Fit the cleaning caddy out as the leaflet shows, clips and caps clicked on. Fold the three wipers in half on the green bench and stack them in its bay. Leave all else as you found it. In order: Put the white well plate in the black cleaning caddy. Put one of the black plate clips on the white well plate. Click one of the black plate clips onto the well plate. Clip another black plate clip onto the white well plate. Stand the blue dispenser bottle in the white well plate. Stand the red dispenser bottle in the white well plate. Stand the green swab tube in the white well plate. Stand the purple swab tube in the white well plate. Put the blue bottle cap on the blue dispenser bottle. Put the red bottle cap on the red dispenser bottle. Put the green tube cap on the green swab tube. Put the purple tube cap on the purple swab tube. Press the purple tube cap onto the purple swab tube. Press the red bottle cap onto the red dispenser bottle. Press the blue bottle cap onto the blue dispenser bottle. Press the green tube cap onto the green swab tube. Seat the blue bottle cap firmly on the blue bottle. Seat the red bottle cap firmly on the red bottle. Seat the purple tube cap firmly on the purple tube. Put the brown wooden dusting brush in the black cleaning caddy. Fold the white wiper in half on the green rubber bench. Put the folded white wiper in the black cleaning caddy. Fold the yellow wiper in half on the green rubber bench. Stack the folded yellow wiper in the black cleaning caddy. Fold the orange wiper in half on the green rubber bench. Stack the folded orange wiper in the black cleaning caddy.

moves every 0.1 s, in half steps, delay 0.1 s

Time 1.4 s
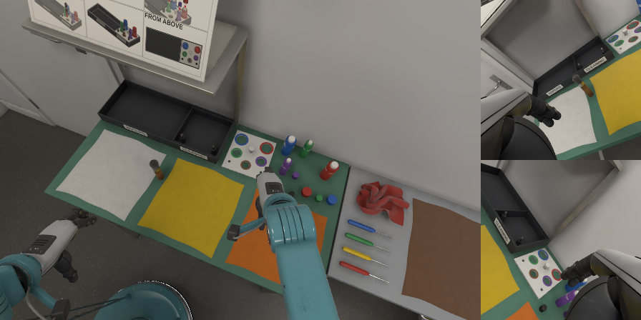C563 R525645301500600500503500600096t515488623i521606624m504606625e532580206 L429645273500600500497500400096t515512623i521394624m504394625e357603230

hold
Le496496513
Le492490536
Le489484550
Le490480553
Le493482541
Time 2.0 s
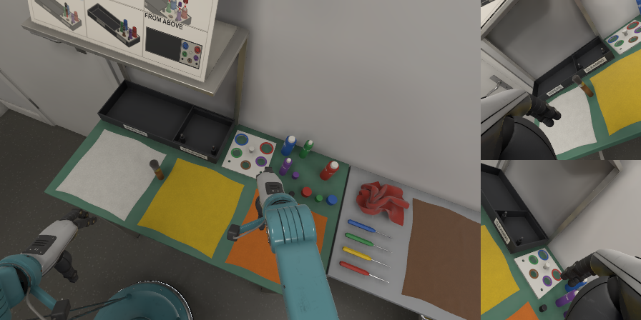C563 R525645301500600500503500600096t515488623i521606624m504606625e532580206 L429645273500600500497500400096t515512623i521394624m504394625e355600239

hold
hold
hold
hold
B506496500
B517489500
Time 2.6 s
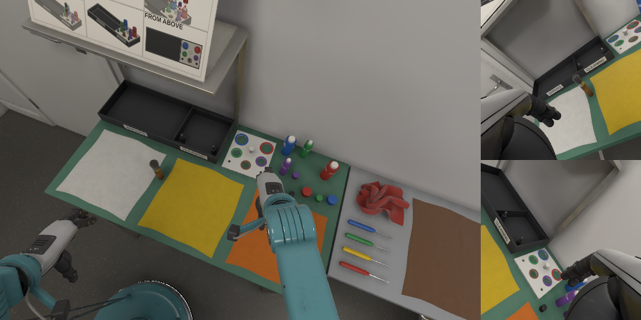C563 R525645301500600500503500600096t515488623i521606624m504606625e532580207 L429645273500600500497500400096t515512623i521394624m504394625e356599242

B530482500
B540476500
B547472500
B548470500
B545472500
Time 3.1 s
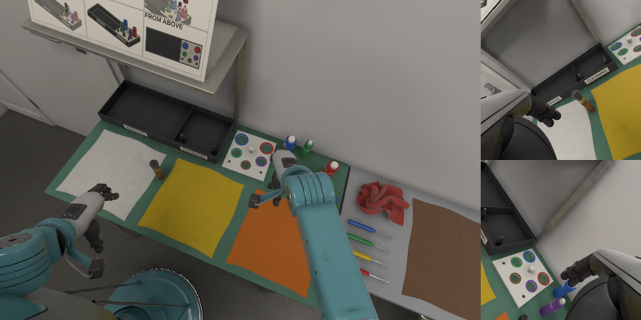C563 R538645320500600500503500600096t515488623i521606624m504606625e546580229 L442645293500600500497500400096t515512623i521394624m504394625e370599264

B539476500
B529483500
B516490500
hold
hold
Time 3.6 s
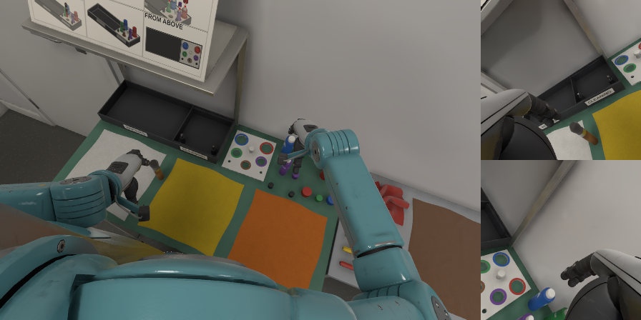C563 R549646337500600500503500600096t515488623i521606624m504606625e555580242 L453645309500600499497499400096t515512623i521394624m504394625e379599277

hold
hold
hold
hold
hold
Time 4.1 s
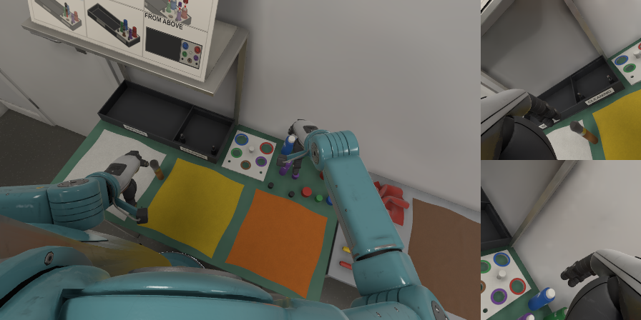C563 R549645336500600500503500600096t515488623i521606624m504606625e555580241 L452645308500600500497500400096t515512623i521394624m504394625e378599277

hold
hold
hold
R497502505t500504501i500496501m500496500 L496502505500502500500
R492504507500502500500t500510501i500490501m500490500 L488502507503506499500
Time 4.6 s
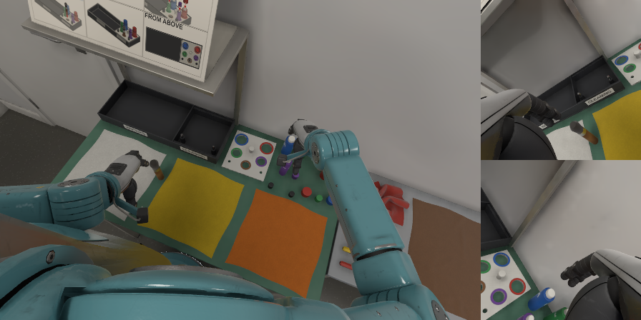C563 R549645336500600500503500600096t515488623i521605624m504606625e555580242 L452645308500600500497500400096t515512623i521394624m504394625e378599277

R484508515500506500500t500510501i500488501m500488500 L476504513505510498500
R475512524500508500500t500512500i500488500m500488500 L466506519508514497500
R470514530500510500500t500512500i500489500m500488500 L460508527510518498500
R466516533500512500500t500512500i500489500m500488500 L454510531510520498500
R466518533500512500500t500513500i500489500m500488500 L451510532511522496500
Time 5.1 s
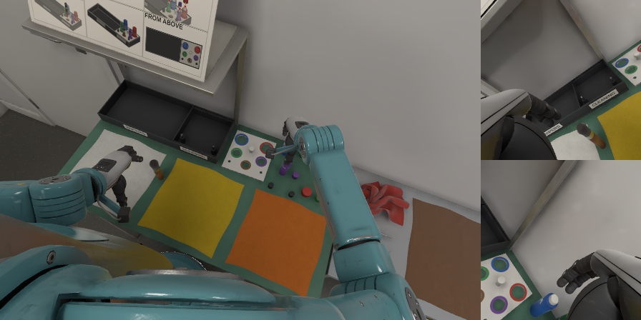C563 R543648341500600500510500600067t515506624i521587626m504588625e547587247 L445646313502600506485506401096t515512623i521394624m504394625e364597279

R466516534500512500500t500505500i500498500m500499500 L450510529511522496500e430474513
R466516534500512500500t501521498i500488499m500494499 L451510532511522496500e434470513
R467518535500512500500t500501500i500497500m500496500 L453510533511520496500e437470507
R468522534501512498500t500506499i500494499m500495499 L453512533511520496500
R470526530501512498500t499494500i500502500m500499500 L454516531511522496500
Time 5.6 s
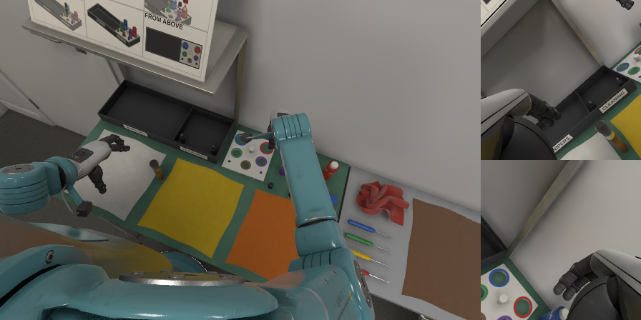C563 R534653351500600500521501598040t515521624i521575625m504578625e536594256 L432649322507599515466517408096t515512623i521394624m504394625e347589281

R473530529500510500500i500502500 L455522534512522494500
R475534528500510500500 L457526535512520494500
R480538524500510500500 L461530535512518494500
R484542519500508500500 L466536534512518494500
R489546517500506500500 L472542531510516494500
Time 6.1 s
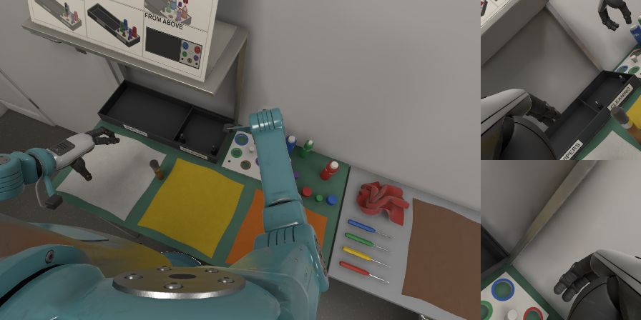C563 R528662358500600499530501595045t515517624i521577625m504577625e525597265 L421656332515596524450528418096t515512623i521394624m504394625e338585279

R493548514503504499500 L479546530511514492500
R497550512503504499500 L485550531511512492500
R497548510500504500500 L487548527510512494500e534538463
R497536507500504500500 L492536521507510495500e535540459
R498526504 L497524516506508496500
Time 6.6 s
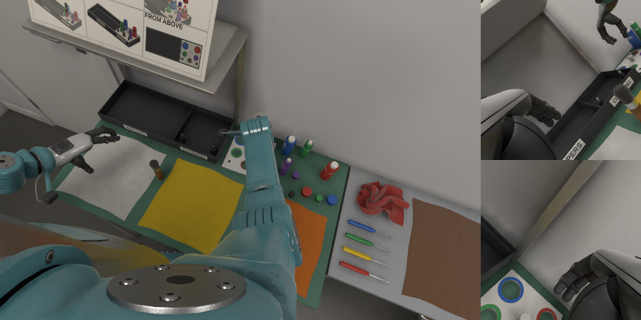C563 R526675361500600500534500594045t515517624i521577625m504577625e518596273 L416668340524592530443538428096t515512623i521394624m504394625e344593271

R499520502500502500500 L501518516506506496500
R500518504 L491522509e572544435
R500516504500502500500 L485524504e559528455
R499512502 L488514506502500501500e539514479
Le519506493
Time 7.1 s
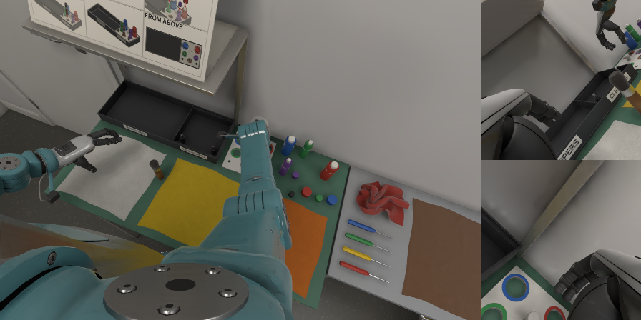C563 R526680362500600500536500593045t515517624i521577625m504577625e515595277 L415674342528591531441542431096t515512623i521394624m504394625e359602258

hold
hold
hold
hold
R500500500
Re504508495 Le490504502
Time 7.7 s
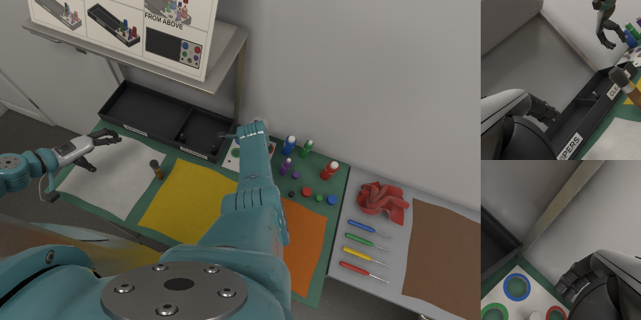C563 R525680362500600500536500593045t515517624i521577625m504577625e515595277 L414674343527591532441542431096t515512623i521394624m504394625e359602258

R500498500e508520488 L502498501e478508505
R500500500e511528483 Le465510512
Re510530485 L500500500e458506518
Re508524488 Le464504518
L500500500501502498500e479500512
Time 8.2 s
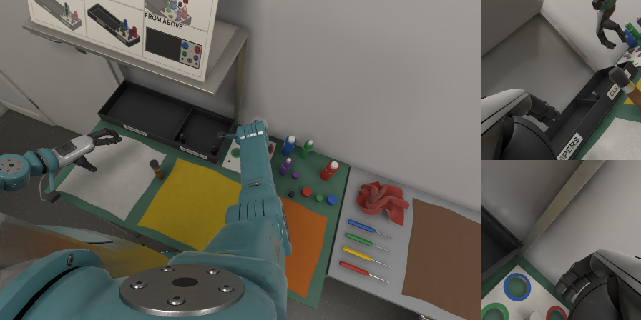C563 R525680362500600500536500593045t515517624i521577625m504577625e517601274 L414674343527591532441542431096t515512623i521394624m504394625e351604261

Le493498505
L500498500500500500500
L500500500e501500498
Le505504494
hold
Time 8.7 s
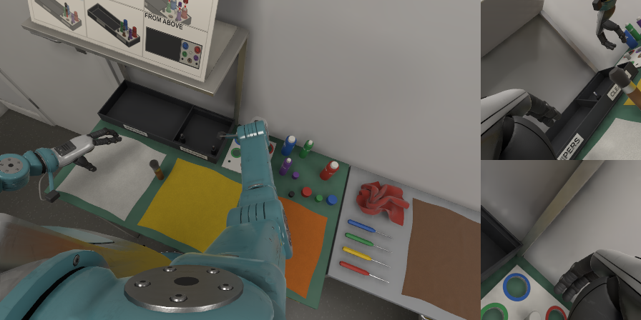C563 R525680362500600500536500593045t515517624i521577625m504577625e518601273 L414674343528591532441542431096t515512623i521394624m504394625e350604262

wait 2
L502500501
L506498501
L510498503e490490524
L512498503e485484535
Le481478540
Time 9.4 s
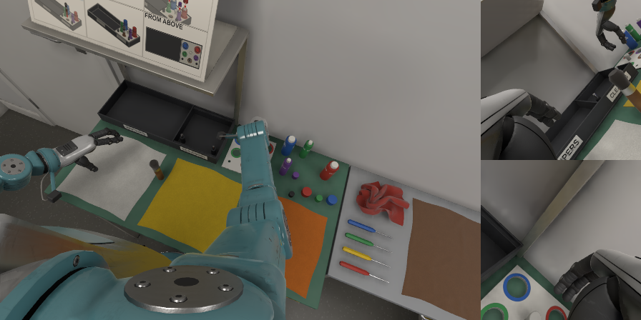C563 R526680362500600500536500593045t515517624i521577625m504577625e518601273 L416674343528591532441542431096t515512623i521394624m504394625e349602266

Le480476541
L495502497e479474539
L488502497e482476533
L488502497e486482524
L492502498e491490514
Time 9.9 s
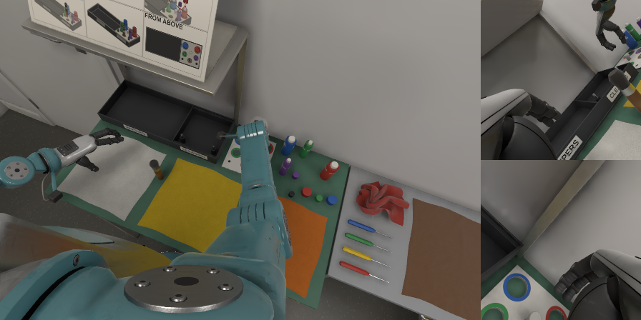C563 R525680362500600500536500593045t515517624i521577625m504577625e518601274 L415674343528591532441542431096t515512623i521394624m504394625e344596275

hold
hold
hold
L500498500
hold
Re503510495 Le494506499
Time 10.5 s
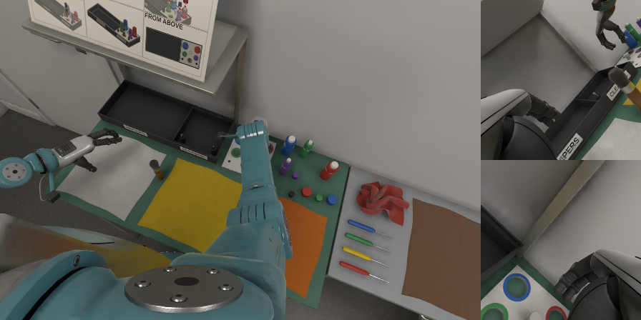C563 R525680362500600500536500593045t515517624i521577625m504577625e518601273 L414674343528591532441542431096t515512623i521394624m504394625e343595276

Re506518492 Le489510499
Re508522488 Le486510502
R500498500e508522488 Le486508506
Re510526489 Le483506512
Re510530489 L500498500e480506515
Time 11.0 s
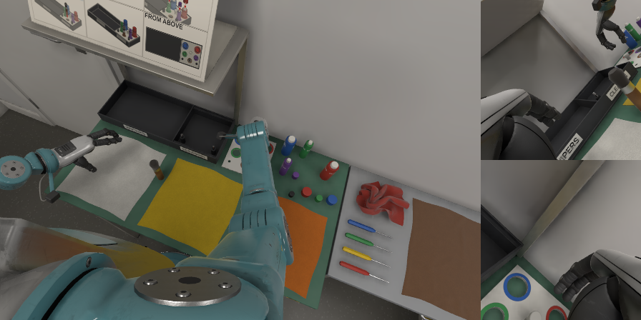C563 R525680362500600500536500593045t515517624i521577625m504577625e520607271 L414674343528591532441542431096t515512623i521394624m504394625e340598277

Re511534487 Le478508518
Re512536488 Le477508520
Re511538490 Le479508521
Re513538491 Le480510519
R500498500e512540493 Le480512519
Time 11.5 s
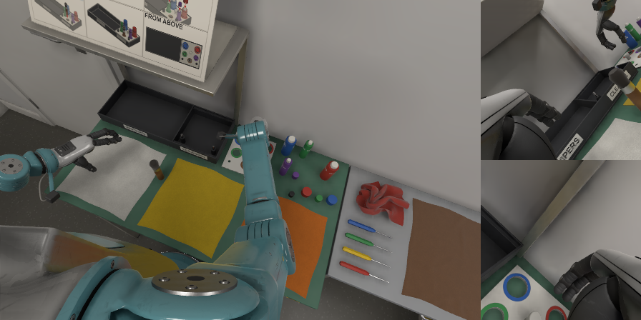C563 R525680362500600500536500593045t515517624i521577625m504577625e523617268 L414674343528591532441542431096t515512623i521394624m504394625e334600282

Re512542494 Le481512517
Re512540494 Le481512517
Re512540497 Le481512515
Re512540499 Le482514514
Re511540501 Le482514514
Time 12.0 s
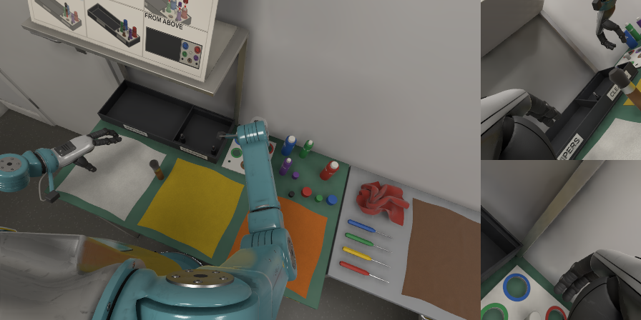C563 R526680362500600500536500593045t515517624i521577625m504577625e526628267 L414674343528591532441542431096t515512623i521394624m504394625e329604286

Re511540501 Le485514513
Re510538503 Le485516513
Re509538504 Le486516511
Re509538504 Le486516511
Re510538507 Le486516511
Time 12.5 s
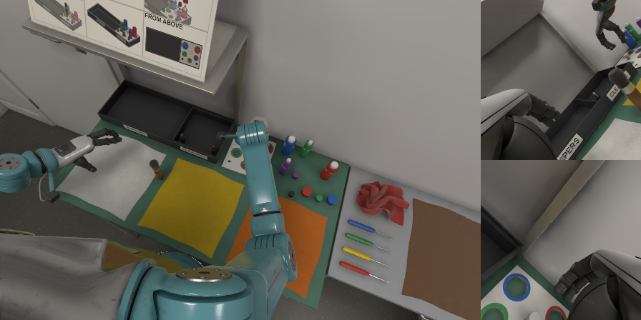C563 R525680362500600500536500593045t515517624i521577625m504577625e528638267 L414674343528591532441542431096t515512623i521394624m504394625e325608290

Re510538507 Le489518510
Re509538509 Le489518510
R500502500e509538509 Le489518510
Re508536511 Le489516508
Re506530510 Le492514507
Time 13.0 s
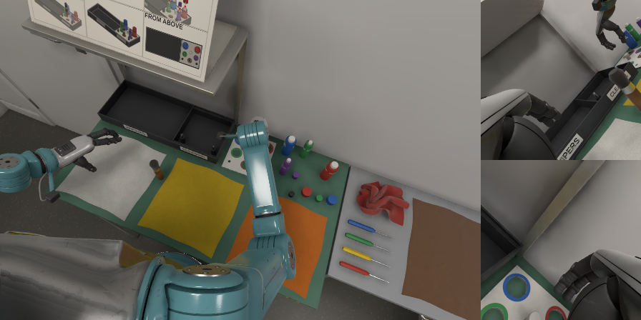C563 R525680362500600500536500593045t515517624i521577625m504577625e531648269 L414674343528591532441542431096t515512623i521394624m504394625e322612292

Re505522507 L500502500e493512505
Re505518507 Le496510505
R500502500e504516506 Le496508505
Re502512505
hold
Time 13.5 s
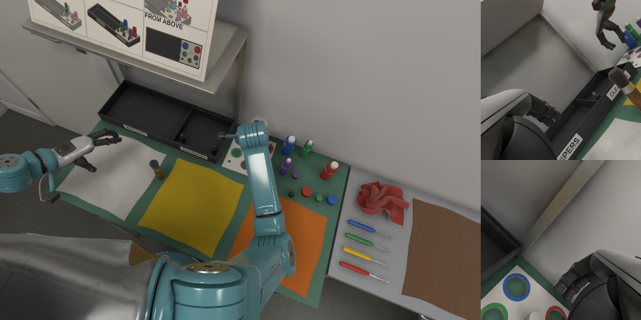C563 R526680362500600500536500593045t515517624i521577625m504577625e532653271 L414674343528591532441542431096t515512623i521394624m504394625e320615293

R500502500
hold
hold
R500506500t500504500i500496500m500496500
R500510500
R500516500t500500501i500499500m500499500
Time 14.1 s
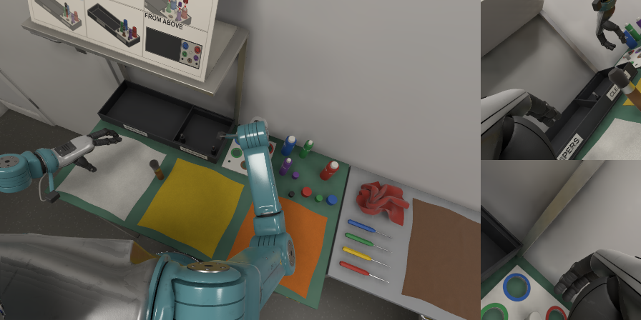C563 R526681362500600500536500593041t515519624i521575625m504575625e532654271 L414674343528591532441542431096t515512623i521394624m504394625e320615293

R499522502t501506500i500497500m500499500
R499530502t500501500i500499500m500498500
R499534502t501507499i500495500
R500534500t500499500i500501500
R499532502i500501500
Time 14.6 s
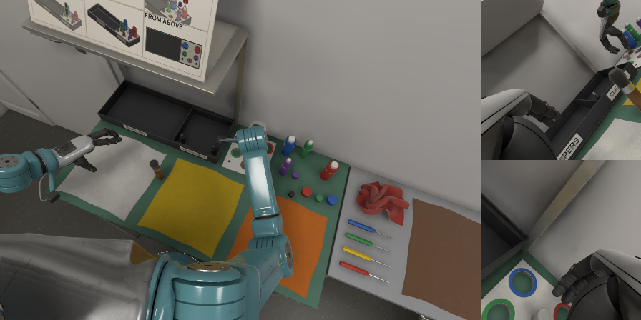C563 R525688363500600500536500593033t515524624i521570625m504572625e530655270 L414674343528591532441542431096t515512623i521394624m504394625e320615293

R499530502
R499526502
R500520500
R500512500
R500506500
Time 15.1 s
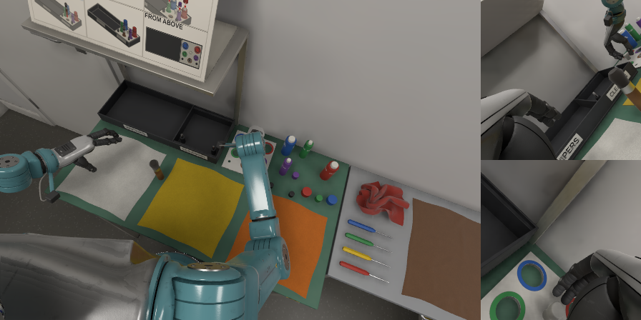C563 R525694363500600500536500593036t515522624i521572625m504572625e529656269 L414674343528591532441542431096t515512623i521394624m504394625e320615293

hold
hold
Rt500502500i500498500m500498500
Rt500505500i500495500m500496500
hold
Rt500504500i500495500m500496500
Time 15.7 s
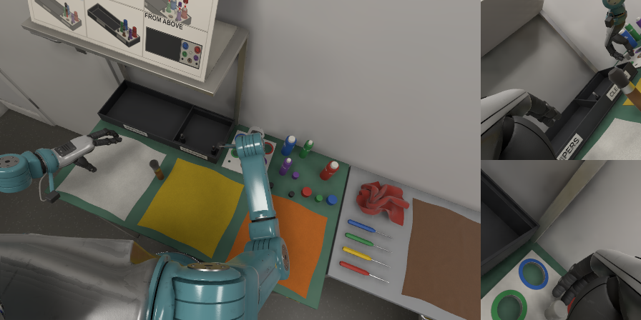C563 R525695363500600500536500593030t515525624i521569625m504569625e529656269 L414674343528591532441542431096t515512623i521394624m504394625e320615293

Rt500504500i500495500m500496500
Ri500495500m500496500
Rt500504500i500495500m500496500
Rt500504500i500495500m500496500
Rt500504500i500495500m500496500
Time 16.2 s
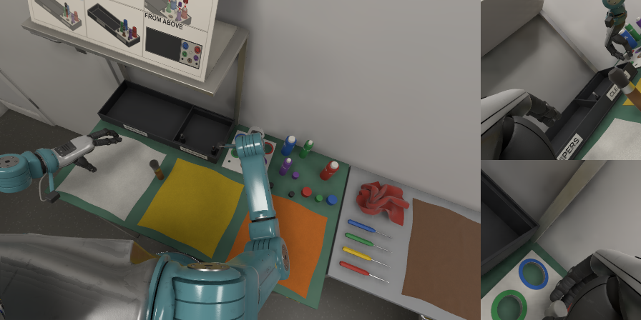C563 R525695363500600500536500593018t515530624i521562626m504564625e529656269 L414674343528591532441542431096t515512623i521394624m504394625e320615293

Rt500504500i500501500m500496500
Rt500503499i500496499m500499500
Rt501513495i499490496m500497498
Rt501517493i499486495m500495497
Ri499488496
Rt502517495m500494498
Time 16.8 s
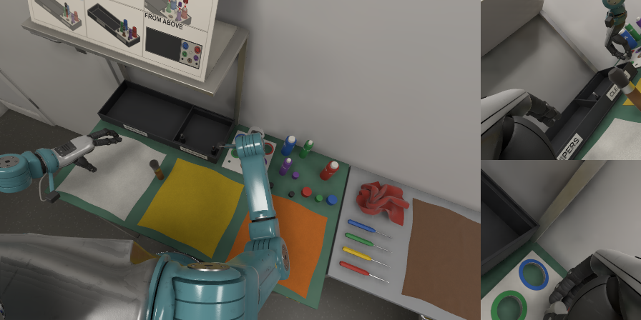C563 R525695363500600500536500593011t515533623i521559625m504561625e529656269 L414674343528591532441542431096t515512623i521394624m504394625e320615293

Rt502517495i499488496
hold
Rt502518494
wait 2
R502496501
R502492501
R500484500
R498478499
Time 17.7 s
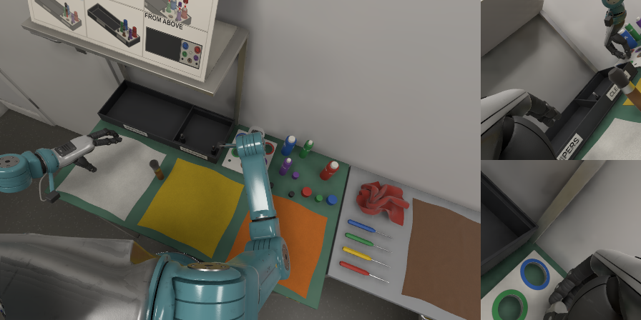C563 R525693363500600500536500593011t515534624i521559625m504561625e529656269 L414674343528591532441542431096t515512623i521394624m504394625e320615293

R498470499
R497462496t502519493i500487495m501493497
R496456494t502521492i500485494
R493454492t502523491i499484494m501492497
R487454494t502524490m501491496
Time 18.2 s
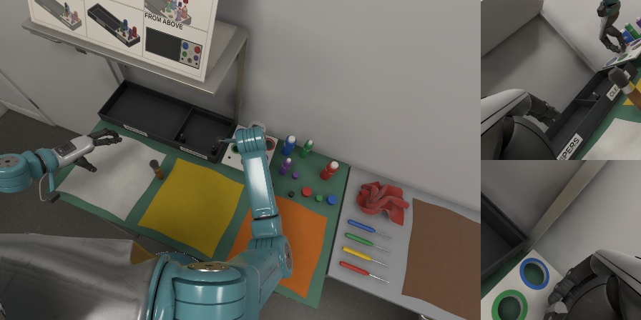C563 R524683362500600500536500593010t515534624i522557625m504561625e531655270 L414674343528591532441542431096t515512623i521394624m504394625e320615293

R484458497i498485494
R473470505t503524491m500490496
R463482513
R456490517500502500500
R456496518
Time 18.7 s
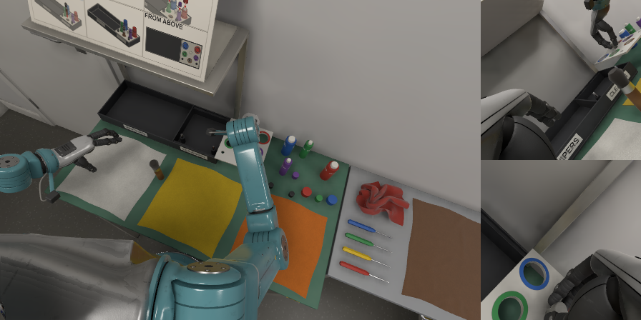C563 R517676363500600500536500593010t515534624i521557625m503561625e527654275 L414674343528591532441542431096t515512623i521394624m504394625e320615293

R456500518
R456500518
R457500519
R456500518
R456500518
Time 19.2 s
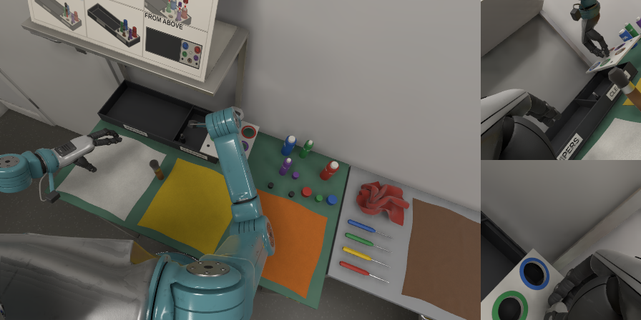C563 R505676368500600500537500593010t515534624i521557625m503561625e519654281 L414674343528591532441542431096t515512623i521394624m504394625e320615293

R457498519500502500500
R456500518
R457500519e477496524
R457500519e487492527
R459500520e495486529
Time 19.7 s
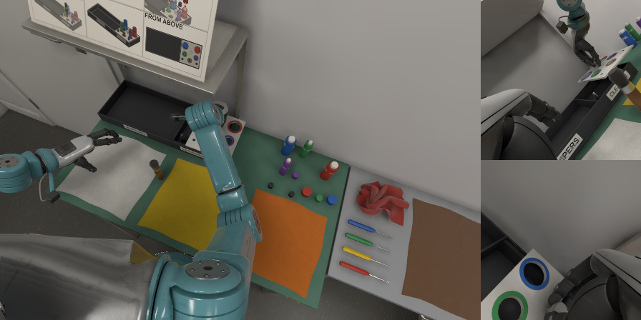C563 R493676374500600500537500593010t515534624i521557625m503561625e513653288 L414674343528591532441542431096t515512623i521394624m504394625e320615293

R461504521e498480528
R468508520e499480526
R476510517e499484520
R483510516e501488516
R489506513e503490512
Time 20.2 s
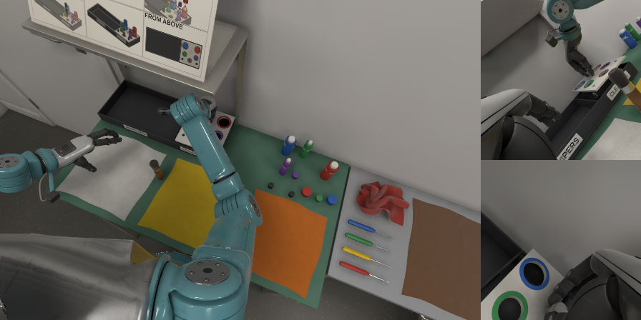C563 R485679379500600500537500593010t515534624i521557625m503561625e512648294 L414674343528591532441542431096t515512623i521394624m504394625e320615293

R495504506e505492509
Re505496504
hold
R500500500
hold
R500500500500502500500
R499502502498502499500
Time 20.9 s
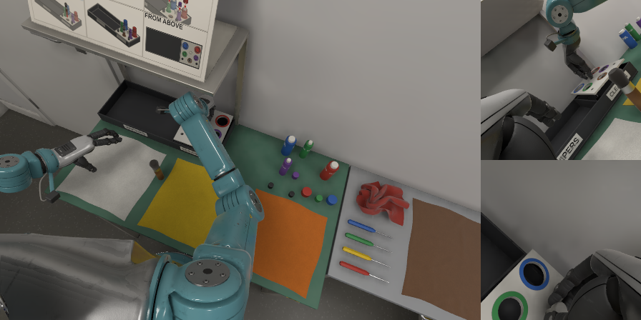C563 R485679380500600500537500593010t515534624i521557625m503561625e513648296 L414674343528591532441542431096t515512623i521394624m504394625e320615293

R498502504494504499500
R498504504492504498500
R496504503495504497500
R499502502496502498500
L500500500
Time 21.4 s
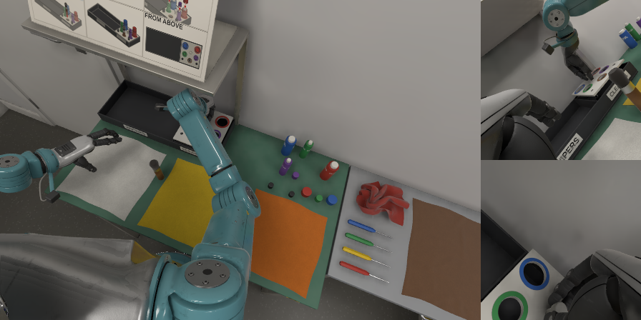C563 R484680380501600495540504591010t515534624i521557625m503561625e510646298 L414674343528591532441542431096t515512623i521394624m504394625e320615293

hold
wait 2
R500502500
R500504500
R498506499
R498506499
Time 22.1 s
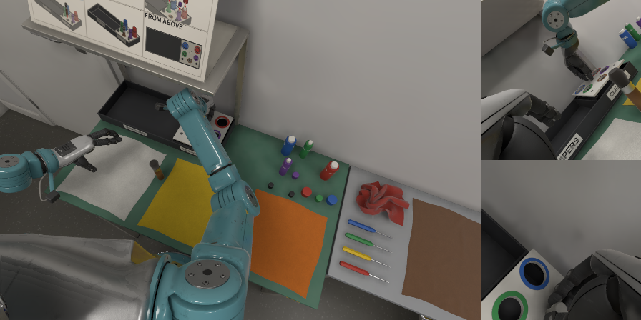C563 R484681380501600495540504591010t515534624i521557625m503561625e510646298 L414674343528591532441542431096t515512623i521394624m504394625e320615293

R500506500
R500504500t504524490m501489495
R500504500
R500506500
R500506500
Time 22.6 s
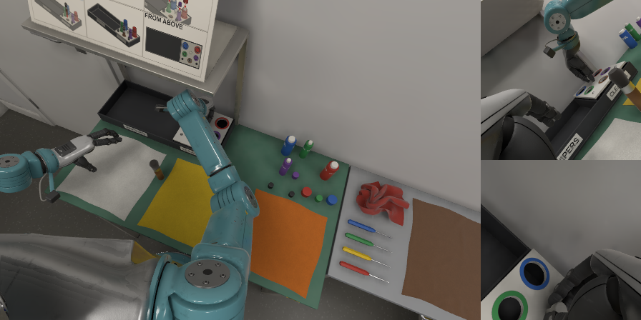C563 R484683380501600495540504591010t516534624i521557625m503561625e510647297 L414674343528591532441542431096t515512623i521394624m504394625e320615293

R500504500
R500504500
R500506500
R500506500
R500506500
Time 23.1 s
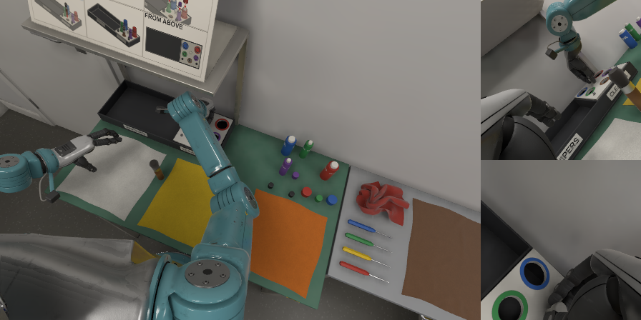C563 R484684380501600495540504591009t516534624i521557625m503561625e510647297 L414674343528591532441542431096t515512623i521394624m504394625e320615293

R500506500
R500506500
hold
R500506500
R500500500
hold
Rt502523491
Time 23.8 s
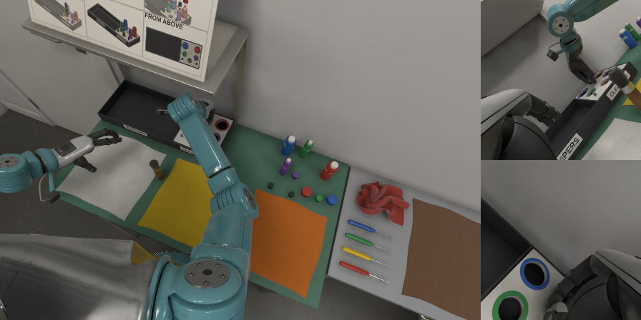C563 R484685380501600495540504591010t516534624i521557625m504561625e509647297 L414674343528591532441542431096t515512623i521394624m504394625e320615293

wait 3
Rt501512496i499493497m501494498
Rt500501500i500499500m500499500
Rt500499500i500501500m500501500
Rt500499500i500501500m500502500
Rt500499500i500502500m500502500
Rt500498500i500503500m500502500
Rt500491500i500511500m500508500
hold
Rm501504500
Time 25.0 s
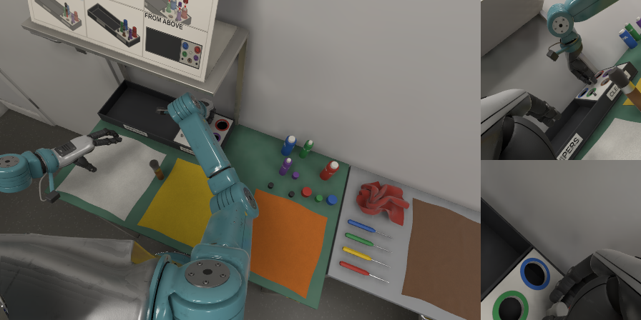C563 R484685380501600495540504591028t516525624i522567625m503569625e509647297 L414674343528591532441542431096t515512623i521394624m504394625e320615293

hold
hold
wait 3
R500492500
R501482498
R506468492500498500500
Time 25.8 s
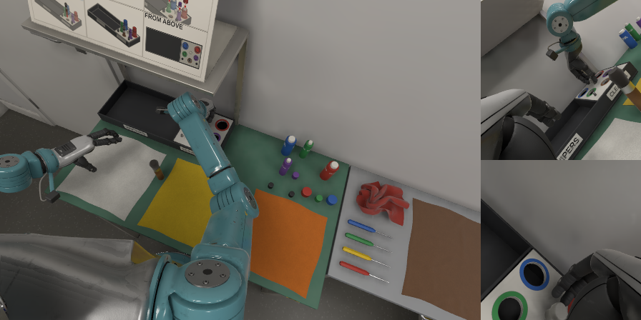C563 R484683380501600495540504591032t516523624i522570625m504570625e510647297 L414674343528591532441542431096t515512623i521394624m504394625e320615293

R514462485500494500500
R531472468502488501500
R547486454502482501500
R555496447502478501500
R555498447502476501500
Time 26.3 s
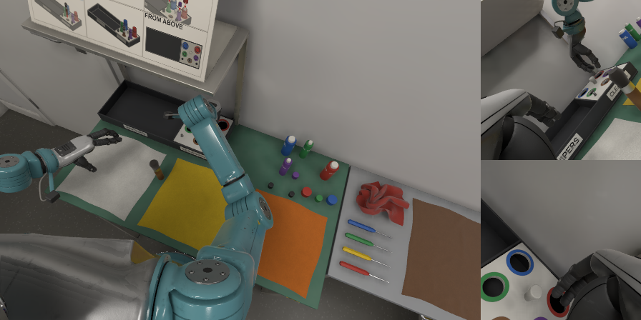C563 R493677371501600497528503596032t516523624i522570625m504570625e522649289 L414674343528591532441542431096t515512623i521394624m504394625e320615293

R555498447500478500500
R555500447499478502500
R553500446501478503500
R553498446502478501500
R555498447502478501500
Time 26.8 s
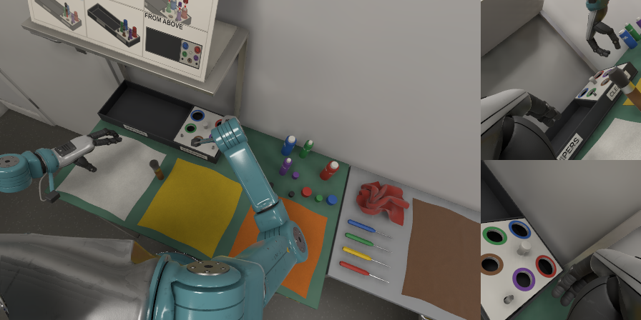C563 R508677356501600499508501600032t516523624i522570625m504570625e541648272 L414674343528591532441542431096t515512623i521394624m504394625e320615293

R557500447502478501500e571464432
R557504447500478500500
R557506447499478502500
R557508450501480503500
R560510454502480501500
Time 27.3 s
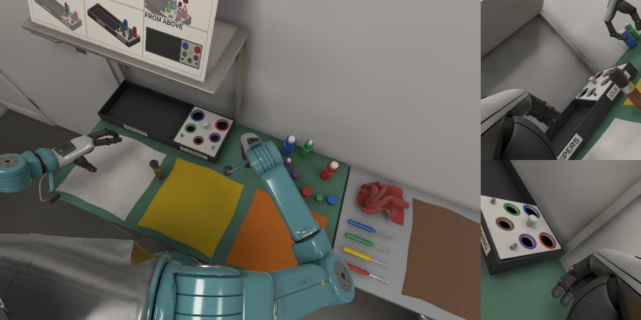C563 R523678343500600500488500599032t516523624i522570625m504570625e558637253 L414674343528591532441542431096t515512623i521394624m504394625e320615293

R561514456500480500500
R560518458498480499500
R559524460498482499500
R555530464500484500500
R538540476500490500500
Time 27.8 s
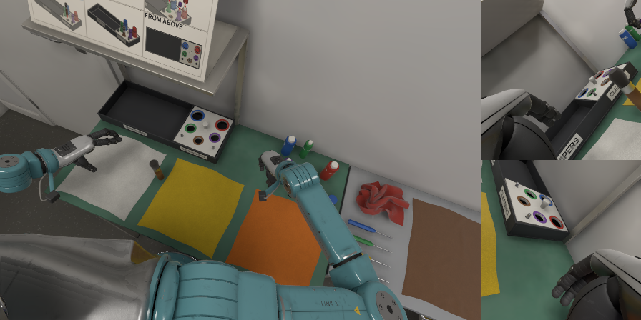C563 R538683332500600500470500595032t516523624i522570625m504570625e568620242 L414674343528591532441542431096t515512623i521394624m504394625e320615293

R521548488500494500500
R509540495
R501526498
hold
hold
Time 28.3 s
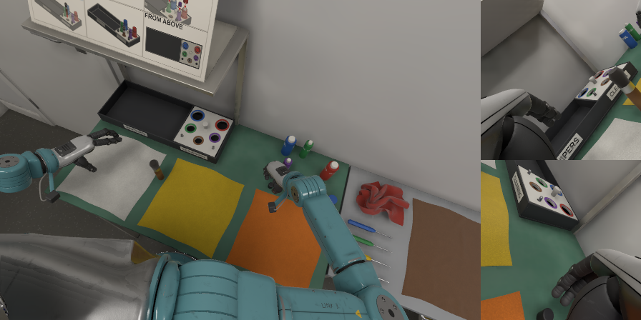C563 R541691330500600500468500595032t516523624i522570625m504570625e567622241 L414674343528591532441542431096t515512623i521394624m504394625e320615293

R500500500
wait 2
R500502500
R502506501
R502510501
R502512501
R501516503
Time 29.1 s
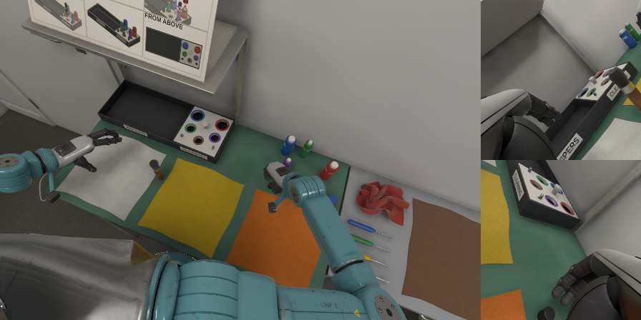C563 R541693330500600500468500595032t516523624i522570625m504570625e566623241 L414674343528591532441542431096t515512623i521394624m504394625e320615293

R501518503
R500518500
R500514500
R500510500
R500506500
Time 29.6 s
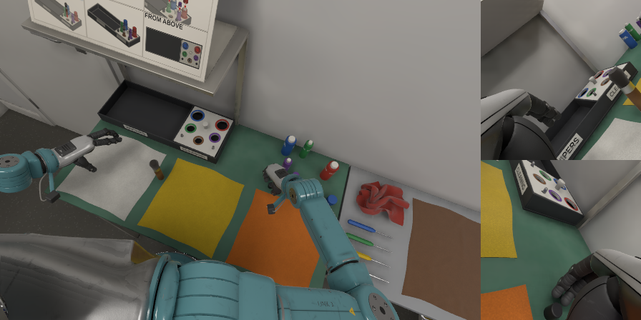C563 R542697330500600500468500595032t516523624i522570625m504570625e565626241 L414674343528591532441542431096t515512623i521394624m504394625e320615293

R500504500
hold
hold
Rt500503500i500497500m500497500
Rt500505500i500495500m500495500
Ri500495500m500495500
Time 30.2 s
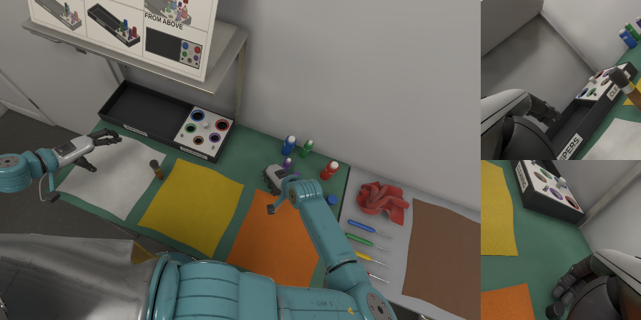C563 R542698330500600500468500595029t516524624i521568625m504568625e565627242 L414674343528591532441542431096t515512623i521394624m504394625e320615293

Rt499504500i500495500m500495500
Rt499504500i500495500m500495500
Ri500495500m500495500
Rt500504500i500495500m500495500
Rt500504500i500495500m500495500
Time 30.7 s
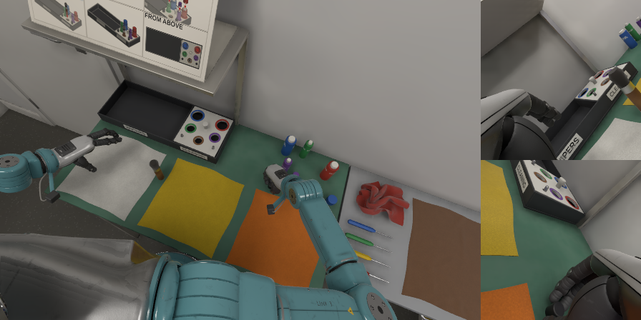C563 R542698330500600500468500595015t515531624i521560626m504560625e565626242 L414674343528591532441542431096t515512623i521394624m504394625e320615293

Rt500502500i500494500m500495500
Rt501506499i499496499m500498499
Rt502520493i499488495m500494497
Rt504532486i498482491m500491495
Rt504534483i498479489m500489494
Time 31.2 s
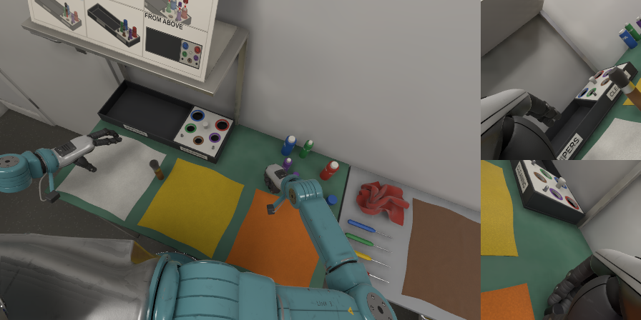C563 R542698330500600500468500595009t515533624i521556625m504558625e565626241 L414674343528591532441542431096t515512623i521394624m504394625e320615293

Rt504531486i499479490m501488494
Rt502522491i499484493m501489495
Rt499512495i499495498m502483492
Rt502517493i500494498m502485494
Rt502519492i500494497m502485493
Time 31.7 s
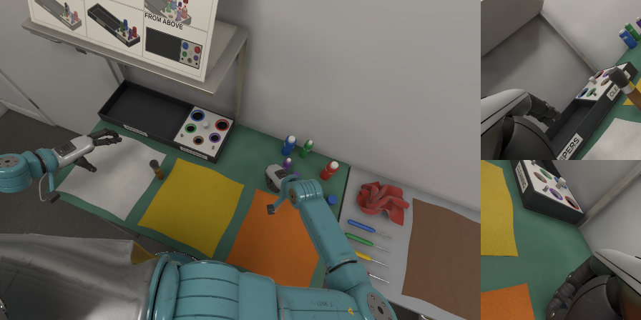C563 R542698330500600500468500595000t516540622i520546621m503562627e565626241 L414674343528591532441542431096t515512623i521394624m504394625e320615293

Rt502520491i500493497m502484493
Rt502517493i500494497m501487494
Rt500506498i500498499m500496498
Rt500499500i499500500m500501500
Rt500499500i499501500
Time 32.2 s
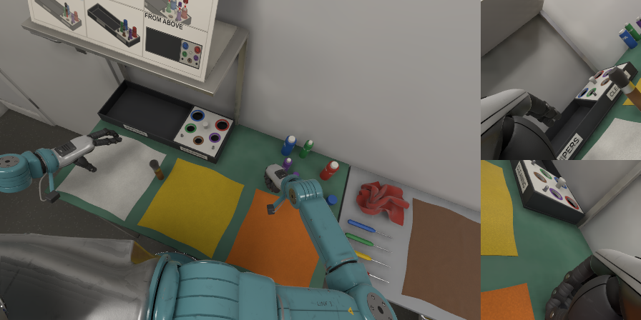C563 R542698330500600500468500595001t516538623i521546622m503562627e565626241 L414674343528591532441542431096t515512623i521394624m504394625e320615293

Rt501499499i499502500m500502500
Rt501500499i500503500m500503500
Rt501496500i500509501m500506499
Rt501489502i501518503m501510499
Ri500520503m501508498
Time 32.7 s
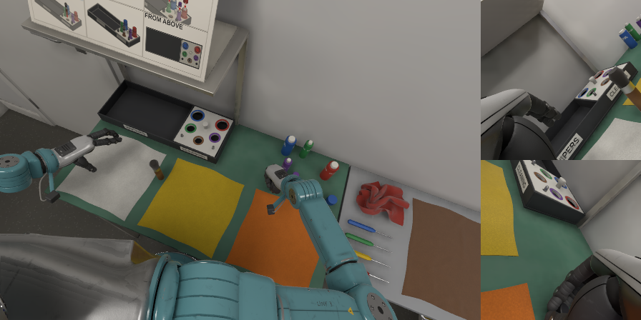C563 R542698330500600500468500595011t515534623i521552622m503568627e565626241 L414674343528591532441542431096t515512623i521394624m504394625e320615293

Rt500492501i500519503m502504498
Ri500516502
Ri500509501m501496499
Rt500499500i500499500m500496500
Ri500495500
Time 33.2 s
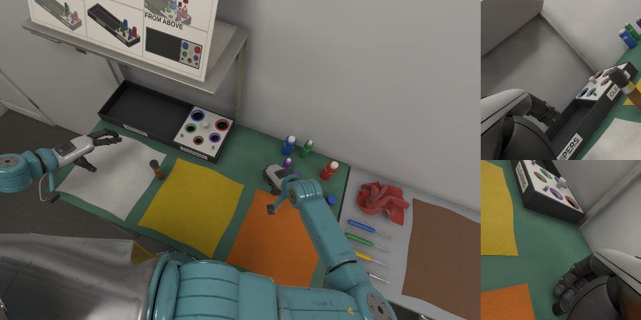C563 R542698330500600500468500595035t516524624i521576625m505573625e565627242 L414674343528591532441542431096t515512623i521394624m504394625e320615293

Rm499498501
hold
Rt500499500
hold
R503500504
R505500507
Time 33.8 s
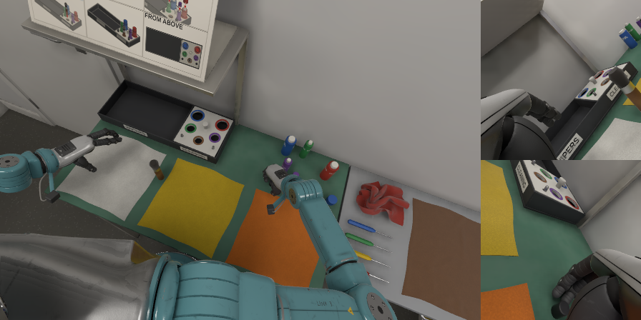C563 R542698330500600500468500595032t515523624i521571625m504571626e565627242 L414674343528591532441542431096t515512623i521394624m504394625e320615293

R506500510
R506500510
R504500506
hold
hold
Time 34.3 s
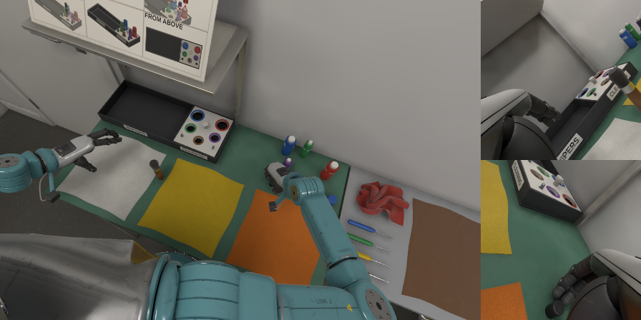C563 R543698332500600500468500595032t515523624i521571625m504570626e564627243 L414674343528591532441542431096t515512623i521394624m504394625e320615293

Rt500501501i500497500m500497500
Rt500507501i500491500m500494500
Rt500510500i500495500
Rt500506500i500494500m500494500
Rt500501500i500499500m500499500
Rt500504499i500495499m500498499
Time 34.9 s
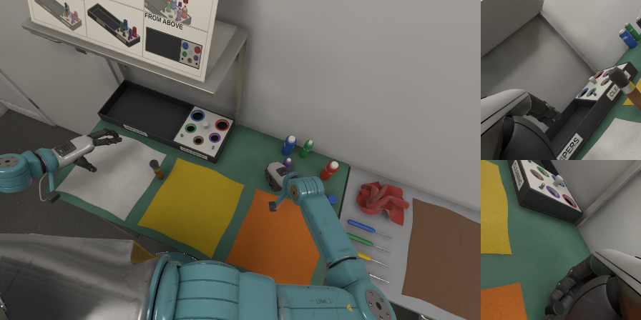C563 R543698332500600500468500595017t515531625i521563626m504563626e564627243 L414674343528591532441542431096t515512623i521394624m504394625e320615293

Rt500502500i500498500m500497500
Rt500504499i500498499m500498499
Rt500507498i500496499m500498499
Rt500506498
Rt500504499
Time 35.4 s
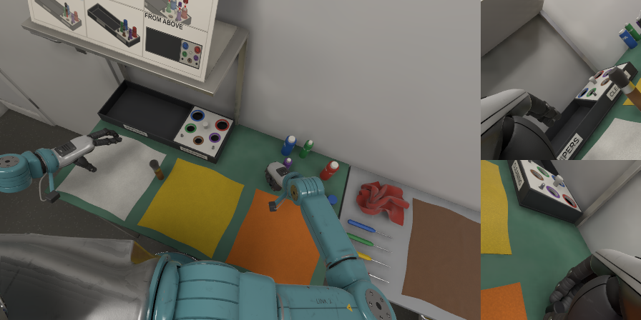C563 R543698332500600500468500595011t515535624i521560625m504561625e564627243 L414674343528591532441542431096t515512623i521394624m504394625e320615293

Rm500498500
Rt501505499i500496499
Rt501507498i500495498m500497499
hold
Rt501506498i499495499
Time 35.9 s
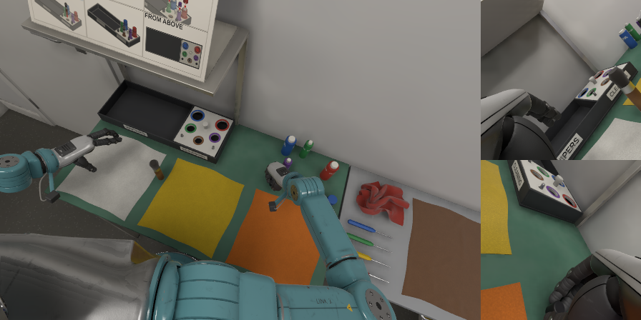C563 R543698332500600500468500595010t515535624i521559625m504560625e564627243 L414674343528591532441542431096t515512623i521394624m504394625e320615293

R500494500
R500486500t501507498m501497499
R497472501i500495498
R494458504t501506498
R480448510t501505499i500496499m500498500
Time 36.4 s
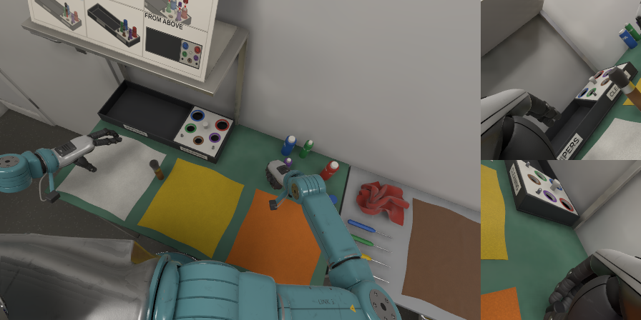C563 R542692333500600500468500595010t515534624i521559625m504560625e566624243 L414674343528591532441542431096t515512623i521394624m504394625e320615293

R462444519
R450446525497498501500t501507498m500498499
R442454528t501505499i500497499
R436466531t501503499i500498499m500499499
R433476532t501502500m500499500
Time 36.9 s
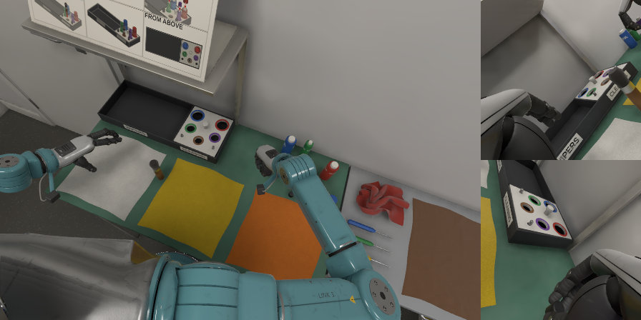C563 R529679339500600499467501594011t516534624i521559625m504560625e565627250 L414674343528591532441542431096t515512623i521394624m504394625e320615293

R431486533
R430494535
R429500537t500503499
R428500534t500502499i500499500
R428500534
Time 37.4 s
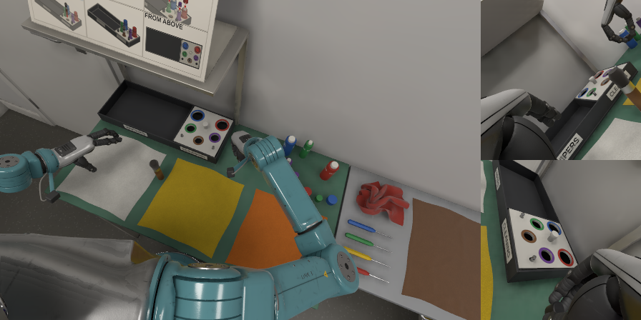C563 R510678348500600499467501594012t516533624i521559625m504560625e554639264 L414674343528591532441542431096t515512623i521394624m504394625e320615293

R430500535t500501500
R430502535t500502500
R428502534
R429500532
R429500532t500501500i499500500m500500499
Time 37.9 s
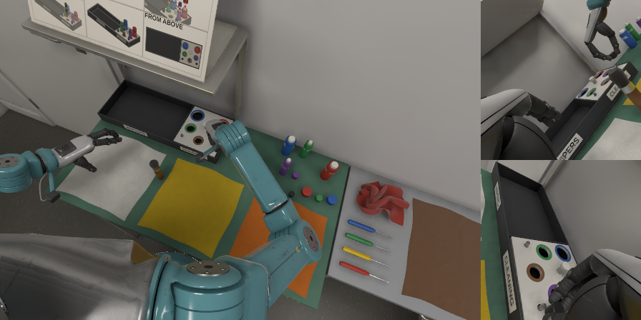C563 R491678358500600499467501594012t516533625i521559625m504560625e540646278 L414674343528591532441542431096t515512623i521394624m504394625e320615293

R430500535
R430500535
R430504535m500500501
R432508531
R444516524
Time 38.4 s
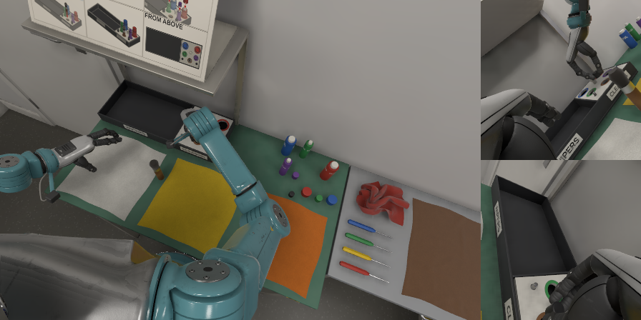C563 R472679367500600499467501594013t516533625i521560626m504561625e524648289 L414674343528591532441542431096t515512623i521394624m504394625e320615293

R459522516
R475520510
R486514506
R495508502
hold
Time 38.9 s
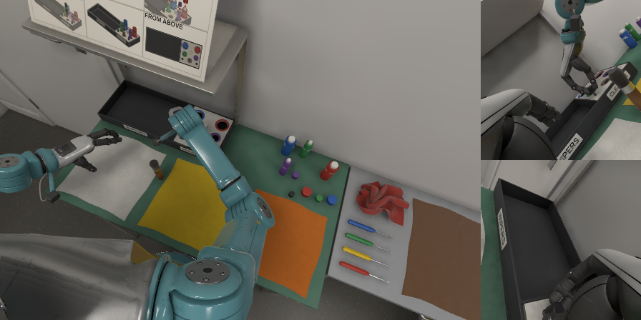C563 R466683369500600499467501594013t516533625i521560626m504561626e518649291 L414674343528591532441542431096t515512623i521394624m504394625e320615293

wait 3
R499500502
hold
R501502503
R501502503
R501504503
hold
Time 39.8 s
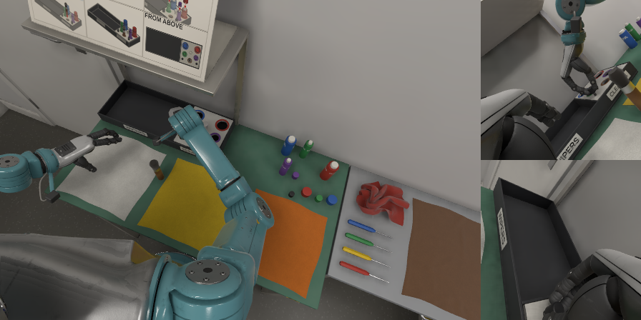C563 R466683370500600499467501594013t516533625i521560626m504561626e518649291 L414674343528591532441542431096t515512623i521394624m504394625e320615293

R500504500
R498504499
R500506500
R500504500
R501504498
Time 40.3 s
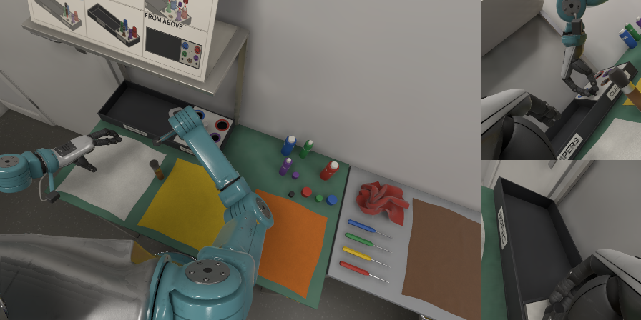C563 R466685370500600499467501594013t516533625i521560626m504561626e518649291 L414674343528591532441542431096t515512623i521394624m504394625e320615293

hold
hold
hold
Rt500506498i500496499m500498499
Rt501515495i500490497m500495498
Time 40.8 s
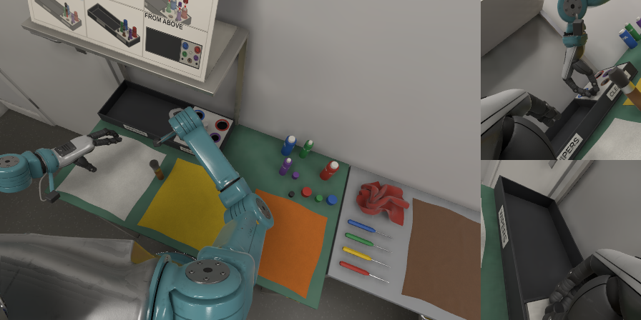C563 R466685370500600499467501594013t516533625i521560626m504561626e518649291 L414674343528591532441542431096t515512623i521394624m504394625e320615293

Rt502523491i500485494m500492496
Rt502526488i499482492m500490495
Rt503525489
Rt503526488i498482492m501490495
R501502503i499481492
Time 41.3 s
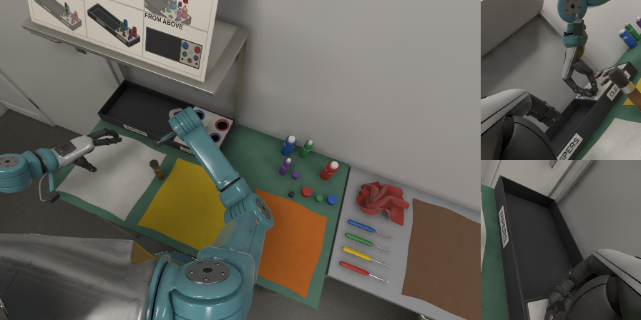C563 R466685370500600499467501594007t515537623i521558625m503559625e518649291 L414674343528591532441542431096t515512623i521394624m504394625e320615293

Rt503526489
R502502501t503525489i499483492m501490496
R500504500t503523490i497485493m501491496
Rt503521492i497487495m501492497
R502504501t503520492i498487495
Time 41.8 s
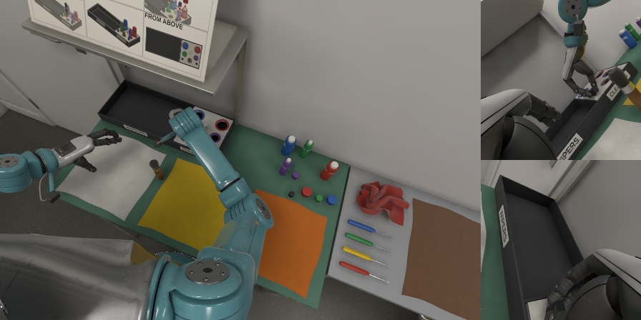C563 R466686370500600499467501594007t515536624i522558625m504559625e518650291 L414674343528591532441542431096t515512623i521394624m504394625e320615293

R502504501t502513496i499491497m500494498
R501504503t502512496i499491497m500495498
R499504502t502514496m500494498
R500504500t502516494i499490496
R500506500t502518494i499489496
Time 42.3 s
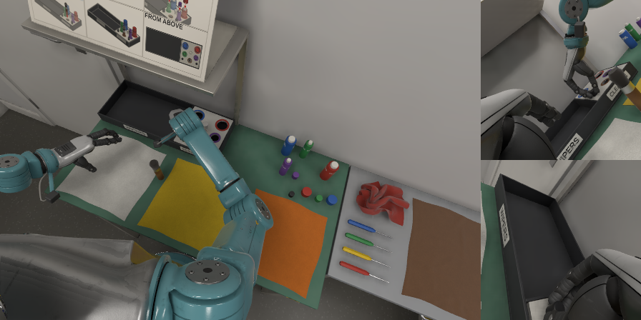C563 R466686370500600499467501594008t515535624i521558625m504558625e518650291 L414674343528591532441542431096t515512623i521394624m504394625e320615293

R502508501t502517494i499490496
hold
R502508501
R502510501
R503512499
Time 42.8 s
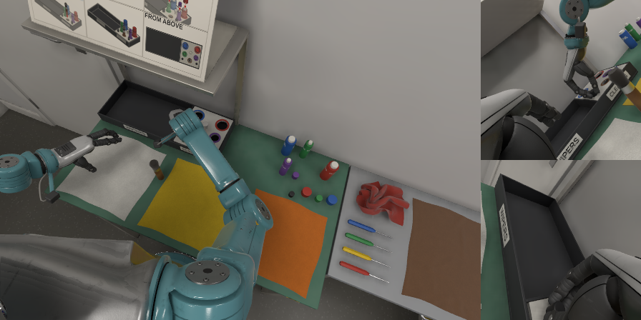C563 R466686370500600500467500594008t515535624i521557625m504558625e518650291 L414674343528591532441542431096t515512623i521394624m504394625e320615293

hold
R503514499
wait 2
R502514501t502518493i499490496
hold
R503514499m501495498
Rt503522492i499488496
Rt503524491i499487495m501494497
Rt503525490i499486494m501493497
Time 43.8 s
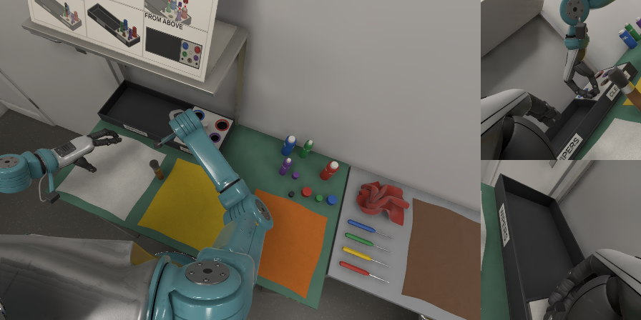C563 R466687370499600500467500594007t516535624i522557625m504558624e518650290 L414674342528591532441542431096t515512623i521394624m504394625e320615293

R501516498t503524491
Rt503523491i498487495
R501518498498500499500
Rt503522491i498488495m500494497
R501520498
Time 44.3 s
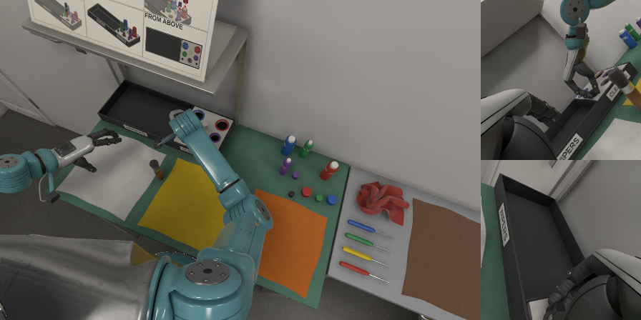C563 R466687370500600501467499594007t516535624i521557625m504558624e518650290 L414674342528591532441542431096t515512623i521394624m504394625e320615293

R503522499t503521492i499488495
Rt502523491i499487495m501494498
R504524497t503525490i499486494
Rm501493498
R504526497
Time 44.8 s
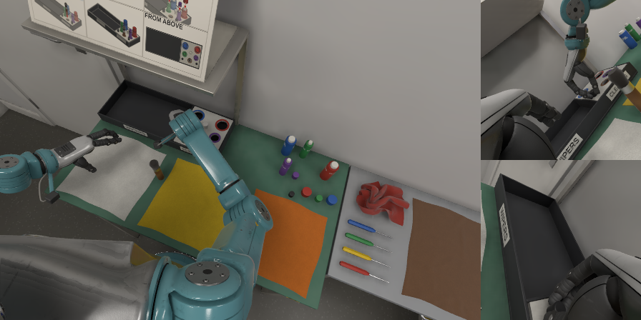C563 R466687370499600501467499594007t515535624i521557625m504558624e518650290 L414674342528591532441542431096t515512623i521394624m504394625e320615293

Rm500493497
hold
hold
hold
R503522499
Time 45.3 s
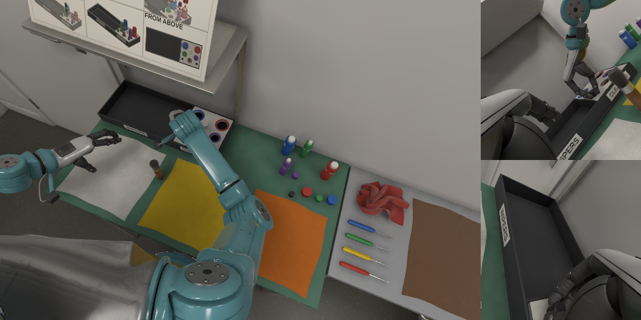C563 R465687370499600501467499594007t515535624i521557625m504558624e518650290 L414674342528591532441542431096t515512623i521394624m504394625e320615293

R503518499
R503514499
R503510499
R503506499
R503502499t503524491
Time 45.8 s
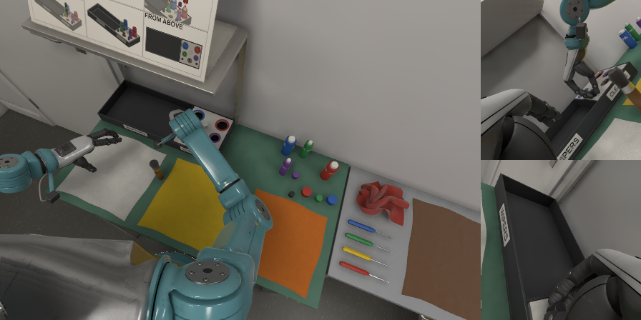C563 R465687370500600500467500594007t515535624i521557625m504558624e518650290 L414674343528591532441542431096t515512623i521394624m504394625e320615293

R502498501
R502496501t502522491i499486494
R502496501t502521492i499487495m501494498
Rt502520492i499488495
Rt502519493
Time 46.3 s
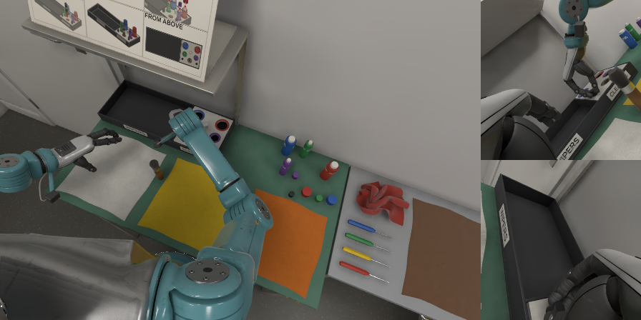C563 R466686370500600499467501594008t515536624i522557625m504559625e518650291 L414674343528591532441542431096t515512623i521394624m504394625e320615293

Rt502517493i499489495m500494497
Rt502517494i498489496
Rt502516494i498490496
Rt502520492i498487495m501494497
hold
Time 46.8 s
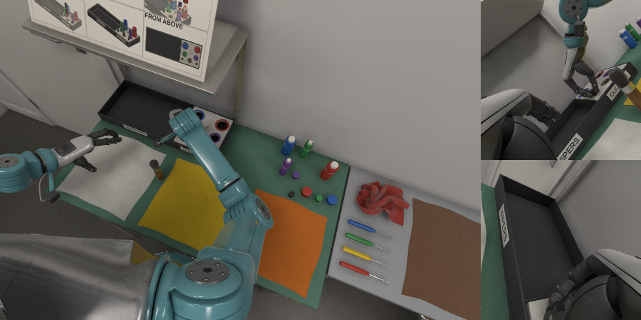C563 R466686370500600499467501594008t516536624i521558625m504558625e518650291 L414674343528591532441542431096t515512623i521394624m504394625e320615293

Rt502521492i499485494m501493497
Rt501517494i500489496m500495498
Rt500506498i500496499m500498499
Rt500499500i500501500m500501500
Rt500499500i499501500m500501500
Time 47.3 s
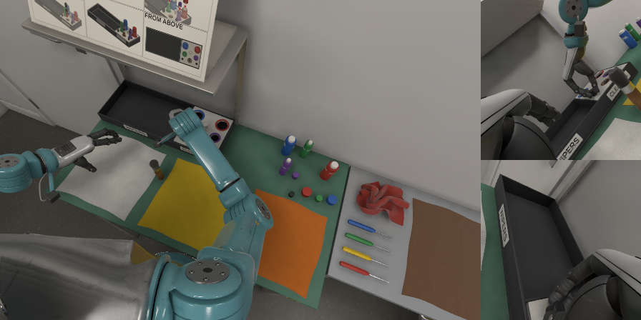C563 R466686370500600499467500594010t516534624i521559625m504559625e518650291 L414674343528591532441542431096t515512623i521394624m504394625e320615293

Rt500498500i499502500m500502500
R500500500t500498500i500502500m500503500
Rt500494500i500506500m500506500
Rt500491500i500510500m500508500
Rt500493500i500507500
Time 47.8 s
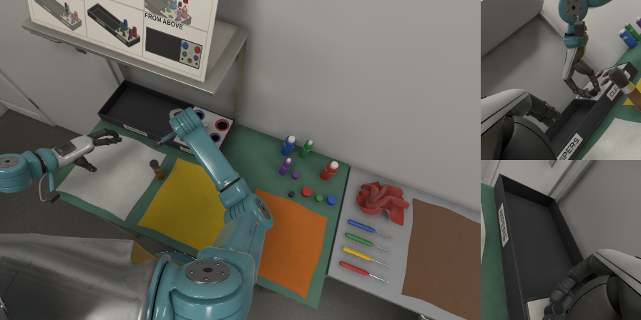C563 R466686370500600499467500594023t516528624i521566625m504566625e518650291 L414674343528591532441542431096t515512623i521394624m504394625e320615293

hold
hold
R500496500
R500492500
R500486500502500501500
R501480498505500503500
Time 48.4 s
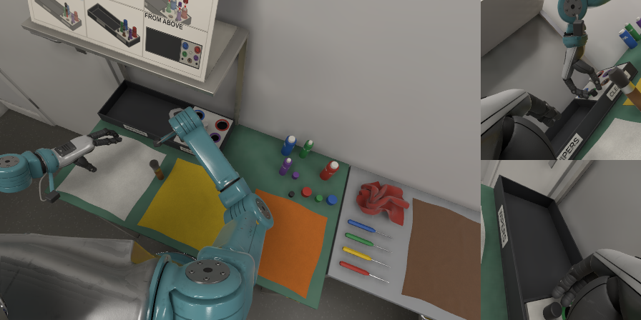C563 R466684370500600500467500594030t516524624i521569625m504569625e518649291 L414674343528591532441542431096t515512623i521394624m504394625e320615293

R504478497512500508500
R504480497520500514500
R506484496525500517500
R506486496525500517500
R506488496522500515500
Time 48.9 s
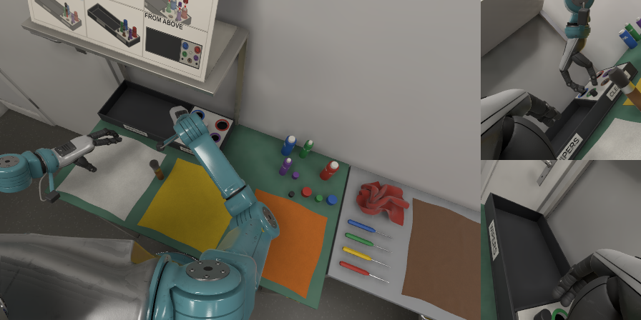C563 R466679370490598515468482593030t516524624i521569625m504569625e524653283 L414674343528591532441542431096t515512623i521394624m504394625e320615293

R504490497518500513500
R503494499514502509500
R503496499508502506500
R500500500505500503500
R500500500
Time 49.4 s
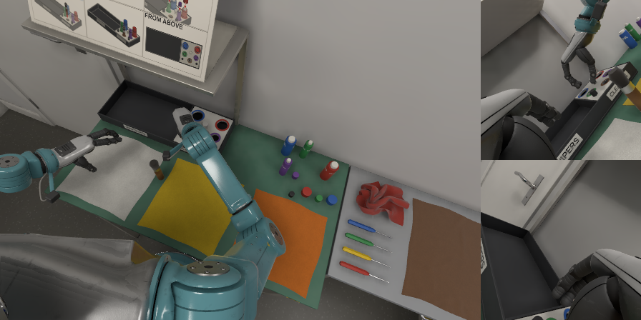C563 R467677370481594528471467590030t516524624i521569625m504569625e526655277 L414674343528591532441542431096t515512623i521394624m504394625e320615293

hold
hold
hold
Rt514504501i501511501m500505502
Rt539525492i503536497m500522504
Rt549545477i504555486m500555497
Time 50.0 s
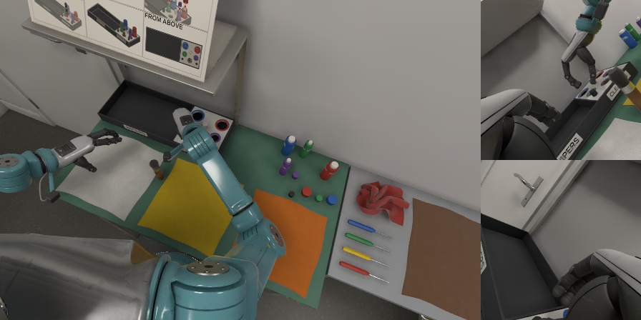C563 R467677370481594529471467590035t533530624i522584626m504577627e526655277 L414674343528591532441542431096t515512623i521394624m504394625e320615293

Rt535559461i505558473m501569482
Rt502560455i503536478m501555476
Rt486540470m501524484
Rt488516488i500505495m500510491
Rt498499503i497492508m500497503
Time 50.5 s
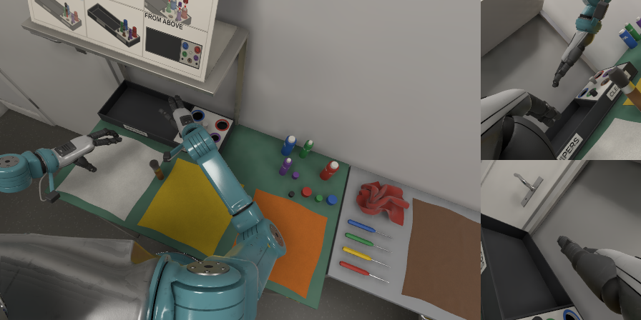C563 R467677370481594529471467590026t558603574i526640601m504648607e526655277 L414674343528591532441542431096t515512623i521394624m504394625e320615293

Rt499486510i491463524m499459519
Rt490472513i491430527m500411505
Rt477461508i495422514m502407467
Rt468456496i499448502m503442449
Rt475468493
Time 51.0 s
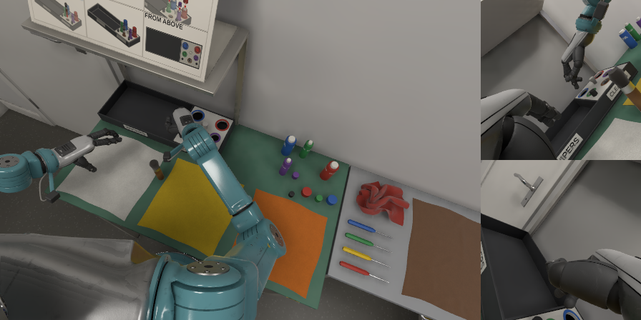C563 R467677370481594529471467590000t537564587i517559627m506546588e526655277 L414674343528591532441542431096t515512623i521394624m504394625e320615293

Rt485481496
Rt493496497i500496499m500499496
Rt498498499i500496499
R500502500t498498499i500496499
R501504498t499498499
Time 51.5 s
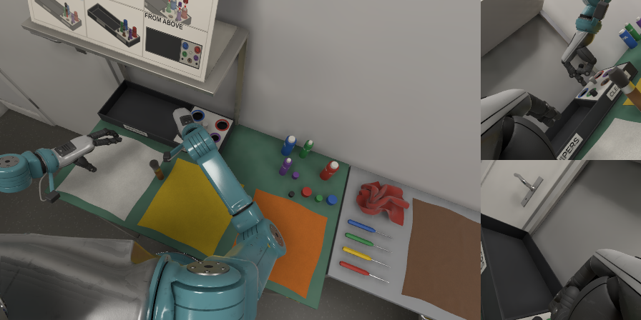C563 R467677370481594529471467590000t522545581i517549625m506543574e526655277 L414674343528591532441542431096t515512623i521394624m504394625e320615293

R501508498
R502510496
R500512496
R500510496
R501510498
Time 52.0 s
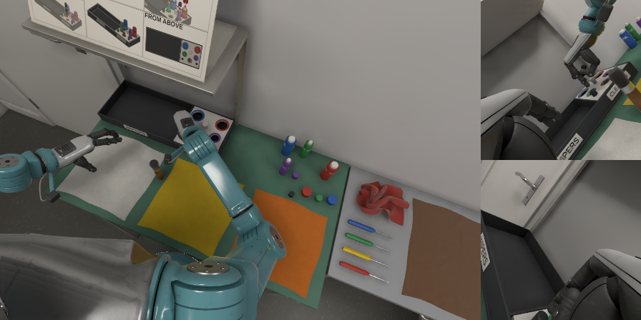C563 R467680369481594529471467590000t521544580i517548625m506543574e526655276 L414674343528591532441542431096t515512623i521394624m504394625e320615293

R501510498
R501510498
R501510498
R501510498
R500510500
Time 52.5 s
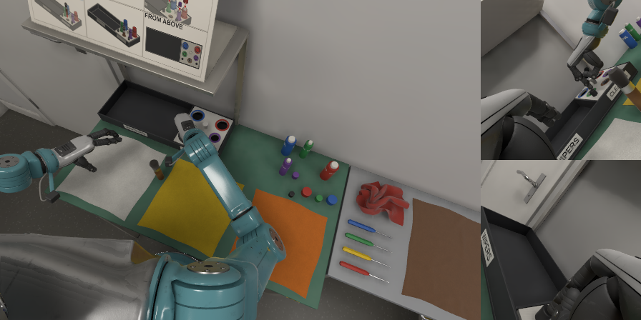C563 R467682369481594529471467590000t521544580i517548625m506543574e526656275 L414674343528591532441542431096t515512623i521394624m504394625e320615293

R500510500
R500512500
R500516500
R501520498
R501522498
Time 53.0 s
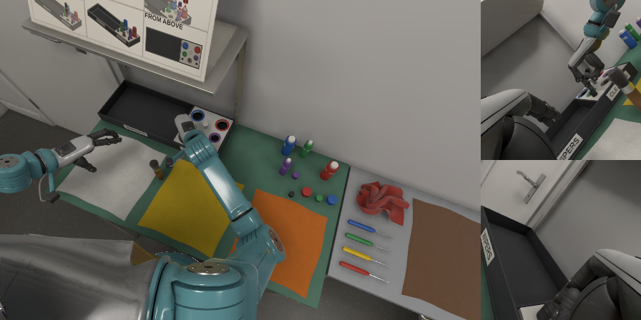C563 R467683369481593530471465589000t521544580i517547624m506543574e525656274 L414674342528591532441542431096t515512623i521394624m504394625e320615293

R501524498
hold
R499502502500500500500i500502501
R500502500498500499500
hold
R500502500498500499500
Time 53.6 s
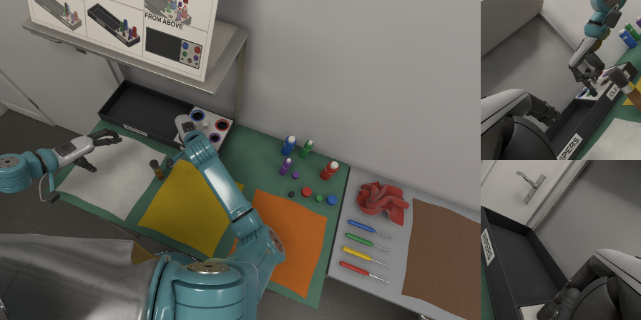C563 R467683369481593530471465589000t521544580i518547624m506543574e526656274 L414674343528591532441542431096t515512623i521394624m504394625e320615293

hold
hold
R500500500498500499500
R499498497i499502500
R498494499498500499500
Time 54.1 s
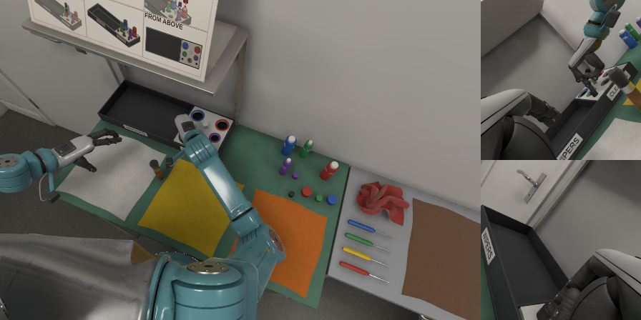C563 R467683369481594529470467589000t521544580i517548624m506543574e526656274 L414674343528591532441542431096t515512623i521394624m504394625e320615293

R499488502495500497500
R498484504491500496500i500502501
R496486505485500490500i500502501
R493490505478500485500
R493494505477500484500
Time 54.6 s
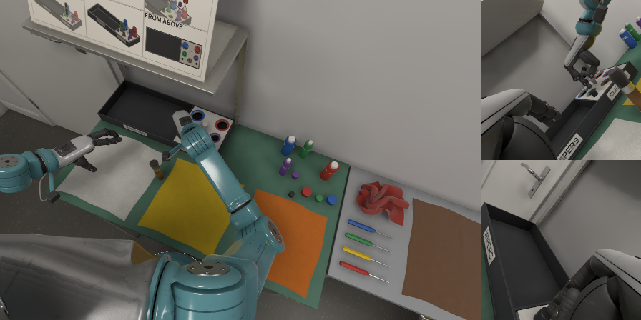C563 R467680369488598518469479593000t521544580i517548625m506543574e524653281 L414674343528591532441542431096t515512623i521394624m504394625e320615293

R495496506477500484500
R496496505477500487500
R496496505481500489500
R496498503486500491500
R498500504494500495500
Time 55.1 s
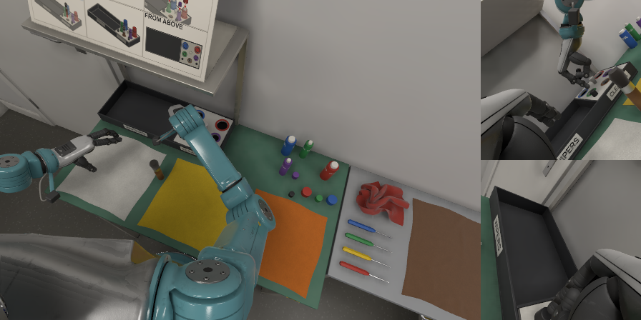C563 R466679369499600500467500595000t521544580i517548625m506543574e519649292 L414674343528591532441542431096t515512623i521394624m504394625e320615293

R499500502496500498500
hold
R500500500
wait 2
Rt500500507i499508502m500500504
Rt498493527i499526504m499504521
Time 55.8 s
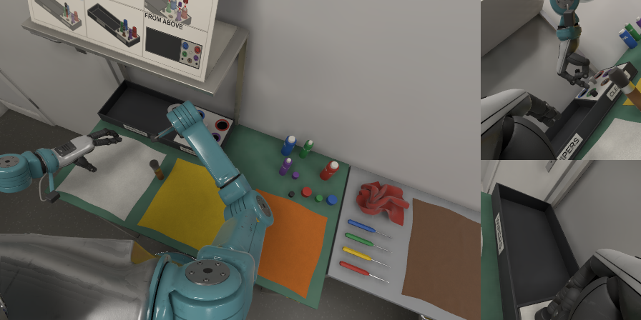C563 R466679370500600498467501595000t521544582i517550625m506543575e518648292 L414674343528591532441542431096t515512623i521394624m504394625e320615293

Rt496470542i501545502m498525543
Rt495448534i503544498m498548543
Rt496454516i505528496m499557527
Rt498471500i503516496
Rt499489498i502508498
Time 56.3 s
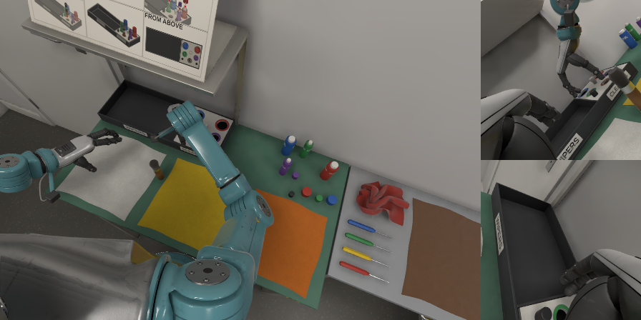C563 R466679370500600498467501595093t516493624i521602625m504600626e518648292 L414674343528591532441542431096t515512623i521394624m504394625e320615293

Rt500495499m500506500
Rm500503500
hold
Rt500502501i500497501m500498500
Rt500508501i500492501m500492499
R500502500t500512501i500489501m500489500
Rt500513501i500487500m500488500
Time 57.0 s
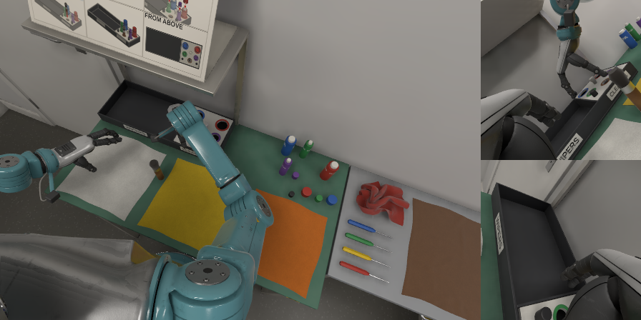C563 R466679370500600499467501595093t515492624i521600625m504601625e518648292 L414674343528591532441542431096t515512623i521394624m504394625e320615293

Ri500488500m500488500
Ri500488500m500488500
Rt499503498i500488500m500488500
Rt499507499i500488500m500488500
Rt500510500i500488500m500488500
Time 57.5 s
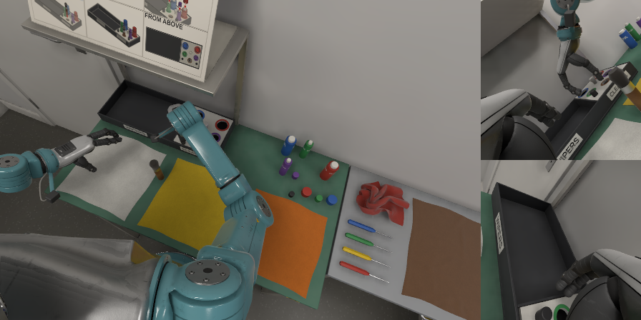C563 R466680370500600499467501595061t515505625i521580625m504582625e518648292 L414674343528591532441542431096t515512623i521394624m504394625e320615293

Rt500511500i500495500m500490500
Rt500511500i500495500m500495500
Rt500510500m500497500
Rt500501500i500496500m500498500
Rt501506499i500493499m500496499
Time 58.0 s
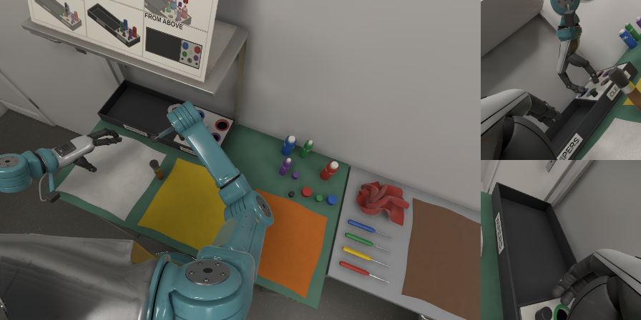C563 R466680370500600499467501595034t515521625i521570626m504570625e518648292 L414674343528591532441542431096t515512623i521394624m504394625e320615293

Rt500504500i500500499m500499500
Rt500507499i500498499m500498500
Rt500501500i500503500m500501500
R500502500i500502501m500501500
R500504500
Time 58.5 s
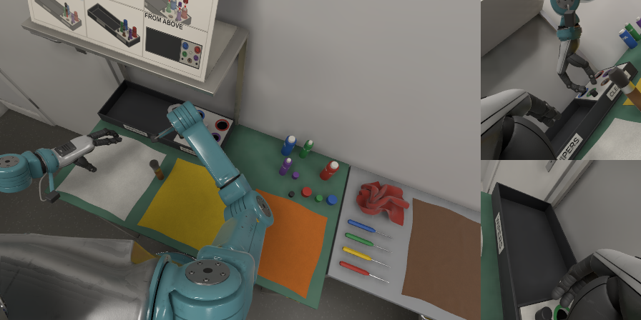C563 R466680370500600499467501595027t515525624i521567625m504568625e518648292 L414674343528591532441542431096t515512623i521394624m504394625e320615293

R500508500
R500508500
R500508500503500499500
R500508500
R500508500
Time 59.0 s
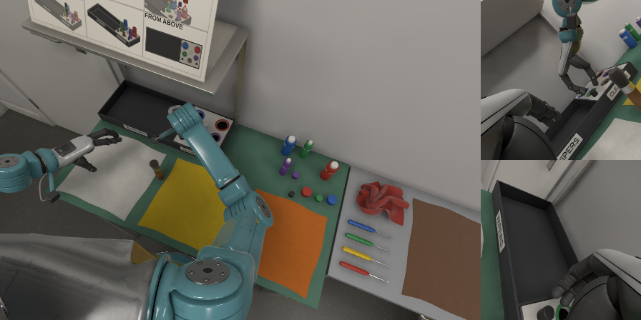C563 R466682370500600500467501595029t515525624i521569626m504569625e518649291 L414674343528591532441542431096t515512623i521394624m504394625e320615293

R500508500
R500508500
R500508500
R500508500
R500508500
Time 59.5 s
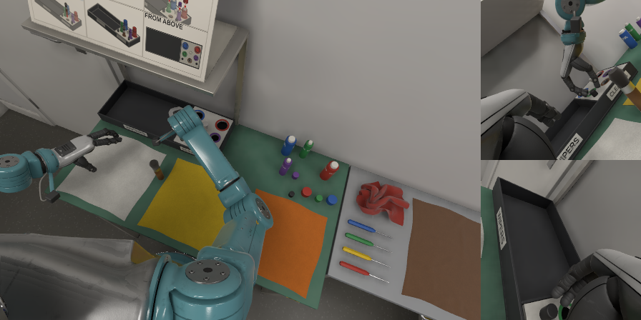C563 R466684370500600500467500595029t515525624i521569626m504569625e518650291 L414674343528591532441542431096t515512623i521394624m504394625e320615293

R500508500
R500508500
R500508500
R500506500
R500504500
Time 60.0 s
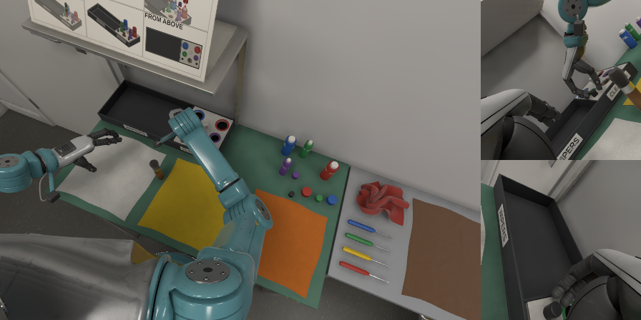C563 R466686370500600500467500595029t515525624i521569626m504569625e518650290 L414674343528591532441542431096t515512623i521394624m504394625e320615293

R500502500
hold
Rt500502500i500497500m500498500
Rt500508500i500491500m500492500
Rt500501500i500498500m500499500
Rt500507499i500495499m500498500
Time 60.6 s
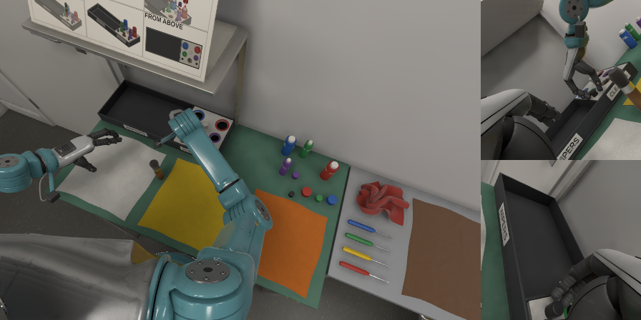C563 R466686370500600500467500595021t515529624i521564626m504565625e518650290 L414674343528591532441542431096t515512623i521394624m504394625e320615293

Rt500503500i500495500m500496500
Ri500495500m500495500
Rt500502501i500501500m500495500
Rt500503500i500501499m500497500
Rt500503499i500495499m500499500
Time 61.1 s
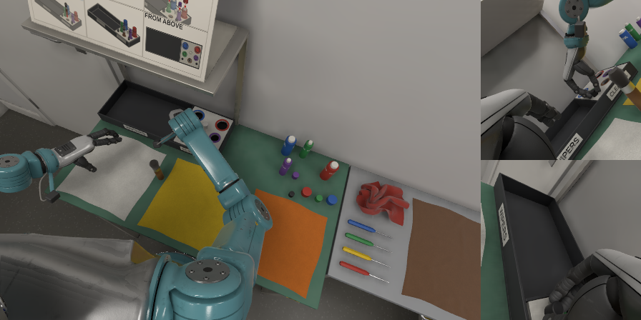C563 R466686370500600500467500595013t516533625i521562625m504560626e518650290 L414674343528591532441542431096t515512623i521394624m504394625e320615293

Rt500508497i499491498m500498498
Rm500497498
Rt501509497i499492497
Rt501509497i500491497m500497499
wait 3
R500496500
hold
R500494500t500510497i499491497
R500492500t501512496i499490496m500496498
Rt501513495i499488496
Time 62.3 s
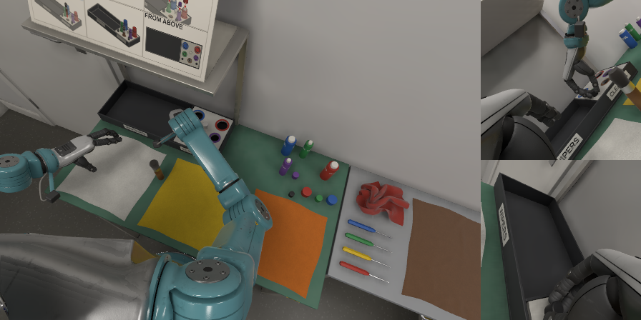C563 R466686370500600499467501595010t516534624i522559625m504560625e517650290 L414674343528591532441542431096t515512623i521394624m504394625e320615293

R500492500502500501500t501514495
Rt501515495i499487495m501495498
hold
hold
hold
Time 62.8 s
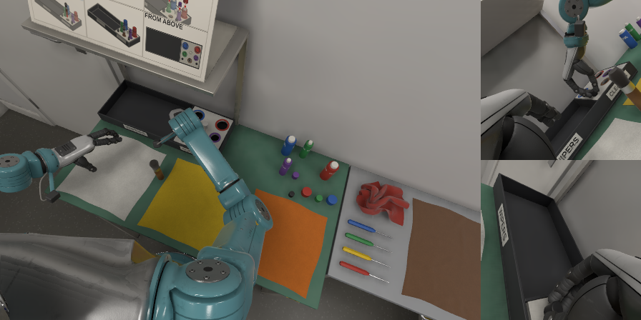C563 R466686370500600500468500595009t516535624i522559625m504559624e518650290 L414674343528591532441542431096t515512623i521394624m504394625e320615293

R500500500
hold
hold
hold
R500500500
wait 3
Rt501511496i498491497m500498499
Rt500503499i499497499m500499500
Rt500499500i500501500m500501500
Rt500499500i501501500m500501500
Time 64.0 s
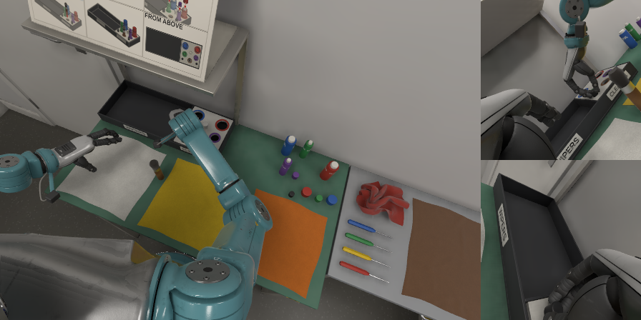C563 R466686370500600500468500595013t516532624i522560625m504560624e518650290 L414674343528591532441542431096t515512623i521394624m504394625e320615293

Rt500499500i501502500m500502500
Rt500498500i500502500m500503500
Rt500494500i500507500m500507500
Rt500492500i499508500m500508500
Rt500495501m500506501
hold
Rt500499500
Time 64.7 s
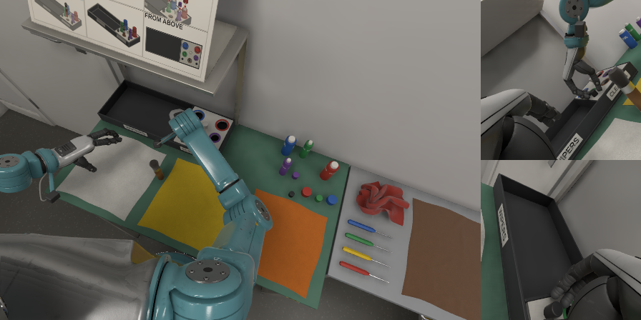C563 R466686370500600500468500595029t515525625i521569625m504569625e518650290 L414674343528591532441542431096t515512623i521394624m504394625e320615293

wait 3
R500498500
R500488500
R501478498
R508468493
R520466487500502500500
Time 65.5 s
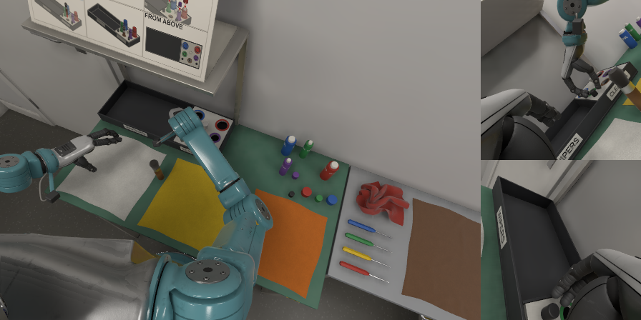C563 R466683370500600500467500595030t515524624i521569625m504569625e519649291 L414674343528591532441542431096t515512623i521394624m504394625e320615293

R543476476500506500500
R567490463500508500500
R576496457500510500500
R576498457498510499500
R575498456498510499500
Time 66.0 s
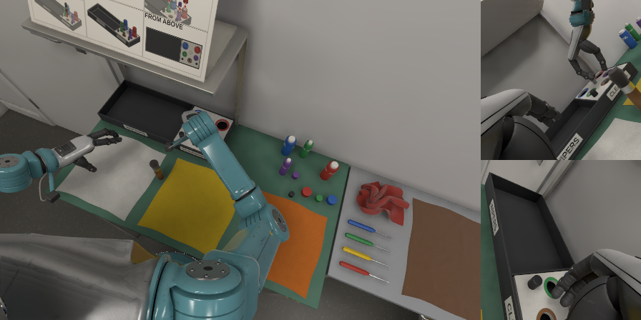C563 R481678361500600501474499596030t515524624i521569625m504569625e532650281 L414674343528591532441542431096t515512623i521394624m504394625e320615293

R575498456500510500500
R576498457500510500500
R576498457498510499500
R575498459498510499500
R575498459500510500500
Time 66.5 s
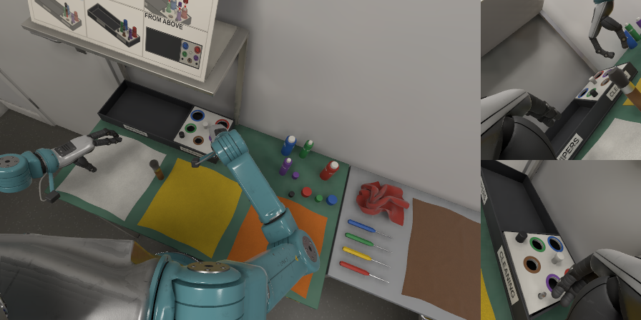C563 R501678350500600500483500598030t515524624i521569625m504569625e547646265 L414674343528591532441542431096t515512623i521394624m504394625e320615293

R576500457500510500500
R575500456500510500500
R576498457498510499500
R576498457498508499500
R575500459500508500500
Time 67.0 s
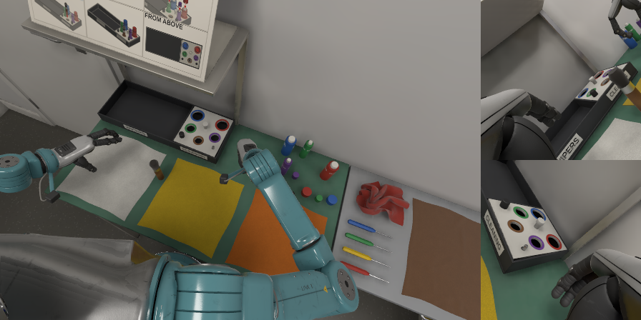C563 R521677338500600500492500600030t515524624i521569625m504569625e560635248 L414674343528591532441542431096t515512623i521394624m504394625e320615293

R576502461500508500500
R579504465500506500500
R580508468498504499500
R581512470498504499500
R582516473
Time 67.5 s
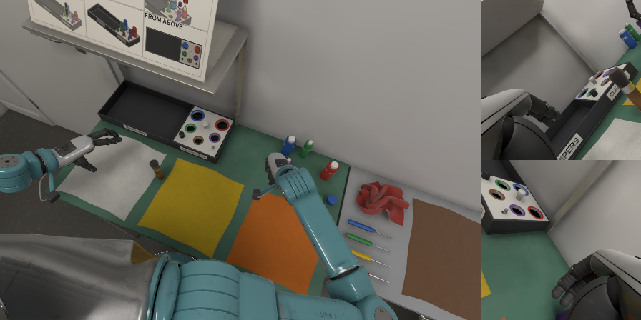C563 R542678328500600500497500600030t515524624i521569625m504569625e566622234 L414674343528591532441542431096t515512623i521394624m504394625e320615293

R580526477
R571536481
R544544488
R518546495
R503538499
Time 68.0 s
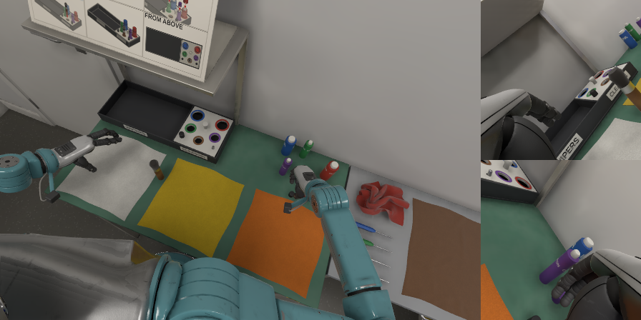C563 R559687324500600500498500600030t515524624i521569625m504569625e565621230 L414674343528591532441542431096t515512623i521394624m504394625e320615293

R500524500
hold
R500502500
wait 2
R500502500
R500506500
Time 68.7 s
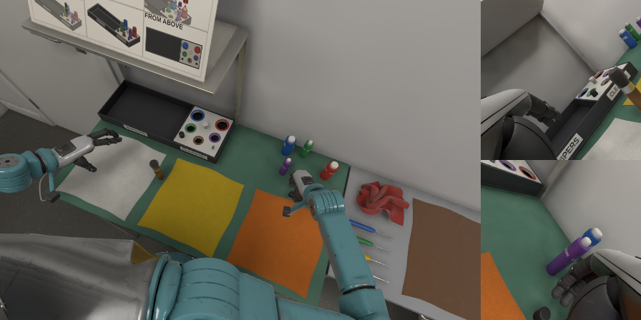C563 R559691324500600500498500600030t515524624i521569625m504569625e565622231 L414674343528591532441542431096t515512623i521394624m504394625e320615293

R498510499
R498512499
R498514499
R498516499
R498516499
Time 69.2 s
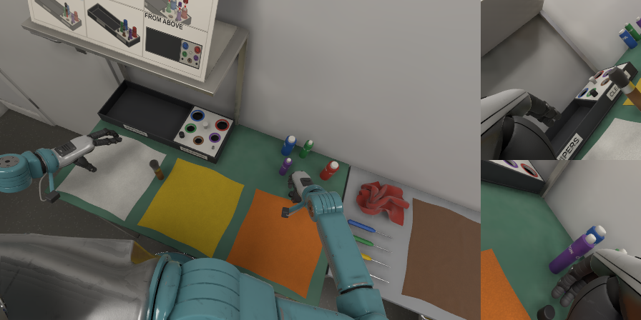C563 R559694323500600500498500600030t515524624i521569625m504569625e564624231 L414674343528591532441542431096t515512623i521394624m504394625e320615293

R500514500
R500510500
R500506500
hold
hold
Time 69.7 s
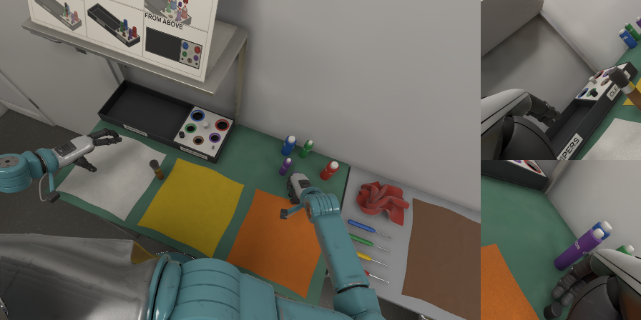C563 R559697323500600500498500600030t515524624i521569625m504569625e563625231 L414674343528591532441542431096t515512623i521394624m504394625e320615293

R500500500t500502500i500497500m500497500
Rt500508500i500492500m500495500
Rt500510500i500495500m500495500
Rt500504500i500495500m500495500
Rt500503500i500495500m500495500
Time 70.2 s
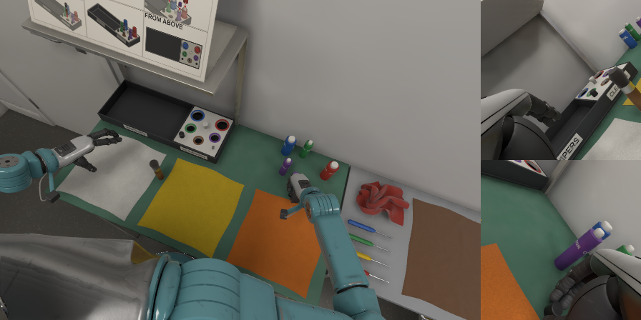C563 R559697323500600500498500600016t515532624i521563625m504563625e563625231 L414674343528591532441542431096t515512623i521394624m504394625e320615293

Rt500500499i500498500m500499500
Rt500505499i499496499m500499499
Rt500507498i499496498m500499499
Rt500504499i500498499
Ri500498499
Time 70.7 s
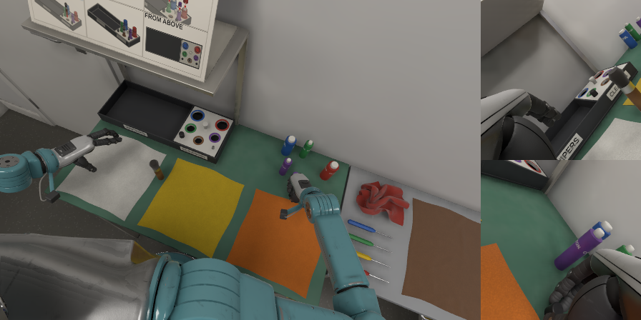C563 R559697323500600500498500600012t515534624i521560625m504561625e563625231 L414674343528591532441542431096t515512623i521394624m504394625e320615293

Rt500504499i500497499
Rt501505499i500496499m500498499
hold
hold
R500494500t500505499
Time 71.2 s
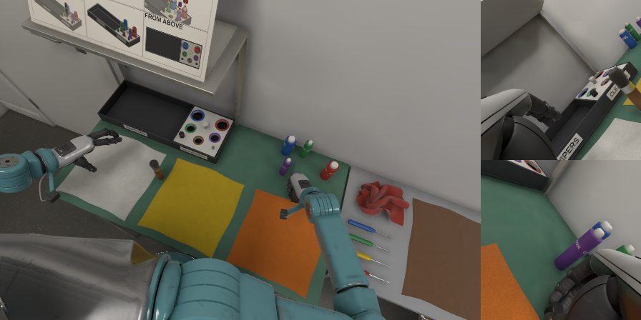C563 R559697323500600500498500600011t516534624i521560625m504561625e563625231 L414674343528591532441542431096t515512623i521394624m504394625e320615293

R500486500
R500472500
R495460502
R477448507
R460446509
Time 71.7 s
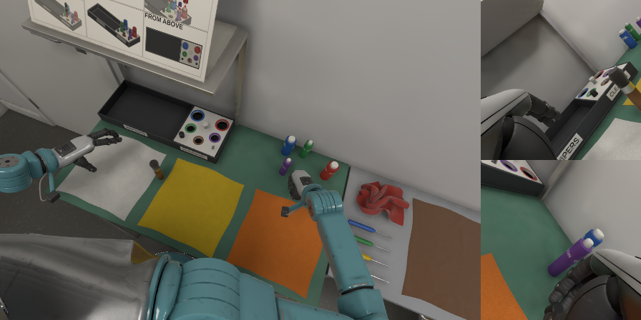C563 R557689324500600500498500600011t515534624i521560625m504561625e565622230 L414674343528591532441542431096t515512623i521394624m504394625e320615293

R447450514
R440456518
R435466524t500506499i499496499
R432474530t500507498i499495498m500498499
R432484534t501508497i499494498m500497499
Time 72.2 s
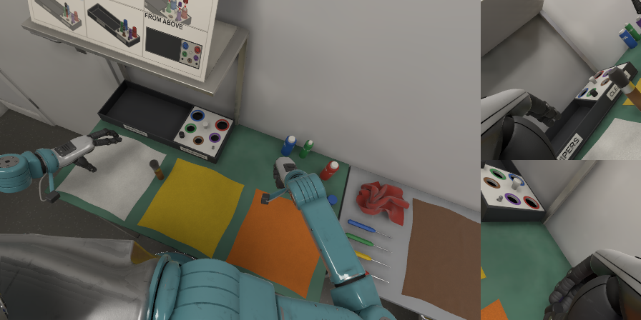C563 R541678329500600500498500600011t515534624i521560625m504561624e565624237 L414674343528591532441542431096t515512623i521394624m504394625e320615293

R433492537501502503500
R434498539
R435498542500500500500t501508498
R434500544
R434500544t500506499i500495499
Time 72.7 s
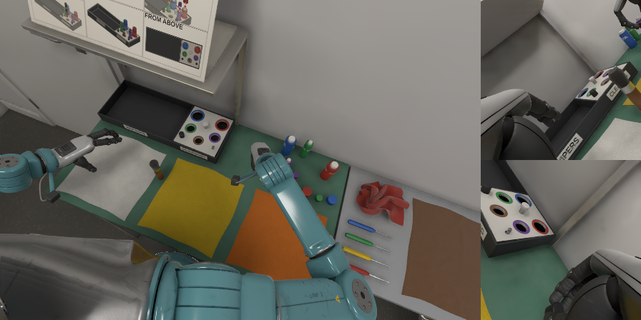C563 R523677340500600500499500600010t515534624i521560625m504560624e558636252 L414674343528591532441542431096t515512623i521394624m504394625e320615293

R435500542t500505499i500496499m500498500
R435500542
R434500544
R434500544
R435504542
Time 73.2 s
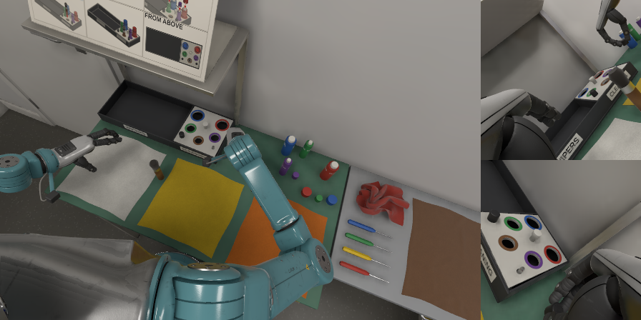C563 R505677352500600500499500600011t515534624i521559625m504560625e545646268 L414674343528591532441542431096t515512623i521394624m504394625e320615293

R437508538
R449516531
R463524522
R478522514
R488512507
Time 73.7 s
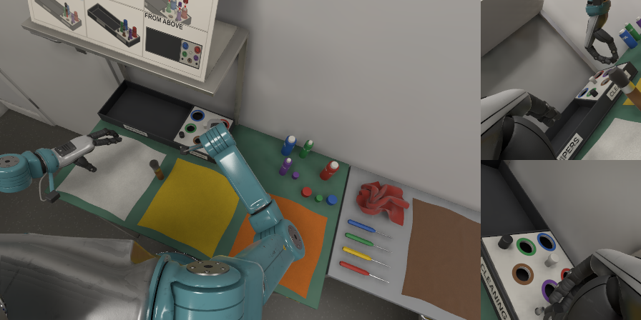C563 R493681359500600500499500600011t515534624i521559625m504560625e534650277 L414674343528591532441542431096t515512623i521394624m504394625e320615293

R495506502
hold
hold
R500500500
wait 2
R500502500
R500504500
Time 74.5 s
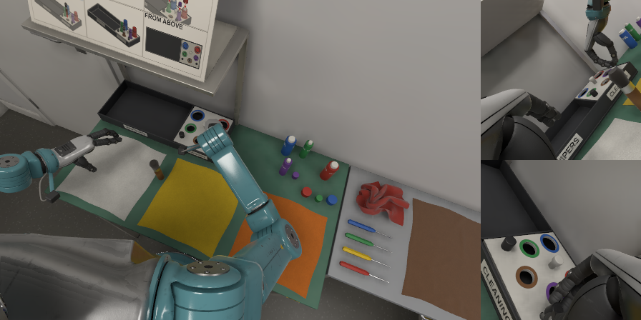C563 R493682359500600500499500600011t515534624i521559625m504560625e534651277 L414674343528591532441542431096t515512623i521394624m504394625e320615293

R498506499
R497506501
R499506502
R502506501
hold
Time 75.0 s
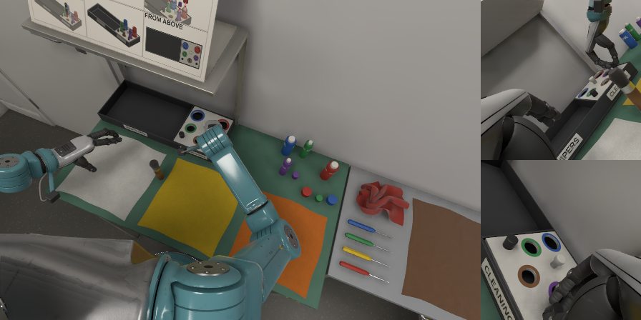C563 R492684360500600500499500600011t515534624i521559625m504560625e533651276 L414674343528591532441542431096t515512623i521394624m504394625e320615293

R500504500
R500506500
R500506500
hold
R500502500
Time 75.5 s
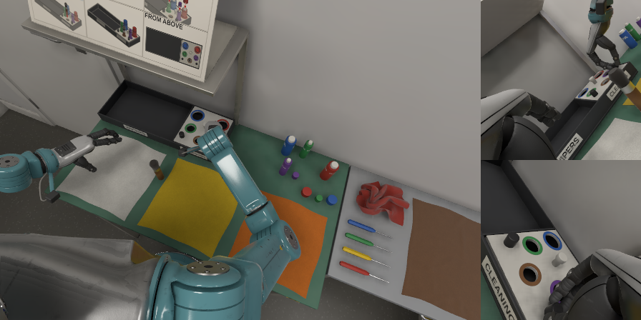C563 R492685360500600500499500600011t515534624i521559625m504560625e533651276 L414674343528591532441542431096t515512623i521394624m504394625e320615293

hold
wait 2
Rt500512496i500493498m501496498
Rt501520493i499488496m501493497
Rt501523491i499486495m501492496
hold
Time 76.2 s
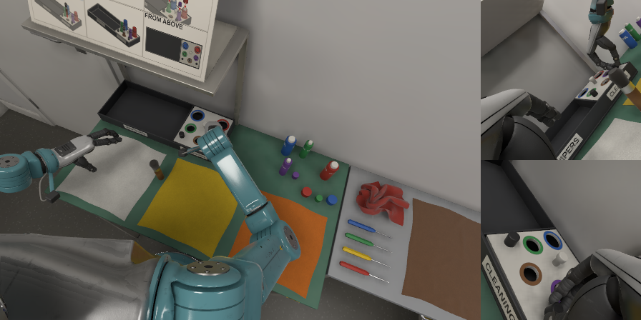C563 R492685359500600500499500600009t515535624i521558625m504560625e533651276 L414674343528591532441542431096t515512623i521394624m504394625e320615293

R500502500m500491496
R500504500
R500504500t502522491
R500504500
R502506501
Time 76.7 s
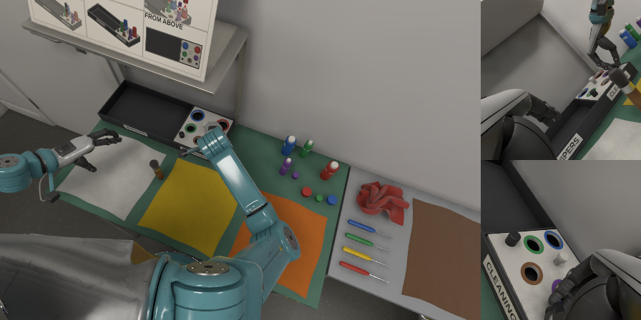C563 R492686359500600500499500600008t515536624i521558625m504559625e533652276 L414674343528591532441542431096t515512623i521394624m504394625e320615293

R502508501t502523490i499486494
Rt502526489i499484493m501490496
R500510500t503529486i499482492m501489495
R500512500t503531486i499481492
R500512500t503531485i498482492
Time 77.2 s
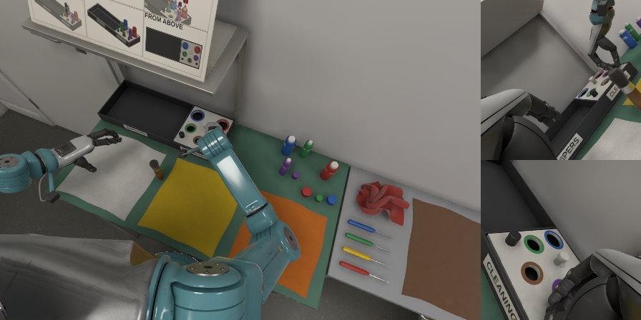C563 R492686359500600500499500600006t515536623i523556624m504559624e533652275 L414674343528591532441542431096t515512623i521394624m504394625e320615293

R500514500i496485493m501489495
R502514501i496491495m501487494
R504516502t504528486
R505518503
R505518503t502527487i498490496m503484493
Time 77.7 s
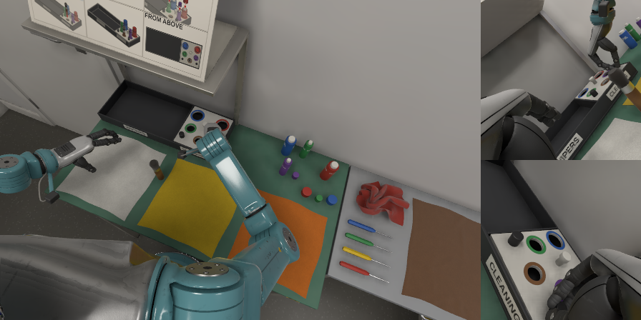C563 R492687359500600501498499600000t518541622i521550622m502560624e533652275 L414674342528591532441542431096t515512623i521394624m504394625e320615293

R506516501
Rt497524488i499493497m502484492
R510518498t496523489i500488494m501484493
Rt498520490i500486493m500491497
Rt497518492i501487495m501492498
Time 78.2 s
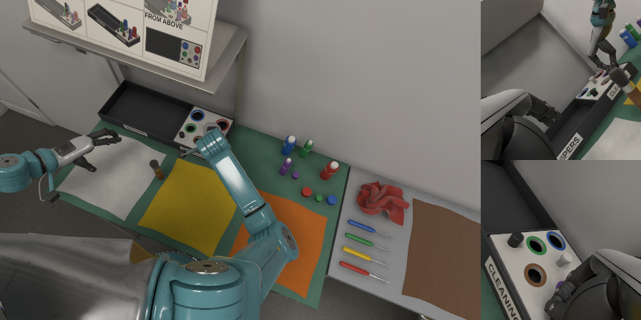C563 R491687360499600502498498600000t521546620i517552623m504557623e532652275 L414674343528591532441542431096t515512623i521394624m504394625e320615293

Rt497516492i503489495
Rt496515493i502488495
Rt495511495i501490496m500493498
R505516494t494507498i500492498m500495499
R504516495t493505498i500493498m500496499
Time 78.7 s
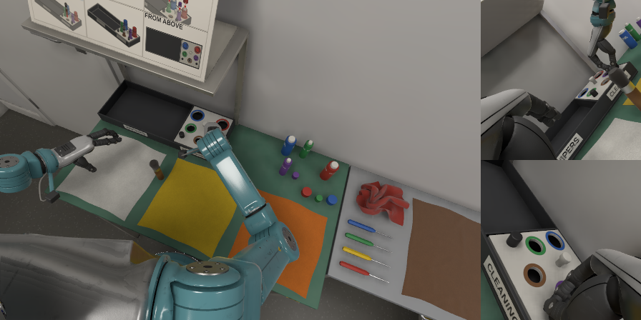C563 R492687360499600502498498600000t524546621i521554624m504556624e533652275 L414674343528591532441542431096t515512623i521394624m504394625e320615293

R504512497t493504499i500494498
R500506500t493502500i500496499m501497500
R496496503t493500500i500498499
R496488503t493499501i500499500m500499500
R499478502500500500500t494498500
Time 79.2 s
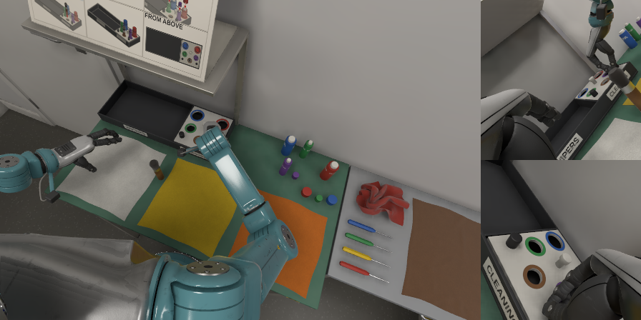C563 R491686361500600500499500600000t521542623i521554625m504557626e532652277 L414674343528591532441542431096t515512623i521394624m504394625e320615293

R500472500504500502500t495499500i500499500
R504474495510500503500t496499500i500501500
R506480492518500504500t498496501i500503500m500501500
R508484488523500507500
R506490492517500506500
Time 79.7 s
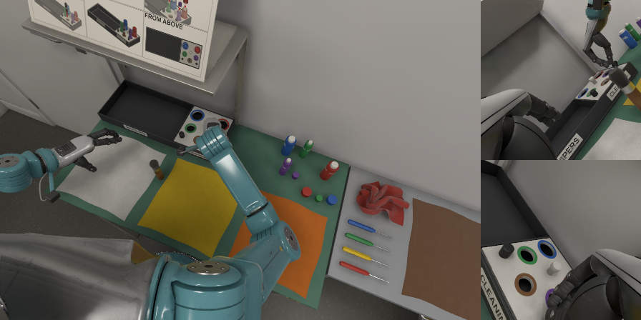C563 R492680360498600510499490600002t515539624i521556625m504556625e535652272 L414674343528591532441542431096t515512623i521394624m504394625e320615293

hold
hold
hold
R500500500t507502500i500508502m500503501
Rt531516494i502534502m500516505
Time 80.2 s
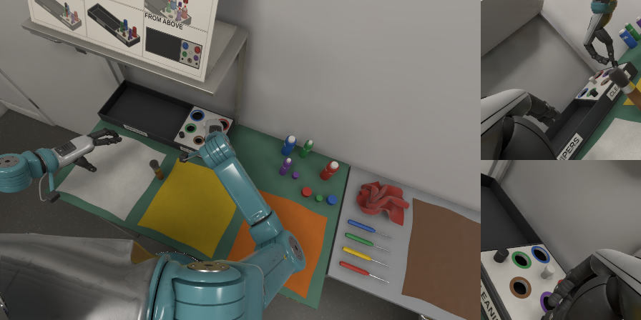C563 R492679360496599515499485599005t515537624i521557625m504557625e536652270 L414674343528591532441542431096t515512623i521394624m504394625e320615293

Rt546532481i504565489m499557503
R500500500t541545466i504565479m500575490
Rt515550458i503550472m501570476
Rt493539467i502525480
Rt493519482m501516487
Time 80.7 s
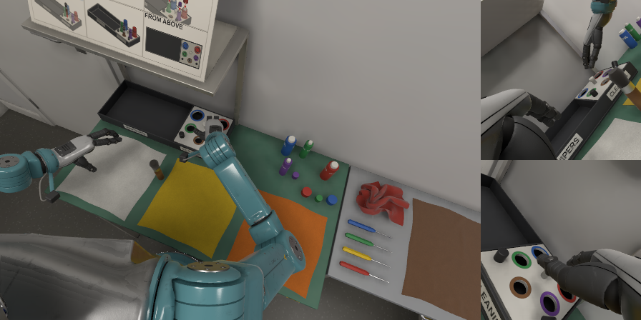C563 R492679360496599515499485599033t568590584i526636605m504641615e536652270 L414674343528591532441542431096t515512623i521394624m504394625e320615293

Rt495505496i498497503m500501499
Rt498491507i492471522m499471516
Rt492477513i490437529m500420510
Rt481463511i493425519m501407477
Rt469456500i498440505m502433451
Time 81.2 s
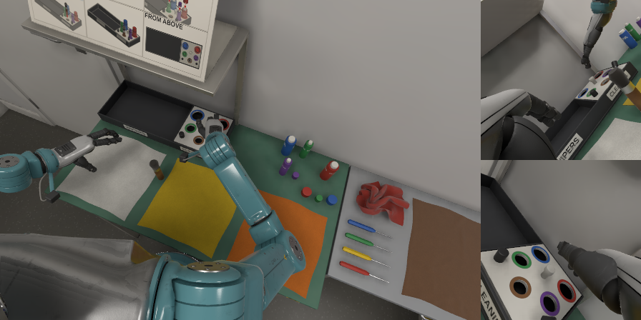C563 R492679360496599515499485599000t554587586i517598626m504589625e536652270 L414674343528591532441542431096t515512623i521394624m504394625e320615293

Rt473465494m501473458
Rt482479495i501487498
Rt491490497i500497499m501499495
Rt496497497i500497499m501500498
R500496500t498498498i500496499
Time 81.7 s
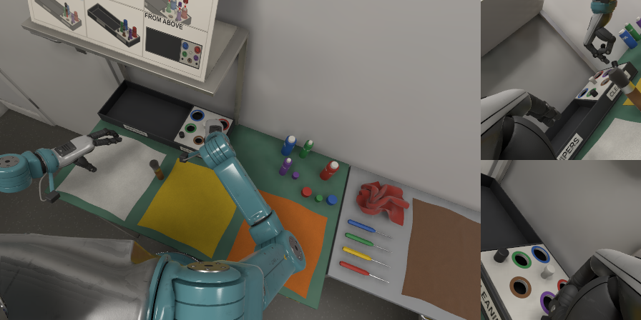C563 R492679360496599515499485599000t523546582i517552626m506544576e536652270 L414674343528591532441542431096t515512623i521394624m504394625e320615293

R500492500m500500499
R504486500500500504500
R509482500497500510500
R513484500496500518500
R518490500495498524500
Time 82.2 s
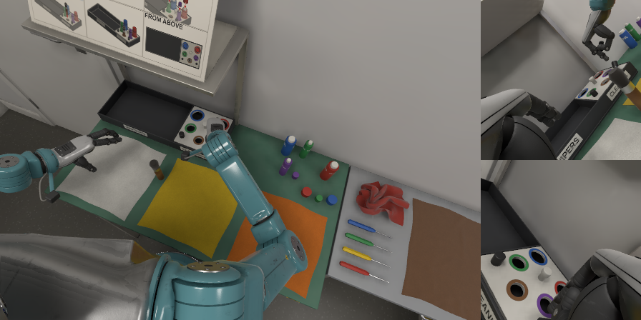C563 R493676360491599514500486599000t521545580i517548625m506544575e538651270 L414674343528591532441542431096t515512623i521394624m504394625e320615293

R522496500495498529500
R524496501494498530500
R524498501494498530500
R521498502494500530500
R521500502494500530500
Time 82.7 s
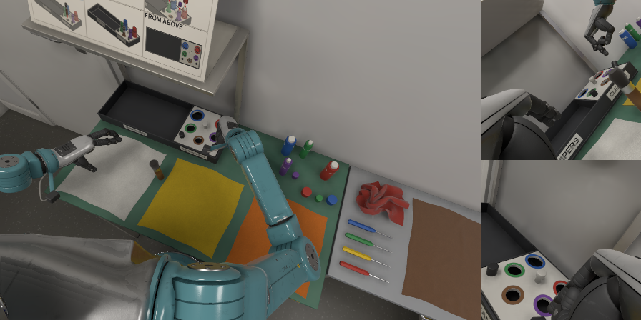C563 R498674360465593508501491600000t521545580i517548625m506544575e544648266 L414674343528591532441542431096t515512623i521394624m504394625e320615293

R522500500495498529500
R522500500495498529500
R522500500494498530500
R520500501493500528500
R517500502495500524500
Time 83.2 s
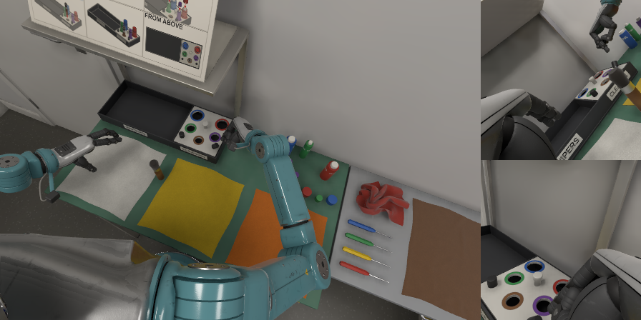C563 R503674359440580503501497600000t521545580i517548625m506544575e548646264 L414674343528591532441542431096t515512623i521394624m504394625e320615293

R513500500498498519500
R507500499498498513500
hold
R500500500
hold
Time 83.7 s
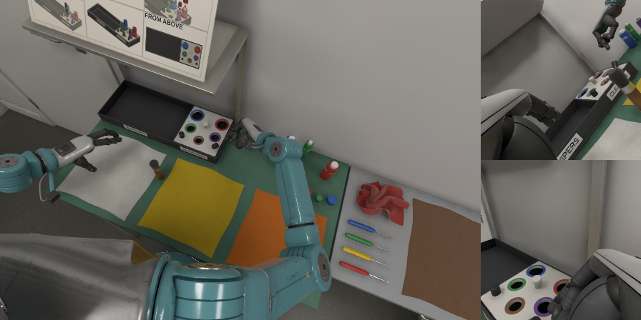C563 R505673359431573501501499600000t521545580i517548625m506544575e548646263 L414674343528591532441542431096t515512623i521394624m504394625e320615293

hold
Ri500501501
Rt499499511i499511503m500500506
Rt497487533i500525504m499507526
Rt495461543i502544502m498533545
Rt495450531i503543498m499555542
Rt497459511i502526497m499548523
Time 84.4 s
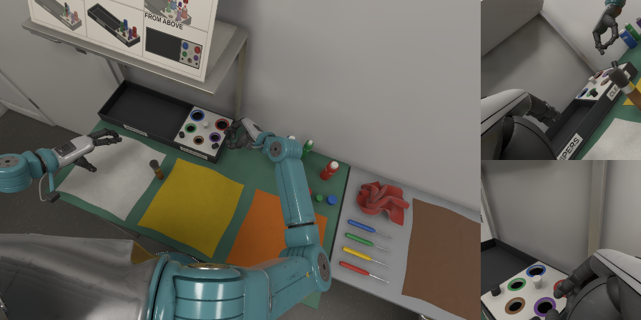C563 R505673359431573501501499600055t517512625i518590628m505573621e548646263 L414674343528591532441542431096t515512623i521394624m504394625e320615293

Rt499477499i502511498m499527505
Rt500490497i502508498m500515499
Rm500509499
hold
hold
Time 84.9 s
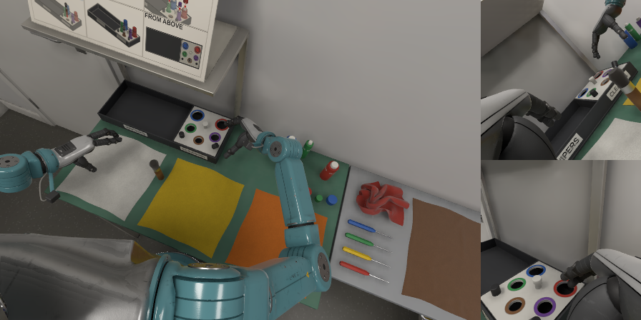C563 R505673359431573501501499600096t516489623i521606624m504606625e548646263 L414674343528591532441542431096t515512623i521394624m504394625e320615293

Rt500501501i500498501m500499500
R500502500t500511501i500490501m500493500
Rt500517501i500485501m500488500
R497504501t500515501i500487500m500488500
R496506500t500512500i500489500m500488500
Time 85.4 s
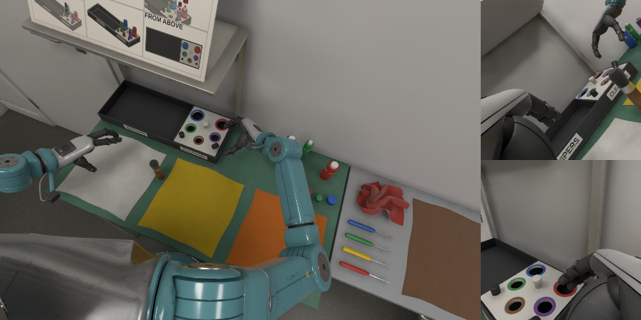C563 R505674359431573501501500600075t516503624i521591625m504595625e547646263 L414674343528591532441542431096t515512623i521394624m504394625e320615293

R496506500t499513500i500488500m500488500
R496508500t500512500i500488500m500488500
R496508500t500511500i500488500m500488500
R496508500t500509500i500489500m500488500
R496508500t500507500i500495500m500489500
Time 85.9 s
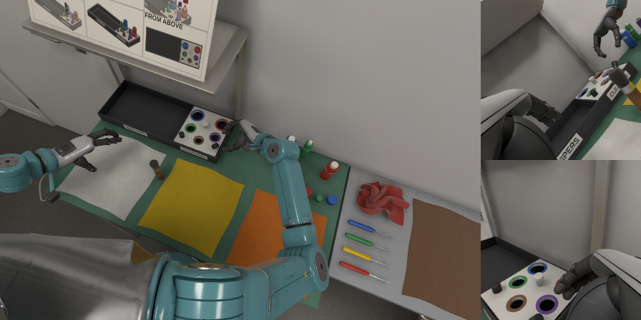C563 R503676359431573501501500600040t515520624i521573626m504576625e546647263 L414674343528591532441542431096t515512623i521394624m504394625e320615293

R496510500t500502500i500496500m500495500
R496510500t500499500i500499500m500499500
R496508500t500507498i500493498m500498499
R496508500497500501500t500502500i500499500m500498500
R496508500t500507498i500496499m500497499
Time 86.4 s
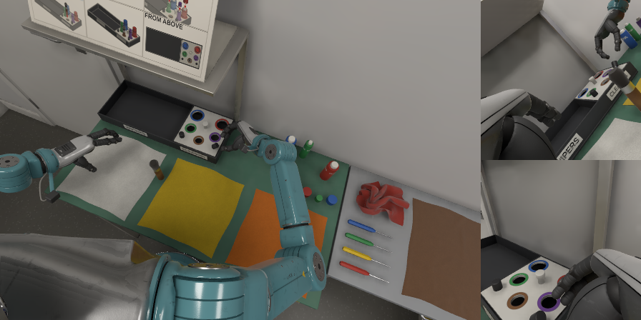C563 R502678359431572500501500600027t515526624i521567625m504570625e545648263 L414674343528591532441542431096t515512623i521394624m504394625e320615293

R496508500t501515497i500491498m500495499
R494508499t500498501i500502501m500500501
R494508499m500502501
R493506501
R493506501
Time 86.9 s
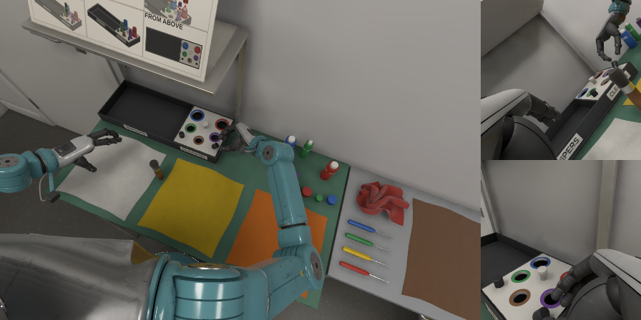C563 R501680359431572500501501600028t515526624i521568626m504569625e544648264 L414674343528591532441542431096t515512623i521394624m504394625e320615293

R496504500
R497504501
hold
hold
R500500500
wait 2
R498500499
hold
R496504500501502498500
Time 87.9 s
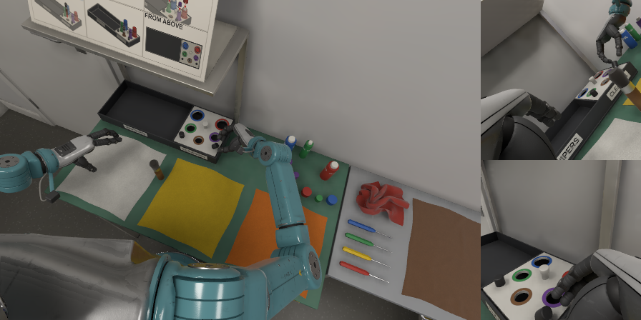C563 R500681359431572500501501600030t515525625i521569626m504570625e544649264 L414674343528591532441542431096t515512623i521394624m504394625e320615293

R494506499
R490506497502500501500
R490506497
R491508500500500500500
R493508501
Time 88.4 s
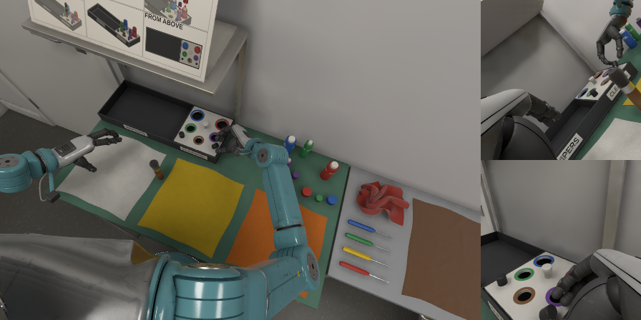C563 R498683359431572501501500600030t515525625i521569626m504570625e542650263 L414674343528591532441542431096t515512623i521394624m504394625e320615293

R493508501
R494506499
R496504500
R496502500
hold
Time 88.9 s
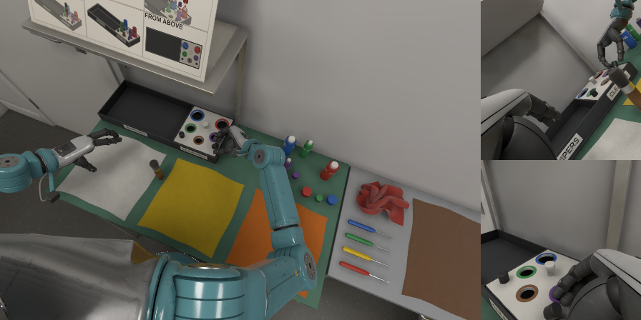C563 R496684359431573501502500600030t515525625i521569626m504570625e541651263 L414674343528591532441542431096t515512623i521394624m504394625e320615293

R500500500
Rt500505500i500495500m500497500
Rt500507500i500493500m500491500
Ri500493500m500493500
Rt500505500i500494500m500495500
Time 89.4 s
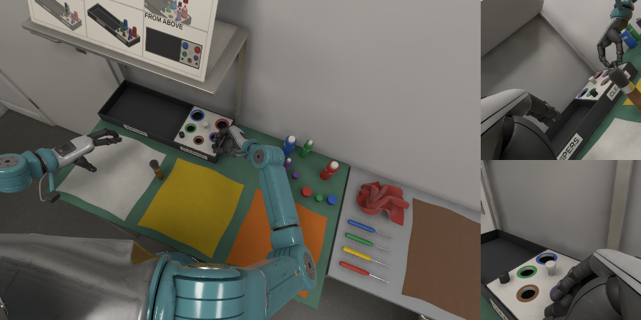C563 R496684359431573501502500600018t515530625i521563626m504563625e541651263 L414674343528591532441542431096t515512623i521394624m504394625e320615293

Rt500502499i500497499m500499499
Rt500506498i500495498m500498499
Rt501509498i500493498m500497499
Rt500505499i500496499m500498500
Rt500503499i500497499
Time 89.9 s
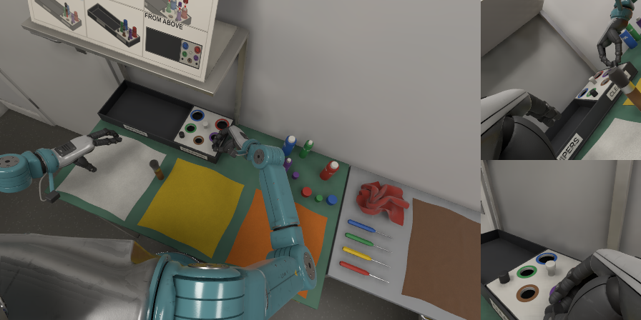C563 R496684359431573501502500600011t515534624i521559625m504561625e541651263 L414674343528591532441542431096t515512623i521394624m504394625e320615293

Rt501504499
Rt501506498i500496499
hold
Rm500498499
hold
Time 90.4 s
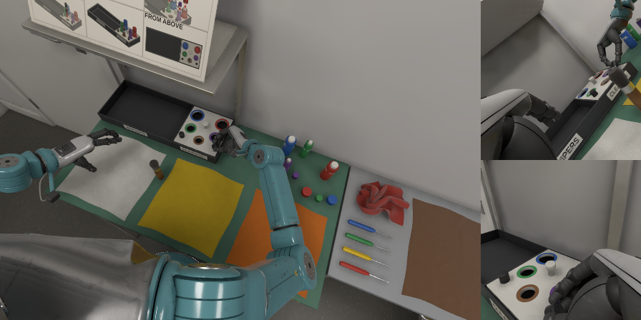C563 R496684359431573501502500600011t515534624i521559625m504561625e541651263 L414674343528591532441542431096t515512623i521394624m504394625e320615293

hold
hold
R500498500
R502496501
R503492499500500496500
R500492500500500487500
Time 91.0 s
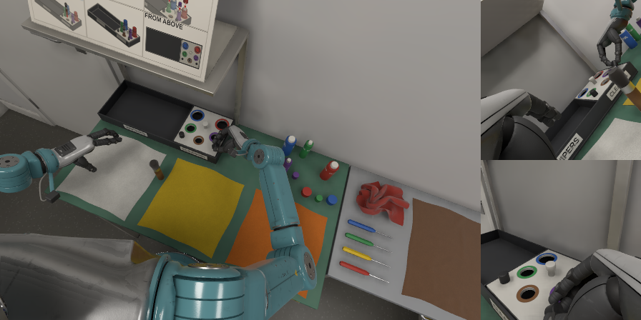C563 R496684359431573501502500600011t515534624i521559625m504560625e542650263 L414674343528591532441542431096t515512623i521394624m504394625e320615293

R496492500499500479500
R493494501499500475500
R493494501500500473500
R494496499500500473500
R492496498499500475500
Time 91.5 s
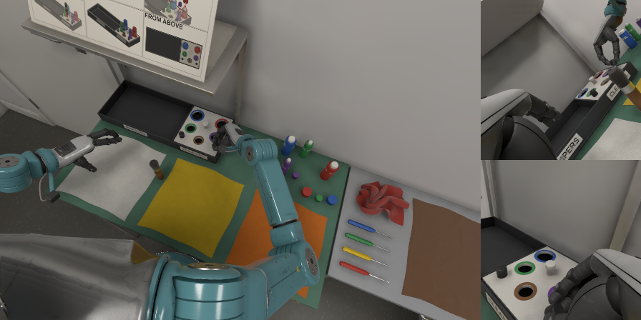C563 R496682359448585501502500600011t515534624i521559625m504560625e542649266 L414674343528591532441542431096t515512623i521394624m504394625e320615293

R491496500499500475500
R491498500499500475500
R491500500500500473500
R491500500500500473500
R490498502500498473500
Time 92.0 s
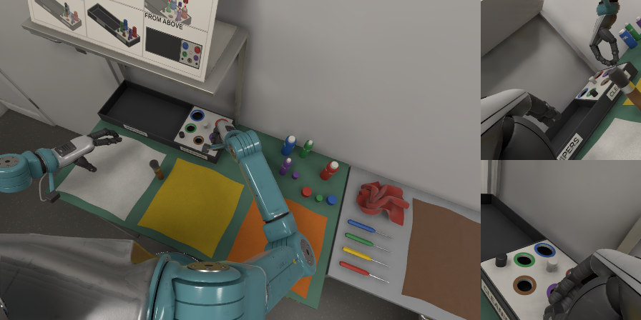C563 R494682359470595500502500600011t515534624i521559625m504560625e540650271 L414674343528591532441542431096t515512623i521394624m504394625e320615293

R491498500497498474500
R493500501497500474500
R491500500500500473500
R491500500500500473500
R491500500499500475500
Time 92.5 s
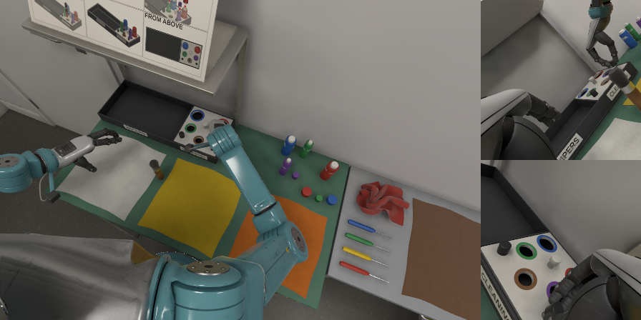C563 R493682359494600499502501600011t515534624i521559625m504560625e535650277 L414674343528591532441542431096t515512623i521394624m504394625e320615293

R493500501500500482500
R496500500499500488500t501505499m500497498
R498502499
hold
hold
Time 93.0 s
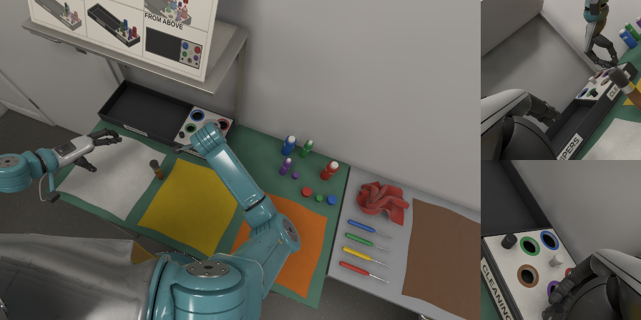C563 R492683359506600498502502600011t516533624i521559625m504559624e533650279 L414674343528591532441542431096t515512623i521394624m504394625e320615293

hold
hold
R502500501498500504500
R502500501497500505500
R503502504494500508500
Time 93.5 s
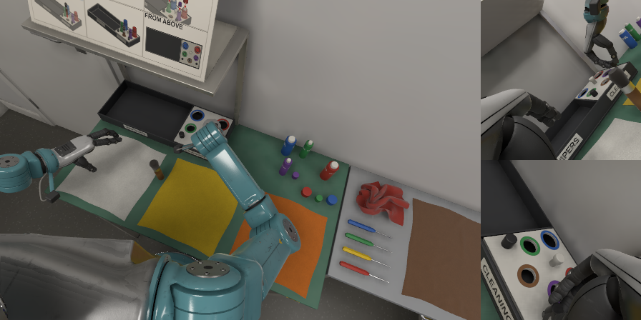C563 R492683359504600497502503600011t516533624i521559625m504559624e533650279 L414674343528591532441542431096t515512623i521394624m504394625e320615293

R501502503494500508500
R501502503494500508500
R502504501
R502506501
R500506500
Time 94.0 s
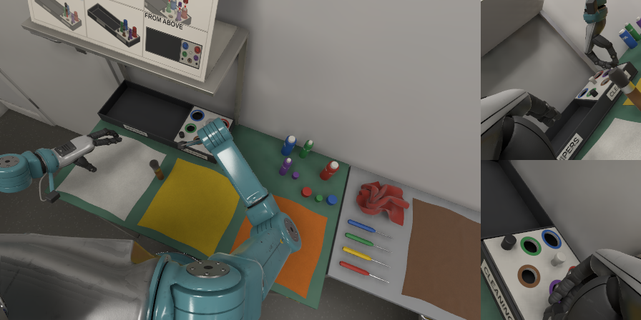C563 R493684360498600493501507600011t516533624i521559625m504559624e533649280 L414674343528591532441542431096t515512623i521394624m504394625e320615293

R500506500
R500506500499500502500
R500508500
R500506500
R500504500
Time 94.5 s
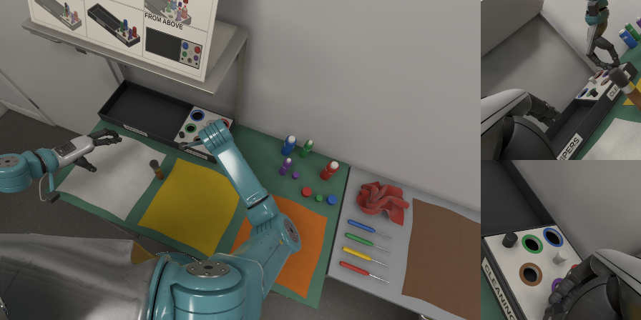C563 R492685360498600493501507600011t516533624i521559625m504559624e533650279 L414674343528591532441542431096t515512623i521394624m504394625e320615293

R500502500
hold
hold
Rt500503499i500498499m500499500
Rt501500500i500499500m500499500
Rt500499500i500501500m500501500
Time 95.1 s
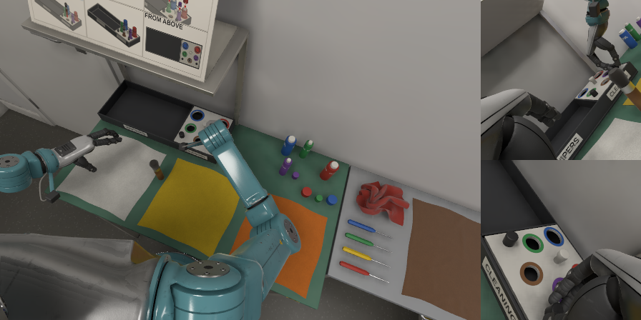C563 R492686360498600493501507600012t516532624i521559625m504560624e533650279 L414674343528591532441542431096t515512623i521394624m504394625e320615293

Rt500498500i500502500m500502500
Rt500498500i500503500m500503500
Rt500497500i500503500m500503500
Rt500494500i500508500m500507500
Rm500506501
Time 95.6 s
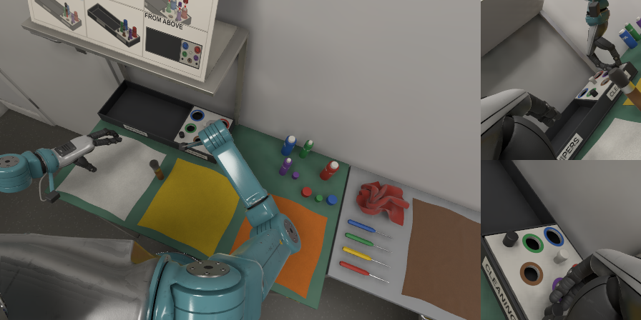C563 R492685360498600493501507600021t516528624i521564625m504564624e533650279 L414674343528591532441542431096t515512623i521394624m504394625e320615293

hold
Ri500502500m500502501
R500498500t499499500
R500496500
R500490500
R500484500
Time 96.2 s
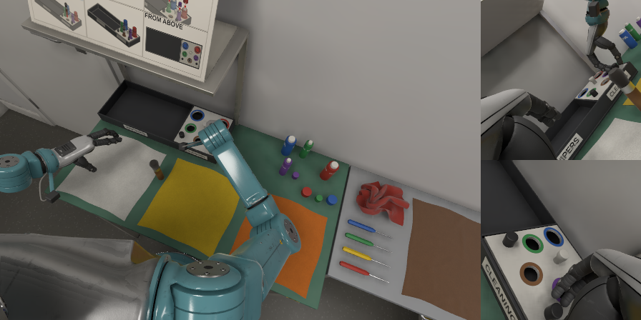C563 R492685360498600493501507600029t515525624i521569625m504569625e533650280 L414674343528591532441542431096t515512623i521394624m504394625e320615293

R501478498506500501500
R503478495517500502500
R504482491525500503500
R504486491527502504500
R504488491527502504500
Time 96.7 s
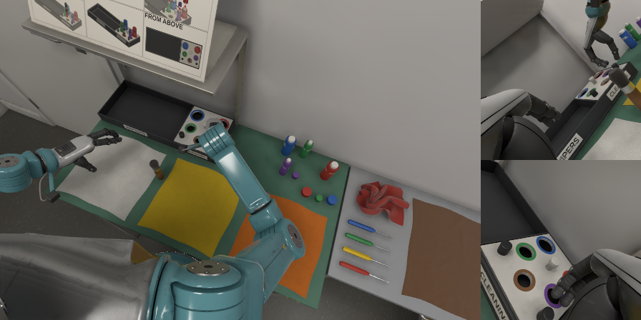C563 R493680359496600506502494600029t515524624i521569625m504569625e537651273 L414674343528591532441542431096t515512623i521394624m504394625e320615293

R503490490527500504500
R503492490527500504500
R503492493524500505500
R503494495519500502500
R502496496513500502500
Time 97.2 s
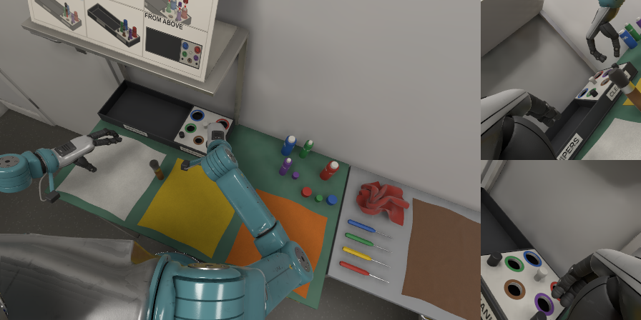C563 R494677358492595529503471596029t515524624i521569625m504569625e540652262 L414674343528591532441542431096t515512623i521394624m504394625e320615293

R501498498506500501500
hold
hold
hold
Rt505502500i500505501m500501500
Rt529515497i501523500m500512503
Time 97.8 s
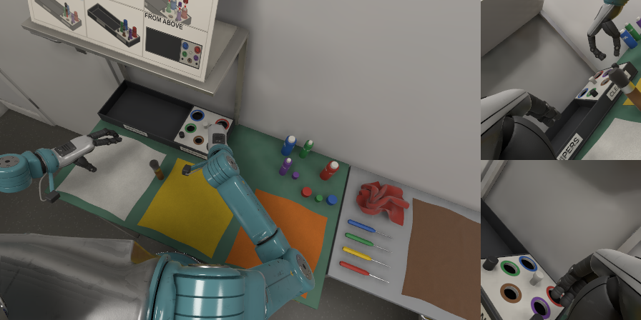C563 R494676358492594533503467594030t516525624i521570626m504569625e540653260 L414674343528591532441542431096t515512623i521394624m504394625e320615293

Rt547535485i503549491m500534503
Rt545552469i504558479m500564490
Rt520559457i504548473m500563480
Rt493549462i502525481m500546476
Rt490527478i501511490
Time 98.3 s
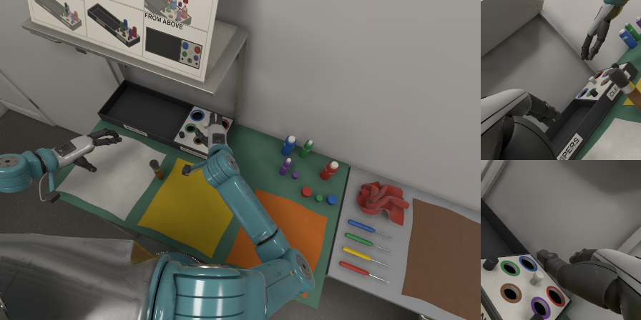C563 R494676358492594533503467594034t568592582i526639602m504644611e540653260 L414674343528591532441542431096t515512623i521394624m504394625e320615293

Rt495508493i499500501m500506494
Rt499493506i493478518m500479514
Rt493478513i490445529m500428517
Rt482466513i493420521m501401483
Rt469458502i498434507m502422455
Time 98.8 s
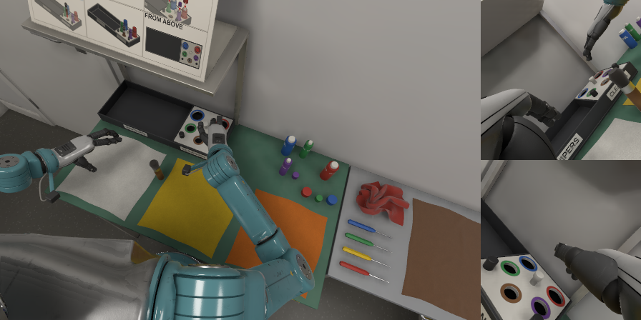C563 R494676358492594533503467594000t552582588i517590628m504578621e540653260 L414674343528591532441542431096t515512623i521394624m504394625e320615293

Rt470463493m501466455
Rt480478493i500488498
Rt491490496i500495499m501499493
Rt496495498i500495499
R500502500
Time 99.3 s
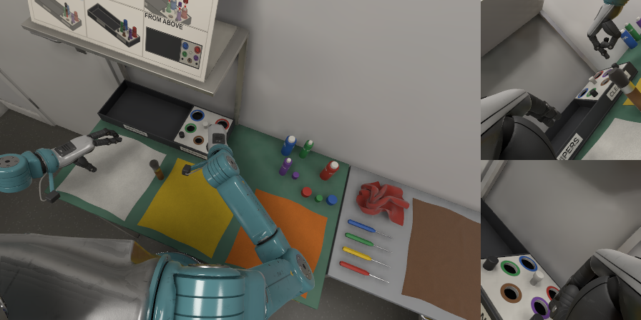C563 R494676358492594533503467594000t523546581i517551625m506544575e540653260 L414674343528591532441542431096t515512623i521394624m504394625e320615293

R500504500i500497499m500500499
R500508500
R500510500
R500510500
R500510500
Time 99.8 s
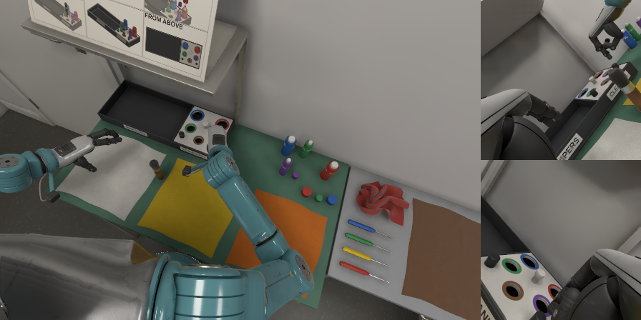C563 R494678358492594533503467594000t521544581i517548624m506544574e539653260 L414674343528591532441542431096t515512623i521394624m504394625e320615293

R500510500
R500512500
R500512500
R500512500
R500510500
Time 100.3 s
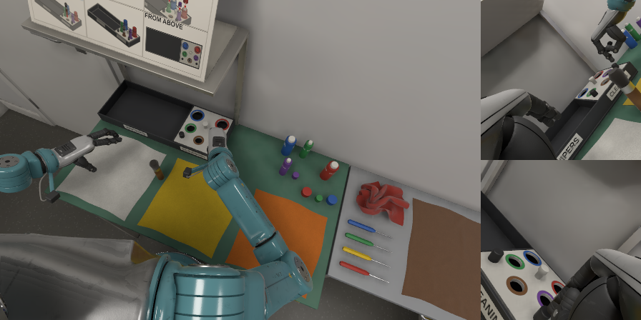C563 R494681358492594533503467594000t521544581i517548624m506544574e539654259 L414674343528591532441542431096t515512623i521394624m504394625e320615293

R500510500501500503500
R500510500
R500510500500500500500
R500514500e502500501
R500518500
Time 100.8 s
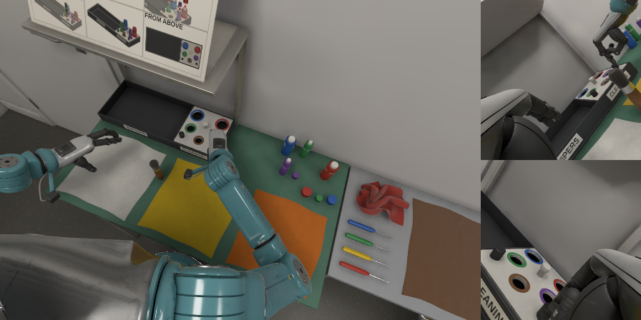C563 R494683358491594534503466594000t521544581i517547624m506544574e538654258 L414674343528591532441542431096t515512623i521394624m504394625e320615293

R500524500
R501528498
R501532498
R500502500498500499500
hold
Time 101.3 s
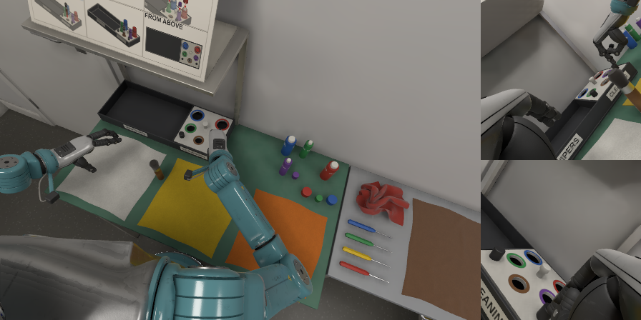C563 R494683357491593535503465594000t521544581i517548625m506544574e539654258 L414674342528591532441542431096t515512623i521394624m504394625e320615293

R500502504
hold
hold
hold
R501502498497500501500
R501504498
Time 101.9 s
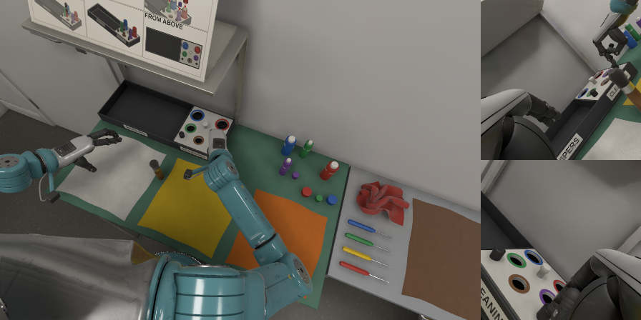C563 R494683358491593534503466594000t521544581i517547624m506544574e539654258 L414674343528591532441542431096t515512623i521394624m504394625e320615293

R500506500498500499500
R500508500
R500510500
R500514500
R500516500
R501518498
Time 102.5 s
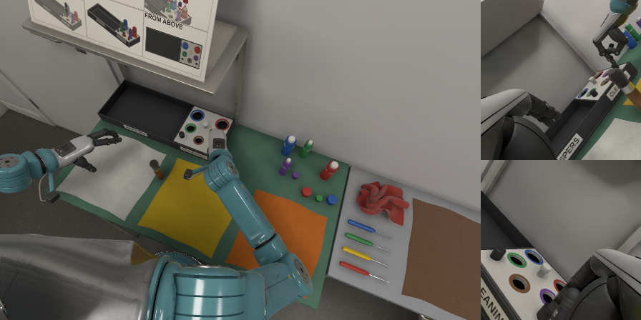C563 R494683358491593534503466594000t521544581i517547624m506544574e538654258 L414674343528591532441542431096t515512623i521394624m504394625e320615293

R501520498
R501524498i500500499
R500526500
R501528498i500501500
R501532498i499503501
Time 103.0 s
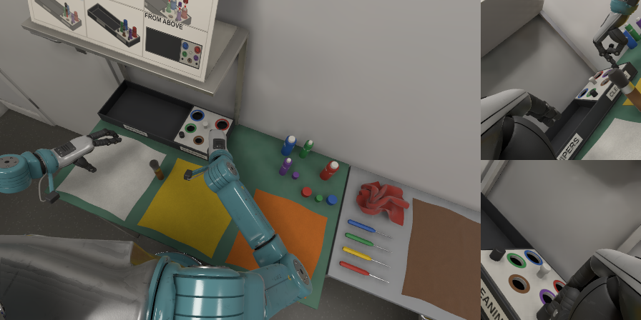C563 R494683358491593535503465594000t521544581i517547623m506544574e538654258 L414674342528591532441542431096t515512623i521394624m504394625e320615293

R499534497i500502501
R499536497i501496499
R499536497i501495498
R499540497i501494498
R497542496i500496499
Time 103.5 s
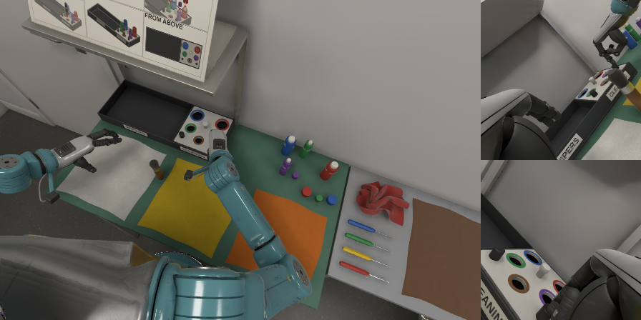C563 R494683358491593536503464593000t521544581i518546623m506544574e538654257 L414674342528591532441542431096t515512623i521394624m504394625e320615293

R501502503500500500500i501496498
Ri501494497
hold
Ri500500501
Ri500502501
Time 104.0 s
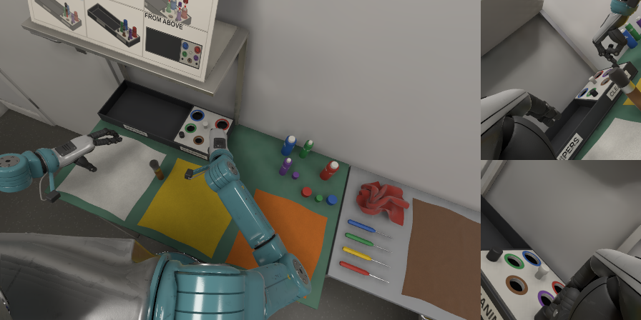C563 R494683359491593537503463593000t521544581i519541621m506544574e538654257 L414674343528591532441542431096t515512623i521394624m504394625e320615293

hold
Ri499503501
R498500499i499504502
R498496499
R499490502494500499500i499503501
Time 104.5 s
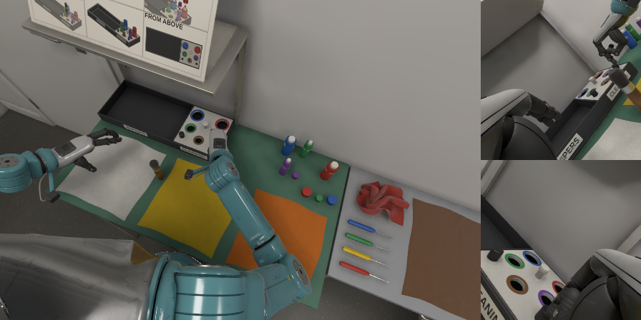C563 R494683359491593536503464593000t521544580i518544623m506544574e538654257 L414674343528591532441542431096t515512623i521394624m504394625e320615293

R498484504490500497500i499503501
R497484505482498496500
R497490505475498492500
R497494505470498492500
R496498505470496492500
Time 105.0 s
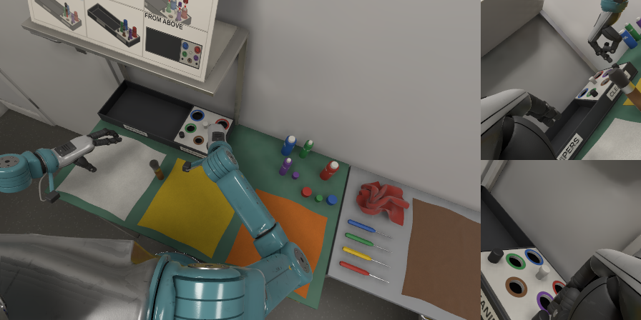C563 R494680359495597522501478598000t521544580i517548625m506544574e538652268 L414674343528591532441542431096t515512623i521394624m504394625e320615293

R494496504474496494500
R494496504476498495500
R496498503482500496500
R498500504488500497500
hold
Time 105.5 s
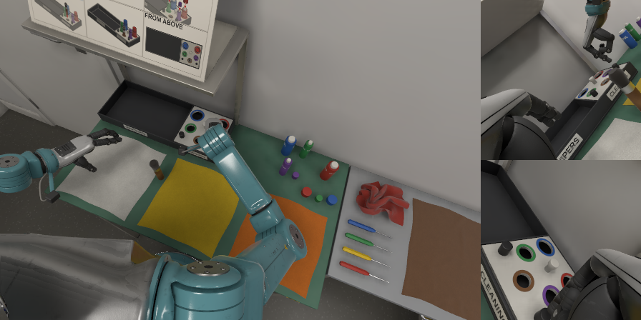C563 R493679359499600501499499600000t521544580i517548625m506544574e536649278 L414674343528591532441542431096t515512623i521394624m504394625e320615293

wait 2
Rt500500501i500501501
Rt499500513i499513503m500500508
Rt497486535i500528504m499507527
Rt495459541i502546501m498533545
Rt495447528i503545498m499557541
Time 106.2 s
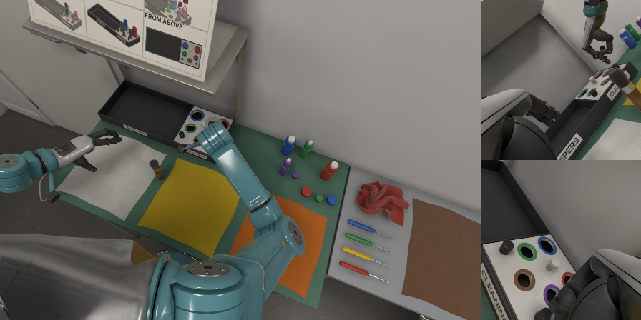C563 R493679359500600500498500600001t519539605i517564628m505546594e535649278 L414674343528591532441542431096t515512623i521394624m504394625e320615293

Rt497458509i502528497m499554522
Rt499481499i503514497
Rt500493498i502508498m500513499
Rm500504499
hold
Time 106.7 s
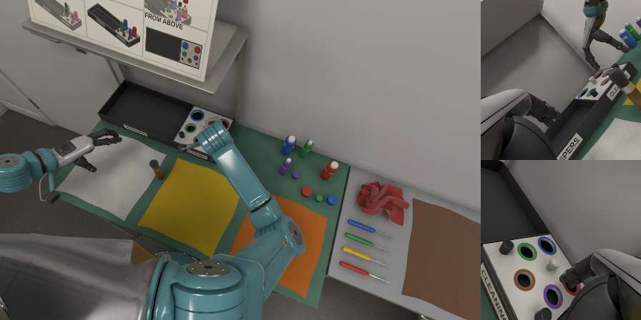C563 R493679359500600500498500600096t515490624i521603625m504606626e535649278 L414674343528591532441542431096t515512623i521394624m504394625e320615293

hold
Ri500501500
Rt500510501i500492501m500494500
Rt500516501i500489501m500489500
R500502500t500515501i500489500m500488500
Rt500512500i500494499m500488500
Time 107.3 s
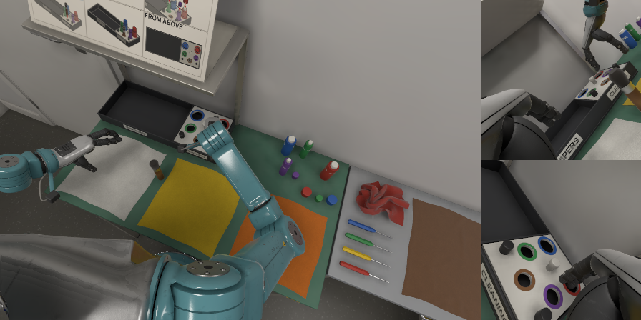C563 R493679359500600500498500600081t516500624i521595627m504598625e535649278 L414674343528591532441542431096t515512623i521394624m504394625e320615293

Rt500513500i500493499m500488500
Rt500513500i500489500m500488500
Rt500512500i500489500m500488500
Rt500510500i500489500m500488500
Rt500507500i500488500m500488500
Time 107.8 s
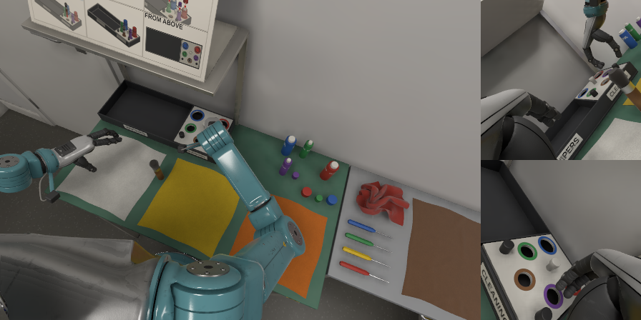C563 R493680359500600500498500600047t515518624i521581626m504579625e535649278 L414674343528591532441542431096t515512623i521394624m504394625e320615293

Rt500502500i500493500m500495500
Rt500502500i500494500m500496500
Ri500498500m500499500
Rt500507499i500495499m500497500
Rt500501500i500498500m500499500
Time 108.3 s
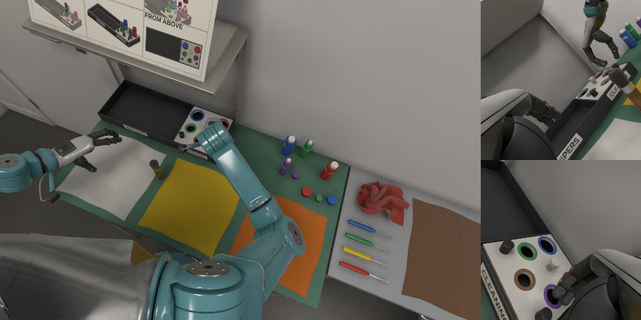C563 R493680359500600500498500600032t515524625i521570626m504570625e535649278 L414674343528591532441542431096t515512623i521394624m504394625e320615293

Ri501500500
R502502501i500501500
R502506501i500501500
R501508498
R501506498
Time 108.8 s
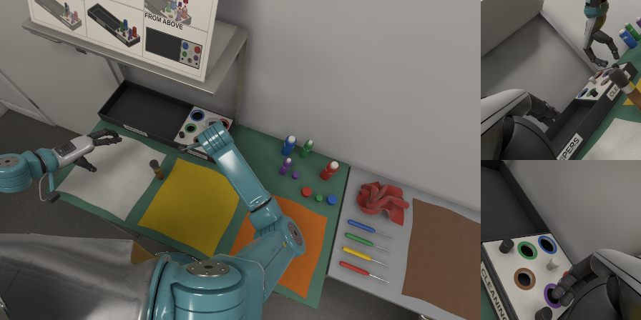C563 R493681359500600500498500600030t515525624i521569625m504569625e535649278 L414674343528591532441542431096t515512623i521394624m504394625e320615293

R500506500
R500508500
R500508500500498500500
R500506500
R500506500
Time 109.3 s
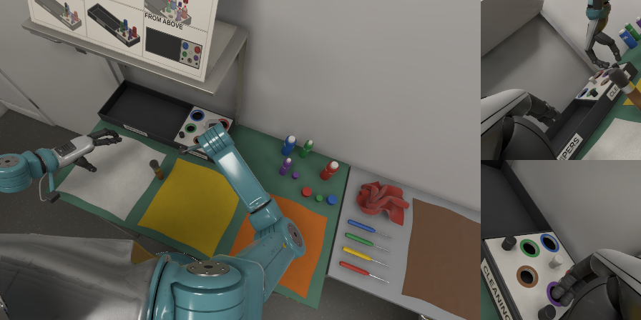C563 R493682359500600500498500600030t515525624i521569625m504569625e536650277 L414674343528591532441542431096t515512623i521394624m504394625e320615293

R500508500
R500508500
R500508500
R500508500
R500506500
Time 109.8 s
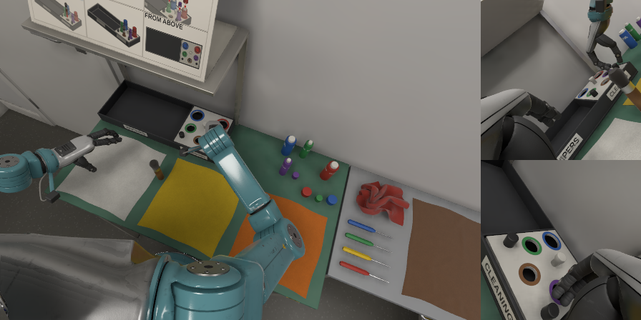C563 R493684359500600500498500600030t515525624i521569625m504569625e535650276 L414674343528591532441542431096t515512623i521394624m504394625e320615293

R500506500
R500506500
R500506500
R500504500
R500504500
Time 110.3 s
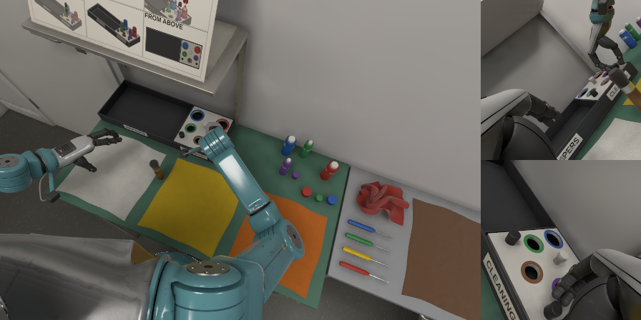C563 R493686359500600500497500600030t515525624i521569625m504569625e535650276 L414674343528591532441542431096t515512623i521394624m504394625e320615293

hold
Rt500505500i500495500m500495500
Ri500490500m500490500
Rt500505500i500495500m500495500
Rt500505500i500494500m500495500
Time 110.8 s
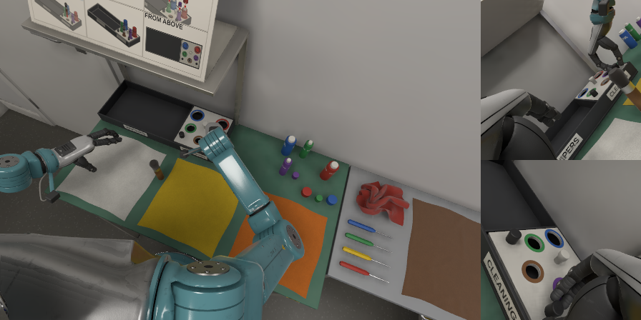C563 R493686359500600500498500600018t515529625i521562626m504562625e535651276 L414674343528591532441542431096t515512623i521394624m504394625e320615293

Rm500497500
Ri500499500m500499500
Rt500503499i500497499m500500499
Rt500506498i500495498m500499499
Rt500504498i500496498
Rt500504499i500495499m500497500
Rt500504499
Rt500505499i499494499
Rt500507498i499494498m500498499
Rt500508498i499493498
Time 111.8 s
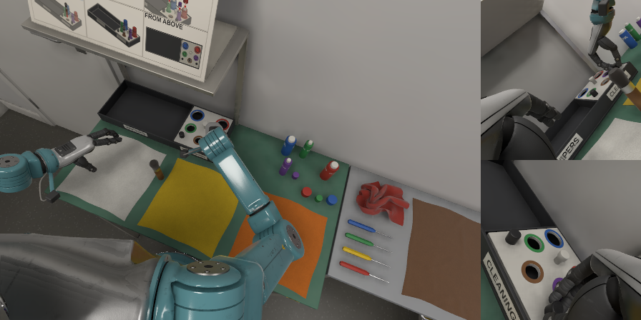C563 R493686359500600500498500600011t516534624i521560626m504560625e535651276 L414674343528591532441542431096t515512623i521394624m504394625e320615293

R501498498
R501496498m500498499
R500496500m500497499
R500494500t500508497i500492497m500496498
Rt500509497i500491497
R500494500t501510497m500496498
hold
hold
Rt500510497i499491496
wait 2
R500500500
hold
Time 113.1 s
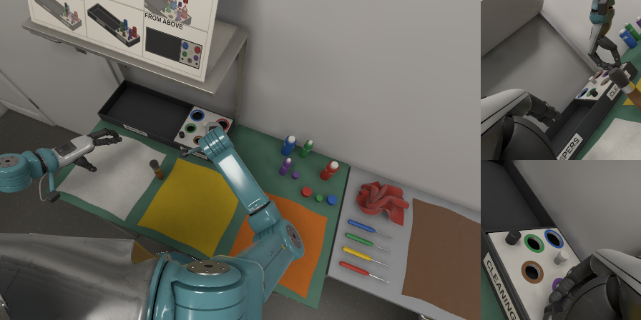C563 R493686359500600500498500600010t516534624i521560625m504559625e535651276 L414674343528591532441542431096t515512623i521394624m504394625e320615293

hold
hold
R500500500
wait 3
Rt500507498i499494499m500498499
Rt500502500i500498500m500499500
Rt500499500i500501500m500501500
Rt500499500i500501499m500502500
Rt500498500i500502500m500502500
Rt500498500i500502500m500503500
Rt500494500i500506500m500507500
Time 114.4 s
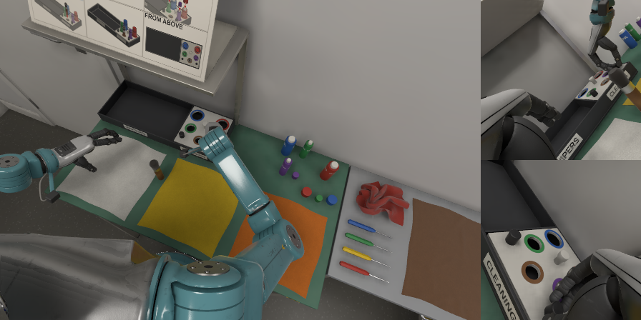C563 R493686359500600500498500600016t516531624i521562625m504561625e535651276 L414674343528591532441542431096t515512623i521394624m504394625e320615293

Rt500494500i500506500m500507500
Rt500495500i500505500m500506500
Ri500503500
hold
hold
hold
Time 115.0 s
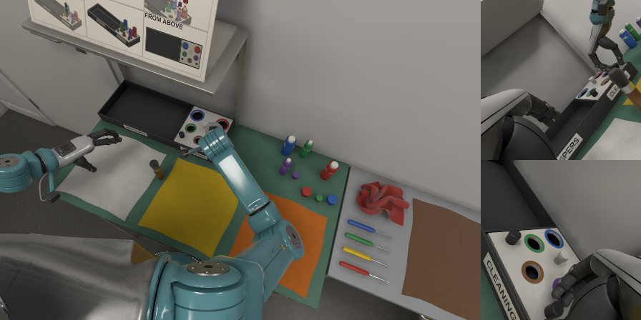C563 R493686359500600500498500600029t516525624i521569625m504569625e535651276 L414674343528591532441542431096t515512623i521394624m504394625e320615293

hold
R500490500t500496500i500503500m500503500
R501478498t500491500i500509500m500509500
R503466499i500508500
R507462499501498498500
R524462501502488496500
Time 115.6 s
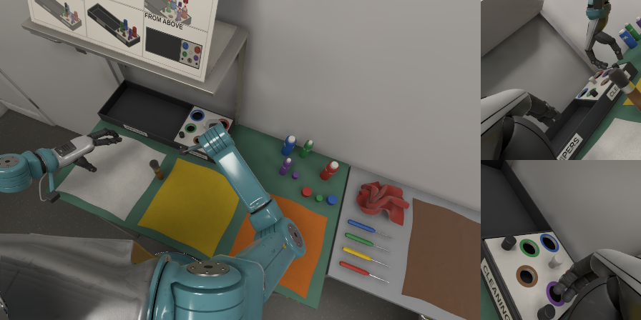C563 R494680359500600500497500600046t515517624i521577625m504578625e536649277 L414674343528591532441542431096t515512623i521394624m504394625e320615293

R542466500502478492500
R555474502503474490500
R556480503503472493500
R557482501503472493500
R557484501503472490500
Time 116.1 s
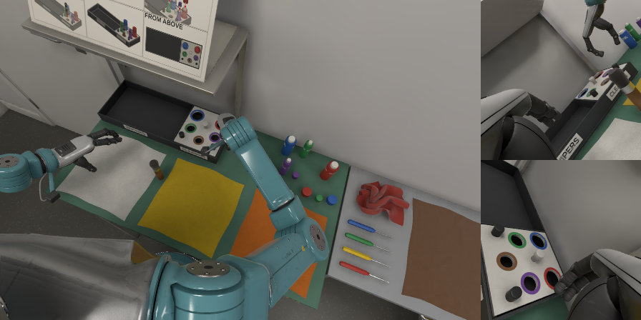C563 R507673360507600504474498597047t515516624i521578625m504578625e548640275 L414674343528591532441542431096t515512623i521394624m504394625e320615293

R557484501503472490500
R559482502503472493500
R559482502503472493500
R559484502504472491500
R561484503504472491500
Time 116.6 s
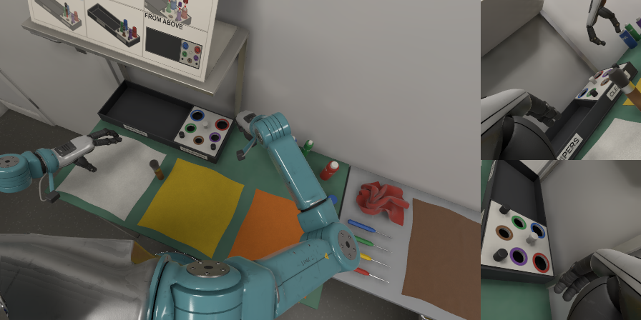C563 R523668360514599510450498586047t515516624i521578625m504578625e559630271 L414674343528591532441542431096t515512623i521394624m504394625e320615293

R565486503504472491500
R572488504503474493500
R573492504503476495500
R573496504503480495500
R573502504503484495500
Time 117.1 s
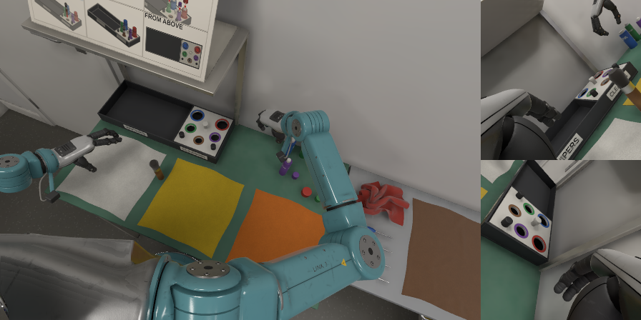C563 R542666362517597517431499573047t515516624i521578625m504578625e564622268 L414674343528591532441542431096t515512623i521394624m504394625e320615293

R573504506502486496500
R570508507502488496500
R550520506501492498500
R529530505501494498500
R513528504
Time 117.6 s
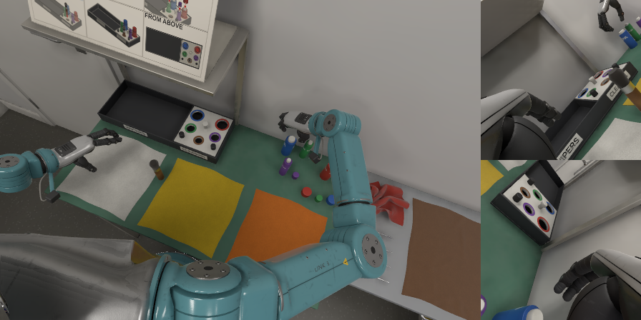C563 R557670363517597520425500566047t515516624i521578625m504578625e563622270 L414674343528591532441542431096t515512623i521394624m504394625e320615293

R505518504
R501508503
hold
hold
R498504499
R498508499
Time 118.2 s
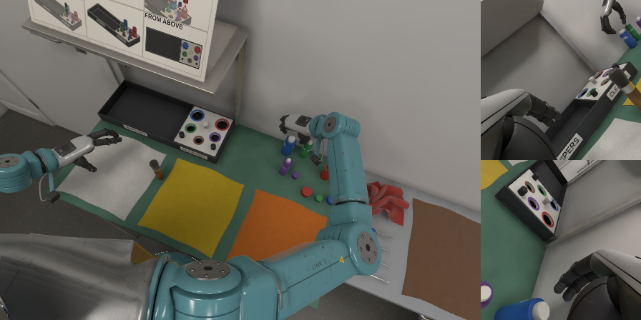C563 R558672364517596520424500565047t516516624i521578625m504578625e563624270 L414674343528591532441542431096t515512623i521394624m504394625e320615293

R498516499
R500524500
R500530500
R500530500
R500528500
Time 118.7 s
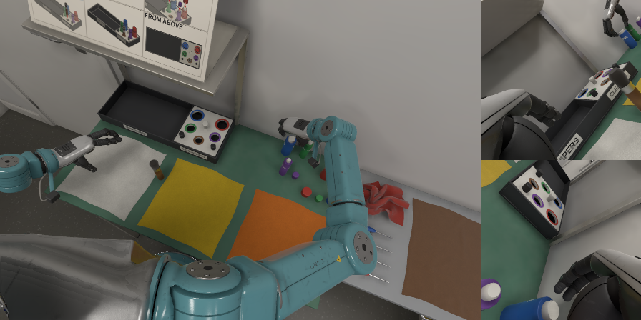C563 R557678364517597520424500565047t516516624i521578625m504578625e561626271 L414674343528591532441542431096t515512623i521394624m504394625e320615293

R500526500
R500518500
R500510500
R500504500
R500502500
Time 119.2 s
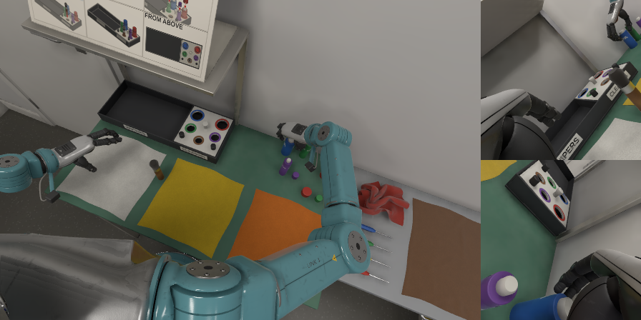C563 R557683364517596520424500565047t516516624i521578625m504578625e560628271 L414674343528591532441542431096t515512623i521394624m504394625e320615293

hold
Rt500506500i500495500m500495500
Rt500511500i500489500m500489500
Rt500504500i500495500m500495501
Rt500504499i500498499m501500500
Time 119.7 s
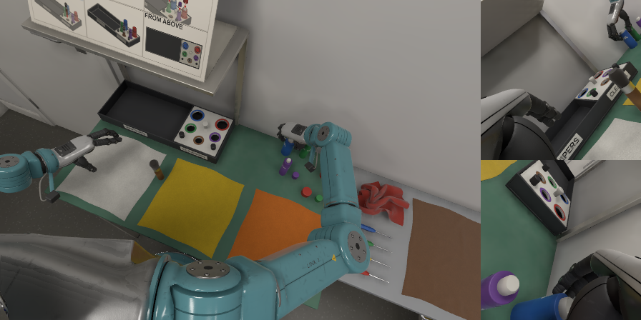C563 R557683364517596520424500565032t516523624i521570625m504571625e560628271 L414674343528591532441542431096t515512623i521394624m504394625e320615293

Rt500508498i500496499m500500499
Rt500513498i500493499m500497499
Rt500510498
Rt501509498i499492498m500496499
Rt501510498
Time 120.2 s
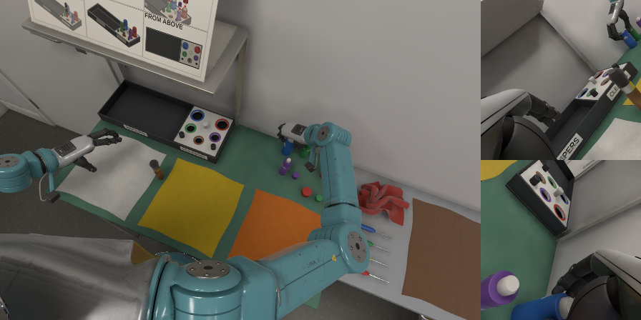C563 R557683364517596520424500565030t515526624i521570625m504571625e560628271 L414674343528591532441542431096t515512623i521394624m504394625e320615293

hold
Ri500493499
hold
hold
R498496499
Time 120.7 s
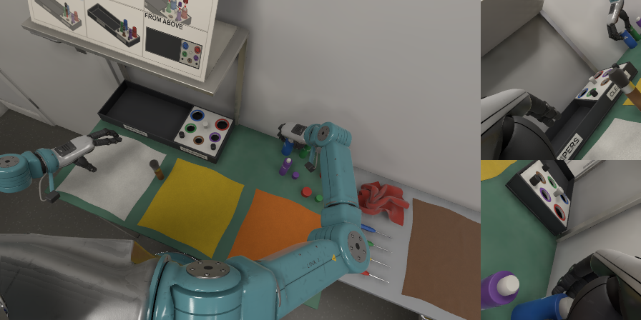C563 R557683364517596520424500565029t515526624i521570625m504571625e560628271 L414674343528591532441542431096t515512623i521394624m504394625e320615293

R498490499
R496482500
R493474501
R481468502
R469466505
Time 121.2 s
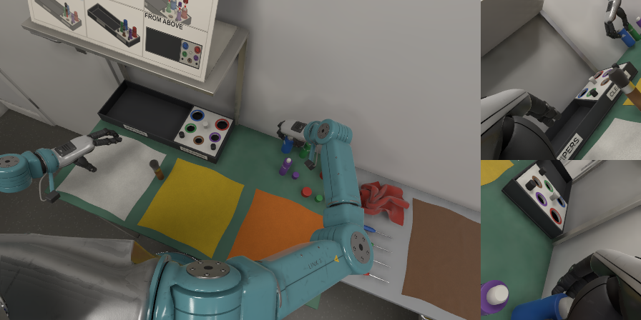C563 R555677364517596520424500566029t515526624i521570625m504571625e561626270 L414674343528591532441542431096t515512623i521394624m504394625e320615293

R455470510499500502500
R449474513
R447478514
R446480516
R446480516
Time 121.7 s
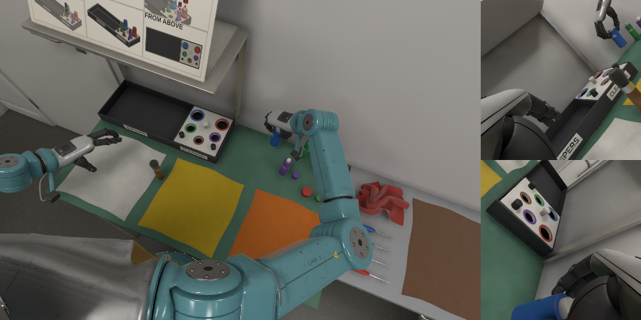C563 R542671367517597519425500566029t515526624i521570625m504571625e560626274 L414674343528591532441542431096t515512623i521394624m504394625e320615293

R443484517
R442490519
R443492521
R443496521
R444498524
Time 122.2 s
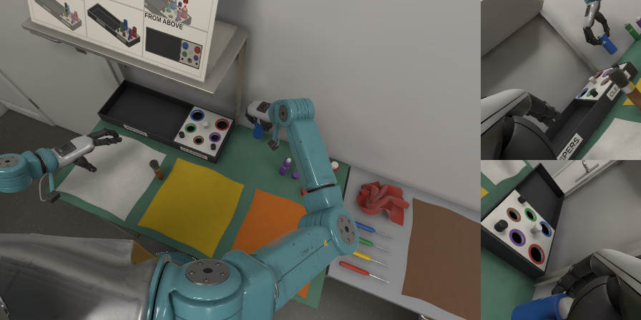C563 R527668372517597519425500566029t515526624i521570625m504571625e555629281 L414674343528591532441542431096t515512623i521394624m504394625e320615293

R443500521
R445500522
R444498524
R444500524
R442500523
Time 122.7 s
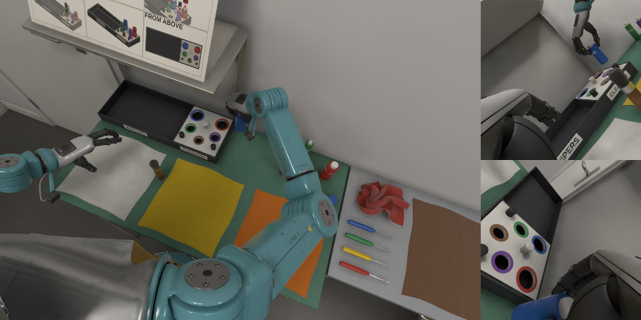C563 R512668379517597519425500566029t515526624i521570625m504571625e546632289 L414674343528591532441542431096t515512623i521394624m504394625e320615293

R445500522t502510498i499492498
R444498524
R444498524
R446500525
R446500525
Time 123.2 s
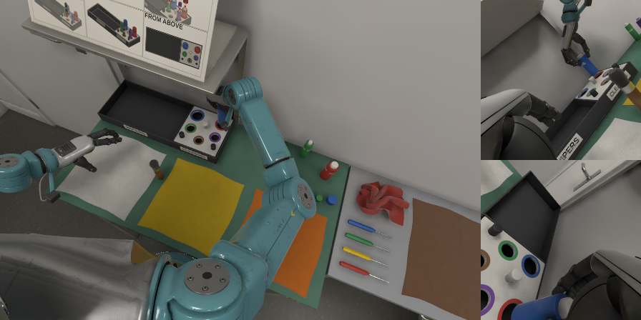C563 R497668385517597519424500566029t516526624i521569625m504571625e536633298 L414674343528591532441542431096t515512623i521394624m504394625e320615293

R444502524
R443500521
R445504518
R451504514
R462504510
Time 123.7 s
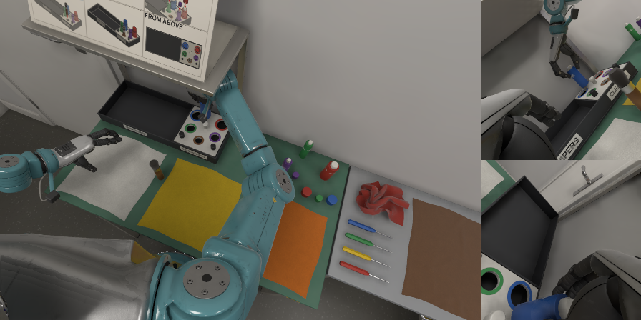C563 R482669390517597519425500566029t516526624i521569625m504570625e526633304 L414674343528591532441542431096t515512623i521394624m504394625e320615293

R470504508
R480502506
R487500505
R495500502
hold
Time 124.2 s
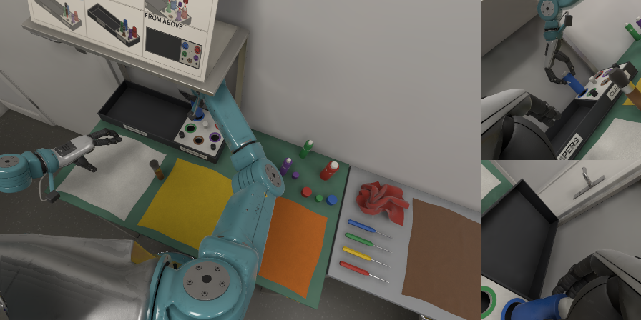C563 R477669392517597519425500566029t516526624i521569625m504570625e522633306 L414674343528591532441542431096t515512623i521394624m504394625e320615293

hold
hold
R499502497
R499506497497500501500
R499508497
R498508499497500501500
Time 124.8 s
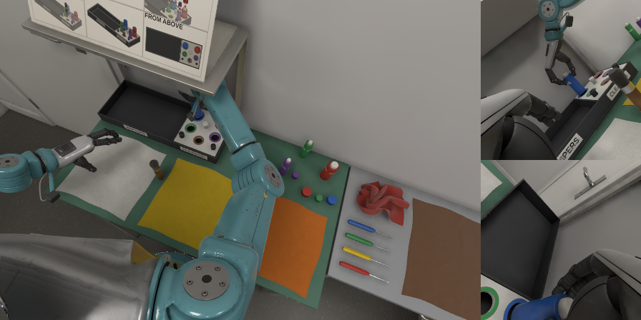C563 R477670391516597518425500566029t516526624i521569625m504570625e522633306 L414674343528591532441542431096t515512623i521394624m504394625e320615293

R500510500
R500510500
R501512498
R500510500t500511497m501498500
R500510500
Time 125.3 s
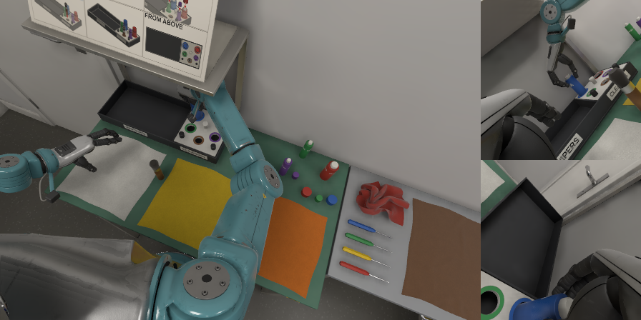C563 R477673391516597518425501566029t516526624i521569625m504571625e521634306 L414674343528591532441542431096t515512623i521394624m504394625e320615293

R498510499
R500512500
R500510500
R500510500
R500510500
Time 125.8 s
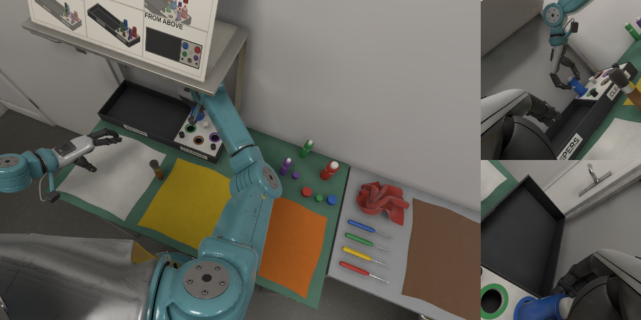C563 R477676391516597518425501566029t515526624i521569625m505571625e521635305 L414674343528591532441542431096t515512623i521394624m504394625e320615293

R500512500
R500512500
R500510500
R500510500
R500510500
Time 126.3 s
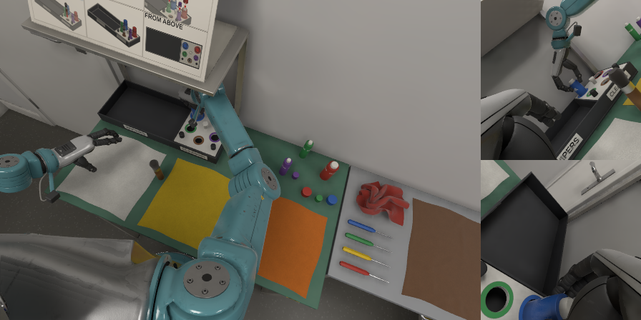C563 R477679391516597518424501566029t515526624i521569625m505571625e520636305 L414674343528591532441542431096t515512623i521394624m504394625e320615293

R500510500
R500510500
R500510500
R501512498
R500500500t502510498m500497499
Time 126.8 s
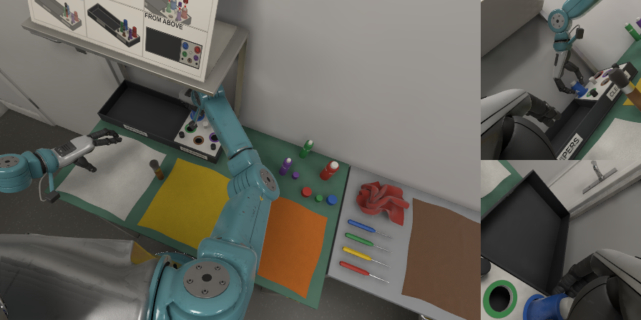C563 R477681391516597518425500566029t514526624i521569625m505571625e519636304 L414674343528591532441542431096t515512623i521394624m504394625e320615293

hold
hold
hold
hold
hold
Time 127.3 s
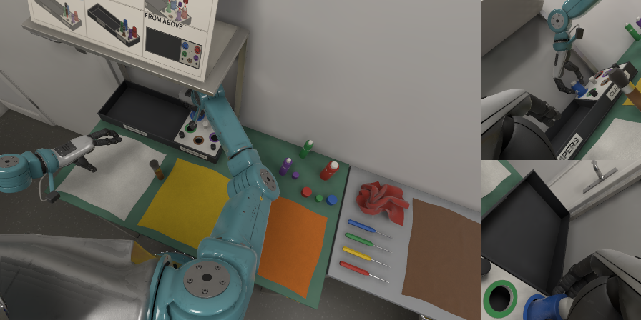C563 R477681391516597518425501566029t515525624i521569625m504571625e519636305 L414674343528591532441542431096t515512623i521394624m504394625e320615293

Rt501508499i500495499m500498500
R501500498t500502500i500499500m500499500
Rt500499500i500501500m500501500
Rt500499500i500501500m500502500
Rt500498500i500502500m500502500
Rt500498500i500503500m500503500
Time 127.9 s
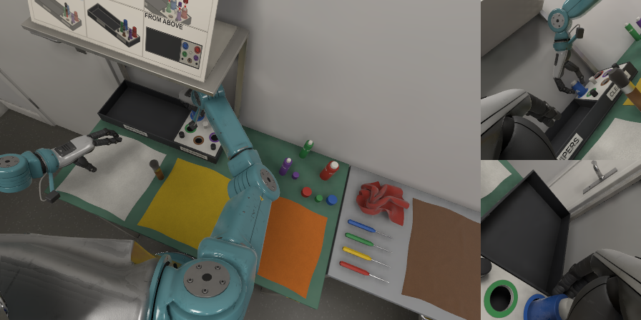C563 R477681391516597518425501566034t515523624i521571625m504572625e520636304 L414674343528591532441542431096t515512623i521394624m504394625e320615293

Rt500493500i500506500m500506500
Rm500504500
hold
Ri500502500m500501500
hold
hold
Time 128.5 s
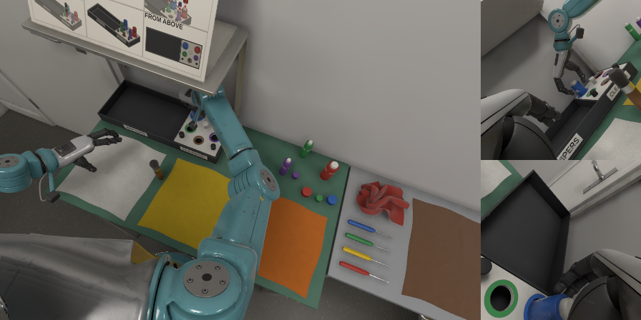C563 R477681391516597518425501566046t515516624i521578625m504578625e520636304 L414674343528591532441542431096t515512623i521394624m504394625e320615293

hold
R496492498
R494484495
R490472489
R491460482
R508456470499504502500
R529462463499506502500
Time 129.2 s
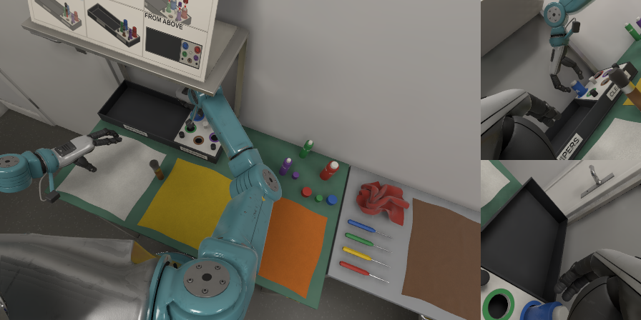C563 R475674388516597518425500566046t515516624i521578625m504578625e523636303 L414674343528591532441542431096t515512623i521394624m504394625e320615293

R555478460499508502500
R573492460499508502500
R580500459499510502500
R579500460498510499500
R580498463498508499500
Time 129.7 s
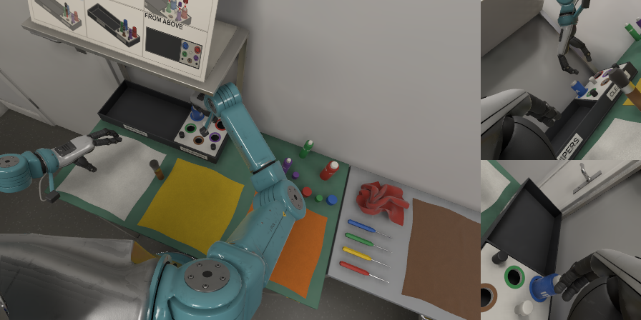C563 R492670377516597516430499572046t515516624i521578625m504578625e539637292 L414674343528591532441542431096t515512623i521394624m504394625e320615293

R582498464499508502500
R582500464499506502500
R583500467
R585500468498502499500
R584500469
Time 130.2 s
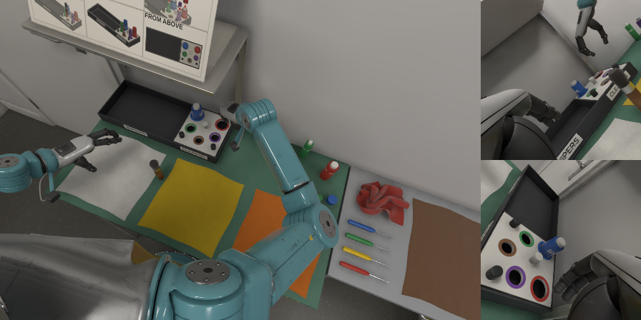C563 R514669368516598515434499575046t515516624i521578625m504578625e553633278 L414674343528591532441542431096t515512623i521394624m504394625e320615293

R583500471
R585500472
R585500470
R585500470
R585500470
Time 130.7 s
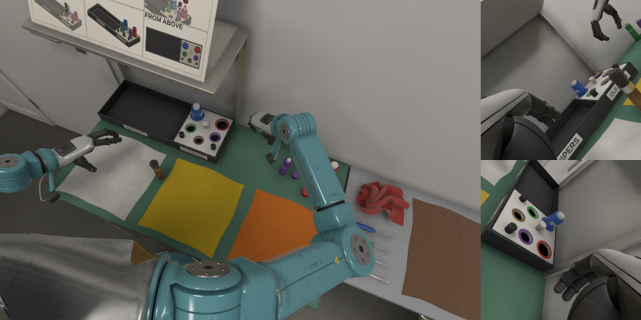C563 R537669360516598515434500575046t515516624i521578625m504578625e564624266 L414674343528591532441542431096t515512623i521394624m504394625e320615293

R585500472
R583500471
R583500471
R585500470
R585500470
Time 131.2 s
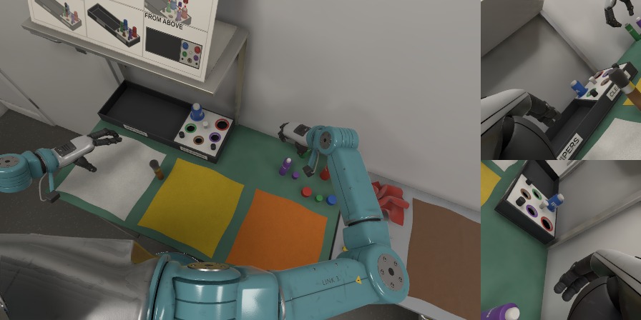C563 R559669352516598515434500575046t515516624i521578625m504578625e569615257 L414674343528591532441542431096t515512623i521394624m504394625e320615293

R584500469
R583500471
R585502472
R582506473
R565514476
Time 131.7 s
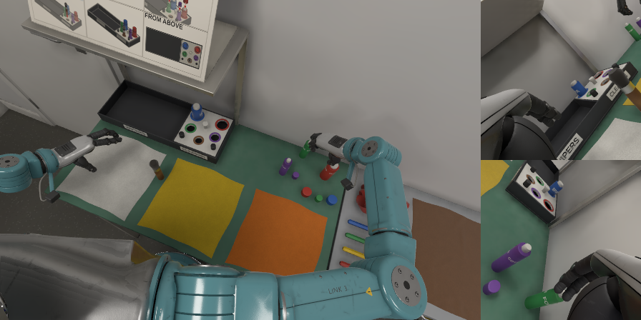C563 R582669344516598515434499575046t515516624i521578625m504578625e570613254 L414674343528591532441542431096t515512623i521394624m504394625e320615293

R544520483
R521520493
R507518499
R502510501
R500504500
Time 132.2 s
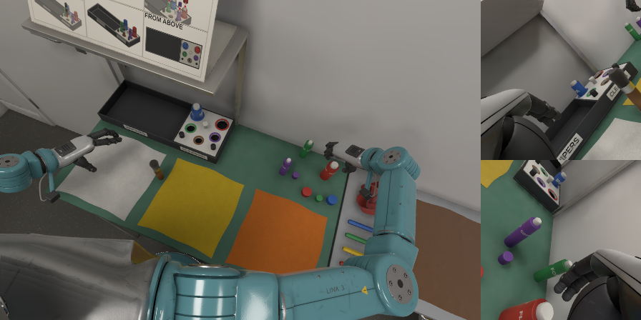C563 R590674341516598515434500575046t515516624i521578625m504578625e569616256 L414674343528591532441542431096t515512623i521394624m504394625e320615293

hold
hold
R500502500
R500506500
R499514502501500498500
R499518502
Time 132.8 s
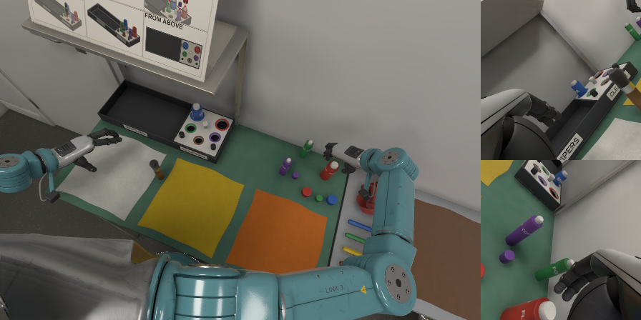C563 R590675341517598515434500576046t515516624i521578625m504578625e569617256 L414674343528591532441542431096t515512623i521394624m504394625e320615293

R500522500
R500524500
R500524500
R500522500
R500514500
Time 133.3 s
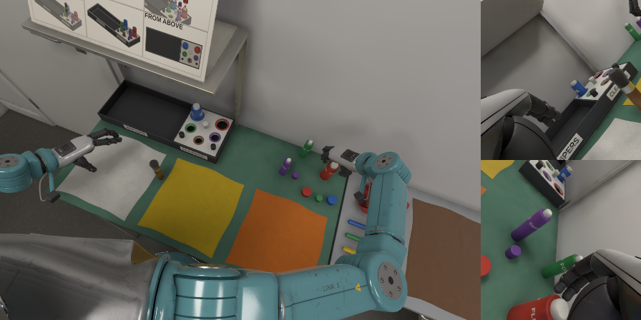C563 R590681341517597515434500575046t515516624i521578625m504578625e567620257 L414674343528591532441542431096t515512623i521394624m504394625e320615293

R500508500
R502504501
hold
R500500500
Rt500503500i500498500m500497500
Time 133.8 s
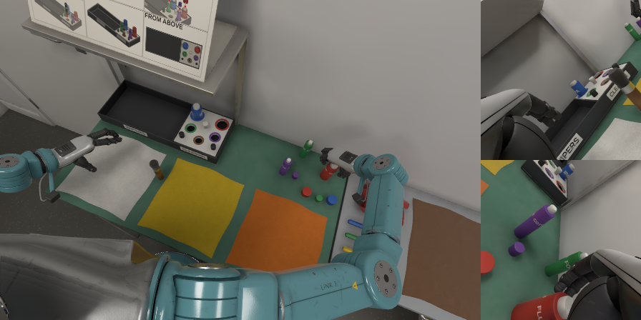C563 R590683341517597515434500575046t515517624i521578625m504578625e567621258 L414674343528591532441542431096t515512623i521394624m504394625e320615293

Rt500509500i500492500m500491500
Rt500502500i500497500m500498500
Rt501505500i500497500m500499500
Rt500501500i500498500m500497500
Rt500504500i500495500m500495500
Rt500504500m500495500
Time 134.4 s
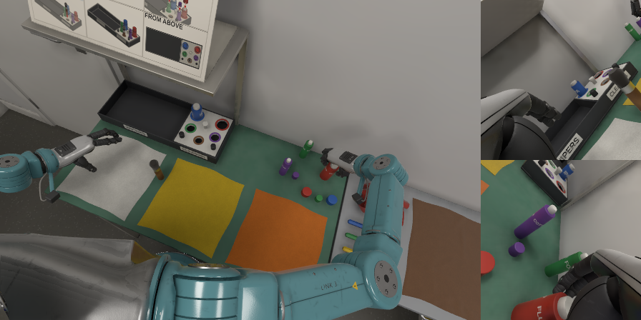C563 R590683341517597515434500575034t515523624i521572625m504571625e567621258 L414674343528591532441542431096t515512623i521394624m504394625e320615293

Rt500499500i500498500m500496500
Rt500504499m500499499
Rt501509498i500496499m500498499
Rt501514497i500494498m500498498
Rt501512498m500497499
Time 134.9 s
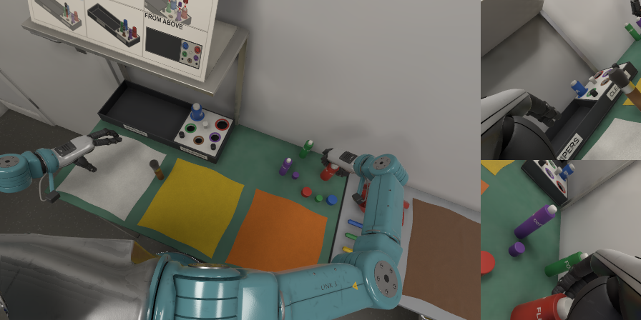C563 R590683341517597515434500575030t515525624i521570625m504569625e567621258 L414674343528591532441542431096t515512623i521394624m504394625e320615293

Ri499493499m500495499
Ri499492499
hold
hold
hold
R500496500
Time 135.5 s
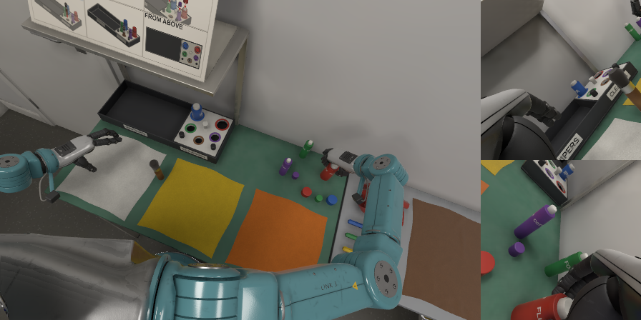C563 R590683341517597515434500575029t515525624i521569625m504569625e567621258 L414674343528591532441542431096t515512623i521394624m504394625e320615293

R497490501
R497478501
R495470502
R487460505
R476458508
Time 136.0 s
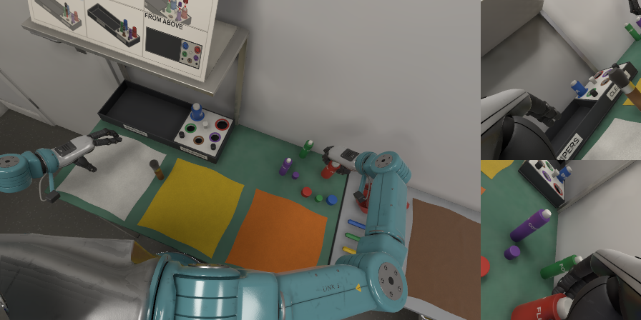C563 R589678342517597515434500575029t515525624i521569625m504569625e569617256 L414674343528591532441542431096t515512623i521394624m504394625e320615293

R460462514e512470493
R448470519
R442476523
R439480524
R439484524
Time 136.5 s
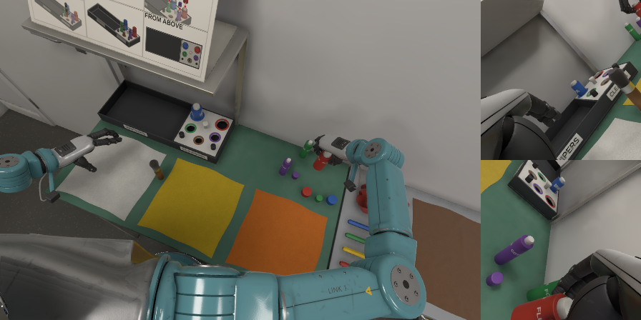C563 R577669346518597515434501576029t515525624i521569625m504569625e570612255 L414674343528591532441542431096t515512623i521394624m504394625e320615293

R439490524501498503500
R439494526
R440496529t500511497i500493498
R438498528
R438500528
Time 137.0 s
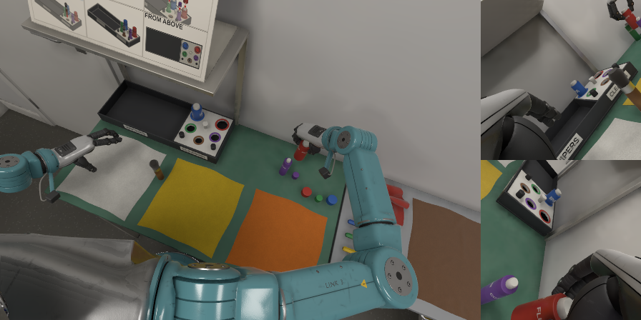C563 R561667353517597515434500575029t515525624i521569625m504569625e568617260 L414674343528591532441542431096t515512623i521394624m504394625e320615293

R440500529
R440500529
R438500528
R438500528
R440500529
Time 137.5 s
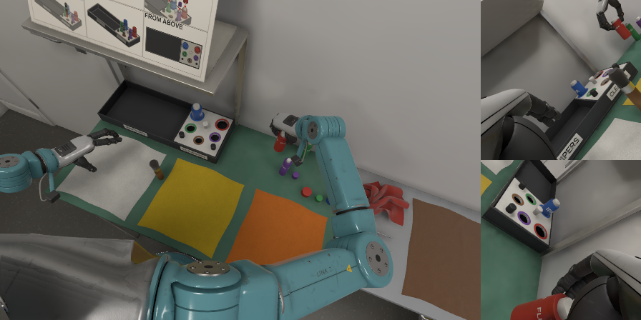C563 R544667361516597515434500575029t515525624i521569625m504569625e564623268 L414674343528591532441542431096t515512623i521394624m504394625e320615293

R440500529
R440500529
R440500529
R440500529
R440500529
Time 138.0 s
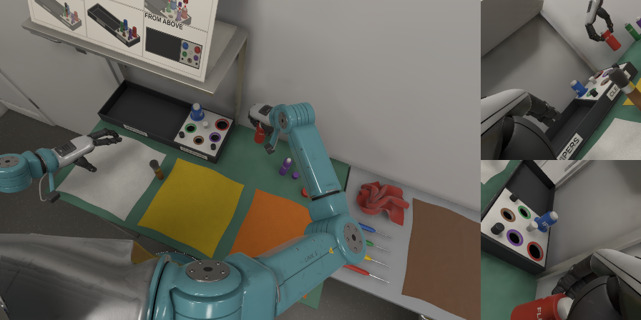C563 R528667369516597515434500575029t515525624i521569625m504569625e556629278 L414674343528591532441542431096t515512623i521394624m504394625e320615293

R440500529
R440500529
R440502529
R440502529
R444504528
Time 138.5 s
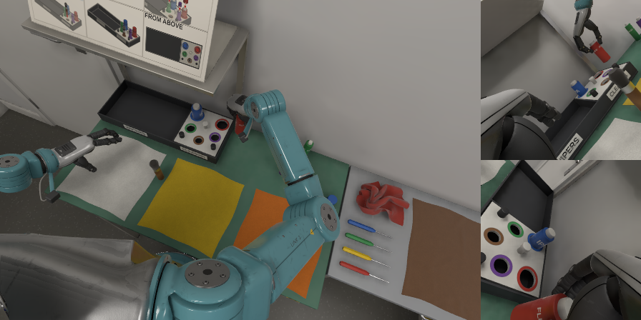C563 R512668376516597515434500575029t515525624i521569625m504569625e546633288 L414674343528591532441542431096t515512623i521394624m504394625e320615293

R449504527
R459506520
R468504516
R480504510
R488502507
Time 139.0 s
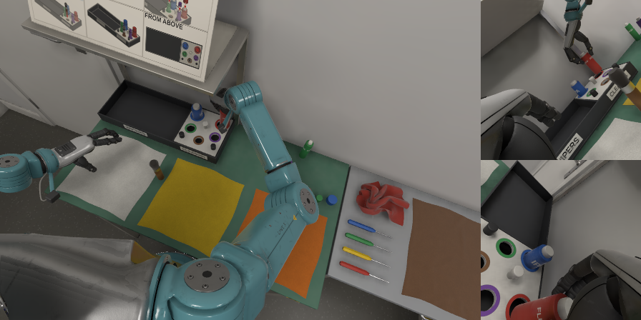C563 R500669382516597515434500575029t515525624i521569625m504569625e539634295 L414674343528591532441542431096t515512623i521394624m504394625e320615293

hold
hold
hold
R500500500
R500502500501500498500
R499506502
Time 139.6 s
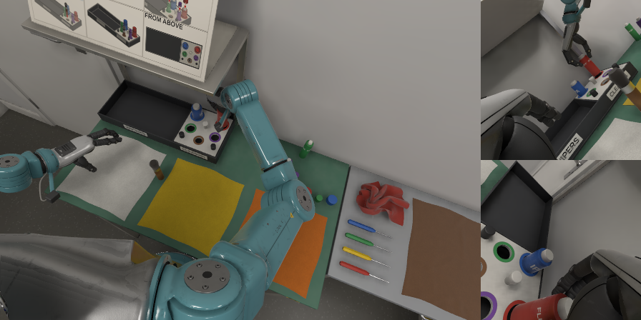C563 R499669383517597515434500575029t515525624i521569625m504569625e538634295 L414674343528591532441542431096t515512623i521394624m504394625e320615293

R497510501
R497510501
R500510500
R500510500
R500512500
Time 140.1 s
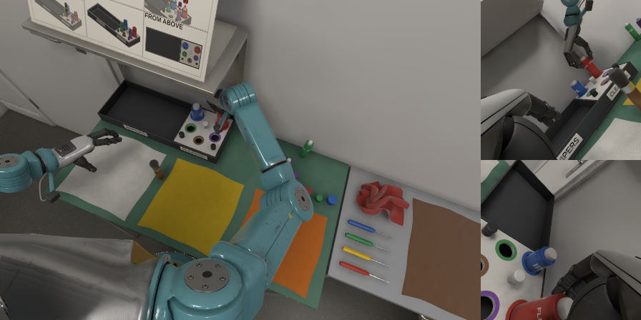C563 R499672383517597516434500575029t515525624i521569625m504569625e537635295 L414674343528591532441542431096t515512623i521394624m504394625e320615293

R500512500
R500510500
R500510500
R500510500
R501510498
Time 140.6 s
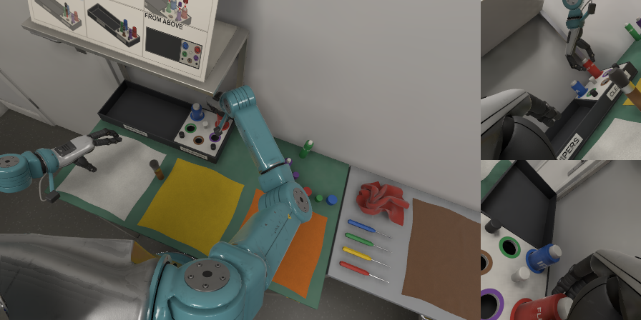C563 R499675383517597516434500575029t515525624i521569625m504569625e537636294 L414674343528591532441542431096t515512623i521394624m504394625e320615293

R501510498
R500510500
R499510502
R500510500
R500510500
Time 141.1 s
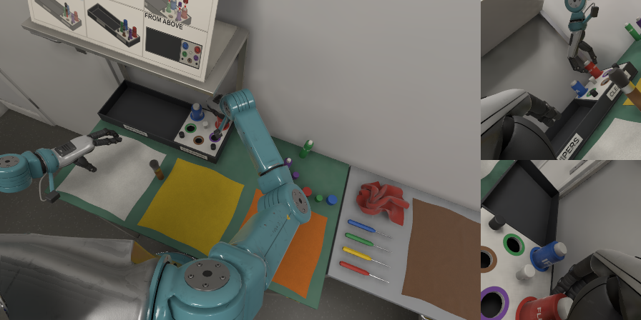C563 R499678383517597515434500575029t515525624i521569625m504569625e537637294 L414674343528591532441542431096t515512623i521394624m504394625e320615293

R500510500
R500510500
R500512500
R500512500
R500510500
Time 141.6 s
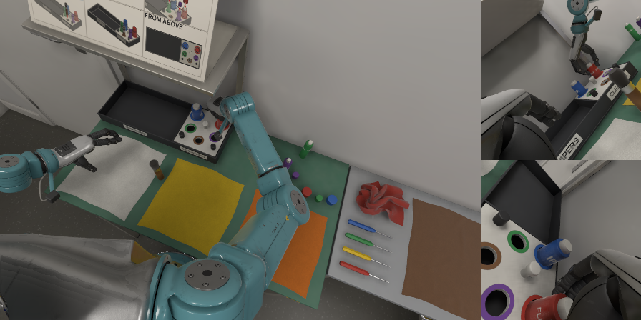C563 R499681383517597516434500575029t515525624i521569625m504569625e536638293 L414674343528591532441542431096t515512623i521394624m504394625e320615293

R500506500
R500500500
hold
hold
hold
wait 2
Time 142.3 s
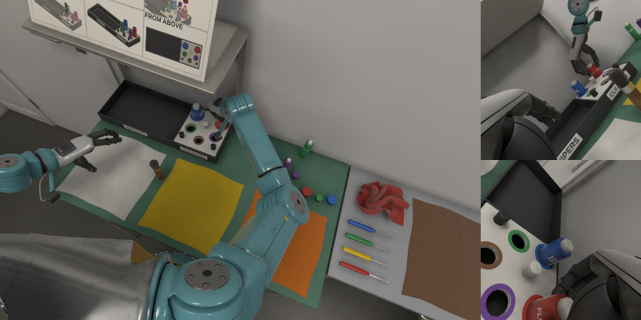C563 R499681383517597516434500575031t515523624i521570625m504570625e536638293 L414674343528591532441542431096t515512623i521394624m504394625e320615293

Rt501510498i500494499m500496499
Rt501505499i500497499m500498499
Rt500499500i500501500m500501500
Rt500499500
Rt500498500i500502500m500502500
Rt500498500i500502500m500502500
Rt500496500i500504500m500504500
Rt500494500i500506500m500507500
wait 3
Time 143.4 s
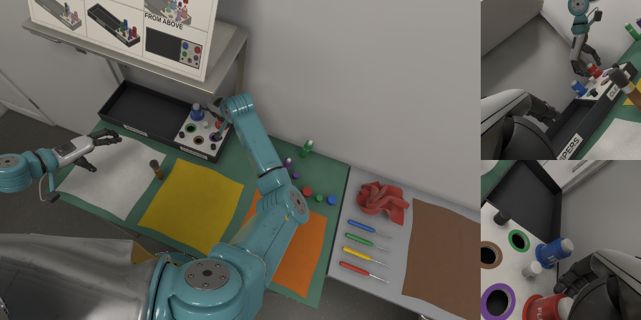C563 R499681383517597516434500575047t515516624i521577625m504578625e536638293 L414674343528591532441542431096t515512623i521394624m504394625e320615293

Rt501499500i500501500
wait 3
R497494496
R495484493
R488470488
R486460482
R506458474501496498500
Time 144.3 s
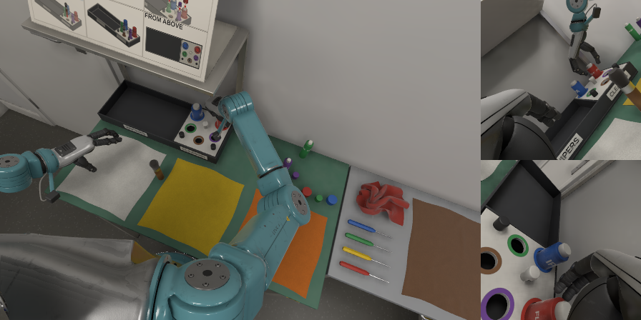C563 R497676381517597516434500575047t515516624i521578625m504578625e537637293 L414674343528591532441542431096t515512623i521394624m504394625e320615293

R533462469501492498500
R560476467501490498500
R577490469502488496500t500503500i500498500m500497500
R584498469502486496500t500505500i500496500m500495500
R585498470504486497500i500496500
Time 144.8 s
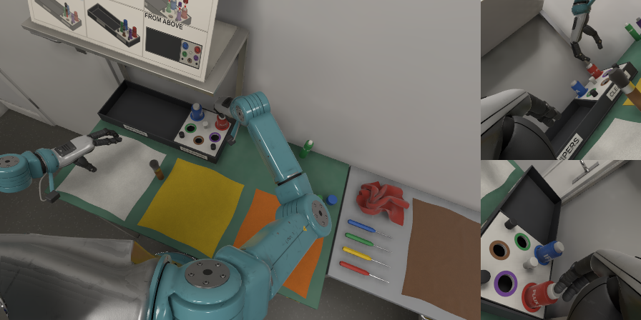C563 R510670373518596519428500569044t515517624i521577625m504576625e550632283 L414674343528591532441542431096t515512623i521394624m504394625e320615293

R585498470504486497500i500498500m500499500
R587498471502486496500t500501500i500499500m500499500
R587498476502488496500t500502500i500499500m500498500
R588498478503488499500t500507499i500496499m500497499
R588498478503488499500t499500500i500499500m500500499
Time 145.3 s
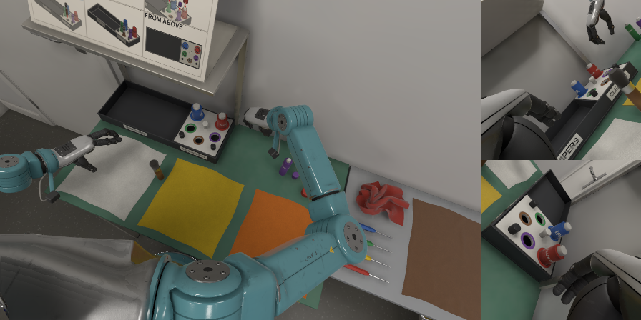C563 R534669366518595524420500560036t515521624i521573625m504572625e561625272 L414674343528591532441542431096t515512623i521394624m504394625e320615293

R587498480504488497500t500498500m500501500
R588498483502490496500
R588498483502490496500
R588500483504490497500
R586504484503490499500
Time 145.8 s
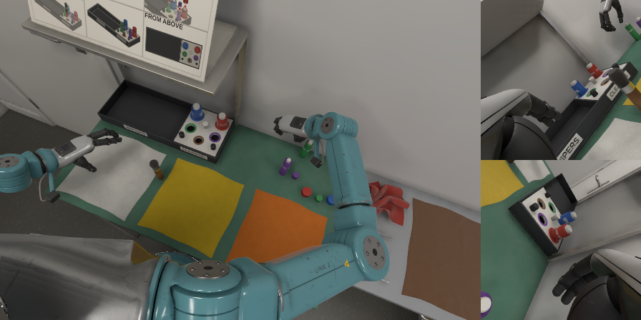C563 R557668361517594528414500551037t515521624i521572625m504573625e565620267 L414674343528591532441542431096t515512623i521394624m504394625e320615293

R572512493501492498500
R553520501
R531520504
R516514503
R507508503
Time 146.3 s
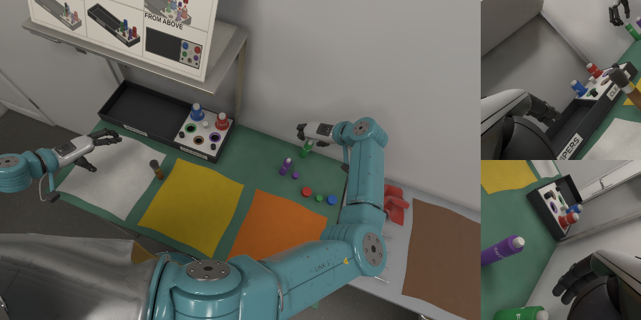C563 R572672360516594530412500547037t515521624i521572625m504573625e563621271 L414674343528591532441542431096t515512623i521394624m504394625e320615293

hold
R500500500
hold
hold
R500502500
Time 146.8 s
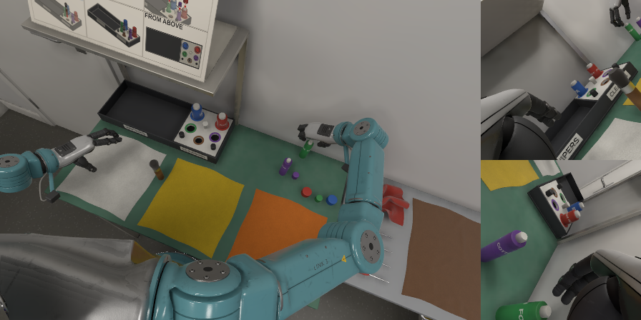C563 R572673360516594530412500547037t515521624i521572625m504573625e563622272 L414674343528591532441542431096t515512623i521394624m504394625e320615293

R502508501
R502514501
R499520502
R497526501
R500530500
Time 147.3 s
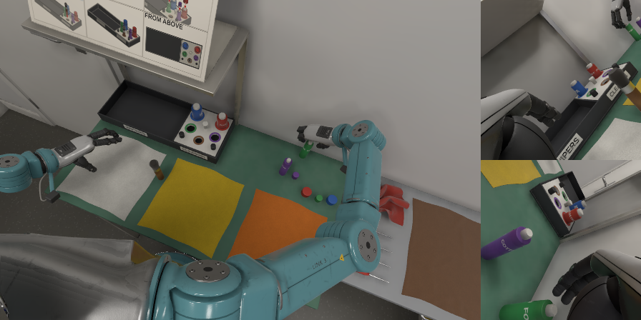C563 R572677360516594530412500547037t515521624i521572625m504573625e562623273 L414674343528591532441542431096t515512623i521394624m504394625e320615293

R500526500
R500522500
R500516500
R500510500
R500504500
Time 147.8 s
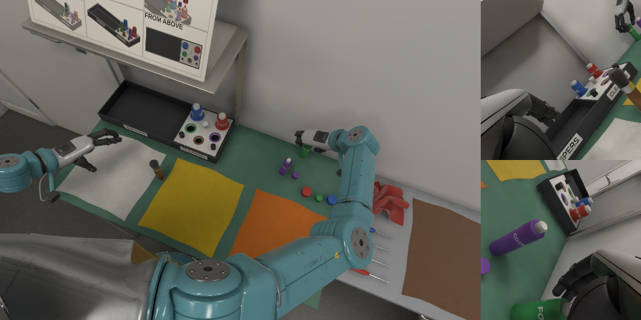C563 R573682360516594530412500547037t515521624i521572625m504573625e560625274 L414674343528591532441542431096t515512623i521394624m504394625e320615293

hold
Rt500502500i500498500m500497500
Rt500508500i500493500m500492500
Rt500503500i500497500m500498500
Rt500504500i500498500m500499500
Rt500500501i500499500m500498500
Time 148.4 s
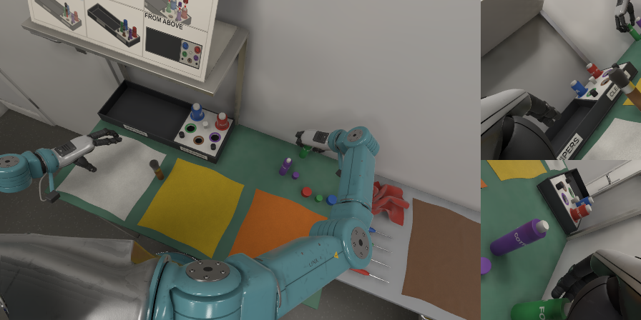C563 R573682360516594530412500547028t515525624i521568625m504568625e560625274 L414674343528591532441542431096t515512623i521394624m504394625e320615293

Rt500503500i500496500m500495500
Rt500504500i500496500m500495500
Rt500506500i500496500m500496500
Rt500502500i499500500m500499500
Rt500505498i500498499m500499499
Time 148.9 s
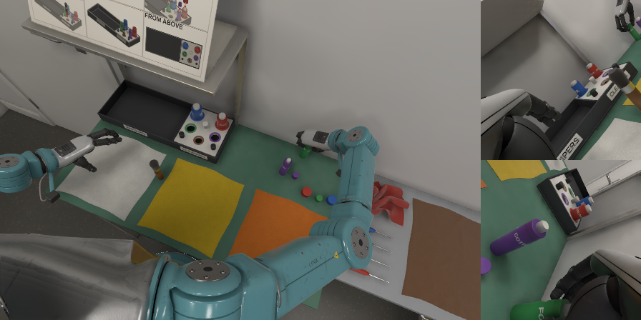C563 R573682360516594530412500547021t515528625i521565625m504564626e560625274 L414674343528591532441542431096t515512623i521394624m504394625e320615293

Rt500509497i500495498m500497498
hold
Rt500509498i499494499m500496499
hold
Rt500507498i500496499
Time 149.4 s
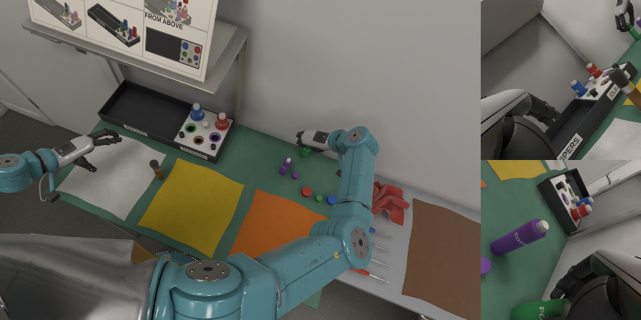C563 R573682360516594530412500547019t515530624i521564625m504564625e560625274 L414674343528591532441542431096t515512623i521394624m504394625e320615293

Rt500505499i500497499m501497499
hold
hold
R498496499
R498490499
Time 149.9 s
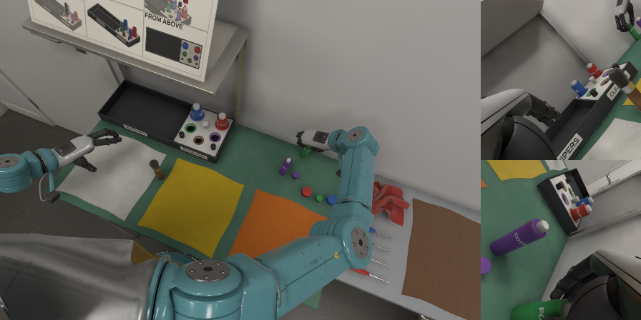C563 R572682360516594530412500547020t515529624i521564625m504564625e560625273 L414674343528591532441542431096t515512623i521394624m504394625e320615293

R496480498
R490472497
R477466498
R461468499
R447472499502498501500
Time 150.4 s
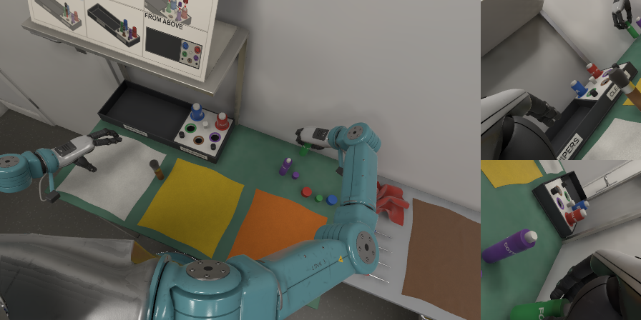C563 R569676360517594530412501547020t515529624i521564625m504564625e563623270 L414674343528591532441542431096t515512623i521394624m504394625e320615293

R438478499
R436482500
R433484501e506492492
R435484502
R435484502499502502500
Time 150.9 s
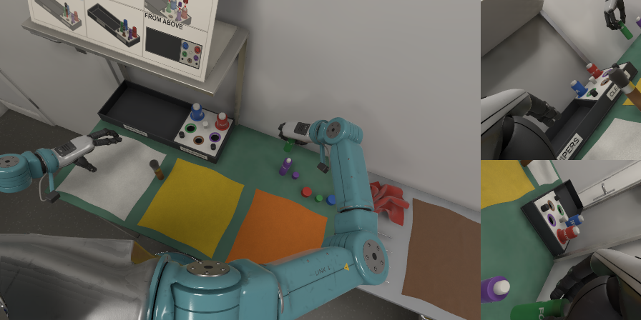C563 R552670360517594531412500547020t515529624i521564625m504564625e565622266 L414674343528591532441542431096t515512623i521394624m504394625e320615293

R432488503
R432492503500504500500
R432494503502506501500
R432496503502506501500
R431498504500506500500
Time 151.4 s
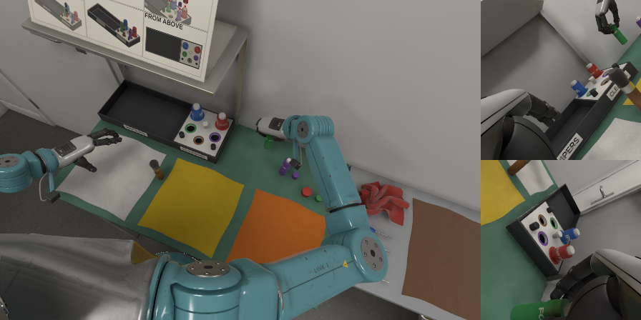C563 R534668361517594530413500550020t515529624i521564625m504564625e563624268 L414674343528591532441542431096t515512623i521394624m504394625e320615293

R431500504499506502500
R431500504499506502500
R431500504500506500500
R432498507500508500500
R432500507500506500500
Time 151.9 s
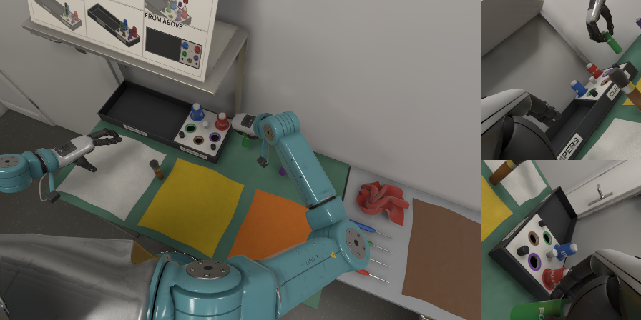C563 R516667362519594529417500555020t515529624i521564625m504564625e558630274 L414674343528591532441542431096t515512623i521394624m504394625e320615293

R433500510500504500500
R434500513
R432500516502502501500
R433500519
R435500520
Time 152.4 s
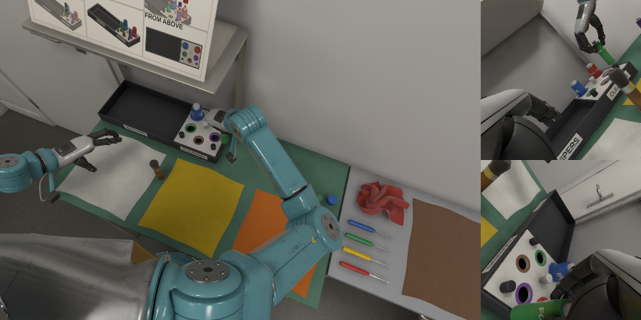C563 R498668365520594528419500558020t515529624i521564625m504564625e547636283 L414674343528591532441542431096t515512623i521394624m504394625e320615293

R436502522t501506499
R436502522
R438502523
R443502526
R450504529500500500500
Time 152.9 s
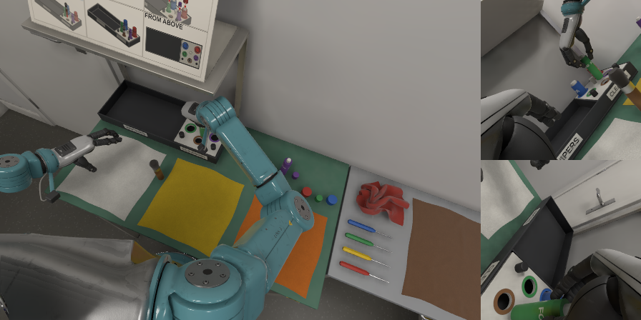C563 R481668371520594528419500558020t516529624i521564625m504564625e535639293 L414674343528591532441542431096t515512623i521394624m504394625e320615293

R459504525
R469504518
R480502513
R488500507
R494500504
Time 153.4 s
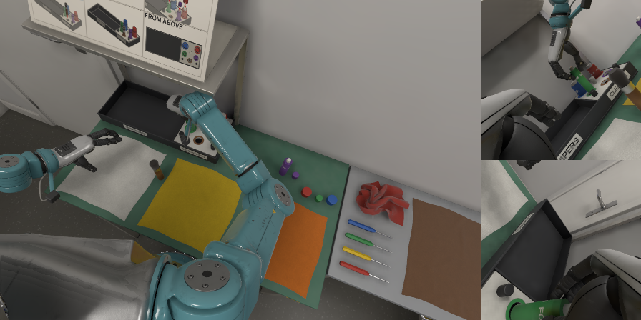C563 R472669377520594528419500558020t516529624i521564625m504564625e528640298 L414674343528591532441542431096t515512623i521394624m504394625e320615293

hold
hold
hold
R502500501
R503502504497500501500
R502504505496500500500
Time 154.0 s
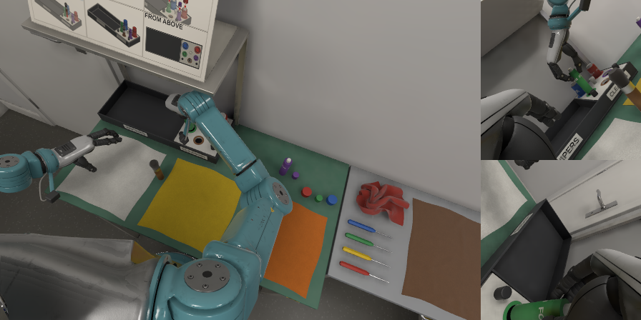C563 R472669377520594528419500558020t516529624i521564625m504564625e527639298 L414674343528591532441542431096t515512623i521394624m504394625e320615293

R502506505493500501500
R503508504
R503510504497500501500
R502510501
R500510500
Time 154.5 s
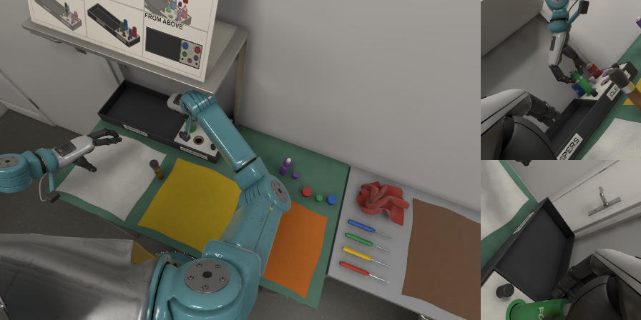C563 R472671378519595524419501558020t516529624i521564625m504564625e526639299 L414674343528591532441542431096t515512623i521394624m504394625e320615293

R500512500
R500512500
R500510500
R500510500
R500512500
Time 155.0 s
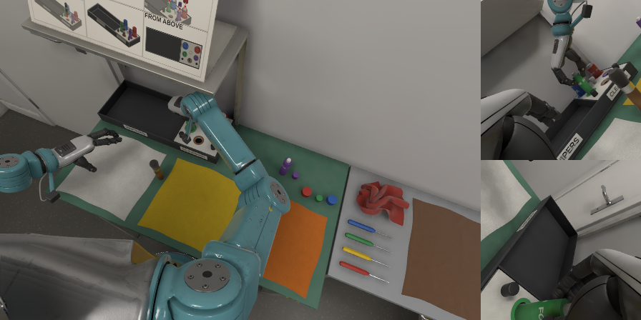C563 R472674378519595524419501558020t516529624i521564625m504564625e526640298 L414674343528591532441542431096t515512623i521394624m504394625e320615293

R500512500
R498510499
R498510499
R500510500
R500512500
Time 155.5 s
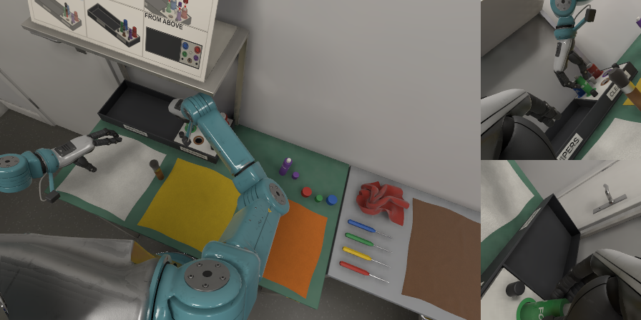C563 R472677378519595524419501558020t516529624i521564625m504564625e526641297 L414674343528591532441542431096t515512623i521394624m504394625e320615293

R500512500
R500510500
R500510500
R500510500
R500510500
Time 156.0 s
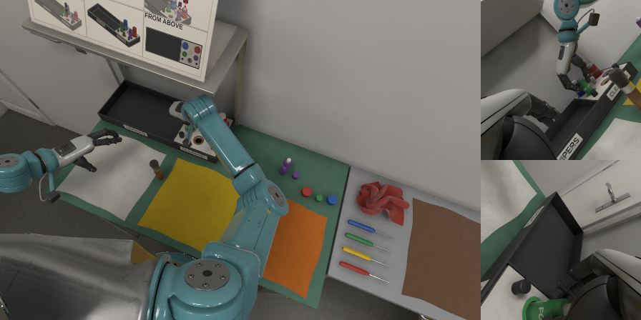C563 R472680378519595524419501558020t516529624i521564625m504564625e525642297 L414674343528591532441542431096t515512623i521394624m504394625e320615293

R500508500
R500500500t500507498m499497499
hold
hold
hold
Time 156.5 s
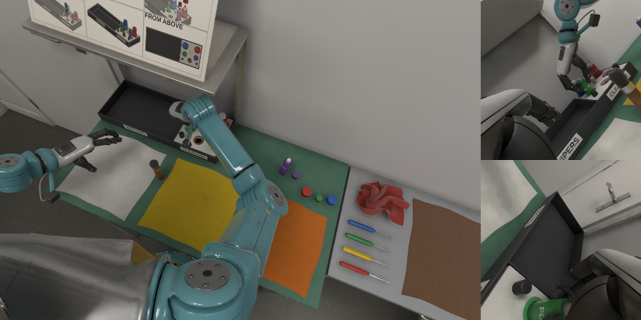C563 R472680378519595524419501558020t516529624i521564625m503564625e525642297 L414674343528591532441542431096t515512623i521394624m504394625e320615293

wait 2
Rt500504499i500498499m500499499
R501500498t500501500i500499500m500499500
Rt500499500i500501500m500501500
Rt500498500i500502500m500502500
Rt500498500i500502500m500502500
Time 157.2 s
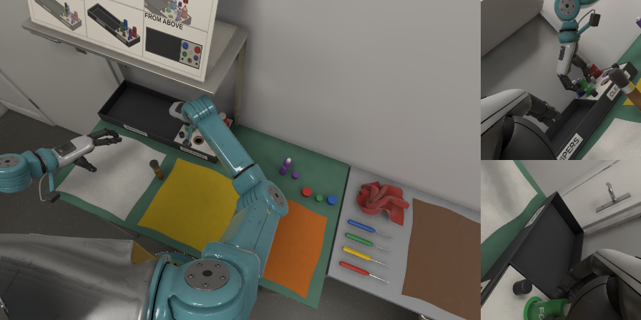C563 R472680378519595524419501558023t516528624i521565625m503565625e525642297 L414674343528591532441542431096t515512623i521394624m504394625e320615293

Rt500497500i500503500m500503500
Rt500494500i500506500m500507500
hold
Rm501504500
hold
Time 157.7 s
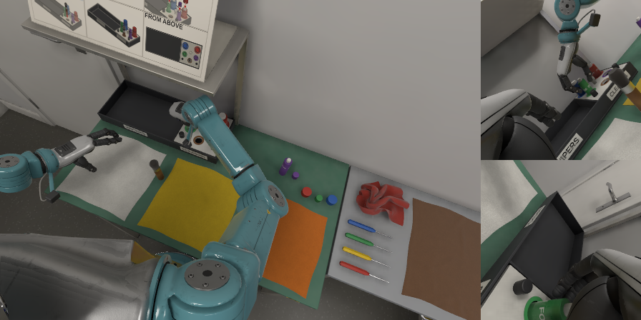C563 R472680378519595524419501558036t515521624i521572625m504572625e525642297 L414674343528591532441542431096t515512623i521394624m504394625e320615293

Ri500501500
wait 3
R498494499
R495484493
R491470487
R490460480
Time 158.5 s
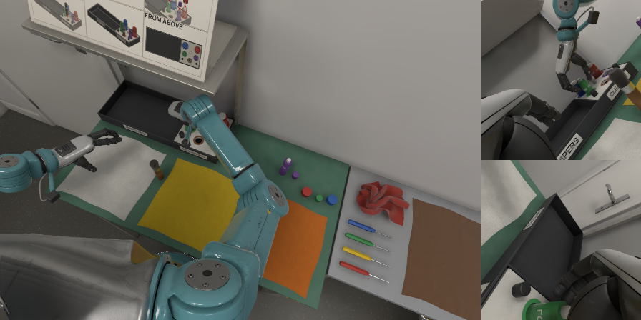C563 R471677376519595524419501558036t515521624i521573625m504572625e526641297 L414674343528591532441542431096t515512623i521394624m504394625e320615293

R508456470500504500500
R531460464497506501500
R555476460496508503500
R573492460496508505500
R581498461496508505500
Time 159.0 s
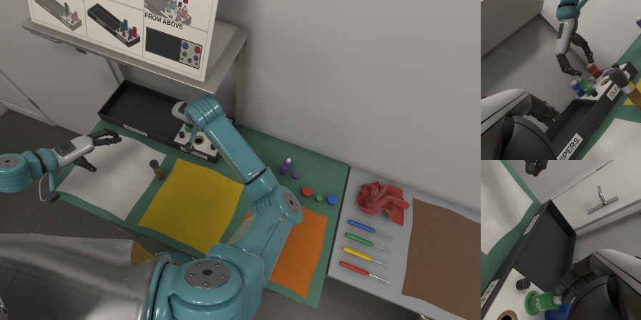C563 R481669367518596522422501562036t515521624i521573625m504572625e536640290 L414674343528591532441542431096t515512623i521394624m504394625e320615293

R584498463496508505500
R584498465496508503500
R583498467496508503500
R584498469499506502500
R585498470499504502500
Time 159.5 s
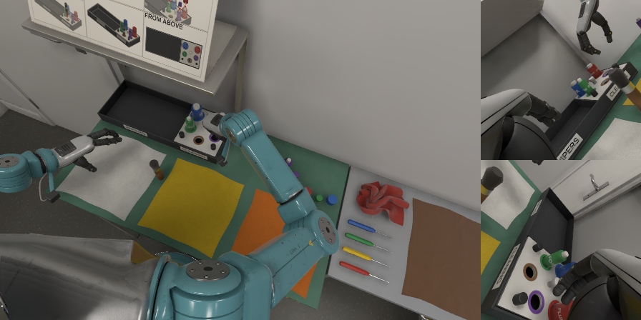C563 R503669357517597518426500568036t515521624i521573625m504572625e553635275 L414674343528591532441542431096t515512623i521394624m504394625e320615293

R586498473
R587498476
R587498476
R587498476
R587498476
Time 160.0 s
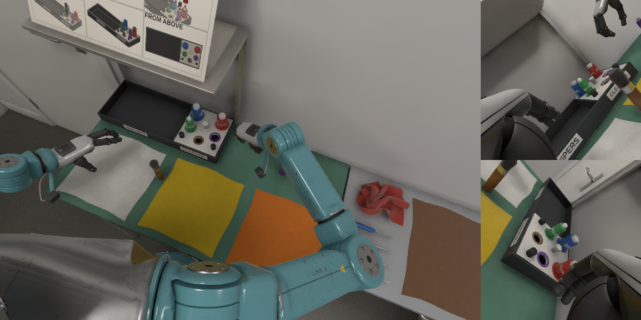C563 R527668350516597518427500568036t515521624i521573625m504572625e565623261 L414674343528591532441542431096t515512623i521394624m504394625e320615293

R587500476
R587500476
R585504477
R569514482
R550522489
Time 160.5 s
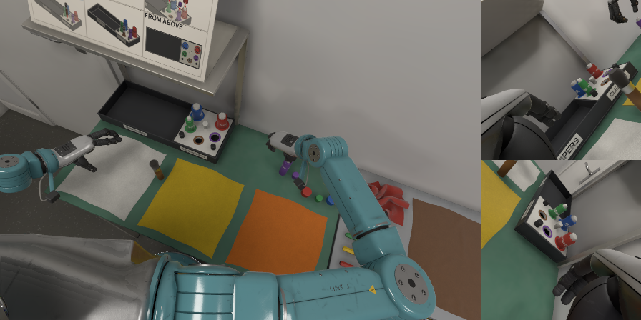C563 R548669344516597518427500568036t515521624i521573625m504572625e572608252 L414674343528591532441542431096t515512623i521394624m504394625e320615293

R532522493
R520516496
R507508499
hold
hold
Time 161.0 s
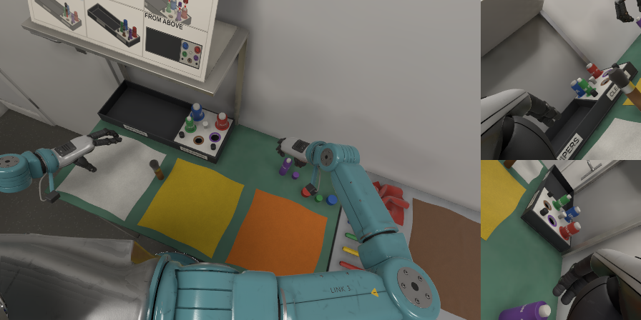C563 R553672344516597518427500568036t515521624i521573625m504572625e572609252 L414674343528591532441542431096t515512623i521394624m504394625e320615293

R498504499
R500508500
R500514500
R498520499
R498526499
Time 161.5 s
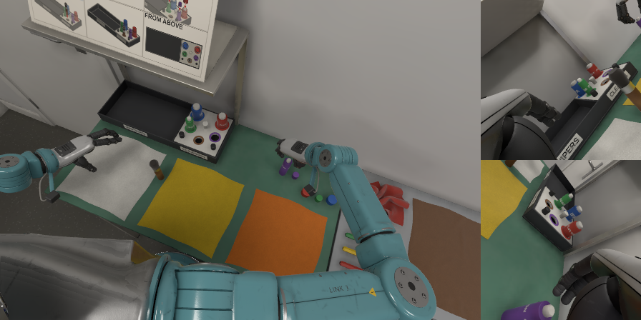C563 R553675343517597518427500568036t515521624i521573625m504572625e571611252 L414674343528591532441542431096t515512623i521394624m504394625e320615293

R500530500
R502528501
R500524500
R500516500
R500510500
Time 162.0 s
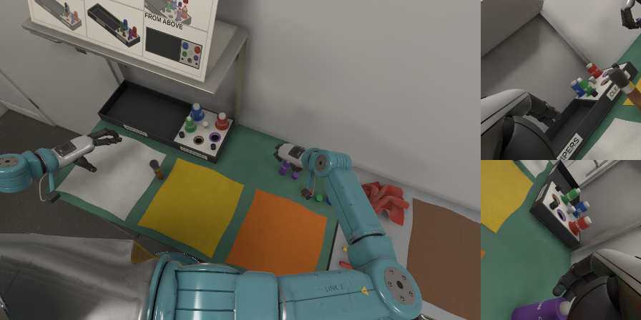C563 R553682343517597518427500568036t515521624i521573625m504572625e569616252 L414674343528591532441542431096t515512623i521394624m504394625e320615293

hold
hold
Rt500503500i500499500m500497500
Rt500508500i500493500m500492500
Rt500510500i500489500m500490500
Rt500503500i500499500m500499500
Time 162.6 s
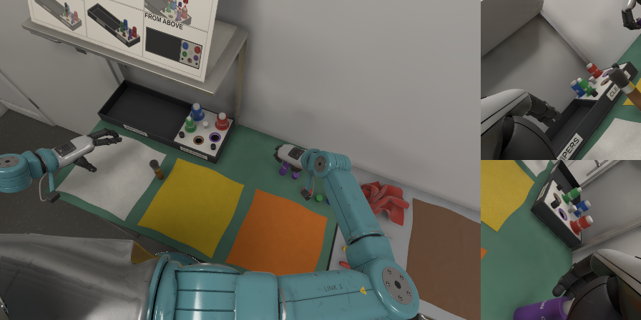C563 R553682343517597518427500568027t515526624i521569625m504567625e569616252 L414674343528591532441542431096t515512623i521394624m504394625e320615293

Ri500500501m500499500
Rt500502499i500499499m500499499
Rt500507498i500494499m500496499
Rt500510498i500493498m500496499
hold
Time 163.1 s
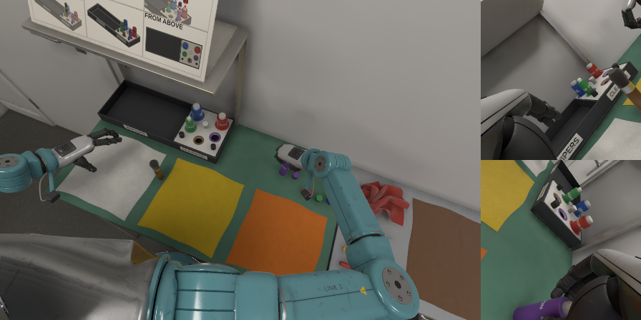C563 R553682343517597518427500568021t515529624i521565625m504564625e569616252 L414674343528591532441542431096t515512623i521394624m504394625e320615293

hold
Rt501508498m500496499
hold
hold
R499496502
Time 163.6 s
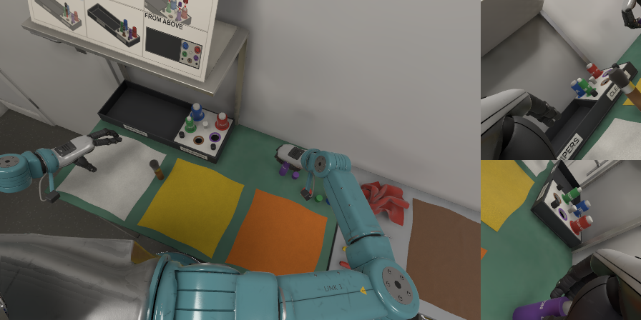C563 R553682343517597518427500568020t515530624i522565625m504564625e569616252 L414674343528591532441542431096t515512623i521394624m504394625e320615293

R497490501
R496480503
R493470505
R483466512
R470466517
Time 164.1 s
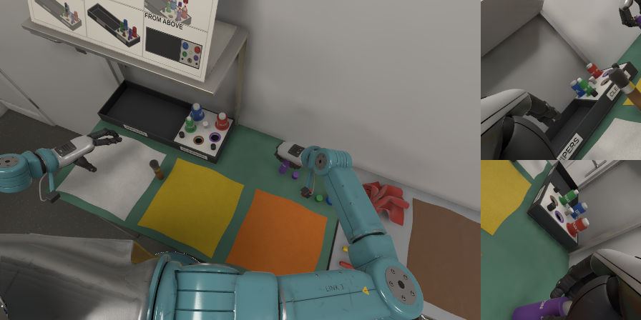C563 R552677344517597518427500568020t516530624i522565625m504564625e570614253 L414674343528591532441542431096t515512623i521394624m504394625e320615293

R455470520
R446476525
R443480526
R441482525
R440484527
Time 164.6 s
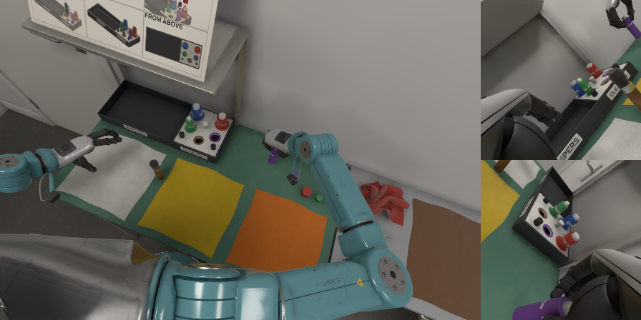C563 R539671350517597518427500568020t516530624i522565625m504564625e567620259 L414674343528591532441542431096t515512623i521394624m504394625e320615293

R440486527
R439490526
R439492526
R439496526
R439498526
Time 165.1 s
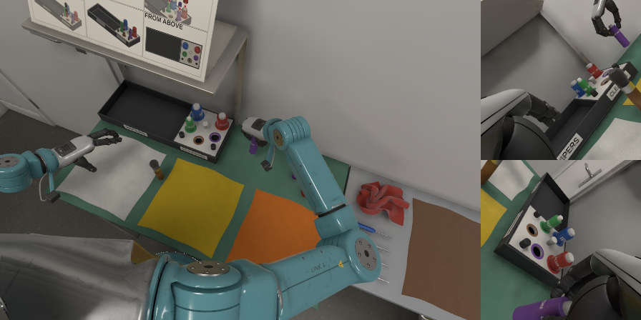C563 R523668358517597518427500568020t516530624i522565625m504564625e560628270 L414674343528591532441542431096t515512623i521394624m504394625e320615293

R439500526
R439500526
R439502524
R441502525
R444504524
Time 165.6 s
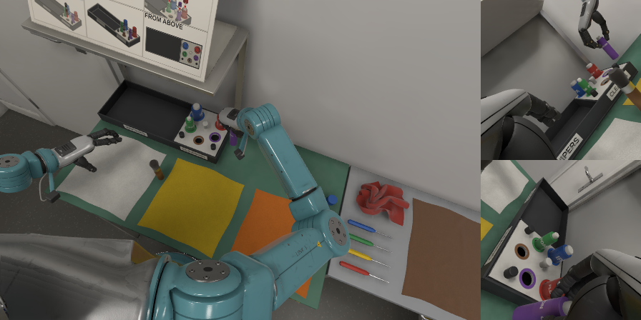C563 R506668364517597517427500568020t516530624i522565625m504564625e550634281 L414674343528591532441542431096t515512623i521394624m504394625e320615293

R448504521
R457506519
R469506514
R480502510
R487502505
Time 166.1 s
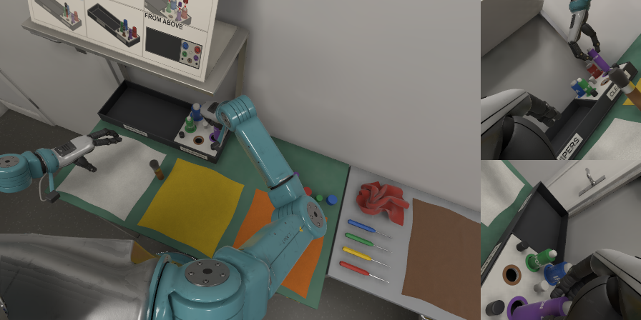C563 R495669369517597517427500568020t516530624i522565625m504564625e543637288 L414674343528591532441542431096t515512623i521394624m504394625e320615293

hold
R497500501
hold
R500500500
hold
R501502498
R501504498
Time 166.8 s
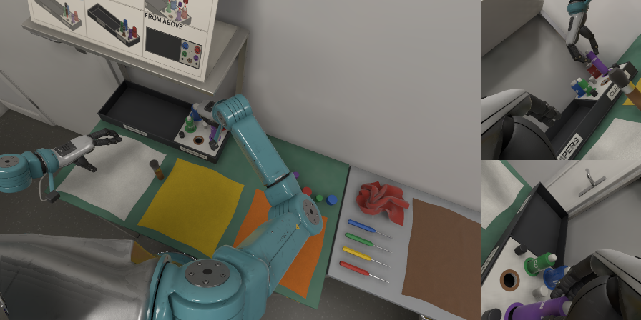C563 R494669370517597518427500568020t516530624i522565625m504564625e542637288 L414674343528591532441542431096t515512623i521394624m504394625e320615293

R501508498
R501510498
R500512500
R500512500
R500512500
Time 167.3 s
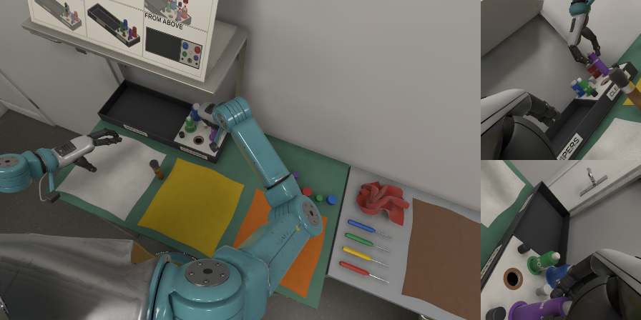C563 R494672370517597518427500568020t516530624i522565625m504564625e542638287 L414674343528591532441542431096t515512623i521394624m504394625e320615293

R500510500
R500510500
R500512500
R500512500
R500512500
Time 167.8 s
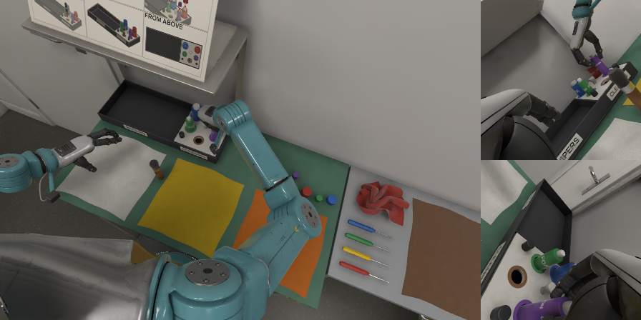C563 R494675370517597518427500568020t516530624i522565625m504564625e542639286 L414674343528591532441542431096t515512623i521394624m504394625e320615293

R500512500
R500512500
R500510500
R500510500
R500512500
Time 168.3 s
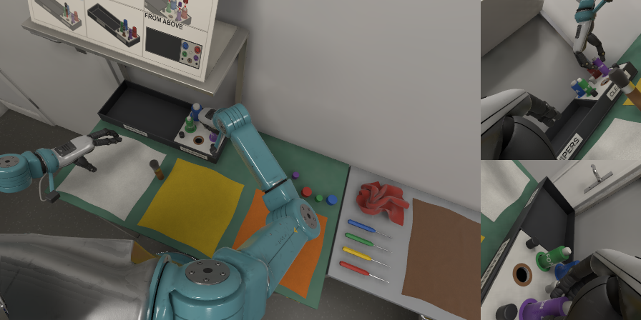C563 R494678370516597518427500568020t516530624i522565625m504564625e541640286 L414674343528591532441542431096t515512623i521394624m504394625e320615293

R500512500
R500510500
R500510500
R500510500
R501508498
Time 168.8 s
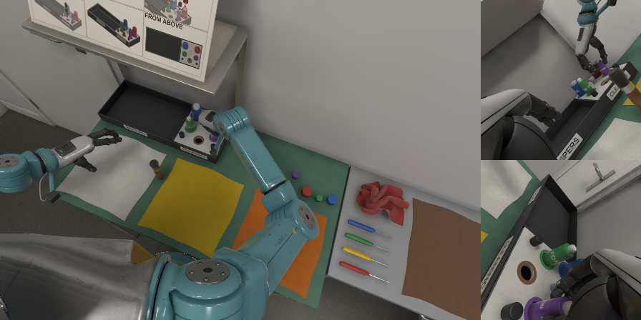C563 R494681370516597518427500568019t516530624i522565625m504564625e541641285 L414674343528591532441542431096t515512623i521394624m504394625e320615293

R500500500
hold
hold
hold
hold
hold
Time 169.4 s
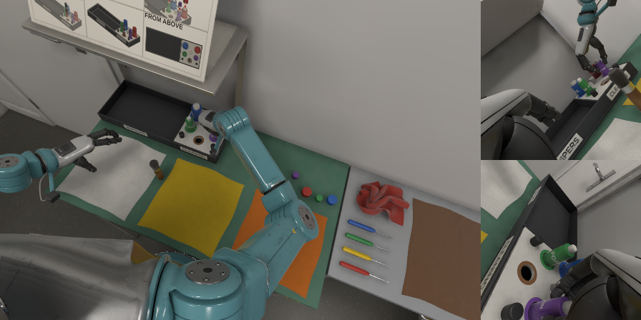C563 R494680370517597518427500568020t515530624i521565625m504564625e541641285 L414674343528591532441542431096t515512623i521394624m504394625e320615293

Rt500505499i499497500m501497499
R501500498t500501500i500499500m500499500
Rt500499500i500501500m500501500
Rt500499500i500501500m500502500
Rt500498500i500502500m500502500
Rt500498500i500503500m500503500
Rt500494500i500507500m500507500
Rt500494500i500505500
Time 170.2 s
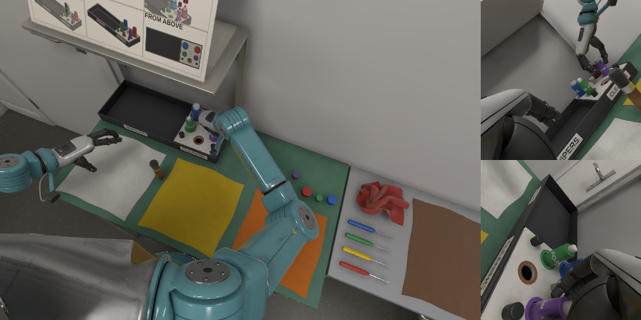C563 R494681370517597518427500568026t515527624i521568625m504567625e541641285 L414674343528591532441542431096t515512623i521394624m504394625e320615293

hold
hold
hold
hold
R496494498
R495484493
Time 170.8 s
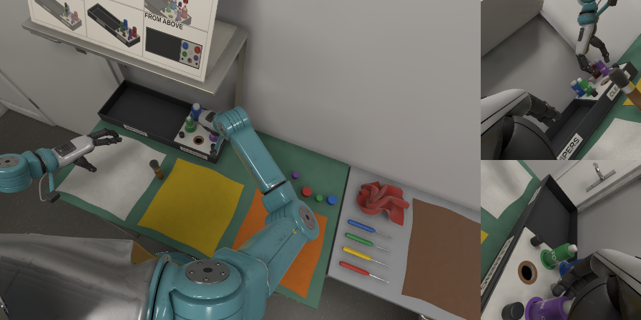C563 R494680369516597518427500568036t515521624i521572625m504573625e541641285 L414674343528591532441542431096t515512623i521394624m504394625e320615293

R489470486
R488458479500502500500
R505458467500508500500
R533464456500514504500
R558480448499518506500
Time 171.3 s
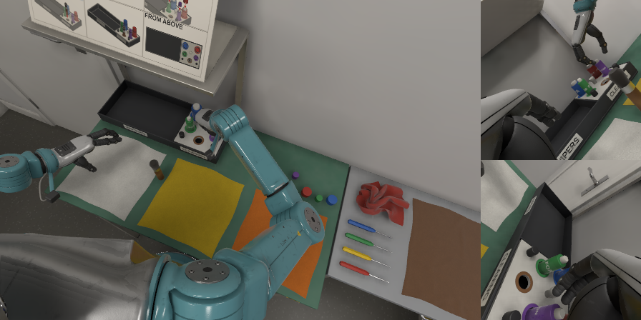C563 R495671362516597517431499572036t515521624i521572625m504573625e546639281 L414674343528591532441542431096t515512623i521394624m504394625e320615293

R576494448499520506500t500498500i500502500m500502500
R583504451499522506500t500496500i500504500m500504500
R584506454499522506500
R585506457500520504500
R586508460499516502500
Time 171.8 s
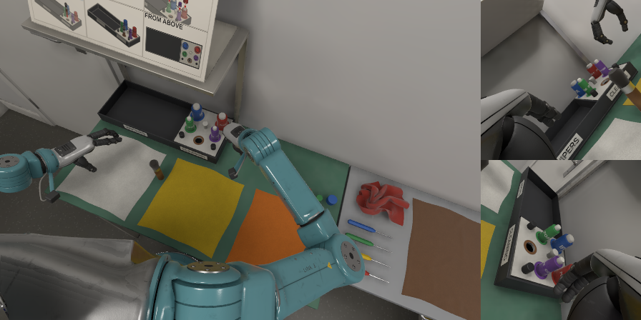C563 R516671349514598514446495584043t515518624i521576625m504576626e561630262 L414674343528591532441542431096t515512623i521394624m504394625e320615293

R589510463499516502500
R588510465501516503500
R588510465501516503500
R585510466501514503500
R577510470499512502500e517436468
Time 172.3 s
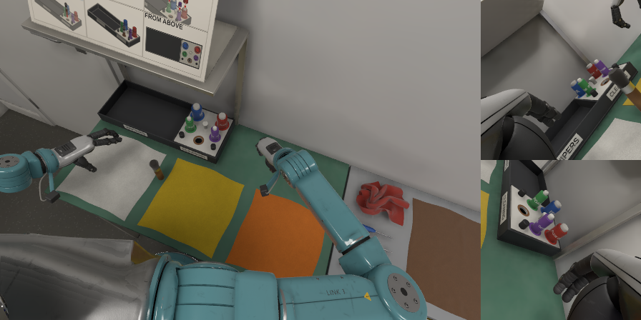C563 R540673339513598513459493591044t515518624i521576625m504577626e572609248 L414674343528591532441542431096t515512623i521394624m504394625e320615293

R566510474500512500500e500492458
R567512472500512500500e490524451
R576510468500514500500
R586510464501516503500
R591512464501516503500
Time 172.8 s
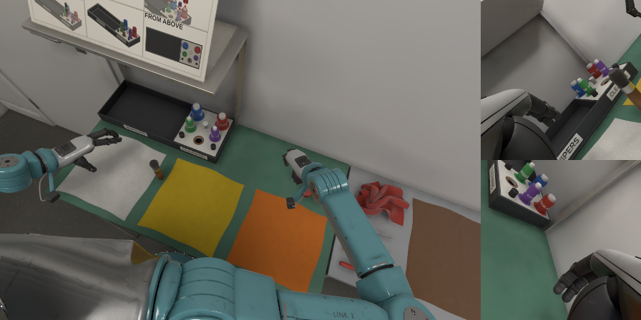C563 R559676332513598512470492595044t515518624i521576625m504577626e570611235 L414674343528591532441542431096t515512623i521394624m504394625e320615293

R591512464502514501500
R588514465500514500500
R585522466499514502500
R579536469499510502500
R570550474500508500500
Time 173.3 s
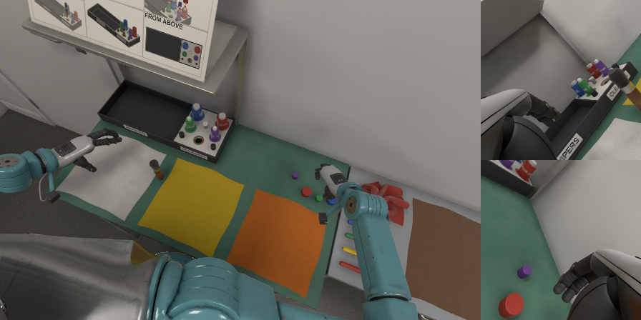C563 R582681322512599511481491598044t515518624i521576625m504577626e567615228 L414674343528591532441542431096t515512623i521394624m504394625e320615293

R554552480
R536546486
R522532491
R513518495
R505508498
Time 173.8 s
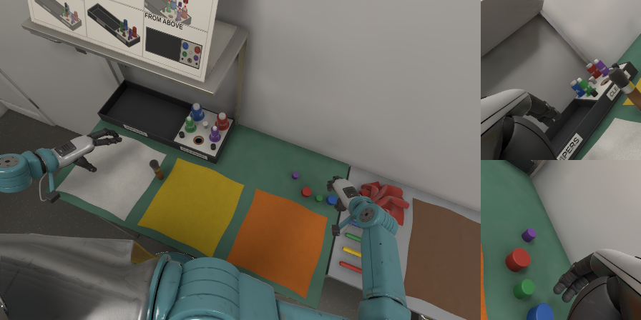C563 R592691319513599511483491598044t515518624i521576625m504577626e566620230 L414674343528591532441542431096t515512623i521394624m504394625e320615293

hold
hold
R500500500
R500502500
R500504500
R500508500
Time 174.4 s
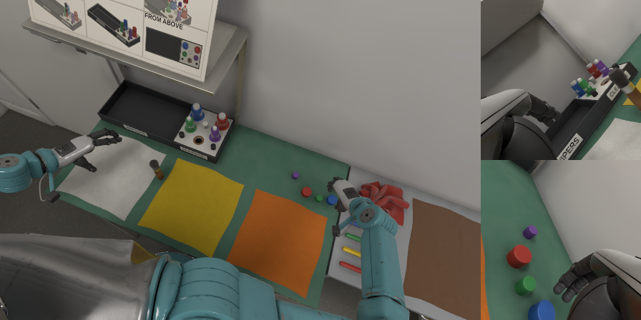C563 R592692319513599511483492598044t515518624i521576625m504577626e565621230 L414674343528591532441542431096t515512623i521394624m504394625e320615293

R500512500
R499514502
R499516502
R500516500
R500512500
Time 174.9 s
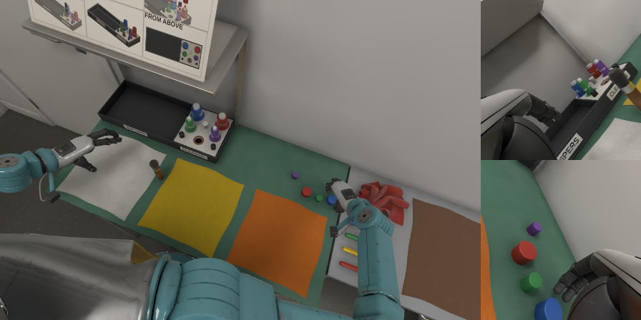C563 R592696319513599511483492598044t515518624i521576625m504577626e565623231 L414674343528591532441542431096t515512623i521394624m504394625e320615293

R500508500
R500506500
Re503498504
hold
hold
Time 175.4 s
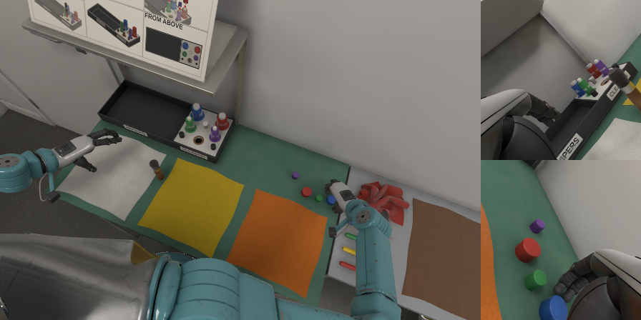C563 R592697319513599511483492598044t515518624i521576625m504577626e564623231 L414674343528591532441542431096t515512623i521394624m504394625e320615293

R500500500502500501500t500504500i500497500m500497500
Rt500509500i500492500m500491500
Rt500505500i500494500m500494500
Rt500505499i500498499m500499499
Rt501509498i499495499m500498499
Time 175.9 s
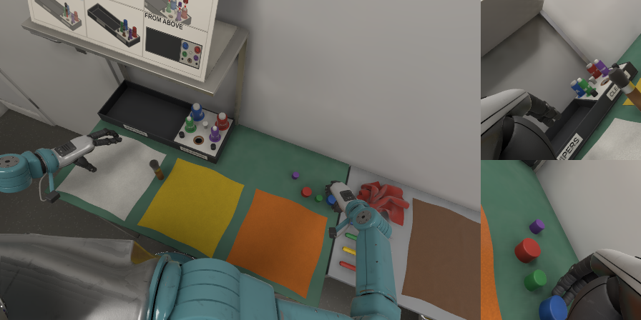C563 R592697319512599511483491598031t515524624i521570625m504570625e564624231 L414674343528591532441542431096t515512623i521394624m504394625e320615293

Rt500503500i500496500m500495500
Rt500497501i500502501m500496501
Rt500499500i500501500m500501500
Rt501505499i500498499
Rm500500499
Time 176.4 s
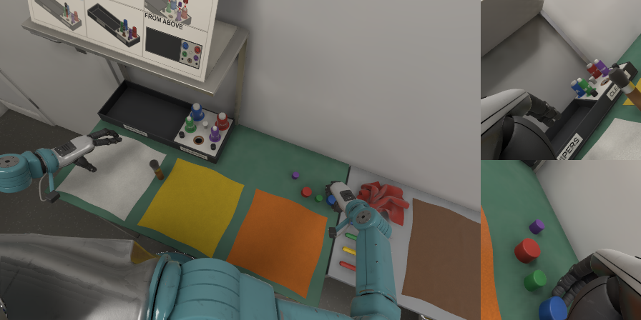C563 R592697319512599511483491598029t515526624i521569625m504569625e564624231 L414674343528591532441542431096t515512623i521394624m504394625e320615293

Rt500504500
Rt500502500
Rt500503500i500497500
Rt500505499m500498500
Ri500496500
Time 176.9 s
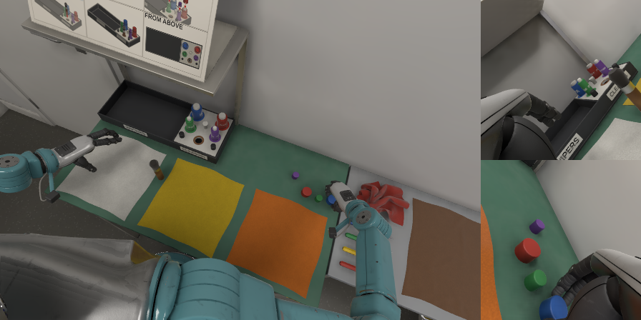C563 R592697319512599511483491598027t515527624i521569625m504569625e564624231 L414674343528591532441542431096t515512623i521394624m504394625e320615293

Rt500506498i499495499m500497499
Rt500507499
hold
R500494500i500495499
R500486500
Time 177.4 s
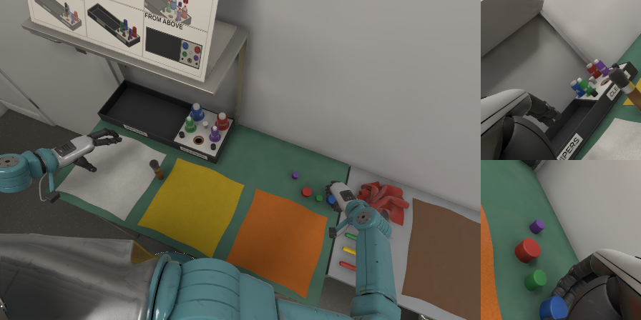C563 R592697319512599511483491598026t515527624i521568625m504568625e564623231 L414674343528591532441542431096t515512623i521394624m504394625e320615293

R500476500t501508498
R498464504500498500500
R485458513499496502500
R468460525499494502500m501497500
R454466535500492500500t501508498i500494499e517468515
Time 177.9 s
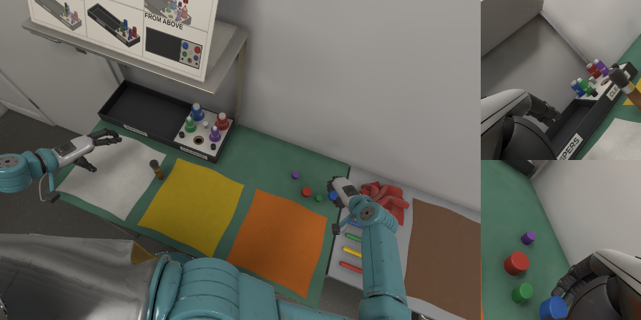C563 R589688321512599511481491598026t515527624i521568625m504568625e567618230 L414674343528591532441542431096t515512623i521394624m504394625e320615293

R443472544500490500500
R438476546500488500500
R438476546500486500500t501509498
R438476546500486500500
R439476548500488500500
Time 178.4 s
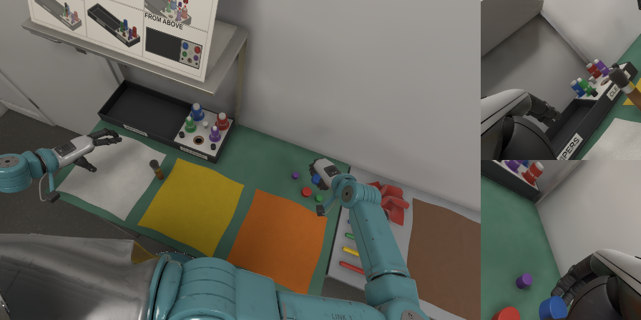C563 R573681333511599512470491595026t515527624i522567625m504568626e571610239 L414674343528591532441542431096t515512623i521394624m504394625e320615294

R437476547502488501500
R438476546501488503500
R441476545499488502500
R441476545500488500500
R438478546500488500500
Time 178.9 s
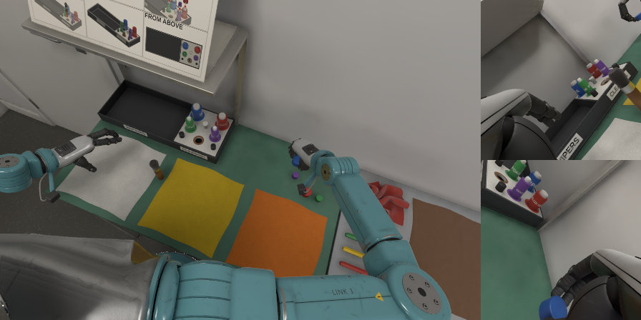C563 R556675346509599513460491591026t515527624i522567625m504568626e572609250 L414674343528591532441542431096t515512623i521394624m504394625e320615294

R437478547502488501500
R436478549502488501500
R435482546500490500500
R434486546500492500500
R433488543502492501500
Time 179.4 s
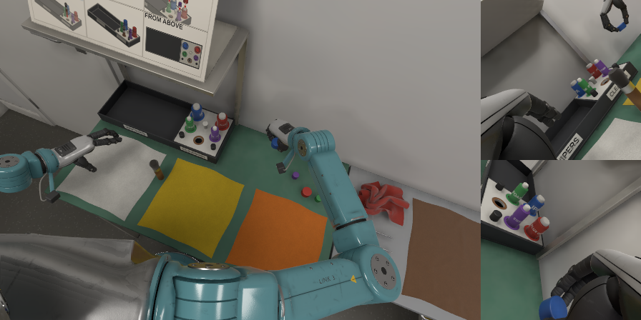C563 R539670358508599514451491587026t515527624i522567625m504568626e565623262 L414674343528591532441542431096t515512623i521394624m504394625e320615294

R433492543502492501500
R433496541500494500500
R432500540500496500500
R432500540500496500500
R430500539502494501500
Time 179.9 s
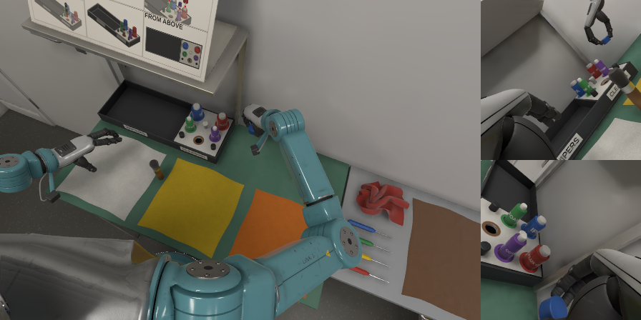C563 R521669369507599515447491584026t515527624i522567625m504568626e555632276 L414674343528591532441542431096t515512623i521394624m504394625e320615294

R430500539
R430500539500496500500
R430500539500496500500
R429500537
R430502535500498500500t502509498
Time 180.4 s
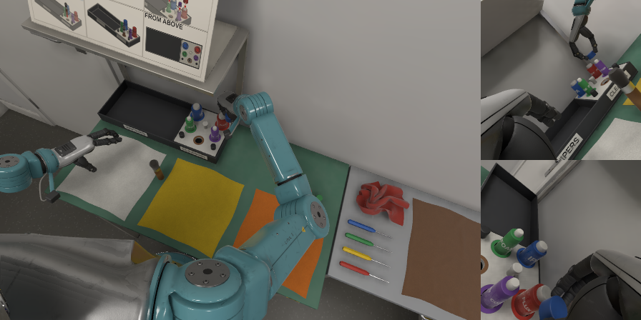C563 R502669380506599515444491582026t515527624i522567625m504568626e543636289 L414674343528591532441542431096t515512623i521394624m504394625e320615294

R428500534
R426500533
R430500530
R438500528
R451504523
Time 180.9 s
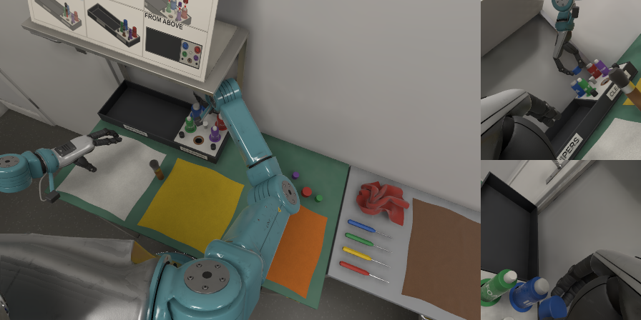C563 R483669388506599515443492582026t516527624i522568625m505568626e528637300 L414674343528591532441542431096t515512623i521394624m504394625e320615294

R463506517
R477508511
R486506506
R494504504
hold
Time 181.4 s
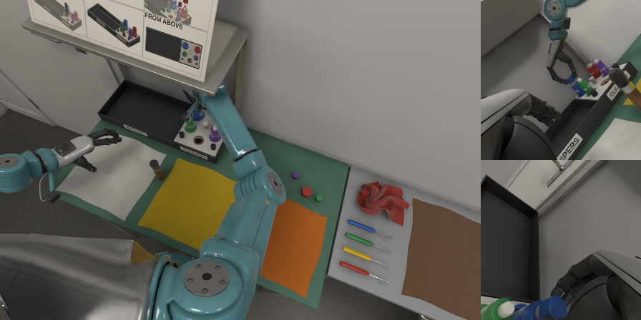C563 R477671391506599515443491582026t516527624i522568625m504568626e523636303 L414674343528591532441542431096t515512623i521394624m504394625e320615294

hold
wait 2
R501500503496500503500
R501502503494500504500
R501504503494500504500
R501506503495500502500
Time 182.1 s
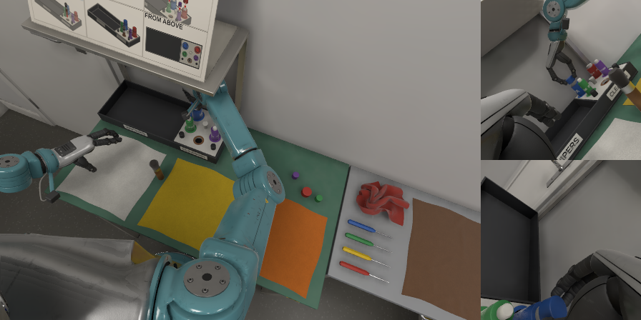C563 R477671392505599512443492582026t516527624i522568625m505568626e522636304 L414674343528591532441542431096t515512623i521394624m504394625e320615294

R502506501
R502506501
R500506500
R500506500
R500508500
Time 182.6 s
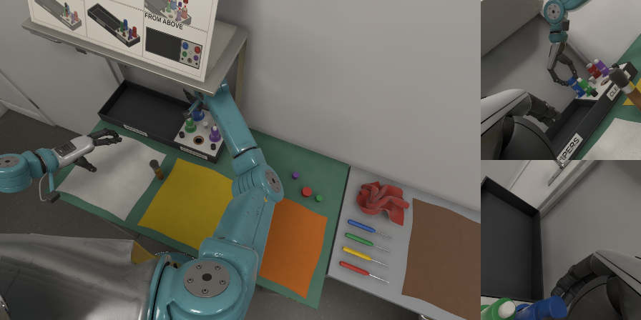C563 R477673392504599510443494582026t516527624i522568625m505568626e522636304 L414674343528591532441542431096t515512623i521394624m504394625e320615294

R500506500
R500504500
R500504500
hold
hold
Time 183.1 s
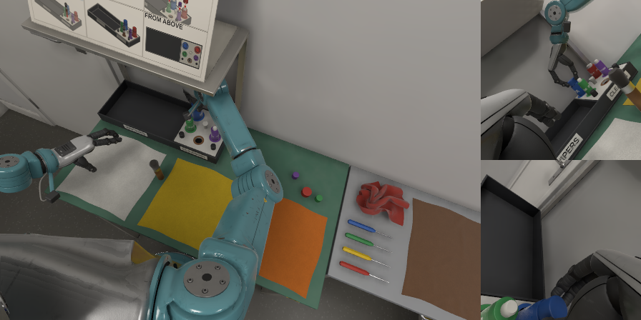C563 R477674392504599511443493582026t516527624i522568625m504568625e522636304 L414674343528591532441542431096t515512623i521394624m504394625e320615294

Rt500505499i500497499m500499499
Rt500501500i500500501m500500501
Rt500499500i500501500m500501500
Rt500498500i500502500m500502500
Rt500498500m500502500
Rt500497500i500503500m500503500
Rt500492500i500507500m500507500
hold
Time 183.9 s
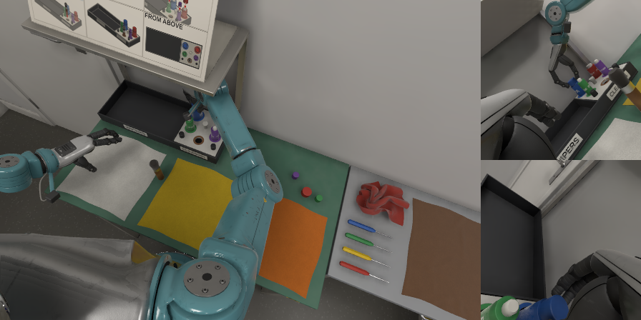C563 R477674392504599510443494582035t516522625i522572626m504573626e522636304 L414674343528591532441542431096t515512623i521394624m504394625e320615294

Rt499495500m500504500
Ri499501500
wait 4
R500490500
R499478497
R498472499
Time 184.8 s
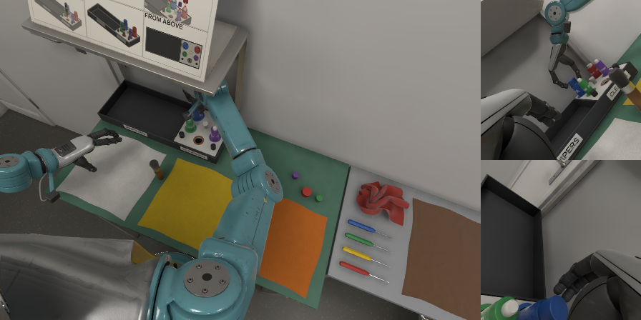C563 R477673392504599510443494582044t515517625i521576626m504577626e522635304 L414674343528591532441542431096t515512623i521394624m504394625e320615294

R500476500
R506486496
R514494489
R526500479
R539500470
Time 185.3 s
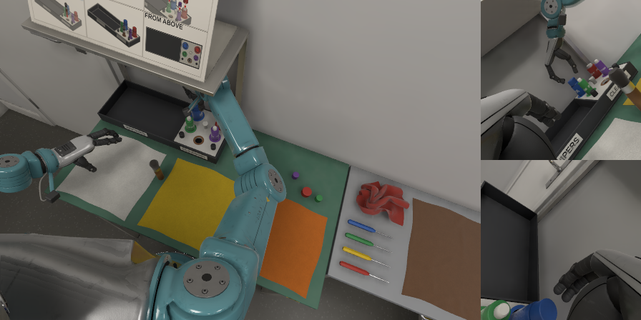C563 R479668390504599511443493582044t515517625i521576626m504577626e525635303 L414674343528591532441542431096t515512623i521394624m504394625e320615294

R556500458
R566500450
R570502447500502500500
R574502449500504500500
R574502449500506500500
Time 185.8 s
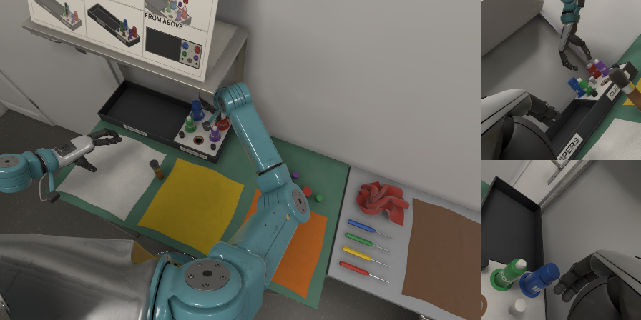C563 R495669378504599511444493583044t515517625i521576626m504577626e541637289 L414674343528591532441542431096t515512623i521394624m504394625e320615293

R574502449501510498500
R575504450501512498500
R574504452503512499500
R574504452503512499500
R575506450501514498500
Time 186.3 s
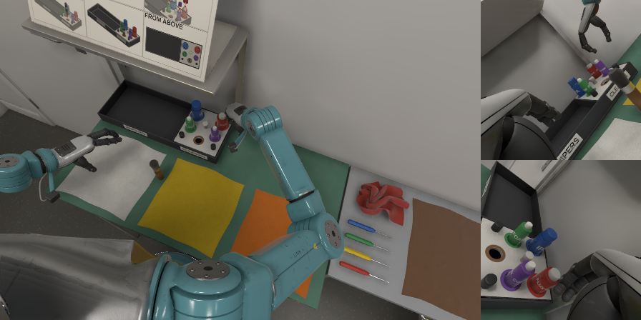C563 R515669365506599513452492587044t515517625i521576626m504577626e556634272 L414674343528591532441542431096t515512623i521394624m504394625e320615293

R575508450500514500500
R572512448500514500500
R570516447500516500500
R570518447500516500500
R569520445500516500500
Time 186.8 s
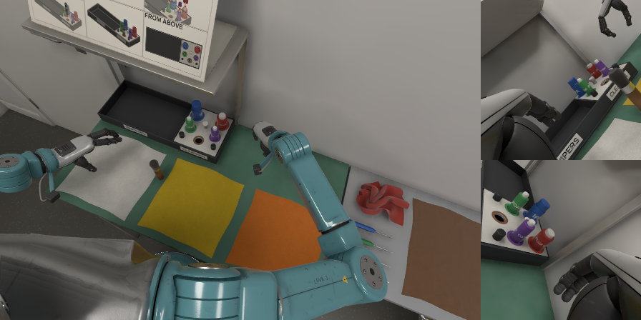C563 R535672351508599513465491593044t515517625i521576626m504577626e567622253 L414674343528591532441542431096t515512623i521394624m504394625e320615293

R569520445500518500500
R566520445498518499500
R566522445498516499500e506468450
R566524445498516499500
R571528445498516499500
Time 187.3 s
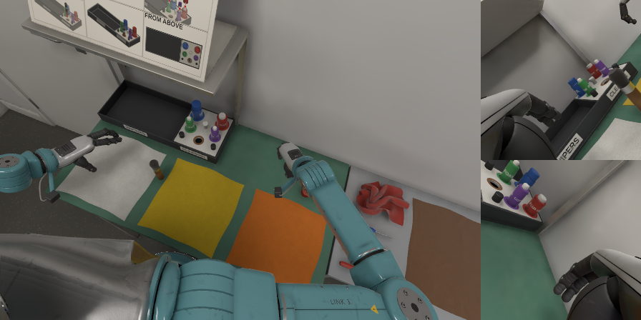C563 R553677336510599511479491597044t515517625i521576626m504577626e570612239 L414674343528591532441542431096t515512623i521394624m504394625e320615293

R569540453499512497500
R562550463
R548550474500502500500
R536544484
R525532490
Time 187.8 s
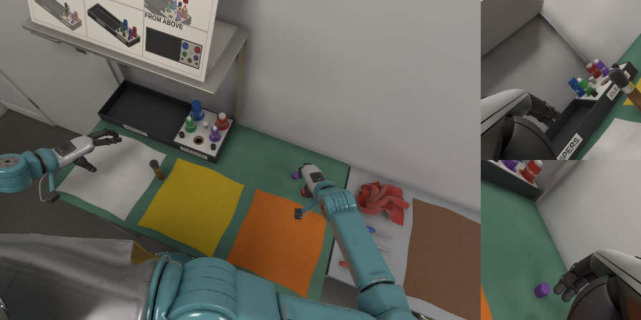C563 R569688326510599511486491599044t515517625i521576626m504577626e569612233 L414674343528591532441542431096t515512623i521394624m504394625e320615293

R516518494
hold
R502502501
hold
R500500500
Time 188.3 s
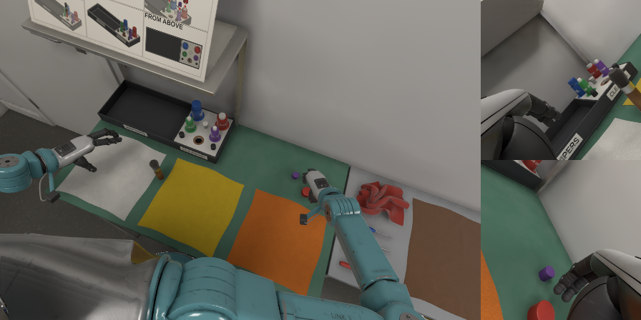C563 R572692325511599511486491599044t515517625i521576626m504577626e570611234 L414674343528591532441542431096t515512623i521394624m504394625e320615293

hold
R498502499
R498504499
R498508499500502500500
R500512500
R498514499
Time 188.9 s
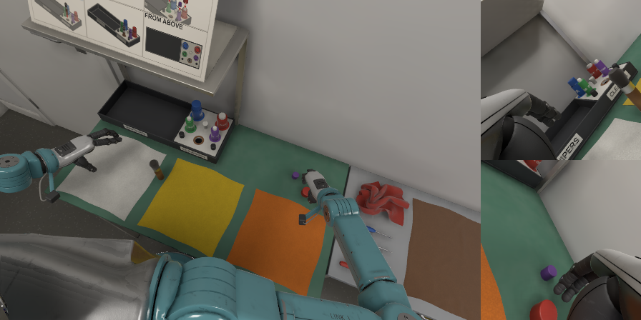C563 R571694325511599510487491599044t515517625i521576626m504577626e569613234 L414674343528591532441542431096t515512623i521394624m504394625e320615293

R497516501498500499500
R500514500
R500512500
R500510500
R500506500
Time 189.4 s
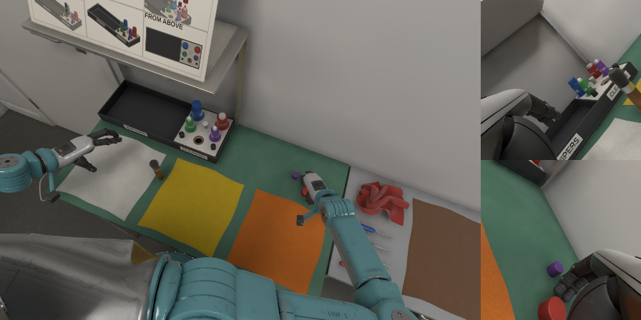C563 R571697325511599510487492599044t515517625i521576626m504577626e569615235 L414674343528591532441542431096t515512623i521394624m504394625e320615293

hold
hold
Rt500506500i500493500m500494500
Rt500512500i500488500m500488500
Rt500504499i500497499m500498499
Rt501508499i500495499m500497499
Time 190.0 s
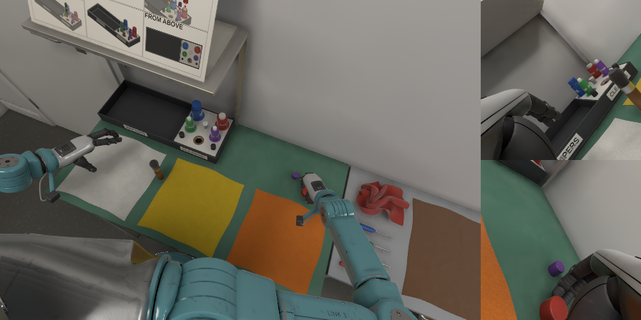C563 R571697325511599510487492599029t515525625i521568626m504569626e569615235 L414674343528591532441542431096t515512623i521394624m504394625e320615293

Rt500499500i500499500m500496500
Rt500503500i500496500m500497500
Rt500506499i500494499m500498500
Ri500496499
Rt501508498i500495499m500498499
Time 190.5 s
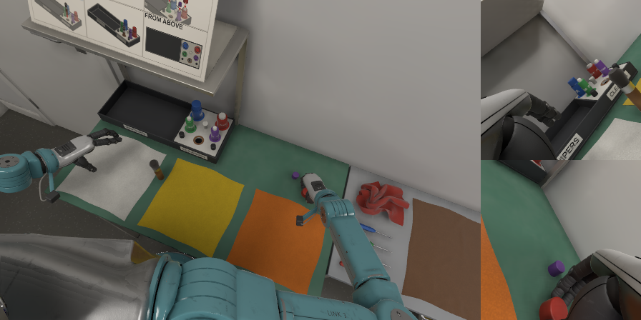C563 R571697325511599510487492599026t515526624i521567625m504568625e569615235 L414674343528591532441542431096t515512623i521394624m504394625e320615293

Rm500497499
hold
hold
R500494500t501508499i500494499
R500488500
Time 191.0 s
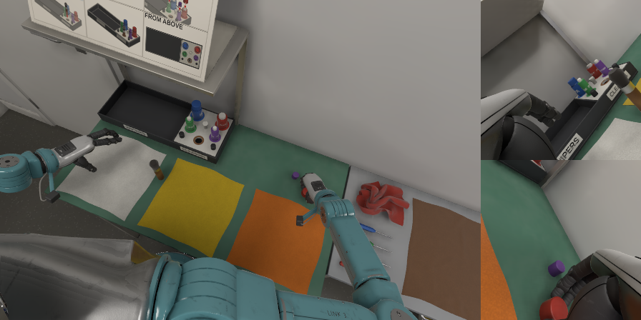C563 R571697325511599510487492599026t515526624i521566626m504567625e569615235 L414674343528591532441542431096t515512623i521394624m504394625e320615293

R500476500t501508498
R497464501t501509498
R489454510500498500500
R476452522500494500500i499494498
R460460536500490500500
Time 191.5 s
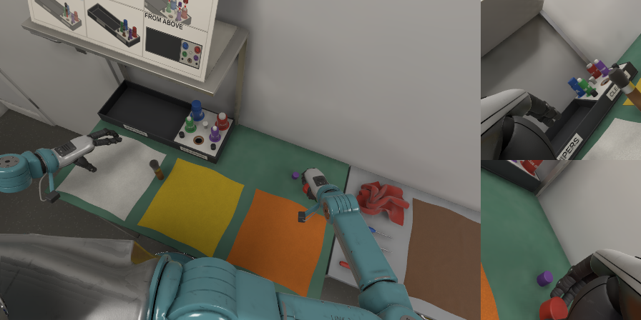C563 R569687327511599510485492599026t515526624i521566626m504567625e570611234 L414674343528591532441542431096t515512623i521394624m504394625e320615293

R449468546500486500500e513476546
R443472550500484500500t501510498m500497499
R443474550500484500500
R445474549500486500500e500510542
R445472549500486500500e489546532
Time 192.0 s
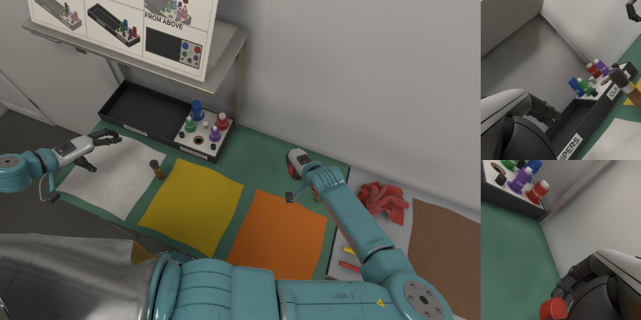C563 R554680340510599511472492596025t515526624i521566625m504567625e572607247 L414674343528591532441542431096t515512623i521394624m504394625e320615293

R442472552502484501500
R441472554502484501500
R442474552502486501500
R442474552501486503500
R442478552500486500500
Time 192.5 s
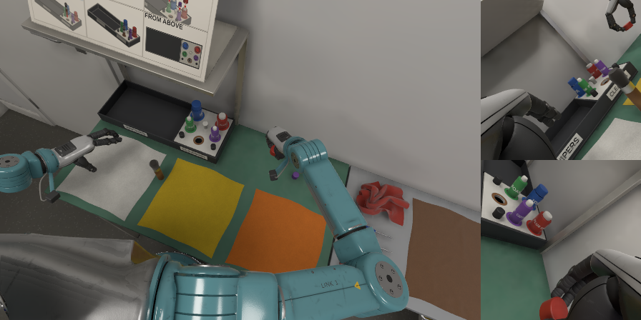C563 R539673354508599513459492591025t515526624i521566625m504567625e566622258 L414674343528591532441542431096t515512623i521394624m504394625e320615294

R440482551500488500500
R436486549502488501500
R436490549502490501500
R434494548500492500500
R434498548500492500500
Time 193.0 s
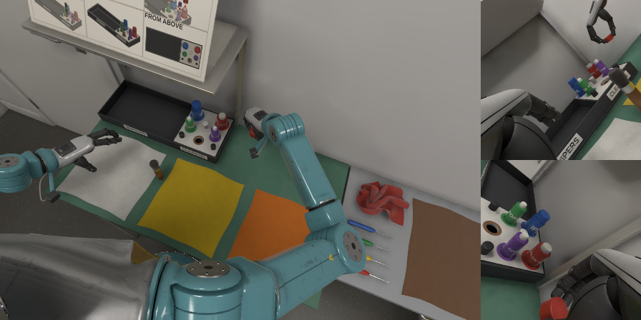C563 R522669367507599513450492586025t515526624i521566625m504567625e556631274 L414674343528591532441542431096t515512623i521394624m504394625e320615294

R435498546500492500500
R436500545500492500500
R439500544500492500500
R443502539500494500500
R454504531
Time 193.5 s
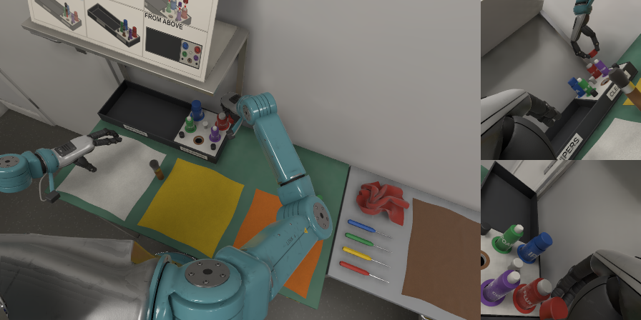C563 R505669379506599513444492583025t515526624i521566625m504567625e544635289 L414674343528591532441542431096t515512623i521394624m504394625e320615293

R465508523502498501500
R477508516
R487506509
hold
hold
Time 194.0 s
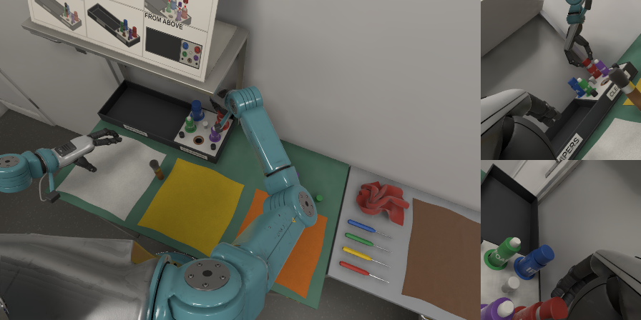C563 R499671383505599514444492582025t515526624i521566625m504567625e539636292 L414674343528591532441542431096t515512623i521394624m504394625e320615293

R500500500
R500500500
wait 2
R500502500
R500506500
R500508500
R500506500
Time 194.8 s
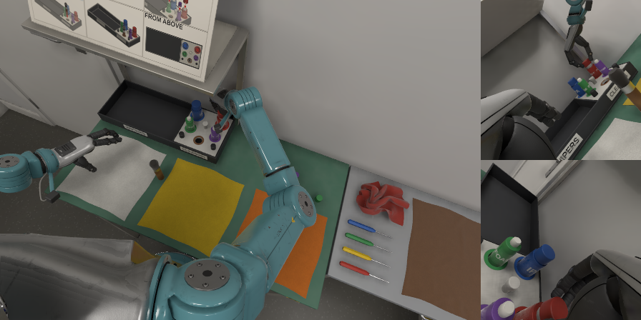C563 R499672383505599514444492582025t515526624i521566625m504567625e539636292 L414674343528591532441542431096t515512623i521394624m504394625e320615293

R500506500
R500506500
R500506500
R500506500
R500508500
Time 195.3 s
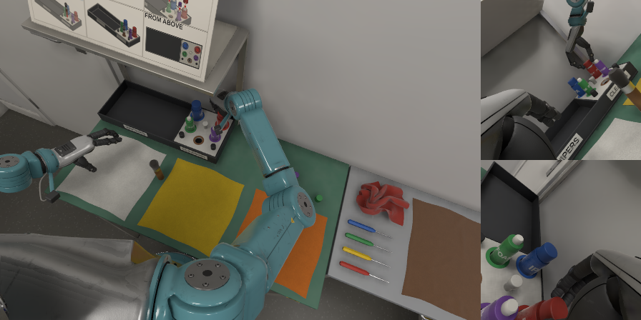C563 R499673383505599514444492582025t515526624i521566625m504567625e539637292 L414674343528591532441542431096t515512623i521394624m504394625e320615293

hold
R500504500
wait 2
R500502500498500499500t501507499i500495499m500498500
Rt500502500i500498500m500499500
Rt500499500i500501500m500501500
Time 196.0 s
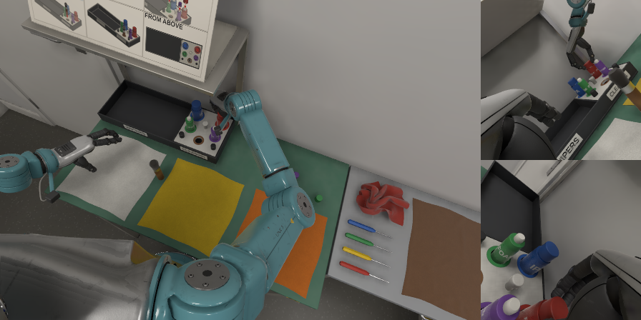C563 R499674383506599514444492582026t515526624i521566625m504567625e539637292 L414674343528591532441542431096t515512623i521394624m504394625e320615293

Rt500499500i500501500
Rt500498500i500502500m500502500
Rt500498500i500503500m500503500
Rt500495500i500506500m500506500
Rt500493500i500507500m500507500
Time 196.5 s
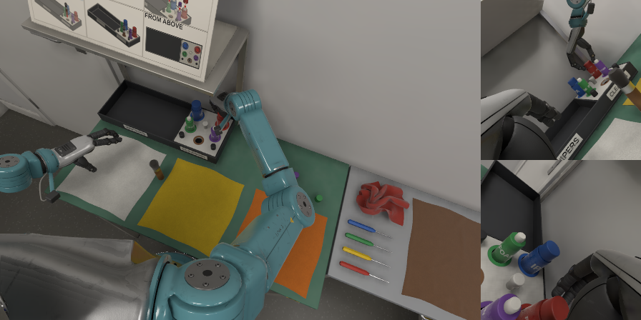C563 R499674383506599513444492582033t515523625i521571626m504571625e539637292 L414674343528591532441542431096t515512623i521394624m504394625e320615293

Rm500505500
Rt500497500
hold
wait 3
R500490500
R498480499
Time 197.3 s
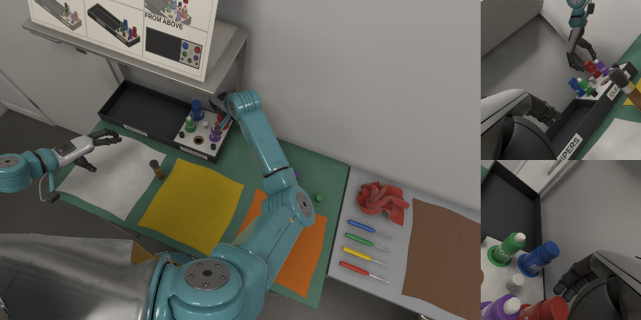C563 R499674383506599513444492582044t515517625i521576626m504576625e539637292 L414674343528591532441542431096t515512623i521394624m504394625e320615293

R498474499
R501476498
R504484495
R512494488500502500500
R527500475499504502500
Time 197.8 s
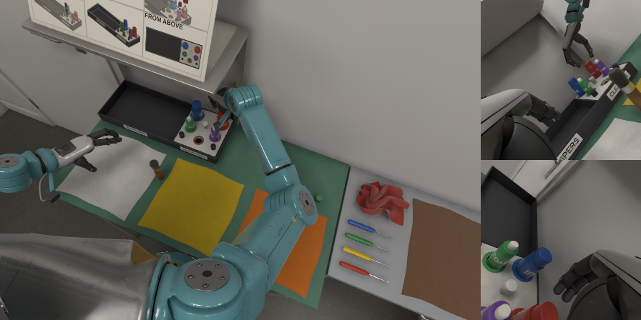C563 R499669382506599513444492582044t515517625i521576626m504576625e541635292 L414674343528591532441542431096t515512623i521394624m504394625e320615293

R540500464499506502500
R555500451499508502500
R566500441499508502500t500504500i500497500m500497500
R573504437499510502500i500498500m500499500
R573506437499512502500t501507499i500496499m500498499
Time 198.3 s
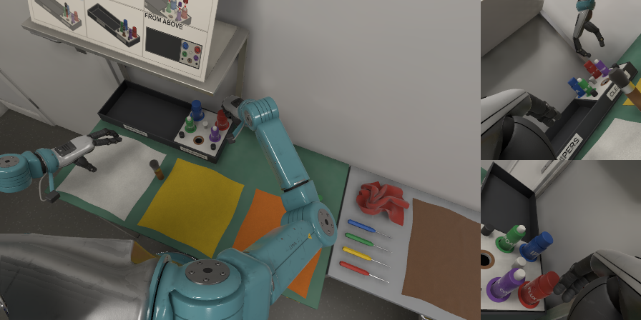C563 R513669370505599513449491586041t515519625i521574626m504575625e553633277 L414674343528591532441542431096t515512623i521394624m504394625e320615293

R573510440499514502500t500501500i500499500m500499500
R575514441497516501500t500503500i500497500m500498500
R575516441497518501500t500499500i500499500
R575516441496518503500t500502500
R577516442496518503500t500499500m500498500
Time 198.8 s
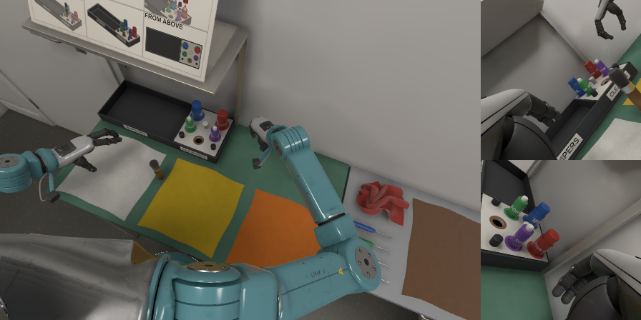C563 R533672354505599511462492592034t515523624i521571625m504573625e566623257 L414674343528591532441542431096t515512623i521394624m504394625e320615293

R574516444497516501500
R559514455497514501500m500499500
R545510466499510502500
R539508470500510500500e516434485
R536508471498510499500e511448487
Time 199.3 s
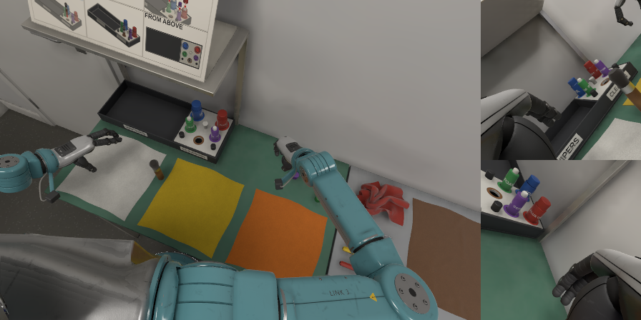C563 R549675342505599509475492596034t515522624i521571625m504571625e573605248 L414674343528591532441542431096t515512623i521394624m504394625e320615293

R542510465497510501500e498504463
R555514455497512501500e488540437
R568516446497514501500
R574516443497516501500
R574526447497516501500
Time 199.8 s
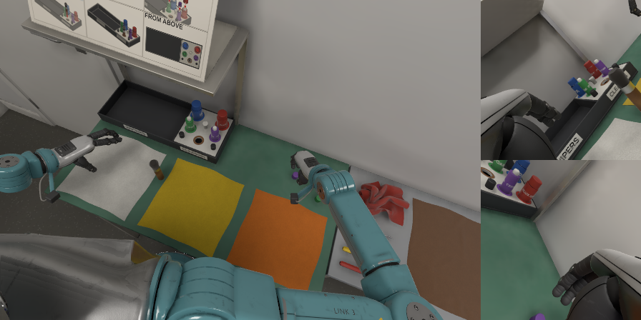C563 R563678330504600507485494599034t515522624i521571625m504571625e570611233 L414674343528591532441542431096t515512623i521394624m504394625e320615293

R573542455498512499500
R562550468
R546550478500502500500
R533540487
R521526493
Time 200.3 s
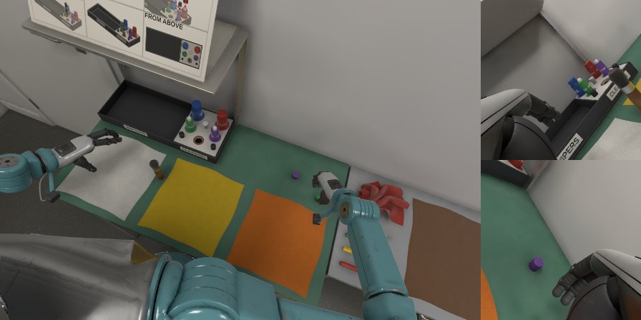C563 R579689321504600506493494600034t515522624i521571625m504571625e568614230 L414674343528591532441542431096t515512623i521394624m504394625e320615293

R511514496
hold
hold
hold
R500502500
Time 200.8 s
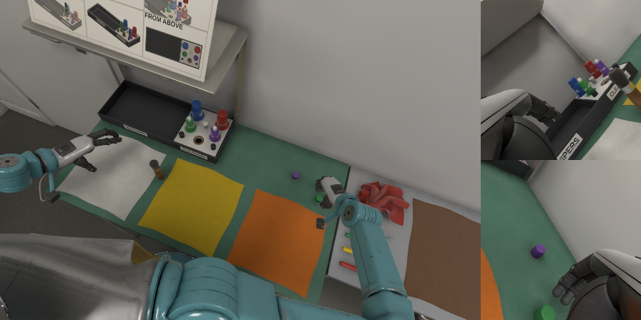C563 R581692320505600506493494600034t515522624i521571625m504571625e568615231 L414674343528591532441542431096t515512623i521394624m504394625e320615293

R500504500
R500506500
R500510500
R500514500498500499500
R500516500
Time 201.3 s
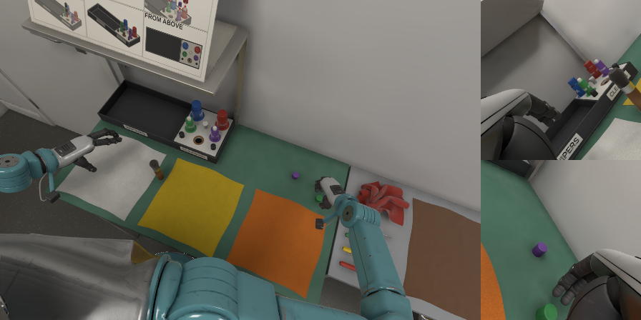C563 R581694320505600505493495600034t515522624i521571625m504571625e568615231 L414674343528591532441542431096t515512623i521394624m504394625e320615293

R500514500e501500507
R500512500e500500504
R500508500
R500506500
hold
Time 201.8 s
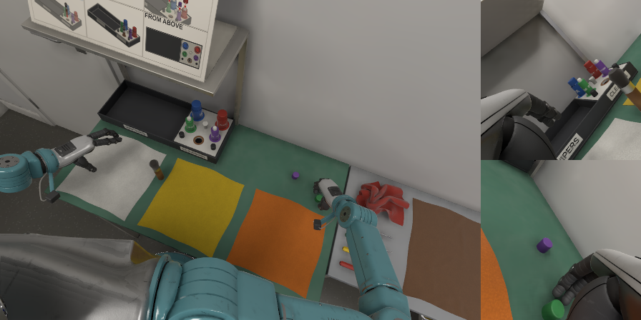C563 R581697320505600505493495600034t515522624i521571625m504571625e568616233 L414674343528591532441542431096t515512623i521394624m504394625e320615293

R500500500
Rt500503500i500498500m500498500
Rt500508500i500492500m500492500
Rt500506500i500494500m500495500
Rt500505499i500498500m500499500
Rt500501500i500499500m500498500
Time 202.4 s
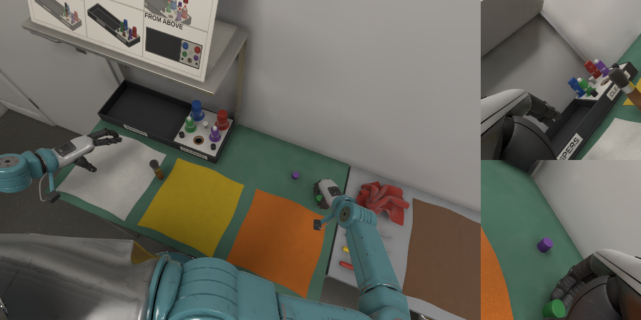C563 R581697320505600505493495600022t515529624i521566625m504566625e568616233 L414674343528591532441542431096t515512623i521394624m504394625e320615293

Rt500503500i500496500m500495500
Rm500495500
Rt500504500i500496500m500496500
Rt500503499i500499499m500500499
Rt500507498i500497499m500499499
Rt501509497i500496498
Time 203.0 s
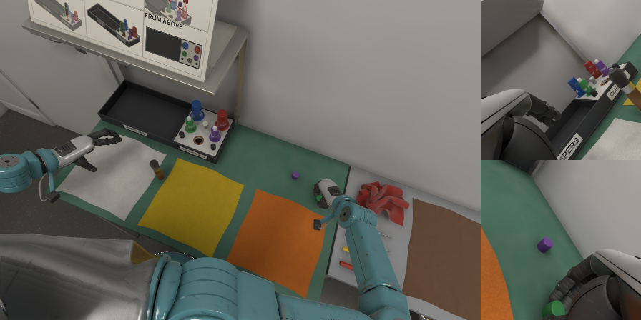C563 R581697320505600505493495600017t515531624i521563625m504562625e568616233 L414674343528591532441542431096t515512623i521394624m504394625e320615293

Rm500498499
Ri499494498m500496499
hold
hold
R500494500m500497499
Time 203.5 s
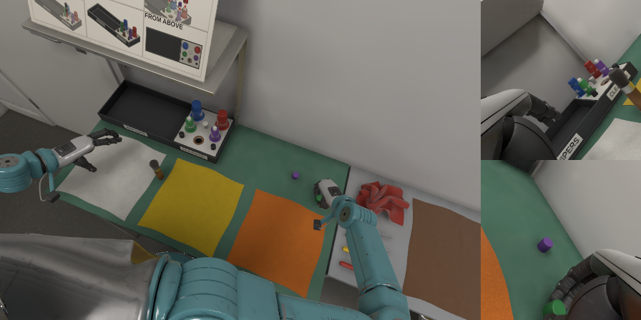C563 R581697320505600505493495600015t516532624i521562625m504562625e568616233 L414674343528591532441542431096t515512623i521394624m504394625e320615293

R500488500
R500476500
R497466501
R486456506500498500500
R472452513500496500500
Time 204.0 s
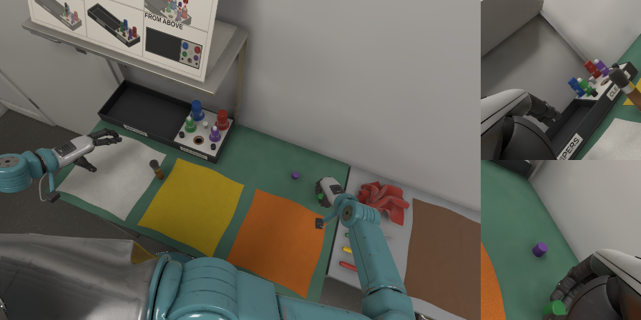C563 R581691320505600505493495600015t516532624i521562625m504562625e569613231 L414674343528591532441542431096t515512623i521394624m504394625e320615293

R453460519500494500500
R438472528500494500500
R432476531500492500500
R432476531500492500500
R432476531500492500500e508490529
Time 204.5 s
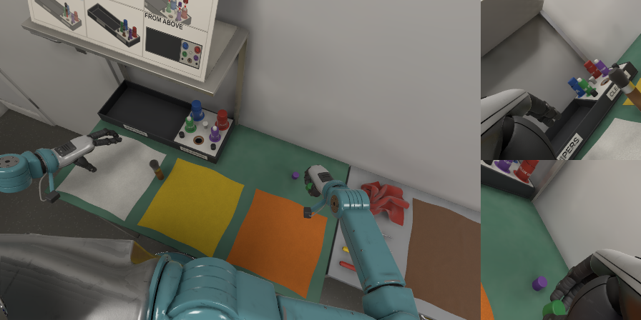C563 R566682327505600506487495599015t516532624i521562625m504562625e570611234 L414674343528591532441542431096t515512623i521394624m504394625e320615293

R432476531502492501500e509486536
R430478530499492502500
R429478532499492502500t500508498i500495499
R429476532500492500500
R432476530502492501500e499508539
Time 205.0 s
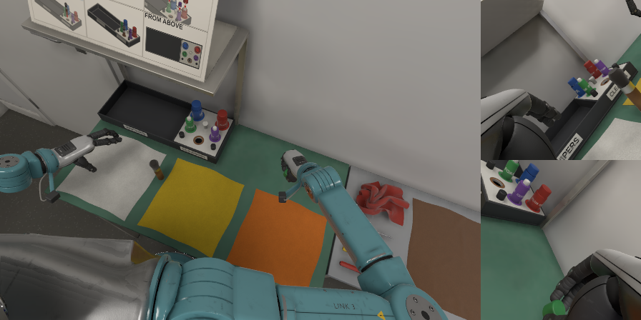C563 R547676335505600506480495598015t515532624i521562625m504562625e573605246 L414674343528591532441542431096t515512623i521394624m504394625e320615293

R434478530502494501500e489548528
R432480531499492502500e479574530
R428482534500492500500e475576534
R428484534500492500500
R428486534502490501500
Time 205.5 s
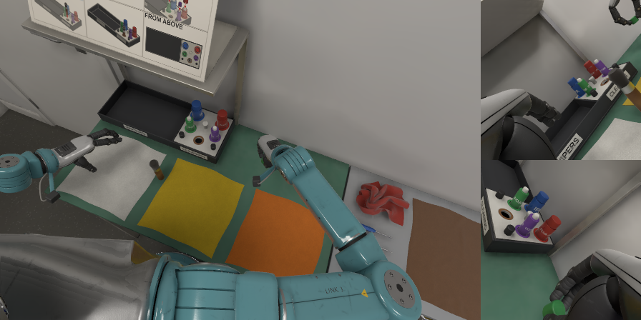C563 R529671343504600506473495596015t515532624i521562625m504562625e567621255 L414674343528591532441542431096t515512623i521394624m504394625e320615293

R428490534502490501500
R428494534500492500500
R428496534500492500500
R428498534500492500500
R428498534502492501500
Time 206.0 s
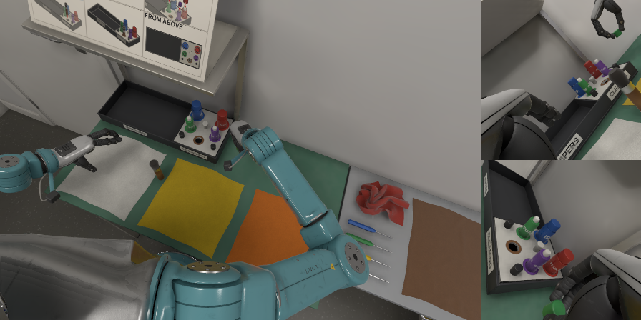C563 R510669353504600507465495594015t515532624i521562625m504562625e556635269 L414674343528591532441542431096t515512623i521394624m504394625e320615294

R430498535502492501500
R430498535500492500500
R430498535500492500500
R430498535500492500500
R433500541500494500500
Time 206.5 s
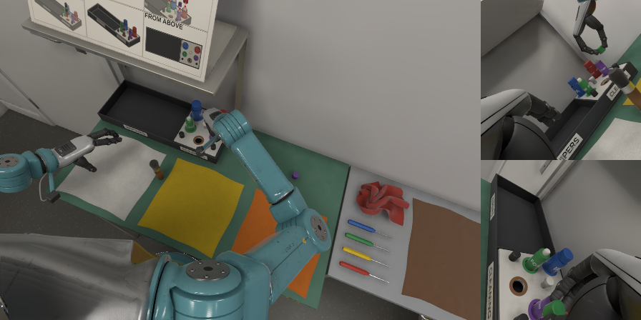C563 R491668362503600507459495591015t515532624i521562625m504562625e542640284 L414674343528591532441542431096t515512623i521394624m504394625e320615294

R438500546500496500500
R445500549
R455500547
R465502541
R472504531
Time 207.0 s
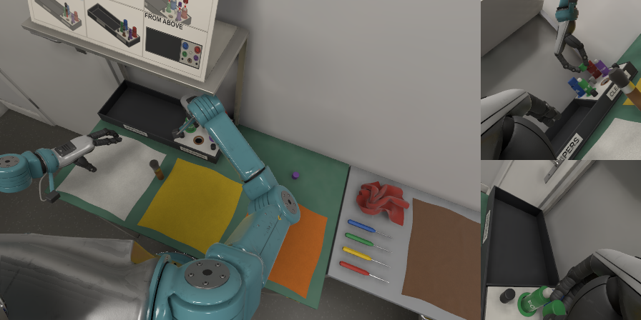C563 R476668374503600506456496590015t515532624i521562625m504562625e528640296 L414674343528591532441542431096t515512623i521394624m504394625e320615294

R481506520
R489506513
hold
hold
hold
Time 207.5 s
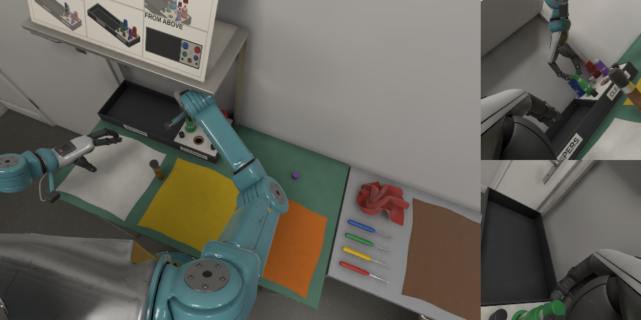C563 R472670378503600507456495590015t515532624i521562625m504562625e525640298 L414674343528591532441542431096t515512623i521394624m504394625e320615293

R500500500499500502500
R499502502498500504500
R499504502496500503500
R500506500
R500506500499500502500
R500506500
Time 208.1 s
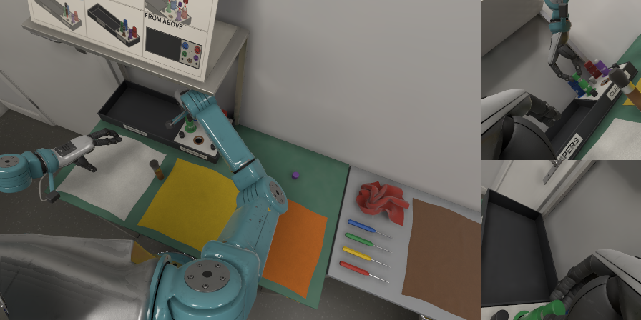C563 R472671378502600505456496590015t515532624i521562625m504562625e525640298 L414674343528591532441542431096t515512623i521394624m504394625e320615293

R500506500
R500506500
R500508500
R500506500
R500506500
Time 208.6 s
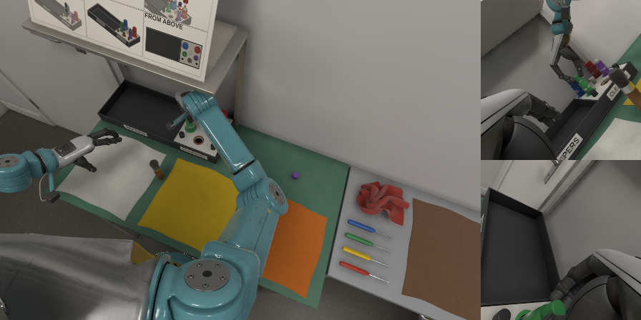C563 R472672378501600505456496590015t515532624i521562625m504562625e525641298 L414674343528591532441542431096t515512623i521394624m504394625e320615293

R500504500
R500504500
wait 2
Rt500504499i500497499m500499499
Rt501500500i500500501m500500501
Rt500499500i500501500m500501500
Rt500498500i500502500m500502500
Rt500498500i500502500m500503500
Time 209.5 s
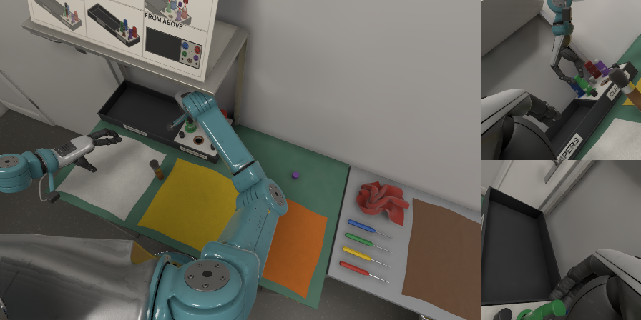C563 R472673378501600505456496590017t515531624i521563625m504562625e525641298 L414674343528591532441542431096t515512623i521394624m504394625e320615293

Rt500497500i500503500m500503500
Rt500494500i500506500m500507500
Rt500494500i500506500
hold
Ri500502500
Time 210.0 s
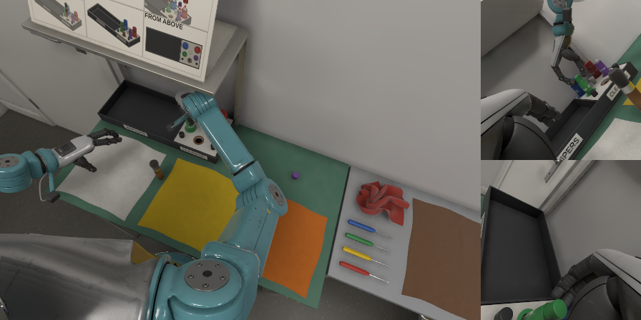C563 R472673378501600505456496590031t515524624i521570625m504570625e525641298 L414674343528591532441542431096t515512623i521394624m504394625e320615293

hold
Rm500501500
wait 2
R498490499
R498480499
R498474499
R501478498
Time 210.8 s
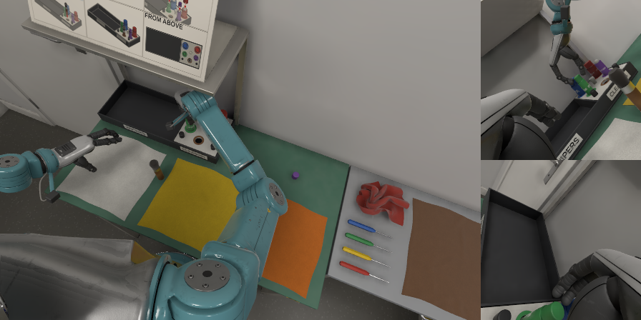C563 R472670378501600505456496590033t515523624i521571625m504572625e525640298 L414674343528591532441542431096t515512623i521394624m504394625e320615293

R505486494
R512494488
R523500476503498499500
R537500465504498497500
R556500454504500497500
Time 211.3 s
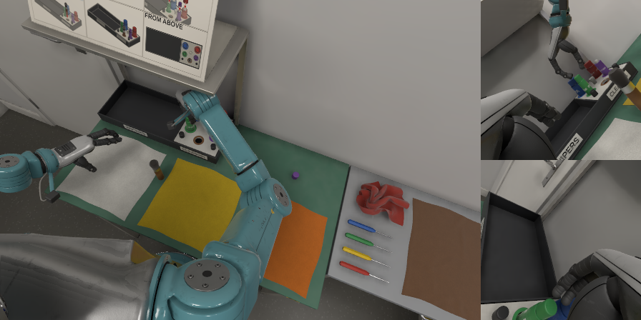C563 R476668374501600506456495589033t515523624i521571625m504572625e531641294 L414674343528591532441542431096t515512623i521394624m504394625e320615293

R569500449504502497500
R580502454503504499500
R586504464500506500500
R588506469498506499500
R587504471497506501500
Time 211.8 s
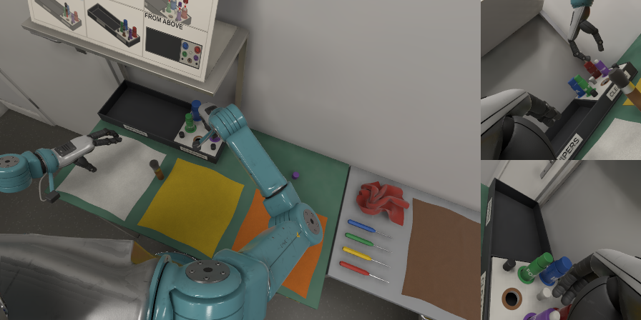C563 R496668363503600508459494591033t515523624i521571625m504572625e548639279 L414674343528591532441542431096t515512623i521394624m504394625e320615293

R590504470497508501500
R590506470497508501500
R587512471498508499500
R587518471498508499500
R587522471498508499500
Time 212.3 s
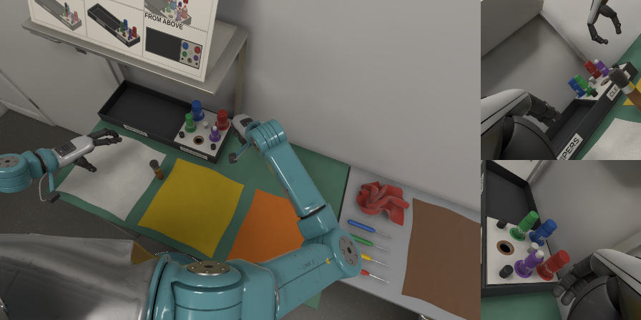C563 R519670355503600507465495593033t515523624i521571625m504572625e561630264 L414674343528591532441542431096t515512623i521394624m504394625e320615293

R586522473500508500500
R586524473500508500500
R586524473500508500500
R586526473500508500500
R585530472500506500500
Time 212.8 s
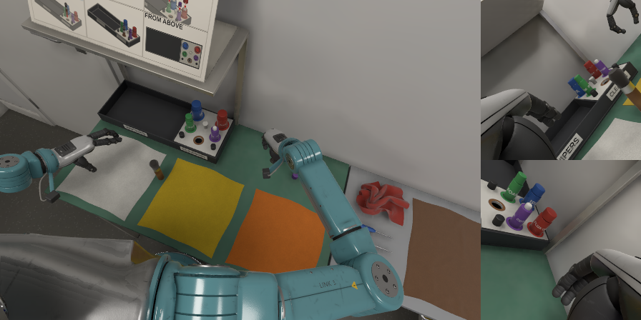C563 R543676348503600506472495596033t515523624i521571625m504572625e569618252 L414674343528591532441542431096t515512623i521394624m504394625e320615293

R579540474498506499500
R571550477
R554550480
R539546483
R525532490
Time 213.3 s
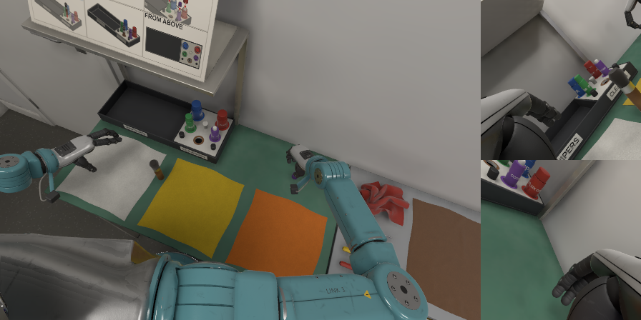C563 R561688341504600506475495597033t515523624i521571625m504572625e570615249 L414674343528591532441542431096t515512623i521394624m504394625e320615293

R513520495
R505508498
hold
hold
R500500500
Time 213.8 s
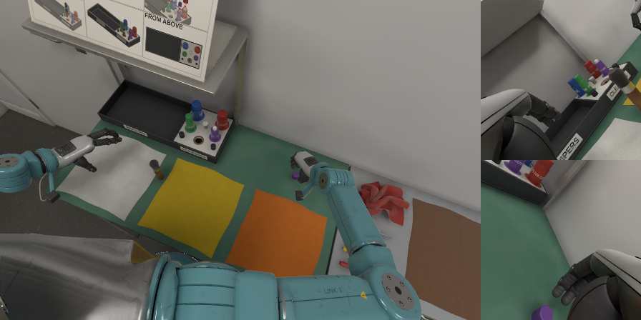C563 R564692340504600506475496597033t515523624i521571625m504572625e569617249 L414674343528591532441542431096t515512623i521394624m504394625e320615293

hold
R500502500
R500504500
R498508499502502501500
R498512499
R498516499
R500518500
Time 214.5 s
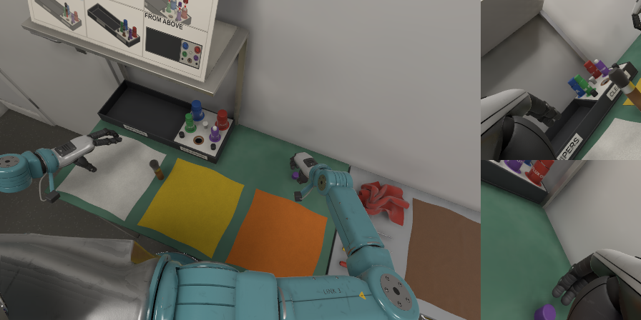C563 R563694340503600506476495597033t515523624i521571625m504572625e569619249 L414674343528591532441542431096t515512623i521394624m504394625e320615293

R500516500
R500514500501500498500
R500510500
R500506500
hold
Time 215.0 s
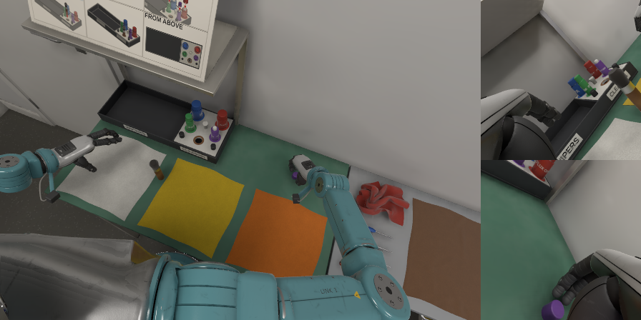C563 R563697340504600507476494597033t515523624i521571625m504572625e567621249 L414674343528591532441542431096t515512623i521394624m504394625e320615293

hold
Rt500501500i500497500m500498500
Rt500507500i500492500m500492500
Rt500503500i500497500m500497500
Rt501504500i500498500
Rt500500501i500498500m500498500
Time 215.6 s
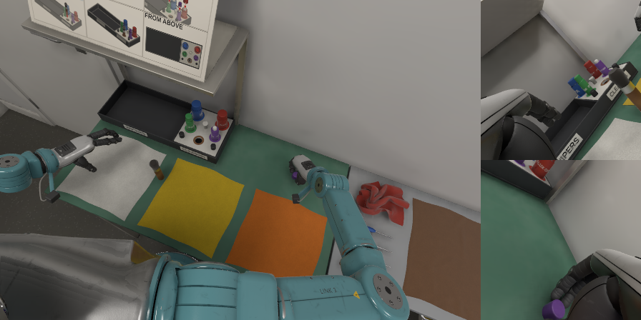C563 R563697340504600507476494597025t515527624i521566625m504567625e567621249 L414674343528591532441542431096t515512623i521394624m504394625e320615293

Rt500503500i500495500m500495500
Rt500504500i500495500
Rt500505500m500495500
Rt500499500i500499500m501500500
Rt500503499i500497499m501500500
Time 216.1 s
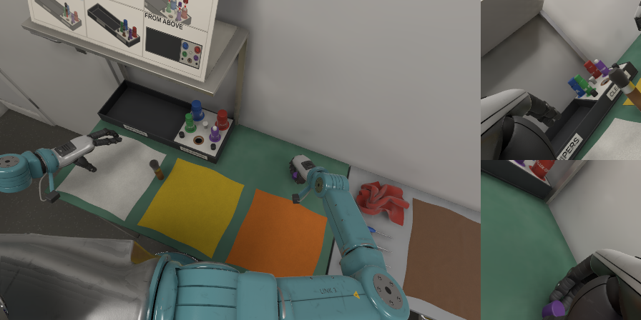C563 R563697340504600507476494597017t515530625i521562626m504562625e567621249 L414674343528591532441542431096t515512623i521394624m504394625e320615293

Rt500505498i500496498m500500499
hold
Rt501506499i500495499m500498500
Rm500498500
hold
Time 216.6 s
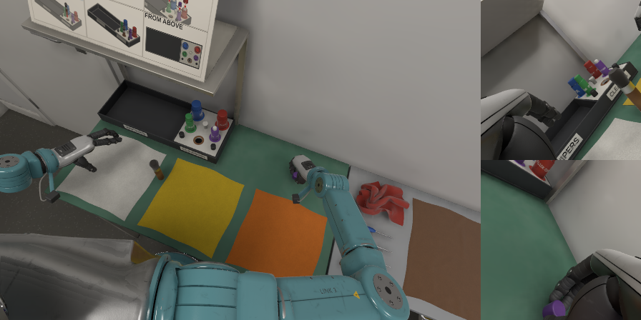C563 R563697340504600507476495597016t515531624i522561625m504562625e567621249 L414674343528591532441542431096t515512623i521394624m504394625e320615293

Rt501507498i499495498m500498499
Ri499494498
Rt501508498m500498499
R500496500
R500488500
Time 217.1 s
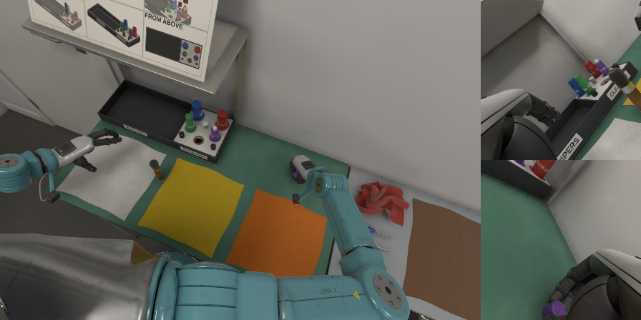C563 R563697340504600507476495597015t515531624i521561625m504561625e568621249 L414674343528591532441542431096t515512623i521394624m504394625e320615293

R500474500e512470499
R497462501t501508498
R487454505500498500500m500498499
R470450512500494500500i500493498
R451454519499492502500t501509498
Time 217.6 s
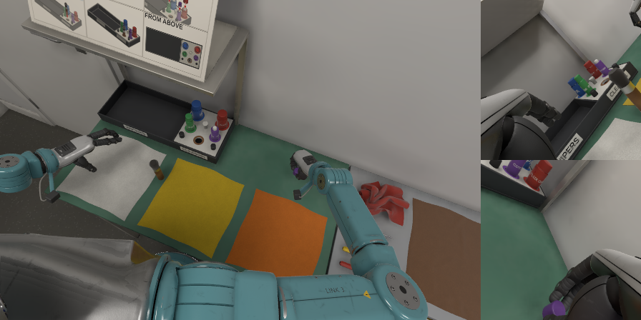C563 R560687341504600507474495596015t515531624i521560625m504561625e571613249 L414674343528591532441542431096t515512623i521394624m504394625e320615293

R439460526500490500500
R431464529500488500500
R429466528500486500500i499493498m500497499
R431466529502488501500
R431466529499488502500
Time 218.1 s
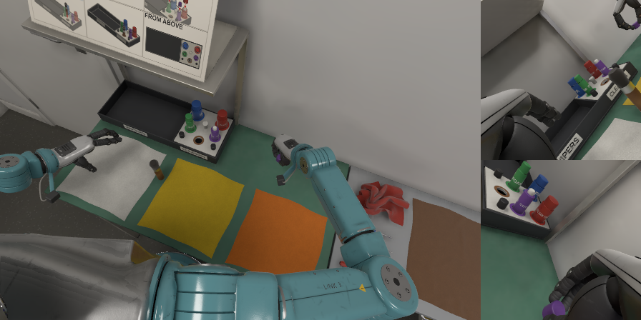C563 R543677348503600507464494593015t515531624i521560625m504561624e568618254 L414674343528591532441542431096t515512623i521394624m504394625e320615293

R429468528499488502500
R428470530500490500500
R427476531502492501500
R426480533502492501500
R426486533
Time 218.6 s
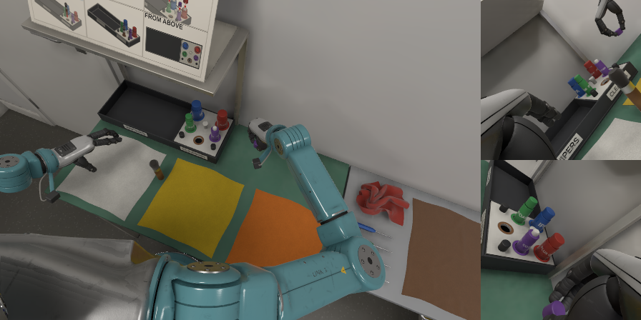C563 R523670357502600508456494589015t515531624i521560625m504561624e562627266 L414674343528591532441542431096t515512623i521394624m504394625e320615293

R424488532500498500500
R424492532
R426496533
R431498533
R437500529
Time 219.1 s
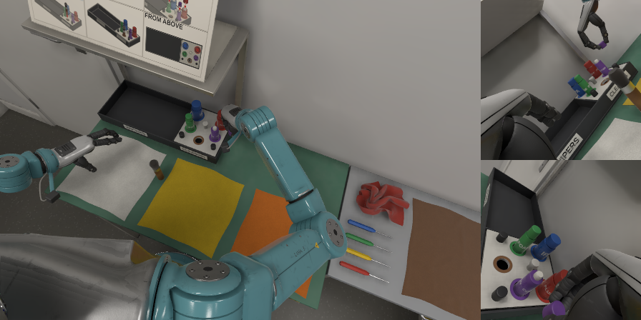C563 R503668365502600507455494589015t515531624i521560625m504561624e550635280 L414674343528591532441542431096t515512623i521394624m504394625e320615293

R448504524
R460508518
R474508512
R484506506
hold
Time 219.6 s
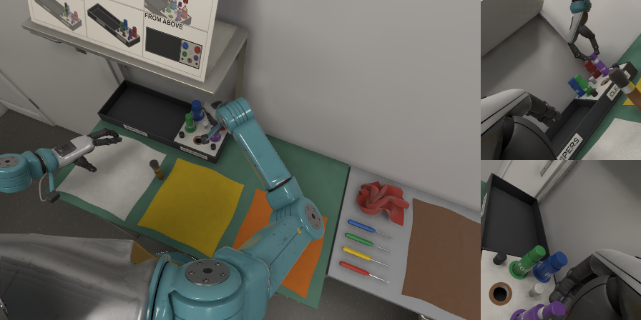C563 R494669370502600508455494589015t515531624i521560625m504561624e543638286 L414674343528591532441542431096t515512623i521394624m504394625e320615293

hold
R500500500
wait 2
R500502500499500502500
R502502501499500506500
R502504501499500506500
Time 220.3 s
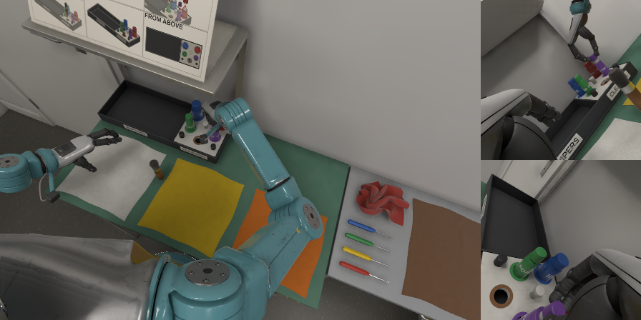C563 R494670370500600507455494589015t515531624i521560625m504561624e543638286 L414674343528591532441542431096t515512623i521394624m504394625e320615293

R502506501500500504500t501510497m501498500
R500506500
R500506500
R500506500
R500506500
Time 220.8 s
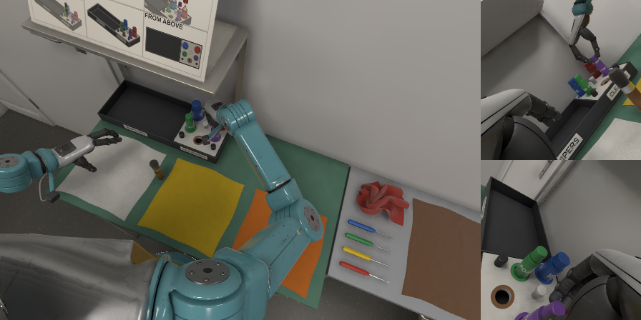C563 R494671370498600507455493589015t515531624i521560625m504561625e543639285 L414674343528591532441542431096t515512623i521394624m504394625e320615293

R500506500
R500508500
hold
R500504500
hold
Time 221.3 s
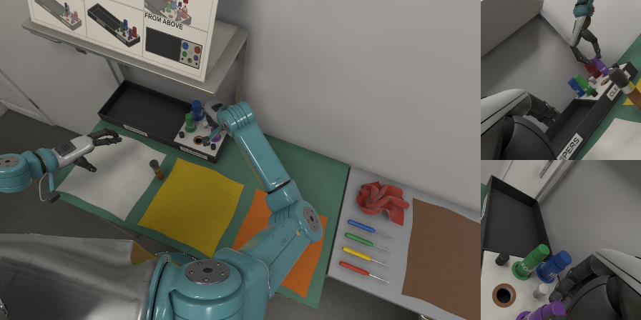C563 R494673370498600507455493589014t515531624i521560625m504561625e543639285 L414674343528591532441542431096t515512623i521394624m504394625e320615293

hold
R500500500
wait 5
Rt501506499i499496499m500498499
Rt500501500i500499500m500499500
Rt500499500i500501500m500501500
Rt500499500i500501500m500502500
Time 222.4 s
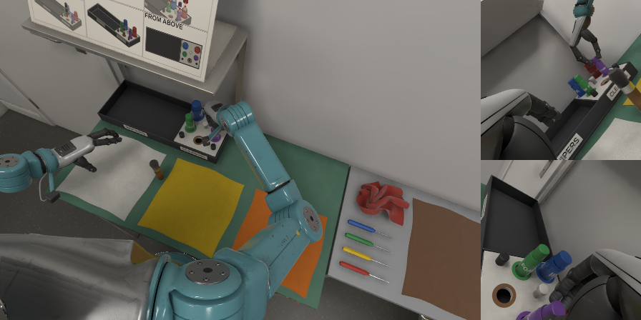C563 R494672370498600507455493589016t515530624i521561626m504561625e543639285 L414674343528591532441542431096t515512623i521394624m504394625e320615293

Rt500498500i500502500m500503500
Rt500498500i500503500m500503500
Rt500493500i500509500m500508500
hold
hold
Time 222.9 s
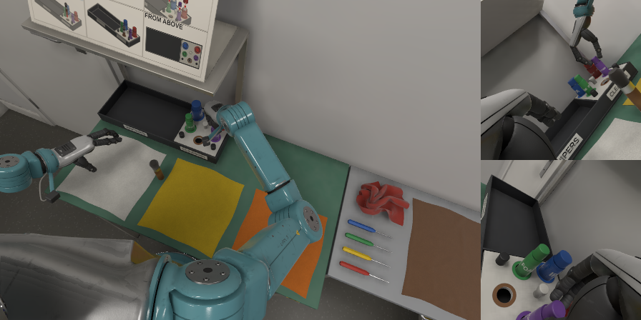C563 R494673370498600507455493589028t515525624i521568626m504568625e543639285 L414674343528591532441542431096t515512623i521394624m504394625e320615293

hold
hold
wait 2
R500496500
R500490500
R500482500501500503500
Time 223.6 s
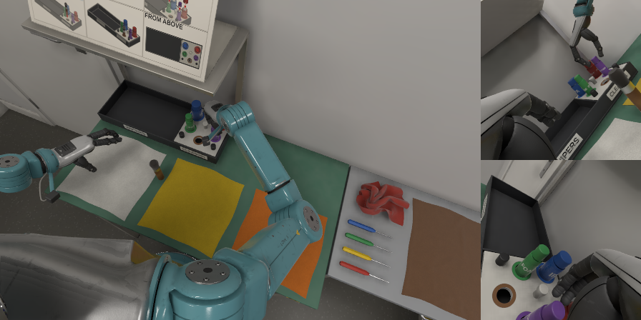C563 R494672370498600507455493589034t515522624i521571626m504571625e543639285 L414674343528591532441542431096t515512623i521394624m504394625e320615293

R503478499504500506500
R506476496510502511500
R507478495516502517500
R507482495519502520500
R509486495519504520500
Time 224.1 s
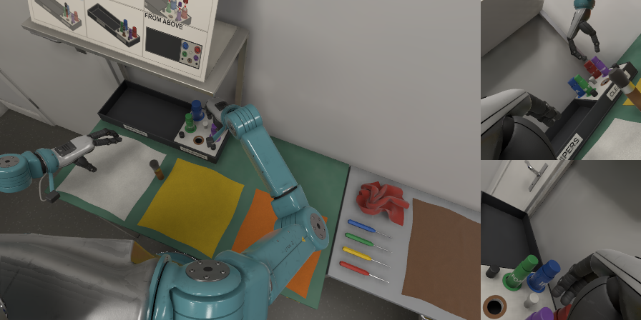C563 R495666370487598518458478588034t515522624i521571626m504571625e547640279 L414674343528591532441542431096t515512623i521394624m504394625e320615293

R507488495517504519500
R506490496515502516500
R505494498510502511500
R503496499506502505500
hold
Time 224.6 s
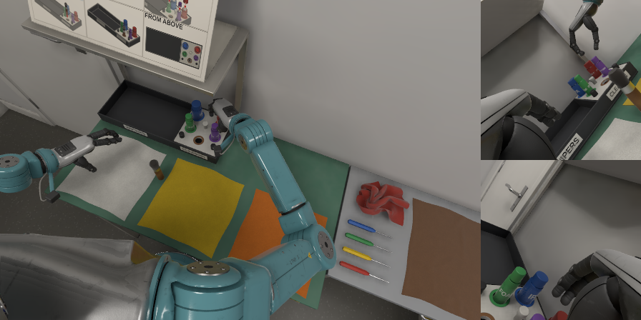C563 R496663369476592529464463586034t515522624i521571626m504571625e549641272 L414674343528591532441542431096t515512623i521394624m504394625e320615293

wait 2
Rt509505500i500508500m500503501
Rt536522494i501527499m500516504
Rt551542480i504551488m499550498
Rt541557464i505558475m500567485
Rt506562456i504542475m500559475
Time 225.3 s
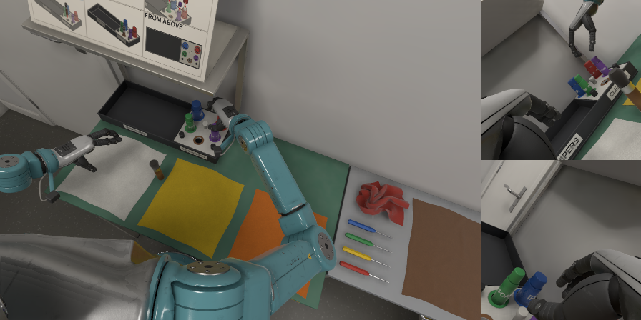C563 R496663369476592530464463586043t560550614i524611621m504606629e549641272 L414674343528591532441542431096t515512623i521394624m504394625e320615293

Rt488543468i502521483m501528483
Rt489519486i500504496m500510491
Rt493504499i497492508m500500499
Rt498490507i492466523m499468517
Rt491476512i490435526m500417509
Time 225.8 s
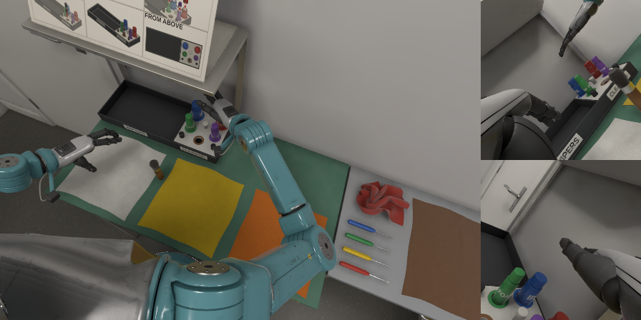C563 R496663369476592530464463586025t558601577i524636606m504647609e549641272 L414674343528591532441542431096t515512623i521394624m504394625e320615293

Rt482462509i494427516m502405475
Rt470455498i499445503m502434454
Rt475466493i501470497m502476463
Rt484481494i500490498
Rt493494496m501498493
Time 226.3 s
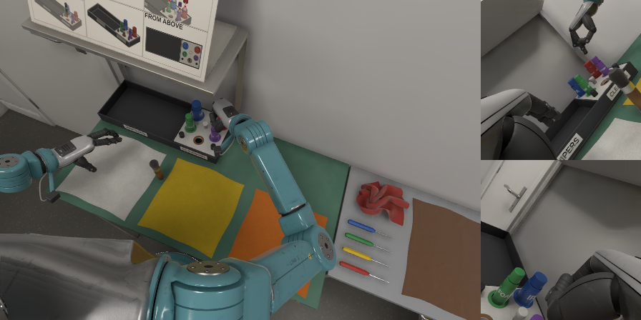C563 R496663369476592530464463586000t527550583i517554626m506544581e549641272 L414674343528591532441542431096t515512623i521394624m504394625e320615293

Rt497498498i500498499m500500495
R500502500t498497499i500497499m500500496
R500504500t498497500i501496499
R500508500i501496499
R500510500i500498499
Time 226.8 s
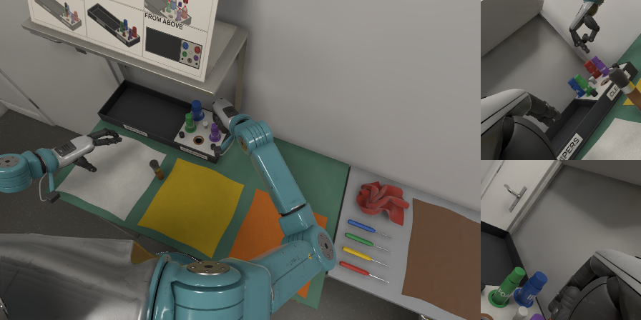C563 R496664369476592530464463586000t521545580i517550625m506543574e549641271 L414674343528591532441542431096t515512623i521394624m504394625e320615293

R500512500
R500512500
R500510500i500499500
R500510500i500498500
R498510499i500499500
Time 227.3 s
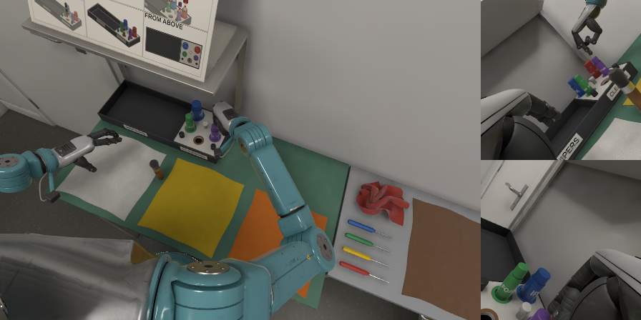C563 R496667369476592530464463586000t521544580i517548625m506543574e549642271 L414674343528591532441542431096t515512623i521394624m504394625e320615293

R497510501
R499510502i500501500
R500510500
R501512498
R501512498
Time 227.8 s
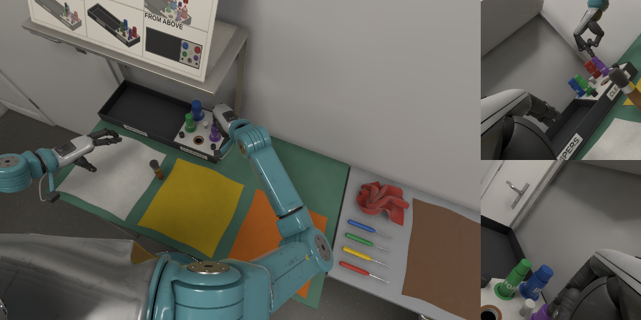C563 R495669369476592530464463586000t521544580i518546624m506543574e548643270 L414674343528591532441542431096t515512623i521394624m504394625e320615293

R501514498
R501518498
R499522497
R499526497
R502528496i499503501
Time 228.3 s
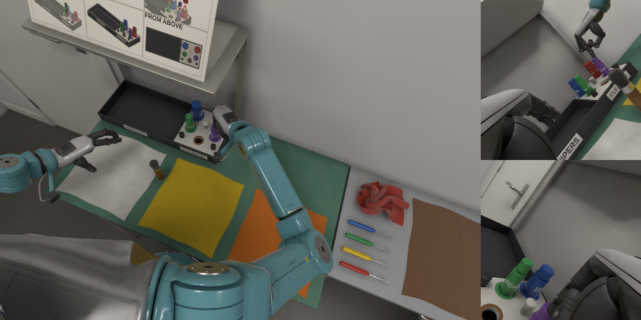C563 R495670369475592531464462585000t521544580i518546624m506543574e548643270 L414674342528591532441542431096t515512623i521394624m504394625e320615293

R500534496
R500538496i499503501
R502542496i499503501
R501502503498500499500
R501502503494500499500
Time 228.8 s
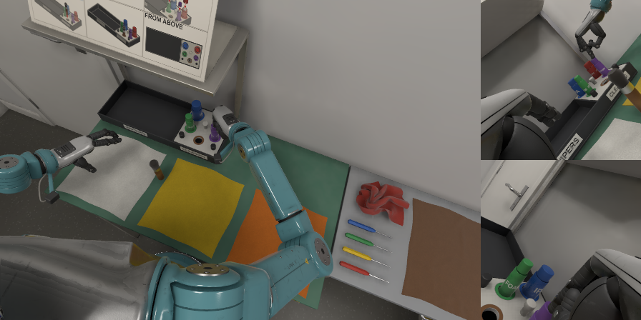C563 R495670369475591532464460584000t521544580i517551625m506543574e548643269 L414674342528591532441542432096t515512623i521394624m504394625e320615293

Ri500498499
R500504500498500499500
hold
hold
R500498500496500498500
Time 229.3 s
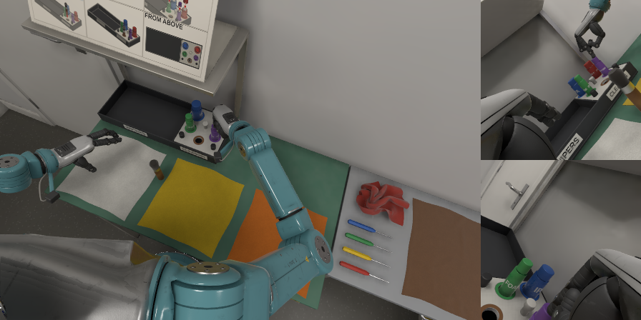C563 R495670369475592531464462585000t521544580i518546624m506543574e548643270 L414674343528591532441542431096t515512623i521394624m504394625e320615293

R500490500
R502480510496498498500
R507476519i500502501
R510484529
R514494536
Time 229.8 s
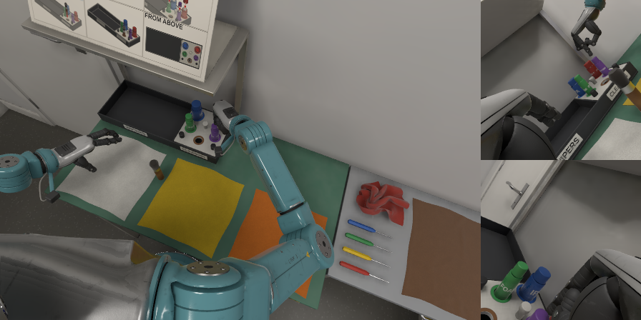C563 R496666372476593528463464586000t521544580i518546624m506543574e548641274 L414674343528591532441542431096t515512623i521394624m504394625e320615293

R516500541
R514504540
R512510535
R510516529
R507516517
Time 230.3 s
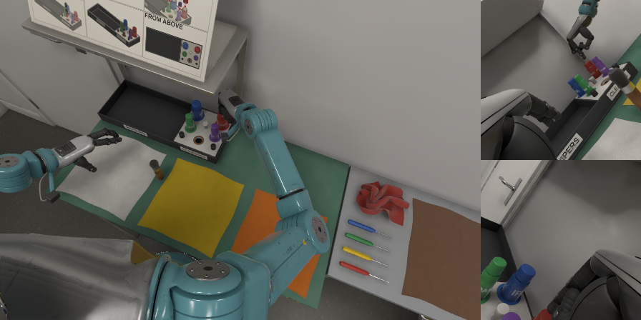C563 R500667382476593528463464586000t521544580i518548625m506543574e545639281 L414674343528591532441542431096t515512623i521394624m504394625e320615293

R502516505
hold
hold
hold
R502502501
R503504499500502500500
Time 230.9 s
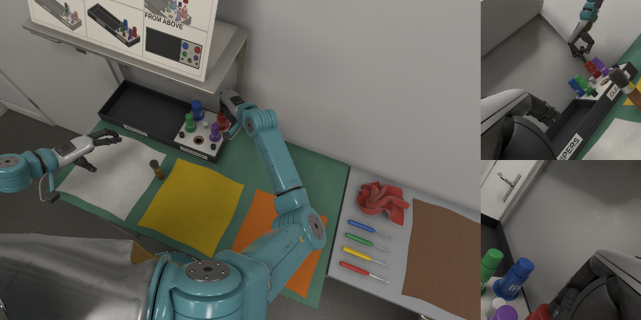C563 R500670383476593528463464586000t521544580i518548625m506543574e544640282 L414674343528591532441542431096t515512623i521394624m504394625e320615293

R501506498
R501510498502502501500
R500512500
R499516497
R499520497
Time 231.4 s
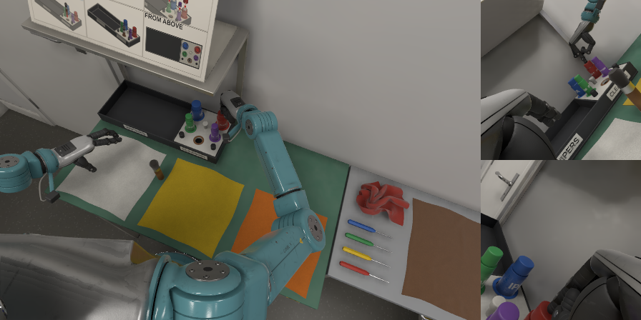C563 R501671383476592530465463586000t521544580i518548625m506543574e544641281 L414674343528591532441542431096t515512623i521394624m504394625e320615293

R499524497
R499528497
R500532496i499499500
R500536496
R500540496i500498499
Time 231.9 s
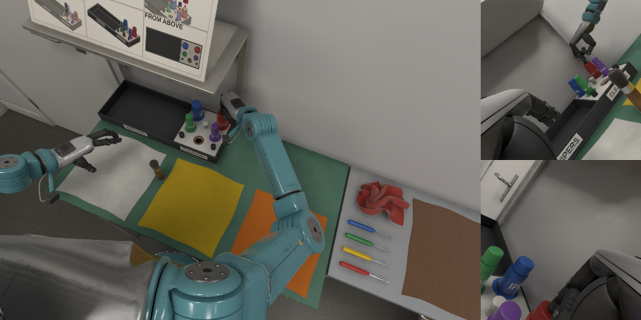C563 R500671383475592532465461585000t521544580i517550625m506543574e544641280 L414674342528591532441542432096t515512623i521394624m504394625e320615293

R502544496
R501504503500500500500i500497499
Ri500495499
R499504506
R500504500i500497499
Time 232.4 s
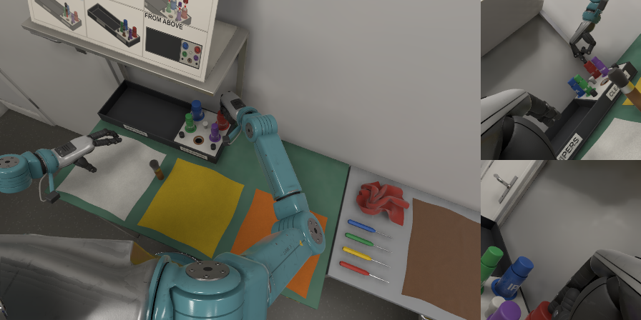C563 R501671384475591533465460585000t521544580i517548624m506543574e544641280 L415674343528591532441542431096t515512623i521394624m504394625e320615294

hold
hold
Ri499500500
R500498500498500499500
R500490500496500498500i499501500
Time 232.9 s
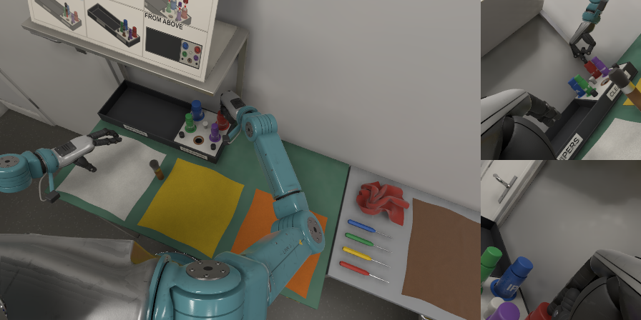C563 R500671383475591533465460585000t521544580i517546624m506543574e544641280 L414674343528591532441542431096t515512623i521394624m504394625e320615293

R496476503496498498500
R488468506495498497500i500502501
R475476510i500502501
R464492514
R460500514
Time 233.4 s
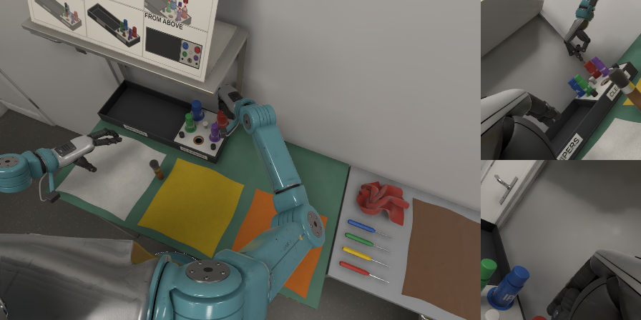C563 R497666385476593529464464586000t521544580i518547624m506543574e542640284 L414674343528591532441542431096t515512623i521394624m504394625e320615293

R459500516
R459502516
R459502516
R459502516
R460502514
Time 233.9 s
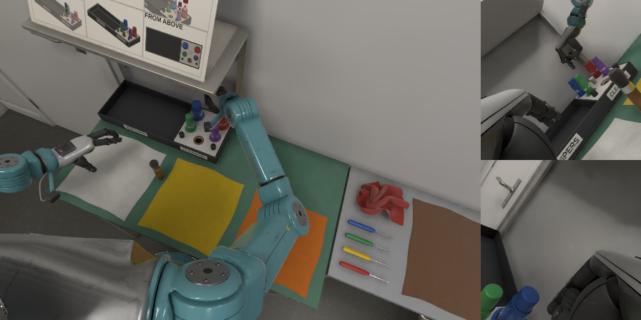C563 R486666389476593529464464586000t521544580i518547624m506543574e534642290 L414674343528591532441542431096t515512623i521394624m504394625e320615293

R463510513
R470516512
R483518507
R495514502
hold
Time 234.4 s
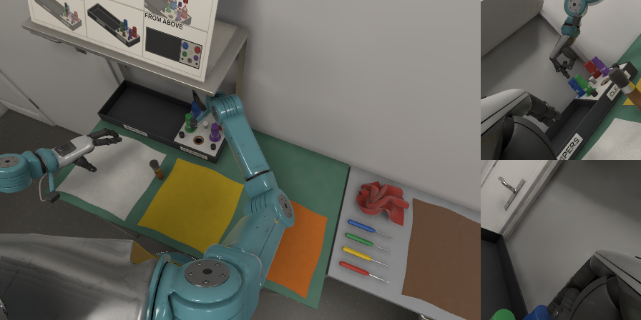C563 R478669392476593529464464586000t521544580i518547624m506543574e529643293 L414674343528591532441542431096t515512623i521394624m504394625e320615293

hold
hold
R500502500
R500504500
R498506499
R498508499
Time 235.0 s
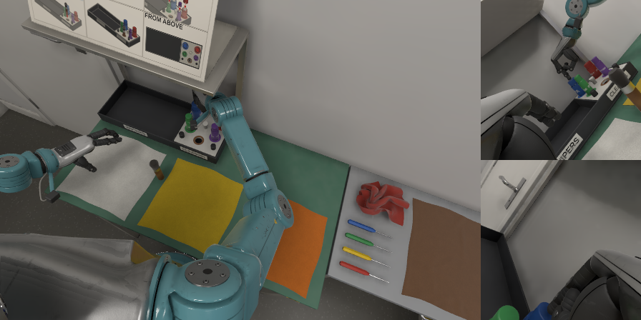C563 R479670392476593529464464586000t521544580i518547624m506543574e529644292 L414674343528591532441542431096t515512623i521394624m504394625e320615293

R498510499
R501514498500500500500
R501518498i499501500
R501520498
R501524498
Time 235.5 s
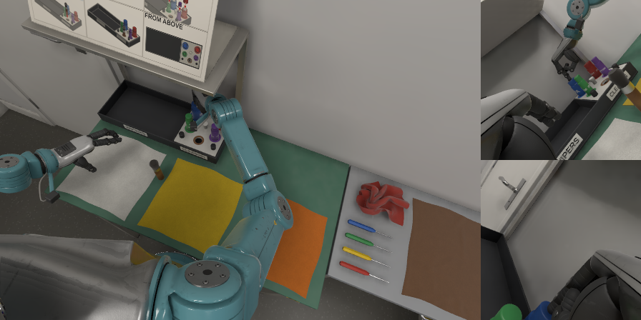C563 R478671392475592531464462585000t521544580i517548625m506543574e529644292 L414674342528591532441542431096t515512623i521394624m504394625e320615293

R501530498i500499500
R502532496i500497499
R500536496i500498499
R502540496
R502544496i500499500
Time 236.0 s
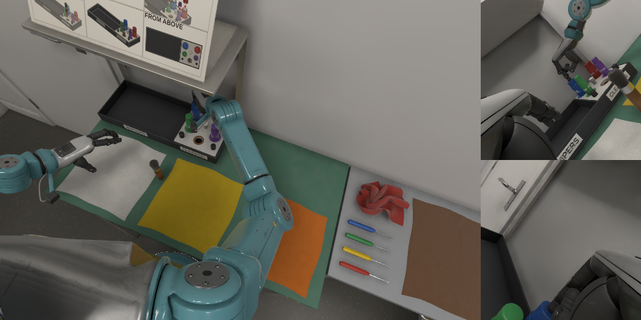C563 R478671392475591532464461585000t521544580i517549625m506543574e529644291 L414674342528591532441542432096t515512623i521394624m504394625e320615293

R502546496i499501501
R500502504500500500500
Ri501495498
Ri501495498
hold
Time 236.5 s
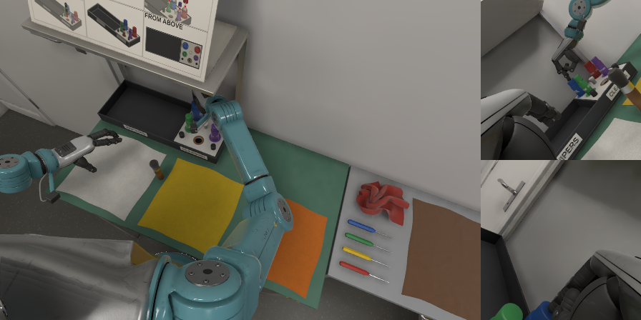C563 R478671393475591533464460584000t521544580i518546624m506543574e529645291 L414674343528591532441542431096t515512623i521394624m504394625e320615294

R501504498498500499500i500499500
Ri499502501
R500502500i499500500
R501496498498500499500i500501500
R501488498496500498500
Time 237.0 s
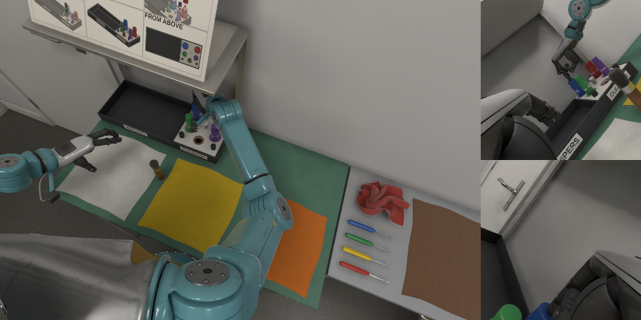C563 R478671392475591532464461585000t521544580i518546624m506543574e529644291 L414674343528591532441542431096t515512623i521394624m504394625e320615293

R497472496496500498500
R494466488496500498500
R491476473496500498500
R490492462
R487498458
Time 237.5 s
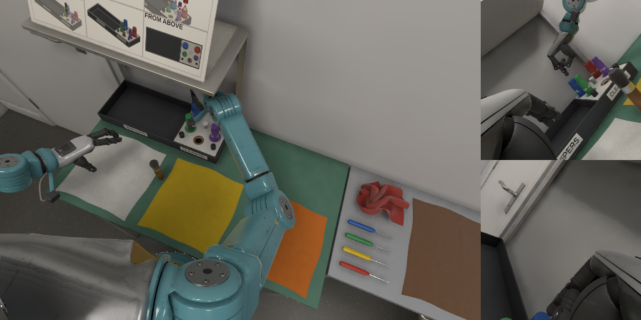C563 R477665388476593529464464586000t521543580i518545623m506543574e530644290 L414674343528591532441542431096t515512623i521394624m504394625e320615293

R484502459
R487508463
R491514469
R494516484
R498514495
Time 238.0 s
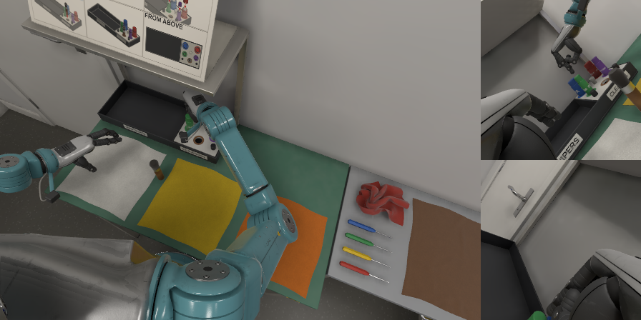C563 R474667378476593529464464586000t521543580i518545623m506543574e531648284 L414674343528591532441542431096t515512623i521394624m504394625e320615293

hold
hold
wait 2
R499502502
R499506502
R498508499501500503500
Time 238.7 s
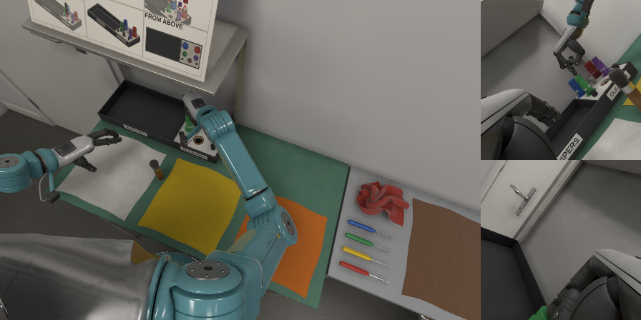C563 R474669378476593529464464586000t521543580i518545623m506543574e531648284 L414674343528591532441542431096t515512623i521394624m504394625e320615293

R498510499
R500512500
R501514498
R499518497i499503501
R501522498
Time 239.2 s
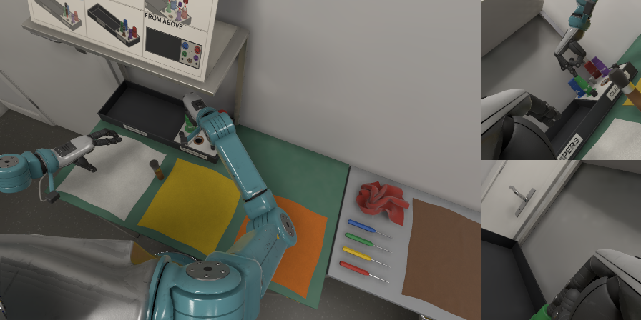C563 R473670378475592530464462585000t521543580i518545623m506543574e531649283 L414674343528591532441542431096t515512623i521394624m504394625e320615293

R501526498i499504501
R502530496i499504501
R500532496i499504501
R500536496i499505502
R501540498
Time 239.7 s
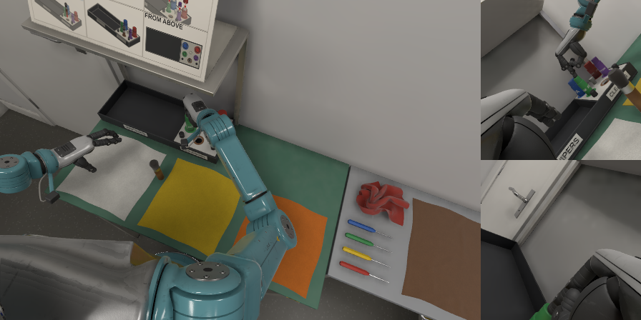C563 R473670378474591532465461585000t521544580i517548625m506543574e531649282 L414674342528591532441542432096t515512623i521394624m504394625e320615293

R501544498
R501546498i500501500
R500502504498500499500
R502502505
hold
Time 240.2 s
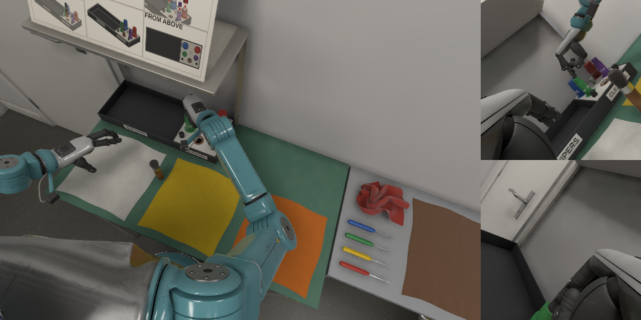C563 R473670378474591532465460585000t521544580i517548624m506543574e531650282 L414674343528591532441542431096t515512623i521394624m504394625e320615293

hold
R501504498500500500500
hold
hold
R500500500
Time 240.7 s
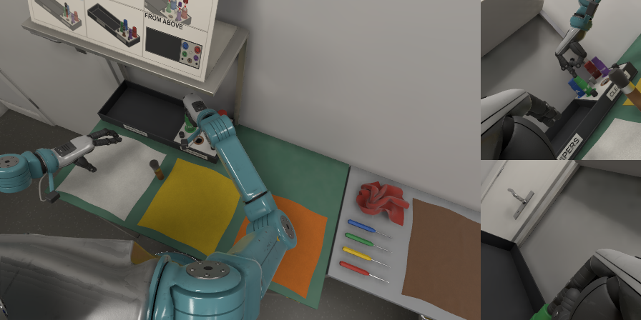C563 R473670379474591532465460584000t521544580i517547624m506543574e531649282 L414674343528591532441542431096t515512623i521394624m504394625e320615293

R500494500
R498486499499500497500i499505501
R497478496497498492500i499504501
R495476491495494482500i499502501
R495482487493492477500i500502501
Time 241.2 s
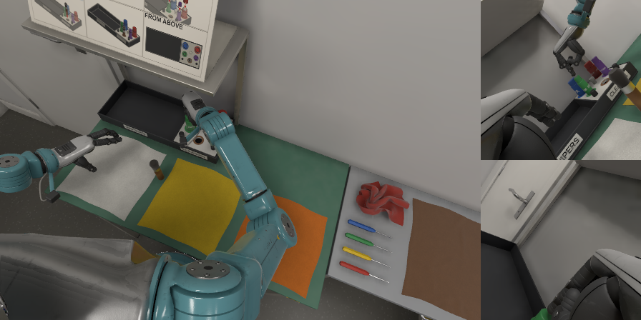C563 R473666378477592531462463585000t521544580i517547624m506543574e532648284 L414674343528591532441542431096t515512623i521394624m504394625e320615293

R493486488493492479500i500501500
R494490490495494482500i500499500
R495492493497496488500
R498496495497498492500
hold
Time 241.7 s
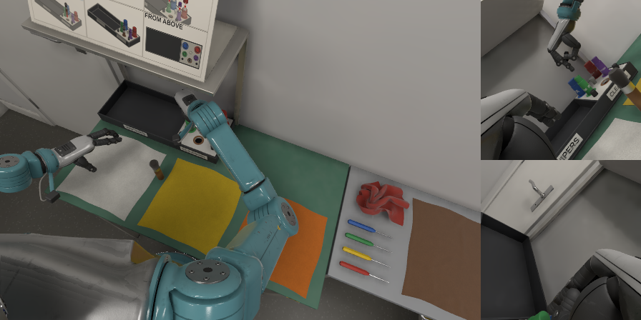C563 R472663375491596526452473584000t521544580i517547624m506543574e531645289 L414674343528591532441542431096t515512623i521394624m504394625e320615293

R500500500
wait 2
Rt500501502i500502501
Rt500500513i499515504m500501510
Rt497486535i500531504m499510530
Rt495458541i501548500m498538546
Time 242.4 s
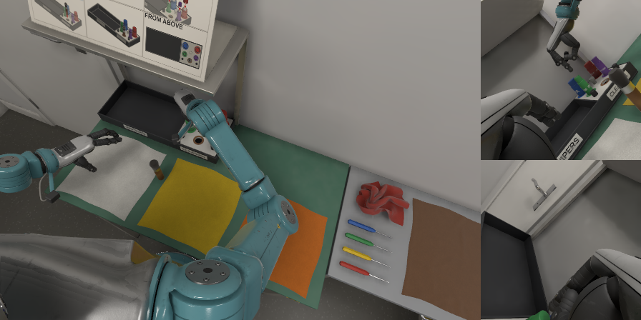C563 R472663375492596525452474584000t520543596i516563628m506544587e531645289 L414674343528591532441542431096t515512623i521394624m504394625e320615293

Rt495448528i503537498m499553539
Ri502527495m499546519
Rt499480498i503512497m500525503
Rt500492498m500514499
hold
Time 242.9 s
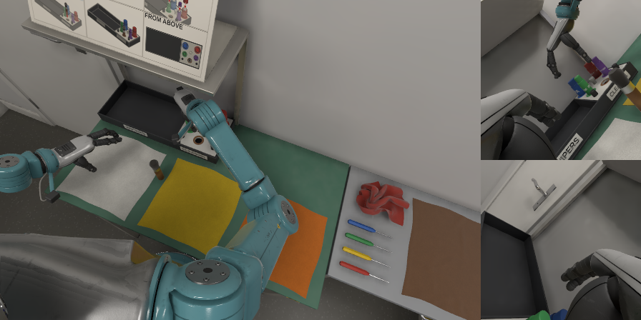C563 R472663375492596525452474584096t515490624i520605624m504601625e531645289 L414674343528591532441542431096t515512623i521394624m504394625e320615293

hold
hold
Rt500509501i500495501m500494500
R499502502498498499500t500511501i500490501m500488500
Rt500512501i500488501m500487501
R500502504497496496500t500512500i500488500m500488500
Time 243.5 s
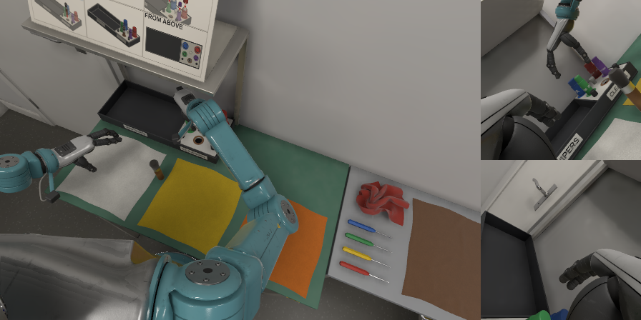C563 R472664375492597524451475584081t516499624i521595626m504595625e531644289 L414674343528591532441542431096t515512623i521394624m504394625e320615293

R500504504498496495500t499512500i500489500m500488500
R500506504496496494500t499512500i500489500m500488500
R500506504496496494500t500512500i500489500m500488500
R500504504496494494500t500511500i500489500m500488500
R500504504495494496500t500509500i501490500m500495500
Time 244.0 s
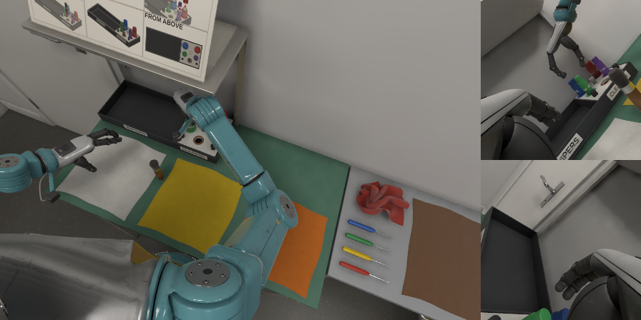C563 R472665376497598521446480582045t515517625i521578626m504576625e531642292 L414674343528591532441542431096t515512623i521394624m504394625e320615293

R500504504495496496500t500502500i501495500m500495500
R500504504498496495500t500503500i500497500
R500504504498494495500i500497499
R500506504495494496500t500501500i500499500
R499506506495496496500t500501500
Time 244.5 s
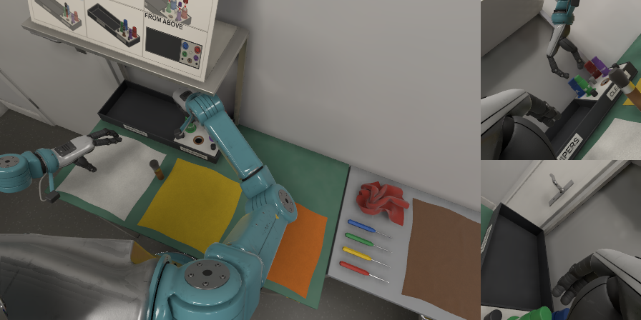C563 R473666377500598518442486580034t515522625i521571625m504572625e530641295 L414674343528591532441542431096t515512623i521394624m504394625e320615293

R497504505496496494500
R498504504498496495500
R501502503499498497500
R502502501498498499500
R500504500
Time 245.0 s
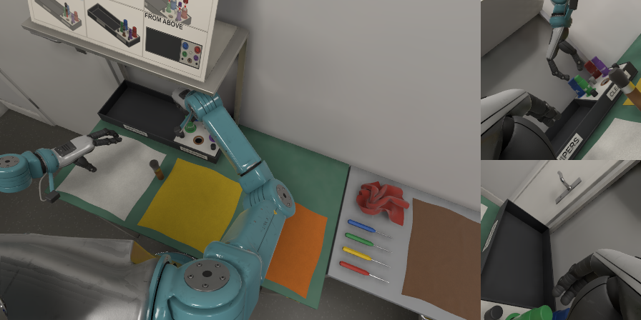C563 R472667378503599516439489578034t515522625i521571626m504572625e529639297 L414674343528591532441542431096t515512623i521394624m504394625e320615293

R500508500
R500514500
R500518500
R500518500
R500518500
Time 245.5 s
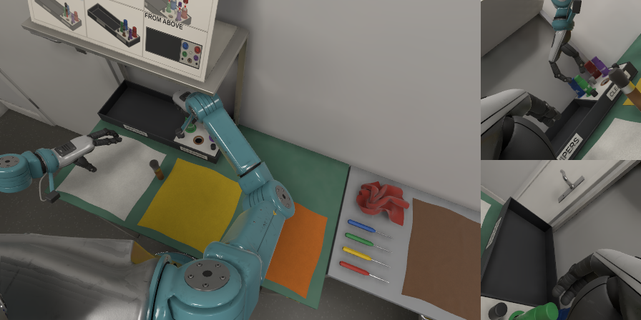C563 R472671378503599515439490578034t515522625i521571626m504572625e528640296 L414674343528591532441542431096t515512623i521394624m504394625e320615293

R500516500
R500510500
R500504500
R500502500
Rt500503500i500496500m500497500
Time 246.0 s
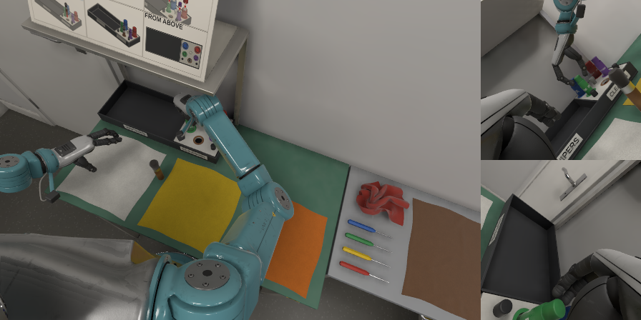C563 R472673378503599515439490578034t515522625i521571626m504572625e528641295 L414674343528591532441542431096t515512623i521394624m504394625e320615293

Rt500509500i500491500m500491500
Rt500502500i500498500m500499500
Rt501507499i500496499m500498499
Rt500504500i500495500m500496500
Rt500505500i500495500m500495500
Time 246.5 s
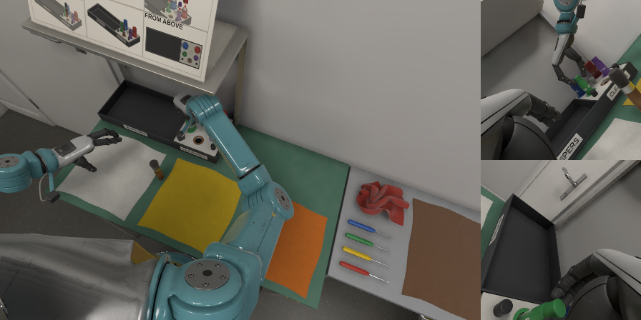C563 R472673378503599515439490578020t515530624i521564625m504566625e528641295 L414674343528591532441542431096t515512623i521394624m504394625e320615293

Rt500503500i500496500m500495500
Rt500502499i500498499m500500499
Rt501506498i499496498m500500499
Rt501509497i499495498m500499499
Rt501508498
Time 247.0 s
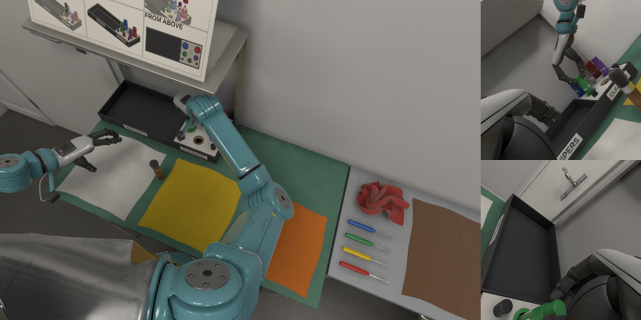C563 R472673378503599515439490578016t515532624i521562625m504563625e528641295 L414674343528591532441542431096t515512623i521394624m504394625e320615293

hold
hold
R500496500
R500494500t500507498
R500492500
R500494500
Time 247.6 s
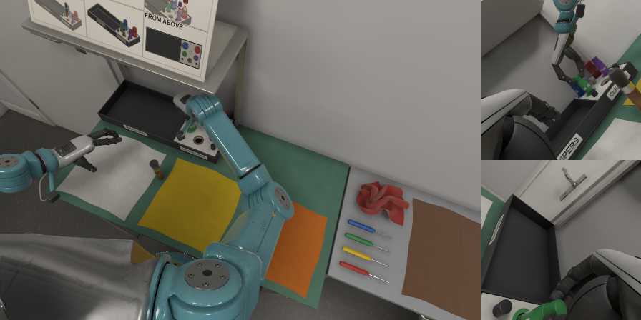C563 R472672378503599515439490578015t515532624i521562625m504563625e528641296 L414674343528591532441542431096t515512623i521394624m504394625e320615293

R500496500
hold
R500498500
hold
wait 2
R500504500
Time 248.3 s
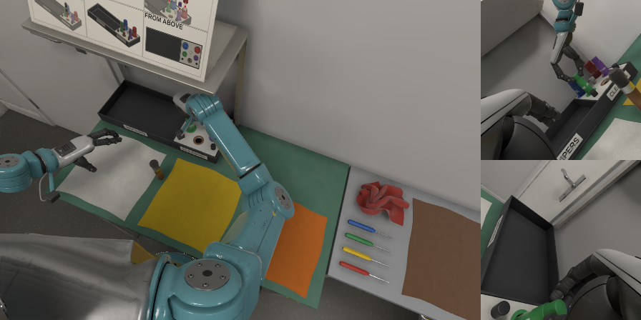C563 R472672378503599515439490578015t515532624i521562625m504563625e528641296 L414674343528591532441542431096t515512623i521394624m504394625e320615293

R500506500
R500508500
R500506500
R500504500
hold
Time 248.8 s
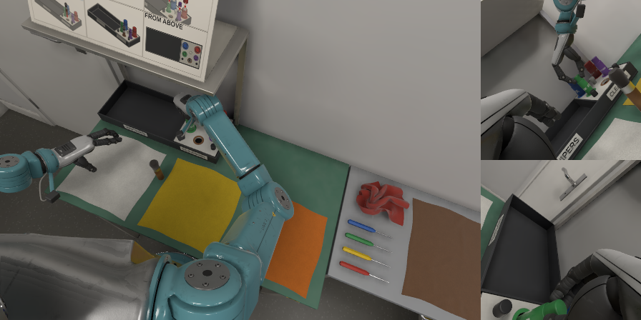C563 R472673378503599515439489578015t515532624i521562625m504563625e528641295 L414674343528591532441542431096t515512623i521394624m504394625e320615293

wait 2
Rt500503499i500497499
Rt501500500i500499500m500499500
Rt500499500i500501500m500501500
Rt500499500i500502500m500502500
Rt500498500i500503500m500503500
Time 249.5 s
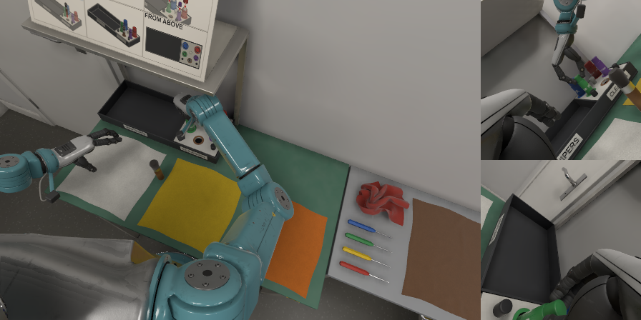C563 R472673378503599515439490578018t515531624i521563625m504564625e528641295 L414674343528591532441542431096t515512623i521394624m504394625e320615293

Rt500497500i500503500m500504500
Rt500493500i500506500m500506500
hold
Ri500504500
Rt500498500
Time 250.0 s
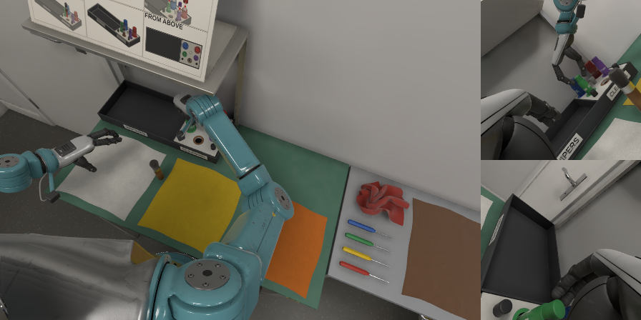C563 R472673378503599515439490578031t515524624i521570625m504571625e528641295 L414674343528591532441542431096t515512623i521394624m504394625e320615293

hold
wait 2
R500496500t500494500i500505500m500505500
R500490500
R500478500501500498500
R500472504i500502500
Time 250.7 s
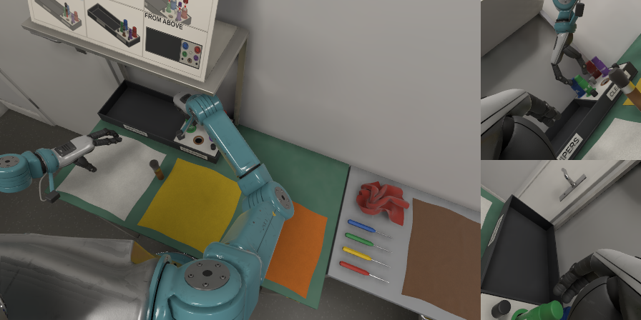C563 R472671378503599516439490578043t515518624i521575625m504576625e528640296 L414674343528591532441542431096t515512623i521394624m504394625e320615293

R506478516
R509488527500502500500
R511496532
R512498535
R513500533
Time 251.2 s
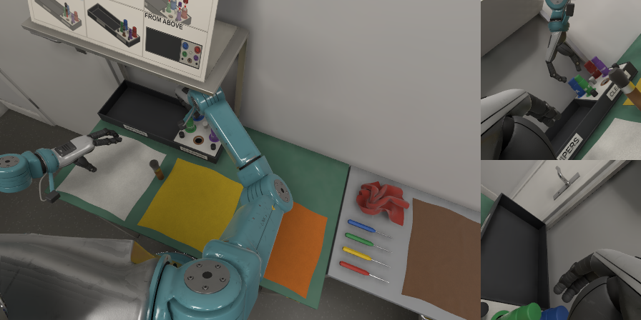C563 R475668385504599516439490579044t515517624i521576625m504576625e527637300 L414674343528591532441542431096t515512623i521394624m504394625e320615293

R513500533
R510506529
R508514524
R505524513
R503530504
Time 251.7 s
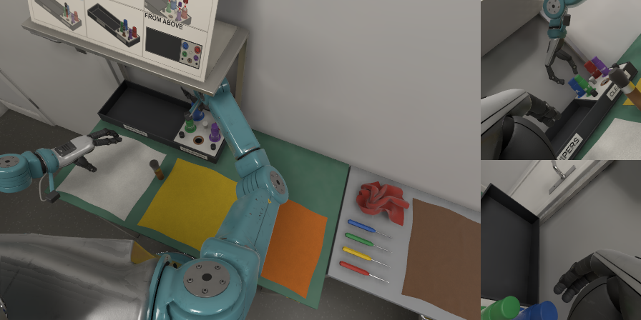C563 R477670392504599516439490579044t515517624i521576625m504576625e524635303 L414674343528591532441542431096t515512623i521394624m504394625e320615293

R500526500
R500518500
hold
hold
hold
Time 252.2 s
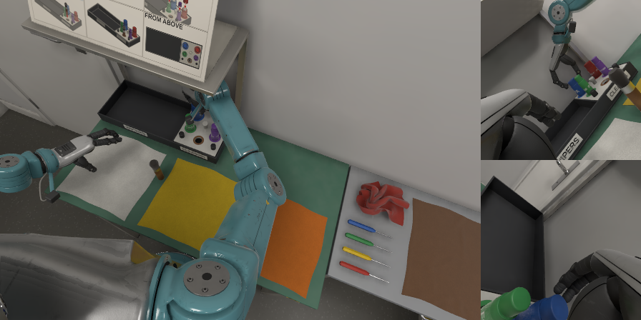C563 R477674392504599516439490579044t515517624i521576625m504576625e523636302 L414674343528591532441542431096t515512623i521394624m504394625e320615293

Rt500506500i500495500m500495500
Rt500511500i500489500m500489500
Rt500502500i500497500m500498500
Rt501505500i500498500m500499500
Rt501509498i500495499m500498499
Rt501511498
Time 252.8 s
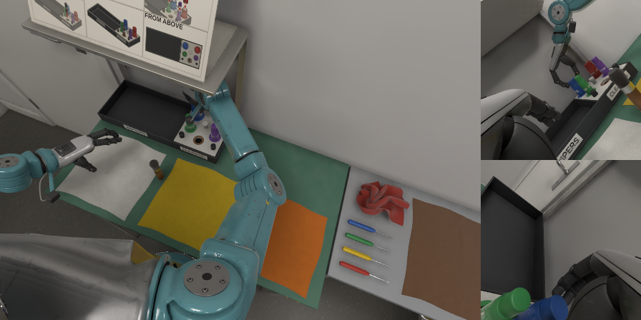C563 R477674392504599516439490579028t515526624i521569625m504570625e523636302 L414674343528591532441542431096t515512623i521394624m504394625e320615293

hold
R500500500i500494499m500497500
hold
hold
Rt500508498m500497499
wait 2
R500498500
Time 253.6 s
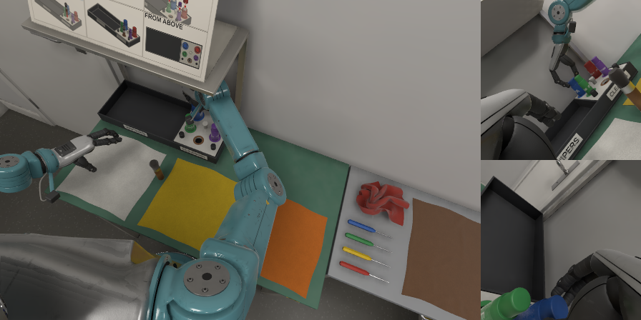C563 R477674392504599516439490579026t515527624i522568625m504568625e523636302 L414674343528591532441542431096t515512623i521394624m504394625e320615293

R500494500
R500492500
R500492500
hold
hold
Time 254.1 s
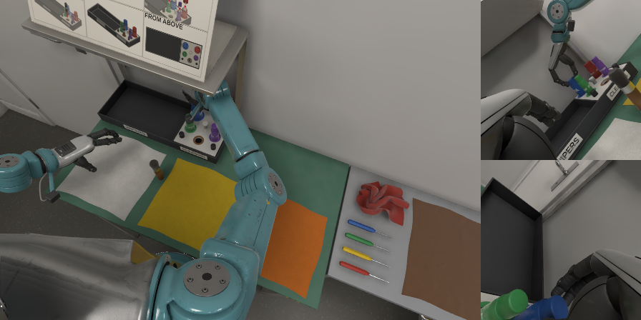C563 R477673392504599516439490579026t515527624i522568625m504568625e524636303 L414674343528591532441542431096t515512623i521394624m504394625e320615293

hold
R500498500
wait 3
R500504500
R500506500
R500508500
R500506500
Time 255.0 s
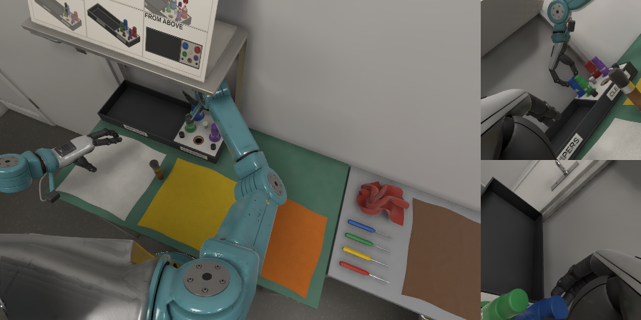C563 R477674392504599516439490579026t515527624i522568625m504568625e523636302 L414674343528591532441542431096t515512623i521394624m504394625e320615293

hold
Rt501508498i499494498m500496499
hold
hold
R500500500t501505500i500497500m500499500
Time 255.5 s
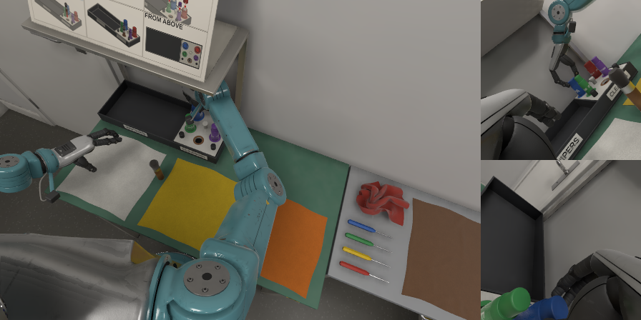C563 R477674392504599516439490579026t515527624i521567625m504568625e523636302 L414674343528591532441542431096t515512623i521394624m504394625e320615293

Rt500501500i501500500m500501500
Rt500499500i500501500
Ri500502500m500502500
Rt500498500i500502500m500503500
Rt500497500i500503500m500503500
Rt500493500i500506500m500506500
hold
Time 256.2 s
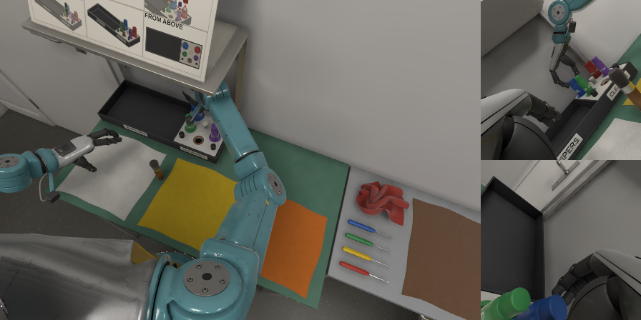C563 R477674392504599516439490579035t515522624i521572625m504573625e523636302 L414674343528591532441542431096t515512623i521394624m504394625e320615293

Rt500495500
hold
Ri500501500
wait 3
R500496500
R500488500
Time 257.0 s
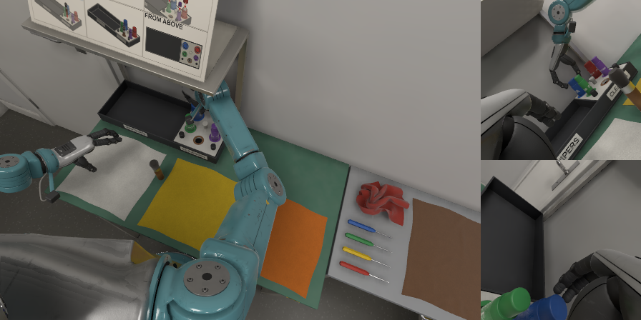C563 R477674392504599516439490579044t515518624i521576625m504576625e523636302 L414674343528591532441542431096t515512623i521394624m504394625e320615293

R500476500
R503468499
R513472495499498502500
R527482491
R533492487
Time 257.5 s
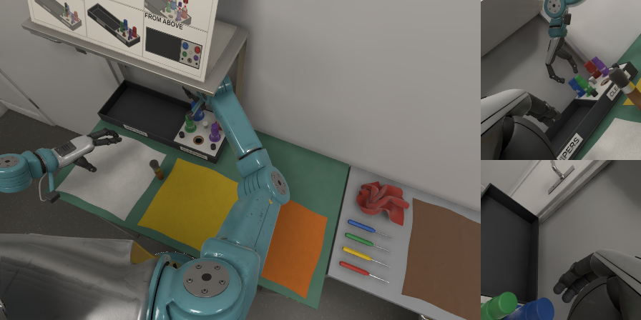C563 R480668391503599516439489578044t515518624i521576625m504576625e527635302 L414674343528591532441542431096t515512623i521394624m504394625e320615293

R536500486
R536500486
R536500486
R536500486
R536502486
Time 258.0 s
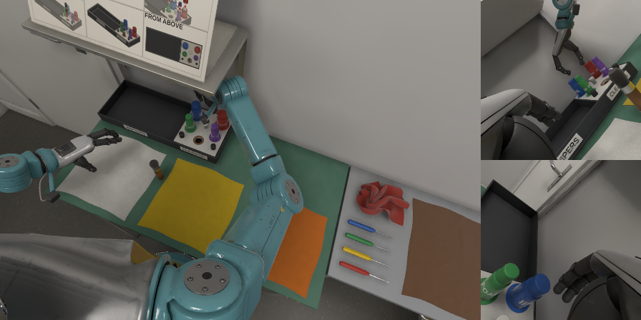C563 R490668387503599516439489578044t515518624i521576625m504576625e534635298 L414674343528591532441542431096t515512623i521394624m504394625e320615293

R537500487
R536502486
R533506487
R530512488
R519524493
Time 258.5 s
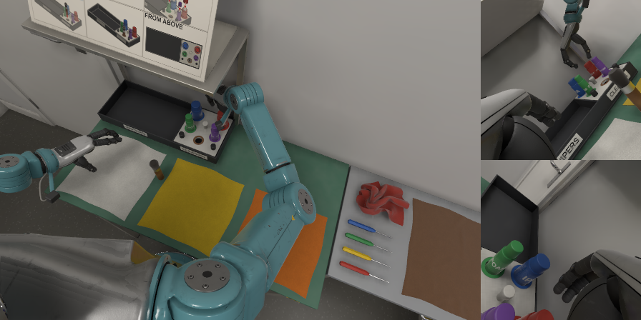C563 R499669383503599516439489578044t515518624i521576625m504576625e540635293 L414674343528591532441542431096t515512623i521394624m504394625e320615293

R508532497
R498528499
R498518499
hold
hold
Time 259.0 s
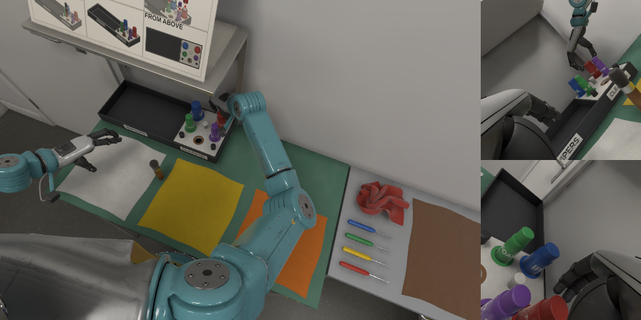C563 R499675383503599515439489578044t515518624i521576625m504576625e539637291 L414674343528591532441542431096t515512623i521394624m504394625e320615293

Rt500503500i500497500m500497500
Rt500508500i500492500m500492500
Rt500505500i500494500m500495500
Rt500504500i500498500m500499500
Rt500500501i500499500m500498500
Rt500503500i500495500m500495500
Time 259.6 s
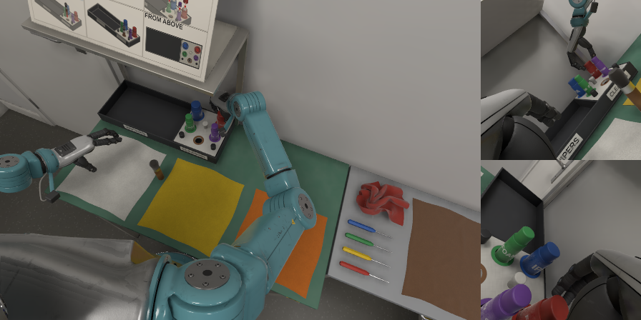C563 R499674383503599515439490578032t515524624i521570625m504571625e539637291 L414674343528591532441542431096t515512623i521394624m504394625e320615293

Rt500504500i500495500
Rt500505500i500495500m500496500
Rt500504499i500499499m500500499
Rt501508498i499497499m501499499
Rt501510497i499495498m501498498
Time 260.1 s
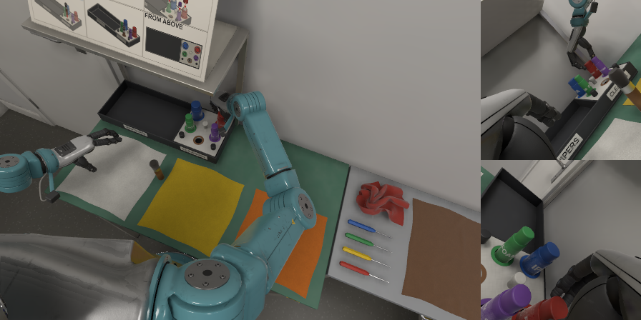C563 R499674383503599515439490578027t515525625i522567625m504567625e539637291 L414674343528591532441542431096t515512623i521394624m504394625e320615293

hold
Rt500509498i500493498m500496499
hold
Ri500494499
hold
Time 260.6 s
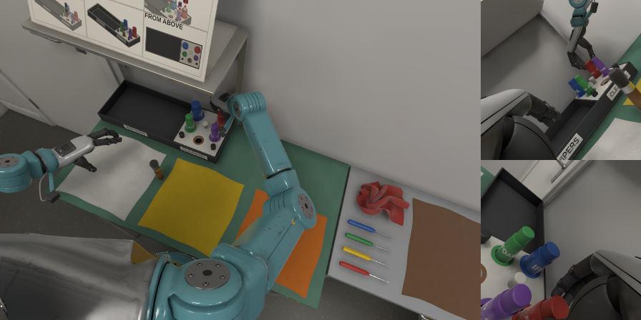C563 R499675383503599515439490578025t515527624i521567625m504567625e539637291 L414674343528591532441542431096t515512623i521394624m504394625e320615293

hold
R500498500
R500494500
R500492500
R500492500
hold
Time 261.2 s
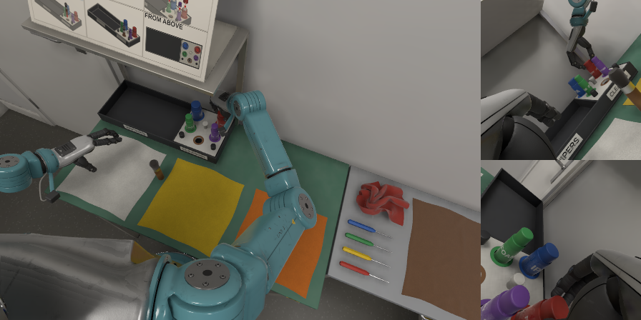C563 R499674383503599515439490578025t515527624i521567625m504567625e540636292 L414674343528591532441542431096t515512623i521394624m504394625e320615293

hold
R500498500
hold
hold
hold
R500504500
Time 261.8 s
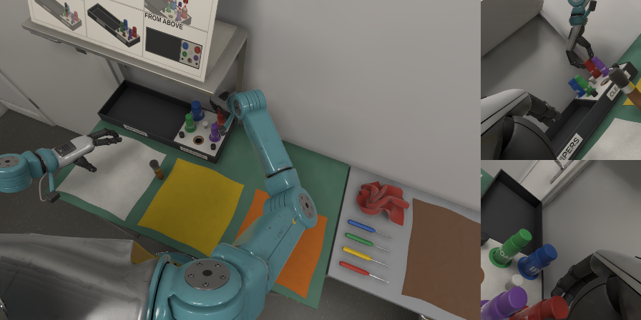C563 R499673383503599515439489578025t515527624i521567625m504567625e540636292 L414674343528591532441542431096t515512623i521394624m504394625e320615293

R500506500
R500508500
R500506500
R500504500
hold
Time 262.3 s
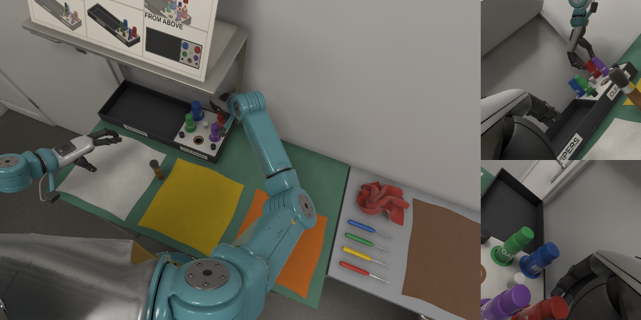C563 R499674383503599516439489578025t515527624i521567625m504567625e539637291 L414674343528591532441542431096t515512623i521394624m504394625e320615293

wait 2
Rt501505499i500497499m500498499
Rt501500500i500499500m500499500
Rt500499500i500501500m500501500
Rt500499500i500502500m500502500
Rt499498500i500503500m500503500
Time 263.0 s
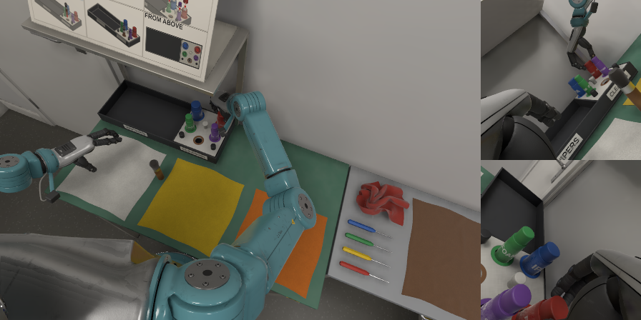C563 R499675383503599515439490578028t516525624i522568625m504568625e539637291 L414674343528591532441542431096t515512623i521394624m504394625e320615293

Rt500497500i500503500m500503500
Rt500493500i500507500m500507500
Rt500494500
hold
hold
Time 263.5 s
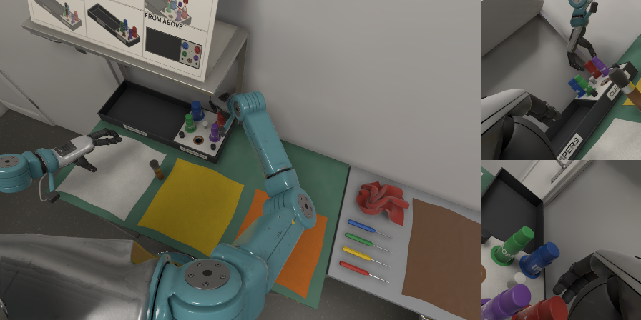C563 R499674383503599515439489578043t515518624i522576625m504576625e539637291 L414674343528591532441542431096t515512623i521394624m504394625e320615293

hold
hold
Ri499500500
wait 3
R500496500t500505500i500495500m500495500
R500488500t500504500i500498500m500499500
R500478500t500502500m500499500
R499470497501502498500t500501500i500499500m500499500
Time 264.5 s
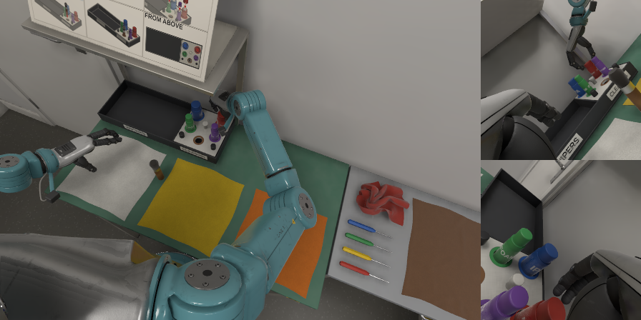C563 R499672383503599516439489578038t515521624i521574625m504574625e540636292 L414674343528591532441542431096t515512623i521394624m504394625e320615293

R496472489t500504499i500496499m500497499
R492480480t500501500i500499500m500499500
R489490472t500504500i500498500m500499500
R486498469t500499501i500500501
R487500467t500502500i500498500m500499500
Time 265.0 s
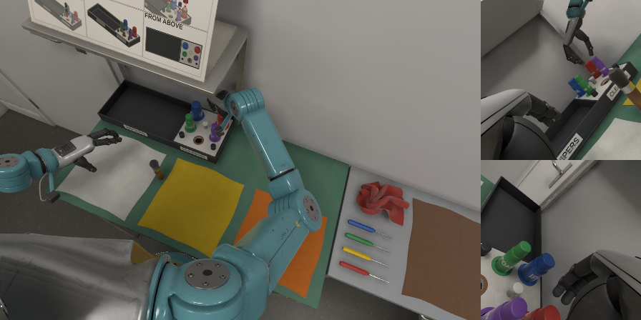C563 R497667378504599516439490579033t515524624i521571625m504572625e542636289 L414674343528591532441542431096t515512623i521394624m504394625e320615293

R487502467t500498500i501500500
R486502469t500499500
R488508470i500501500
R492518480
R495528491
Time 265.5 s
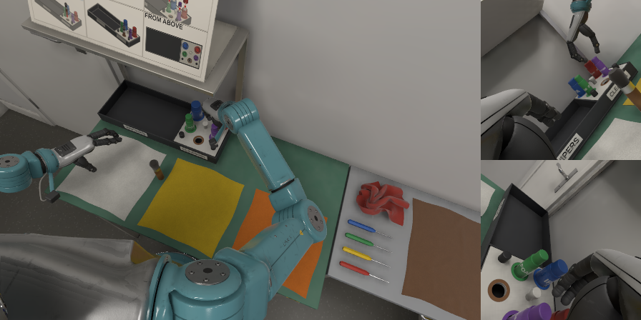C563 R494669370504599516439490579034t515523624i521571625m504571625e544638284 L414674343528591532441542431096t515512623i521394624m504394625e320615293

R499526497
R498518499
hold
hold
Rt500503500i500497500m500498500
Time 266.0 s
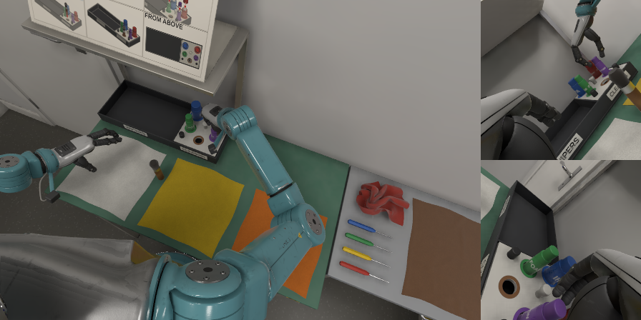C563 R494673369504599516439490579034t515523624i521571625m504571625e544639283 L414674343528591532441542431096t515512623i521394624m504394625e320615293

Rt500509500i500492500m500492500
Rt500503500i500496500m500498500
Rt500505499i500497499m500499500
Rt500501500i500498500m500498500
Rt500504500i500496500m500495500
hold
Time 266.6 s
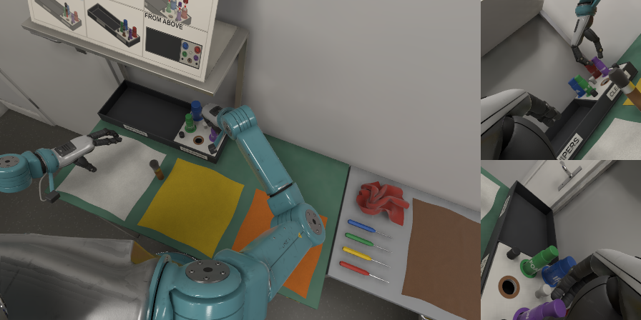C563 R494673370504599516439490579021t515529624i521565625m504566625e544639283 L414674343528591532441542431096t515512623i521394624m504394625e320615293

Rt500504500i500496500m500495500
Rt500503499i500498500m500500499
Rt500506498i500497499m500500499
hold
Rt500507498i500495498m500497499
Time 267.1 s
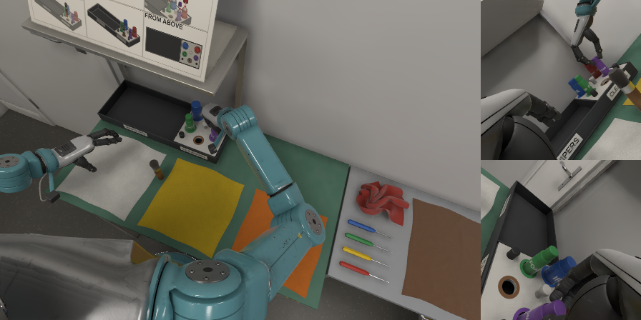C563 R494673370504599516439490579016t515532624i521562625m504564625e544639283 L414674343528591532441542431096t515512623i521394624m504394625e320615293

hold
hold
Rm500497500
R500498500
R500496500
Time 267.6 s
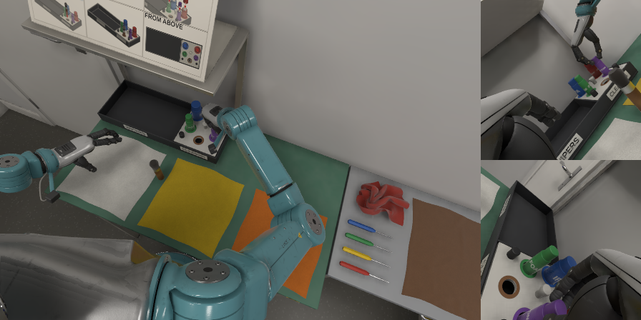C563 R494673370504599516439490579015t515532624i521562625m504563625e544639283 L414674343528591532441542431096t515512623i521394624m504394625e320615293

R502494501
R502492501
R500494500
Rt501507498
hold
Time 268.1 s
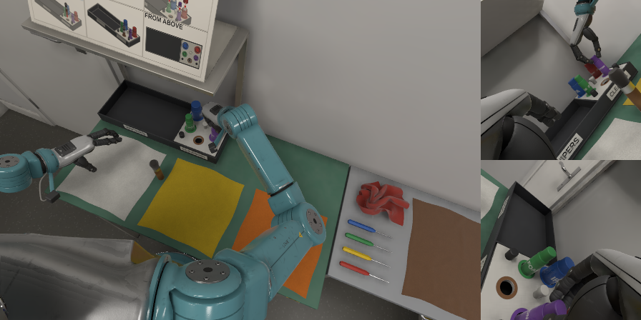C563 R494672370504599516439490579015t515532624i521562625m504562625e544639283 L414674343528591532441542431096t515512623i521394624m504394625e320615293

R500498500
Ri499495499
hold
Rt501508498m501497499
hold
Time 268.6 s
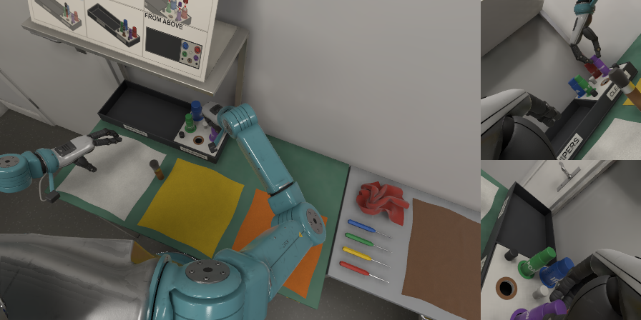C563 R494672370504599516439490579015t516532624i521562625m504562625e544639283 L414674343528591532441542431096t515512623i521394624m504394625e320615293

hold
R500504500
R500506500
R498508499
R500506500
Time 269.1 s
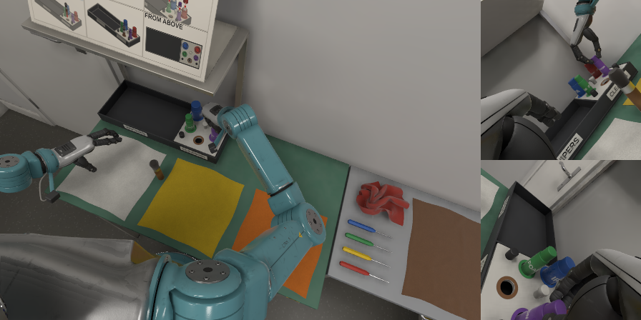C563 R494673370504599516439490579015t516532624i521562625m505562625e544639283 L414674343528591532441542431096t515512623i521394624m504394625e320615293

R500504500
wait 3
Rt500504499i500497499m500498499
Rt501500500i500499500m500499500
Rt500499500i500501500m500501500
Rt500499500i500502500m500502500
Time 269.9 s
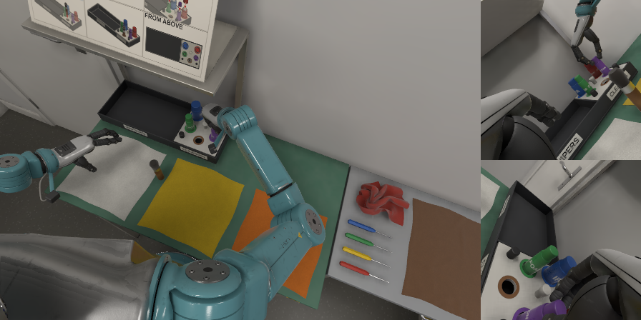C563 R494673370504599516439490579016t516531624i521562625m504562625e544639283 L414674343528591532441542431096t515512623i521394624m504394625e320615293

Rt500498500i500503500m500503500
Rt500498500i500503500m500503500
Rt499493500i500507500m500507500
hold
hold
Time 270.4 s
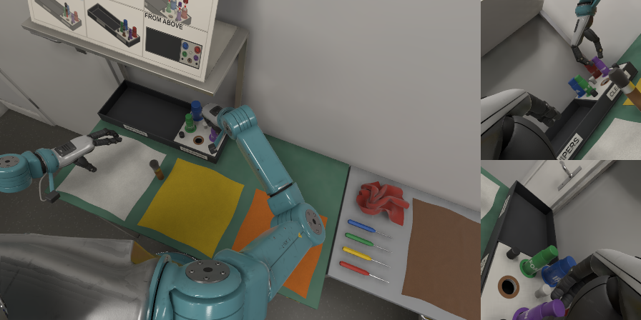C563 R494673370504599516439490579028t516526624i521568625m504569625e544639283 L414674343528591532441542431096t515512623i521394624m504394625e320615293

Rt500498500i500502500
hold
Rt500499500
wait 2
R500492500
R498480499
R492466494500502500500
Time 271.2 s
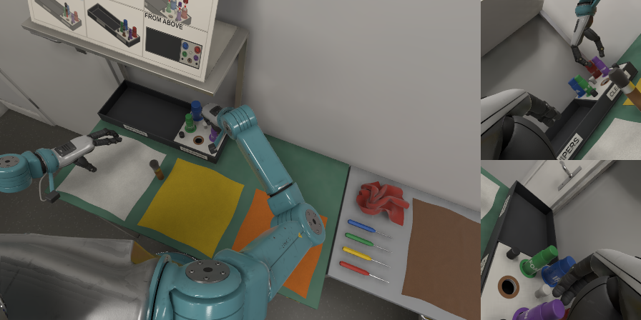C563 R494672370504599516439490579034t515522624i521571625m504571625e544639284 L414674343528591532441542431096t515512623i521394624m504394625e320615293

R483460485499504502500
R467472475496506503500
R454490467495508502500t500498500i500502500m500502500
R448498461495510502500
R448500460495512502500t500497500i500502500m500503500
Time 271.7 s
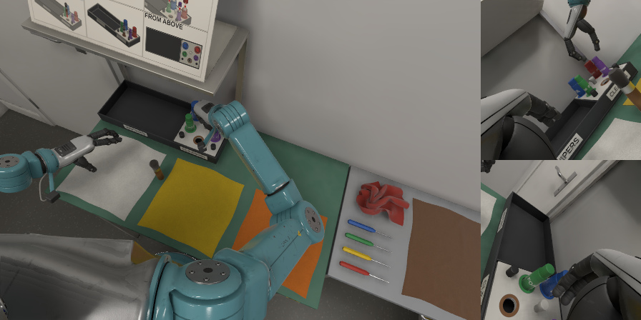C563 R486666364503599513444491582036t515522624i521572625m504572625e542641284 L414674343528591532441542431096t515512623i521394624m504394625e320615293

R450498460495512502500t500496500i500503500m500503500
R449500462495510502500t500497500
R448500461495510502500t500496500i500504500m500504500
R448500461495510502500t500498500i500502500m500502500
R450498460495510502500t500496500i500504500m500504500
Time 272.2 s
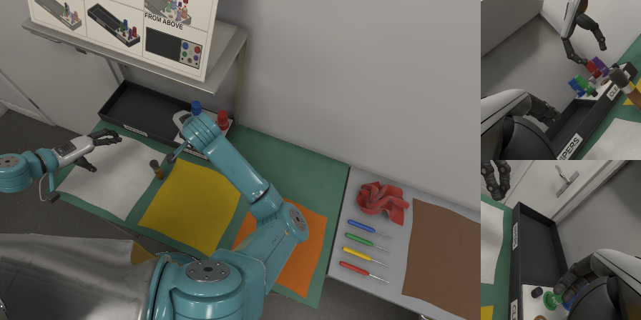C563 R472665353502600508453494588045t515517624i521577625m504577625e534646285 L414674343528591532441542431096t515512623i521394624m504394625e320615293

R450498460494510504500e467514508
R449500462494510504500
R449500462495510502500
R448498461495510502500
R449500462495510502500
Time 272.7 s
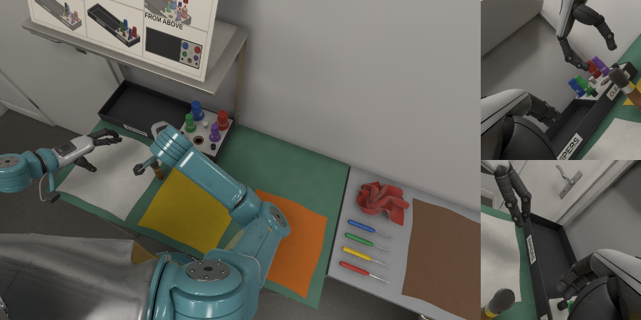C563 R459665342501600503462497592051t515514624i521580625m504580626e523651286 L414674343528591532441542431096t515512623i521394624m504394625e320615293

R458516468495508502500
R469534476496506500500
R484550488
R495556496
R501546498
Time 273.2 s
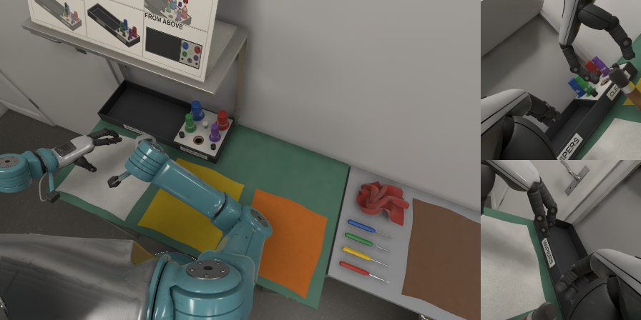C563 R450673336500600500467500594051t515514624i521580625m504580626e518655282 L414674343528591532441542431096t515512623i521394624m504394625e320615293

R500530500
R500514500
hold
R500500500
hold
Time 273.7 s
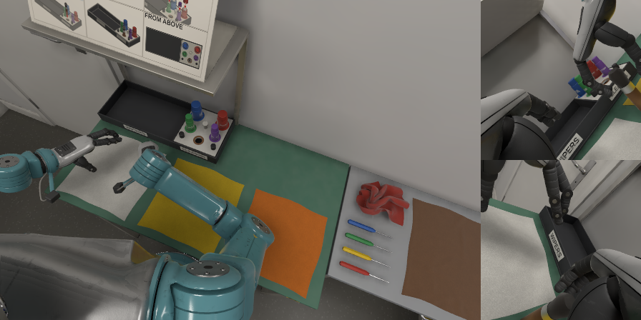C563 R450678336500600500467500594051t515514624i521580625m504580626e519656280 L414674343528591532441542431096t515512623i521394624m504394625e320615293

Rt500502500i500497500m500497500
R500502500t501505500i500498500m500498500
R500504500t500503500i500498500m500498500
R502506501
R501508503500502500500t500505500i500496500m500497500
R499510502t500504500i500495500m500495500
R498510499t500501500i500499500m500499500
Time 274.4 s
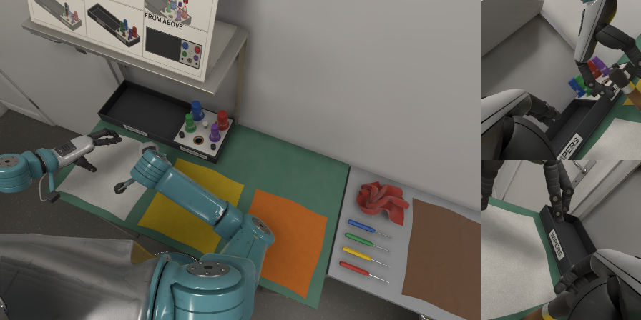C563 R450680336500600500468500595042t515519624i521576625m504576625e519656280 L414674343528591532441542431096t515512623i521394624m504394625e320615293

R500508500t500505499i500496499m500497499
Rt500503500i500496500m500496500
Rt500502500i500498500m500498500
Rm500499500
Rt500505500i500495500m500494500
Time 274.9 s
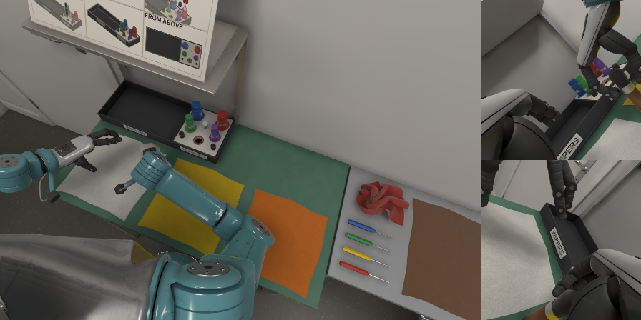C563 R450681336500600500468500595034t515523624i521571625m504572625e519656279 L414674343528591532441542431096t515512623i521394624m504394625e320615293

Rt500510500i500489500m500489500
Rt500503500i500498500m500499500
Ri500499500m500499500
Rt500503500i500497500m500496500
Rt500503500m500495500
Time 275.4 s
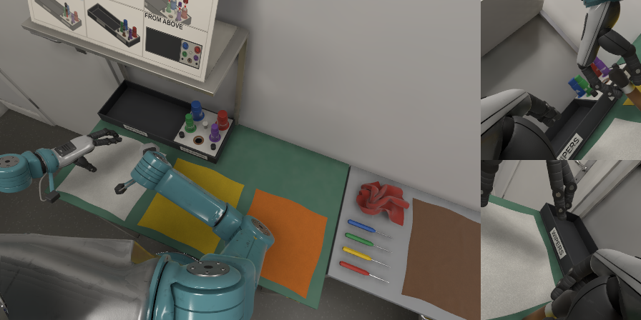C563 R450681336500600500468500595022t515528624i521565625m504565625e519656279 L414674343528591532441542431096t515512623i521394624m504394625e320615293

Rt500504500i500496500m500496500
R500502500m500500499
Rt500506498i500497499m500499499
Rt501510497i500494498m500498499
Rm500497499
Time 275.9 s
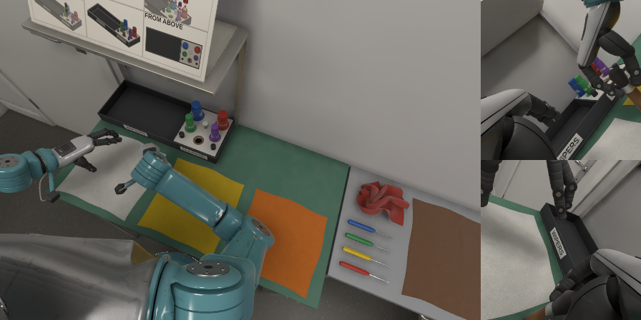C563 R450681336500600500468500595016t515531624i521562625m504562625e519656279 L414674343528591532441542431096t515512623i521394624m504394625e320615293

Rt501509498i499493498m500496499
hold
hold
hold
R500494500
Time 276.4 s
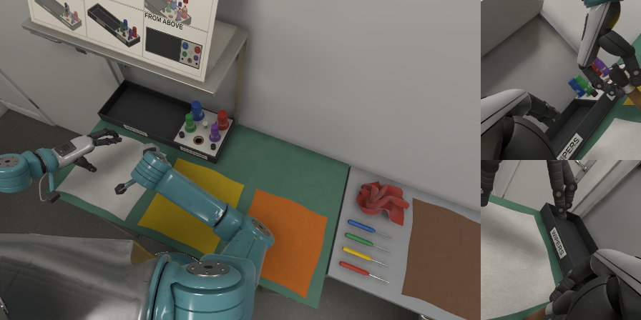C563 R450681336500600500468500595015t515531624i521561625m504562625e519656279 L414674343528591532441542431096t515512623i521394624m504394625e320615293

R501486503
R501472503
R503462504
R510460507499506502500
R519462516500514500500
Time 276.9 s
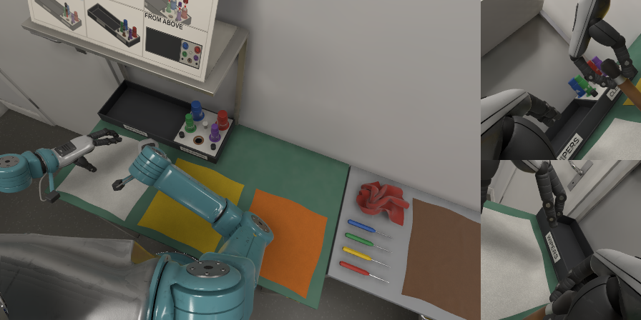C563 R451674337500600500469500595015t515531624i521561625m504562625e518655282 L414674343528591532441542431096t515512623i521394624m504394625e320615293

R531466524500522500500
R537472529500526500500
R541476531500528500500e505488513
R542478532500528500500e506488516
R543482534500528500500
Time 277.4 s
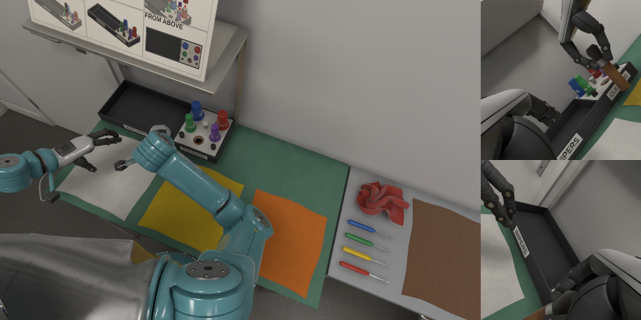C563 R461666344499600500492500600015t515531624i521561625m504562625e518653286 L414674343528591532441542431096t515512623i521394624m504394625e320615293

R542486538500526500500
R538492541500524500500
R535498542500520500500
R535500543500518500500
R535502546500518500500
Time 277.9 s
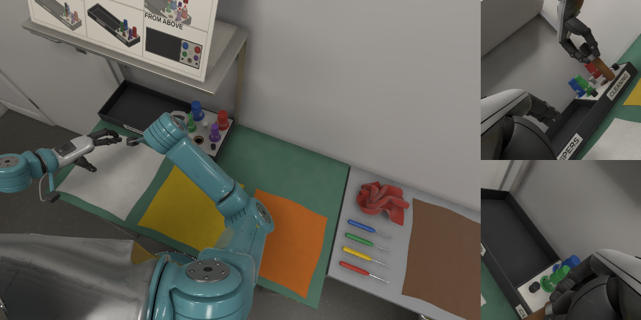C563 R471665355499600500513501599015t515531624i521561625m504562625e519650289 L414674343528591532441542431096t515512623i521394624m504394625e320615293

R535502546500518500500
R534502545501518503500
R530506539501516503500
R525510532500514500500
R515512520
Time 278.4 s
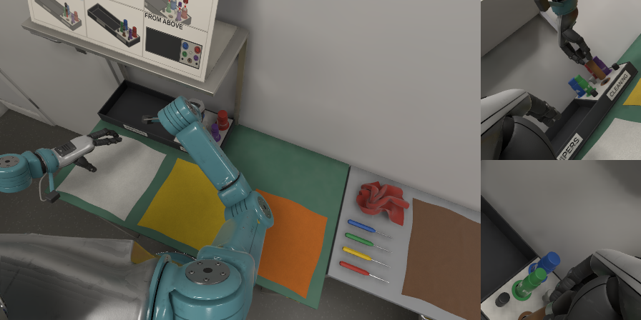C563 R480666366497600499528501596015t515531624i521561625m504562625e518648293 L414674343528591532441542431096t515512623i521394624m504394625e320615293

R505512507
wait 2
R500500500
hold
R500502500
R498502499
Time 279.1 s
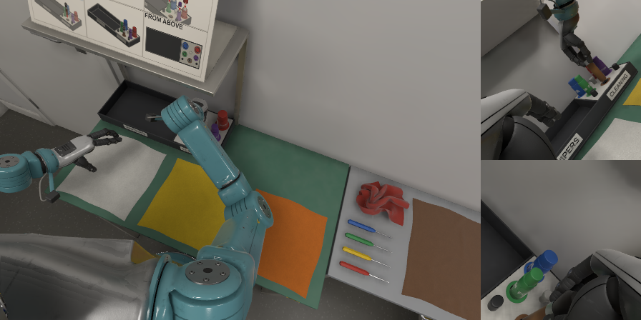C563 R480668367498600500529501596015t515531624i521561625m504562625e518648292 L414674343528591532441542431096t515512623i521394624m504394625e320615293

R496504498
R496506498501500498500
R496510498
R498512499499500497500
R500512500
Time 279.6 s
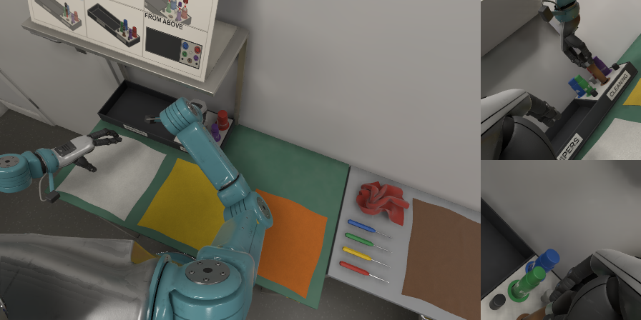C563 R480670367499600500529500596015t515531624i521561625m504562625e518649292 L414674343528591532441542431096t515512623i521394624m504394625e320615293

R500510500
R500510500
R500510500
R500512500
R500512500
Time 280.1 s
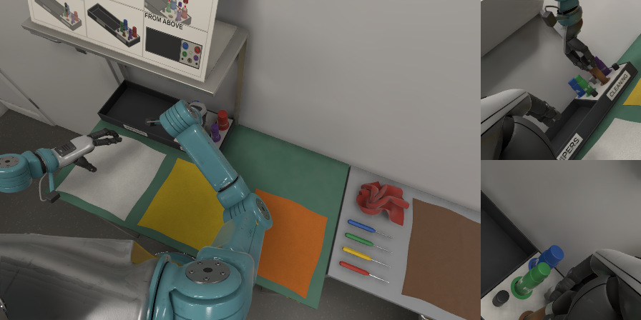C563 R480673367499600500529501596015t515531624i521561625m504562625e517650291 L414674343528591532441542431096t515512623i521394624m504394625e320615293

R500510500
R500510500
R500510500
R500510500
R500512500
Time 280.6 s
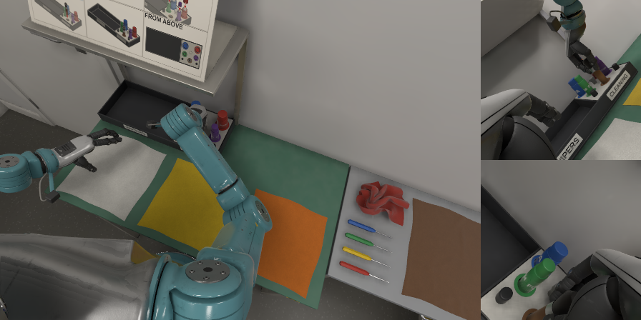C563 R480675367499600500529501596015t515531624i521561625m504562625e517651290 L414674343528591532441542431096t515512623i521394624m504394625e320615293

R500512500
R500510500
R500510500
R500510500
R500510500
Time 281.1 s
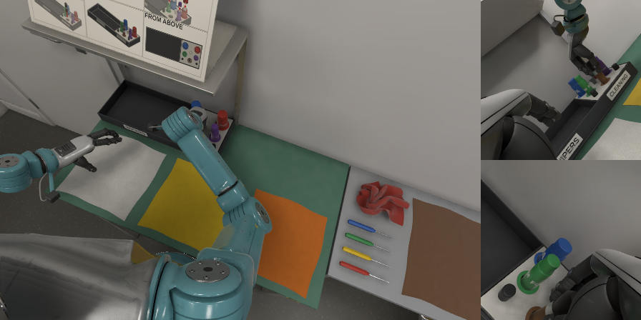C563 R480679367499600500529501596015t515531624i521561625m504562625e517651289 L414674343528591532441542431096t515512623i521394624m504394625e320615293

R500510500
R500510500
R500500500t500510497i500494498m500498499
hold
hold
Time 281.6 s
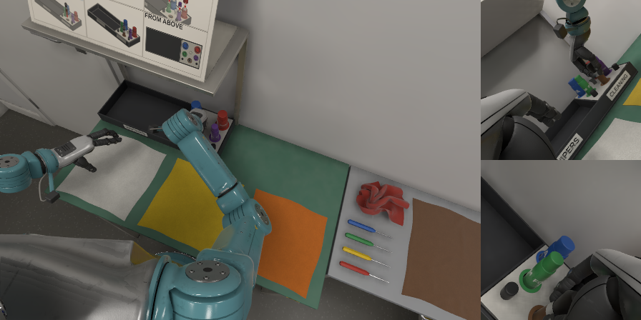C563 R480679367499600500529501596015t515532624i521561625m504562625e517651288 L414674343528591532441542431096t515512623i521394624m504394625e320615293

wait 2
R500500500
Rt501508498i500495499
Rt500503499i500498499m500499500
Rt500499500i500501500m500501500
Rt500499500m500501500
Rt500498500i500502500m500502500
Rt500498500i500502500m500503500
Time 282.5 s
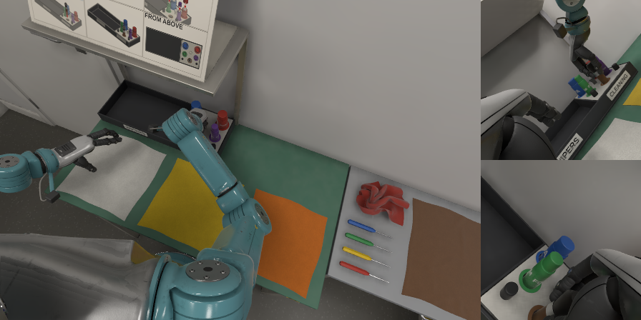C563 R480679367499600500529501596018t514530624i521563625m504563625e517651288 L414674343528591532441542431096t515512623i521394624m504394625e320615293

Rt500496500i500505500m500505500
Rt500490500i500510500m500509500
Rt501490500i500510500m500509500
hold
hold
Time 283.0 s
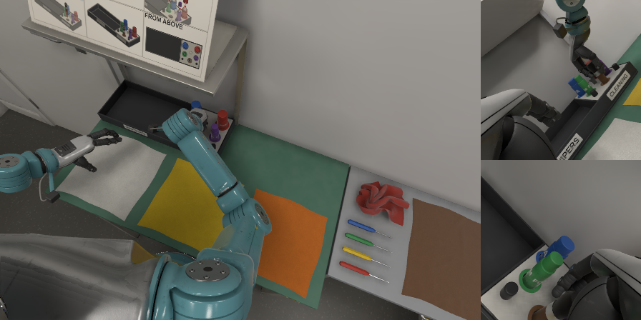C563 R480679367499600500529501596038t515520624i521574625m504574625e517651288 L414674343528591532441542431096t515512623i521394624m504394625e320615293

hold
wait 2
R500494500
R500488500
R500476500
R500468500
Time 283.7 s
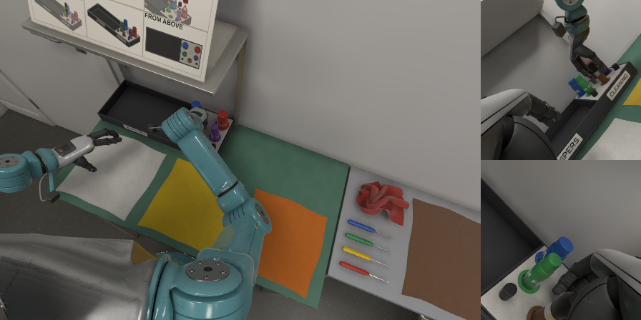C563 R480678367499600500529501596042t515518624i521575625m504575625e517651289 L414674343528591532441542431096t515512623i521394624m504394625e320615293

R500462500
R500462500
R500462500
R499464497
R495470487
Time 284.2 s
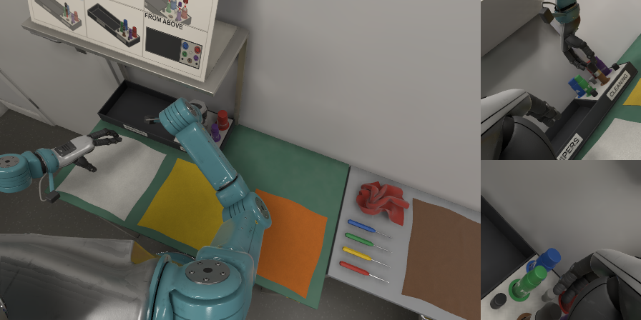C563 R480668367499600500529501596042t515518624i521575625m504575625e517649293 L414674343528591532441542431096t515512623i521394624m504394625e320615293

R490478475
R486488469
R486492469
R490494475
R494498484
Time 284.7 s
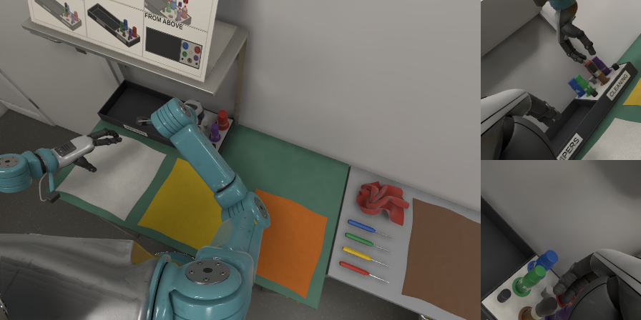C563 R477663360499600500529500596042t515518624i521575625m504575625e516650291 L414674343528591532441542431096t515512623i521394624m504394625e320615293

hold
R499500497
hold
R500500500
hold
B498506496
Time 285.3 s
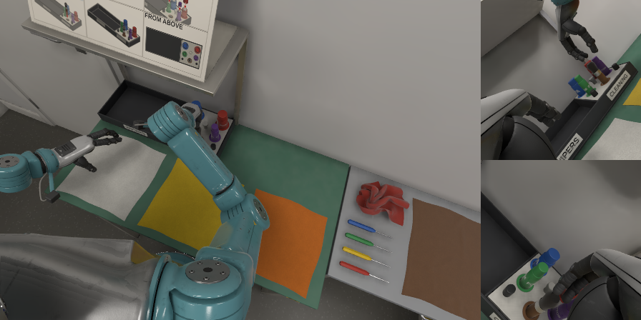C563 R476663359499600500529501596042t515518624i521575625m504575625e516650291 L414674343528591532441542431096t515512623i521394624m504394625e320615293

B495517488
B491529479
B488539472
B486547467
B484554462
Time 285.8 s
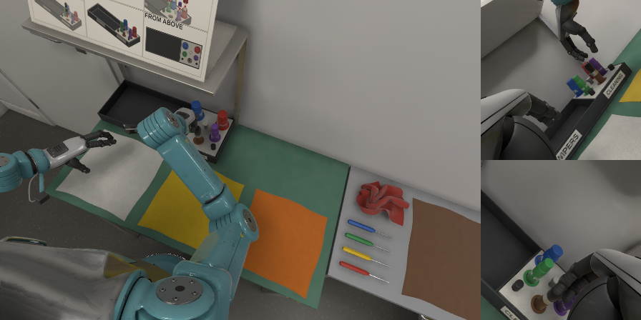C563 R471663352499600500536501593042t515518624i521575625m504575625e503650280 L408674340530591530436542436096t515512623i521394624m504394625e308615299

B483559458
B483561457
B483560457
B484557459
B486552463
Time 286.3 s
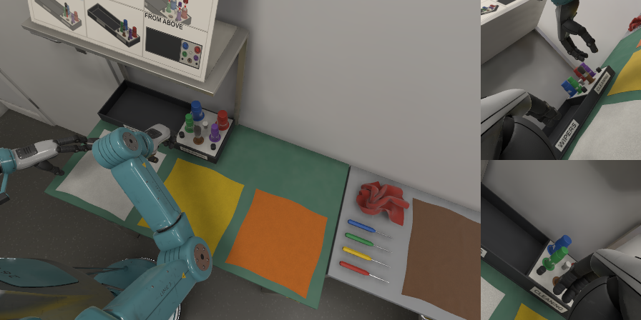C563 R455663338499600500550501586042t515518624i521575625m504575625e475650261 L391674337534591524426542447096t515512623i521394624m504394625e286615312

B487544468
B489535475
B492525482
B496514490
hold
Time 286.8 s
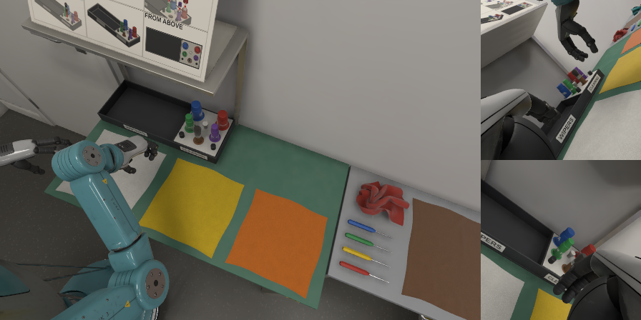C563 R444663331499600500559500581042t515518624i521575625m504575625e459650254 L380674336537591521421542455096t515512623i521394624m504394625e275615321

hold
hold
hold
hold
hold
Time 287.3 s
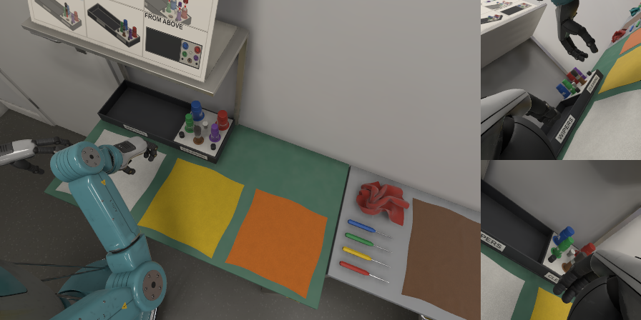C563 R444663331499600500559501581042t515518624i521575625m504575625e459650254 L380674336537591521421542455096t515512623i521394624m504394625e275615321

hold
R499504502500498500500t500498500i500502500m500502500 L503502504499498502500t500498501i500502501m500502500
R499508506500496500500i500503500m500503500 L505504509496494503500t500496501i500503501
R499518511500494500500t500495500i500505500m500505500 L511508519496490505500t500485504i500509503m500505501
R498526517500490500500t500498500i500502500m500502500 L516510528492486507500t500498501i500503501m500504500
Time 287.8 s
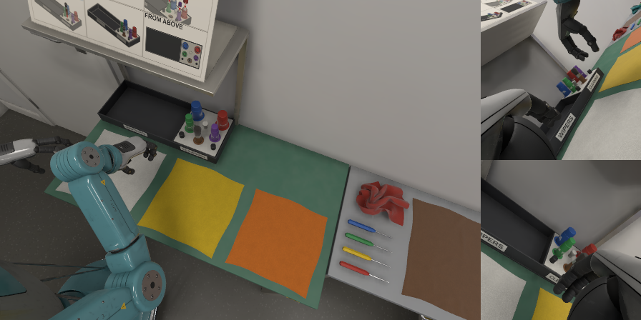C563 R444664332499600500557501582045t515517624i522577625m504577625e459650254 L381675338535592520422540452096t515509624i521397625m504396625e277615322

R497532521501486498500t500494500i500505500m500505500 L519514534491482509500t500498500i500504500m500504500
R498534523503486499500t500498500i500502500m500502500 L522516537490478511500t500501499i500501499m500504500
R497536525502486501500t500495500i500504500m500504500 L525516541488478512500i500502499m500504500
R497536525500484500500 L525516541488478512500i500503500m500504500
R495536524501484498500 L522518542489478510500i500504500m500504500e554496522
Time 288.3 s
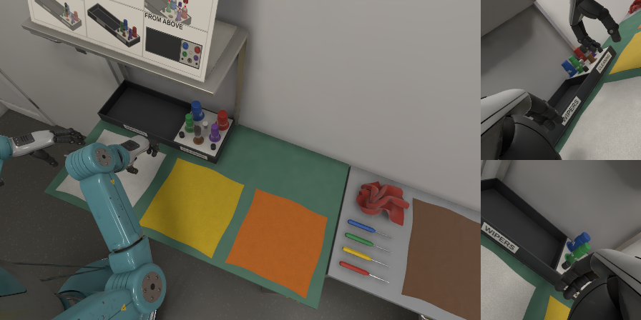C563 R443673338500600500547500588056t515511624i522583625m504583625e459651253 L386679347523596516429528435086t515503626i521403625m504402626e290616329

R497536525503486499500 L523518540489478510500t500498499i500505500m500505500e555494520
R497538525502486501500 L523516540490478511500m500505500
R495538524502484501500 L523516540489478513500t500494500i500504500m500505500
R496536522503486499500 L522516542489476513500i500504500m500505500
R498536521503488499500 L522518542489476510500t500494500i500504500m500505500
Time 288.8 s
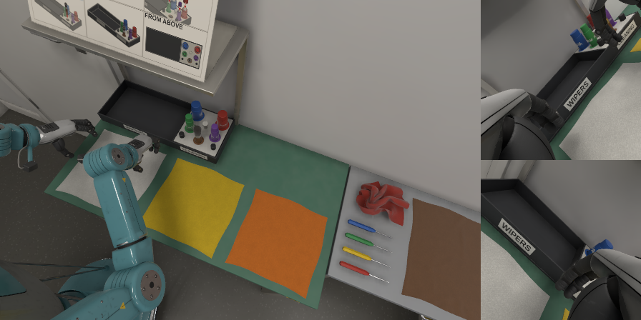C563 R442683344500600501534499594059t515509624i522584625m504584625e459650254 L392684358510599509442513420075t515499625i521410626m504410626e305615333

R499538520500490500500 L525524541489478510500i500504500m500505500
R501540516500492500500 L523530540490480511500t500497500i500504500
R503538512 L517538530495486506500t500496500e550510498
R503534508 L508542520496494503500
R500524504 L504534511t500494500i500504500m500503500
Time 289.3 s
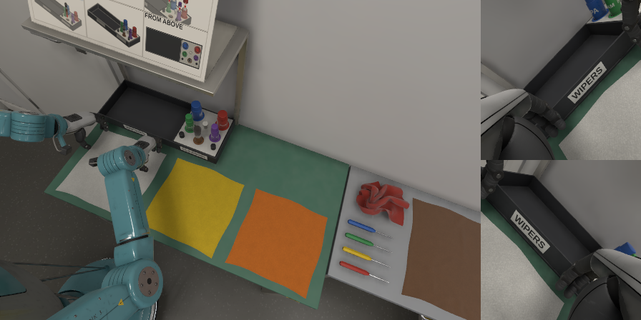C563 R443693349501600501527499596059t515509624i522584625m504584625e457651255 L397692367501600502456502410063t515493625i521415626m504415626e318618333

R499514502 L502522505t500499500i500501500m500501500
L501510503t500493500i500504500m500502500
R502502501 Lt500501500i500498500m500499500
hold
hold
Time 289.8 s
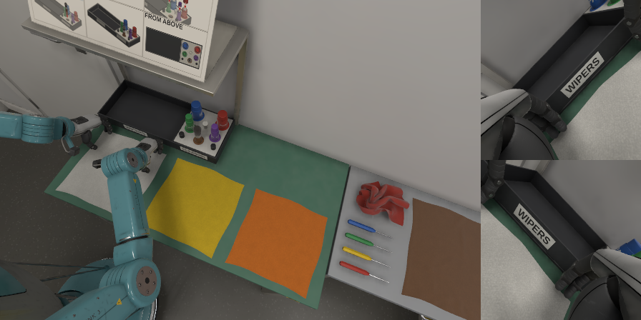C563 R443696349501600502527498596059t515509624i522584625m504584625e456651255 L397696368501600501456501410057t515489625i521417626m504417626e319619332

R500500500 L500502500
R500506500 L500506500
R500512500 L500510500
R500514500 L500510500
R500514500 L500506500
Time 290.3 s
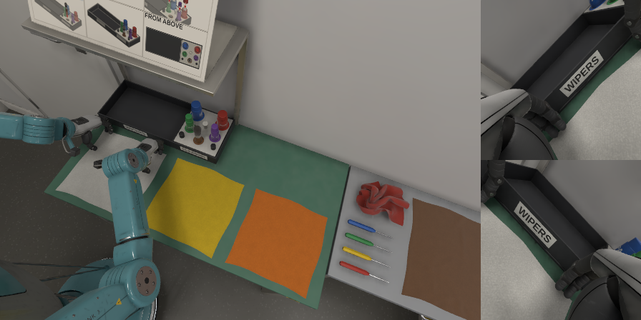C563 R443698350501600501527498596059t515509624i522584625m504584625e456651255 L397697368501600501456501410060t515491625i521416626m504416626e320620332

R500512500 L500504500
R501512498m500501500 L500504500
R501510498 L502506501
L502508501
R501508498t501501501i499501500
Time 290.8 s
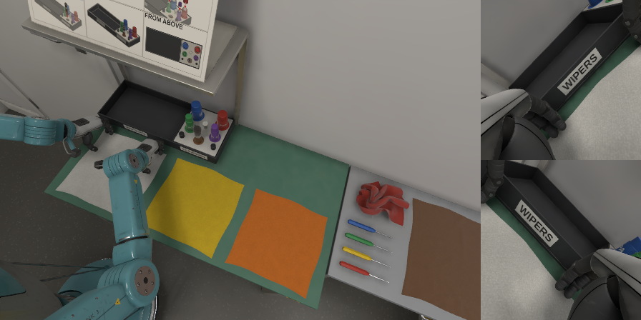C563 R443698350500600501527498596060t514509624i522584625m504584625e455651255 L397698368501600501456501410061t515491625i521416626m504416626e320621331

Rm501502500
R501508498 Lt501499500
Rt502501500
R501508498m500499500
Lm500499500
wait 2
Rt501505500i500497500m500498500 Lm500501500
Rt502518498i500489499m500494499 Lt501487499i500508499m500505499
Rt502531495i500481498m500490499 Lt502474496i500516498m500509498
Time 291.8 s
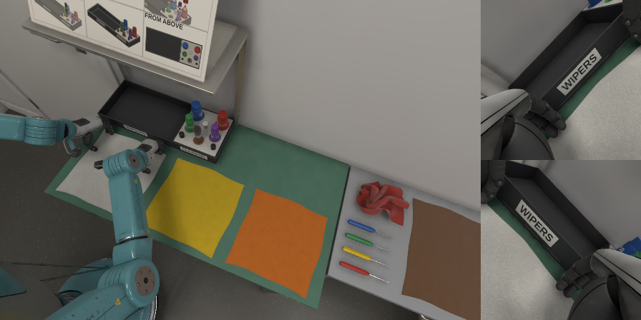C563 R443698350500600501527499596058t514510624i521583625m505584625e456651255 L397698368501600501456501410060t514491624i521416626m504416625e320621331

Rt503533493i500481497m500489498 L499506502t503464493i500522497m500512498
Rt502525494i500486497m500489498 Lt503468492i500518496m500512498
Rt500506499i500494499m500491499 Lt501485496i500510498m500510499
R500506496t499495503i500500501m500494501 Lt500502502i500502501m500507501
Rt499492504i500503502 L498504499t499509504i500498502
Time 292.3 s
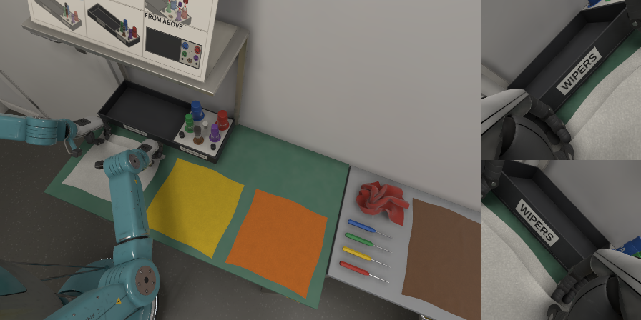C563 R443699350501600502527498596009t517541619i521561622m505570623e455651255 L397699369501600501456501410006t517456618i521440622m504432623e320621331

R501508498t499492503m500496501 L500506500t499509504i500497502m500503501
Ri500502501 Lt499506503
Rt500495502 L499508497t499505502i500498501m500502501
Ri500502501
Rt500494502i500502501m500499501 Lt500505501i500497501m500501501
Rt499489502i500506501m500503501 L497508496t500510502i500492501m500496501
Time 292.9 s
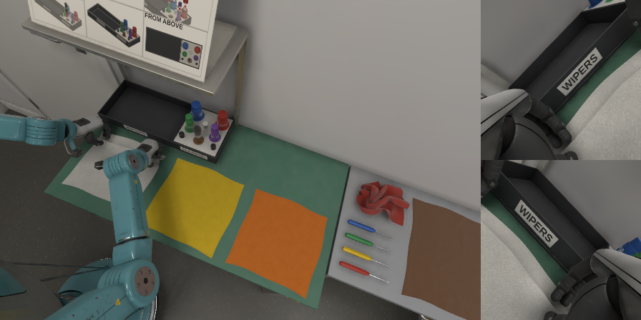C563 R443698350501600503527497596017t516535623i521564625m505569625e455651255 L398698369501600502456502410015t516466623i521438624m504434624e320621331

R500508496t499484502i501511501m500507501 Lt500515502i500487501m500491501
Rt499483501i501511500m500508500 Lt500516502i500487501m500490501
Rt500483501i501510500m499508500 L498508499t500517502i500489501m500489501
Rt500484501i500507500m499506500 Lt500517501i500491501m500491501
Rt500484501i500505500 L498508499t500517501
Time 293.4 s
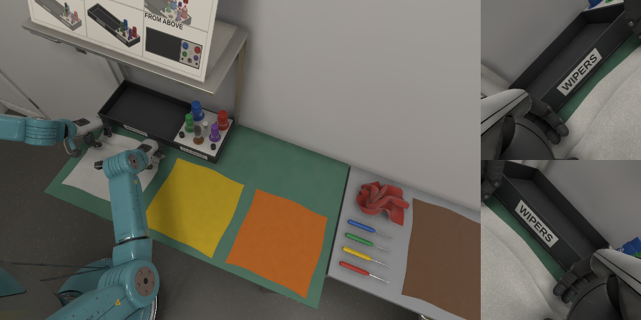C563 R443698350501600502527498596037t515524623i521576625m504576625e455651255 L398698369501600502456502410035t515475624i521425625m504425625e320621331

Rt500484501 Lt500517500i500495500m500495500
Rt500485501 Lt500515500
R500508496i500498500 L497506496i501497500
Rt500498501i500496500m500496500 L497506496t500500501i500503500m500503500
Rt500501500i500495500 Lt500496501i500505500
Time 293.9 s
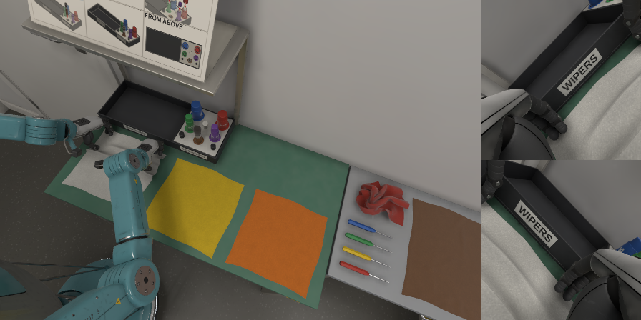C563 R443698350500600502527498596047t515517624i521579625m504579625e455651255 L397698369501600501456502410052t515486624i521420625m504420625e320621331

Rt500505500m500498500 L498508499m500504500
Rt501518497i499489499m501495499 Lt500499500i500501500m500500501
Rt502529492i499482496m501491497 L499508502t501487499i500507499m500504500
Rt503529492i499483496m500490498 Lt502475495i500515497m500508498
Rt501514496i500492498m500493499 L499506502t503466491i499520495m500512497
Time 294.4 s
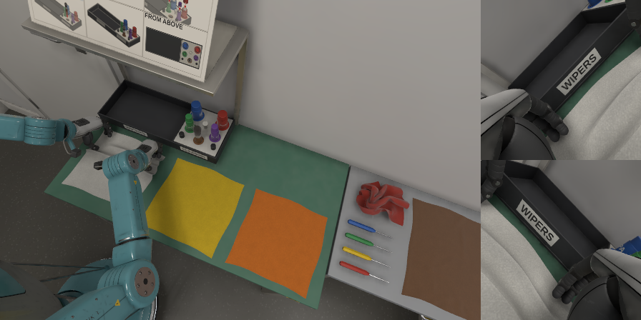C563 R443699349501600501527498596013t516538620i520562623m505570623e455651255 L397698368501600501456501410042t515483624i521428625m504424625e320621331

Rt500498502i500500501m500496501 Lt503470492m500510498
R501506498t499494504i500502502 Lt501491497i500506499m500506499
Rt499492504i500503502 L500502500t499504503i500500502m500503501
Rm500498501 L500504500t499506503i501499502
Rt499496502 Lt499507503i500498501
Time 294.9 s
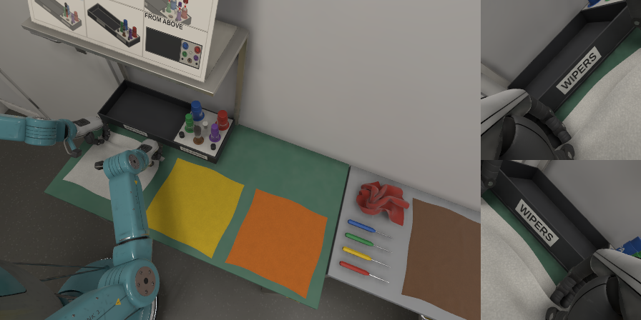C563 R443698350501600502527498596011t516538622i520560624m504567624e455651255 L397699368501600501456502410006t516459620i520442623m504435623e320621331

R501510498t499496502 L500506500t499514503i501489502m500497502
Rt499496502i501502501 Lt499518503i501481502m500490502
R500500500500500500500 L500500500500500500500t499521502i501479502m500487502
Rm500498500 Lt500520502i500482501m500487502
Rm500498500 Lt500517501i500489500m500491501
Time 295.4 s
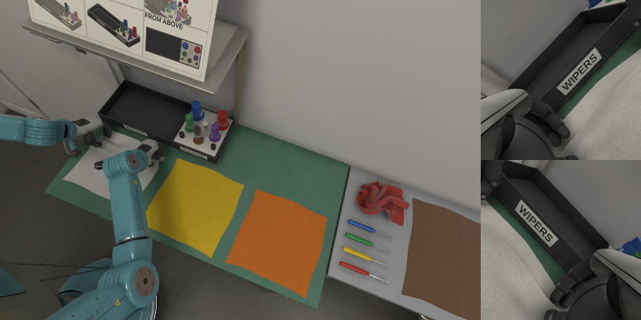C563 R443698350501600503527497596013t516536623i521563625m504565625e455651255 L397698369501600502456502410036t515476624i522424625m504427625e320621331

Rt500498500i500499500m500498500 Lt500513501i500498500m500494501
Li500506500
Li500508500m500499500
Lt500506500
Rt500498501 Lt500505500m500501500
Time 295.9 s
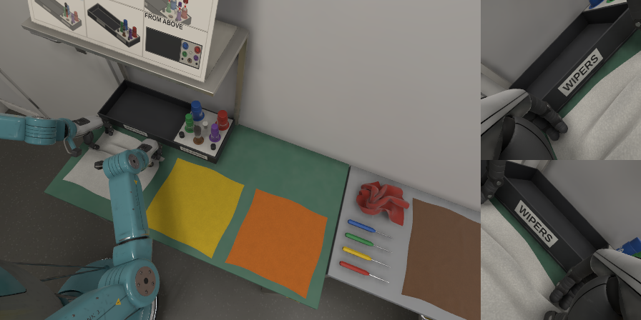C563 R443698350501600503527497596012t516535623i521562625m504563625e455651255 L397698369501600502456502410048t515485624i521424625m504421626e320621331

R500504500t500506499i499495499m500497500 Lt500504500m500502500
Rt501516494i499488496m500493498 L498506499t500503500m500503500
R500506500t503527488i499482493m500490496 Lt500502500m500503500
Rt503524489i499485494m500490496 L498508499t500501501m500503500
Lt500500501m500503500
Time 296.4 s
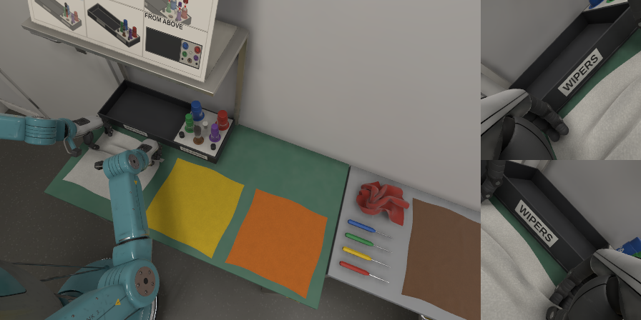C563 R443698350501600503527497596001t516542622i521555623m504560624e455651255 L397698369501600502456502410046t515485624i521425625m504423626e320621331

R500506500 Lt501499501m500503500
Rt503523489i500485494m501491497 L498508499t501499500m500503500
Rm501491497 Lt501499500m500501500
Rt503524488i501484493 L500506500t501498500
R502508501m500490496 Lm500499500
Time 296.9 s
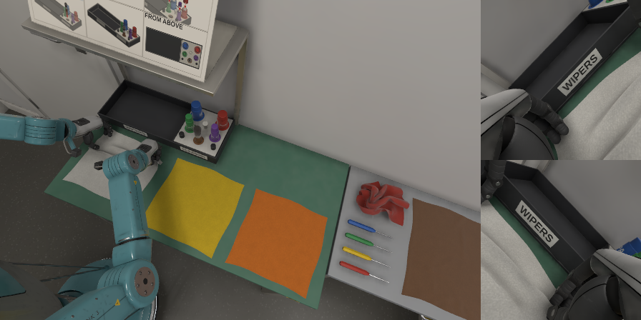C563 R443698350501600503527497596000t516542622i520555624m504558624e455651255 L397698368501600501456501410043t515483625i521425625m504426626e320621331

Lt501497500
R502506501t503525488
Lt501497500
L499508502m500500499
Lt502496500
Rm501491496 L499506502
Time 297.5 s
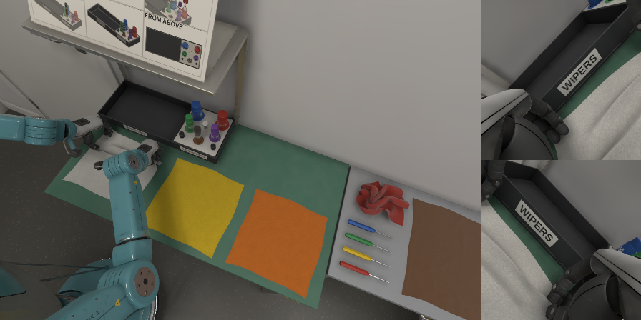C563 R443698350501600503527497596000t517543622i525554624m504557624e455651255 L397698368501600501456501410042t514482625i521425625m504426625e320621331

hold
Lt502496500m500500501
R502508501
Lt502495499
hold
R501506503
hold
hold
hold
Lt502495500
hold
Lm500500499
hold
hold
hold
Lm500500501
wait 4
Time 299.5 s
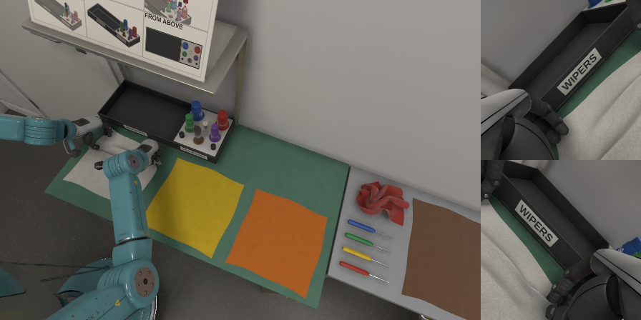C563 R443698350501600503527497596000t517543622i525554624m504556624e455651255 L397698368501600501456502410040t515480624i521425625m504426625e320621331

hold
Lt502495499
hold
hold
hold
hold
L501506503t501496500
hold
Lm499499500
hold
hold
hold
Lt501497500
hold
Lm501499500
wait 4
Lt501500500i500498500m500498500
Lt501501500m500497500
hold
Lt501502500m500499500
Lt501497500i500503500m500503500
Lt500496500i500505500m500505500
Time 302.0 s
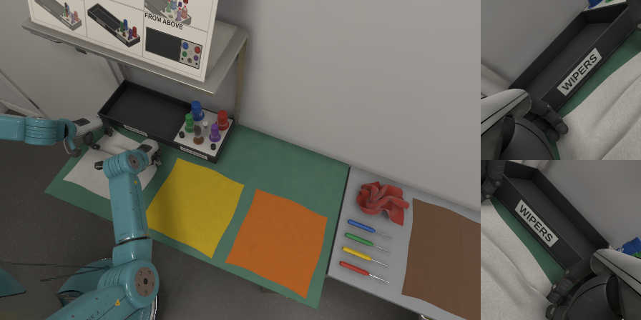C563 R443698350501600503527497596000t517543622i525554624m504556624e455651255 L397698368501600501456502410043t515481624i521424625m504423625e320621331

hold
Lt500496500i500505500m500505500
Lt500496500i500505500m500505500
Lt500495500i500505500m500505500
L500504504i500505500m500505500
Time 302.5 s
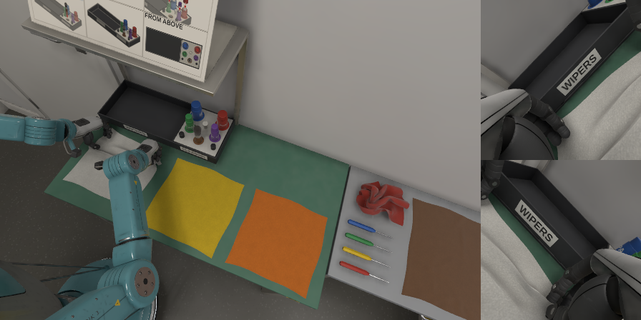C563 R443698350501600503527497596000t517543622i525554624m504556624e455651255 L397698368501600501456501410034t515480625i521432625m504431625e320621331

Lt501499500i500505500m500505500
L500506504i500505500m500505500
Li500505500m500505500
R500508500 Li500505500m500505500
Li500505500m500505500
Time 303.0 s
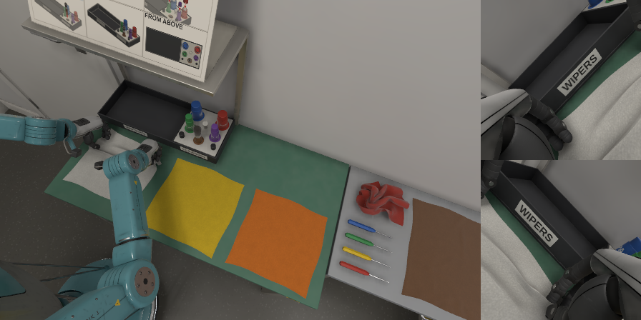C563 R443698350501600503527497596000t517543622i525554624m504556624e455651255 L397698368501600501456502410027t515481625i521439626m504439625e320621331

L499504502i500506500m500505500
Li500506500m500505500
L499506502i500507500m500505500
Li499508499m500505500
Lt500499500i499509498m500506500
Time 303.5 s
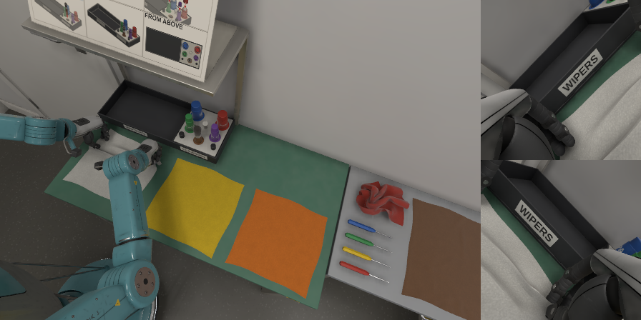C563 R443698350501600503527497596000t517543622i525554624m504556624e455651255 L397698369501600502456502410020t515480625i522445627m504446626e320621331

Li499504499m500506500
Lm500506500
Lt500488498i500506498m500504498
Lt502475494i499515493m500507495
Lt503466489i497521489m501511493
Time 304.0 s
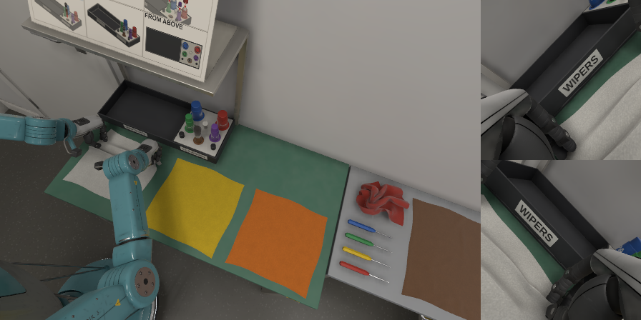C563 R443698350501600503527497596000t517543622i525554624m504556624e455651255 L397698369501600502456502410000t516469623i520457623m504452625e320621331

Lt503472489i498517490m501510494
L499504502m500506497
Li498516491m500505498
Lt501502502i500496501m500496504
Lt501498502
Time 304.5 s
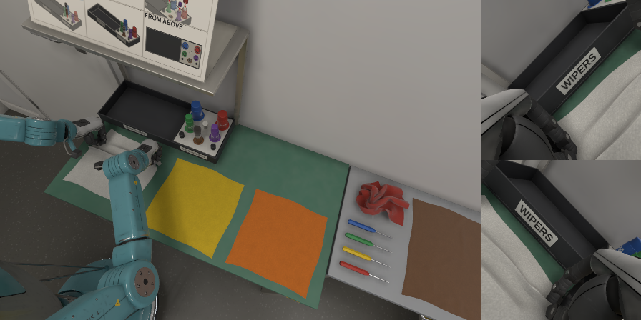C563 R443698350501600503527497596000t517543622i525554624m504556624e455651255 L397699368501600502456502410000t515464622i521456623m504458622e320622331

hold
Lt500496501
L501502503t500495500i500501500
L501500503t500495500
L501498503t500494500i500497501
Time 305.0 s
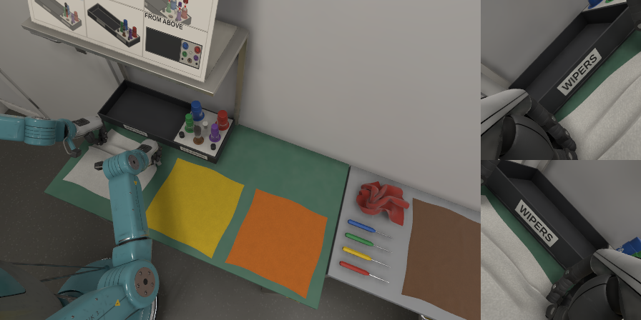C563 R443698350501600503527497596000t517543622i525554624m504556624e455651255 L397698368501600501456502410000t515463625i521452625m504454625e320621331

L500494504t500493500
L501492503t500499499i500495500m500492500
L502494501500502500500t500506499i500491500m500487500
L503498504497504501500t500500499i500499500m500495500
L502500505497504501500t500504500i500496500m500494500
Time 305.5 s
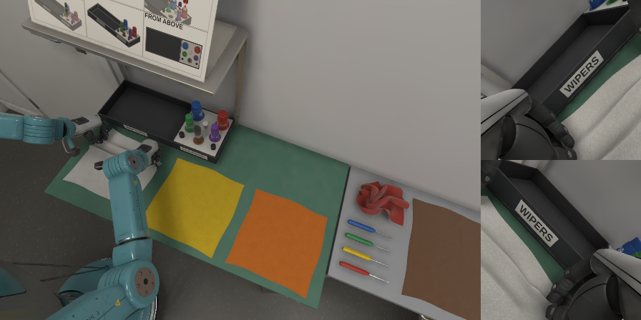C563 R443698350501600503527497596000t517543622i525554624m504556624e455651255 L397697369501600501455501411005t515463624i521443626m504444625e320620332

L504500506497506501500t500503500i500498500
L503500504497506501500t500509500i500491500m500491500
L505500504497506501500t500502500i500498500m500498500
L504502506497506501500t500506500i500494500m500495500
L504500506499506502500t500502500i500498500m500498500
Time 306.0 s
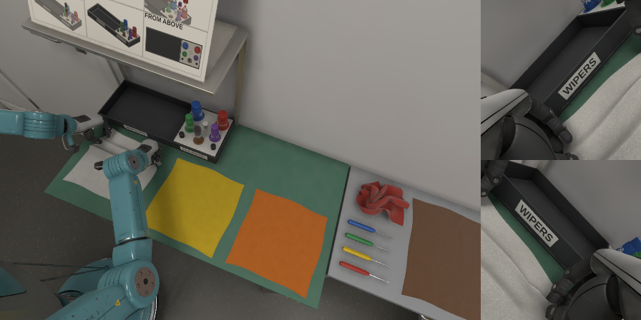C563 R443698350501600503527497596000t517543622i525554624m504556624e455651255 L398697370500600499450499413015t515468624i521438625m504438625e321619332

L502500505499508502500t500508500i500492500m500492500
L502500505496508503500t500502500i500498500m500498500
L502500505t500506500i500494500m500494500
L502500505497502501500t500502500i500498500m500498500
L501504503500502500500t500507500i500493500m500493500
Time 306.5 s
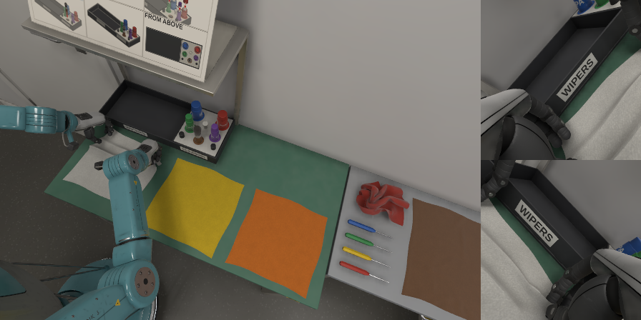C563 R443698350501600503527497596000t517543622i525554624m504556624e455651255 L398696371498600497446496416030t515475624i521431626m504431625e322618332

L502506501t501510500i500491500m500491500
L500508500
L499508502
Lt500502500m500497500
hold
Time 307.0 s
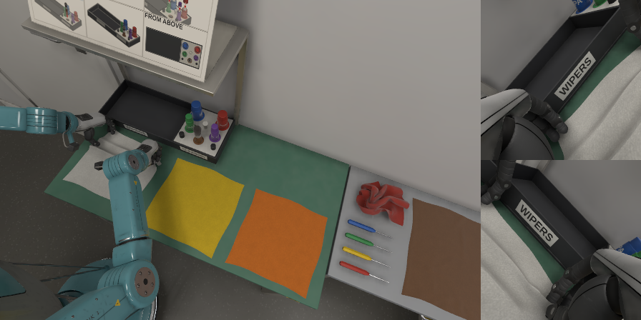C563 R443698350501600503527497596000t517543622i525554624m504556624e455651255 L398698371498600498446497416048t515485624i521422626m504422625e322619332

hold
L502500501
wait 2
L502506501
L500512500m500501500
L500516500
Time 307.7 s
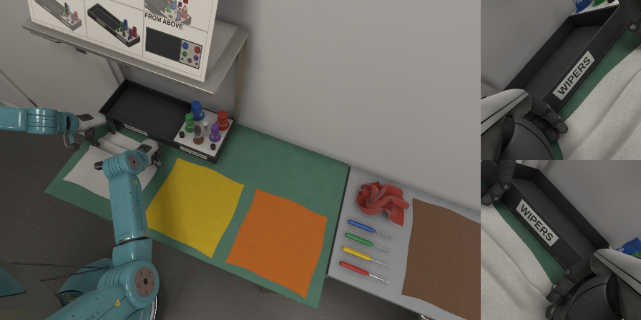C563 R443698350501600503527497596000t517543622i525554624m504556624e455651255 L399698371498600498446497416048t515485625i521422625m504422625e322619332

hold
L498512499i500498500
hold
Lm500499501
L499510497i500497501m500498501
hold
Li500496501
L498510499
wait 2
Li500496500
Li501495500m500498501
L498510499500500500500
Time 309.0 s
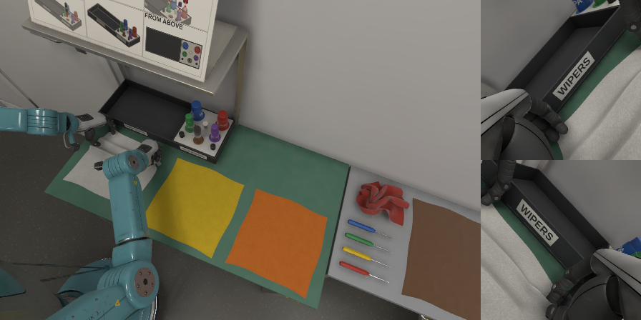C563 R443698350501600503527497596000t517543622i525554624m504556624e455651255 L399698371499600498446498416048t515485625i521423625m504422625e322620332

hold
L498510499500500500500i500496500
L498510499500500500500
hold
Li500499500
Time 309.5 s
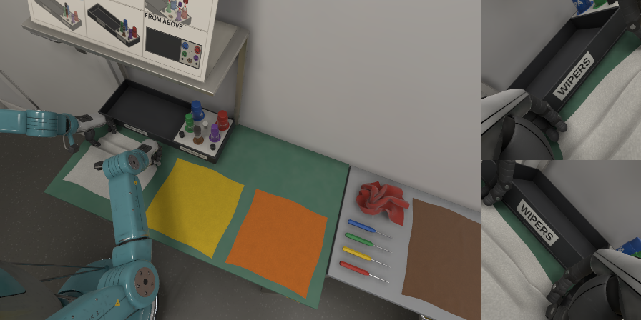C563 R443698350501600503527497596000t517543622i525554624m504556624e455651255 L399698371500600500445500416050t515485624i521419625m504422625e321620332

hold
Li500501500
Lm500497500
Li500501500
Li500502501
L498510499i500502500
Lt500498500m500499501
Lt500492499i500505499m500503500
Lt501486498i499508499m500505499
L498510499500500500500t501486498i499509499m500506499
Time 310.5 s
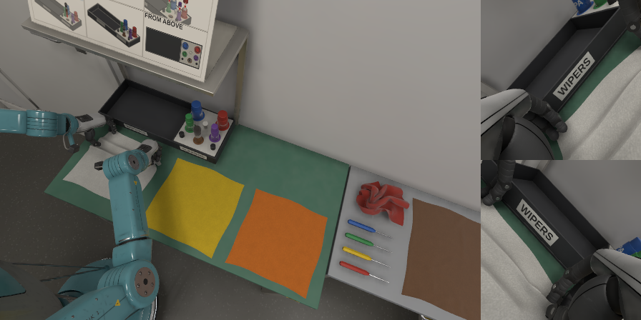C563 R443698350501600503527497596000t517543622i525554624m504556624e455651255 L399698371500600500445500416043t515479624i521423625m504421625e321620332

Lt500492499i500505500
L497512496t500498500m500504500
Lt500499500i500505500m500504500
Lt500498500i500506499
Lt500497500i500507499m500503500
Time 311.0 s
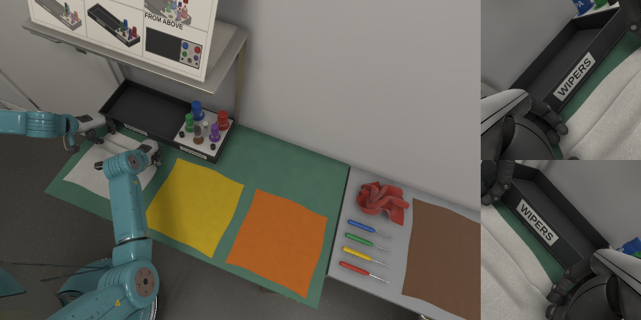C563 R443698350501600503527497596000t517543622i525554624m504556624e455651255 L399698371501600501446501416031t516472623i521425625m504428624e321621331

Lt500496499i500508499m500503500
hold
Lt500496499m500502500
Li500507499
Lt500498500m500502500
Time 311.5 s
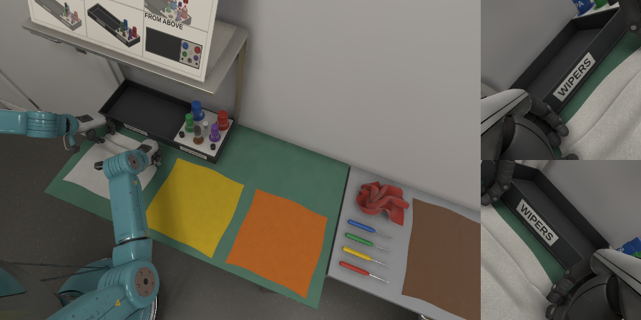C563 R443698350501600503527497596000t517543622i525554624m504556624e455651255 L399698371501600501446501416023t516467622i521427625m504432625e321621331

Li500507499
Lt500494499i500510499m500503500
Lt501485495i500517496m500506498
L495510496t502478491i499522494m500509497
Lt502481492i499519494m500509497
Li500514496
Lt502487494m500505499
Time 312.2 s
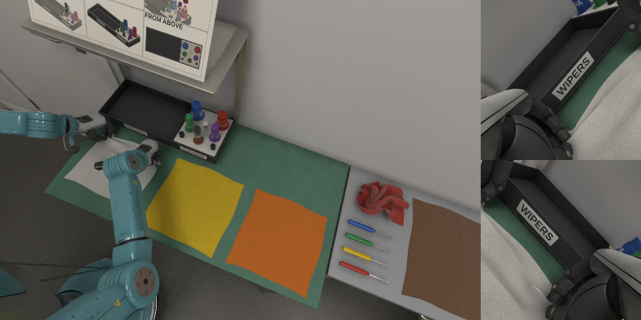C563 R443698350501600503527497596000t517543622i525554624m504556624e455651255 L399699371500600501446501416000t516454619i521439623m504441622e321621331

Lt502486494i500515495m500505499
Lt502485494i499516495m501506499
Lt502484493i499516494m501506499
R501506503 Lt502483492i498517493m500506498
R501504503 L498508499t502482492i498518493m500507498
R502502501 L498504499
R502498501 L497502501t502481491i500519493
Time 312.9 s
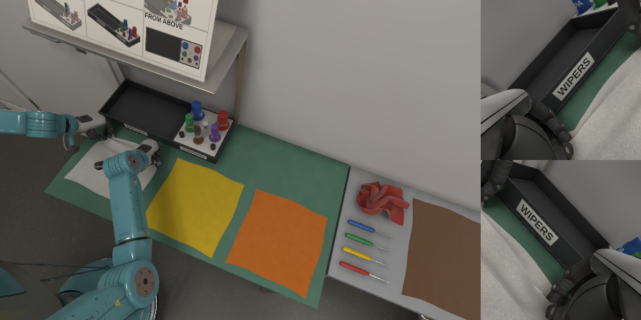C563 R443698350501600503527497596000t517543622i525554624m504556624e455651255 L399698371500600500445501416000t516454620i520440624m504444623e321620331

R501496503i495485493 L497502501t502482491
Rt500513494i496492497m500498499 Lt501492496i500511496m500501499
Rt499494500i498505500m500508501 L498502499500500500500t499509502i500498499m500492501
Rt500482502i500513501m500514501 Lt498520504i500491501m500487502
R500500500t500480502i500515501m500514501 Lt498523504i500489501m500487502
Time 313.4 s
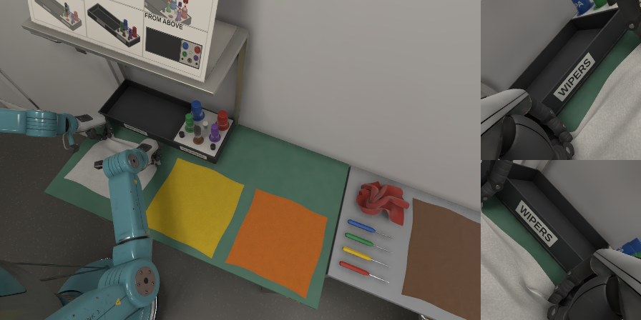C563 R443698350501600502527497596002t515541622i521557624m504559624e456651255 L399698371500600500445500416002t516458621i521440624m504440624e321620332

Rt500485502m500508501 Lt499516502m500493501
Rt500494501i500504501m500502501 Lt500506500
hold
Rt500501500i500499500
Rt500501500
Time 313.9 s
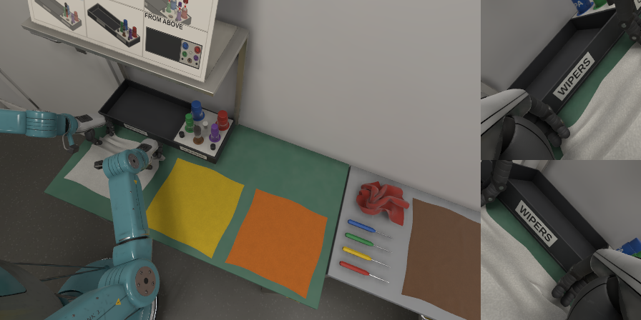C563 R443698350501600503527497596030t515524624i521569625m504569626e455651255 L399698371500600500445500416031t515476624i521430625m504431625e321620332

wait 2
R500496500 L500496500
R500488500 L500488500
R500478500 L498476499i500501500
R499470497 L497470496500498500500i500501500
R496472489 L494472486500494500500
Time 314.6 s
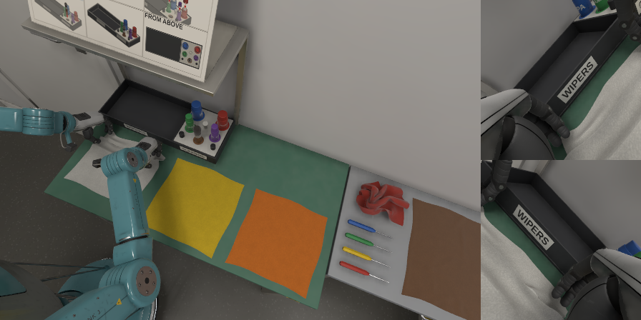C563 R443694350501600503527497596030t515524624i521569625m504569626e456651255 L398694371500600500446500416031t515476624i521431626m504431625e319618332

R493478479499502502500 L489480477500490500500t500499500
R489490472497504501500 L486490469500488500500
R489498468 L483496465500488500500
R487500467497502501500 L483498465500488500500e485502499
R489500468497502501500 L485500466500488500500
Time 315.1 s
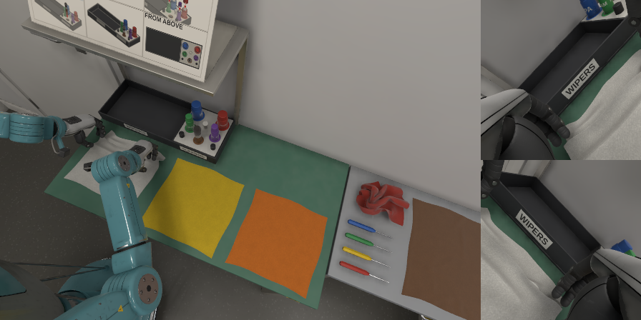C563 R440691342500600501529499596030t515524624i521569625m504569626e457653250 L395691363501600501455501411030t515475624i521431626m504431625e314618332

R492500476 L488500474500490500500
R494500486500502500500 L493500483500494500500
R496500494500502500500
hold
hold
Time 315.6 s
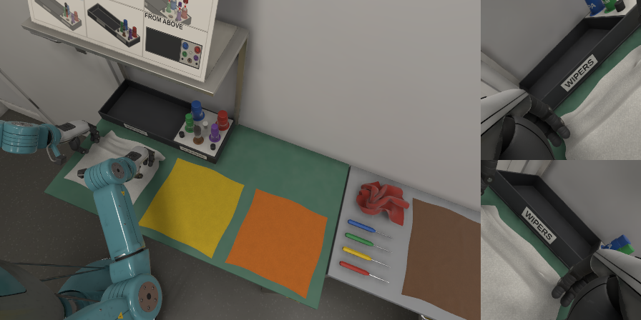C563 R439690339500600501531499595030t515524624i521569625m504569626e457654247 L393691359501600501459501409030t515475624i521431626m504431625e312619332

R500504500 L500506500
R500510500 L500510500499500502500
R498516499 L502516501
R496518498 L502518501
R496520498 L502520501
R496520498 L499520502
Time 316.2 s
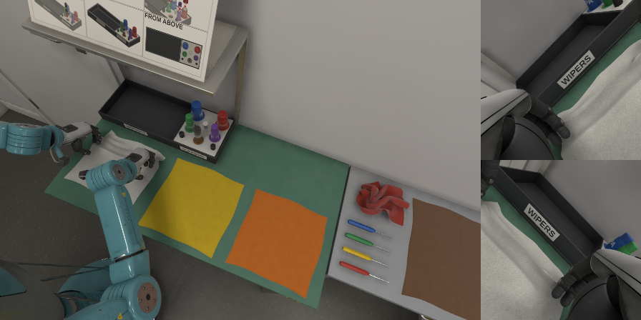C563 R438694339500600501531499595030t515524624i521569625m504569626e456655247 L393694359500600500459500409030t515475624i521431626m504431625e314621331

R498518499 L500516500
R500512500 L502512501
hold
hold
R500500500
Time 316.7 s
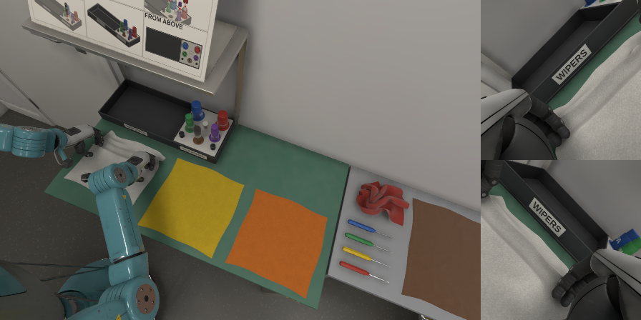C563 R438697338500600501531499595030t515524624i521569625m504569626e456655246 L393697359500600501459500409030t515475624i521431626m504431625e315623331

hold
R500502500 L500502500
R500506500 L500506500
R500510500 L500510500
R500510500 L500510500
R500510500 L498510499
L498510499497500501500
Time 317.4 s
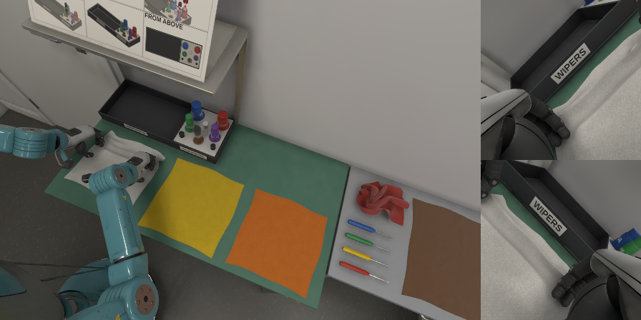C563 R438698338500600501531499595030t515524624i521569625m504569625e455656246 L393698359500600501459501409029t515475624i521431625m504431625e315624330

hold
Rm501500500 Lt500501501i500499500m500499500
R501508498 L498508499
R501506498
Rm500501500
hold
R500506500
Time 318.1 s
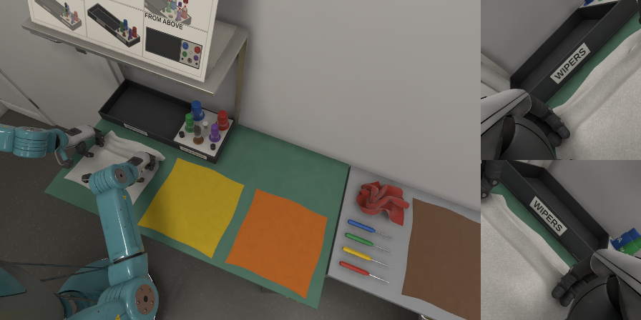C563 R438698338500600501531499595030t515524624i521569625m504569625e455656246 L393698359500600500459500409029t515475625i521431625m504431625e315623330

Li501499500
hold
Rt500503500i500498500m500498500 Lt500497500i500502501m500502501
Rt500505500i500496500m500495500 Lt500494499i500504500m500504500
L498506499t500494500i500505500m500505500
R500508500t500506500i500496500m500495500 Lt500495500i500507500m500506500
Rt501501500i500496500m500495500 L499508497t500496500i500504500m500505500
R503508499i500496500m500495500 Lt500495500i500501499m500505500
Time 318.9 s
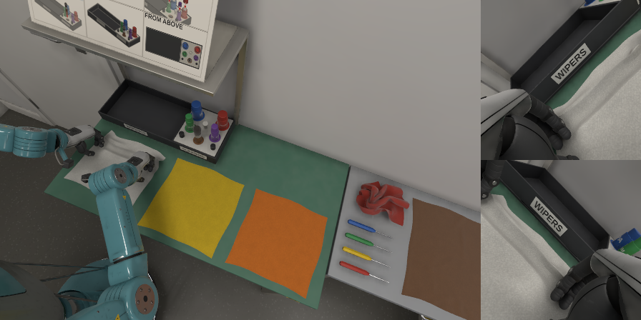C563 R438698338500600501531499595023t514525625i521564625m504563625e455656246 L393698360500600501459501409019t515469625i521433627m504437626e315623330

R503506499i500496500m500495500 Lt500495500m500505500
Ri500496500m500495500 Lt500495500m500505500
Ri500496500m500495500 Lt500494500m500506500
R502508501i500495500m500494500 Lt500494499m500501499
Ri500495500m500494499 Lt500494499
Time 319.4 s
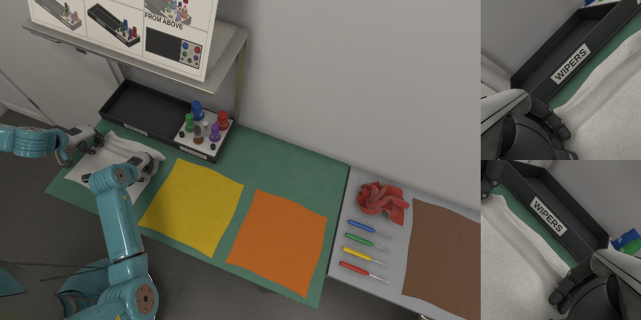C563 R438698339500600501531499595018t515524625i521557625m504557626e455656246 L394698360500600501459500409010t515462625i521433625m504441626e315623330

R501508498i500495500m500494499 Lt500494499
Ri500495500m500500499 Lt500495500
Ri500495500m500502500 Lt500494500
Ri500494499 Lt501493497i500504499m500502499
Rt501509499i499495498m500499500 Lt503482492i499512497m500506498
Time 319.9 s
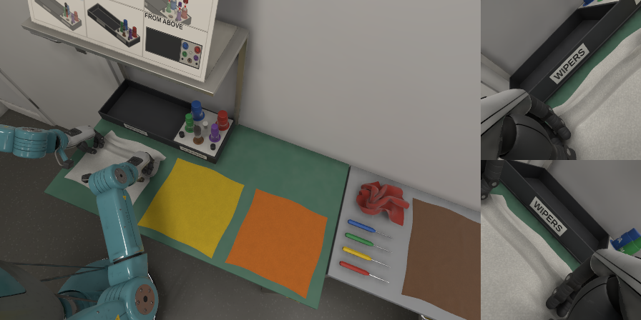C563 R438698339500600501531499595013t515525625i522552626m504555625e455656246 L393698359500600500459500409006t514459625i521434625m504441625e315623330

Rt502522495i498488495m500494498 Lt505471485i499518494m500510496
Rt503533489i498482491m500490496 Lt504473486i499517494m501510496
Rt504532486i498482490m501490495 Lt503482490
Rt504531487i499482491m501491496 L500506500
R502502501 L502502501t500511505i500497502m500498502
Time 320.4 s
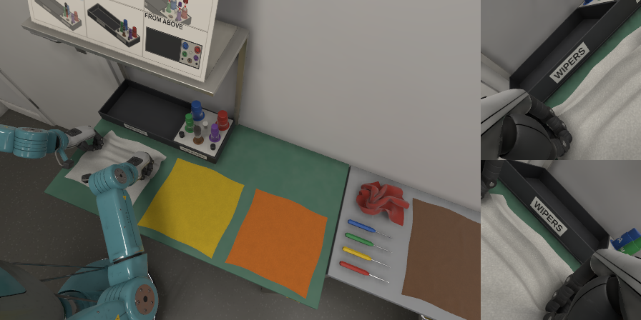C563 R438698338500600501531499595000t516533624i521546624m505550624e455656246 L393699359500600500459500409000t515446620i521440624m505446623e315624330

Rt503531486i498481490m500491495 Lt500508505i500500502m499501502
Rt503532486m500490496 Li500501501m499502502
Ri498480489 L499502502t499502502i500503501m500504501
Rt503533485 Li500504500m500505500
R500504500m500491495 Li500505500m500506500
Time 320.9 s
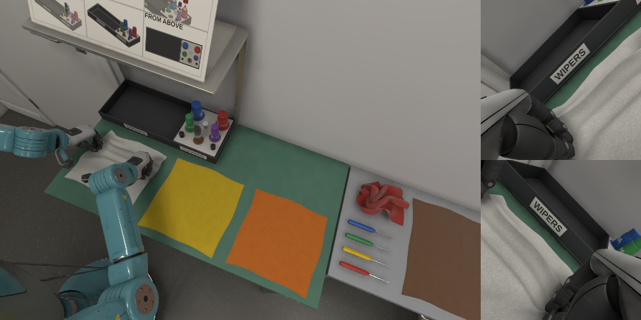C563 R438698339500600501531499595000t516532624i521545624m505547624e455656246 L394698359500600500459500409000t516454625i521442626m504449626e315623330

Rt503534485m500491495 L498506499i500507499
Lm500502499
Li500507499
Lt500498499i500507499
Li499508498
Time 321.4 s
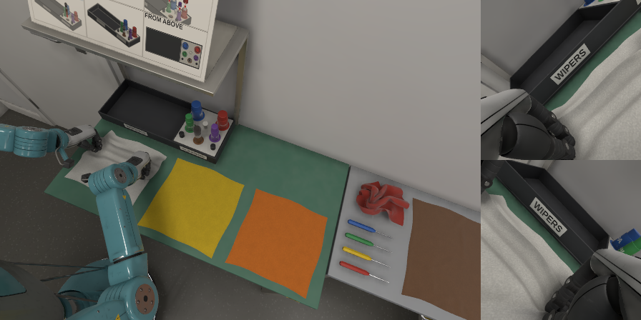C563 R438698339500600501531499595000t516533624i521546624m507547624e455656246 L394698359500600500459500409000t515456625i522446627m504451626e315623330

Lt501490497i499508497m501504498
Lt502477491i498516493m501508496
L499502497t502480492i498513494m501506496
L499498497t501492497i498507497m500500499
L500492500t500503499i498502498m500496500
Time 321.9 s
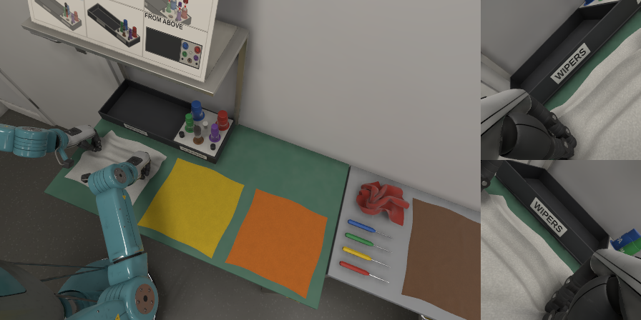C563 R438698339500600501531499595000t516533624i521546624m507547624e455656246 L393698359500600500459500409000t515453624i522446626m504452625e315623330

L499488502t500512500i500495499m500490500
L500490500500502500500t500506500i500500499m500495501
L500496500500506500500t500509500i500495500m500492501
L502498501500510500500m500496500
L500500500500514500500t500509500i499492500m500492500
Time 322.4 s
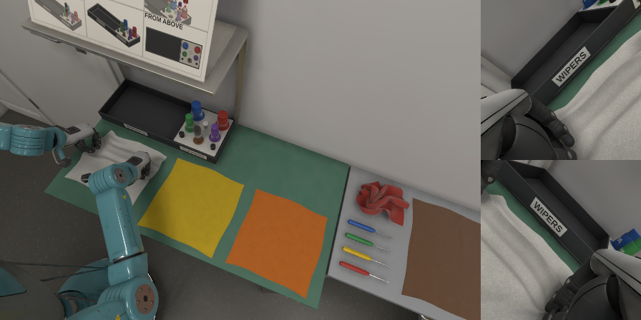C563 R438698339500600501531499595000t516533624i521546624m507547624e455656246 L393696359499600500456500410007t515464624i522442625m504442625e314622331

L500500500500518500500t500504500i500496500m500497500
L500500500500518500500t500507500i500493500m500493500
L502498501501518498500t501504500i500496500m500496500
L500498500501518498500t501507500i500494500m500493500
L500500500500518500500t500504500i500497500m500497500
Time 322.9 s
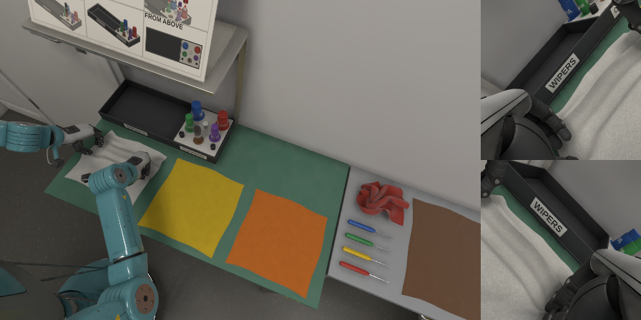C563 R438698339500600501531499595000t516533624i521546624m507547624e455656246 L394695359500600501441501419024t515472624i521434625m504433625e311620331

L500500500500518500500t500506500i500494500m500494500
L500500500500518500500i500496500m500496500
L500498500500518500500t500506500i500494500m500494500
L502498501500518500500
L500500500498516499500t500505500i500495500m500495500e499484506
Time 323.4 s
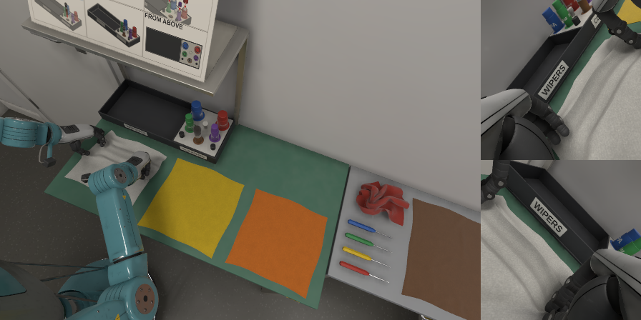C563 R438698339500600501531499595000t516533624i521546624m507547624e455656246 L394695359500600501429501430039t515480624i521426625m504426625e309618332

L499500502500514500500
L499500502500512500500
L500500500500508500500
L500500500500504500500
hold
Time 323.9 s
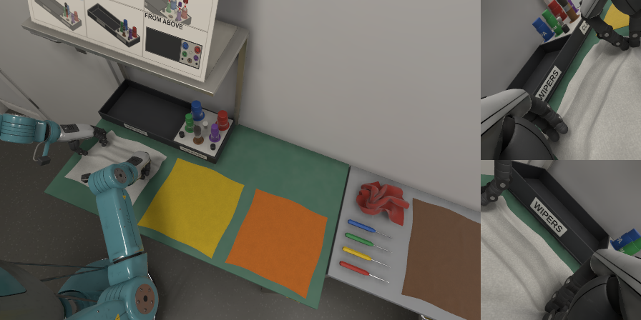C563 R438698339500600501531499595000t516533624i521546624m507547624e455656246 L393695359500600501422501437046t515483624i521423625m504422625e309616333

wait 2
L504504502
L504508500
L505510498
L505510498
L504506500
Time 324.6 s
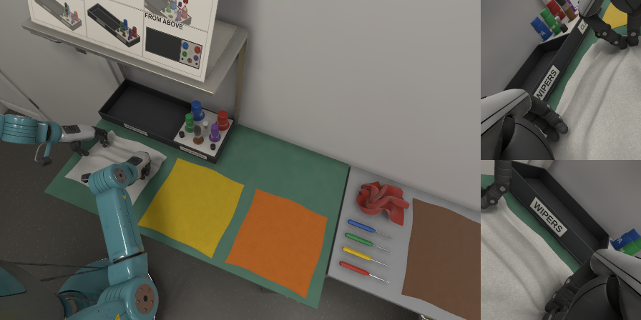C563 R438698339500600501531499595000t516533624i521546624m507547624e455656246 L394697359500600501423501437046t515483624i521423625m504422625e310617333

hold
hold
L500502500
L500506500
L500510500
L500510500
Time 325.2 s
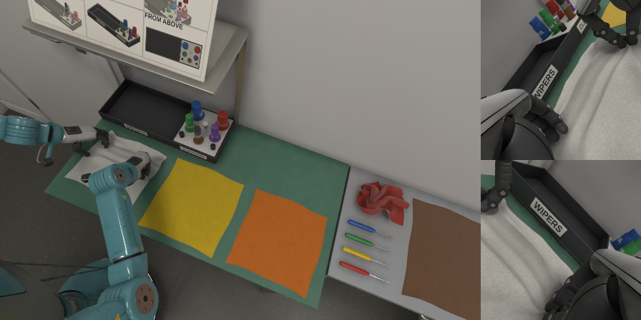C563 R438698339500600501531499595000t516533624i521546624m507547624e455656246 L395698359500600500422501437046t515483624i521423625m504422625e311618333

L500508500
hold
R502504501
Lm501500500
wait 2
L500506500
hold
Lt501500500
Lt501500501
hold
Lt501497500i500502500m499502500
Lt501494500i500505500m499505500
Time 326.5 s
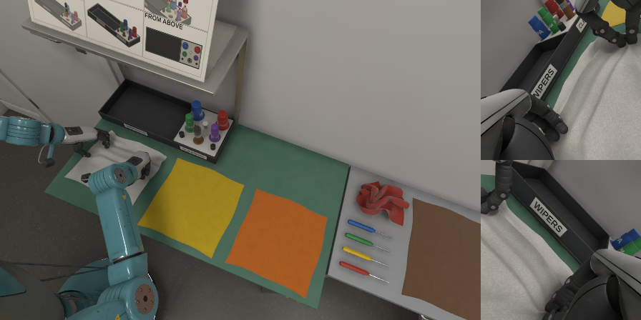C563 R438698339500600501531499595000t516533624i521546624m507547624e455656246 L395698359500600501422501437047t514484625i521423625m505423625e311618333

hold
L497506501i500504500m500505500
Lt501499499i500504500m500505500
Li500504500m500505500
L500506500i500504500m500504500
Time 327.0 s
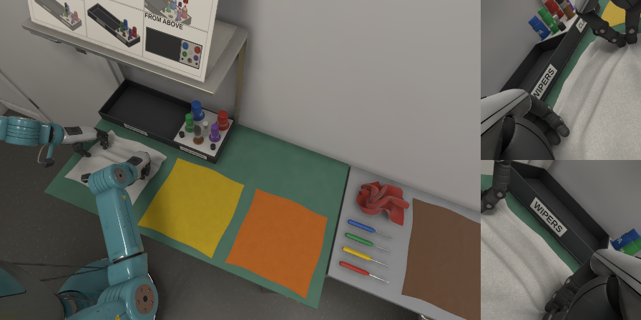C563 R438698339500600501531499595000t516533624i521546624m507547624e455656246 L395698359500600501422501437039t515483624i521430625m504430625e311618333

Li500504500m500504500
Li500504500m500504500
L500506500i500505500m500504501
L500506500497500501500i500505500m500504501
Li500506500m500504501
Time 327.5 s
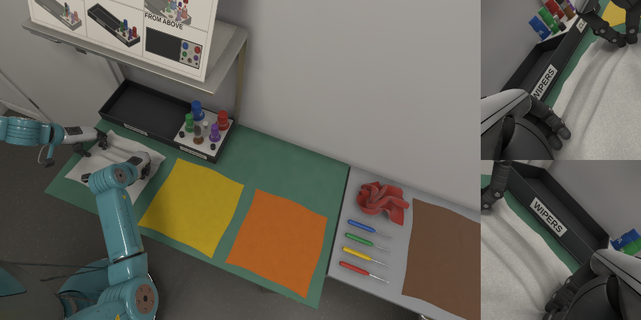C563 R438698339500600501531499595000t516533624i521546624m507547624e455656246 L395698359501600501422501437033t515483624i521433626m504437625e311618333

Li500507500m500505500
Li500508499m500506499
Li500508499m501507499
L495508497i500507499m501506499
Lt500500501i500502500m500505500
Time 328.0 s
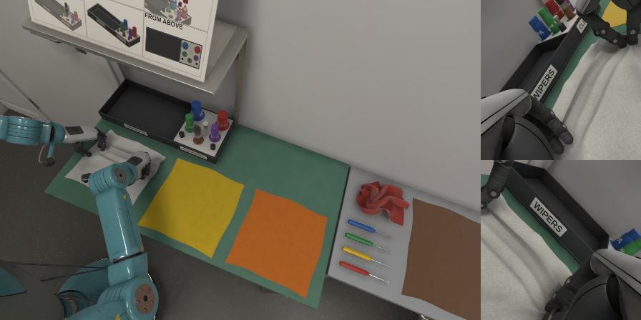C563 R438698339500600501531499595000t516533624i521546624m507547624e455656246 L395698359501600500422501437025t515483624i521440626m504444625e311618333

Lm500505500
L496510498m500505500
Lm500505500
Lt500490499i499507498m500501499
L495508497t501477495i499516494m500504497
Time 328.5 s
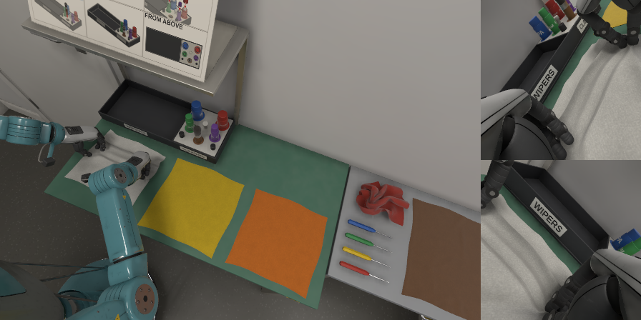C563 R438698339500600501531499595000t516533624i521546624m507547624e455656246 L395698359501600500422501437021t515482625i521441626m504451625e311618333

Lt503465490i498523490m501508495
Lt503466488i498520490m501509495
Lt503479492i498512495m500507497
Lt503481492m500506498
L500502500t503480492i497514494m499506498
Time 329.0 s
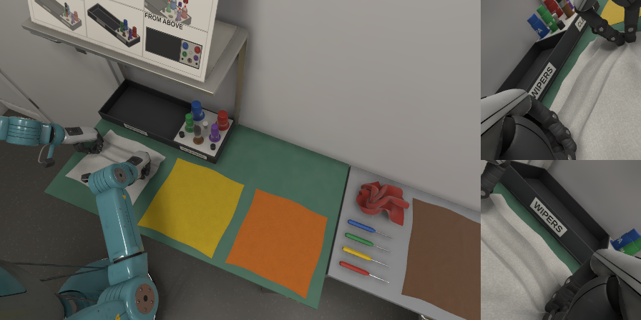C563 R438698339500600501531499595000t516533624i521546624m507547624e455656246 L395699359500600500422500437000t515462621i521455622m506457622e311618332

L500504500t503478491i498516493
Lt504477490i497517492m501505497
hold
Lt504476489i498517490
Lt504475489i497517490
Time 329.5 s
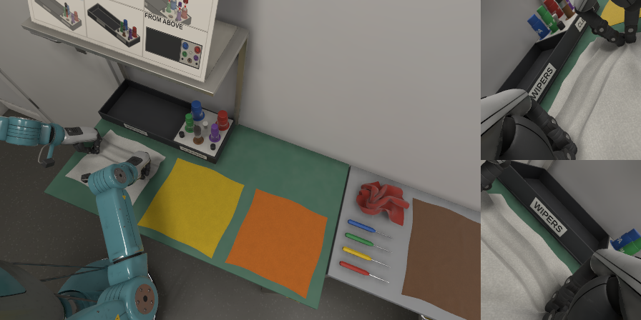C563 R438698339500600501531499595000t516533624i521546624m507547624e455656246 L395699359500600500422500437000t514462622i521456623m504459622e311618332

R502502501 L500502500
R502498501 L499498502
R502494501 L500494500
R503492499 L502490501
R501490498 L500486500
R500488500 L500486500
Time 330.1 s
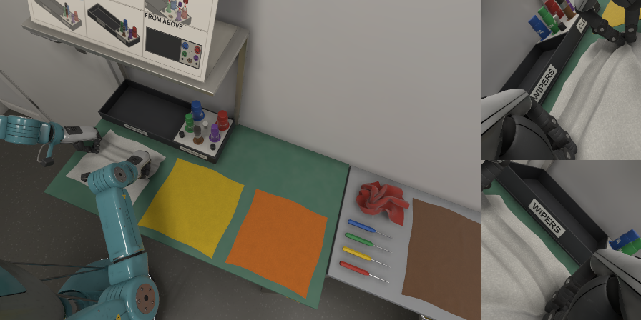C563 R438696338500600501531499595000t516533624i521546624m507547624e456655246 L395697359500600500422500437000t514461622i521456623m504459622e310617333

hold
hold
Li498514491m501501497
R500500500 Lt504477490i498513492m500500498
Lt503485494i499508495m500499499
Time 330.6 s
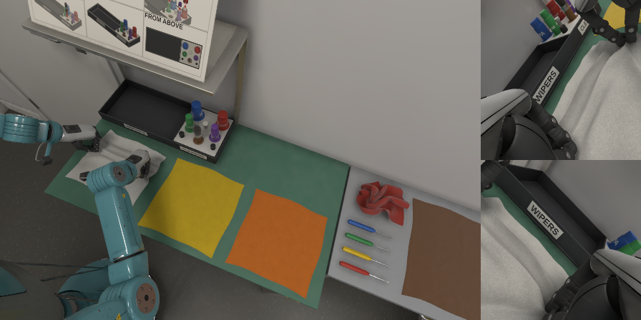C563 R438695339500600501531499595000t516533624i521546624m507546624e456655246 L395696359500600500422500437000t514460622i521454624m504456622e310616333

Lt502493497i500505498m499498501
L500500500500498500500t501496498i499503498m500497501
Lt500500501i498497500m499494502
L500500500500494500500t499508502i500487502m500486503
L500500500500492500500t500505502i501488502m499490502
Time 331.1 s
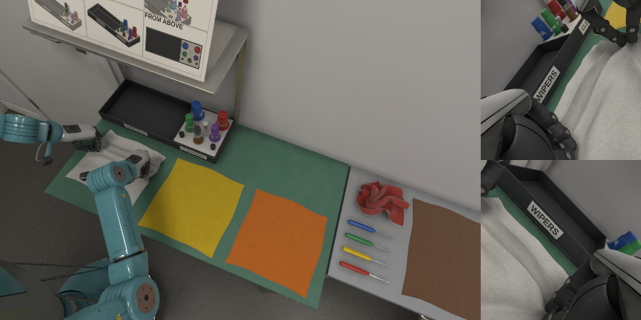C563 R438695339500600501531499595000t516533624i521546624m507546624e456655247 L395696359500600500424500435000t514461622i522449624m503448625e310617333

L500500500500492500500t500509501i500487501m500489501
L499500502500492500500t500503501i499496500m501497500
L500500500500492500500t500507500i499494500m501493500
L500500500500492500500t501502500i499498500m501498500
L500500500500490500500t501507500i500494500m500493500
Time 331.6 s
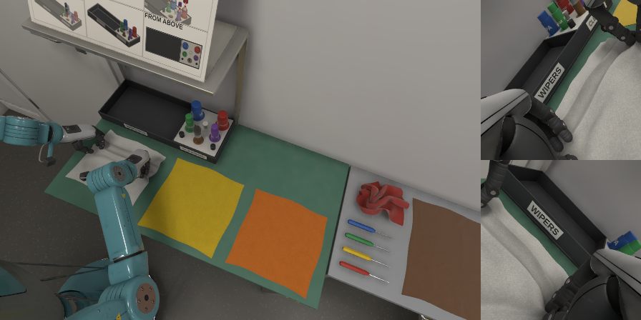C563 R438695339500600501531499595000t516533624i521546624m507546624e456655247 L395696359500600500429500429019t514470624i522436626m504437625e310618332

L500500500500490500500t501502501i500499500m500498500
L500500500500492500500t500506501i500494500m500492500
L499500502500492500500t500501500i499498500m500495500
L499500502500492500500t500506500i499493500m500490500
L500502500500492500500t501500500i499497500m500495500
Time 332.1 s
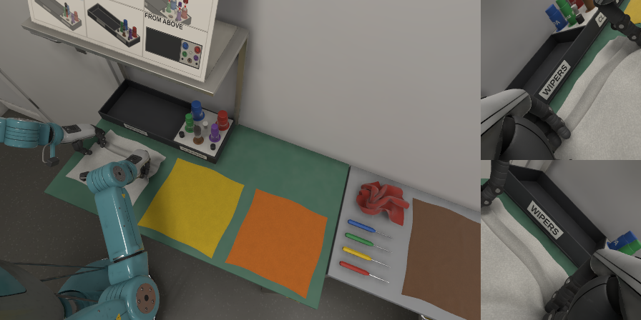C563 R438695339500600501531499595000t516533624i521546624m507546624e456655247 L395695359501600500435500424031t515476624i521431625m504429625e311619332

L500502500499490502500t500505500i500491500m500491500
L499500502499490502500t500502500i500495500m500495500
L499500502500492500500t500507500i500491499m500491500
Lt500508500i500494500m500495500
L500500500500498500500i500497500m500499500
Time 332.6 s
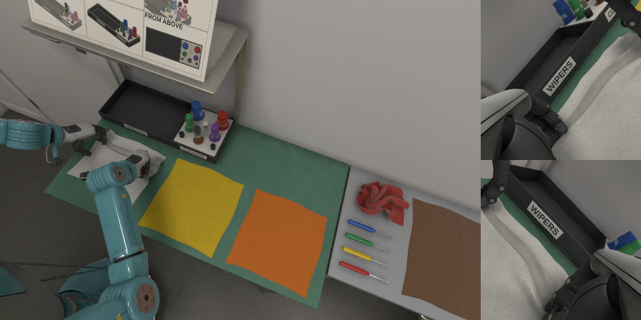C563 R438695339500600501531499595000t516533624i521546624m507546624e456655247 L394695359500600500441500420049t515483624i521420625m504418625e312620331

hold
hold
hold
L500504500
L500508500
L501510498502498501500
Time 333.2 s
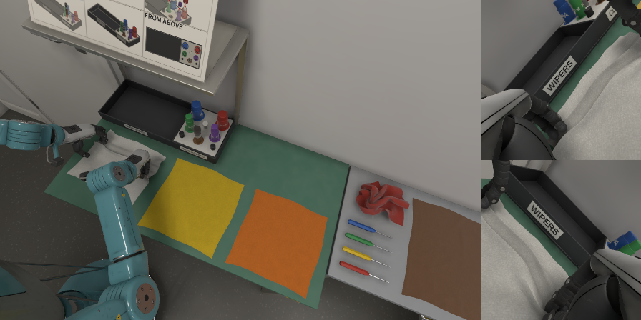C563 R438695339500600501531499595000t516533624i521546624m507546624e456655247 L394696359500600500441500419052t515486624i521419625m504419625e312621331

L501508498
L500504500
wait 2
L500502500
L500508500
L500512500
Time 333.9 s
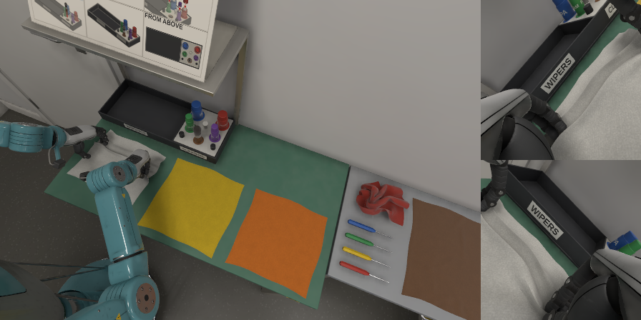C563 R438695339500600501531499595000t516533624i521546624m507546624e456655247 L394698359500600500442500419052t515486624i521419625m504419625e312622331

L500510500
L500508500m500500501
Lt501500500
hold
Lt501499500i501499500
L498506499
hold
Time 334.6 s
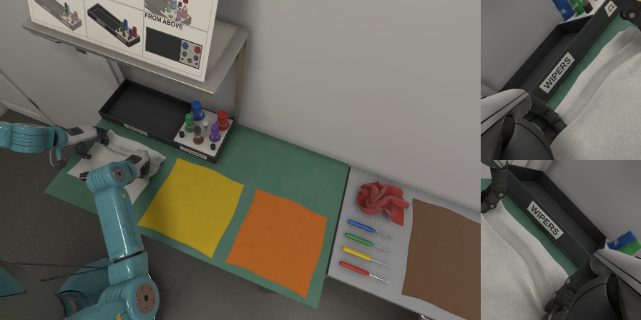C563 R438695339500600501531499595000t516533624i521546624m507546624e456655247 L395698359500600501442500419053t515488625i522419625m504420625e313622331

Lt501498501m500498501
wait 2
Lt501495499i499505500m500505500
hold
Li500505500
L497506496t500496500i500505500m500505500
L497506496t500496500i500505500m500505500
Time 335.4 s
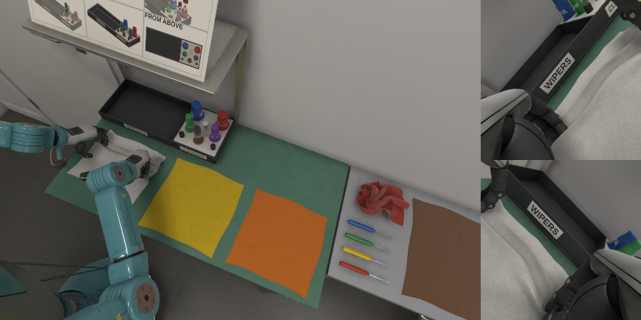C563 R438695339500600501531499595000t516533624i521546624m507546624e456655247 L395698360500600501442501419044t515483624i521425625m504422625e313622331

Li500505500m500501500
L497508496t500496500i500504500
Li500505500
Lt500496500i500505500
Lt500496500i500505500
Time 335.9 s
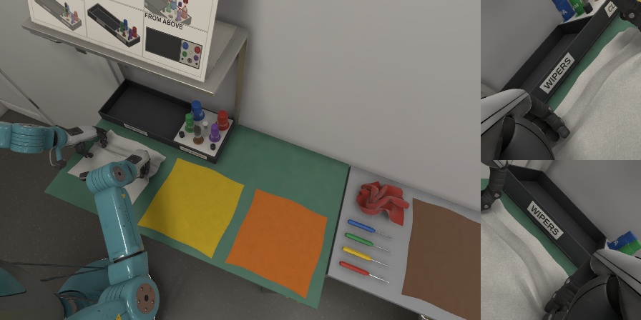C563 R438695339500600501531499595000t516533624i521546624m507546624e456655247 L395698359500600501442501419038t515480624i521432626m504422625e313623331

Lt500495500i500506500
Li500506500
Lt500495500i500502499
Lt500495500
Lt500495500
Lt500495500
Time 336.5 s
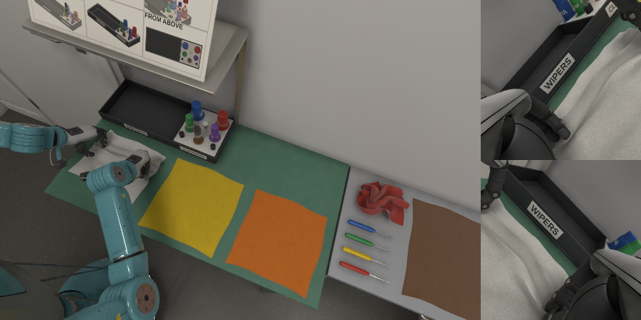C563 R438695339500600501531499595000t516533624i521546624m507546624e456655247 L395698359500600501442501419032t515475625i521433625m504423625e313622331

Lt500495500
Lt500494500i500499500
Lt501495499i500502500m500502500
L499508502t501492497i500505499m500504499
L499506502
Lt501492498
Lt500497500
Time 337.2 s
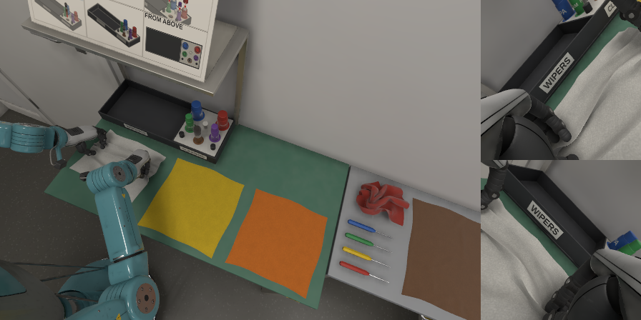C563 R438695339500600501531499595000t516533624i521546624m507546624e456655247 L395698359500600501442500419021t516467623i521437625m504425625e313623331

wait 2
Lt500499500
Lt500496499i500504499m500502500
Lt500495498m500503500
L498506499i500504499
Lt500497499
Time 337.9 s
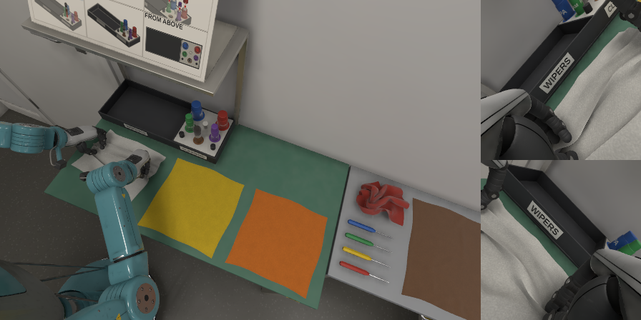C563 R438695339500600501531499595000t516533624i521546624m507546624e456655247 L395698359500600501442501419015t516463622i521440624m504427624e313623331

hold
hold
Lt500492498i499505499m500504500
L496504498t501484494i499511496m500507498
Lt501485494m500508498
Lt501488495i500509497m500506499
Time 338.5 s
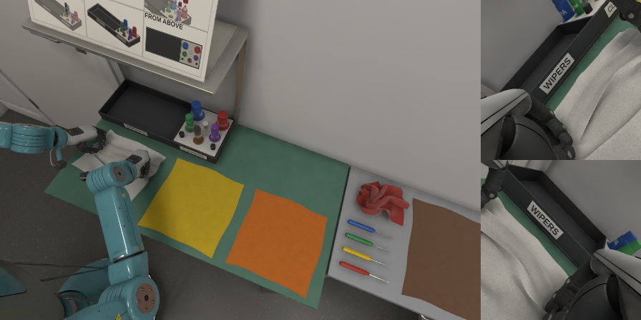C563 R438695339500600501531499595000t516533624i521546624m507546624e456655247 L395698359500600501442501419000t516454619i520446622m504432623e312623331

Lm500503500
Li500510496m500503500
Lt503489496i499511496
Li499511496m500503500
Li499512496
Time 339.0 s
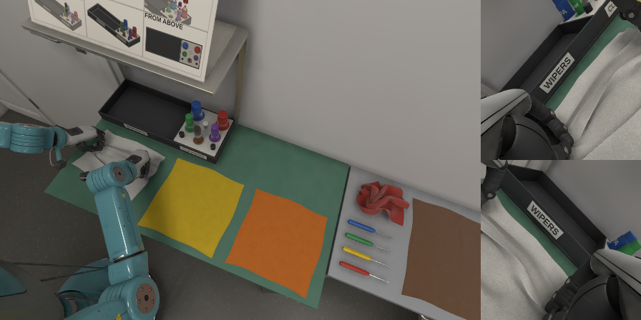C563 R438695339500600501531499595000t516533624i521546624m507546624e456655247 L395698359500600501442501419000t515451620i521445624m504436624e313623331

Lt503489495i499513495m501504499
Lt503488495i499514495m501505499
R500498500 L499502497
R500494500 L497498496t503487494
R502490501 L497492496i498513494m500505499
R502490501 L498486499t504488494i498513494
R499488502 L501482498
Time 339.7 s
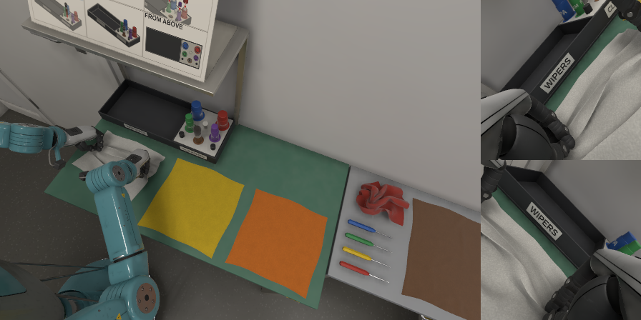C563 R438694339500600501531499595000t516533624i521546624m507546624e456655247 L394697359500600501442500419000t513449619i521448624m505441623e312622331

R499488502 L499480497t505488495
R500488500 L499482497
R500490500 L499484497i498513495m500503499
R500492500 L499486497t503508505i500501502m500501502
hold
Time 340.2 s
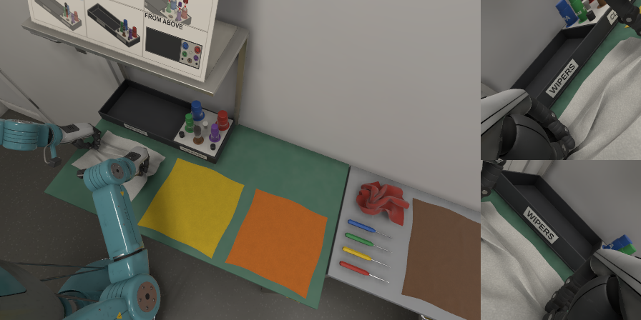C563 R438691339500600501531499595000t516533624i521546624m507546624e456654248 L394692358500600500442500419000t512449620i521448625m504441624e310620332

R500498500 L500498500m500503501
R500500500 L500500500m500505500
Li499502499m500505500
Lm500505500
Lt502499500i499503499m500500499
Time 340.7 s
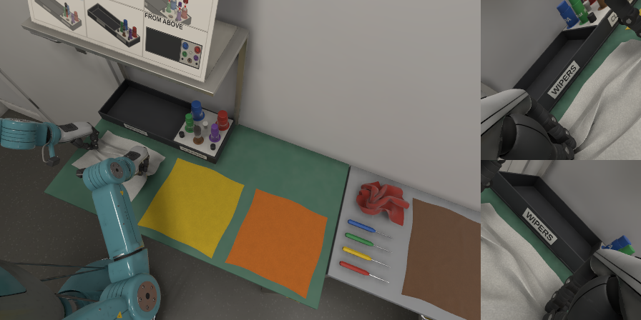C563 R438690339500600501531499595000t516533624i521546624m507546624e456654248 L394691358500600500442500419000t513457624i521448626m504446625e310620332

R500500500 L500498500t502497499i500504499m500500499
R500496500 L500496500
R500490500 L500490500500498500500
R500486500 L498486499t502497499
R502484501 L498482499500498500500
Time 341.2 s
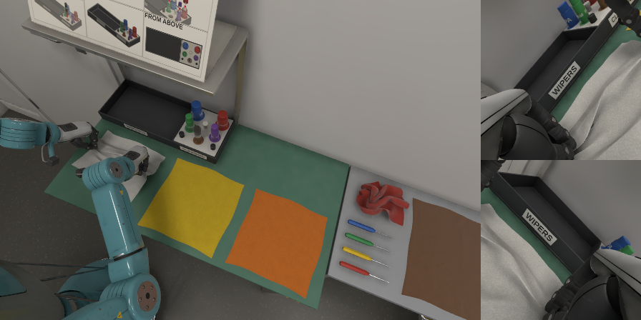C563 R438689339500600501531499595000t516533624i521546624m507546624e457654248 L394690358500600500442500418000t513456624i522449626m504446625e310619332

R502482501 L499480497500498500500
R502482501 L499480497500496500500
R502484501 L498482499t502498499
R500484500 L498482499500498500500
R500484500 L500480500500498500500
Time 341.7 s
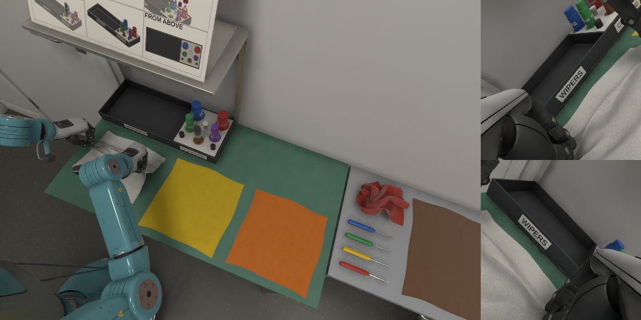C563 R438685339500600501531499595000t516533624i521546624m507546624e457653249 L394685358500600500444500417000t513456624i522449626m504446625e309617333

R500484500 L500482500
R500486500 L500486500498498499500i500502499
R500492500497500501500 L498490499
R500496500
R500498500500500500500 Lt502497499
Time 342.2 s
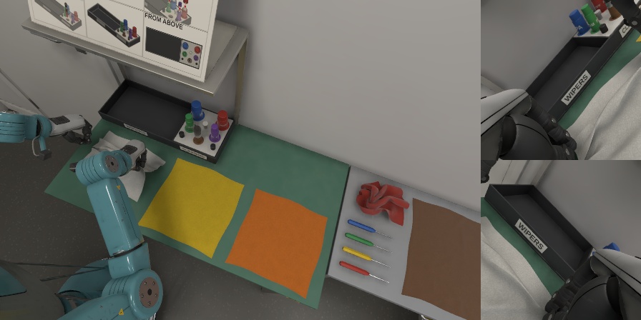C563 R438681339500600500531500595000t516533624i521546624m507546624e457653250 L393681357500600500445500416000t513457624i522451625m504446625e308615333

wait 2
Lt501497499i500499500
hold
L503502499t501498499
L504504500500498500500t502501499i501496500m500499500
L505506503502494501500t501505500i501490502m500498500
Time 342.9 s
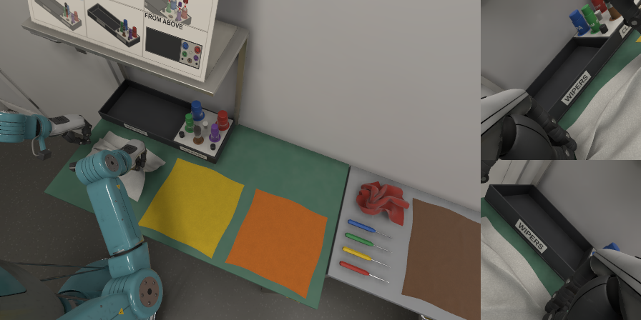C563 R438681339500600500531500595000t516533624i521546624m507546624e458653250 L394682357500600500446500416000t512459623i522451625m504446625e309616333

L509510504502492501500t501510500i502488501m500494500
L513516504500490500500t501506501i501491501m500497501
L515518505500488500500t501508500i500490499m500494500
L514516507500488500500t501503500i499495499m500497500
L514516507500488500500t501506500i499493499m500494500
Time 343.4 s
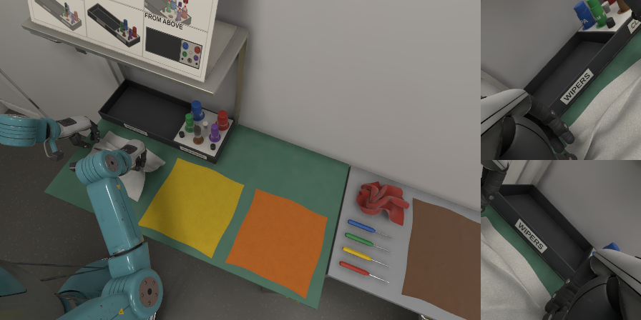C563 R438681339500600500531500595000t516533624i521546624m507546624e458653250 L397685359500600500454500411015t514469624i522438626m504439625e314619332

L513518504500490500500t501503501i499497500
L513520504503490499500t500505500i499495500m500495500e524506496
L509520504503492499500t500503500e520506496
L505520503500496500500i500498500
L502520501
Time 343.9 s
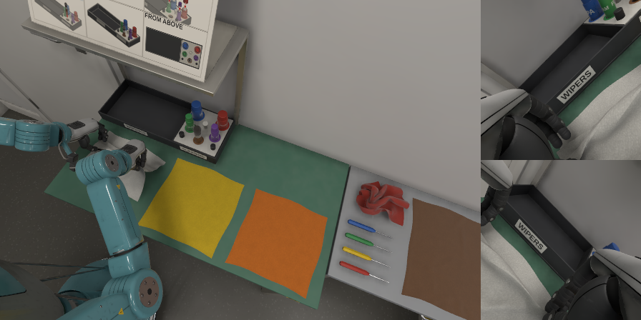C563 R438681339500600500531500595000t516533624i521546624m507546624e457653250 L400690360500600501461501408026t514474624i521432625m504433625e320621331

L502516501
hold
L500502500
hold
hold
L500504500
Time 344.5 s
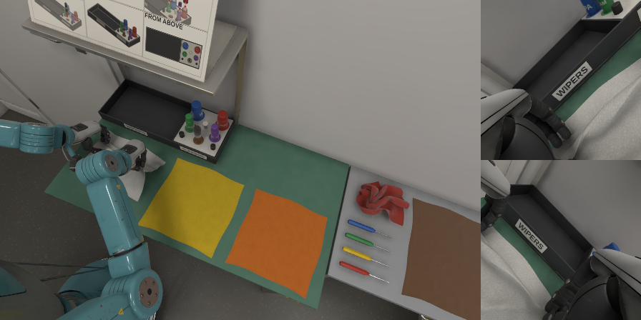C563 R438681339500600500531500595000t516533624i521546624m507546624e457653250 L400693360500600501461501408026t514474624i521432626m504433625e320623330

L497508501
L498512499
L498514499
L500516500
L499514502
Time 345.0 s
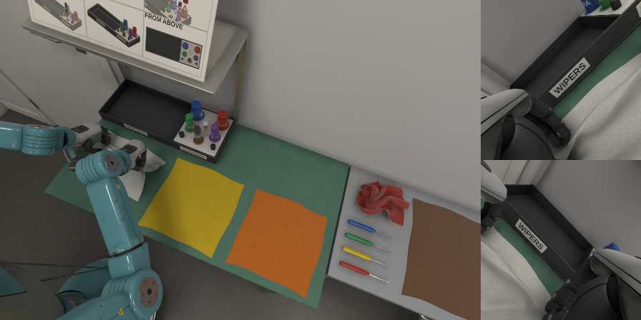C563 R438681339500600500531500595000t516533624i521546624m507546624e457653250 L400696360500600500461500408026t514474624i521432626m504433625e320624330

L499512502
L498510499
L498508499m500498501
hold
Lm499496502
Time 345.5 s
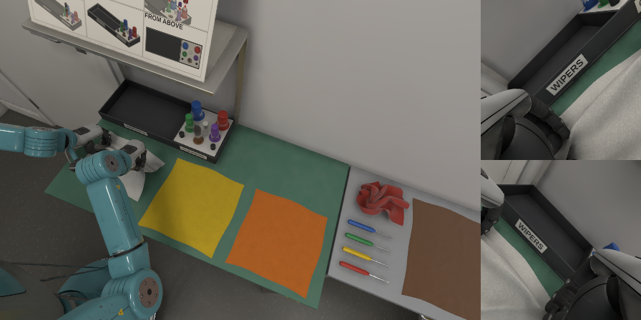C563 R438681339500600500531500595000t516533624i521546624m507546624e457653250 L399698360500600501461501408026t514474624i521432626m504433625e321625329

Lm500499501
R500500500 Lt501500500
hold
Li500501500m500501500
Lt500496501i500506500m500506500
hold
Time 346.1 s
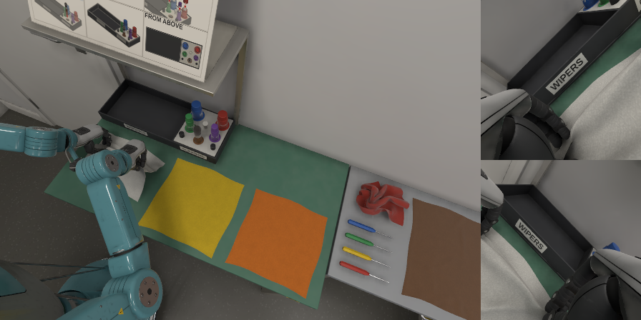C563 R438681339500600500531500595000t516533624i521546624m507546624e457653250 L400698360500600501461501408025t515473624i522434626m504434626e321625329

Lt500496500i500506499m500506499
Lt500494500i500506500m500506500
Lt500494500i500505500m500506500
Lt500495500i500505500m500505500
Lt500494500i500506500m500506500
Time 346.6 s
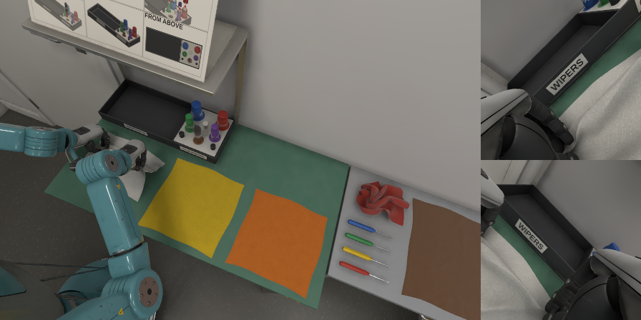C563 R438681339500600500531500595000t516533624i521546624m507546624e457653250 L400697360500600501461501408008t515466625i521443625m504443626e321625329

Lt500494500i500505500m500506500
Lt500494500i500506500m500506500
Lt500493499i500506499m500507499
Lt500491499i499507498
Lt500492497m500504498
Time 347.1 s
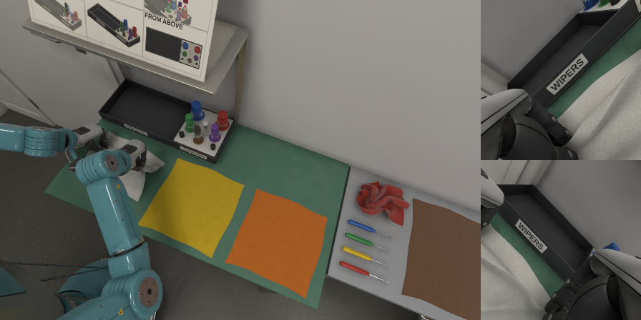C563 R438681339500600500531500595000t516533624i521546624m507546624e457653250 L400697360500600501461501408000t515462626i522448626m504449627e321625329

Lt501484494i498510496m500506496
Lt502477491i498515494m501508495
Lt502476491i498515494m501508496
hold
hold
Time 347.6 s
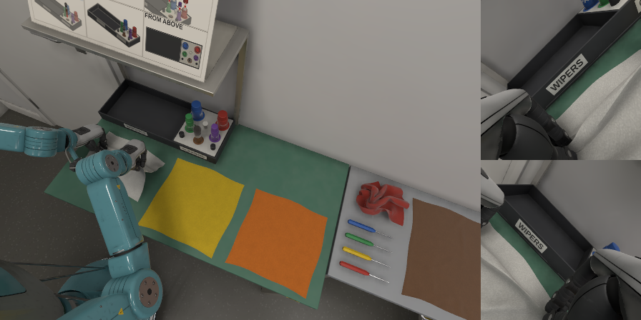C563 R438681339500600500531500595000t516533624i521546624m507546624e457653250 L400697360500600501461501408000t514462626i517449625m504451626e321625329

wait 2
R500498500 L498500499
R500496500 L496496498
R498494499500498500500 L495490497
R497490496 L493482497500502500500
R497488496500496500500 L493476497
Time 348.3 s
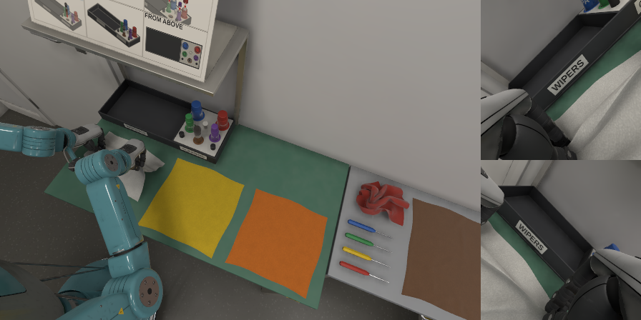C563 R438680339500600500530500595000t516533624i521546624m507546624e458652250 L399695359500600500461500408000t514463626i517449625m504451626e319624330

R495488496 L494474495500504500500
R496488494500498500500 L494474495
R495488493500498500500 L492472494500502500500
R495488491 L493472492498502499500e487480509
R495488491500498500500 L493474492498504499500
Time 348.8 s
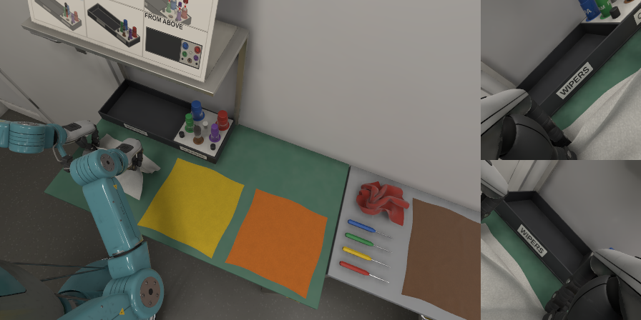C563 R437677337500600500528500596000t516533624i521546624m507546624e458652250 L397688358500600500458500409000t514463626i517449625m504451626e315620332

R497490492 L491474491
R495490491500498500500 L492474489500502500500
R495488491 L492476489500502500500
R495488491498498499500 L493476488499502502500
R495490491 L491476487499502502500
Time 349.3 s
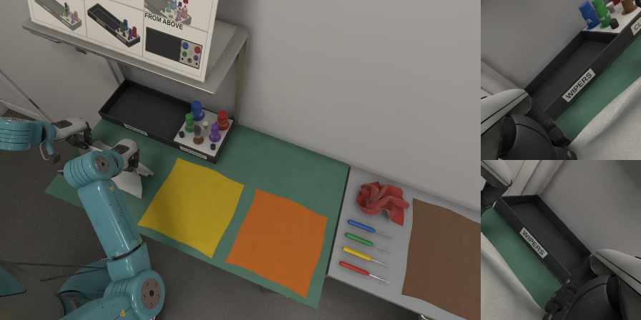C563 R436674335500600500526500597000t516533624i521546624m507546624e459652250 L395681355500600500456500410000t514463626i517449625m504451626e311617333

R495490491500498500500 L492478485500502500500
R496490489 L490480484500502500500
R496488489500498500500 L491478482500502500500
R497490492 L491478482500502500500
R495490491 L493480483500502500500
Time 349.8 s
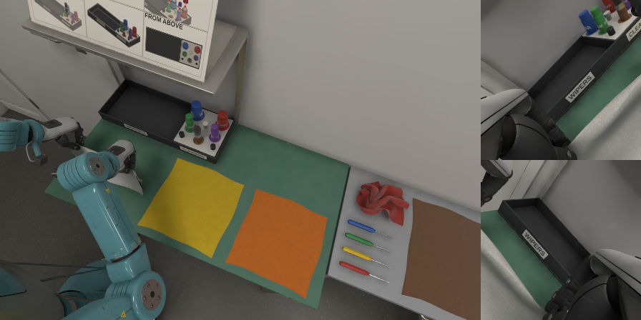C563 R435671332500600500525500597000t516533624i521546624m507546624e459652249 L392675350500600500454500411000t514463626i517449625m504451626e308615333

R495490491500498500500 L492480485500502500500
R495490491 L491478482500502500500
R495490491 L491478482499502502500e491484505
R496490489500498500500 L493480483499502502500e493484505
R495490491 L492482485500502500500
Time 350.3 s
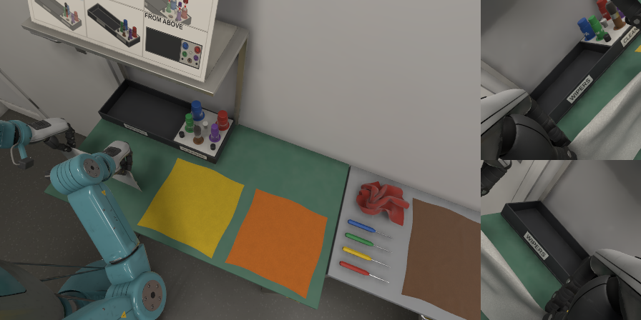C563 R433668330500600500523500597000t516533624i521546624m507546624e460652249 L390670346500600500453500412000t514463626i517449625m504451626e306612334

R496492494 L493484488500502500500
R497494496 L495488491
R499496497 L498494495
L499496497
hold
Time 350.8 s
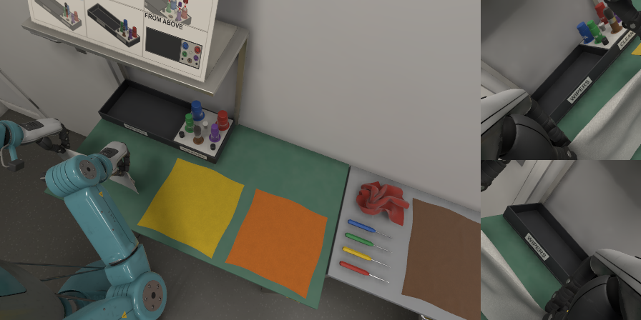C563 R433667328500600500523500597000t516533624i521546624m507546624e460652249 L389667344500600500452500412000t514463626i517449625m504451626e304611334

hold
hold
hold
hold
hold
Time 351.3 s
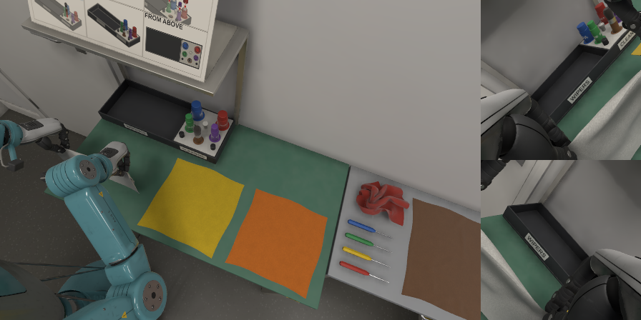C563 R433667328500600500523500597000t516533624i521546624m507546624e460652249 L389667344500600500452500412000t514463626i517449625m504451626e304611334

hold
hold
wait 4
R500502500 L500504500
R501506503 L501506503
R502512505 L502512505
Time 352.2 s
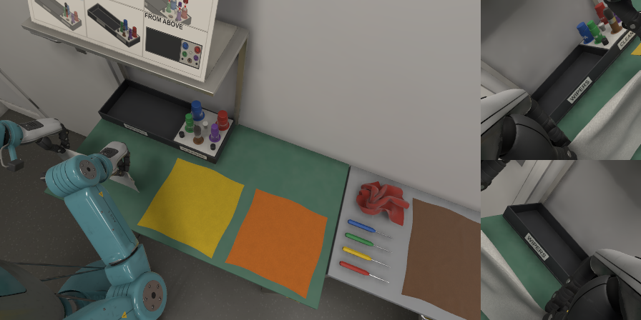C563 R433667329500600500523500597000t516533624i521546624m507546624e460652249 L389667344500600500452500412000t514463626i517449625m504451626e304611334

R502516505500498500500 L503516508
R503520508 L504520511500502500500
R504524511 L506520512
R506524512 L505522513
R506522514 L504522515
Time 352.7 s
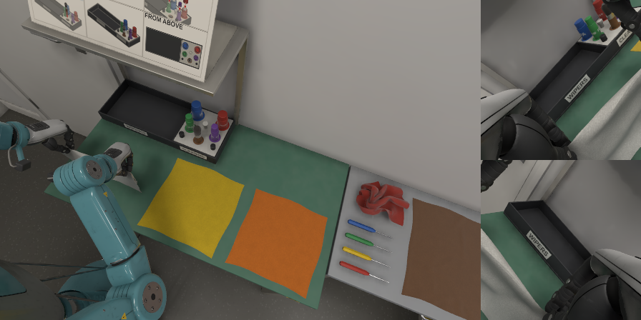C563 R434672331500600500522500598000t516533624i521546624m507546624e460653248 L390672346500600500451500413000t514463626i517449625m504451626e305614333

R506520516 L506522516
R506520516 L506520516
R506520516 L506520516
R507520517 L507520517
R507520517 L507520517
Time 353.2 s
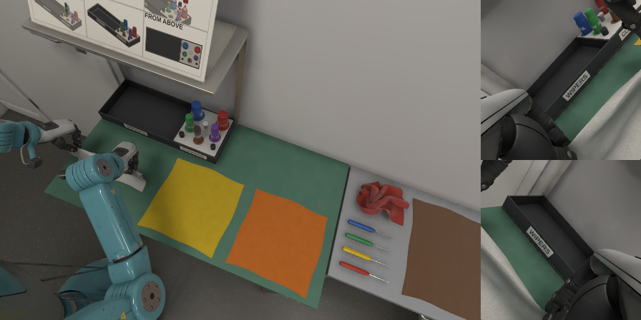C563 R435678335500600500522500598000t516533624i521546624m507546624e459653248 L391678350500600500451500413000t514463626i517449625m504451626e307616333

R507520517 L506518516
R506520516 L506518516e509500500
R506518516 L507520517
R507518517500500500500 L507518519
R507520517 L506520516
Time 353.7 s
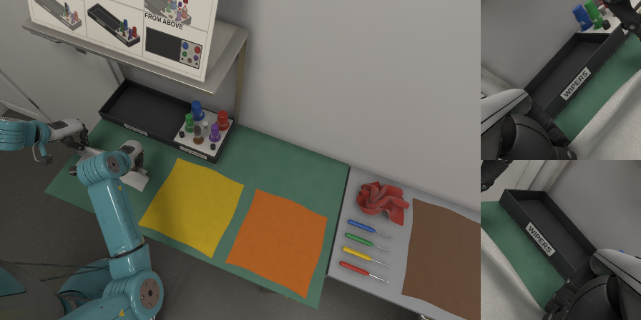C563 R437683339500600500522500598000t516533624i521546624m507546624e458653250 L393683355500600500451500413000t514463626i517449625m504451626e310617333

R505520518 L506520516
R506518516 L506520516
R507518517 L507518517
R507520517 L507518517
R506520516 L507518519
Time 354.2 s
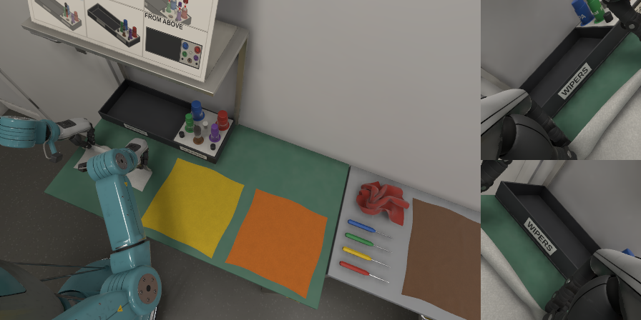C563 R439688344500600500522500598000t516533624i521546624m507546624e456652252 L395688360500600500451500413000t514463626i517449625m504451626e313620332

R506520516 L506520516
R507518517 L506520516
R507518517 L507518519
R507518519 L508516520
R508516520 L508516520
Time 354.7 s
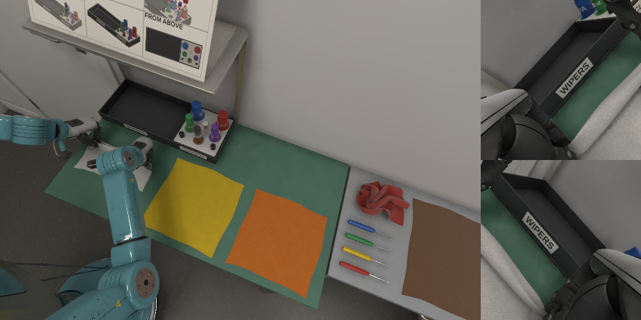C563 R440693349500600500522500598000t516533624i521546624m507546624e455651255 L397693364500600500451500413000t514463626i517449625m504451626e316622331

R509512522 L507512521
R509510522 L509510522
R508510520 L507508521
R507508519 L507506519
R505504513 L505504513e512494503
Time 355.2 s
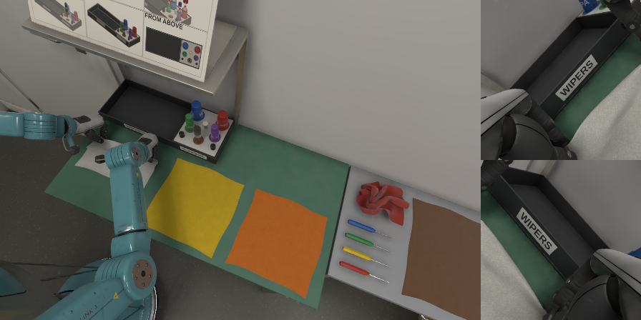C563 R443696354500600500522500598000t516533624i521546624m507546624e453649260 L399696370500600500451500413000t514463626i517449625m504451626e321623330

R503502508 L502504510
hold
hold
hold
Lt503478492i503513495m501505497
Lt502490496i503503498m500497499
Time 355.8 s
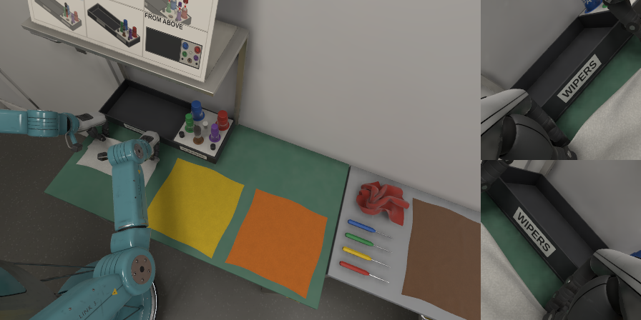C563 R443696356500600500522500598000t516533624i521546624m507546624e453649261 L399697371500600500451500413000t514463626i518449625m504451626e322622331

Lt501504498i502488501m500487499
Lt500509499i500485501m500485500
Lt500511499i501481499m500487500
Lt500507500i501491498m500494500
Lt500502500i500498499m500498500
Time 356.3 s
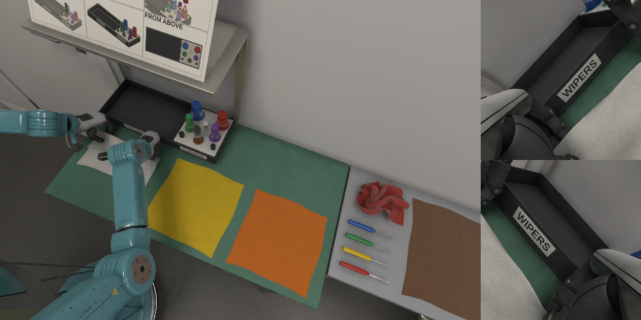C563 R443697356500600500522500598000t516533624i521546624m507546624e453649261 L399697371500600500451500413024t515472624i521432625m504435625e322622331

Li500502500
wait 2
L500496500
L500490500
L500482500
L500476500
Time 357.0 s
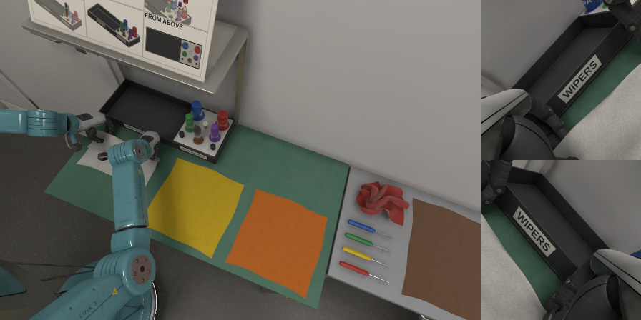C563 R443697356500600500522500598000t516533624i521546624m507546624e453649261 L399695371500600500451500413023t515472624i521434625m504434625e321621331

L500472500
L498472499
L497474492
L494478488
L493482483
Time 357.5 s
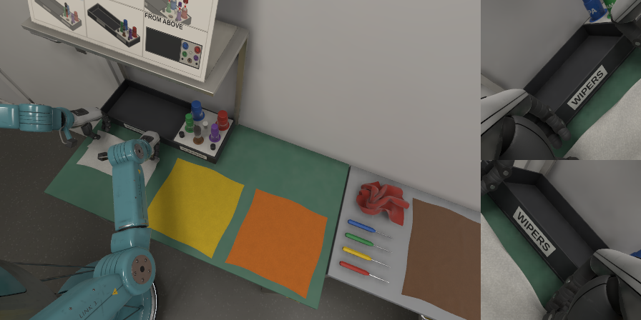C563 R443697356500600500522500598000t516533624i521546624m507546624e453649261 L399689370500600500451500413023t515472624i521434625m504434625e318618333

L493486479
L492488476
L491490478
L493494481
L496498489
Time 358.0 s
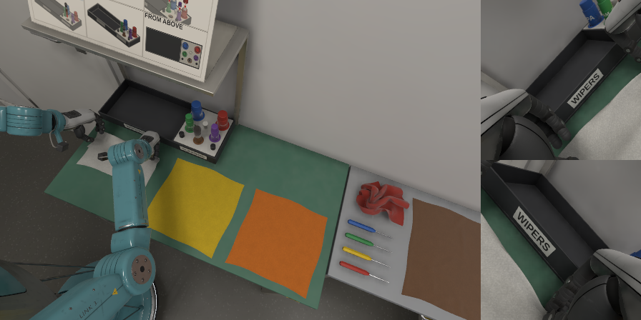C563 R443697356500600500522500598000t516533624i521546624m507546624e453649261 L397685365500600500451500413023t515472624i521434625m504434625e314617333

L498500495
hold
hold
hold
Rt503531487i498484491m498493496
Rt501517494i500497498m498502499
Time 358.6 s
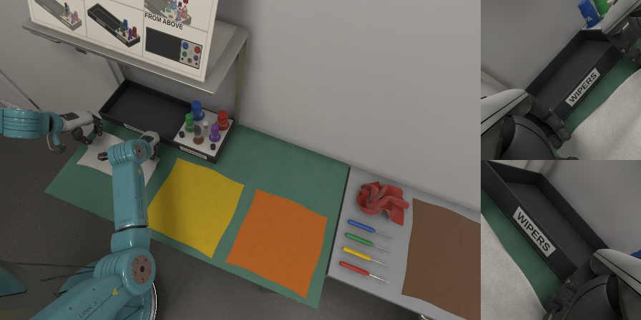C563 R443697356500600500522500598000t516533624i521546624m507546624e453649261 L396685363500600500451500413023t515472624i521434625m504434625e314617333

Rt500501499i501516502m498514501
Rt499495500i500521502m498517501
Rt499492501i499519500m498517501
Rt499494501i499508499m499508500
Rm500502500
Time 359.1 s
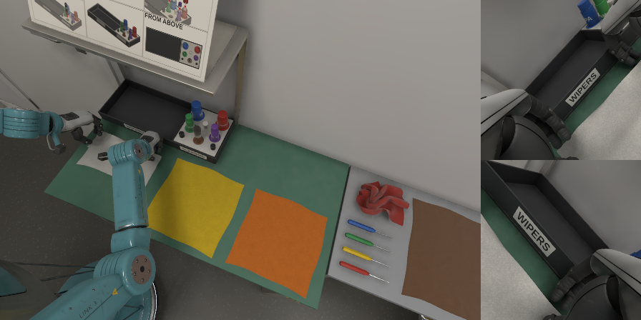C563 R443697356500600500522500598023t515529624i521567625m504566625e453649261 L396685363500600500451500413023t515472624i521434625m504434625e314617333

Ri500499500
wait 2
R500496500t500498500i500501500m500502500 L499500497t500502500i500498500m500498500
R500488500 L496502494500498500500
R500474500 L493504488i500499500
R499466497e513492500 L489506481500496500500e491500500
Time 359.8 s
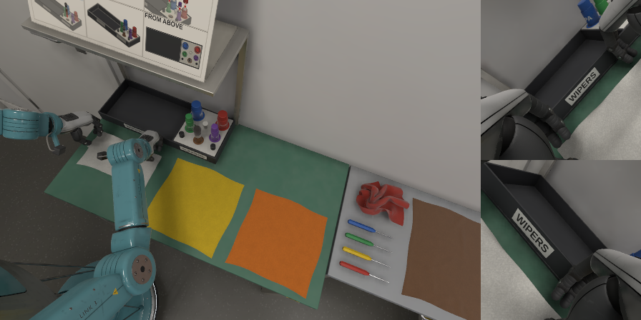C563 R443694356500600500522500598026t515527624i521567625m504567625e454648261 L396685362500600500452500412026t515474624i521433625m504432625e313618333

R494470484500502500500 L488508479
R489482472499504502500 L490508480500496500500
R486494464499504502500 L488510479500496500500
R487498463500504500500 L488508479500496500500
R488502461500504500500 L487508480500496500500
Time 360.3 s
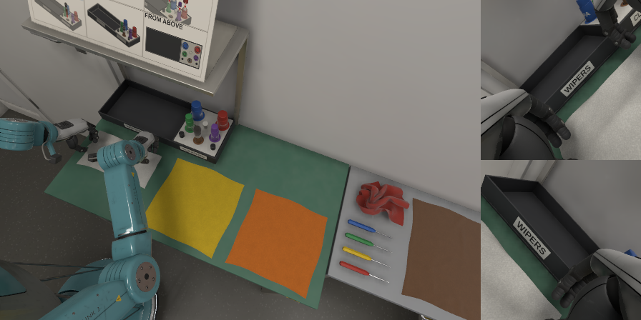C563 R441689349500600500525500597026t514526624i521567625m504567625e456651255 L393687357500600500455500411026t515474624i521433625m504432625e310619332

R488502461500504500500 L487508480500496500500
R485502462500504500500 L488508479500496500500
R485502462500504500500 L490510480500496500500
R487502463498504499500 L491512482500496500500
R487506463498506499500 L492518485
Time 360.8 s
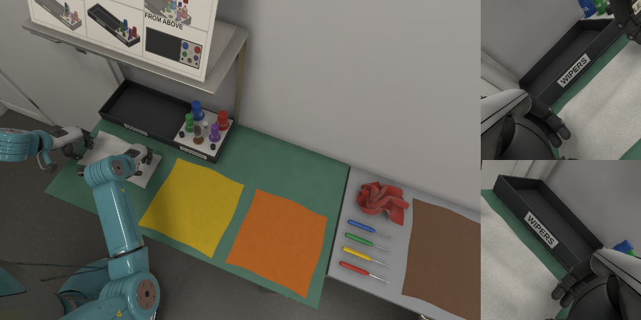C563 R437690338500600500529500596026t514526624i521567625m504567625e456655247 L390690351500600500459501409026t515474624i521433625m504432625e308622330

R490516471500504500500 L495522491500498500500
R492524480 L497522496
R495524491 L500518500e504502500
R499518497 L500512500
hold
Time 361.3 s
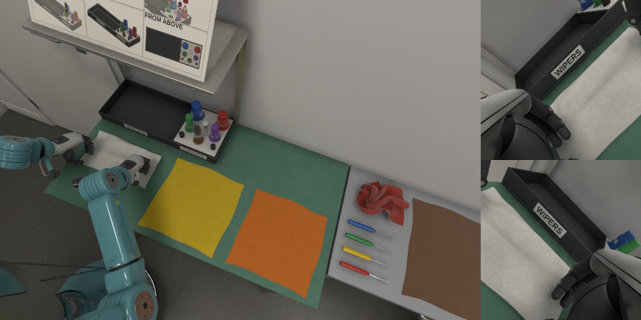C563 R435695334500600500530500595026t514526624i521567625m504567625e455657243 L389695350500600501460501409026t515474624i521433625m504432625e308624330

R500502500
hold
hold
R500504500500502500500 L500504500
R500508500 L501508503
R499510502 L501512503
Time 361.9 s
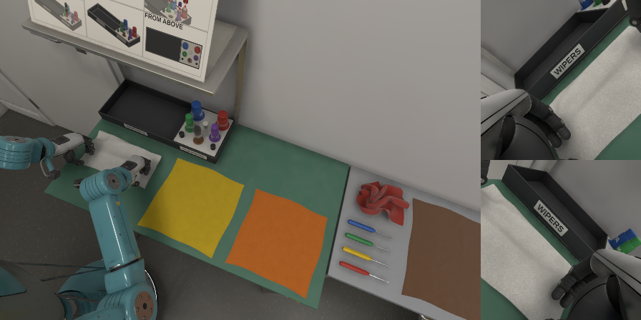C563 R435696334500600500531500595026t514526624i521567625m504567625e455657242 L389696350500600500460501409026t515474624i521433625m504432625e309624329

R501510503 L502510501
L500506500
R500502500
hold
hold
R500502500 L500502500
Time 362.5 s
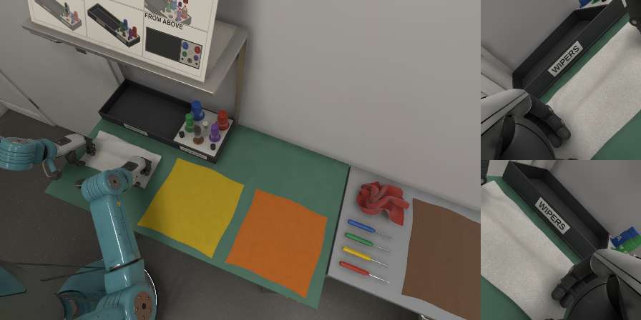C563 R435697334500600500531500595026t514526624i521567625m504567625e454657242 L389697350500600500460500409026t515474624i521433625m504432625e309625329

R500506500 L500506500
R500508500
R500506500
hold
Rt501500500i501501501 L502502501
hold
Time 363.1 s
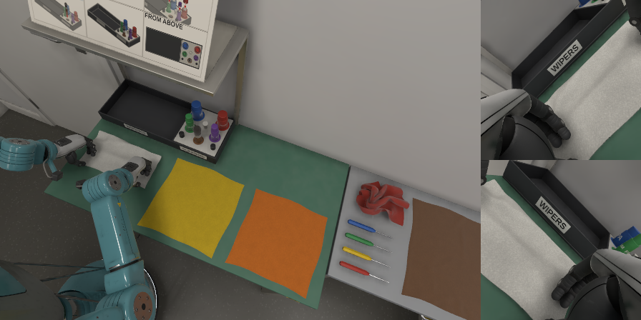C563 R435698334500600501531499595026t514526624i521567625m504567625e454658242 L389698350500600501460501409026t515474624i521433625m504432625e309626329

L500504500
hold
R498504499
hold
Ri500502500
hold
Ri500502501
Ri500502501
R500502500 L500504500
Rt500505500i500496500m500496500 Lt500495500i500504500m500504500
Ri500495500
Rt500505500i500494500m500495500 Li500504500m500504500
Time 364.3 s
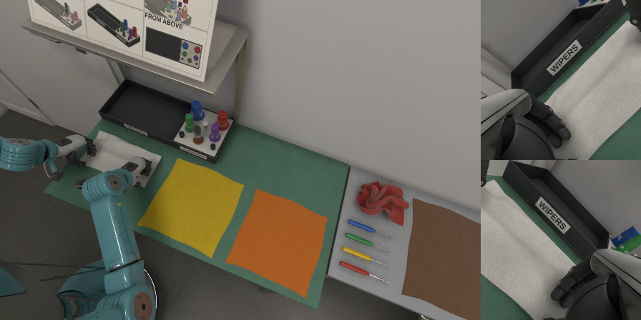C563 R435698334500600501531499595020t515529624i521565626m504565625e454658242 L389698350500600500460500409023t514473625i521436625m504435625e309626329

Rt500504500i500493499m500495500 L499504502t501499500i500505500m500505500
Rt500504500i500493499m500495500
Rt500504500i500493499m500495500 L499502502i500505500m500505500
Rt500505500m500495500 L499502502i500505500m500505500
Rt500505500i500495500m500495500 Li500505500m500505500
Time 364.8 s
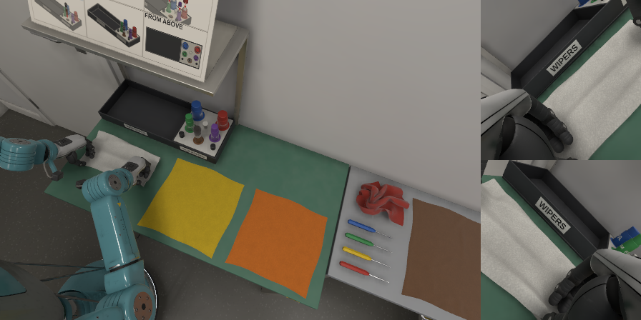C563 R435698334500600501531499595009t515534625i521557625m504557625e454658242 L389698350500600500460500409017t515473625i521442625m504442625e309626329

Rt500506500i500495500m500495500 Li500505500m500505500
Rt500507499i500495500m500495500 Li500505500m500505500
Rt500507499i500494499m500495500 L500504500i500506500m500505500
Rt500508500i500493499m500495500 Li500506499m500505500
Li500505499m500506500
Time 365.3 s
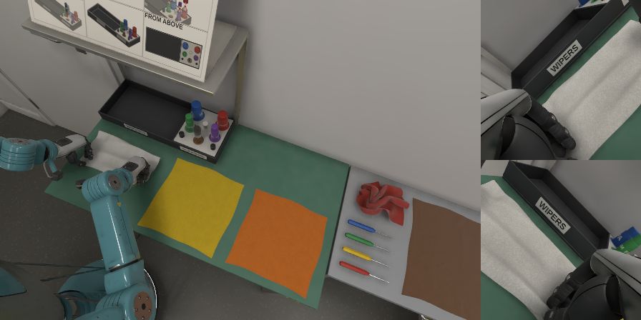C563 R435698334500600501531499595000t515538626i521553626m504551626e454658242 L389698351500600501460501409010t515474625i521450626m504448626e309626329

R501504498t501508497m500497498 L500504500t500495499i500502499m500501499
R501504498t501514495i499489496m500494497 Lt501490498i499503499m500502498
Rt501515495 Lt501488497i499504498m500503498
R500502500t501514496m501495499
Lt500494499
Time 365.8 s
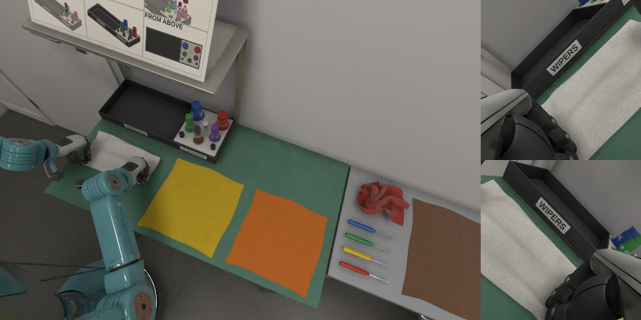C563 R435698334500600501531500595000t515542625i522552626m504546625e454658242 L389698351500600501460501409000t516465623i521454624m504451625e309626329

hold
hold
hold
Rt501510497i498491497m500499499 L498498499t500495499
R500500500t501506498i498495498m500501499 L498494499
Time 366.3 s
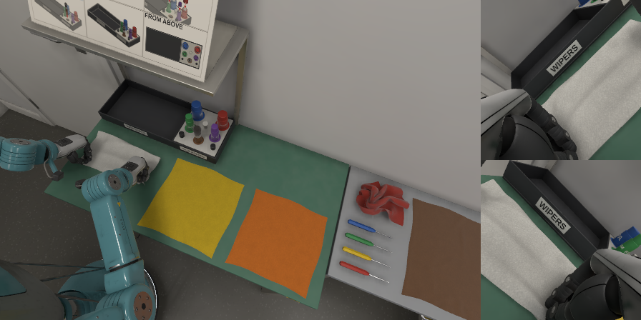C563 R435698334500600500531500595000t515542625i522551626m505546625e454658242 L389698350500600500460500409000t515464624i521454624m504451625e309626329

Rt501497499i499504500m500509501 L499492502t500496499i500501500m501500500
R500498500t501501499i499501500m500504500 L501492503t500499500i500494501m500494501
Rt500495499i500509500m500508500 Lt500502501i500489501m500489501
Rt501493500i500510500m500509500 L500498500i500489501
Ri500510500
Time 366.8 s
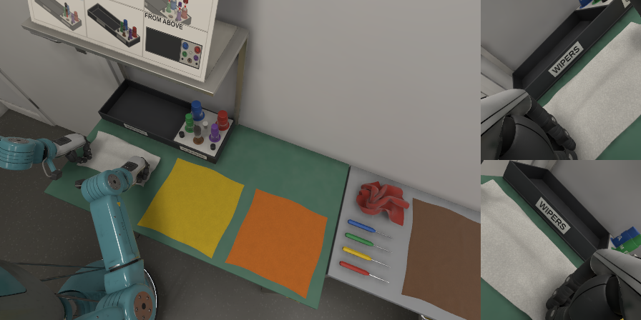C563 R435697334500600500531500595003t515538624i521555625m504556625e454658242 L389697350500600500460500409006t515465624i521445626m504443625e309625329

Ri500506500 Li500496500
Rt500498500 Lm500499500
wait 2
Rt500498500i500502500m500502500 Lt500502500i500498500m500497500
Rt500497500
Ri500502500 Lm500498500
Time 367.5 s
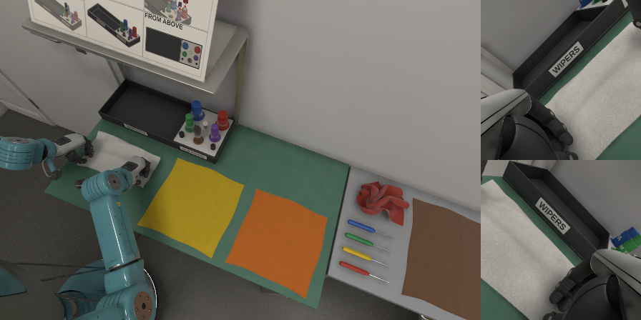C563 R435697334500600500531500595015t515532625i521562625m504562626e454658242 L389697351500600500460501409012t515466624i521440626m504440625e309625329

L498500499
Rt500498500i500502500m500502500 Lt500502500i500498500m500498500
Rt500498500i500502500m500503500 Lt500503500i500496500m500497500
hold
hold
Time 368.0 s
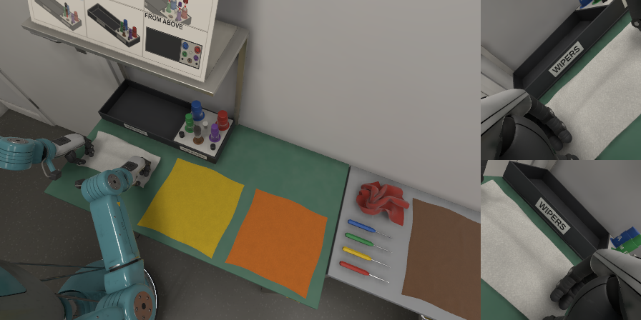C563 R435697334500600500531500595021t515529625i521565625m504565626e454658242 L389697350500600500460501409019t515470624i521436626m504436625e308625329

Rt500498500i500502500m500502500 Lt500502500i500498500m500498500
Rt500498500i500502500 L498498499t500503500i500498500m500497500
Ri500502500
Lm500499500
R501498498 Lt501502500i500498500m500499500
R501496498 Lt501503500i500497500m500498500
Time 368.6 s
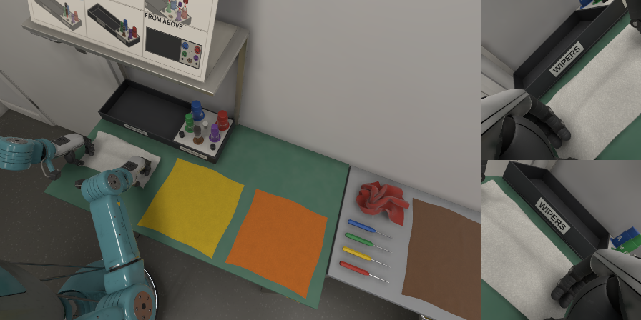C563 R435697334500600500531500595025t515527625i521567625m504567626e454658242 L388696350500600500460501409025t515473624i521433626m504433625e308625329

R501494498 L498500499t500502500i500498500
R501490498 Lt500504500i500496500m500496500
R502486496 Lt500502500i500498500m500498500
R502486496 L499500497t500505500i500495500m500495500
R502486496 Lt500502500i500499500m500498500
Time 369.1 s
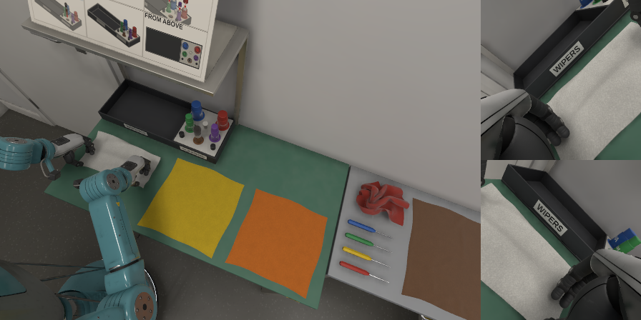C563 R436694333500600500531500595025t515527625i521567625m504567626e455657242 L388696350500600500460501409034t515477624i521428626m504429625e308625329

R502486496 L498500499t500505500i500495500m500495500
R502486496 Lt500504500
R501488498 L498500499
R501492498
hold
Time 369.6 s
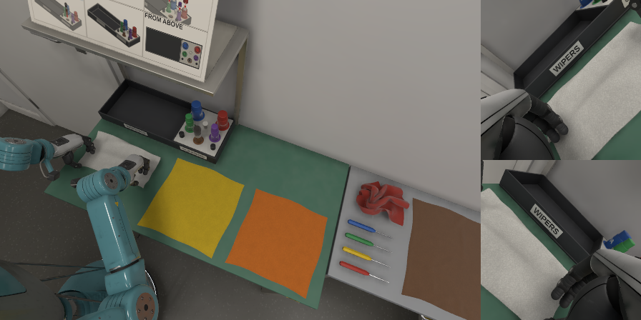C563 R436691332500600501531500595025t515527625i521567625m504567626e456657242 L388696350500600500460501409044t515482624i521424626m504424625e307625329

hold
R500500500
hold
hold
hold
L500502500
L501504498
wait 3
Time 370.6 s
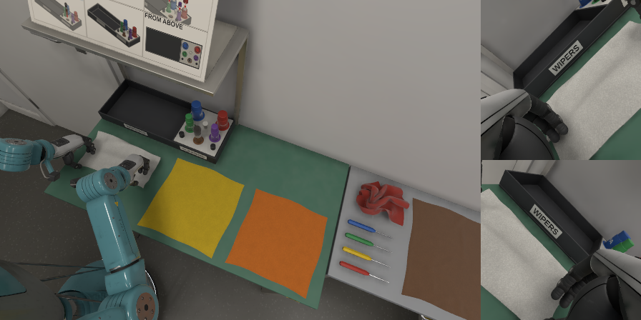C563 R436691332500600500531500595025t515527625i521567625m504567626e456657242 L388697350500600501460501409044t515482624i521424626m504424625e308625329

L500504500
L500508500
L500510500
L498508499
L498506499
hold
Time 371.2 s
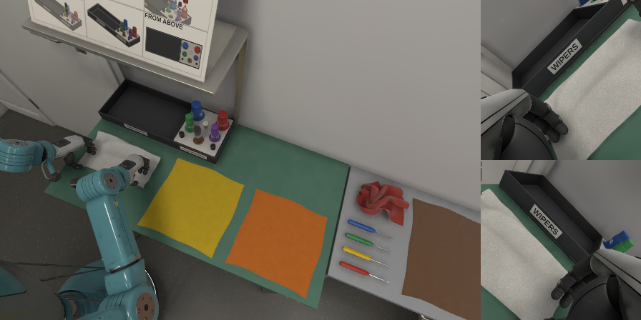C563 R436691332500600500531500595025t515527625i521567625m504567626e456657242 L388698350501600501460501409044t515482624i521424626m504424625e308626328

hold
L498506499i501500500
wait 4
Lt500495500i500505500m500505500
hold
Lt500495500i500505500m500505500
Lt500495500i500506500m500505500
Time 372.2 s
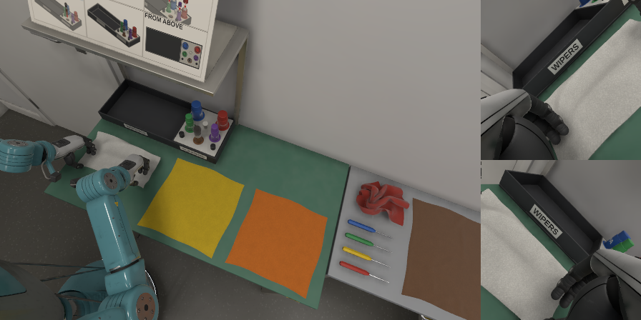C563 R436691332500600500531500595025t515527625i521567625m504567626e456657242 L388698350501600501460501409037t515479625i521427626m504428625e308626328

Li500506500m500505500
Lt500495500i500507500m500505500
Lt500495500i500502499m500505500
Lt500495500m500505500
Lt500495500m500505500
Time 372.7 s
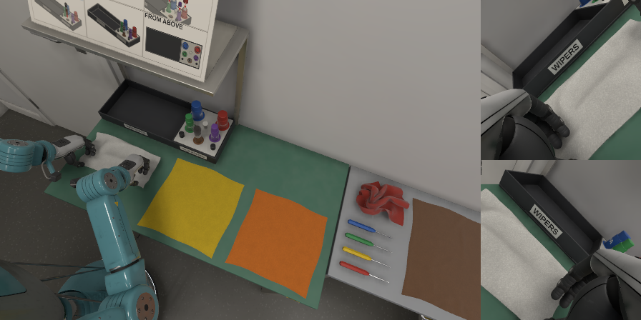C563 R436691332500600500531500595025t515527625i521567625m504567626e456657242 L388698350501600501460501409026t515473625i521429625m504435625e308626328

Lt500495500m500505500
Lt500494499m500506499
Lt500493499i500499500m500506499
L498506499t500493499m500506499
Lm500505500
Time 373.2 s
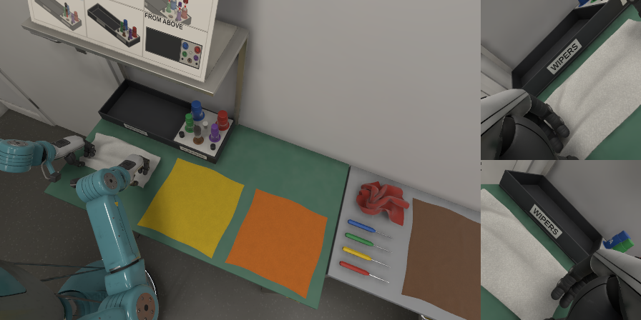C563 R436691332500600500531500595025t515527625i521567625m504567626e456657242 L388698349500600500459501409020t515470625i521429625m504442625e308626328

Lm500505500
Lt501494499m500505500
Lt501494499m500505500
Lm500505500
Lt500495500m500505500
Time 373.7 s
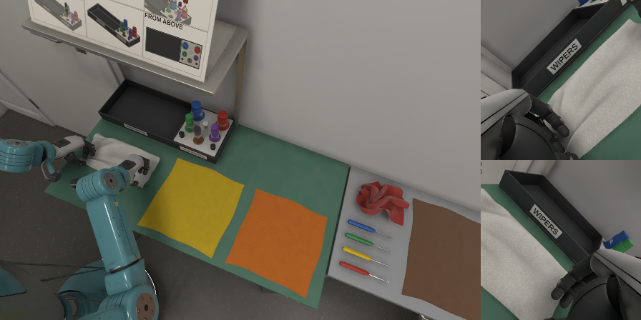C563 R436691332500600500531500595025t515527625i521567625m504567626e456657242 L388698350501600501459501409011t515465624i521429625m504448625e308626328

Lt500496500m501500500
Lt500495500m500499500
Lt500494499
Lt500494499
Lt500493499
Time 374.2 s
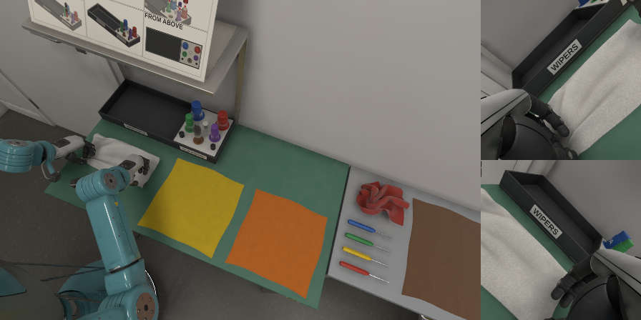C563 R436691332500600500531500595025t515527625i521567625m504567626e456657242 L388698350501600501459501409009t515462625i521428625m504447626e308626328

hold
hold
Lt500494498i500502500m501503499
Lt501490496i500505499m501504498
Lt501488496i500505499m501505498
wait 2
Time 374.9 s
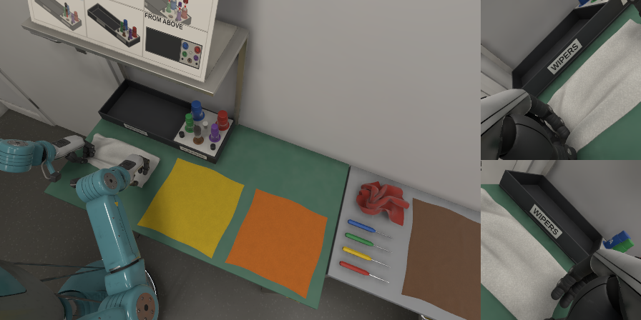C563 R436691332500600500531500595025t515527625i521567625m504567626e456657242 L388698350500600501460501409003t516458624i521433624m504447625e308626328

Lm500505498
hold
L500500500500500500500t500491496i500502500
Lt500487494i500505499m500507497
L499502497t500487494
hold
L498498499
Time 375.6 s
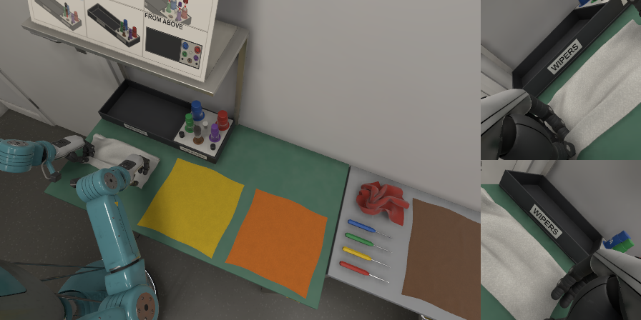C563 R436691332500600500531500595025t515527625i521567625m504567626e456657242 L388698350501600501459501409000t517454623i521435624m504447625e308626328

L498496499
L500496500
Lt499489496
hold
hold
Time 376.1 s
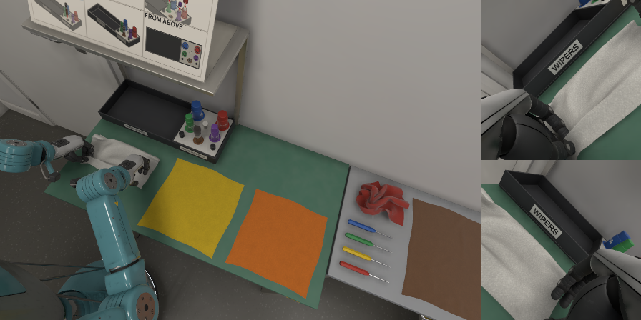C563 R436691332500600500531500595025t515527625i521567625m504567626e456657242 L388697350500600501460501409000t518452623i521434624m504448625e308626328

hold
Li499505499
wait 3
R500498500 L499498497
R500496500 L498496495
R502494501500498500500 L497492492
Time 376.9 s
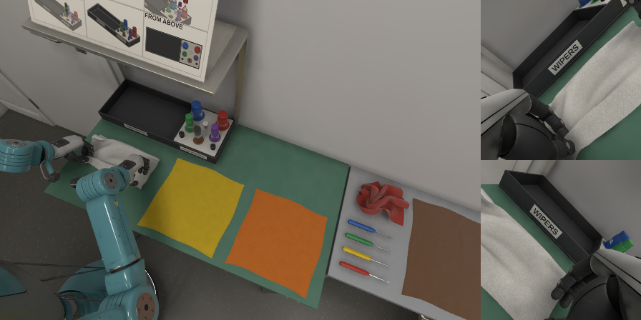C563 R436691332500600500531500595025t515527625i521567625m504567626e456657242 L388697349501600501459501409000t519452623i521434625m504449625e307626328

R503490499 L494490488499500502500
R503486499500496500500 L493488483
R501486498500496500500 L493488479
R500486500500496500500 L493492477498500499500
R500486500500496500500 L493496477
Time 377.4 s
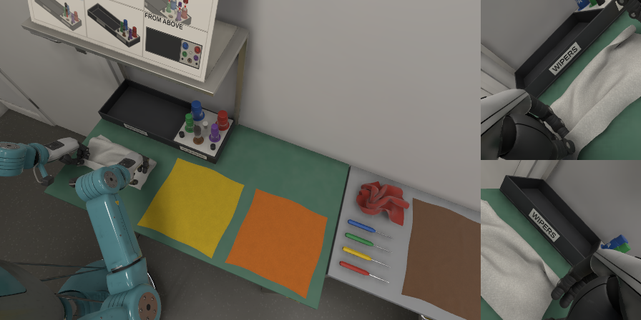C563 R436687332500600501528499596025t515527625i521567625m504567626e457656243 L386694344500600500459500409000t519452623i521434625m504449625e305626328

R503486499500496500500 L492496476m501506498
R503484499500496500500 L493494477
R503484499500496500500 L494490480t498490496
R503484499498494499500 L495486482
R503486499498494499500 L498482490e501488507
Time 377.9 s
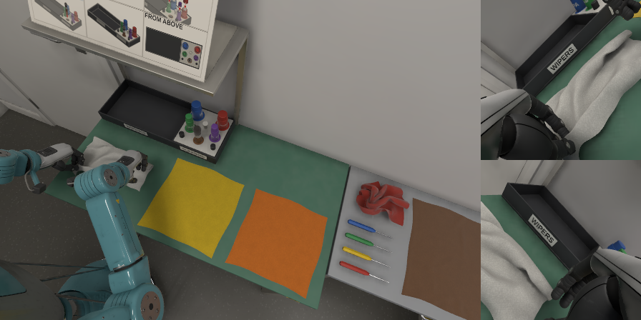C563 R437683332500600500524500597025t515527625i521567625m504567626e459655243 L384692338500600500459500409000t519452623i521434625m504449626e303626328

R504486497500494500500 L503478499i500506499
R504486497500494500500 L505476504m500506497
R502484496500492500500 L505476507
R503486495500492500500 L506476510t498489495
R504486495500492500500 L506478512i500507498
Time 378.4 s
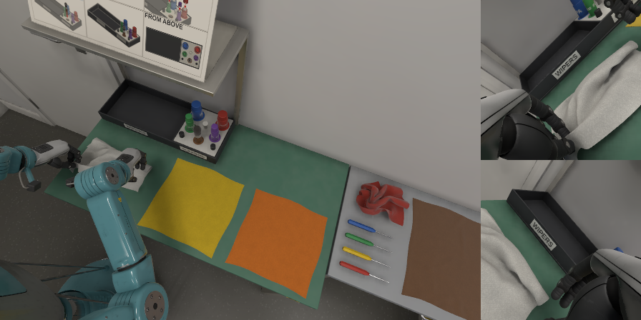C563 R438679331500600500518500598025t515527625i521567625m504567626e462654243 L385686340500600500459500409000t519451623i521434625m503450625e304623330

R503486495500492500500 L507480512
R503486495500492500500 L507480517
R503486493500490500500 L507482517
R505486494500490500500 L509484518
R505488494499490502500 L508484520
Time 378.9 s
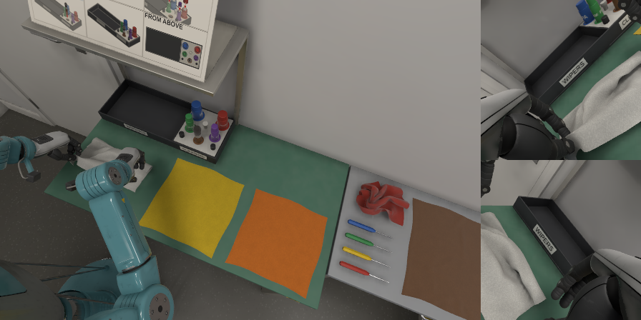C563 R439675329501600500509500600025t515527625i521567625m504567626e465652243 L387681344500600500459500409000t519451622i522434625m503451625e305620331

R503488495499492502500 L508484520
R503488495500492500500 L507488517
R503490495500492500500 L506490514
R502494496 L506492512
R501496498500498500500 L503494508
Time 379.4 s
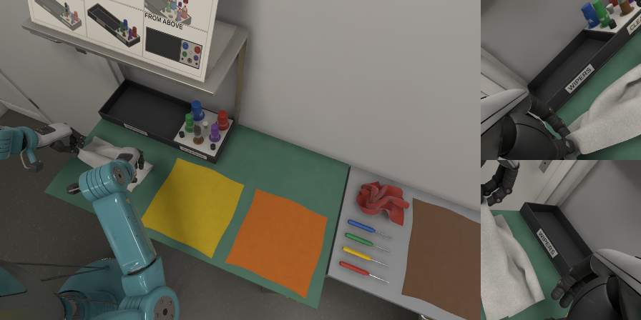C563 R439673328500600500502500600025t515527625i521567625m504567626e467651242 L389678348500600500459500409000t519451622i522434625m503451625e306618332

hold
hold
hold
hold
hold
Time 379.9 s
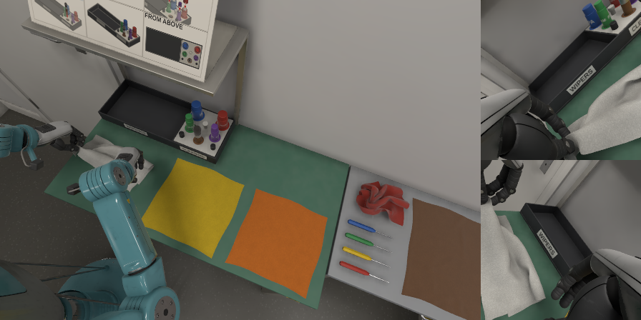C563 R439673328500600500502500600025t515527625i521567625m504567626e468651242 L389677348500600500459500409000t519451622i522434625m503451625e306618332

hold
R497504501500502500500t500498500i500502500m500502500
R493508501500504500500
R484516501500508500500t500495500i500504500m500504500
R479524501500512500500t500498500i500501500m500501500
R477528502500516500500t500494500i500505500m500505500
R477526502500516500500t500498500i500502500m500502500
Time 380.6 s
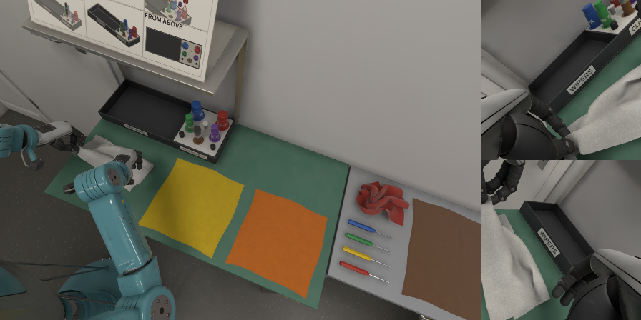C563 R436677328500600500509500600032t515523625i521570625m504570626e463654242 L389677348500600500459500409000t519451622i522434625m503451625e306618332

R475526501501514498500t500496500i500504500m500504500
R475526501501514498500i500502500
R476526504500516500500
R476526504500516500500
R477528502502514501500
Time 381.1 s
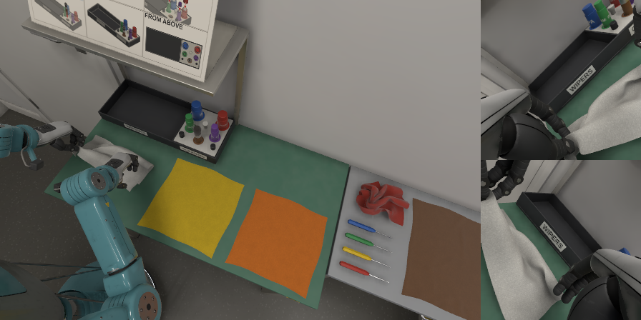C563 R429683329500600500524500597041t514519625i521575626m504575626e454657243 L389677348500600500459500409000t519451622i522434625m503451625e306618332

R479530501502510501500
R488532501500506500500
R493532501500504500500
R496526500
R497516501
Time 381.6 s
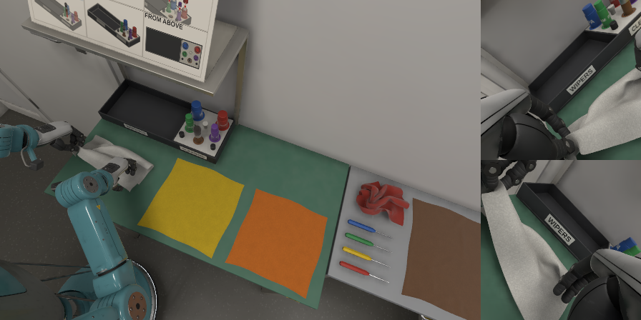C563 R426692329500600501531499595041t514519625i521575626m504575626e450660241 L389677348500600500459500409000t519451622i522434625m503451625e306618332

R500508500
hold
hold
hold
R500504500
R499508502501500498500
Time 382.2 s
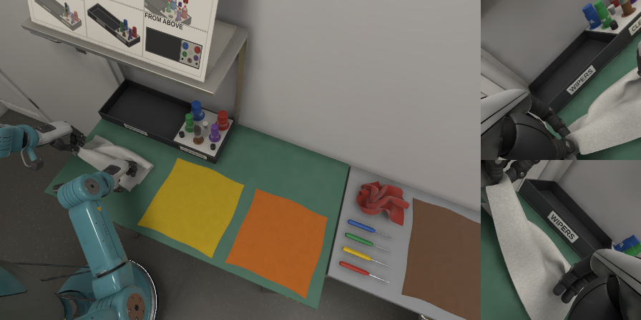C563 R425693329500600501531499595041t514519625i521575626m504575626e450660241 L389677348500600500459500409000t519451622i522434625m503451625e306618332

R499512502
R499516502
R499514502
R499510502502500501500
hold
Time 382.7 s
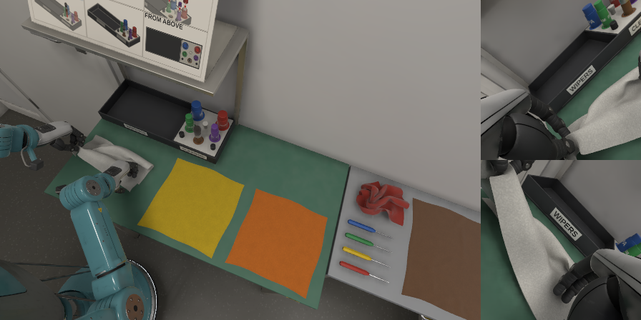C563 R425697330501600501531499595041t514519625i521575626m504575626e449660240 L389677348500600500459500409000t519451622i522434625m503451625e306618332

hold
hold
R500502500
R500506500
R500506500
R500504500
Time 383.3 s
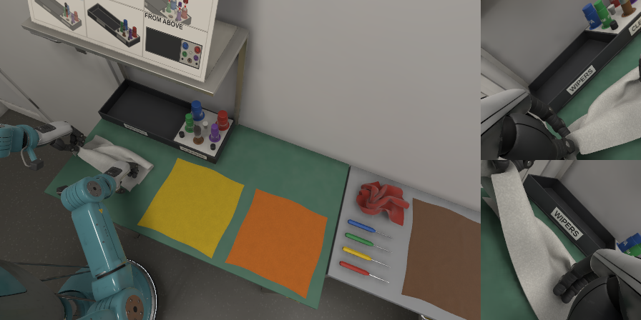C563 R425698330501600502531498595041t514519625i521575626m504575626e449660240 L389677348500600500459500409000t519451622i522434625m503451625e306618332

hold
R500504500
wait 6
Rt501506500i500495500m500495500
hold
Rt500506500i500495500m500495500
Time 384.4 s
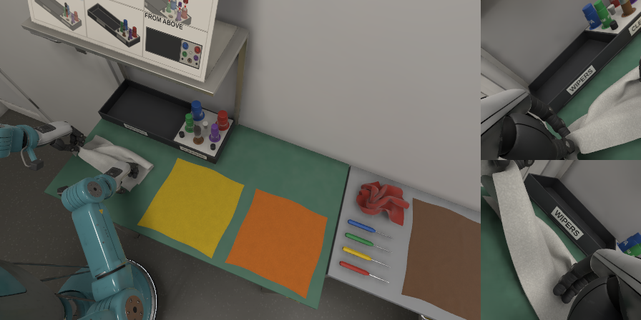C563 R425698330501600502531497595036t515522625i521573626m504573625e449660240 L389677348500600500459500409000t519451622i522434625m503451625e306618332

Rt500505500i500494500m500495500
R499504497t500504500i500494500m500495500
Rt500504500i500494500m500495500
R501504498498500499500t500505500i500493500m500495500
R501506498i500493500m500495500
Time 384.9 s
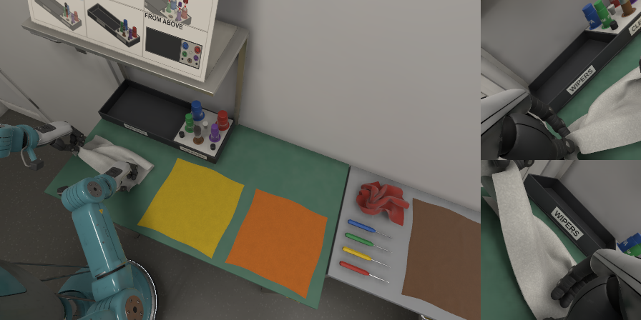C563 R425698330501600503531497595023t515529625i521566626m504566625e449660240 L389677348500600500459500409000t519451622i522434625m503451625e306618332

Rt500504500i500492499m500495500
R499506497t500505500i500496499m500495500
Rt500505500m500495500
R499504497t500505500m500495500
Rt500506500m500495500
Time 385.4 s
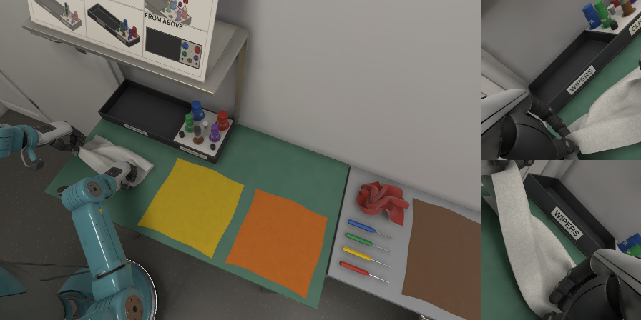C563 R425698330501600502531498595010t515534625i521561626m504559626e449660240 L389677348500600500459500409000t519451622i522434625m503451625e306618332

Rt500506500m500494500
Rt500508499m500494499
Rt500510499m500493499
Rm500498499
Rt500505499i500499500m500498499
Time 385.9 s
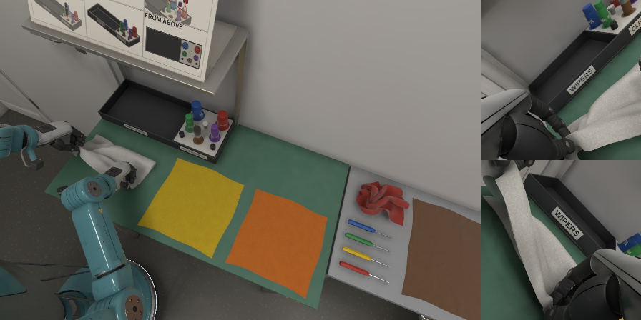C563 R425698330501600502530498595002t516540626i521560626m504554626e449660240 L389677348500600500459500409000t519451622i522434625m503451625e306618332

Rt500508497i500495499m500496498
R501504498t500511496i499493498m500494498
Rt501512496i499493498
Rt501511496
Ri500494498
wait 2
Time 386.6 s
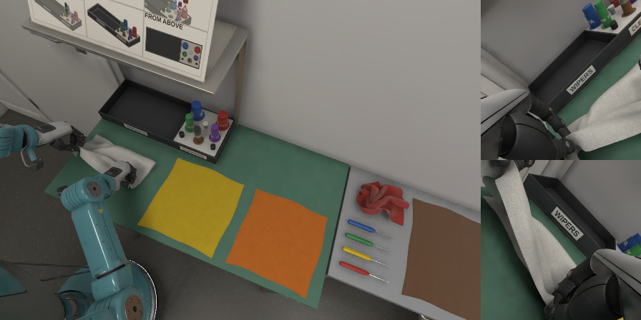C563 R425698330501600502530498595000t515542625i521558625m504554626e449660240 L389677348500600500459500409000t519451622i522434625m503451625e306618332

R501500498t501515494i500492497m501493497
Rt502517493i499491496m501492496
R501500498i499491497
R501498498
Rt502517493
hold
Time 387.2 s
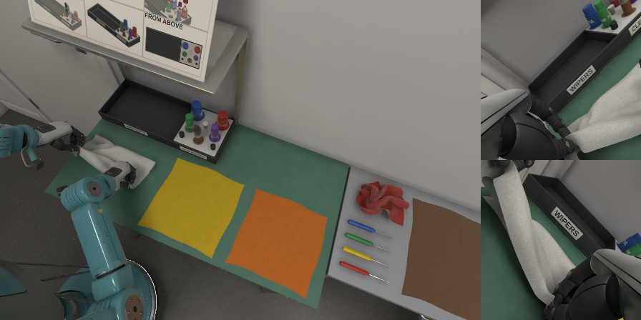C563 R425697330501600502531498595000t515542625i521557625m504554626e449660240 L389677348500600500459500409000t519451622i522434625m503451625e306618332

R500500500
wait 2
R500496500 L500498500
R502492501 L500494500
R504484502 L498488499500502500500
R506476501 L498484499
R508468502500498500500 L498478499500502500500
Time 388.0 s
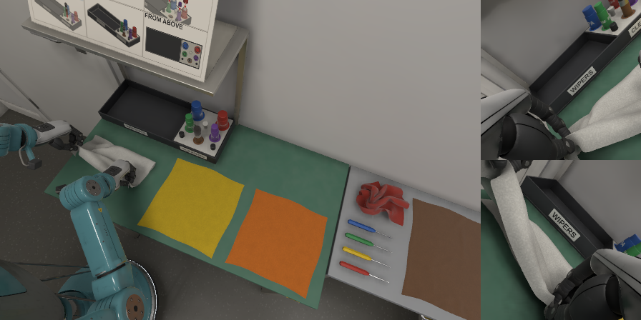C563 R426694330501600502531498595000t515542625i521557625m504554626e450660241 L389675348500600500459500409000t519451622i522434625m503451625e306617332

R508466502 L498476499
R508464502 L498476499500502500500
R508464502499498502500 L498476499502502501500
R508464502 L496476500502502501500
R509464500 L496476498
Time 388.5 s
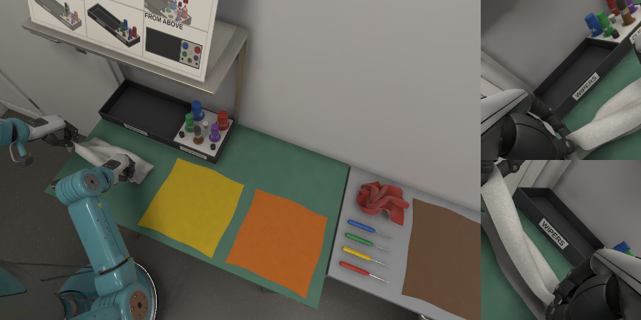C563 R428684330500600502529498596000t515542625i521557625m504554626e452658243 L388669348500600501457500410000t519451622i522434625m503451625e304614333

R508464502498500499500 L497474496503502499500
R510464503 L497474496505500498500
R508464502 L497476496504500497500
R509464500500498500500 L497478496504500497500
R507464499 L496476494505500498500e494486504
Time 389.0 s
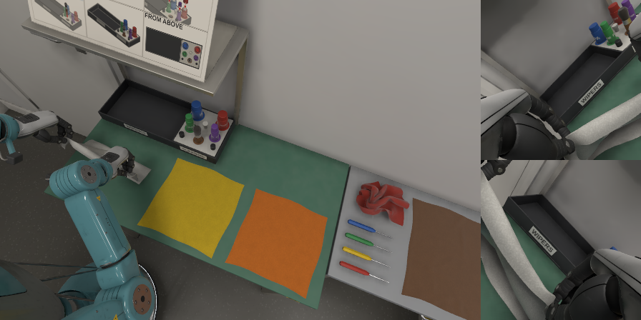C563 R430674331500600501528499596000t515542625i521557625m504554626e454656247 L388662347502600504456504410000t519451622i522434625m503451625e303612334

R506466496502498501500 L496476494505500498500
R504464495503500499500 L496476494505500498500
R504464495505500498500 L496476494505500498500
R503464493505500498500 L496476494506500496500
R502464492506500496500e512492503 L496476494506500496500
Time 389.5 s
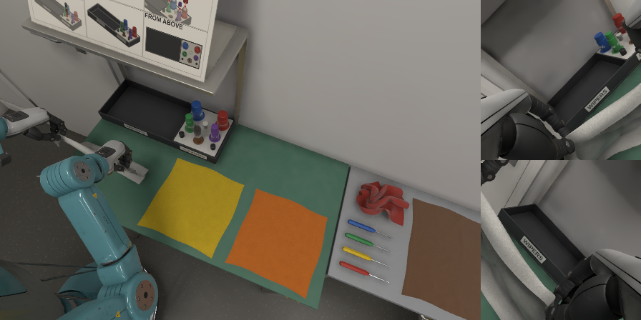C563 R431665330501600505528495596000t515542625i521558625m504554626e455655249 L387656345504600509456510411000t519451622i522434625m503451625e302609334

R502464492508500497500e512492503 L496476494505500498500
R502464492508500497500 L498476495505500498500
R503466490508500497500 L498476495506500496500
R501464489508500497500 L495476496506500496500
R501464489508500497500 L495476493505500498500
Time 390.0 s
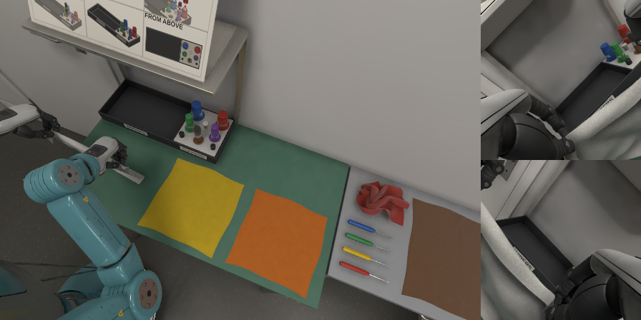C563 R432655327503599512527487595000t515542625i521558625m504554626e457653250 L387649344507599514456516411000t519451622i522434625m503451625e301607335

R503464490508500497500 L496476494505500498500t498490496
R502466492508500497500 L495476496505498498500
R502464492508500497500 L495476496506498496500
R500464491508500497500 L495476496506500496500
R503466490508502497500 L496478494505500498500m501505498e498486504
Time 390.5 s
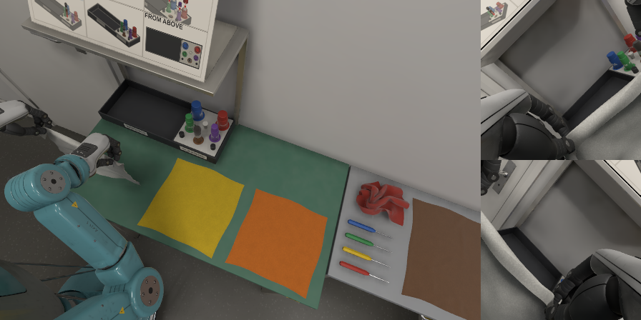C563 R432645325506598520526479594000t516542624i521558625m504554626e458652252 L386643342510598520457522412000t519450623i522434625m503451625e301605335

R503468490507502499500 L495480496505500498500e501486503
R503472493505500498500 L497482496505500498500e499490502
R502480496505500498500 L496488498
R502488496 L496492498
hold
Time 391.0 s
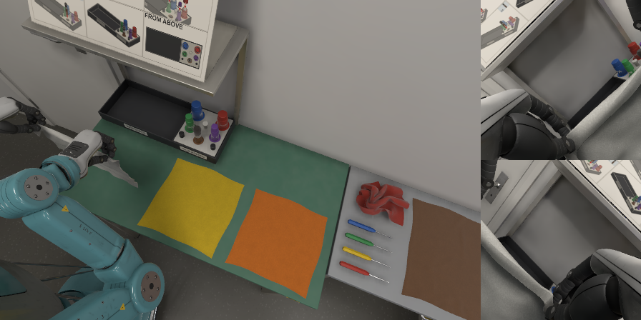C563 R432639324507597525526474593000t516542624i521558625m504554626e458651253 L386639341511597523457525413000t520450623i522434625m504452625e301603335

R503498499
hold
Lt497490496
hold
hold
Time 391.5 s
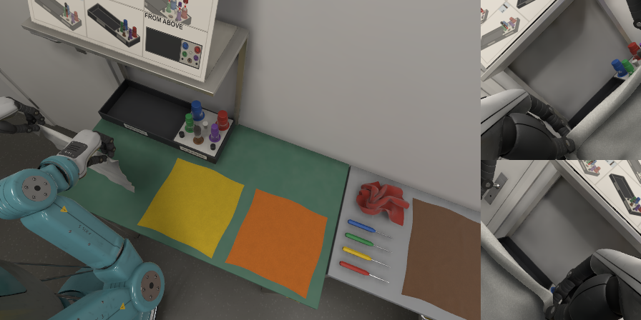C563 R432639324507597525526474593000t516542624i521558625m504554626e458651254 L386639341511597523457525413000t520450623i522434625m504452625e301603335

hold
hold
hold
hold
hold
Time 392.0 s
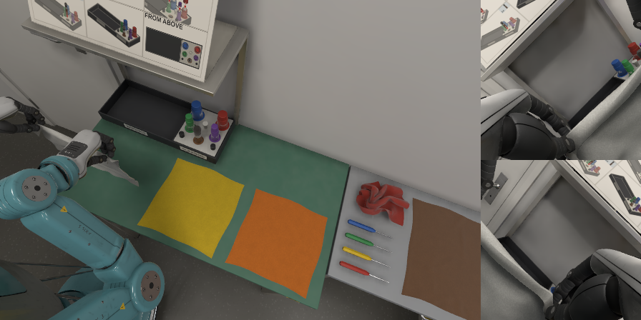C563 R432639324507597525526474593000t516542624i521558625m504554626e458651254 L386639341511597523457525413000t520450623i522433625m504452625e301603335

hold
hold
hold
hold
hold
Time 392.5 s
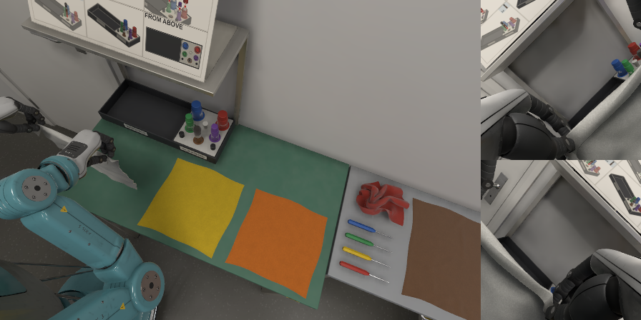C563 R432639324507597525526474593000t516542624i521558625m504554626e458651254 L386639341511597523457525413000t520450623i522434625m504452625e301603335

hold
hold
hold
hold
hold
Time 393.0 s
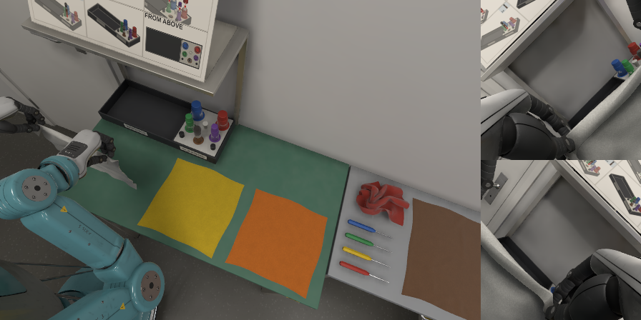C563 R432639324507597525526474593000t516542624i521558625m504554626e458651254 L386639341511597523457525413000t520450623i522433625m504452625e301603335

hold
hold
hold
hold
hold
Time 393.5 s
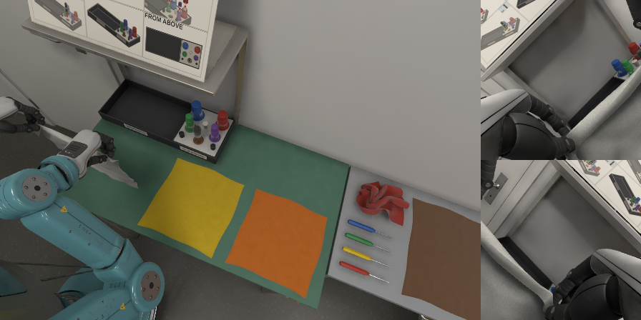C563 R432639324507597525526474593000t516542624i521558625m504554626e458651254 L386639341511597523457525413000t520450623i522433625m504452625e301603335

hold
hold
hold
hold
hold
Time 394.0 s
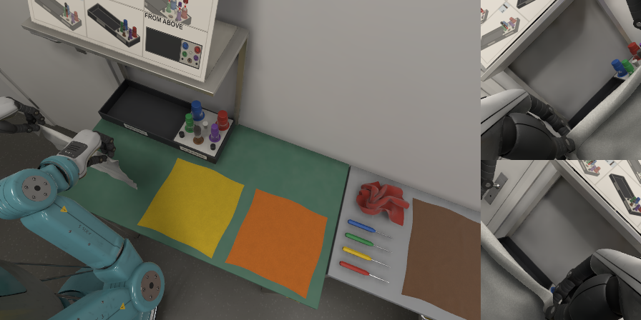C563 R432639324507597525526474593000t516542624i521558625m504554626e458651254 L386639341511597523457525413000t520450623i522433625m504452625e301603335

hold
hold
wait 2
R502504501 L497504501
R501508498 L498508499
R500514496497500501500 L497514496499498502500
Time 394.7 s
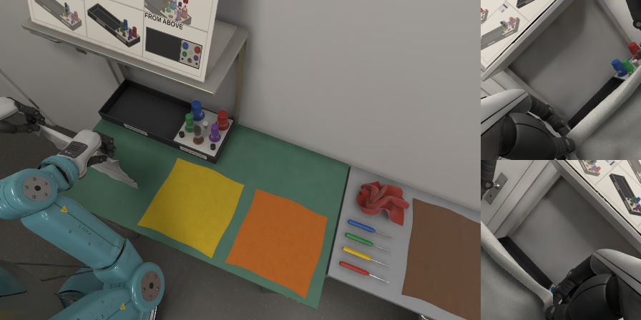C563 R432639324507597525526474593000t516542624i521558625m504554626e458651253 L386639341511597523457525413000t520450623i522434625m504452625e301603335

R499520493496500500500 L496520494497498501500
R497524492495500502500 L495524493496498503500
R497528492495502502500 L495528493496498503500
R499530497495502502500 L496530498495498502500
R501530503496500500500 L498532504495500502500
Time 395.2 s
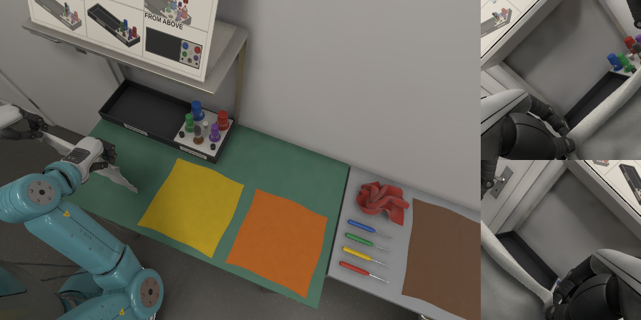C563 R431645322506598521527478594000t516542624i521558625m504554626e458653250 L385645339510598520458522412000t520450623i522434625m504452625e301607335

R504528511496500500500 L501528512496500503500
R507526517496500500500 L505524518496500503500
R510522520496500500500 L506522520
R510520520497500501500 L507522521497500501500
R509520522497500501500 L507522523497498501500
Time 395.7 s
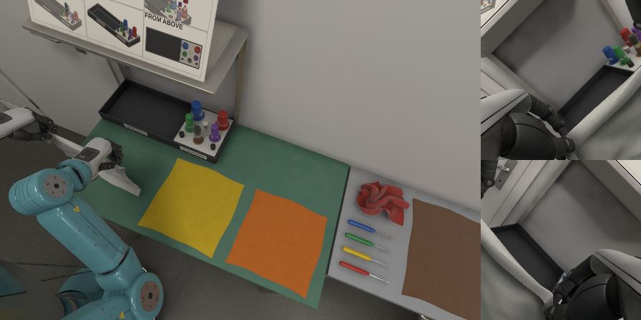C563 R432651326505598518527481594000t516542624i521558625m504554626e458654248 L386651343508598517457519412000t520450623i522434625m504452625e301609334

R509522522497500501500 L507522523497498501500e502500501
R509520522497500501500 L507522523497500501500
R509520522497500501500 L507520523497500501500
R509520522497500501500 L507520523496500503500
R509520522497500501500 L507520523
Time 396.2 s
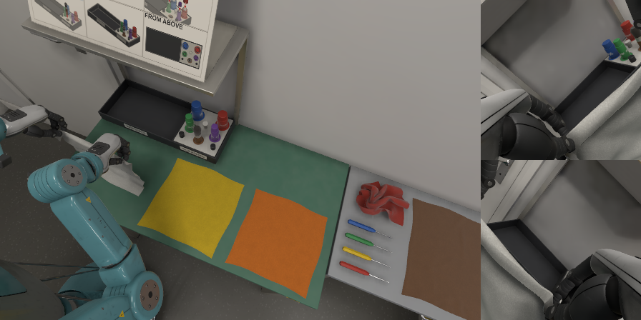C563 R434657331505599515527484595000t516542624i521558625m504554626e458653249 L388656349507599515457516411000t520450623i522434625m504452625e302610334

R509522522497500501500 L507522523497500501500
R509522522497500501500 L507522521497500501500
R510520520497500501500 L507522521497500501500
R512520521497500501500 L507520523497498501500
R511520523497500501500e505494509 L507520523497498501500
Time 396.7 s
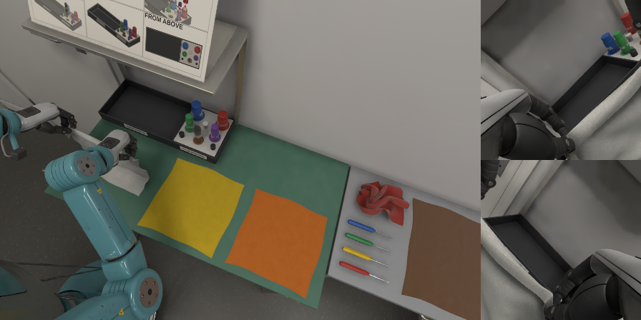C563 R436662337504599512527487595000t516542624i521558625m504554626e457653251 L391662355506599512457514411000t520450623i522434625m504452625e304612334

R509520522e505494509 L507520523496500503500
R509520522497502501500 L507522523
R509520522 L507520523497500501500
R509520522497500501500 L507520523497500501500
R510522520 L507520523497500501500
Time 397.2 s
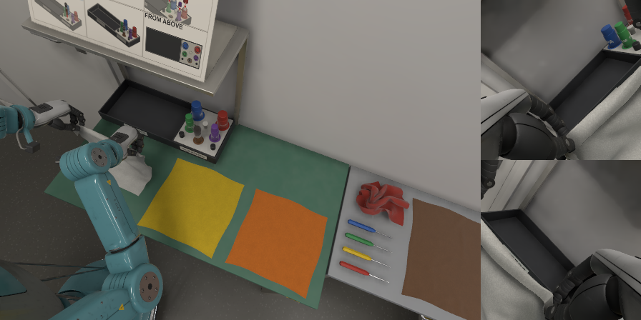C563 R438667343503599510528490596000t516542624i521558625m504554626e457651254 L393667360505599510457511410000t520450623i522434625m504452625e306613334

R512522521497500501500 L507522523
R509522522497500501500 L507522523497500501500e515500501
R509520522497500501500 L507522523496498503500
R509520522497500501500 L507520523
R512522521497500501500 L507522521497500501500
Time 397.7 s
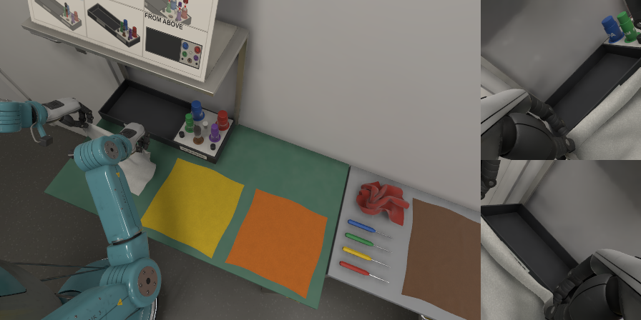C563 R441672348502600507527492596000t516542624i521558625m504554626e456650256 L395672366503600507457508410000t520450623i522434625m504452625e310614334

R509520522497500501500 L507522523497500501500
R508518520 L506520520497500501500
R507516517498500499500 L505516518
R506514512e505492509 L503512512
R504508506e510492507 L500508509499500502500
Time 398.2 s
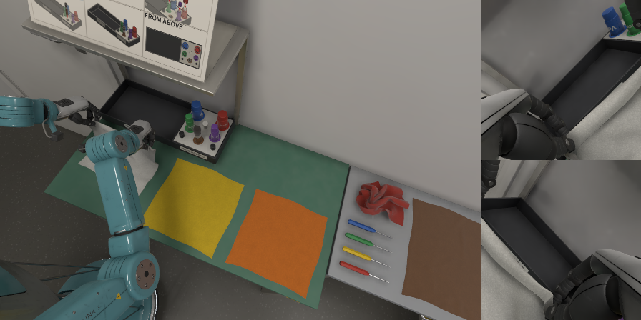C563 R442676353502600505527494596000t516542624i521558625m504554626e456648259 L397676371503600506457506410000t520450623i522434625m504452625e313615334

R505504503e509494504
hold
L499502502
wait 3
R500502500
hold
R501502498 L497502501
R500504496 L496504498
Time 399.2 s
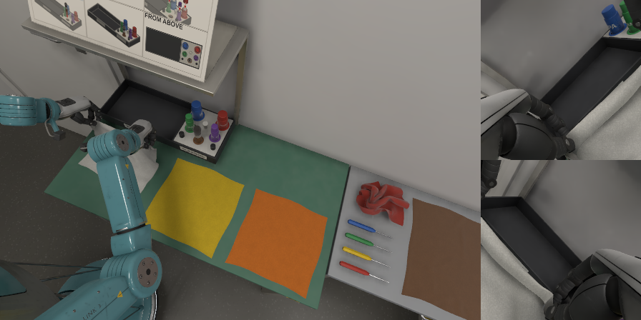C563 R443677353502600506527494596000t516542624i521558625m504554626e457648260 L397676371502600505457506410000t520450623i522434625m504452625e314615334

R499506493497500501500 L495506496
R497508488 L495508491
R494510484 L494512486
R492512480 L493514483497500501500
R491512478 L493516483
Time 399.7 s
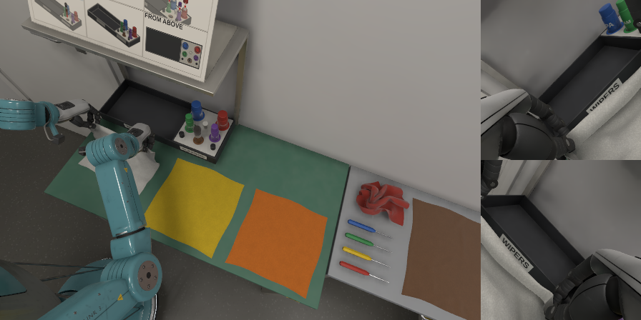C563 R441678350501600505527495596000t516542624i521558625m504554626e457649257 L396679368502600505457505410000t520450623i522434625m504452625e313617333

R491512478497500501500 L493516483
R491514478 L493514483
R491514478 L493514481497500501500
R491512478 L493516483
R490514480 L494516484e496502498
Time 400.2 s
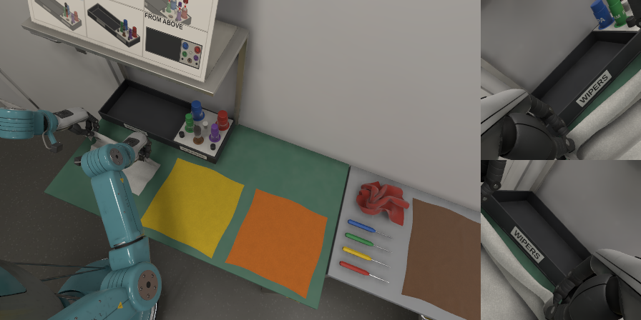C563 R439682344501600504527496596000t516542624i521558625m504554626e457652252 L394683364502600503457503410000t520450623i522434625m504452625e311619332

R490516480497500501500 L494516484
R492516480 L494516484
R492516480 L494516484497500501500
R492516480 L494516484
R493518481497500501500 L494516484
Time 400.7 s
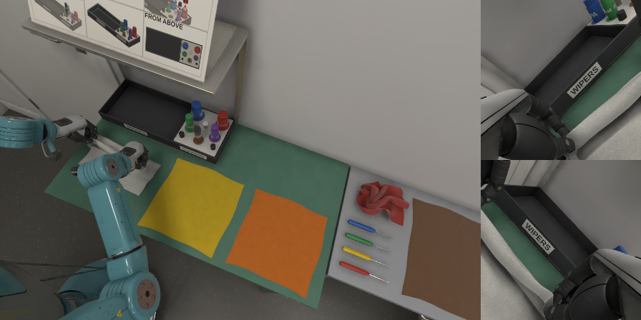C563 R436686339501600503527497596000t516542624i521558625m504554626e456655248 L393687359501600502457502410000t520450623i522434625m504452625e310621331

R493518483 L496516485
R493518483 L496518485497500501500
R493518483 L494518484
R493518483497500501500 L494518484
R493518483 L494516486
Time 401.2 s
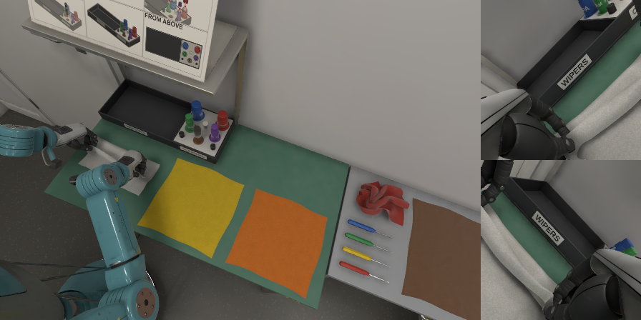C563 R434691334500600501527499596000t516542624i520558625m504554626e455656244 L391691355501600501456501410000t520450623i522434625m504452625e309623330

R493518483 L495516487
R493516483 L495516487499500502500
R495512487 L496512489
R497510492 L498508495
L499504497
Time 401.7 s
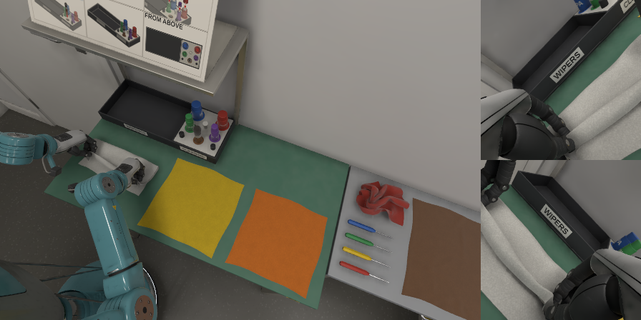C563 R433695330500600500527500596000t516542624i520558625m504554626e455658240 L390695352500600501456501410000t520450623i522433625m504452625e309626329

hold
R500500500
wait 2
Rt501515494m500493497 Lt497492496
R499500497t500508497i500494498m500497498 L499500497t496500499i499508499m500499499
Rt499495499i500501499m500505499 L498500495t496513501i499506500m500490500
R498500495t499495500i501498500m500503499 Lt496513502i500509501m500490501
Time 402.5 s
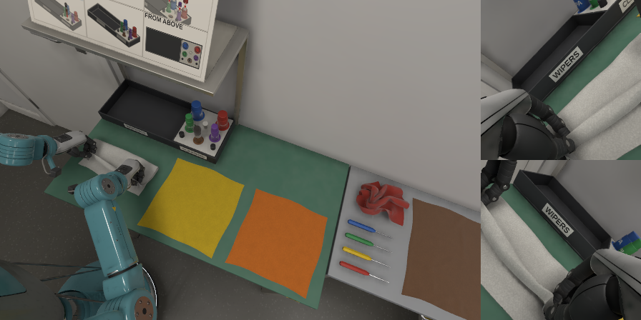C563 R432695330500600500527500596000t516541624i521558625m504555625e455658240 L390695351500600501456500410000t519452623i521436625m504450624e308626329

R498498495t499489500i501505501m500508500 L497500496t495520501i500502500m500485501
Rt499493501i500502501m500504501 L498500495t497510501i500502500m500494501
R499500497t500491500i500507500m500507500 Lt499509500i500495500m500493500
R498500495497500501500t500498500i500502500m500502500 L499498497t500502500i500497500m500498500
R498500495t500494500i500506500m500506500 L498498495t500505500i500493500m500494500
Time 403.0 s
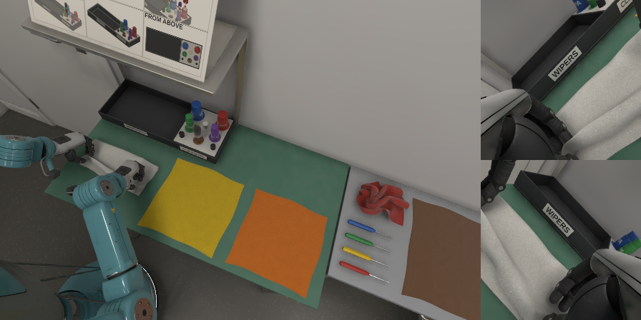C563 R432695329500600500527501596018t515530624i521563625m504563625e455658239 L390695350500600500456500410019t515470624i521437625m504436625e308626328

R498498495t500499500i500502500m500502500 Lt500502500i500497500m500498500
Rt500494500i500506500m500506500 L500500496t500506500i500494500m500495500
R497500496t500498500i500502500m500502500 L497500496t500502500i500498500m500498500
R497500496t500494500i500506500m500506500 L497500496t500506500i500494500m500495500
Li500496500m500496500
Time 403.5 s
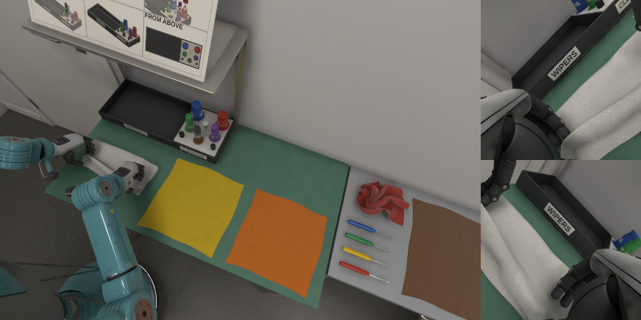C563 R431694328500600499527501596029t515525624i521569626m504569625e455658238 L389695349500600500456500410030t515475624i521431625m504431625e307626328

R501500498 L501498498
hold
R500500500
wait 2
R500496500 L500496500
R500490500 L500490500e499490506
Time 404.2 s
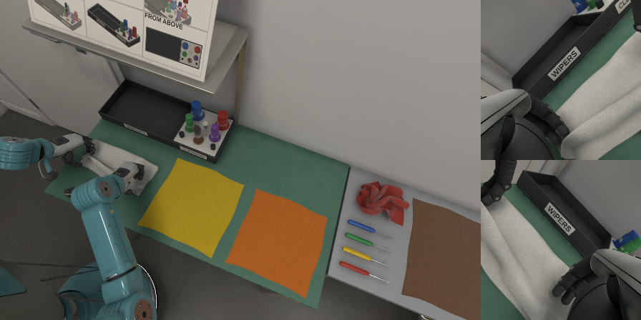C563 R432694327500600499527501596036t515522624i521572626m504572625e455658238 L389694349500600500456500410036t515479624i521428625m504428625e307626328

R500480500 L500482500e498486508
R500472500 L500474500e497486507
R501466503 L501470503e497484507
R503468508 L502470505
R506474516 L505474513
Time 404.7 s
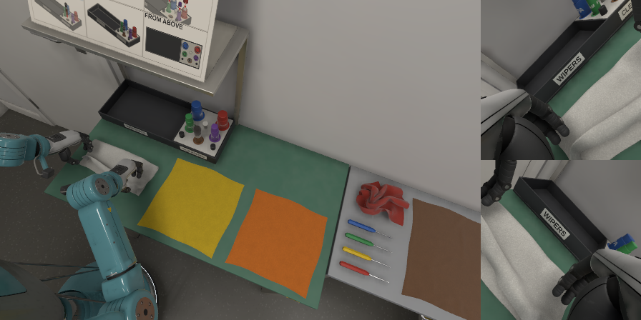C563 R432688328500600499527501596036t515522624i521572626m504572625e456658241 L389688349500600501456501410036t515479624i521428625m504428625e307622330

R509482522 L507480521498500499500
R511486528503502499500 L510486525
R510490529 L511488528
R512492530 L511490528
R511492528 L510492525
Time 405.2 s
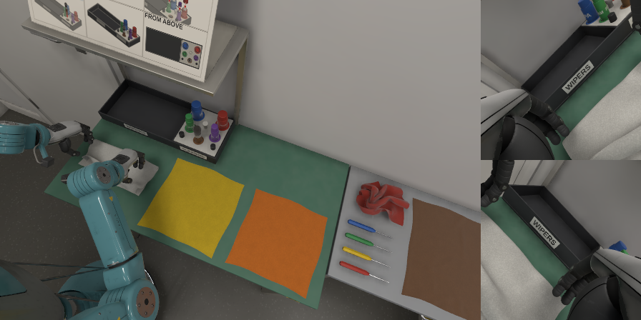C563 R434684334500600500528500596036t515522624i521572626m504572625e455655247 L391684355500600500456500410036t515479624i521428625m504428625e309620332

R507494521 L507494519
R505496513 L503496512
L502498505
hold
R502500501
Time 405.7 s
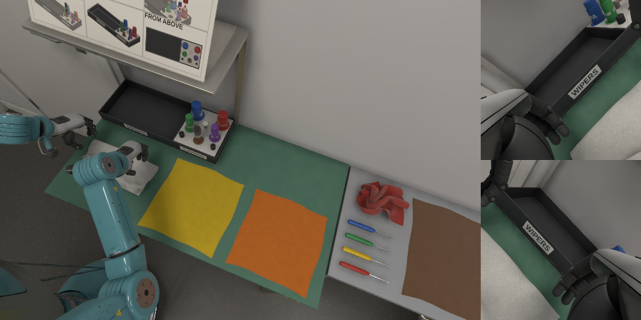C563 R436682338500600500528500596036t515522624i521572626m504572625e455654249 L393683359500600500456500410036t515479624i521428625m504428625e310619332

hold
Rt501502500i500498500m500497500 Lt501497500i500502500m500502500
R501502503t501506499i500497499m500498499 L501502503t501496500i500503500m500501500
R504506506t500502500i500498500m500498500 L502506505t500498500i500502500m500502500
R508512511 L506512512500498500500t500495499i500503499
R510516516500502500500e505494509 L508516515t500501500i500501500
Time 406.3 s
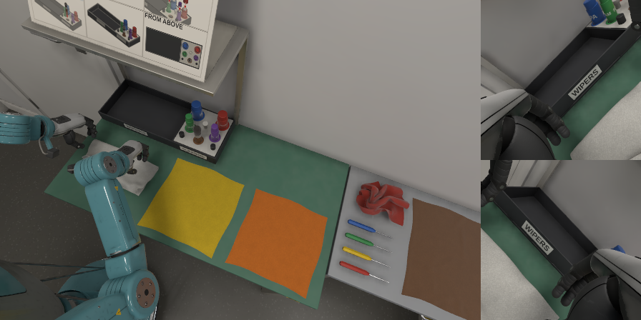C563 R436683339500600500528500596030t515525624i521570625m504570625e455654250 L393683360500600500457500410031t515476624i521430625m504429625e311619332

R511518519 L510518516499496502500t500501500i500499500
R513518520498502499500 L507518517
R512518517 L506520514500498500500i500499500
R510520516500502500500 L506522512
R508524511 L503524508500498500500
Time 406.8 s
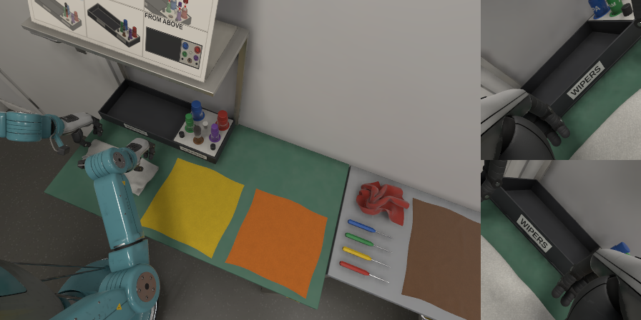C563 R440688344500600499530501596031t515524624i521570625m504570625e455653253 L395689364500600499459499409031t515476624i521430625m504430625e315622331

R504526506 L503522504e510504498
R502522501 L502518501
R500512500 L499510502
R500506500 L500506500
hold
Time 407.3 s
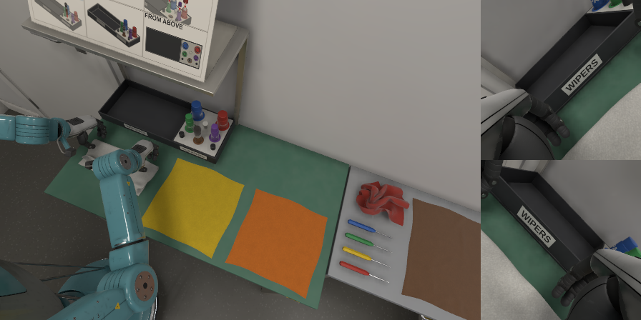C563 R440693345500600500530500595031t515524624i521570625m504570625e455653253 L396693365500600499459499409031t515476624i521430625m504430625e316623331

L500500500
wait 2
R500502500 L500504500
R500506500 L500508500
R498512499500502500500 L500512500
R499514497 L500514500
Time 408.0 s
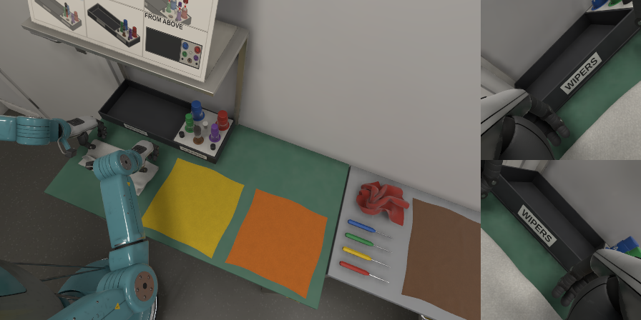C563 R440694345500600500530500595031t515524624i521570625m504570625e454653252 L396694365500600499459499409031t515476624i521430625m504430625e317624330

R501512498 L501512498
R500508500 L501508498
L500504500
hold
R500500500
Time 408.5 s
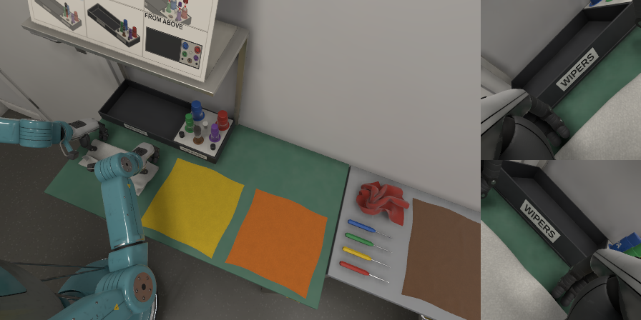C563 R440696345500600500531500595031t515524624i521570625m504570625e454654252 L396697365500600499459499409031t515476624i521430625m504430625e317625330

hold
R500502500 L500502500
R500504500 L500506500
R500506500 L500510500
R500506500 L500508500
R500504500 L500506500
R500504500 L500506500
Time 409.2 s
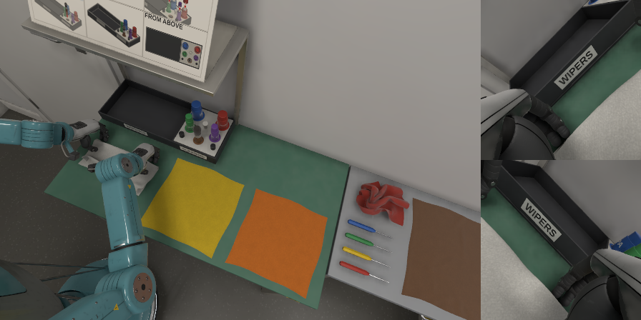C563 R440698345500600500531500595031t515524624i521570625m504570625e453654252 L396698365500600499459499409031t515476624i521430625m504430625e317625329

R500504500 Lt500500501
R500504500
R500506500
hold
Rt501499500 Lt501501500
hold
R500504500
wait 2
Rt501504501i500495500m500495500 L498504499t501495500i500504500m500505500
R499504497 L497504496
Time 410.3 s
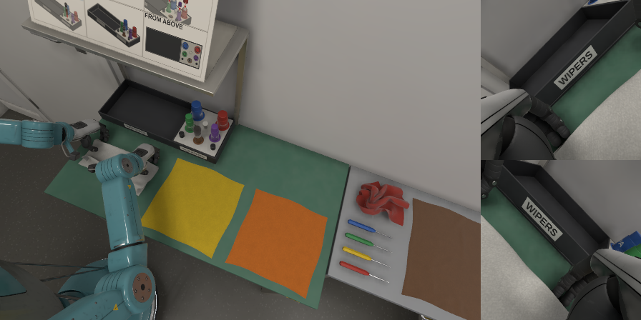C563 R440698345500600500531500595031t515524624i521570626m504570625e453654252 L396698365500600499459499409031t514476624i521430625m504430625e318625329

R500504496t500505500i500494500m500495500 L497504496i500505500m500505500
R500504496t501506500i500494500m500495500 L497504496t501495500i500505500m500505500
R500504496t501506500i500494500m500495500 L497504496t500495500i500505500m500505500
R500504496t501506500i500494500m500495500 L497504496t500495500i500505500m500505500
R500504496t500507500i500494500m500495500 L497504496t500494500i500505500m500505500
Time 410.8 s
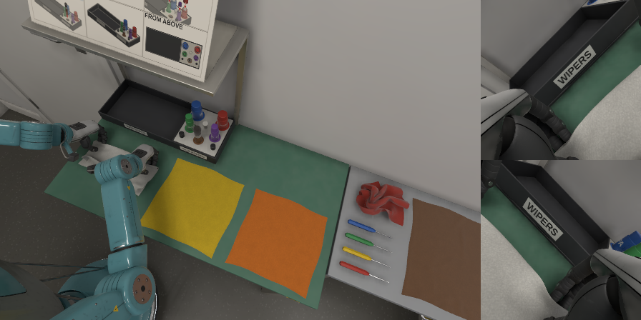C563 R440698344500600500531500595017t515529625i521560626m504561625e453654251 L395698364500600499459499409018t515471625i521437626m504438625e317626329

R498504495t500508499i500494500m500495500 L497504496t500494500i500506500m500505500
Rt500508499i500493500m500494500 L497504496t500494500i500506500m500506500
R500504496t500508499i500492499m500494499 L497504496t500493500i500506500m500506500
R499504493i500491497m500493499 L497504496t500492499i500507499m500506499
R499506493t500507499i499494498m500493499 L497504496t500491499i500507499m500506500
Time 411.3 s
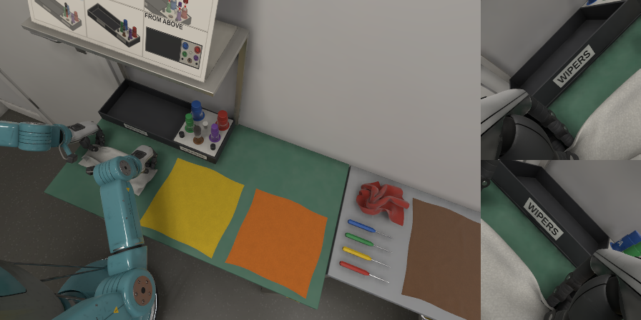C563 R439698343500600500531500595003t515537625i522555627m504554626e454655250 L395698363500600499459499409005t515465626i521445626m504446626e316626329

R499506493t500502499 L497504496t500491499i500507499m500506500
R499506493t501506498i499495498m501497498 L495504496t500496499
Rt501511497i499491498m501496498 L496504494t500492497i499505498m501503498
R501506494t501514496i499490497m501496498 L498504495500500500500t501487496i499508497m501505497
Lt501484496i498509497m501505497
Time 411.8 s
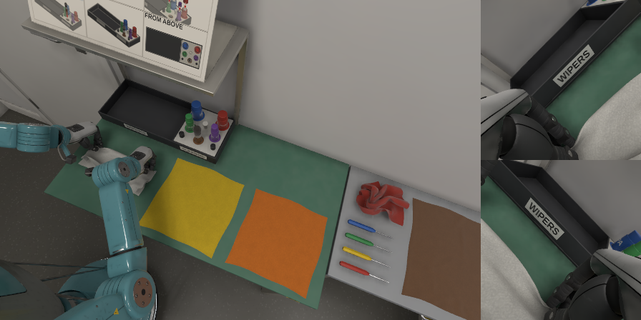C563 R439697343500600500531500595000t515538625i522553626m504553626e454655249 L395698362500600500459499409000t515462625i522448626m504449626e315626329

Lt501486496
Rm500496498
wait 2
R500506496t502517494i499487495m500494497 Lt501482493i499512495m500507496
R500504496t502519493i498486494 L496502498t502480493i499514495m500508496
R500500496 L496498498
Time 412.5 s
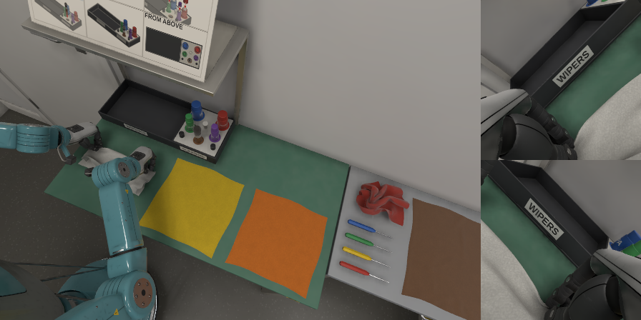C563 R439697342500600500531500595000t515539625i522552626m503551626e454655249 L395698362500600500459500409000t515460625i521447626m503449626e315626329

R500496496 L496492498
R502490496 L498488499
R501486498 L500486500
R500486500 L501486498
R500486500 L499488497
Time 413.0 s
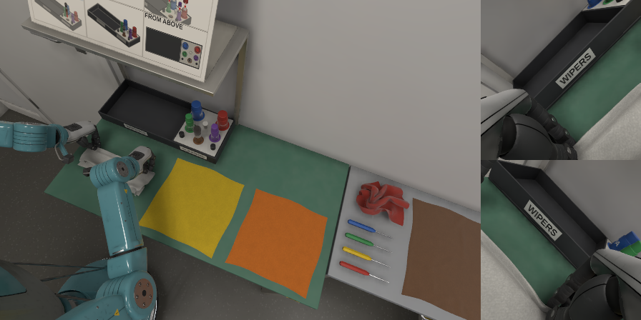C563 R439695341500600500531500595000t514539625i520553626m503551626e454655249 L394695361500600500459500409000t516460625i522448626m503451626e314625330

R501486498 L498488499
R501486498 L500486500
R500486500 L501486498
R498486499 L499488497
R498488499 L498488499
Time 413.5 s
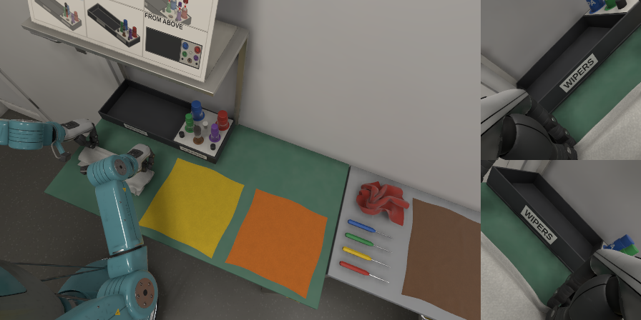C563 R439691341500600500531500595000t514539625i520553626m503551626e455655249 L394691361500600499459499409000t516460625i522448626m503451626e313623330

R500490500 L498490499
R500494500 L500492500
R501496498
L500498500
R500500500
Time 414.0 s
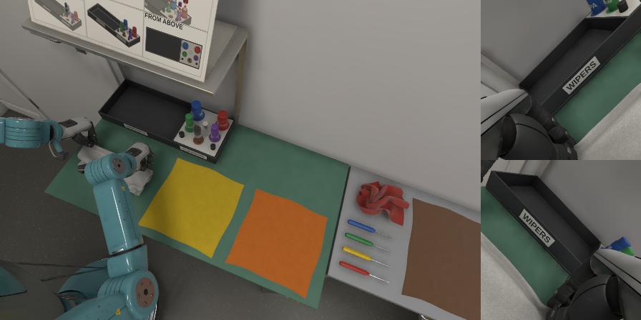C563 R439689341500600500531500595000t514539625i520553626m503551626e455654250 L394689361500600499459499409000t516460625i522448626m503451626e313623331

hold
hold
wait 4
R500496500 L500496500
R499492497502500501500 L498492499503500499500
R499484497504500500500 L497484496505500498500
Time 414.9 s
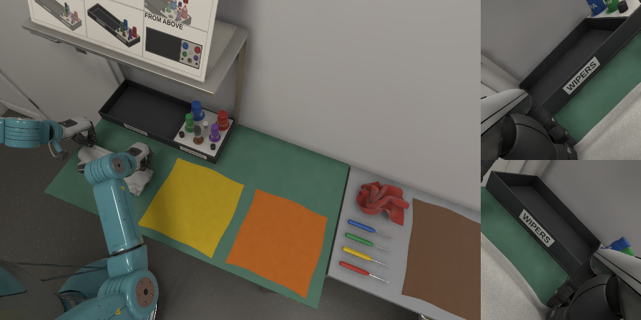C563 R439689341500600500531500595000t514539625i520553626m503551626e455654250 L394689361500600500459500409000t516460625i522448626m503451626e312622331

R498478495505498498500 L496478494505502498500
R498472495506498496500 L496472494506502496500
R497468496508498497500 L496470494508502497500
R497468496508498497500 L496468494508502497500e487484505
R498468495508498497500 L496468494508502497500t501480493e486484506
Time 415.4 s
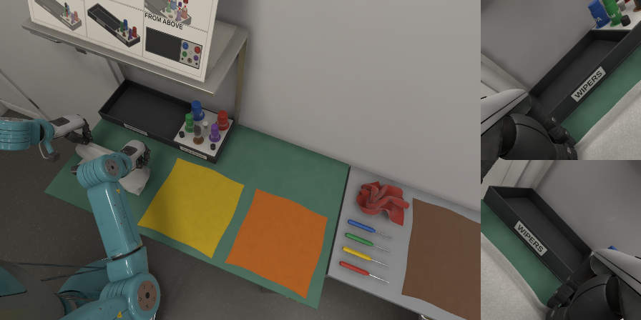C563 R438681340502600507529493595000t514539625i520553626m503551626e456654248 L393681359503600507458507410000t516460625i522448626m503451626e309620331

R499468497508498497500 L495468496508502497500e485488504
R498466499508498497500 L497468496506502496500e486490502
R499466502510498498500 L498466499509502495500e488488503
R500468504510498498500 L499468502509500495500
R504468506508500497500 L500468504509500495500
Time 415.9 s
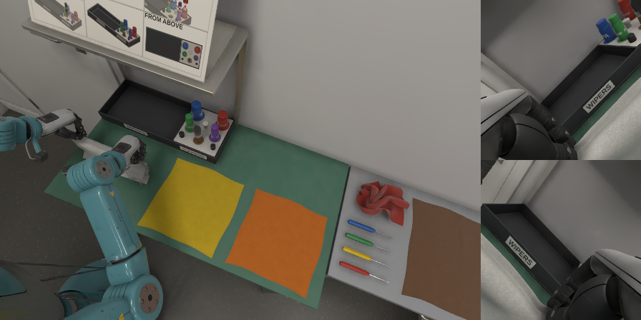C563 R438672340504599515527484595000t514539625i520553626m503551626e458654247 L392672359507599514457516411000t516460626i522448626m503451626e305617332

R505468509508500497500 L501468507509500495500
R504468511510500498500 L503470508509500495500
R504468511511500496500 L502470510509500495500
R504470511511500496500 L501470512509500495500
R503472512510500498500 L504470511508500497500
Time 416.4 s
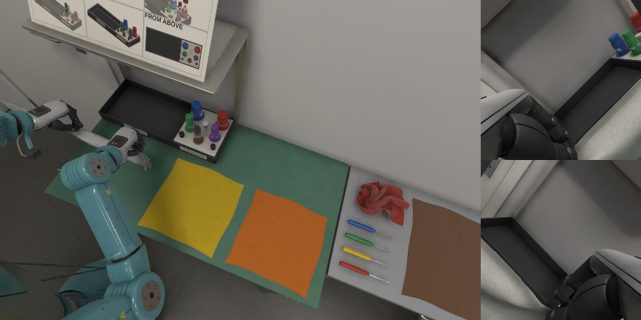C563 R439664343507597524527475593000t514539625i520553626m503551626e459653249 L393664361511597522458525413000t516460626i522448626m503451626e304615333

R505470513510500498500 L504468511509500495500
R505470513508500497500 L504470511509500495500
R504474511508500497500 L502474510508500497500
R503478508508500497500 L503478508508500497500e498486504
R502484505 L502484505
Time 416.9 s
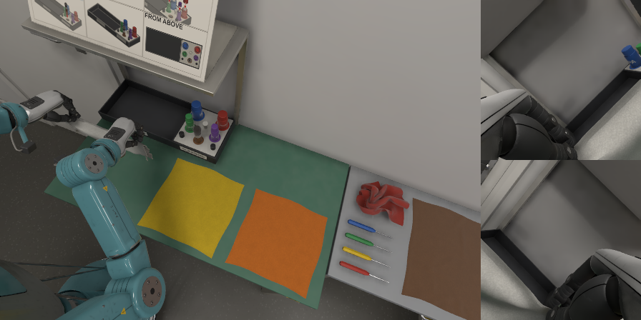C563 R440656347509595531526467591000t514539625i520553626m503551626e459652251 L394656364514594530459533415000t516460626i522448626m503451626e303613333

R502490505503500499500 L501490503503500499500
R501496503 L499496502
hold
hold
R500500500 L500500500
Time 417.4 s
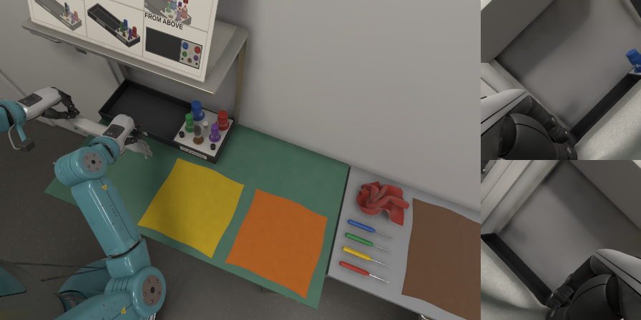C563 R440655347509594532526466590000t514539625i520553626m503551626e459651251 L394655365515594531459534415000t516460626i522448626m503451626e303612334

hold
hold
hold
hold
hold
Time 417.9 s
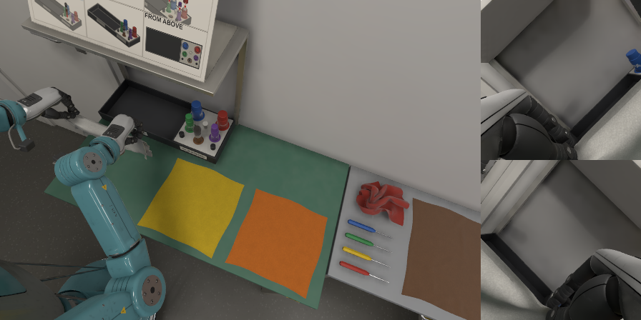C563 R440655347509594532526466590000t514539625i520553626m503551626e459651251 L394655365515594531459534415000t516460626i522448626m503451626e303612334

hold
hold
hold
hold
hold
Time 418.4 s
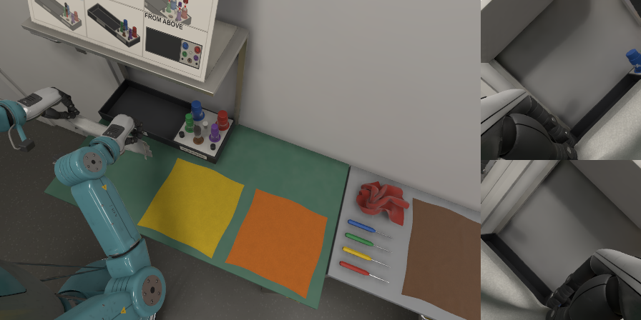C563 R440655347509594532526466590000t514539625i520553626m503551626e459651251 L394655365515594531459534415000t516460626i522448626m503451626e303612334

hold
hold
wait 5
B503500500
B514500500
B529500500
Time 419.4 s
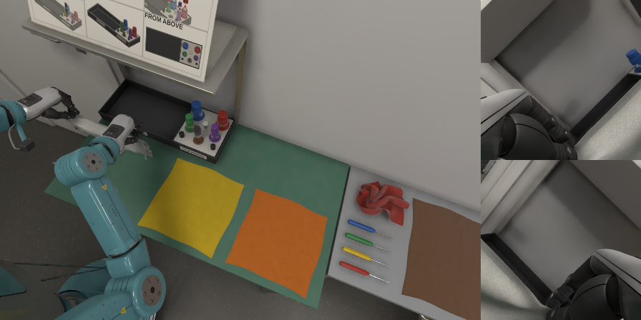C563 R440655348509594533526466590000t514539625i520553626m503551626e460651254 L394655365515594531459534416000t516460626i522448626m503451626e304612336

B539500499
B540500499
B530500500
B514500500
hold
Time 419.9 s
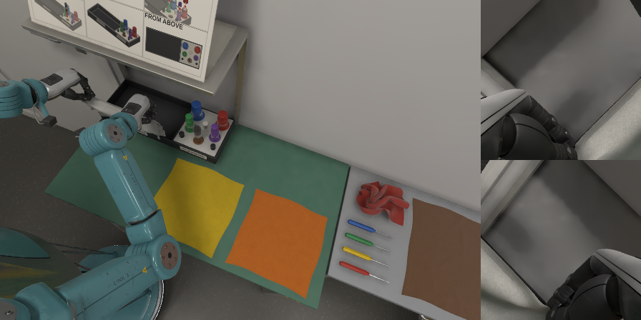C563 R448656366509594532526467591000t514539625i520553626m503551626e466651269 L401656384515594530459534415000t516460626i522448626m503451626e310612352

hold
hold
hold
hold
hold
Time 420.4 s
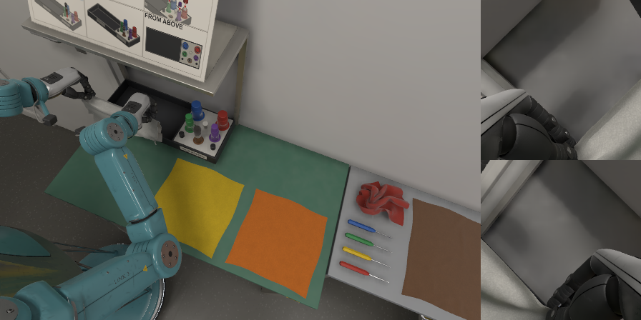C563 R447655365509594532526466590000t514539625i520553626m503551626e466651269 L401655382515594531459534415000t516460626i522448626m503451626e310612351

hold
hold
hold
hold
hold
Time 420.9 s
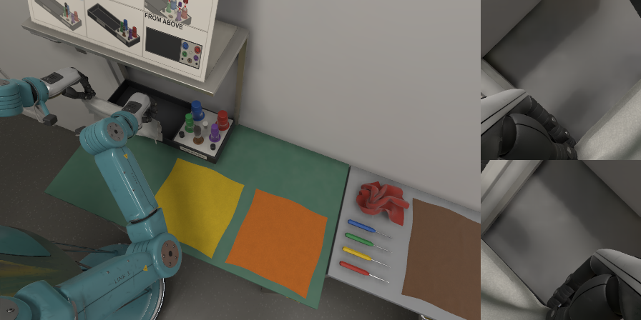C563 R447655365509594532526466590000t514539625i520553626m503551626e466651269 L401655382515594531459534415000t516460626i522448626m503451626e310612351

hold
hold
hold
hold
hold
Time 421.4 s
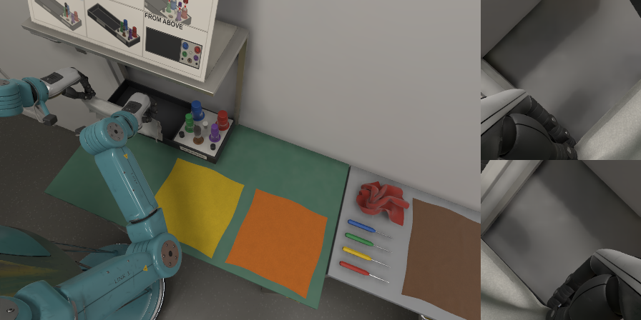C563 R447655365509594532526466590000t514539625i520553626m503551626e466651269 L401655382515594531459534416000t516460626i522448626m503451626e310612351

hold
hold
hold
hold
hold
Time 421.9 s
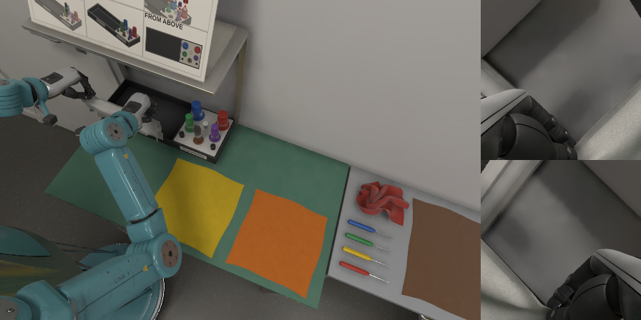C563 R447655365509594532526466590000t514539625i520553626m503551626e466651269 L401655382515594531459534416000t516460626i522448626m503451626e310612351

hold
hold
hold
hold
hold
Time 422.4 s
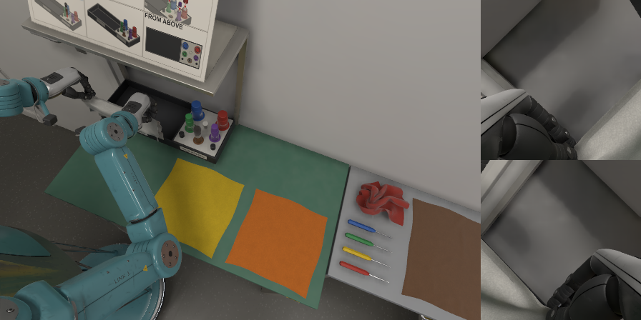C563 R447655365509594532526466590000t514539625i520553626m503551626e466651269 L401655382515594531459534416000t516460626i522448626m503451626e310612351

hold
hold
hold
hold
hold
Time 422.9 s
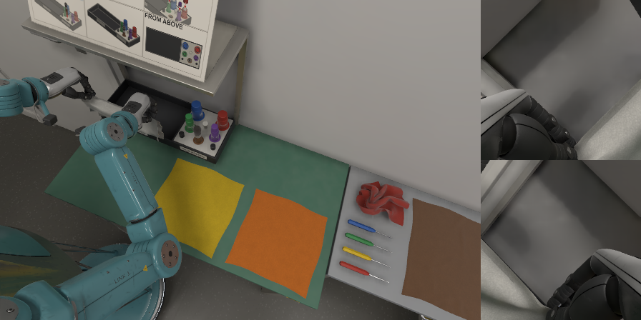C563 R447655365509594532526466590000t514539625i520553626m503551626e466651269 L401655382515594531459534416000t516460626i522448626m503451626e310612351

hold
hold
hold
hold
hold
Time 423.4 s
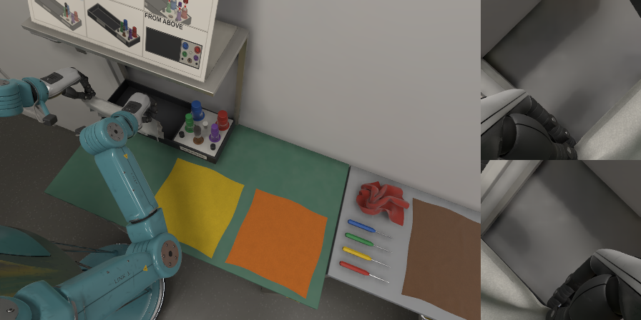C563 R447655365509594532526466590000t514539625i520553626m503551626e466651269 L401655382515594531459534416000t516460626i522448626m503451626e310612351

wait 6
R501500503 L501500503
R502502505 L504502506
R505502513 L505502513
R507504519 L507504519
R508504524 L508504524
R509506527 L510504525
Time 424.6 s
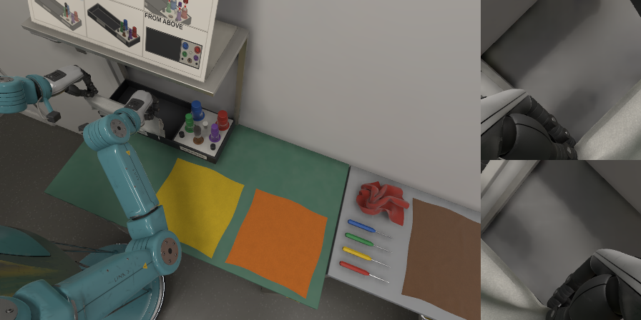C563 R449656369509594532526466590000t514539625i520553626m503551626e466650271 L403656386515594531459534415000t516460626i522448626m503451626e312612351

R509506527 L509506527
R508510524 L507510526
R507516519 L506518520
R505522513503498499500 L506522514
R503526508 L503526508
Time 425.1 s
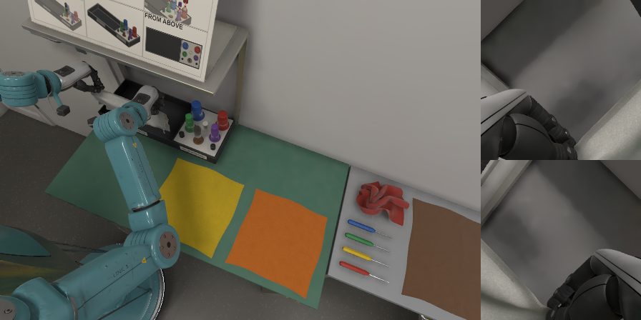C563 R451659375509594533526466590000t514539625i520553626m503551626e465649273 L405659392515594531459534415000t516460626i522448626m503451626e314614351

R503530504 L501528503
R501530503 L499530502e504508497
R499528502 L502530501
R501528503 L503528504
R502528505 L502528505
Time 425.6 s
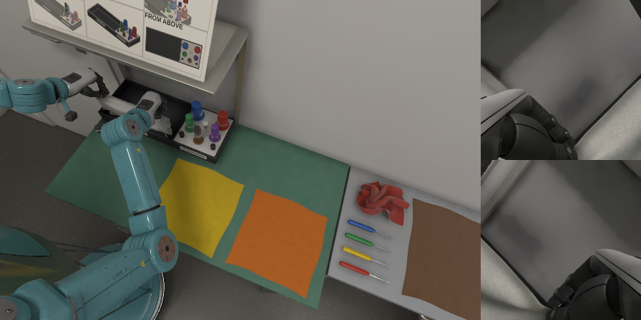C563 R451667375509594533526465590000t514539625i520553626m503551626e464651271 L405667393515594531459534415000t516460626i522448626m503451626e315617350

R504528511 L504526511
R505526513 L505526513
R506522516 L506524516
R507520517 L507522517
R509522518 L507520519
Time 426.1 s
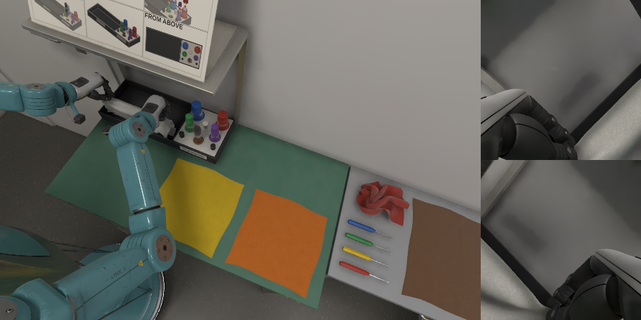C563 R452674379509594533526465590000t514539625i520553626m503551626e462651272 L406674397515594531459534415000t516460626i522448626m503451626e318620349

R508522520 L507520519
R507520519 L507520519
R507520519 L507520519
R507522519 L507522519
R508522520 L508522520
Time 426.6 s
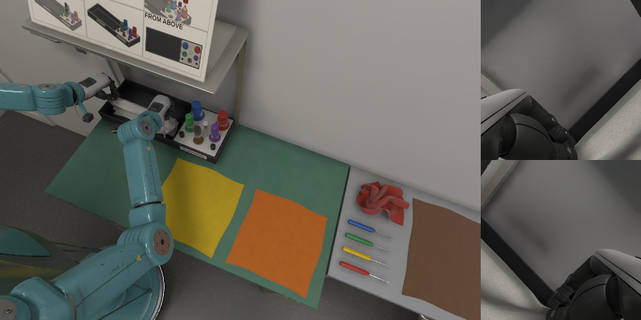C563 R454680384509594533526466590000t514539625i520553626m503551626e460650275 L408679402515594531459534415000t516460626i522448626m503451626e322622348

R508520520 L508522520e519502498
R507520519 L507520519
R507520517 L507520519
R507522517 L507522519
R508520520 L507520519
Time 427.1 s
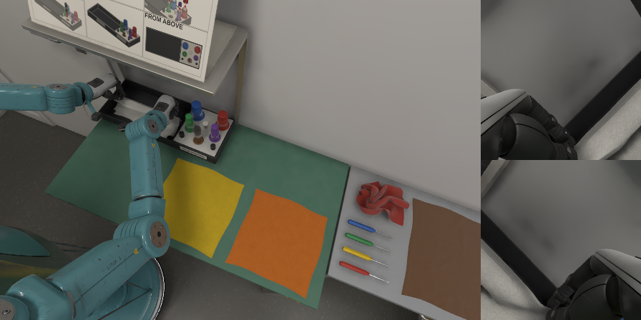C563 R456685389509594533525466590000t514539625i520553626m503551626e458648279 L410685407515594531459534415000t516460626i522448626m503451626e328624347

R508520520 L507520519
R508520520 L508520520
R507520519 L508520520
R508520520 L508518520
R508518520 L508518520
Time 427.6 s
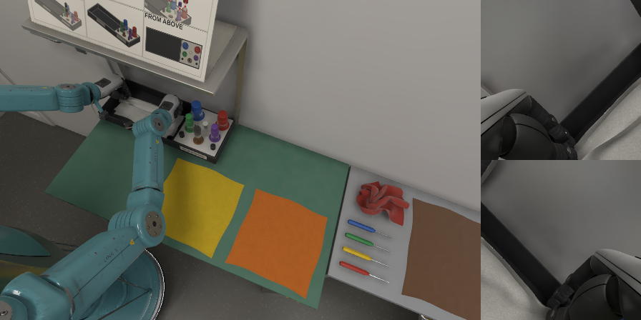C563 R458691394509594533525465590000t514539625i520553626m503551626e456645285 L412691412515594531459534416000t516460626i522448626m503451626e335626345

R507514521 L506516520
R507512519 L507512519
R505508513 L505508513
R504504506 L503504508
R501502503 L501502503
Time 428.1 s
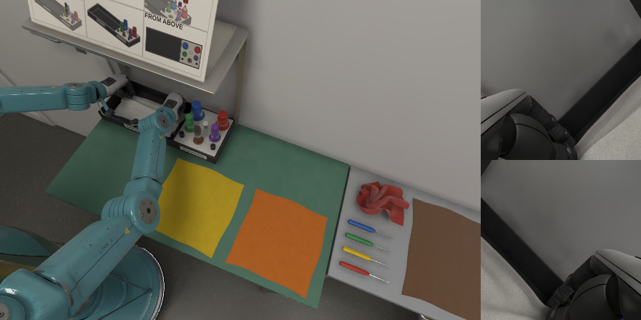C563 R460693399509594533526465590000t514539625i520553626m503551625e453641290 L414694416515594531459534415000t516460626i522448626m503451626e341627343

hold
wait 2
Rt503516494i500487495m501496497 Lt501482493i498513495m502505497
Rt502509497i501494498m501500499 Lt500491496i499506497m501500498
R501500498t501500499i501501499m501505500 Lt500501498i500497499m501494499
Rt501497500i501504499m500506500 Lt500504499i500495500m500493500
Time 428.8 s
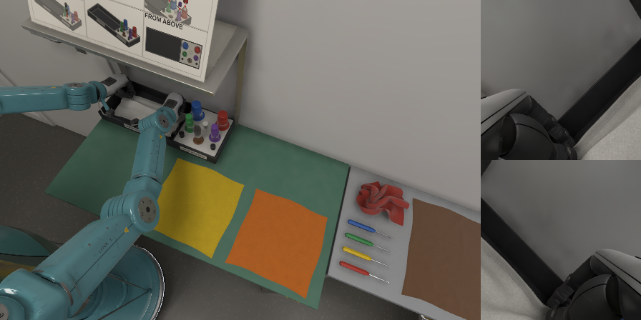C563 R460693399509594533526465590000t514539625i521553626m504552625e453641290 L414694416515594531459534416000t515460625i521447626m504449625e342627343

Rt501496500i500505499m500505500 Lt500505499i500496499m500493500
Rm500502500 Lt500504500
Rt500499500i500501500 Lt500502500m500499500
hold
Rt500498500i500502500m500502500 L500498500t500502500i500498500m500498500
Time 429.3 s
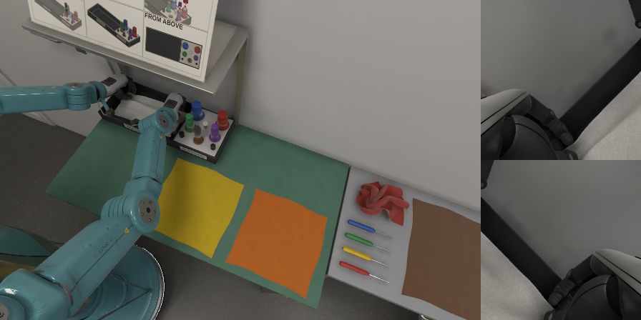C563 R460694399509594533526465590007t515536624i521558625m504558625e453641290 L414694416515594531459534415007t515464624i521442625m504442625e342627343

R500498500i500502500 Lm500498500
R498498499t500496500i500504500m500504500 L498498499t500504500i500496500m500496500
R499498497 L499498497
Rt500496500i500504500m500504500 Lt500504500i500496500m500496500
R501498498t500497500 L499498497
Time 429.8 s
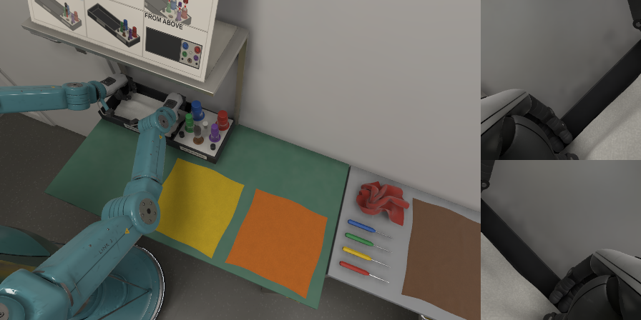C563 R460693398509594533525465590015t515532624i521562625m504562625e453641289 L414693416515594531459534416016t515469624i521438625m504438625e341627344

Rt500495500i500504500m500504500 Lt500504500i500496500m500496500
hold
R498500499t500498500
hold
hold
hold
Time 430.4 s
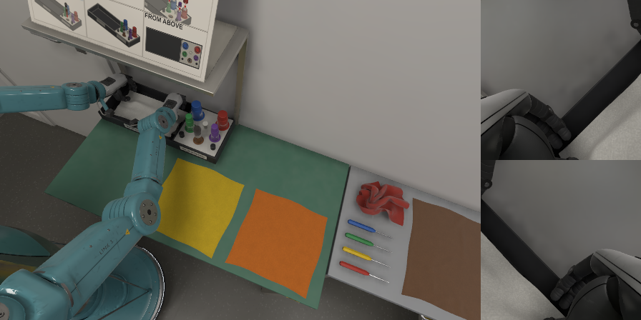C563 R460693398509594533526465590024t515527624i521566625m504566625e454642289 L413693416515594531459534415024t515472624i521434625m504434625e340627344

R500494500 L501494498
R499486497 L499486497
R498474495 L497472496
R496462494 L497462492e473478518
R494456486497502501500e522504486 L494456484497500501500e465472521
R490456475495502502500 L490456475496500500500e460474518
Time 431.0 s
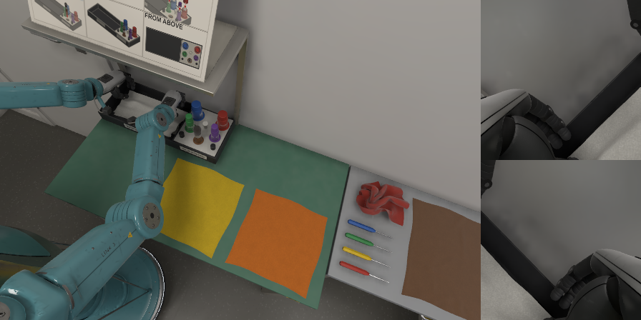C563 R459686397509594533526465590024t515527624i521566625m504566625e457643286 L413686414515594531459534415024t515472624i521434625m504434625e334623347

R484462464492500503500 L486462464493500501500
R483470456490500502500t500498500i500502500m500502500 L483470456491500505500t500502500i500498500m500498500
R482476454490500502500 L482476454491500505500
R482478454489500504500t500497500i500503500m500502500 L481478453491500505500t500504500i500497500m500497500
R481480453489500504500m500502500 L481480453491500505500
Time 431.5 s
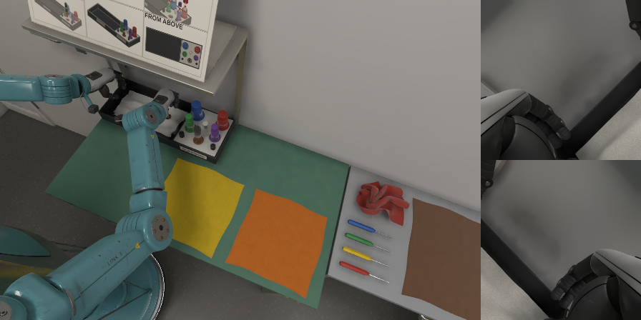C563 R455678386508596526527473592027t515526624i521568625m504568625e462647279 L409678403512596525458528413027t515474624i521432625m504432625e324618350

R481482453490500502500t500497500i500503500m500503500 L481482453490500506500t500503500i500497500m500497500e472482507
R481488451489500504500 L480488450488500506500e475484506
R482494449489500504500t500497500i500502500m500503500 L480494450488500506500t500503500i500497500m500497500e477490502
R481500448488502503500i500502500 L481500448488498506500e480496499
R481504448488502503500t501497500i500502500m500502500 L480504450488498506500t500503500i500497500m500497500e482498500
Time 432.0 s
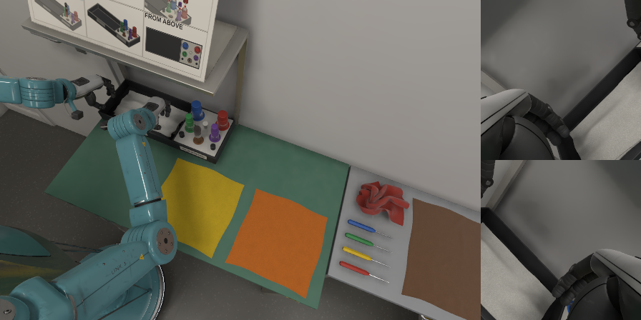C563 R450674372505598517528482594034t515522624i521571625m504572625e463650273 L403674390508598516457518411035t515478624i521428625m504428625e317615351

R481506448488502503500i500503500m500502500 L480508450488498506500e483500498
R481506451489502504500t500497500m500502500 L480508450488498506500t500503500i500497500m500497500e486502498
R480506450488502506500i500502500m500503500 L481508448488498506500e486502498
R481508451487502505500t500497500i500502500 L480508450488498506500t501503500i500498500m500498500e487502498
R484508455488502503500i500502500m500502500 L482506456491498505500
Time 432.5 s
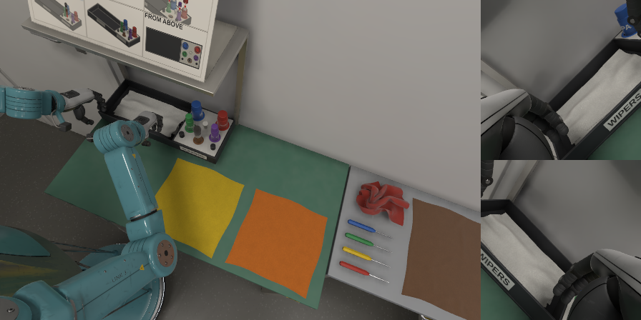C563 R444676358501600506530493595041t515519624i521575625m504575625e463653267 L398676376503600506459507409042t515481624i521424625m504424625e313616350

R486506460490502502500t500498500i500503500m500502500 L485506462491498505500t500503500i500498500m500497500
R489504472t500497500m500503500 L489504472i500498500m500498500
R494502484497500501500t500498500m500502500 L493502483495500502500
R497502492497500501500
hold
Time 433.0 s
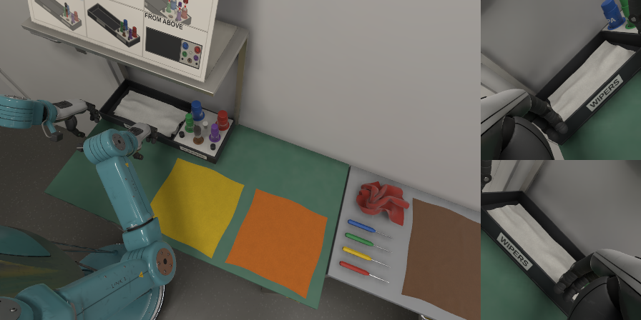C563 R441677350500600501531499595047t515516624i521578625m504578625e463655264 L394677368500600500459500409048t515484624i521422625m504422625e311617350

hold
hold
hold
L500500500 B498494500
B496484500
B493473500
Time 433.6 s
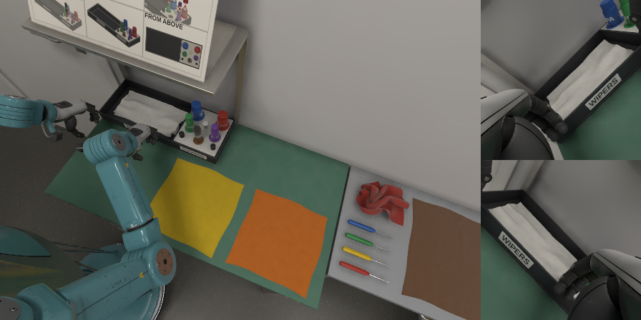C563 R442677349500600500531500595047t515516624i521578625m504578625e465655263 L395678367501600499459500409048t515484624i521422625m504422625e314617348

B491462500
B489453499
B487447499
B486442500
B485439500
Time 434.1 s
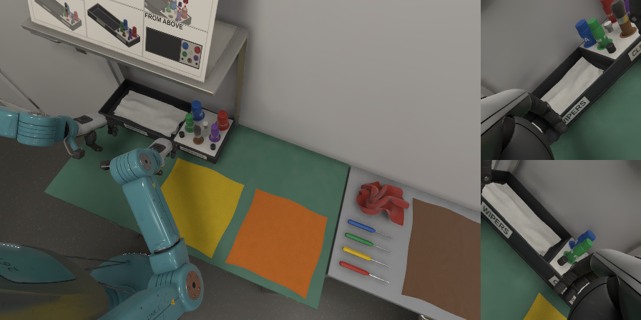C563 R463677334500600500531500595047t515516624i521578625m504578625e488655247 L416677352500600499459500409048t515484624i521422625m504422625e336617333

B485438500
B485440500
B486443499
B487448499
B489455500
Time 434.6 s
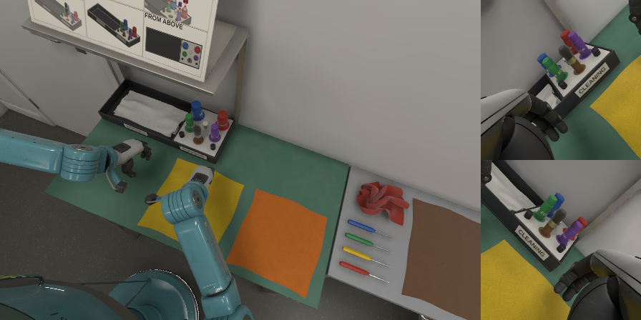C563 R492677314500600500531500595047t515516624i521578625m504578625e515655227 L445677332500600500459500409048t515484624i521422625m504422625e364617313

B491464500
B494474500
B497485500
hold
hold
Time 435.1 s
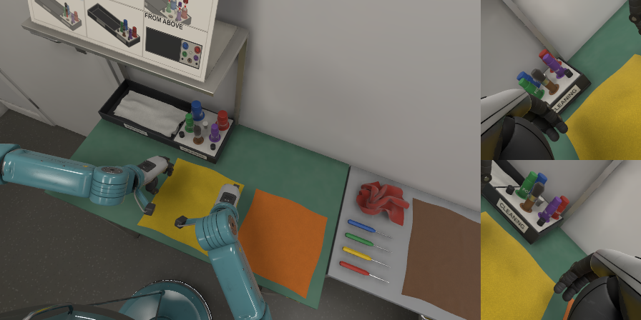C563 R505677305500600500531500595047t515516624i521578625m504578625e526655220 L458677323500600500459500409048t515484624i521422625m504422625e375617306

hold
hold
hold
hold
hold
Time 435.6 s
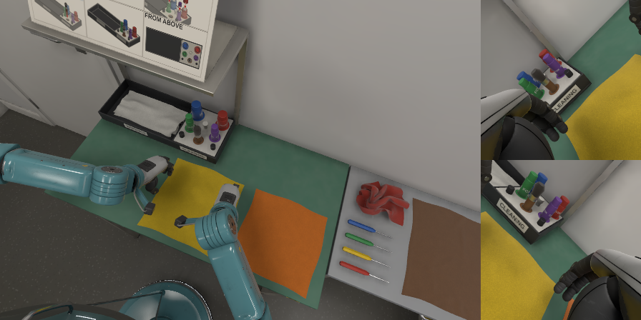C563 R505677306500600500531500595047t515516624i521578625m504578625e526655220 L458677324500600500459500409048t515484624i521422625m504422625e374617306

R500504500 L500504500
R501508498 L500508500
R499514497 L500514500
R498520499 L498520499
R498526499 L498526499
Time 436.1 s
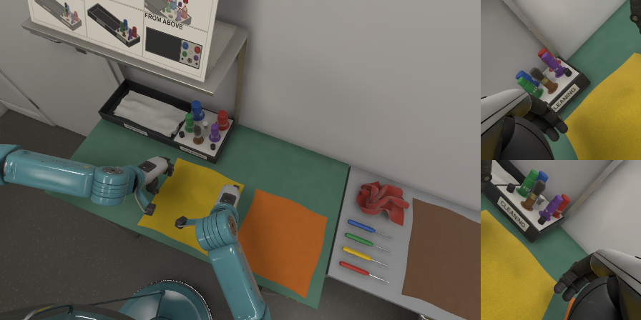C563 R504679305500600500531500595047t515516624i521578625m504578625e525656219 L458680324500600500459500409048t515484624i521422625m504422625e375618306

R499530497 L500528500
R499532497 L498530499
R499532497 L499532497
R499530497 L499532497
R499530497 L498532499
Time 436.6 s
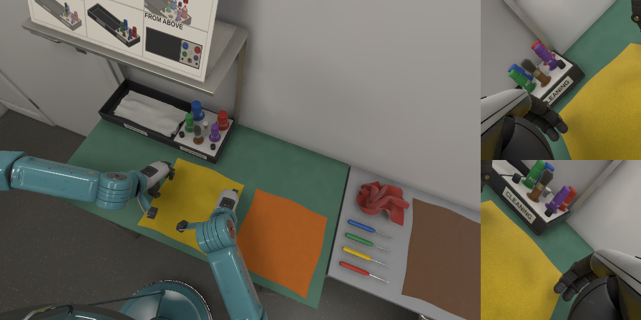C563 R504687305500600500531500595047t515516624i521578625m504578625e524657216 L457687323500600499459500409048t515484624i521422625m504422625e375622304

R499532497 L500530500503500499500
R499530497 L500530500e506510496
R497528496502498501500 L498526499
R499524497 L498522499
R500516500 L498516499
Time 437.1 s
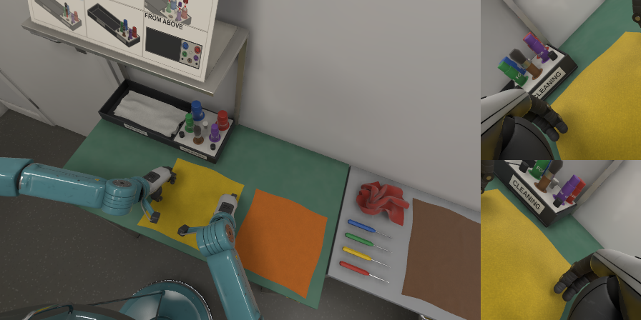C563 R504695304500600500531500595047t515516624i521578625m504578625e524658213 L457695323500600501459501409048t515484624i521422625m504422625e376625303

R500510500 L500510500
hold
L500502500
hold
hold
hold
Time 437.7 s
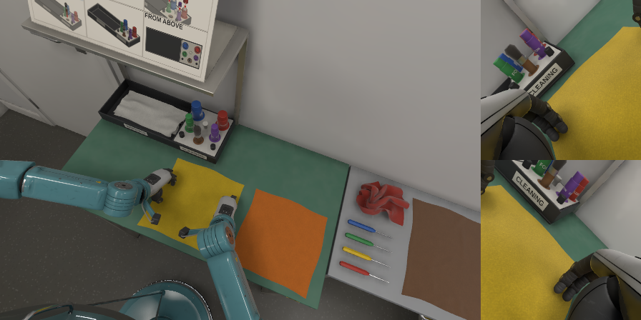C563 R504697304500600501531499595047t515516624i521578625m504578625e523659213 L457697323500600501459501409048t515484624i521422625m504422625e376626302

R500504500 L500504500
R500510500 L500508500
R500510500 L500510500
R500506500 L500508500
hold
Rt500501500 L500506500t500499501
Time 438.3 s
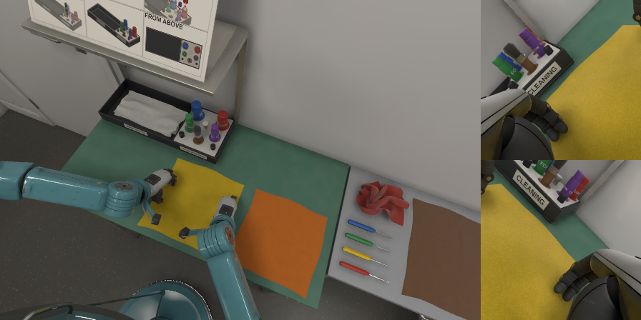C563 R504698304500600501531499595048t515515624i521578625m504578625e523659213 L457698323501600501459501409048t515485624i521422625m504422625e376627302

R498504499
Rm500499500 Lm501500501
Rm500499500 L500504500t501499500
hold
R500506500t501501500 L500504500500500500500t501498500
Lm500499500
Rt501501501m501499500
hold
Rt501503500i500498500m500497500 Lt500496500i500503500m500502500
R500506500t501506500i500495500m500495500 Lt500494500i500505500m500505500
R500504500
Ri500495500m500495500 Lt500498500i500504500m500505500
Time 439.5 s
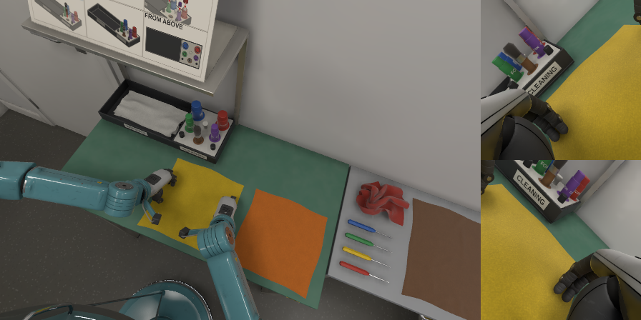C563 R504698304500600501531500595043t515517625i521575625m504575625e523659213 L457698323500600500459501409044t515484625i521426625m504425625e377627302

Rt500506500i500496500m500495500 Lt501499499i500504500m500505500
Ri500496500m500495500 Li500504500m500505500
Rt500502499i500496500m500495500 Li500504500m500505500
Ri500496500m500495500 L499506497i500504500m500505500
Ri500496500m500495500 Li500504500m500506499
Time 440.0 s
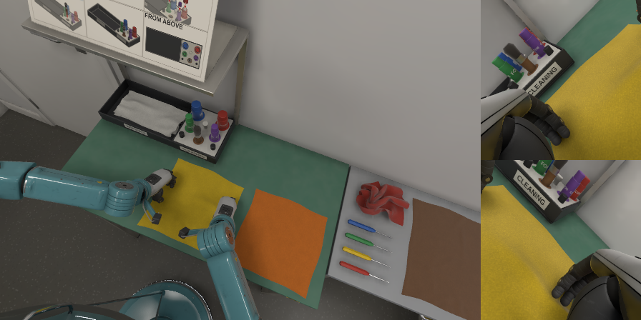C563 R504698304500600501531500595035t515518625i521568625m504569626e523659213 L457698324501600501459501409038t515483624i521432625m504429626e377627302

Ri500495500m500494500 Li500504500m500501499
R499506497i500495500m500494499 Li500504500
R499506497i500495500m500494499 Li500504500m500499500
R499506497498500499500i500495500m500494499 Li500505500
Ri500495500m500495500 Li500506500
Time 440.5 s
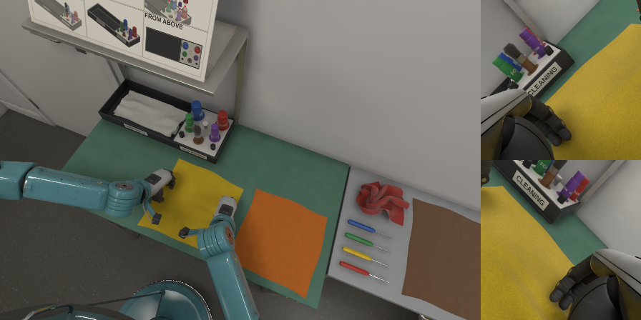C563 R504698304500600501531499595027t515520624i521562626m504562625e523659213 L457698324501600501459501409035t515483624i521435626m504431625e377627302

Ri500494500m500495500 Lt500496500i500503499m500501500
Ri500493499m500495500 Lt500491500i499506498m500503500
Ri500492499m500494499 Lt500489499i499507497m500504499
Ri500493499m500494499 Li499508498
Ri500494499m500495500 L498504499t501492499m500503499
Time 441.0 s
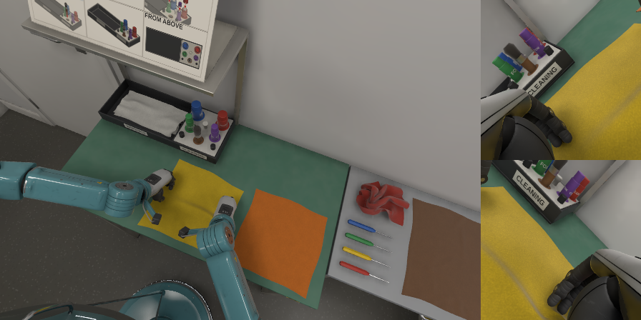C563 R504698304501600501531499595020t515520624i522555626m504555625e523659213 L457698323501600501459501409025t515477624i521441624m504433625e376627302

R501508498i499494499m500496500 Li500503500
Ri499495499m500495500 Lt501493499m500503500
Rt501503500i500497499m500499500 Lt501493499i500502500
Rt501508500i500498499m500499499 Lt500493499i500502500m500503500
R499506497t501512499i499496499m500498499 L501504503i500503500m500503500
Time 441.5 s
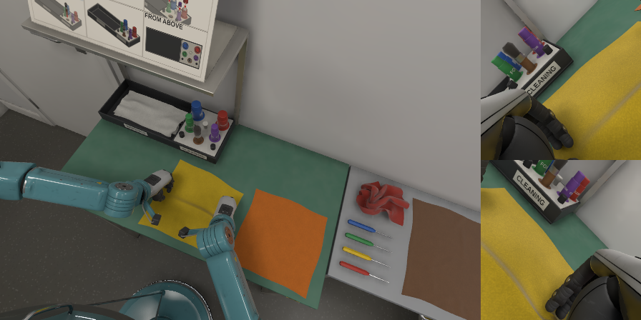C563 R504698304500600501531499595015t515520624i521548625m504551625e523659213 L457698323500600500459500409016t516472623i520446624m504436624e376627302

Rt501513498i499495498m500497499 Lt500495499m500503500
Rt501512498i499494498m500497499 Lt500495499i500503499m500503500
R502506501t501511498i500494498m500497499 Lt500495499m500503500
Li500502500m500503500
Rt501510498i500495498m500497500 Lt500497500i500502500
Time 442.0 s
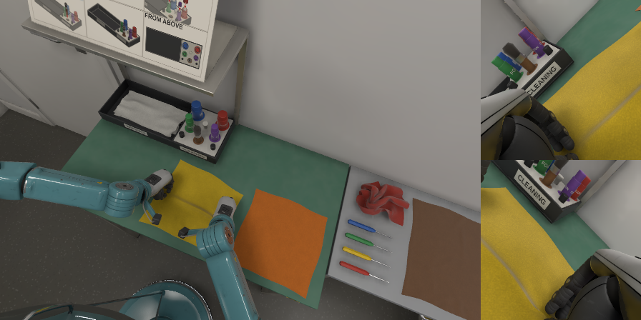C563 R503698304500600500531500595004t515527624i521545624m504547624e523659213 L457698323501600501459501409008t516467623i520449623m504439625e377627302

L498506499t500497500m500503500
Ri499496498 Lt500496499i500502499m500503499
Rt501510498m500498499 Li500503499m500504499
Lt500496499i500503500
hold
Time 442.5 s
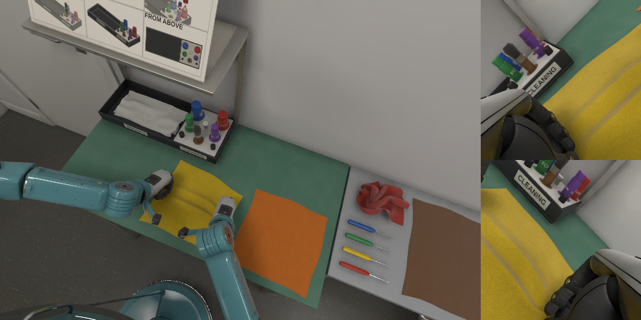C563 R503698304500600500531500595000t514529624i521543623m504545624e523659213 L457698323501600501459501409004t516466623i521450624m504443624e377627302

Lt500496499
Li500503499m500502500
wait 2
R504504502 L498504499t500497500
R504500502t502513497i499495498m500497499 L498502499t500498500i500501499m500500501
R504496502t502515496i499494497 L499498497t499504501i500492501m500495501
R502492501500502500500 L498496499t499504501i500489501
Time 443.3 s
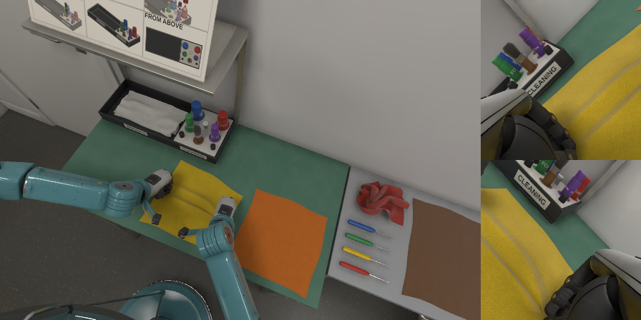C563 R503698304500600500531500595000t514530624i521543623m504545624e523659213 L457698324501600501459501409000t516463623i521451624m504445624e376627302

R502490501t502516496i499493497 L500494500499498502500t499510502i500484502m500490501
R499488502 L502492501t500504502i500492501m500496501
R501488503 L503492499t500507500i500492500m500493500
R501488503m501497498 L502492501t500501500i500498500m500499500
R501488503t502515495 L502494501t500506500i500493500m500494500
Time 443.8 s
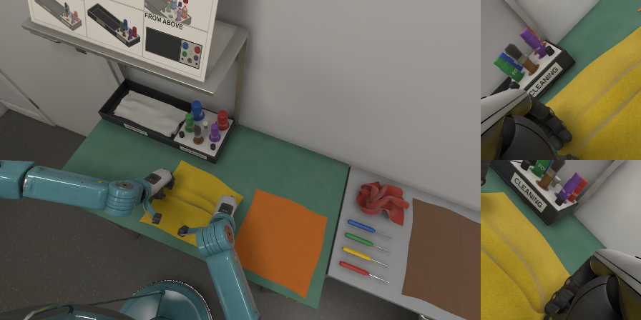C563 R504695305500600500531500595000t515532624i521544624m504544624e523658214 L457697323500600500460500408022t515471624i521435625m504435625e377626302

R499488502 L502494501t500502500i500498500m500498500
R499486502 L503494499t500507500i500493500m500493500
R501486503 L503492499t500502500i500499500m500499500
R501488503 L504494500t500506500i500494500m500494500
R499490502 L504494500t500502500i500499500m500499500
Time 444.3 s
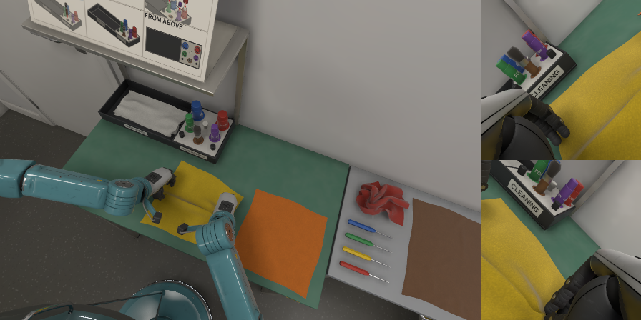C563 R504692305500600500531500595000t515532624i521545624m504545624e523658215 L458695323500600500460500408033t515477624i521429626m504429625e377625303

R499492502 L503496499t500507500i500494500m500493500
Lm500495500
R500498500
L502500501
hold
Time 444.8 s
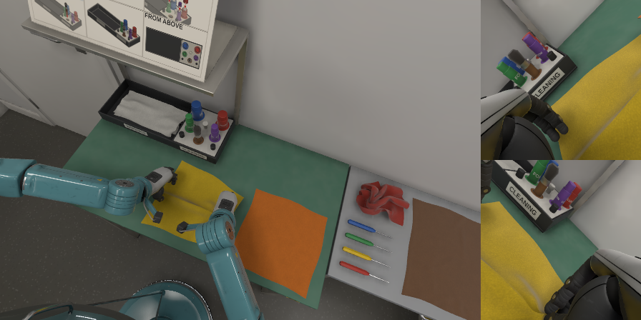C563 R504690305500600500531500595000t515532624i521545624m504545624e523658216 L458694323500600500460500408047t515484624i521423626m504422625e377625303

hold
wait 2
L500500500498502499500t500502500i500498500m500498500
L501502498i500497500
L503506499500504500500
L505510498500506500500
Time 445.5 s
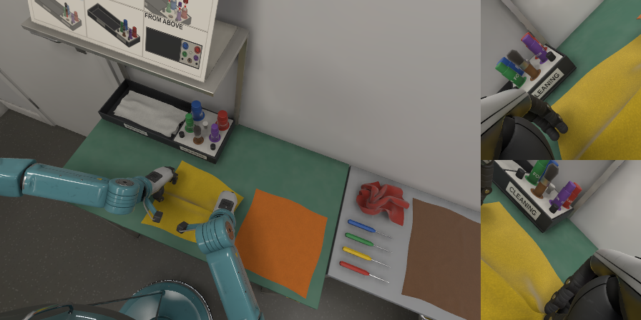C563 R504690305500600500531500595000t515532624i521545624m504545624e523658216 L458694323500600499459500409050t515486624i521421626m504420625e377625303

L505512498500508500500
L504512500499508502500
L503508499497506501500
L503504499
hold
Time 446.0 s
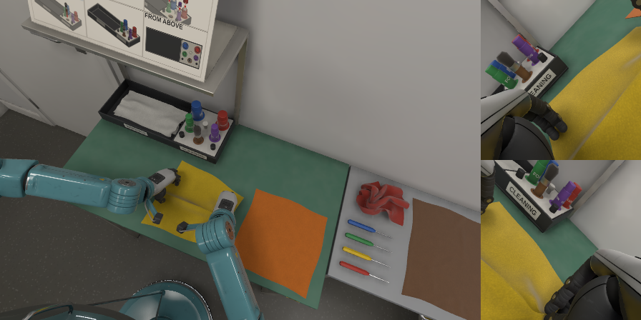C563 R504690305500600500531500595000t515532624i521545624m504545624e523658216 L460697323499600498453498412051t515486624i521420626m504420625e378626303

hold
hold
L500504500
L500508500
L500508500
L500506500
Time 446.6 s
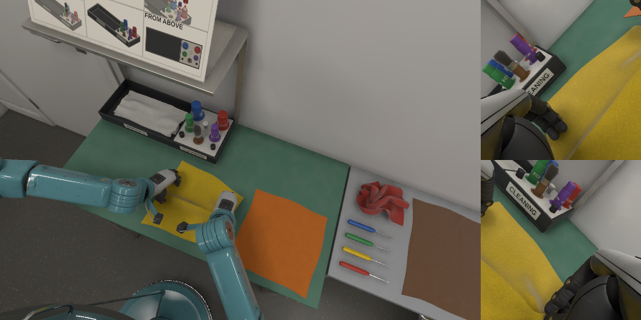C563 R504690305500600500531500595000t515532624i521545624m504545624e523658216 L460698323500600498453498412051t515486624i521420626m504420625e378626302

Lm500499500
L500504500500502500500
hold
L498504499500500500500
hold
Li500499500m500498501
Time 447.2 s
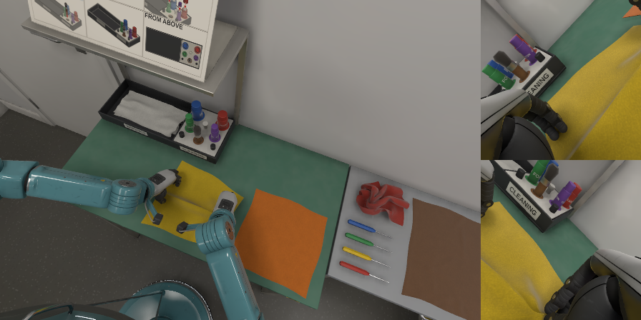C563 R504690305500600500531500595000t515532624i521545624m504545624e523658216 L460698323500600499453500412051t515486624i521420626m504420625e378627302

L500502500
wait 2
L500504500
Lt501495500i500505500m500504500
Lm500505500
L500502500t500495500i500505500
Lt500496500i500506500m500505500
L499504497t500496500i500506500m500505500
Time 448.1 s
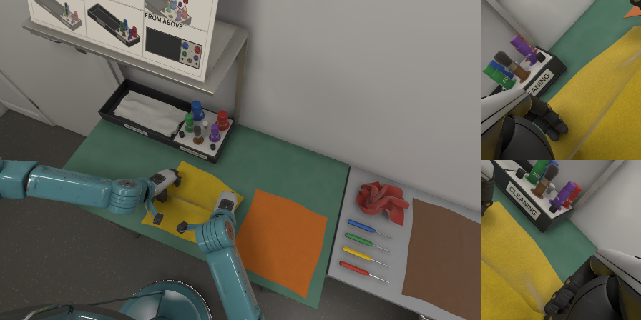C563 R504690306500600500531500595000t515532624i521545624m504545624e523658216 L460698323500600500453500412043t515481624i521424626m504423625e378627302

Lt500496500i500506500m500505500
Lt500496500i500507500m500505500
Lt500496500i500507500m500505500
L497504496t500496500i500503499m500505500
Lt500496500m500505500
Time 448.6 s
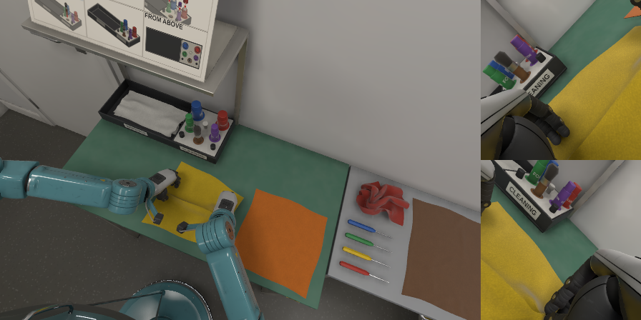C563 R504690305500600500531500595000t515532624i521545624m504545624e523658216 L460698323500600500453500412032t515476625i521429626m504430625e378627302

Lt500495500m500505500
Lt500495500m500506500
Lt500495500m500501500
Lt500495500
Lt500495500
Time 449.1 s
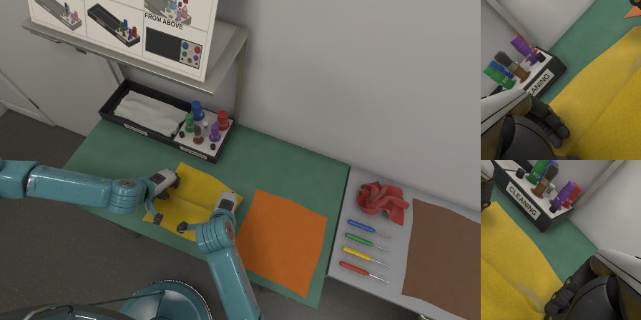C563 R504690305500600500531500595000t515532624i521545624m504545624e523658216 L460698323500600500453500412023t516469625i521431625m504433626e378627302

Lt500495500
Lt500495499
Lt499495499
Lt499495500
hold
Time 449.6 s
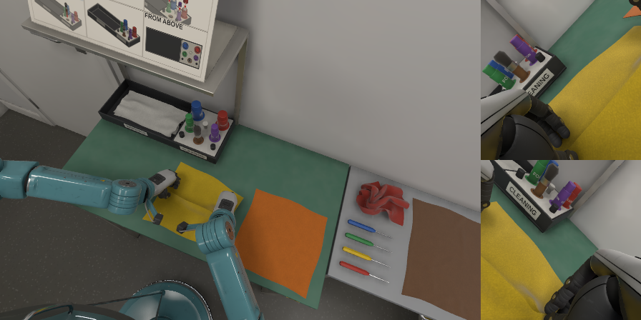C563 R504690305500600500531500595000t515532624i521545624m504545624e523658216 L460698323500600499453499412016t515462624i521431625m504432626e378627302

Lt500497500
Lt500495500
Lt500494499
Lt500493499
hold
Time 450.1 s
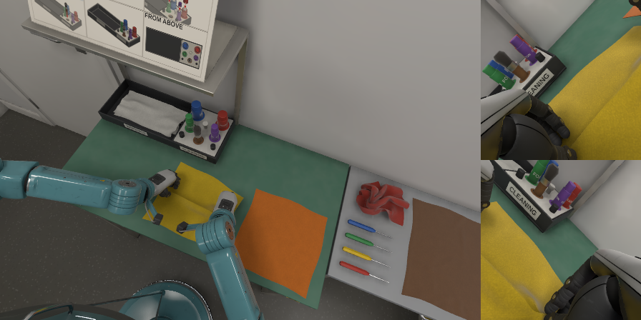C563 R504690305500600500531500595000t515532624i521545624m504545624e523658216 L460698323500600499453499412012t515458625i521431625m504432626e378627302

hold
hold
L500502500t501498498i500502500m500502499
Lt501494497i500504499m500504499
L500504500t501492497i500505499
Lt501494498m500503499
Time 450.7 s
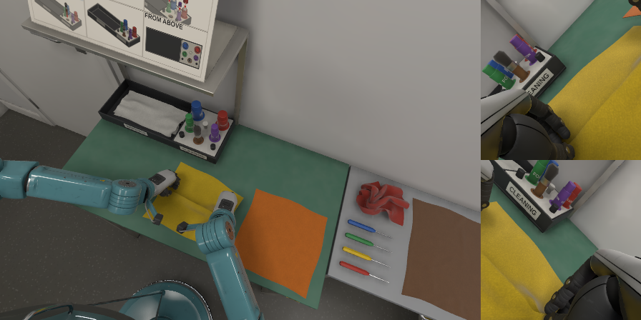C563 R504690305500600500531500595000t515532624i521545624m504545624e523658216 L460698323500600499453499412004t516453623i521433625m504434625e378627302

Lt500497499
hold
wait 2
L500500500t500502500
L498498499t500509502i500501501
L497496501t499519503i500500501m500500501
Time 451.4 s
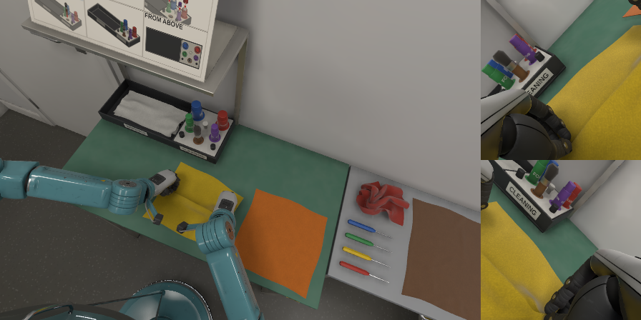C563 R504690305500600500531500595000t515532624i521545624m504545624e523658216 L460698323500600499453499412000t516451622i521436625m504435624e378627302

L499494502t499518503i500502501m500502501
L502492501t499517501i500497500m500497501
L502492501t500506500i500501500m500501500
L500492500t500508500i500495500m500495500
L500492500t500502500i500498500m500499500
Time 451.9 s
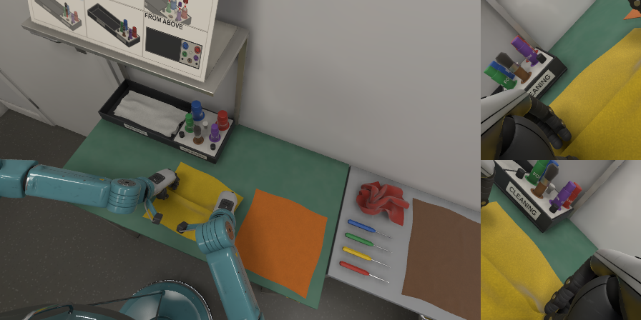C563 R504690305500600500531500595000t515532624i521545624m504545624e523658216 L460696323500600499453499412022t515471624i521435625m504434625e378626303

L500492500t500507500i500493500m500493500
L500494500t500502500i500498500m500498500
L500494500t500507500i500494500m500494500
L500492500t500502500i500498500m500498500
L500492500t500507500i500493500m500493500
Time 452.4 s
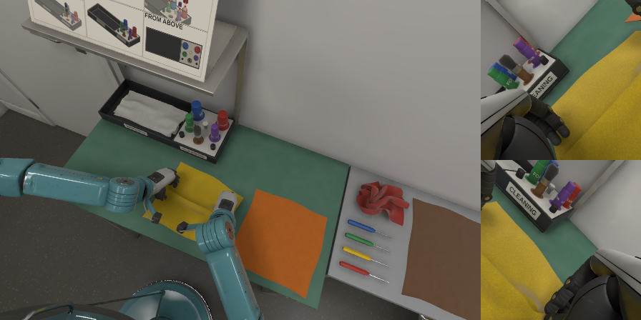C563 R504690305500600500531500595000t515532624i521545624m504545624e523658216 L460694323500600499453499412036t515479624i521428625m504427625e377625303

L500494500t500502500i500498500m500498500
L500496500t501507500i500494500m500494500
L500496500i500495500m500495500
hold
Lt500502500
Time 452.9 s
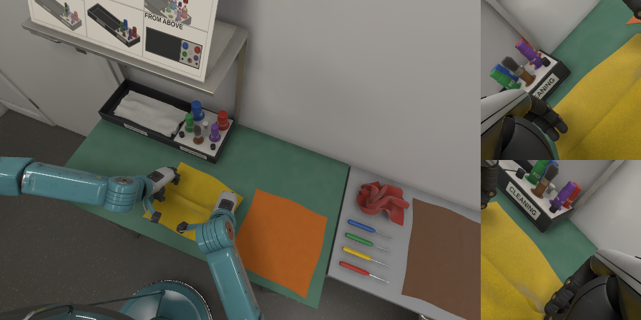C563 R504690305500600500531500595000t515532624i521545624m504545624e523658216 L460693323500600499453499412051t515486624i521420625m504420625e377625303

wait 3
L500502500503500499500t500499500i500501500m500501500
hold
L499506497
L498508495
L497512492
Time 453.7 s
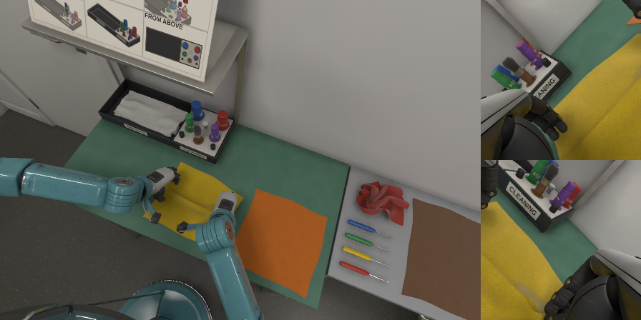C563 R504690305500600500531500595000t515532624i521545624m504545624e523658216 L460694323500600500453500412050t515485624i521421625m504420625e377626303

L497512492
L496510494
L498508495
L500506496
L499504497
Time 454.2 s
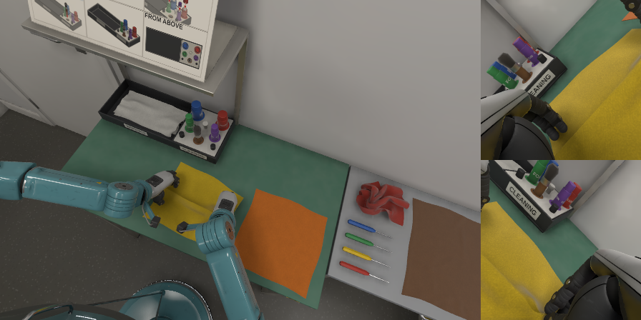C563 R504690305500600500531500595000t515532624i521545624m504545624e523658216 L459697321500600500453500412050t515485624i521421625m504420625e377627302

hold
L500502500
hold
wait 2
L500504500
L500508500
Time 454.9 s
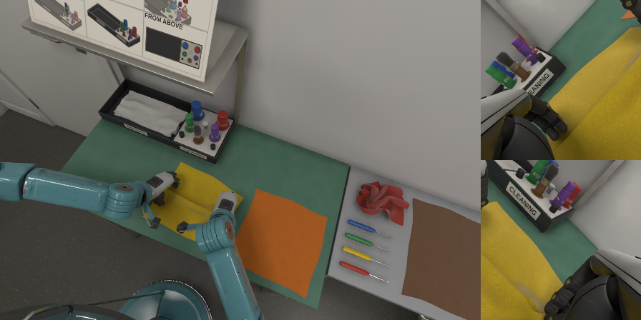C563 R504690305500600500531500595000t515532624i521545624m504545624e523658216 L459697321500600500453500412050t515485624i521421625m504420625e377627302

L500510500
L500508500
hold
L498504499
hold
hold
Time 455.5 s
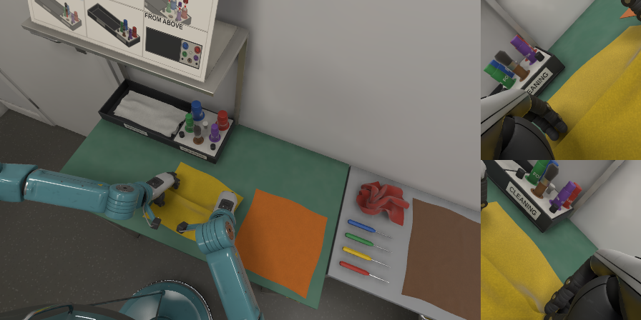C563 R504690305500600500531500595000t515532624i521545624m504545624e523658216 L459698321500600500453500412050t515486624i521421625m504420625e377628301

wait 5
L500506500
hold
L498506499t500503500i500497500m501497500
Lt500504500m501496500
L497506496t500507500i500495500m501493500
Lt499508500i500495500m500493501
Lt500510500i500494500m500493501
L497506496t500511500i500494500m500492501
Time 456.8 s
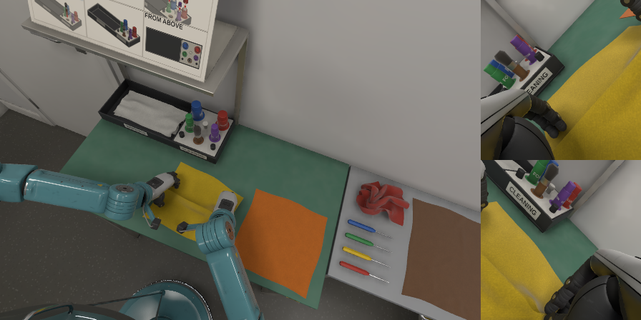C563 R504690305500600500531500595000t515532624i521545624m504545624e523658216 L459698321500600500453500412058t515489624i521416625m505416625e377628301

Lt500510500
L496506498t500510499i500497500m500489500
L496506498t500510499i500497500m500487500
Lt500508499i500497500m499486500
L498504499t501507499i500495500m499485500
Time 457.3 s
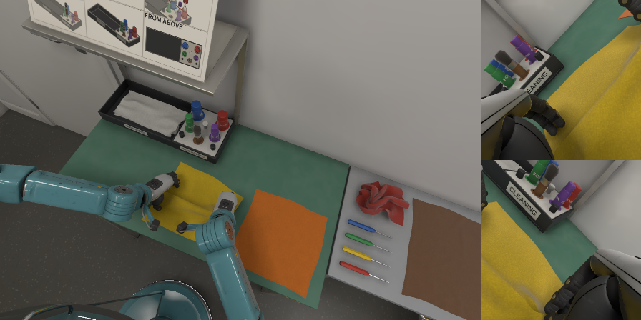C563 R504690305500600500531500595000t515532624i521545624m504545624e523658216 L458698320500600501453501412078t515502624i521409625m505410625e376628301

L498504499m499487500
L498506499t500502500i500495500m499486499
Lt500498501
L497506501t500499501i500495500m500488499
L497504501
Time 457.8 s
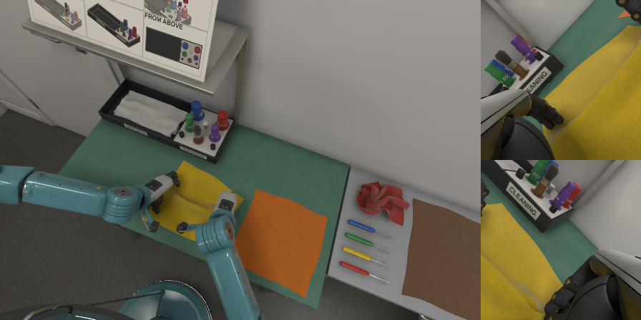C563 R504690305500600500531500595000t515532624i521545624m504545624e523658216 L458699319501600501453501412093t515507624i521403626m504395624e376629301

Li500497500m500496500
L498506499m500504501
Li500498499m500509501
Lt500498501m500503501
L497506501t500493501i500502500m500503501
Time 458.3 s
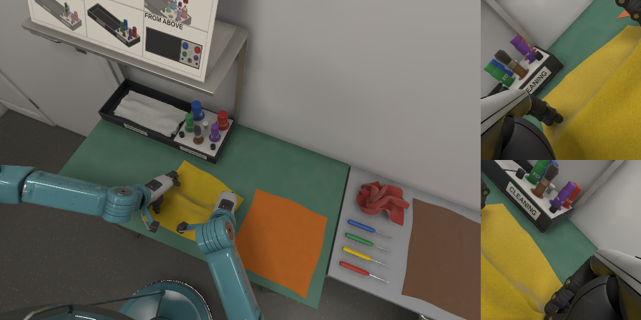C563 R504690305500600500531500595000t515532624i521545624m504545624e523658216 L458698319501600500453501412095t515506624i521400626m504394624e376629301

Lt500488501i500505501m500504501
Li500506501
Lt500491501
Lt500494501
Lt500496500i500501500
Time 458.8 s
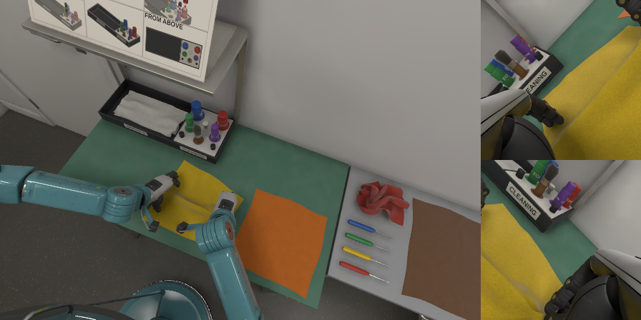C563 R504690305500600500531500595000t515532624i521545624m504545624e523658216 L458698319500600500453500412087t515501625i521404626m504395625e376628301

L500502500t500498500i500499500
L498504499t500499500
Lt500499500
L498502499
L497500501499498502500t500496500i500502500m500504500
Lt500492501i500505501m500505501
L500498500t500487501i499509501m500507501
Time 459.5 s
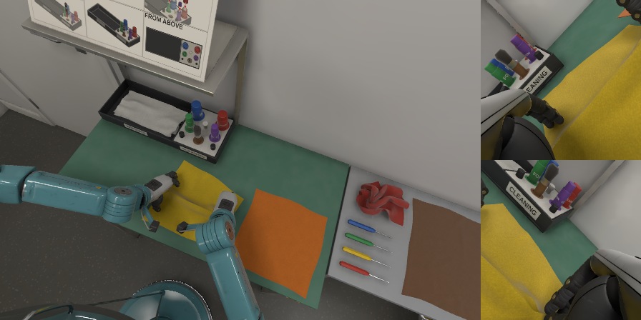C563 R504690305500600500531500595000t515532624i521545624m504545624e523658216 L458698319500600500454500411081t515497625i521405626m504398625e376628301

L500496500t501483500i499512501m500508501
Lt501486499
L501498503498498499500t500489498i500508499m500507499
Lt499513499i501495498m500506499
L501500503500498500500t499516500
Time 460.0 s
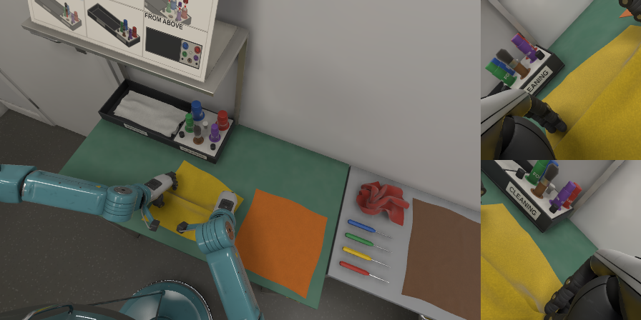C563 R504690305500600500531500595000t515532624i521545624m504545624e523658216 L458698319500600499454499411054t516482624i521418626m504409625e376628301

hold
hold
Lt500499500i500502500m500501500
L501500503t500495500i500506500m500505500
L503500504
L503500504t500495500i500505500m500505500
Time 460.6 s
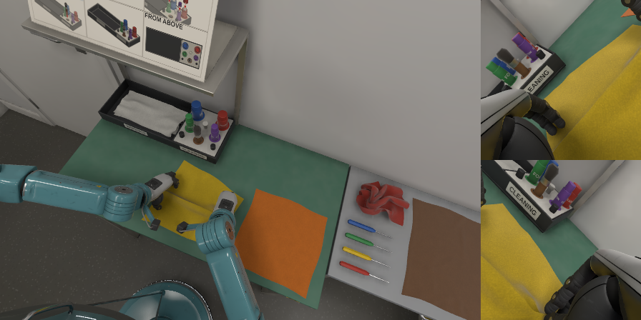C563 R504690305500600500531500595000t515532624i521545624m504545624e523658216 L458698320500600500455499411064t515492624i521415625m504413625e376628301

Lt500496500i500505500m500505500
Lt500496500i500505500m500505500
Lt500496500i500505500m500505500
Lt500496500i500505500m500505500
Lt500496500i500505500m500505500
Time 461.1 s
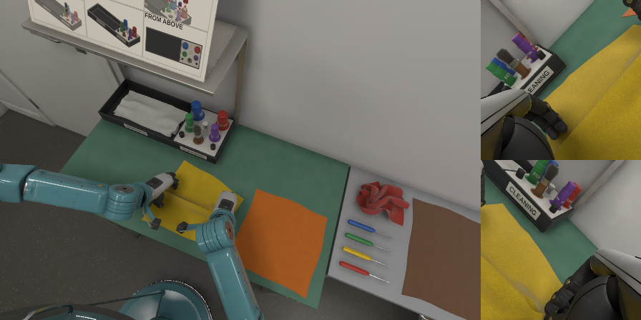C563 R504690305500600500531500595000t515532624i521545624m504545624e523658216 L458698320500600500455499411050t515486624i521422625m504421625e377628301

Lt500496500i500505500m500505500
Lt500496500i500505500m500505500
Lt500496500i500505500m500505500
Lt500496500i500505500m500505500
Lt500496500i500505500m500505500
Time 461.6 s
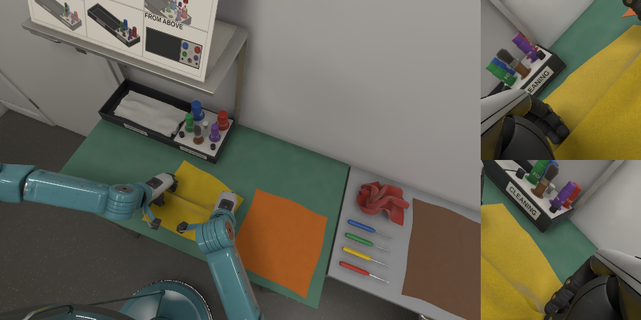C563 R504690305500600500531500595000t515532624i521545624m504545624e523658216 L458698320500600500455499411036t515480624i521430625m504429625e377628301

Lt500495500i500505500m500505500
Lt500495500i500505500m500505500
Lt500495500i500505500m500505500
Lt500495500i500505500m500505500
Lt500495500i500505500m500505500
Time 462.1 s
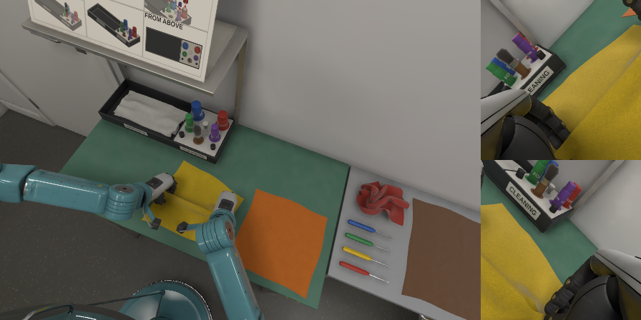C563 R504690305500600500531500595000t515532624i521545624m504545624e523658216 L458698320500600500455499411022t515474625i521438625m504436625e377628301

Lt500495500i500505500m500505500
Lt500495500i500505500m500505500
Lt500495500i500505500m500505500
Lt500495500i500506500m500505500
Lt500495500i500506500m500505500
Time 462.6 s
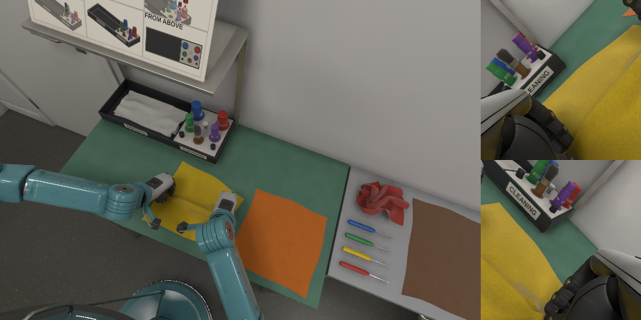C563 R504690305500600500531500595000t515532624i521545624m504545624e523658216 L458698320500600500455499411007t516466625i521445626m504444625e377628301

Lt500495500i500506499m500505500
Lt500494500i500506499m500505500
Lt500494500m500505500
Lt500492499m500505499
Lt500489497i499507498m500504498
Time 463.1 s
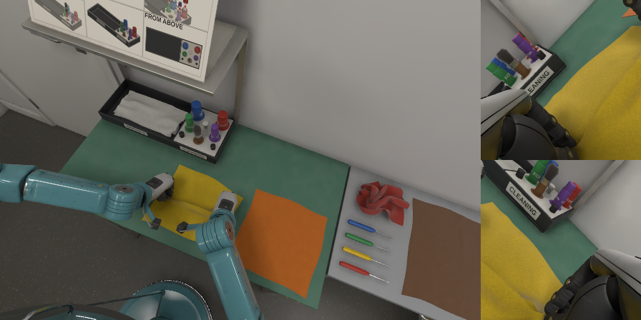C563 R504690305500600500531500595000t515532624i521545624m504545624e523658216 L458698320500600500455500411000t515463626i522450626m504450626e377628301

Lt501482493i498512495m501506496
Lt502476490i497516493m501508495
hold
Lt502477491
hold
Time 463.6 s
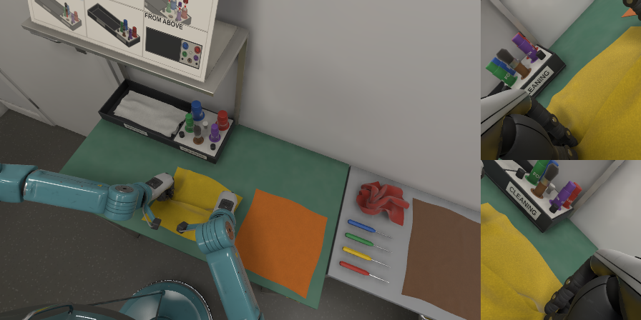C563 R504690305500600500531500595000t515532624i521545624m504545624e523658216 L458698320500600499455499411000t516461625i525451625m504451626e377628301

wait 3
L500498500i494514494
R501498498 L500494500500498500500t501478492
R499496497 L499488502500496500500t502479492i494512494
R497496496 L499484502500494500500i494511495
R497496496 L499482502i494510496m500507497
R498496495 L500482500500498500500
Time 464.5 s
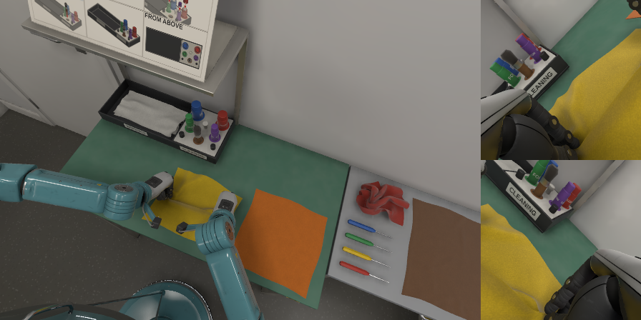C563 R503689305500600500531500595000t515532624i521545624m504545624e523658215 L458695320500600499458499409000t515461625i526453625m504451626e376627302

R500496496 L500480500500498500500t502480493
R499496497 L499480502
R499496497 L499480502502498501500
R497496496 L499480502
L499484502
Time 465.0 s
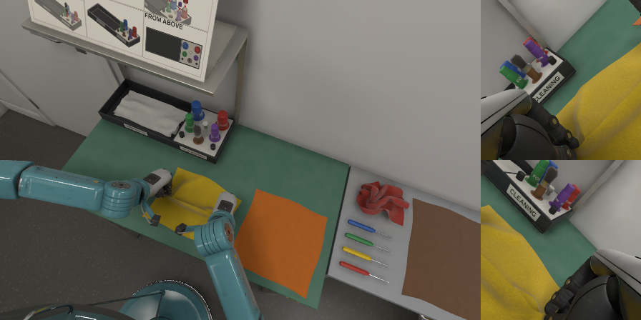C563 R503688304500600500531500595000t515532624i521545624m504545624e524658215 L458690320500600500459500409000t515461625i525452625m503451626e376626302

R499498497 L499492502
hold
L500498500
hold
hold
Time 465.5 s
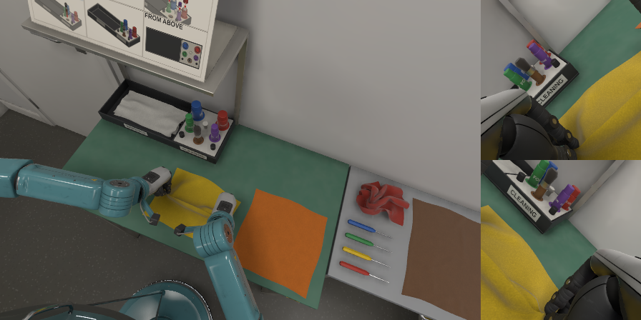C563 R503688304500600500531500595000t515533624i521545624m504545624e524658215 L458688321500600500459500409000t515461625i525452625m503451626e376625303

hold
R500498500 L498498499
R501494498 L498494499
R499488497500498500500 L498488499
R499482497 L498482499
R500476496 L498478499
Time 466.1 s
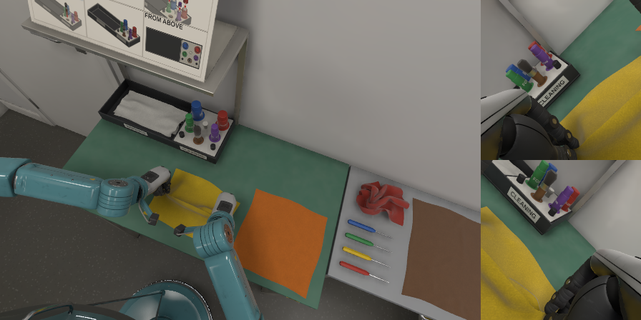C563 R503686303500600500531500595000t515533624i521545624m504545624e524658215 L458685320500600500459500409000t515461625i525452625m503451626e375624303

R498474495 L499476497e497484507
R498474495 L499474497498500499500e497482507
R498472495 L498474499e497486507
R499474493 L497474496e497488505
R499474493 L497474496
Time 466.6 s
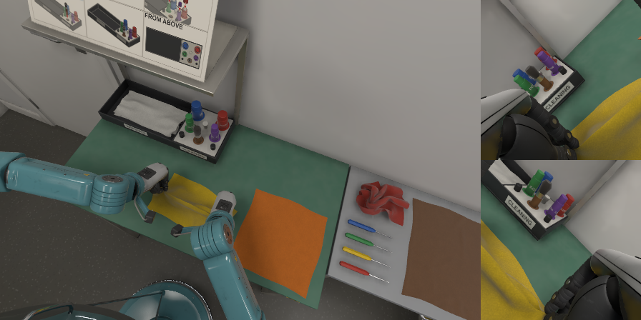C563 R502679301500600500531500595000t515533624i521545624m504545624e525657217 L457679320500600500459500409000t515461625i525452625m503451626e374621305

R497474492 L498474495
R495474491 L496474494
R495474491497498501500 L496474494
R496476489 L496474494
R496476489500500500500 L498476490
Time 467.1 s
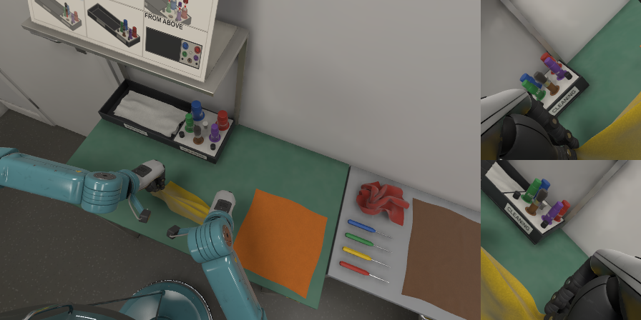C563 R501672299500600499530501595000t515533624i521544623m504545624e525656218 L457672318500600500459500409000t515461625i525452625m503451626e373618306

R496476489 L498476490
R497478492 L497478492
R497480492 L496480494500498500500
R496486494 L497486496
R498492495 L499492497
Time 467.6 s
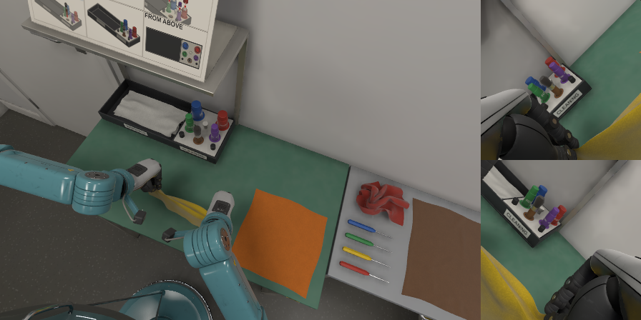C563 R501666297500600500530500595000t515533624i521544623m504545624e525656219 L456666316500600500460500408000t515461625i525452625m503451626e373616306

hold
hold
L500500500
hold
hold
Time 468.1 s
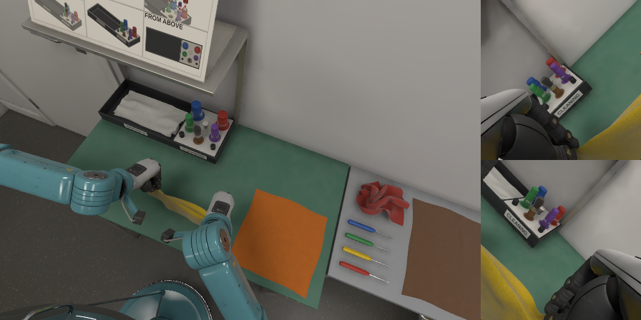C563 R500666296500600500530500595000t515533624i521544623m504545624e525656220 L456666316500600500460500408000t515461625i525452625m503451626e373616306

hold
hold
hold
hold
hold
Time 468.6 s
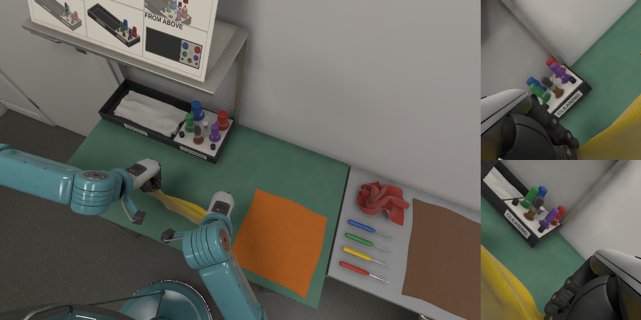C563 R500666296500600500530500595000t515533624i521544623m504545624e525656220 L456666316500600500460500408000t515461625i525452625m503451626e373616306

hold
hold
hold
hold
hold
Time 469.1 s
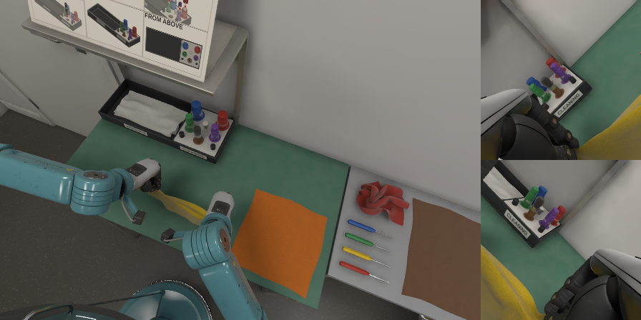C563 R500666296500600500530500595000t515533624i521544623m504545624e525656220 L456666316500600500460500408000t515461625i525452625m503451626e373616306

hold
hold
hold
hold
R501502503 L501502503
R502504505 L502504505
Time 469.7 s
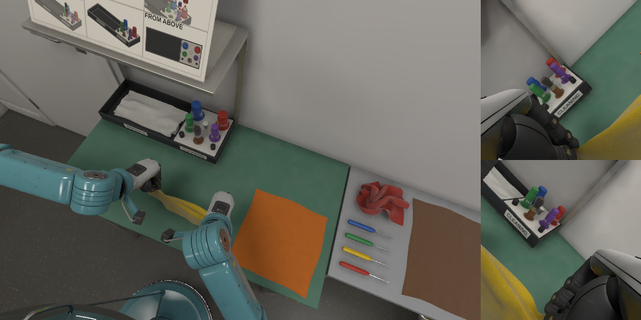C563 R500666296500600500530500595000t515533624i521544623m504545624e525656220 L456666316500600500460500408000t515461625i525452625m503451626e373616306

R503510508 L505510509
R506514512 L506514512
R507520512 L506516516
R508520515 L508518520
R507522517 L508520520502502501500
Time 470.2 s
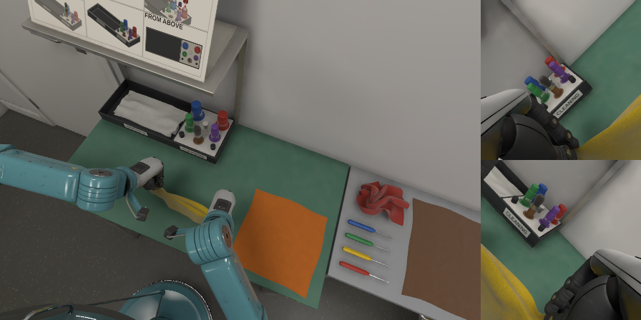C563 R502669299500600500530500595000t515533624i521544623m504545624e525656219 L457669319500600500460500408000t515461625i525452625m503451626e374617306

R507522517500502500500 L508520520
R506522516 L506520520e504500500
R506520516 L507520519e506500501
R507520517 L508520520
R507520519 L507522519
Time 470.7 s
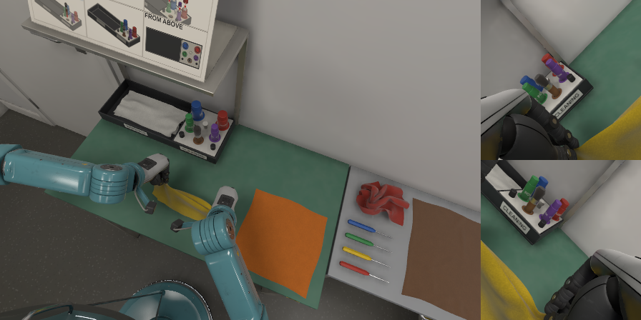C563 R503675304500600499531501595000t515533624i521544623m504545624e524656220 L459675325500600500459500409000t515461625i525452625m503451626e376618306

R507520519 L507522519
R507520517 L507520519
R507522517 L507520519
R507520519 L507520519
R507520519 L507522519
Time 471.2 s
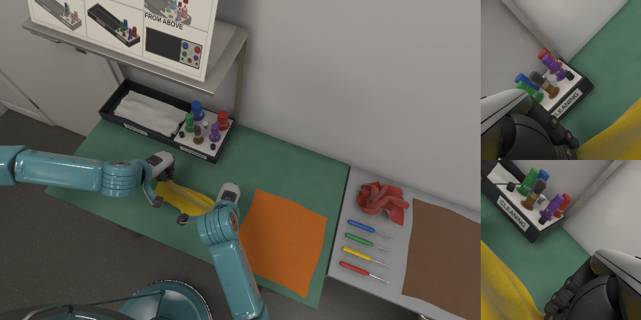C563 R505681308500600499531501595000t515533624i521544623m504545624e524655221 L461680330500600500459500409000t515461625i525452625m503451626e378620305

R507520517 L508522520
R507522517 L507520519
R507522517 L507520517
R506522516 L507520519
R506520516 L507522519
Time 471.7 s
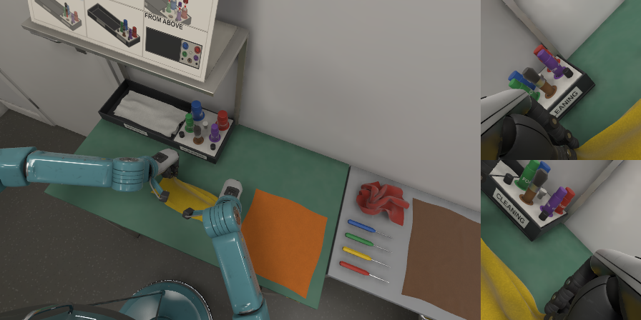C563 R507686313500600499531501595000t515533624i521544623m504545624e523655223 L463686335500600500459500409000t515461625i525452625m503451626e382623305

R507520519 L507520519
R507520519 L508520520
R507520517 L508520520
R507520517 L507520519e515502501
R508520520 L508520520e515500501
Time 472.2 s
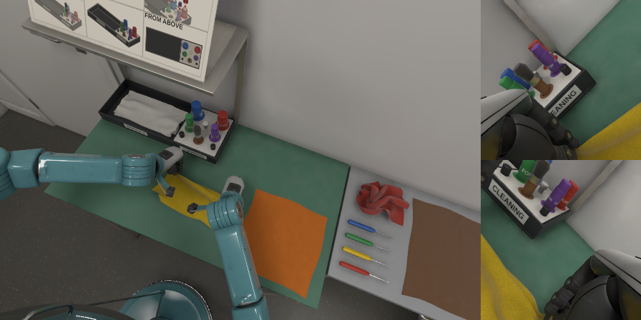C563 R509692318500600499531501595000t515533624i521544623m504545624e522654226 L465692340500600500459500409000t515461625i525452625m503451626e385624304

R507518521 L507518521
R507514519 L507514521
R506510516 L507512519
R506508512 L505508513
R503504508 L503506508
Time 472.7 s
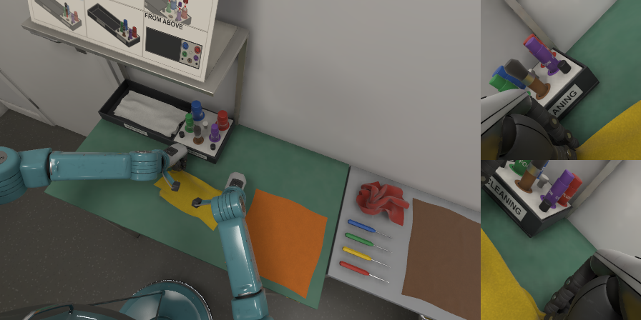C563 R511696323500600499531501595000t515533624i521544623m504545624e521653229 L467696345500600500459500409000t515461625i525452625m503451626e390625304

Rt502514496
R502500501
hold
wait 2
Rt502511497i499497499m500500499 Lt502485495i495507497m501503498
R500500500t501507499i500506501m500507501 L500498500t501495498i496498500m501496499
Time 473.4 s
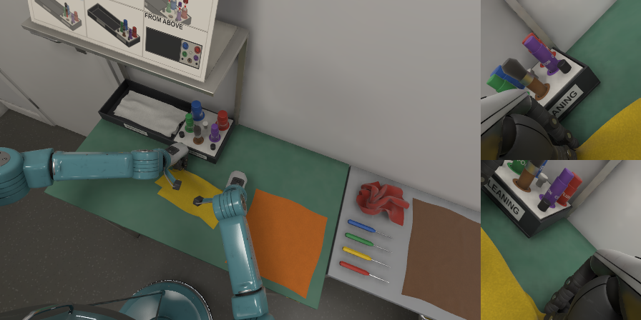C563 R511696324500600500531500595000t515533624i521544624m504545624e521653229 L467696346500600500459500409000t514461625i524452625m503451626e390625303

Rt501503500i500513502m500512501 Lt501502499i498491501m501492499
Ri501515503m500511501 Lt502503499i499490500m501493499
Rt500500501i500513501 Lt503502499i499489500m500494500
Ri500504500m500502501 Li499493499m500498501
Ri500499499 Li500498500
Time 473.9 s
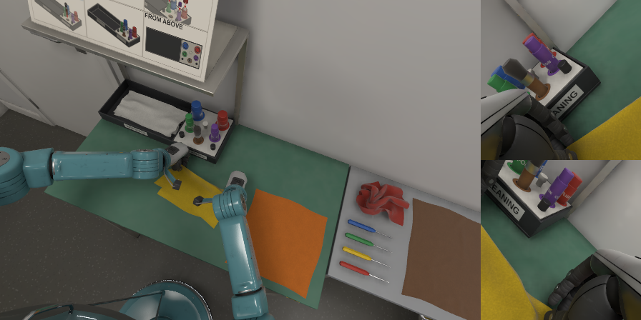C563 R511696324500600500531500595008t515536624i521560626m504558625e521653229 L467696346500600500459500409007t515464624i521441625m504442625e390625304

Rt500497500i500500499m500502500 Lt500503500i500499500m500498500
R498498499
Rt500498500 L499498497i500498500m500497500
R499498497t500497500i500503500m500504500 L499496497t500503500i500497500m500497500
R499496497m500503500 Lt500503500i500497500m500497500
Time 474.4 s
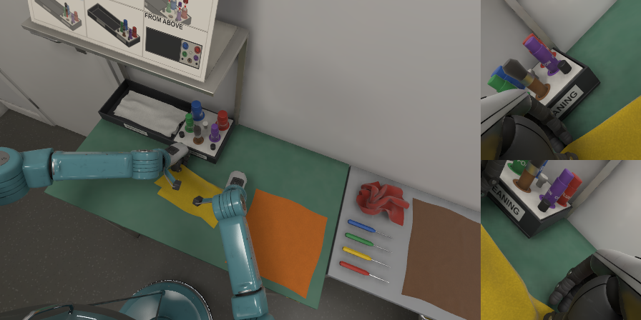C563 R511696323500600500531500595012t515533624i521560625m504560625e521653229 L467696345500600500459500409013t515467624i521439625m504439626e389625304

Rt500495500i500505500m500505500 L500498500t500505500i500495500m500495500
hold
L500498500m500498500
hold
hold
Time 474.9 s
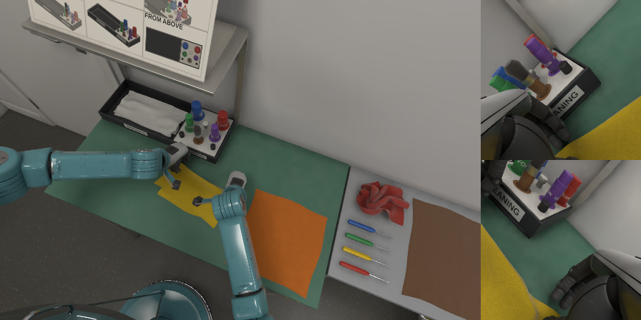C563 R511695323500600500531500595022t515529624i521565625m504565625e521653229 L467695345500600500459500409022t515472624i521434625m504435625e389625304

hold
R500498500
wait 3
R500498500t500499500i500501500m500501500e507496499 L499496497t500501500i500499500m500499500
R501492498t500498500i500502500m500502500e509494500 L499490497m500498500
R499482497e511494501 L497482496i500499500
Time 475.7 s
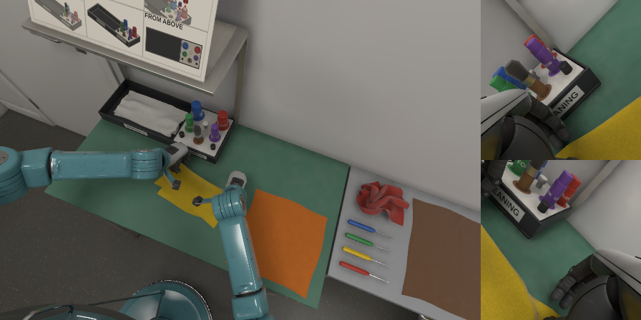C563 R511695323500600500531500595023t515528624i521566625m504566625e522652229 L467695345500600500459500409023t515472624i521434625m504434625e389624304

R497476496t500498500i500502500m500502500e513494500 L496476494t500502501i500498500m500498500
R495470493501500498500m500501500e512496499 L494470488498500499500i500499500
R491470487t500498500m500501500 L493470483t500502500i500498500m500499500
R485476480i500501500 L490476475i500499500
R482484473497500501500i500501500m500501500 L486484469t501501500i500499500m500499500
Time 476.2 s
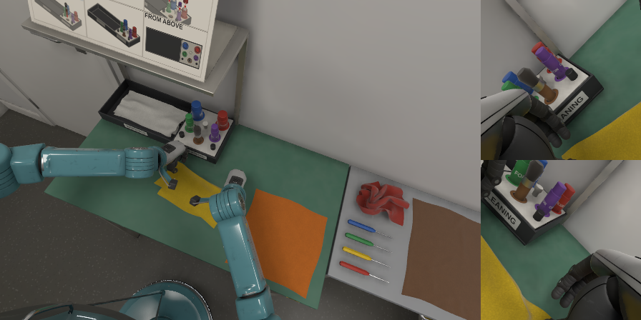C563 R509688321501600500531500595027t515526624i521568625m504568625e524652228 L466688342500600500459500409028t515474624i521432625m504432626e384622305

R478488472m500501500 L485488466497500501500i500499500
R478490472t501498500i500501500m500502500 L483492465t500502500m500498500
R478492472497500501500i500501500 L484492464497500501500i500499500
R478492472i500502500 L483492465i500498500e482494500
R478490472t500499500m500501500 L485492466497500501500t500501500
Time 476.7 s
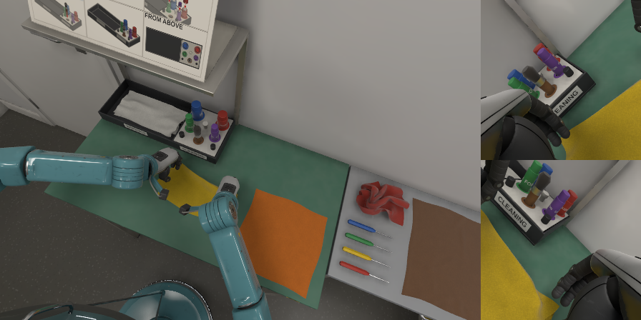C563 R504685313500600498531502595031t515524624i521570625m504570626e523654224 L461685332500600498459498409032t515476624i521430625m504430626e379621305

R478492472497500501500t500498500i500502500m500501500 L484492468t500501500m500499500
R482494473m500501500 L486494469i500499500
R484494479m500502500 L488494474497500501500t500502500i500499500m500498500
R487496485 L492494480
R491498491 L495496487
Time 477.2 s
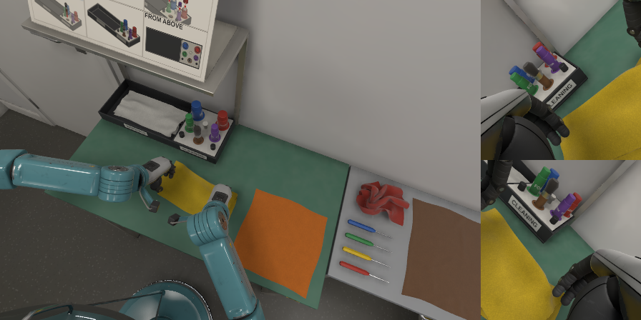C563 R499683306500600497531503595035t515522624i521572625m504572626e522656221 L458683325499600497459497409035t515478624i521428625m504428626e375621304

hold
hold
R500498500
hold
R500500500m500499500 Lm500501500
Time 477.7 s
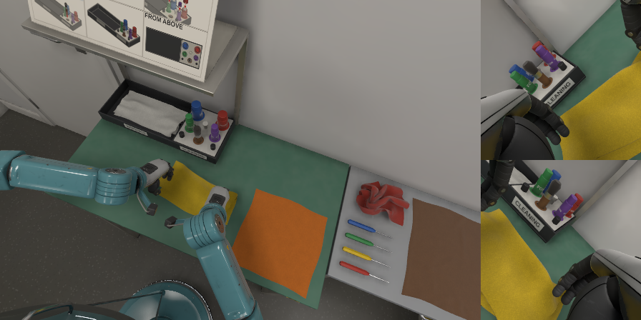C563 R498683305500600497531503595035t515522624i521572625m504573626e522656221 L457683323499600496459496409036t515479624i521428625m504428626e375621304

R500504500 L500502500
R498506499 L501506503
R497512496497500501500 L500512504
R495516496 L499518506499500502500
R495520493 L499522506t500499500
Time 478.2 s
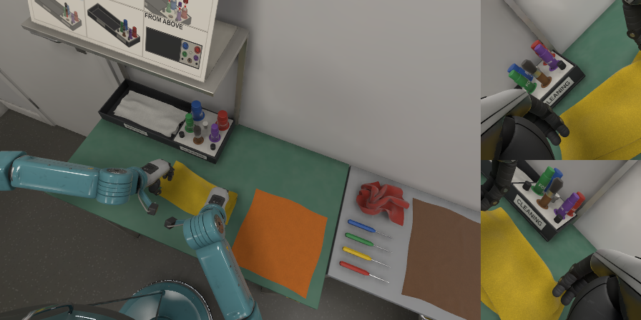C563 R497685305499600496531504595035t515522624i521572625m504572626e521656220 L457685324499600496459496409036t515479624i521428625m504428626e375622304

R493524492 L501524507
R493526492499500502500 L500524509
R492524494 L500524509499500502500
R492524494497498501500 L500526509
R493524492 L501526507e506504501
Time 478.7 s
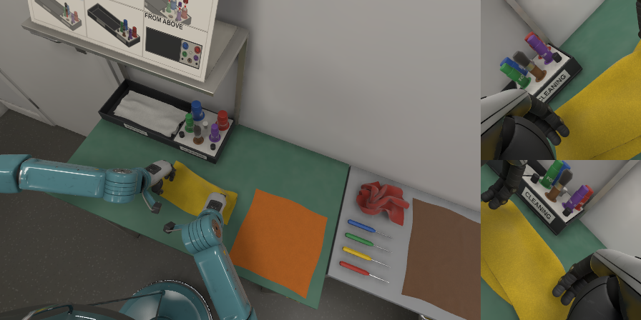C563 R495691303498600495530505595035t515522624i521572625m504572626e520658218 L457691327498600495459495409035t515478624i521428625m504428626e377625303

R493522492 L499522506
R494518495 L501518507498500499500
R496512498 L500514504
R499508497e504496500 L501508503
R499504497
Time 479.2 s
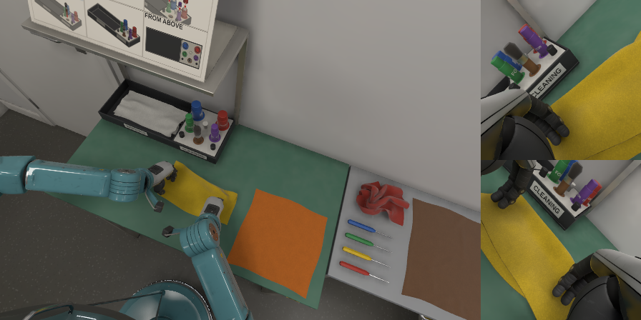C563 R494696302498600495530506595035t515522624i521572625m504572626e520659216 L457696328498600495459494409035t515478624i521428625m504428626e378626303

R500502500 L500502500
R500502500497500501500
hold
R500500500500500500500
hold
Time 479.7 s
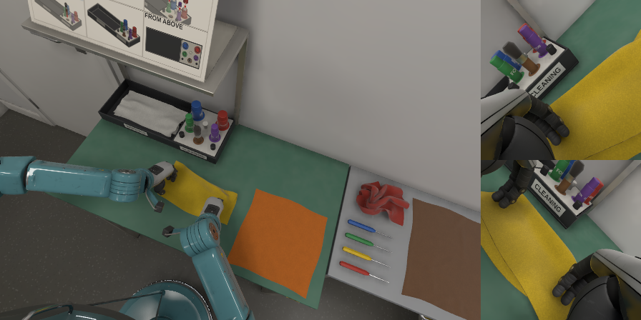C563 R494696302498600494530507595035t515522624i521572625m504572626e520659216 L458696328498600495459494409035t515478624i521428625m504428626e378626303

R500504500 L500502500
R500506500 L500506500
R500506500 L500508500
R500504500
L500502500
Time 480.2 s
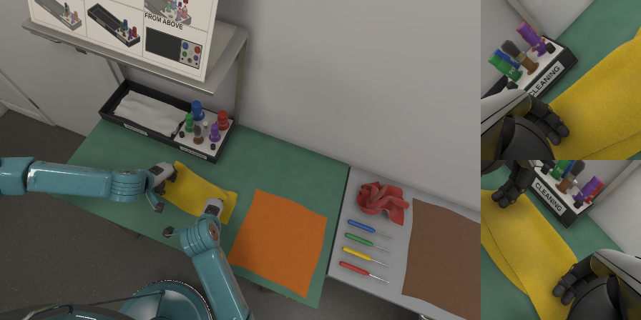C563 R494697302498600494530506595035t515522624i521572625m504572626e520659216 L457697328498600495459494409035t515478624i521428625m504428626e378626302

L500502500
hold
L500502500
R500502500
Lm500499500
hold
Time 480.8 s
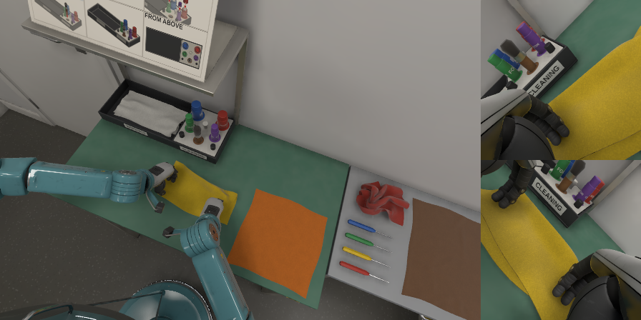C563 R494697302498600494530506595035t515522624i521572625m504572626e520659216 L457698328498600495459494409035t515478624i521428625m504428625e378626302

hold
L500502500m500499500
hold
R500502500 L500504500
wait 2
Rm500500499
R500502500 L499502497
R503502499 L500502496m501499500
R506502501 L502502496
R508502502 L503502495499500502500
R510502503m501501501 L503504493
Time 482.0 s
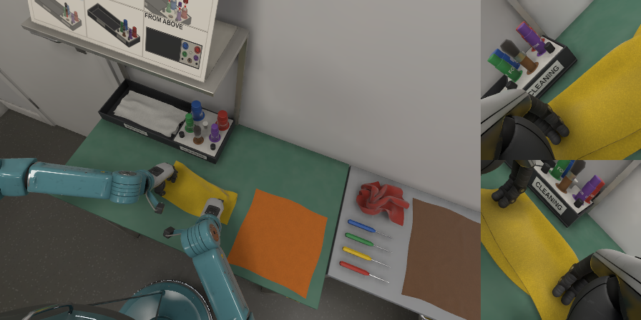C563 R495698302498600494530506595035t515522624i521571625m504571624e520659216 L458698328498600495459494409035t515478624i521428625m505428625e378627302

R510502503 L504502491
R512502503 L504502491i501501500m499500500
R512502503i500501501m500501501 L504502491m499500501
R512504503 L504502491
R510504503m499502501 L504502491i500501500
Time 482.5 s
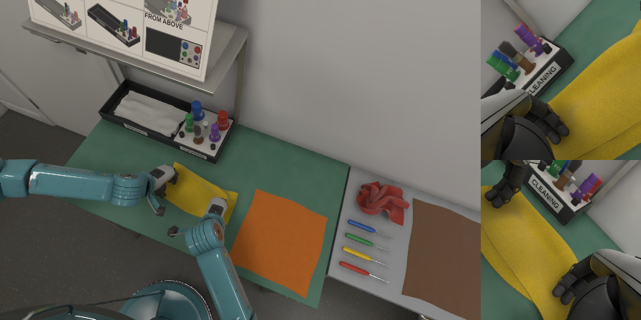C563 R497698302498600494530506595034t515522624i521571625m505571625e521658216 L458698326497600495460494409035t515478624i522428625m504427625e379627302

R512502503 L504504491
R512504503i500502500 L504504491
R512504503 L504502491
R513502502 L504502491
R512502503i500502500 L503504493m501501500
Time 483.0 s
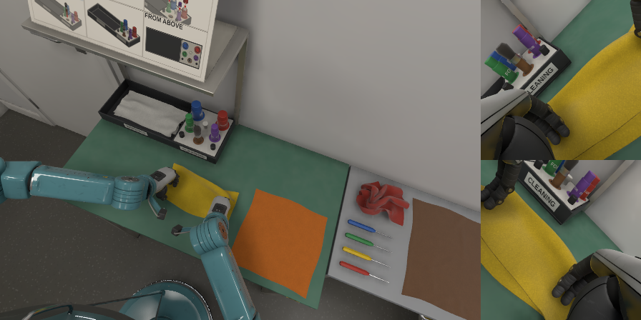C563 R499697303498600494530506595035t515522624i521571626m504571625e523658216 L459697324497600495460494409035t515478624i521429625m504427626e380628302

R510504503 L503504493
R508502502m499503501 L503502493
R508502502 L503502493m500501500
Ri499501500 Li499499500
hold
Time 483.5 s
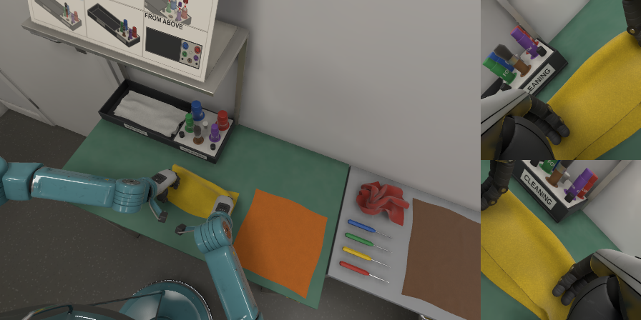C563 R501697304498600494530506595035t515522624i521572625m504572625e523657216 L460698322497600495459494409035t515478624i521429625m504428625e380628301

hold
Rm500503501
hold
Ri501500500 L500502500
R503502499m500503501 L499502497i501500500
R504502497 L500502496
R504502495 L498502495
Ri500499500 L499502493i500501500m500500499
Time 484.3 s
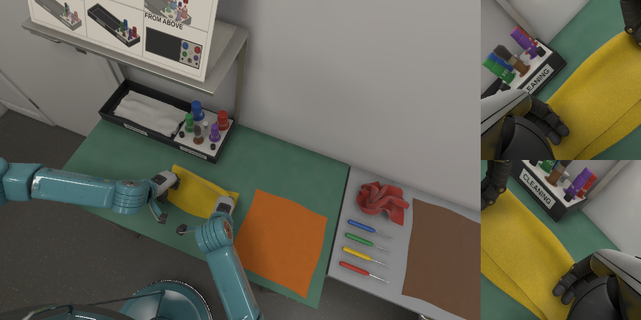C563 R502697303498600494530506595036t515522624i521573625m504573625e524658216 L460698321497600495459494409035t515478624i521427625m504428625e380629301

R502504496 L499502493
R502504496m500501501 L499502493
R503502495 L498502495m500500501
L497502496
Rm500499500 L499502497i500502500
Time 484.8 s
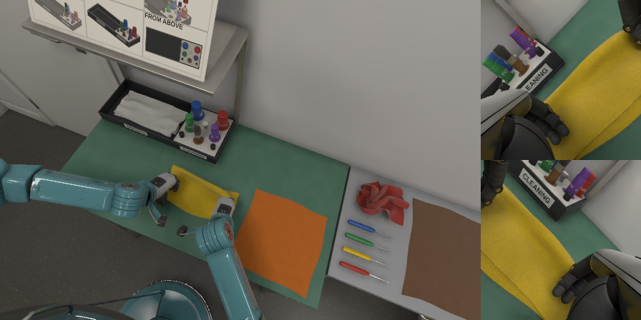C563 R502697303498600494530506595036t515522624i521572625m504574626e524658215 L460698319497600495459494409035t515478624i521427625m504428625e380629301

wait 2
R499500497m499498500 L500500500
R499496497 L500496500
R498490499500502500500 L499488502
R497482501m500499499 L499480502501500498500
R497476505 L499474506i500499500
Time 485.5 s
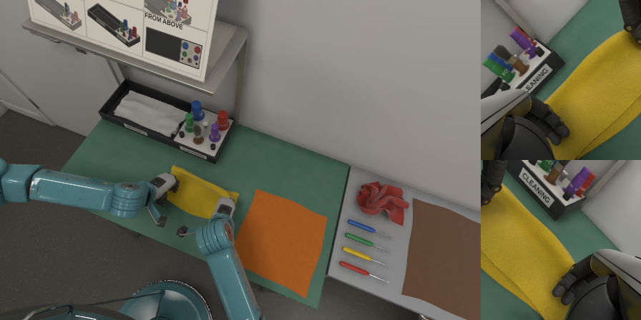C563 R502696302498600494531506595035t515522624i521572625m504572626e524658215 L460696319497600495459494409034t515478624i521429626m504428626e379628301

R500476509503502499500 L500474513503498499500
R504478515 L504476520
R505480518503500499500 L505480522503500499500
R504482520503500499500 L505482522
R506484520503500499500 L504484524503500499500
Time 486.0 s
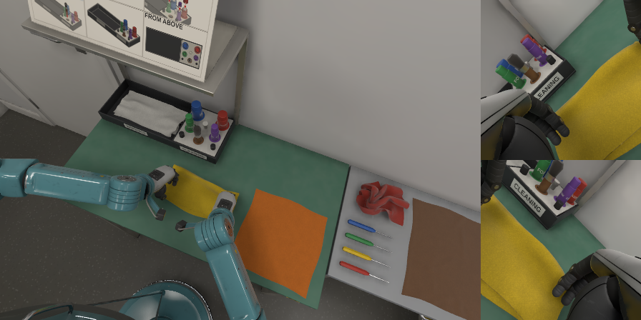C563 R503690305499600496531504595035t515522624i521572625m504571625e524656219 L460690324498600497460496408035t515478624i521428626m504429626e379625303

R506484520503500499500 L504484524504500497500
R506484520503500499500 L504484524
R505484518503500499500 L503484521503500499500
R504488515503500499500 L502486519503500499500
R504492511 L503492512
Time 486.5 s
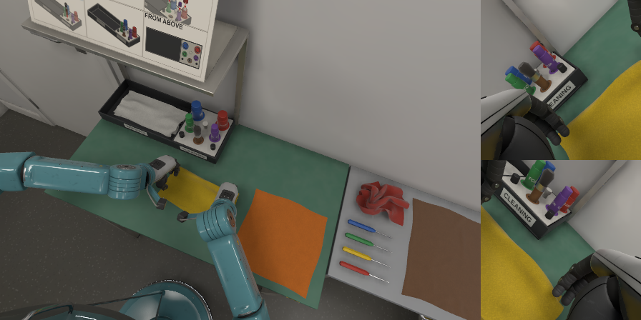C563 R504686311500600498532502595035t515522624i521572625m504571625e524655223 L461686330500600499460499408035t515478624i521428626m504429626e379623304

R504494506 L500496509
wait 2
R500500500
L500500500
Lt500499500i500501500m500501500
R498502504t500505499i500497499m500499500 L501502503t501495499i500504499m500502499
R498504508500498500500t500502500i500499500 L502502505500502500500t500499500i500502500m500501500
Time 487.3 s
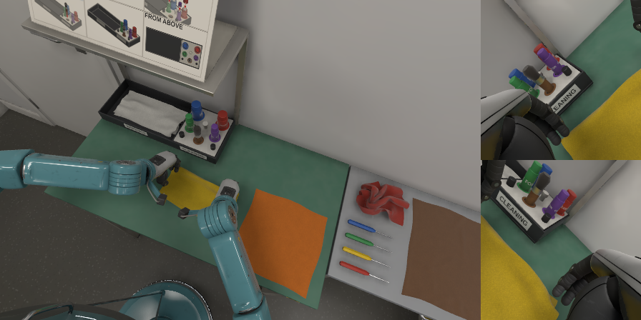C563 R505685312500600499532501595035t515522624i521572625m504571625e524654224 L461685331500600499460499408034t515477624i521429626m504429626e379623304

R498506514t500505499i500497500 L504506511e505494504
R498508519500496500500t501510498i500494499m501497499 L505508518500502500500
R497510525500496500500t500499500i500501500m501500500 L507512523499504502500
R498510528499494502500m500500501 L508512524497506501500
R497512530497494501500i500504501 L507512526497506501500
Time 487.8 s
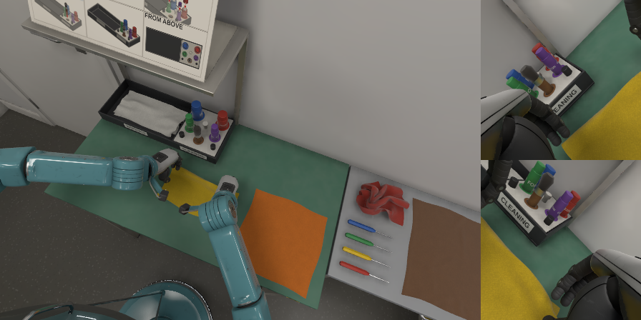C563 R504687317500600499529501596026t516528623i521568625m505570625e523653228 L463687336499600499457498410032t515477624i521430626m504430626e381622305

R497512530498496499500 L507512526
R495514529500496500500 L506514525500504500500
R499516526500496500500 L506518520500504500500
R499520520499496502500 L504524515499504502500
R498526513 L502526510
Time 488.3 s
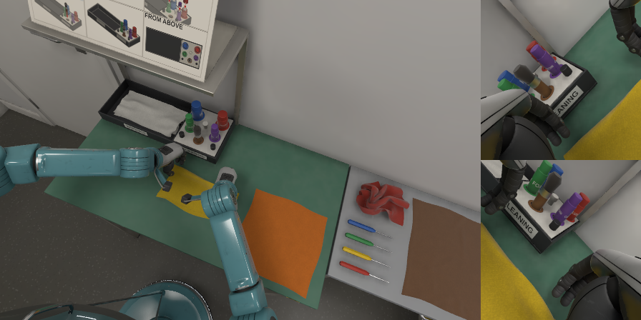C563 R503691324499600497525503597031t515524624i521571626m504570626e520650233 L464691342499600497454497411032t515477624i521430626m504430626e385623305

R499526506 L502524505
R499524502 L501522503
R500518500 L500516500
R500512500 L500510500
hold
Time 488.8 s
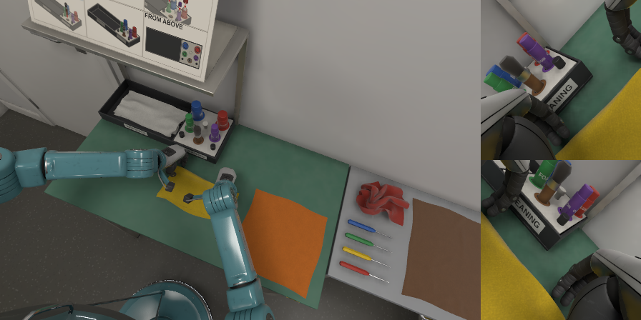C563 R503697325499600497524503597031t515524624i521571626m504570626e519651233 L465696343498600497453497412032t515477624i521430626m504430626e386625303

L500502500
hold
hold
hold
R500504500 L501504498
R500510500 L500508500
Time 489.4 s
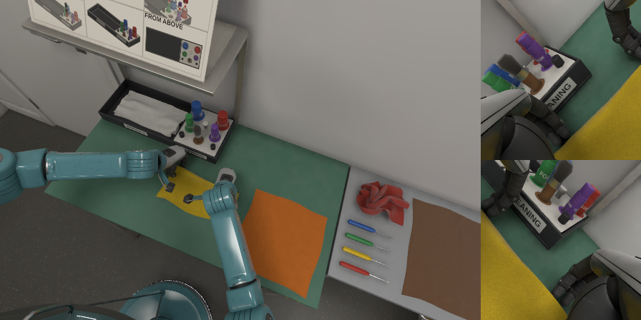C563 R503697326499600497524503597031t515524624i521571626m504570626e519651233 L465697343498600497453497412032t515477624i521430626m504430626e387626303

R498510499 L500510500
R500506500 L500506500
Rm500501500 L498506499
Li500499500
R499506497
hold
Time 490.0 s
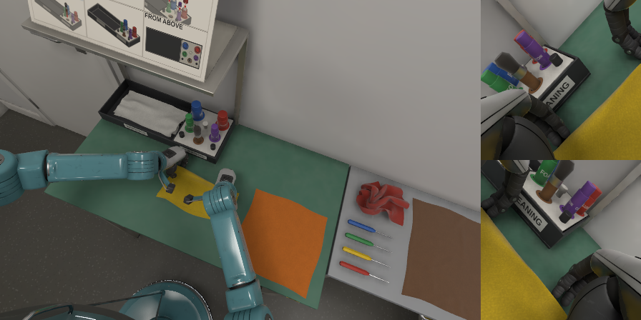C563 R503698326499600498524503597031t515524624i521571625m504570625e518651233 L465698343498600498453497412032t515477624i521430625m504430626e387626303

hold
R500504500i500499500
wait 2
L500504500
R499506497500500500500m501501500 Lm500500499
Rt500504500i500495500m500495500 L498504499t500495500i500505500m500506500
R500504496 L497504496m500505500
R498504495i500494500m500495500 L497504496i500505500m500505500
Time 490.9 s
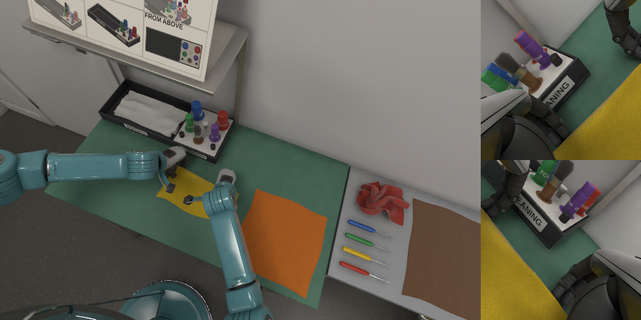C563 R503698326499600498524502597029t515525624i521570626m504568625e519651233 L465698343498600497453497412029t515475624i521431626m504433625e387626303

R499504493t500503501i500494500m500495500 L495504496t500495500i500506500m500505500
R499504493t500503501i500493500m500495500 L495504496t500495500i500506500m500505500
R499504493t500504500i500493499m500495500 L495504496t500495500i500506500m500505500
R499504493t500505500i500492499m500495500 L497506496t500495500i500506500m500505500
R498504495t500505500i500494500m500495500 L497506496t500495500i500506500m500505500
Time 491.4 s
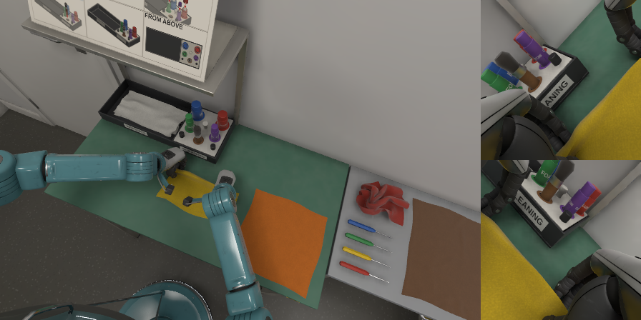C563 R503698324499600498524502597014t515532624i521561625m504560626e519652231 L464698341498600497453497412015t515470625i521440626m504440625e386626303

R500504496t500504500i500495500m500494500 L495504496t500494500i500507500m500505500
R500504496t500505500i500494500m500494500 Lt501494500i500507500m500505500
R501506494t500506500i500494500m500493499 L495506496t500493500i500508499m500506500
R499506493t500506500i500494500m500492499 Lt500498499i500509497m500506499
R500506491t500507499i500492498m500497498 L495506496i500507498
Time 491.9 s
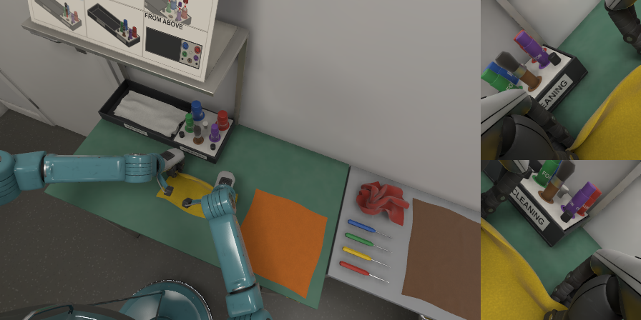C563 R502698323499600498524502597003t515536625i522554627m504555627e519652231 L464698341498600498453497412003t515465626i521448626m504446627e385626303

R500506491498500499500t500509499 L495506493t501491498i499506498
Rt500507498i499495498m501495498 Lt501486497i499507498m500504498
Rt501510496i498493497m501494498 Lt501485496i499508497
Rt501513495i498491496m500492497
Ri499492497
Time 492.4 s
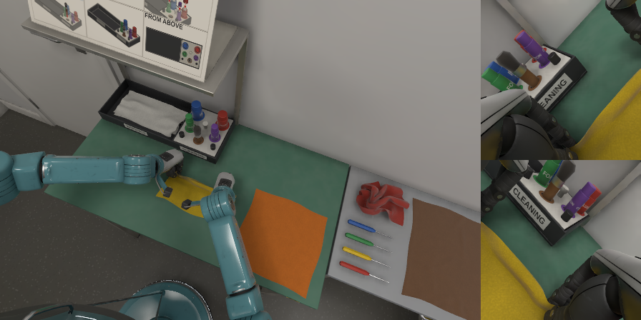C563 R502698323499600498524502597000t515537625i521550625m504553626e519653230 L463698340498600498453497412000t515464625i522449626m504448626e384627303

R500506496
hold
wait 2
R500504496t502518494i499490496m501493497 L497504496498500499500t501482494i498512495m501505497
R500500496t502520493i499489496 L497500496t502480493i498513495m501506497
R500492496t502521493 L498492495i497514494
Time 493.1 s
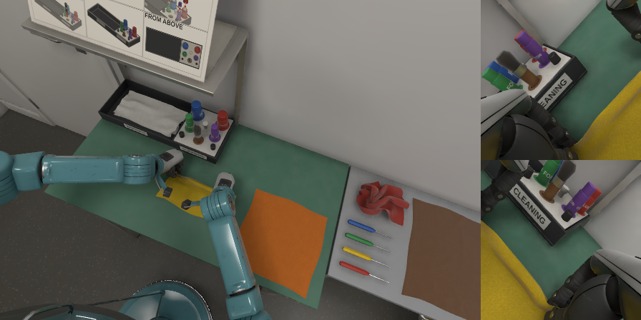C563 R502698322499600498524502597000t515537625i521550625m503552626e519653230 L463698340499600497453497412000t515463625i523449626m504448625e384627303

R500484496501500498500i498488495m501492496 L498484495501500498500
R500478496 L497480496504500497500
R498478495503500499500 L495480496
R499480497504500500500 L496480494504500500500
R499480497505500498500 L498480495505500498500
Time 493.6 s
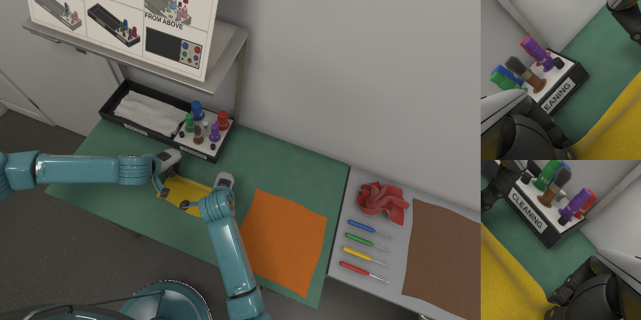C563 R502693321500600499524501597000t515538625i521551626m503551626e520653229 L462693339500600499453499412000t513463625i518449626m504449625e381625303

R500480496e511496496 L498478495
R498482495503500499500e517494497 L496480494504500497500
R499484497503500499500e518492500 L497486496
R501490498e515494501 L499492497
Re509496500
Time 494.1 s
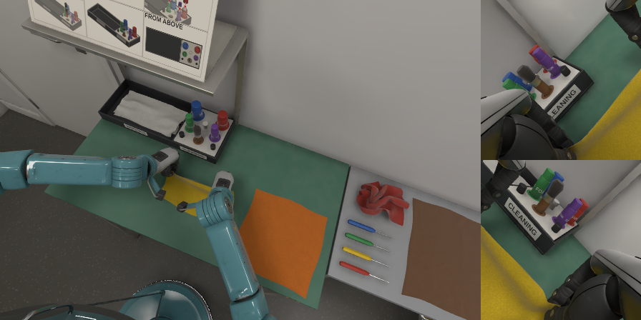C563 R501688320501600503524497597000t515538625i521551626m503551626e523652229 L462689337502600502453503412000t513463625i518449626m504449625e378624304

R500500500
hold
hold
hold
R501496498503500499500 L498496499503500499500
R500492496 L497490496
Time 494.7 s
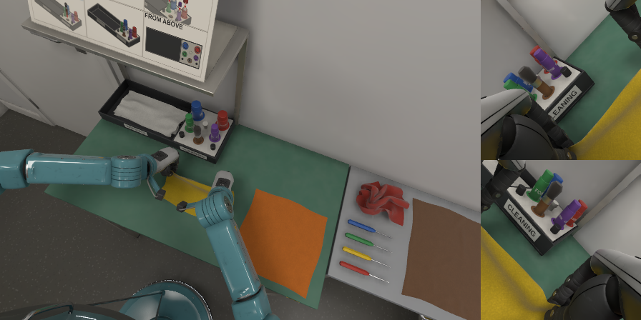C563 R501688320501600503524497597000t515538625i521551626m503551626e524652228 L462688337502600502453503412000t513463625i518449626m504449625e378624304

R497482492504500500500 L496482494504500497500
R495474491507500499500 L495474491506500496500
R497468488510500498500 L495468487508500497500
R495464487510498498500 L495462487509500495500
R497460488511498496500 L495460487509500495500e483486503
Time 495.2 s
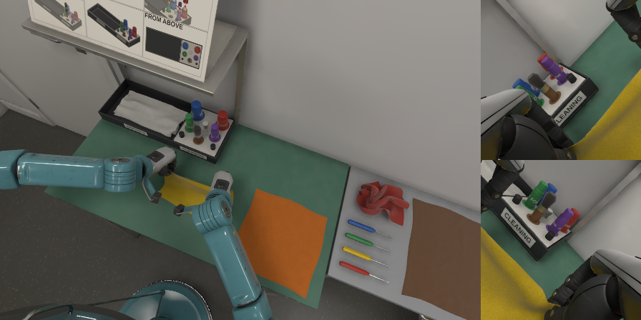C563 R501682318502600509524490597000t515538625i521551626m503551626e525653225 L461682335505600508453509412000t513463625i518449626m504449625e374623304

R496460489511500496500 L494460488511500496500e485486504
R497460492512500499500 L495460491511500496500e483488503
R498460495512500499500 L497462492512500494500e488490503
R501460498512500497500 L499460497512500494500e488490501
R502460501513500495500 L499460502512500494500e490492502
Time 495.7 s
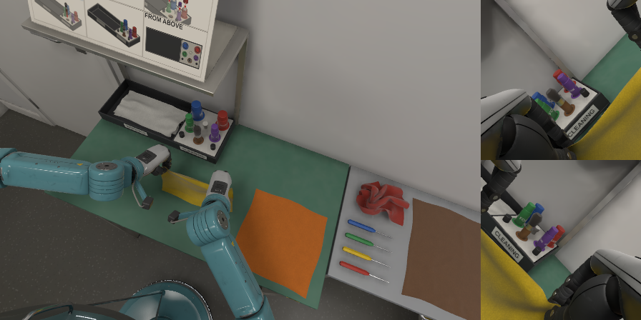C563 R500671316504598520523480595000t515538625i521551626m503551626e527653223 L460671333509598518454520414000t513463625i518449626m504449625e371620304

R502460505513500495500 L502460505512500494500
R501460507512500497500 L502460505512500494500
R503462508512500497500 L502464505510500494500
R502470505510500498500 L502470505510500494500
R503480504507500499500 L502478505
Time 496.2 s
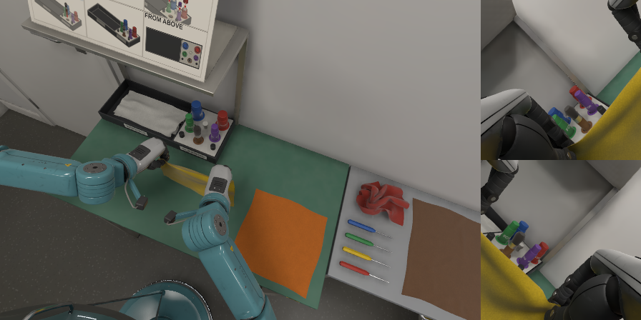C563 R500660318507595531522468592000t515538625i521551626m503551626e528652224 L461660334515595528456531416000t513463625i518448626m504449625e369618305

R501486503 L501486503505500498500
R502494501501500498500 L502494501503500499500
R500498500501500498500 L500500500
hold
hold
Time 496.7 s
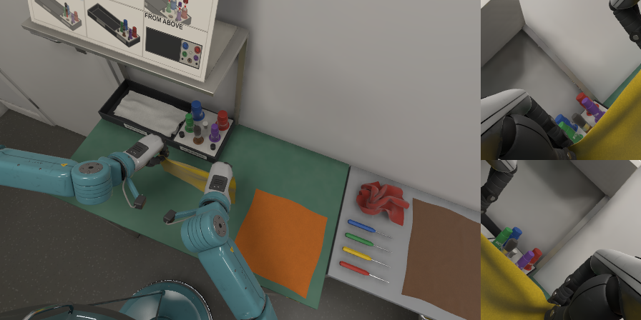C563 R501658319508594534522465591000t515538625i521551626m503551626e528652224 L461658335516594530456534417000t513463625i518448626m504449625e369618305

hold
hold
hold
B501502500
B502510500
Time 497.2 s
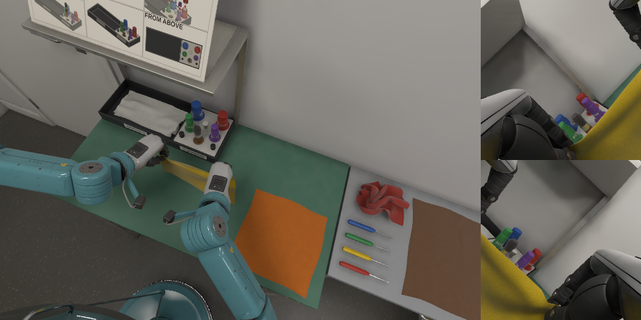C563 R501658319508594534522465591000t515538625i521551626m503551626e528652225 L461658335516594530456534417000t513463625i518448626m504449625e369618305

B505521501
B508532501
B510542501
B512550502
B513556502
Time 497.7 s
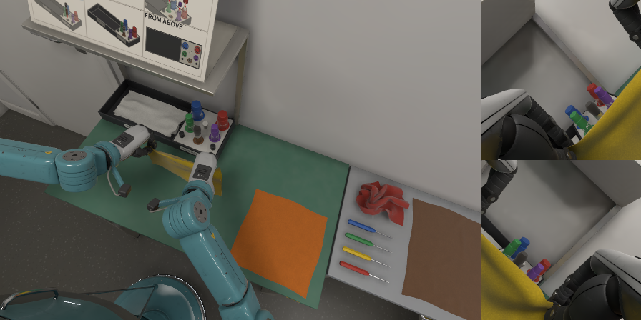C563 R487658328508594534522465591000t515538625i521551626m503551626e512652236 L447658345516594530456534417000t513463625i518448626m504449625e352618316

B514560502
B514562502
B514562502
B514559502
B513553502
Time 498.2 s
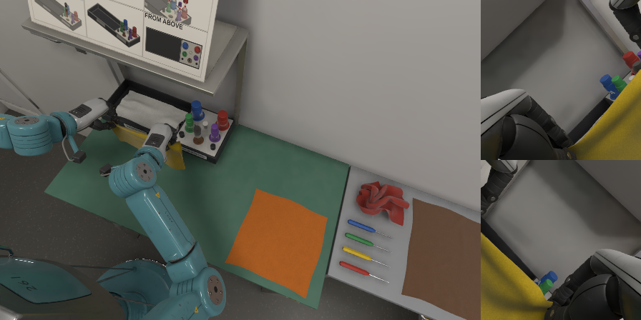C563 R457658348508594534521465591000t515538625i521551626m503551626e483652256 L417658364516594531457534417000t513463625i518448626m504449625e322618335

B511546501
B509538501
B507528501
B504516501
B501506500
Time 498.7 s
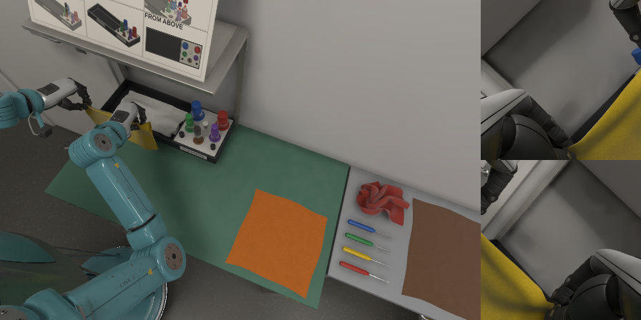C563 R437658361508594534520465592000t515538625i521551626m503551626e466652268 L398658377516594530457534416000t513463625i518448626m504449625e306618345

hold
hold
hold
hold
hold
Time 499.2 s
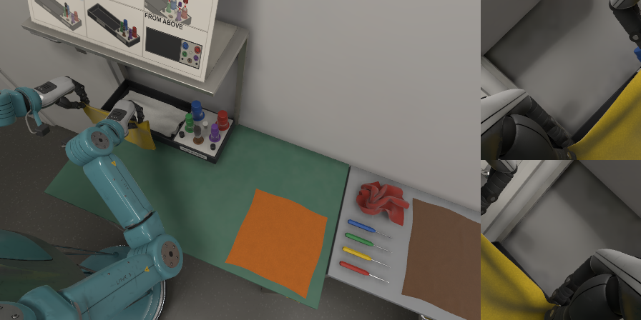C563 R437658361508594534521465591000t515538625i521551626m503551626e466652268 L398658377516594531457534416000t513463625i518448626m504449625e306618345

hold
hold
hold
hold
hold
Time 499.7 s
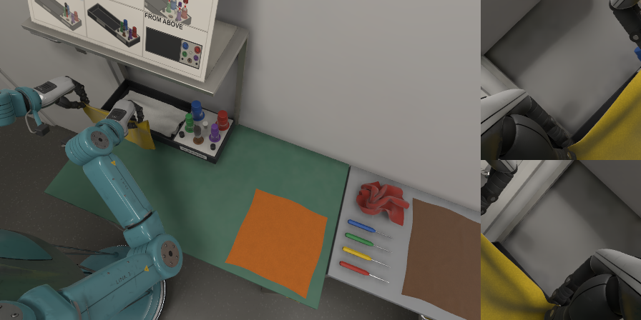C563 R437658361508594534521465591000t515538625i521551626m503551626e466652268 L398658377516594531457534416000t513463625i518448626m504449625e306618345

hold
hold
hold
hold
hold
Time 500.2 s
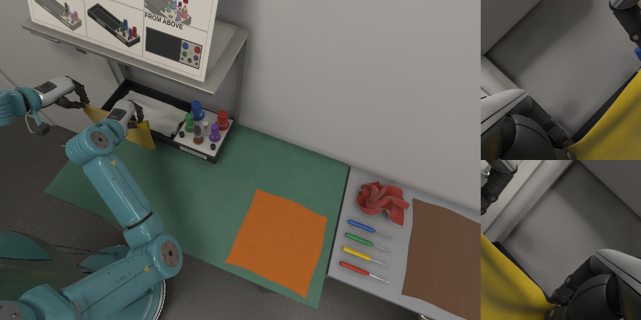C563 R437658361508594534521465591000t515538625i521551626m503551626e466652268 L398658377516594531457534416000t513463625i518448626m504449625e306618345

hold
hold
hold
R501498503 L501498503
R502496505 L502496505
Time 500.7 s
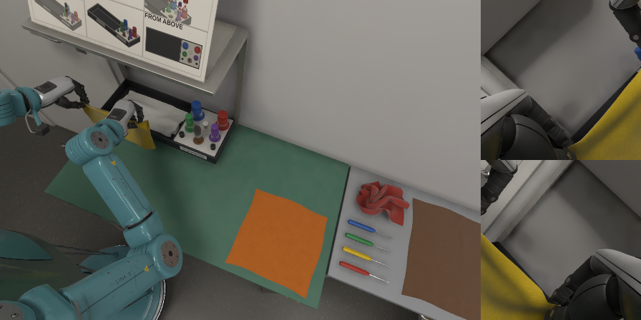C563 R437658361508594534521465591000t515538625i521551626m503551626e466652268 L398658377516594531457534416000t513463625i518448626m504449625e306618345

R506492512500502500500 L506492512
R507490517 L507490517500502500500
R510490520500502500500 L510488520
R511490523 L510490525500502500500
R512492526500502500500 L512492526
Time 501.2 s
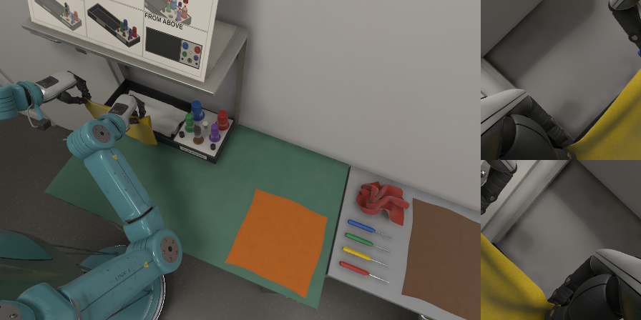C563 R439656365508594534522465591000t515538625i521551626m503551626e466650272 L399656381516594530456534417000t513463625i518448626m504449625e307616346

R511496528 L511496528
R511498528 L511498528
R511498528 L511498528
R511500528 L511500528
R511500528 L508500529
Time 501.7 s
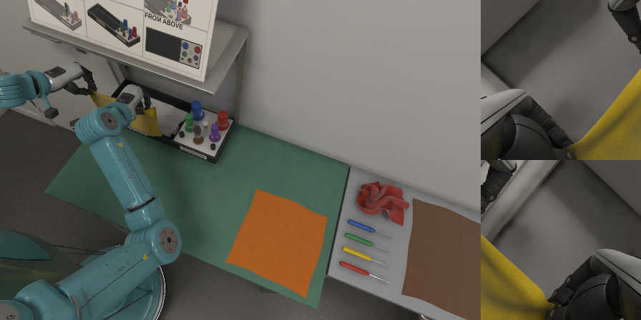C563 R442655373508594533523466591000t515538625i521551626m503551626e465647276 L403655388516594530456534417000t513463625i518448626m504449625e311615347

R511504528 L508502529e511490505
R509506527 L509506527
R507514521 L509514522
R506522516 L506524514
R505526509 L503528508
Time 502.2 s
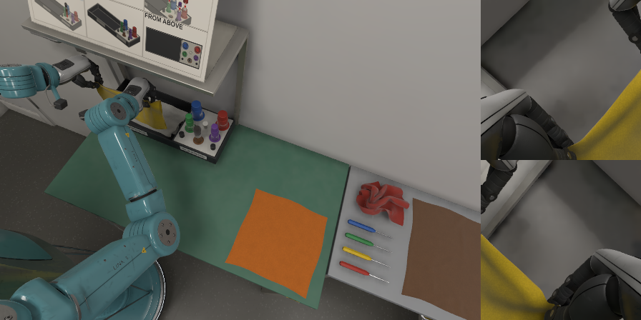C563 R445657379508594533523466591000t515538625i521551626m503551626e464646279 L405657395516594530456534417000t513463625i518448626m504449625e314615348

R503530504 L500528504
R500532500 L499530502
R500530500 L500530500
R501528503 L501530503
R503530504 L503530504
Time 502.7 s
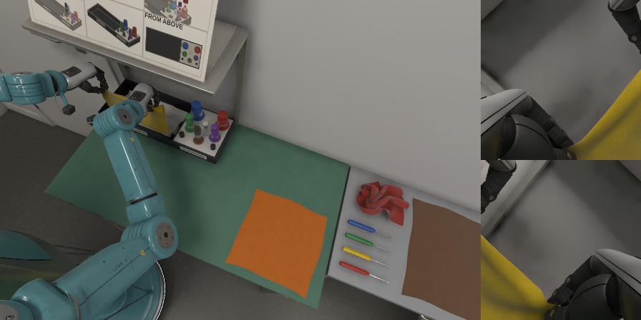C563 R445665380508594534523465591000t515538625i521551626m503551626e463648277 L405665396516594530456534417000t513463625i518448626m504449625e315619347

R504530506 L504528506
R504528511 L504528511
R505524513 L504526515
R506522516 L506524516
R507522519 L507522517
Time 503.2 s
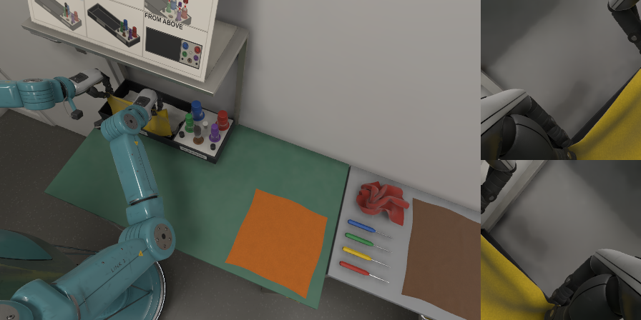C563 R446672383508594533522466591000t515538625i521551626m503551626e462648277 L406672399516594530456534417000t513463625i518448626m504449625e318623345

R507522519 L507522519
R507522519 L507522519e517500502
R507524517 L507522519
R507522517 L507522519
R508522520 L507522517
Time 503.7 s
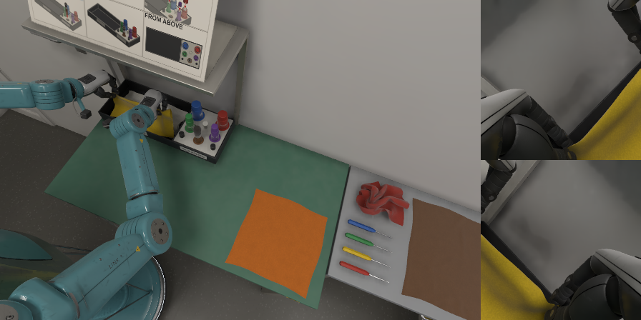C563 R448679388508594533522466591000t515538625i521551626m503551626e459647280 L408678404516594530456534417000t513463625i518448626m504449625e323624345

R508522520 L507522519
R507522519 L507522519
R507522519 L507522519
R507522519 L509522518
R509522518 L508522520
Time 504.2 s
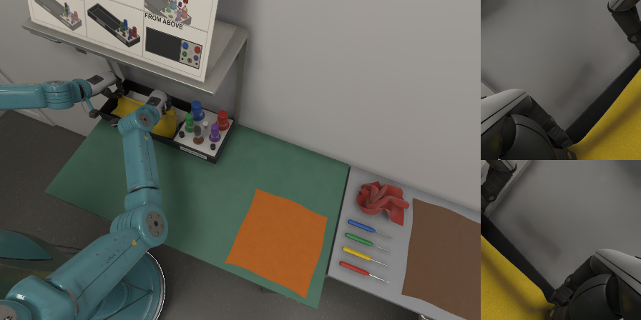C563 R450684393508594533523466591000t515538625i521551626m503551626e457645284 L410684409516594530456534417000t513463625i518448626m504449625e329626344

R508520520 L507522519
R508520520 L507520519
R507520519 L507520521
R507518519 L508518520
R507514517 L506514516
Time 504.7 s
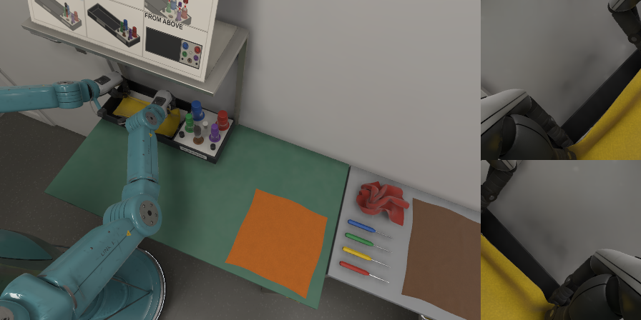C563 R452690398508594533522466591000t515538625i521551626m503551626e453641289 L412690414516594530456534417000t513463625i518448626m504449625e337627342

R506510512 L503510512
R504506506 L503506508
R501502503
hold
hold
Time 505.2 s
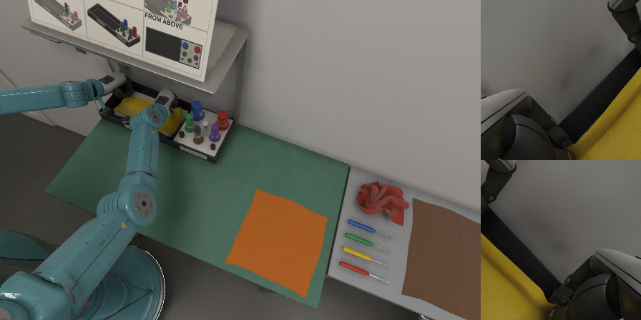C563 R453692401508594534522465591000t515538625i521551626m503551626e451639292 L413692416516594530456534417000t513463625i518448626m504449625e341628341

Rt502518493i499489495m501494497 Lt503483494i501513495m500504498
Rt501510496i499496498m501499498 Lt503490497i502506498m500500499
Rt500501498i500504499m501504499 Lt502498499i502497499m500495500
Rt500498500i499506500m501506500 Lt501501499i502495499m500494500
Rt500497500i500506500m501506501 Lt501502500i501494499m500494500
Rm500503500 Lm500497500
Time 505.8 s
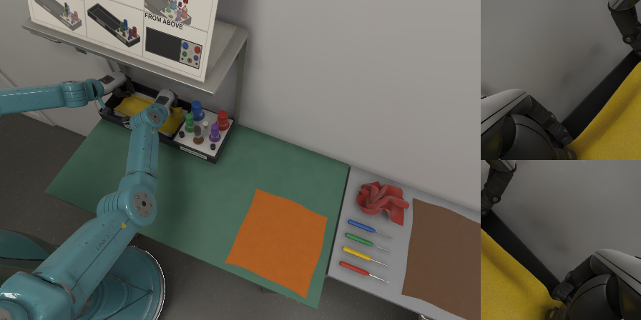C563 R453692401508594534522465591003t515538624i521555625m504556625e451639292 L413692416516594530456534417003t515462624i521445625m504444625e341628341

Rt500497500i500503500m500503500 Lt500503500i500496500m500497500
R500498500 L501498498
R498498499t500496500i500504500m500504500 L499498497t500504500i500497500m500496500
R499498497i500503500 L498498499
R499498497t500496500i500504500m500504500 L499498497t500505500i500496500m500496500
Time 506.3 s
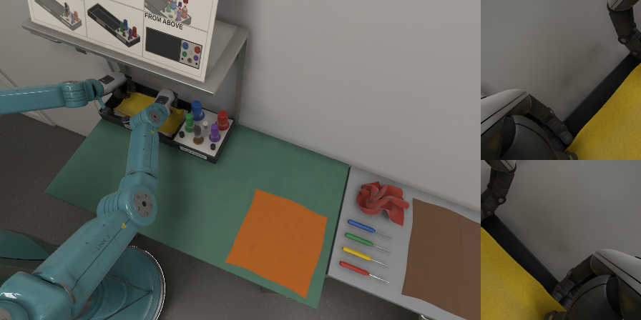C563 R453692400508594534522465591012t515533625i521561625m504561625e452639291 L413692416516594530456534417012t515467624i521439625m504439625e340628341

Rt500497500
R498498499t500496500i500504500m500504500 L501498498t500504500i500496500m500496500
Lt500503500
hold
Rt501499500
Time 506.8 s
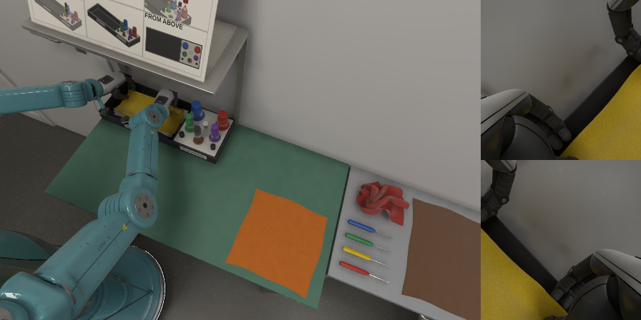C563 R452691400508594534522465591023t514528625i521566625m504566625e452640291 L413691416516594530456534417023t515472624i521434625m504434625e339628341

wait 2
R501494498 L498494499
R499486497 L498486499
R500472496 L499472497
R499462493497500501500e524500492 L498462495
R495456482496502503500e529504485 L494456484497500501500e466474519
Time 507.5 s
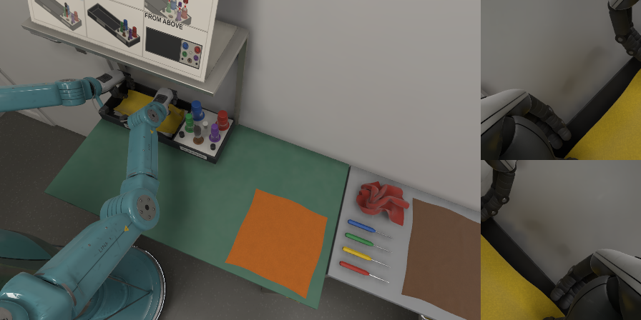C563 R452687399508594533523466591023t515528624i521566625m504566625e455640289 L413687415516594531456534417024t515473624i521434625m504434625e335626343

R492456471495502502500t500498500i500502500m500502500 L489458472495498502500t500502500i500498500m500498500
R489464459492502503500 L485464462492498503500
R488470452490502502500t500498500i500502500m500502500 L484472455491498505500t500503500i500497500m500497500
R487476449490502502500t500498500i500502500m500502500 L483474452491498505500
R487478449490502502500t500498500i500502500m500502500 L482478449491498505500t501503500i500497500m500497500
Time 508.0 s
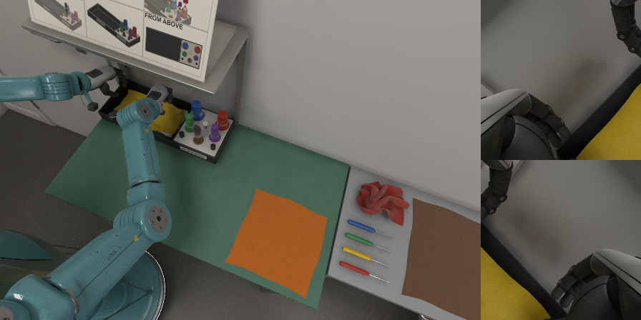C563 R450677389507596527525472593027t515526625i521568625m504568625e461644283 L409677406513596526457529415028t515475624i521432625m504431625e325621346

R488482447489502504500t500497500i500502500m500502500 L482480449490498506500m500498500
R488484447488502503500i500502500m500502500 L482484449488498506500t500503500i500497500m500497500
R490490446488502503500t500497500i500502500m500502500 L482490449488498506500t500502500e479490503
R489496444489502504500i500502500m500502500 L482496449488498506500t500503500i500498500m500498500e483490503
R490502442489502504500t500497500i500503500m500503500 L483500447489498504500e482494500
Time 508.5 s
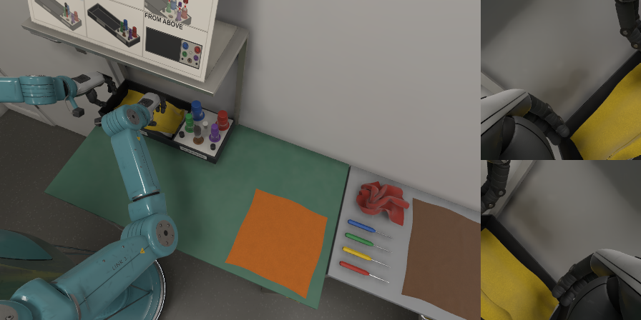C563 R446673375505598518527482594034t515522624i521571625m504571625e464648276 L404673392508598517457519412036t515478624i521428625m504428625e318619347

R492506443488502503500i500502500m500502500 L483504447489498504500t500503500i500497500m500498500
R493506446488502503500t500497500i500503500m500503500 L481508447488498506500m500498500
R491508445489502504500 L483508447488498506500t500503500i500497500m500497500
R492508443489502504500t500497500i500503500m500503500 L483508447488498506500
R494506444489502504500 L482506449490498506500t500503500i500498500m500497500
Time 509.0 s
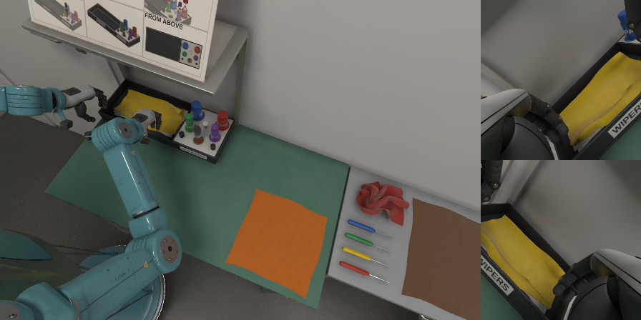C563 R444675359502600508529492595041t515519624i521575626m504575625e466652268 L399675377504600507458508409043t515482624i521424625m504425625e314620346

R493504450489502504500t500497500i500502500m500502500e510506478 L484506455491498505500
R494506457490502502500e511504483 L486506460491498505500t500503500i500498500m500497500
R494504471493502501500t500497500i500503500m500502500 L490504471i500498500
R495502482i500502500m500502500 L495502482496500503500
R500502491497500501500
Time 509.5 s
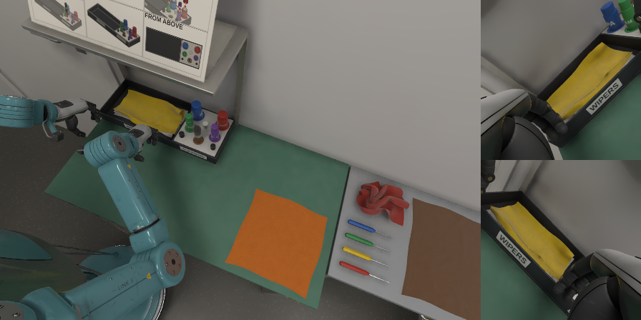C563 R442676347500600501531499595048t515515624i521578626m504578625e468653263 L396676367500600501459501409049t515485624i522422625m504421625e312621345

L501500498
hold
hold
L500500500 B500499500
B499496500
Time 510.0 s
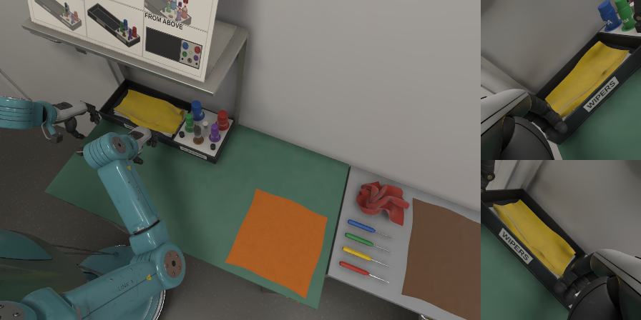C563 R443676347500600500531500595050t515514624i521579626m504579625e468653263 L396676366500600500459500409050t515486624i522421625m504421625e312621345

B499490500
B498482500
B497474500
B496467500
B495461500
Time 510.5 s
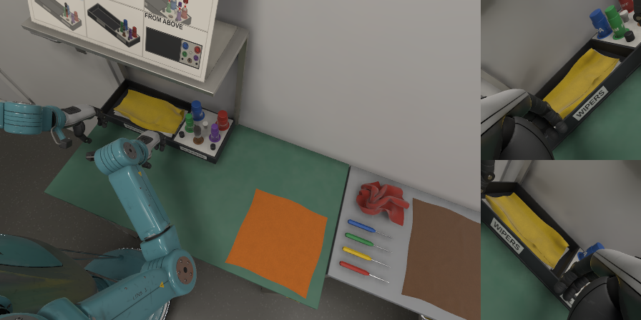C563 R453676341500600500531500595050t515514624i521579626m504579625e478653258 L406676361500600500459500409050t515486624i522421625m504421625e322621340

B494455500
B493449500
B493445500
B493441499
B492437499
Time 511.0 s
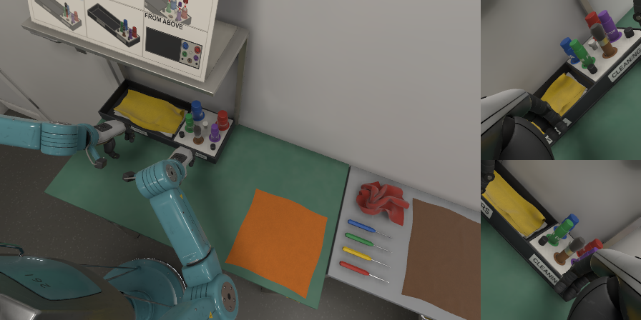C563 R479676328500600500531500595050t515514624i521579626m504579625e504653244 L432676347500600500459500409050t515486624i522421625m504421625e348621327

B491434500
B491432500
B492431500
B492431500
B491431500
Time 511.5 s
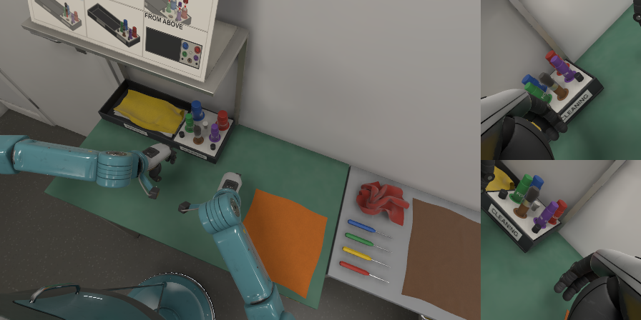C563 R513676310500600500531500595050t515514624i521579626m504579625e538653227 L466676329500600500459500409050t515486624i522421625m504421625e382621309

B491433500
B492435500
B492437500
B493441499
B493445499
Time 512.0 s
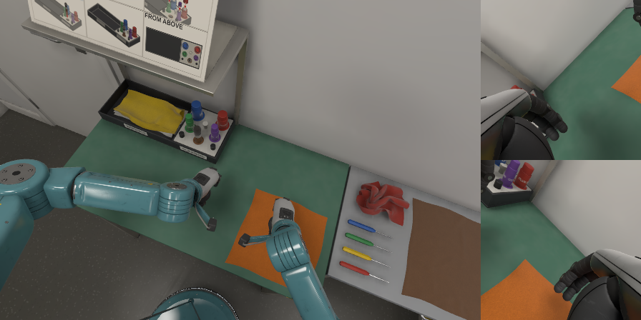C563 R545676293499600500531500595050t515514624i521579626m504579625e570653210 L498676313500600500459500409050t515486624i522421625m504421625e414621292

B494450500
B494456500
L499500502498500499500 B495462500
B496469500
L497500501 B497475500
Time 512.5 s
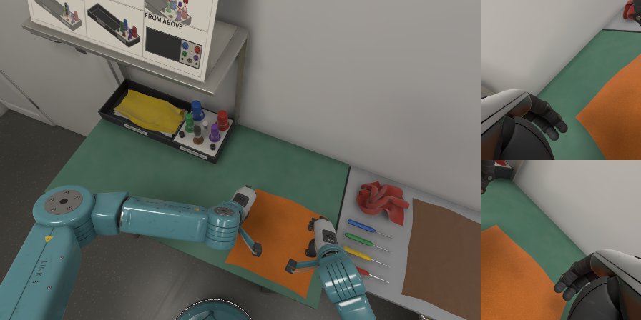C563 R566676282499600500531500595050t515514624i521579626m504579625e591653198 L519676301500600500459500409050t515486624i522421625m504421625e435621281

B498482500
B499490500
hold
hold
hold
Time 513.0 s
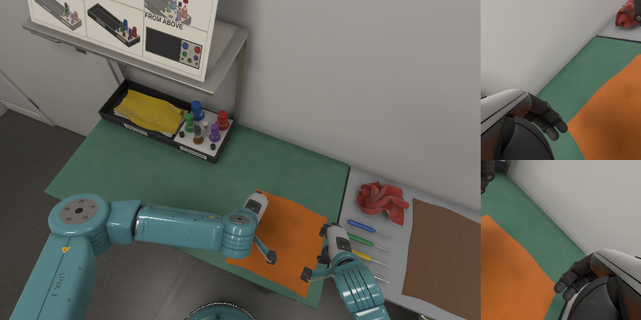C563 R570676280500600500531500595050t515514624i521579626m504579625e596653196 L523676299500600500459500409050t515486624i522421625m504421625e440621279

hold
hold
hold
hold
R500504500 L500504500
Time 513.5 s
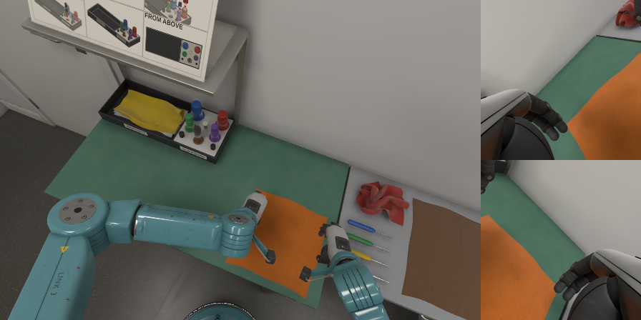C563 R570676280500600500531500595050t515514624i521579626m504579625e596653196 L523676299500600499459500409050t515486624i522421625m504421625e440621279

R500508500 L501508498
R501516498 L501516498
R501522498 L501522498
R503528499 L503528499
R501532498 L503530499
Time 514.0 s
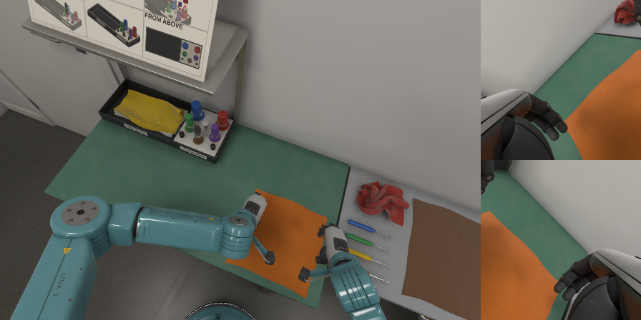C563 R571681280500600500531500595050t515514624i521579626m504579625e596654194 L524681299500600499459499409050t515486624i522421625m504421625e440623278

R501532498 L503532499
R501532498 L501532498
R503532499 L501534498
R503534499 L503532499
R501532498 L502534496
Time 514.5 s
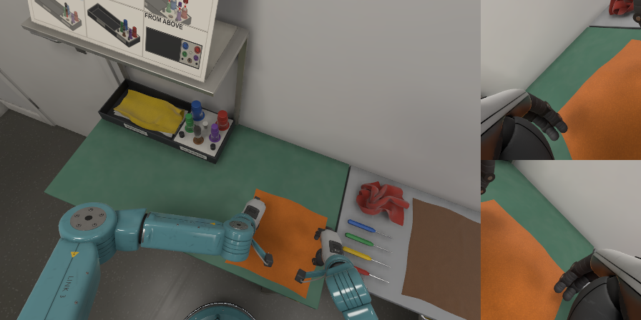C563 R571689279500600500531500595050t515514624i521579626m504579625e595656191 L524689299500600499459499409050t515486624i522421625m504421625e441627276

R501532498 L502532496
R501530498 L501530498e506508496
R501524498 L503526499
R500516500 L502516501
R500510500 L501510498
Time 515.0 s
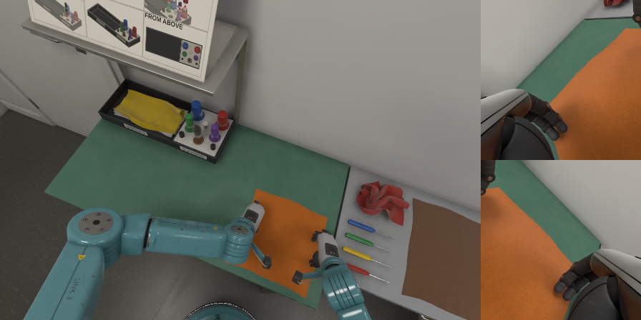C563 R571696279500600500531500595050t515514624i521579626m504579625e594657189 L525696298500600499459499409050t515486624i522421625m504421625e443630274

R500506500
L500502500
hold
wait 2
R500504500 L500506500
R500510500 L500510500
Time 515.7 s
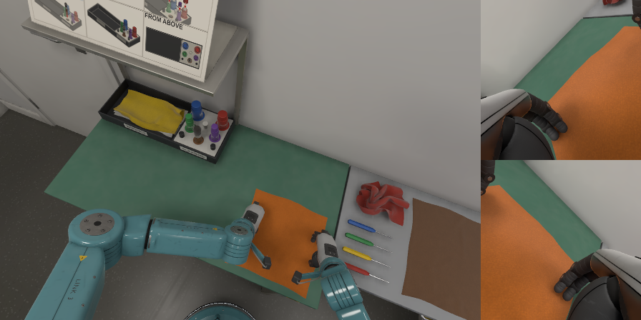C563 R571697279500600500531500595050t515514624i521579626m504579625e594657189 L525697298500600500459500409050t515486624i522421625m504421625e443631274

R500510500 L500510500
L500508500
R498506499500498500500t501500500 L501508498500498500500
hold
L499506497
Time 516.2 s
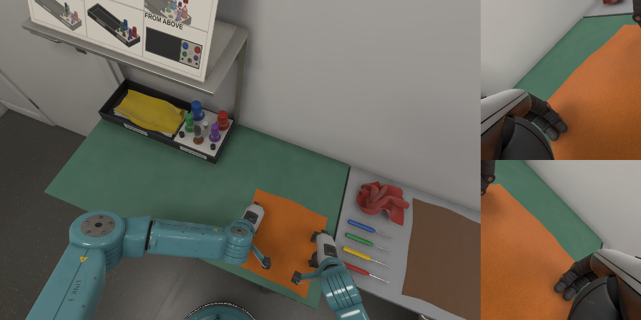C563 R571698279500600500531500595050t515514624i521579626m504579625e594657189 L525698298500600500460500408050t514486624i522421625m504421625e443631274

Lt502500500
Lm500499501
Rm501501501
Rt501500500 Lm501499501
Lt502500501
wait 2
R498506499500500500500
Lm500498501
Rt500505500i500495500m500495500 L501506498t501495500i500505501m500505501
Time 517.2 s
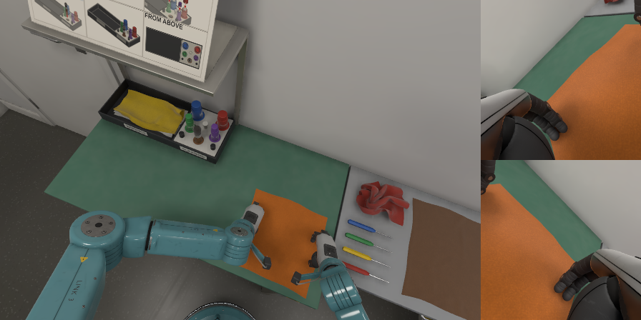C563 R572698279500600501531499595050t515514624i521579626m504579625e594657188 L525698298500600500460500408050t515485625i521421625m505421625e443631274

Lm500505500
Ri500495500 Lt500495500i500505500m500505500
Rt500505500i500494500m500500499 Lt500495500i500507500m500506500
R501504498t501500500i500494500m500501500 Lt500494500
Ri500494500 Li500506500m500501500
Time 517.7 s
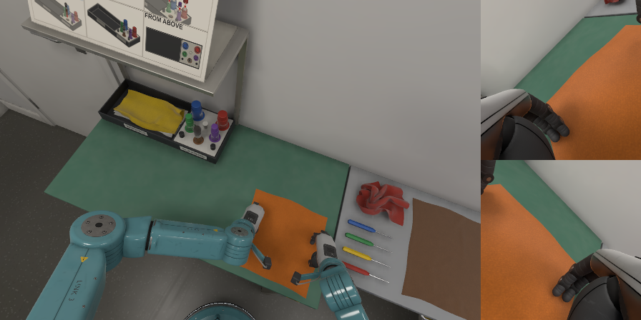C563 R571698279500600500531500595044t515516624i521571626m504578625e594657188 L525698298500600501460501408039t515480625i521430626m504423626e443631274

R500506500i500494500 Lt500494499i500507499m500501499
Ri500493500 L497508496t500493499i500507499
Ri500493499
Rt500504500i500495499m500499500 Lt500499500i500504501m500501500
Rt500508499i499494498m500497499 Li500503501
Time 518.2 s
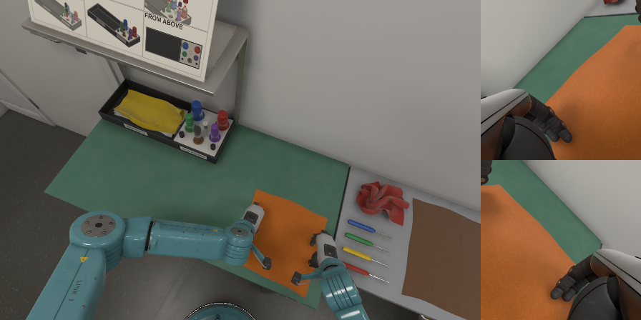C563 R572698279500600501531499595042t515514624i522566626m504578625e594657188 L525698298500600500460500408033t515478625i521438625m504422625e443631274

Rt501512499i499492498m500496499 L500506500i500505500
Rt501512498m500495499 Li500507500
Rt501512499i500496499 L498506499i500507500
Rt501511499i500497500m500497500 Lt500495500i499504499m500501500
Ri500497500m500497500 Lt500491498i499506497m500503499
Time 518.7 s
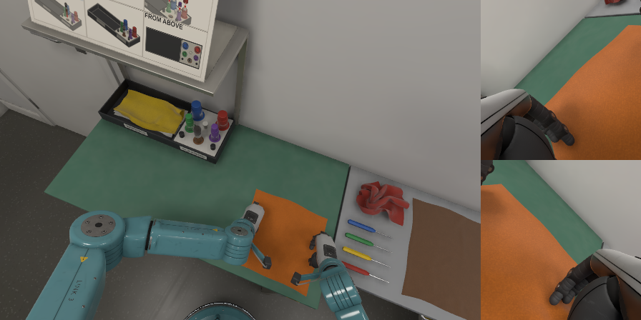C563 R571698278500600500531500595029t515521624i521558624m504573624e594657188 L525698298501600500460501408029t515477625i522443627m504424625e443631274

Rt501509499m500496500 Lt501487497i499508496m500505499
Rt501510498i500497499m500496500 Lt501489497i500508497m500505499
Ri500497499m500496500 L500506500
Rt501508499
Ri500497500m500497500 L499506497t500499500
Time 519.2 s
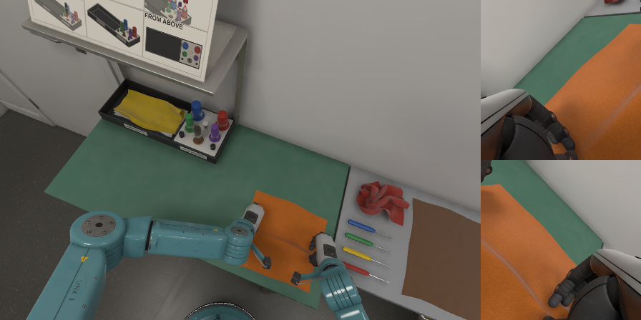C563 R571698279500600500531499595015t516531623i521554623m504568624e594657188 L525698299500600500460501408010t516464622i521451623m504427624e443631274

Rt500503500i500497500m500497500 Lt500499500i499501500m500503500
Rt500504500i500497500m500496500 L497508496t500498500i499502500
R501506498t500504499i500496499
Rt500504499i500496499m500496499
Rt500504499i500496499m500496499 Lt500498500i500503499m500504500
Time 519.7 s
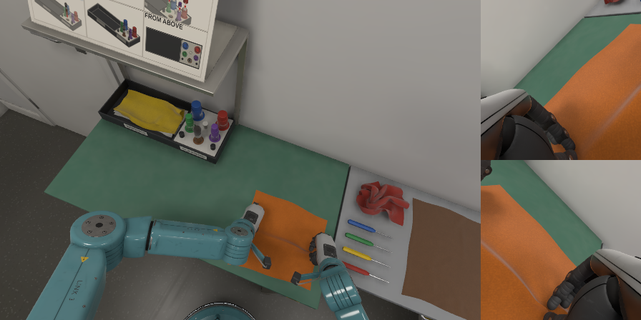C563 R571698279500600501531499595008t516535622i521550623m504566625e594657188 L525698299501600501460501408009t516463622i520451624m504428624e443631274

R499508497
Rm500497500 Lt500497499
Rm500497500 Li500503499m500505500
Rt500504500
Ri499497500
Rt500504499m500497500 L498508495
R501506498t500505498i500496499m500496499
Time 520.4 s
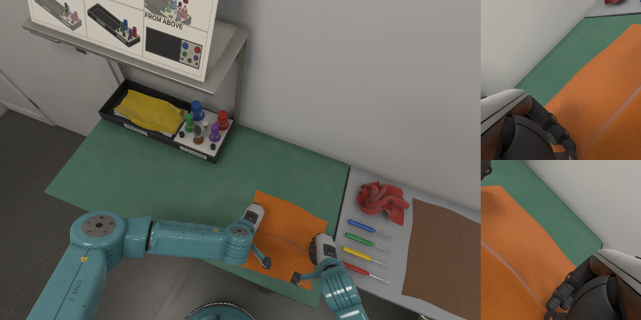C563 R571698279500600501531499595005t515535623i520549624m504563625e593657188 L525698299501600501460501408008t516463622i521452624m504428625e443631274

Rt501506498i500495498
Ri500496499
Rm500498500
hold
Rm500498500
Ri499496499
hold
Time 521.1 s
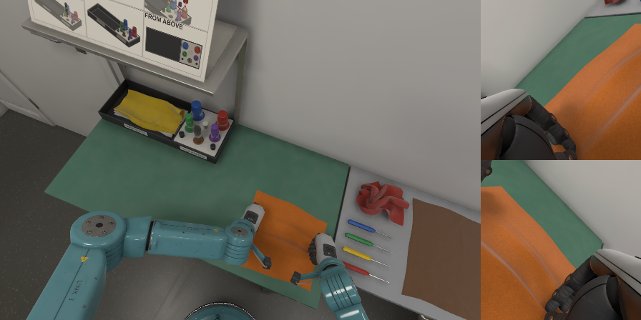C563 R571698279500600501531499595003t515535623i521547624m504560624e593657188 L525698299501600501460501408008t516463622i521452624m504428625e443631274

Ri500496498
Rt502507498i500496498m500498499
Rm500498500
Rt501507499
hold
Rt502511497i499492497m500497499 Lt500498500i500501500
R504504497t502512496i499491496m500496498 L498506495t500502501i500494501m500506500
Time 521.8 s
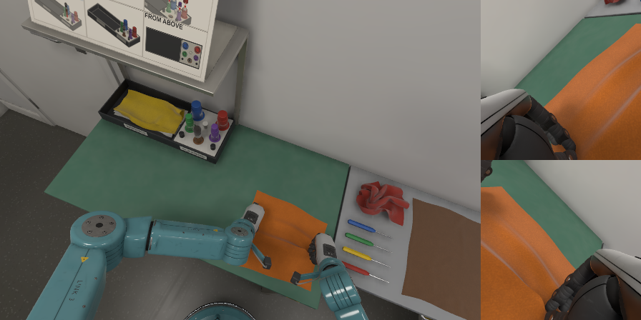C563 R571698279500600501531499595002t515537623i521548625m504559625e593657188 L525698299501600501460501408008t516463622i521452624m504428625e444631274

R504502497t502512496i499490496 L498504495t500507502i500485502
R503496499t502512496m500497499 L497502496t500509501i500483501
R502490501 L497498496t500508501i500487500
R500486500t502510497i498492496m500497500 L497494496497502501500i501491500
R498484499i498492496 L499490497t500504500m501500500
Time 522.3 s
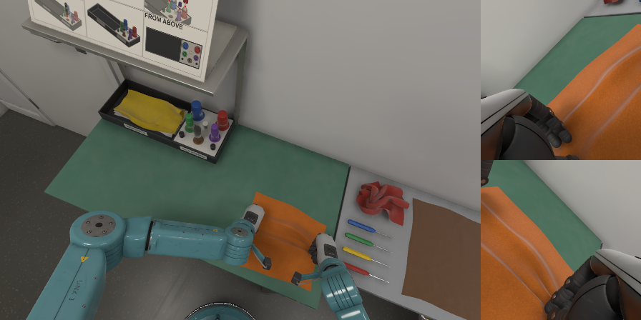C563 R571697279500600500531500595000t513541622i521545624m504555623e594657189 L525698298500600500460500409023t515472624i521435625m504433625e443631274

R498484499 L501490498499500502500i500498500m500498500
R500484500t505510497 L502490496t500503500i500498500m500497500
R500484500498500499500i501490496 L500492496
R498482499 L501492494t500502500i500498500m500497500
R496482500 L501492494
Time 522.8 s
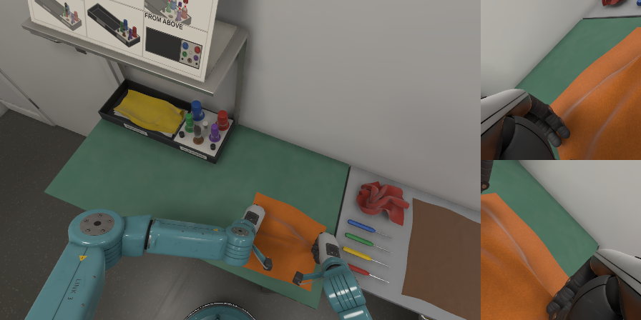C563 R571692279500600500531500595000t512541622i521546624m504555624e594657190 L525696297499600499459499409030t515476624i521430625m504431625e443630274

R497484501t505510497m501497499 L501492494t500503500i500498500m500497500
R500486500 L500494496
R500488500 L500496496t500503500i500498500m500498500
R500492500 L499496497i500498500
Rt504511496
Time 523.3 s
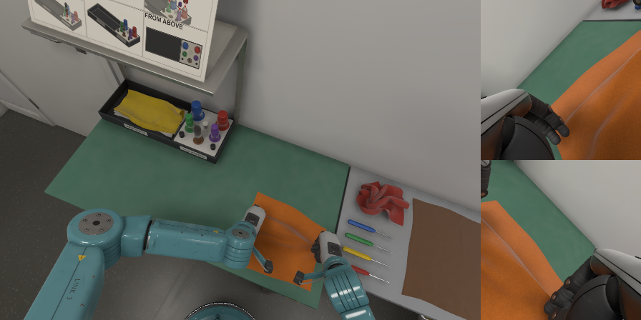C563 R571688279500600500531500595000t512541623i522544624m505555624e594656191 L525694295499600499459499409037t515479624i521428625m504427625e443630274

Rm500496498 L500500500
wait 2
L502502501t500504500i500497500m500496500
L503502504
L505502509501500498500
L507502512i500499500
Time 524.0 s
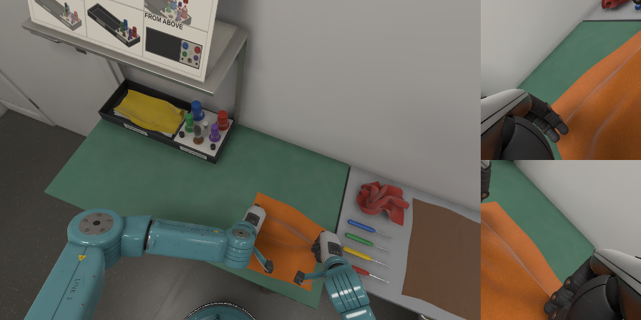C563 R571688279500600500531500595000t512541623i522544624m505555624e594656191 L525694296500600500459499409045t515483624i521424625m504423625e443630274

L507504512
L507508512501500498500
L505512509
L503514504
L501512503
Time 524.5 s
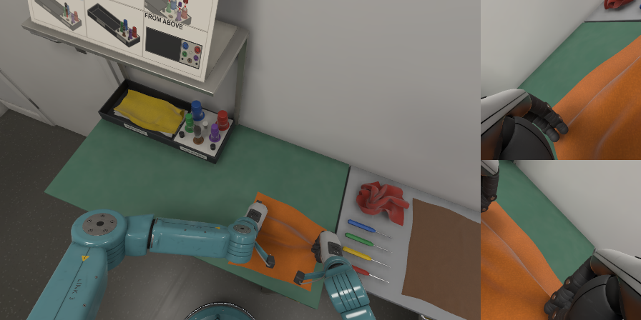C563 R571688279500600500531500595000t512541623i522544624m505555624e594656191 L527696299501600500459500409045t515483624i521424625m504423625e445631274

L502508501
hold
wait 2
L500502500
L500508500
L500510500
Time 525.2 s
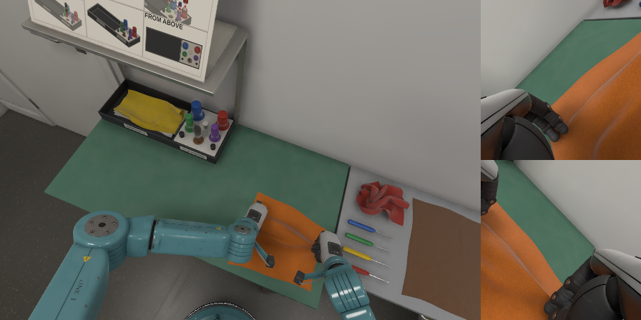C563 R571688279500600500531500595000t512541623i522544624m505555624e594656191 L527697299501600500459500409045t515483624i521424625m504423625e445632274

L500508500
hold
Lt500499501m500500501
hold
hold
Lt501499500
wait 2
Lm501499500
L498504499
hold
Lt501499500
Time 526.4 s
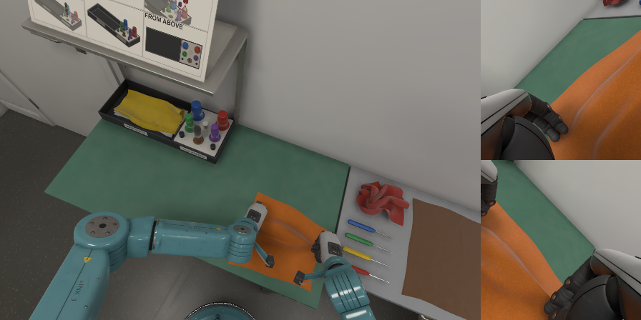C563 R571688278500600500531500595000t512541623i522544624m505555624e594656191 L527698299501600500459500409045t515483625i521424625m504423625e445632274

Lm500499501
hold
R502500501
R504500500
R506498501
R506498501
R506498501 Lt500498499
R506498501
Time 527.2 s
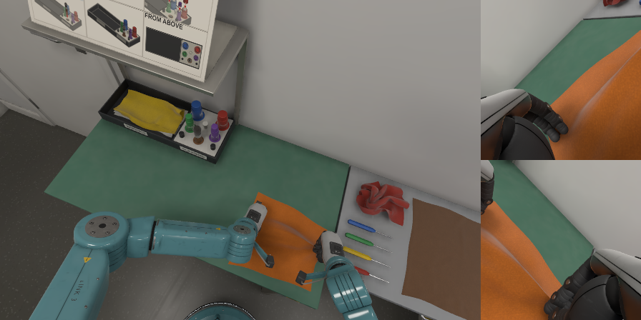C563 R572688278500600500531500595000t512541623i522544624m505555624e595656191 L527698299501600500459501409045t515483624i521424625m504423625e445632273

R508498502 Lm500498500
R506498501 Lt499500500
Lt500501501
R502500501 Lt500502501
hold
R502500501 Lt499503500m499498501
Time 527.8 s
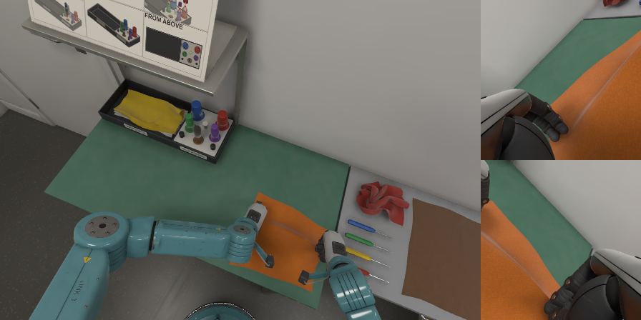C563 R573688279500600500531500595000t512541623i522544624m505555624e596656191 L527698299501600500459501409043t515481624i521424625m504423625e445632273

hold
Lt499503500i499499500
L500506500t500499500i500501500m500500501
Lt500494500i500503500m500501500
L498504499t501490499i500506500m500502500
Lt501488498i500506499m500503499
Lt501490498i500506499m500504499
Lt500493499i500505499m500505499
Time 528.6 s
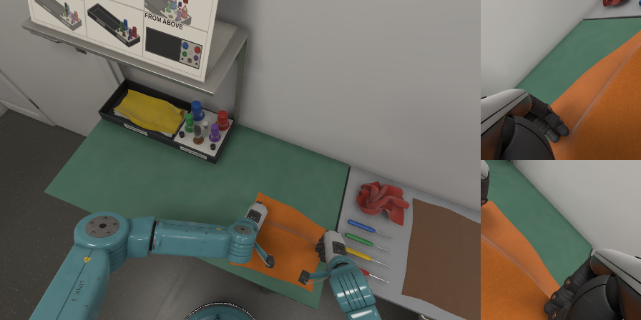C563 R573688279500600500531500595000t512541623i522544624m505555624e596656191 L527698299501600500459501409032t516474623i521429625m504425625e445632273

R500500500502500501500 L499504497
Lt500497500i500503500m500504500
L498504499t500497500i500503500m500504500
Lm500505500
L499506497t500497500i500503500m500505500
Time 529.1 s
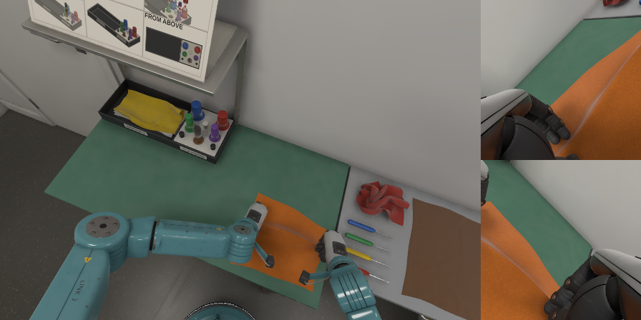C563 R573688279500600501531499595000t512541623i522544624m505555624e596656190 L527698299501600501459501409022t516468623i521434624m504428624e445632273

Lm500506500
Lt500497500i500503500
L497506496t500497499m501506499
Lt500497499i500503499m501507499
L497504496
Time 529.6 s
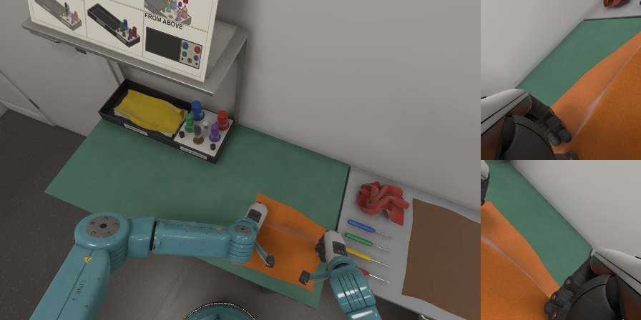C563 R573688279500600500531500595000t512541623i522544624m505555624e596656190 L527698300501600501459501409015t516464622i521438624m504431625e445632273

hold
L499504497t500499500i500501500
Lm500503500
L499506497t500499500i500501500
Lt500499500
Lt500498500i500501500m500503500
hold
Li500502500m500504500
Lt500498500
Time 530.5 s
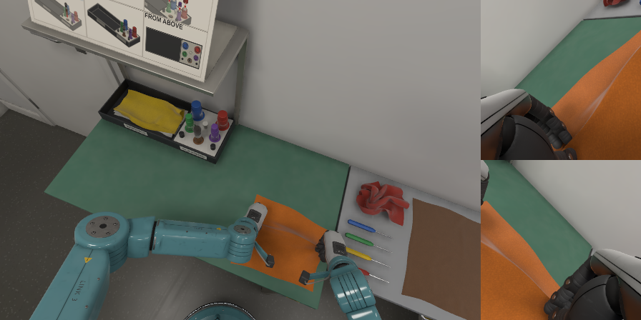C563 R573688279500600501531499595000t512541623i522544624m505555624e596656190 L527698300501600501459501409008t516461622i521441624m505435625e445632273

L498502499500500500500t499500500i500501500
L497502496499500502500t499504501i500498501m500502500
Lt499511502i500493501m500498500
L498500495496500503500t499512502i500492501m499496500
Lt500510502i500492501m499495501
L500500496t500509501i500493501m499495501
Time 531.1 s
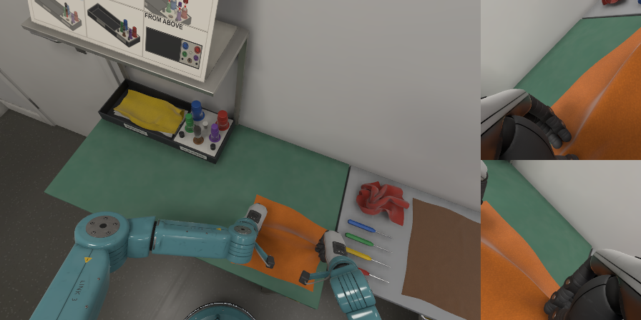C563 R573688279500600501531499595000t512541623i522544624m505555624e596656190 L527698299499600500459499409023t515471624i521434625m504433625e445632273

L498500495t500508501i500492501m500494501
L498502495t500508500
L497502496i500495500m500496500
L499502497m500497500
hold
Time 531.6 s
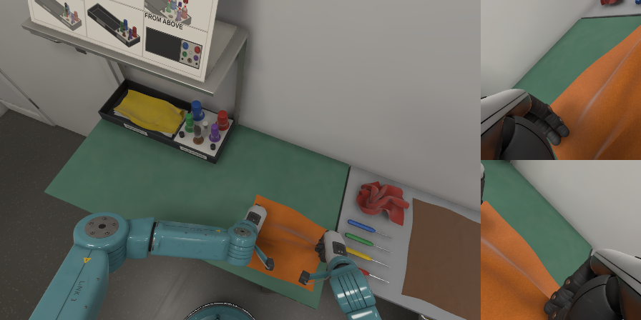C563 R573688279500600501531499595000t512541623i522544624m505555624e596656190 L526698297500600500459499409038t515480624i521427625m504428625e445632273

Lt500499500i500499500
Lt501490498i500506499m500502499
Lt501483497i500510498m500505499
Lt501482496i500512498m500506499
Lt501487497i500509498m500506499
Lt500497500i500503500m500504500
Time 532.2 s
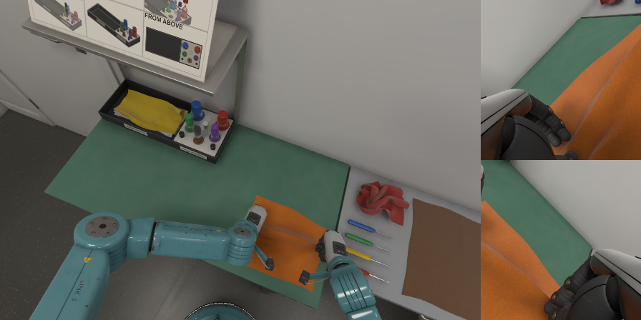C563 R573688279500600500531500595000t512541623i522544624m505555624e596656190 L526698297499600499459499409010t516461621i521439623m504434624e445632273

Lt499503502i500499501
Lt499505502
Lm500501501
Lt499514502i500491501m500494501
Lm500493501
Li500493501m500492501
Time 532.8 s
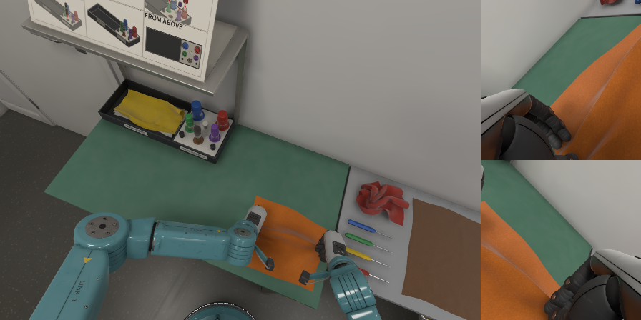C563 R573687279500600501531499595000t512541623i522544624m505555624e596656190 L527698297500600499459499409026t515473624i521432625m504432625e445632273

Li500496501
Lm500496501
hold
L500502500i500498500
hold
Lt500504500i500494500m501494500
L500502500497500501500i501493500
L501502503t500504500m500494500
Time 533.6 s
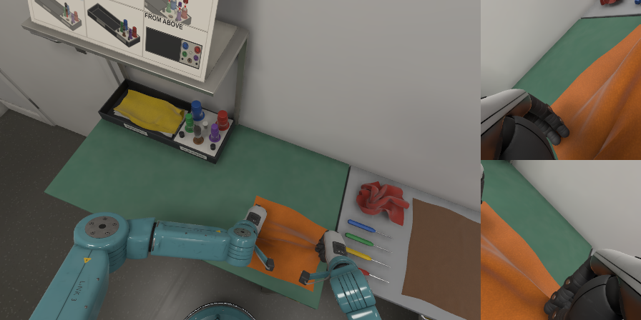C563 R573688279500600501531499595000t512541623i522544624m505555624e596656190 L526698297499600499459499409037t515479624i521427625m504426625e445632273

L502504505m500496501
L503502508t500501500
L504502511
L505504513i500497501
L505504513t501495499i499502500m499500500
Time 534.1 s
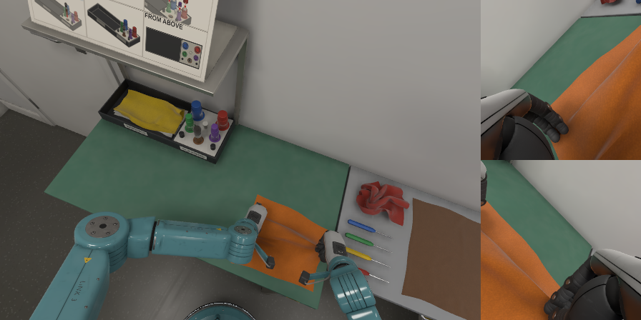C563 R573687279500600501531499595000t512541623i522544624m505555624e596656190 L527698298499600499459498409042t515481624i522424625m505425625e446632274

L505502513t501488498i499506499m500502499
L505502513t501483497i499509498m500505499
L503502512t500504501i500497501m500500501
L502502510
Li501491502m499496502
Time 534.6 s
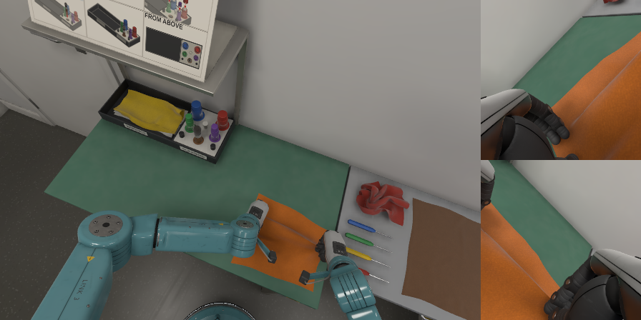C563 R573688279500600500531499595000t512541623i522544624m505555624e596656190 L528698301499600498459498409028t516473623i521431624m504429624e447632274

Li501492501
L501504503i500492501m500496501
L501504503i500493501m500496501
Li500493501m500495501
hold
hold
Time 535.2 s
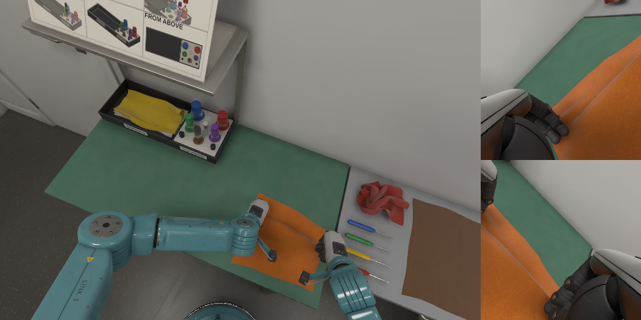C563 R573687279500600501531499595000t512541623i522544624m505555624e596656190 L528698302499600499459499409039t515480624i521426626m504426625e447632274

L499500502500500500500t500501500i500493500m500496501
L501498503
L502494501503498499500
L501490498i500503500
L498492495i500505500m500502500
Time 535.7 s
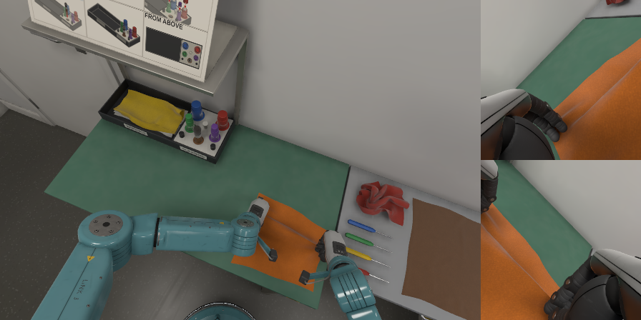C563 R573688279500600500531500595000t512541623i522544624m505555624e596656190 L528697302500600500460500408045t515481624i521420626m504422626e447632274

L496494494501500498500m500503499
L497496492
L497498492i500501500
hold
hold
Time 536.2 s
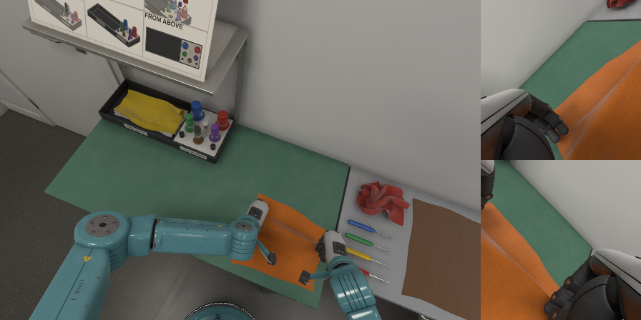C563 R573688279500600500531500595000t512541623i522544624m505555624e596656190 L528696300501600501460501408041t515481624i521425626m504425625e445632274

hold
Li500501500m500501500
L501502498
L502504496
L503506495
L502506496
L501504498
hold
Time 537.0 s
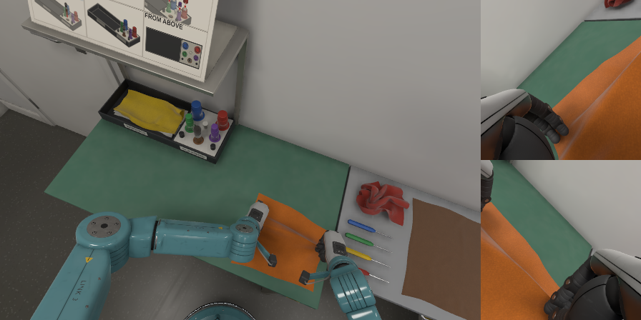C563 R573688279500600500531500595000t512541623i522544624m505555624e596656190 L528697300501600501460501408041t515481624i521426626m504426625e446632273

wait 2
L500504500
L500508500
L500508500
hold
L498504499t500499500
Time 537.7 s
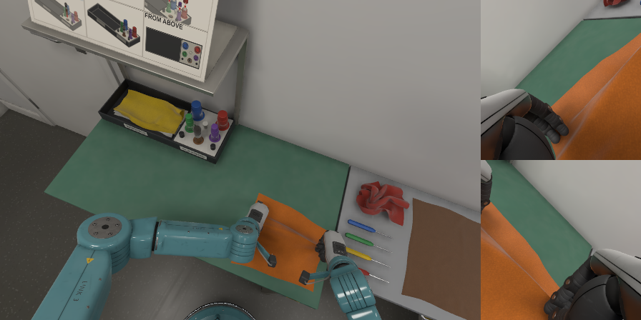C563 R573687279500600501531499595000t512541623i522544624m505555624e596656190 L528698299501600501460501408041t515481624i521426626m504426625e446633273

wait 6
Lt500495500i500506500m500505500
L499502497
L498504495i500506500m500505500
L498504495t500495500i500507500m500505500
L496504494t500495500i500507500m500505500
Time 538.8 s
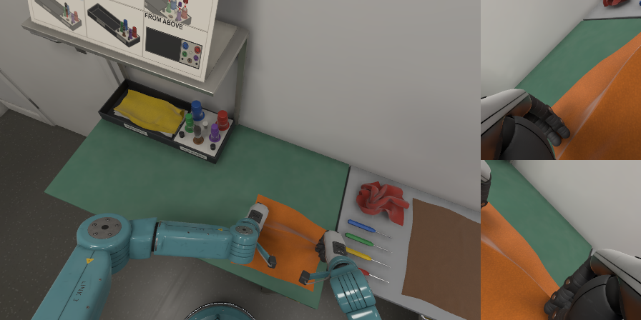C563 R573688279500600501531499595000t512541623i522544624m505555624e596656190 L528698299501600501460501408031t515477625i521431626m504431625e446633273

L496504494501502503500t500495500i500508499m500505500
L496504494t500495500i500504499m500505500
L496504494t500495500m500505500
L496504494t500495500m500505500
L495504496t500495500m500505500
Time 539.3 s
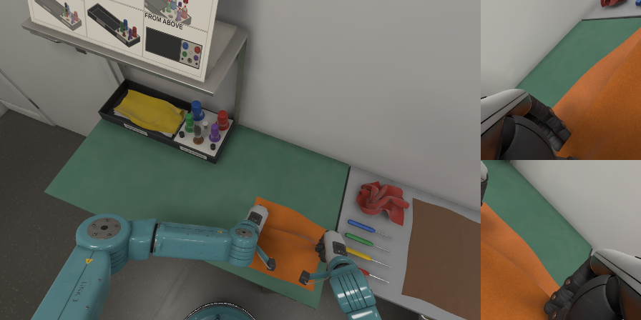C563 R573688279500600501531499595000t512541623i522544624m505555624e596656190 L527698297500600501459501409018t515470625i521436626m504439625e445633273

L497504496t500495500m500505500
L497504496t500494500m500506500
L495504496t500494500m500506500
L495504496t500493500m500506500
L497504496t500493499m500506499
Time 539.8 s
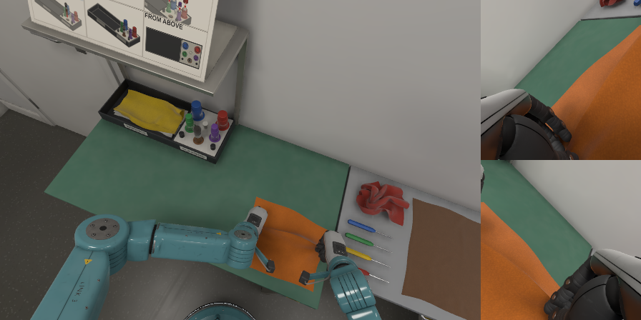C563 R573688279500600501531499595000t512541623i522544624m505555624e596656190 L527698296500600501459501409008t515465625i521436625m504446626e445634272

L497504496t500492499m500507499
L498504495t500491499
L496504494t500492499m500502499
Lt500494499m501503499
L495504496t500494497i500504499m501506497
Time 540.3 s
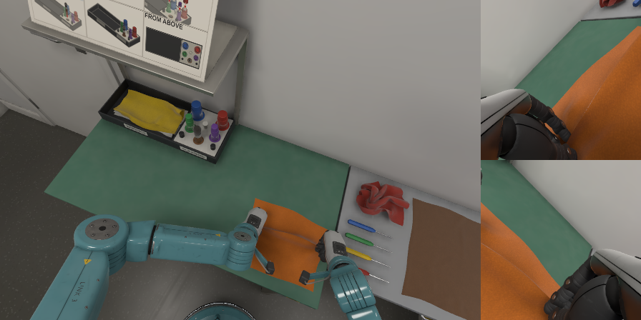C563 R573688279500600501531500595000t512541623i522544624m505555624e596656190 L527698296500600502459501409003t515459626i521436626m504447627e444634272

L497504496t500490496i500507498m501508497
Lt501489495
hold
L499504497498500499500
hold
Lt500489497
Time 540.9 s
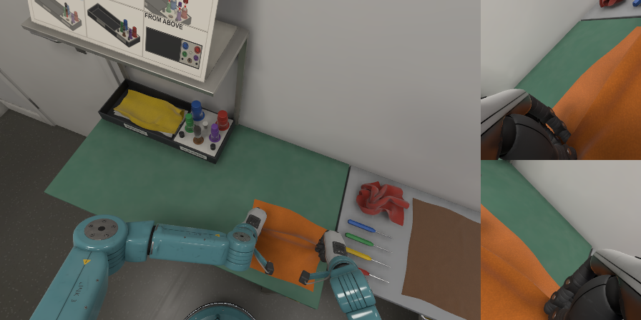C563 R573688279500600500531500595000t512541623i522544624m505555624e596656190 L526698296500600501459501409000t516459625i521439625m504448627e444634272

Lt501485495i499507498m500508496
L499500497t501483494i499508498m500509496
R501498498 L499496497497500501500
R499498497 L498490499
R499498497 L500484500t501483493
R499498497 L500480500
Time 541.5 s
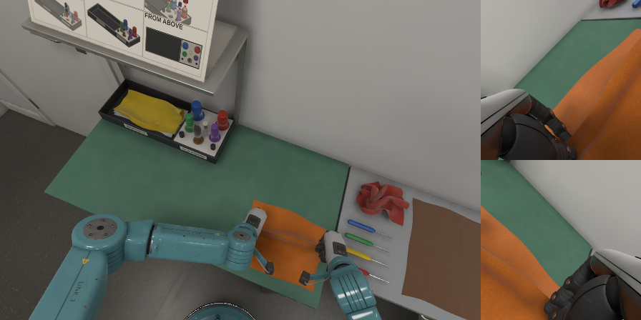C563 R573687278500600501531499595000t512541623i522544624m505555624e596656190 L526696295500600500459500409000t517457624i521441625m503450626e444633273

R499498497 L498480499
R499498497497500501500 L498478499
R499498497 L498478499
R499498497 L500478500
R499498497 L501480498
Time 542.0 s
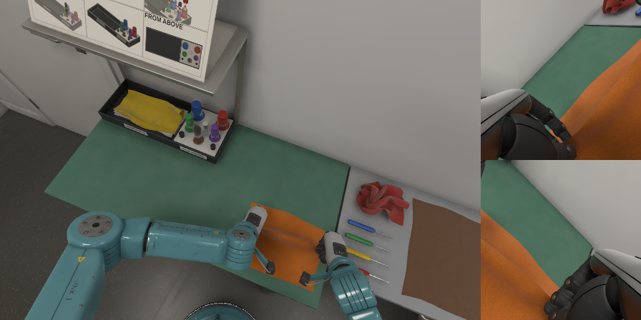C563 R573687278500600499531501595000t512541623i522544624m505555624e596656190 L526690295500600500459500409000t518456624i521440625m503451626e443631274

R499498497 L500482500
L500486500
L500492500
L498496499
hold
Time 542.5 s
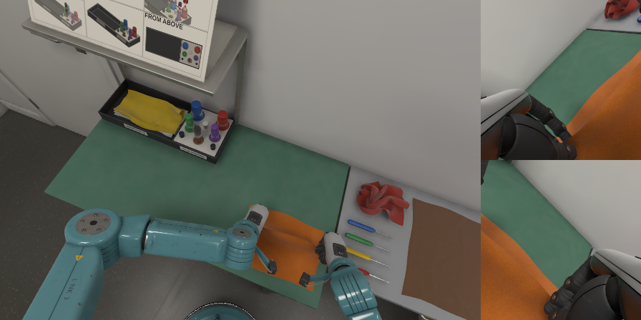C563 R573686277500600499531501595000t512541623i522544624m505555624e596656190 L526687295500600500459500409000t518456624i521440625m503451626e442630274

hold
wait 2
R499496497 L500498500
R499494497 L500494500
R499488497 L499488497500498500500
R497484496 L500482496
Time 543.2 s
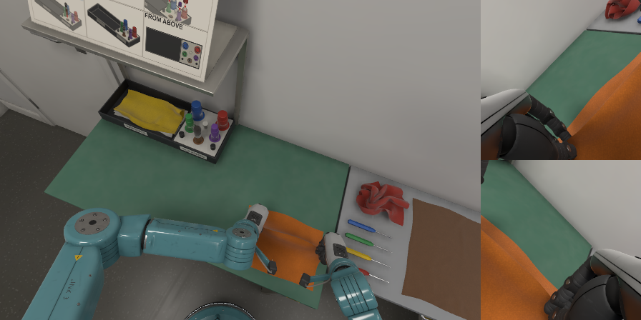C563 R572685277500600499531501595000t512541623i522544624m505555624e596656190 L526686295500600500460500408000t518456624i521440625m503451626e442630275

R498478495 L498478495
R497476492 L497476496e498484508
R497476492 L498474495
R496476494501500498500 L498474495
R496476494 L498476495
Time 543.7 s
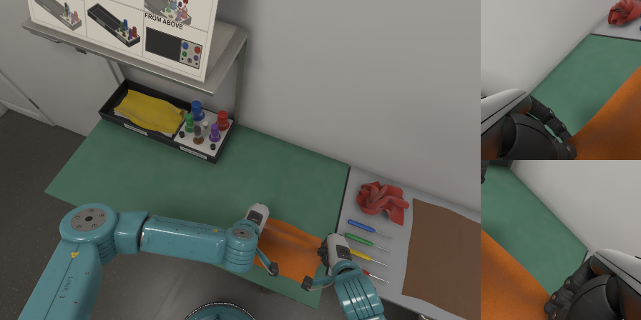C563 R572679275500600500531500595000t512541623i522544624m505555624e597655191 L525679293500600500460500408000t518456624i521440625m503451626e442627276

R497476492 L498474495
R497474492 L497474492
R497474492 L497476492
R496476494 L497476492
R496476494 L497474492
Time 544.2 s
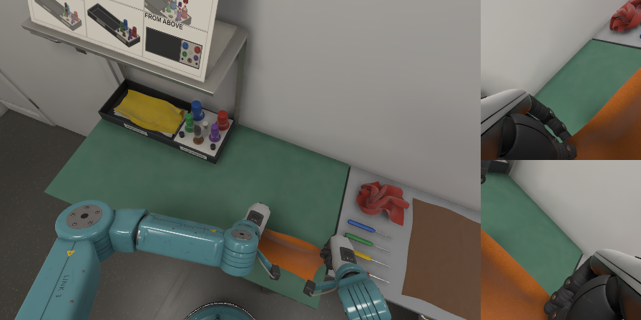C563 R571672273500600500531500595000t512541623i522544624m505555624e597654192 L524673291500600500460500408000t518456624i521440625m503451626e441625277

R497476492 L497474492
R497476492 L497476492
R499478493 L496480494
R498482495 L498482495
R497486496 L499486497
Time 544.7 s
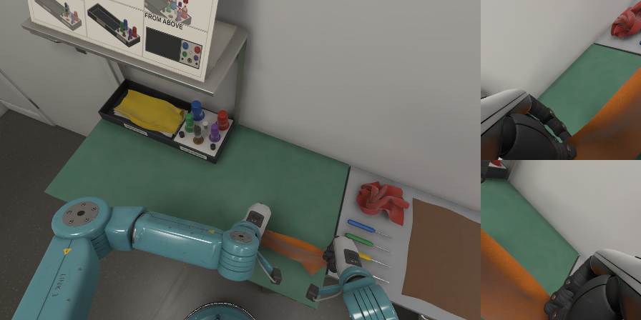C563 R570666271501600500531500595000t512541623i522544624m505555624e597653194 L524666289500600500460500408000t518456624i521440625m503451626e441623278

R499492497 L499490497
hold
hold
R500500500
hold
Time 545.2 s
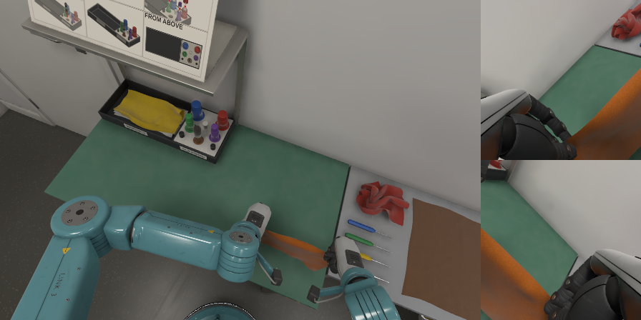C563 R570665271500600500531500595000t512541623i522544624m505555624e597653194 L524665289500600500460500408000t518456624i521440625m503451626e441622278

hold
hold
hold
hold
hold
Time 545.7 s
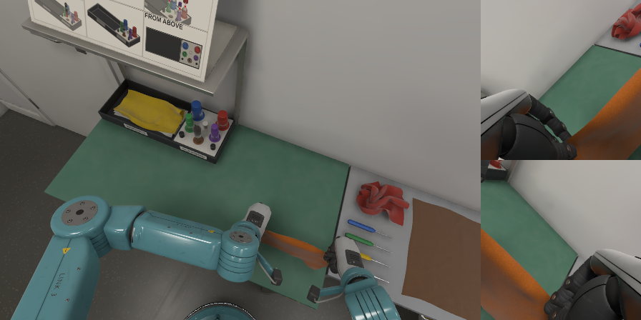C563 R570665271500600500531500595000t512541623i522544624m505555624e597653194 L524665289500600500460500408000t518456624i521440625m503451626e441622278

hold
hold
hold
hold
hold
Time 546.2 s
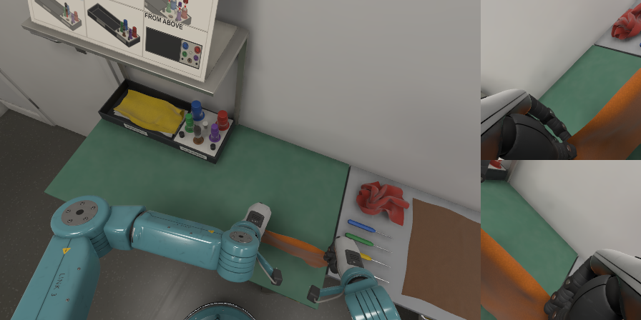C563 R570665271500600500531500595000t512541623i522544624m505555624e597653194 L524665289500600500460500408000t518456624i521440625m503451626e441622278

hold
hold
hold
hold
hold
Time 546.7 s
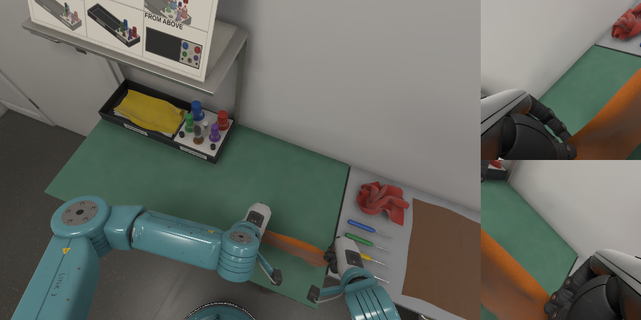C563 R570665271500600500531500595000t512541623i522544624m505555624e597653194 L524665289500600500460500408000t518456624i521440625m503451626e441622278

hold
hold
hold
hold
hold
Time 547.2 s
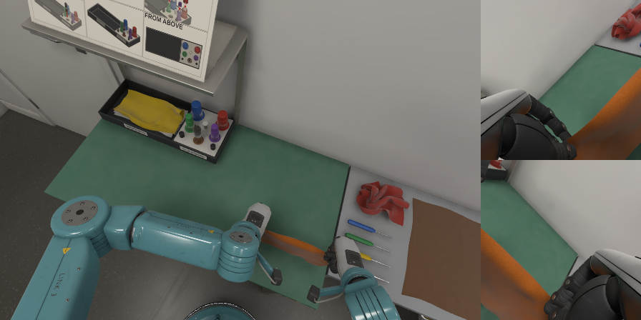C563 R570665271500600500531500595000t512541623i522544624m505555624e597653194 L524665289500600500460500408000t518456624i521440625m503451626e441622278

hold
R500498504 L502498505
R502496510 L504496511
R506492520 L507492519e503486508
R508490529502500501500 L509490527
R511488537 L511490537
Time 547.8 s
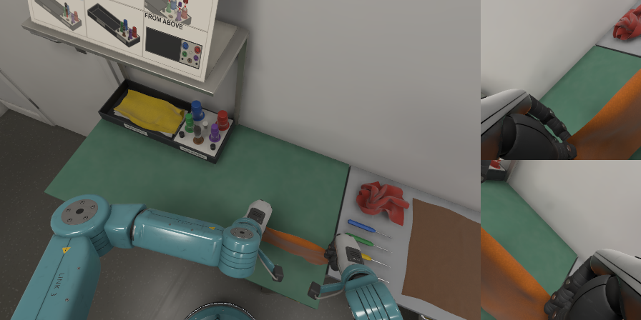C563 R571664274500600500531500595000t512541623i522544624m505555624e597652198 L525664292500600500460500408000t518456624i521440625m503451626e442620280

R513490542 L511490541
R515492543 L513494542
R515494543 L515496543
R517498544 L517498544
R517500544 L517500544
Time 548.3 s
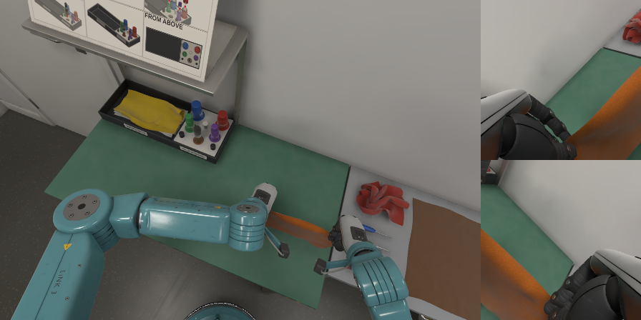C563 R575662285500600500531500595000t512541623i522544624m505555624e596648205 L528662303500600500460500408000t518456624i521440625m503451626e445618281

R517500544 L518500542
R515500543 L518498542
R518500542 L517498544
R518498542 L515500543
R515500538 L515502538e518488504
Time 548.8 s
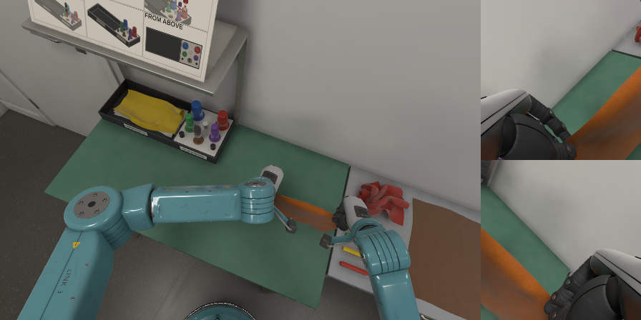C563 R579662297500600500531500595000t512541623i522544624m505555624e595644212 L533662315500600500460500408000t518456624i521440625m503451626e450617281

R513500533 L513500533
R508500524 L508498524
R505500513 L505500513
R502500505
hold
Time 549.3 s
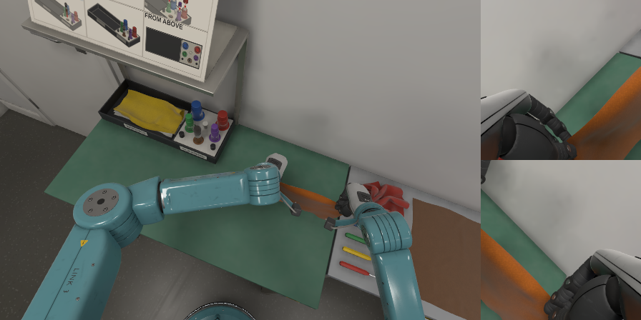C563 R582662303500600500531500595000t512541623i522544624m505555624e594642215 L535662321500600500460500408000t518456624i521440625m503451626e453615282

hold
hold
R500500500
hold
hold
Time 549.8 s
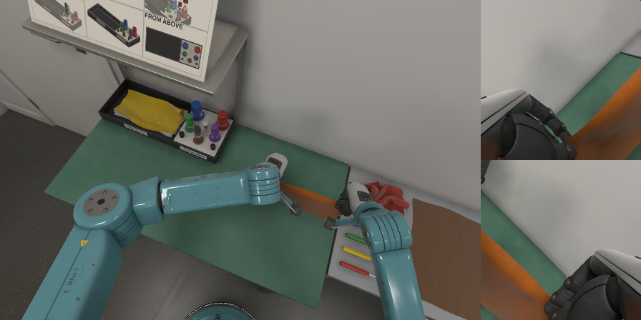C563 R582662303500600501531499595000t512541623i522544624m505555624e594642215 L535662321500600500460500408000t518456624i521440625m503451626e453615282

hold
R499502497 L499502497
R498504495 L498504495
R496508489499500502500 L495508491500502500500
R494512486 L494512486
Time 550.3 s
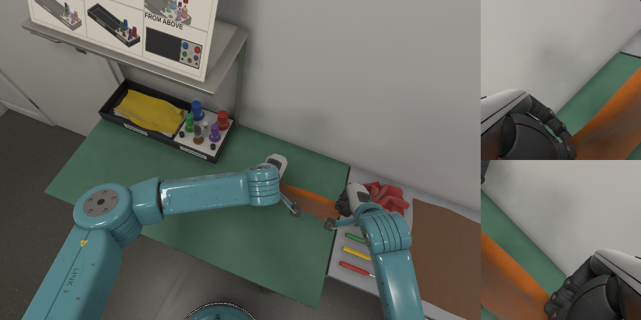C563 R581663303500600501531499595000t512541623i522544624m505555624e594642214 L535663320500600500460500408000t518456624i521440625m503451626e452616282

R492516480e508510484 L492516480
R491518478 L491516478
R493518477 L491516478
R492518476 L492516476
R491516478 L492516476
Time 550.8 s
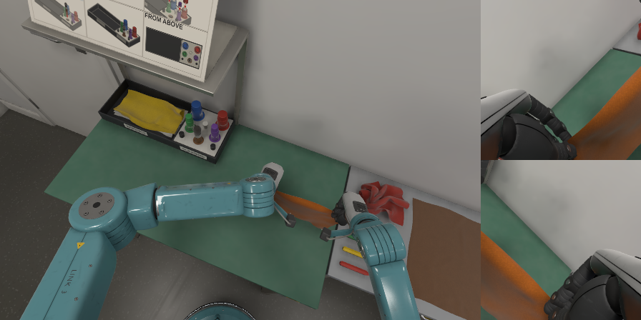C563 R579667297499600500531500595000t512541623i522544624m505555624e596646209 L533667315500600500459500409000t518456624i521440625m503451626e449619281

R489516477 L490516475
R492516476 L489516477
R492516476 L491516478
R491518478 L493518477
R491518478 L493520479
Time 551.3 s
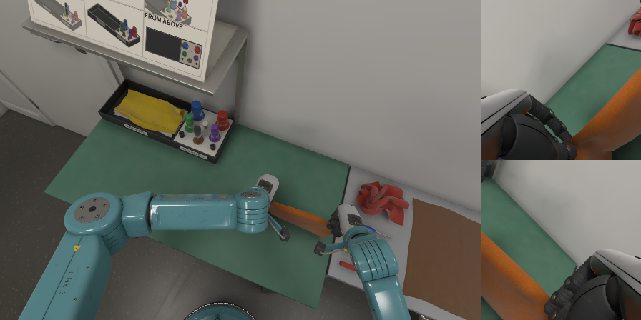C563 R577671291499600500531500595000t512541623i522544624m505555624e596650204 L530671309500600500459500409000t518456624i521440625m503451626e446622279

R493520479 L492520480
R492520480 L492522480
R492522480498500499500 L492522480
R493522481 L492522480e493506497
R493524481 L493522481
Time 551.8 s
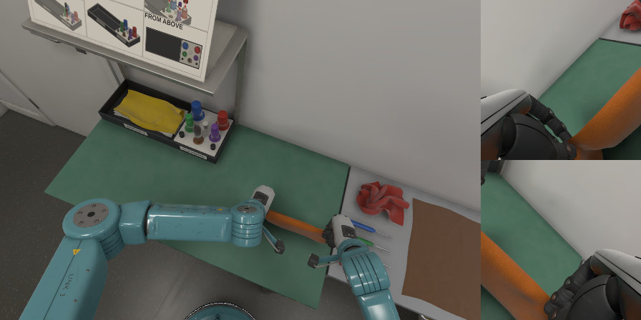C563 R575677285500600500531500595000t512541623i522544624m505555624e595653198 L528677303500600500459500409000t518456624i521440625m503451626e444625277

R493522483 L493522481
R493522481 L493524481
R493522481 L493522483
R492524480 L492522480
R492522480 L492522480
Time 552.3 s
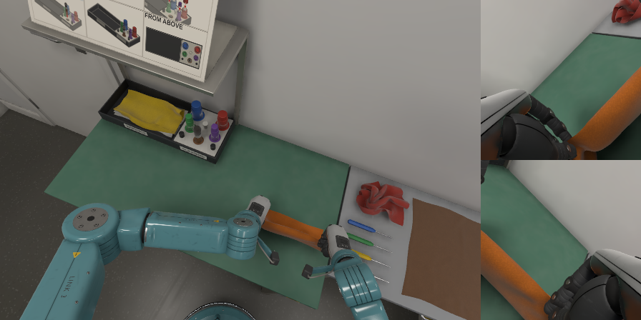C563 R573683280500600500531500595000t512541623i522544624m505555624e595655193 L526683298500600500459500409000t518456624i521440625m503451626e442628275

R493522481 L492524480
R493522481 L493522483
R492524480 L493522481
R493522481 L493522481
R493522481 L493522481
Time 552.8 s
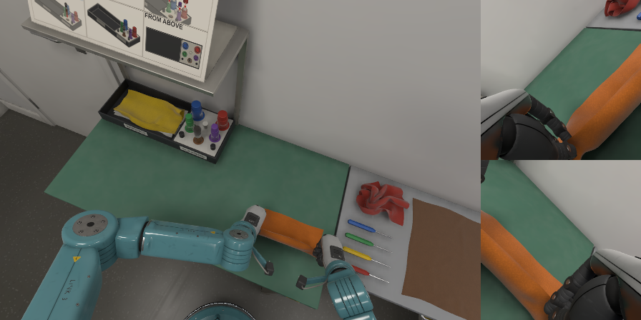C563 R571689275500600500531500595000t512541623i522544624m505555624e594658187 L524689293500600500459500409000t518456624i521440625m503451626e440632273

R492522480 L492522480
R492520480 L493520479
R493518479 L493518479
R493516479 L492516480
R493512481 L493512483e495502497
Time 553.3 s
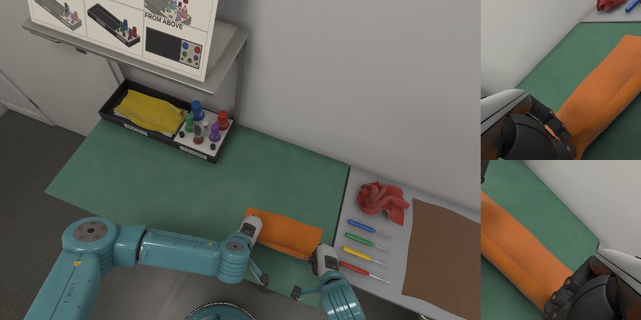C563 R569694270500600500531500595000t512541623i522544624m505555624e593659181 L522694288500600500459500409000t518456624i521440625m503451626e439635270

R494508488 L494510486
R496506494 L497506492
hold
hold
hold
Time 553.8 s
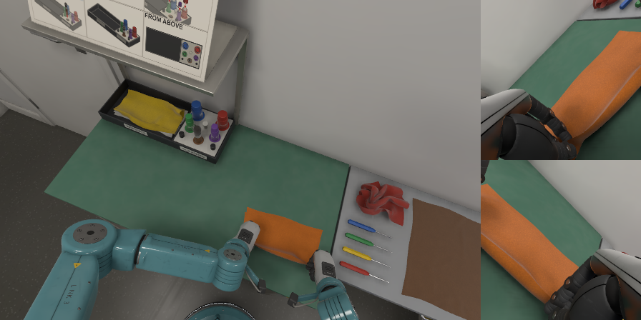C563 R568696267500600500531500595000t512541623i522544624m504555624e593660179 L521696285500600500459500409000t518456624i521440625m503451626e438635270

Rt504509497i498494497m500497499 Lt499487495m501506497
Rt504504500i499501500m500499500 Lt498495498i500505499m501500498
Rt503497502i499510502m500501501 L500500500t498505500i500503500m501494499
Rt503495502i501514503m500502501 Lt497508500i500502500m501492499
Rt503494501i500509500 Lt497508501i500502501m501493500
Rt501497500i500505500 Lm501495500
Lt500502500m500499500
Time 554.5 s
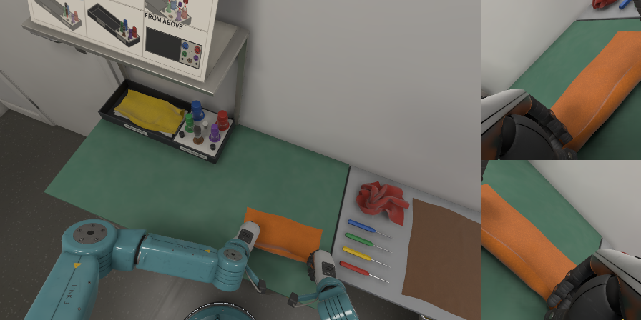C563 R568696267500600500531500595006t515536624i521556625m504557626e593660179 L521696285500600500459500409007t515464625i521443626m504442625e438635270

Ri499502500
R500498500t500497500i499505500m500503500 Lt500502499i500497499m500498500
L500498500t500502500m500498500
R500496500t500495500i500508500m500504499 L500496500t500505500i500495499m500496500
L499496502i500496500
R500498500t500495500i500508500m500505500 Lt500505500i500495500m500495500
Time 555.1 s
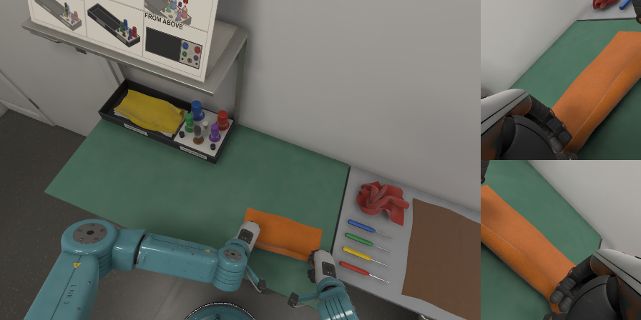C563 R568695267500600500531500595016t515532624i521563625m504562625e593660180 L521696285500600500459500409015t515468624i521438625m504438625e438635270

R502498501m500505500 L502498501
Ri501505501
R500500500
Rm500499500
Ri500500501
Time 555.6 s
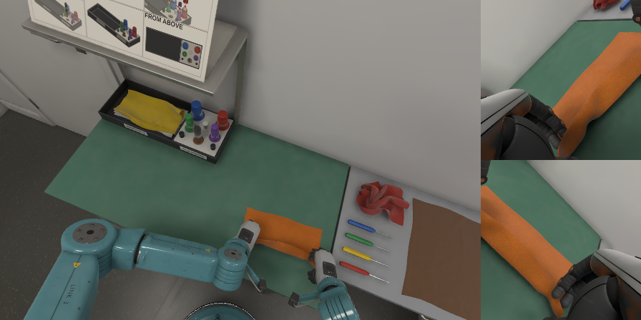C563 R568695267500600500531500595024t515528624i521569626m504566625e593659180 L521695286500600500459500409021t515471624i521435625m504435625e438635270

hold
Ri500499500
Ri500498500
hold
Ri500498500
hold
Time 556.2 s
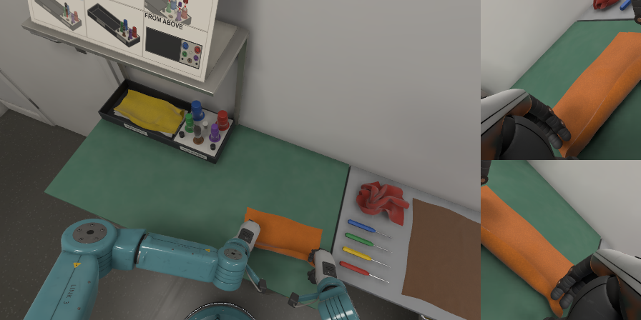C563 R568695267500600500531500595023t515528624i521566626m504566625e593660180 L521695286500600500459500409022t515471624i521435625m504435625e438635270

Rt500498500i500500499m500501500 L500498500t500502500i500498500m500498500
R499496502 L500496500
R499492502i500502500m500502500 L499494502t500502500
R501486503 L499490502
R501482503t501499500i500502500 L499484502t500502500i500498500m500499500
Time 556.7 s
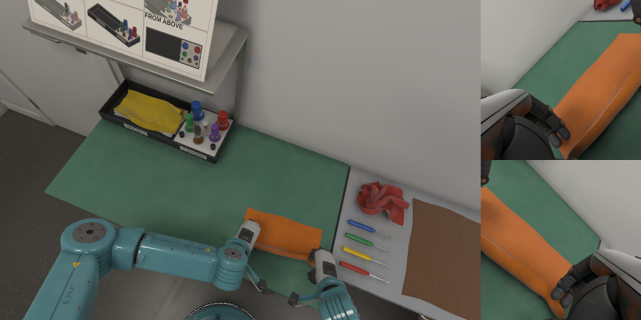C563 R568694268500600500531500595026t515526624i521567625m504568625e593659180 L521694286500600500459500409025t515473624i521433625m504433625e438635271

R500480504m500501500 L501480503
R500480509t500498500i500502500m500501500e506494516 L500480504t500502500m500498500
R498482514497500501500 L501482507497500501500
R498486519t500498500m500501500 L504484511496500503500t501502500i500499500
R497488521496500503500m500501500 L505486513495500502500m500499500
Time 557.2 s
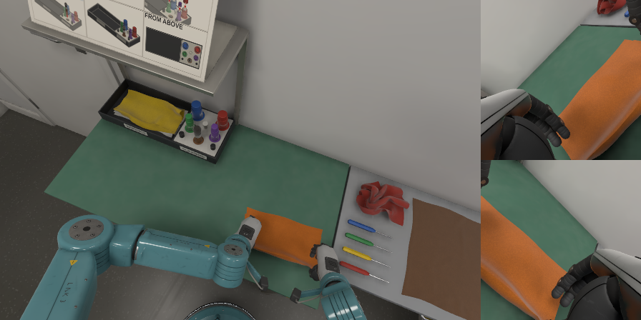C563 R567689271499600499531502595030t515524624i521569625m504569625e594658185 L521689287499600499459498409029t515475624i521431625m504431625e438632272

R497490521495500502500i500501500m500502500 L504488515495500502500i500498500m500499500
R498492519t500499500 L503490517m500499500
R498496514497500501500t500498500i500502500m500502500 L503494512497500501500t500502500m500498500
R499496511m500501500 L503496508497500501500
R499498506 Lm500499500
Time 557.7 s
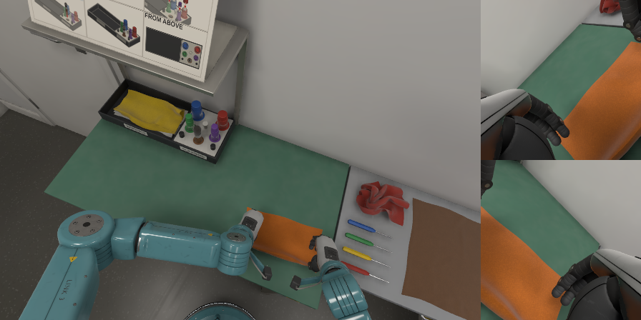C563 R567687275498600495531505595034t515523624i521571625m504571625e592657191 L522687291498600495459495409033t515477624i521429625m504429625e439630274

hold
L499500502
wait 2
R501502498t500501500 L499502497i500499500
R500504496t501505499i500497499m500498499 L501504494t500496500i500502500m500501500
R500506491501498498500t500502500i500498500m500498500 L503506490503502499500t500499500i500501500m500502500
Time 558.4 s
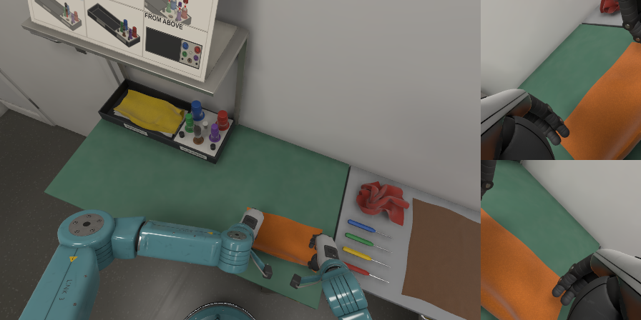C563 R567687275498600495531505595032t515524624i521571625m504571625e592657190 L522687290498600495459495409033t515477624i521429625m504429625e440631274

R498508486504498497500t500503500i500498500m500499500 L502508486t500497500m500501500
R497512483505498498500t500508499i499495500m500497500 L502512481504502497500t500492498i500505499m500503499
R498514481505496498500t500501500i500499500m500499500 L504514478505502498500t500499500i500500501m500501500
R500516482t500497500i500501500 L505516480505502498500t500495500i500503500m500502500
R501518485503498499500t500495501m500501500 L504518482504502497500t500504502i500498501m500499501e503506495
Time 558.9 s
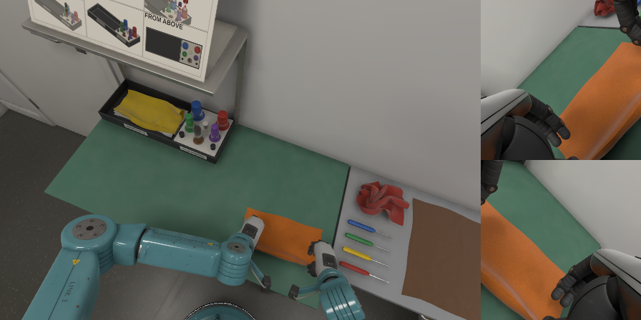C563 R566690271500600499528501596026t515527624i521568625m504568625e593659184 L523690286499600499458499409026t515472624i521432625m504431625e440634272

R500522491 L502520487503502499500t500504501i500499500
R501522494 L501522494m500499500
R501522498501500498500 L501522498t500502500
R500518500 L500520500
R498512499 L500514500
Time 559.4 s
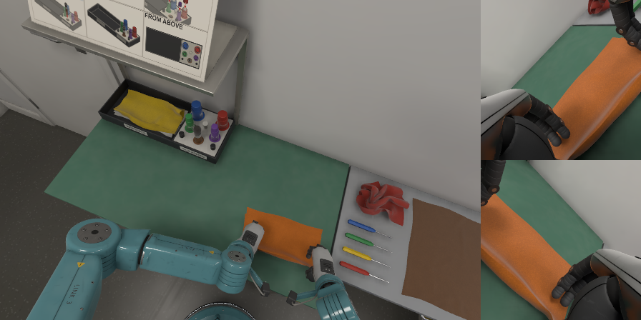C563 R567696269501600500528499596030t515524624i521569625m504569625e593659181 L524696284500600500457500410030t515476625i521431625m504430625e440636270

R500508500 L500508500
L500504500
hold
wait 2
R500502500 L500502500
R500506500 L500506500
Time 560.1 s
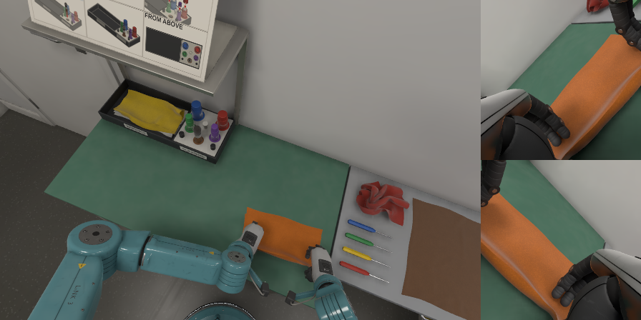C563 R567697269501600500528499596030t515524624i521569625m504569625e593659181 L524697284500600500457500410030t515476625i521431625m504430625e441636270

L500506500
L500504500
R500502500
R500504500
hold
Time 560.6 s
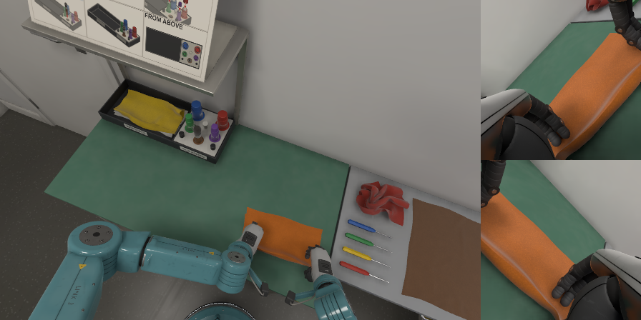C563 R567698269501600500528499596030t515524624i521569625m504569625e593659181 L524698284500600500457500410030t515476625i521431625m504431625e441636270

R500504500 L500502500
hold
Rm500501501
L500502500
Ri500501501 Lm500500501
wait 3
Rm500502501
R500502500i500502500
hold
R501502503 L501502503
R502502505 L502502505
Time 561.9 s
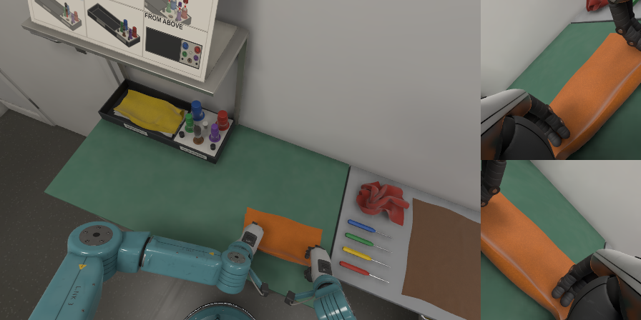C563 R567698269501600501528499596030t515524624i521570626m504569625e593659181 L524698284500600501457500410030t515476625i521431625m504431625e441636270

R503502508 L504502506
R505502509m499502501 L503502508
R505502509 L503502508
R505502509 L503502508m500497500
R505504509m500503501 L503502508i500499500
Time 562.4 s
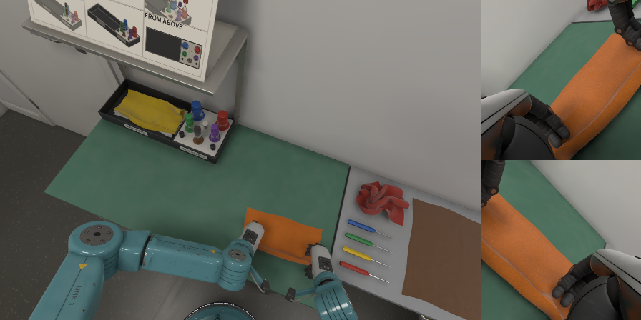C563 R567698271501600500528499596030t515524624i521570626m503569625e592659182 L524698286500600500457500410029t515476625i521432625m504433625e441636270

R505504509 L503502508m500496501
R503502508 L503502508
Li500498501
Ri500501500
Ri500500499
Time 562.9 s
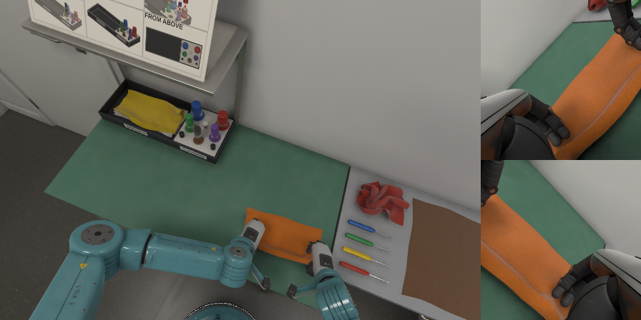C563 R568698273501600501528499596030t515524624i521570625m504569625e592659183 L525698287500600500457500410030t515476625i521432626m504431625e442636270

Ri500500499 Li500498500
Ri500499500m501504501 Li501497500
Ri500500501 L500502500501500498500
Lm499497501
R499502502502500501500t500505500i500497500m500496500 L502504501503500499500t500494500i500505500m500504500
R500504504i500495500 L503504504m500505500
R502504505t500505500i500495500m500495500 L502502505i499505500m500505500
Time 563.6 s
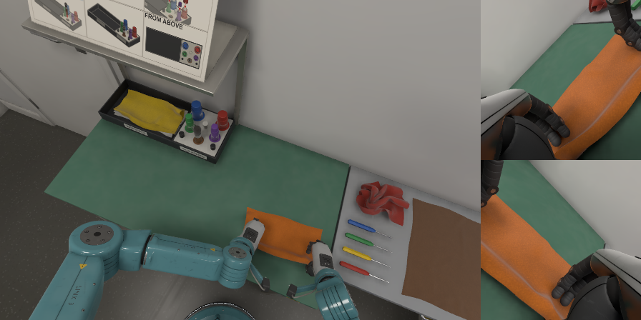C563 R568698273501600501528498596026t515526624i521568625m504568625e592659183 L525698287501600502457502410027t515474625i522432626m504432625e441636270

R500502504t500505500i500495500m500495500 Lt500494500i500506500m500505500
R500502504i500495500m500495500 L502502505t500495500i500505500m500505500
R501504503t500505500i500494500m500495500 Lt500495500i500506500m500505500
R503504504t500505500i500494500m500495500 L503504504t500494500i500506500m500505500
R502504505t500506500i500494500m500495500 L503504504t500494500i500507500m500505500
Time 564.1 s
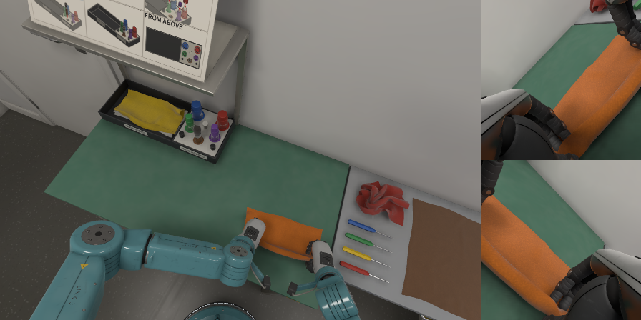C563 R568698274501600502528498596016t516530625i521560626m504561625e592659184 L525698288501600502457502410013t515467625i521439626m504439625e442636270

R502504505t500501499i500493499m500495500 L503504504t500493499i500507499m500505500
R501502503i500493499m500495500 L502504505t500491499i500508499m500505500
R501504503i500494499m500495500 Lt500491499i500507499m500506500
R500504504i500495500m500495500 L502502505t500496499i500506500m500506500
Ri500495499m500495500 L501502507i499506498m500506499
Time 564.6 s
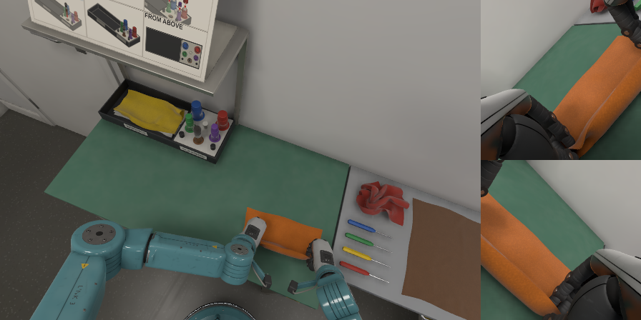C563 R569698276501600502528498596006t515531624i521552625m504554625e592659185 L526698289501600502457502410003t515465626i522447626m504447626e443636270

Rm500495500 Lt500494498m500504499
R500504500i500497499m500495500 Lt501487497m500501499
Rt500505499i500499500m500499499 Lt501482495i500504498m500502498
Rt500509498i499496499m500498498 Lt501481495i500505498
Rt500512497i499495498m500497498
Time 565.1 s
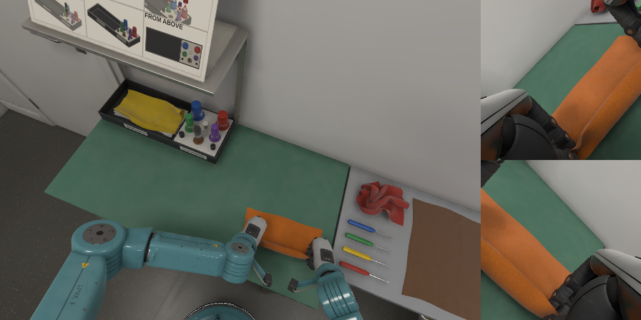C563 R569698276501600502528498596003t515531624i521548625m504550626e592659186 L526698290501600502457502410000t515465626i521451625m504450625e443636270

Li499506498m501503499
Ri499494498
hold
hold
R501500498t501512497i500493497m500496498 L499500502t501481494i499509497m500504498
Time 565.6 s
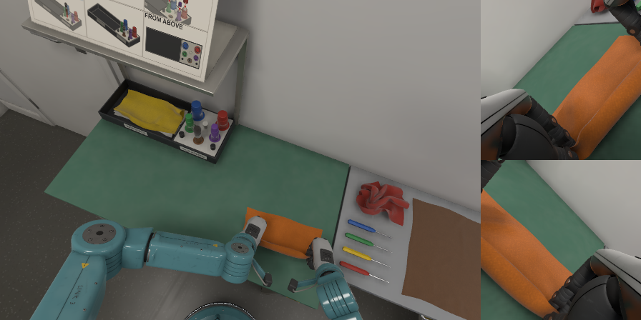C563 R569698276501600502528498596001t515533624i521547625m504550625e592659185 L526698290501600502457502410000t515464626i522450626m504449625e443636270

R501496498t502516495i499491496m500495497 L499496502t502477492i498511495m500506497
R502490501500498500500t502517495i499490496m501494497 L499488502500502500500i498512495
R502482501 L501480503
R501478503503500499500t502517495 L500478504
R502478505 L502478505501500498500
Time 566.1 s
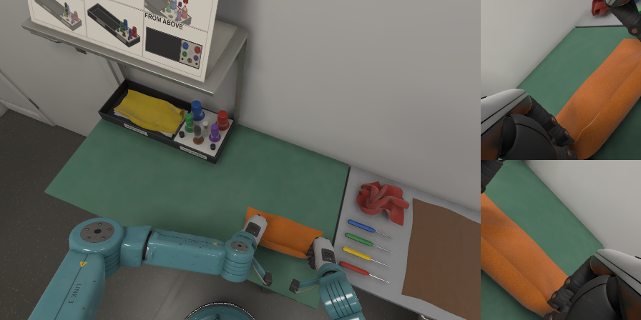C563 R569695276501600502527498596000t515534624i522547624m505548624e593658186 L526694290501600502456502410000t515462626i521449626m504450625e442635271

R502476505503500499500 L502478505
R502478505m500495498 L502478505503500499500
R503480504502500501500 L502480505
R501480503502500501500t501517495 L502480505503500499500
R501484503503500499500 L500484504
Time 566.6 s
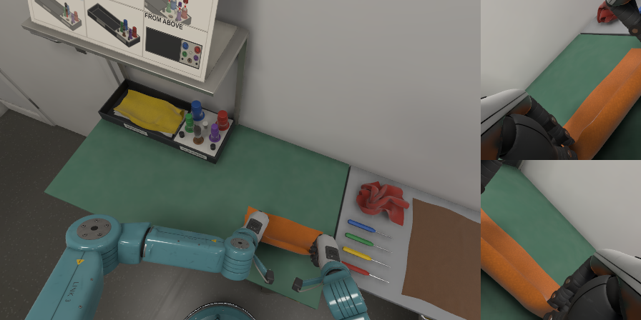C563 R569689277501600504527496596000t515534624i522547624m505548625e594657187 L527689292502600504456504410000t515462626i521449626m504450625e441633272

R501490503 L500490504
Rt501517494i497490495
hold
hold
Ri502488495
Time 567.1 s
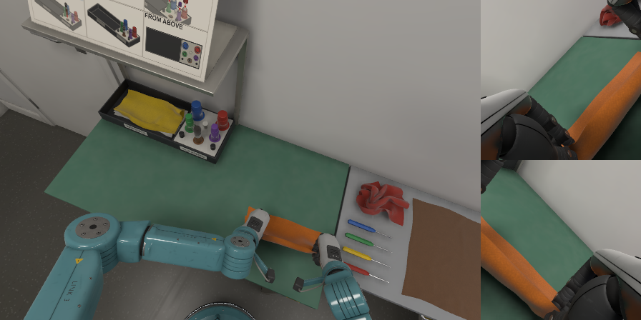C563 R570687278501600505527495596000t515535624i518548625m505548625e594657188 L527687292502600504456505410000t515462626i521449626m504450625e441632273

R500500500
hold
R499496502 L500496500503500499500
R501490503503500499500 L501490503
R502482505 L502482505504500497500
R504474506505500498500 L503474508505500498500
R503468508507500499500 L504468511506500496500e499486511
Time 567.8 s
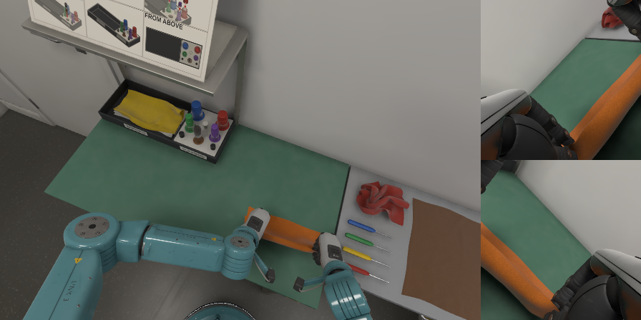C563 R570685279502600506527493596000t515534624i519548625m505548625e594657189 L527684293503600506456507410000t515462626i521449626m504450625e441631273

R505464509508500497500 L506464512508500497500e499484511
R504462511508500497500 L506462512509500495500e500486509
R504462511508500497500 L506462512509500495500
R504462511508500497500 L505462513509500495500
R506462512510500498500 L505462513509500495500
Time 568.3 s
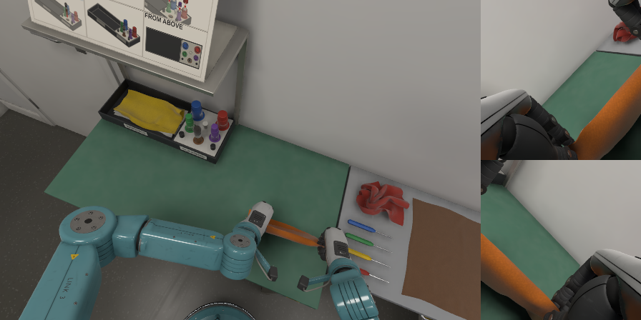C563 R571675281504599514527485595000t515534624i519548625m505548625e595656191 L528675297507599514457516411000t515462626i521449626m504450625e441628276

R504462511510500498500 L505464513509500495500
R504462511511500496500 L505464513509500495500
R506462512511500496500 L505462513509498495500
R506464512511500496500 L505462513509500495500
R506464512511500496500e508490511 L506464512511500496500
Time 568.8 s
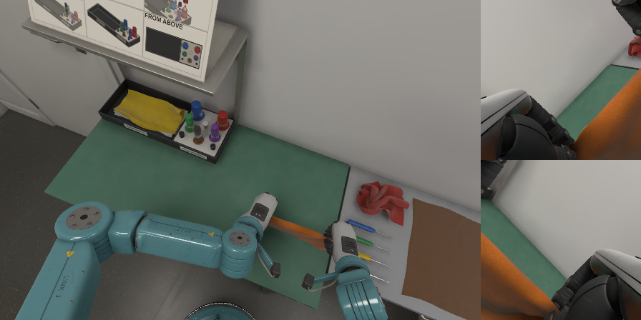C563 R572665285507597523526476593000t515534624i519548625m505548625e596655193 L530664300511597522458525413000t515462626i521449626m504450625e441625277

R503462512511500496500e510490511 L503464512511500496500
R504466511510500498500 L504466511509500495500
R503474508509500500500 L504472511509500495500e499486506
R504480506507500499500 L503480508
R502486505 L502488505504500497500
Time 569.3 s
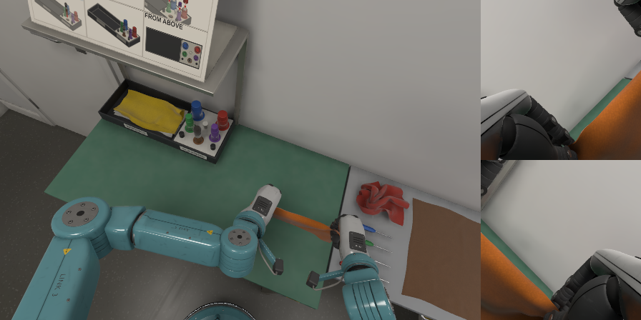C563 R573656288509594532526467591000t515534624i519548625m505548625e597653195 L531656304515594530459534415000t515462626i521449626m504450625e441622278

R501494503
L500500500
hold
hold
hold
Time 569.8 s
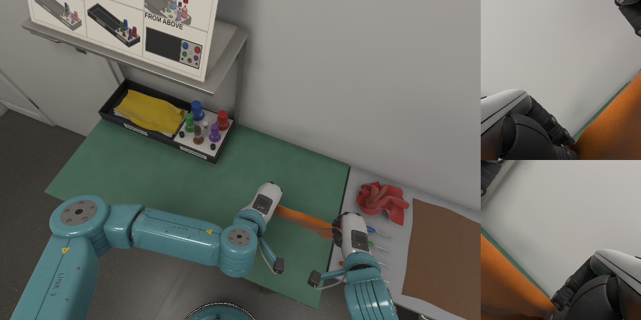C563 R574655288509594533526466591000t515534624i519548625m505548625e597652196 L531655304516594531459535416000t515462626i521449626m504450625e440622278

L500500500
hold
hold
hold
hold
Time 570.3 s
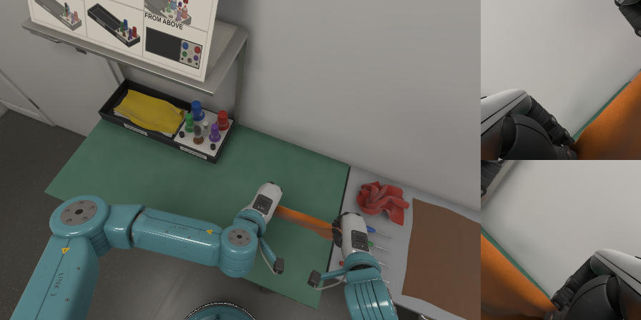C563 R573655288509594532526466591000t515534624i519548625m505548625e598652196 L531655304516594531459535416000t515462626i521449626m504450625e440622278

hold
R499502497 L499500497499500502500
R498502495497500501500 L498502495496500503500
R495504491493500501500 L497504492494500504500
R494506488490500502500 L495508487491500505500
R494510484488500503500 L493510483488500506500
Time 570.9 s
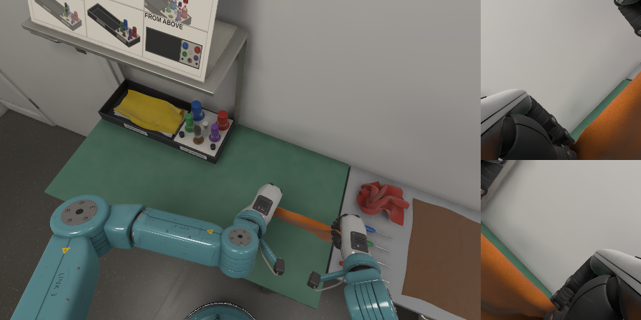C563 R573656286508596528526470592000t515534624i519548625m505548625e597652196 L531656302513595527458530414000t515462626i521449626m504450625e441622279

R493512481485500504500 L493510481486500506500
R492512480485500504500 L493510481485500508500
R492512480485500504500 L493512481485500508500
R492512480485500504500 L492512480486500506500
R492510480484500506500 L492512480486500506500
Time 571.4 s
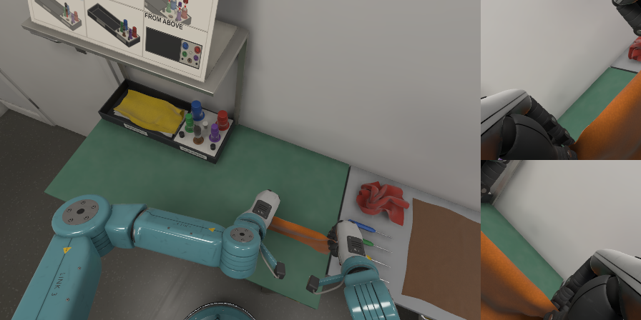C563 R570659281505599515527484595000t515534624i519548625m505548625e596653197 L528659297507599514457516411000t515462626i521449626m504450625e442622279

R492510480484500506500 L492512480485500508500
R493512481485500504500 L493510481485500508500
R495512482488500503500 L494510484488500507500
R494510484489500504500 L495510487490500506500
R496506489492500503500 L496506489492500503500
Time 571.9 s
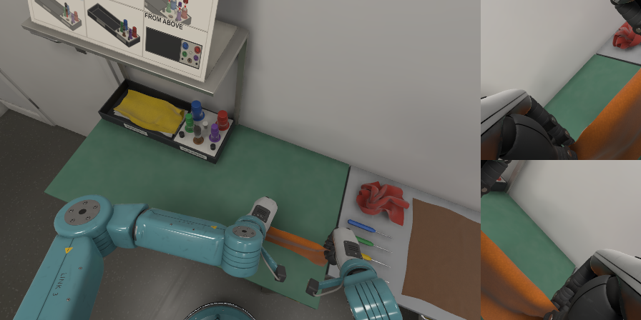C563 R568662275501600503527497596000t515534624i519548625m505548625e595653198 L526662291500600502456502410000t515462626i521449626m504450625e443622279

R498504495495500502500 L496504494495500502500
R499502497
L500500500
hold
hold
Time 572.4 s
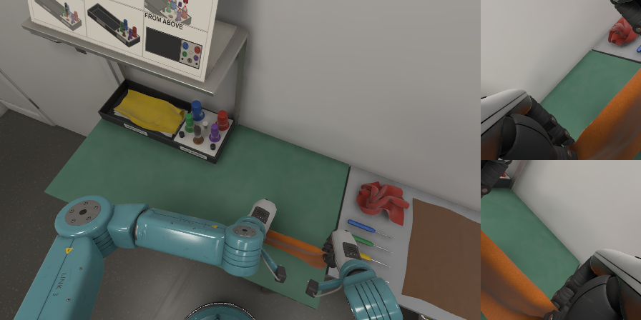C563 R568663274500600501527499596000t515535624i519548625m505548625e594653198 L526662290499600500456500410000t515462626i521449626m504450625e443622279

hold
hold
hold
hold
R501502503 L501504503
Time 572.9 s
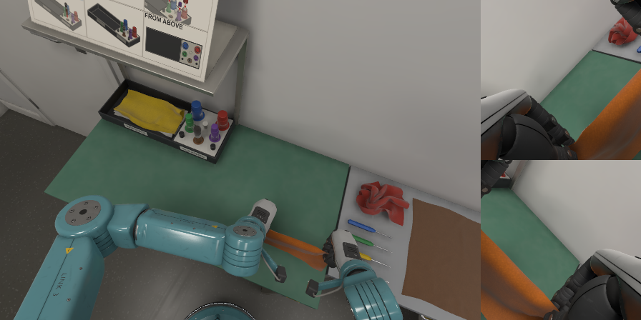C563 R568663274500600501527499596000t515535624i519548625m505548625e594653198 L526662291500600500456500410000t515462626i521449626m504450625e443622279

R500506504 L501506503
R501512507 L502512505
R505516509498502499500 L505516509
R506520512 L505520513e500500500
R506522516 L506522516
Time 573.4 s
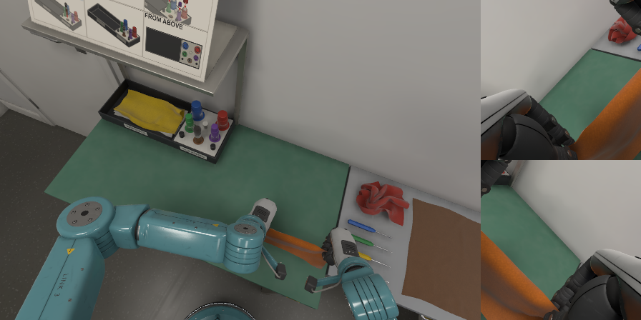C563 R569666277500600500528500596000t515535624i519548625m505548625e594653198 L527666293499600500456500410000t515462626i521449626m504450625e443623278

R507522519 L507522519501500498500
R508520520 L508520520
R507518521 L507520521
R507518521 L507520521
R507518521 L507520521
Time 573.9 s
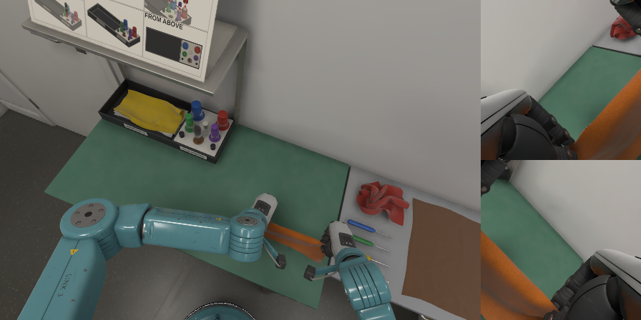C563 R571671282500600500528500596000t515535624i519548625m505548625e594653199 L529671298500600500456500410000t515462626i521449626m504450625e444625278

R508518520 L508518520
R508518520 L508518520
R507520521 L507518521
R507520521 L507518521
R508520520 L508520520
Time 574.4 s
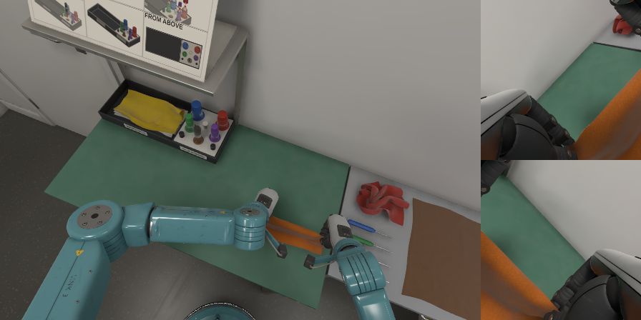C563 R573677288500600500528500596000t515535624i519548625m505548625e593653201 L531676304500600500456500410000t515462626i521449626m504450625e446626277

R507520517 L507522517
R507522517 L507522517
R507522517 L505522518
R507522517 L505522518
R506522516 L507524517
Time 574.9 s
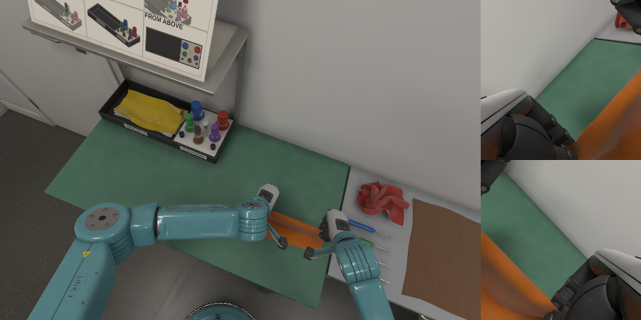C563 R575682292500600500528500596000t515535624i519548625m505548625e592652202 L533682308500600500456500410000t515462626i521449626m504450625e449628276

R506524516 L507524517
R507524517 L506522516e513500502
R507522517 L506522516
R507522517 L507522519
R507522517 L507524519
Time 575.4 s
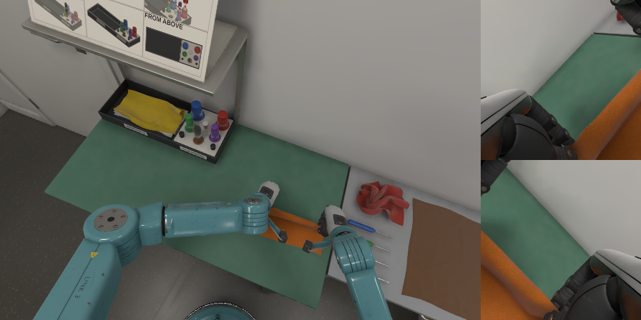C563 R577689297500600500528500596000t515535624i519548625m505548625e590652204 L535689313500600500456500410000t515462626i521449626m504450625e452629276

R506522516 L507522519
R505522518 L507520517
R508520520 L507520519
R508518520 L507520519
R508516520 L507516519
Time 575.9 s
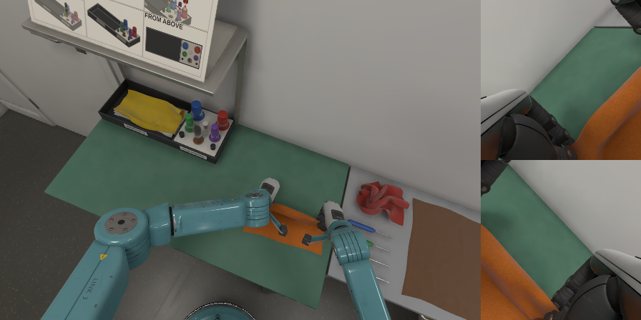C563 R579694302500600500528500596000t515535624i519548625m505548625e589650207 L536694318500600500456500410000t515462626i521449626m504450625e457630275

R507514517 L507512519
R505508513 L505508513t502478492
R504506506 L503506508
R503506504m500494497
L501502503
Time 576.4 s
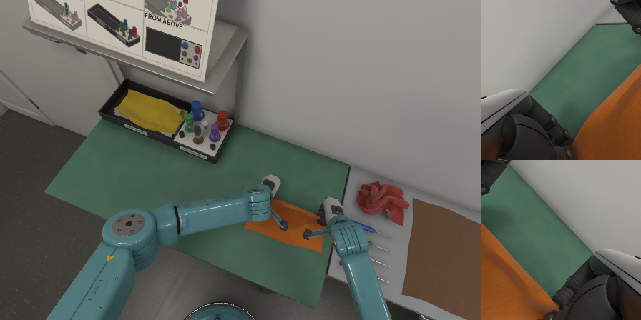C563 R580696305500600500528500596000t515534624i519548625m505549625e588649210 L538696321500600500456500410000t514462626i521449626m504449625e459630274

hold
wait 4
R500502500
R501502503 L501502503
R502502505 L503500508
R503502508 L504500511
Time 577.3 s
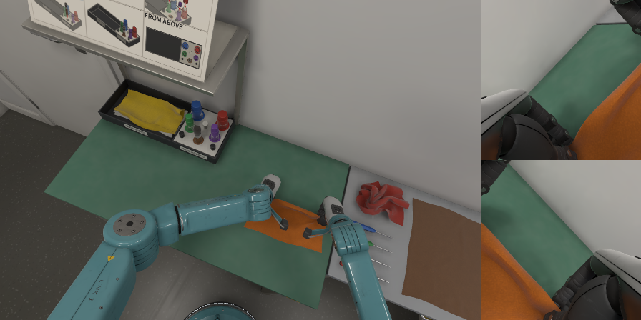C563 R580696305500600500528500596000t515534624i519548625m505549626e588649210 L538696322500600500456500410000t514462626i521449626m504449625e460630275

R504500511 L504500511
R504500511502498501500 L504500511
R504500511 L504500511
R506500512500500500500 L506500512
R506502512 L506500512
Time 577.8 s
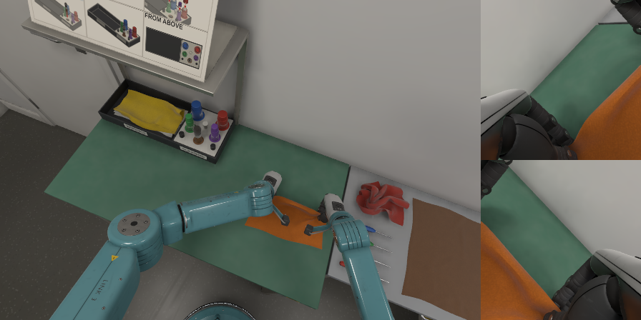C563 R581696308500600500527500596000t515534624i519548625m505548626e587647213 L539696324500600500456500410000t514462626i521449626m504449625e462629275

R504502511 L504502511
R503502508 L503502508
R502502505 L502500505
hold
hold
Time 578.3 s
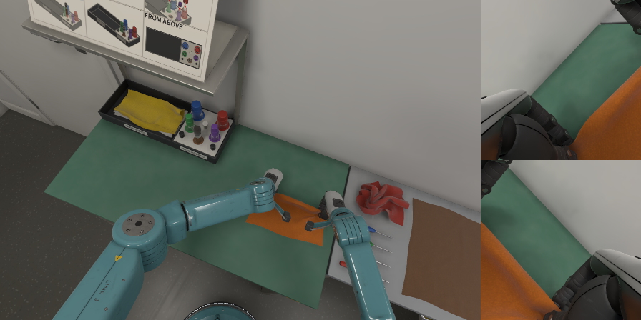C563 R582696310500600500527500596000t515534624i519548625m504549626e587646214 L540696326500600500456500410000t514462626i521449626m504449625e464629274

hold
Rt501516495i500490496m500495497 Lt502480493i499512495m501505497
R500500500t501511497i501498498m500501498 Lt502489496i500505498m500500499
Rt500504499i502506500m500507499 Lt501498498i500497499m500495500
Rt500502500i502512502m500508500 Lt500502499i499495499m500494500
Rt500502500i501511501m500508501 Li499494499m500494500
Ri501506499m500504500 Lt500503500m500497500
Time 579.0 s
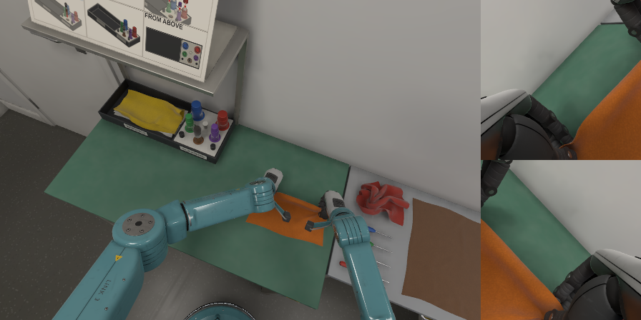C563 R582696310500600500527500596006t515536624i521558626m504557625e587646214 L540696326500600500456500410004t515463624i521444625m504443625e464629274

Ri500500499m500501500 Lt500501500i500498500m500499500
hold
R500498500t500497500i500502500m500502500 L500498500t500503500i500498501m500498500
Ri500502500
R500498500t500494500i500505500m500505500 L500496500t500505500i500495500m500495500
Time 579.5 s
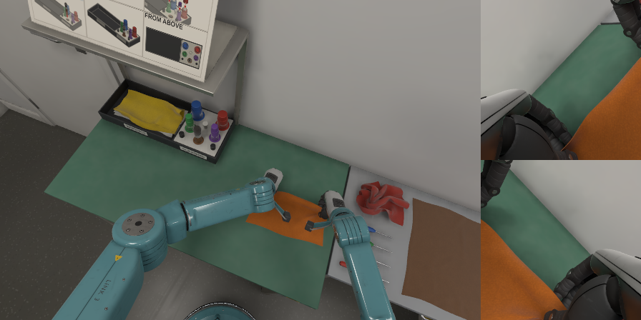C563 R582696310500600500527500596010t515535624i521560625m504559625e587646214 L540696326500600500456500410011t515466624i521440626m504441625e464629274

R500496500
Rt500495500i500504500m500505500 L498498499t500504500i500496500m500496500
R500498500t500496500i500504500m500504500 L498498499t500504500i500496500m500496500
R500498500
hold
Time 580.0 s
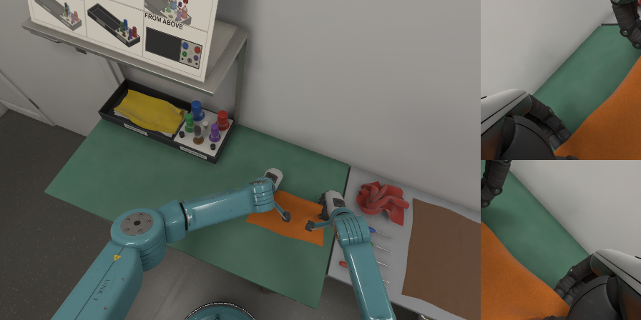C563 R582695310500600500527500596022t515528624i521566625m504566625e587646214 L539695326500600500456500410022t514472624i521434625m504434625e464629275

hold
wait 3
R500496500t500498500i500501500m500501500 L500496500t501502500i500499500m500499500
R499490497i500502500m500502500 L501490498m500498500
R499480497 L499480497i500499500
R497474496t500498500 L498472495499500502500t500502500i500499500
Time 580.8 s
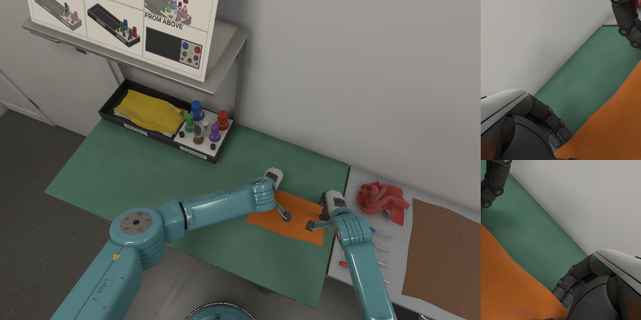C563 R581693309500600500527500596026t515526624i521568625m504568625e587646214 L539693326500600500456500410026t515474624i521433625m504432625e463628275

R495468491m500501500e514496498 L495466491t500501500i500499500
R494468484497500501500i500501500m500501500 L494466484t500501500i500498500m500499500
R490474475 L490474475497498501500t500501500i500499500e476488508
R486484469497500501500t501499500i500501500m500501500 L487484467495498502500i500499500m500499500
R484490464497502501500 L483490465t500501500m500499500
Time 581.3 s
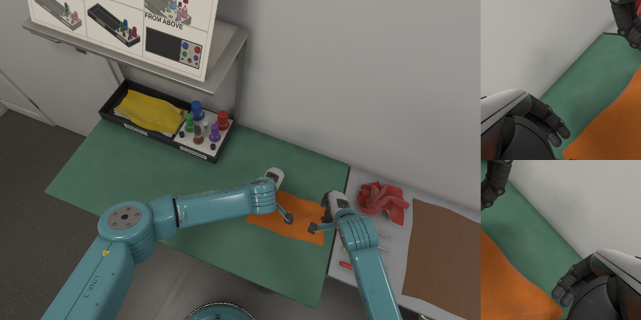C563 R579686304500600499527501596029t515525624i521569625m504569625e590647211 L537686320499600498457498410029t515475624i521431625m504431625e458626277

R484492464495502502500t500499500i500501500m500501500 L483494463497500501500t500502500i500499500m500499500
R485494462t500499500 L483494463496500503500
R484494464496500500500t500499500i500501500m500501500 L484494464495498502500i500499500m500499500
R485496466496502500500t500499500m500501500 L487494467i500499500
R487496472t500498500i500501500m500501500 L487496472496500503500t500501500i500499500m500499500
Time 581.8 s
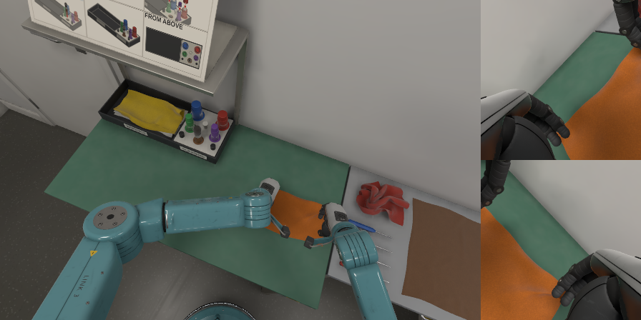C563 R575684294499600495529505596032t515524624i521570625m504570625e591651205 L533684311498600496458495409032t515477624i521430625m504430625e451627277

R490498480497500501500m500501500 L490498480i500499500m500499500
R494498488t500499500 L495498487
L498500495
R501500498
hold
R500500500
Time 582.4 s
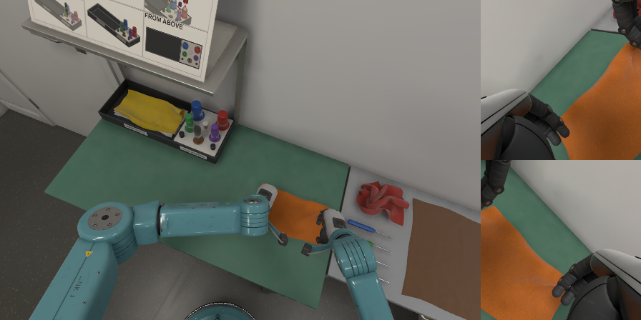C563 R574684291499600494529506596034t515522624i521571625m504571625e591652204 L531684307497600495458494410034t515477624i521429625m504429625e450627277

hold
R499502502 L500502500
R501506503 L502506501
R504512506 L503512504
R505516509 L504516506
R506518512 L503520508
R506522514 L505522509e507502499
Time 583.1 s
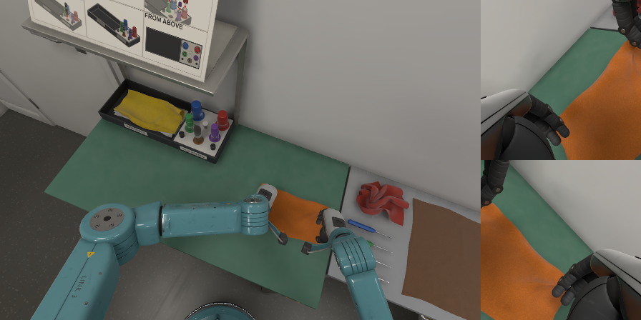C563 R574686293499600494529506596034t515522624i521571625m504571625e591651204 L532686308497600494458494410034t515477624i521429625m504429625e451628276

R506524514 L505522509499498497500e509502500
R506524514499500502500 L505522509
R506522514 L505524509500500500500
R506522514 L505524509
R506520512 L505520509
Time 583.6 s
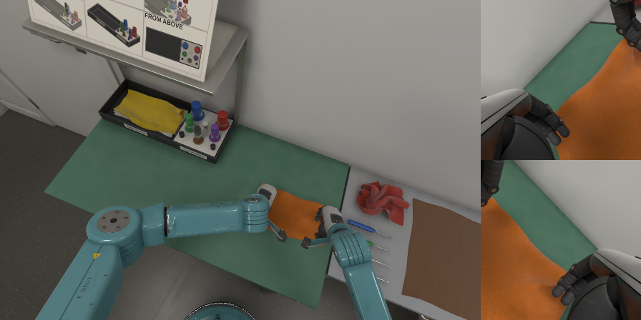C563 R576693296498600494529507596034t515522624i521571625m504571625e589651206 L533693311497600494458493409034t515477624i521429625m504429625e454630275

R504518511 L503518508
R503514508 L502514505
R502508505
L500504500
hold
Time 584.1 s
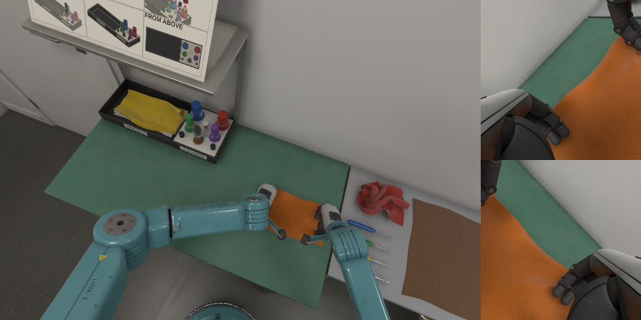C563 R577696299498600494529507596034t515522624i521571625m504571625e589650207 L534696312497600494458494409034t515477624i521429625m504429625e455631275

L500500500
hold
R501502498
R501506498 L500504500
R500508500 L500508500
R500508500
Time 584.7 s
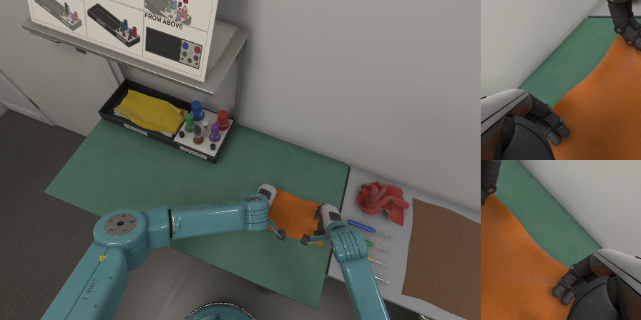C563 R577697299498600494529507596034t515522624i521571625m504571625e588651207 L534697312497600494458494409034t515477624i521429625m504429625e455631274

L500504500
hold
L500504500
R500504500
Ri500501500
Rm500501501
Ri499501501
R500502500
Li500499500m500499500
Ri500501500m500502501
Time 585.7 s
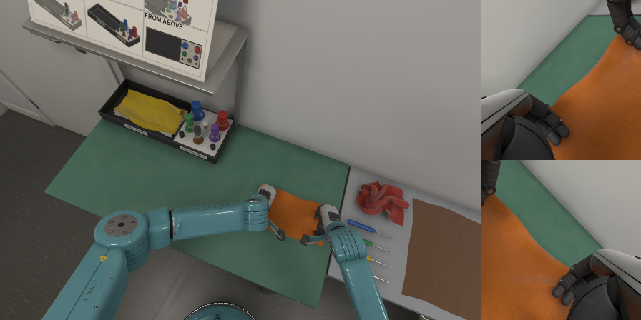C563 R577697299498600494529506596034t515522624i521571626m504571625e588651207 L534698312497600494458494409034t515477624i521429625m504429625e455631274

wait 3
Ri500501500 Lm500499501
L501504503
R501502503 L502502505
R500502504 L501502507
R500502504i501501500 L502502510
R502502505m500503501 L502504510i501499501
R501504507 L502504510
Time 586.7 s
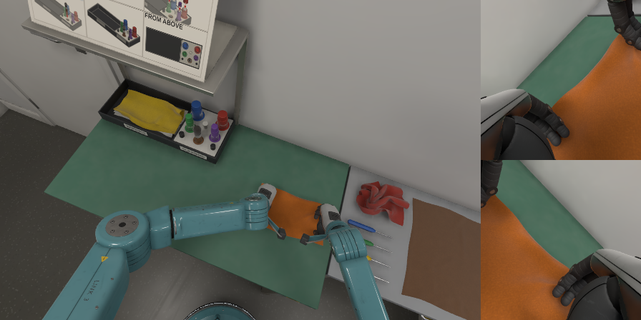C563 R577697299498600494529506596034t515522624i521571625m504570625e588650208 L534698314497600494458494409033t515477624i521429625m504430625e456631274

R501502507 L501502512
R501502507i500501500 L503504512i500497500m500497501
R503502508m500504501 L502504514i500497500
R502502510 L501504512
R502502510 L500504513i500497501m500496501
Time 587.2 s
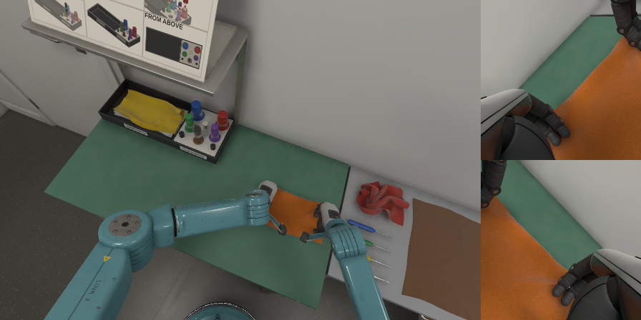C563 R577697300498600494529507596034t515522624i522572625m504571625e588650209 L535698316498600494458494409033t515477624i522429625m504430625e458631274

R501502507 L502504514
R501504507i499500500 L502504514
R500504509 L503504512i499496500
R500502509 L503504512
R501502507 L500504513
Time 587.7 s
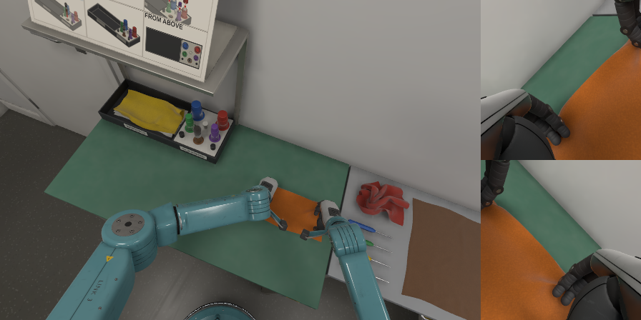C563 R577698302498600494529506596034t515522624i521571625m504571625e587649211 L536698319498600494458494409034t515477624i521429625m504429625e460630275

R501504507m500504501 L500502513
R501502507 L501502512
R501502507 L503504512m500497501
R501502507i501501500 L504502511i501500500
R502502505 L502502510m500498501
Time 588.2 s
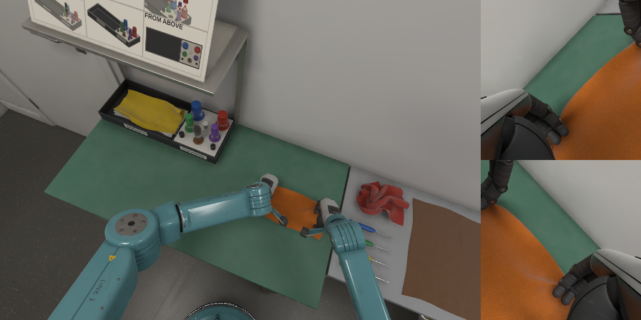C563 R577698303498600494529507596034t515522624i521571625m504572625e587648212 L536698322497600494458494409035t515477624i521427625m504428625e461629275

R502504505
L500504504i500501500
Ri500501501
Rm500504502
Li500501500
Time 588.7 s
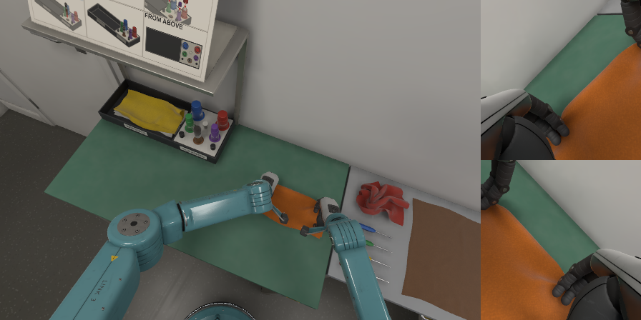C563 R578697304498600494529506596034t515522624i521571626m504572625e586648212 L536698323497600494458494409034t515477624i521428625m504429625e462629275

Rt500501500i500499500m500502501 Lm500499500
R502502501i500501500m500501501 L499500502i500501500
R502498501i500501500 L499496502i500501500
R502490501500500500500 L500490500
R501484503m500501500 L500484500501502498500
R501478503503498499500m500500499 L502478501501504498500m500501500
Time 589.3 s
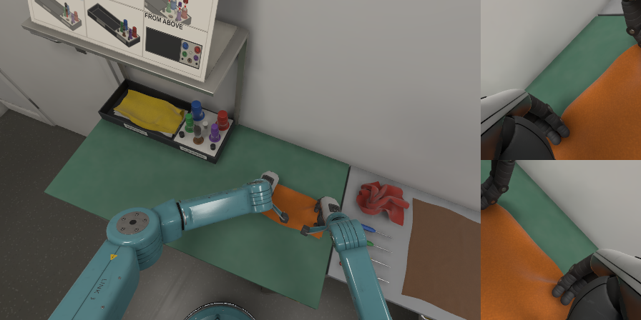C563 R578696304498600494529506596034t515523624i521571626m504572626e587648212 L536696323498600494458494410034t515477624i521429625m504428625e461629275

R500476504503496499500m500499499 L504476502501504498500
R500476509503494499500i500499500 L508476502503506499500
R501478512503492499500m500499500 L510478503503508499500
R501480516504492500500 L513480506504508497500
R500482518504492500500 L514482507504508497500
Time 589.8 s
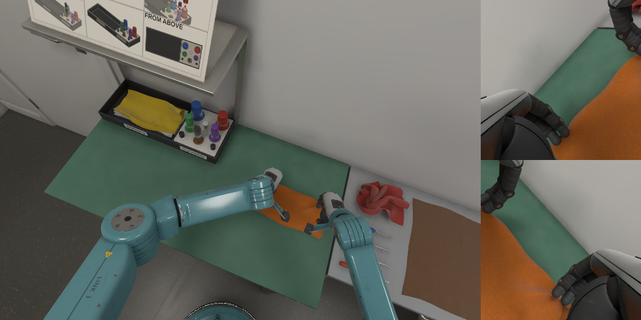C563 R578690307499600497523503597033t515523624i521570626m504571625e588646214 L538690324499600497452497412034t515477624i521429625m504429625e460627277

R501484516504492500500 L515486505504508497500
R502488514504492497500 L513488504503508499500
R502492510503494499500 L510490503503506499500
R499494506 L505494503
L502498501
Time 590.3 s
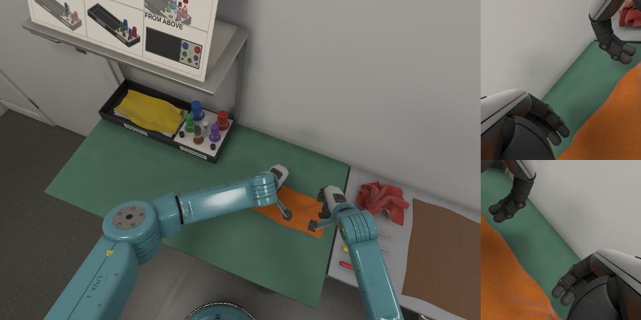C563 R578687310500600500518500598032t515523624i521570626m504571625e589644215 L541687325500600499447499415034t515477624i521429625m504429625e461625277

hold
hold
R499502502 L501502503
R500504504500498500500 L502504505500502500500t500499500
R501506512 L506506510
R503508517498496499500 L510508511499504502500
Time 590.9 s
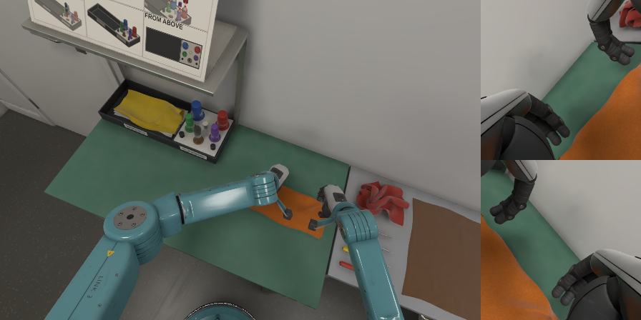C563 R578687311500600500517500599032t515523624i521570626m504571625e589644216 L542687326500600499447500415033t515477624i521429625m504429625e463625277

R503510521497494501500 L513510515497504501500
R503512521496494500500 L514512518497506501500
R503514521 L514516518499506502500
R503518517498496499500 L512518517499504502500
R501522512 L508520511
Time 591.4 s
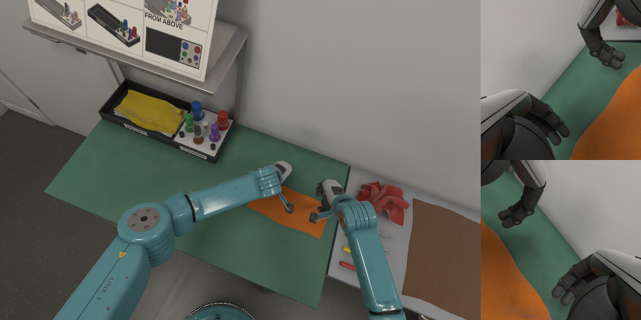C563 R579690316500600497513503599032t515523624i521570626m504571625e586639222 L545691330499600497443497418033t515477624i521429625m504429625e471624275

R502524505 L504522506
R501524503 L502524501
R500522500 L500522500
R500514500 L500516500
R500510500 L500510500
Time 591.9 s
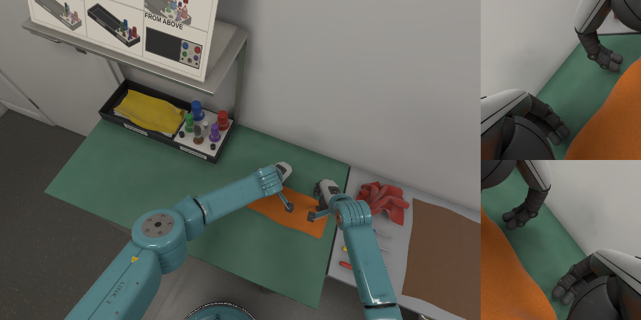C563 R579696318500600497512503599032t515523624i521570626m504571625e584638223 L546696331498600497443497418033t515477624i521429625m504429625e475626273

hold
hold
hold
hold
R500502500 L500502500
R500508500 L500508500
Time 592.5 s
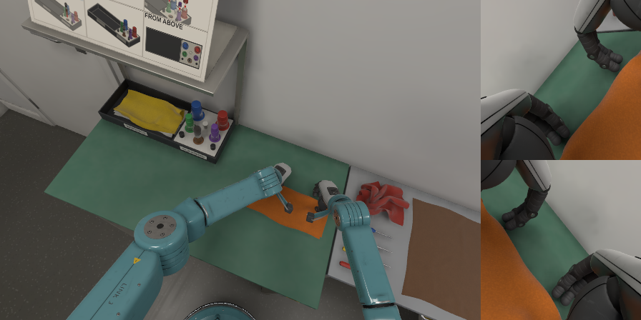C563 R579697318500600497512503599032t515523624i521570626m504571625e583638224 L546697331498600497443497418033t515477624i521429625m504429625e475626273

R500510500 L500510500
L500506500
L500504500
L500506500
R501506498
hold
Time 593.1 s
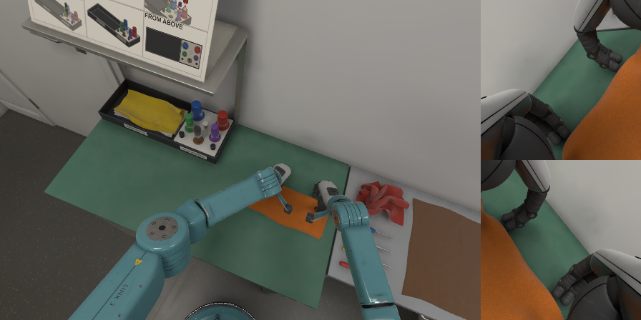C563 R579698318500600497512503599032t515523624i521570626m504571625e583638224 L546698331499600498443497418032t515477624i521430625m504429625e476627272

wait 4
Lt501500500
L498504499502500501500m499500500
hold
Ri500501499 L500504500500500500500
hold
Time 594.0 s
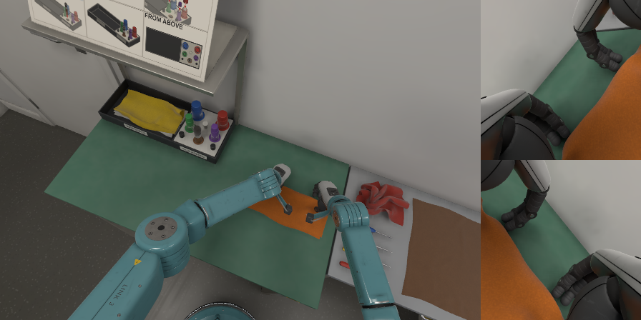C563 R579698318500600497512503599032t515523624i521570625m504571625e583638224 L546698331499600498443498418032t515477624i521430625m503429625e476627272

L500506500i499500500m501500500
R500504500
Rt500500501i500500501
Rm500499500 L498506499500500500500
hold
Li500500501
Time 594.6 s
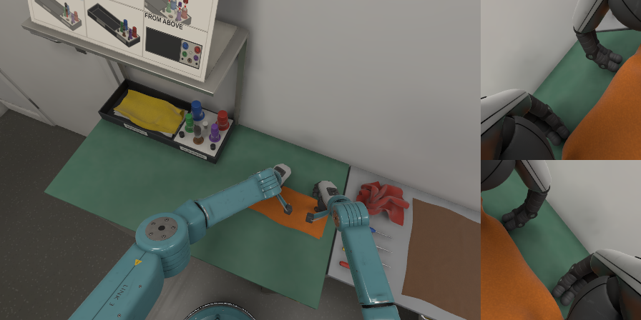C563 R579698318500600497512503599032t515524625i521571625m504570625e583638224 L546698331499600498443498418033t515477624i521430625m504429625e476627272

hold
Ri500499500
R501504498t500507499i500495500m500495500 L498504499t500495500i501505500m500505500
R500504496 L497504496i501507499
R500504496t500507499i500494500m500495500 L495506496i500508499m500505500
R501504494t500505500i500494500m500495500 L495504496t500496500i500507499m500505500
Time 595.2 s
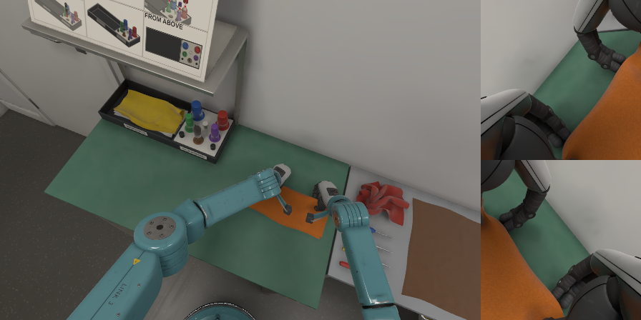C563 R579698317500600497512503599022t515529624i521567626m504565625e583639223 L546698331499600499443499418023t515473624i521436625m504434625e474627273

R501504494i500493499m500495500 L495504496t500496500i500505500m500505500
R501504494t500503500i500493499m500495500 L495506496t500496500i500504500m500505500
R501504494t500504500i500493500m500495500 L495506496t500496500i500504500m500505500
R501504494t500504500m500495500 L495506496t500496500i500505500m500505500
R500504496t500504500i500495500m500495500 L497506496t500496500i500505500m500505500
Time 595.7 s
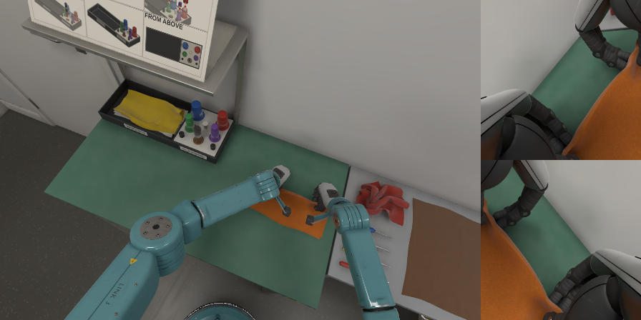C563 R579698316500600497512503599009t516535624i521559626m504558626e584640222 L545698329499600498443498418010t515467624i521443626m504442625e473628273

R499506493t499505500i500493499m500494500 L497506496t500496500i500506500m500505500
Rt499505500i500492499m500494500 L495506496t500495500i500507499m500505500
R501506494t500505500i500493499m500494499 L494506495t500495500i500508499m500505500
R501506494t500506500i499492499m500493499 L494506495t500494500i500508498m500506500
R500506491i499495498m500497498 Lt501494499m500506499
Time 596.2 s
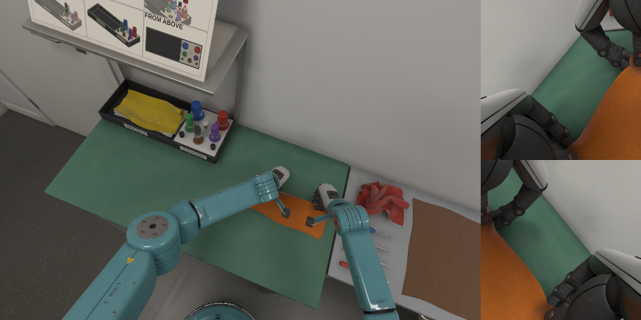C563 R579698315500600497512503599001t515538626i522555627m504553627e585641221 L545698328499600499443499418002t514464625i522447626m504448626e471628273

Rt500508497i499492497m500495497 L495506497t501493499i499503499m500503499
Rt501514495i499489496m501493497 Li499505498m500503498
Rt501515495i499489496 Lt501490497i498508497m500505497
Lt501487496i498510496m500506497
hold
hold
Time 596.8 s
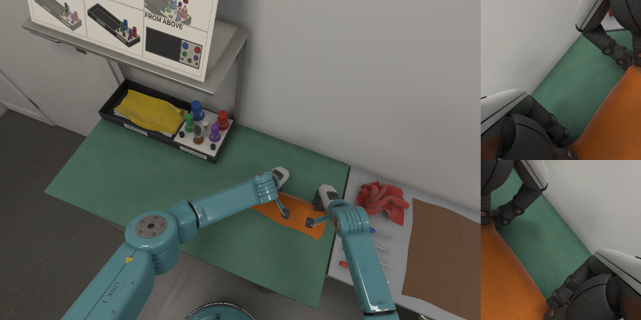C563 R579698315500600498512502599000t515537626i522552626m504551626e585642220 L544698328500600499443499418000t514462625i521448626m504448626e470628273

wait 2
R503504495t501520493i498488495m500493496 L495504497t502483494i499513495m501507496
R503500495500500500500t502522492i498487495 L495500497t502481493i499514495m501508496
R501494494502500501500 L495492497
R501486494 L495484497502500501500
R499480493504500500500m501493496 L495478496504500500500i499513495
R499476493 L494476495504500497500t502480493
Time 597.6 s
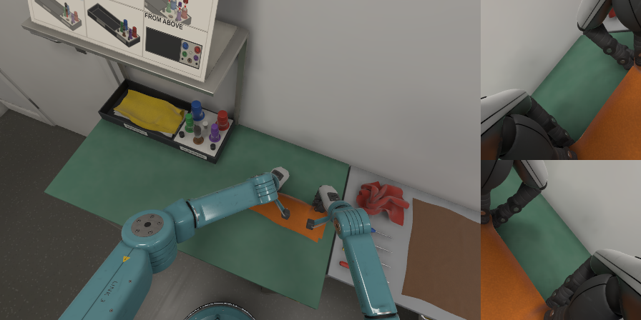C563 R578695314500600499512501599000t515538626i522551626m504550626e586643218 L544696327499600499443499418000t514463625i521449626m504449626e467628274

R500476491504500500500 L495476493504500497500
R498474490505500498500 L495476491504500497500
R498478490505500498500 L495478491504500497500i499513495
R497482492504500500500 L495480493504500497500
R498488495 L495486496503500499500
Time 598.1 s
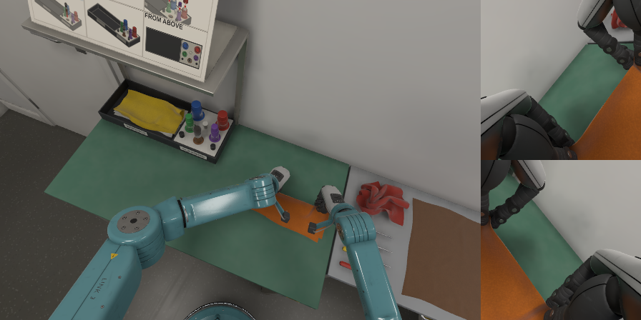C563 R578689311501600504512496599000t515538626i522551626m505550626e589646214 L543689325502600503443504418000t514463625i521450626m504450626e461628276

R499492497 L496492498m500507497
R501496498
L500500500
hold
hold
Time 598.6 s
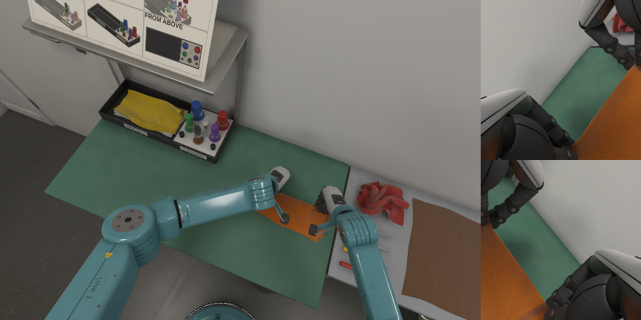C563 R577688311500600504512496599000t515538626i522551626m505550626e589646213 L543688324502600504443504418000t514463625i520450626m504451626e460628276

R501498498501500498500 L499498497501500498500
R500494496503500499500 L498492495503500499500
R496488489504500500500 L495486491504500497500
R494482484504500500500 L494480486504500497500
R493476481505500498500 L493476481504500495500
R492472480507500499500 L493474479506500496500
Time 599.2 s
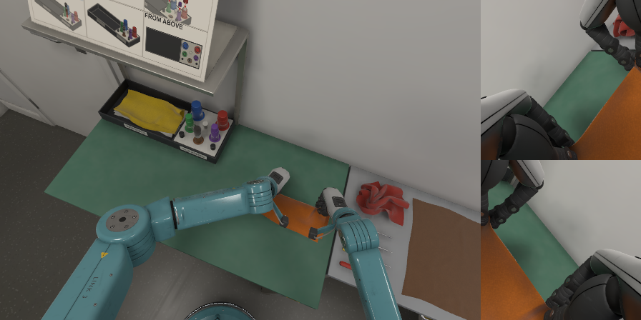C563 R577684308501600508512492599000t515538626i522551626m505551626e591648210 L542684322505600507443508418000t514463625i520450626m504451626e456628276

R490472480507500499500 L493474477506500496500
R491472478507500499500 L493472477506500496500e476494504
R491472478509500500500 L493472477507500495500
R491472478510500498500 L492472476507500495500
R491472478508500497500 L493472474506500496500
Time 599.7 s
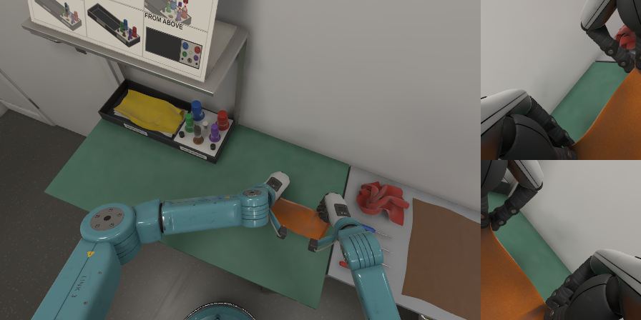C563 R574677303502599516512484598000t515538626i522551626m505551626e593651204 L540677316509599513444516419000t514463625i520450626m504451626e449628276

R489472477509500500500 L492472476506500496500
R491474478509500500500 L491472478507500495500
R491474478509500500500 L491474478507500495500
R491472478507500499500 L492474476507500495500
R493470479508500497500 L493472479507500495500
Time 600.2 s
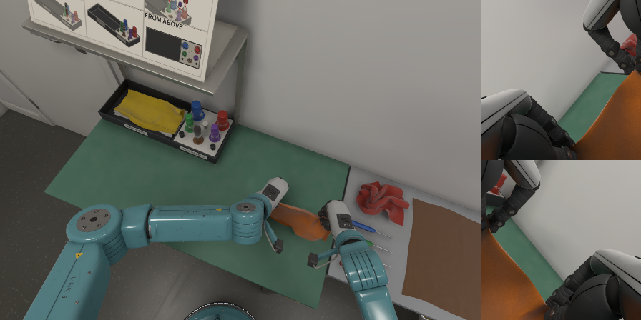C563 R572669297503597524512476596000t515538626i522551626m505551626e594653198 L538669310513597520445524420000t514463625i520450626m504451626e443628276

R493470481508500497500 L493468481507502495500
R494468486509500500500 L494468486506500496500
R496466489507500499500 L495466491506500496500
R497466492507500499500 L497466492506500496500e493486505
R498468495 L499468493504500495500
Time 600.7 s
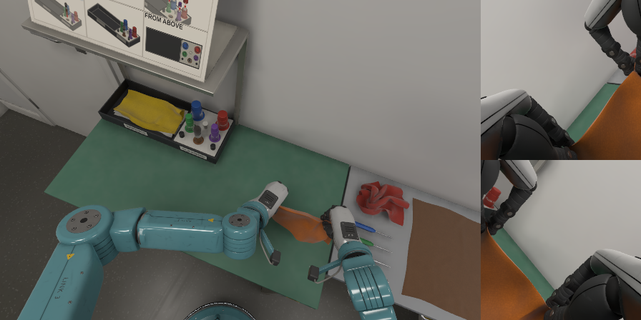C563 R570660293504595531512469594000t515538626i522551626m505551626e595654196 L536660306518595526446531422000t514463625i520450626m504451626e440627276

R498474495504500500500 L498472495504500497500
R499482497 L497480496503500499500
R501488498503500499500 L499488497
hold
R500498500 L500498500
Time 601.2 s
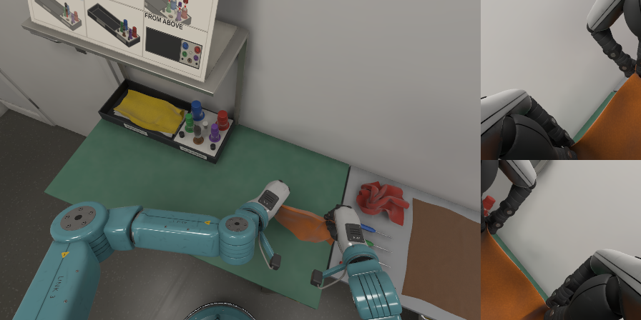C563 R570655292505594534511466593000t515538626i522551626m505551626e595653196 L536655305519594528446534423000t514463625i520450626m504451626e440625277

hold
hold
hold
hold
hold
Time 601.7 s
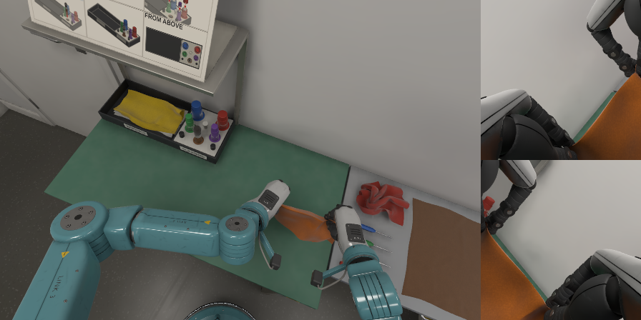C563 R570655292505594534511466593000t515538626i522551626m505551626e595653197 L536655305519594528446534423000t514463625i520450625m504451626e440625277

hold
hold
hold
hold
hold
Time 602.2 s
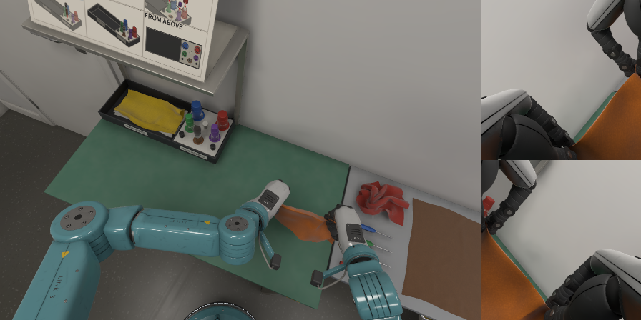C563 R570655292505594534511466593000t515538626i522551626m505551626e595653197 L536655305519594528446534423000t514463625i520450626m504451626e440625277

hold
hold
hold
hold
B500504500
B501511500
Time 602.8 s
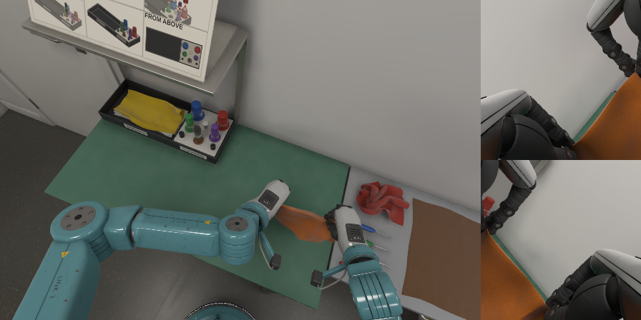C563 R570655292505594534511466593000t515538626i522551626m505551626e595653197 L536655305519594528446534423000t514463625i520450626m504451626e439625277

L497500501501500498500 B503519500
B504526500
B504532500
B505538500
B505545501
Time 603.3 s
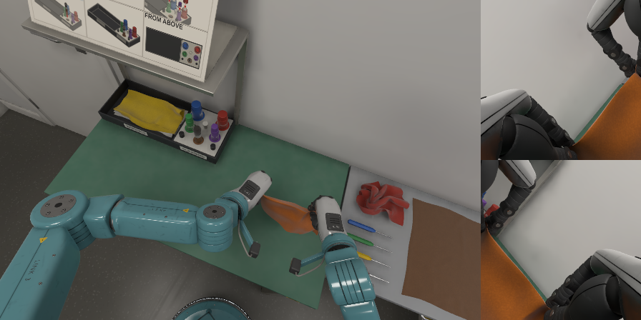C563 R556655300505594534511466593000t515538626i522551626m505551626e581653204 L522655313520594528446535423000t514463625i520450625m504451626e425626284

B506550501
B507555500
B508559500
B508562500
B508565501
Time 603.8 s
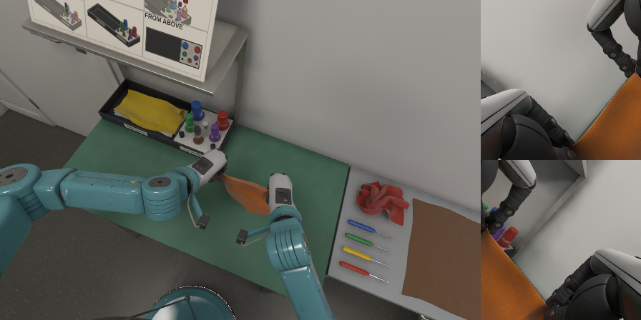C563 R528655315505594534511466593000t515538626i522551626m505551626e553653219 L494655327520594528446535423000t514463625i520450625m504451626e397626298

B508567501
B508568500
B509569500
B509570501
B509569501
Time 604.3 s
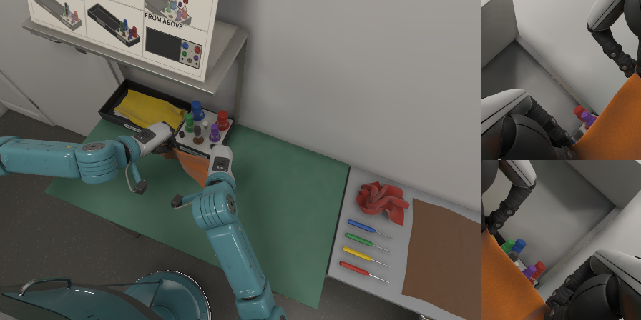C563 R493655333505594534511466593000t515538626i522551626m505551626e519653237 L459655345520594528447535423000t514463625i520450625m504451626e363626316

B508567500
B508564500
B508561500
B507557501
B507553501
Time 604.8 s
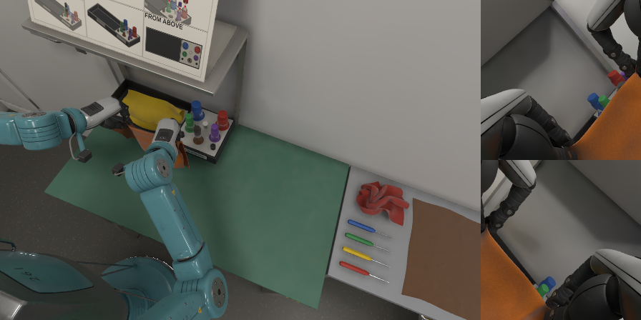C563 R461655349505594534511466593000t515538626i522551626m505551626e487653253 L427655362520594528447535423000t514463625i520450625m504451626e331626332

B506548500
B505542500
B504536500
B504530500
B503524500
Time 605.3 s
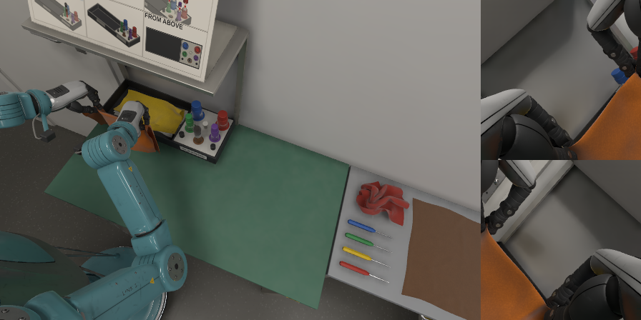C563 R441655360505594534511466593000t515538626i522551626m505551626e467653264 L407655372520594528447535423000t514463625i520450625m504451626e311626343

B502517500
B501509500
hold
hold
hold
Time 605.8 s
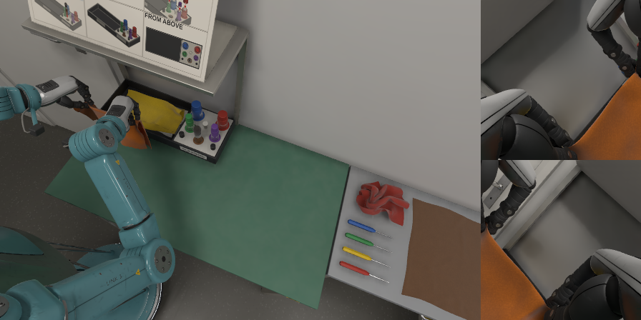C563 R437655362505594534511466593000t515538626i522551626m505551626e463653266 L403655374520594529447535423000t514463625i520450625m504451626e307626345

hold
hold
hold
hold
hold
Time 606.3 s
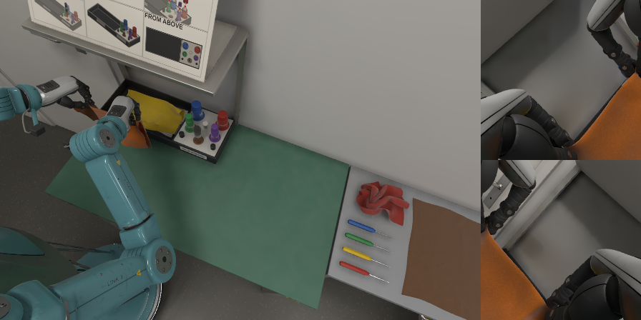C563 R437655362504594534511466593000t515538626i522551626m505551626e463653266 L403655374520594529447535423000t514463625i520450625m504451626e307626345

hold
hold
hold
hold
hold
hold
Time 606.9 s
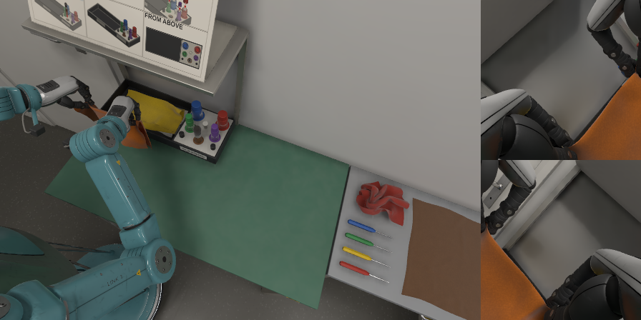C563 R437655362505594534511466593000t515538626i522551626m505551626e463653266 L403655374520594529447535423000t514463625i520450625m504451626e307626345

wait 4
R504500502 L504500502
R506500505 L506500505
R512500508 L511500510
R516498512 L516500512
R521498517 L521500517
R521500521 L521500521
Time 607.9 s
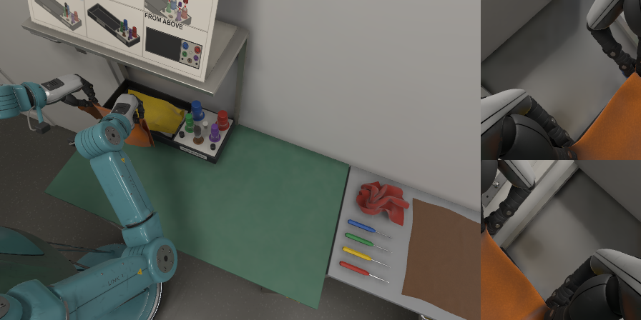C563 R440655364504594534511466593000t515538626i522551626m505551626e464652267 L406655377520594529447535423000t514463625i520450625m504451626e310625346

R519500525 L517500524
R514500527 L516500526500502500500
R514500527 L513498528
R513500528 L512498530
R510500529 L511500528
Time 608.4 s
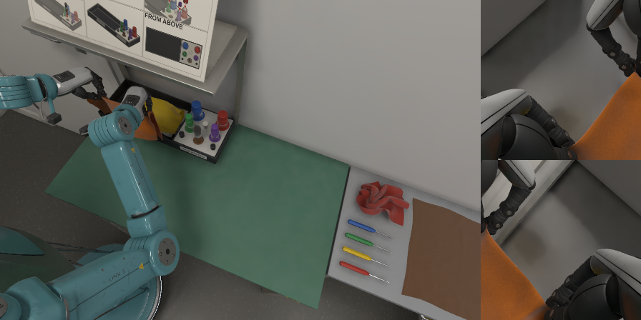C563 R445655372505594534511466593000t515538626i522551626m505551626e465650271 L410655384520594528446534423000t514463625i520450625m504451626e314624347

R510500529 L511500528
R511500528 L510500529
R511502528 L510502529
R510508525 L510508525e513492504
R507518521 L509516522
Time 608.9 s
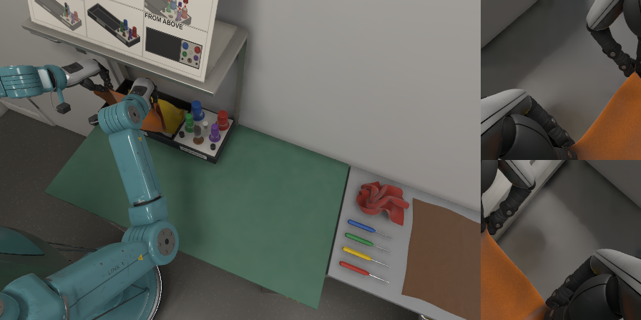C563 R448656379505594534511466593000t515538626i522551626m505551626e464647276 L413656392520594528446534423000t514463625i520450625m504451626e318623348

R505524513 L506524514
R502528505 L503530508
R501532503 L501532503
R501530503 L500530500
R501532503 L501532503
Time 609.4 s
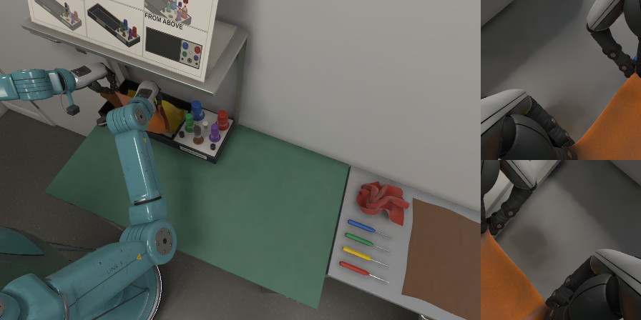C563 R448663381504594534511466593000t515538626i522551626m505551626e463648275 L414663394520594528446535423000t514463625i520450625m504451626e319626346

R502530505 L502532505
R503528508 L502528510
R506528512 L504528511
R506526514 L506526514
R507524519 L507524517
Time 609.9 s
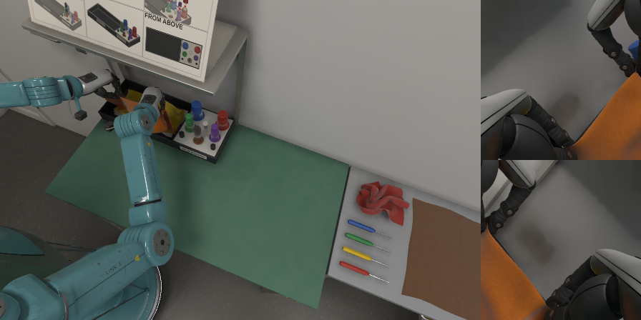C563 R449671384504594534511466593000t515538626i522551626m505551626e461649275 L415671397520594528446534423000t514463625i520450625m504451626e322628344

R506522520 L506522520
R507522519 L507524521
R507524519 L508524520
R508524520 L509522518
R508522520 L507522519
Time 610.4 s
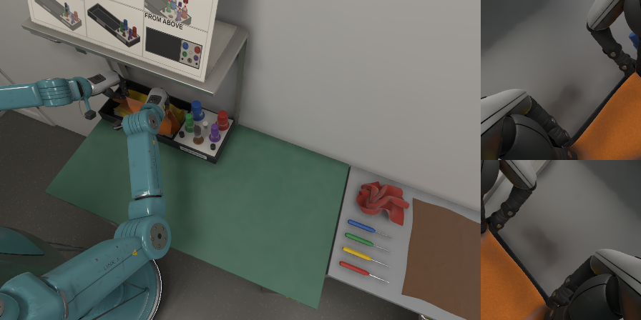C563 R451677389504594534511466593000t515538626i522551626m505551626e459648279 L417677402520594528446534423000t514463625i520450625m504451626e327630343

R507522519 L506524520
R507524519 L507524519
R507522519 L507522519
R508522520 L508522520
R508522520 L508522520
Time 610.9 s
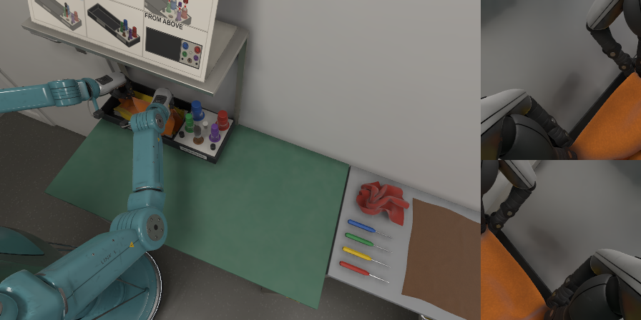C563 R453683394504594534511466593000t515538626i522551626m505551626e457645283 L419683407520594528446534423000t514463625i520450625m504451626e333630342

R508522520 L507522521
R507520521 L507520521
R508518520 L508518520
R507514519 L507514517
R506510512 L505510513
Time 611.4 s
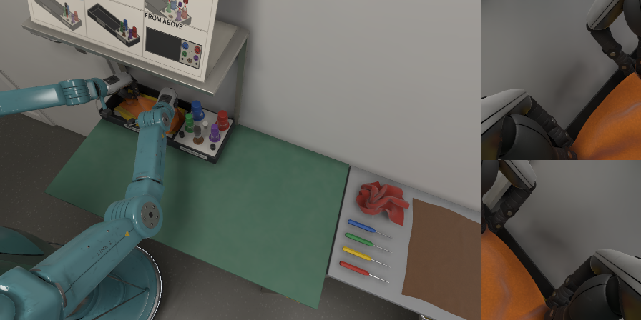C563 R455688400504594534511466593000t515538626i522551626m505551626e454641289 L421688412520594528446535423000t514463625i520450625m504451626e342629340

R504506506 L503506508
hold
R499500502
hold
hold
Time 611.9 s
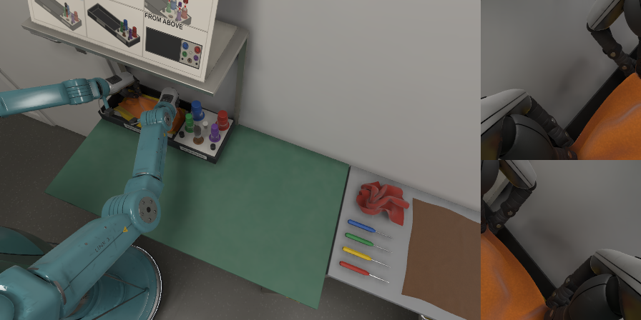C563 R455689400504594534511466593000t515538626i522551626m505551626e454640290 L422689413520594528446535423000t514463625i520450626m504451626e345628339

hold
R499498497 L499498497
R498494495 L496494494
R496490489499502502500 L494488488499500502500
R494484484 L494484484e467498513
R492480480 L493478479e462498515
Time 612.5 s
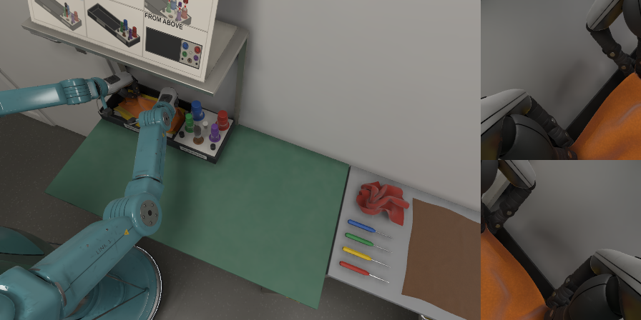C563 R455687398504594534512466593000t515538626i522551626m505551626e455642287 L421687411519594528446534423000t514463625i520450625m504451626e340629341

R493476479 L490474475
R493476479 L490474475498498499500
R493476479 L490474475
R492476480 L492474476
R492474480 L492474476
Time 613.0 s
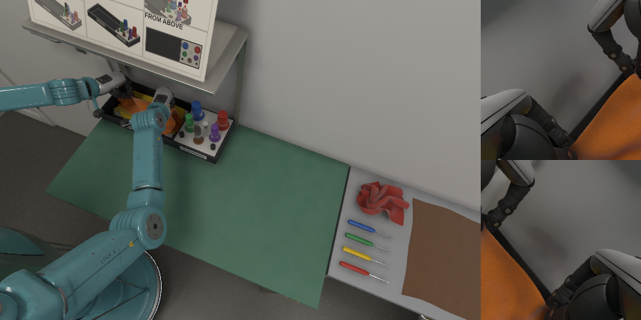C563 R453680393504594534512466593000t515538626i522551626m505551626e457646282 L418680405519594528447534422000t514463625i520450625m504451626e330629343

R492474480500502500500 L491474478
R492474480e511504486 L491472478
R492474480 L492472476500498500500
R493474481 L492474476
R493474481 L492474476
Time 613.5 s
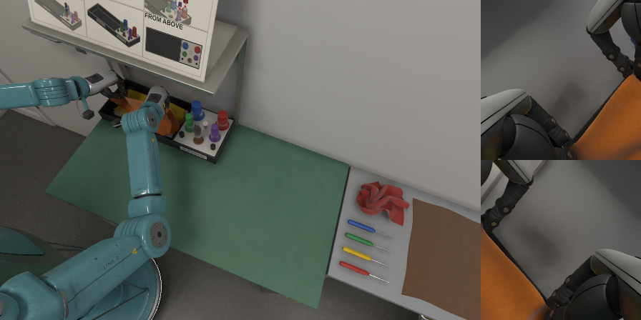C563 R450673387504594534513466593000t515538626i522551626m505551626e460648278 L416673398519594528447534422000t514463625i520450625m504451626e324629344

R493474483500502500500 L491474478
R493474483 L492474476500498500500
R493472483 L490474475
R493470483 L490474475e486490506
R494472486499502502500 L492474476
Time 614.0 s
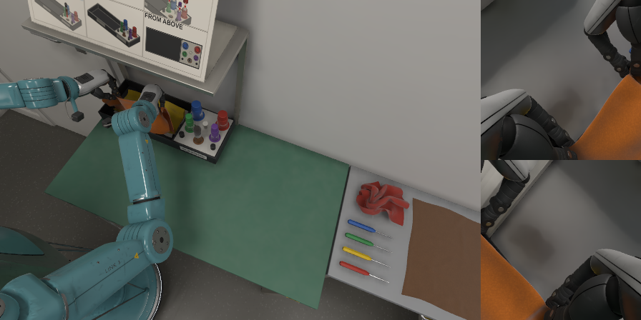C563 R449666383505594534514466593000t515538626i522551626m505551626e461649276 L413665392519594528448534421000t514463625i520450625m504451626e319628345

R494474488 L493476479499498502500
R494478490500502500500 L494480480
R497484492 L496486485
R498490495 L497492492
hold
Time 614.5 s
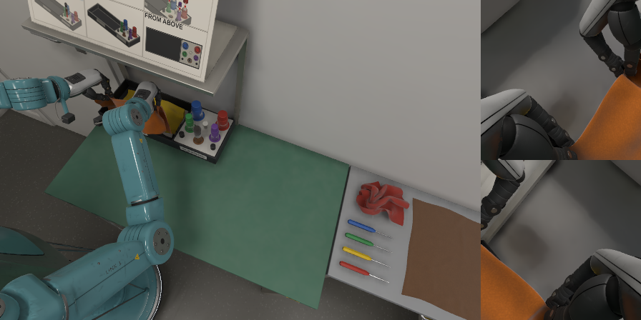C563 R447661380505594534515466593000t515538626i522551626m505551626e461649276 L412661387518594528449534421000t514463625i520450626m504451626e317626346

hold
L500500500
hold
hold
hold
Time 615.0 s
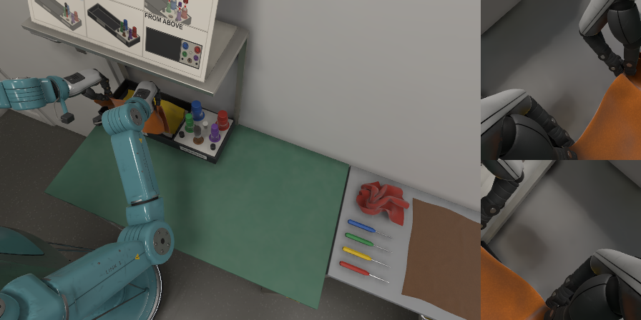C563 R447661380505594534515466593000t515538626i522551626m505551626e461649276 L412661387518594528449533421000t514463625i520450626m504451626e317626346

hold
hold
hold
hold
hold
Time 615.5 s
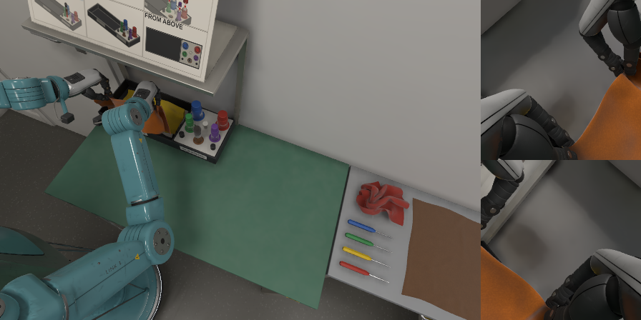C563 R447661380505594534515466593000t515538626i522551626m505551626e461649276 L412661387518594528449533421000t514463625i520450625m504451626e317626346

hold
hold
hold
hold
hold
hold
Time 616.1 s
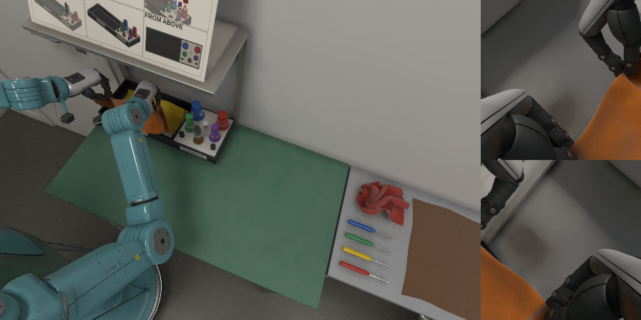C563 R447661380505594534515466593000t515538626i522551626m505551626e461649276 L412661387518594528449533421000t514463625i520450626m504451626e317626346

hold
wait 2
R500502500 L500502500
R500506500 L500506500
R500512500 L500514500501500498500
R499516502 L500520500
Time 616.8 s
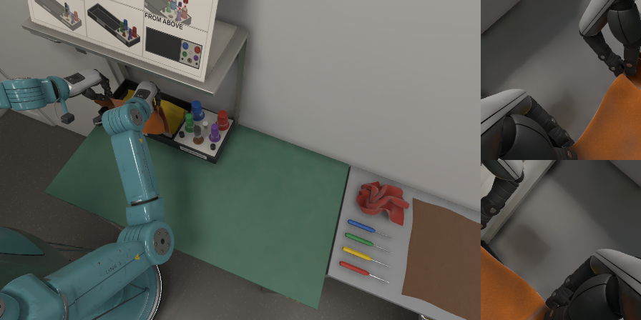C563 R447662380505594534515466593000t515538626i522551626m505551626e461649275 L412662387518594528449534421000t514463625i520450626m504451626e317627345

R501520503 L500524504
R501522503 L504524506
R504524506 L505524509
R504522511 L505522513
R506520512 L507520519
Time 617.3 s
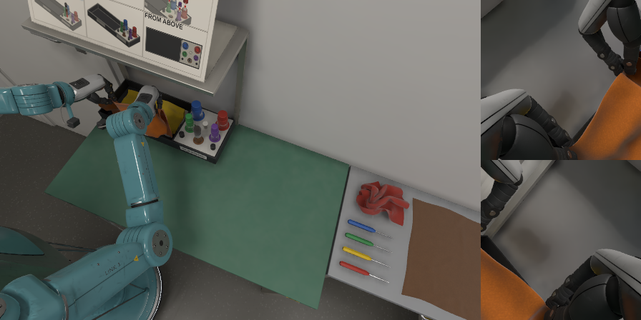C563 R448667381505594534515466593000t515538626i522551626m505551626e460650275 L412668389519594529449534421000t514463625i520450625m504451626e318630344

R505518513501500498500 L508518520
R506518514 L508516520
R506518516 L508516520
R506518516 L507516521e513496502
R506516516 L506516520e513496502
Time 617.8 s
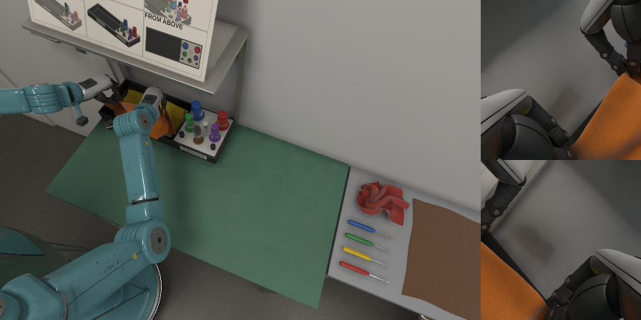C563 R449672385506594534515466593000t515538626i522551626m505551626e459649277 L414673394519594528449534421000t514463625i520450625m504451626e322630343

R507516517 L508516520501500498500e513500500
R506516516 L508518520
R506518514 L507518521
R506518516 L507516521
R507518517 L508516520
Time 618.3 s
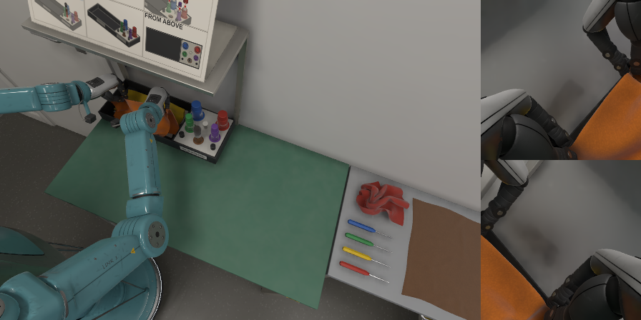C563 R451677390506594534515466593000t515538626i522551626m505551626e458648280 L416677400519594529449535421000t514463625i520450625m504451626e326630343

R507516517 L507516519
R506516516 L508516520
R506516516 L507516521
R506518514 L507516521
R506518514 L507518521
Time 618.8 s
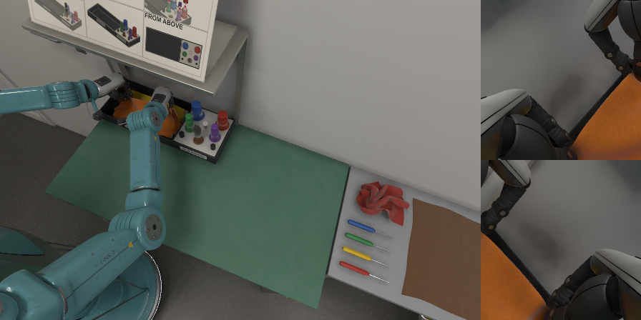C563 R453681394506594534515466593000t515538626i522551626m505551626e456646283 L418682405519594529449535421000t514463625i520450625m504451626e332630342

R507518517 L508518520
R507516517 L508516520
R506518516 L507516521
R506516514 L507516521
R506516514 L507516519
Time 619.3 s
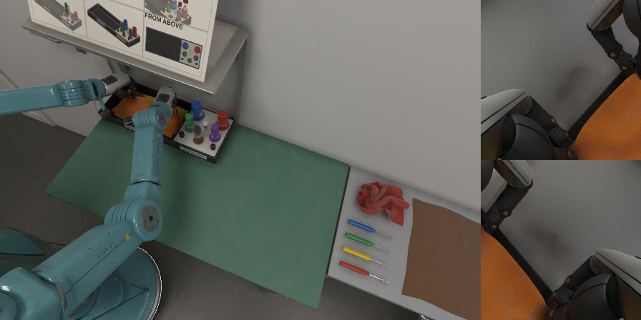C563 R454686398505594534515466593000t515538626i522551626m505551626e454643288 L420686411519594529449535421000t514463625i520450625m504451626e340629341

R506514512 L506512514
R503508508 L504508511
R502506505 L501504507
hold
hold
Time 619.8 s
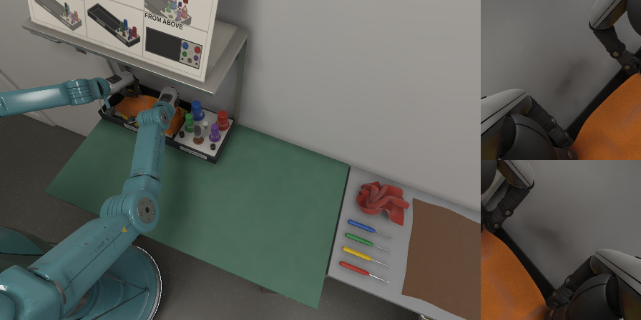C563 R456689401506594534515466593000t515538626i522551626m505551626e452640290 L421689414519594529449535421000t514463625i520450625m504451626e345628339

hold
Rt501520493i498489496m500494497 Lt502482493i499511495m501505497
Rt501511496i498496498m500499498 Lt502489496i500504498m500500498
Rt500502498i499506501m500505499 Lt501498499i501495500m500494500
Rt500499499i500507500m500506499 Lt501502500i501494500m500492500
Rt501499499i500508500m500506500 Lt501503500i501494500m500493500
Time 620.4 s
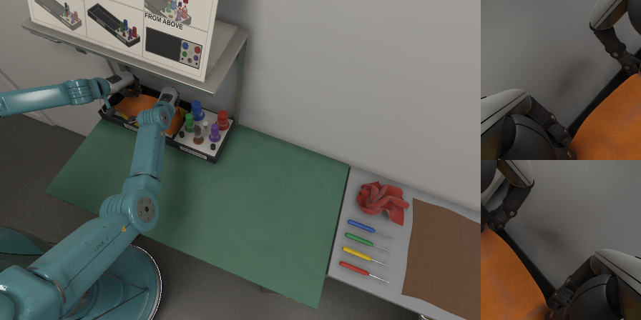C563 R456689401506594534515466593002t515538625i521554627m504555625e452641290 L421689414519594529449535421001t515461624i521446626m504446625e345628339

Ri500505498 Li500496500m500496500
Ri500502499m500501500 Lt500501500i500499500m500499500
Ri500499500
R501498498t500497500i500501500m500502500 Lt500502500i500498500m500498500
L501500498i500498500
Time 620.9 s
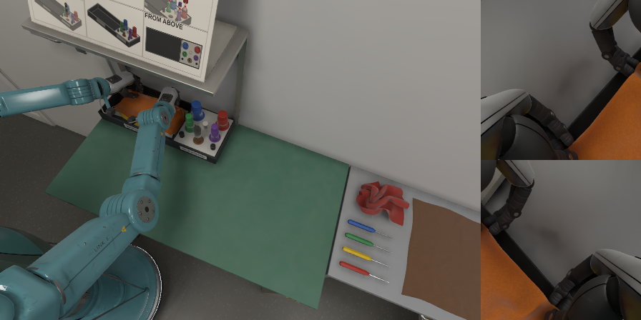C563 R456689401506594534515466593007t515536624i521558625m504558625e453641290 L421689414519594529449535421008t515464625i521442626m504442625e345628339

R499498497t500496500i500504500m500504500 L499498497t500504500i500496500m500496500
L499498497
R498498499t500496500i500504500m500504500 Lt500504500i500496500m500496500
hold
R501500498t500495500i500504500m500504500 L498498499t500504500i500496500m500496500
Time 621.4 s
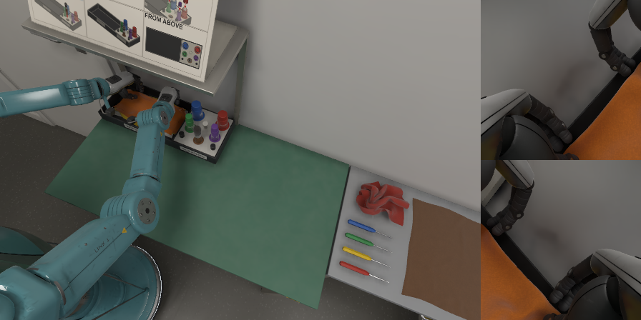C563 R455688400506594534515465593018t515531624i521563625m504564625e453641290 L421688413519594529449535421018t515469625i521437625m504436625e344628339

R501500498t500497500
hold
hold
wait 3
R498494499 L501494498
R499488497 L501488498
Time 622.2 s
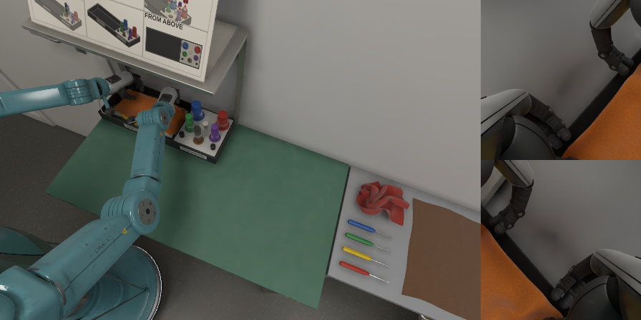C563 R455688400506594534515466593023t515528624i521566625m504566625e453641289 L421688413519594529449535421024t515472625i521434626m504434625e343628340

R499480497 L499480497
R498470495 L498470495499500502500
R495462491497500501500 L494462490
R494460486t500497500i500503500m500503500 L492460485496500503500t500502500i500498500m500498500e467484517
R493462479495500502500 L490464480496498505500t500503500i500497500m500497500e467484517
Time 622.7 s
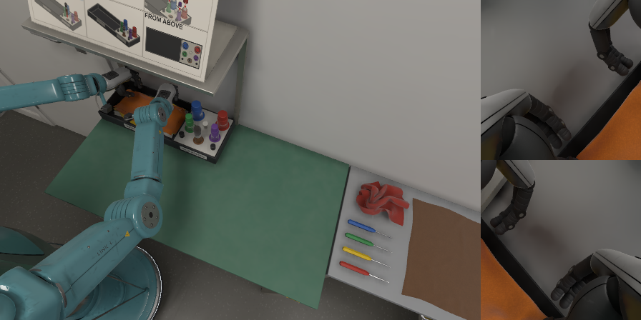C563 R455681398505594533515466593023t515528624i521566625m504566625e456642287 L421681411518594528449534421024t515472625i521434626m504434625e337626343

R493466474493500501500 L488466474494498504500t500502500i500498500m500499500e468486516
R492470470490502502500t500496500i500503500m500503500 L484470472493498505500t500504500i500496500m500496500
R491470469490502502500e517500488 L483470472493498505500t500502500i500498500m500498500
R489472468490502502500t500495500i500505500m500505500e522498491 L483472470491498505500t500506500i500495500m500495500
R491472469491502500500t500497500i500502500m500502500e521496493 L484470472491498505500t500502500i500499500m500499500
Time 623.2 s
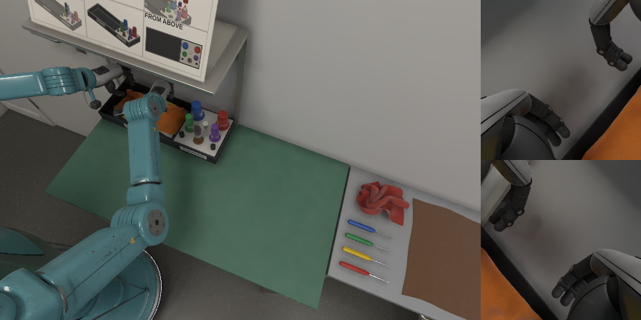C563 R452672390504596526516473595033t515523624i521571625m504571625e460643284 L416672404514596523449527418032t515476625i521429626m504429625e329623346

R491472473493502501500t500495500i500505500m500505500 L485474475494498504500t500506500i500494500m500494500
R492476476493502501500t500497500i500502500m500502500 L488478479494498504500t501502500i500499500m500498500
R494484484495502502500t500494500i500506500m500506500 L490486484t501506500i500494500m500494500
R498492490i500504500m500504500 L495490491496500503500
R500496496497500501500 L497496496t500504500
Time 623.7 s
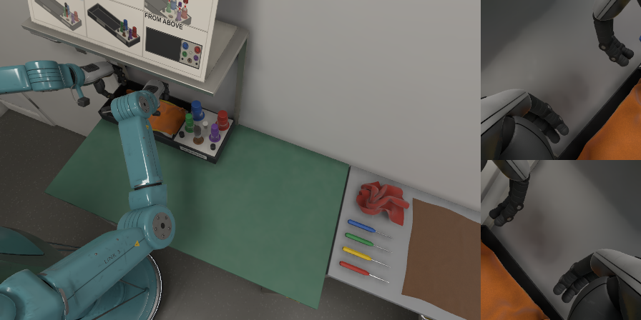C563 R450666384504598521518479596046t515516624i521577625m504578625e462643282 L413666398511598518450521416045t515483625i521423626m504423625e325621348

hold
hold
hold
R498500495t501498500i500502500m500502500 L496500494t500502500i500498500m500498500
R497500488 L493500488497498501500
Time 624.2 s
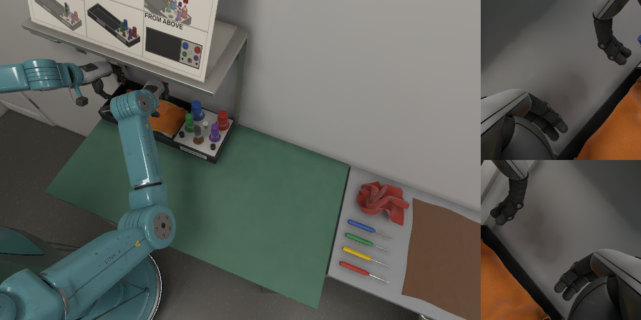C563 R450666383504598520518480596051t515514624i521579625m504580625e462643282 L413666397510598518449520416050t515486625i521421626m504421625e325621348

R495500473497502501500t500496500i500504500m500504500 L482500478497496501500t500504500i500496500m500496500
R492498461495504502500t500498500i500502500m500502500 L475498468495496502500t500502500i500498500m500498500
R490498451493506501500t500495500i500505500m500504500 L468498460494496504500t500505500i500495500m500495500
R489498446491506500500t500498500i500502500m500502500 L465496454494494504500t500502500i500498500m500498500
R489500444490506502500t500495500i500505500m500505500 L463498453492494503500t500505500i500495500m500495500e467500500
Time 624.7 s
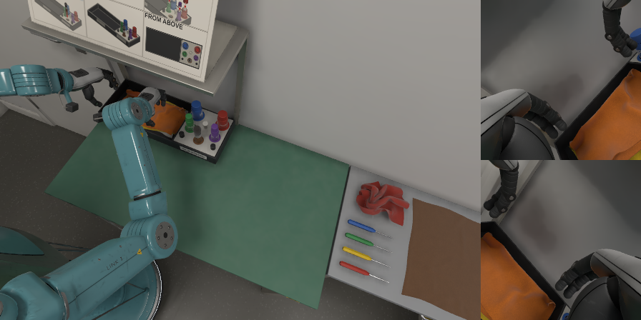C563 R448666372504599515522484596060t515509624i521585625m504584625e464647277 L406666388508599514453516413060t515491625i521415626m504415625e318623347

R490500442492506503500t500498500i500502500m500502500 L463500453491494505500t500503500i500498500m500498500e467498500
R490502442492506503500t500495500i500505500m500505500 L463502453491494505500t500506500i500495500m500495500e469502496
R490506442493506501500t500498500i500502500m500502500 L461506452491494505500t500503500i500497500m500497500e470506494
R489508444493506501500t500495500i500505500m500505500 L460508454494496504500t500505500i500495500m500495500e468506493
R489510444490504502500t500498500i500502500m500502500 L459512456494496504500
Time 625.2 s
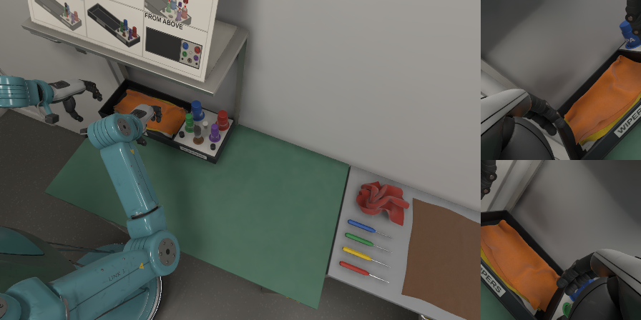C563 R445667357502600509528491596070t515504624i521590625m504590625e465651268 L395666376504600507457509410072t515496625i521410626m504410625e309624346

R491512445490504502500t500494500i500505500m500505500 L461512457491494505500t500505500i500495500m501495500
R493512446492504503500t500498500i500502500m500502500 L461512457491494505500
R493512450492504503500t500494500i500505500m500505500 L464512460494496504500t500504500i500496500m500496500
R494510457493504501500t500498500i500502500m500503500 L469510467495496502500t500504500i500497500m500496500
R495508469496504500500t500495500i500505500m500506500 L478508476495498502500t500504500i500496500m500496500
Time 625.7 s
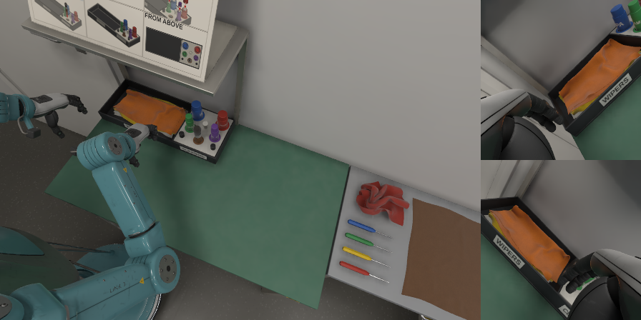C563 R443669343501600502531498595083t515498624i521596626m504596625e465654260 L385670365501600502461502408085t515503625i522403626m504403625e301626343

R498506481497502501500m500504500 L489504486
R499502493 L495502493
L498502499499498502500
hold
R500500500
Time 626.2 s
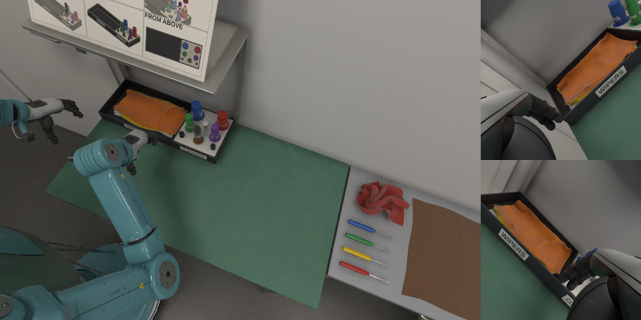C563 R443670340500600501532499595090t515495624i522599625m504599625e465655259 L383670363500600500462500408090t515506625i522401626m504401625e300626343

hold
hold
hold
hold
hold
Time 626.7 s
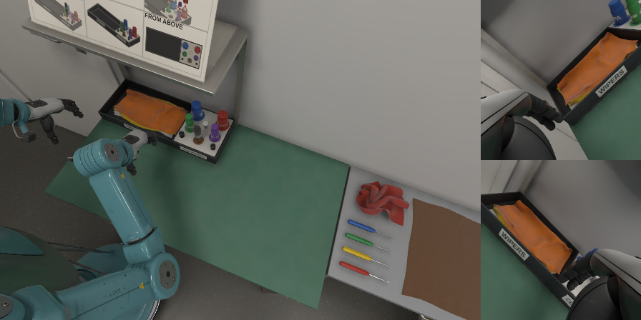C563 R443670340500600501532499595090t515495624i522599625m504599625e465655259 L383670363500600500462500408090t515506625i522401626m504401625e300626343

hold
hold
hold
hold
hold
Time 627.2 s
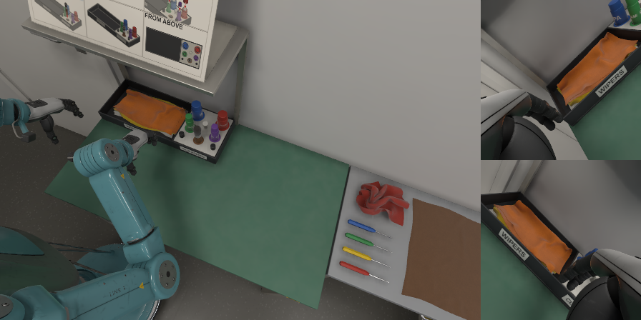C563 R443670340500600501532499595090t515495624i522599625m504599625e465655259 L383670363500600500462500408090t515506625i522401626m504401625e300626343

done
